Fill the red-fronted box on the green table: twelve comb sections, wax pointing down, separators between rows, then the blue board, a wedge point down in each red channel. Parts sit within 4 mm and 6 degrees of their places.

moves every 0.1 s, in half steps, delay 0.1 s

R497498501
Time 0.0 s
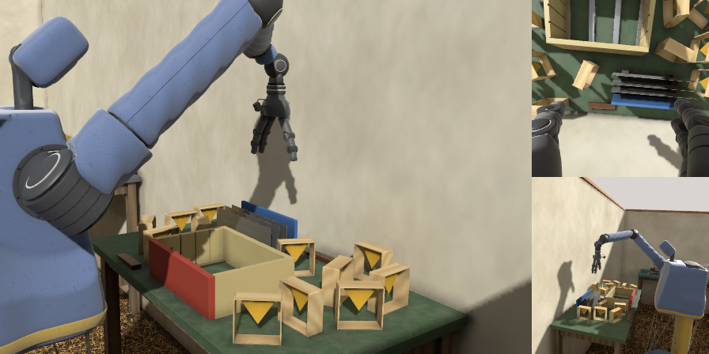C511 R510560665500600500440500580152t500408677i515590678m485590678e494461554

R497494501
R496486499e501494506
R496474499e501480506
R494462501e503468507
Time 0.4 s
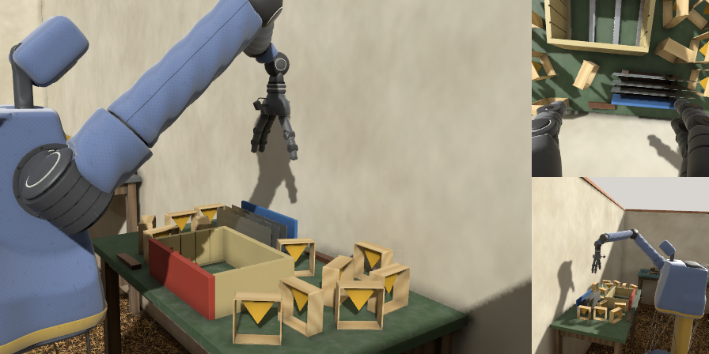C511 R510559665500600500440500580152t500408677i515590678m485590678e493460554

R496454502e502462508
R497446501e498458506
R497446501e498458506
R496448499e498458506
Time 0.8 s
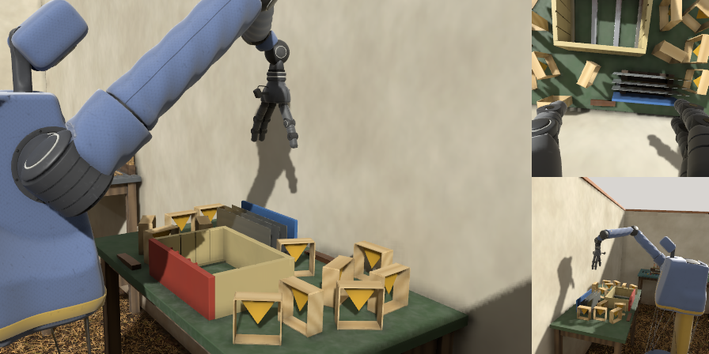C511 R510549665500600500440500580152t500408677i515590678m485590678e493451554

R496452499e500460507
R496454499e501462506
R497456501e503464507
R497456501e503462507
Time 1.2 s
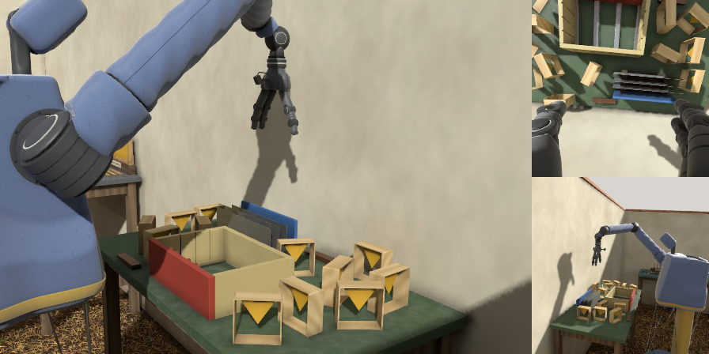C511 R510539665500600500440500580152t500408677i515590678m485590678e493442554

R496454502e503460507
R494454501e503460507
R496454499e501460506
R496456499e501462506
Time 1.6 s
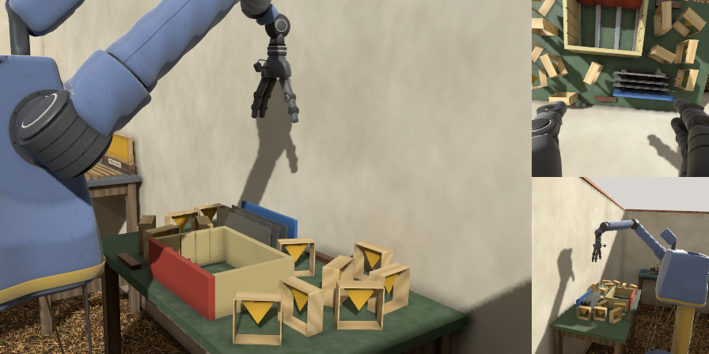C511 R510530665500600500440500580152t500408677i515590678m485590678e493432554

R497454501e501462506
R496454499e503462507
R496452499e501460506
R496454499e500462507
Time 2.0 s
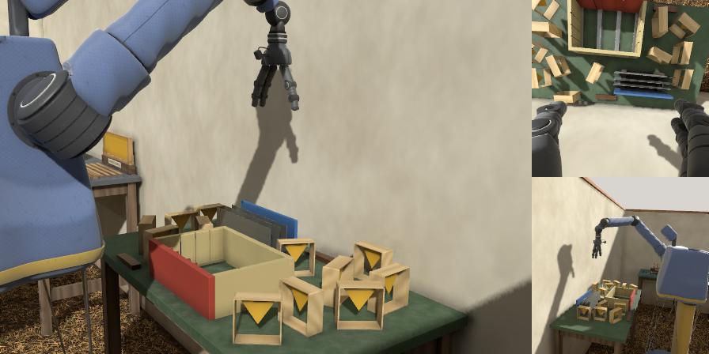C511 R510521665500600500440500580152t500408677i515590678m485590678e493423554

R496458502e502464508
R496464502e506466509
R497474501e507474507
R496486499e506488506
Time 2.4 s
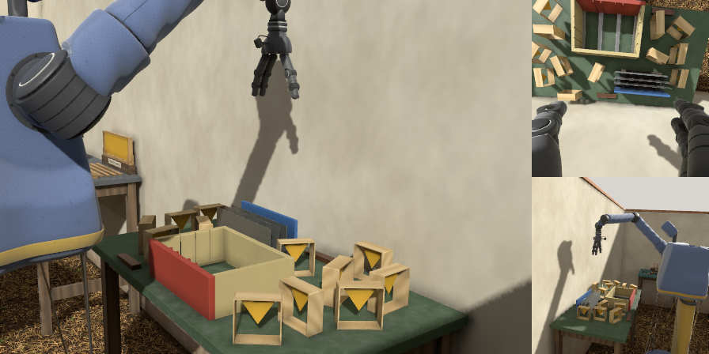C511 R510513665500600500440500580152t500408677i515590678m485590678e493415554

hold
hold
hold
B497504500
B489512501
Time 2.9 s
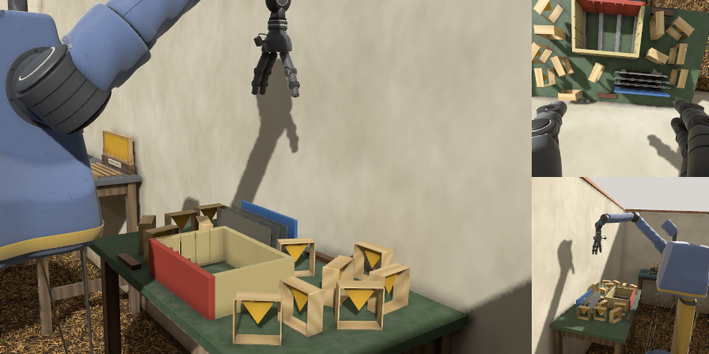C511 R510512665500600500440500580152t500408677i515590678m485590678e494412554

B479523502
B471533503
B464540503
B460545503
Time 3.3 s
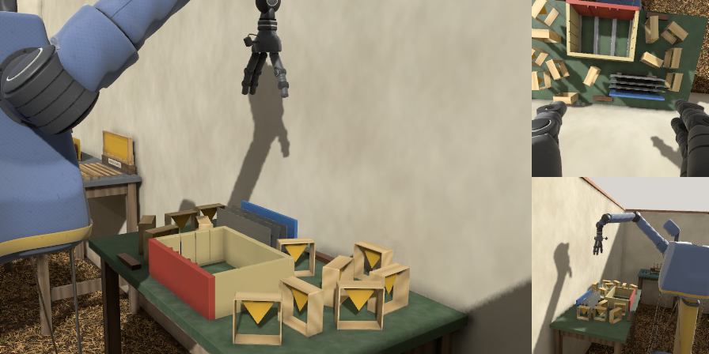C511 R498512668499600500440500580152t500408677i515590678m485590678e482412557

B459546504
B461544504
B465539503
B472531502
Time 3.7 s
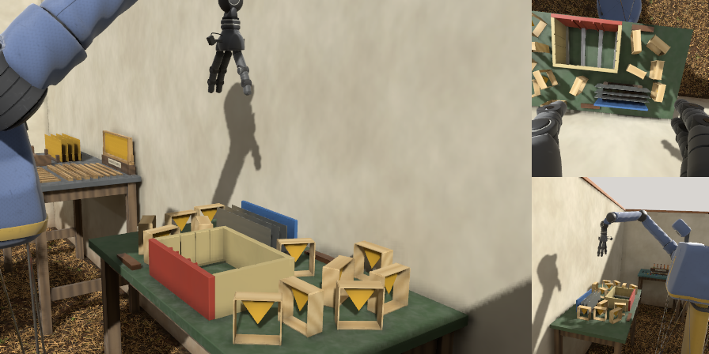C511 R471512675500600500439500579152t500408677i515590678m485590678e458412563

B481521502
B491510502
hold
hold
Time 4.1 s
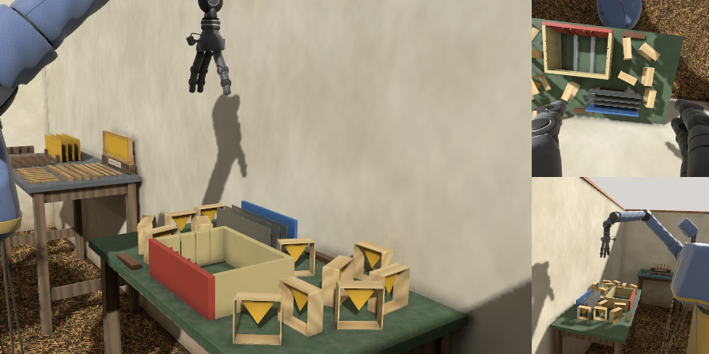C511 R458512678500600499438501579152t500408677i515590678m485590678e445413566

hold
hold
hold
hold
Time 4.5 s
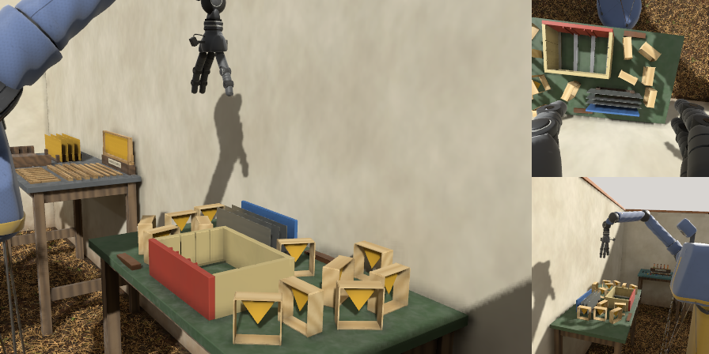C511 R460512677500600500438500579152t500408677i515590678m485590678e445412566

hold
hold
R500500500
hold
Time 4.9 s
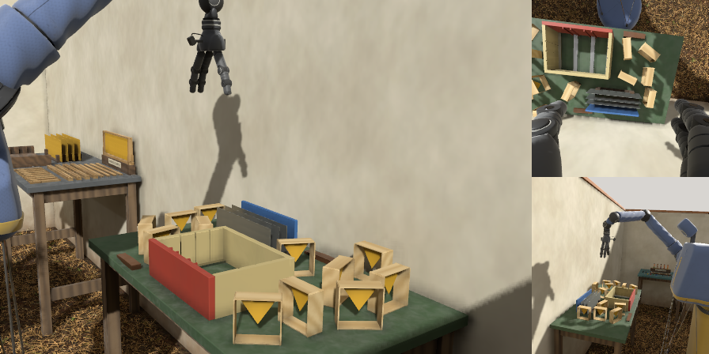C511 R459512677500600500438500579152t500408677i515590678m485590678e445412566

hold
hold
hold
hold
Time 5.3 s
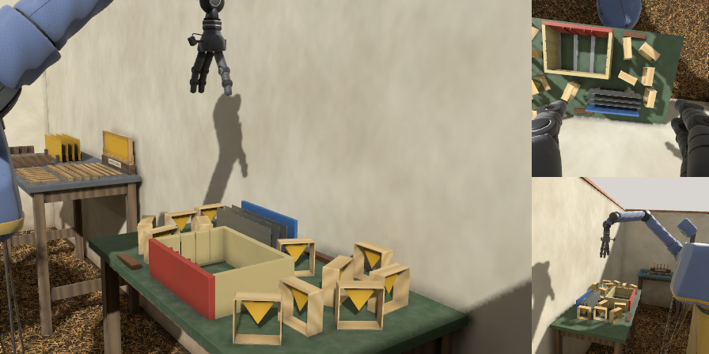C511 R459512677500600500438500579152t500408677i515590678m485590678e445412566

hold
hold
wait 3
R484508509500494500500t500507500i500493500m500493500
R473520515500488500500t500512500i500488500m500488500
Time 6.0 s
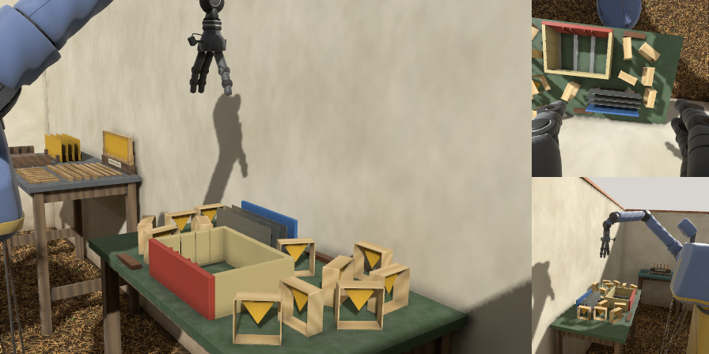C511 R459512677500600500438500579152t500408677i515590678m485590678e445412566

R472532517500484500500t500511500i500489500m500489500
R477540516500484500500t500509499i500490499m500490499
R483546511500484500500t500507499i500489499m500489499
R486548507501484498500t500506500i500489500m500489500
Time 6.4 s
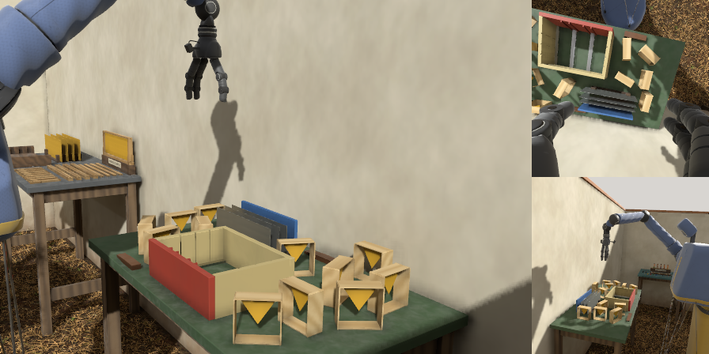C511 R455518681500600499431500572134t500421677i515577678m485577678e446415569

R487546506501484498500t500506500i500488500m500488500
R488546504500484500500t500507500i500487500m500487500e509520516
R489548505500484500500t500508500i500488500m500488500e509520516
R489550505500484500500t500508500i500488500m500488500e512524515
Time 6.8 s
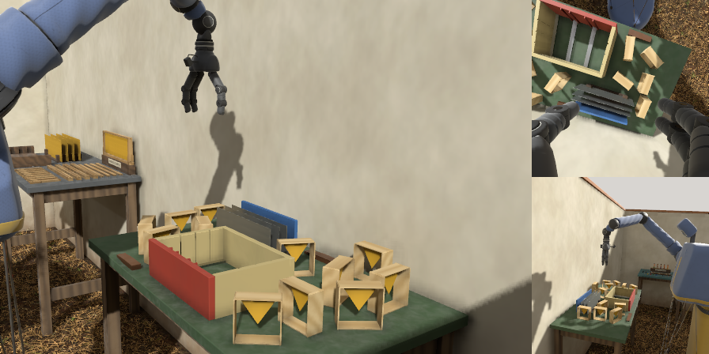C511 R453529682500600499423501564112t500429677i515563678m485563678e448419572

R489548505502484501500t500508500i500488500m500488500e514526514
R492548504502482501500t500509500i500488496m500488496
R493548503500482500500t500509500i500488491m500488491
R493550503501484498500t500510500i500487485m500487485
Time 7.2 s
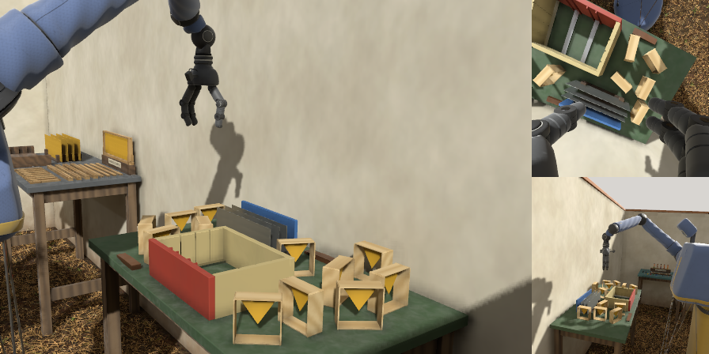C511 R451540683500600500416500554088t500438677i515548677m485548677e450423574

R492548504501484498500t500510500i500489486m500489486
R492548502500484500500t500510497i500496493m500496493
R493548503500484500500t500512490i500497496m500497496
R493548503500484500500t500512485e508524517
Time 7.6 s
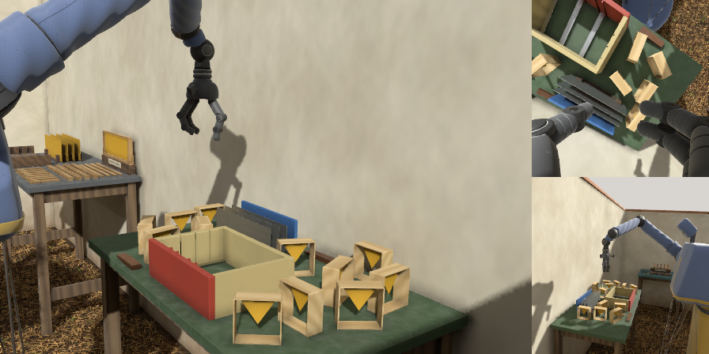C511 R451550683500600499410500543062t500450676i515534662m485534662e452428577

R493548503501484498500t500512485e508524517
R494550501501482498500t500509496i500498498m500498498e508526517
R494550501500482500500t500497502i500500499m500500499e509528516
R494548501500484500500t500499499e508528517
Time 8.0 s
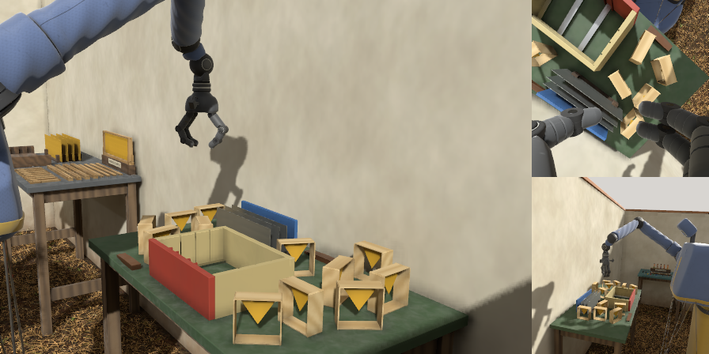C511 R450561684500600500405501532045t500465661i515533660m485533660e454432580

R494548501500484500500t500500496i500500501m500500501e509528518
R494550501502484501500t500505497i500496499m500496499e509528518
R496548502502484501500t500501499i500500501m500500501e508528517
R494548501501484498500t500501498i500498499m500498499
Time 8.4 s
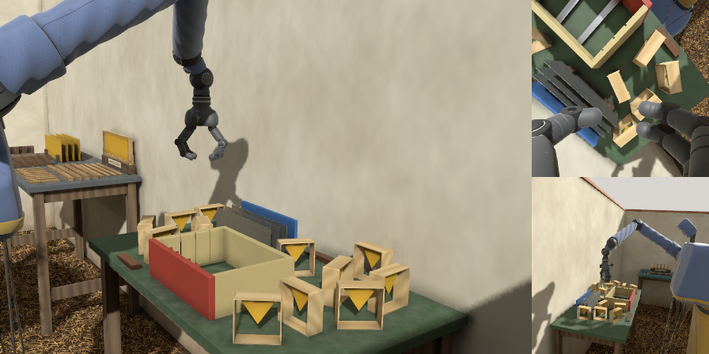C511 R450572684500600499402500520044t500465660i515532660m485532660e455436583

R496548499501484498500t500500499i500502501m500502501
R494548501500484500500t500500499
R496548502500484500500e518546517
R496550502501484498500i500501500m500501500e525556512
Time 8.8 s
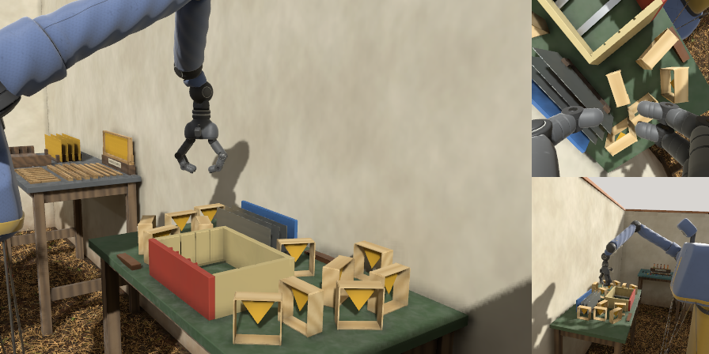C511 R449583684500600500400500509043t500466659i515532660m485532660e456442586

R497550501501484498500e521550512
R496550499500482500500
R496548499500482500500
R494550501500484500500e514548514
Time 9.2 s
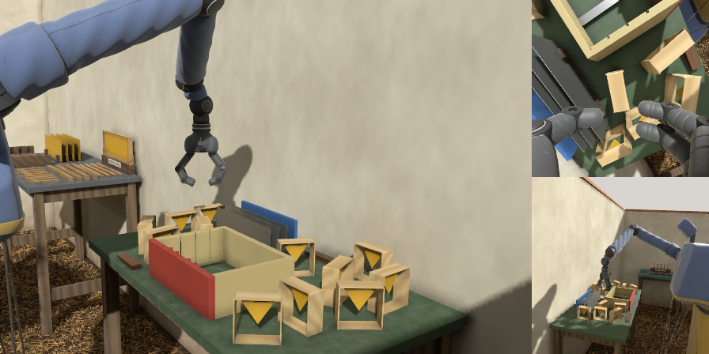C511 R449593684500600500400500496044t500466659i515532660m485532660e460450589

R496548502501484498500e523558508
R497550501500484500500
R498550499500484500500
R497546501501484498500e512548511
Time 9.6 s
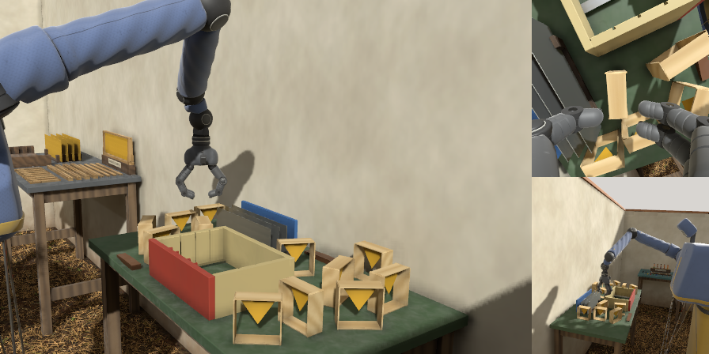C511 R449604685500600500401500484044t500466659i515532660m485532660e463460591

R497540501501486498500e521558504
R497532501500490500500
R497518501
R496506499
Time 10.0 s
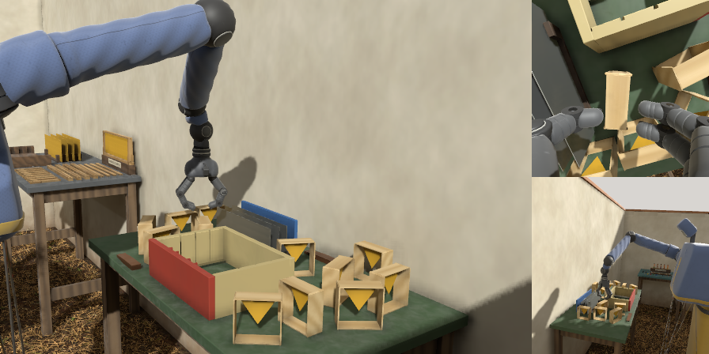C511 R449613685500600500403500475044t500466659i515532660m485532660e465469592

hold
hold
hold
hold
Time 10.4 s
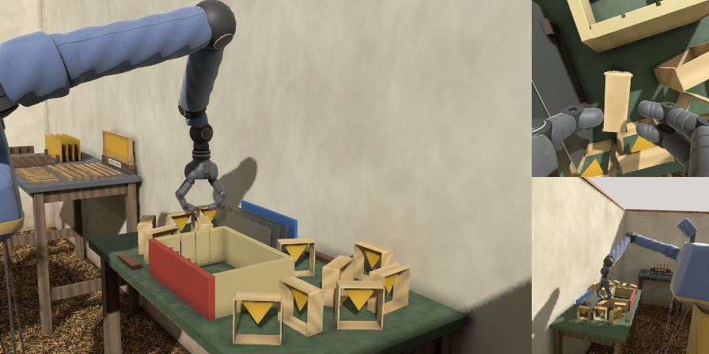C511 R449615684500600500403500474044t500466659i515532660m485532660e466469593

R497496501
R494494501
hold
hold
hold
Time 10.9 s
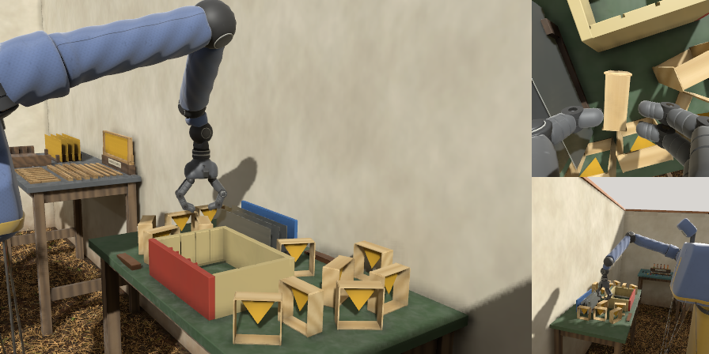C511 R449614685500600500403500474044t500466659i515532660m485532660e465469593

R502512497503500499500t500501500
R507528493
R508536491503500499500
R506532494503502499500
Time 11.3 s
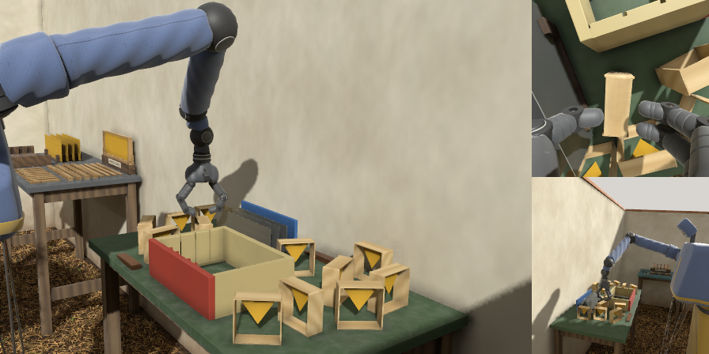C511 R450618684500600501403500474044t500467659i515532660m485532660e467471592

R504526498
R500518500
R496508499
hold
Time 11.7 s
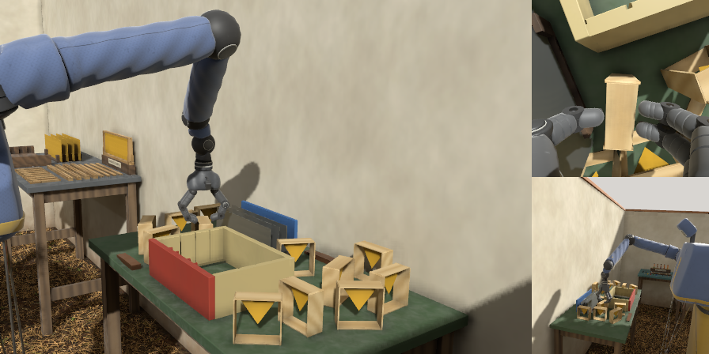C511 R451623683500600502403501475043t500467659i515532660m485532660e468475592

hold
Rt500505500i500496500m500496500
Rt500506500i500495500m500495500
Ri500495500m500495500
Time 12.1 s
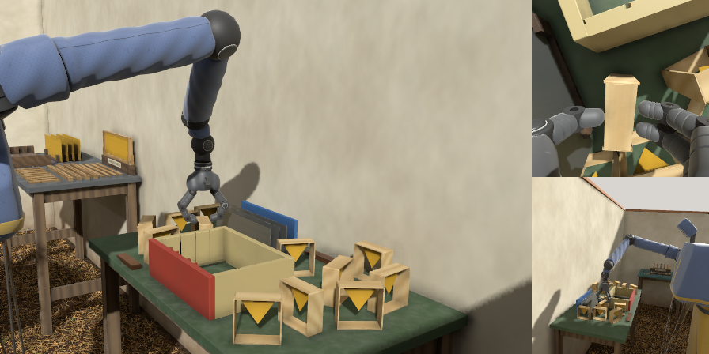C511 R451623683500600502403501475040t500469659i515531660m485531660e469476592

R497498501t500503500i500495500m500495500
Rt500499500i500499500m500499500
Rt500501499i500498499m500498499
Rt500502498
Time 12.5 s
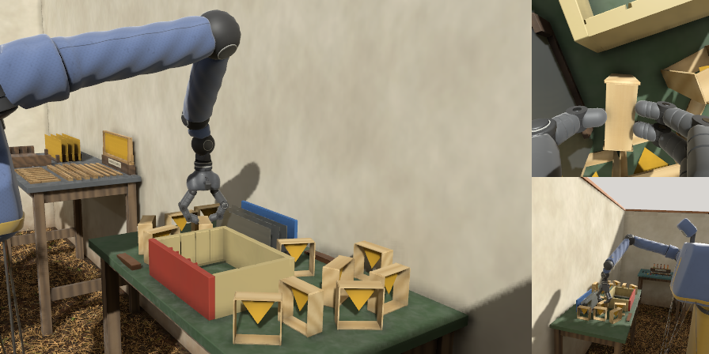C511 R451623683500600502403501475035t500470659i515528660m485528660e468476592

Rt500503498i500497499m500498499
Rt500503499
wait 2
R497484501
R498464499500498500500e495478497
R499436497500492500500t500503499m500497499e493454488
R501414491500488500500i500497499
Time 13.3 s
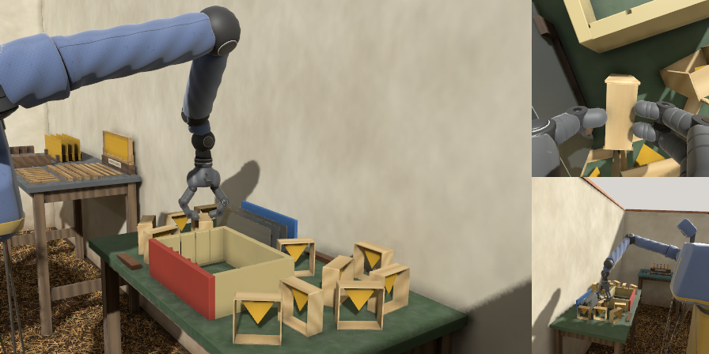C511 R451619683500600502404501474033t500471658i515527660m485527660e468473591

R508394481498484499500t500504498
R515388464498482499500t500505498i500496499m500496499
R527398446498482499500e507424440
R537416431497482501500e513432430
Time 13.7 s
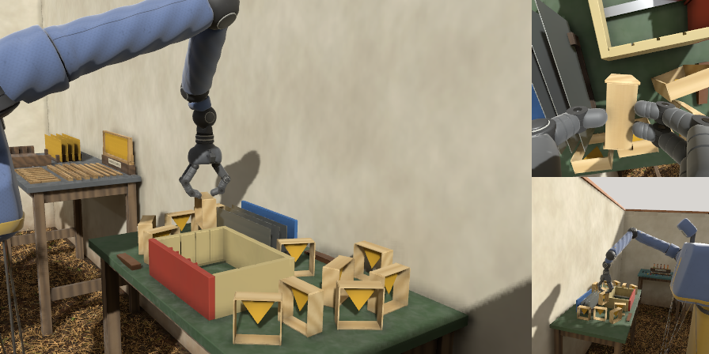C511 R454598678501600502407501463033t500472658i515527660m485527660e468458583

R545438415497482501500e520446420
R551456402497482501500e531464410
R555476397497482501500e550500401
R553492403497484501500e553518406
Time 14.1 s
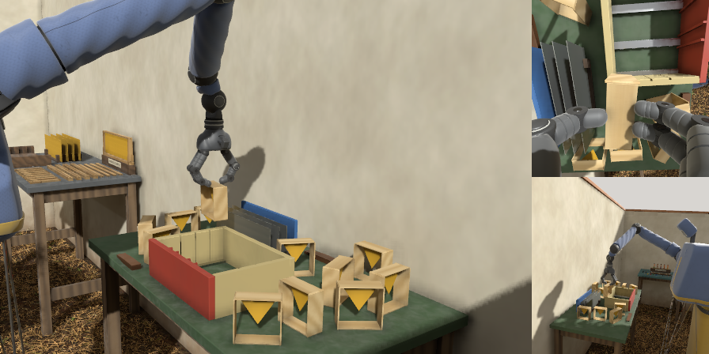C511 R464586659500600501413501451033t500472659i515527660m485527660e472445565

R544508416497486501500e552538419
R532516435498488499500e542540441
R517522461498492499500
R507522483498496499500
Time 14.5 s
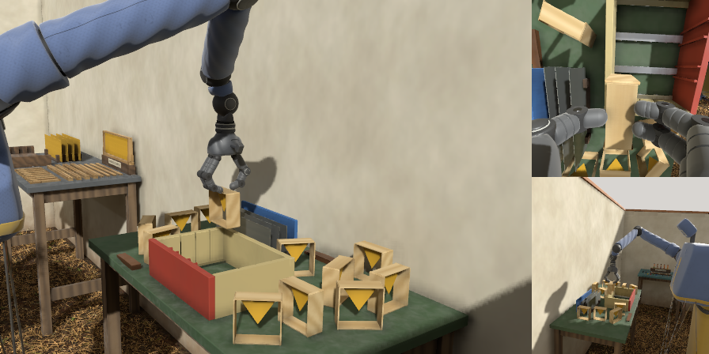C511 R473589643500600501418500443033t500472659i515527660m485527660e483450547

R498512496
R497504498498500499500
hold
hold
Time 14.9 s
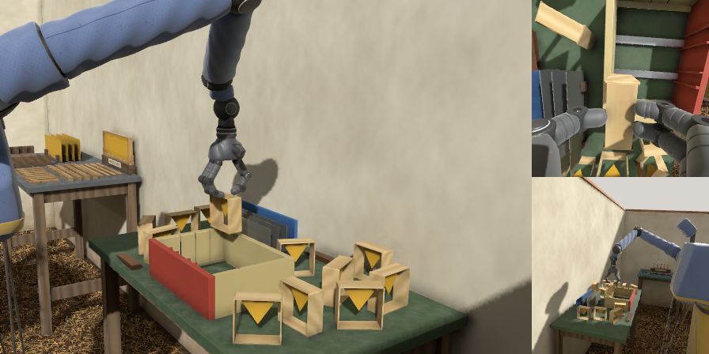C511 R473591642500600500419500442033t500472659i515527660m485527660e484452546

R497500501499500502500
R497506501501500503500
R497518501501500503500
R497532501
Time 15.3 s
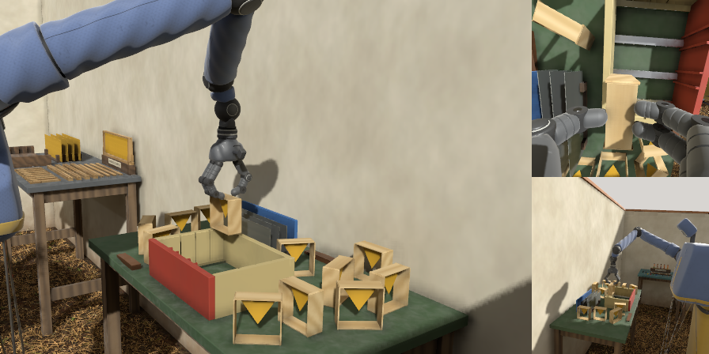C511 R473593641499600500419499442033t500472659i515527660m485527660e485453546

R497548505
R496558507
R496566507501500498500e522570510
R496566507e526578505
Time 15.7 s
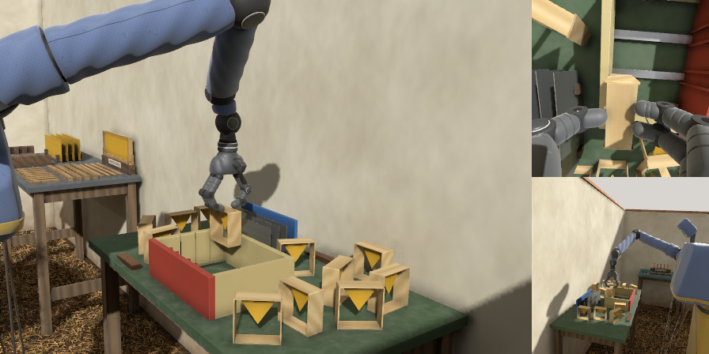C511 R473603642498600500419499442033t500472659i515527660m485527660e487460548

R496562502502500497500
R498550503
R498538503
R498526503
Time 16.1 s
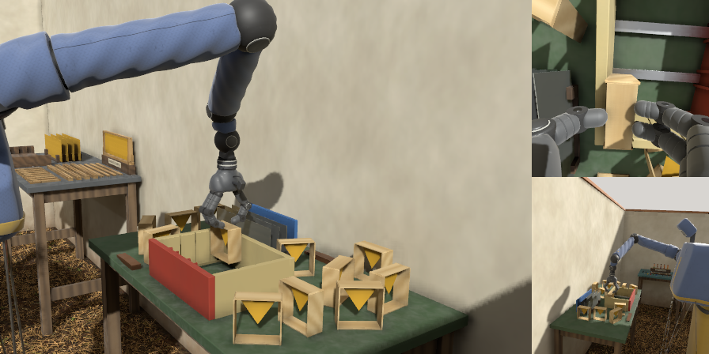C511 R473616643500600501419500441033t500472659i515527660m485527660e490472550

R498518503
R496510502t500504499i500497499m500497499
R496504502t500501500i500499500m500499500
R496500502t500499500i500501500m500501500
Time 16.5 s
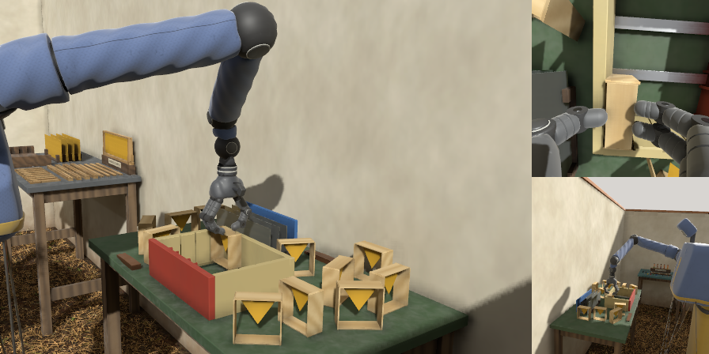C511 R473620643500600501419500442033t500472659i515527660m485527660e490476551

Rt500497500i500502500m500502500
Rt500496500i500504500m500504500
hold
hold
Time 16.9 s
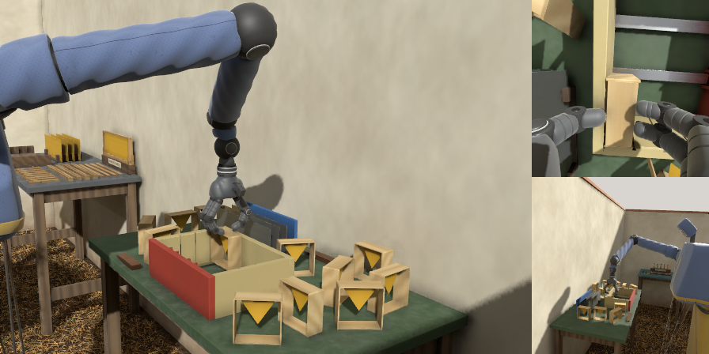C511 R473620643500600501419500441038t500469659i515529660m485529660e490476552

hold
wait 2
R500484500500498500500t500498500i500502500m500502500
R506472499500492500500
R531474494501478498500
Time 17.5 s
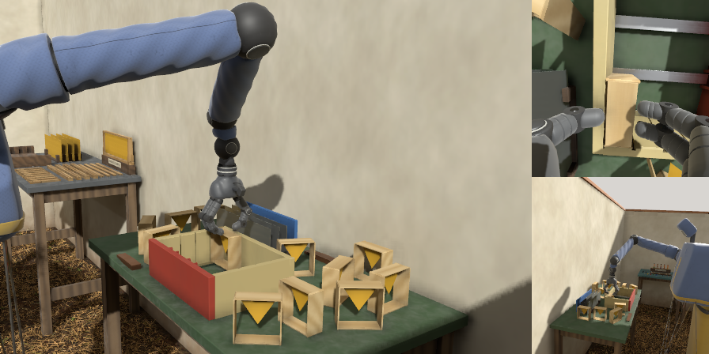C511 R473619643500600501419500441041t500468659i515531660m485531660e490475551

R558486488501462498500e507502478
R586494483500448500500e514514468
R601498479498440499500e512514472
R608498479498434499500e513522473
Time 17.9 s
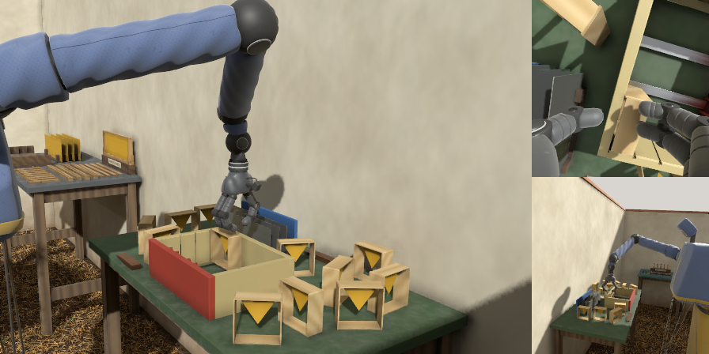C511 R485616641500600501436501423044t500466659i515533661m485533660e492474546

R607496480498434499500e509518482
R607496480499434497500e508518484
R604494481499434497500e509524487
R595496480499438497500e512536486
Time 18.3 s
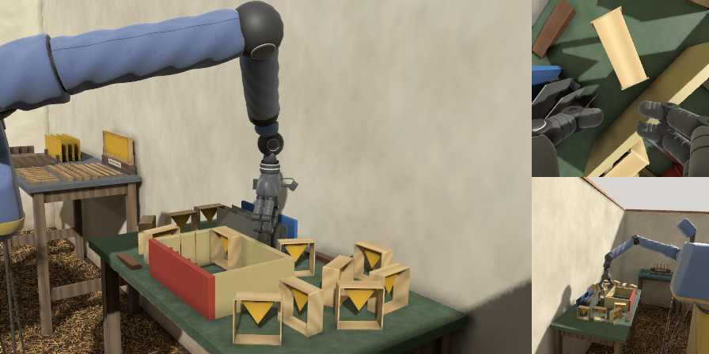C511 R508616637499600500479500402044t500466659i515533661m485533660e494476541

R583498484499448497500e511538488
R558502488499462497500e509540494
R536500493499476497500e506528499
R514498497501488498500
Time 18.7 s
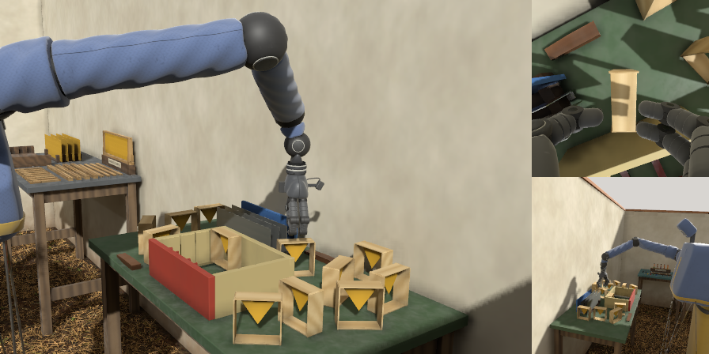C511 R526616633499600500516500401045t500466659i515533661m485533660e496483538

R503496499
hold
hold
R494508501i500499500m500499500
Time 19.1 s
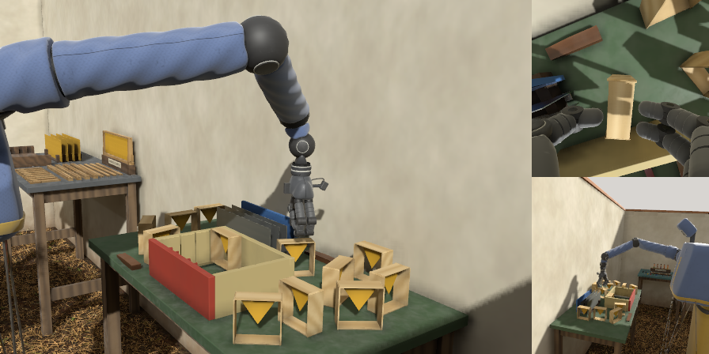C511 R528617632500600500521500402045t500466659i515533661m485533660e496484538

R492520502
R492526502
R494522501t500501500
R497516501498502499500
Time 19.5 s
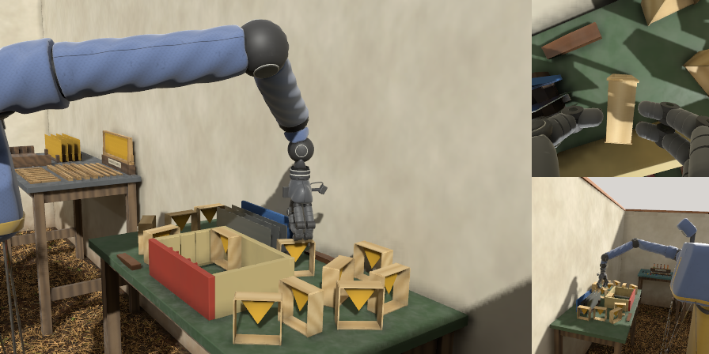C511 R527620633500600500521500402044t500466659i515532661m485532660e496486538

R497508501
R497502501500500500500
hold
hold
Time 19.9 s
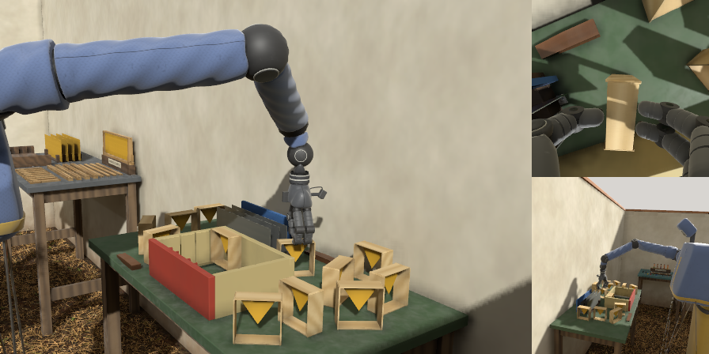C511 R527623633500600500521500402043t500467659i515532661m485532660e496488539

Rt500505500i500495500m500495500
Rt500506500
Ri500494500m500495500
Rt500503500i500494500m500495500
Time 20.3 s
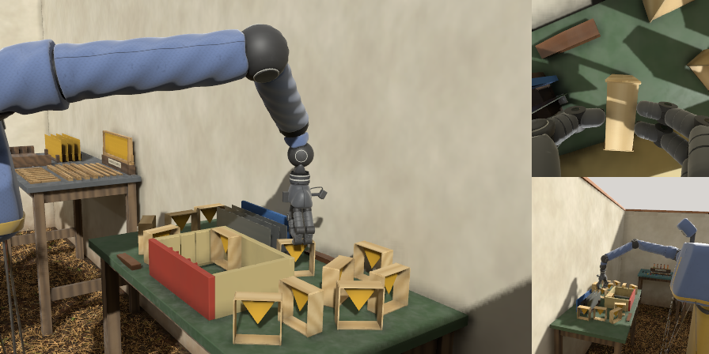C511 R527623633500600500521500402036t500470659i515529661m485529660e497488539

Rt500499499i500498499m500498499
Rt500501498i500498498m500498498
hold
Rt500504498i500498499m500498499
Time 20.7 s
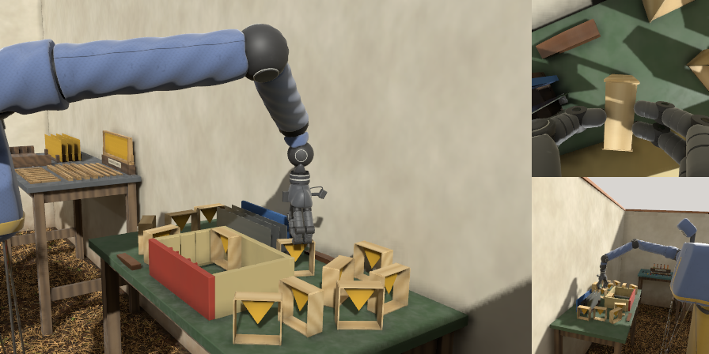C511 R527623633500600500521500402034t500470659i515527661m485527660e497488539

Rt500504499m500498500
hold
Rt500503499
R497496501
R497480501500504500500
R496460499500510500500
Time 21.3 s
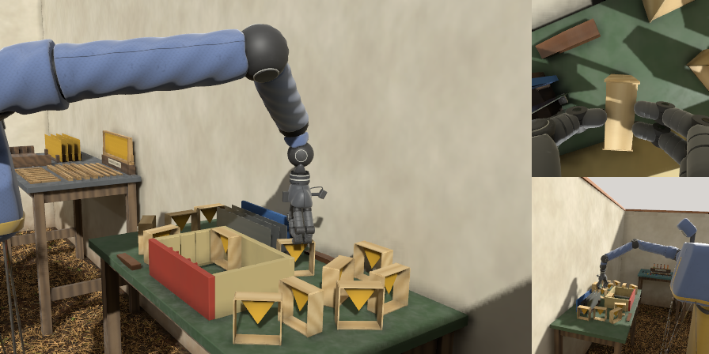C511 R527623633500600500521500402033t500471658i515527660m485527660e496488539

R491428499501528498500
R482404495500546500500t500504498i500496499m500496499
R466390489500558500500t500505498
R449392483500564500500e498460463
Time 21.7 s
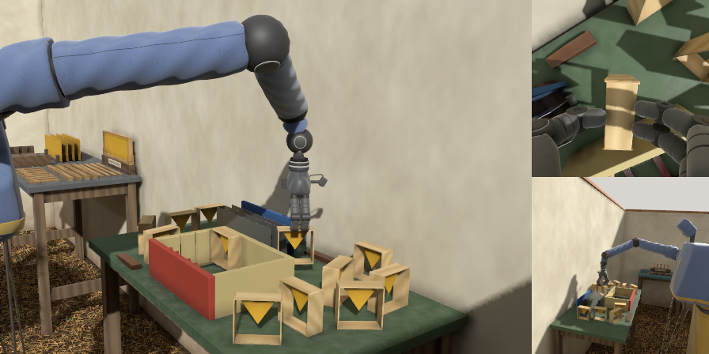C511 R526611632500600500502500400033t500471658i515527660m485527660e497482535

R427408475498566499500e498462460
R409424470497566501500e493450464
R395448466499564502500e495460465
R391468465499564502500e498478463
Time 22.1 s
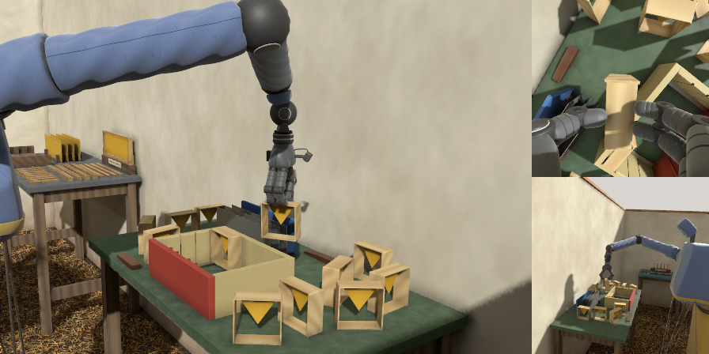C511 R513592628502600500457501410033t500471658i515527660m485527660e496472525

R399488468499556502500e497480476
R415500472498546503500e496480485
R440512482498534503500e500496493
R463518490499522502500
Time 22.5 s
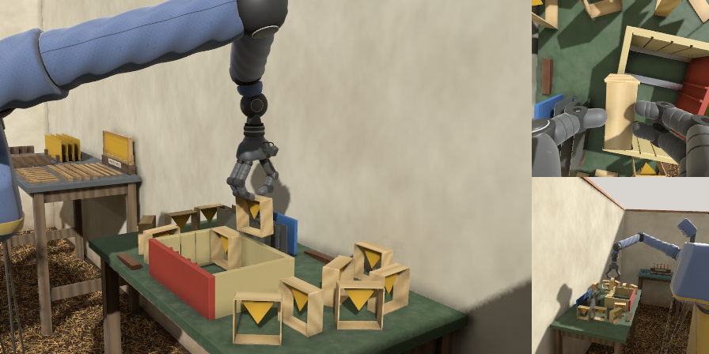C511 R495588622502600500427502431033t500471658i515527660m485527660e495466519

R483512496499510502500
hold
hold
hold
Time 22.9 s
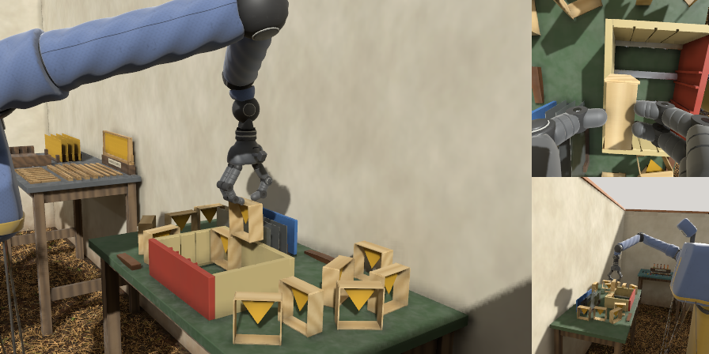C511 R489591620501600499418500442033t500471658i515527660m485527660e495467519

hold
hold
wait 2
R496504502499500504500
R496512502498500506500
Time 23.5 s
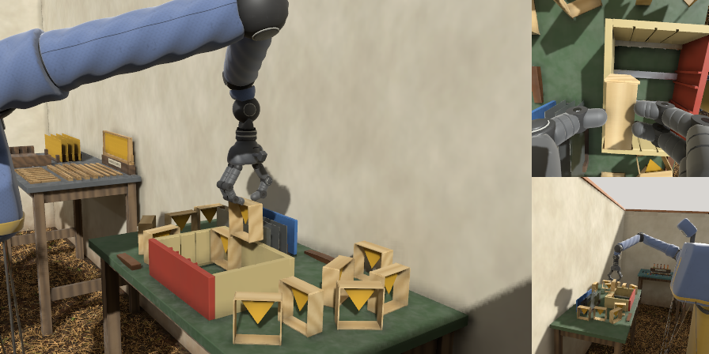C511 R489591620500600499419500442033t500471658i515527660m485527660e495467519

R497524501
R496534502499500502500
R497546505
R496558507
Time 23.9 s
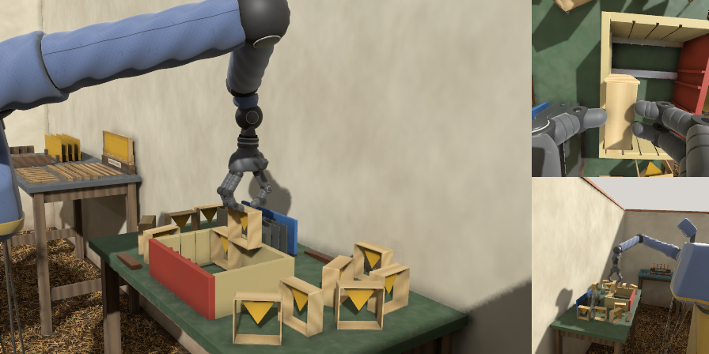C511 R488597620497600498419497442033t500471658i515527660m485527660e496471520

R495566504501500498500e508542517
R495568504502500497500e507538514
R497560505
R498550503502500497500
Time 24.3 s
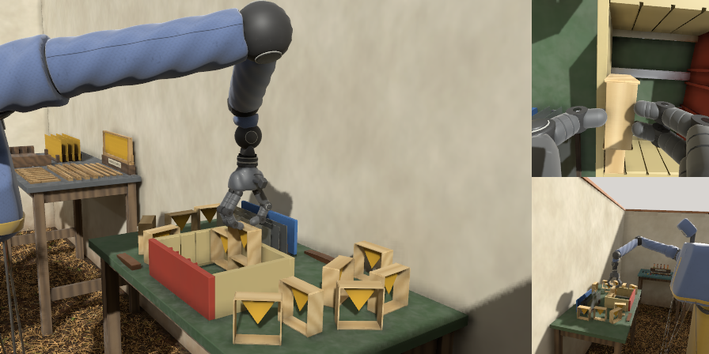C511 R488611621498600498419498442033t500471658i515527660m485527660e498478524

R498538503
R498528503
R496518502
R496510502t500504499i500497499
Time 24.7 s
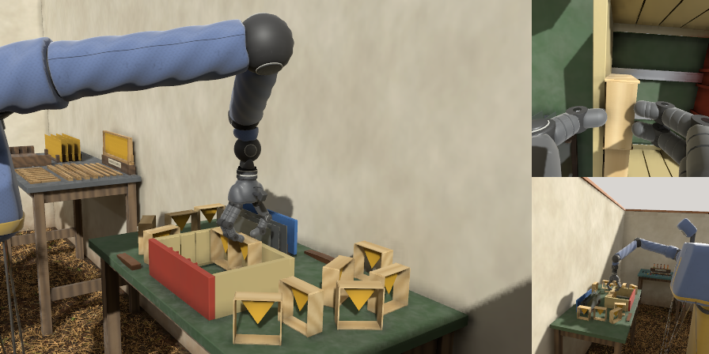C511 R489619621499600499419498442033t500471659i515527660m485527660e498484526

Rt500501500i500499500m500499500
Rt500499500i500501500m500501500
Rt500497500i500502500m500502500
R497498501t500496500i500504500m500504500
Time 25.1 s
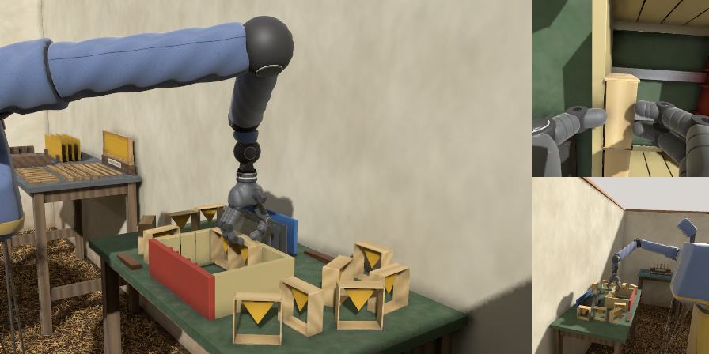C511 R488620621499600499419499442034t500471659i515527660m485527660e499485526

Ri500504500m500504500
hold
hold
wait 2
R494484501500502500500t500499500i500502500m500502500
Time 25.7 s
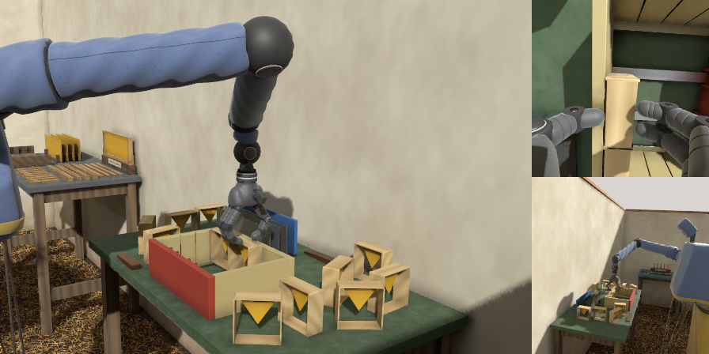C511 R489621621499600499419499442041t500467659i515531660m485531660e499485526

R491472503500506500500
R475472512500516500500
R454484522500526500500e496500524
R426494535500538500500e495508540
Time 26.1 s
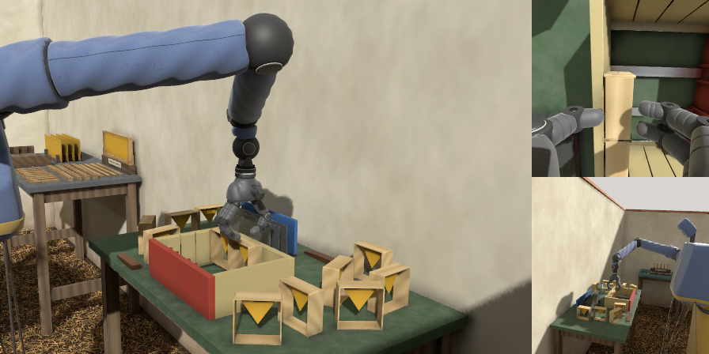C511 R487617622499600500416499446044t500467659i515533660m485533660e498484526

R407496546500550500500e493516553
R395498552500558500500e490526568
R389498554500560500500e487526573
R391498552500560500500e484526574
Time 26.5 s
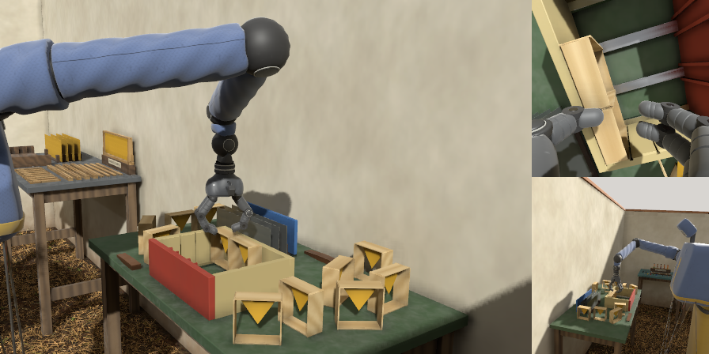C511 R469616631499600500403499477044t500466659i515533660m485533660e497486537

R391498552500560500500e480528580
R391498552500560500500e478524579
R389498554500560500500e469504590
R392498550500558500500e460486591
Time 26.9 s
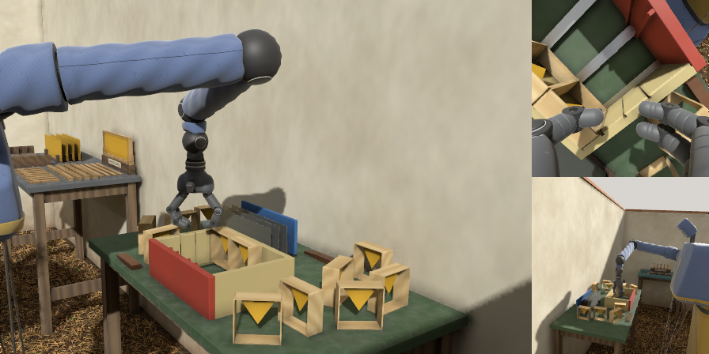C511 R447616642500600500402500520044t500466659i515533660m485533660e493490554

R399496550500554500500e462496585
R413500540499548502500e470516566
R430498533502540501500e477518549
R451502523502526501500
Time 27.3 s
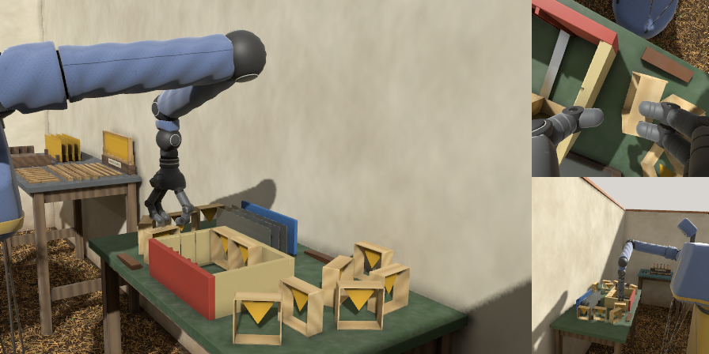C511 R427616652501600499417501556044t500466659i515533660m485533660e484489572

R469500513500516500500
R484500506
hold
hold
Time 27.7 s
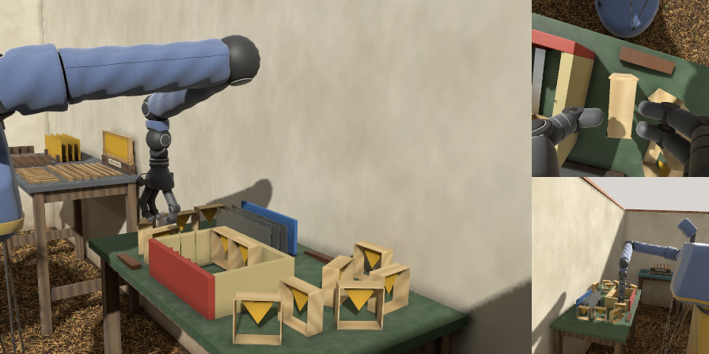C511 R420617656500600499426501567044t500466659i515533660m485533660e481491578

hold
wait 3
R500498500
hold
R497498501
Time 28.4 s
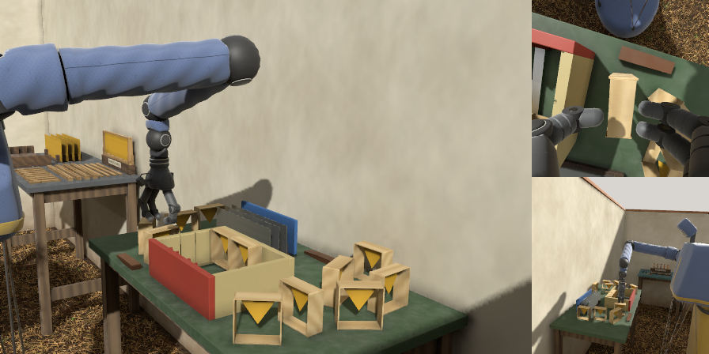C511 R420617656500600500426501567044t500466659i515533660m485533660e481491578

hold
R496500499i500499500m500499500
R496508499500502500500
R494518498501504498500
R494522498
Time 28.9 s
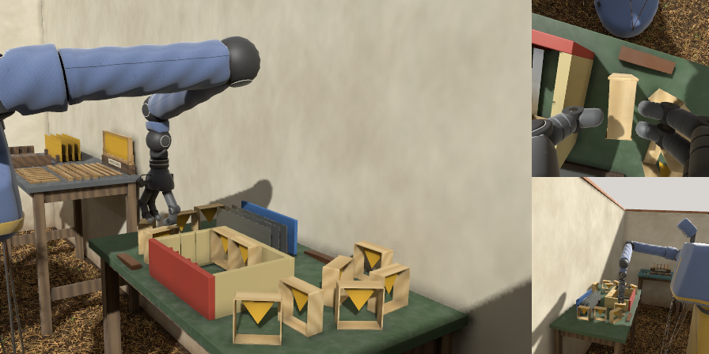C511 R420618656500600500427500568044t500466659i515532660m485532660e481492578

R494522498
R496516499
R496512499
hold
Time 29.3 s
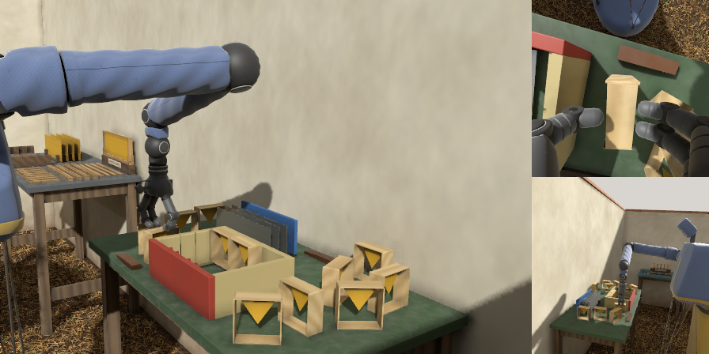C511 R419623655501600500427501568043t500466659i515532660m485532660e481495579

R497500501
Rt500505500i500495500m500495500
Rt500506500
Ri500495500m500495500
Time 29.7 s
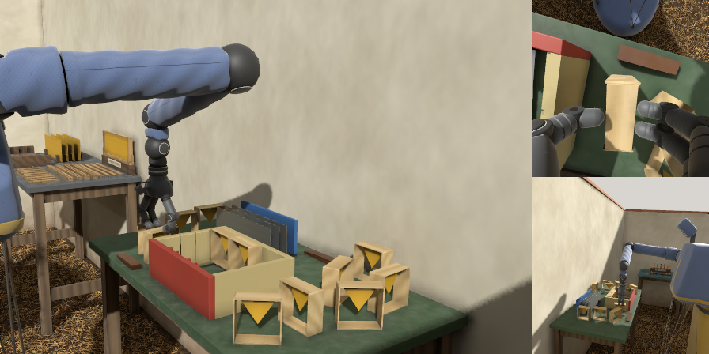C511 R419623655501600500427501568039t500468659i515530660m485530660e481496579

Rt500504500i500495500m500495500
Rt500498499i500499499m500499499
Rt500501499i500498499m500498499
Rt500502498
Rt500503499i500497499m500497499
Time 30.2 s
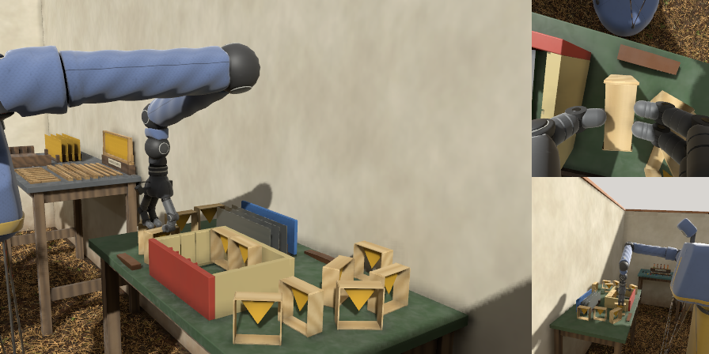C511 R419623655501600500427501568033t500470659i515526660m485526660e481496579

Rt500504499
Ri500496499m500496499
Rt500505498m500496499
R497496501i500496499
R497480501t500506498
R498458499
R502426497e506452480
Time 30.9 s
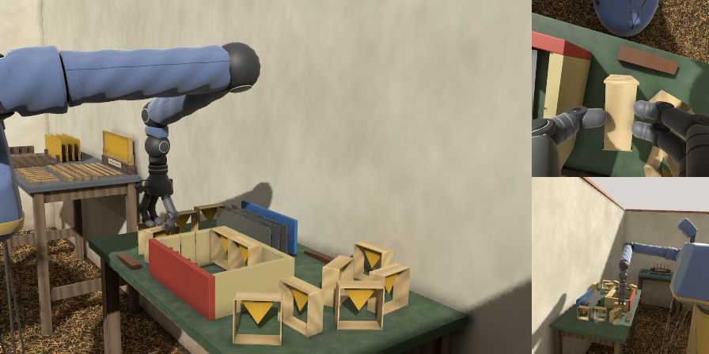C511 R419621655501600500427501568033t500471659i515526660m485526660e481495578

R508400491e508434470
R525384481e513424451
R543386468500500500500e518426433
R566402452500494500500e526434411
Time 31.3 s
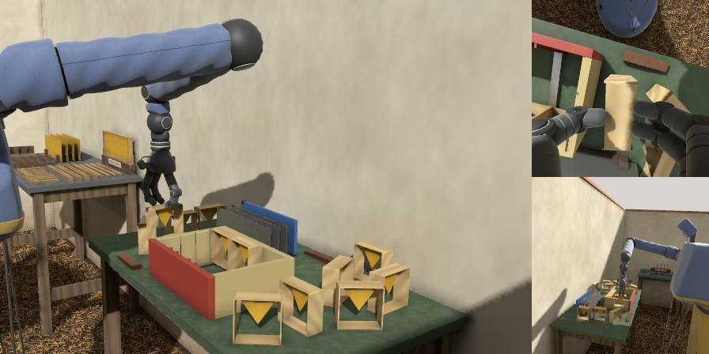C511 R423601652501600501427500568033t500471659i515526660m485526660e483482572

R584420443500484500500
R598448433497464501500
R607468427497446501500
R611486425498438499500e528486386
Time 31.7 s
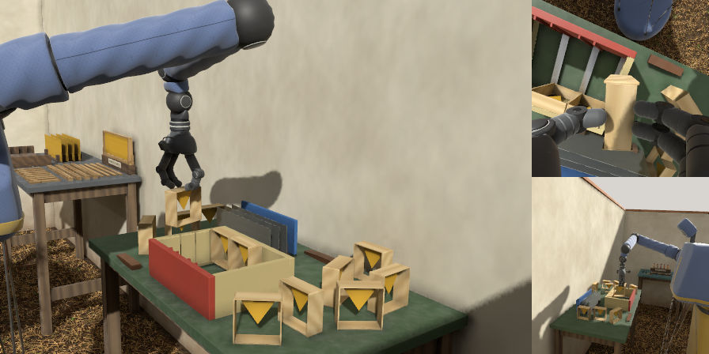C511 R439587642501600501419500558033t500471659i515526660m485526660e489471551

R612494423498436499500e522488387
R610496422498436499500e517492391
R610496422498436499500e515498395
R612498423499436497500e510498399
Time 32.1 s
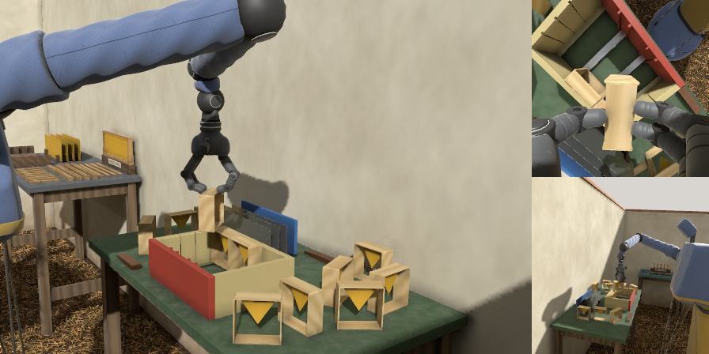C511 R463585626499600501401499517033t500471659i515526660m485526660e494468527

R613498424499436497500e506500405
R611498425499438497500e502502410
R607498427499440497500e499502422
R588506436497446498500
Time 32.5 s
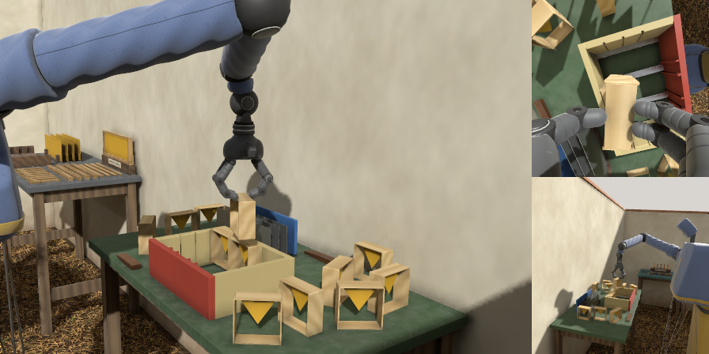C511 R487585610499600501404500471033t500471659i515526660m485526660e496467506

R571514449497456498500
R544520470499474497500
R522522486499488497500
R505514496
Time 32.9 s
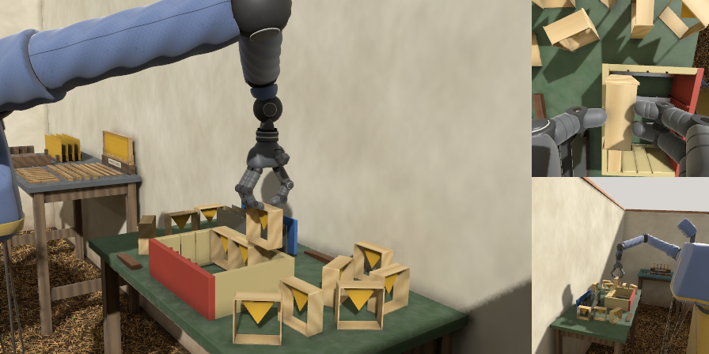C511 R503589598499600500418500443033t500471659i515526660m485526660e496469496

hold
hold
hold
hold
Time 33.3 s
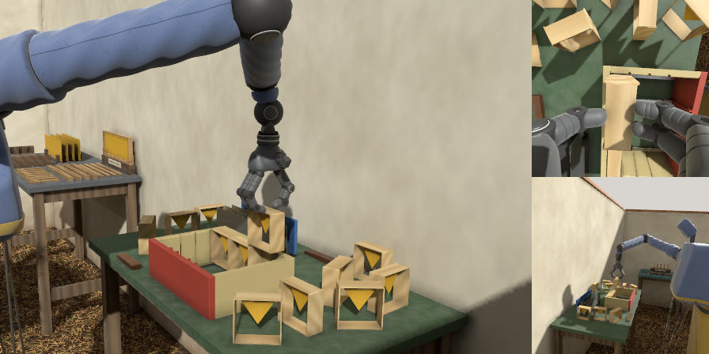C511 R504591598500600500418500442033t500471659i515526660m485526660e496470496

hold
R499498502
R501502503
R501504503501498503500
R497506501
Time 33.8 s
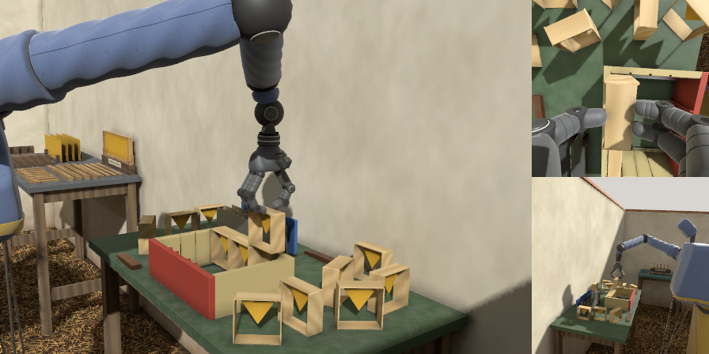C511 R504591598500600500419500442033t500471659i515526660m485526660e496470496

R496506499500500500500
R496506499
R496506502
R496508502
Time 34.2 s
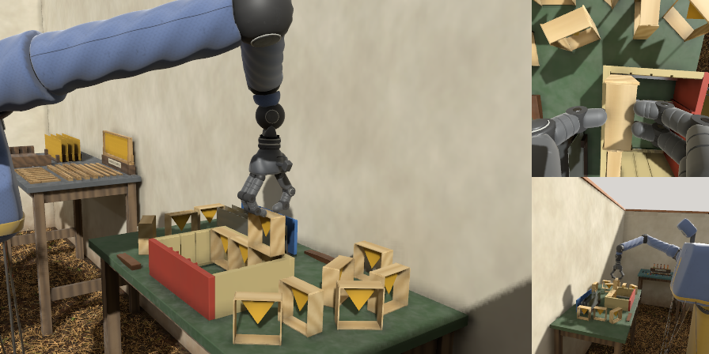C511 R504593598499600500419499442033t500471659i515526660m485526660e496472496

R497508501
R500508500
R497506501
hold
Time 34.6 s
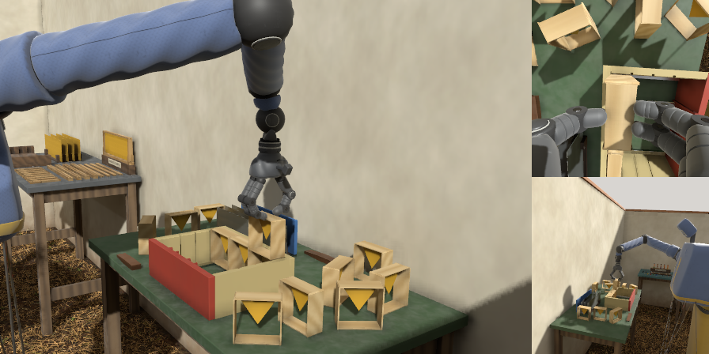C511 R505596598499600500419499442033t500471659i515526660m485526660e497473497

hold
hold
hold
R499510502501500498500e502504501
R499524502
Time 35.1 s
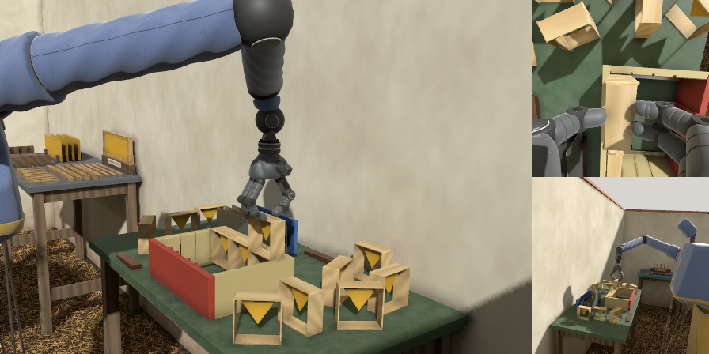C511 R504596598499600500419499442033t500471659i515526660m485526660e497473497

R499542502501500498500
R499552502
R497558501501500498500
R497558501
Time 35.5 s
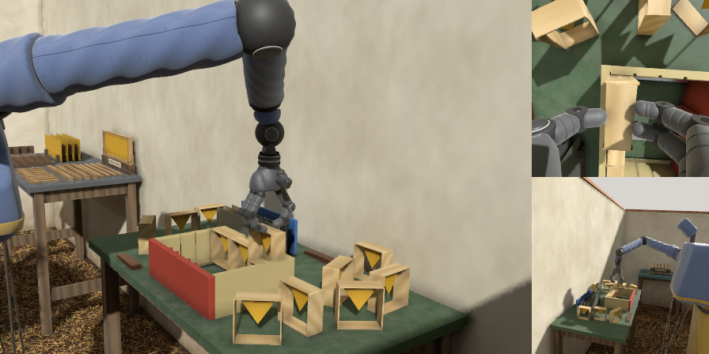C511 R505606598500600500419500442033t500471659i515526660m485526660e498477498

R499552502e507532507
R497544501e506526506
R497530501e504518505
R497522501
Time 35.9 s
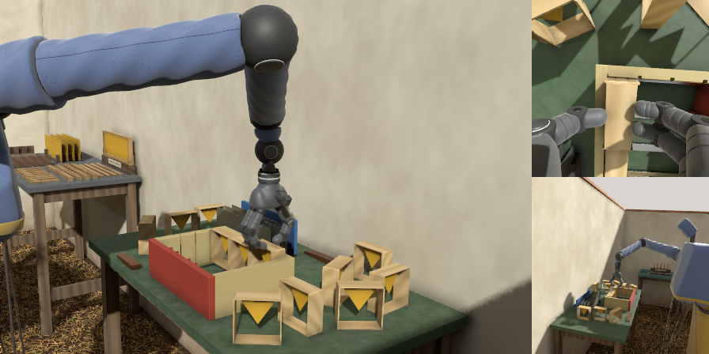C511 R505616599500600500419500442033t500471659i515526660m485526660e499483501

R497512501
R496508502t500504498i500497499
Rt500501500i500499500m500499500
Rt500499500i500501500m500501500
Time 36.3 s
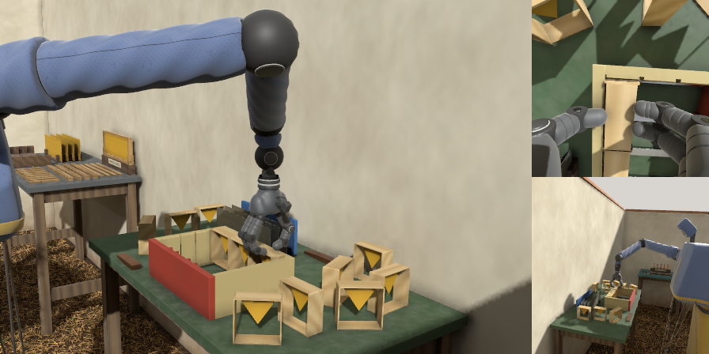C511 R505620598500600500419501442033t500471659i515526660m485526660e500485501

R497496501t500498500i500502500m500502500
Rt500496500i500504500m500504500
Ri500504500m500504500
hold
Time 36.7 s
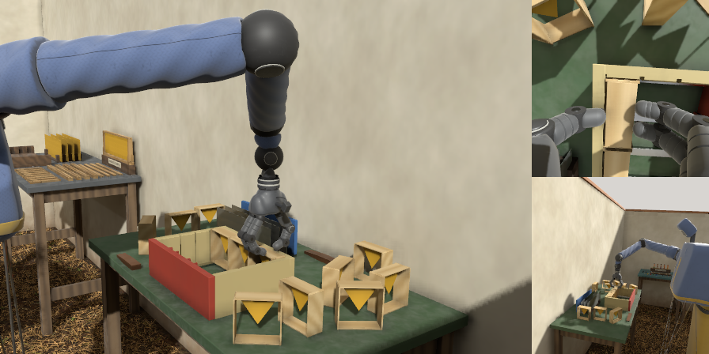C511 R505620599501600501419501442038t500469659i515529660m485529660e500485501

hold
Rt500500499
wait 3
R497484501
R497470505
R493460517
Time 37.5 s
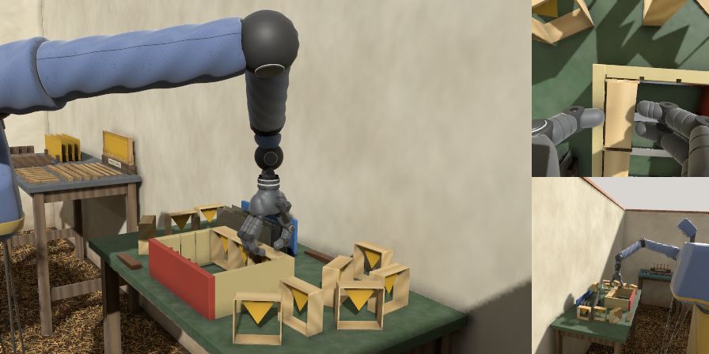C511 R505619599501600501419501442041t500467658i515531660m485531660e500485501

R488462528
R488468533
R490478529
R493488517
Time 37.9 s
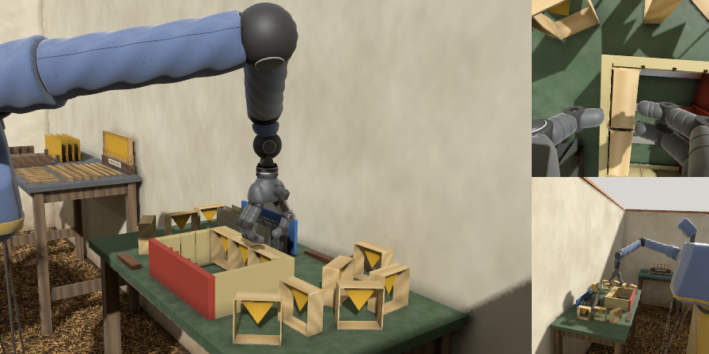C511 R503612603501600501419501442041t500467658i515531660m485531660e499481504

hold
hold
Rt500500501m500501500
Rt500493507i500507506m500507506
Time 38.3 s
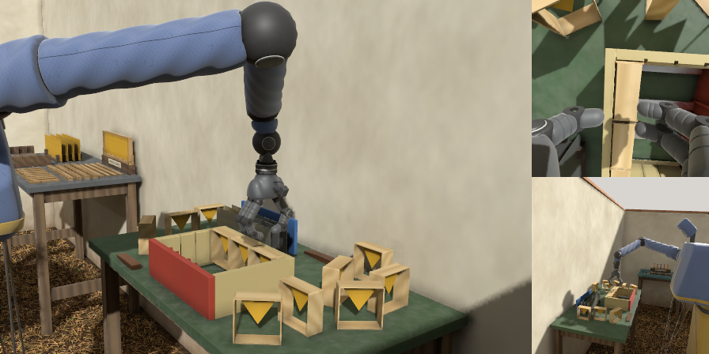C511 R503611605501600501419501442041t500467658i515531660m485531660e499481506

Rt500476518i500526517m500526517
Rt500456519i500546519m500546519
Rt500455512i500551511m500551511
Rt500464502
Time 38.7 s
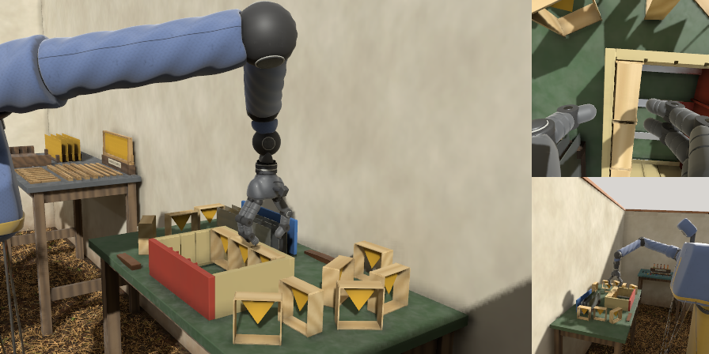C511 R503611606501600501419501442087t500446675i515555676m485555676e499481506

Rt500480497
Rt500490498i500505499m500505499
hold
R495496504t500505500i500496500m500496500
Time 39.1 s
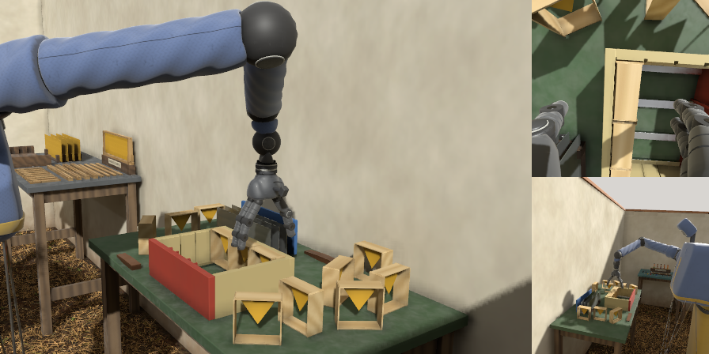C511 R503611605501600501419501442152t500409677i515590678m485590678e499481506

R491494521t500512500i500488500m500488500
R487494542i500488500e499496538
R482494560501500498500t500510499i500489499m500490499
R478496572t500508499i500489499m500490499
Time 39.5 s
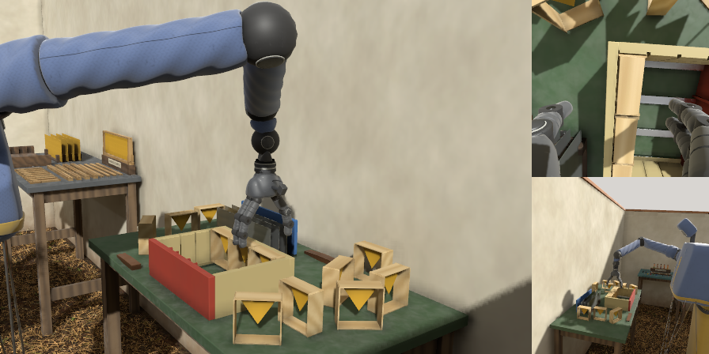C511 R502611610501600501419501442139t500418677i515580679m485580679e499480510

R475496577t500507500i500489500m500489500
R477498578t500506500i500488500m500488500
R477496578501500498500t500506500i500487500m500488500e490504575
R477496578t500507500i500488500m500488500e489504574
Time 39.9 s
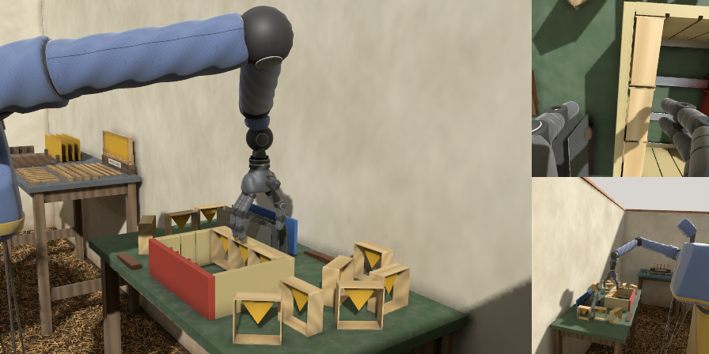C511 R498611625501600501419501442118t500427677i515567678m485568678e498481525

R475496577t500508500i500488500m500488500e487506573
R475498577501500498500t500508500i500488500m500488500e487512570
R478498576t500509500i500488500m500488500e484510571
R478498576t500509500i500488500m500488500e482512570
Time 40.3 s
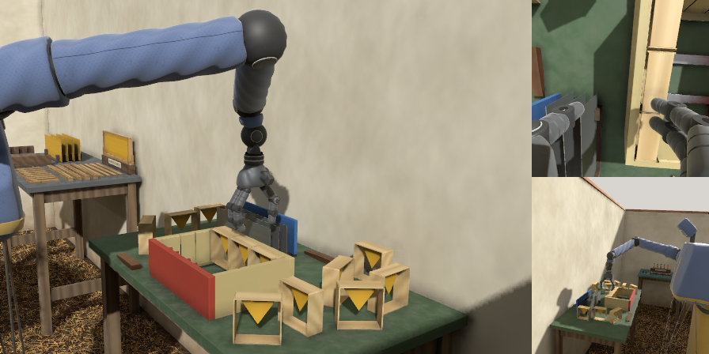C511 R494611641502600501419502442095t500436677i515553678m485554678e495481541

R477496578502502497500t500510500i500488500m500488500e479510570
R475496577t500510500i500488500m500488500e478512569
R475496577t500510500i500488500m500488500e475510570
R475498577t500512500i500488500m500488500
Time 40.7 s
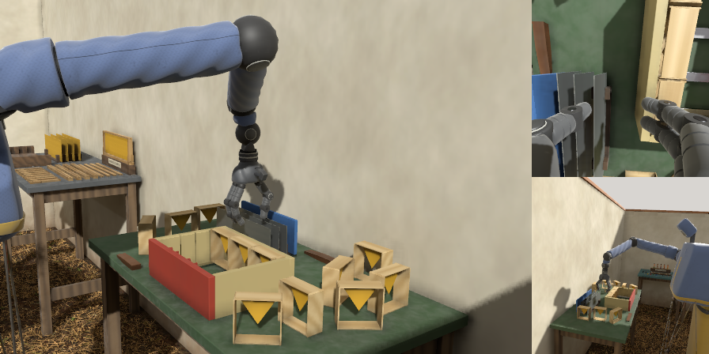C511 R490611657503600502418503442070t500447677i515539678m485540678e490482556

R477498578t500512500i500488500m500488500
R478498576t500512500i500488500m500488500
R477496574504500498500t500512500i500488500m500488500
R477496571t500512500i500495500m500495500
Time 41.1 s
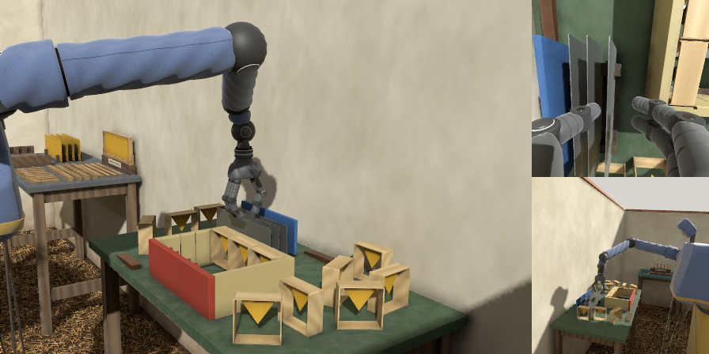C511 R485611674503600502418503442043t500461677i515525678m485526678e484485571

R483498554t500512500i500495500m500495500
R485500536t500512500m500496500
R492500516t500501500i500498500m500498500
R497498505t500503499i500496499m500495499
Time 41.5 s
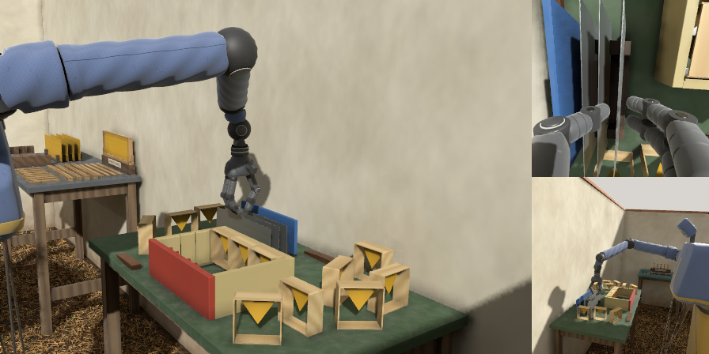C511 R482611685504600503418505442021t500475677i515518678m485519678e479487580

Rt500502500i500499500m500499500
Rt500506499i500498499m500497499
Rt500507498i500497499m500497499
Rt500501500i500501500m500501500
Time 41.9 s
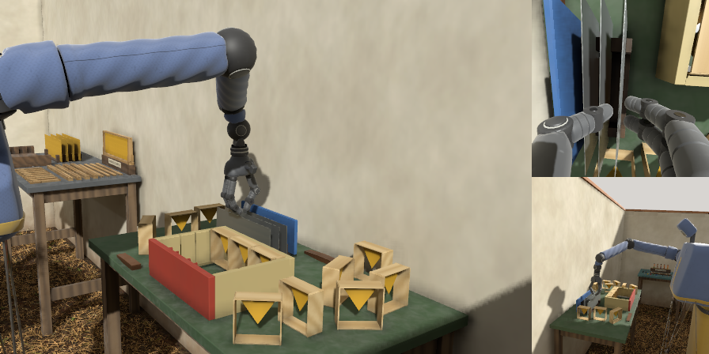C511 R482611686504600503418505442015t500478676i515515678m485516678e479487581

Rt500501500i500499500m500499500
Rt500500501i500502501m500502501
Ri500499500m500499500
Rt500504499i500498499m500497499
R497500501499500497500t500501500i500501500m500501500
R499512502504500491500
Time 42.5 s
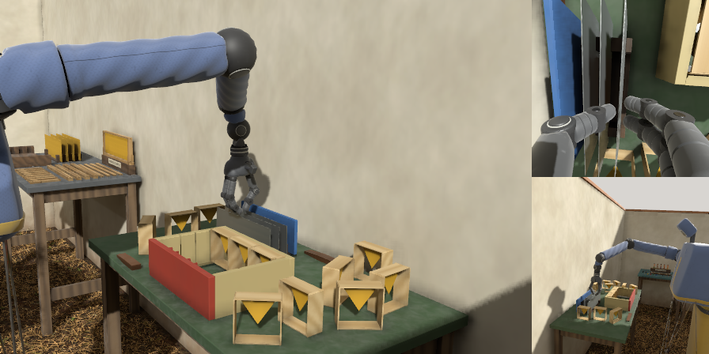C511 R482611686504600503418505442011t500481676i515515678m485515678e479487581

R498524503508500484500t500499501
R499532502507500486500i500502501
R497530501504500493500e501516503
R497522501502500497500t500503499i500498500m500498500
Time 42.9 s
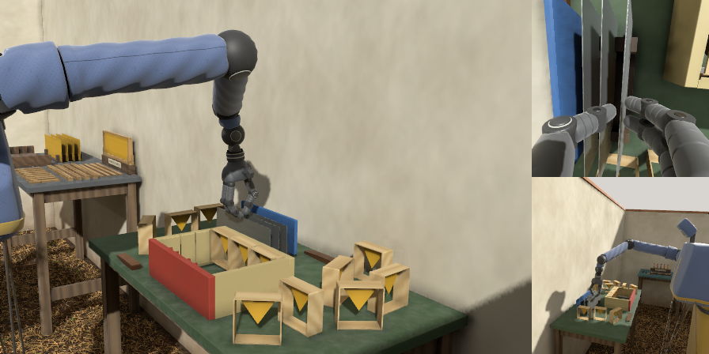C511 R483616687512599507419514443011t500482676i515516678m485516678e479488580

R497514501t500501500i500499500m500499500
Rt500503499i500498499
Rt500499500i500501500m500501500
R497498501t500503500i500496500m500497500
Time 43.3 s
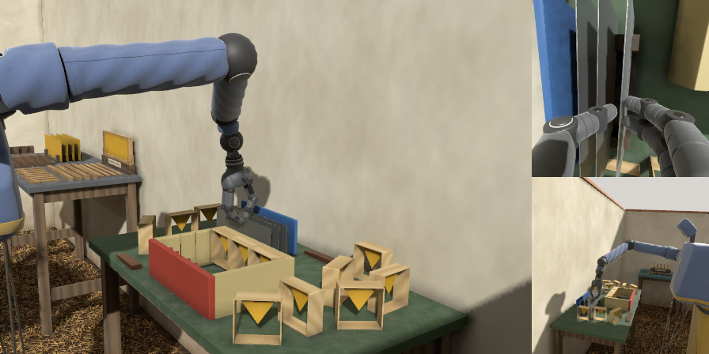C511 R483620687513599508419515443009t500484676i515515678m485515678e479490581

Rt500503501m500496501
Rm500496500
Rt500504500i500495500m500495500
Rt500505500i500495500m500494500
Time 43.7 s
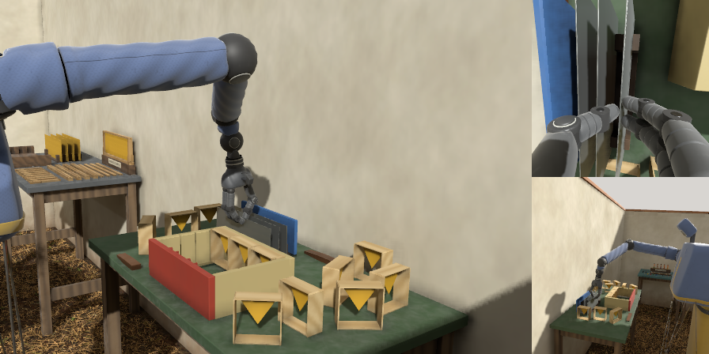C511 R483620687513599508419515443003t500487677i515512678m485512678e479490581

hold
Rt500507497i500496498m500495498
Rt500515492i500490494m500490494
Rt500521488i500485492m500485491
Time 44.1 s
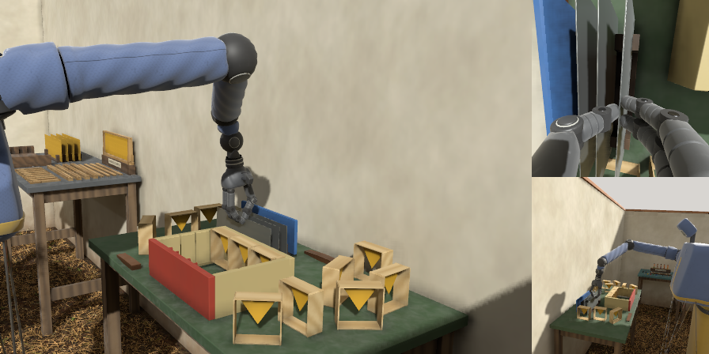C511 R483620687513599508419515443000t500489677i515510678m485510679e479490581

R497496501t500519489
R497492501499500502500t500519490i500484493m500483493
R497486501497500505500
R499476502492500512500
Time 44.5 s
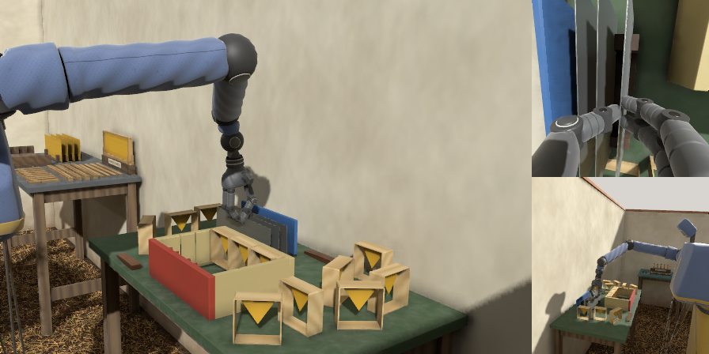C511 R483620687513599507419515443000t500491676i515509677m485509677e479490581

R503468502488500518500
R502456504483500522500
R501446503482500524500
R497432498487500516500
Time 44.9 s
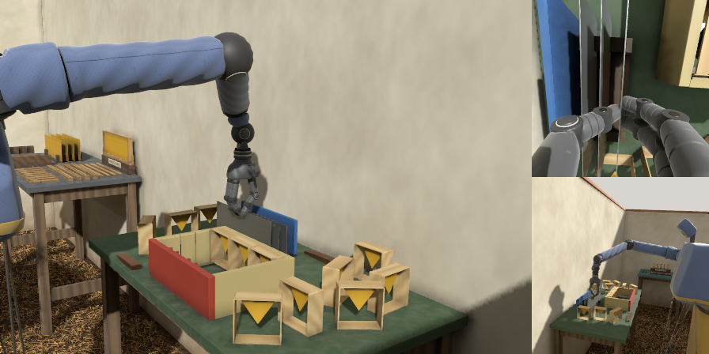C511 R483614687501600499418500442000t500491676i515509677m485509678e476489585

R497422486494500506500e484446506
R495416461e497422479
R495420436497500498500e511426455
R494434409495500497500
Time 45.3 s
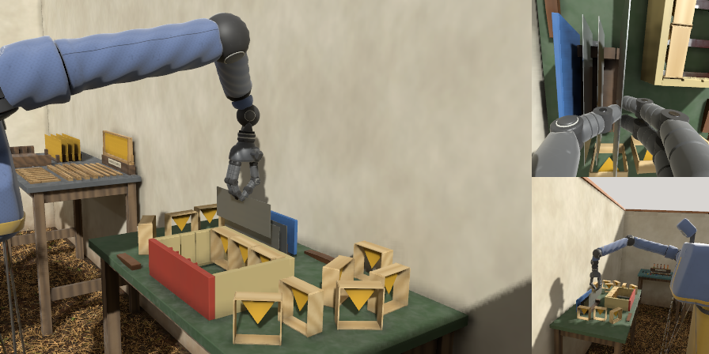C511 R483598682494600494419492442000t500491676i515509678m485509678e474478585

R495448393
R495464381496502499500
R496476377496502499500
R493484377494500498500e523456412
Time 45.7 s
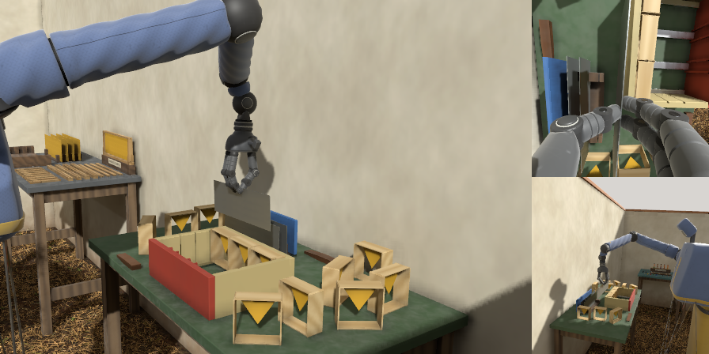C511 R482588659496600492418492443000t500491676i515509678m485509678e482467565

R493490377494500498500e512448417
R491492383495500497500e514464418
R493498392e520488417
R495498410496500499500
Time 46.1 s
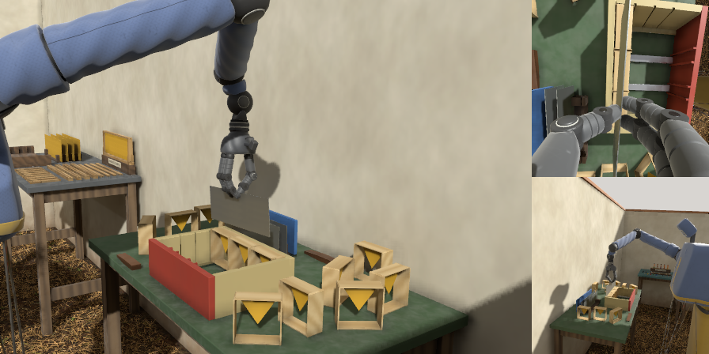C511 R481587634498599489418493443000t500491676i515509678m485509678e487458545

R496500427
R496500452
R496498471
R496496485
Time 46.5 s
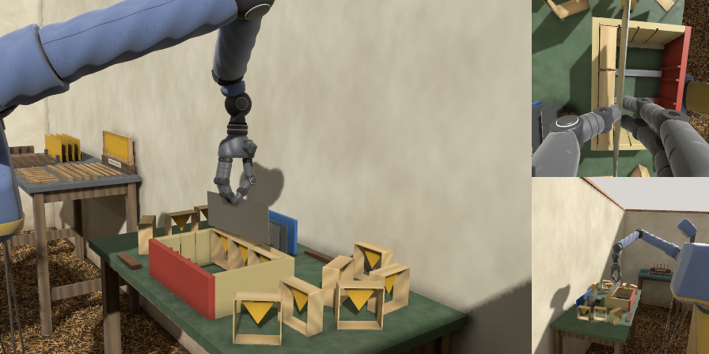C511 R481587620498599488418492444000t500491676i515509678m485509678e489457532

hold
R497498501498500499500
hold
hold
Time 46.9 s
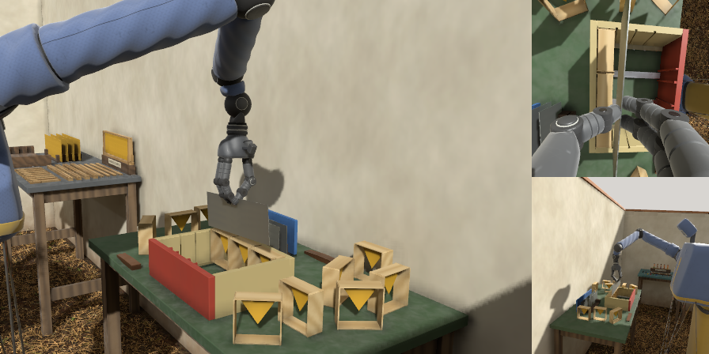C511 R481587619498599487418491444000t500491676i515509678m485509678e490457531

R497500501500498500500
R498504503
R498508503497498501500t500518491m500483491
R498508503
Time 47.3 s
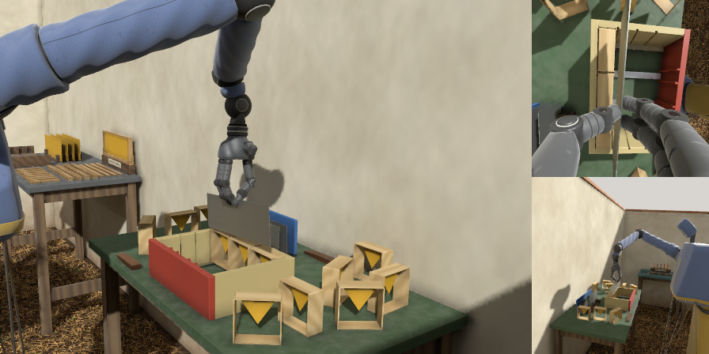C511 R481588619498599487418491443000t500491676i515509678m485509678e490457532

R498506503500500500500
R501506503
R500506500
R500506500
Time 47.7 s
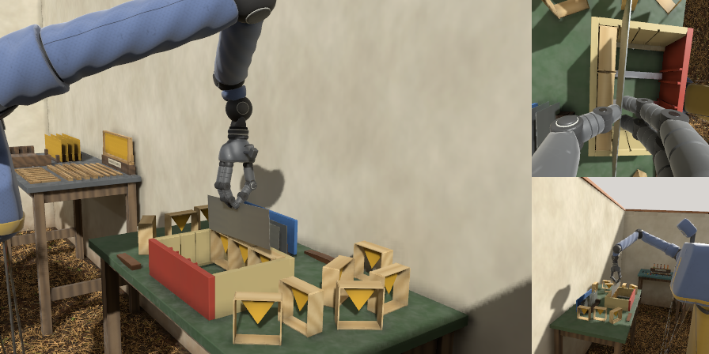C511 R482591620498599486419491443000t500491676i515509678m485508678e490458533

R497506501
R497506501
R497506501502500501500
R497506501503500502500
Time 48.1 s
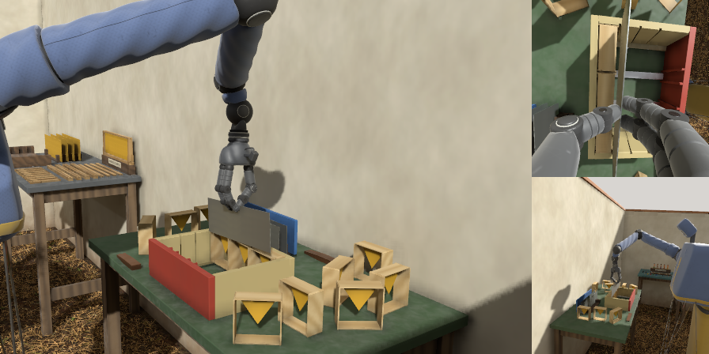C511 R482593620498599486419490443000t500491676i515509678m485508678e490460533

R497504501503500502500
R497504501506500502500
R498502499
R499502497503498502500
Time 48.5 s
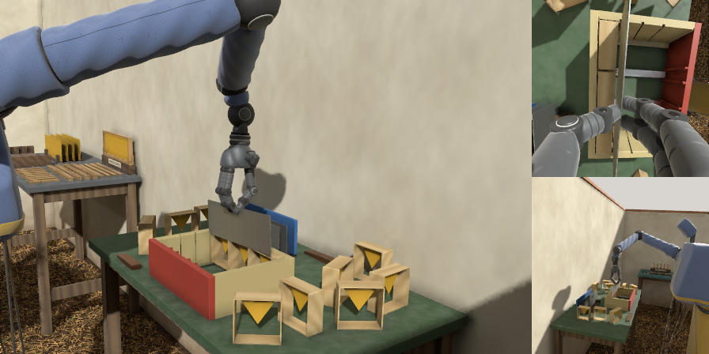C511 R482595620496599490419491442000t500491676i515509677m485509678e492462531

R499502497503498502500
R499502497503500502500
R499502497503500502500
R498502499503500502500
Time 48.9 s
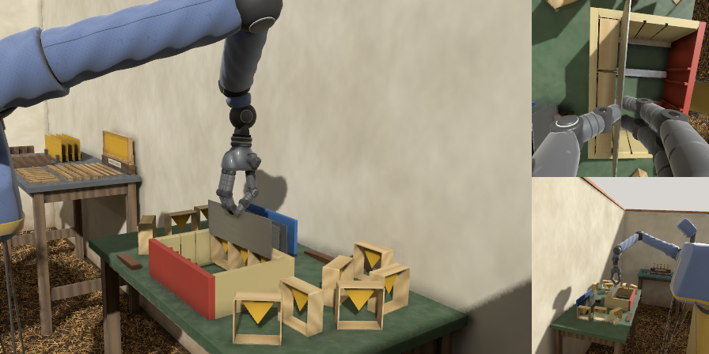C511 R483596619495600491419491442000t500491676i515509678m485509678e493463528

R498504499503500502500
R498504499e503506495
R498502499502500501500e502504497
hold
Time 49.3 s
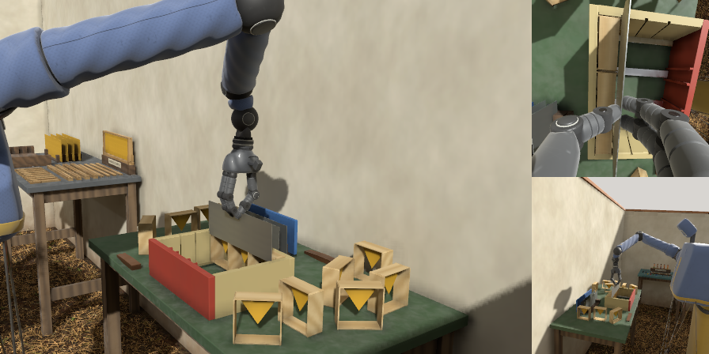C511 R483597619494600493420491441000t500491676i515509678m485509678e493464526

R496498499
hold
hold
R498504499502500501500
R498512499502498501500
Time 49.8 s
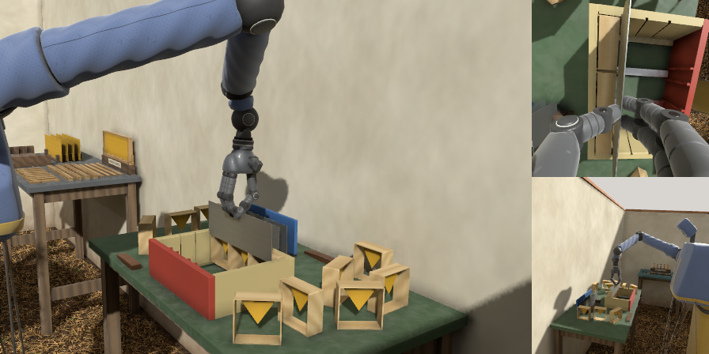C511 R483597619493600493420491441000t500491676i515509678m485509678e493464526

R497524498
R497534501
R497542501
R496546502
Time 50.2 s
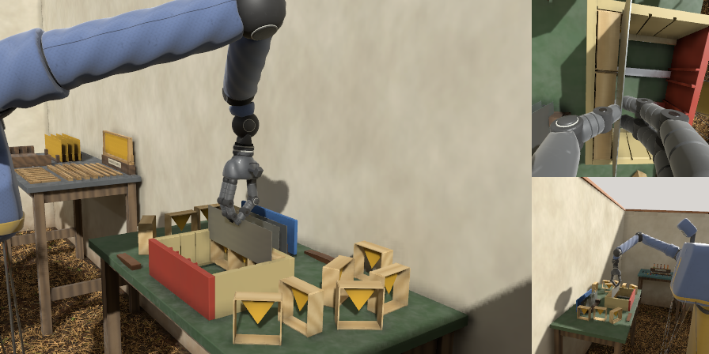C511 R483603618493600494420491441000t500491676i515509678m485509678e494468526

R496544502e507530512
R497538501e505526511
R496528499t500517492i500483492e504520505
R496518499t500513494i500487494m500487494
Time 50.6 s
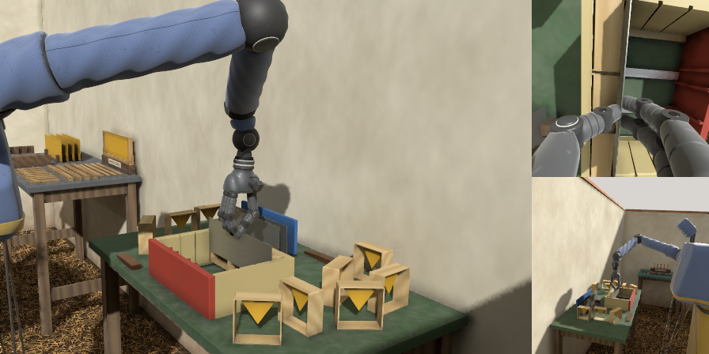C511 R483612619493600494420490441000t500491676i515509678m485509678e496473529

Rt500504498i500496498m500496498
R497500501t500499500i500501500m500501500
Rt500498500i500502500m500502500
Rt500497500i500503500m500503500
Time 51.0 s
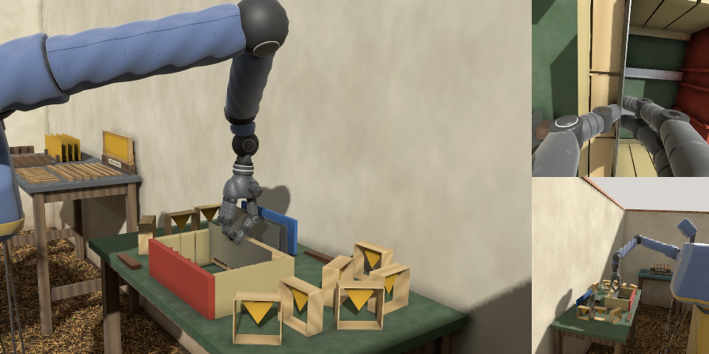C511 R483615618493600494420491441000t500489676i515510678m485510678e496475529

Rt500496500i500504500m500504500
Rt500495500i500505500m500505500
Rt500496500m500504500
Rt500497500m500503500
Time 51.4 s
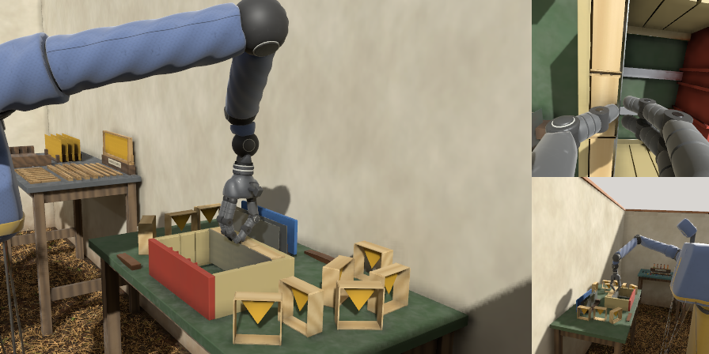C511 R483615618493600494420491441006t500485676i515514678m485513678e496475529

hold
hold
hold
hold
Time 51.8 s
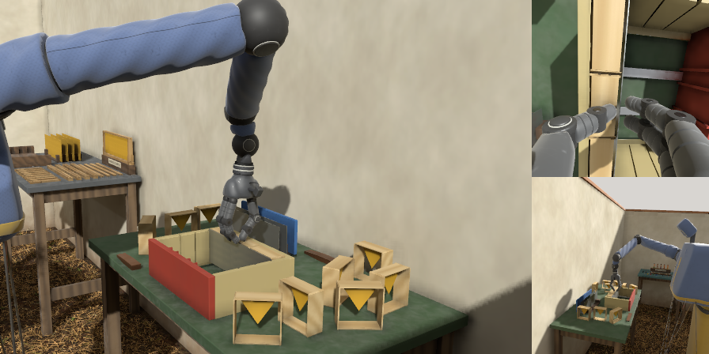C511 R483615618493600494420491441011t500483676i515516678m485516678e496475529

R498492496
R500486493
R502488494
hold
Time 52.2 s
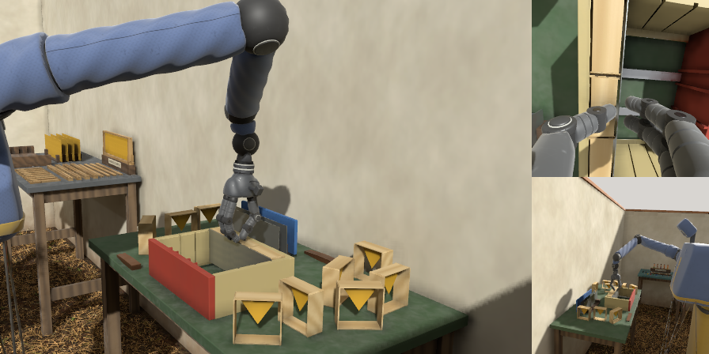C511 R484614618493600494420491441011t500482676i515516678m485516678e496474528

hold
hold
Rt500496502i500504501m500504501
Rt500478507i500522506m500521506
Rt500454508i500548507m500541506
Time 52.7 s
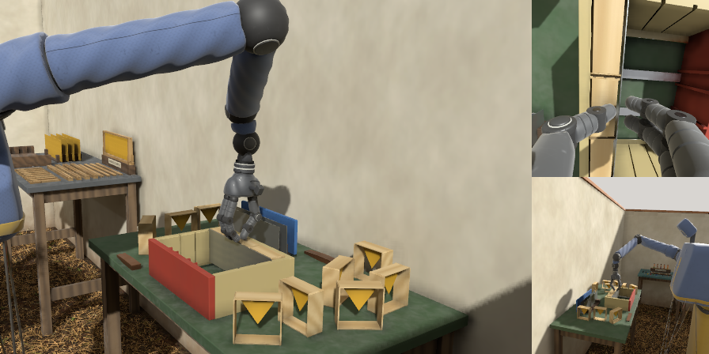C511 R484614617493600494420491441015t500481677i515518678m485518679e496474528

Rt500437501i500553504m500560502
Rt500448497i500550496m500551497
Rt500464492i500535492m500538493
Rt500483494
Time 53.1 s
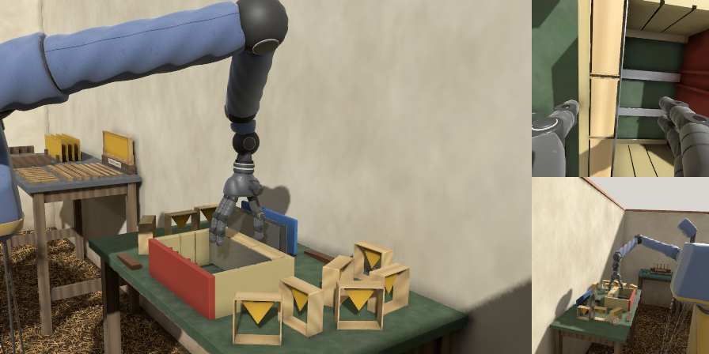C511 R484614617493600494420491441134t500420681i515575683m485577683e496474528

hold
Ri500504499
R499490494t500507500i500492500m500493500
R506482484t500512500i500488500m500489500
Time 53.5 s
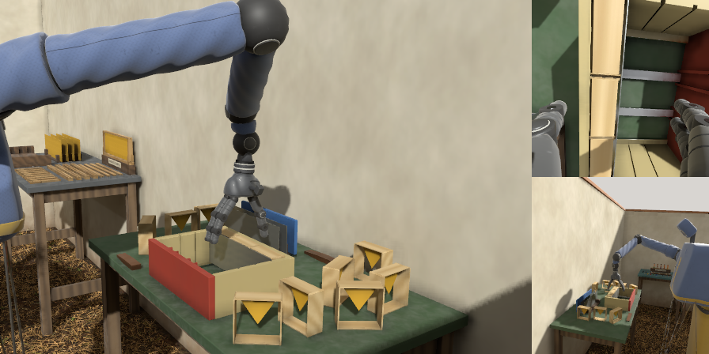C511 R484614617493600494420491441152t500408677i515590678m485590678e496474528

R519482465501500498500t500512500m500489500
R532488442t500510499i500490499m500490499e515524423
R542494422501498498500t500507499i500489499m500490499e516532407
R548496414502498497500t500506500i500488500m500490500
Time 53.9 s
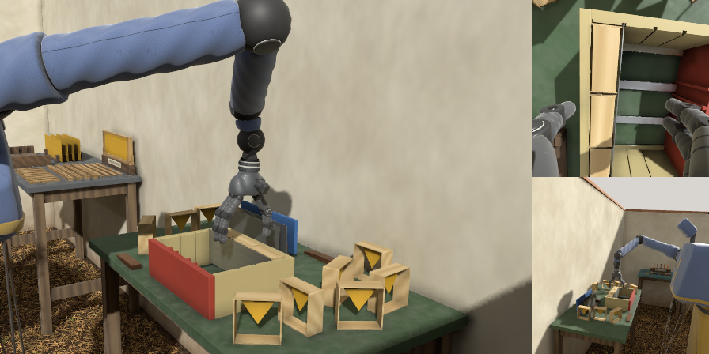C511 R488611611494600495420492440133t500421677i515577678m485577679e497474519

R548496414t500506500i500488500m500489500
R546496417t500507500i500487500m500488500
R546496417499498497500t500508500i500488500m500489500e496504420
R548496417501498496500t500508500i500488500m500489500e492502418
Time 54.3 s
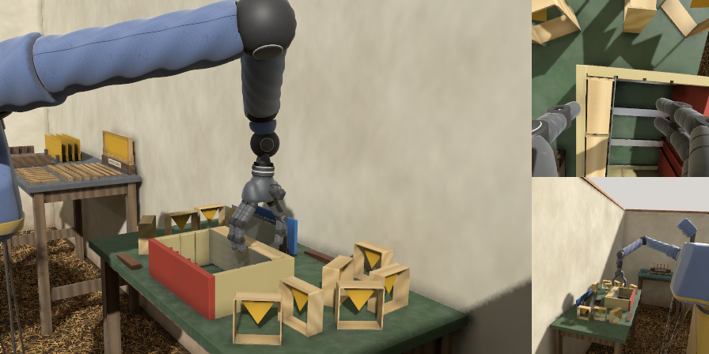C511 R499611591495600496421494439108t500431677i515560678m485562678e498477499

R548496414502498497500t500508500i500487499m500488500e490506411
R548496414502500497500t500508500i500488495m500488499e489514413
R548498414t500509500i500488490m500488494e489534408
R548496417501498496500t500510500i500487484m500488488e487538412
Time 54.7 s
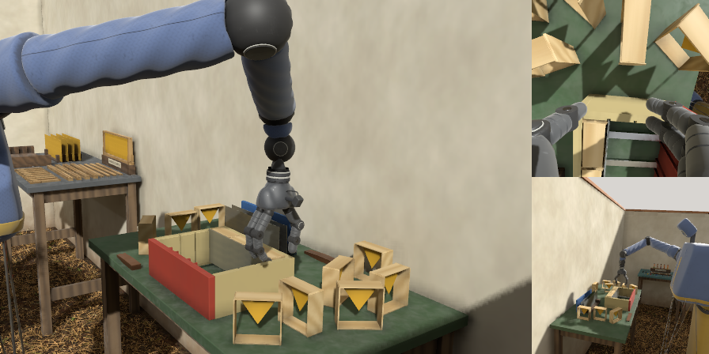C511 R510611573497600498421496439084t500440677i515545675m485548678e496478480

R548498414t500510500i500490487m500487483
R547498416501498496500t500511495i500497492m500491487
R543504421t500512489i500498497m500497493
R538510432t500512485m500499498
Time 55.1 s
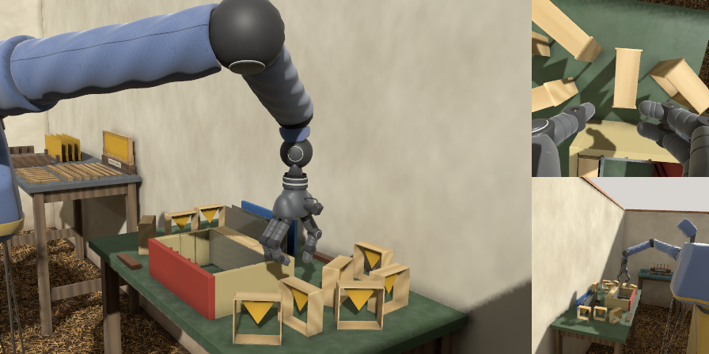C511 R519611557499600499422498437061t500451676i515533661m485534662e492484462

R528518451501500498500t500511487i500501500e489512466
R515522474t500508498i500497499m500496499e496510485
R504516491t500497504i500499500m500499500
R497508498t500499500
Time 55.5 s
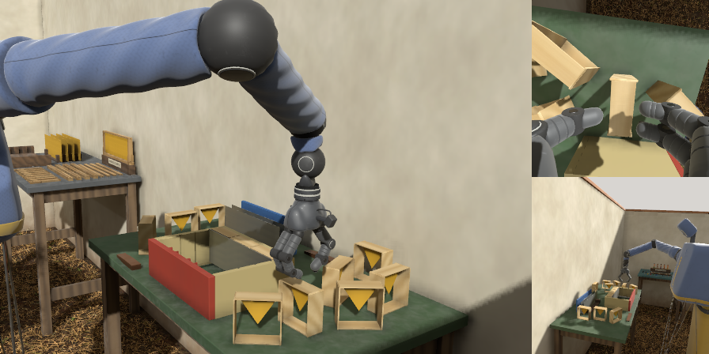C511 R526616546499600500422500437044t500466662i515533660m485532660e490486454

Rt500500498i500498500m500499500
Rt500507494i500495498m500495498
Rt500500498i500499500m500500499
Rt500501497i500502500m500502500
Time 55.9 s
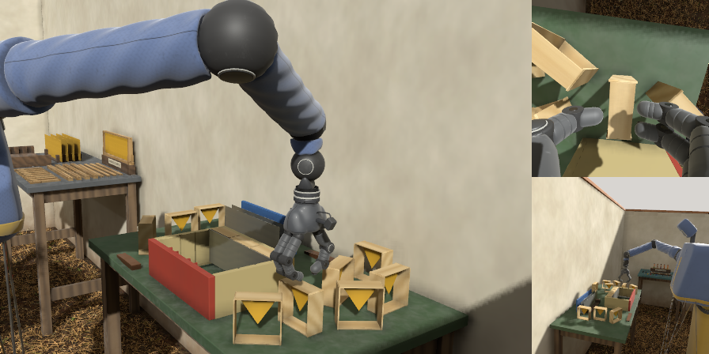C511 R526616546500600500422500437041t500467661i515530659m485530659e490487454

hold
Rm500502501
hold
R496496502
hold
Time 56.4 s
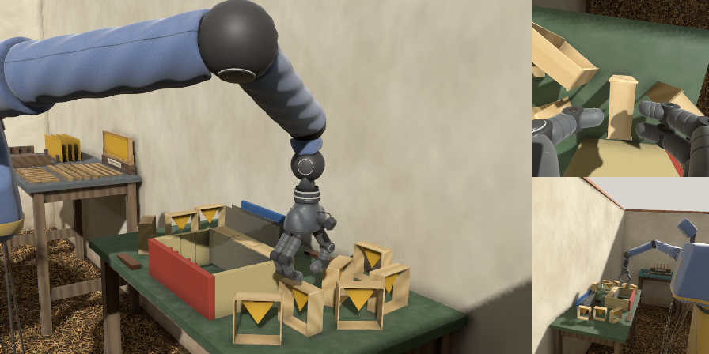C511 R526616546500600500422500437044t500466659i515532660m485532660e490487454

hold
R497496501
hold
R497498501
R494508501
R493518500e504528498
R493524500e503532495
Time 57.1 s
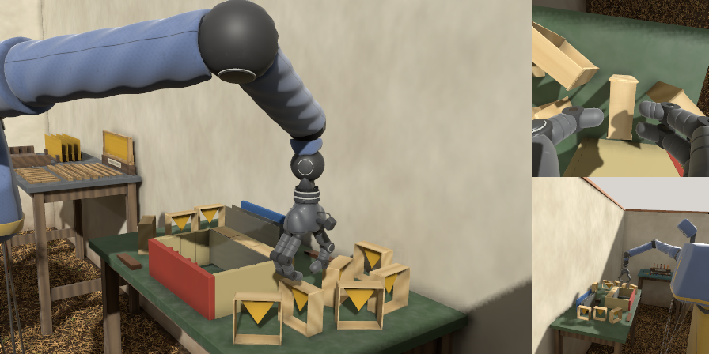C511 R526617546500600500422500437044t500466659i515532660m485532660e490487454

R496524499501502498500e502530494
R496516502e503520502
R497510501
R496504499500500500500
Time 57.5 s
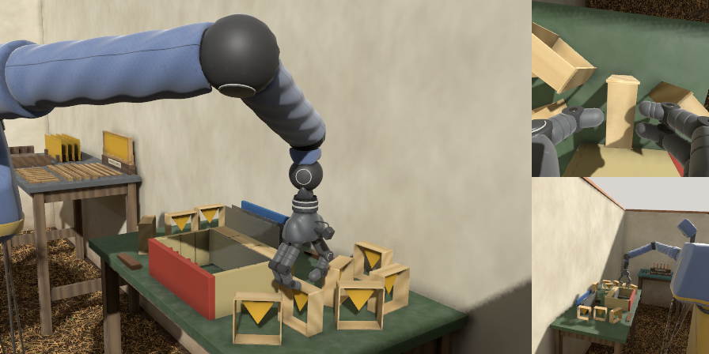C511 R525622546500600500422500438044t500466659i515532660m485532660e490492453

hold
hold
Rt500506500i500496500m500495500
hold
Ri500496500
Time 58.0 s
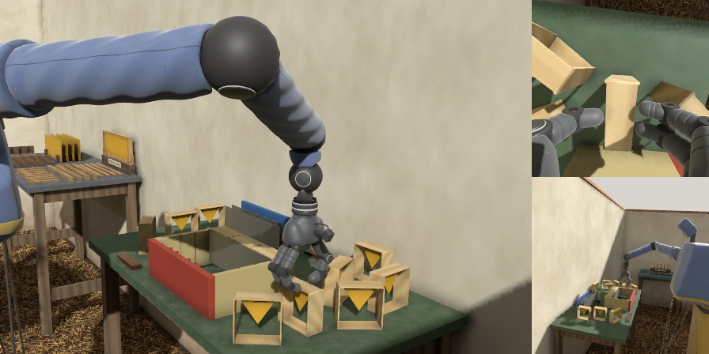C511 R525623546500600500422500438042t500467659i515532660m485532660e490493453

Rt500503500i500496500m500495500
Rt500499500i500496500m500495500
Rt500497500i500496501m500501500
Ri500496501m500501500
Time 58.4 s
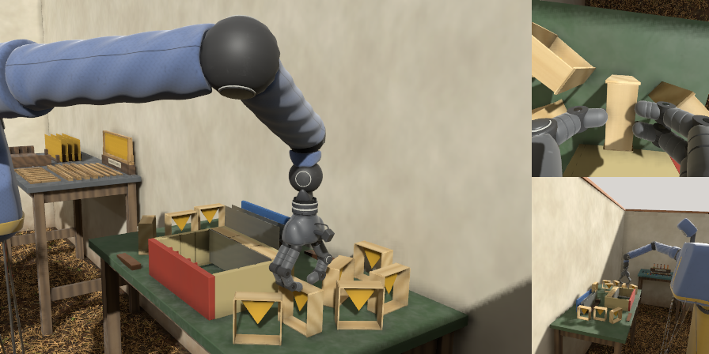C511 R525623546500600500422500438034t500472659i515528660m485527660e490493453

Ri500495500
Rt500502500i500500499m500498500
Rt500505498i500499499m500496499
Rt500506498
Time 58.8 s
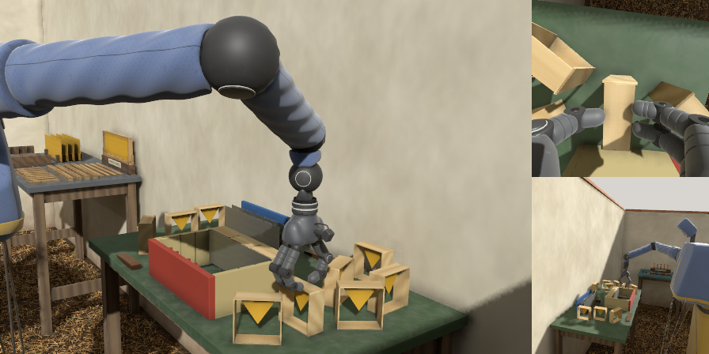C511 R525623546500600500422500438035t500468659i515524660m485528660e490493453

Rt500505498i500496499m500496499
Rt500506498
Rm500496499
Ri500495498
R497488501
R497472501
R495448504
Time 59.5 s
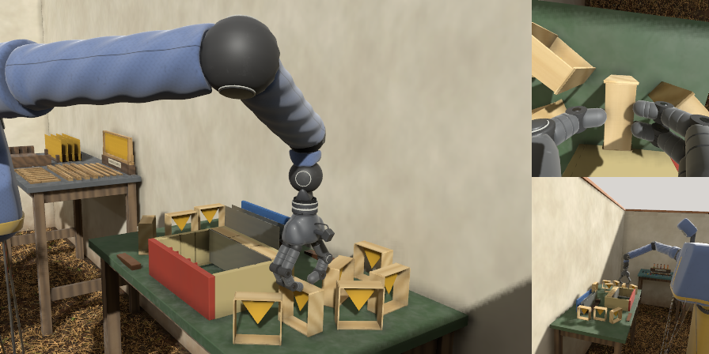C511 R525623546500600500422500438033t500470659i515525660m485526660e490493453

R493422507
R483402518
R473394533e498460511
R459402554497502501500e505452532
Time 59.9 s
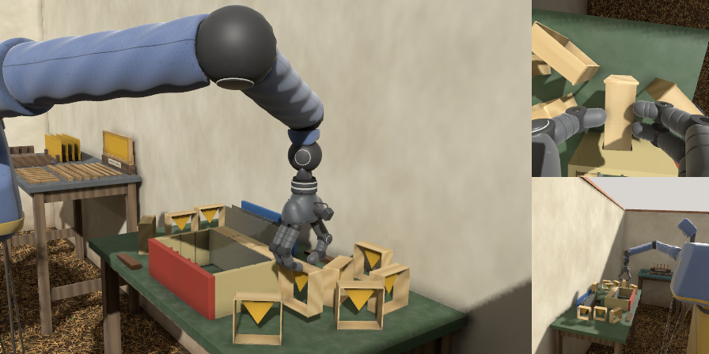C511 R524608548501600500422501438033t500470659i515525660m485526660e489489451

R447418573e513460552
R435442589e519466565
R427466598e519456580
R424484603500502500500e516446595
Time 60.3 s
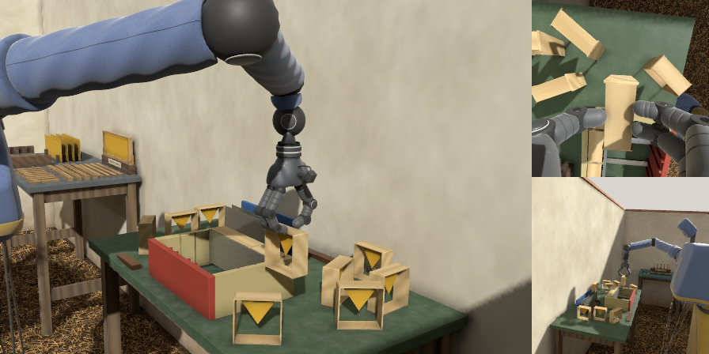C511 R514592562501600500421500439033t500470659i515525660m485526660e491479460

R421492604e515460599
R422496606e517480600
R421500604e516492602
R423498605502502501500e512492604
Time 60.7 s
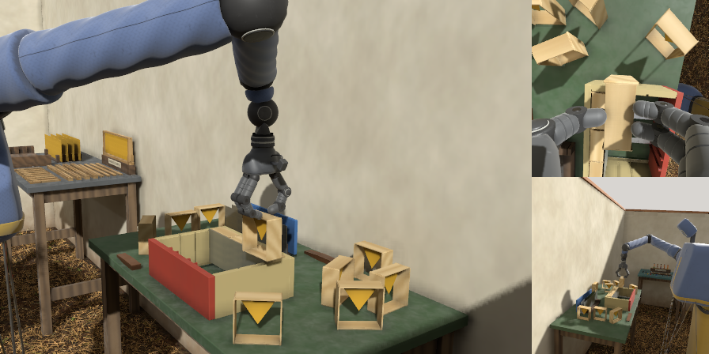C511 R499590583501600499420500440033t500470659i515525660m485526660e494470482

R423498605e508494607
R423498605e504498609
R423496605e499500613
R422496602500502500500e496500610
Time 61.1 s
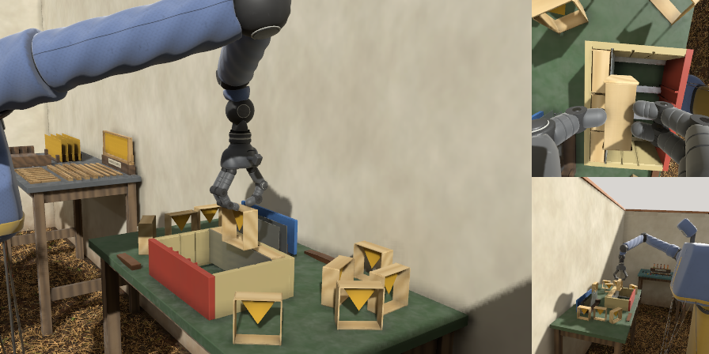C511 R484590605501600499420500440033t500470659i515525660m485526660e496468505

R423496600e491502610
R431498589e489504596
R443498575502500501500e488504579
R458498556
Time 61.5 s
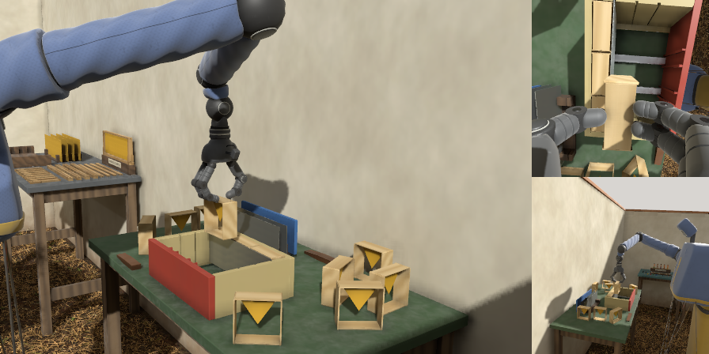C511 R470590624501600498419500441033t500470659i515525660m485526660e494467529

R470498538
R482500519
hold
hold
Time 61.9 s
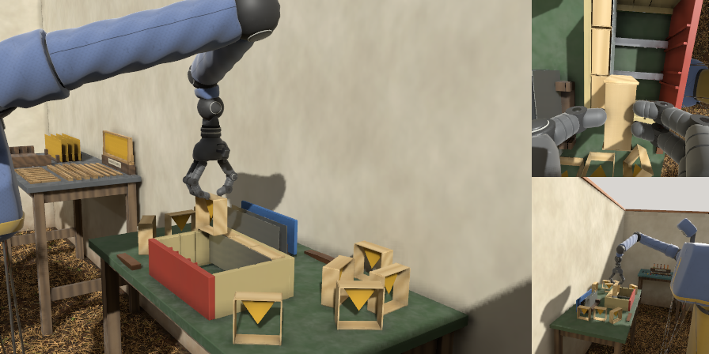C511 R463591634501600499419500441033t500470659i515525660m485526660e492467539

R497498501
hold
hold
hold
R497498498
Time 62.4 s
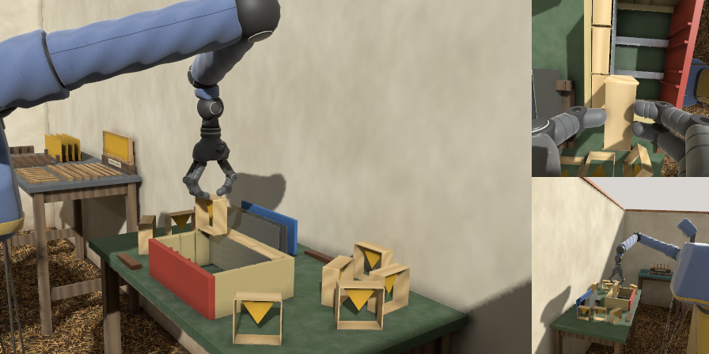C511 R462591635501600499419500441033t500470659i515525660m485526660e492467539

hold
hold
hold
R496504499500502500500
R496512499
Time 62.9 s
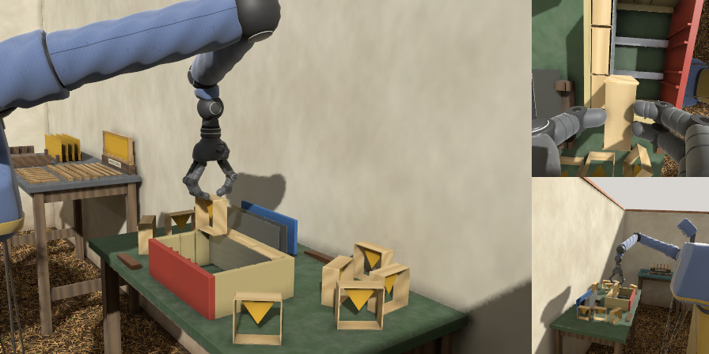C511 R463591634501600499419500441033t500470659i515525660m485526660e492467539

R496524499
R497534501
R498548503
R496558507e506538516
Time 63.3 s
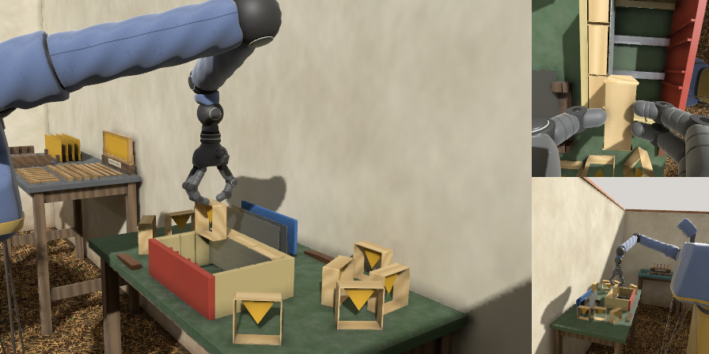C511 R462596634501600499419500442033t500470659i515525660m485526660e493471539

R494566506501500498500e505540518
R495566504e505544518
R496562502502500497500e508544510
R498550503e505538511
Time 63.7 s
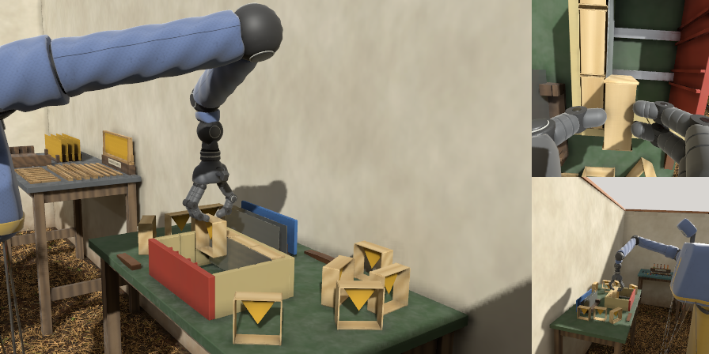C511 R462610635501600499419500442033t500470659i515525660m485526660e494479544

R498538503e505528503
R498528503
R496516502
R495510504t500505498i500497499
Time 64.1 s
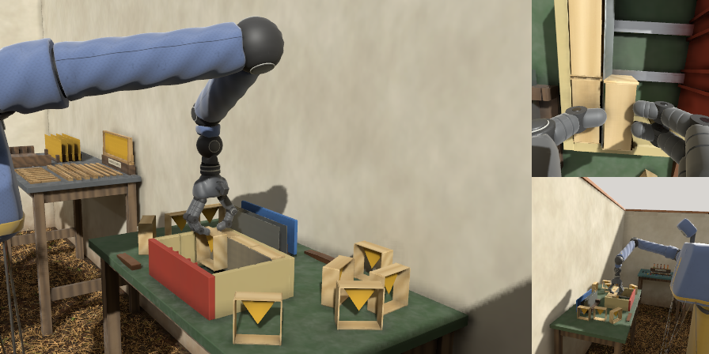C511 R463619635502600500418502442033t500470659i515525660m485526660e494484545

Rt500502500i500499500m500499500
Rt500499500i500501500m500501500
Rt500497500i500502500m500502500
Rt500496500i500504500m500504500
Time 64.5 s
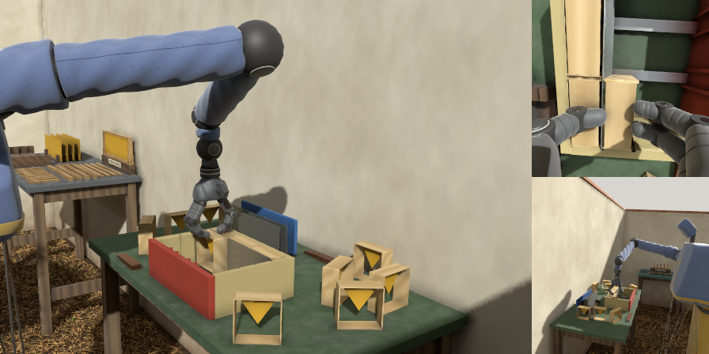C511 R462620636502600500419502442033t500470659i515526660m485526660e494485546

Rt500495500i500504500m500504500
hold
Rt500497500m500502500
Rt500498500
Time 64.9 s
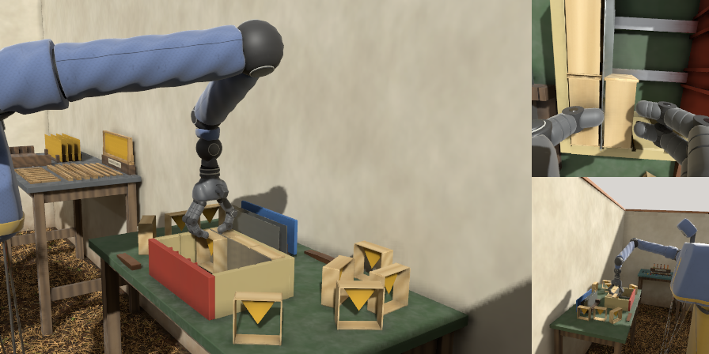C511 R462620636502600500419502442041t500466659i515529660m485530660e494485546

Rt500499500i500501500m500501500
Rt500502500
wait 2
R498484496t500500499i500502500m500502500
R501472491t500499500
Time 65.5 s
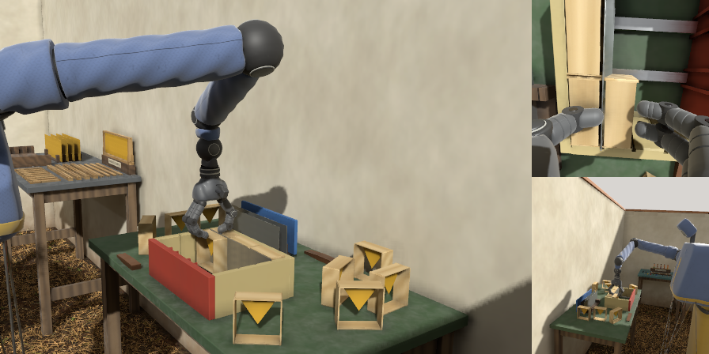C511 R462620636502600500419502442042t500466659i515531660m485531660e494485546

R509474472500494500500
R517486446500486500500
R529494414500478500500e519490411
R538494393500474500500e519488390
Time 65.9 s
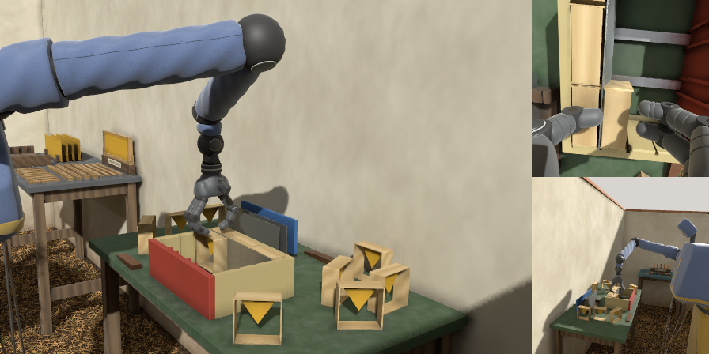C511 R464617630502600500421502438044t500466659i515532661m485533660e496483539

R541496381499470502500e516492376
R541498378499470502500e511498372
R544496378497470501500e506498369
R544496378498470499500e499500369
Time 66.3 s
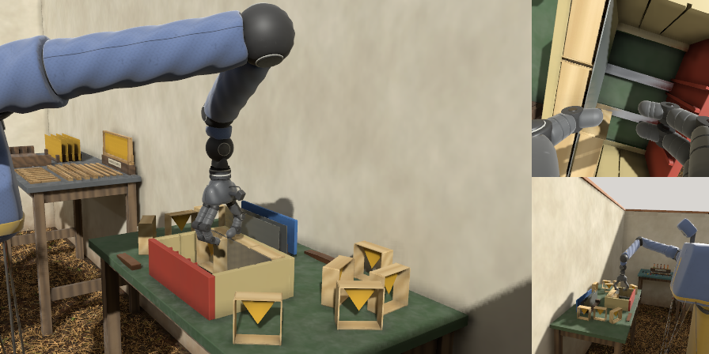C511 R473616606502600501436502424044t500466659i515532661m485533660e499480514

R542498376497470501500e493502363
R542498376497470501500e486508366
R544496378497470501500e480512364
R542496376498468499500e473514368
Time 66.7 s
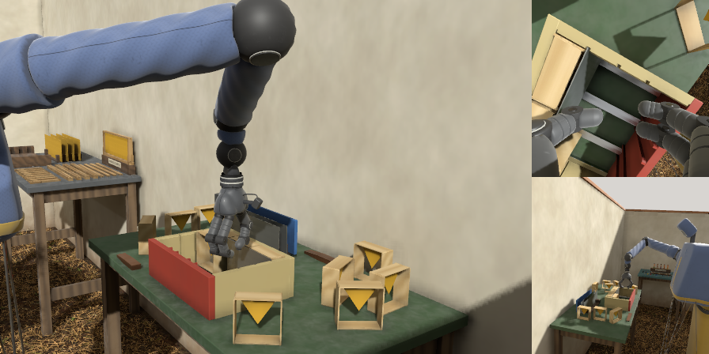C511 R483616580501600501454501411044t500466659i515532661m485533660e497480485

R544496378498470499500e466516367
R544498378497470501500e461520368
R541496381497470501500e455522376
R540496387498472499500e453534384
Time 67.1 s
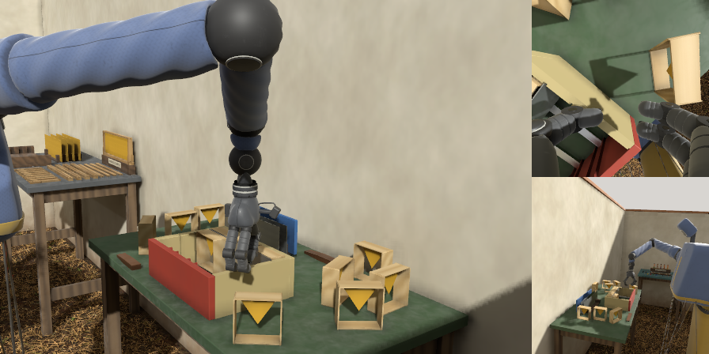C511 R492616554500600501475501403045t500466659i515532661m485533660e490483457

R534496402498476499500e455548398
R527498420498480499500e461544418
R517500446496486499500e475532447
R510500468497492498500e487518477
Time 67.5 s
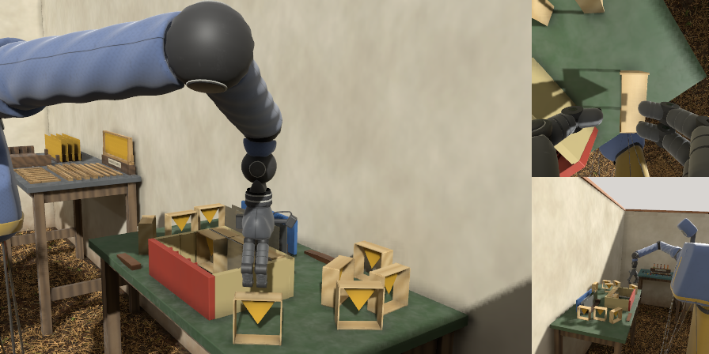C511 R499616535500600501491501400045t500466659i515532661m485533660e481491435

R503500488498496499500
hold
hold
hold
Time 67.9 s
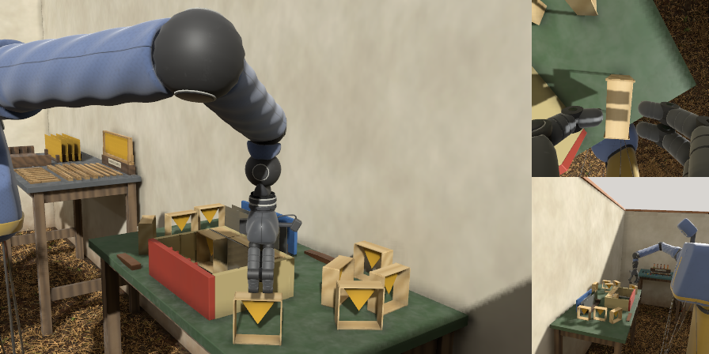C511 R501617529500600500497500400045t500466659i515532661m485533660e479493431

R494506501t500501500m500499500
R495518504498500499500e506514506
R495524504e508522510
R495522504e506522506
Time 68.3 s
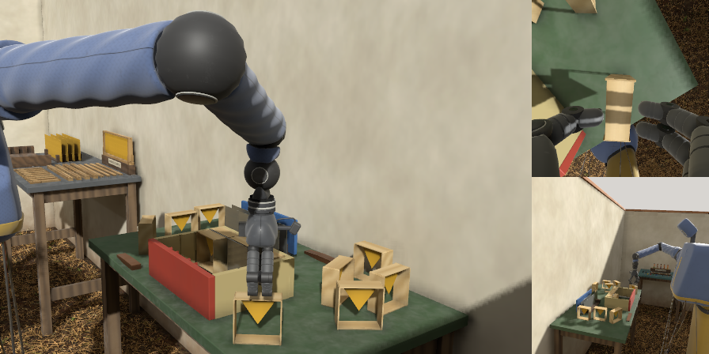C511 R501619529500600499497499400044t500466659i515532661m485532660e479494432

R496516502e502514501
R496512499
hold
hold
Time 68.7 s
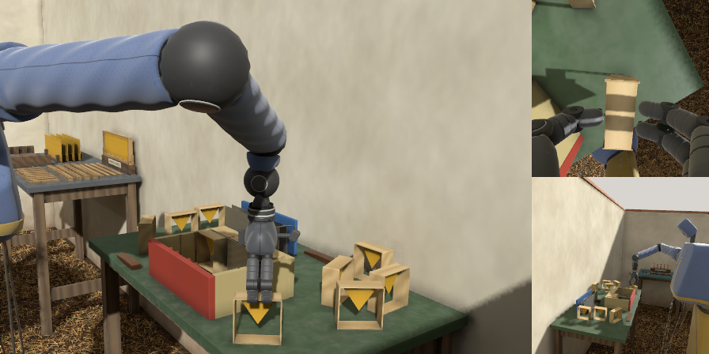C511 R500623530500600499497499400043t500467659i515532661m485532660e480497433

Rt500505500i500495500m500495500
Rt500506500
Ri500494500m500495500
Rt500503500i500494500m500495500
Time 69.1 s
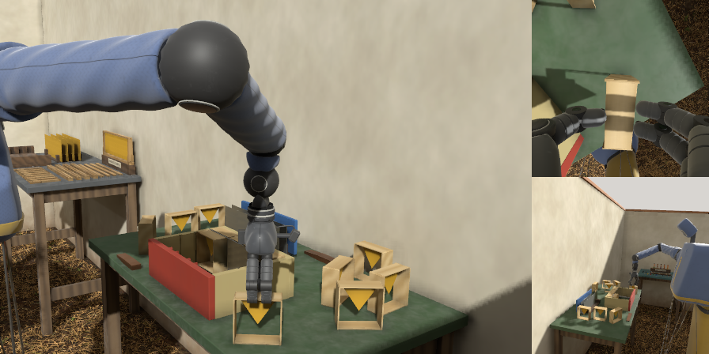C511 R500623530500600499497499400035t500471659i515529661m485528660e480497433

Rt500498500i500494500m500499500
Rt500499499i500499499m500499499
R497498501t500502498i500499499m500498499
Rt500505497i500499498m500497498
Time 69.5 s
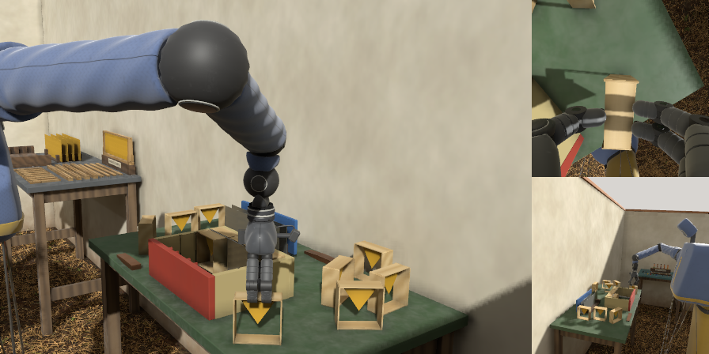C511 R500623530500600499497499400034t500470659i515525661m485526660e480497433

hold
Rt500506498i500496498m500495498
hold
hold
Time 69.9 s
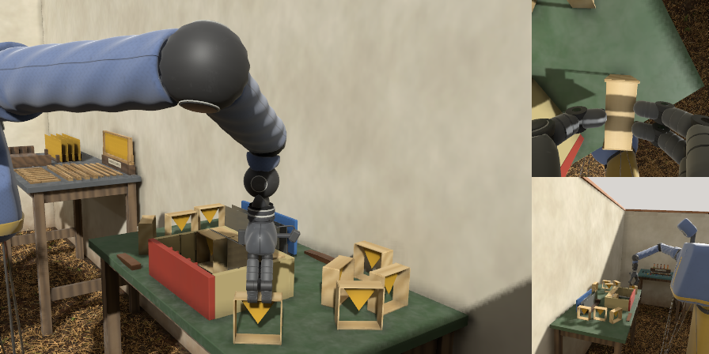C511 R501623530500600499497499400033t500471658i515526660m485526660e480497433

R497480501
R496458502
R496430507
R493408514498502499500
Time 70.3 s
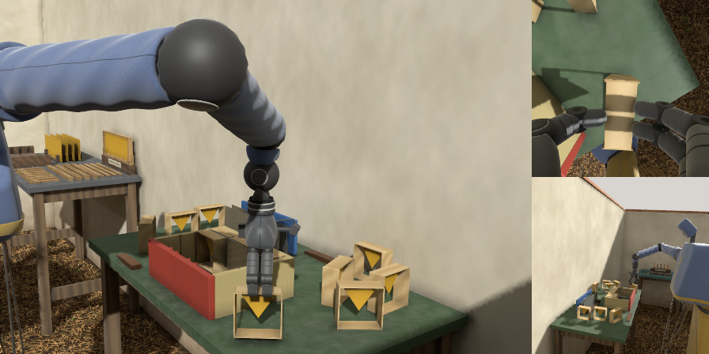C511 R501618530501600499497499400033t500471659i515526660m485526660e479496432

R487394534498512499500e506466516
R482394555499522502500e516452537
R476410583499532502500e530446563
R470432603500536500500e538446588
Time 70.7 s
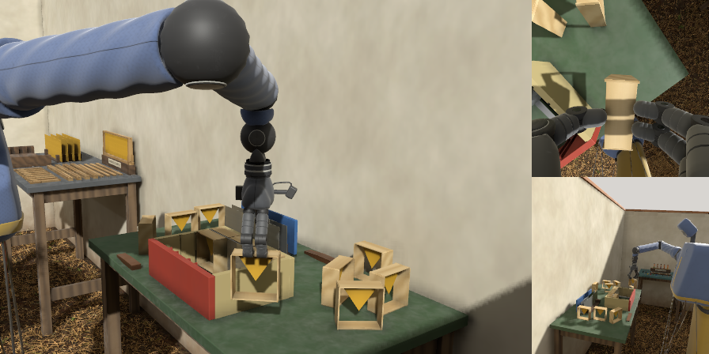C511 R498597538501600499486500401033t500471659i515526660m485526660e480489434

R465458616500538500500
R463478624500538500500
R461492626502538501500e540472623
R462496629502538501500e536478623
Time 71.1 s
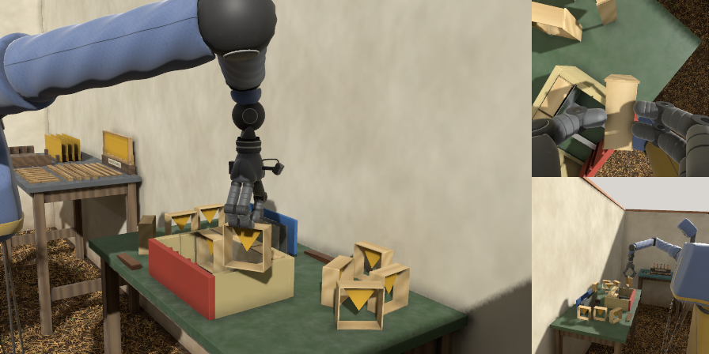C511 R492590562501600498459499409033t500471659i515526660m485526660e489479456

R461496626502540501500e529484625
R460498627502540501500e525490625
R463498624503538499500e518494620
R464498618503536499500e510494618
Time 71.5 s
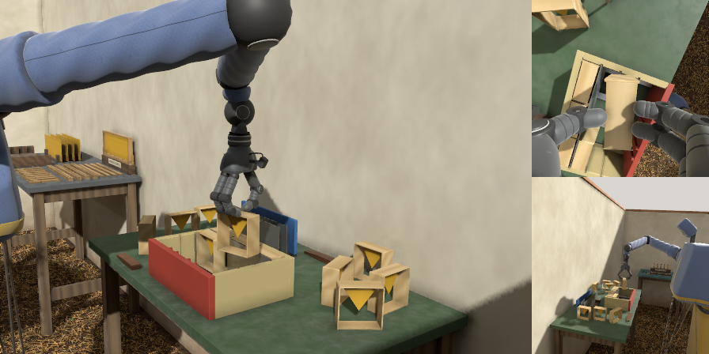C511 R486590585500600498438499422033t500471659i515526660m485526660e496474485

R467498603503532499500e500474601
R473498583503526499500e494470585
R481496557503518499500
R487498534502510501500
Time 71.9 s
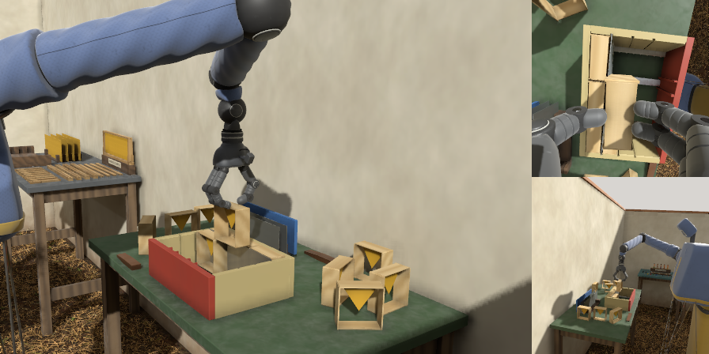C511 R479591609501600499420500440033t500471659i515526660m485526660e496468508

R494500516
hold
R496498499501500498500
hold
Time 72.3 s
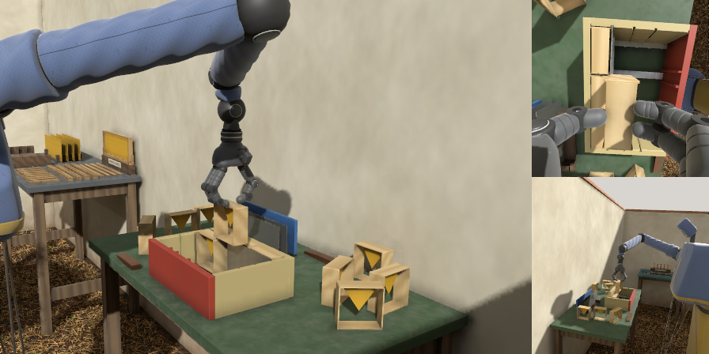C511 R479591612500600499419499442033t500471659i515526660m485526660e496469513

R494496501
hold
hold
R499504502
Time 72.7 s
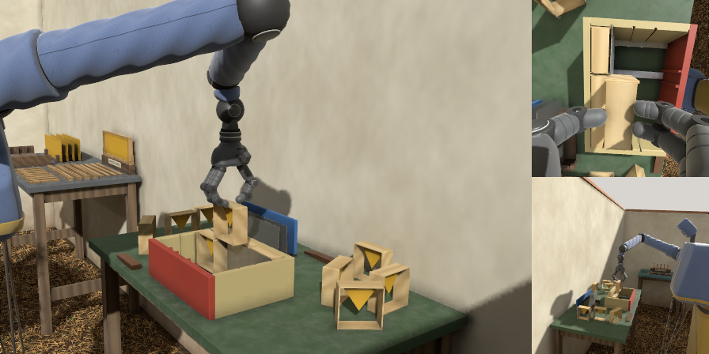C511 R478591612501600499419500442033t500471659i515526660m485526660e496469513

R498510503499500502500
R496522502
R496534502
R495548504
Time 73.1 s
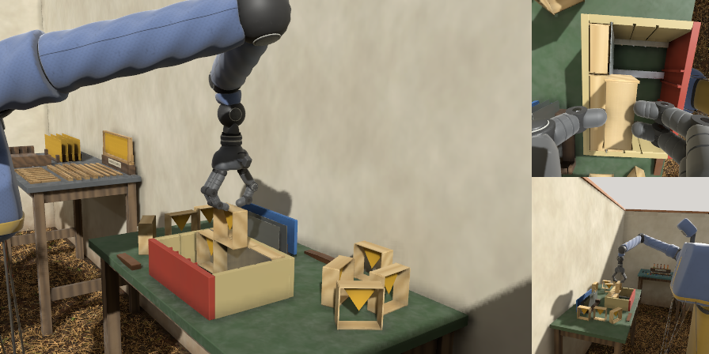C511 R478595613500600499419499442033t500471659i515526660m485526660e496470514

R495558504e507534519
R495566504501500498500e508538517
R497566505e508542513
R497562505502500497500e507542514
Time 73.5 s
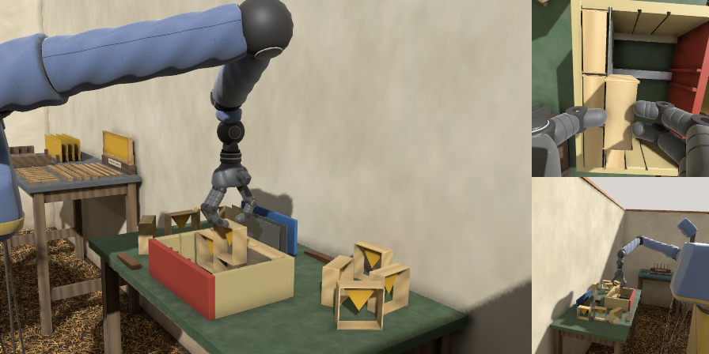C511 R478607613500600499419499442033t500471659i515526660m485526660e498477518

R498552503
R499538502
R499526502
R496516502
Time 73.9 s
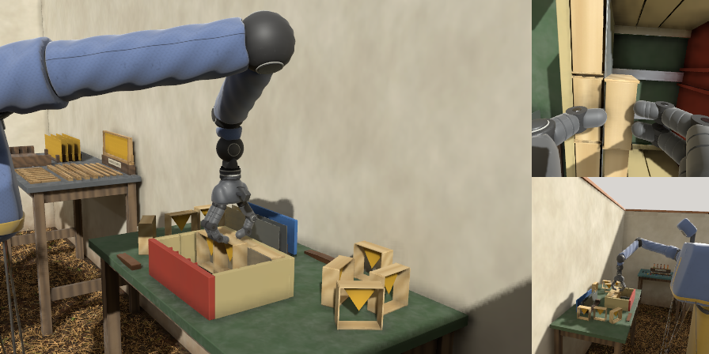C511 R478618614501600499419500442033t500471659i515526660m485526660e499484520

R496508502t500504499i500497500m500496499
Rt500501500i500499500m500499500
Rt500499500i500501500m500501500
Rt500498500i500503500m500503500
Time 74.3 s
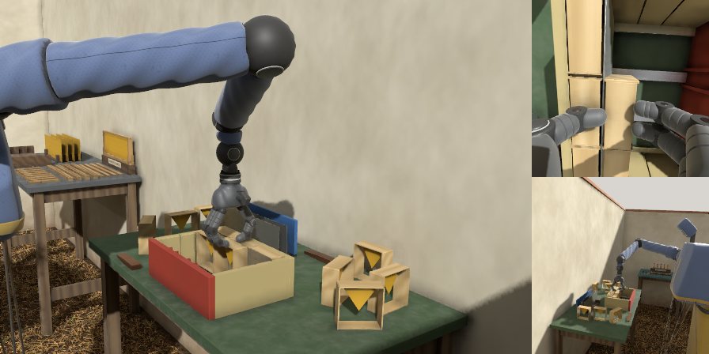C511 R478620614501600500419501442033t500471659i515526660m485526660e499485521

Rt500496500i500504500m500504500
Ri500504500m500504500
R498498499t500498500
hold
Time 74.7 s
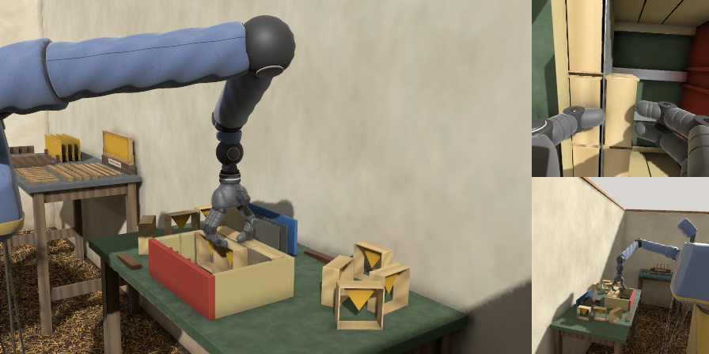C511 R478620614501600500419501442040t500467659i515530660m485530660e499485521

Ri500501500
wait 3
R498484499t500499500i500502500m500502500
R504472498500502500500
R520474492500510500500
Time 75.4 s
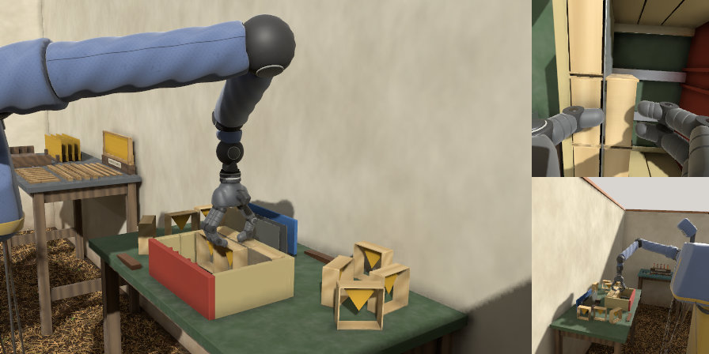C511 R479619614501600500419501442042t500467659i515532660m485531660e499485521

R543484483500522500500
R572494471500534500500e504504455
R595496463500542500500e504508447
R607498459500548500500e504514447
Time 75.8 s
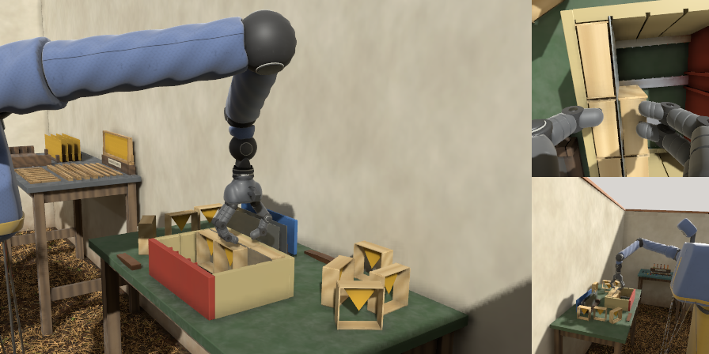C511 R490616610501600500409501458044t500466659i515533660m485532660e500484514

R611496456500552500500e503514449
R614496456500552500500
R613496458501552498500
R611496456499552497500
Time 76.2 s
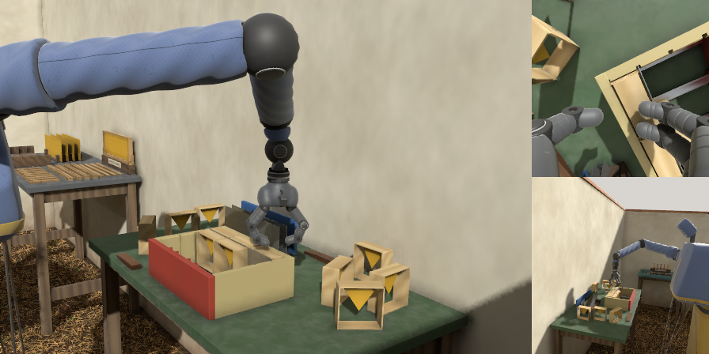C511 R514616601500600500400500493044t500466659i515533660m485532660e500486504

R611496456499552497500e502518479
R610496458500550500500e502516487
R602496460500546500500e502516497
R584496467499540497500e502514501
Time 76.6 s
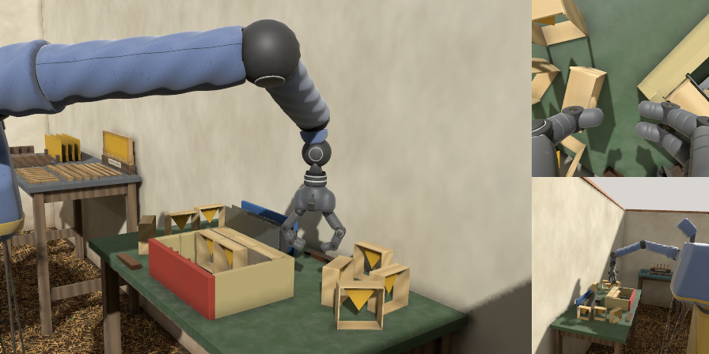C511 R538616591499600500405499530044t500466659i515533660m485532660e500490498

R567496475499532497500
R544498484499522497500
R526498491499512497500
R511500495499506497500
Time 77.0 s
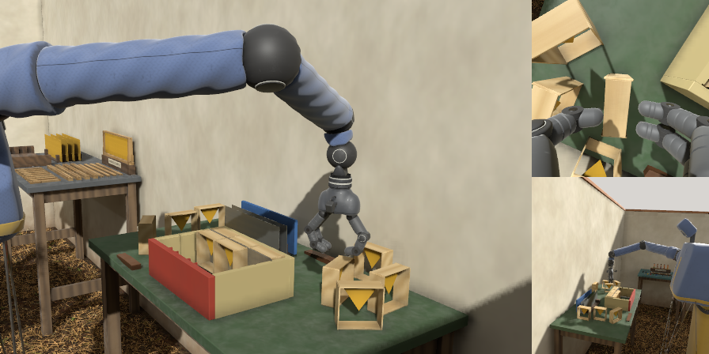C511 R551616586499600500413500549044t500466659i515533660m485532660e500492498

hold
hold
hold
hold
R494506498i500499500
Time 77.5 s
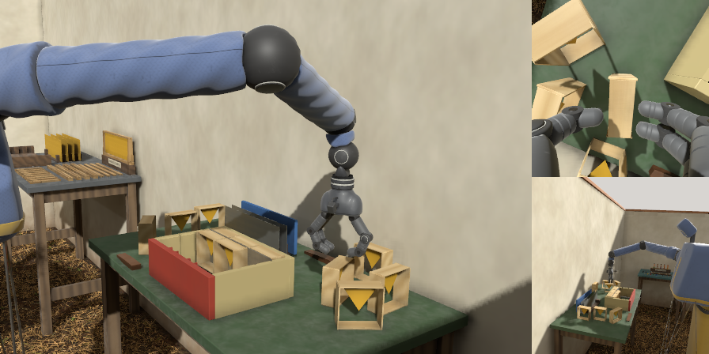C511 R552617586500600499414500550044t500466659i515533660m485532660e501492498

R493518496501500498500
R493524496
R495522497
R496516499t500501500
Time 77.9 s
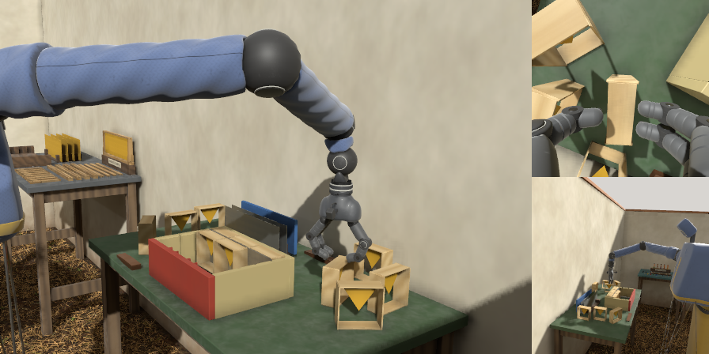C511 R552620585501600500414501550044t500466659i515532660m485532660e501494497

R497510501
hold
hold
Rt500505500i500496500m500496500
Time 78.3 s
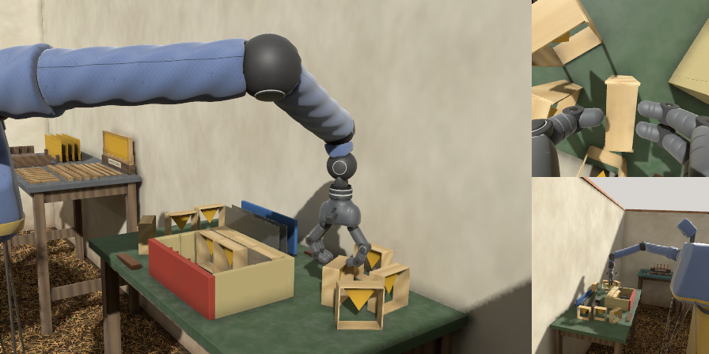C511 R551623585501600500414501550043t500467659i515532660m485532660e501496497

Rt500506500i500495500m500495500
Ri500495500m500495500
Rt500503500i500495500m500495500
Rt500498500i500499500m500495500
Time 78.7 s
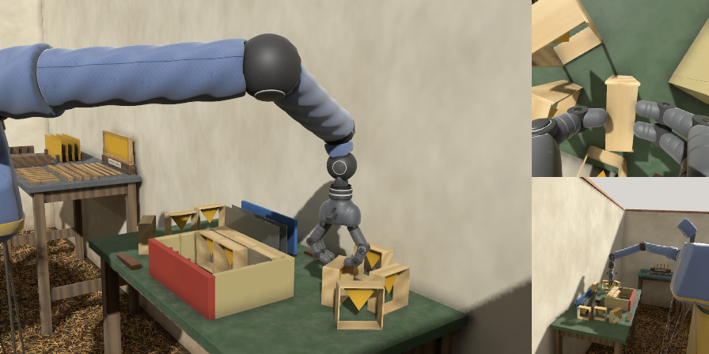C511 R551623585501600500414501550034t500472659i515528660m485528660e501496497

Rt500498499m500499500
Rt500501498i500499499m500499499
Rt500503498i500497499m500499499
Ri500498499
Rt500504499i500496499m500497499
Rm500496499
Rt500505499
Rt500506498i500495499
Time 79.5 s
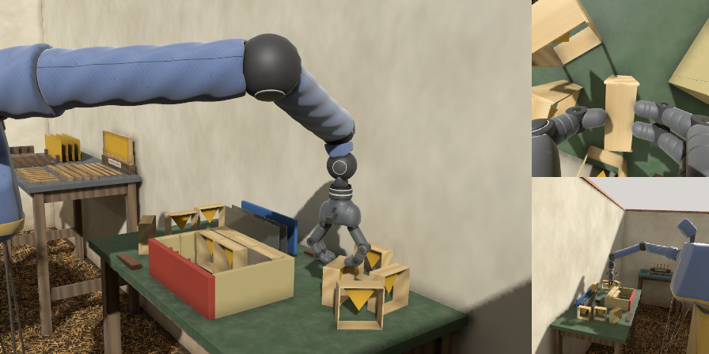C511 R551623585501600500414501550033t500471659i515526660m485526660e501496497

R497494501
R497480501500496500500m500495498
R496460499500492500500
R490428501501478498500e496462492
R480404501500464500500e492446490
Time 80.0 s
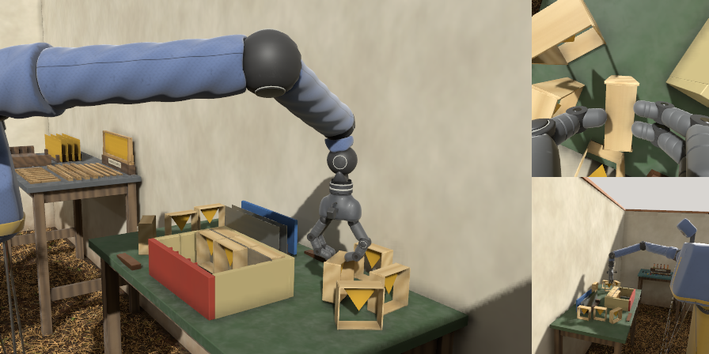C511 R551618585501600500412501547033t500471659i515526661m485526660e501494496

R459390504500454500500e490440486
R435394507499450502500e488442482
R412408509497446501500
R394428511497444501500
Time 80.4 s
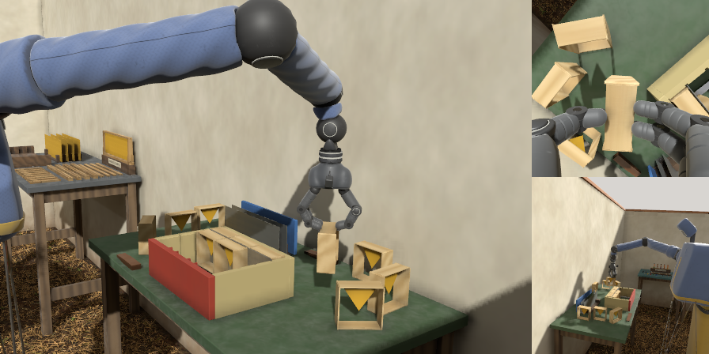C511 R544599586501600501402501520033t500471659i515526661m485526660e498481491

R377450511499444502500
R369466513499444502500e492474487
R367482512498444503500e494480498
R371492512498446503500e497486505
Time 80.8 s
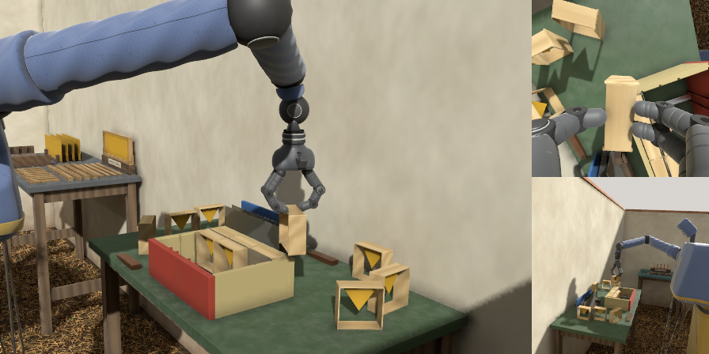C511 R517588588502600501403502475033t500471659i515526661m485526660e496473486

R387500511499454502500
R407502510499462502500
R438510507499472502500
R463516504499482502500
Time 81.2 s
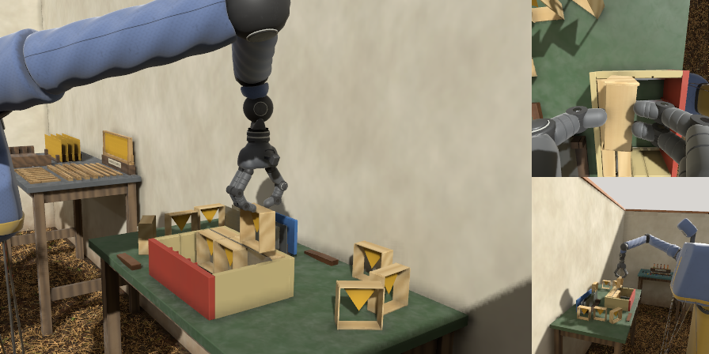C511 R496588590501600500416501446033t500471659i515526661m485526660e495470487

R484512502
R493504500501498503500
hold
hold
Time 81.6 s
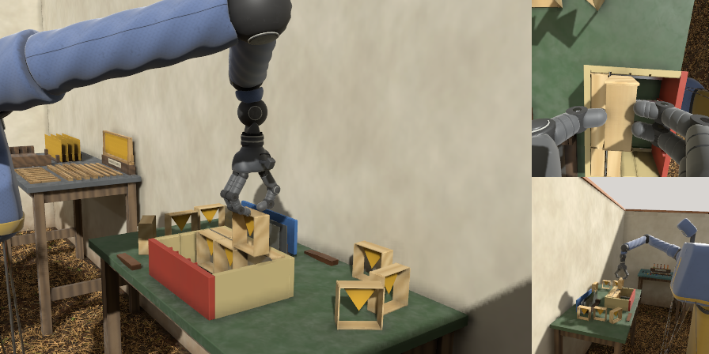C511 R494591590500600500419500442033t500471659i515526661m485526660e496471488

R496496502
R499500502
R501504503
R502506501499500497500
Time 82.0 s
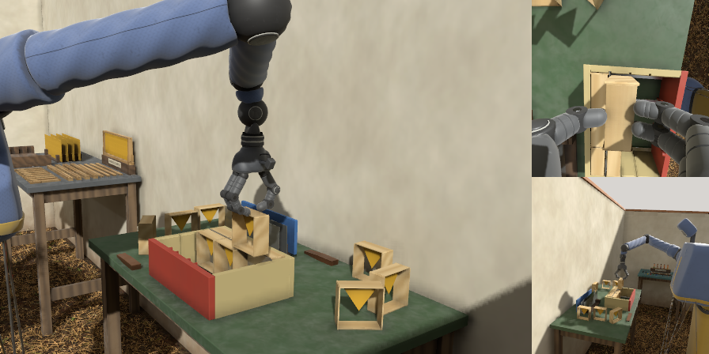C511 R494591591500600500419500442033t500471659i515526661m485526660e496471488

R499506502
R496506499
R496506499
R497508501
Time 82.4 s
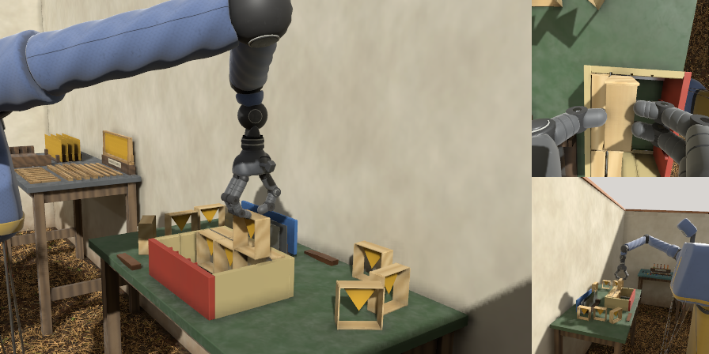C511 R494593591501600500419501442033t500471659i515526661m485526660e496472489

R497508501
R497508501
R497508501
hold
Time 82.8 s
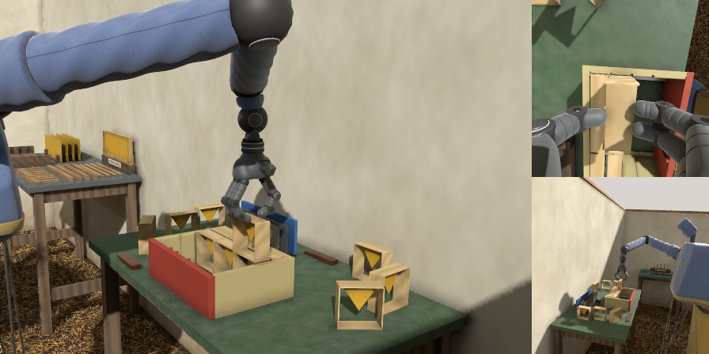C511 R494595591501600500419500442033t500471659i515526661m485526660e496473489

hold
hold
hold
R498510503501500498500e502504501
R499524502
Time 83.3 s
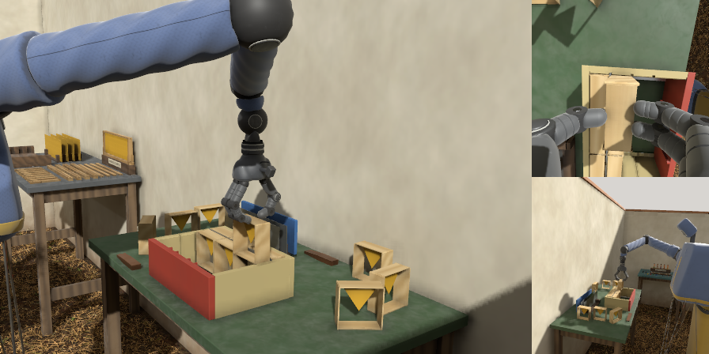C511 R494596591501600500419501442033t500471659i515526661m485526660e496474489

R499542502501500498500
R497554501501500498500
R497560501
R497558501e508534510
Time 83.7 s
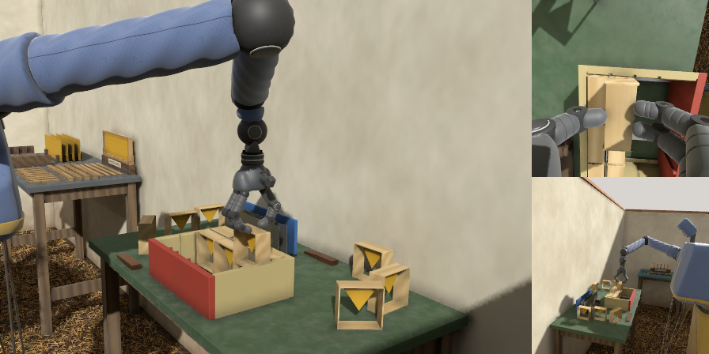C511 R495604591502600500419502442033t500471659i515526660m485526660e498478491

R497552501e506528509
R496544502
R497530501
R498520499
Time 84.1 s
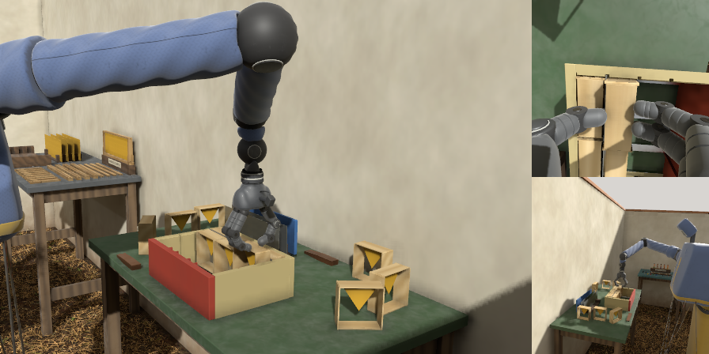C511 R495616591502600500419502442033t500471659i515526660m485526660e499484494

R498512499
R497506501t500504498i500497499m500497499
Rt500501500i500499500m500499500
R497498501t500499500i500501500m500501500
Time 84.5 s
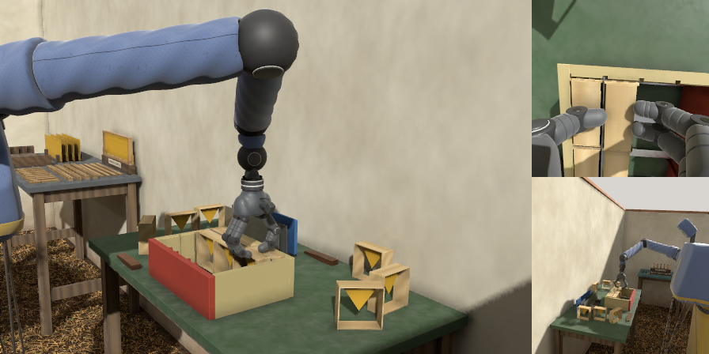C511 R495620591502600500419502442033t500471659i515526660m485526660e499486494

Rt500498500i500502500m500502500
Rt500496500i500504500m500504500
Ri500505500m500504500
hold
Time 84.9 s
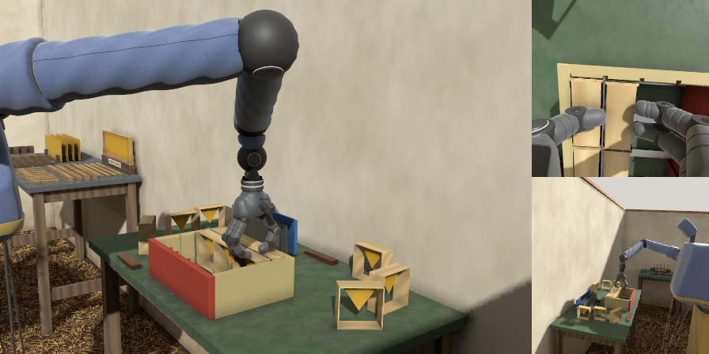C511 R495620591502600501419502442036t500469659i515528661m485528660e499486494

Rm500502500
Rt500500499
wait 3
R496484502
R497470505
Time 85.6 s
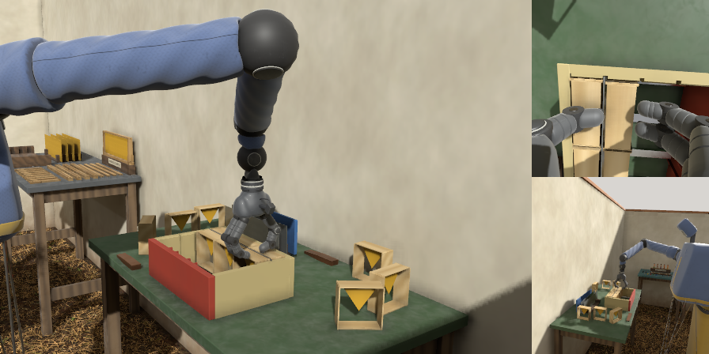C511 R495620591502600501419502442042t500467658i515531661m485531660e499486494

R495460518
R494462530
R495468535
R496478531
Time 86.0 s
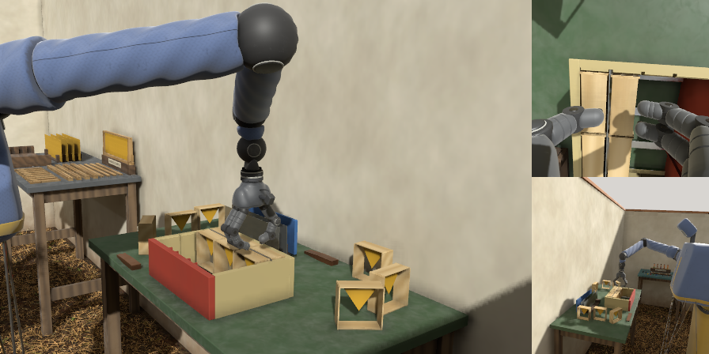C511 R494613594502600501419502442042t500467658i515531661m485531660e499483496

R495488518e500492514
R497494505
hold
hold
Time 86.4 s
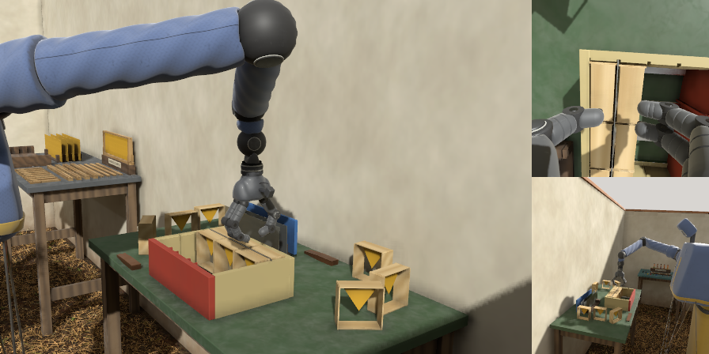C511 R494611598502600501419502442042t500467658i515531661m485531660e499481499

Rt500500501
Rt500494507i500507506m500507506
Rt500479516i500525516m500525516
Rt500459519i500546518m500546518
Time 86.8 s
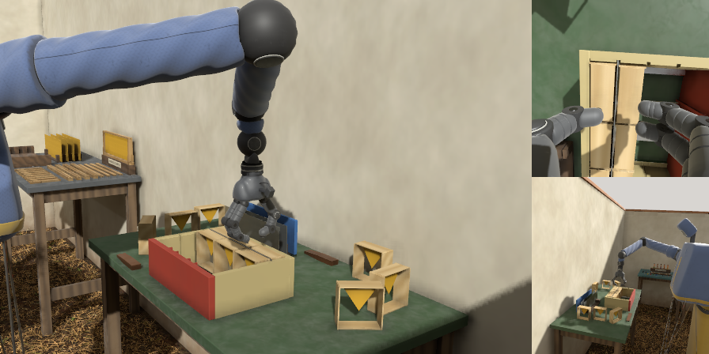C511 R494611598502600501419502442048t500464662i515535664m485534663e499481499

Rt500450511i500551511m500551511
Rm500536503
Ri500516499
Rt500492498i500505499m500505499
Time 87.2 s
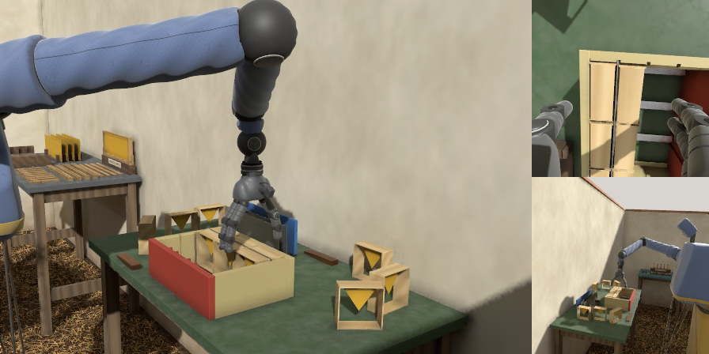C511 R494611598502600501419502442152t500413678i515588679m485588678e499481499

hold
hold
R494496523t500505501i500496500m500496500
R493494546t500513500i500488500m500488500
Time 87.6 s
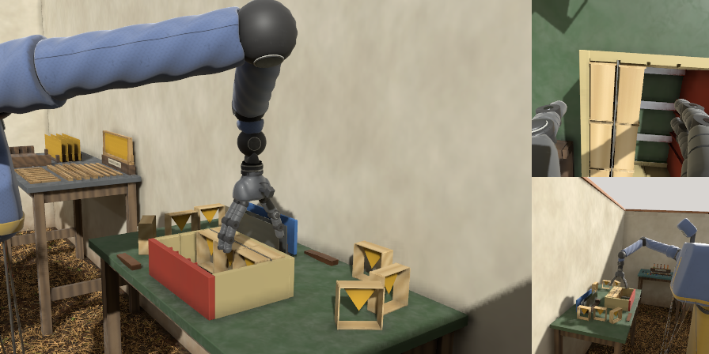C511 R494611598502600501419502442152t500408676i515590678m485590678e499481499

R493496572t500513500m500488500
R491496585501500498500t500510500i500489500m500489500
R489498592t500507500i500489500m500489500e496502584
R490496590t500506500i500489500m500488500e494502585
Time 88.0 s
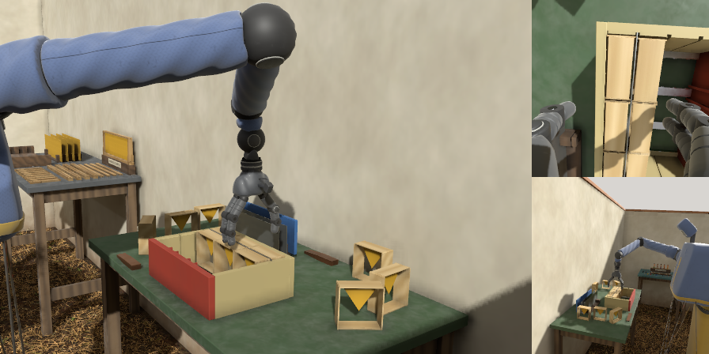C511 R493610614502600501419502442131t500423677i515577679m485576678e499481512

R491496588t500505500i500489500m500489500e492506584
R490496590t500506500i500489500m500489500e489508584
R490498590t500507500i500489500m500488500e486510585
R489498592t500508500i500489500m500488500e485512579
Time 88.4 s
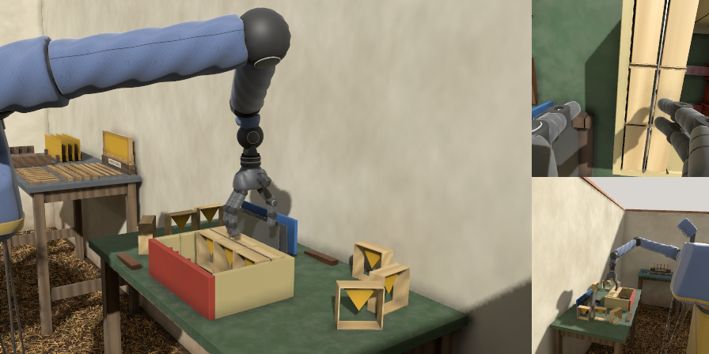C511 R492610633502600501419502442111t500430677i515563678m485562678e497481531

R490498590504500498500t500508500i500489500m500488500e483512580
R490496590t500509500i500489500m500488500
R490496590t500509500i500489500m500488500
R490498590t500509500i500488500m500488500
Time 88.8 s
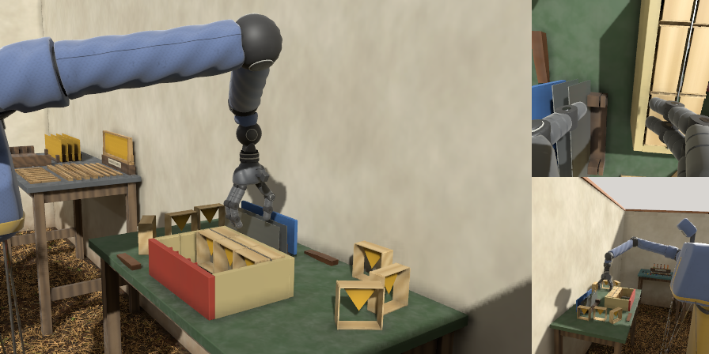C511 R491611649503600502419503442091t500438677i515552678m485550678e493482548

R492498591t500509500i500488500m500488500
R490496590t500509500i500488500m500488500
R490496590t500511500i500487500m500488500
R490496590502502497500t500512500i500487500m500487500
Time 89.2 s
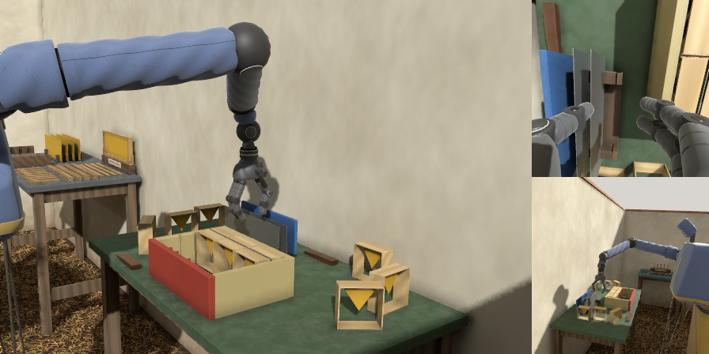C511 R490611670503600502419503442063t500450677i515537679m485534678e487485565

R491498585t500512500i500487500m500487500e456514584
R491498578t500513500i500487500m500487500
R492500559t500513500i500494500m500494500
R494500537t500513500i500494500m500495500
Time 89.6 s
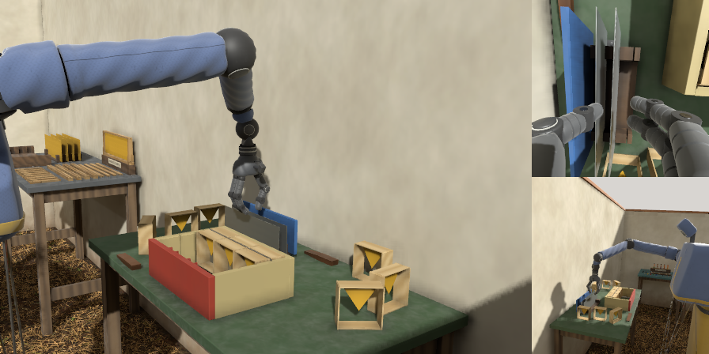C511 R489611688504600502418504442034t500465677i515522679m485520678e478487581

R497500515t500513500i500496500
Rt500502499i500497499m500497499
R497498501t500504498i500495498m500496498
Rt500502500i500499500m500499500
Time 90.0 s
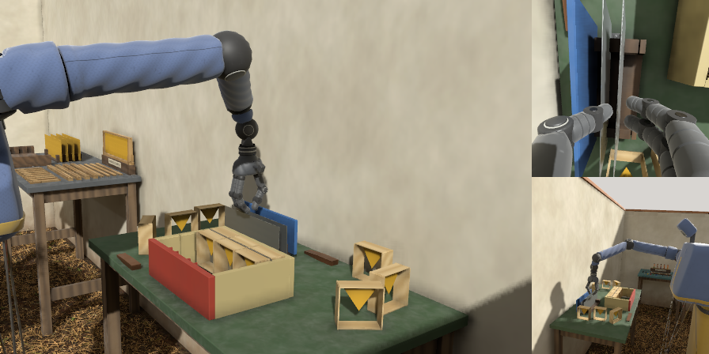C511 R489611691504600502418505442018t500477677i515518679m485517678e476488586

Rt500506499i500497499m500498499
Rt500507499i500496499m500497499
Rt500502500i500501500m500501500
Ri500501500m500501500
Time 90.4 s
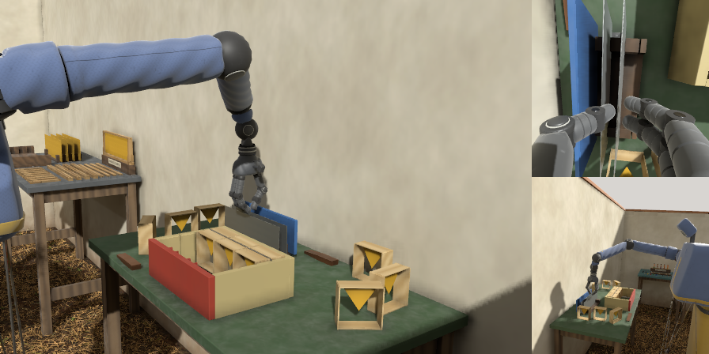C511 R489611691504600503418505442010t500482675i515514677m485514677e476488586

Rt500502500i500499500m500499500
Rt500499500i500501500m500501500
R497498501501500498500t500503499i500498500m500498500
R502510501506500492500t500500501i500502501m500502501
R504524501510500485500t500500501m500502501
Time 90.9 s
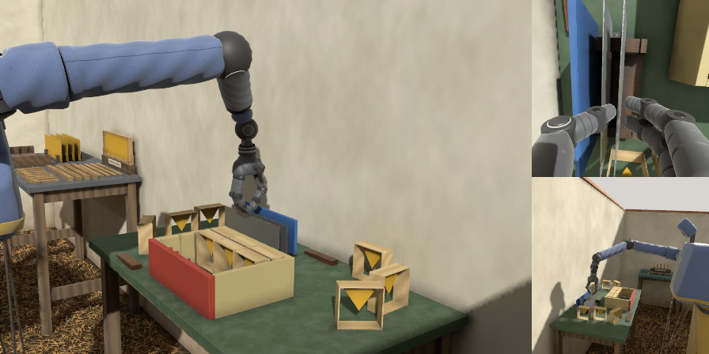C511 R489611691505600503418506442009t500483676i515514677m485514677e476488586

R503532499508500488500
R500530500504500493500m500501500
R497524501t500503499i500498499m500498499
R496518502t500501500i500499500m500501500
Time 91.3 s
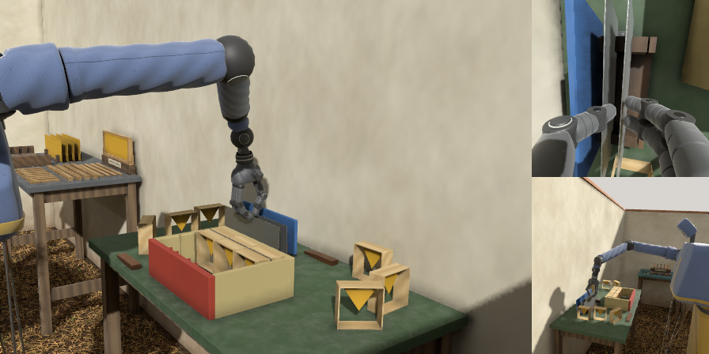C511 R490618691512599508419514443011t500482677i515516678m485516678e478491584

R497506501t500503499i500498499m500498500
Rt500505498i500496499m500497499
Rt500502500i500498500m500498500
Rt500503501i500497501m500496501
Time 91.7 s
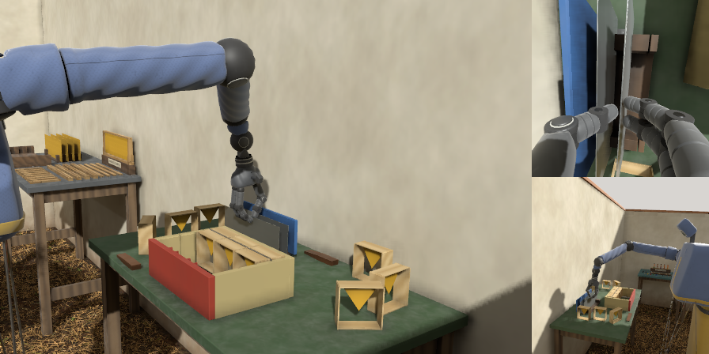C511 R490620692512599508419515443007t500485676i515514677m485515677e478493584

Ri500497501
Rt500503501i500496501m500496501
Rt500505500i500495500m500494500
Rt500507497i500495498m500494498
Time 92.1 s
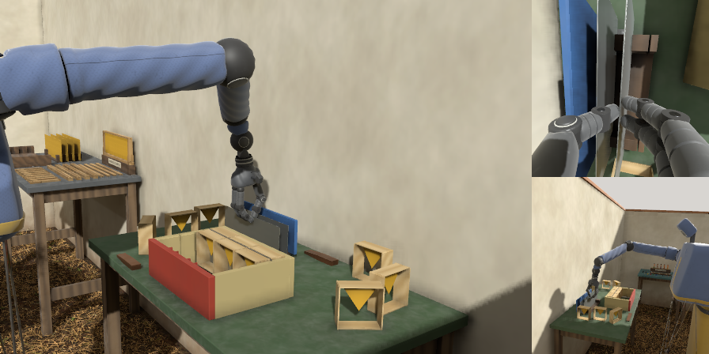C511 R490620692512599508419515443001t500488677i515511678m485511679e478493584

Rt500514493i500490495m500489495
Rt500520489i500485492m500485492
Rm500485492
Rt500520489i500484492m500483492
R497492501499500502500t500520490i500484493
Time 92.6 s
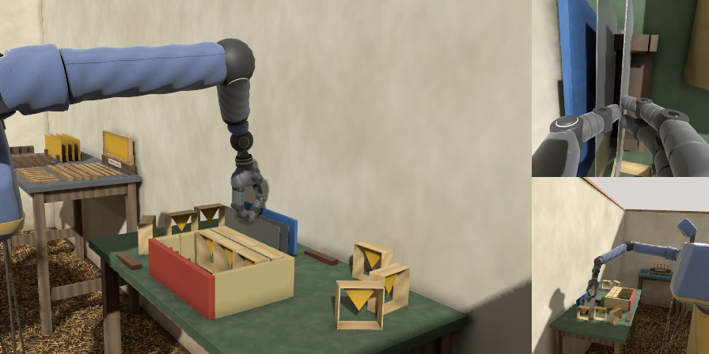C511 R490620692512599508419514443000t500490676i515509678m485509678e478493584

R497486501497500505500m500484493
R499478502492500512500
R501468503488500518500
R502456504483500522500
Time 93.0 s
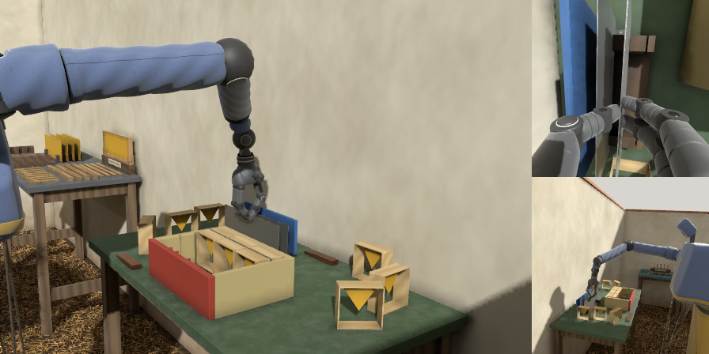C511 R490618691508600505419509442000t500491676i515509678m485509678e477492585

R501446503483500522500
R495432497487500516500
R491422484494500506500e483446508
R486420459e503420473
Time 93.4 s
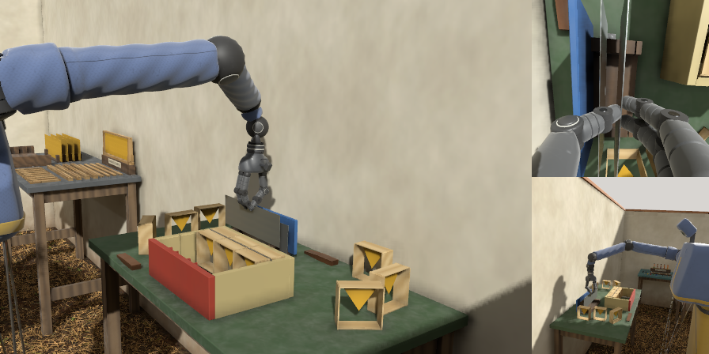C511 R491608692493600495419491442000t500491676i515509678m485509678e471490593

R481424432497500498500
R476436407497500498500
R472450395497500498500e543454411
R471464385497500498500e532438409
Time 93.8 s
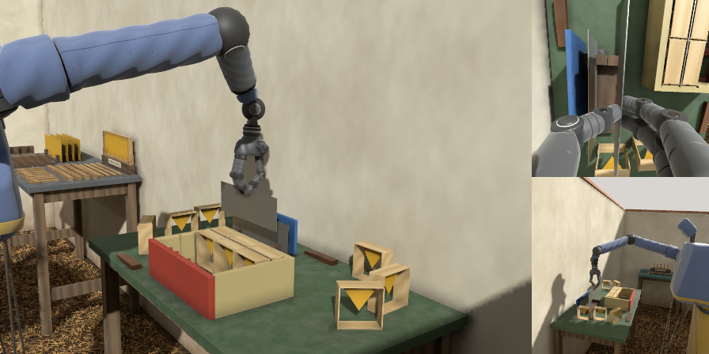C511 R487593679495600493419492442000t500491676i515509678m485509678e476473580

R468476380496500499500e527442410
R464482377496500499500
R464488377496500499500
R467494377496500499500
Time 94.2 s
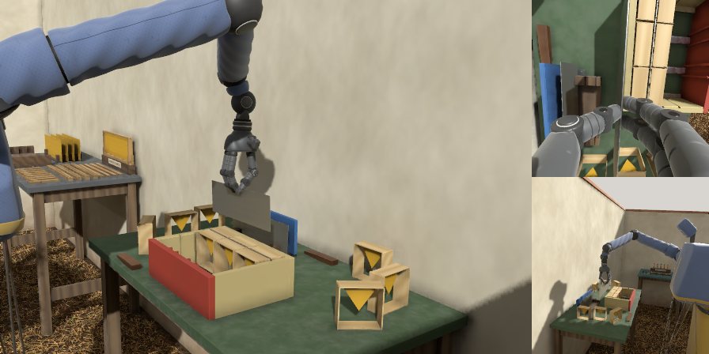C511 R481587654497600492418492443000t500491676i515509678m485509678e483461559

R469496378496500499500
R469498385496500499500e520490417
R470498393496500499500
R472498412496500499500
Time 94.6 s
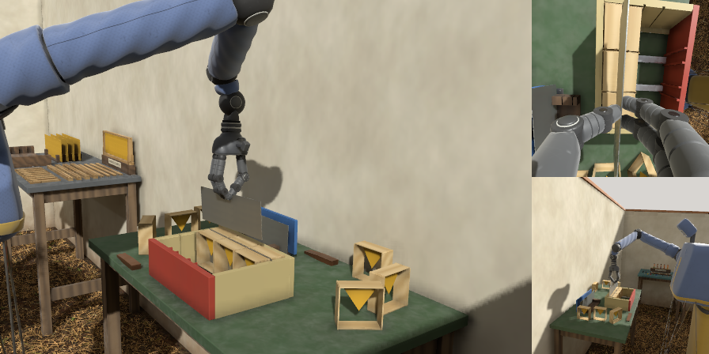C511 R475587629498599490418493443000t500491676i515509678m485509678e489458538

R479500428496500499500
R485500451
R491500470
R494500487
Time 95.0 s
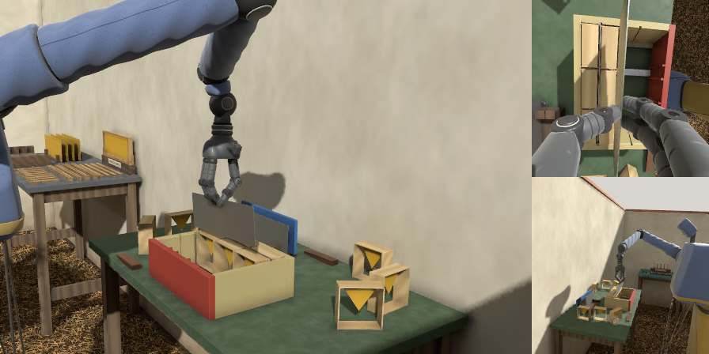C511 R471587614499599489418492443000t500491676i515509678m485509678e491458526

hold
R496496499t500518491i500483492m500483492
hold
hold
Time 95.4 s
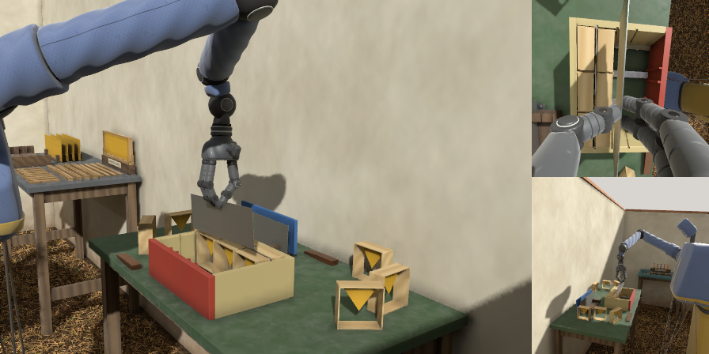C511 R471588612498599488418492443000t500491676i515509678m485509678e491458525

hold
R499500502498500499500
R501504503497502501500
R499506504
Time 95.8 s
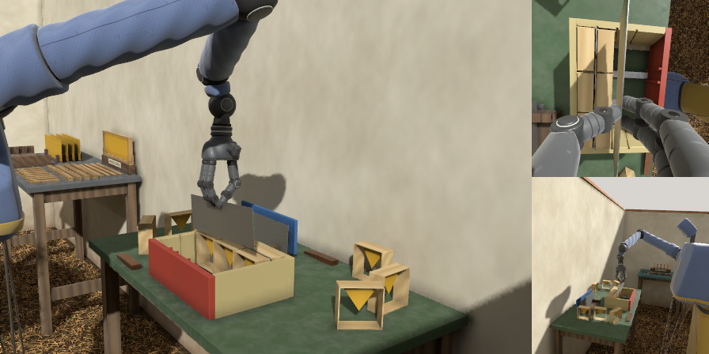C511 R471588612498599487418491443000t500491676i515509678m485509678e491458525

R498506503
R499506502
R499506502
R499506502
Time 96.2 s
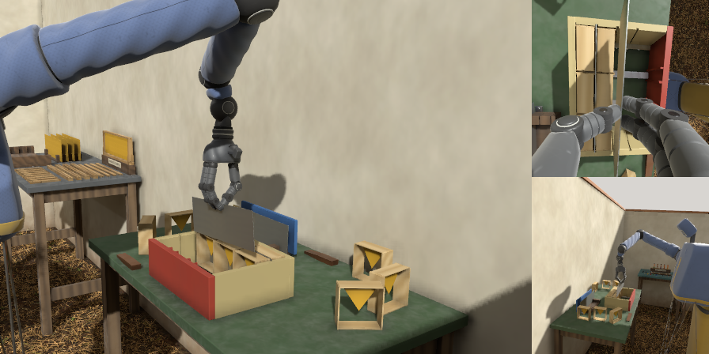C511 R471590612498599487418491444000t500491676i515509678m485509678e491459527

R499506502
R499506502
R497506501
R497506501502500501500
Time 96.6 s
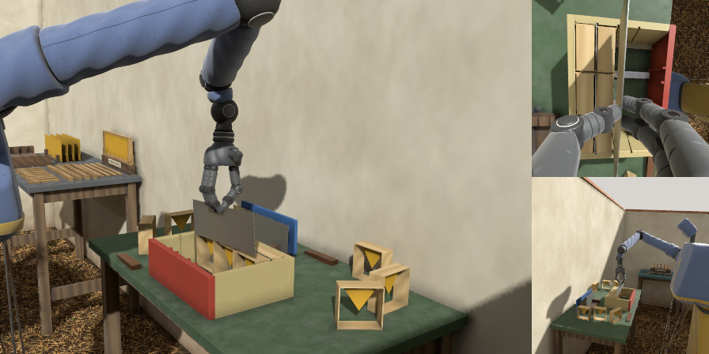C511 R472592612498599487418490444000t500491676i515509678m485509678e492461527

R497506501503500502500e503510495
R497506501503500502500e505508489
R498504499503500502500e506508484
R499504497505500503500
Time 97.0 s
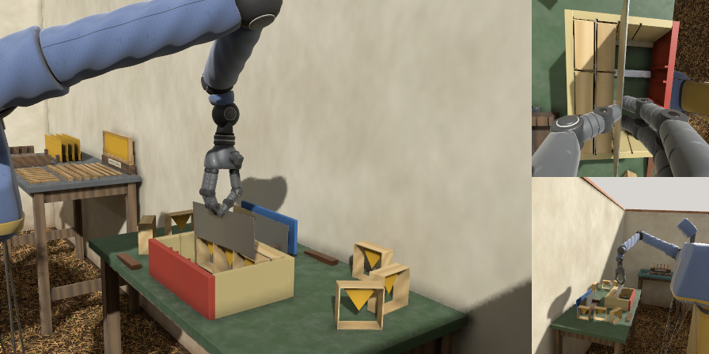C511 R472594612496599488418490444000t500491676i515509678m485509678e492462526

R499502497
R499502497503500502500
R499502497503498502500
R499502497503498502500
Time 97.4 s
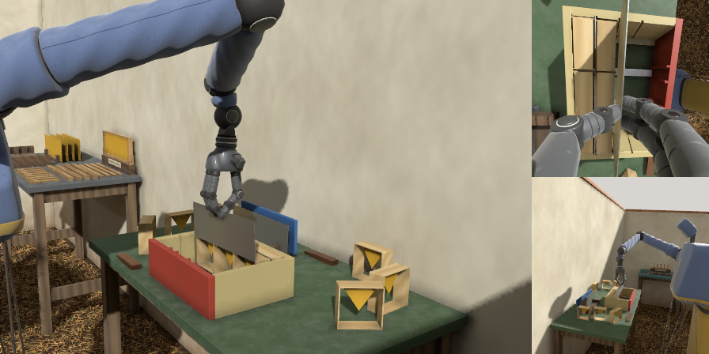C511 R472595612494599491418490443000t500491676i515509678m485509678e493463523

R499502497503500502500
R498502499
R498504499502500501500
R498504499
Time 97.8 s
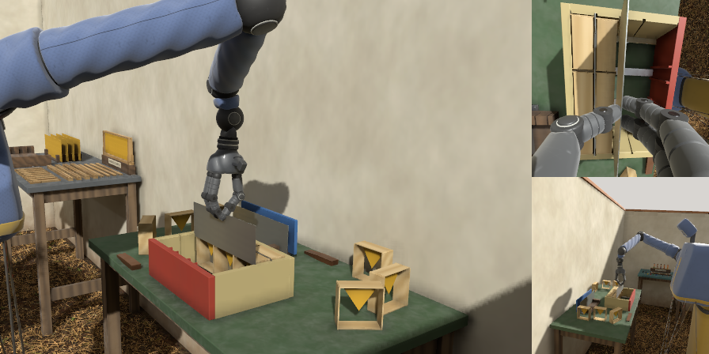C511 R473596611493599493419490443000t500491676i515509678m485509678e494465520

hold
hold
hold
R497502501
R497512501
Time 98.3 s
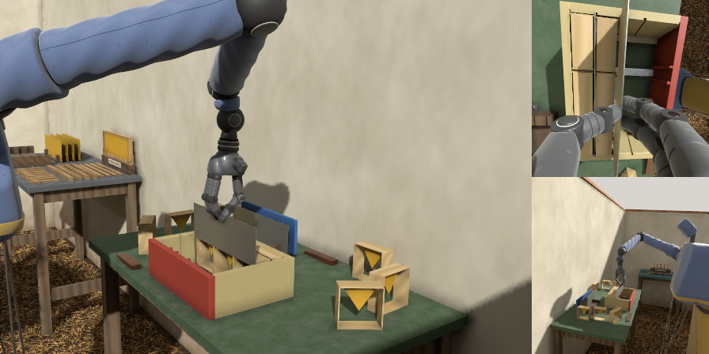C511 R473597611493599493419490443000t500491676i515509678m485509678e494466520

R497526501
R497536501
R497542501
R496546499e509530504
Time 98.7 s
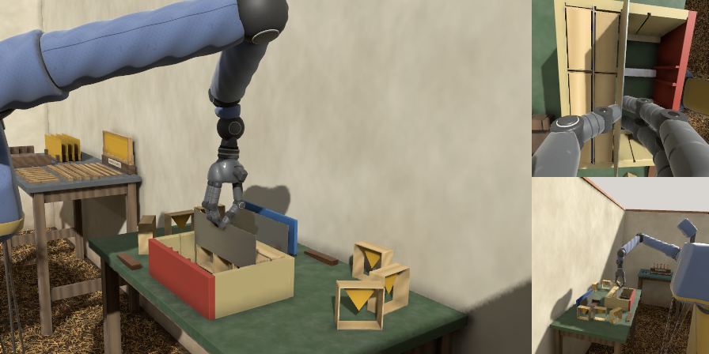C511 R473604611493599493419490443000t500491676i515509678m485509678e495469521

R496542499503500499500e507528504
R496538499e506526506
R497526501
R497518501t500513494i500486494m500487494
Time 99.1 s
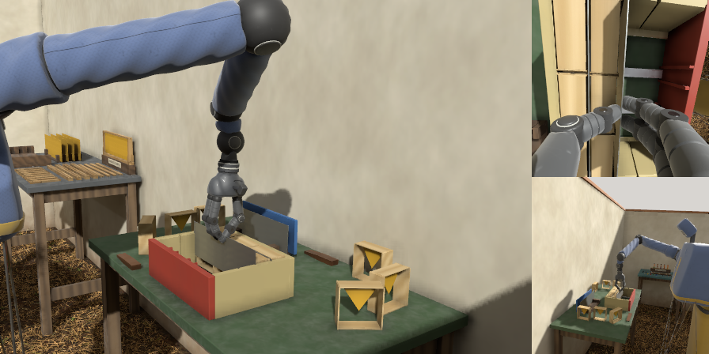C511 R473613611493600494419490442000t500491676i515509678m485509678e497474523

Rt500504498i500495498m500495498
Rt500499500i500501500m500501500
Rt500498500i500502500m500502500
Rt500497500i500504500m500503500
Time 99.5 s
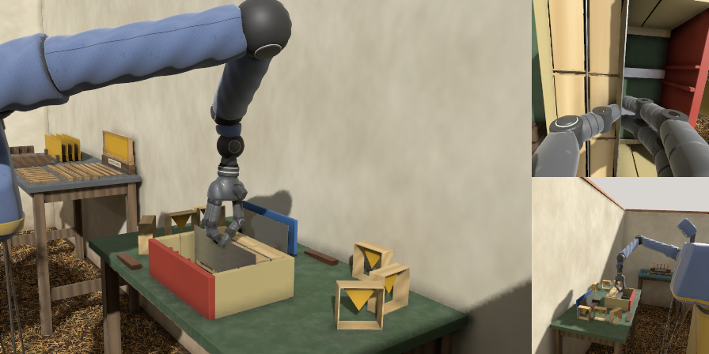C511 R473615611493600494419491442000t500489676i515510678m485510678e497476523

Rt500496500i500504500m500504500
R497498501t500495500i500505500m500506500
Rt500495500m500504500
hold
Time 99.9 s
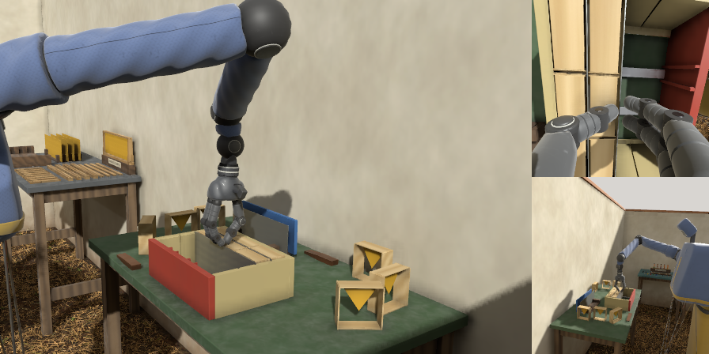C511 R473615611493600494419491442008t500485676i515515678m485515678e497476523

hold
hold
hold
hold
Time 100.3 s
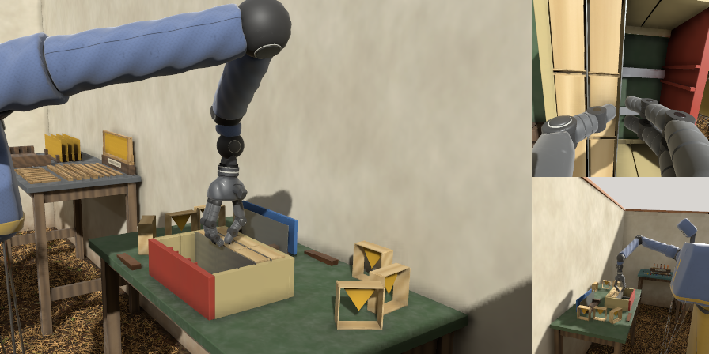C511 R473615611493600494419491442011t500482676i515516678m485516678e497476523

hold
R493484503
R490470508
R482466517
R477472520
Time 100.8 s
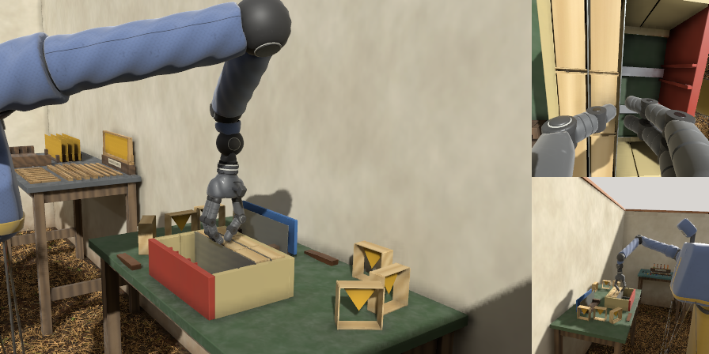C511 R472612612493600494419491443012t500482676i515516678m485516678e497475523

R483482515
hold
R497498501
hold
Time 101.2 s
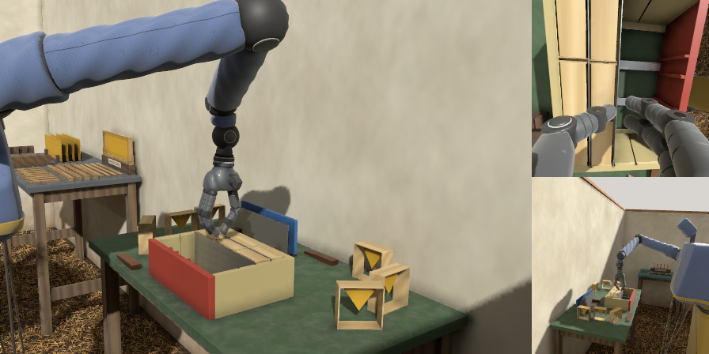C511 R470609614493600494419491442012t500482676i515516678m485516678e496473525

Rt500499501i500501500m500501500
Rt500489504i500511503m500511503
Rt500466508i500532506m500535507
Rt500444505i500552506m500549505
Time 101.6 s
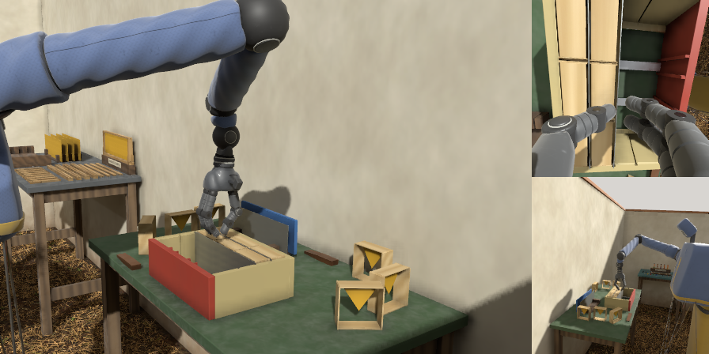C511 R470609614493600494419491442015t500480677i515518679m485518679e496473526

Rt500439497i500560498m500560497
Rt500459494m500544494
Rt500477494i500527493m500529494
Rt500489496m500512496
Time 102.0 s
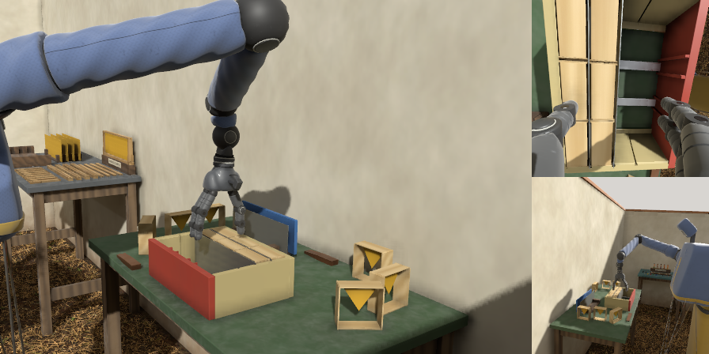C511 R470609614493600494419491442138t500418680i515578682m485578682e496473526

hold
R493498503t500503499i500498499m500497499
R483498515500502500500t500512500i500489500m500489500
R467498531500504500500t500512500m500488500
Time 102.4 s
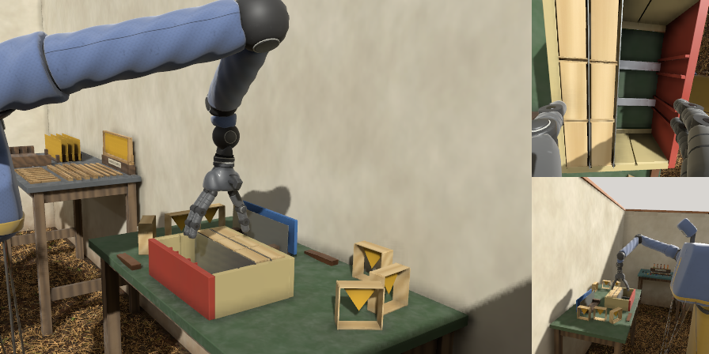C511 R469609615493600494419491442152t500408677i515589678m485589678e496473526

R446496553499508497500t500511499i500489499m500489499e492504559
R428496568501514496500t500508499i500490499m500490499e486502575
R417498577502518497500t500507500i500490500m500489500e482508584
R416500579501518498500t500506500i500488500m500488500e480512583
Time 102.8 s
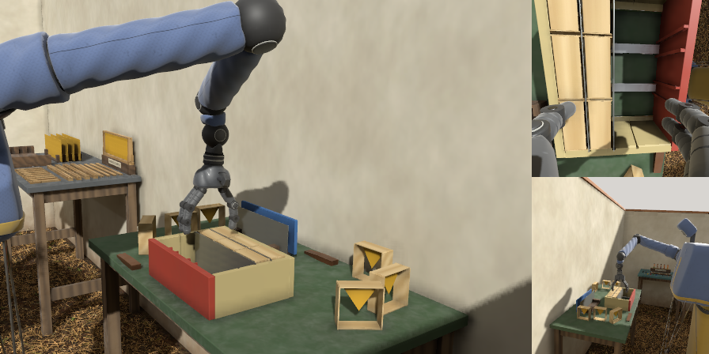C511 R460609624494600494415492448129t500423677i515574678m485574678e494473537

R418498580501518498500t500506500i500488500m500487500
R418498580502518497500t500507500i500489500m500488500
R416496579502518497500t500508500i500488500m500488500
R416498579502518497500t500508500i500488500m500488500e465512588
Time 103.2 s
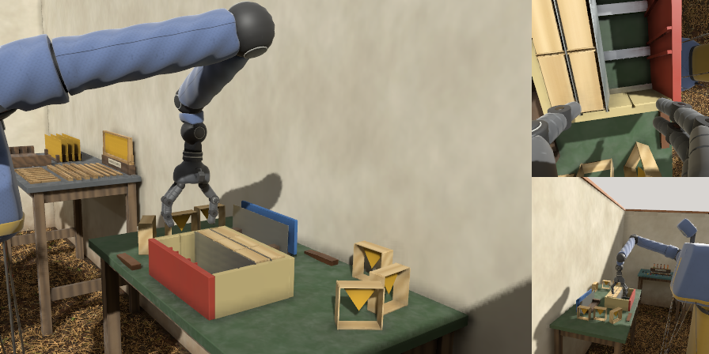C511 R445609639495600496410493458110t500430677i515562678m485561678e488476556

R418498580502518497500t500509500i500488499m500488497
R417498581502518497500t500509500i500488493m500488492
R416498579502518497500t500510500i500488488m500487486
R416498579504518498500t500509500i500487484m500488485e452518583
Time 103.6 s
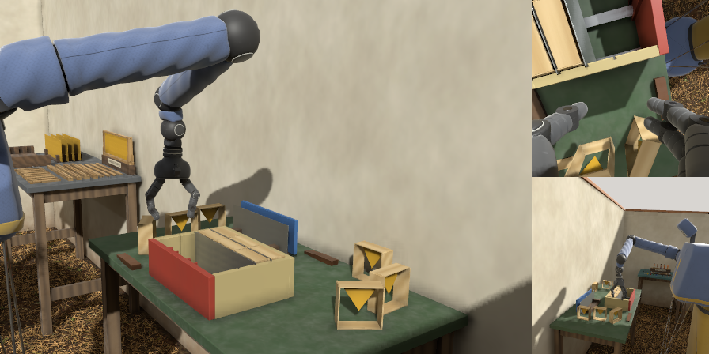C511 R427609658497600497404497472082t500441677i515546677m485545675e480478576

R419502578504518498500t500509498i500491488m500496493e444512583
R421508575502516497500t500512490i500497493m500497495e443520582
R431518564502514497500t500512487i500498498e450532570
R444524551502512497500t500512484e460532555
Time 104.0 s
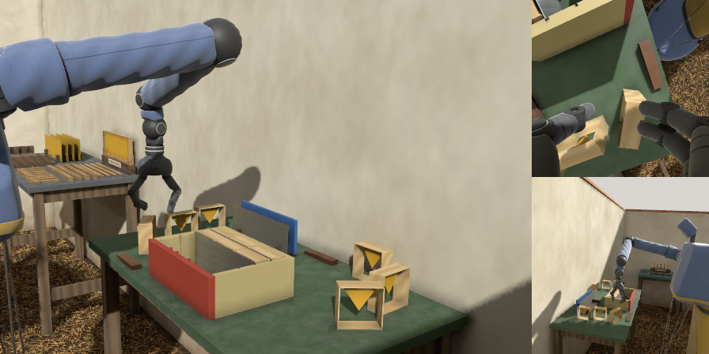C511 R410610674499600499401499484059t500453674i515533661m485535662e468481594

R467528531t500508494i500498499e474526535
R484526513t500504502i500495498m500495498
R496516502502500501500t500498503i500500499m500499500
Rt500501497
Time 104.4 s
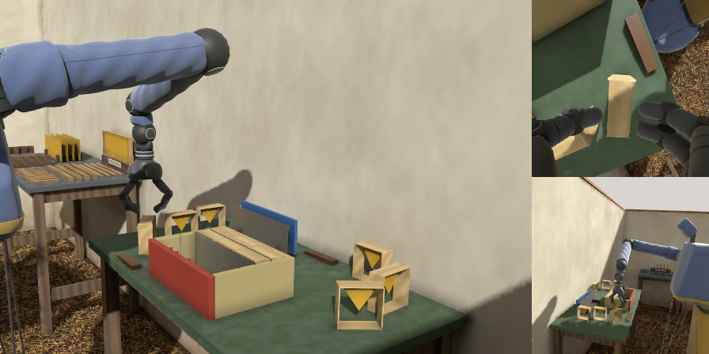C511 R403616682501600499401501489044t500465662i515532660m485532660e461486603

Rt500503496i500498500m500498500
Rt500501496i500501501m500501500
Rt500500498i500499500m500499499
Ri500502501m500502500
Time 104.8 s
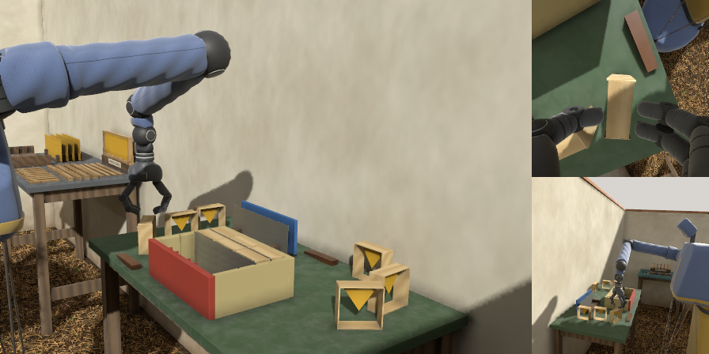C511 R403617682500600500401500489042t500466660i515531659m485531660e462487603

R497500501t500500499
R500510500
R500520500503502499500
R500524500
R498522499
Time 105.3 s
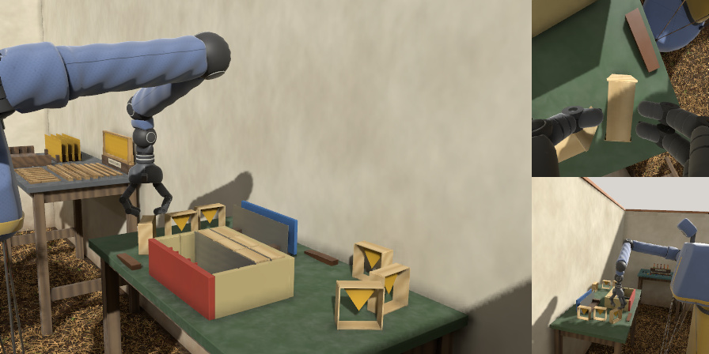C511 R403619682500600500401500490044t500466659i515532660m485532660e462489603

R498516499
R497512501
hold
hold
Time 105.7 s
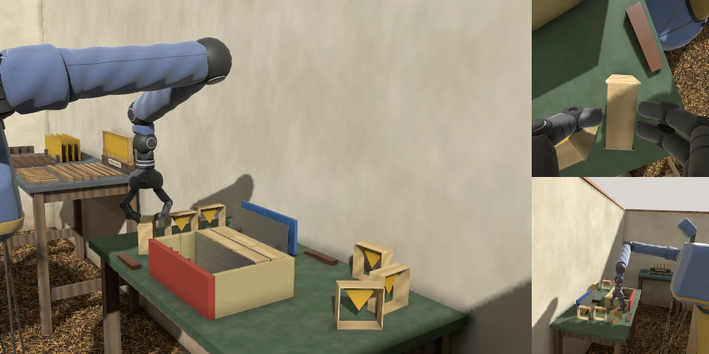C511 R403623682500600501400500490044t500466659i515532660m485532660e463492603

Rt500506500i500496500m500496500
Ri500495500
Rt500506500i500495500m500495500
Rt500503500i500495500m500496500
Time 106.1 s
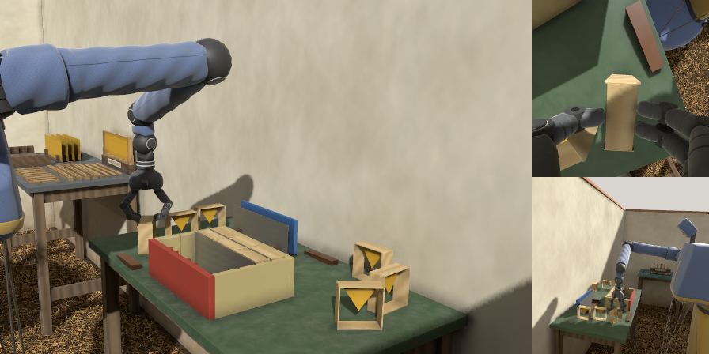C511 R403623682500600501400500490037t500470659i515529660m485530660e463492603

Rt500498500i500499500m500496501
Rm500500501
Rt500501498i500499499m500500499
R498500499i500498499m500499499
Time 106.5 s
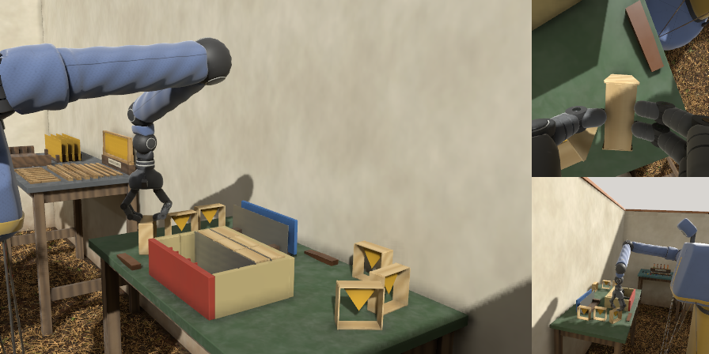C511 R403623682500600501400500490034t500470659i515527660m485526660e463492603

Rm500499499
Rt500503499i500497499m500497499
Rt500504499
Ri500496499
Rt500505499m500496499
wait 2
R497482501
R498462499
R503434492
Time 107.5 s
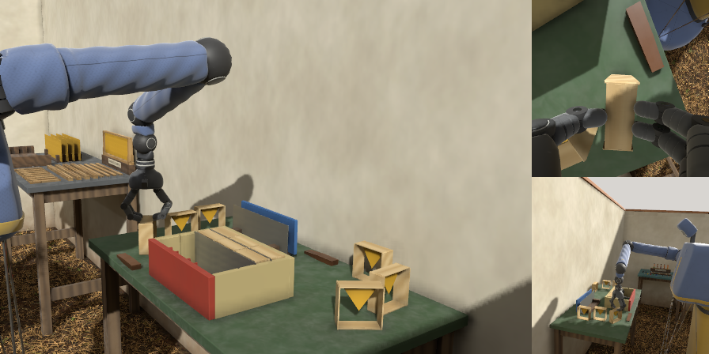C511 R404622682500600501400500490033t500471659i515527660m485527660e463491603

R510414485e511440473
R526404469500494500500
R539408452498486499500
R557422432498478499500
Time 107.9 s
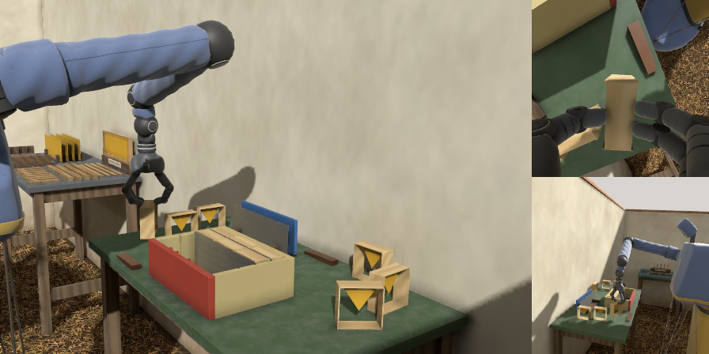C511 R406606678500600501401500489033t500471659i515526660m485526660e465479597

R571438420497476501500
R580456409497474501500e553456399
R582468406497474501500
R583478404498472499500
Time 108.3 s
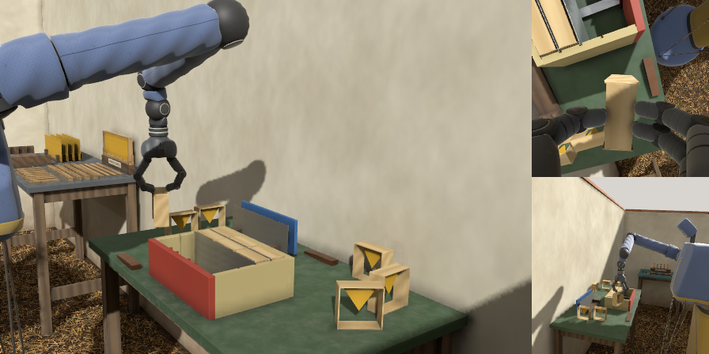C511 R421593662500600501404500473033t500471659i515526660m485526660e476468578

R583486404498472499500
R582492406497474498500e541486392
R576496411496476499500e534488400
R566498424497480501500e526494411
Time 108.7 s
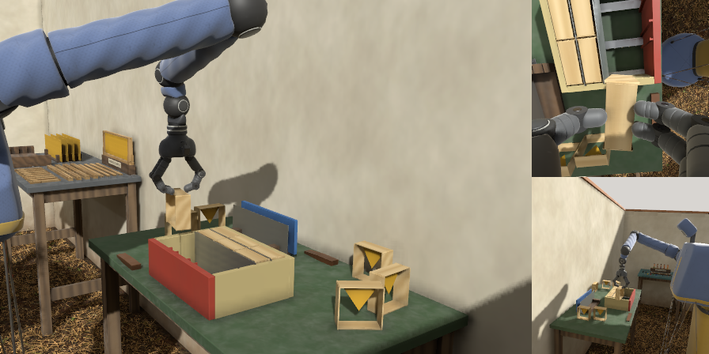C511 R438590642500600501411501454033t500471659i515526660m485526660e486464554

R554498437498484499500
R537500455498488499500
R522500474498492499500
R508500488498496499500
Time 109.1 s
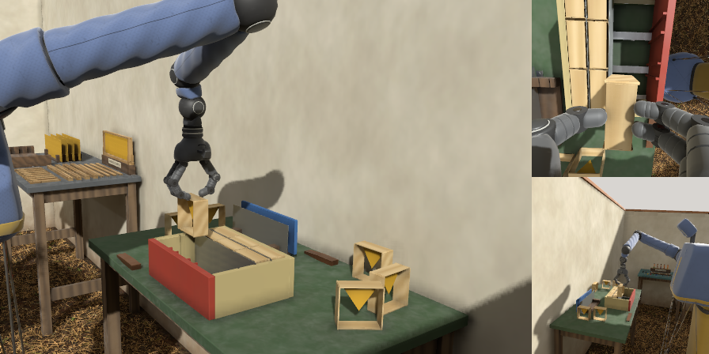C511 R451590628500600500418500443033t500471659i515526660m485526660e491463537

hold
hold
hold
R498504499501500498500
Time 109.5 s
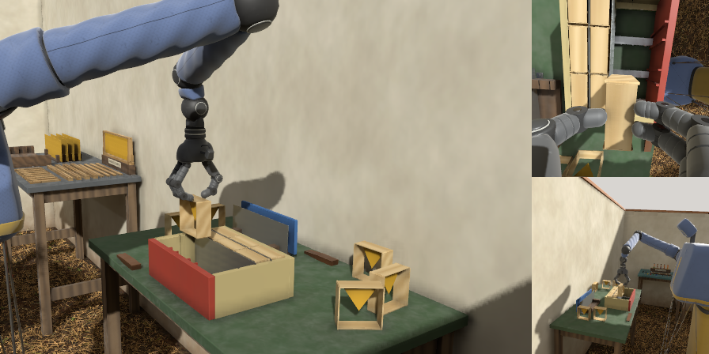C511 R452591627500600499419500442033t500471659i515526660m485526660e491463536

R500512500
R500524500503502499500
R499534502
R496550502501500498500e508532513
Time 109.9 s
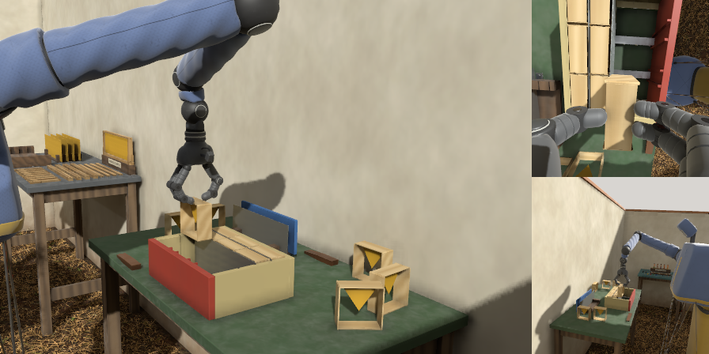C511 R452593627501600500418501442033t500471659i515526660m485526660e492465536

R494560506e507538522
R493566507501500498500e508544520
R494568506501500498500
R498560503502500497500
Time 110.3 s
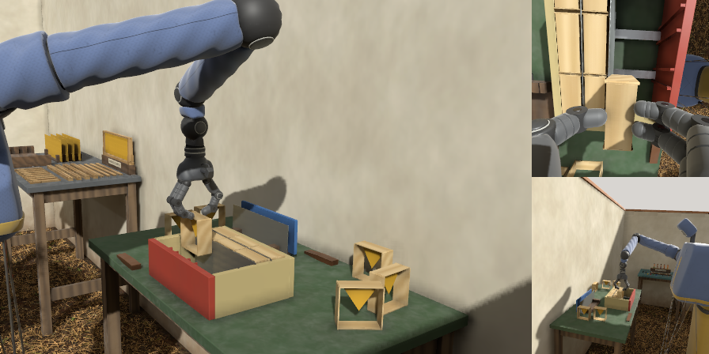C511 R452606628501600501418502442033t500471659i515526660m485526660e493472540

R498550503
R498538503
R498528503
R498516503
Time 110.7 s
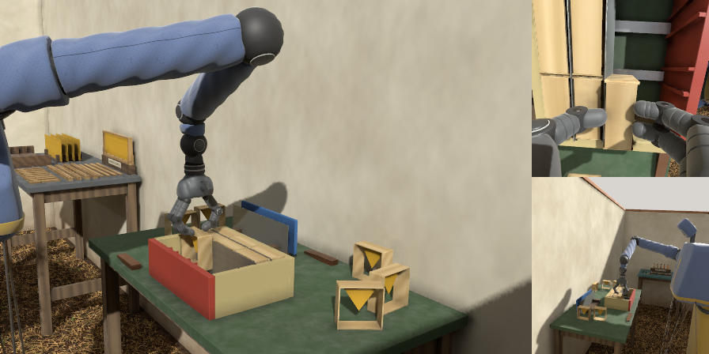C511 R452617628503600501418503442033t500471659i515526660m485526660e494480543

R496508502t500504498i500497500m500497499
R496502502t500501499i500499500m500499500
Rt500499500i500501500m500501500
Rt500498500i500502500m500502500
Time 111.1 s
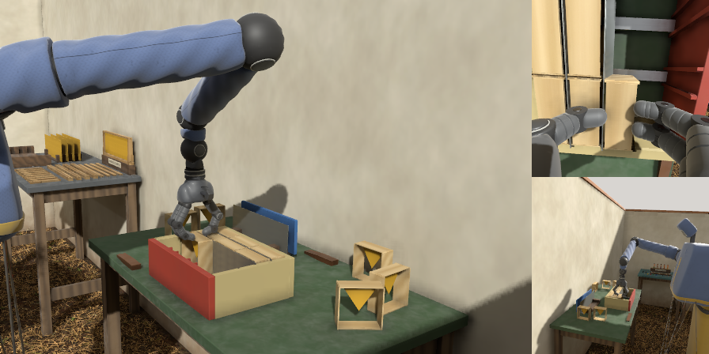C511 R452620628503600502418503442033t500471659i515526660m485526660e494482544

Rt500496500i500504500m500504500
Ri500504500m500504500
Rt500498500
hold
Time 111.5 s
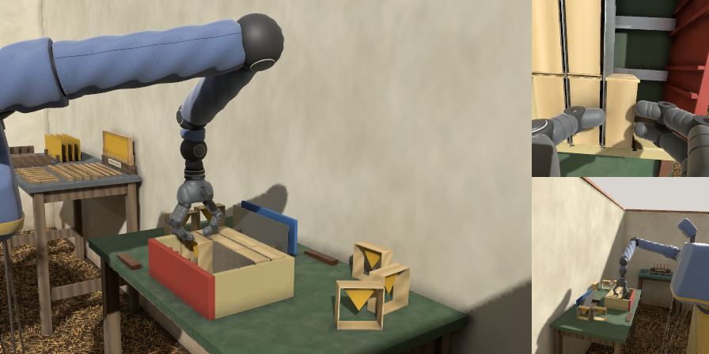C511 R452620629503600502418503442039t500468659i515529660m485529660e494482544

hold
hold
R499484497t500499500i500502500m500502500
R504470493e502478479
R526472479500496500500
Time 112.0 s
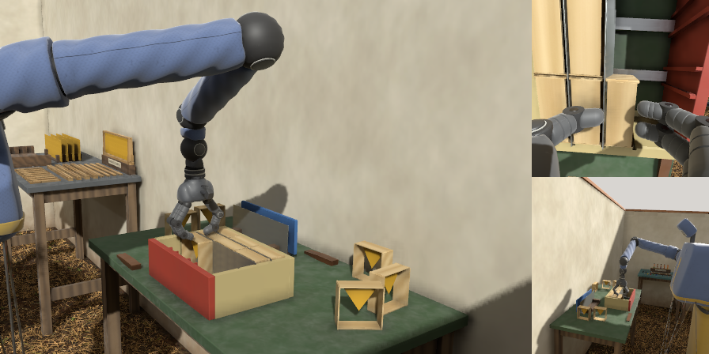C511 R453618628503600502418503442042t500467659i515531660m485532660e494482543

R550484461500490500500
R579494442500482500500
R598496429500476500500e515496402
R607498420498472499500e512492395
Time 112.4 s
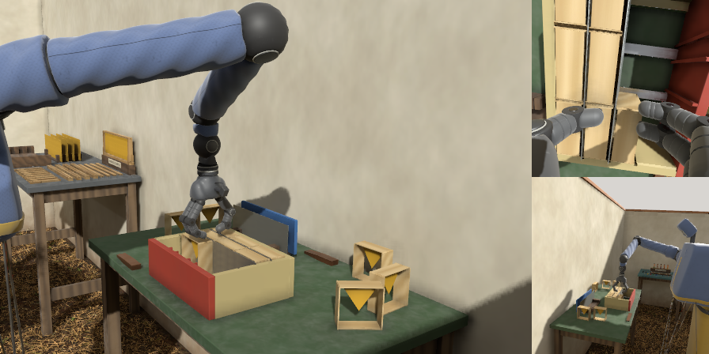C511 R463616621502600502423503437044t500466659i515533660m485533660e496478531

R607496420498470499500e507492399
R608496421498470499500
R608496421498472499500e507530392
R609496419498472499500e504534397
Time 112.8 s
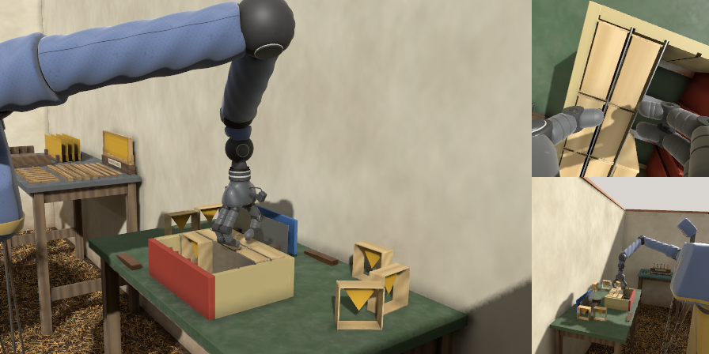C511 R489616602502600502440503420044t500466659i515533660m485533660e498477509

R611498418497470501500e500526411
R608496421498470499500e498534417
R608496421498472499500e496534423
R607496420498472499500e493518438
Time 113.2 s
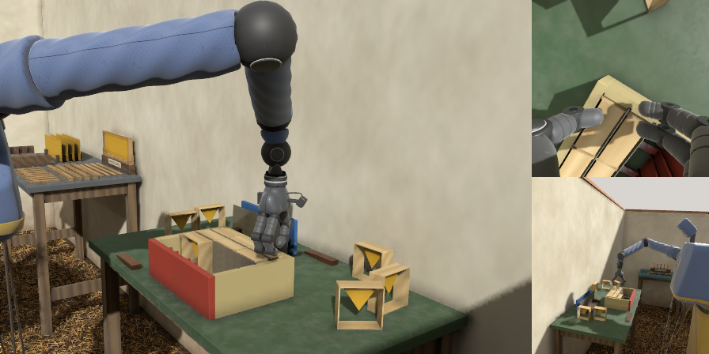C511 R512616585500600502458502409044t500466659i515533660m485533660e498483489

R608494421498470496500e492504451
R608496421498470496500e492502461
R608496421498472499500e495524461
R608496421498472499500e497526469
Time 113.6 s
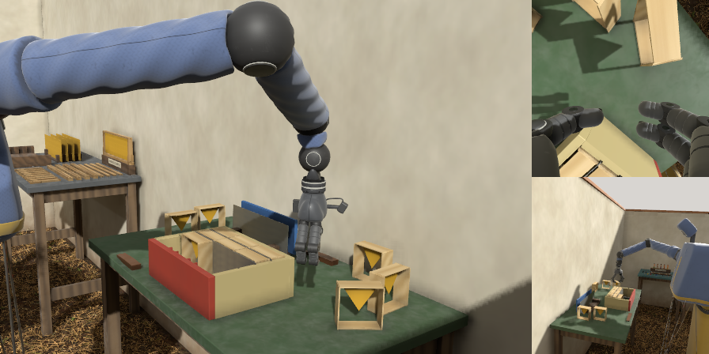C511 R535616568500600501478501402044t500466659i515533660m485533660e497485477

R602496424498472499500
R588496436499476497500
R571496449499480497500
R548498465497486498500
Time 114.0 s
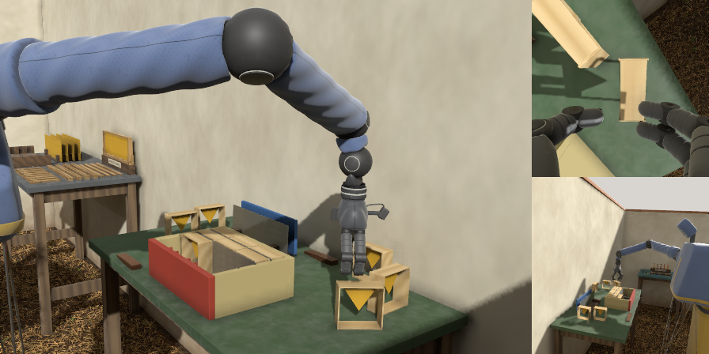C511 R556616553499600501496501400044t500466659i515533660m485533660e496488471

R529498478497492498500
R511498491
hold
hold
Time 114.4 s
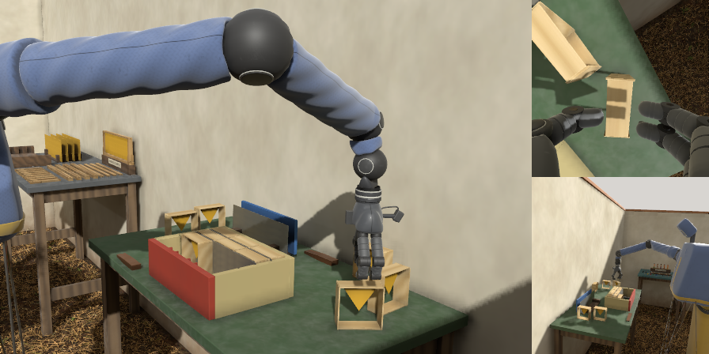C511 R562616549500600500502500400044t500466659i515533660m485533660e496488472

hold
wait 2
R496496502
hold
hold
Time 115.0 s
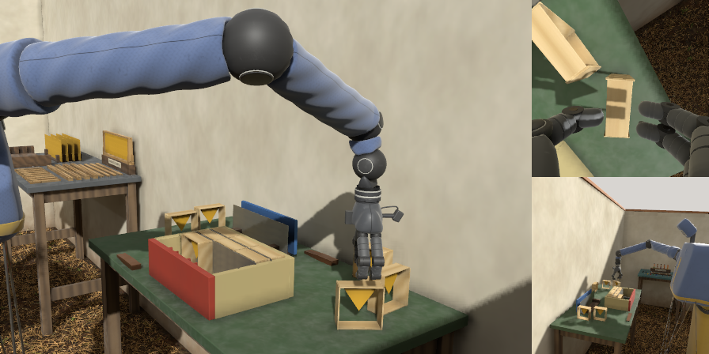C511 R562616549500600499501499400044t500466659i515533660m485533660e496488472

hold
R496508502m500499500
R496520502502500501500e506526506
R496526502e505534503
R497524501e505534503
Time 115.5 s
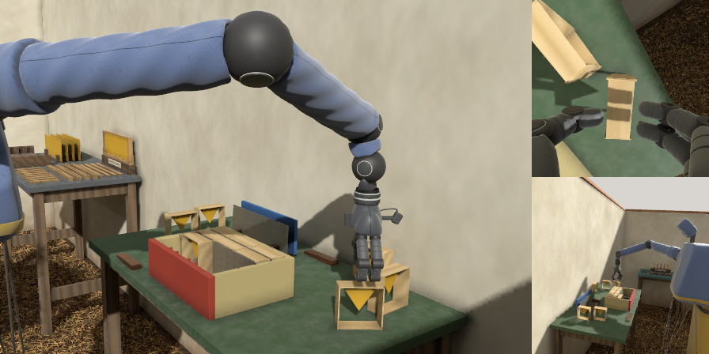C511 R561618550500600500502500400044t500466659i515533660m485532660e496490472

R497516501e504524505
R497508501
R496502502
hold
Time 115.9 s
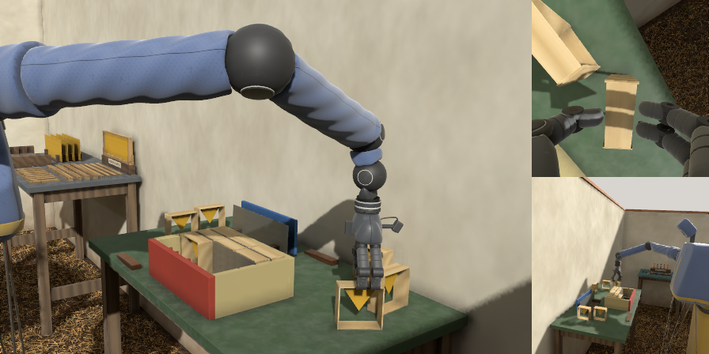C511 R562622549499600500502500400044t500466659i515533660m485532660e497494472

hold
Rt500506500i500495500m500495500
R497498498
Ri500495500m500495500
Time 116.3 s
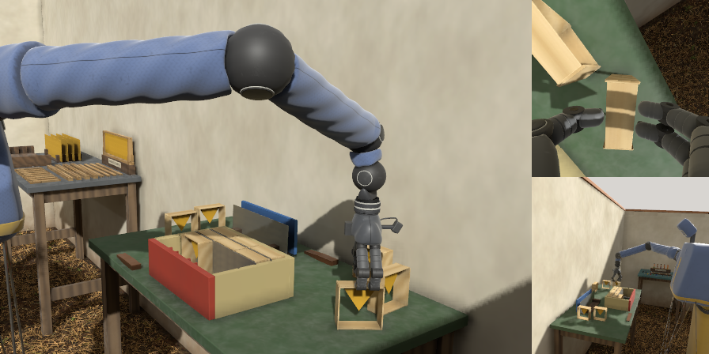C511 R561623550500600500501500400039t500469659i515531660m485530660e497494472

Rt500503500i500495500m500495500
Rt500498500i500495500m500499500
Ri500499500
Rt500501498m500499499
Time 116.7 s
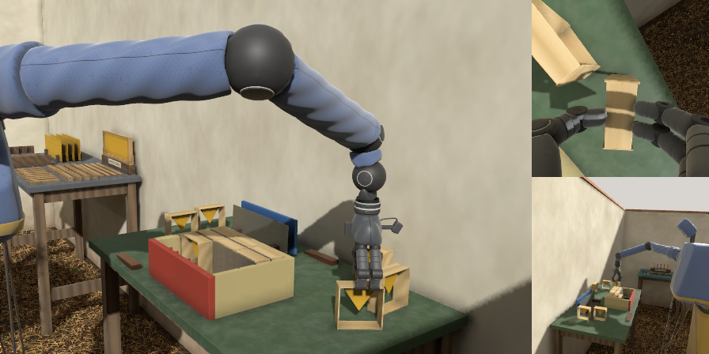C511 R561623549500600500501500400033t500470659i515526660m485526660e497494472

Rt500503498i500499499m500498499
Rt500504499i500498499m500497499
Rt500504499i500497499
Ri500496499m500496499
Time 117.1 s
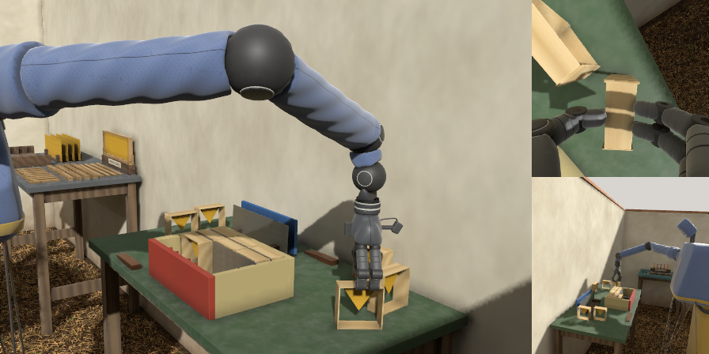C511 R561623549500600500501500400033t500471659i515526660m485526660e497494472

Rt500505498
Rm500495499
R497488501
R497472501
R492448504
R484424509
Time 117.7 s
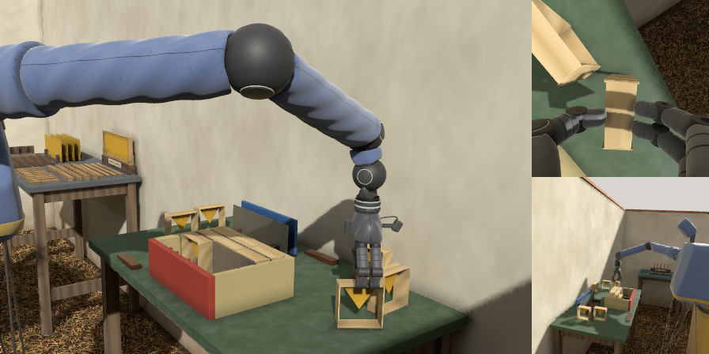C511 R562621549500600500501500400033t500471659i515526660m485526660e496493471

R468410515500504500500
R452408525500508500500
R431416538500516500500
R416428550499526502500e496474502
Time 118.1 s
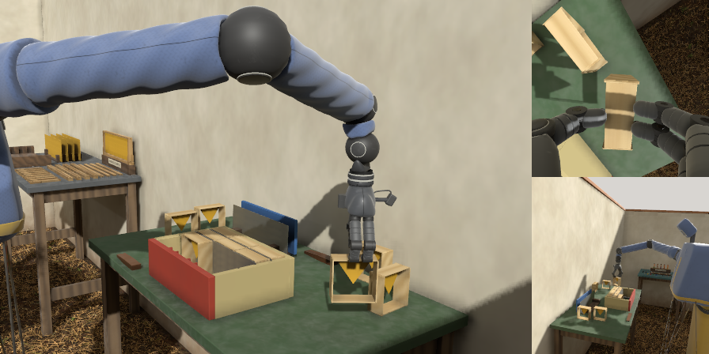C511 R556605553500600501499501400033t500471659i515526660m485526660e494487467

R403440558499530502500e496456514
R396454562499532502500e497456522
R390464564499532502500e500470524
R388472562499534502500e505488525
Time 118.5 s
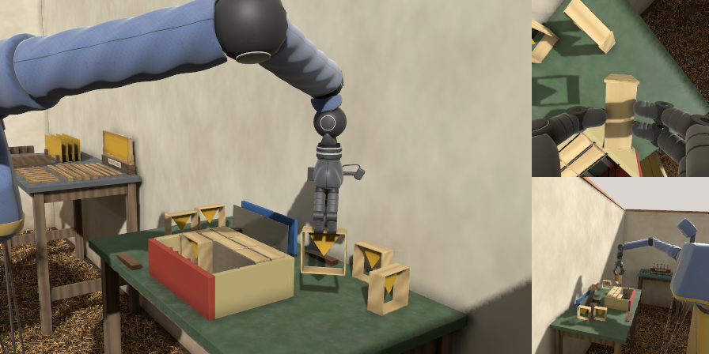C511 R538592564501600500479501402033t500471659i515526660m485526660e493478468

R387478564501534503500e503472538
R386484566501534503500e502464547
R385488567501532503500e504474551
R385492567501532503500e508488556
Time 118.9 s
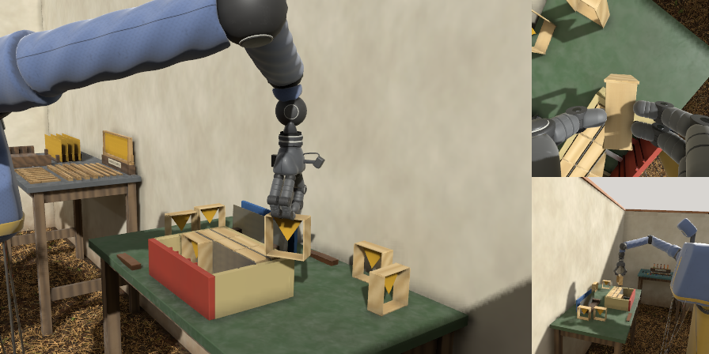C511 R515588577501600500456501410033t500471659i515526660m485526660e493472475

R386496566501532503500
R386498566502534501500
R387500564500532500500
R390500564499530502500e503476579
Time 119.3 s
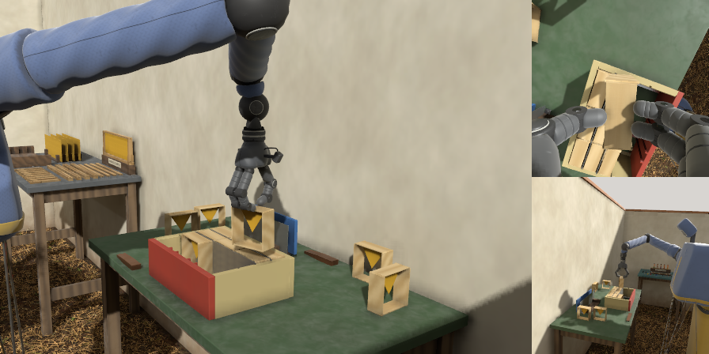C511 R492587590501600500436501423033t500471659i515526660m485526660e495469488

R402500557501528503500e494460578
R418500546501524503500e494472563
R442506533502516501500
R465514520502510501500
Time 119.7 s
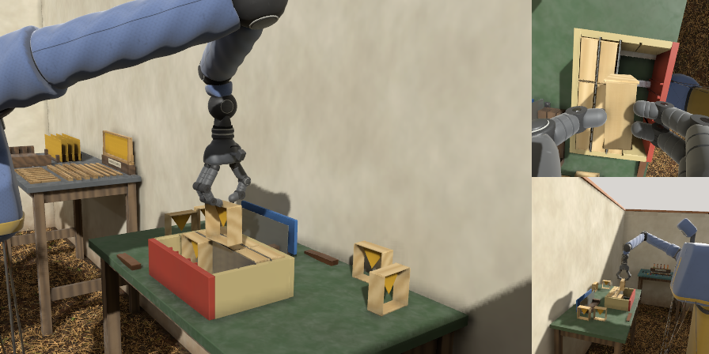C511 R472588602501600499422501438033t500471659i515526660m485526660e494463504

R483514508502506501500
hold
R496498502
hold
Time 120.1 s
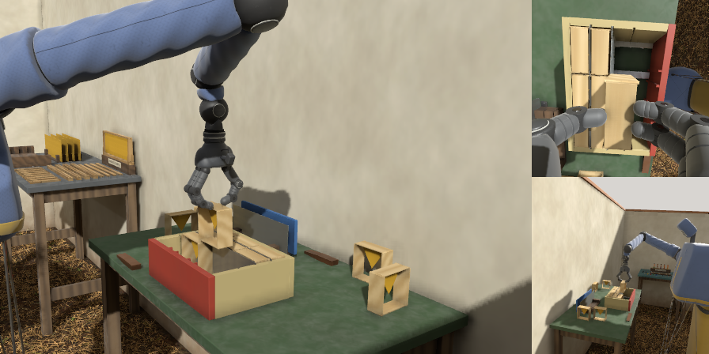C511 R468590604501600500419501442033t500471659i515526660m485526660e495465508

hold
R494504501501500503500
R494512501
R497524501
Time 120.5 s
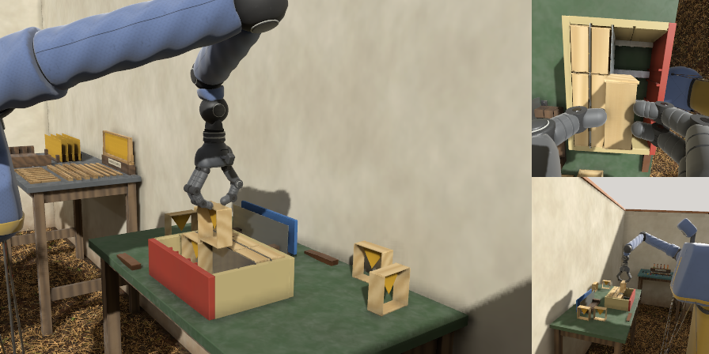C511 R468591605500600500419500442033t500471659i515526660m485526660e495465508

R499534502
R495550504e509530511
R494560506e509536518
R494566506e512542515
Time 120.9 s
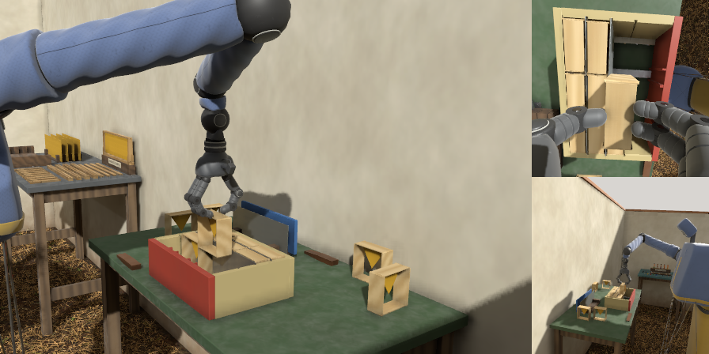C511 R468598605499600500419500442033t500471659i515526660m485526660e496470510

R497566505501500498500e511546517
R497560505e511540509
R498552503502500497500
R496538502
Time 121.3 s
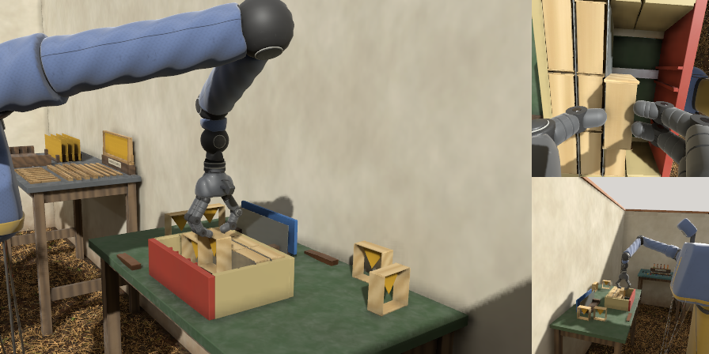C511 R468612606500600500419500442033t500471659i515526660m485526661e498478515

R496526502t500506498m500495497
R498516503
R498510503t500504498i500497499m500496498
Rt500501500i500499500m500499500
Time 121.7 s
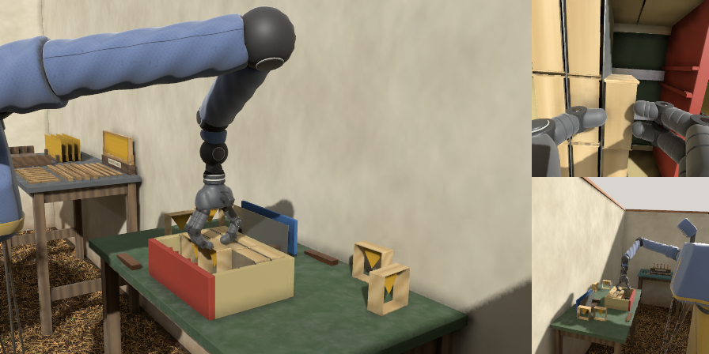C511 R468619606501600501419501442033t500471659i515526660m485526660e499482516

Rt500499500i500501500m500501500
Rt500497500i500502500m500502500
Rt500496500i500504500m500504500
Ri500505500m500505500
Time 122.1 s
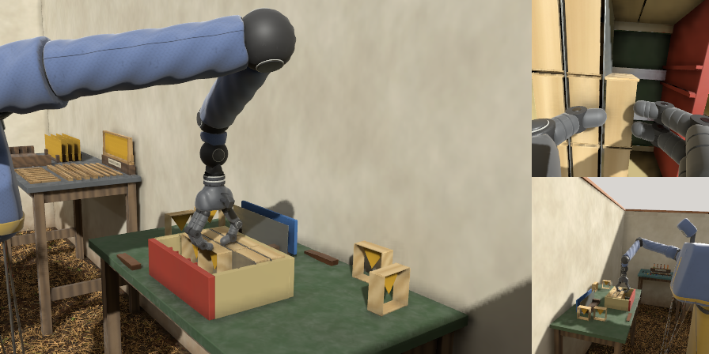C511 R468620607501600501419501442034t500470659i515526660m485526660e499483517

Rt500499500
hold
hold
hold
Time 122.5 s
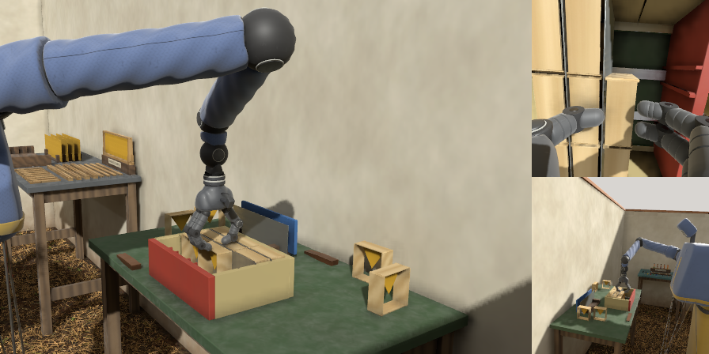C511 R468620607501600501419501442042t500467659i515531661m485531660e499483517

R496484502t500499500i500501500m500501500
R493472507500504500500
R486474524500512500500
R475486548500522500500e496496545
R465496578500534500500e491506581
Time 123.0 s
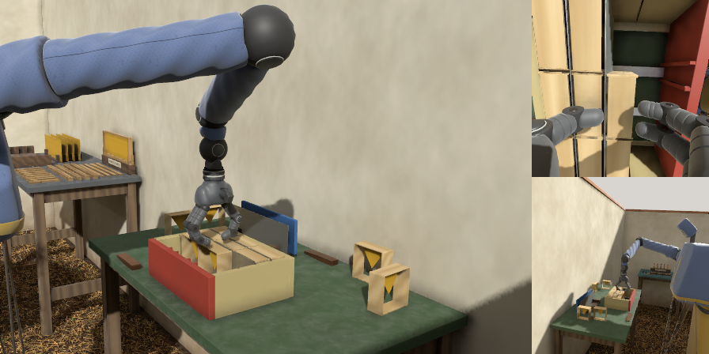C511 R467616609501600501417501445043t500467659i515532661m485532660e499481518

R456496601500542500500e486512604
R449498612500548500500e482520613
R448498614500552500500e476524614
R446498616502552501500e473524609
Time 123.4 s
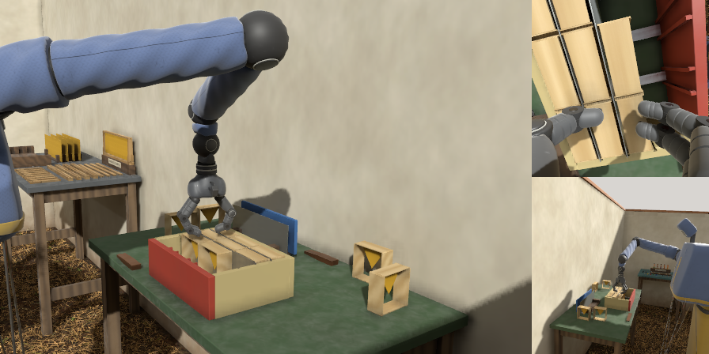C511 R460616625501600501406501466043t500466659i515532661m485532660e496482538

R446496616502552501500e469524604
R448496614500552500500e464526604
R448498617500552500500e459528605
R448498617502552501500
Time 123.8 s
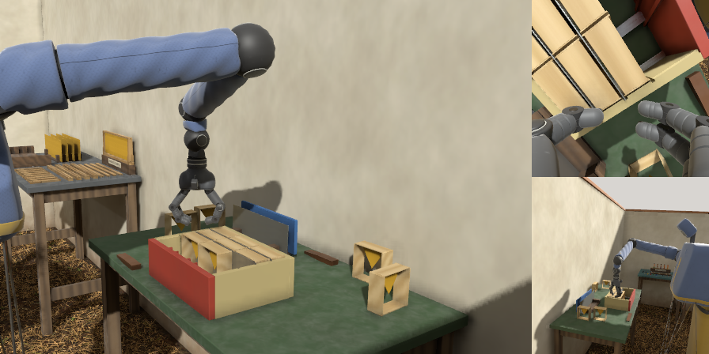C511 R449616652501600500400501509043t500466659i515532661m485532660e489487562

R448498617503552499500e450526599
R448498614501552498500e436502606
R448498614501552498500e430500605
R449496612500550500500e432516594
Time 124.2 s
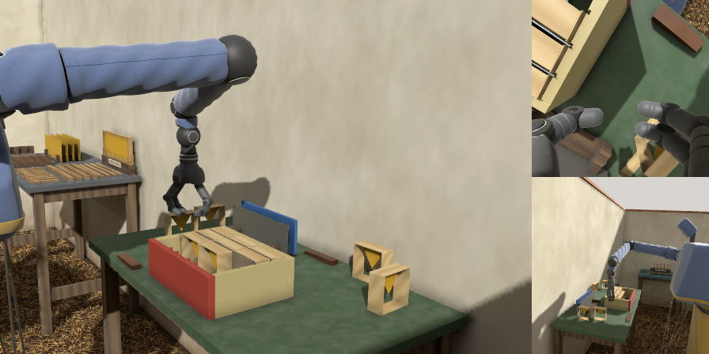C511 R440616673500600500409500541043t500466659i515532661m485532660e477490584

R451500605502546501500e429514587
R462498590503540499500e429494577
R469498571503532499500e443500560
R478496548503522499500
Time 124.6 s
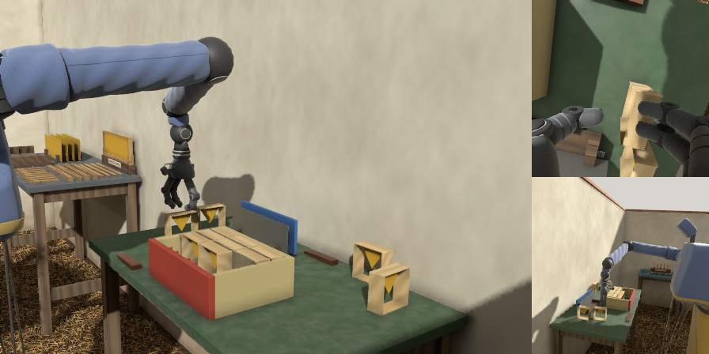C511 R430616698500600499431501572043t500466659i515532661m485532660e462490603

R486502529503514499500
R494502513501506498500
hold
hold
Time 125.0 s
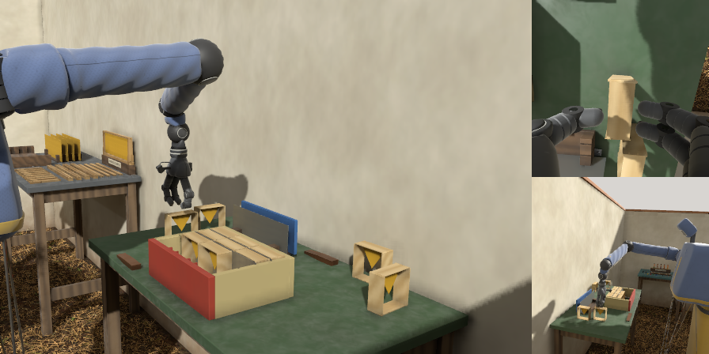C511 R427617706500600499440500580043t500466659i515532661m485532660e457492609

hold
hold
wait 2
R499500497
hold
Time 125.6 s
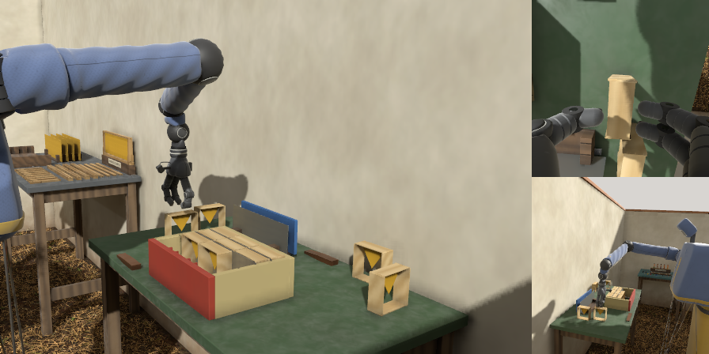C511 R427617706500600500439500580043t500466659i515532661m485532660e457492609

hold
hold
R497508501500502500500
R498520503
R499526502500502500500
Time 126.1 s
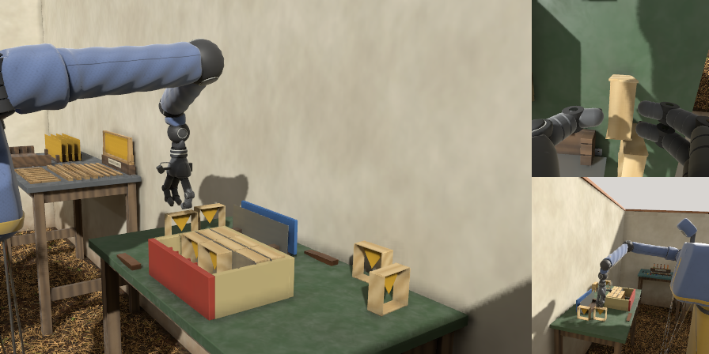C511 R427617706500600500440500580043t500466659i515532661m485532660e457492609

R499522502
R497516501
R496510499
R496504499
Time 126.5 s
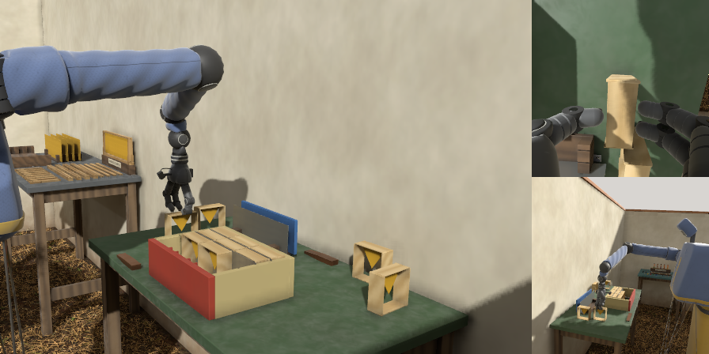C511 R427623706500600500440500580043t500466659i515532661m485532660e457496609

hold
Rt500505500i500495500m500495500
Rt500506500
Ri500494500m500495500
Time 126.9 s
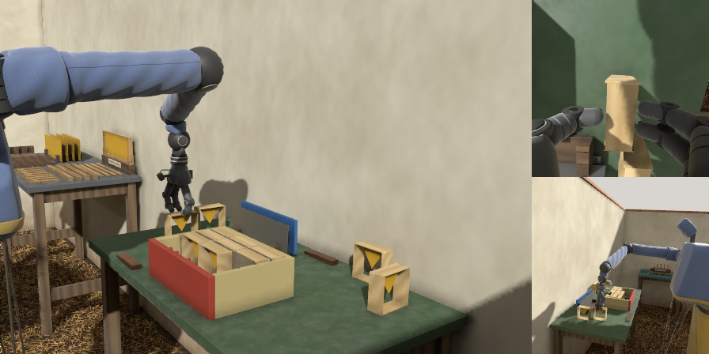C511 R427623706500600500440500580042t500467659i515532661m485532660e457497609

Rt500504500i500494500m500495500
Rt500499499i500499499m500499499
Rt500501498i500498498m500498498
Rm500498499
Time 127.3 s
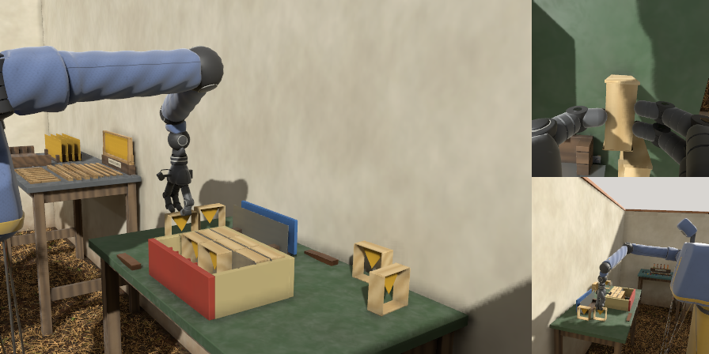C511 R427623706500600500440500580034t500471659i515527661m485527661e457497609

Rt500503499i500498500
Ri500498500
Rm500498500
Rt500503499
R498496499i500497500
R498480499
R499460497
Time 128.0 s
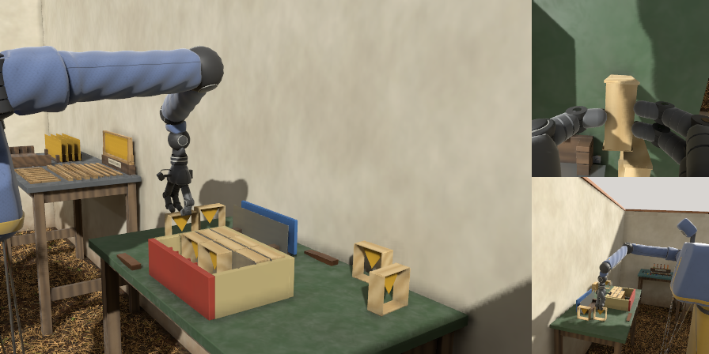C511 R427623706500600500440500580033t500471659i515526660m485526660e457497609

R503432488t500505498i500496498m500496499e505456489
R511412473
R519406450500490500500
R528414430500478500500
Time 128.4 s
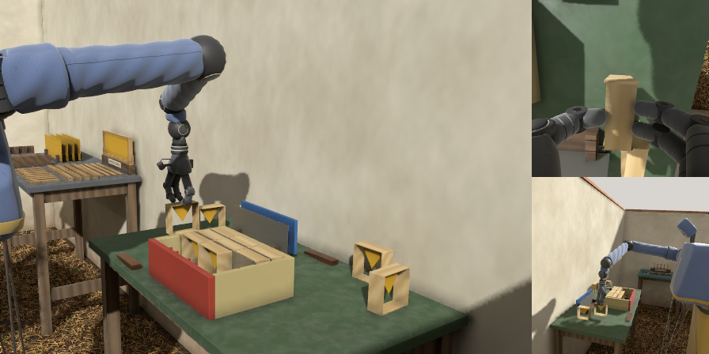C511 R428611704500600500441500580033t500471659i515526660m485526660e459488606

R541426410498466499500
R549438395497458501500e556440410
R552450383497454501500e556440398
R554462377497454501500e556450391
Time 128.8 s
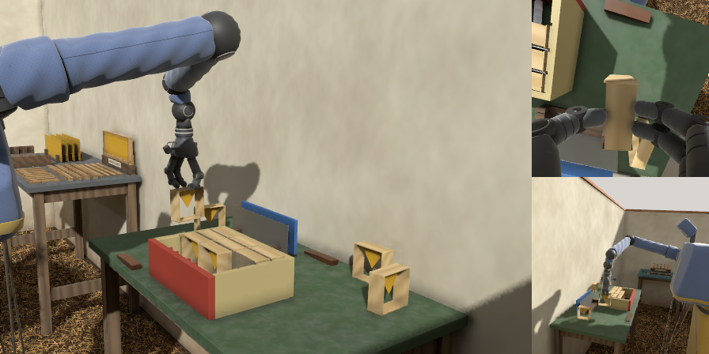C511 R436595686501600501425500566033t500471659i515526660m485526660e470474589

R554472377497454501500e556466388
R554478377497454501500e550470386
R555484375497454501500e545472383
R556488374497454501500e540474380
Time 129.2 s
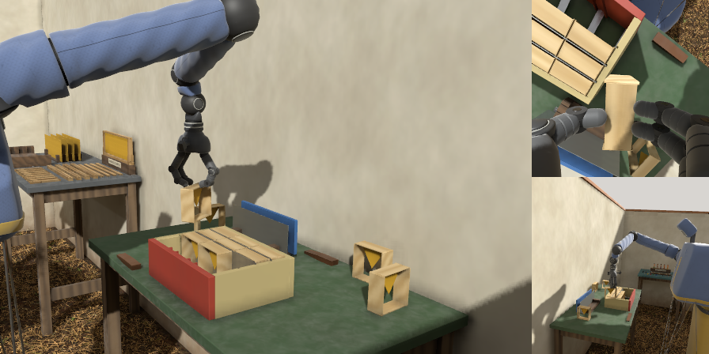C511 R448589661501600501407500538033t500471659i515526660m485526660e482465565

R556490374497454501500
R555494375497454501500
R555496375498454499500e526490375
R555498375498454499500e520492374
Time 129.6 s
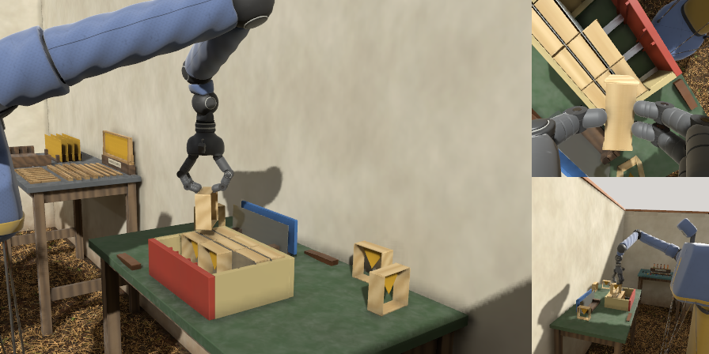C511 R460587634500600501400500505033t500471659i515526660m485526660e489460538

R555498375498454499500e515498373
R555498375497454501500e510504374
R554496380498456499500e504504372
R551498385498458499500e499508376
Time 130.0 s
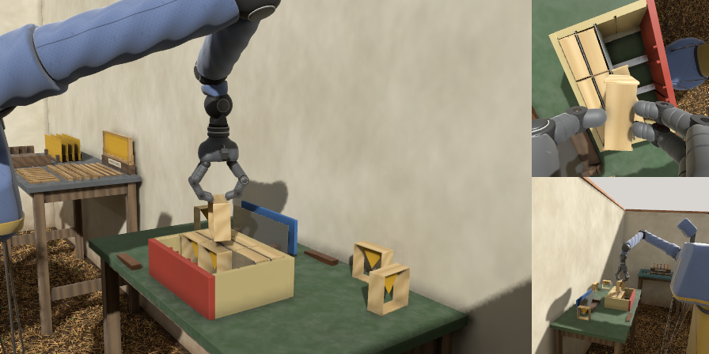C511 R472587608500600501404500472033t500471659i515526660m485526660e493459511

R544500399498464499500e495510396
R535502420498470499500
R523508448498478499500
R512514472497486501500
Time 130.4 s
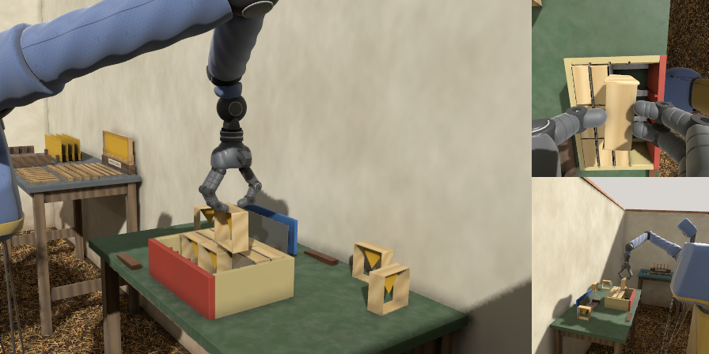C511 R481588587500600501415500447033t500471659i515526660m485526660e492460487

R502510489
hold
R496498499499500497500
hold
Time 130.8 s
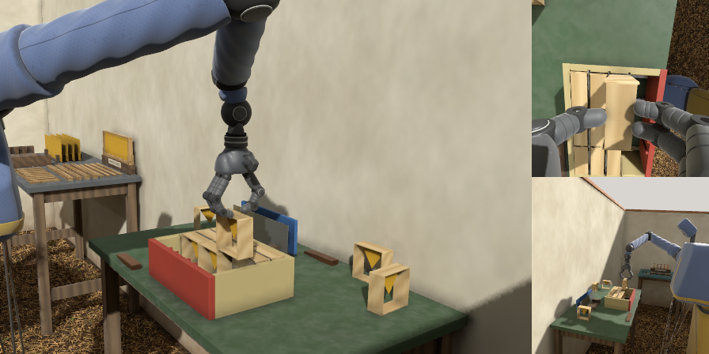C511 R483590583499600500419499442033t500471659i515526660m485526660e492462484

hold
hold
hold
R498496503
R495496504
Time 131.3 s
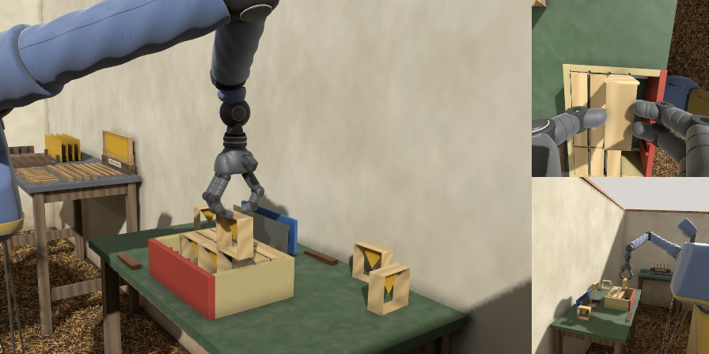C511 R483590583500600500419500442033t500471659i515526660m485526660e492462484

hold
hold
hold
R499500502499500502500
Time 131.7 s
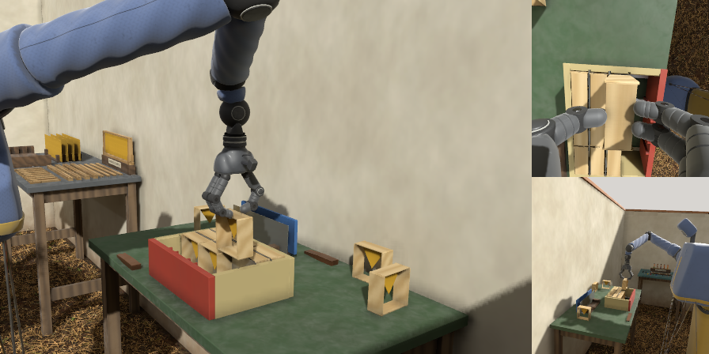C511 R483590583500600500419500442033t500471659i515526660m485526660e492462485

R501504503498500503500
R501508503498500503500
R499508502
R497506501
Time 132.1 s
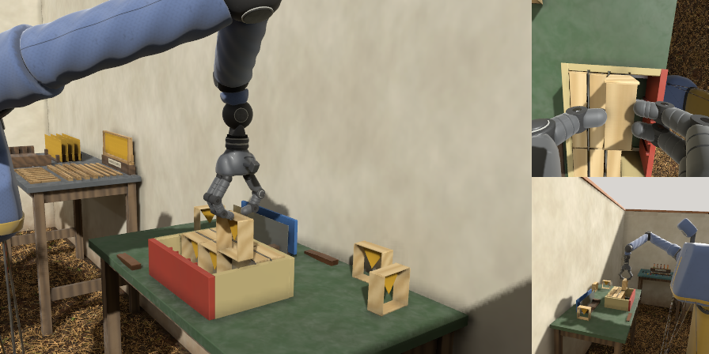C511 R483592583498600499419498442033t500471659i515526660m485526660e492462486

R496506499
R496506499
R496506502
R498508503
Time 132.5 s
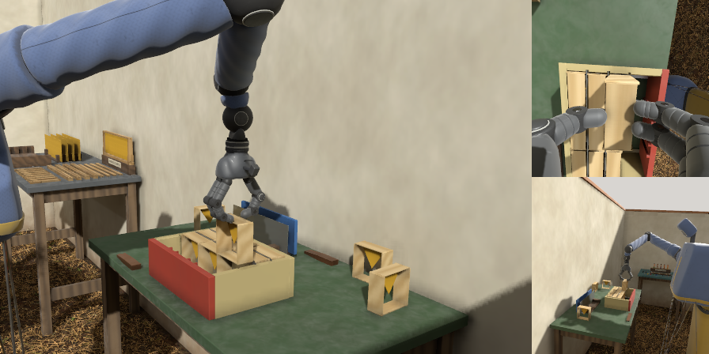C511 R483594583498600499419498442033t500471659i515526660m485526660e493464486

R499510502
R497510501
hold
hold
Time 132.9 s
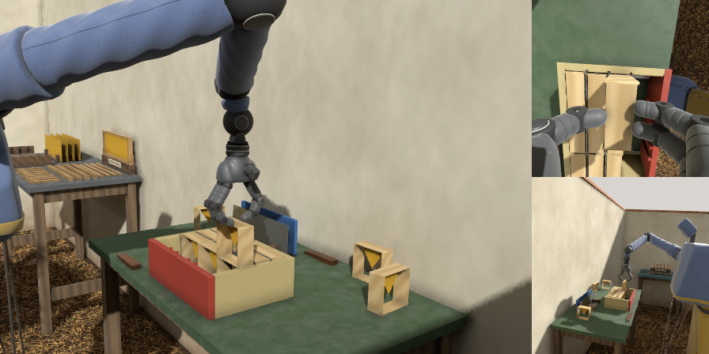C511 R484596584498600499419498442033t500471659i515526660m485526660e494465487

hold
hold
R497510501501500498500
R499524502e509532497
R499542502501500498500e516554494
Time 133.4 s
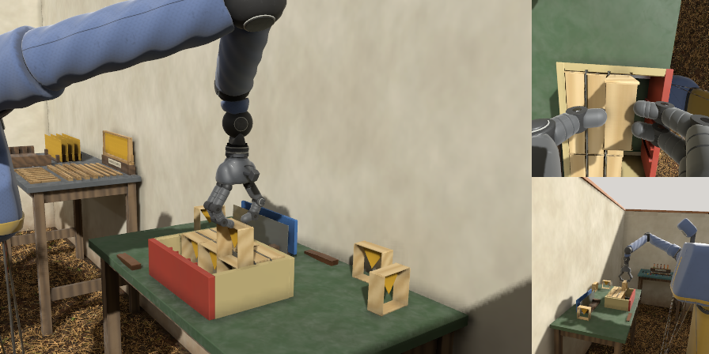C511 R483598584499600499419498442033t500471659i515526660m485526660e494466487

R500554500
R498560499
R497558501
R496550502
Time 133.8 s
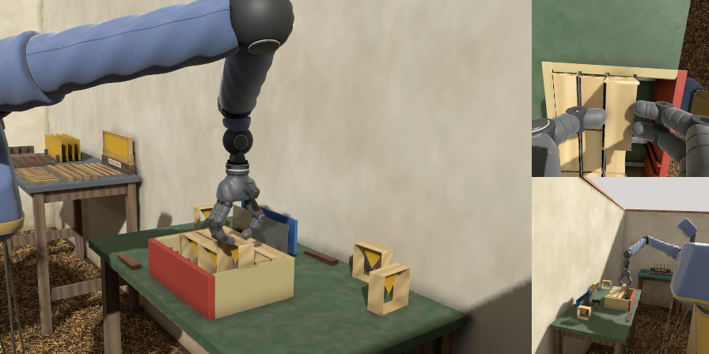C511 R484610584499600499419499442033t500471659i515526660m485526660e497475488

R497544501
R497532501
R497522501e506530492
R497510501e504532486
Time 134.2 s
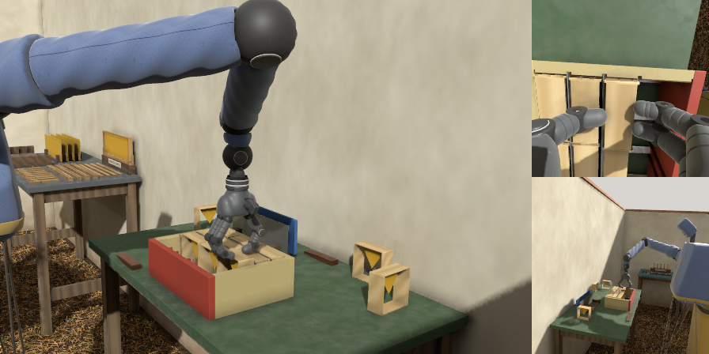C511 R484618584499600499419499442033t500471659i515526660m485526660e498481491

R497506501i500497499e504532486
R497500501t500501500i500499500m500499500
Rt500499500i500501500m500501500
Rt500497500i500502500m500502500
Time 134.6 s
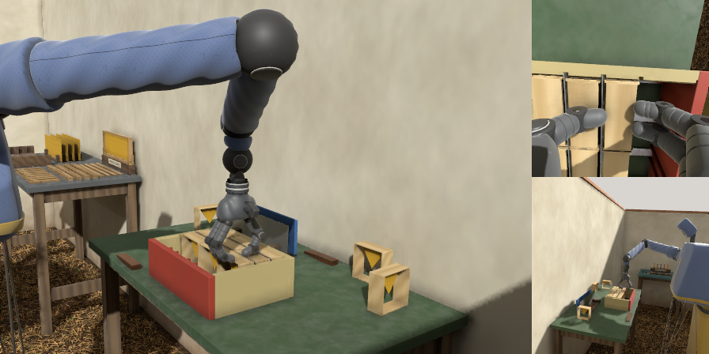C511 R484620584499600499419499442033t500471659i515526660m485526660e499486489

Rt500496500i500504500m500504500
Ri500505500m500504500
Ri500503500
hold
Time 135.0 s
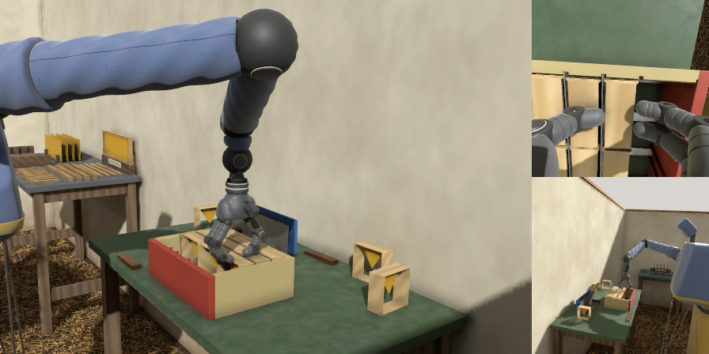C511 R484620584499600499419499442040t500467659i515530661m485530660e499486489

hold
Rt500501500
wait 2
R497484501
R498470506
R498462518
R500462529
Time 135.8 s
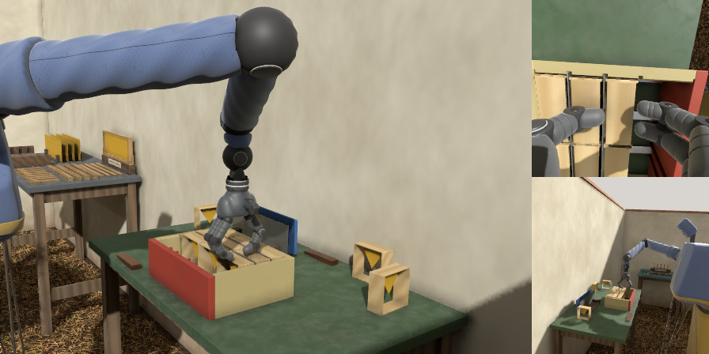C511 R484617584499600500419499442041t500468659i515531661m485531660e499485489

R501468534
R502478530
R498488518
hold
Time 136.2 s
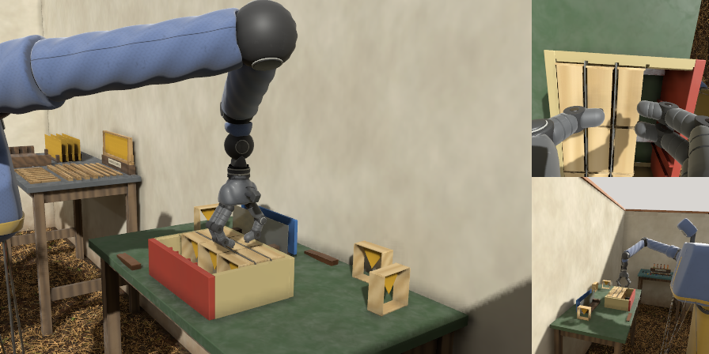C511 R485612590499600499419499442040t500468659i515531661m485531660e499482494

hold
hold
hold
hold
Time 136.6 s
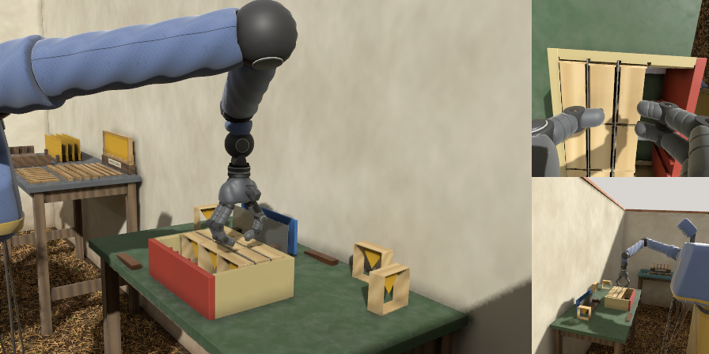C511 R485611591499600499419499442040t500468659i515531661m485531660e499482494

Rt500497502i500503502m500503502
Rt500490510i500515512m500515512
Rt500463520i500537519m500537519
Rt500451517i500546516m500546516
Rt500454507i500540507m500540507
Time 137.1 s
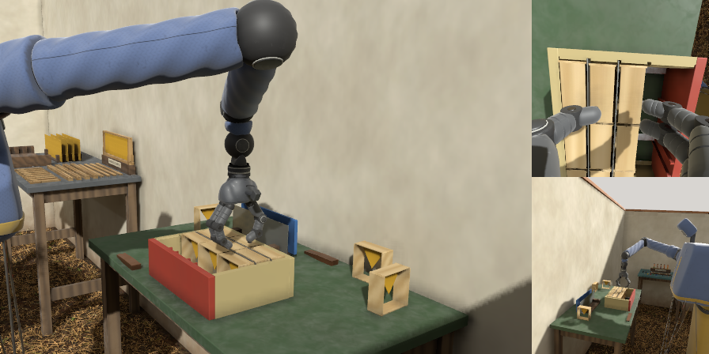C511 R485611591499600499419499442067t500456670i515546672m485546672e499482494

Rt500473499
Rt500487497i500513498m500513498
Rt500495499i500507499m500507499
hold
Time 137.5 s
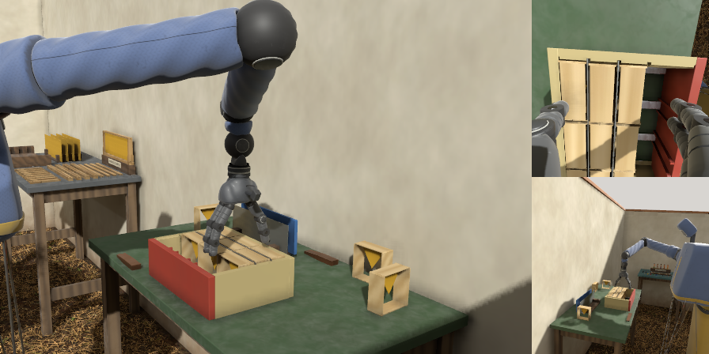C511 R485611591499600499419499442152t500410677i515586679m485586679e499482494

R497492508501500498500t500509500i500491500m500491500
R500484522t500512500i500488500m500488500
R500480546502500497500t500511499e500488536
R504486573503500495500t500509499i500491499m500491499e502492559
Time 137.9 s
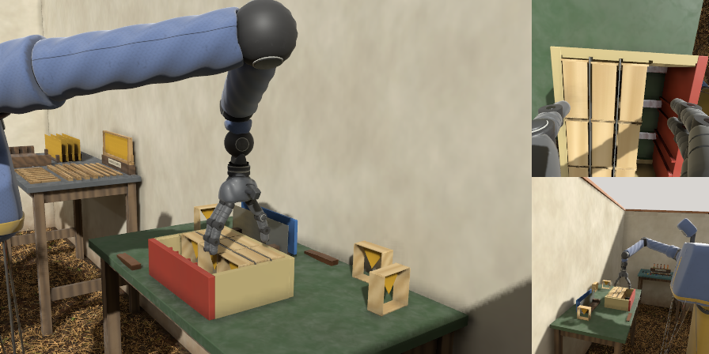C511 R485610593500600500419500442143t500416677i515582679m485582679e499481495

R504494592504500493500t500507500i500490500m500489500e502498576
R505498597504500493500t500507500i500489500m500489500e500502582
R505498597506500492500t500506500i500489500m500489500
R506496595506500492500t500507500i500489500m500489500
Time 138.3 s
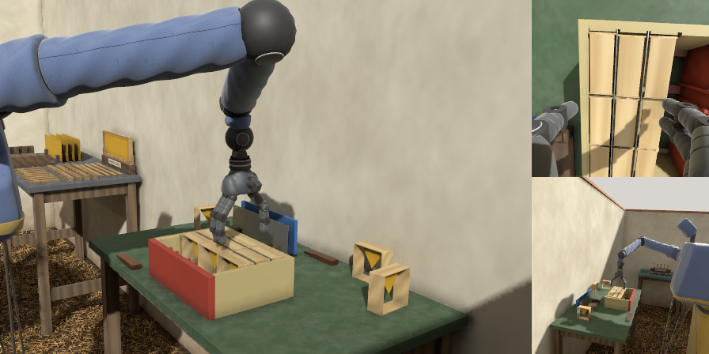C511 R487609610504600502419504442122t500426677i515570678m485570678e499479511

R506496595506500492500t500507500i500489500m500489500
R506496595507500493500t500508500i500489500m500489500
R505498597507500493500t500508500i500489500m500489500e488506579
R505498597506500492500t500508500i500489500m500488500
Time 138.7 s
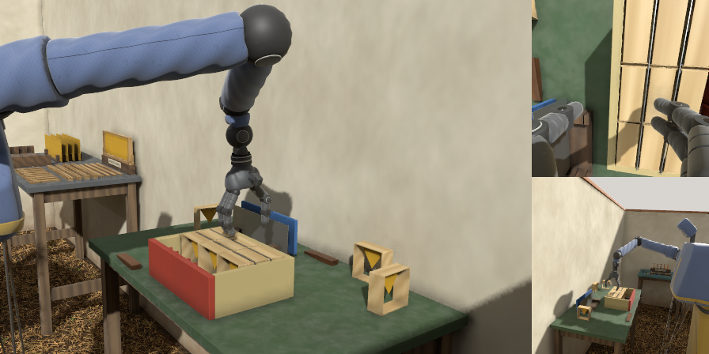C511 R489609630508599506419510442101t500434677i515558678m485557678e497480528

R505496597506500492500t500509500i500488500m500488500
R506496595507500493500t500509500i500488500m500488500
R507498594506500494500t500509500i500488500m500488500
R506498595506500492500t500510500i500488500m500488500
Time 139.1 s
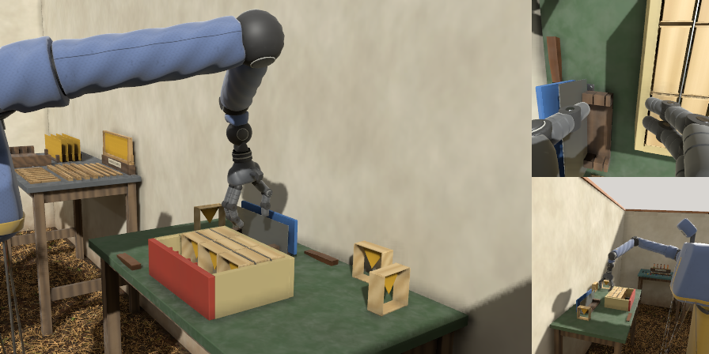C511 R491609651513599509420516443077t500444677i515544678m485544678e494481545

R506496598506500492500t500512500i500487500m500488500e473508580
R505496597506500492500t500512500i500487500m500487500
R506496595506500492500t500512500i500487500m500487500
R506498595506500492500t500512500i500487500m500487500
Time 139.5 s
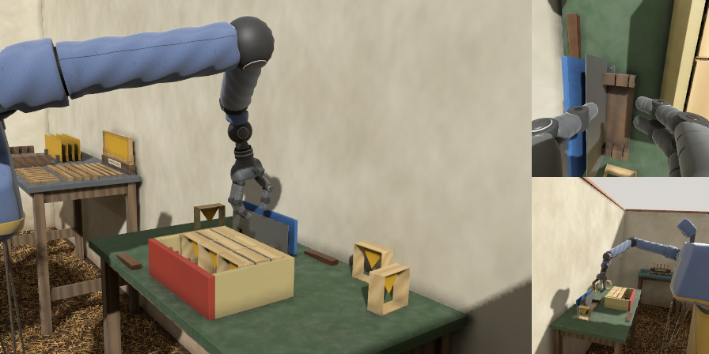C511 R493609671517598512420521443050t500457677i515530679m485530678e488482561

R506500591507500493500t500512500i500494500m500494500
R505500585507500493500t500513500i500494500m500495500
R504506565t500513500
R498514542503500495500t500501499i500497499m500497499
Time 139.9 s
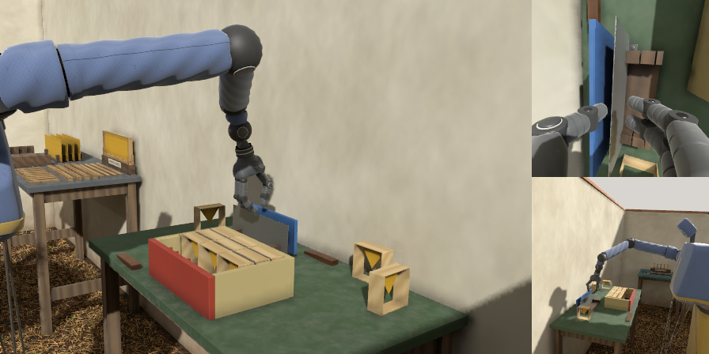C511 R495609688521597515421526444028t500469677i515519679m485519678e481486576

R499514519t500503498i500495498m500495498
R498506506t500501500i500499500m500499500
R498498499t500506499i500498499m500498499
Rt500508499i500497499m500497499
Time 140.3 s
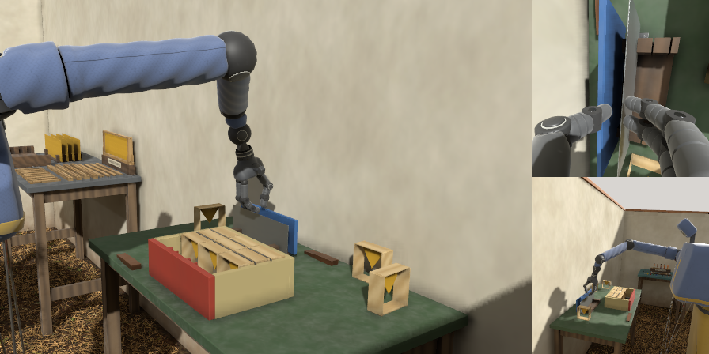C511 R496612696524596516422529445016t500477676i515515677m485515677e479489581

Rt500508498i500495498m500495498
Rt500501501i500502501m500502501
Rt500498501i500502501m500502501
Rt500497502i500504502m500504502
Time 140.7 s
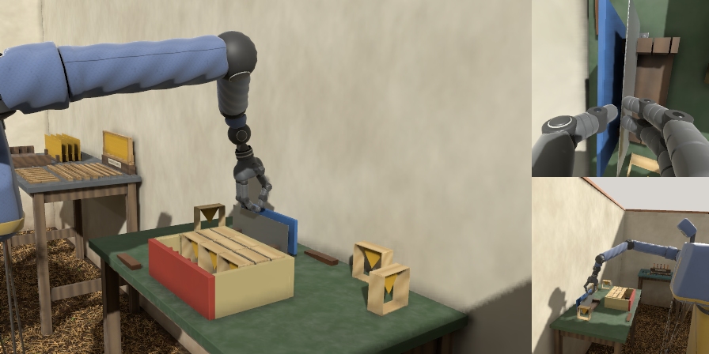C511 R496612696524596517422529445005t500484675i515512676m485512676e479489581

Rt500499501
hold
Ri500501500m500501500
hold
R497496498
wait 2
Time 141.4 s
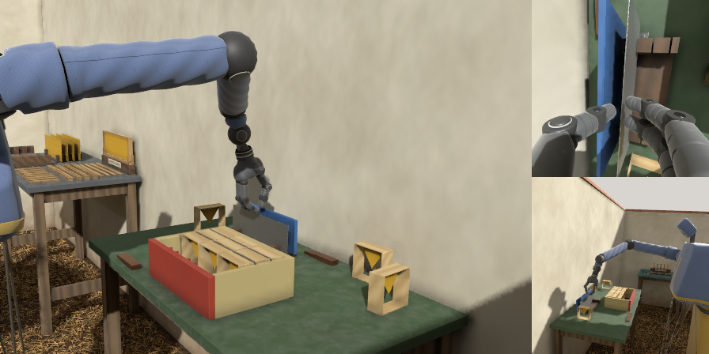C511 R496612696524596517422529445012t500482677i515516678m485516678e479489581

R497498501
R499500502501500498500
R501512503507500490500
R502526501511500483500e506516494
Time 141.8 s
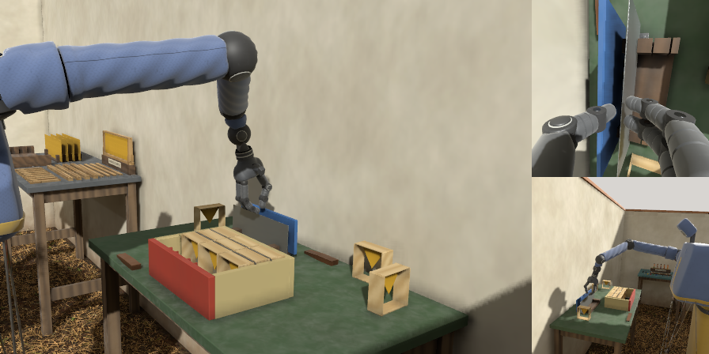C511 R496612696525595517422530445012t500482677i515516678m485516678e479489581

R500534500512500486500e506518494
R498532499508500491500t500501500i500499500m500499500e504520498
R497524501t500504499i500497499m500497499e502522501
R497516501t500501500i500499500m500499500e500524507
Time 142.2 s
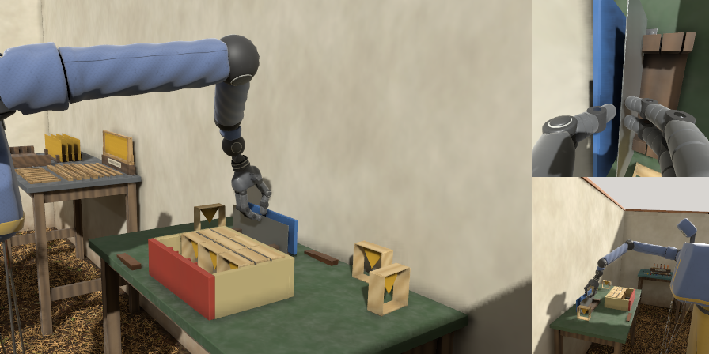C511 R497619696533592524425540447011t500482677i515516678m485516678e480491579

R497506501
hold
hold
Rt500504500i500496500m500496500
Rt500505500i500495500m500495500
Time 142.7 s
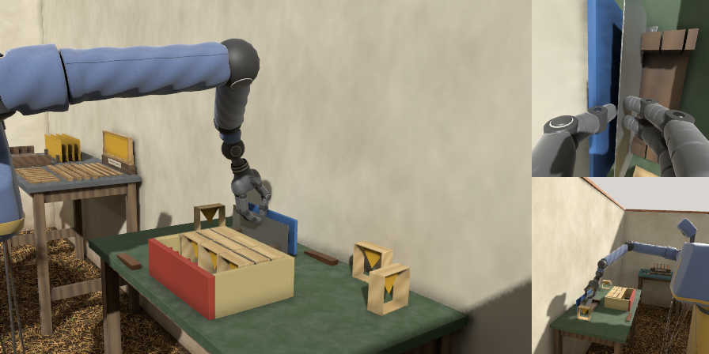C511 R497621696533591524425540447009t500483677i515515678m485515678e481493579

Rt500505500i500495500m500495500
Rt500505500i500495500m500495500
Rt500504498i500497498m500497498
Rt500512494i500491496m500491496
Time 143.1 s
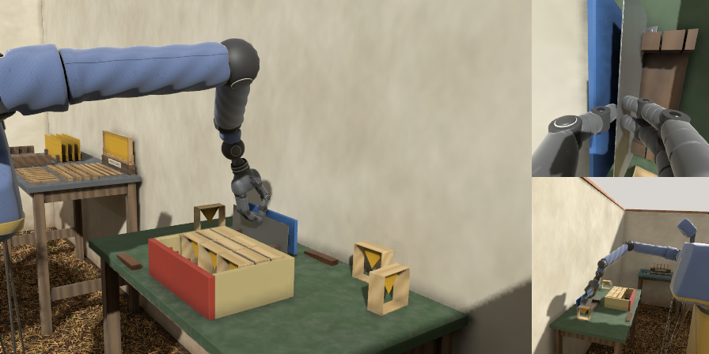C511 R497621696533591524425540447002t500487677i515511679m485511679e481493579

Rt500519490i500485493m500486493
Rt500519490i500484493m500484493
Rt500519490i500483493m500484493
hold
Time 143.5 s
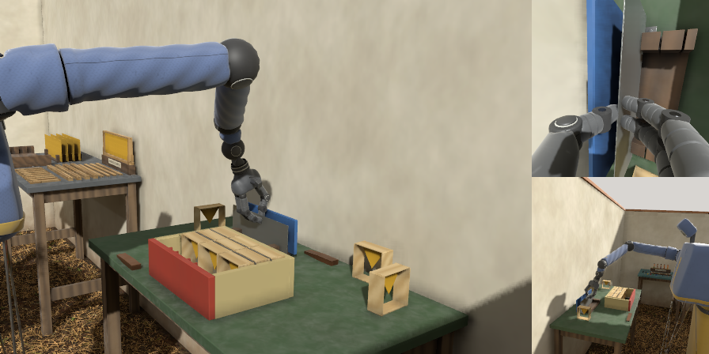C511 R497621696532592524425540447000t500490676i515510678m485510678e481493579

hold
R499492502496500502500
R501486503492500509500
R504476505482500524500
R507466504474500535500
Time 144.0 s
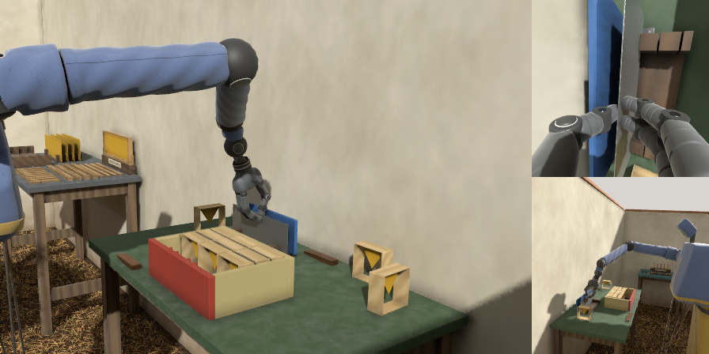C511 R497620696528594519423534445000t500490676i515510678m485510677e480493581

R504462505473500540500
R501464506474500538500
R501464503475500534500e418514604
R496448499482500524500e425488587
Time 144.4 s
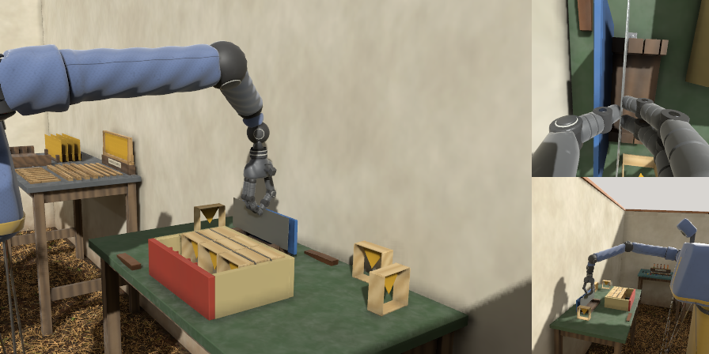C511 R498614697500600501419501442000t500491675i515510678m485510677e473494591

R490426493491500511500e461462537
R485414468t500516492i500484492
R475420440498500499500
R467432416497500498500
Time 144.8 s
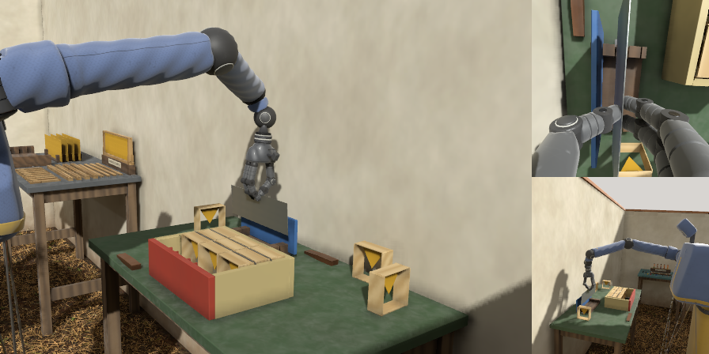C511 R496602694493600495419491442000t500492675i515510678m485510677e467485597

R457444399e543426414
R452460388496500499500e542430405
R449470382496500499500e541448402
R448482381496500499500e542472401
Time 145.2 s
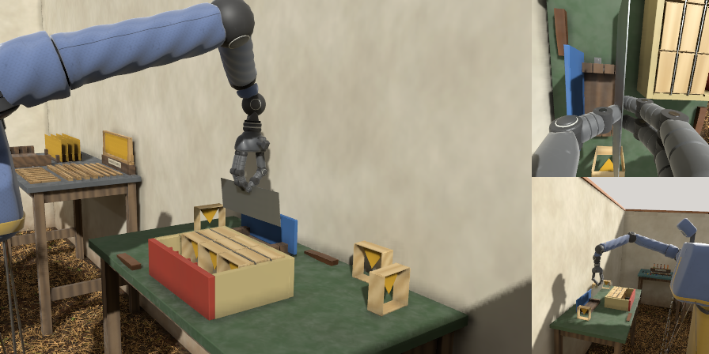C511 R488590672496600493419493442000t500492675i515509678m485510677e477469576

R449488379e539478403
R447494378494500501500
R450496377t500515493m500484493
R449498379496500499500
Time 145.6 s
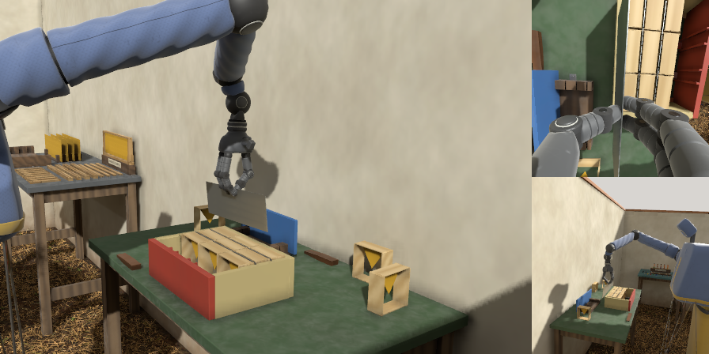C511 R477588646497600492419492442000t500492675i515509678m485510677e485462554

R449498379496502499500e523494412
R448498383496502499500e518494419
R452498388496500499500e515498423
R458498402e512500431
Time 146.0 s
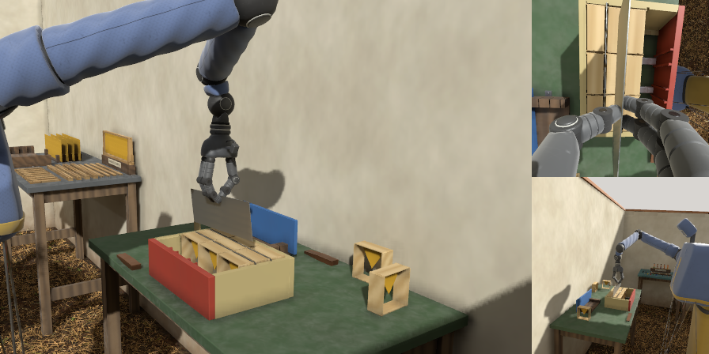C511 R467588622498599490418493443000t500491675i515509678m485509678e490460535

R464498421496500499500
R471500442
R481502461
R490502479
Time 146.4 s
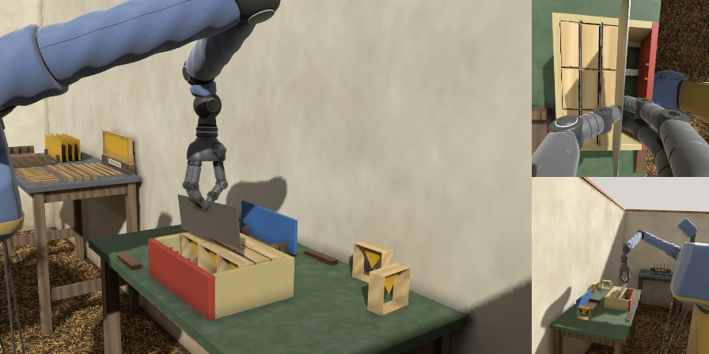C511 R461588607499599489418493443000t500491675i515509678m485509678e492459522

hold
R496498499
hold
R496496499
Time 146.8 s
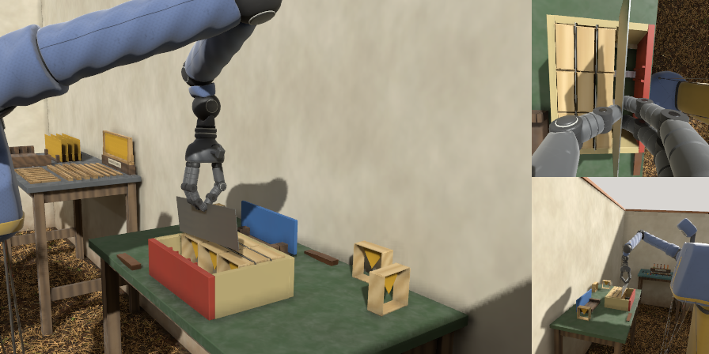C511 R460588605498599488418492443000t500491675i515509678m485509678e493460521

hold
R497496501499500502500
R499496502496500507500
R501498503494500508500
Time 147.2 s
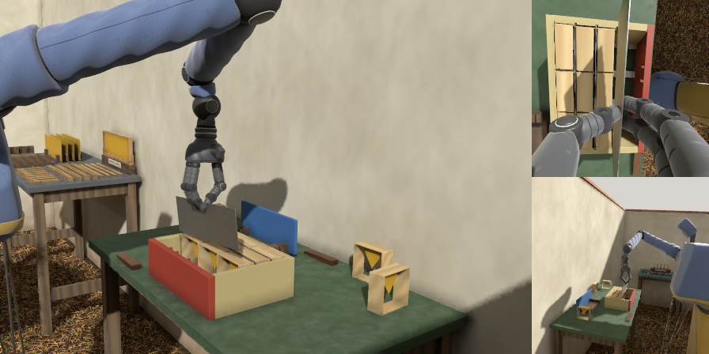C511 R460588604497599487418491443000t500491675i515509678m485509678e493460521

R499502502
R497506501
R497506501
R499506502
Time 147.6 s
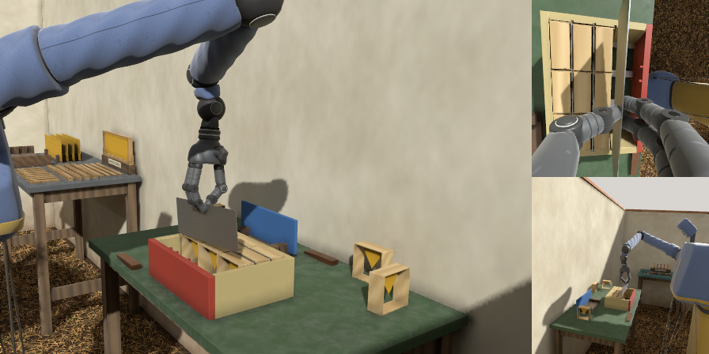C511 R461590605494599485419487444000t500491675i515509678m485509678e493461522

R499506502500502500500t500514494i500483492m500484492
R499506502
R499506502
R499506502
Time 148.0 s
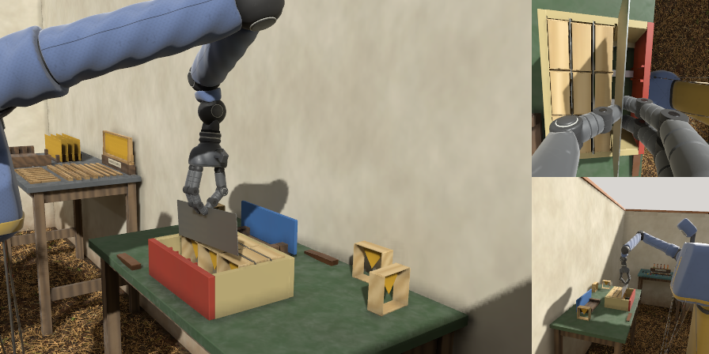C511 R461591605494599485418487444000t500491675i515509678m485509678e493463522

R497506501
R497506501
R497508501502500501500
R497506501503498502500
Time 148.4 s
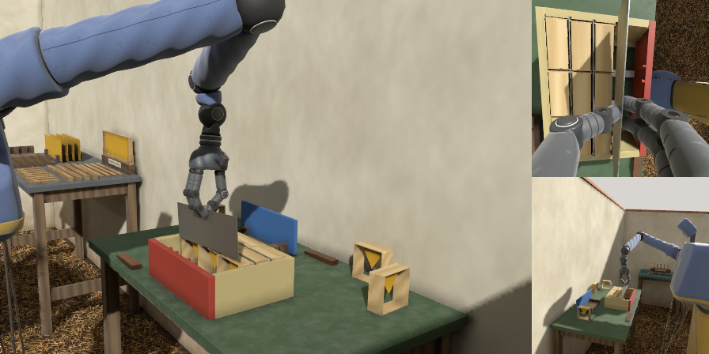C511 R461594605494599485418487444000t500491675i515509678m485509678e494464523

R498504499505498503500
R498502499505500503500e503506481
R499502497503500502500
R499502497503500502500
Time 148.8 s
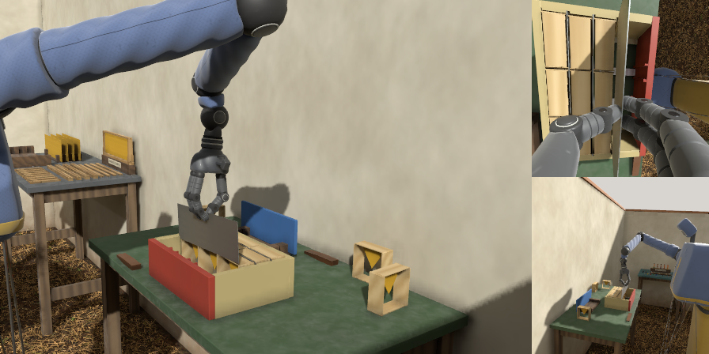C511 R462595605491599488419486443000t500491675i515509678m485509678e495466520

R498502499503500502500
R499502497503500502500
R499502497503498502500
R499502497
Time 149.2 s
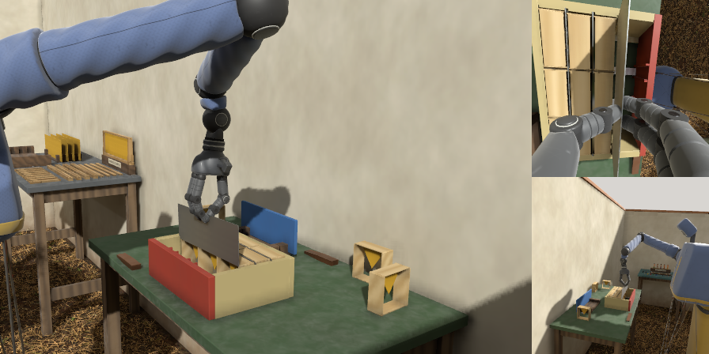C511 R462597604490599490419486443000t500491675i515509678m485509678e495467517

R498504499502500501500
R498504499
hold
hold
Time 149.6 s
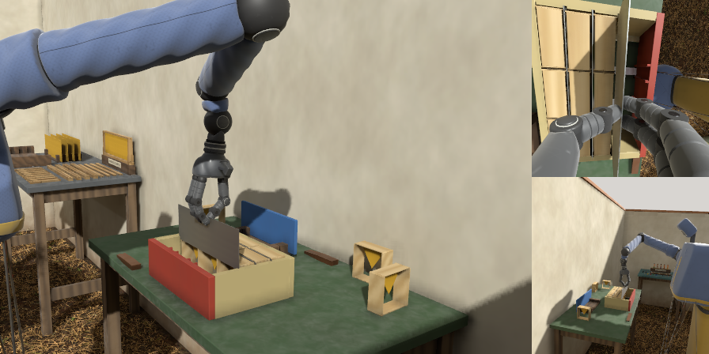C511 R463598604489599491419486443000t500491675i515509678m485509678e496468515

hold
R497502501
R497512501
R498524499
R499534502
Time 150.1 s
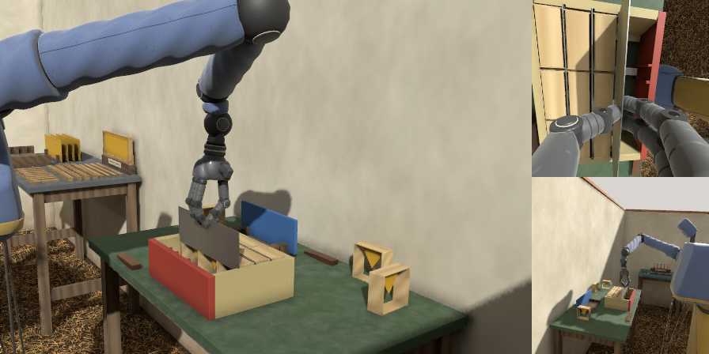C511 R463600604489599491419486443000t500491675i515509678m485509678e496469515

R497540501
R497544501
R496542499t500513494i500483491m500483491e507524504
R496536499
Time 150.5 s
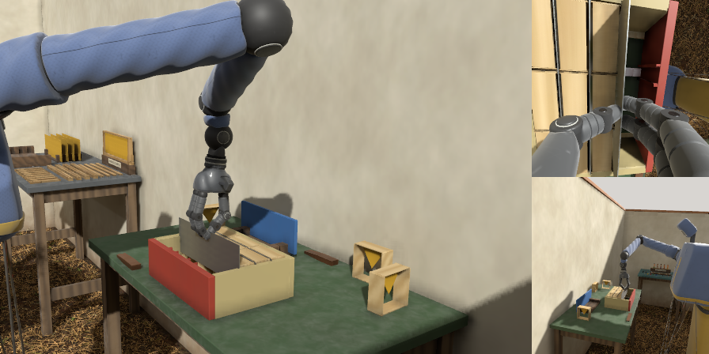C511 R463609604489599491419486443000t500491675i515509678m485509678e497475517

R496524499
R497516501t500510496i500487494m500487494
R497506501t500503499i500495498m500496498
Rt500499500i500501500m500501500
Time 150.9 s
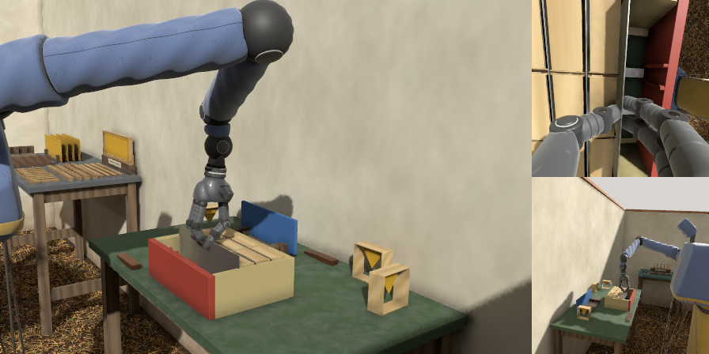C511 R463615604489599491419486443000t500491675i515509678m485509677e498478519

Rt500498500i500502500m500502500
Rt500497500i500503500m500503500
Rt500497500i500504500m500504500
Rt500497500
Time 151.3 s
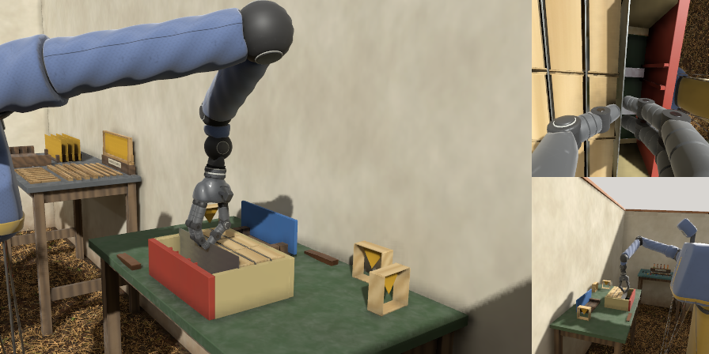C511 R463615604489599491419486443002t500488676i515512678m485512678e498479519

Rt500497500i500504500m500503500
Rt500497500m500502500
Rt500497501m500502500
hold
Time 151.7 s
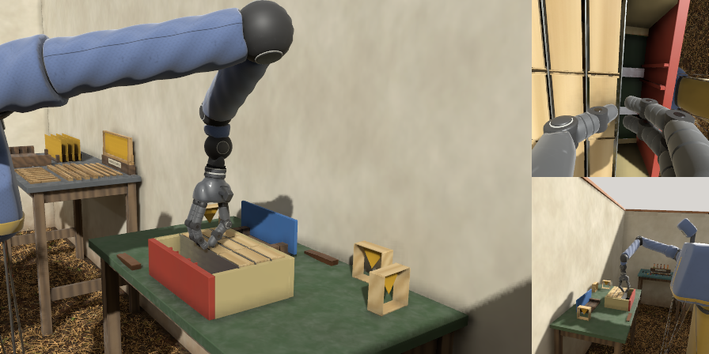C511 R463615604489599491419486443009t500484676i515516678m485515678e498479519

hold
R497480508
R497464515t500499500
R494458527
R492466533
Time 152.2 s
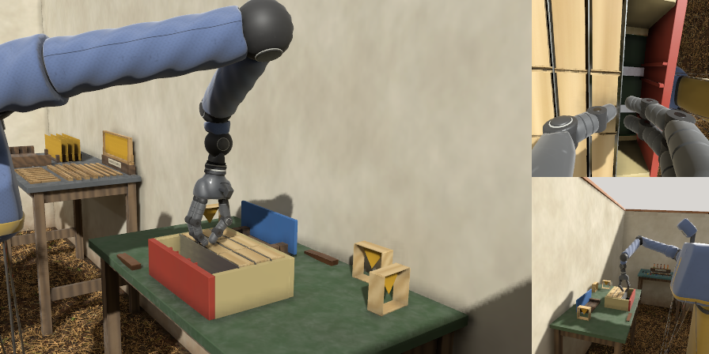C511 R463612605489599491419486442011t500483677i515516678m485516678e498477519

R493480524
hold
R497498501
hold
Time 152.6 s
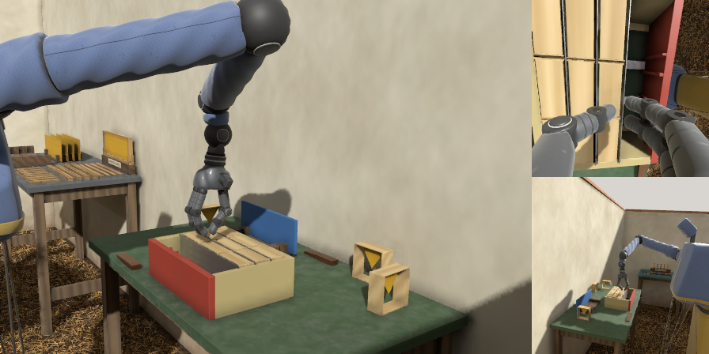C511 R462607610489599491419486443012t500482676i515516678m485516678e497475523

Ri500501500
Rt500489504i500511503m500511503
Rt500469508i500531506m500531506
Rt500446506i500552506m500556505
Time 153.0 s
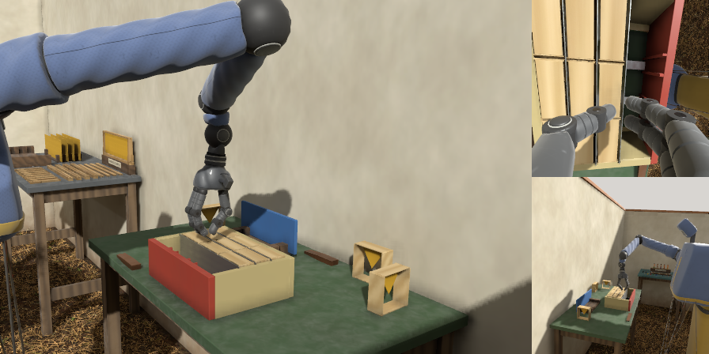C511 R462607610489599491419486443015t500481677i515518679m485518678e497475523

Rt500437497i500560498m500554500
Rt500453493i500543495m500547494
Ri500528493
Rt500491496
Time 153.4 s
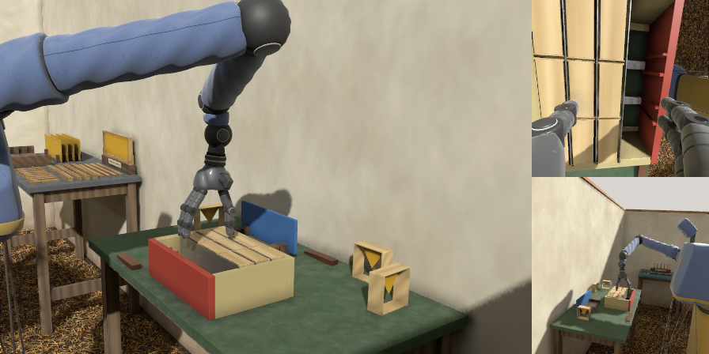C511 R462607610489599491419486443125t500424682i515572684m485571684e497475523

Rm500505498
R495498504t500503499i500498499m500497499
R494498523500508500500t500512500i500488500m500489500
R492498548501518498500t500512500m500489500e495506540
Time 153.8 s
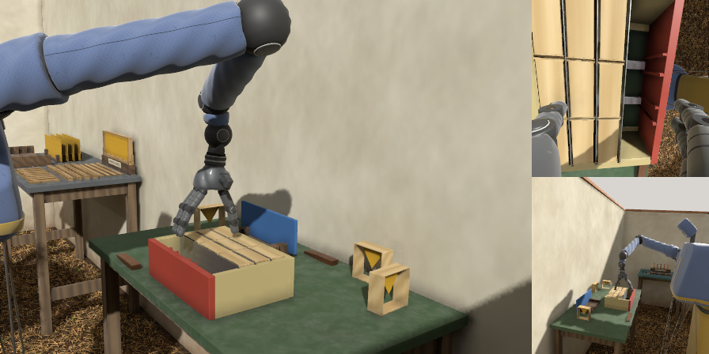C511 R462607610489599491419486443152t500408677i515590678m485590678e497475523

R488498579499528497500t500511500i500490500m500489500e492508567
R485496605499538497500t500508499i500490499m500490499e486516589
R481496625499544494500t500506499i500490499m500489499e483520597
R483496630502546494500t500505500i500490500m500489500e477524603
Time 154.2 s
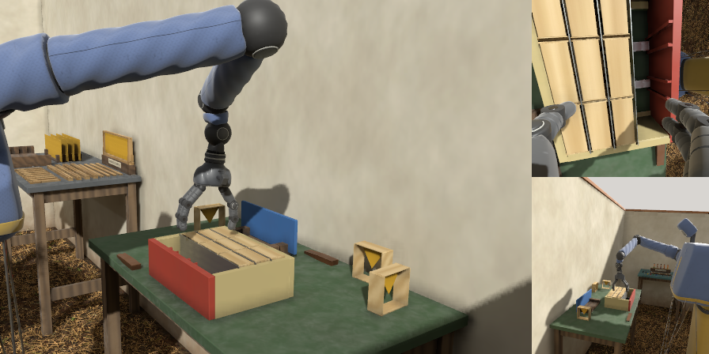C511 R460607625489599493410487459129t500423677i515575679m485574679e495476536

R481498632502548494500t500506500i500489500m500488500e473528605
R483496630501548496500t500507500i500488500m500487500e468528606
R483498630501548496500t500508500i500489500m500488500e462530607
R483498633502548494500t500509500i500488500m500488500e456526605
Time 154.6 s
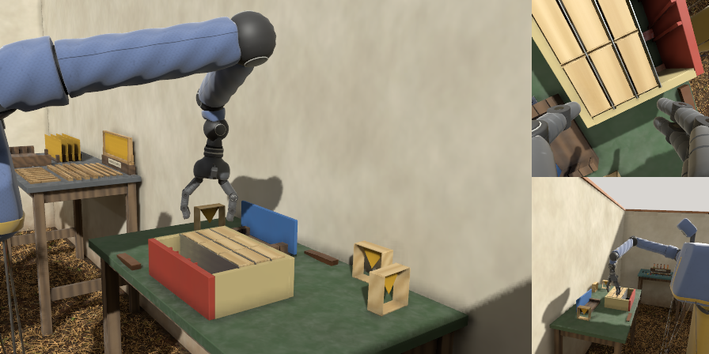C511 R458607649490599495401490487112t500429677i515564678m485562678e489481558

R481498632502548494500t500509500i500488500m500488497
R480496634502548494500t500509500i500488496m500488492
R481496632500548493500t500509500i500488490m500488487
R481500632500548493500t500509500i500488484m500488485
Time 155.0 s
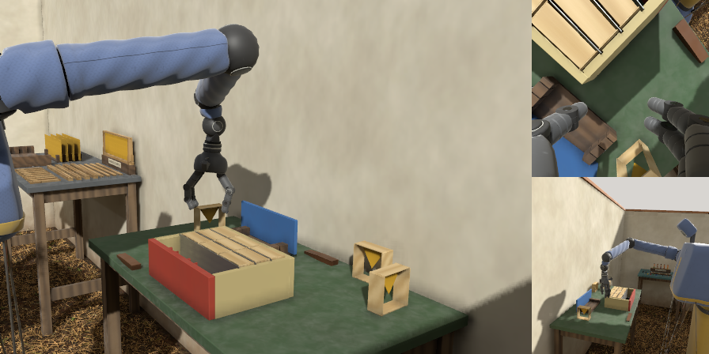C511 R455607680493600498404493526083t500441677i515548678m485545675e479486581

R483498633502548494500t500510499i500489486m500496493e417528610
R483500630502548494500t500512491i500497492m500496494
R484504624500546493500t500512487i500497496
R484510617500542493500t500512484
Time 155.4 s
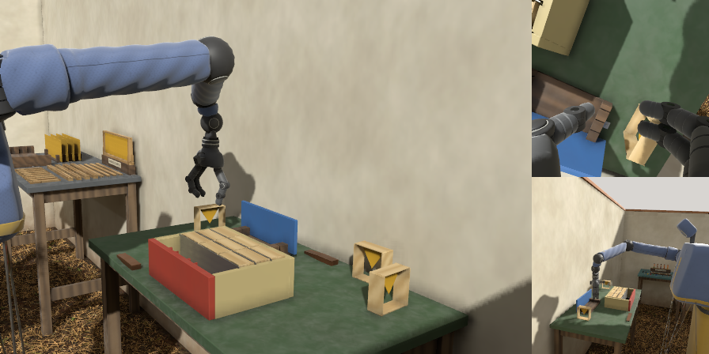C511 R451608708495600499418497558059t500453675i515534661m485535663e462492604

R486520599502538494500t500509493i500499499m500500499e388538596
R488532579502532494500t500504502i500495499m500496499e395540581
R495532550502524494500t500497503i500499500m500499500e421540558
R497532522502516494500t500500496
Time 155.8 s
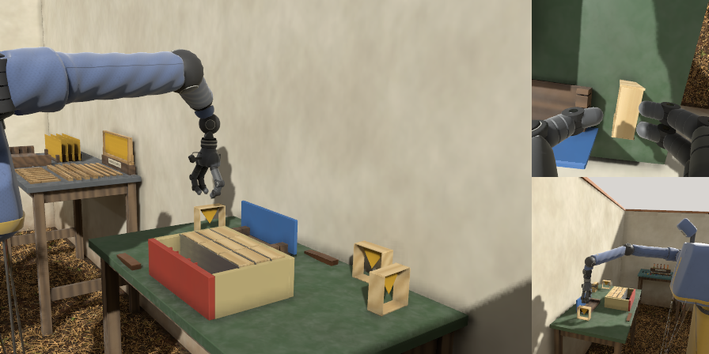C511 R449611727497600499435499576046t500465661i515533660m485533660e439499624

R502518504t500502495i500498499m500498499
R501506498t500500496i500501500m500501500
Rt500501498
hold
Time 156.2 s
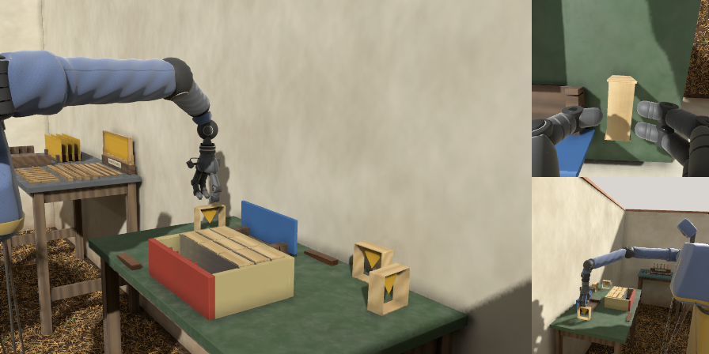C511 R449617733500600499443501582043t500466660i515531659m485531659e434504627

hold
hold
R498498496
R499498494
hold
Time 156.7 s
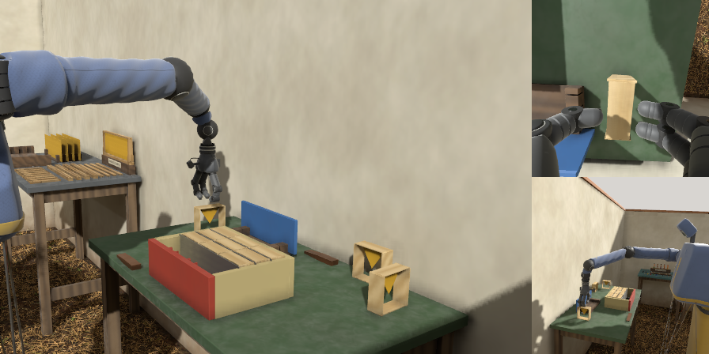C511 R449617733500600499443501582044t500466658i515532660m485532660e434503627

R498498496
hold
hold
R498508499500502500500
R500518500
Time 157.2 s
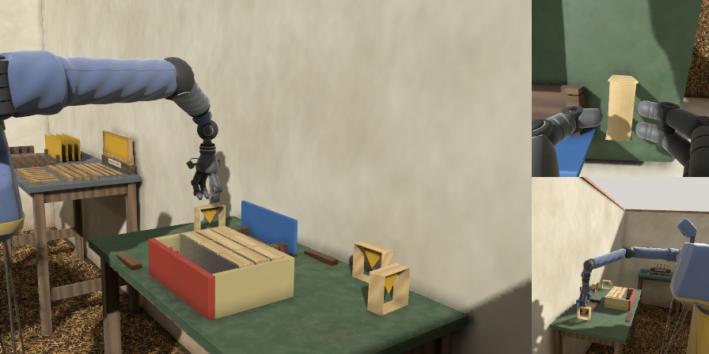C511 R449617732500600500443501582044t500466658i515532660m485532660e435503627

R498524499
R498522499
R499516497
R499510497
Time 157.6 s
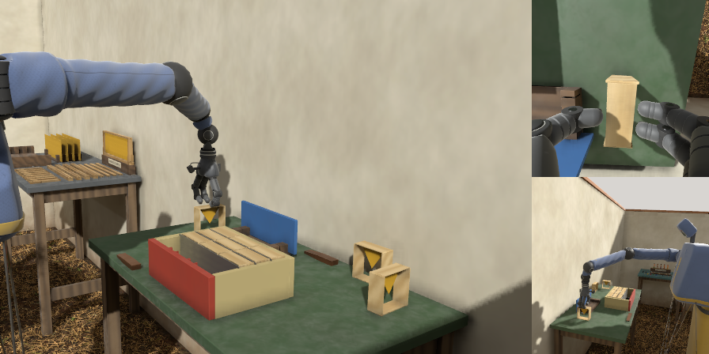C511 R449622733500600499443501582044t500466658i515532660m485532660e433507628

hold
hold
Rt500505500i500496500m500496500
Rt500506500
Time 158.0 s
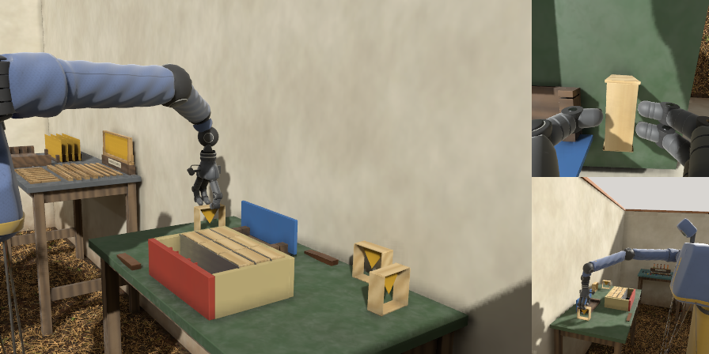C511 R449623733500600499443501582044t500466658i515532660m485532660e433508628

R498498496t500506500i500495500m500496500
Rt500504500i500495500m500496500
Rt500498500i500500501m500496500
Rt500499500i500499500m500499500
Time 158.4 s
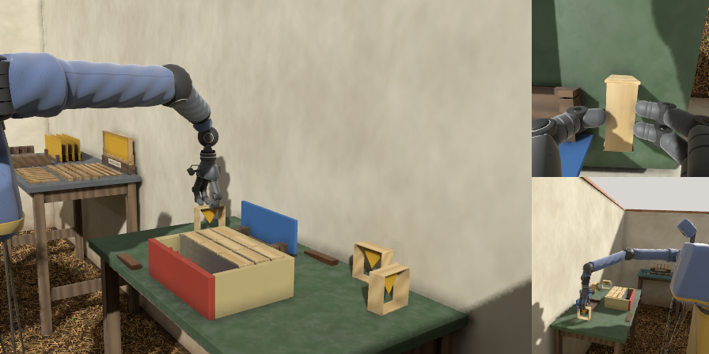C511 R449623733500600500443501582034t500471659i515528660m485528660e433508628

Rt500501499i500499499
Ri500498499
Rt500504499i500497499m500499500
Rt500503499m500498500
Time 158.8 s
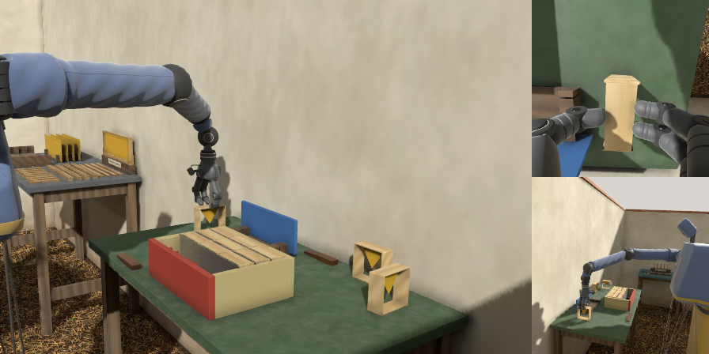C511 R449623733500600500443501582034t500471658i515527660m485528660e433508628

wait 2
R498482496
R499462494500496500500
R499434487500484500500
R496414473500472500500t500504499i500497500m500497499
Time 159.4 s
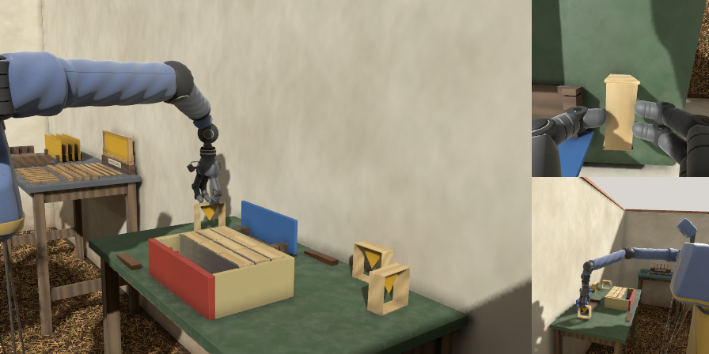C511 R449619732500600500442501581033t500471658i515527660m485527660e434506627

R495406451500464500500i500496499
R495412429500460500500t500505498m500496498e571416437
R493424406499456502500e580414421
R492436389499454502500i500495499e581420412
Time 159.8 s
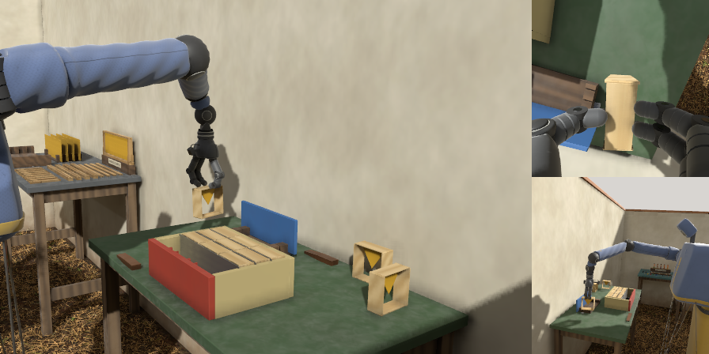C511 R448601722501600500422501563033t500471659i515527660m485527660e447489617

R491450376499454502500
R491458374499454502500
R490468371496452502500
R489476370496452502500
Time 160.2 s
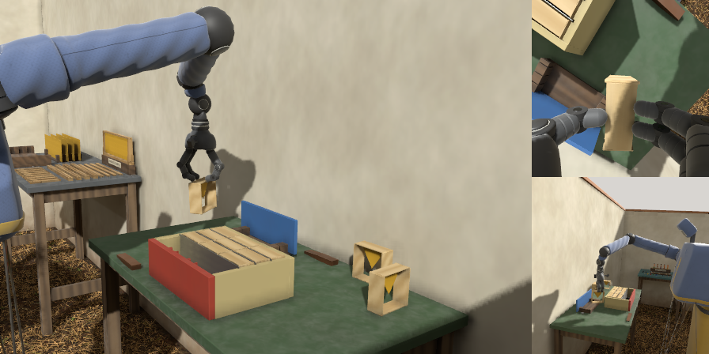C511 R447591696501600501406501534033t500471659i515527661m485527660e464473596

R487484369496454502500e553462406
R489488370497454501500e547462404
R489492370497452501500
R487494369496452502500
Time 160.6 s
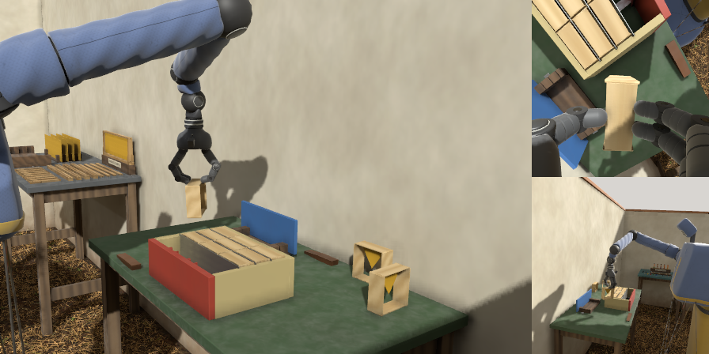C511 R445588669501600501400501501033t500471659i515527661m485527660e476464575

R490496368496454502500
R490500368497454501500e534482402
R489500372497454501500e530484405
R489498380497456501500e525486409
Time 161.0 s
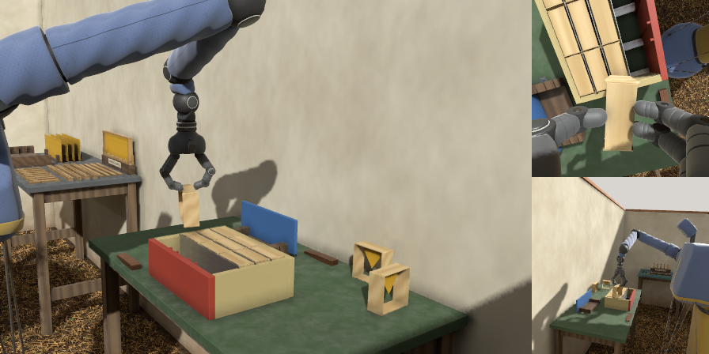C511 R443588642501600501405501468033t500471659i515527661m485527660e484459554

R490502397497462501500e520490420
R492506418497470501500
R492512447496480502500
R496514471497488501500
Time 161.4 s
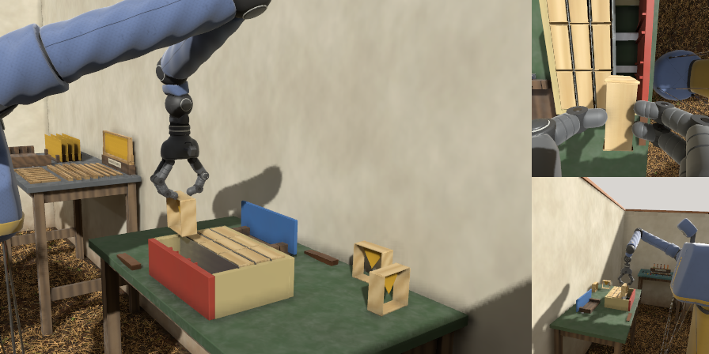C511 R442588623501600501415501447033t500471659i515527661m485527660e488456537

R496512488497494501500
R497504498
hold
R497496501500500500500
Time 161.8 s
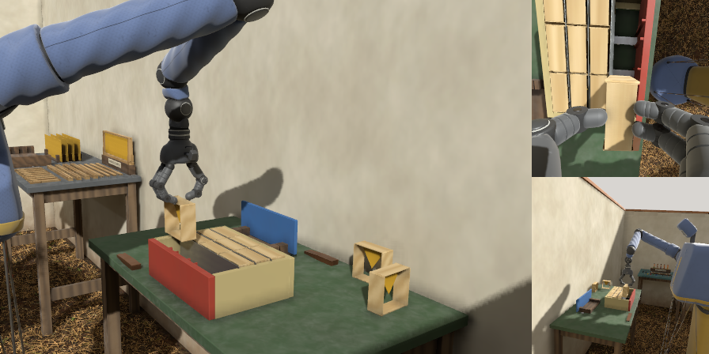C511 R442591619500600499418500442033t500471659i515527661m485527660e489457535

R497498501
R497504501497500501500
R497514501494500501500
R498526503
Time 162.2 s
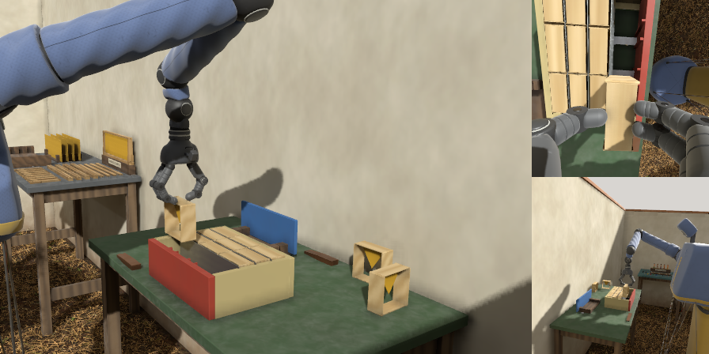C511 R442591619500600498418499442033t500471659i515527661m485527660e489458536

R498536503
R497548505
R495558504e507538522
R494566506501500498500
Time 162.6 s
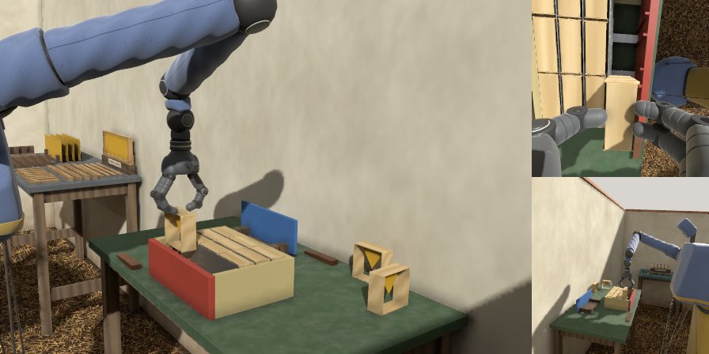C511 R442600620499600497418497442033t500471659i515527661m485527660e490463540

R494566506
R497560505
R498552503502500497500
R498540503
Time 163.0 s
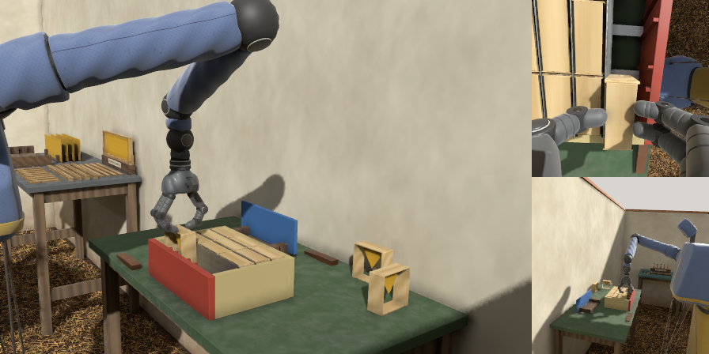C511 R442614621500600497418498442033t500471659i515527661m485527660e491472545

R496528502
R498516503
R496508502t500504498i500497498m500497499
R496502502t500501500i500499500m500499500
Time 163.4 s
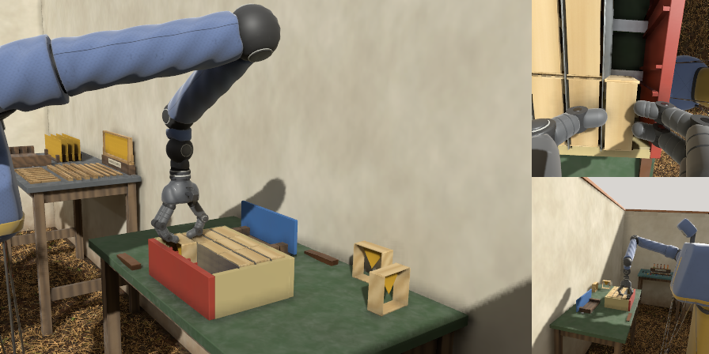C511 R442620621501600497418499442033t500471659i515526661m485527660e492477547

Rt500499500i500501500m500501500
Rt500497500i500502500m500502500
Rt500496500i500504500m500504500
Rt500496500
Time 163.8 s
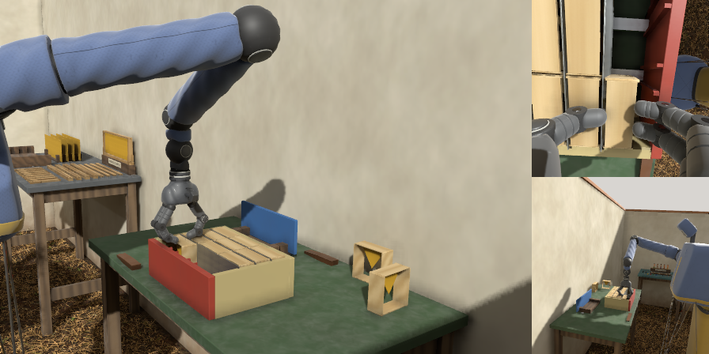C511 R442620621501600498418500442035t500470659i515528661m485528660e492478547

Rm500502500
Rt500498500
hold
hold
hold
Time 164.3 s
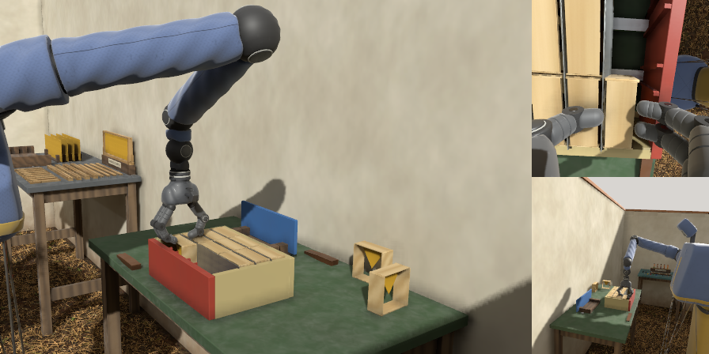C511 R442620621501600498418500442042t500466658i515531661m485530660e492478547

hold
Rt500501500i500501500
R496498502e500498500
R495498504
Ri500500499
hold
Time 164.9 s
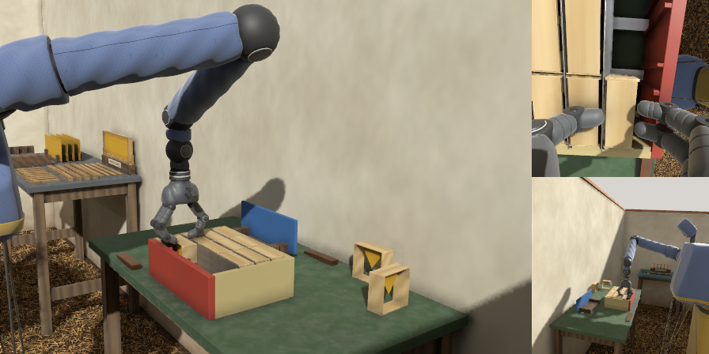C511 R442620622501600498418500442041t500467658i515531661m485530660e492477548

hold
R501482498t500499500i500502500m500502500
R507470497500502500500
R531472490500510500500
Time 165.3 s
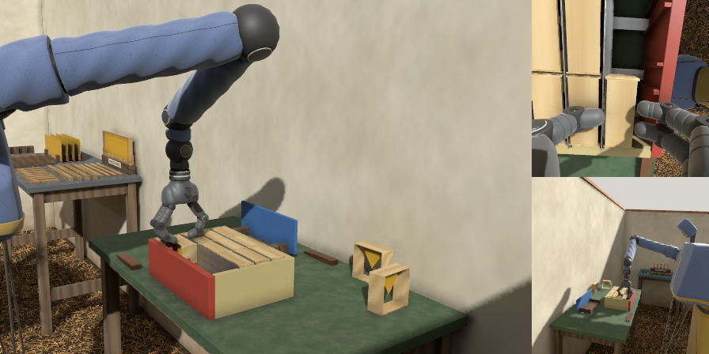C511 R442619621501600498418499442041t500467658i515531660m485531660e492476547

R558486479500518500500t500499500
R590494469500528500500e521502422
R614496463500536500500e520504412
R626496459501540498500e520506402
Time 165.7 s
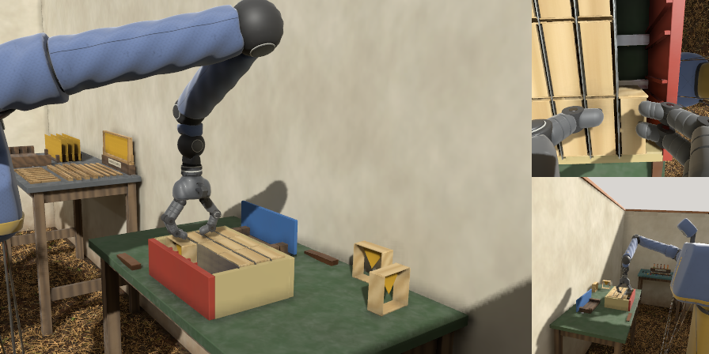C511 R453616618500600498412499452044t500466658i515533660m485532660e495475536

R627498458501540498500e515512409
R627496458501540498500e511514418
R629496459501540498500e508512426
R629496459501540498500
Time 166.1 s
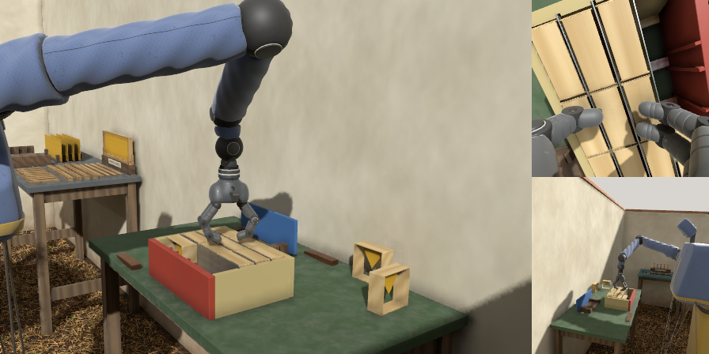C511 R480616609500600498402499479044t500466658i515533660m485532660e498476518

R627498458499538497500
R627498458499538497500
R627498458499540497500e503516463
R627496458501540498500e505526465
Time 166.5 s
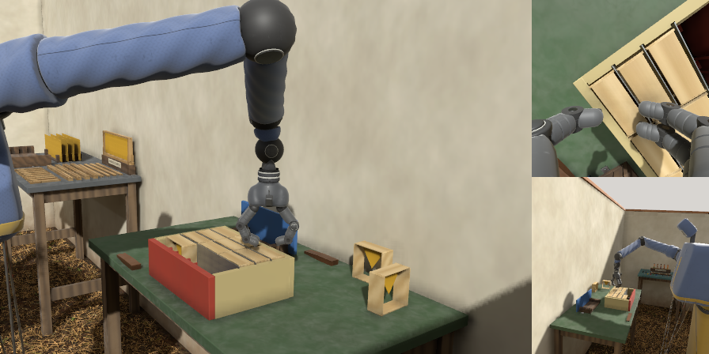C511 R504616601499600499400499504044t500466658i515533660m485532660e499479505

R627496458501540498500e507542468
R628496456499540497500e507546478
R627498458499540497500e505534496
R628496460499540497500e503522509
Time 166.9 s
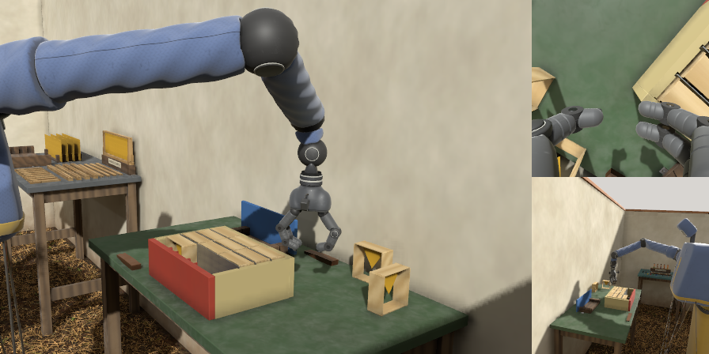C511 R535616591499600499407499536044t500466658i515533660m485532660e500486498

R625496461499540497500e504522519
R623496460499538497500e504524529
R619496462499536497500
R604496466499532497500
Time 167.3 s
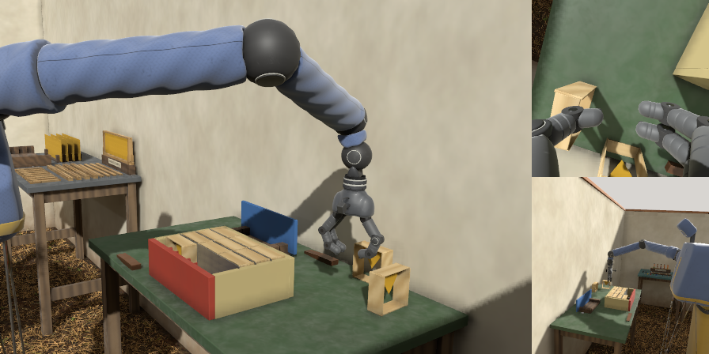C511 R562616582499600500421499561044t500466658i515533660m485532660e500490501

R583496474501526496500
R556498482501518496500
R533500491499512497500
R513498499
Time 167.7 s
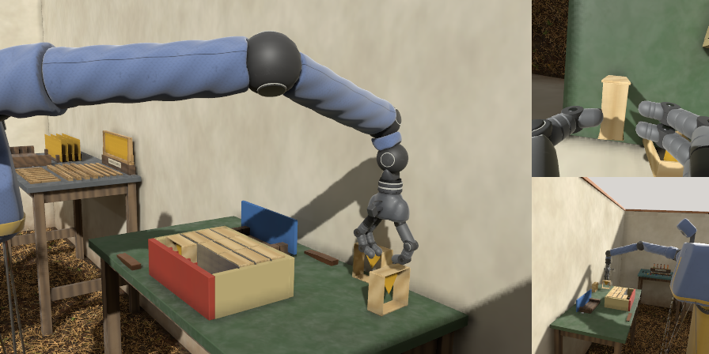C511 R581616575499600500434499575044t500466658i515533660m485532660e501494507

R502496501
hold
hold
R494508498i500499500
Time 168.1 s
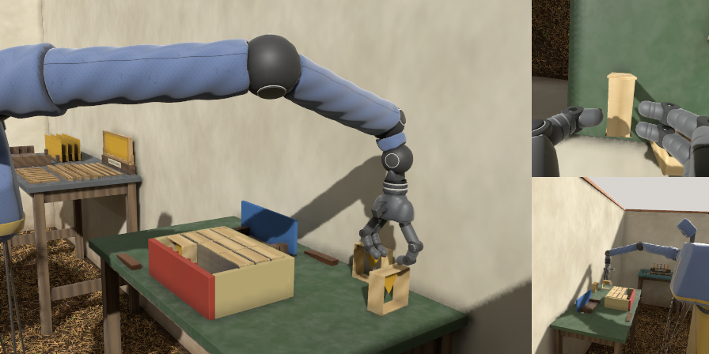C511 R583616575500600500436500577044t500466658i515533660m485532660e501495509

R492518497
R492524497
R494522498
R496516499
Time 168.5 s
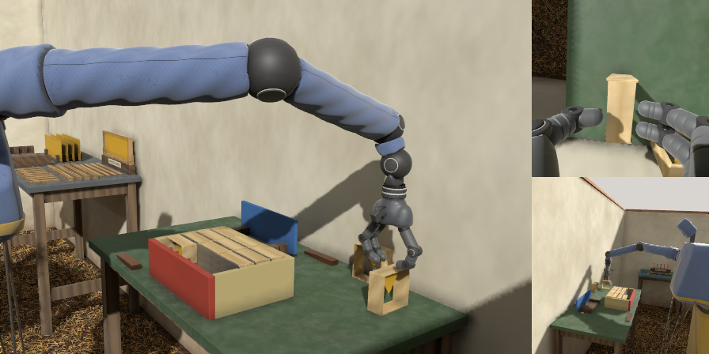C511 R583620574500600500436500577044t500466658i515532660m485532660e501497508

R497508501
R497502501
hold
Rt500505500i500496500m500496500
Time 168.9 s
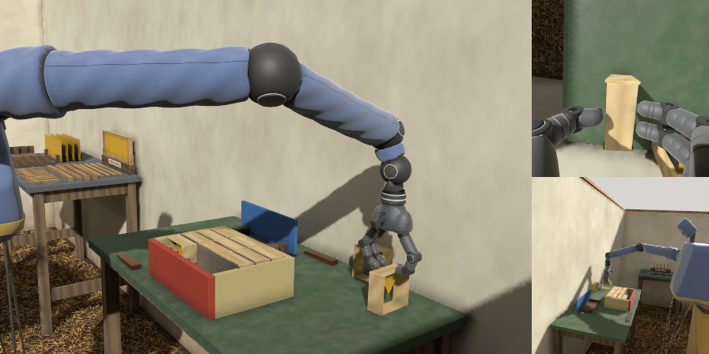C511 R583623574500600500436500577044t500466658i515532660m485532660e502499509

R496496499t500506500i500495500m500495500
Ri500495500m500495500
Rt500504500i500495500m500495500
Rt500498500i500500501m500495500
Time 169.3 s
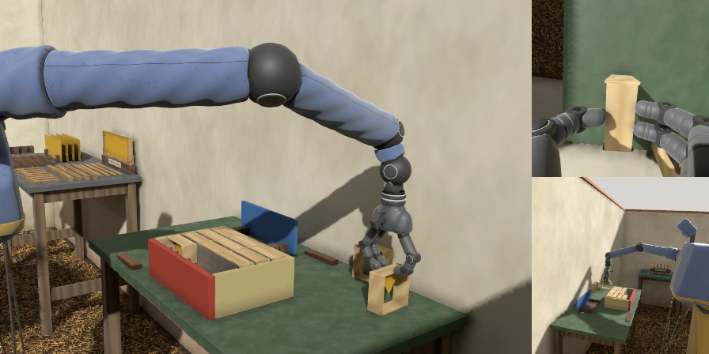C511 R583623574500600500436500577035t500471658i515528660m485528660e501499509

Rt500499499i500499499m500499499
R496498499498500499500t500502498i500498499m500499499
hold
Ri500497499m500498499
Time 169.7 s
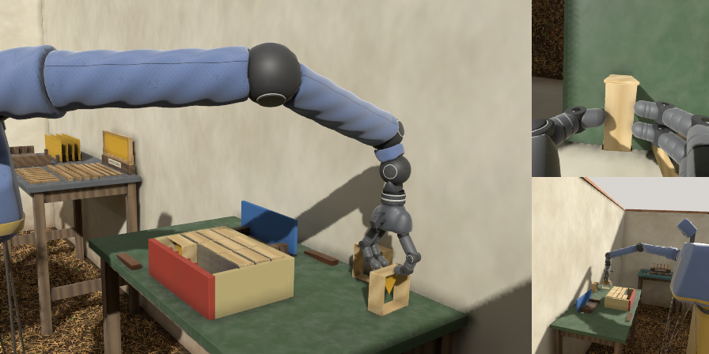C511 R583623574500600499436501577034t500470658i515527660m485526659e501499509

R497496501t500503499
Rt500504499i500496499m500497499
hold
Rt500505498m500496499
R496494499i500496499
R496480499t500506498
R494460501500496500500m500496499
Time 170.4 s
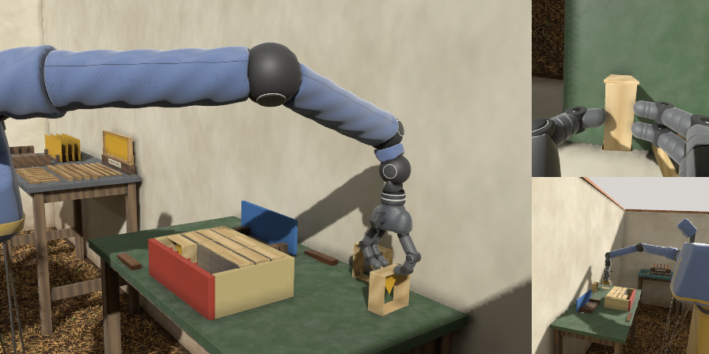C511 R583623574500600499436501577033t500470658i515526660m485526659e501499509

R486432503500486500500e496460499
R472412505500476500500
R450406507500470500500
R427414511500466500500
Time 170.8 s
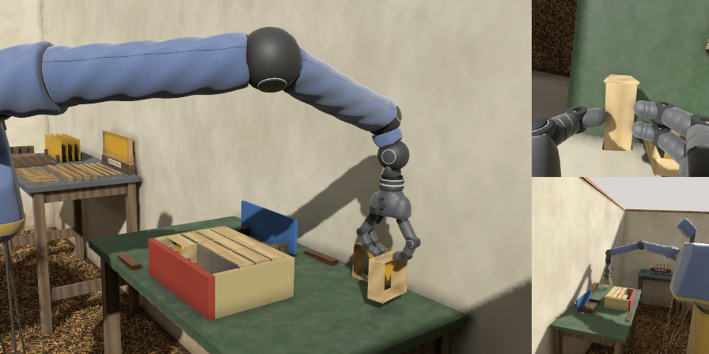C511 R580612575501600500429501571033t500471659i515526660m485526660e501490505

R408426515500464500500
R392436521499462502500
R379448522499460502500e489460466
R373458524499460502500
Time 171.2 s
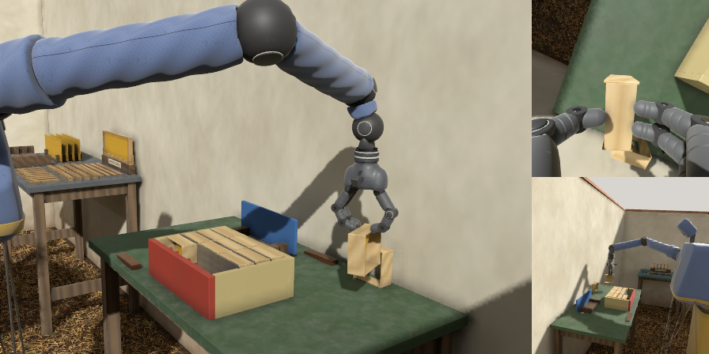C511 R563596578501600500414501551033t500471659i515526660m485526660e498479494

R369468523499460502500
R368476525499460502500
R368484525498460503500e493482488
R368488525498460503500e495484497
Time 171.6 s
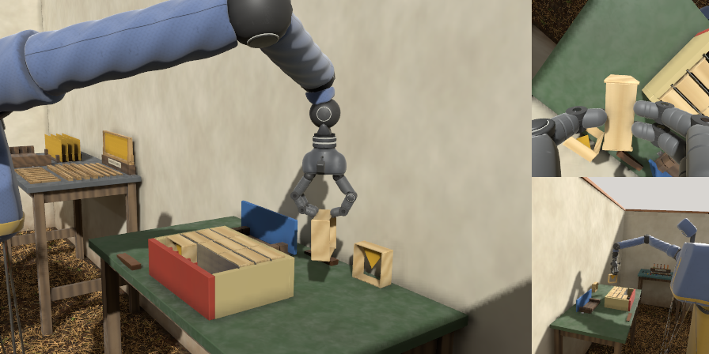C511 R537589583502600500403502524033t500471659i515526660m485526660e495472486

R367490526499460502500e497490501
R365494525501460503500e498492506
R367496526501460503500e499490516
R368498525498460503500e500488524
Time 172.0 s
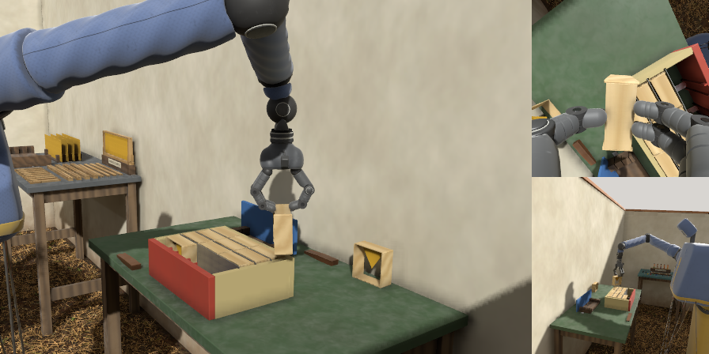C511 R510588588502600500400502495033t500471659i515526660m485526660e494468486

R365500525498460503500e503492528
R367500526499460502500e502492540
R370500526501462503500e501490542
R375498525501464503500
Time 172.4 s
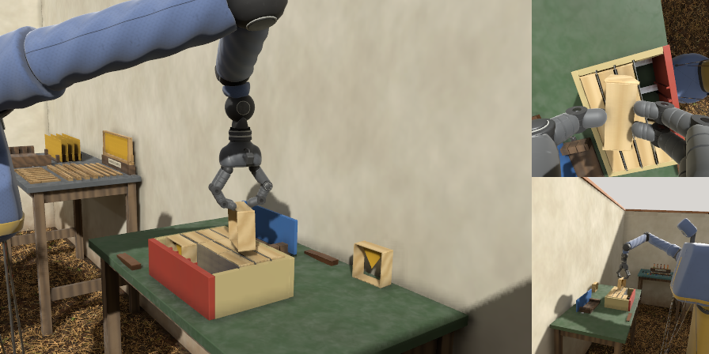C511 R483588593502600500406502467033t500471659i515526660m485526660e494465493

R393502520501468503500
R414506517499474502500
R442512512499482502500
R467514507501488503500
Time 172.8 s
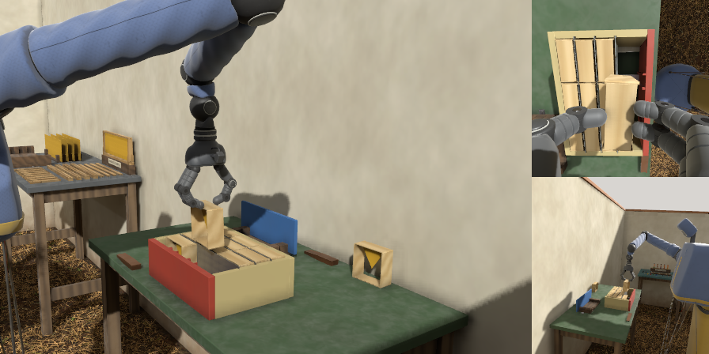C511 R462588597502600500416502446033t500471659i515526660m485526660e494462503

R484510502
hold
hold
hold
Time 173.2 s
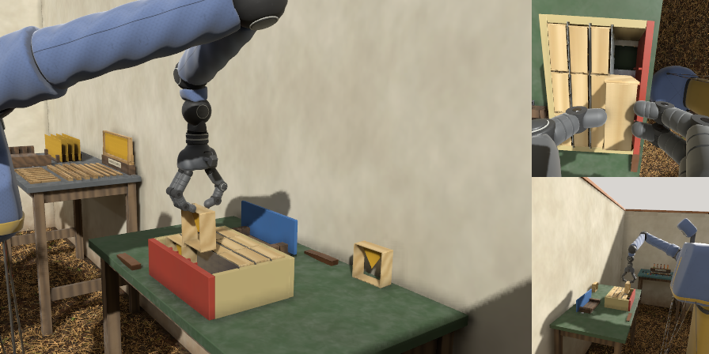C511 R458591597501600500419501442033t500471659i515526660m485526660e494464505

R496506502497500501500
R498514503496500502500
R498526503
R498536503e507520507
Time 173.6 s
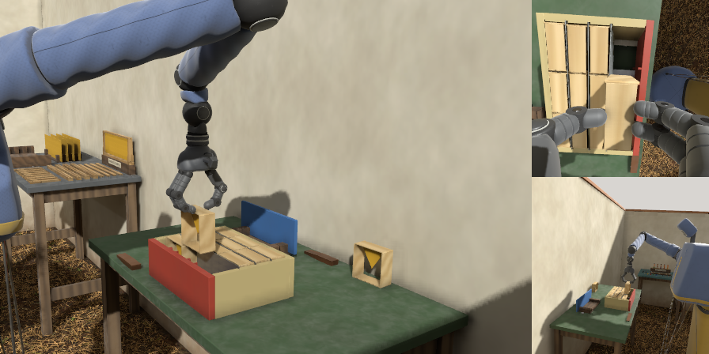C511 R457592598500600499419499442033t500471659i515526660m485526660e495465507

R496548502
R494558506
R494566506501500498500
R497566505
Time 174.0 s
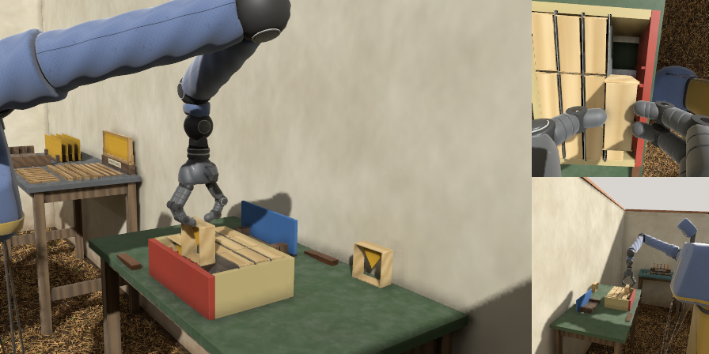C511 R457602598499600498418498442033t500471659i515526660m485526660e496470511

R498560503502500497500e509542516
R498552503e508534510
R497538505e507526504
R497528505
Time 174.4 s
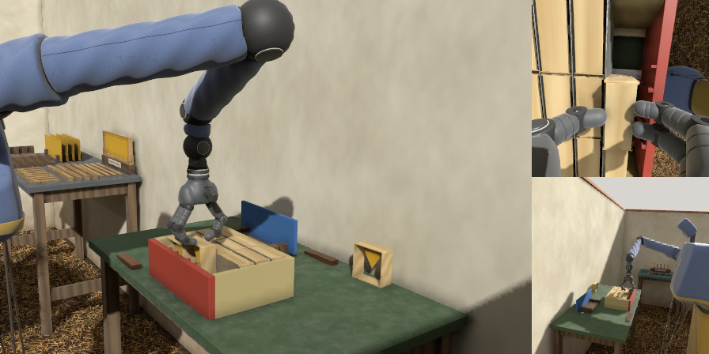C511 R458616599501600499419500442033t500471659i515526660m485526660e498478515

R496516502
R497508501t500504498i500497499m500497499
R497502501t500501500i500499500m500499500
Rt500499500i500501500m500501500
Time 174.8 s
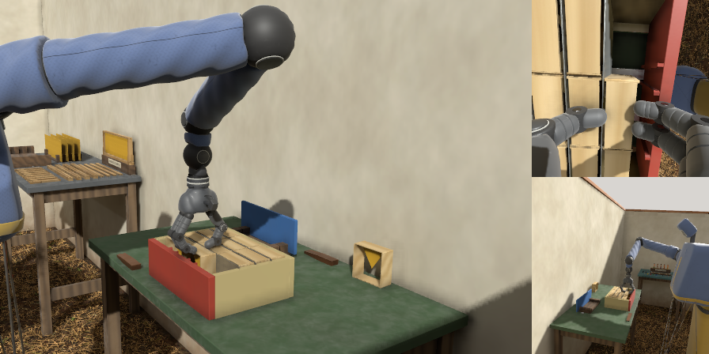C511 R458620599501600499419500442033t500471659i515526660m485526660e499482516

Rt500498500i500502500m500502500
Rt500496500i500504500m500504500
Rt500496500i500504500m500504500
hold
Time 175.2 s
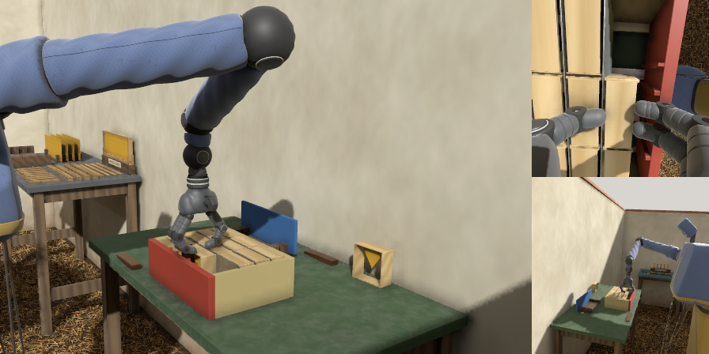C511 R458620599501600499418500442036t500470658i515528660m485528660e499482516

Rt500497501
hold
hold
hold
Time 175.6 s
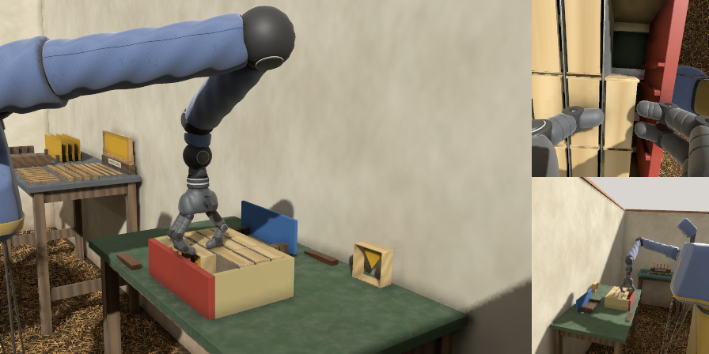C511 R458621599501600499418500442041t500467658i515530660m485531660e499482516

R497478501
R503460502t500495501i500504500m500504500
R524452507500508500500t500493507i500512513m500512513
R549458509502518501500t500484516i500519517m500518517
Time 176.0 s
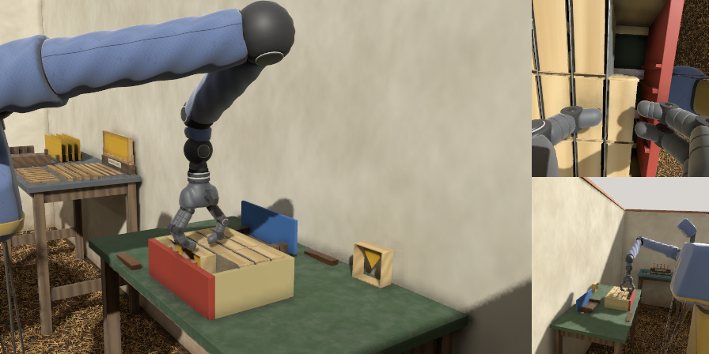C511 R458617600501600500418501442044t500465659i515531660m485531660e499479515

R584468515503530499500t500478516i500525516m500525516e498490463
R609480520503538499500t500474510i500526507m500526507e501498467
R623490525503544499500t500476504i500520502m500520502e502506475
R628496525503544499500t500484500i500515500m500515500e504514483
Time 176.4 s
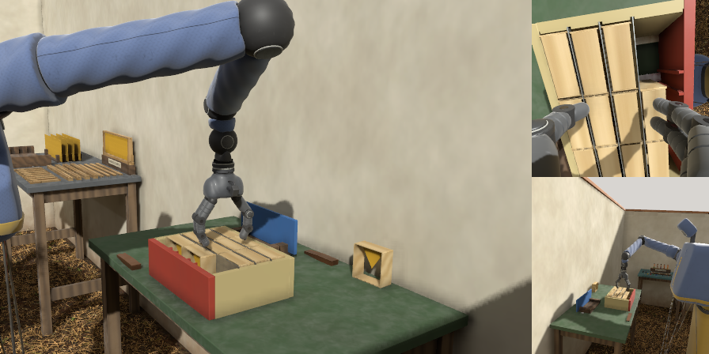C511 R474610602501600501409501459093t500442676i515557678m485557678e498477508

R629498524504544498500e504518491
R629496524504546498500e504522501
R627496522502546497500t500499500m500502500e504520512
R627496522502546497500e504520519
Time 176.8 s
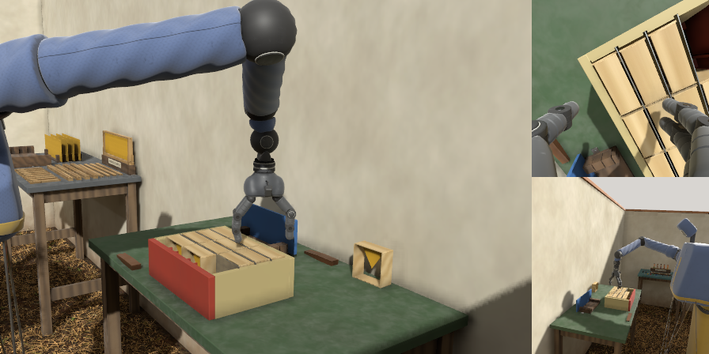C511 R505610608501600503400501494123t500427677i515572678m485572678e499479507

R628496525505546496500e504522527
R628496525505546496500
R628498525504544498500
R628496525502544497500
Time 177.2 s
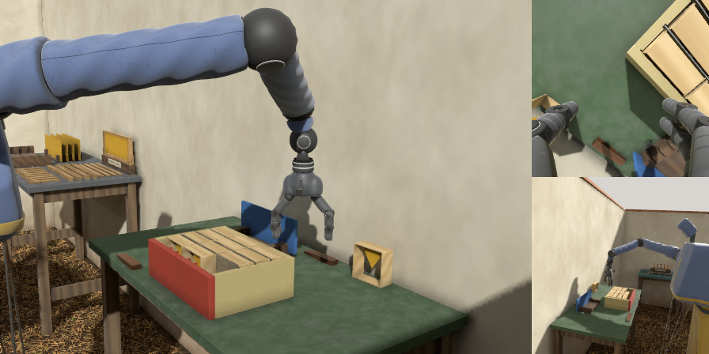C511 R532610613502600504404501527124t500426677i515572678m485572678e499483511

R628498525502546497500e499528567
R626496527503546495500
R623498525503544495500
R617502523502542497500
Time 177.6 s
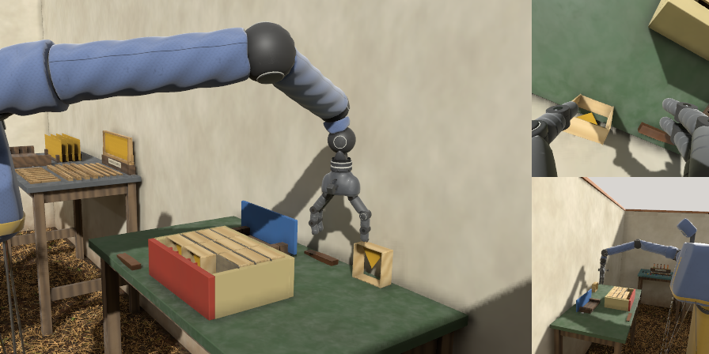C511 R560610618504600505418501557124t500426677i515572678m485572678e499488524

R600508519502536497500
R577516518502530497500
R545522511502520497500
R520524506501512496500
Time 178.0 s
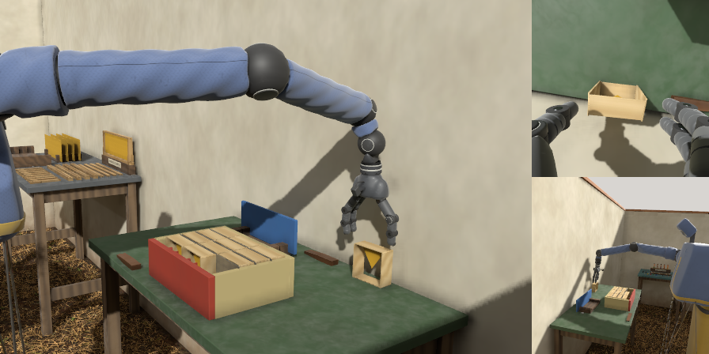C511 R580613621505600505434499575124t500426677i515572678m485572678e497497542

R504512501501506496500
R497504501
hold
R494498501
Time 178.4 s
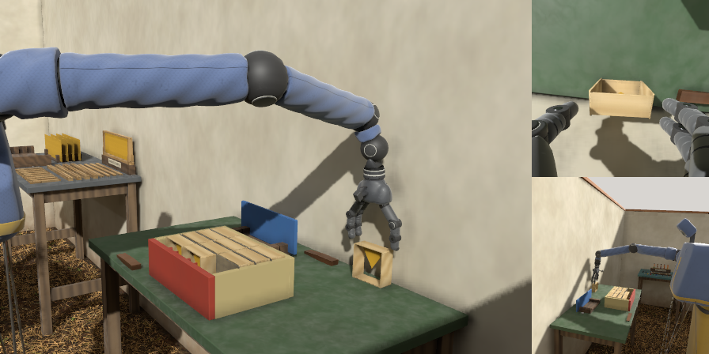C511 R582616622507600505437500578124t500426677i515572678m485572678e496501545

hold
hold
hold
R494494498
hold
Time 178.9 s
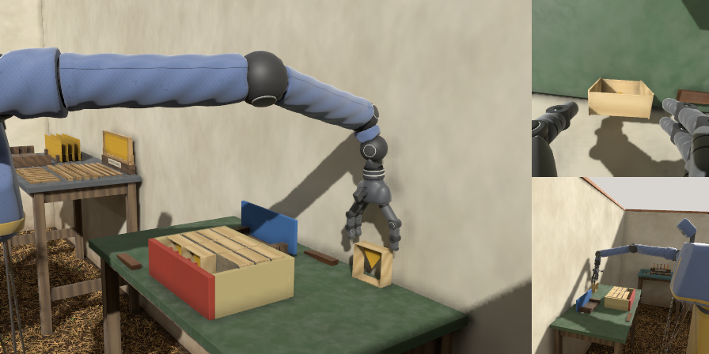C511 R582616622507600505437500578124t500426677i515572678m485572678e496501545

hold
hold
R494510498498502499500
R492522497498502496500
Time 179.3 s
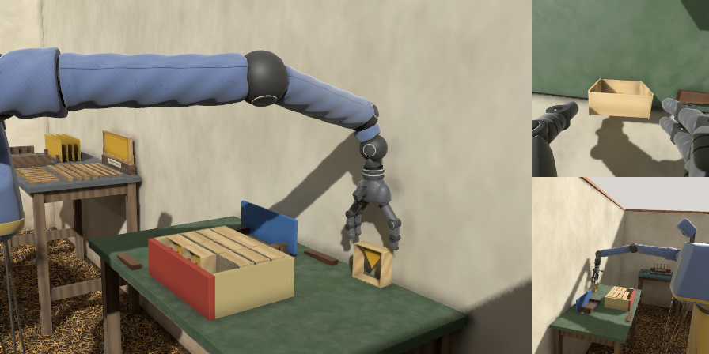C511 R582615622507600505437500578124t500426677i515572678m485572678e497501544

R491528499
R494524498
R496518499
R497510501
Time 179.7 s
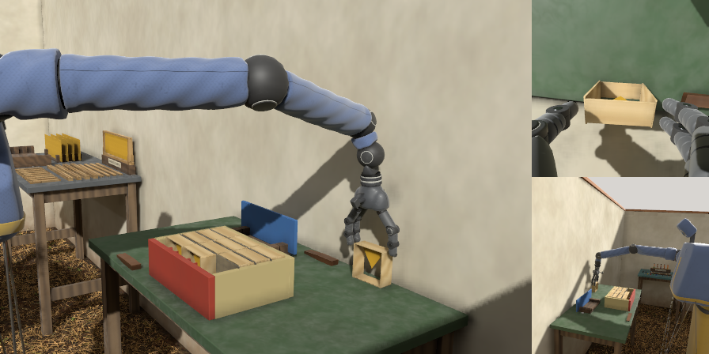C511 R581621621508600504438502578124t500426677i515572678m485572678e497504544

R497504501
hold
hold
Rt500506500i500496500m500496500
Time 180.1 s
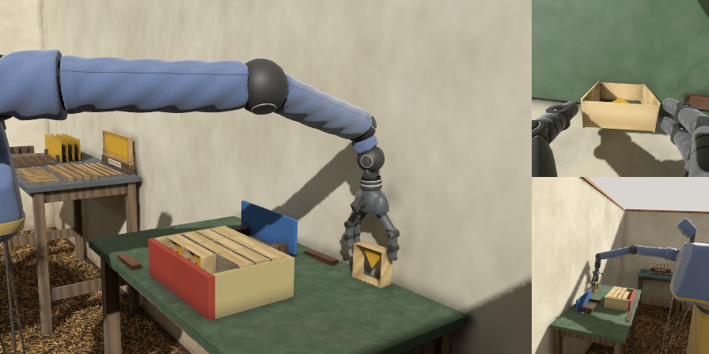C511 R581623622508600504437502578124t500426677i515572678m485572678e497505545

Rt500513500i500488500m500488500
hold
Rt500499500i500499500m500499500
Rt500500501i500500501m500500501
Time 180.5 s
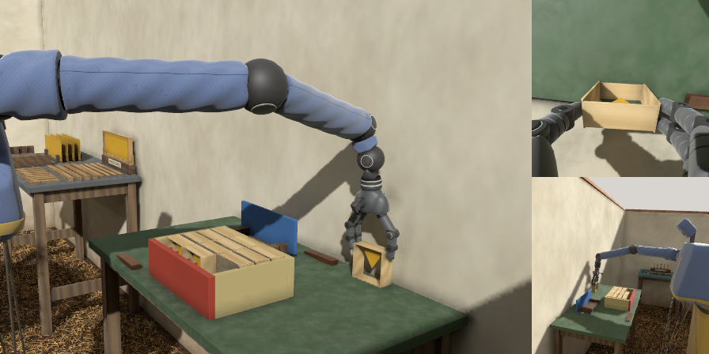C511 R581623622509600504437502578106t500435677i515563678m485564678e497505544

Rt500504501i500498501m500498501
Rt500508500i500494500m500495500
Rt500508500i500494500m500494500
Ri500494500m500494500
Rt500507500i500494500m500494500
hold
R494494498t500508500i500493500m500494500
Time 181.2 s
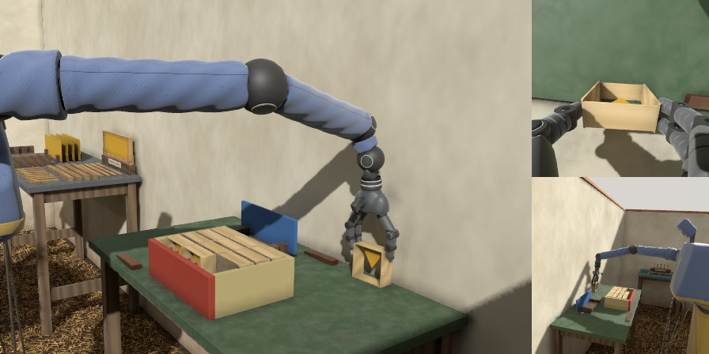C511 R581623622508600504437502578104t500436677i515563679m485563679e497505544

R494486498i500494500
R491478496
R476480489e504490483
R456488480e509486458
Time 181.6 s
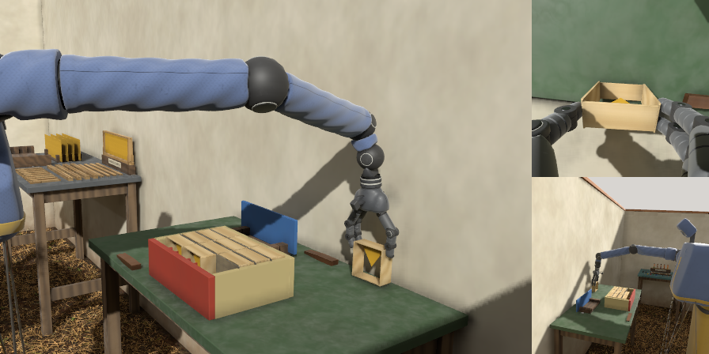C511 R581622621509600504437502578104t500436677i515562678m485563678e497504543

R446494473502500501500e512488446
R446496473
R460498480501502503500
R473510489
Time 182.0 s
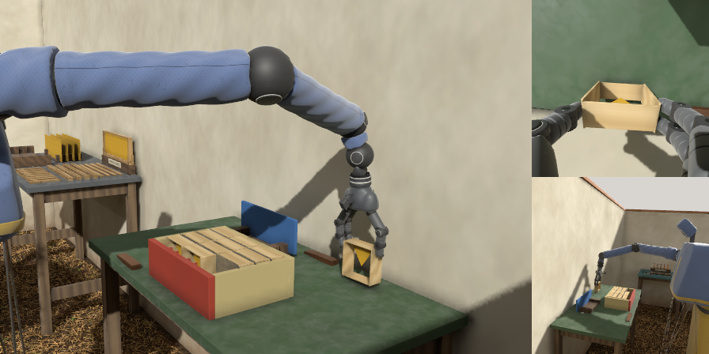C511 R573620617509600505438502578104t500436677i515563678m485563678e500499530

R489508498501500503500
R496508499t500506500i500495500m500495500
Rt500502500i500498500m500498500
R496498499t500499500i500501500m500501500
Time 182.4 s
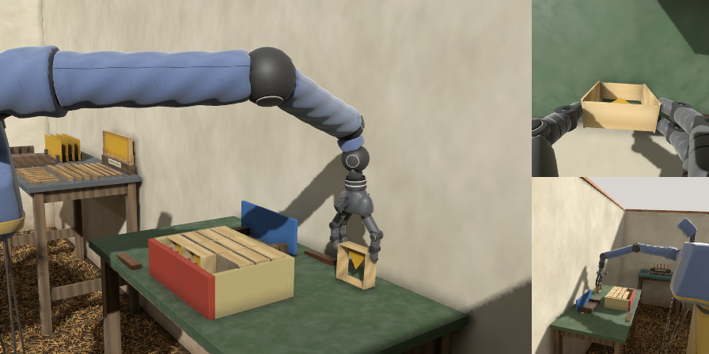C511 R569623615507600505438500578104t500436677i515563678m485563678e500500527

Rt500498500i500502500m500502500
Rt500497500i500504500m500504500
Rt500496500i500505500m500505500
Rt500494500i500506500m500506500
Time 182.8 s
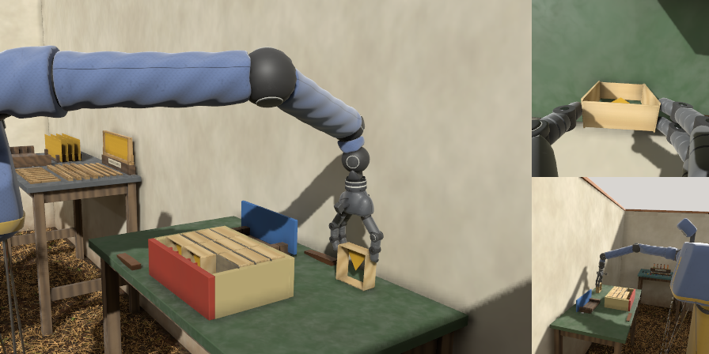C511 R569623615507600505438500578108t500434677i515564678m485565678e500500527

hold
hold
hold
hold
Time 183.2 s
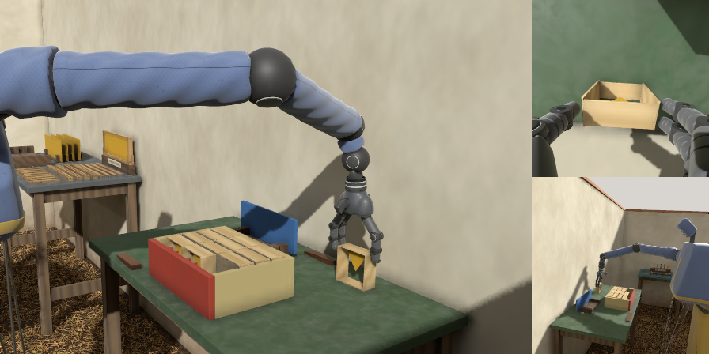C511 R569623615507600505438500578119t500428677i515570678m485570678e500500527

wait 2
R497486501
R496476499
R496464499
R496460499
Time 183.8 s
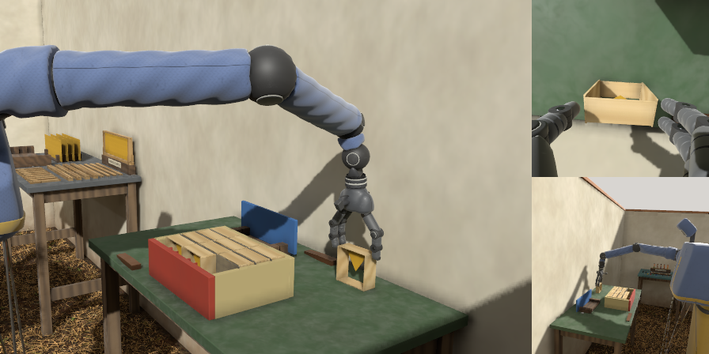C511 R568620615507600505438500578120t500428677i515570678m485570678e500499527

R497468501
hold
hold
hold
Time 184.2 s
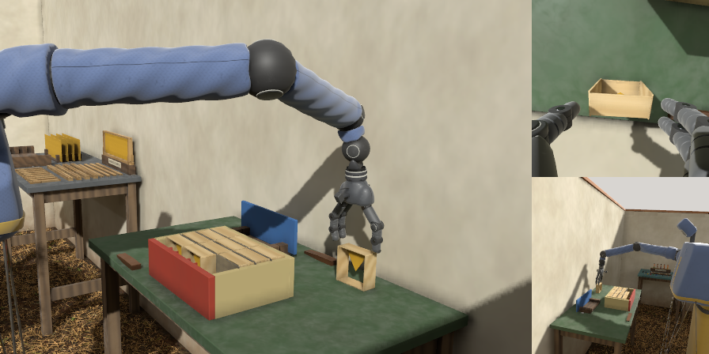C511 R568616615507600505438500578120t500428677i515570678m485570678e500497526

hold
R497486501498474499500t500506500i500496500m500497500
R497476501496450499500t500514500i500489500m500489500
R497470501496438499500t500513500i500489500m500489500e492470526
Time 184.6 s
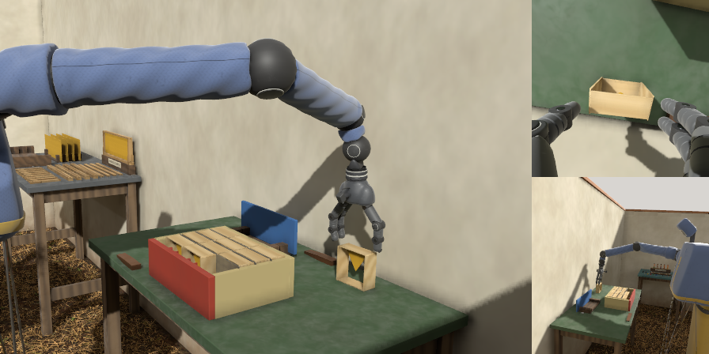C511 R569615615507600505429501570116t500431677i515569678m485569678e500496526

R496470499496436499500i500488500m500489500
R497468498496434499500i500488500m500489500
R499472497494436501500t500502500i500488500m500488500
R499484497496436502500t500504500i500488496m500488498e496506524
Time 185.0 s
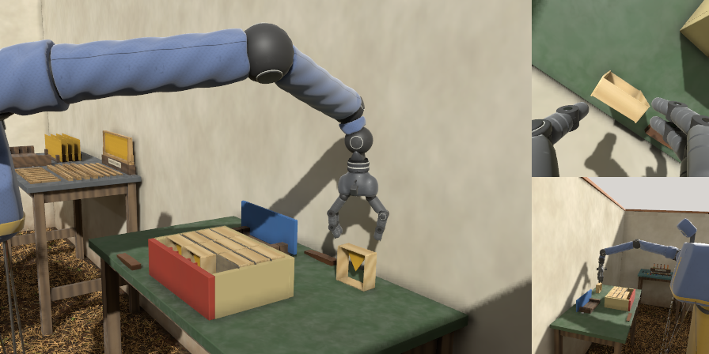C511 R569609615504600505405502531091t500441677i515554678m485555678e499488529

R498498496497438501500t500507500i500488490m500488492e499514523
R497514493496438499500t500509499i500487484m500488486e499524526
R498518499496436499500t500510495i500489485m500488484e498526532
R496524499496436499500t500512490i500496493m500496493e498528532
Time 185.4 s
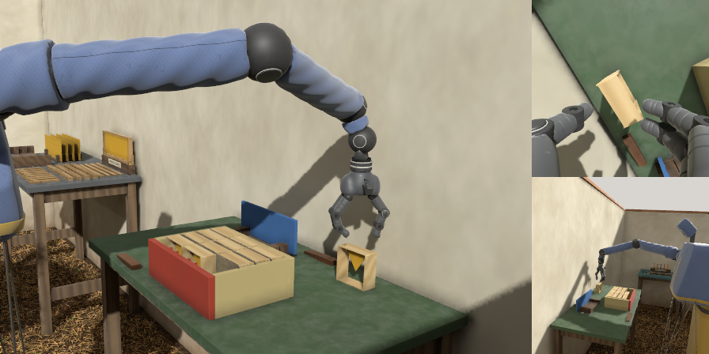C511 R569610614501600503401502486066t500449676i515537666m485539668e498488532

R496522502496436499500t500512485i500497497m500496495e498534532
R496520499496442499500t500511488i500501500m500501500
R496520499497454501500t500506499i500498498m500498498
R497508501498474499500t500496505i500499499m500498498
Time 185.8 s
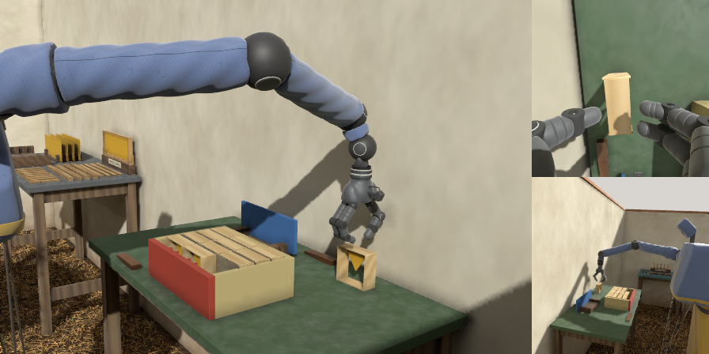C511 R569615614500600500416500445047t500464662i515534661m485534662e498492536

R497500501500490500500t500498500m500498498
Rt500501493
R496496499t500503495i500499500
R496500499t500501498
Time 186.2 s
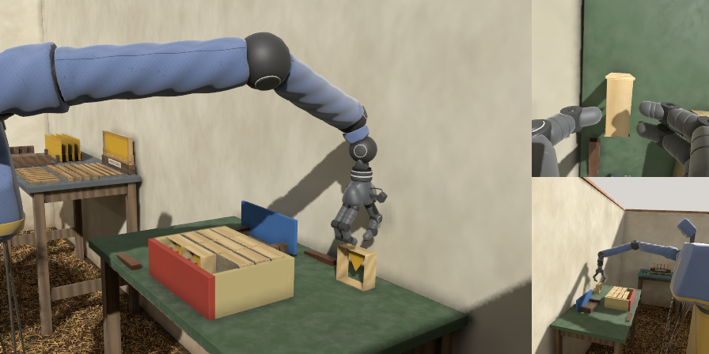C511 R569616614500600500421500438046t500464661i515533660m485532660e498492537

R500508500t500501500m500499500
R502518501t500502498i500498499m500497499
R500524500498500499500t500500499i500499500m500499500
R498522499t500502499i500498500m500499500e501538513
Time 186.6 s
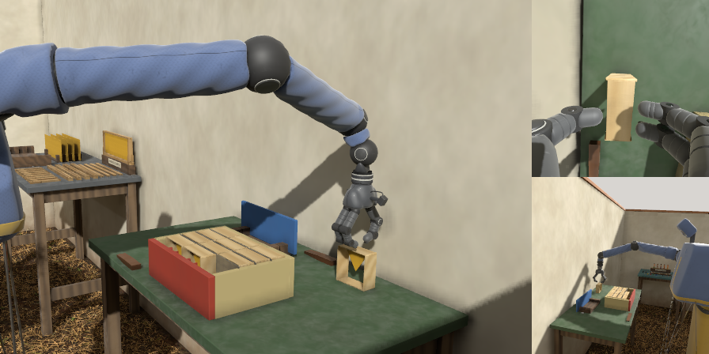C511 R570619614500600500421500439044t500465659i515531660m485531660e498494538

R498516499t500500499i500501500m500502500e503538507
R498510496m500502500e501532510
R496504499i500502500
hold
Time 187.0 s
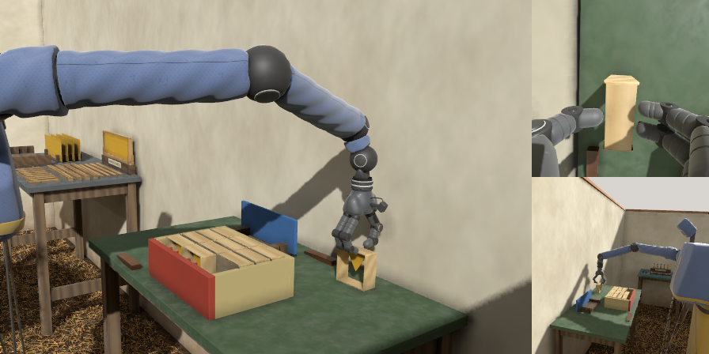C511 R570623614500600499421500439044t500466658i515532660m485532660e498499538

hold
Rt500506500i500496500m500496500
Ri500495500
Rt500506500m500495500
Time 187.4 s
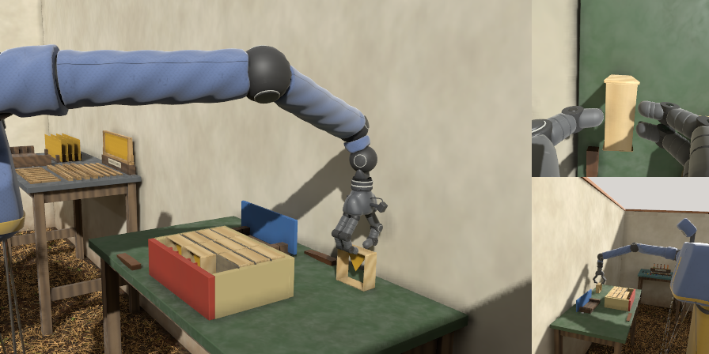C511 R570623614500600499421500439041t500468658i515531660m485531660e498499538

Rt500504500i500495500m500495500
Ri500495500m500496500
Rt500498500i500500501m500501500
Rt500500499i500500499m500500499
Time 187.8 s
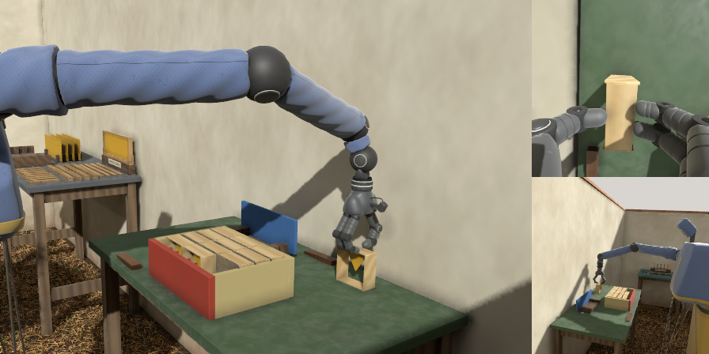C511 R570623614500600499421500439033t500471659i515527660m485527660e498499538

Rt500502498i500500499m500499499
Rt500503499i500497499m500497500
Rt500503499m500497500
hold
Rt500504498m500497499
Rt500505498i500496499m500497499
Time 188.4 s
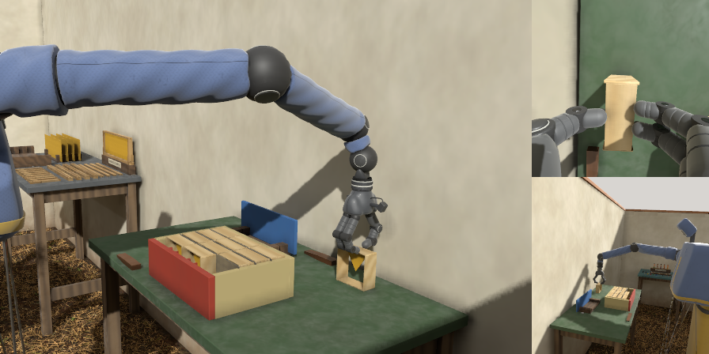C511 R570623614500600499421500439033t500471658i515526660m485527660e498499538

R497494501m500496499
R496480499
R494458498
R486428496
R472410491
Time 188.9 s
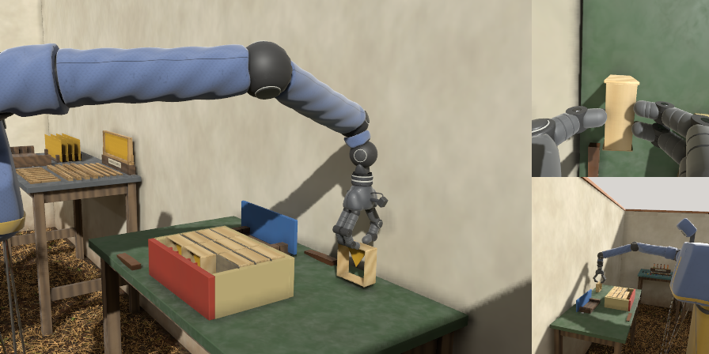C511 R570618614500600499421500439033t500471659i515526660m485526660e498496537

R449402483
R427408473500502500500
R407422462
R392436456e499458412
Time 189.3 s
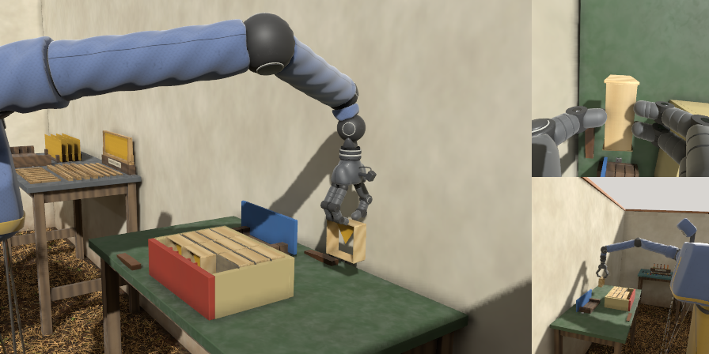C511 R559599610502600500421501439033t500471659i515526660m485526660e499484524

R381450454
R374460454498502503500
R373472453
R371480452e494494426
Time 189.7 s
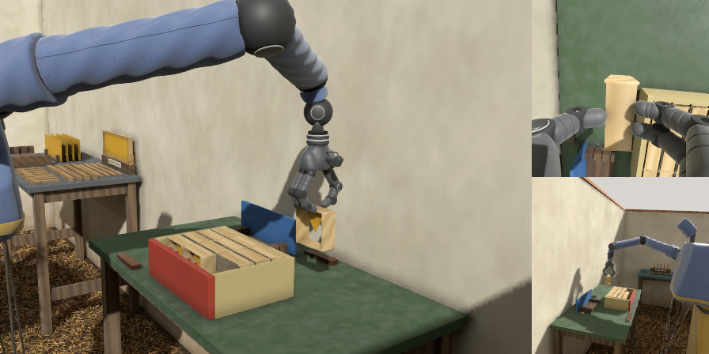C511 R534590600502600500420501440033t500471659i515526660m485526660e498476503

R369486451501502503500e492496432
R369490451e492498437
R369496451498502503500
R369498451
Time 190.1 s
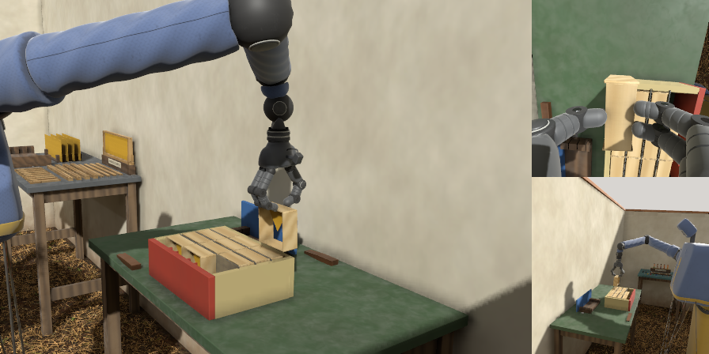C511 R511587591502600500419502441033t500471659i515526660m485526660e496474488

R371500452498502503500e494508455
R379500455e493500464
R394502460e491480474
R413506468e491478484
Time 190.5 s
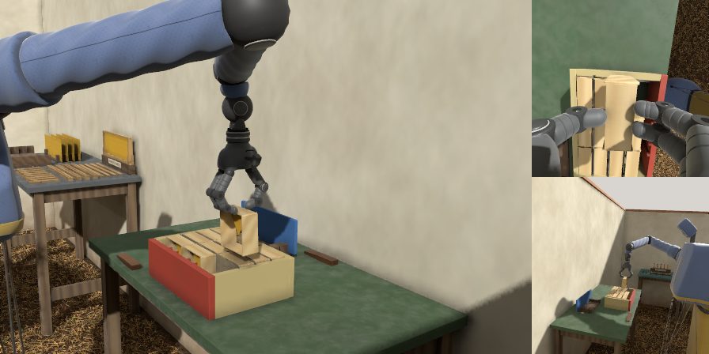C511 R483587580502600500419502442033t500471659i515526660m485526660e495474479

R441512480e497494491
R466516489e501508491
R484512494
hold
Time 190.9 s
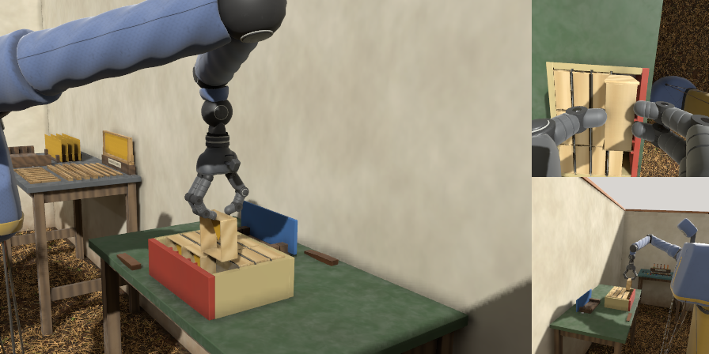C511 R473590576501600500419501442033t500471659i515526660m485526660e493471477

hold
hold
R496498502
R499504502499502502500
R499508502
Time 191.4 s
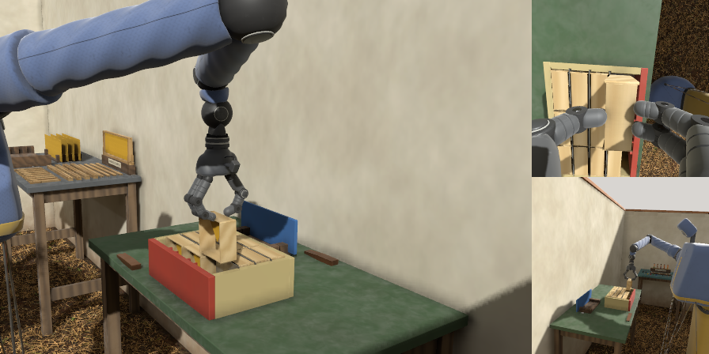C511 R473590576501600499419500442033t500471659i515526660m485526660e494471477

R499510502501500503500
R497508501
R496506499
R496506499
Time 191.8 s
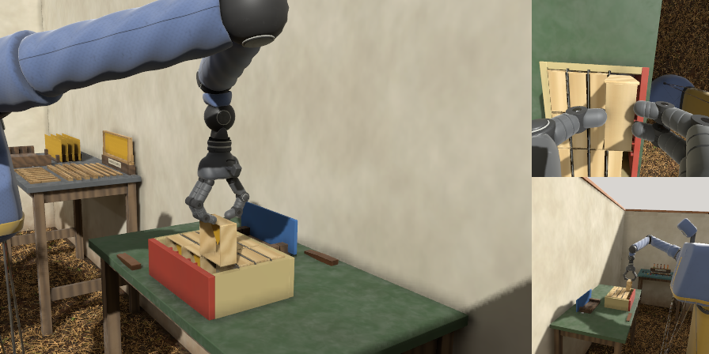C511 R473593576499600499418499442033t500471659i515526660m485526660e494473477

R497508501
R499508502
R499508502
R497508501
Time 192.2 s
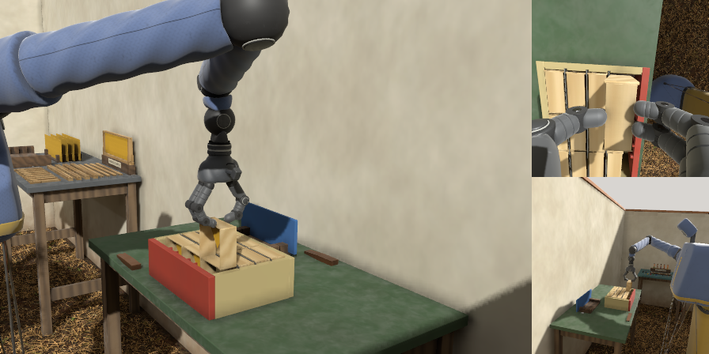C511 R473595576499600499418499442033t500471659i515526660m485526660e494474478

R497506501
hold
hold
R496510502501500498500
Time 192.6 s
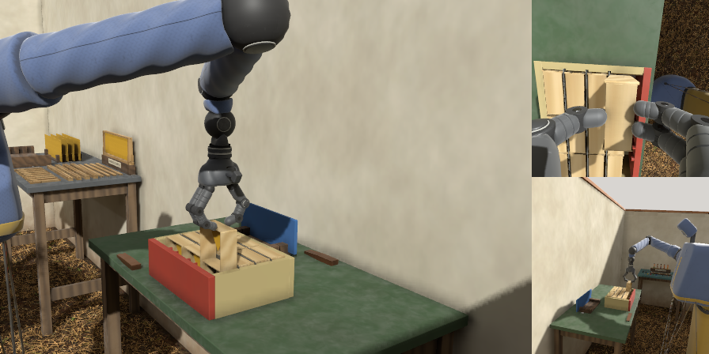C511 R473597576499600499418499442033t500471659i515526660m485526660e495475478

R499524502m500495498
R499542502501500498500e506520506
R499552502502500497500e506524509
R497558501e508536510
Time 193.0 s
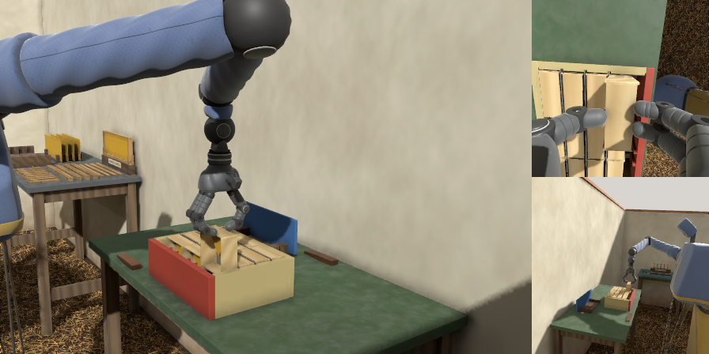C511 R473602577500600500418499442033t500471659i515526660m485526660e496478479

R497558501e508540506
R497552501
R497544501
R497532501
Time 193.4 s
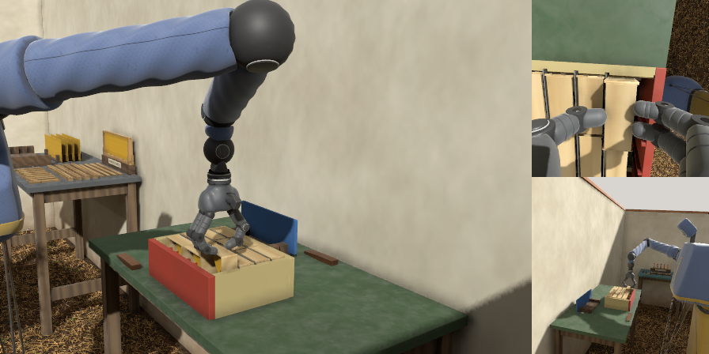C511 R474614577500600500418500442033t500471659i515526660m485526660e497484482

R497520501
R497510501
R497506501t500504498i500498499m500497498
Rt500501500i500499500m500499500
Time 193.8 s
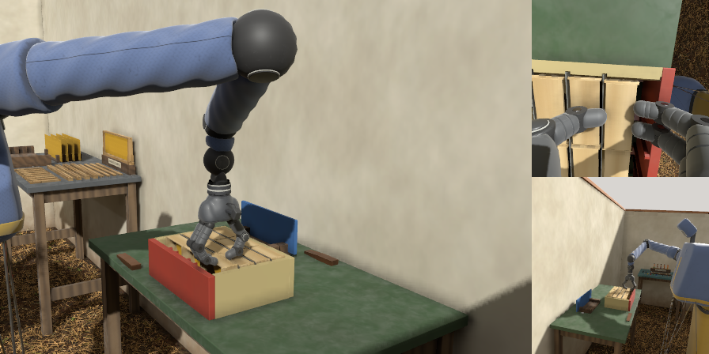C511 R474620577501600500419501442033t500471659i515526660m485526660e498487483

Rt500499500i500501500m500501500
Rt500497500i500502500m500502500
Rt500496500i500504500m500504500
Rt500496500i500504500
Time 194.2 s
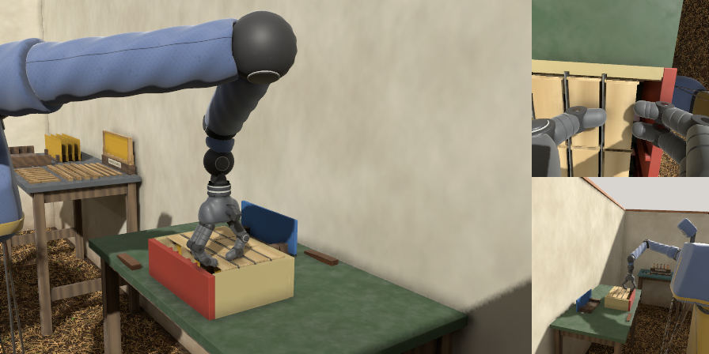C511 R474620577501600500418501442034t500470659i515527660m485527660e498488483

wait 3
Rm500501500
Rt500501500
hold
hold
R497484501
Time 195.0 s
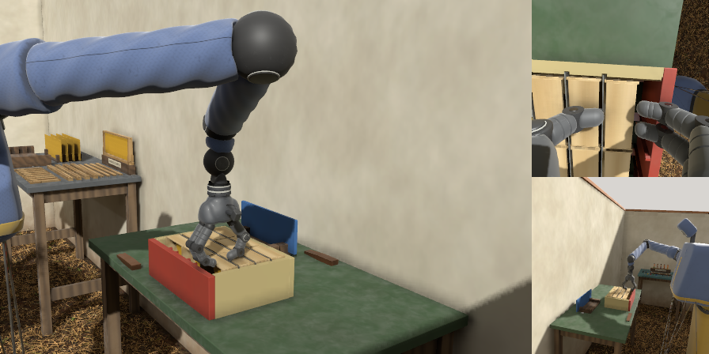C511 R474620577501600501418501442041t500467659i515530660m485531660e498488483

R497470505
R501462517
R503462528
R505468535e500482529
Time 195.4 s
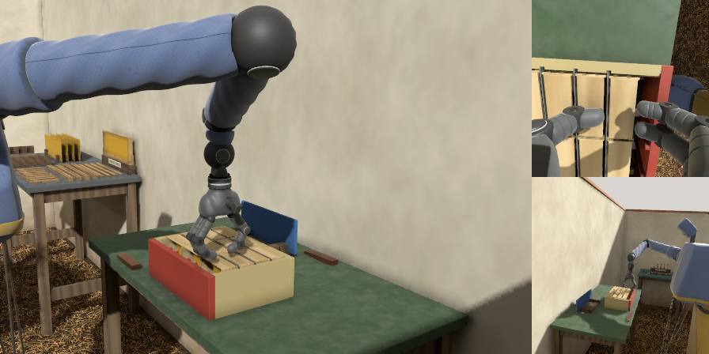C511 R474616578501600501418501442041t500467659i515530660m485531660e498486483

R504478529e499482526
R501488517e501494510
hold
hold
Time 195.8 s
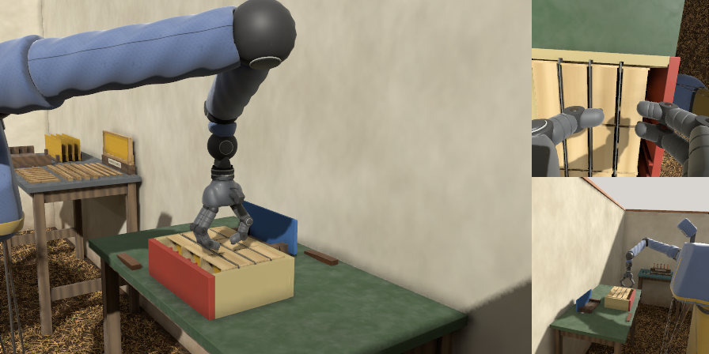C511 R475611584501600500418501442041t500467659i515530660m485531660e498482488

hold
R497498501
hold
hold
R499498502
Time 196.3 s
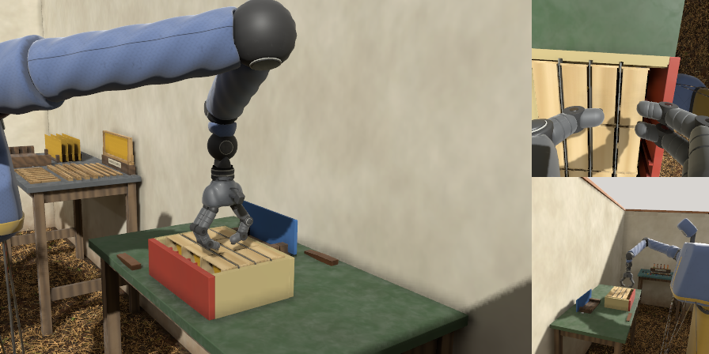C511 R475611584501600501418501442041t500467659i515530660m485531660e498482488

hold
R497498501
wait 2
Rt500498503i500503503m500503503
Rt500490509i500515512m500515512
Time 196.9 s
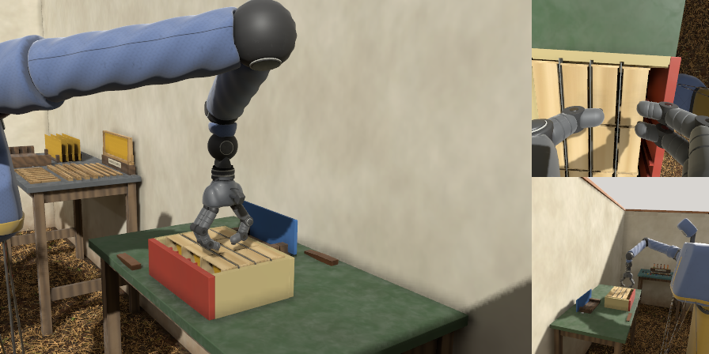C511 R476612584501600501418501442041t500467659i515530660m485531660e498482488

Rt500464519i500537519m500537519
Rt500452516i500546516m500546516
Rt500454508i500540507m500540507
Rm500522501
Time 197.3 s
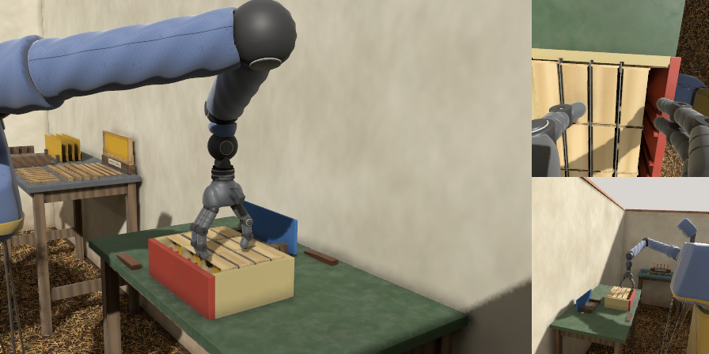C511 R476612584501600501418501442104t500437677i515563679m485564678e498482488

Rt500487498i500513499m500512499
Ri500508499m500507499
Ri500505499
R498490506t500509500i500491500m500492500
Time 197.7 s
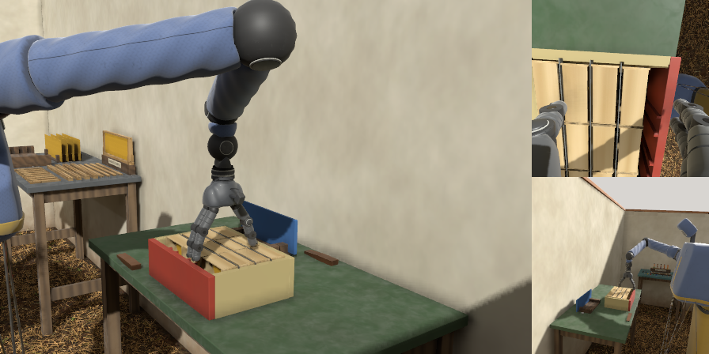C511 R476612584501600501418501442152t500408677i515590678m485590678e498482488

R501478517t500512500i500488500m500488500
R505474542t500511500i500489500
R514480572497500501500t500509499i500491499m500490499
R520488595t500507499i500490499m500490499e505490590
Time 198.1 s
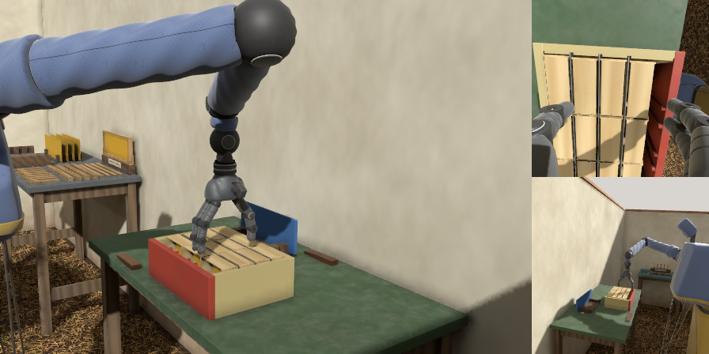C511 R476609588501600501418501442137t500419677i515579679m485579679e498480492

R523492609499500502500t500507500i500490500m500489500e502494598
R524496612t500506500i500489500m500488500e499500598
R524496612t500507500i500488500m500488500e495502600
R525496613t500507500i500489500m500488500
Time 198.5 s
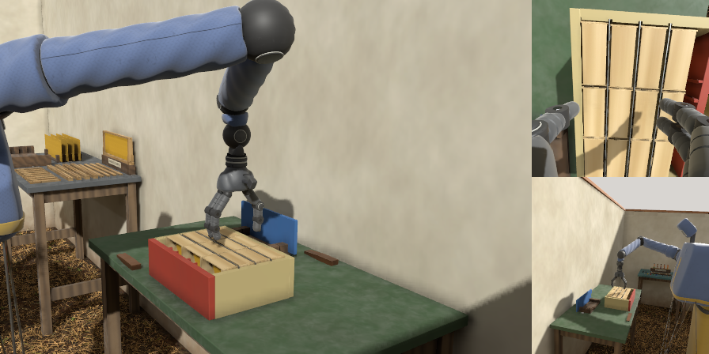C511 R483608612499600499418499442114t500428677i515566678m485565678e499479512

R524496615500500500500t500508500i500489500m500488500
R524498615t500508500i500488500m500488500
R524498615t500509500i500488500m500488500
R524496612t500509500i500488500m500488500e476510600
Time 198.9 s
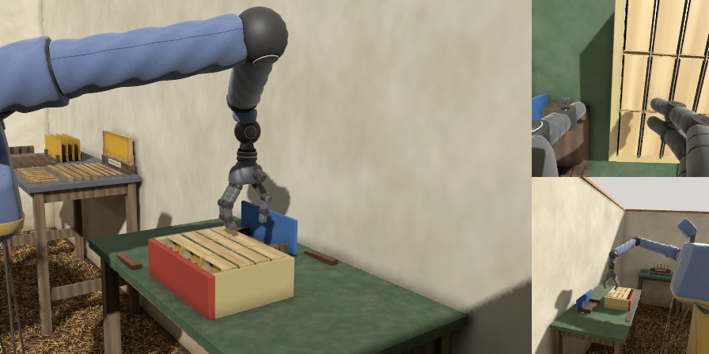C511 R488607636498600498418497442091t500438677i515552678m485551678e496480535

R525496610t500509500i500488500m500488500e470510605
R525496610501500498500t500509500i500488500m500488500e466514605
R525498613502500501500t500511500i500488500m500488500e461522609
R525498613t500512500i500488500m500488500
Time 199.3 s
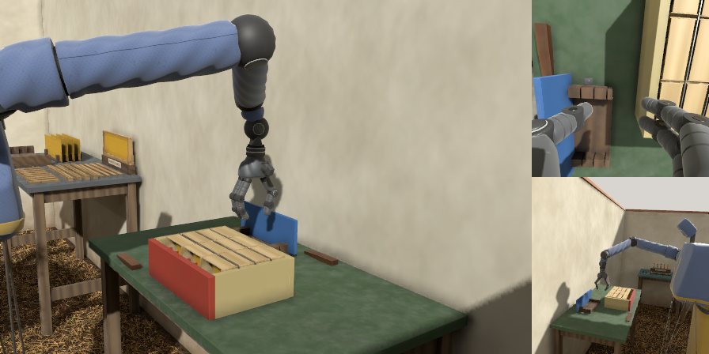C511 R493607657498600498419497442070t500447677i515540678m485539678e490481557

R526498612t500512500i500487500m500488500
R525498610t500512500i500489500m500494500
R526498612501500498500t500512500i500494500m500495500
R522500604t500512500i500496500m500496500
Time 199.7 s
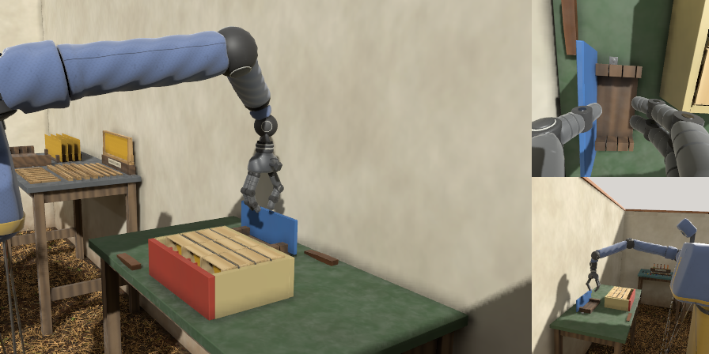C511 R500607683497600498419496442040t500463677i515524678m485525678e479486580

R519500590499500497500t500512500
R515498568t500502499i500496499m500497499
R509500544t500503500i500499500m500499500
R505498521t500502499i500498499m500498499
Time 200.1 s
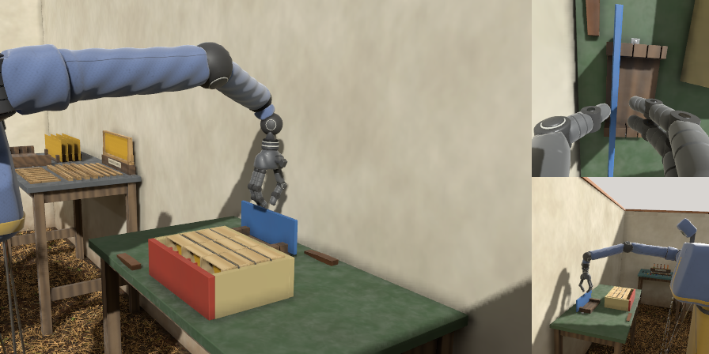C511 R505608701496600497419496442026t500473676i515521678m485522678e463494603

R501498506501502498500t500506499i500497499m500497499
Rt500500501i500501500m500500501
Rt500502500i500499500m500498500
Rt500500501i500502501m500502501
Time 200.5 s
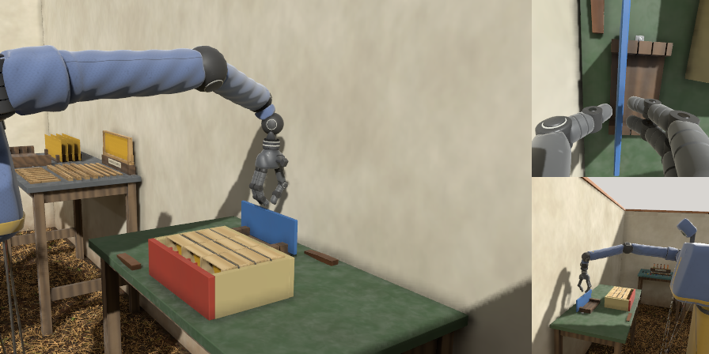C511 R505608703497600498418496443022t500476676i515520677m485520678e459496607

hold
hold
R495498497
R495500497
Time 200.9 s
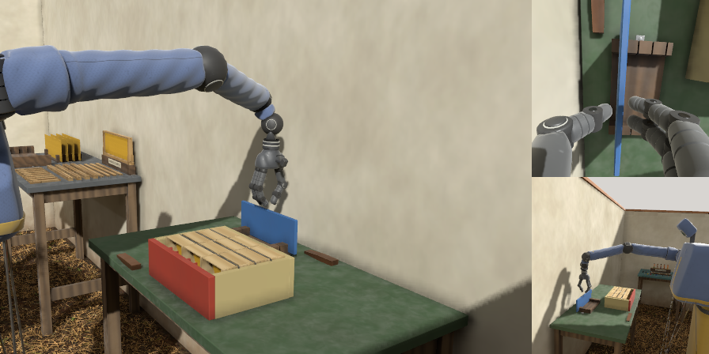C511 R505608703497600498418497443022t500476677i515521678m485521678e459496607

R497512498
R496524499499500497500
R494532498
R496528499
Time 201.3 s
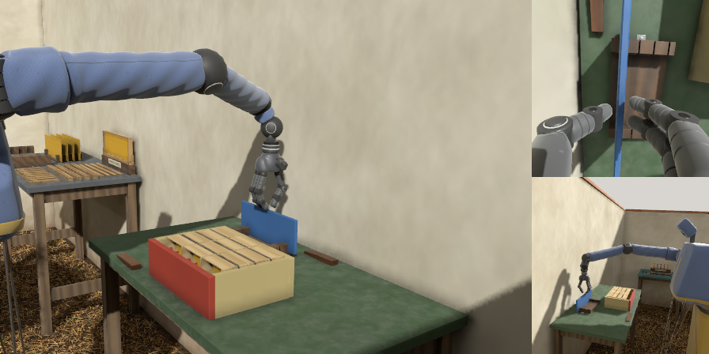C511 R505611703498600498418497443022t500477677i515521678m485521678e459498607

R497520498
R497512498
R497504498500500500500
hold
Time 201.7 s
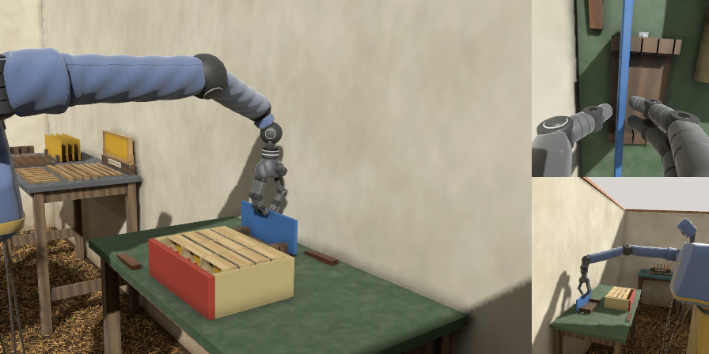C511 R505616703498600498418497443022t500477677i515521678m485521678e459501608

hold
Rt500505500i500495500m500496500
Rt500506500m500495500
Ri500494500m500495500
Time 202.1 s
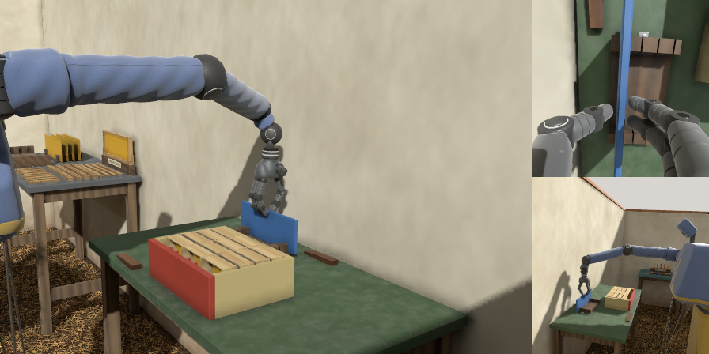C511 R505616703498600498418497442019t500479677i515519678m485520678e458501608

Rt500506500i500494500m500495500
R495498497t500506500i500494500m500495500
Rt500503500i500499500m500495500
Rt500504498i500496498m500497499
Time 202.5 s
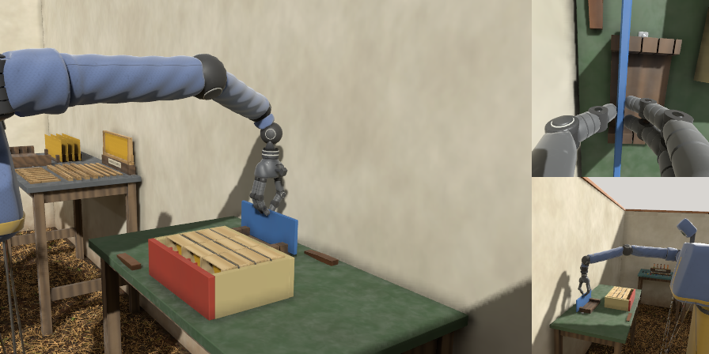C511 R505616703498600498418497442009t500484678i515515679m485515679e459501608

Rt500512494i500490495m500491496
Rt500520490i500484493m500486493
R497498498t500522490i500483493m500484493
Rt500521490i500483493
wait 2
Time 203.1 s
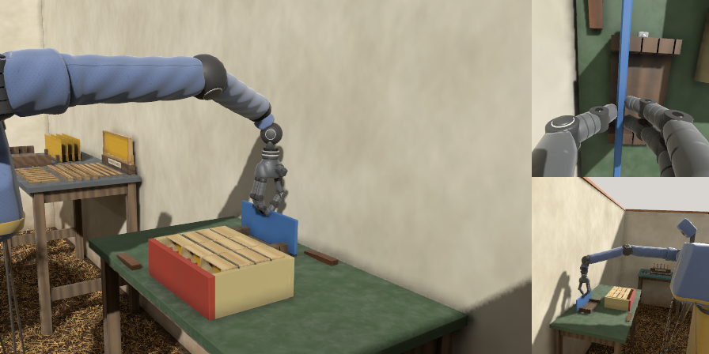C511 R505616703498600498418497442006t500485676i515514678m485514678e459501608

hold
hold
R496496495
R494496494
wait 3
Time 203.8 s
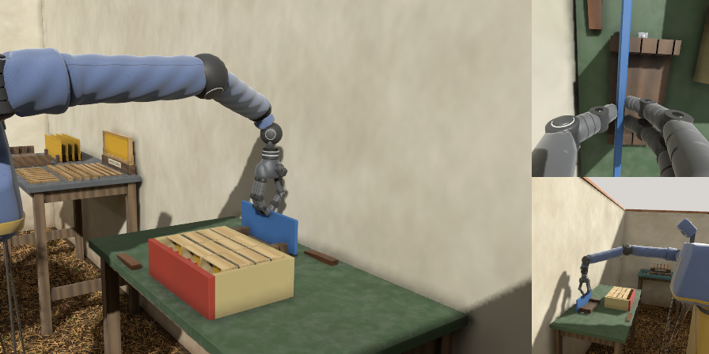C511 R505616702498600498418497443006t500485676i515514678m485514678e460501607

R494492498
R497486498
R497476498499500502500
R497468498
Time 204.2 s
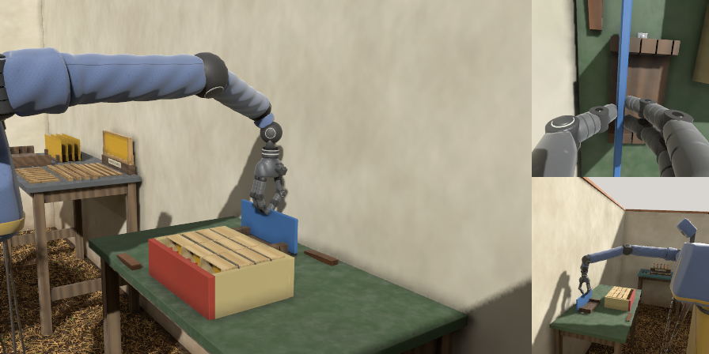C511 R505615702498600498418497442006t500485676i515514678m485514678e460500607

R496456499499500502500
R495446497499500502500
R491432489
R487424477
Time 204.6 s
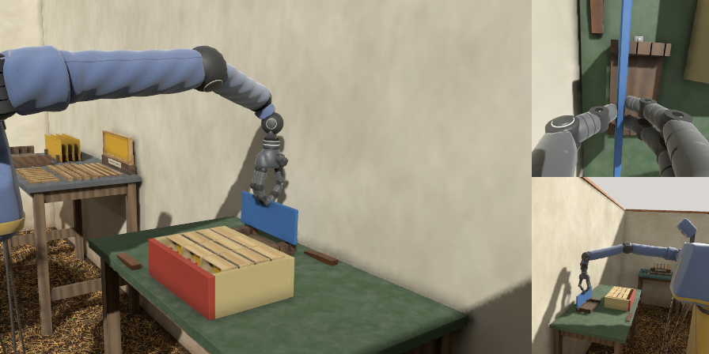C511 R505606702497600497418496442006t500485676i515514678m485514678e458496608

R478426454e536440454
R465434433e551432428
R454446414499500502500
R446460401
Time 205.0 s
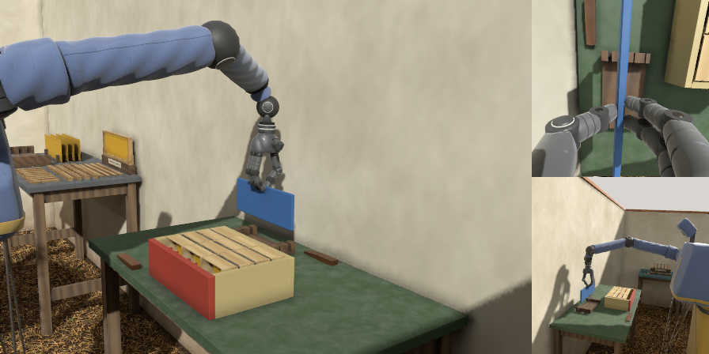C511 R500592692497600497418496443006t500485676i515514678m485514678e468481595

R443470392e560460393
R437480386e547450394
R436488380e541456395
R433492378e541476395
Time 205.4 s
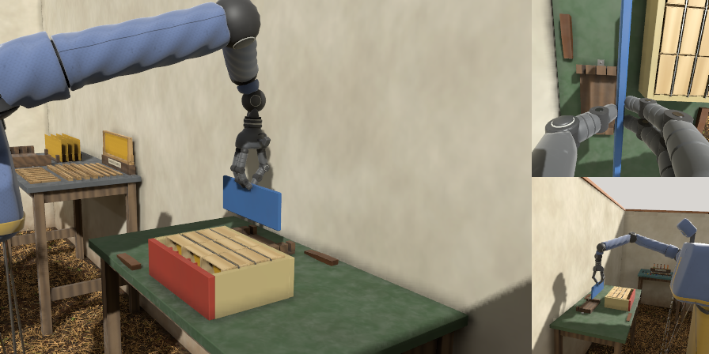C511 R488587670497600497418496442006t500485676i515514678m485514678e481469570

R435496377e540492397
R435498377e535496398
R435498377e530498402
R434498379e526502404
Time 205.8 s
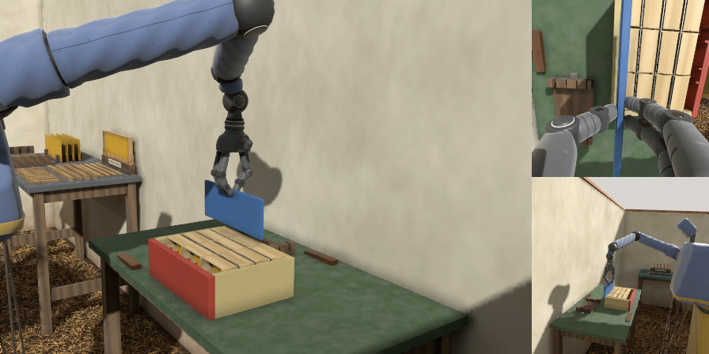C511 R475586644497600497418496443006t500485676i515514678m485514678e489465547

R434498379e521500404
R435500377e517502406
R438498381e515504406
R440498385e511506411
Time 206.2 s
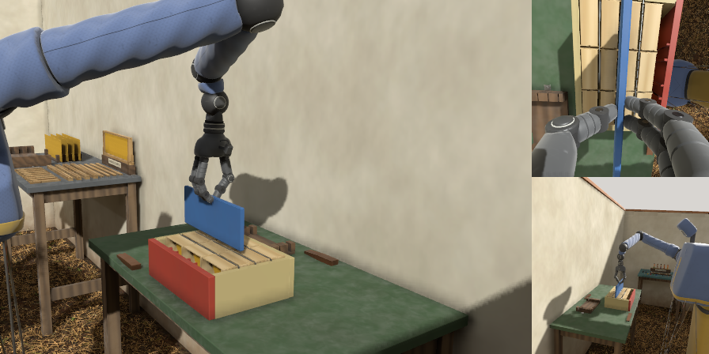C511 R463586619497600497418496443006t500485676i515514678m485514678e493463526

R444500397e507506421
R453498416e506506434
R463500437e503508452
R476500457497498501500e503508466
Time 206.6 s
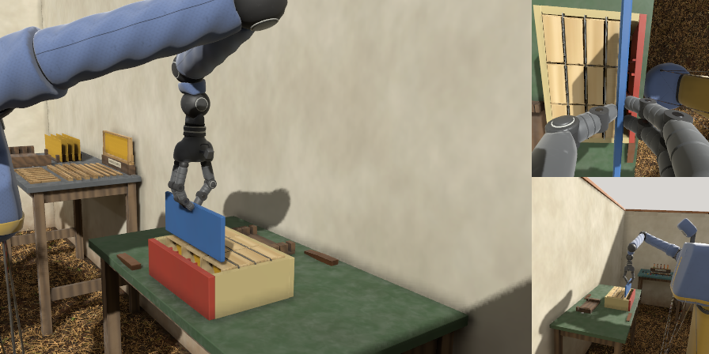C511 R452586599496600497418495443006t500485676i515514678m485514678e495464509

R485502476e502508479
Re501502488
hold
hold
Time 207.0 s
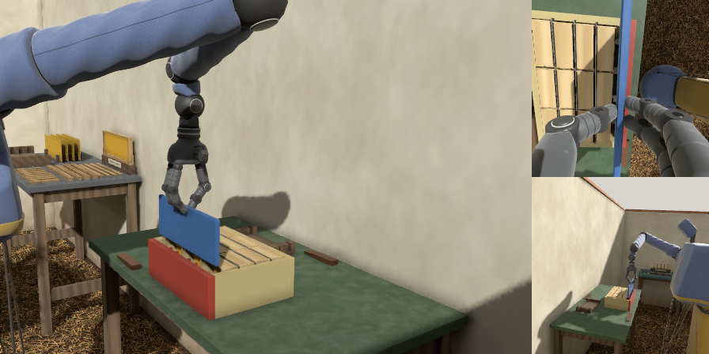C511 R450587594496600497419495442006t500485676i515514678m485514678e495464505

hold
R496496499
hold
R496496502
hold
R496498502
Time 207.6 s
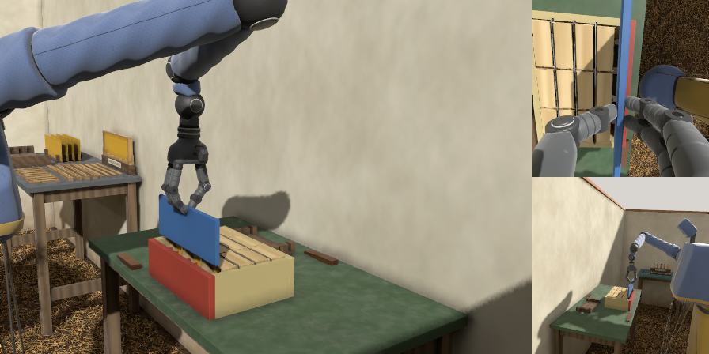C511 R450587594496600496419495442006t500485676i515514678m485514678e494464506

hold
hold
R497498501
R499502502501502498500
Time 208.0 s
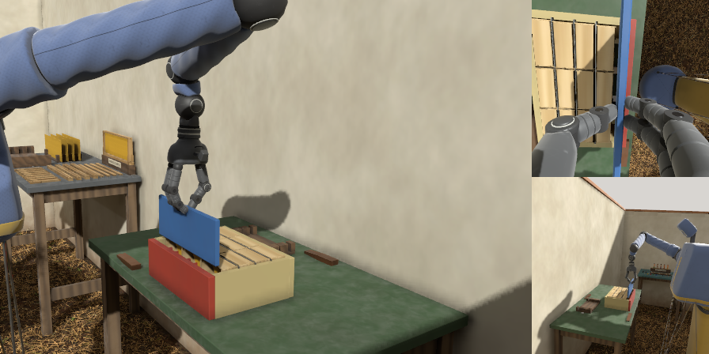C511 R450587595496600496419495442006t500485676i515514678m485514678e495464506

R499508502t500520491m500484493
R497512501
R496514499
R497518501
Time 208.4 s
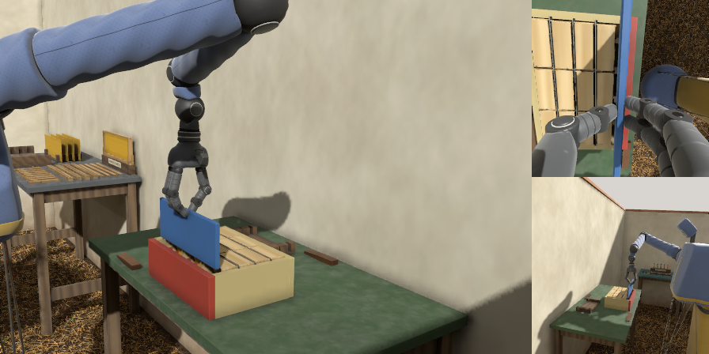C511 R450590595496600497418495443006t500485676i515514678m485514678e495465506

R497524501
R497532501
R497544501
R496554502501500498500e512538508
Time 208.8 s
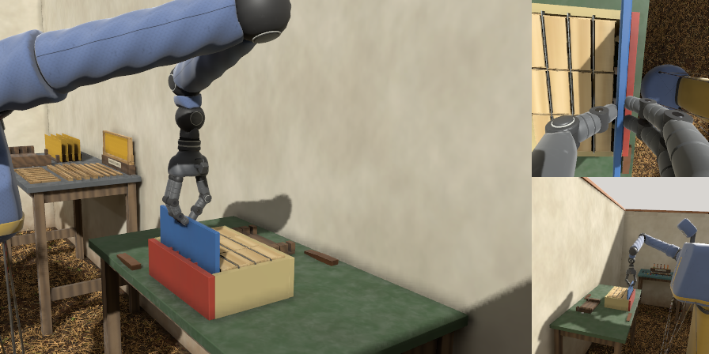C511 R450596595496600497418495443006t500485676i515514678m485514678e496469508

R496558502e511538509
R499556502e510536507
R501548503501500498500
R499538502
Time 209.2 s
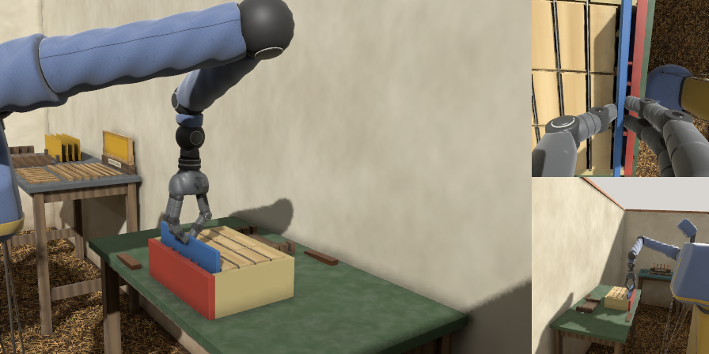C511 R451609595497600497418496443006t500485676i515514678m485514678e498477511

R497528501
R497518501t500515493i500487495m500487495
R497508501t500505498i500496498m500496498
Rt500499500i500501500m500501500
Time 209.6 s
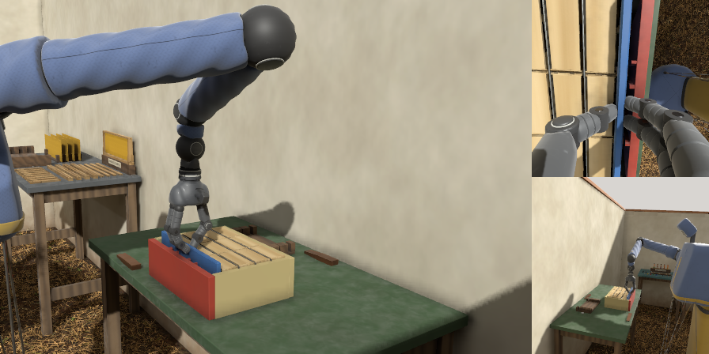C511 R451615595497600497418496443006t500485676i515514678m485514678e499482513

Rt500498500i500502500m500502500
Rt500497500i500503500m500503500
Rt500496500i500504500m500504500
Rt500495500i500505500m500505500
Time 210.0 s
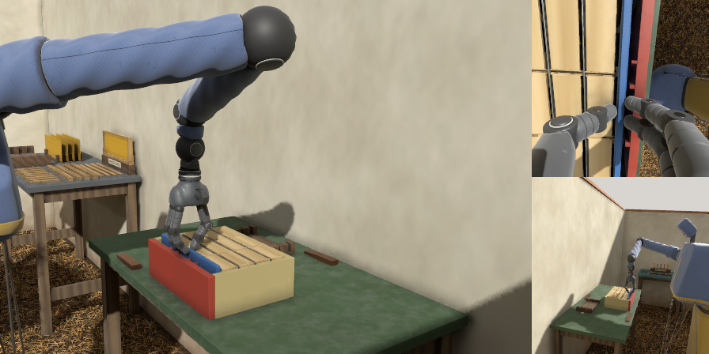C511 R451615595497600497418496443012t500483676i515517678m485517678e499482513

Rt500496500
hold
hold
hold
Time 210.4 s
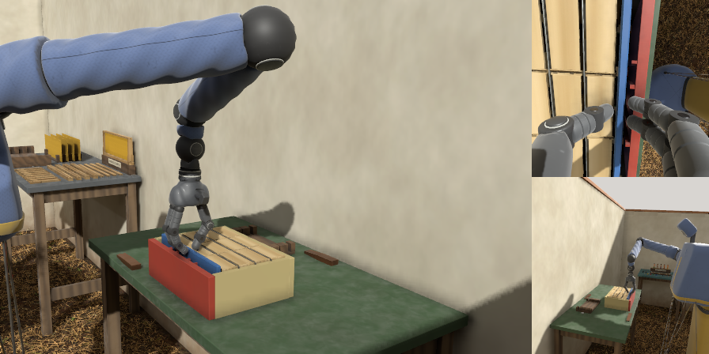C511 R451615595497600497418496443020t500478677i515521678m485521678e499482513

hold
hold
hold
hold
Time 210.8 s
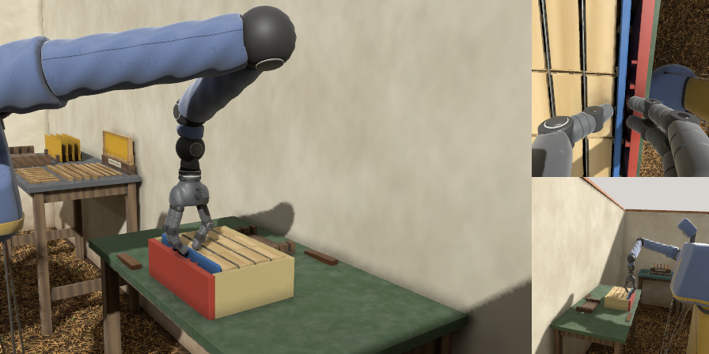C511 R451615595497600497418496443021t500478677i515521678m485521678e499482513

hold
hold
hold
R496478502t500496500i500504500m500504500
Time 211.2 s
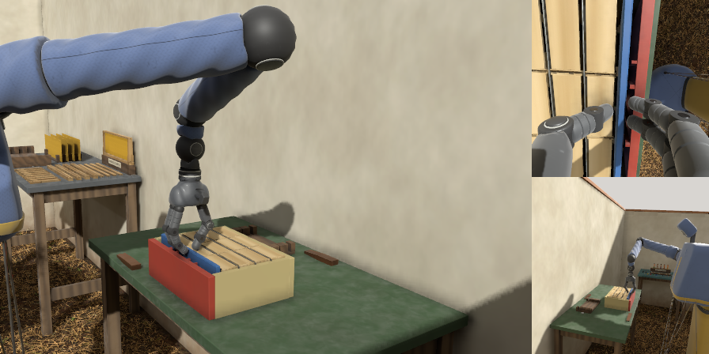C511 R451615595497600497418496443021t500478677i515521678m485521678e499482513

R492462504t500491500i500509500m500509500
R477458516500496500500m500508500e496472507
R462468528500488500500e493478536
R457478536500468500500e493486550
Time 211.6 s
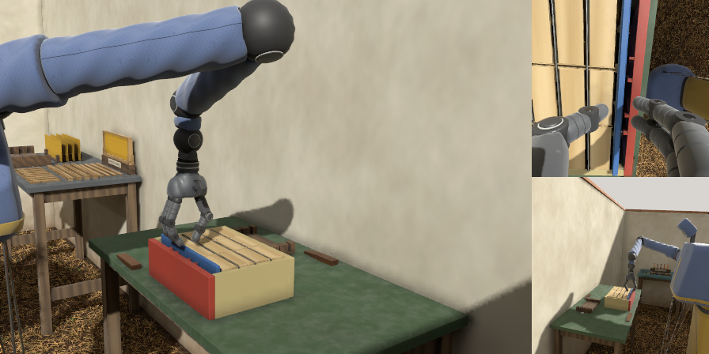C511 R448609597497600498419496441036t500470677i515528678m485528678e498478514

R458490537500448500500e492490555
R458496534502436501500e490494554
R458498534502432501500e491490549
R458498534502432501500
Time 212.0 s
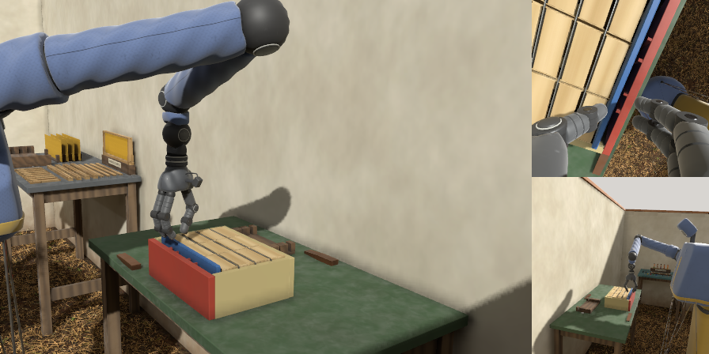C511 R440607605498600497447496415038t500469677i515530678m485529678e496475526

R458498534502434501500
R455496535502434501500
R456498533500434500500e487494556
R458498534500434500500e484492557
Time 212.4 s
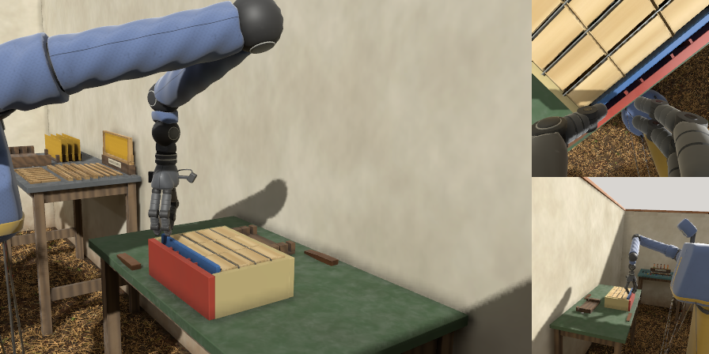C511 R433607611499600497487497401038t500469677i515530678m485529678e494473538

R457498536502434501500e483490551
R456498533502434501500
R457496532502434501500
R456498533502434501500
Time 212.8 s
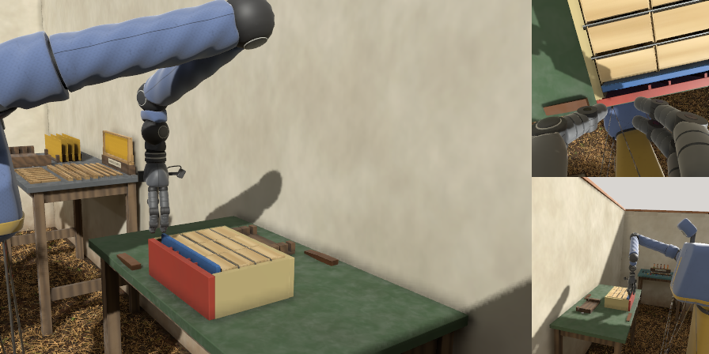C511 R424607619500600497540497408038t500469677i515530678m485529678e489470551

R458498534502434501500e480496547
R458500534502434501500e478494548
R458504534502434501500e474494550
R459512533502434501500
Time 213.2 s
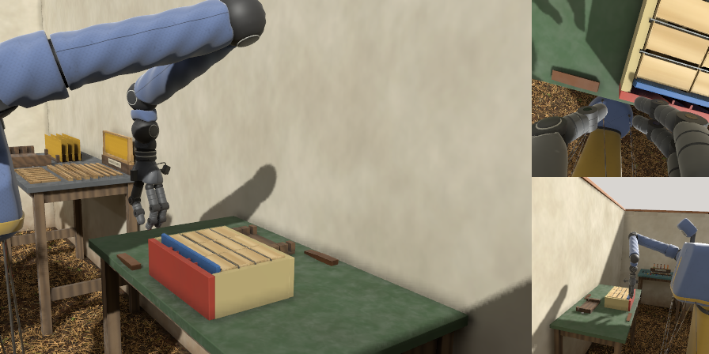C511 R416607625500600498574499433038t500469677i515530678m485529678e484469562

R460516531502434501500
R465524527502434501500
R469532525503434499500
R475540519503434499500e484520538
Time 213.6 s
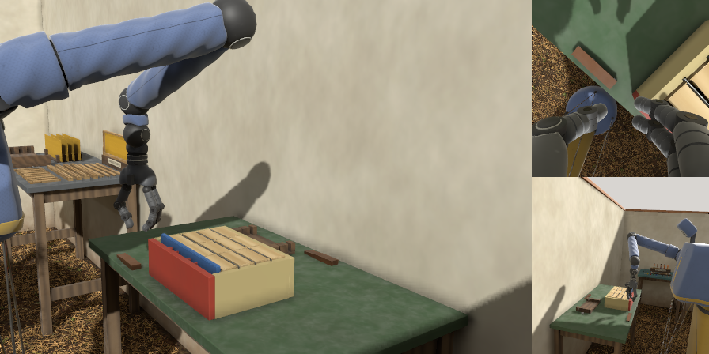C511 R408612632500600498598500480038t500469677i515530678m485529678e479470573

R479544513502436501500
R486550510502444501500
R491558506502456501500
R493568503502474501500
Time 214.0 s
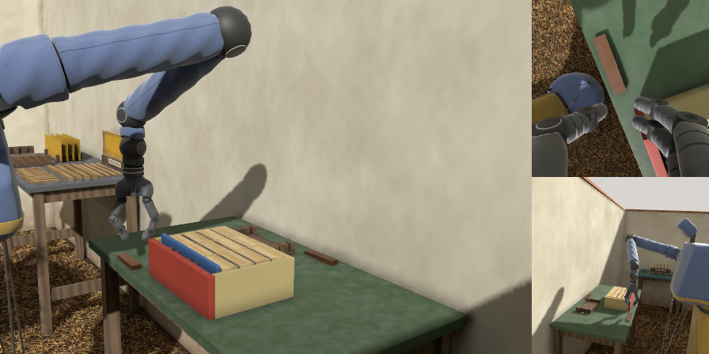C511 R405622635500600499597500523038t500469677i515530678m485529678e476475581

R497572501
R497562501501500498500
R496542499e499532512
R497518501
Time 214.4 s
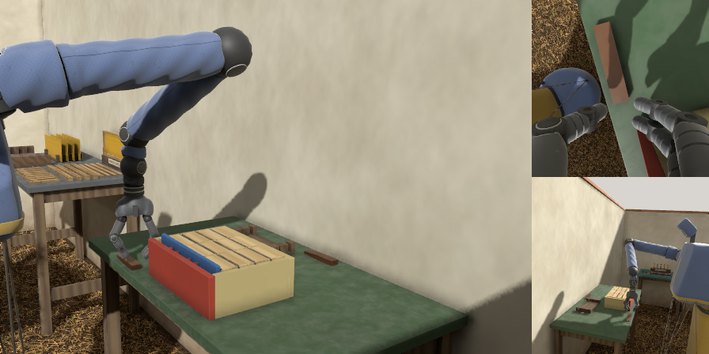C511 R405636636500600500595500530038t500469677i515530678m485529678e476486585

R497504501
hold
hold
hold
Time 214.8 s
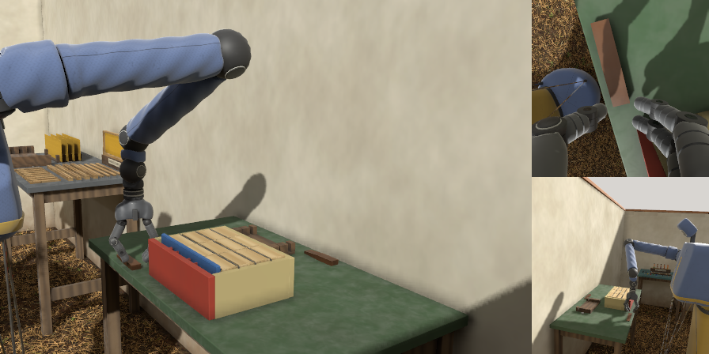C511 R405638635500600500595500530038t500469677i515530678m485529678e476487586

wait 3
R499498502
hold
R498498499
hold
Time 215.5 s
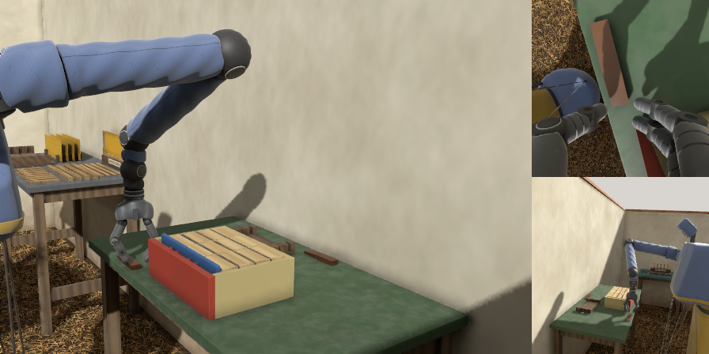C511 R405638636500600500595500530038t500469677i515530678m485529678e476487586

R496504502
R494516506
R494524506
R495524504501498498500
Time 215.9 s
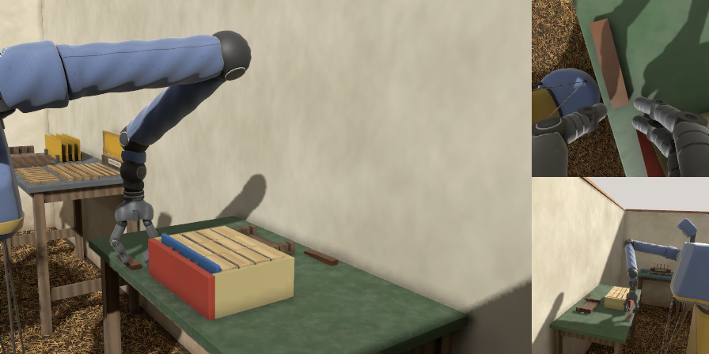C511 R405639636500600500595500530038t500469677i515530678m485529678e475489587

R496520502
R496516499
hold
R497502501
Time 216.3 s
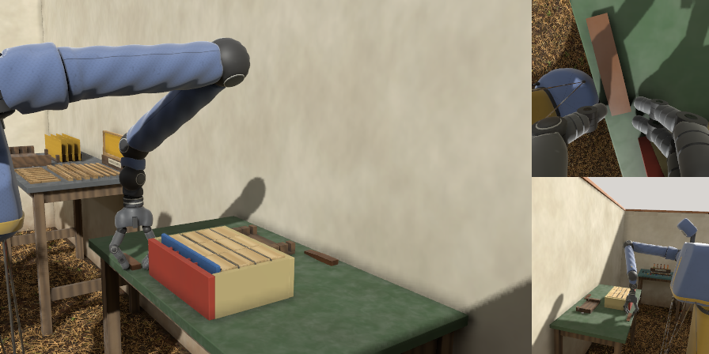C511 R404644636501600500595499531038t500469677i515530678m485529678e475493588

hold
Rt500508500i500491500m500492500
Rt500502500i500499500m500499500
R497498501t500504499i500497499m500497499
Rt500506497i500498498m500498498
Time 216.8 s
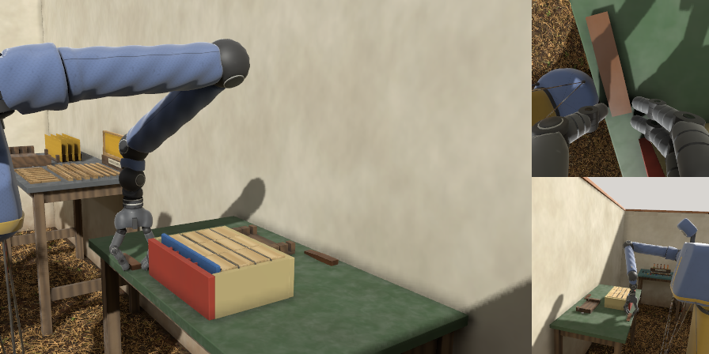C511 R404644636501600500595499531033t500471677i515525678m485526678e475493588

Rt500507497
Ri500497499m500497499
hold
Ri500499500m500499500
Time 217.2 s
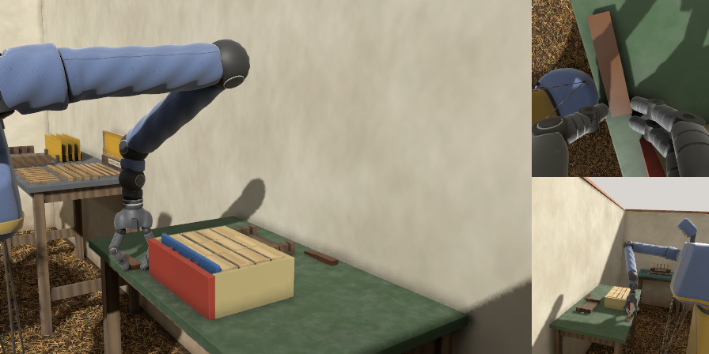C511 R404645636500600500595499531030t500471676i515524676m485524676e475493588

hold
R497498501
hold
hold
hold
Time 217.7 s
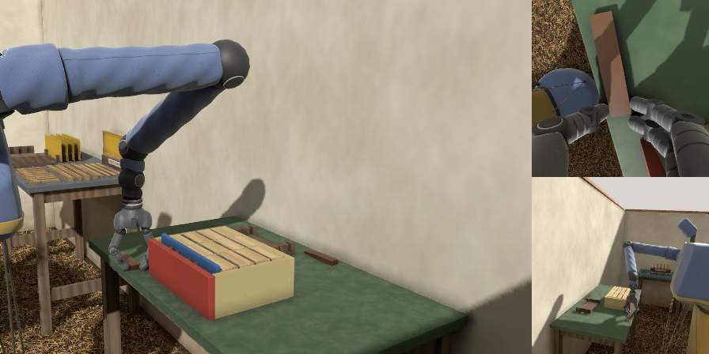C511 R403645636500600500595500531028t500472676i515523676m485523676e475493588

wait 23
R500494500
hold
R499494502t500506499i500498500m500499500
Rt500501500i500499500
Rt500499501m500501501
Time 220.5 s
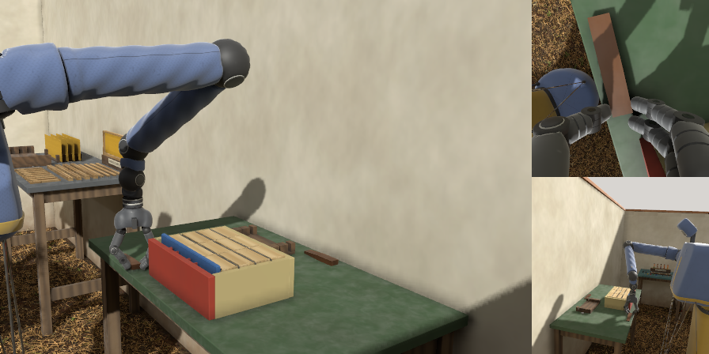C511 R404644636501600500595499531025t500476675i515524677m485523676e475493588

hold
hold
R497486501i500499500
R498472499
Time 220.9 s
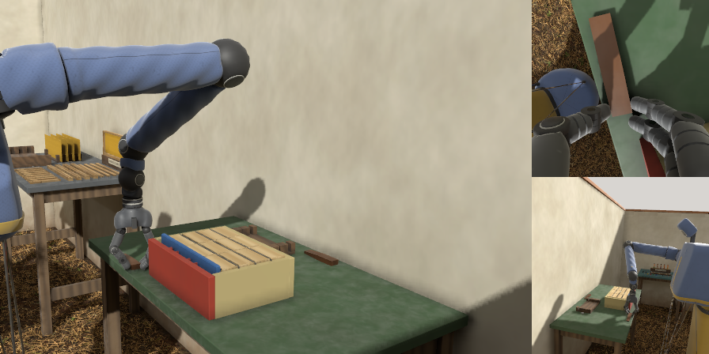C511 R404644636501600500595499531026t500475676i515524677m485524677e475493588

R498452499
R498434499
R497412501
R497398501500502500500e499422473
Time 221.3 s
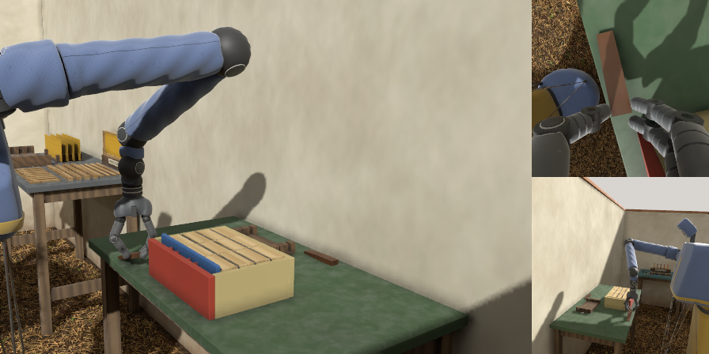C511 R404633636501600501595499531027t500475676i515524677m485524677e475486586

R496392499499514502500e497416469
R497390501497532501500e499424466
R500390500497548501500t500501500i500500501e502434461
R502392497500560500500e504438455
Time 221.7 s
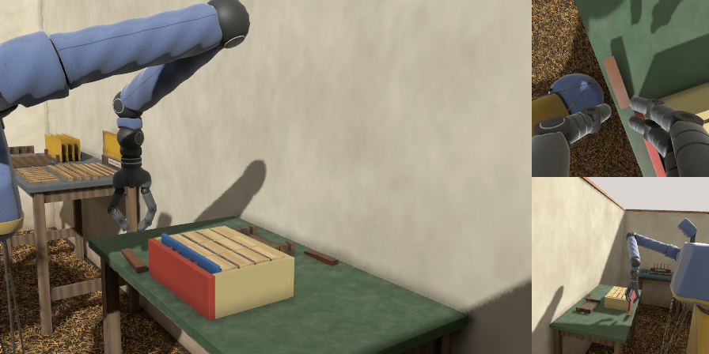C511 R404611636501600501599499516026t500475676i515523677m485524677e475469580

R506414492500552500500t500503501i500497501m500497501
R504458493498528499500i500496500
R499490497497508501500t500503501i500495500
Rt500500501i500499500m500499500
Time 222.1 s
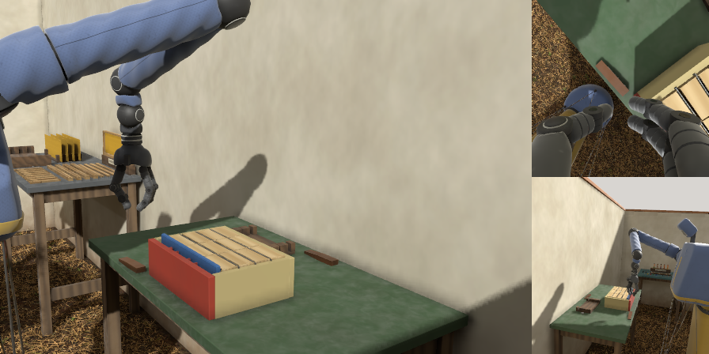C511 R405597635501600500599499487021t500477676i515521678m485522678e475459572

Rt500503499i500498499m500498499
Rt500501500i500500501m500499500
Rt500503499i500498500m500498500
R490506508500492500500t500500499i500501500m500501500
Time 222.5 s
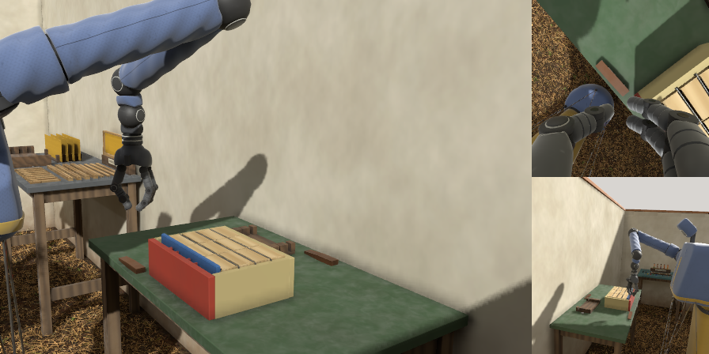C511 R405597635500600500599500487018t500479676i515519678m485520678e475459572

R479520520500480500500t500495500i500505500m500505500
R476552525500464500500t500489500i500511500m500510500
R479584524500450500500t500489501i500511500m500510500
R483606518500440500500e493568550
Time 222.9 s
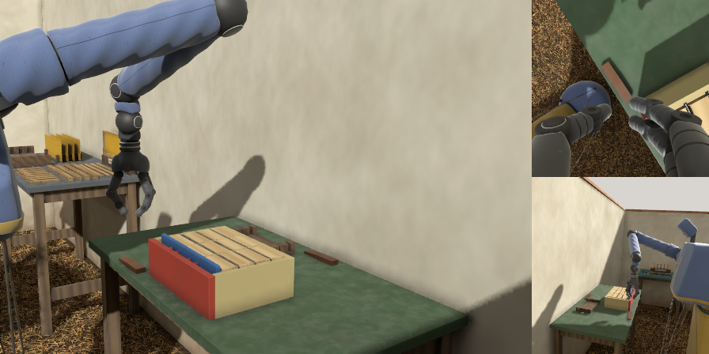C511 R402605639500600500600500506030t500473676i515525678m485526678e474463578

R488612511501436498500
R492604504501440498500
R496592502503448499500
R496568502502462501500
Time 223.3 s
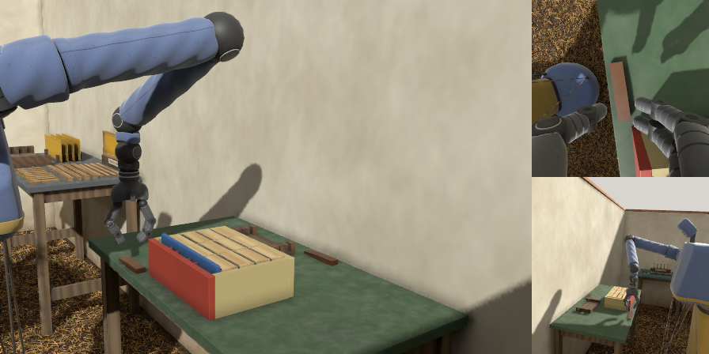C511 R400627641500600499588500548040t500468677i515530678m485531678e471477589

R497546501502474501500
R497524501501486498500
hold
hold
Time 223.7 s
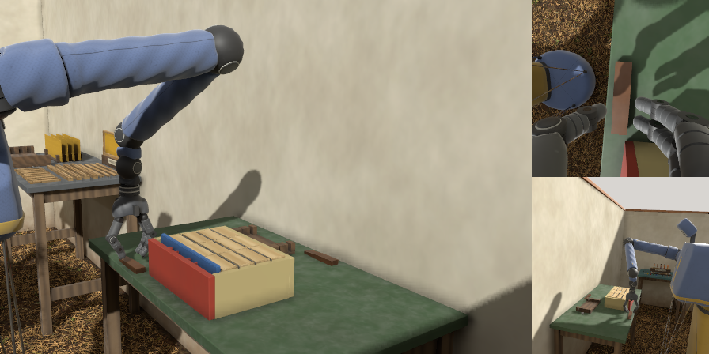C511 R400636641500600500579500562040t500468677i515531678m485531678e471485592

R497498501
hold
R498508499
R500520500
R500528500500502500500
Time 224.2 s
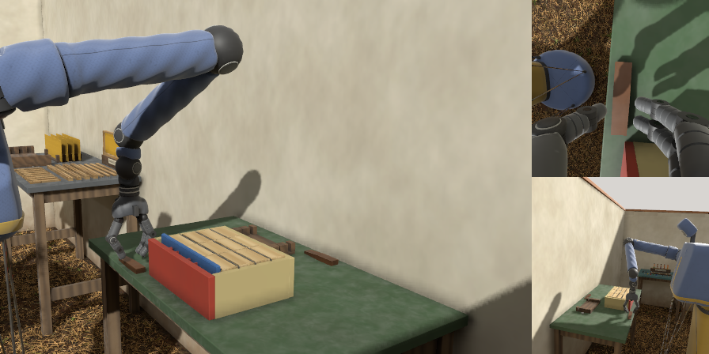C511 R400637641500600500579500562040t500468677i515531678m485531678e470485592

R498530499
R498524499
R497516501e502512501
R497506501e499504502
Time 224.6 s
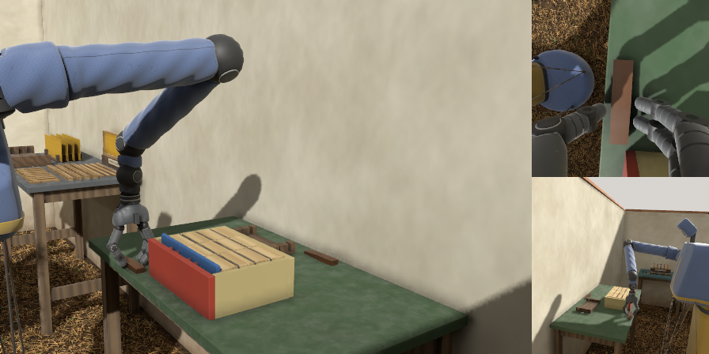C511 R401643641500600500579500561040t500468677i515531678m485531678e471490593

hold
R497498501
Rt500502500i500499500m500499500
Rt500505500i500490500m500491500
Rt500505500m500490500
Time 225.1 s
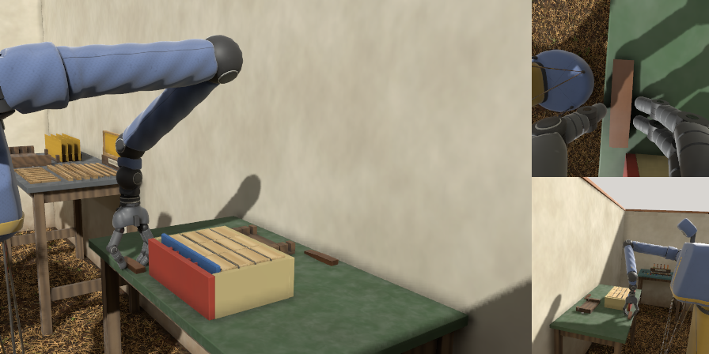C511 R401644641500600500579500561040t500469677i515531678m485531678e470491594

Rt500505500i500495500m500496500
Rt500505500i500496500m500496500
Rt500502499i500499499m500499499
Rt500504498i500496499m500496499
Rt500507497i500494498m500494498
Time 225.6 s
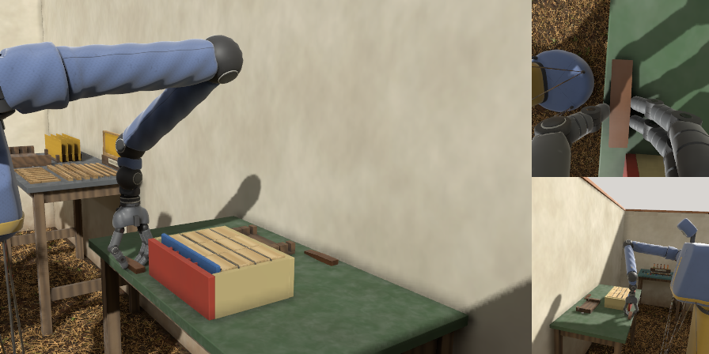C511 R401644641500600500579500561027t500474677i515523678m485524678e470491594

hold
Ri500494498
hold
hold
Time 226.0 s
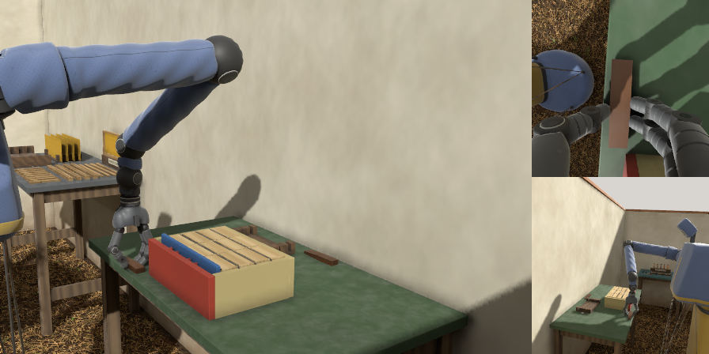C511 R401644641500600500579500561026t500474676i515522678m485523678e470491594

R497486501500506500500
R499474502500518500500
R503472507500536500500
R507480512500552500500
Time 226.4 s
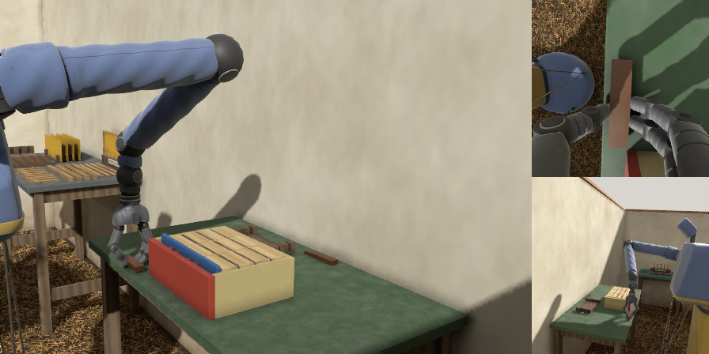C511 R401642641500600500583500556026t500474676i515522678m485523678e471489593

R509488516500562500500
R509492518500564500500
R511496519500564500500
R511496519500562500500e512518489
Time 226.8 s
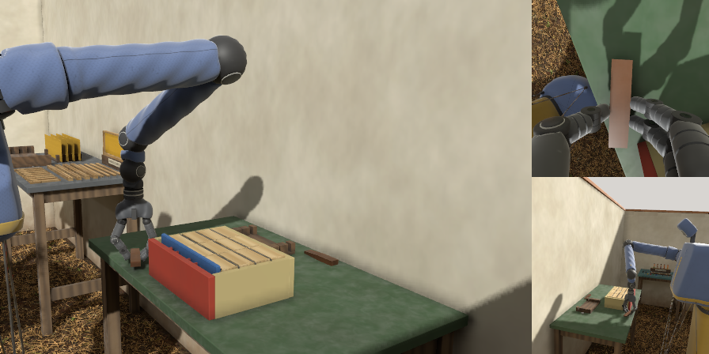C511 R403639644500600500598500518026t500474676i515522678m485523678e473491590

R511496519500562500500e507516493
R511498519500562500500
R509500518500564500500
R512496518500564500500
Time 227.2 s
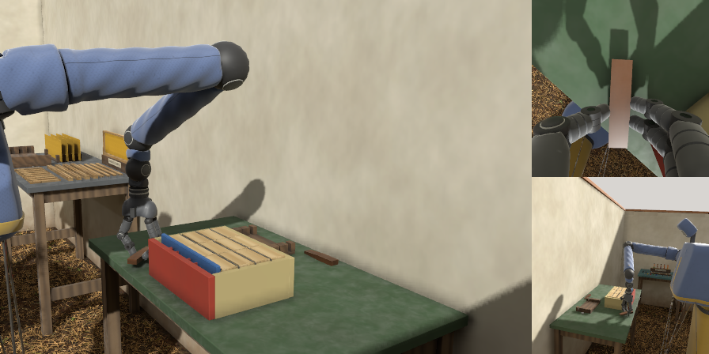C511 R406639648500600500596500473026t500474676i515522678m485523678e475495589

R512498518500564500500
R511498519501562498500
R511498519501562498500
R509498518500562500500e502520497
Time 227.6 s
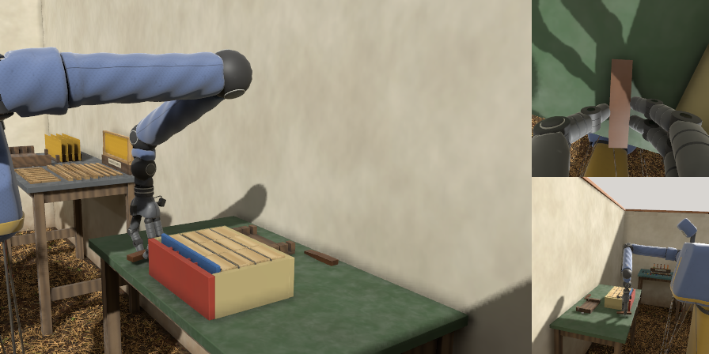C511 R409639652500600500574500433026t500474676i515522678m485523678e476500587

R509498518500564500500e505520496
R511500519500564500500
R511502519500562500500
R509512516500560500500
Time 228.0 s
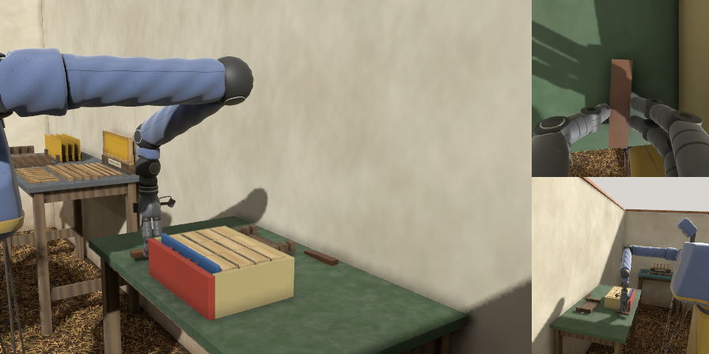C511 R411639656500600500537500407026t500474676i515522678m485523678e477504586

R507512512501552498500
R503516507501540498500
R499514504501524498500
R497512501500510500500t500505499i500496499m500496499
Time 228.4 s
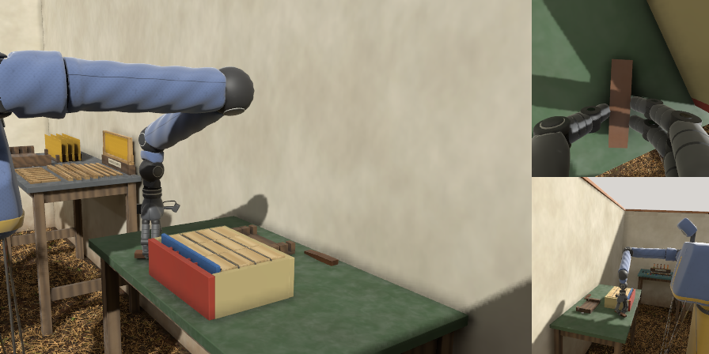C511 R413642658500600500500500400026t500474676i515522678m485523678e478510585

R497506501t500502500i500499500m500499500
Rt500499500i500501500m500501500
Rt500498500i500502500m500502500
Rt500497500i500503500m500504500
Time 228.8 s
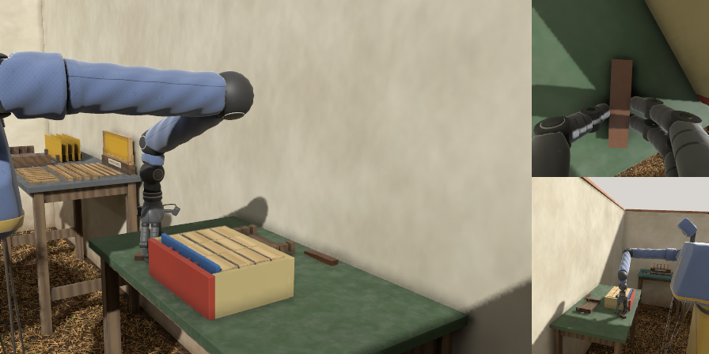C511 R413644659500600500496500400027t500473677i515523678m485524678e478512585

Rt500496500i500504500m500505500
Ri500505500m500505500
Ri500505500
Rt500499500m500502500
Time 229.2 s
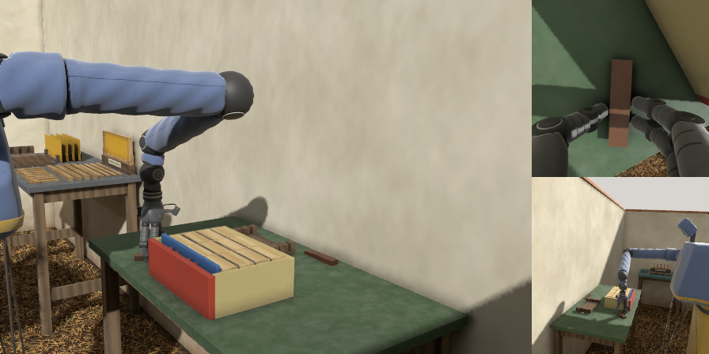C511 R413644659500600500496500400036t500469677i515527678m485528678e478512585

hold
hold
R498488499
R498478499
R497466501t500499500e503476499
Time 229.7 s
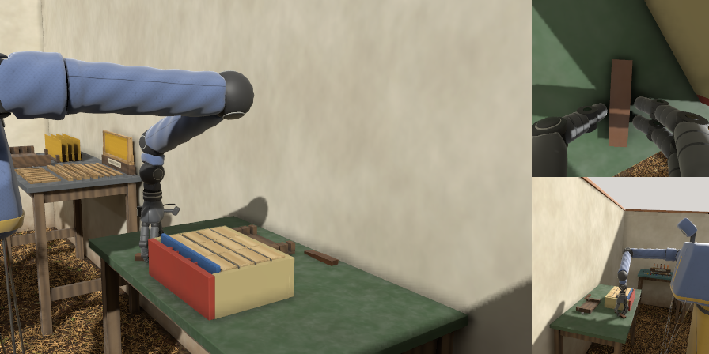C511 R413643658500600500496500400039t500469677i515530678m485530678e478512585

R496462499
R496472499
hold
hold
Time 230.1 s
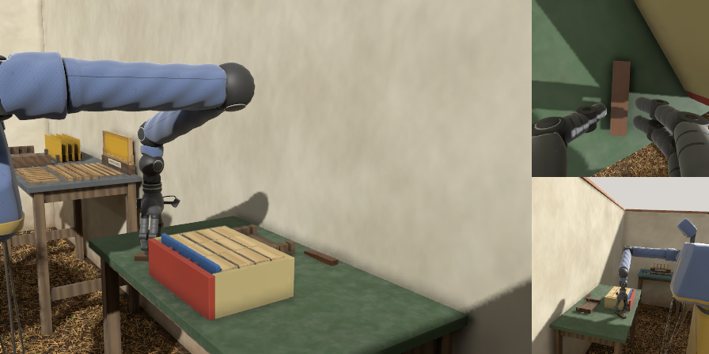C511 R414637659500600501496501400040t500468677i515530678m485530678e478507585

hold
hold
hold
R496486499t500502500i500498500m500499500
R493476500500502500500t500505499i500496499m500496499
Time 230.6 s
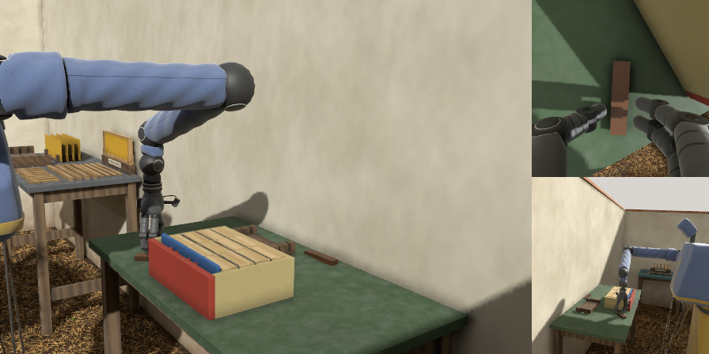C511 R413637658500600500496500400040t500468677i515530678m485530678e478507585

R476480503500512500500t500502500i500499500m500499500
R453492505500524500500t500499500
R438500507500532500500
R435506507500534500500t500499500
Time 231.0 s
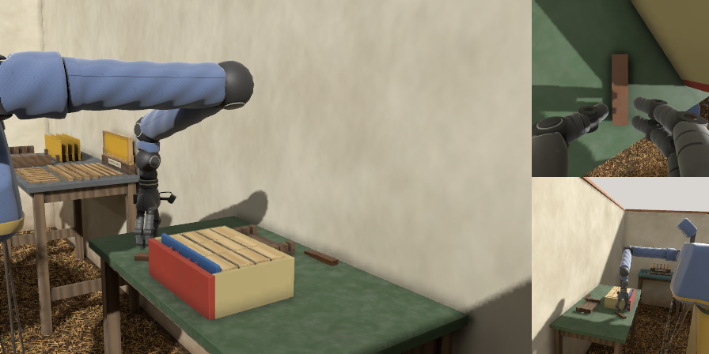C511 R409634659500600501487500401036t500470676i515528678m485528678e477507587

R451512505500528500500i500501500m500501500
R473514504500518500500
R490510501
R496504499500502500500
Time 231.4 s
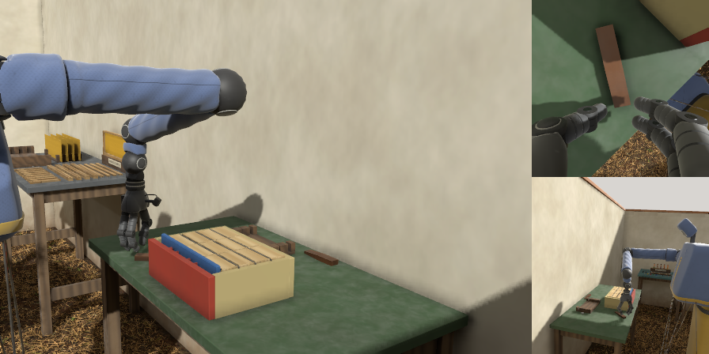C511 R399636660500600501468500405038t500469676i515529678m485529678e473511592

hold
R497498501
R497500501
R498510499498500499500
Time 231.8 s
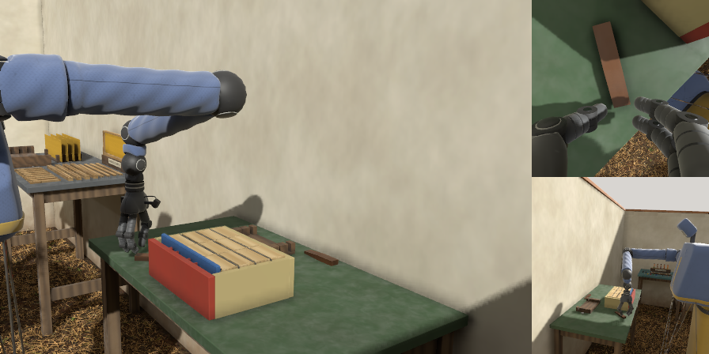C511 R399637660500600501467500406038t500469676i515530678m485529678e473512592

R498522499
R498528499498500499500
R498526499
R498520499
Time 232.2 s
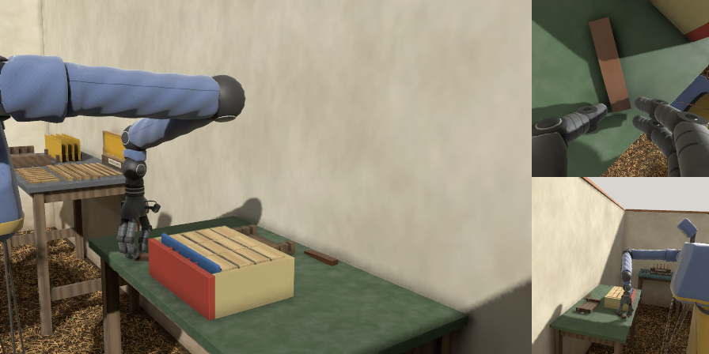C511 R399642660500600499467499406038t500469676i515530678m485529678e472515593

R497512501
R497504501
hold
Rt500504500i500496500m500496500
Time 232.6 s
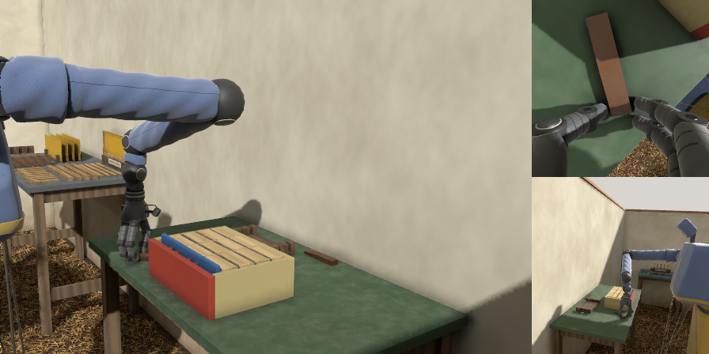C511 R399644660500600499467500406038t500469676i515530678m485529678e472517593

Rt500511500i500489500m500489500
R497498501t500502500i500498500m500498500
Rt500502500i500498500m500498500
Rt500501500i500499500m500499500
Rt500505499i500496499m500496499
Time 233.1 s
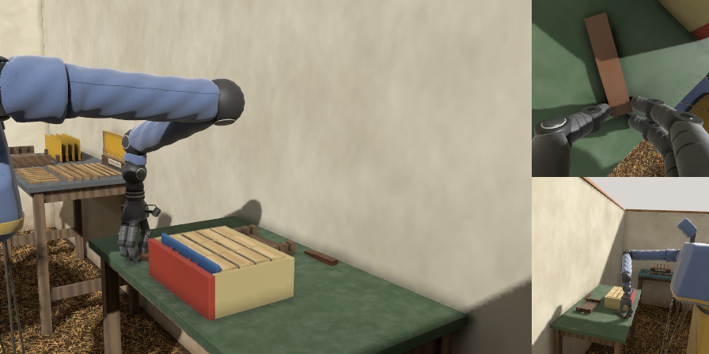C511 R399644660500600499467500406027t500475677i515524678m485524678e472517593

Rt500507498i500494499m500494499
Rt500508497i500493498m500494498
Rt500507498
Ri500492498
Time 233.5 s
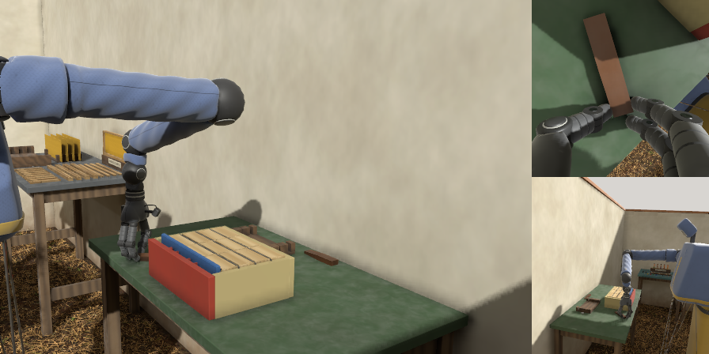C511 R399644660500600499467500406021t500478676i515524678m485518677e472517593

Rm500499500
Rm500499500
hold
R497496501t500505499i500493498
R497486501t500503499m500501500e499490502
R497474501t500502500i500494499m500502501e500480500
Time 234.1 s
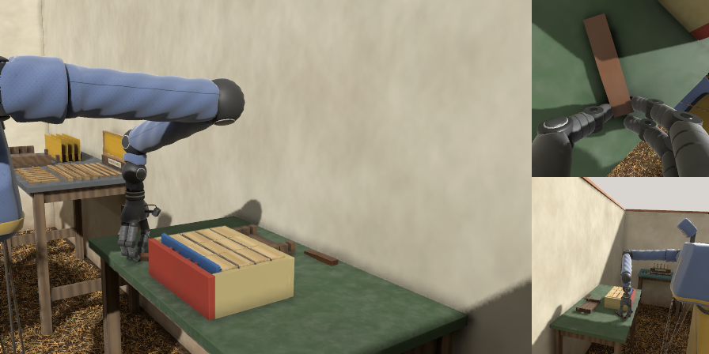C511 R399644660500600499467500406020t500478676i515524678m485517676e472517593

R497454501e505468496
R497438498t500502500i500495499m500502501
R497422498t500502499e499406502
R499406502e493392503
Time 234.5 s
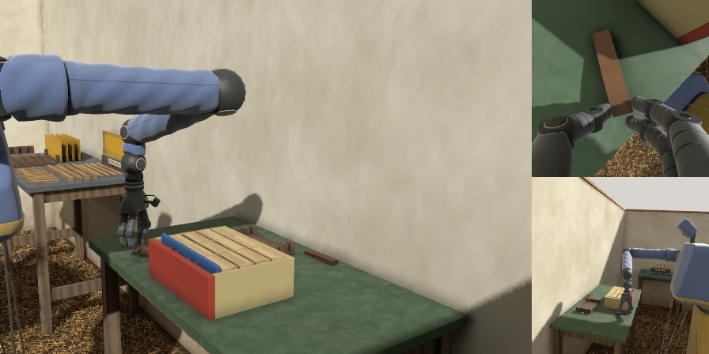C511 R399634659500600500467500406022t500477677i515524679m485518677e472511593

R497404501497510501500m500501500e500420493
R497410498497522501500e506446484
R502410497500540500500i500496499e498418484
R506416492500554500500e492400483
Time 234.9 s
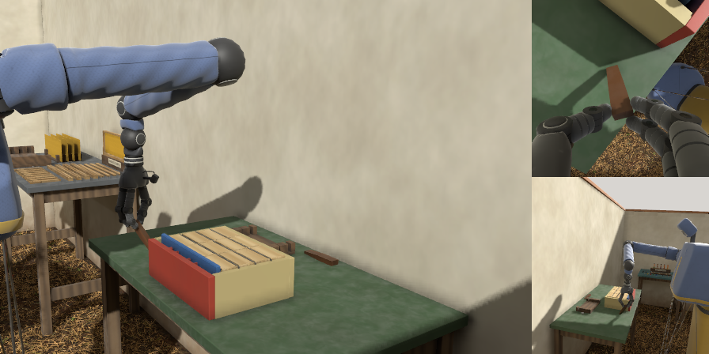C511 R399615659500600499457500410022t500477676i515524679m485519677e472492592

R509418487500562500500t500502500e492398476
R513424480497564501500e505426465
R520428470497564501500e520456453
R527434463500564500500t500502499m500501500e523456443
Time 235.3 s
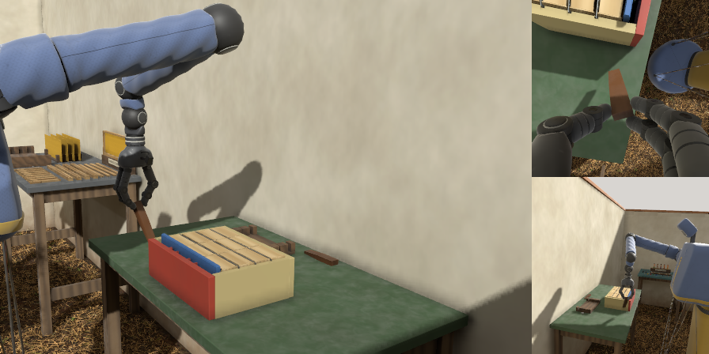C511 R402599656500600499422500437023t500476677i515523679m485520677e471473587

R534444456500564500500e517438439
R537450452500564500500e520448434
R537456448498564499500e532476430
R542464444497564501500e537492426
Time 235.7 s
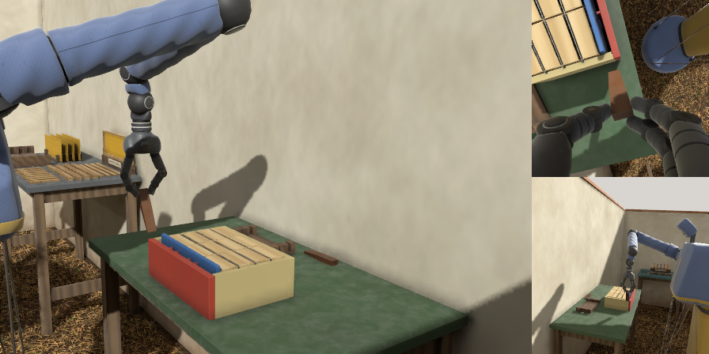C511 R410587647500600500402500479023t500476677i515523679m485520677e476461574

R546472442497564501500e538496422
R547480440500562500500e535498420
R546484439500562500500e518472423
R546486439498564499500e515466423
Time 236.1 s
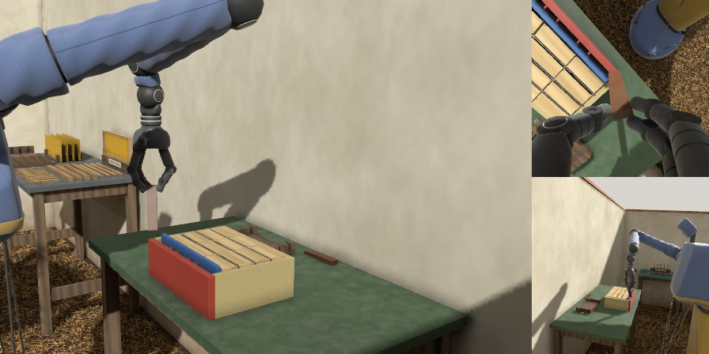C511 R419583636500600500402500519023t500476677i515523679m485520677e483460558

R546488439498564499500e520484420
R546494439498564499500e530506416
R550498437500564500500e529516414
R550498437500564500500e525514413
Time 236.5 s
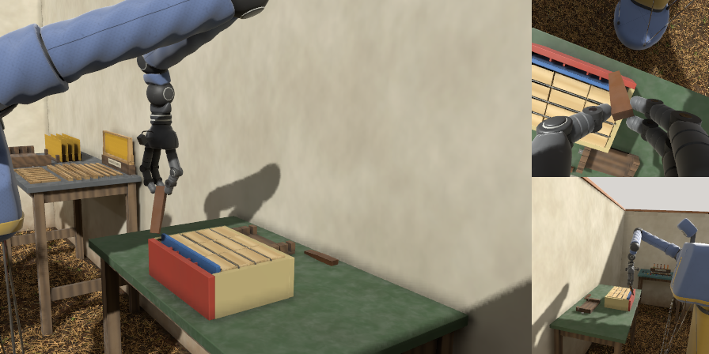C511 R430581621500600500424500565023t500476677i515523679m485520677e487455541

R547498437498562499500
R542496444498558499500
R532498456498546499500
R523500470498532499500
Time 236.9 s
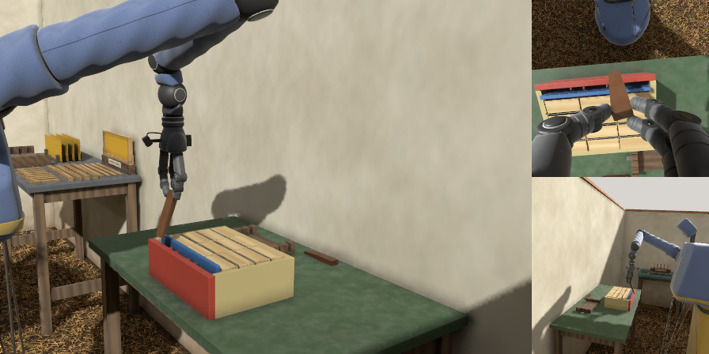C511 R440581609500600500459500591023t500476677i515523679m485520677e491458524

R510500485498518499500
R501500496
hold
hold
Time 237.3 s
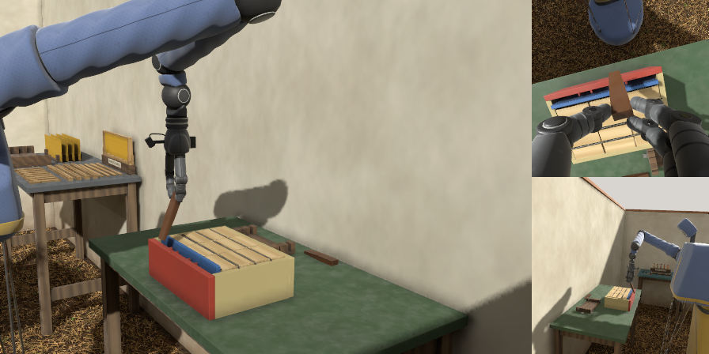C511 R443581605500600499469501595023t500476677i515523679m485520677e493460518

R502498501512500489500
R507498504522502478500e501498477
R507498504527502475500e500496478
R506498506524500475500
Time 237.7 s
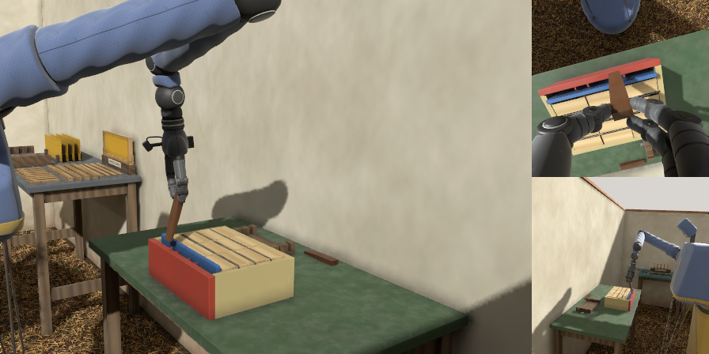C511 R444582606510599509470494595023t500476677i515523679m485520677e493459516

R501498506516500484500
hold
hold
hold
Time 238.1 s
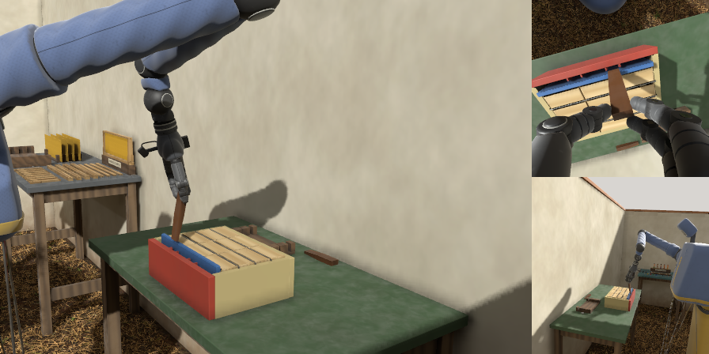C511 R445582607519597518469488594023t500476677i515523679m485520677e492459516

R497502498501500498500
R496508499501502498500
R496514499501502498500
R497516501
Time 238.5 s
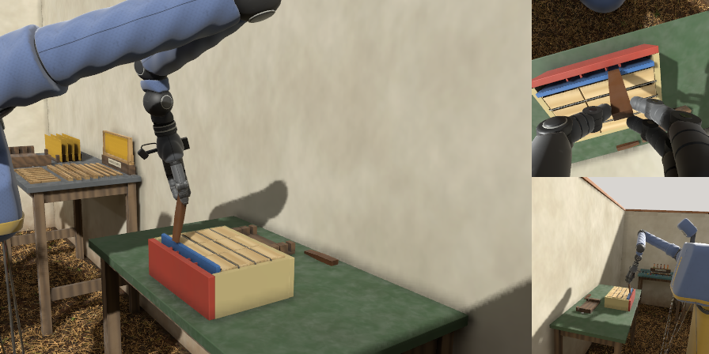C511 R445583607519596518470488595023t500476677i515523679m485520677e493459516

R497516501
R497516501
R496516499
R496516499
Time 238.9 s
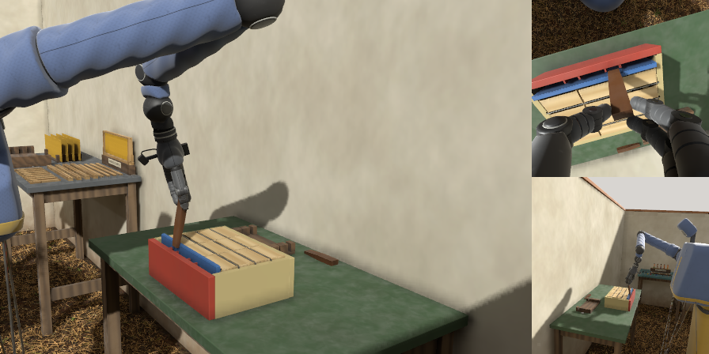C511 R445587607520596519470488595023t500476677i515523679m485520677e494462518

R494516498
R494516498
R494508498
hold
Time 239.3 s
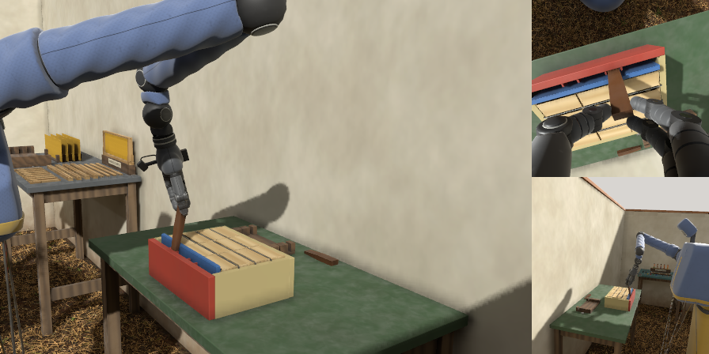C511 R445591607520596518470488595023t500476677i515523679m485520677e495465519

hold
hold
R489506495t500503499i500495498m500499500
R481516489t500504499i500494498m500498500e502510504
R477528487
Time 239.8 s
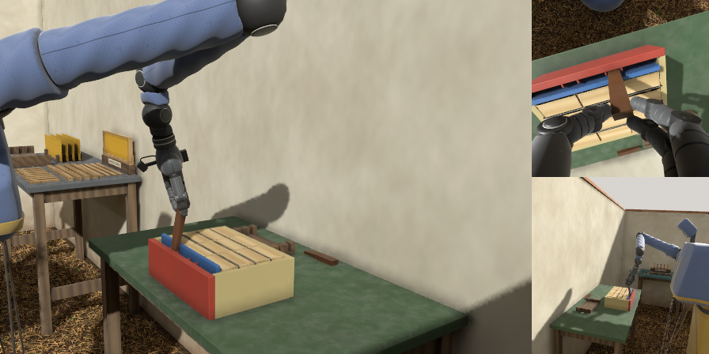C511 R444591606520596519470488595023t500476677i515523679m485520677e495466520

R479536488t500505499
R484546492
R487552494
R492552497e511546509
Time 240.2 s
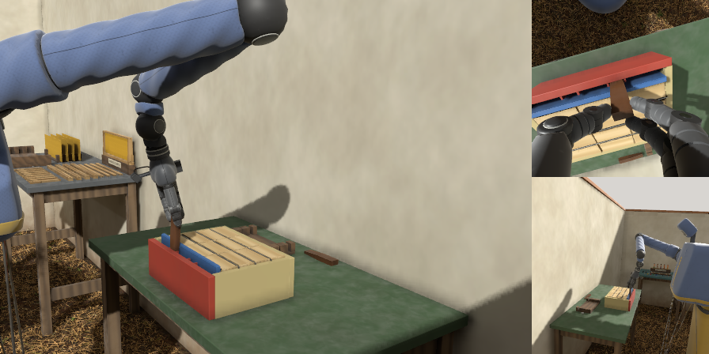C511 R441599604520596519470488595021t500477677i515523678m485519677e496471524

R496550499e509540504
R497540501e508538498
R496532499e508536496
R496522499
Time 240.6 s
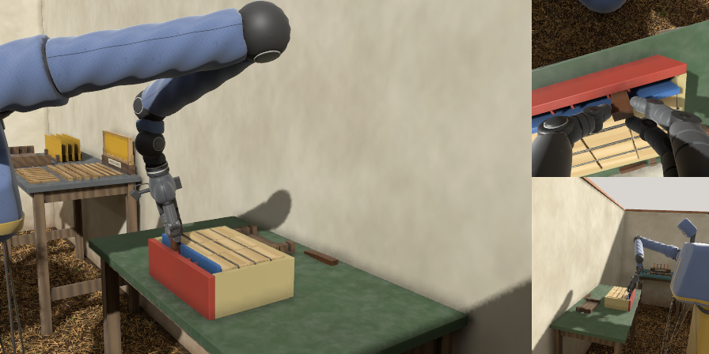C511 R440610604520596518470488595021t500477677i515523678m485519677e497479527

R496516499t500503499i500495499
Rt500501500i500498500
R497500501t500499500i500501500m500501500
Rt500498500i500502500m500503500
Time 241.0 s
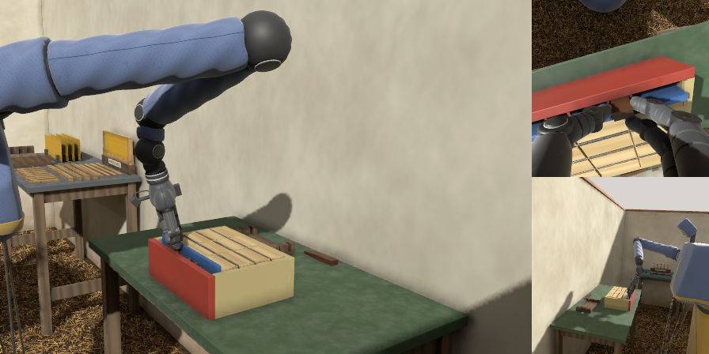C511 R440614603520596519470488595022t500477677i515524679m485518677e498483528

Rt500496499i500503499m500504500
Rt500495500i500504500m500505501
Rt500494500i500505500m500508501
Ri500503500
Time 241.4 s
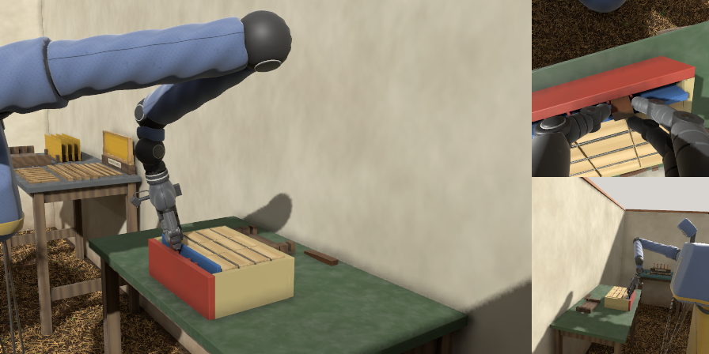C511 R440614603520596519470488595028t500473676i515526678m485522677e498483528

hold
Rm500503500
hold
hold
R497482501t500492500i500508500m500508500
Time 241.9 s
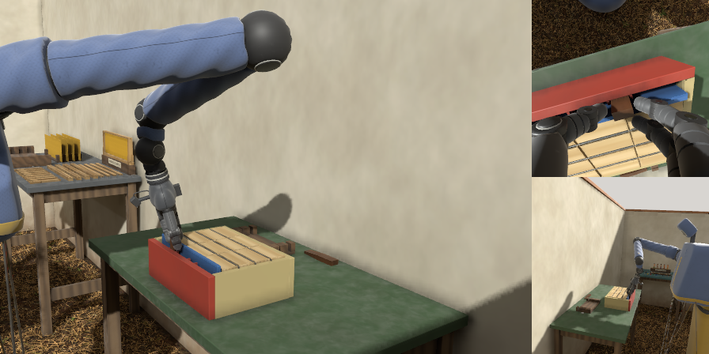C511 R440614603520596519470488595037t500469677i515529678m485528678e498483528

R502468504t500484500i500516500m500516500
R519468515t500477500i500524500m500524500
R540478527497498501500t500473500i500527500m500527500e503490466
R570488542497494501500t500474500i500528500m500529500e505496457
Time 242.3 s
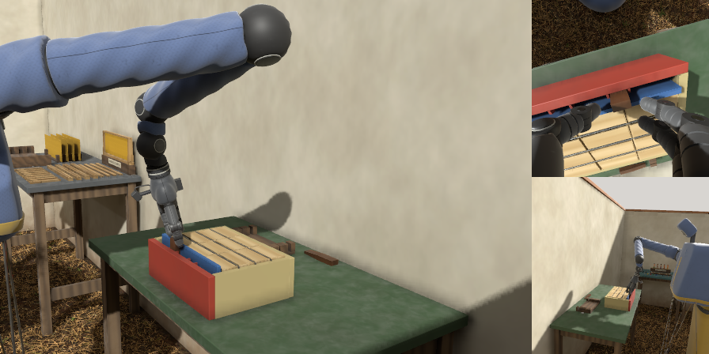C511 R442610605520596519470488595064t500456677i515542679m485542678e498480526

R592494557496492502500t500472500i500526500m500525500e505504460
R605498563496490502500t500478500i500524499m500522500e505514472
R608496565496488502500i500516499m500515500e503512485
R610496566494488501500t500491499i500510499m500511499e502508497
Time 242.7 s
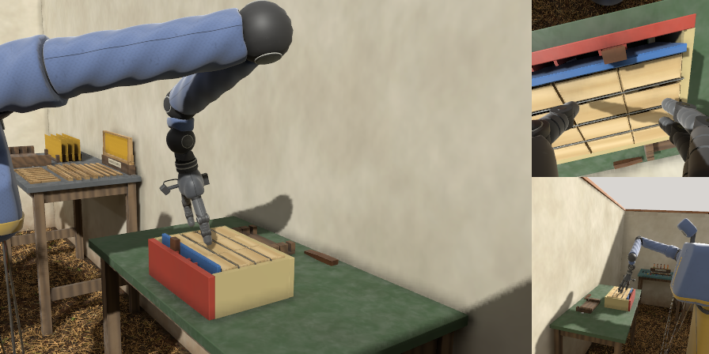C511 R460609615517597516465490593129t500423677i515575679m485574679e498479520

R609496568494490501500t500494499e500508514
R609496568496490502500t500495499e499508523
R610496566496490502500t500498500e498508532
R610498566496490499500e497510541
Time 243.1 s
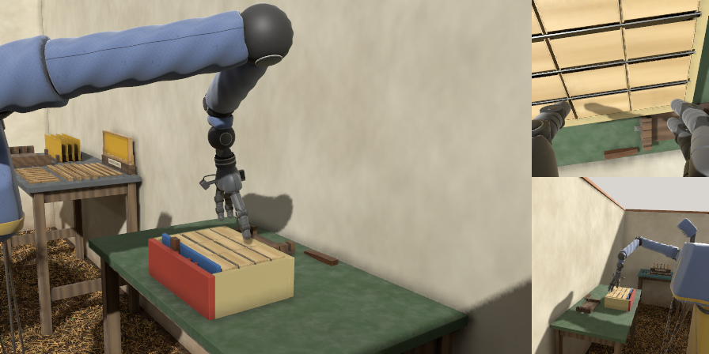C511 R483609629513598513458493590149t500413676i515584678m485584678e498480523

R609500568496488499500t500501500e494512552
R609506568496488499500e492516562
R609510568496490499500e489522574
R607516567496490499500e484524585
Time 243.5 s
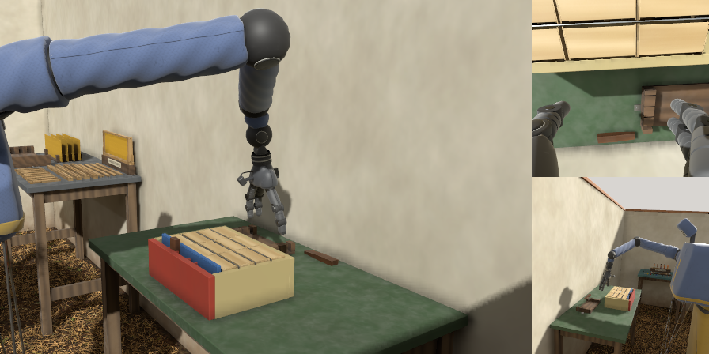C511 R504609641511599511451496587149t500413677i515585678m485585678e497482534

R605522566496490499500e479532596
R604532565496490499500e473542605
R600542562494490501500
R589554557496490499500
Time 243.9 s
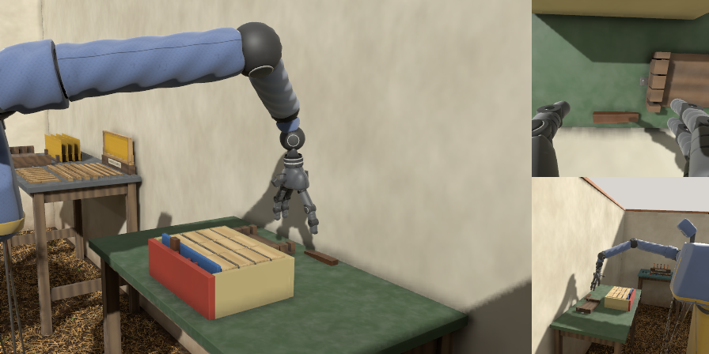C511 R527613655508599508445498583149t500413676i515585678m485585678e492487553

R574566547498492499500
R551572532499496497500e464598582
R530568520e470592562
R511556509e479572542
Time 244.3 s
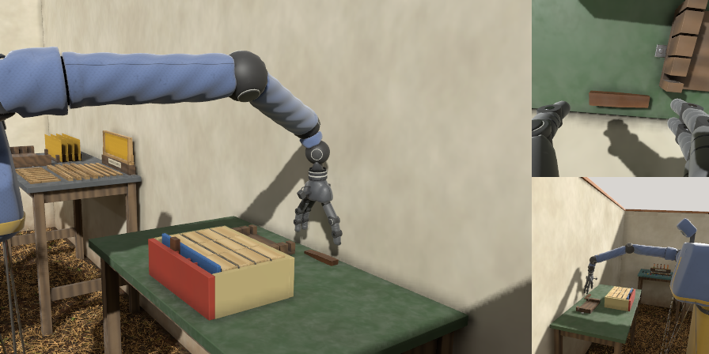C511 R547627666505600505439499579149t500413676i515585678m485585678e485503574

R501538503
R496520499
hold
hold
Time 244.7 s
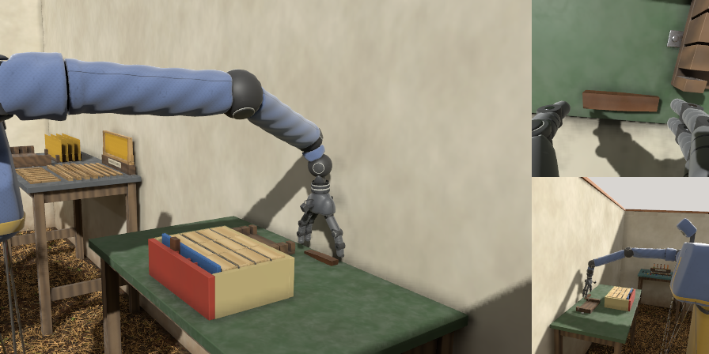C511 R549636667506600505439500579149t500413676i515585678m485585678e483511577

hold
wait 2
R497496498
R496494495
hold
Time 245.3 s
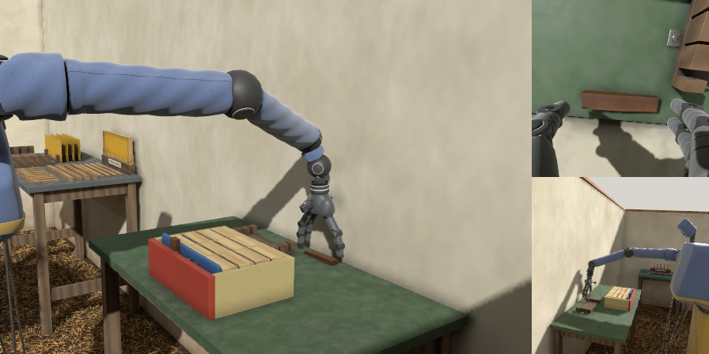C511 R549637668507600506439500579149t500413676i515585678m485585678e483511577

R497496498
hold
hold
R496510499500502500500
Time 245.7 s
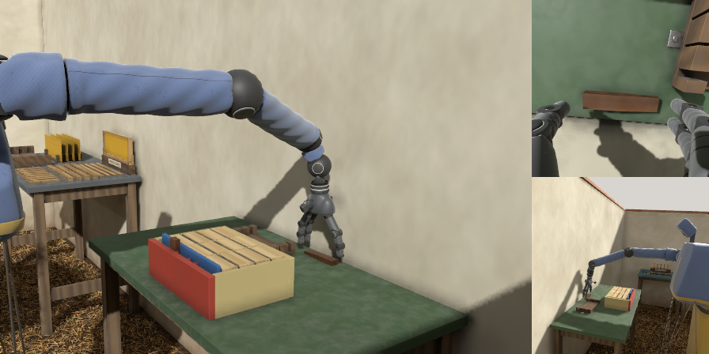C511 R549636667507600506439500579149t500413676i515585678m485585678e483511577

R494522498
R494530498497502501500
R496526499
R494520501
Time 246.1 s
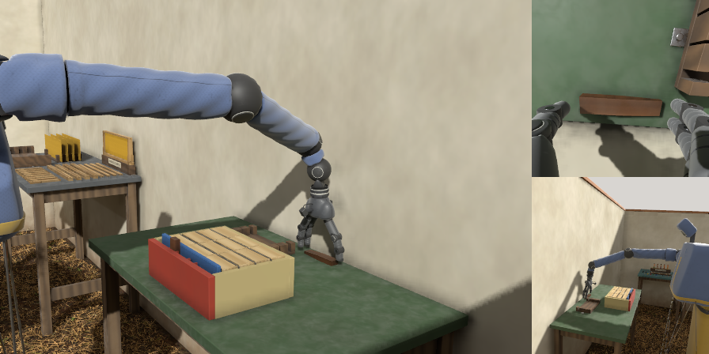C511 R549640667507600505440500580149t500413676i515585678m485585678e482514579

R496510499
R497504498
hold
hold
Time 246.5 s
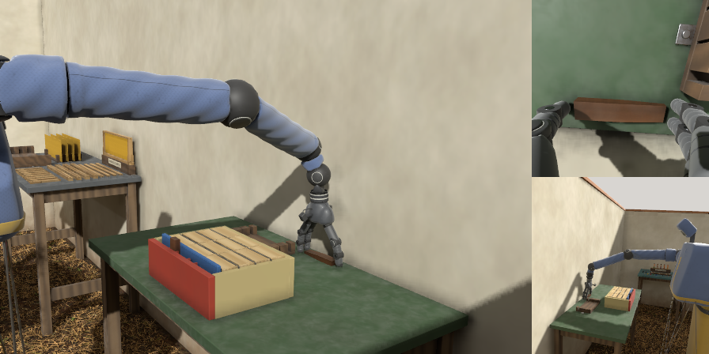C511 R549644667507600504440500580149t500413676i515585678m485585678e481517580

Rt500505500i500496500m500495500
Rt500512500i500488500m500488500
Rt500503501i500498501m500497501
Rt500501500i500499500m500498500
Rt500497500i500499500m500499500
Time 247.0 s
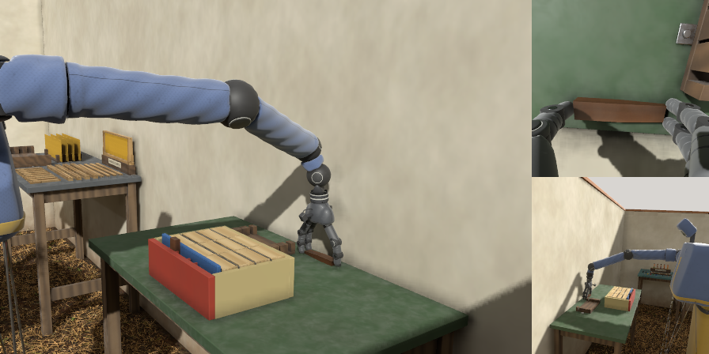C511 R549644667507600504440500580136t500420677i515579679m485578678e481517580

Rt500502501i500494500m500494500
Rt500506502i500493501m500493501
Rt500505500i500496500m500497500
Rt500501500i500501500m500499500
Rt500503500i500498500m500497500
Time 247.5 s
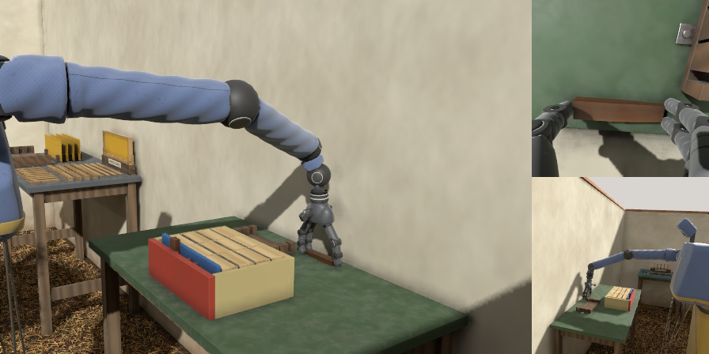C511 R549644667507600504440500580132t500421677i515575679m485575678e481517580

Rt500507501i500495501m500494501
Rt500508501i500494501m500493501
Rt500509501i500493501m500492501
Ri500492501m500491501
hold
Ri500493501
hold
R497494498
R495482497501502498500
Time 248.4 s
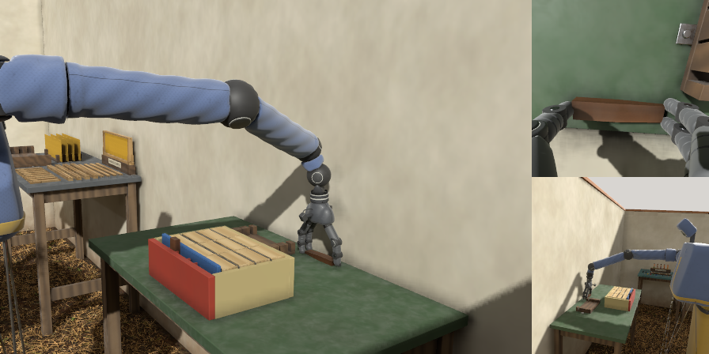C511 R549644667506600504440500580130t500421677i515574678m485574678e481517580

R494470491501504498500
R488470471500510500500
R482476452499514502500
R480490436499518502500
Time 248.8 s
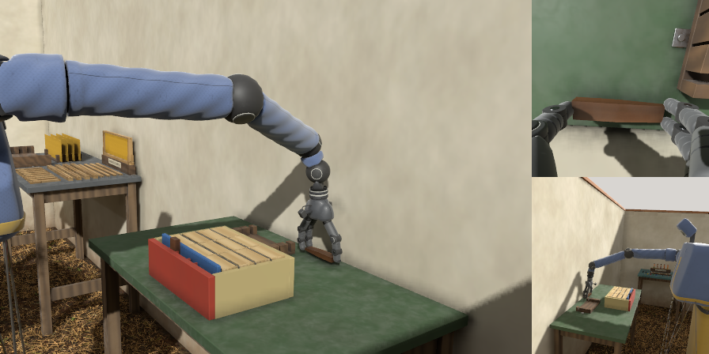C511 R548641666507600505442500581130t500421677i515574678m485574678e484513575

R480500436500520500500
R485512454500514500500e519506465
R490518479499508502500
R493518496
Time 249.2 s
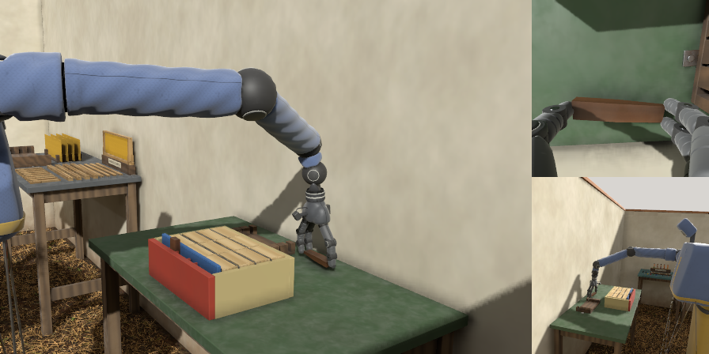C511 R545640653508600504454500589130t500421676i515574678m485574678e491510560

R496514499500502500500t500507502i500496501m500494501
Rt500502500i500499500m500498500
Rt500499500i500501500m500501500
Rt500498500i500502500m500502500
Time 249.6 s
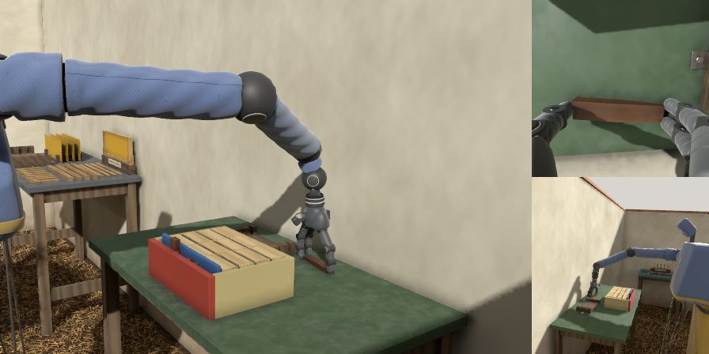C511 R544644652507600503455500589131t500421677i515574678m485574678e491512560

Rt500497500i500503500m500503500
Rt500496500i500504500m500505500
Rt500495500i500507500m500508500
Rt500497500i500506500
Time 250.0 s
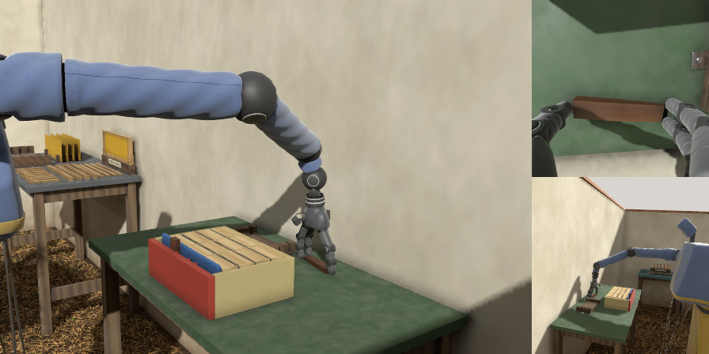C511 R544644652507600503455500589138t500417676i515578678m485577678e491512560

hold
hold
hold
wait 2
R496488499
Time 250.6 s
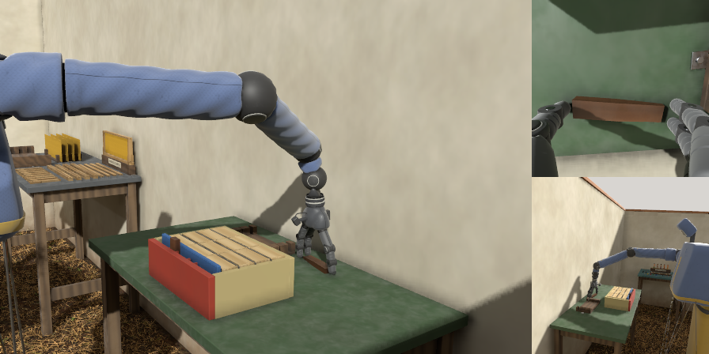C511 R544644652507600503455500589147t500414676i515584678m485584678e491512560

R496476499
R497464501
R497460501
R497470501
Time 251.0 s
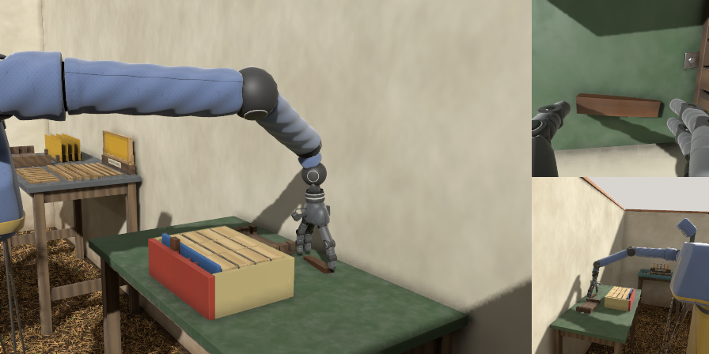C511 R544640652508600504455500589147t500414676i515584678m485584678e492510559

hold
hold
hold
R496482499500508500500t500507500i500496500m500495500
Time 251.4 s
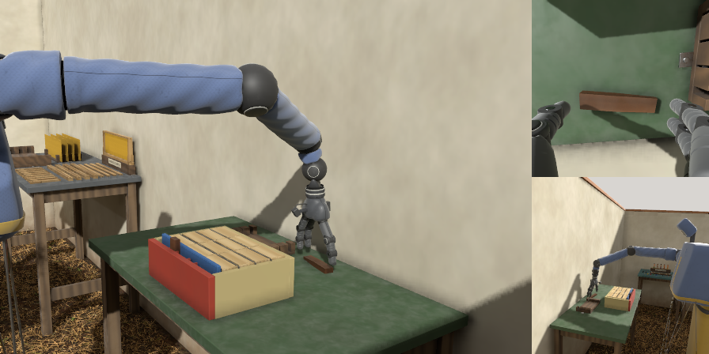C511 R544637652507600503455500589147t500414676i515584678m485584678e492508559

R497468498500518500500t500515500i500488500m500487500
R500466493501536503500m500487500
R502476487501554503500i500489500m500488500e499512504
R506488480501564503500t500504500i500489500m500488500e499518502
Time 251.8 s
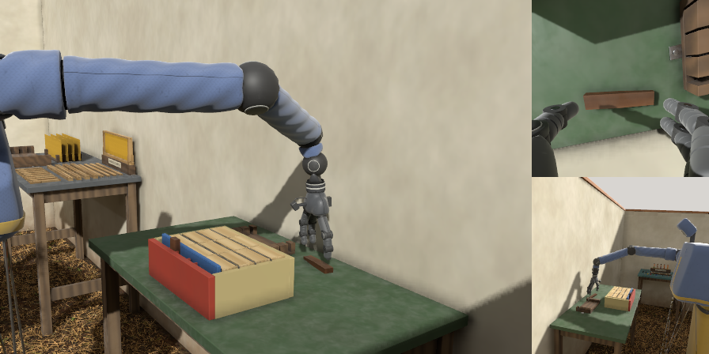C511 R545632651507600503473499596122t500428676i515573678m485572678e492507558

R507494478501564503500t500503500i500489500m500487500
R509496475501564503500t500505500i500489500m500487500
R508496477502566504500t500507500i500489500m500487500
R508496477502566504500t500509500i500488500m500487500
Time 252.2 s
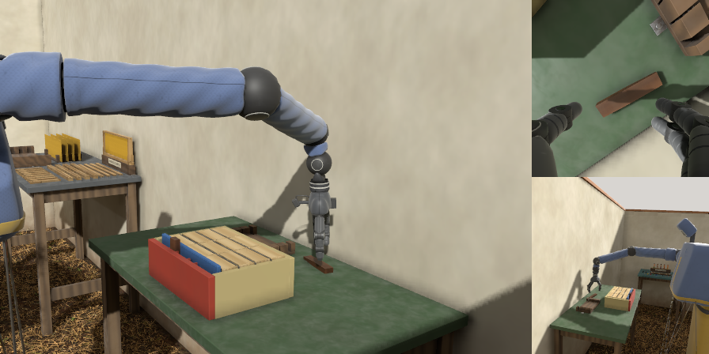C511 R547631647506600500519499598104t500432676i515560678m485558678e493510555

R507500476501564503500t500509500i500488500m500488500e498510503
R507500476501564503500t500509500i500488500m500488500e498502503
R507496478502564501500t500509500i500488500m500488500e501508498
R508502477501566503500t500509500i500488500m500488500e497514501
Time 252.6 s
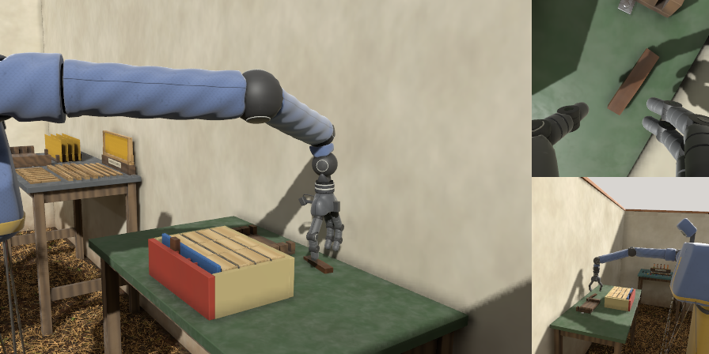C511 R549632642503600499562498578080t500443676i515547678m485543678e494511552

R507506478501564503500t500511500i500488500m500488500e497514505
R506508480501564503500t500512500i500488500m500495500e496520502
R505510482503564502500t500512500i500494500m500495500e501526498
R500522486501558503500t500512500i500495500e499538502
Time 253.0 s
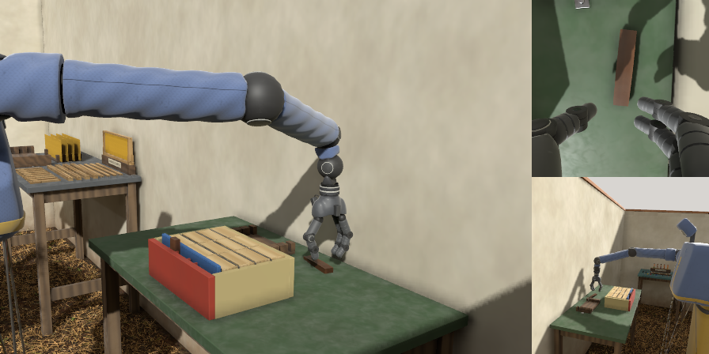C511 R551633638501600499591499542055t500455676i515533678m485532678e495512550

R501516491502548501500t500512500
R497512498500526500500t500501500i500496500m500498500
R500496500500510500500t500502500i500499500m500499500
Rt500502500i500498500m500499500
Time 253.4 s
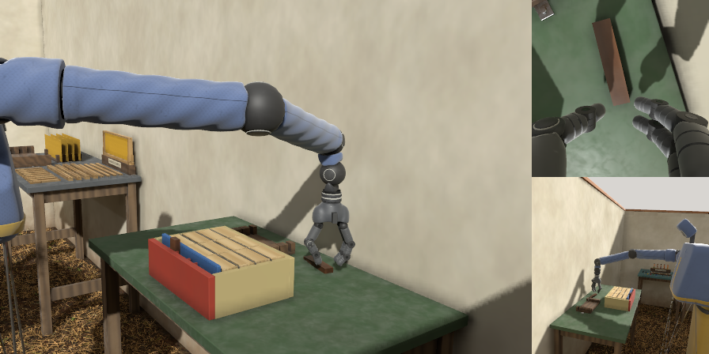C511 R552637636500600500599500515041t500466677i515530678m485530678e495518548

Rt500507499i500497499m500497499
Rt500501500i500500499m500500501
Rt500501500i500501500m500501500
R497500501
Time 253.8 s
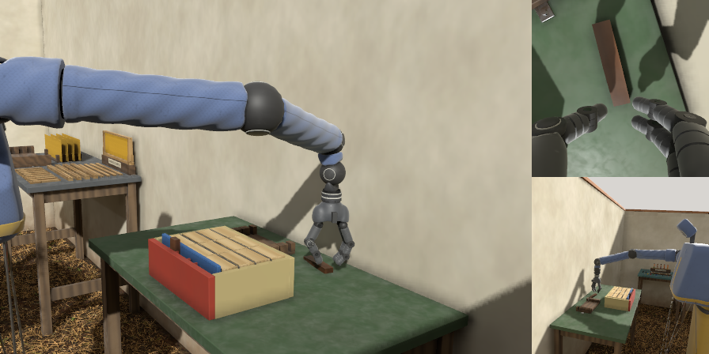C511 R552637636500600500599500514037t500469676i515527677m485528678e495518548

R496510502
R495520504i500501500
R495526504
R496524502
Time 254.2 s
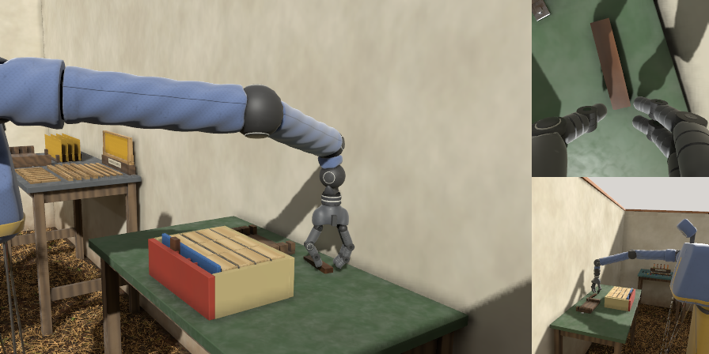C511 R552639637500600500599500515038t500469676i515529678m485530678e495519550

R497518501
R497510501500500500500
hold
R496498499
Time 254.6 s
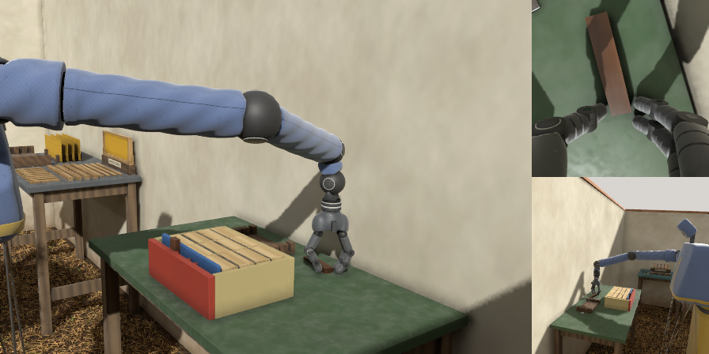C511 R552644637500600500599500515039t500469676i515529678m485530678e494522551

Rt500504500i500496500m500496500
Rt500511500i500489500m500489500
Rt500511500m500489500
Rt500503500i500498500m500498500
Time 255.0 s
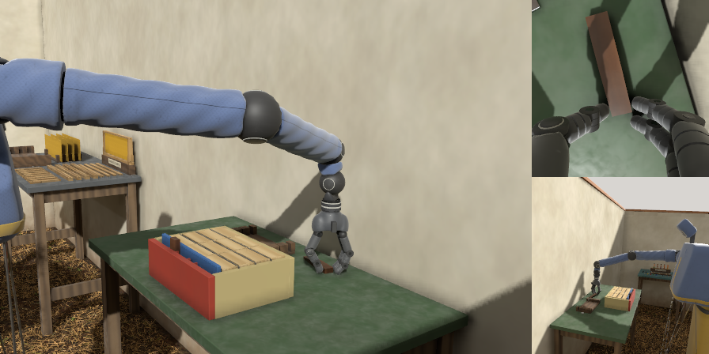C511 R552644637500600500599500515027t500475676i515524678m485524678e494523551

Rt500504498i500496498m500498499
Rt500506497i500494497m500498498
Ri500494498
Rt500506498i500493498m500496499
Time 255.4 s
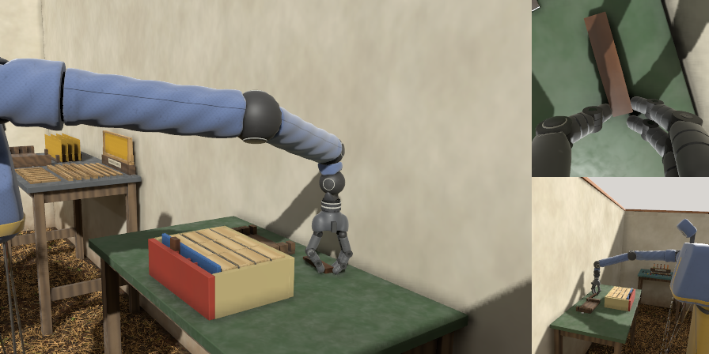C511 R552644637500600500599500515022t500477676i515523678m485520677e494523551

hold
hold
R496486499t500504499i500494499m500501501
R496472499t500503500i500495499m500502501
R498450499t500502500i500496499
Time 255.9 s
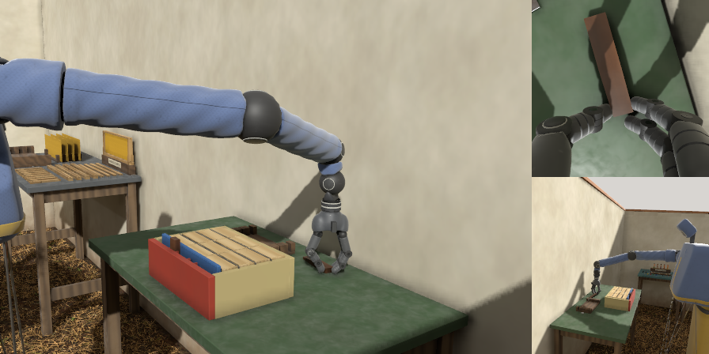C511 R551644637500600500599500515021t500478676i515523678m485517676e494522551

R498434499t500501500m500502501
R498414499e503444507
R494402498i500496499m500502500e499426509
R494388498e498422506
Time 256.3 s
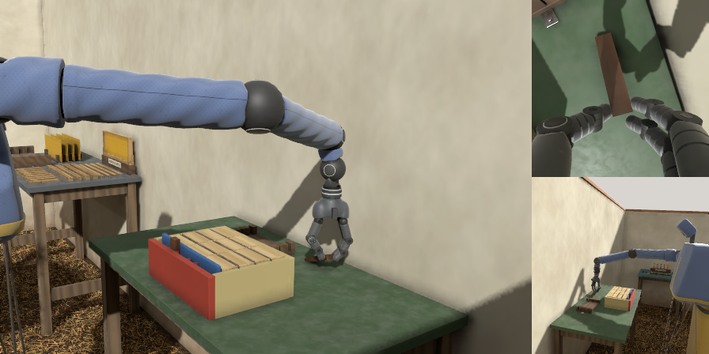C511 R552632637500600500599500515022t500477676i515524678m485519677e495514548

R489388498e496422502
R479392491e497422491
R466396482497496501500t500501499e496416478
R451396472498480499500e498410460
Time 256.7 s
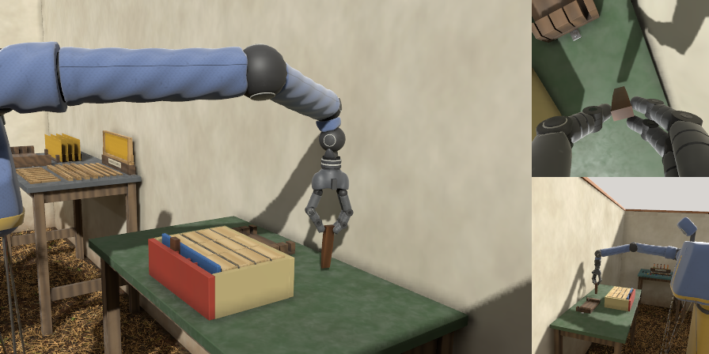C511 R550610636500600500599500515023t500477676i515524678m485521677e496496545

R434406465498462496500
R420428454497452493500t500502500
R413438454497448493500e499442430
R408452450497444493500e492430437
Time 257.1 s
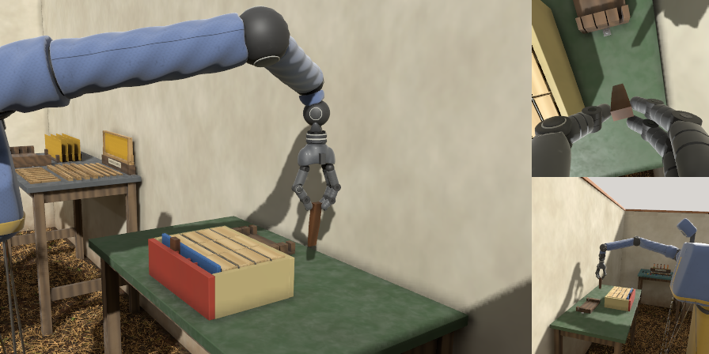C511 R538592629504600499593497536024t500476676i515523678m485521677e497478531

R404460450496444492500e488432439
R401470446496446492500e491452434
R397476445496446495500e494468433
R398482444496444495500e495476436
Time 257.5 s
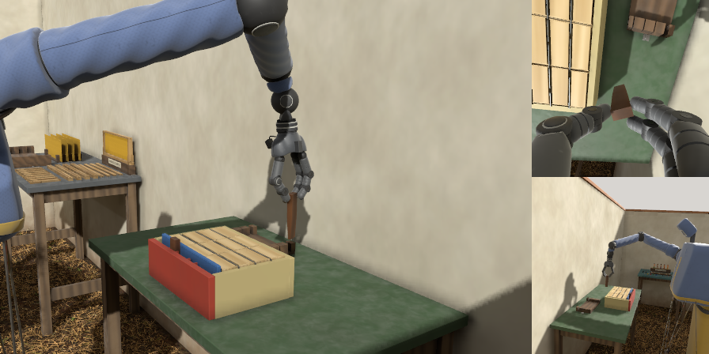C511 R519583618511599500572492569024t500476677i515523678m485521677e494464516

R400484445497444493500e495482436
R398490444497444493500e494486441
R398494444497446493500e493490445
R397494445496446492500e495492446
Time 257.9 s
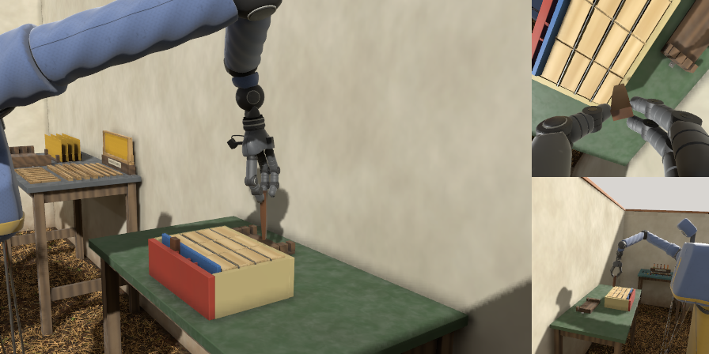C511 R499581606515599504539490591024t500476677i515523678m485521677e493459502

R397496445496446492500e495496451
R400498445497446493500e495498451
R401500446496446495500e495500453
R411498453496452495500e497502462
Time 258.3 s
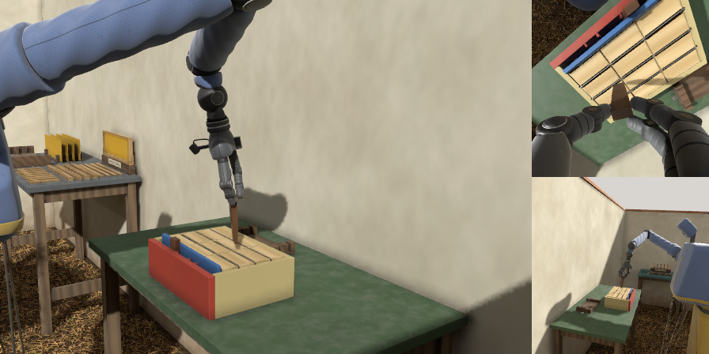C511 R478580595519598509501491600024t500476677i515523678m485521677e491457492

R424498459496460495500e497504469
R444500472498470496500e500506476
R463500483498482499500e501508481
R483500493499492502500e501508484
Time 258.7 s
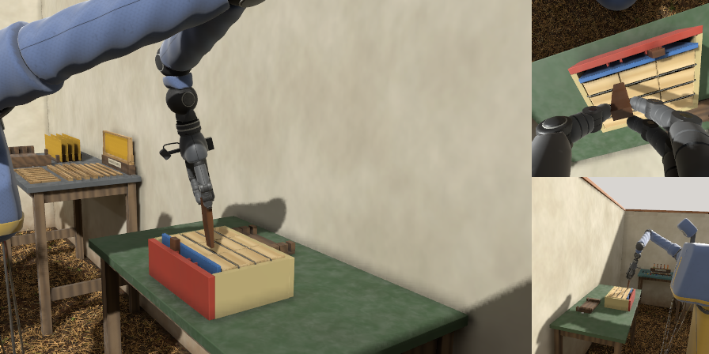C511 R463581586520597513472493596024t500476677i515523678m485521677e490456487

hold
R497498501
hold
hold
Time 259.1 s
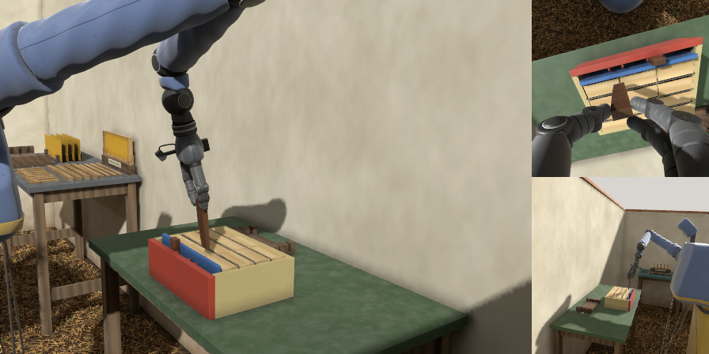C511 R461581585519597513468493595024t500476677i515523678m485521677e490456487

hold
R496496502
hold
hold
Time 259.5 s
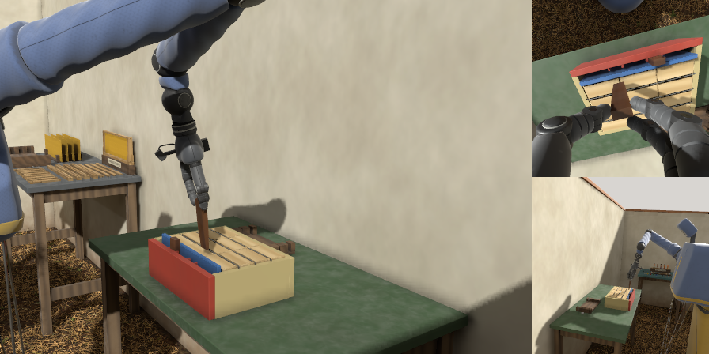C511 R461581585519597513468493595024t500476677i515523678m485521677e490456487

hold
R496498499499500502500
R494498498497500505500
R492498497494500508500
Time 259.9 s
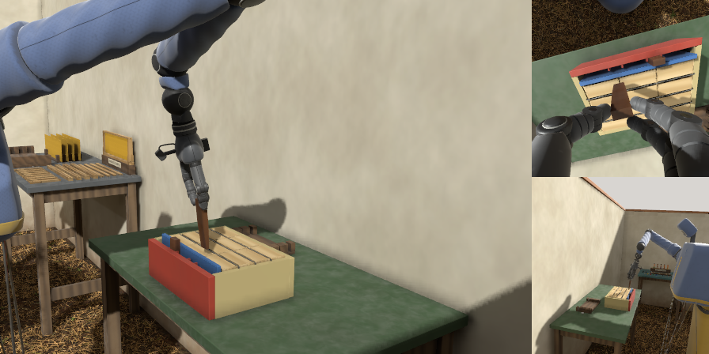C511 R461581585518597513468493595024t500476677i515523678m485521677e490456487

R491496496493500510500
R491498496492502512500
R491500496492502512500
R491504496493500510500
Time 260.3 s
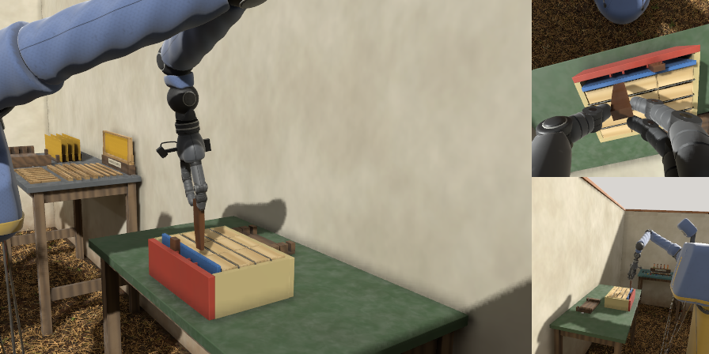C511 R459581584512599509469495595024t500476677i515523678m485521677e490456486

R491510496496500507500
R492516497
R494518498
R497518501
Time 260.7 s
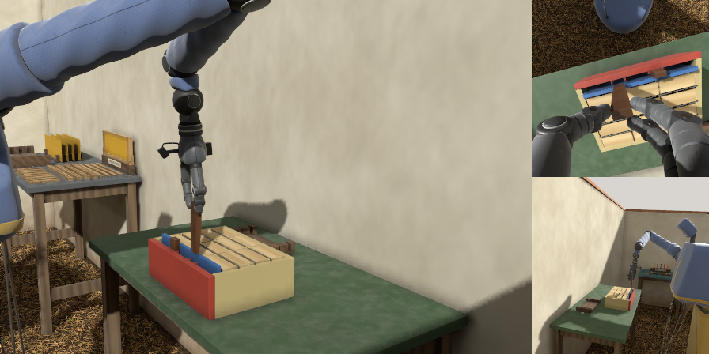C511 R458583583506600505470497595024t500476677i515523678m485521677e491458487

R497516501
R496516502
R494516501e504510501
R496516499
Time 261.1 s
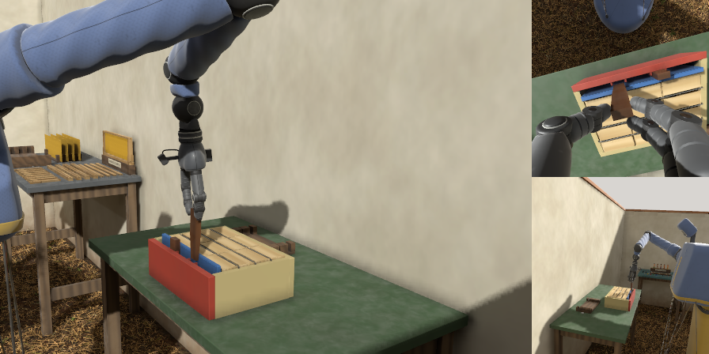C511 R458588583506600505470497595024t500476677i515523678m485521677e492461489

R496514499
R496508499
R497502501
hold
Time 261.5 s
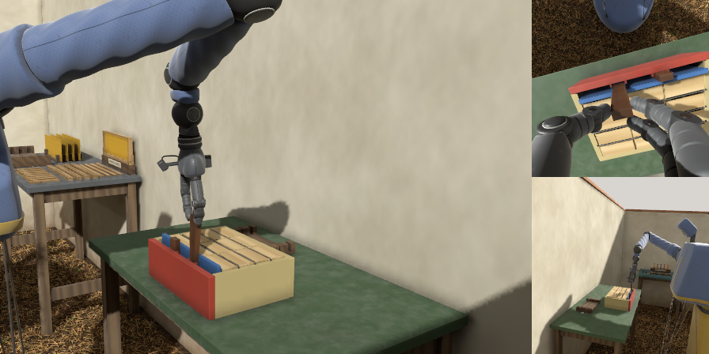C511 R458591583506600505470497595024t500476677i515523678m485521677e493462490

hold
R494506498t500503499
R492516494t500504498i500496499m500499500
R490528493t500505498
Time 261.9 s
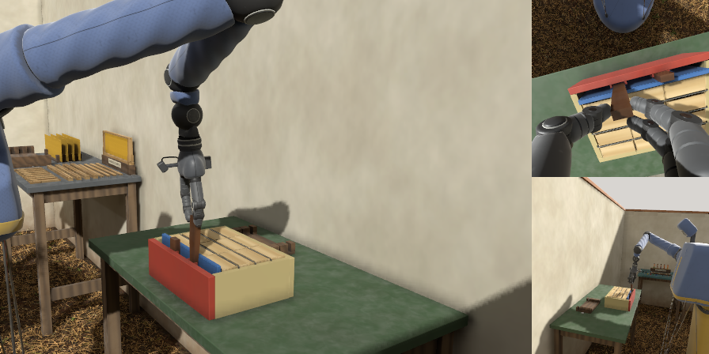C511 R458592583507600505470497595024t500476677i515523678m485521677e493463490

R491536496i500495499m500498500
R492544497502500497500e509532508
R492550497504500493500e510534507
R494550498507500490500t500504499e511538505
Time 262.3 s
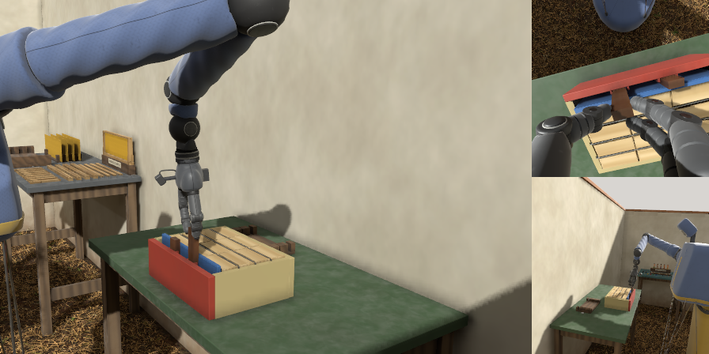C511 R457601582508600506470497595022t500477676i515523678m485519677e495468492

R494548498509500487500
R496540499508500488500e514556493
R494532498507500493500e512566482
R496524499e508552484
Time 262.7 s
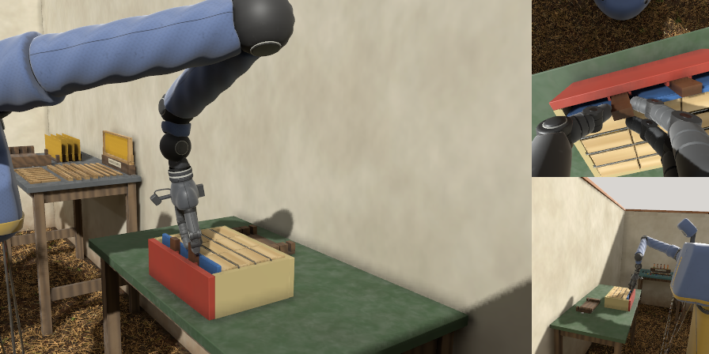C511 R456611582515598511470494595022t500477676i515523678m485519677e497476494

R497516501501500498500t500503499i500495499e504528493
R497506501t500501500i500498500
Rt500499500i500501500m500501500
Rt500498500i500502500m500503501
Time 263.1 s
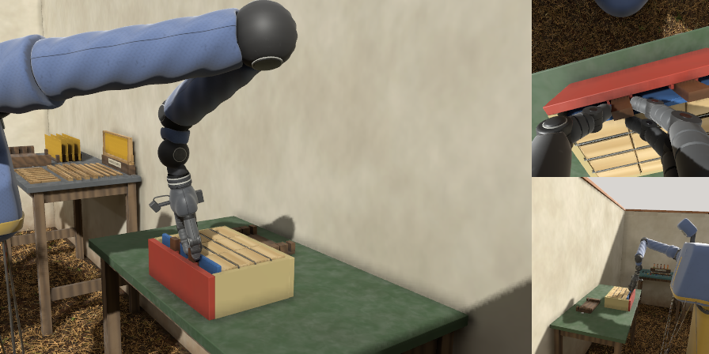C511 R456614582516598512469493595022t500477676i515524679m485518676e499482494

Rt500496500i500504500m500505501
Rt500495500i500505500m500506501
Rt500495500m500511501
R496500502t500496500m500513502
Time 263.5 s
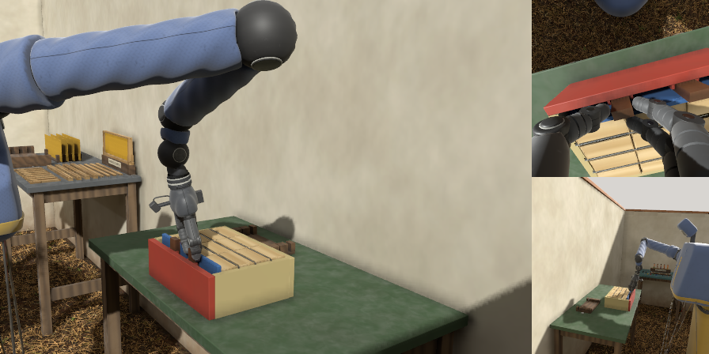C511 R456614582516598512469493595029t500472676i515528679m485520676e499482493

Rm500513502
Ri500500499m500512503
Rm500511503
hold
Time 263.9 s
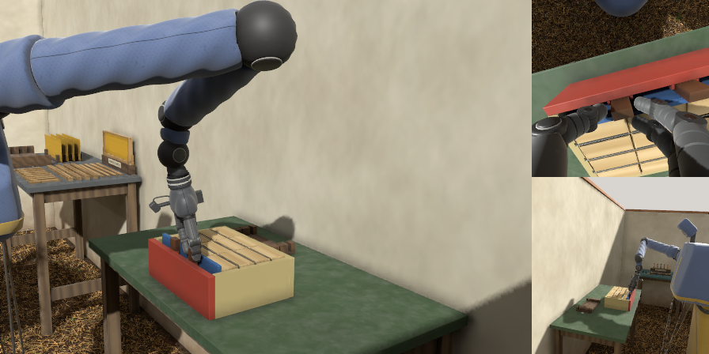C511 R456614582516598512469493595037t500469676i515529678m485528677e499482493

Rm500506502
Rm500496499
Rm500494499
R497492501t500494500i500506500m500499499
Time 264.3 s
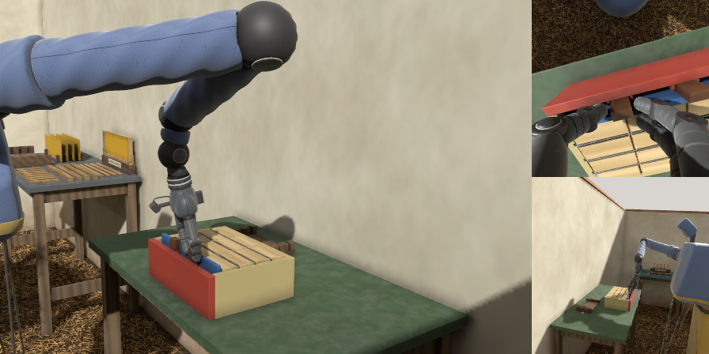C511 R456614582516598512469493595041t500469676i515529678m485536679e499482494

R497478501t500486500i500514500m500510500
R497456501t500484500i500516500m500514500
R502426504496500507500t500489500
R509402508489500512500e481436471
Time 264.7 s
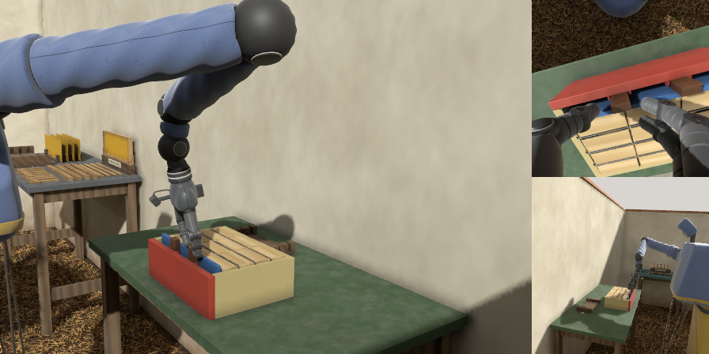C511 R456608582516598512470493595063t500456677i515542678m485542678e498480492

R518388517487500516500e477426477
R523390523487502516500t500499500
R525404524487502516500
R524424521489500512500
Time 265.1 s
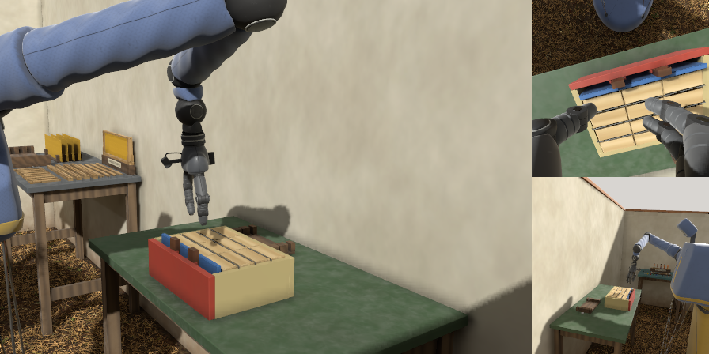C511 R460587585505600504471497596070t500453676i515545678m485545678e494466488

R519446515493500507500
R509464508
R502480504
hold
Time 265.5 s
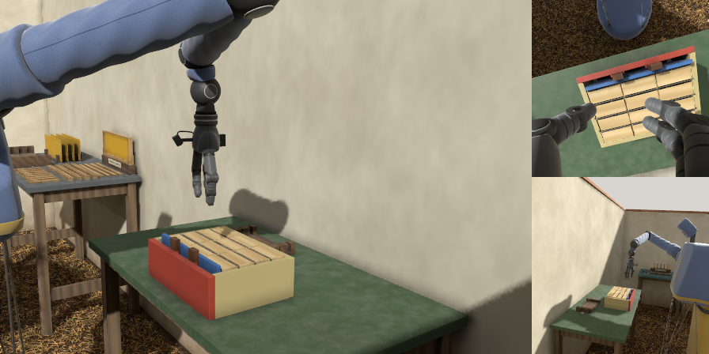C511 R464577588500600500471500596070t500453676i515546678m485546678e492460489

hold
hold
hold
hold
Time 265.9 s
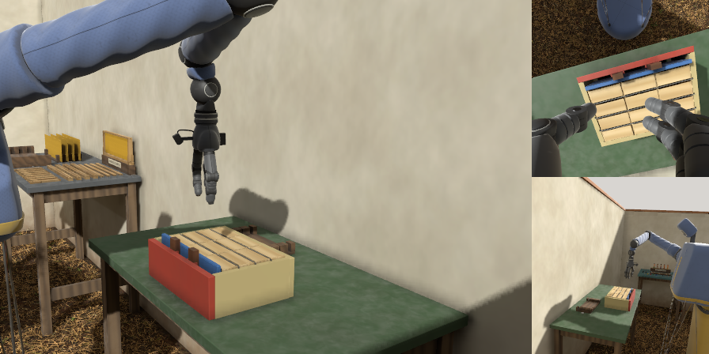C511 R464577588501600500471500596070t500453676i515546678m485546678e492460489

hold
hold
hold
hold
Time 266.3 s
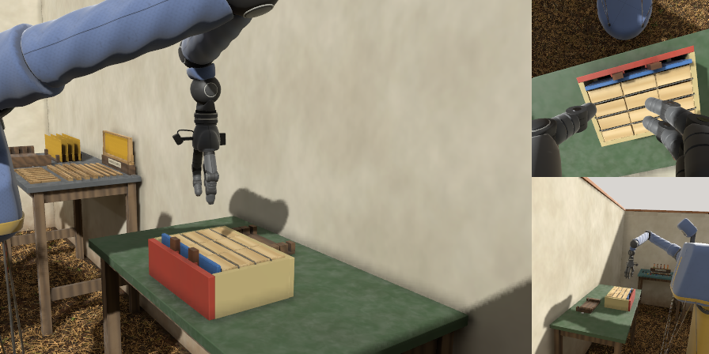C511 R464577588501600500471500596070t500453676i515546678m485546678e492460489

done
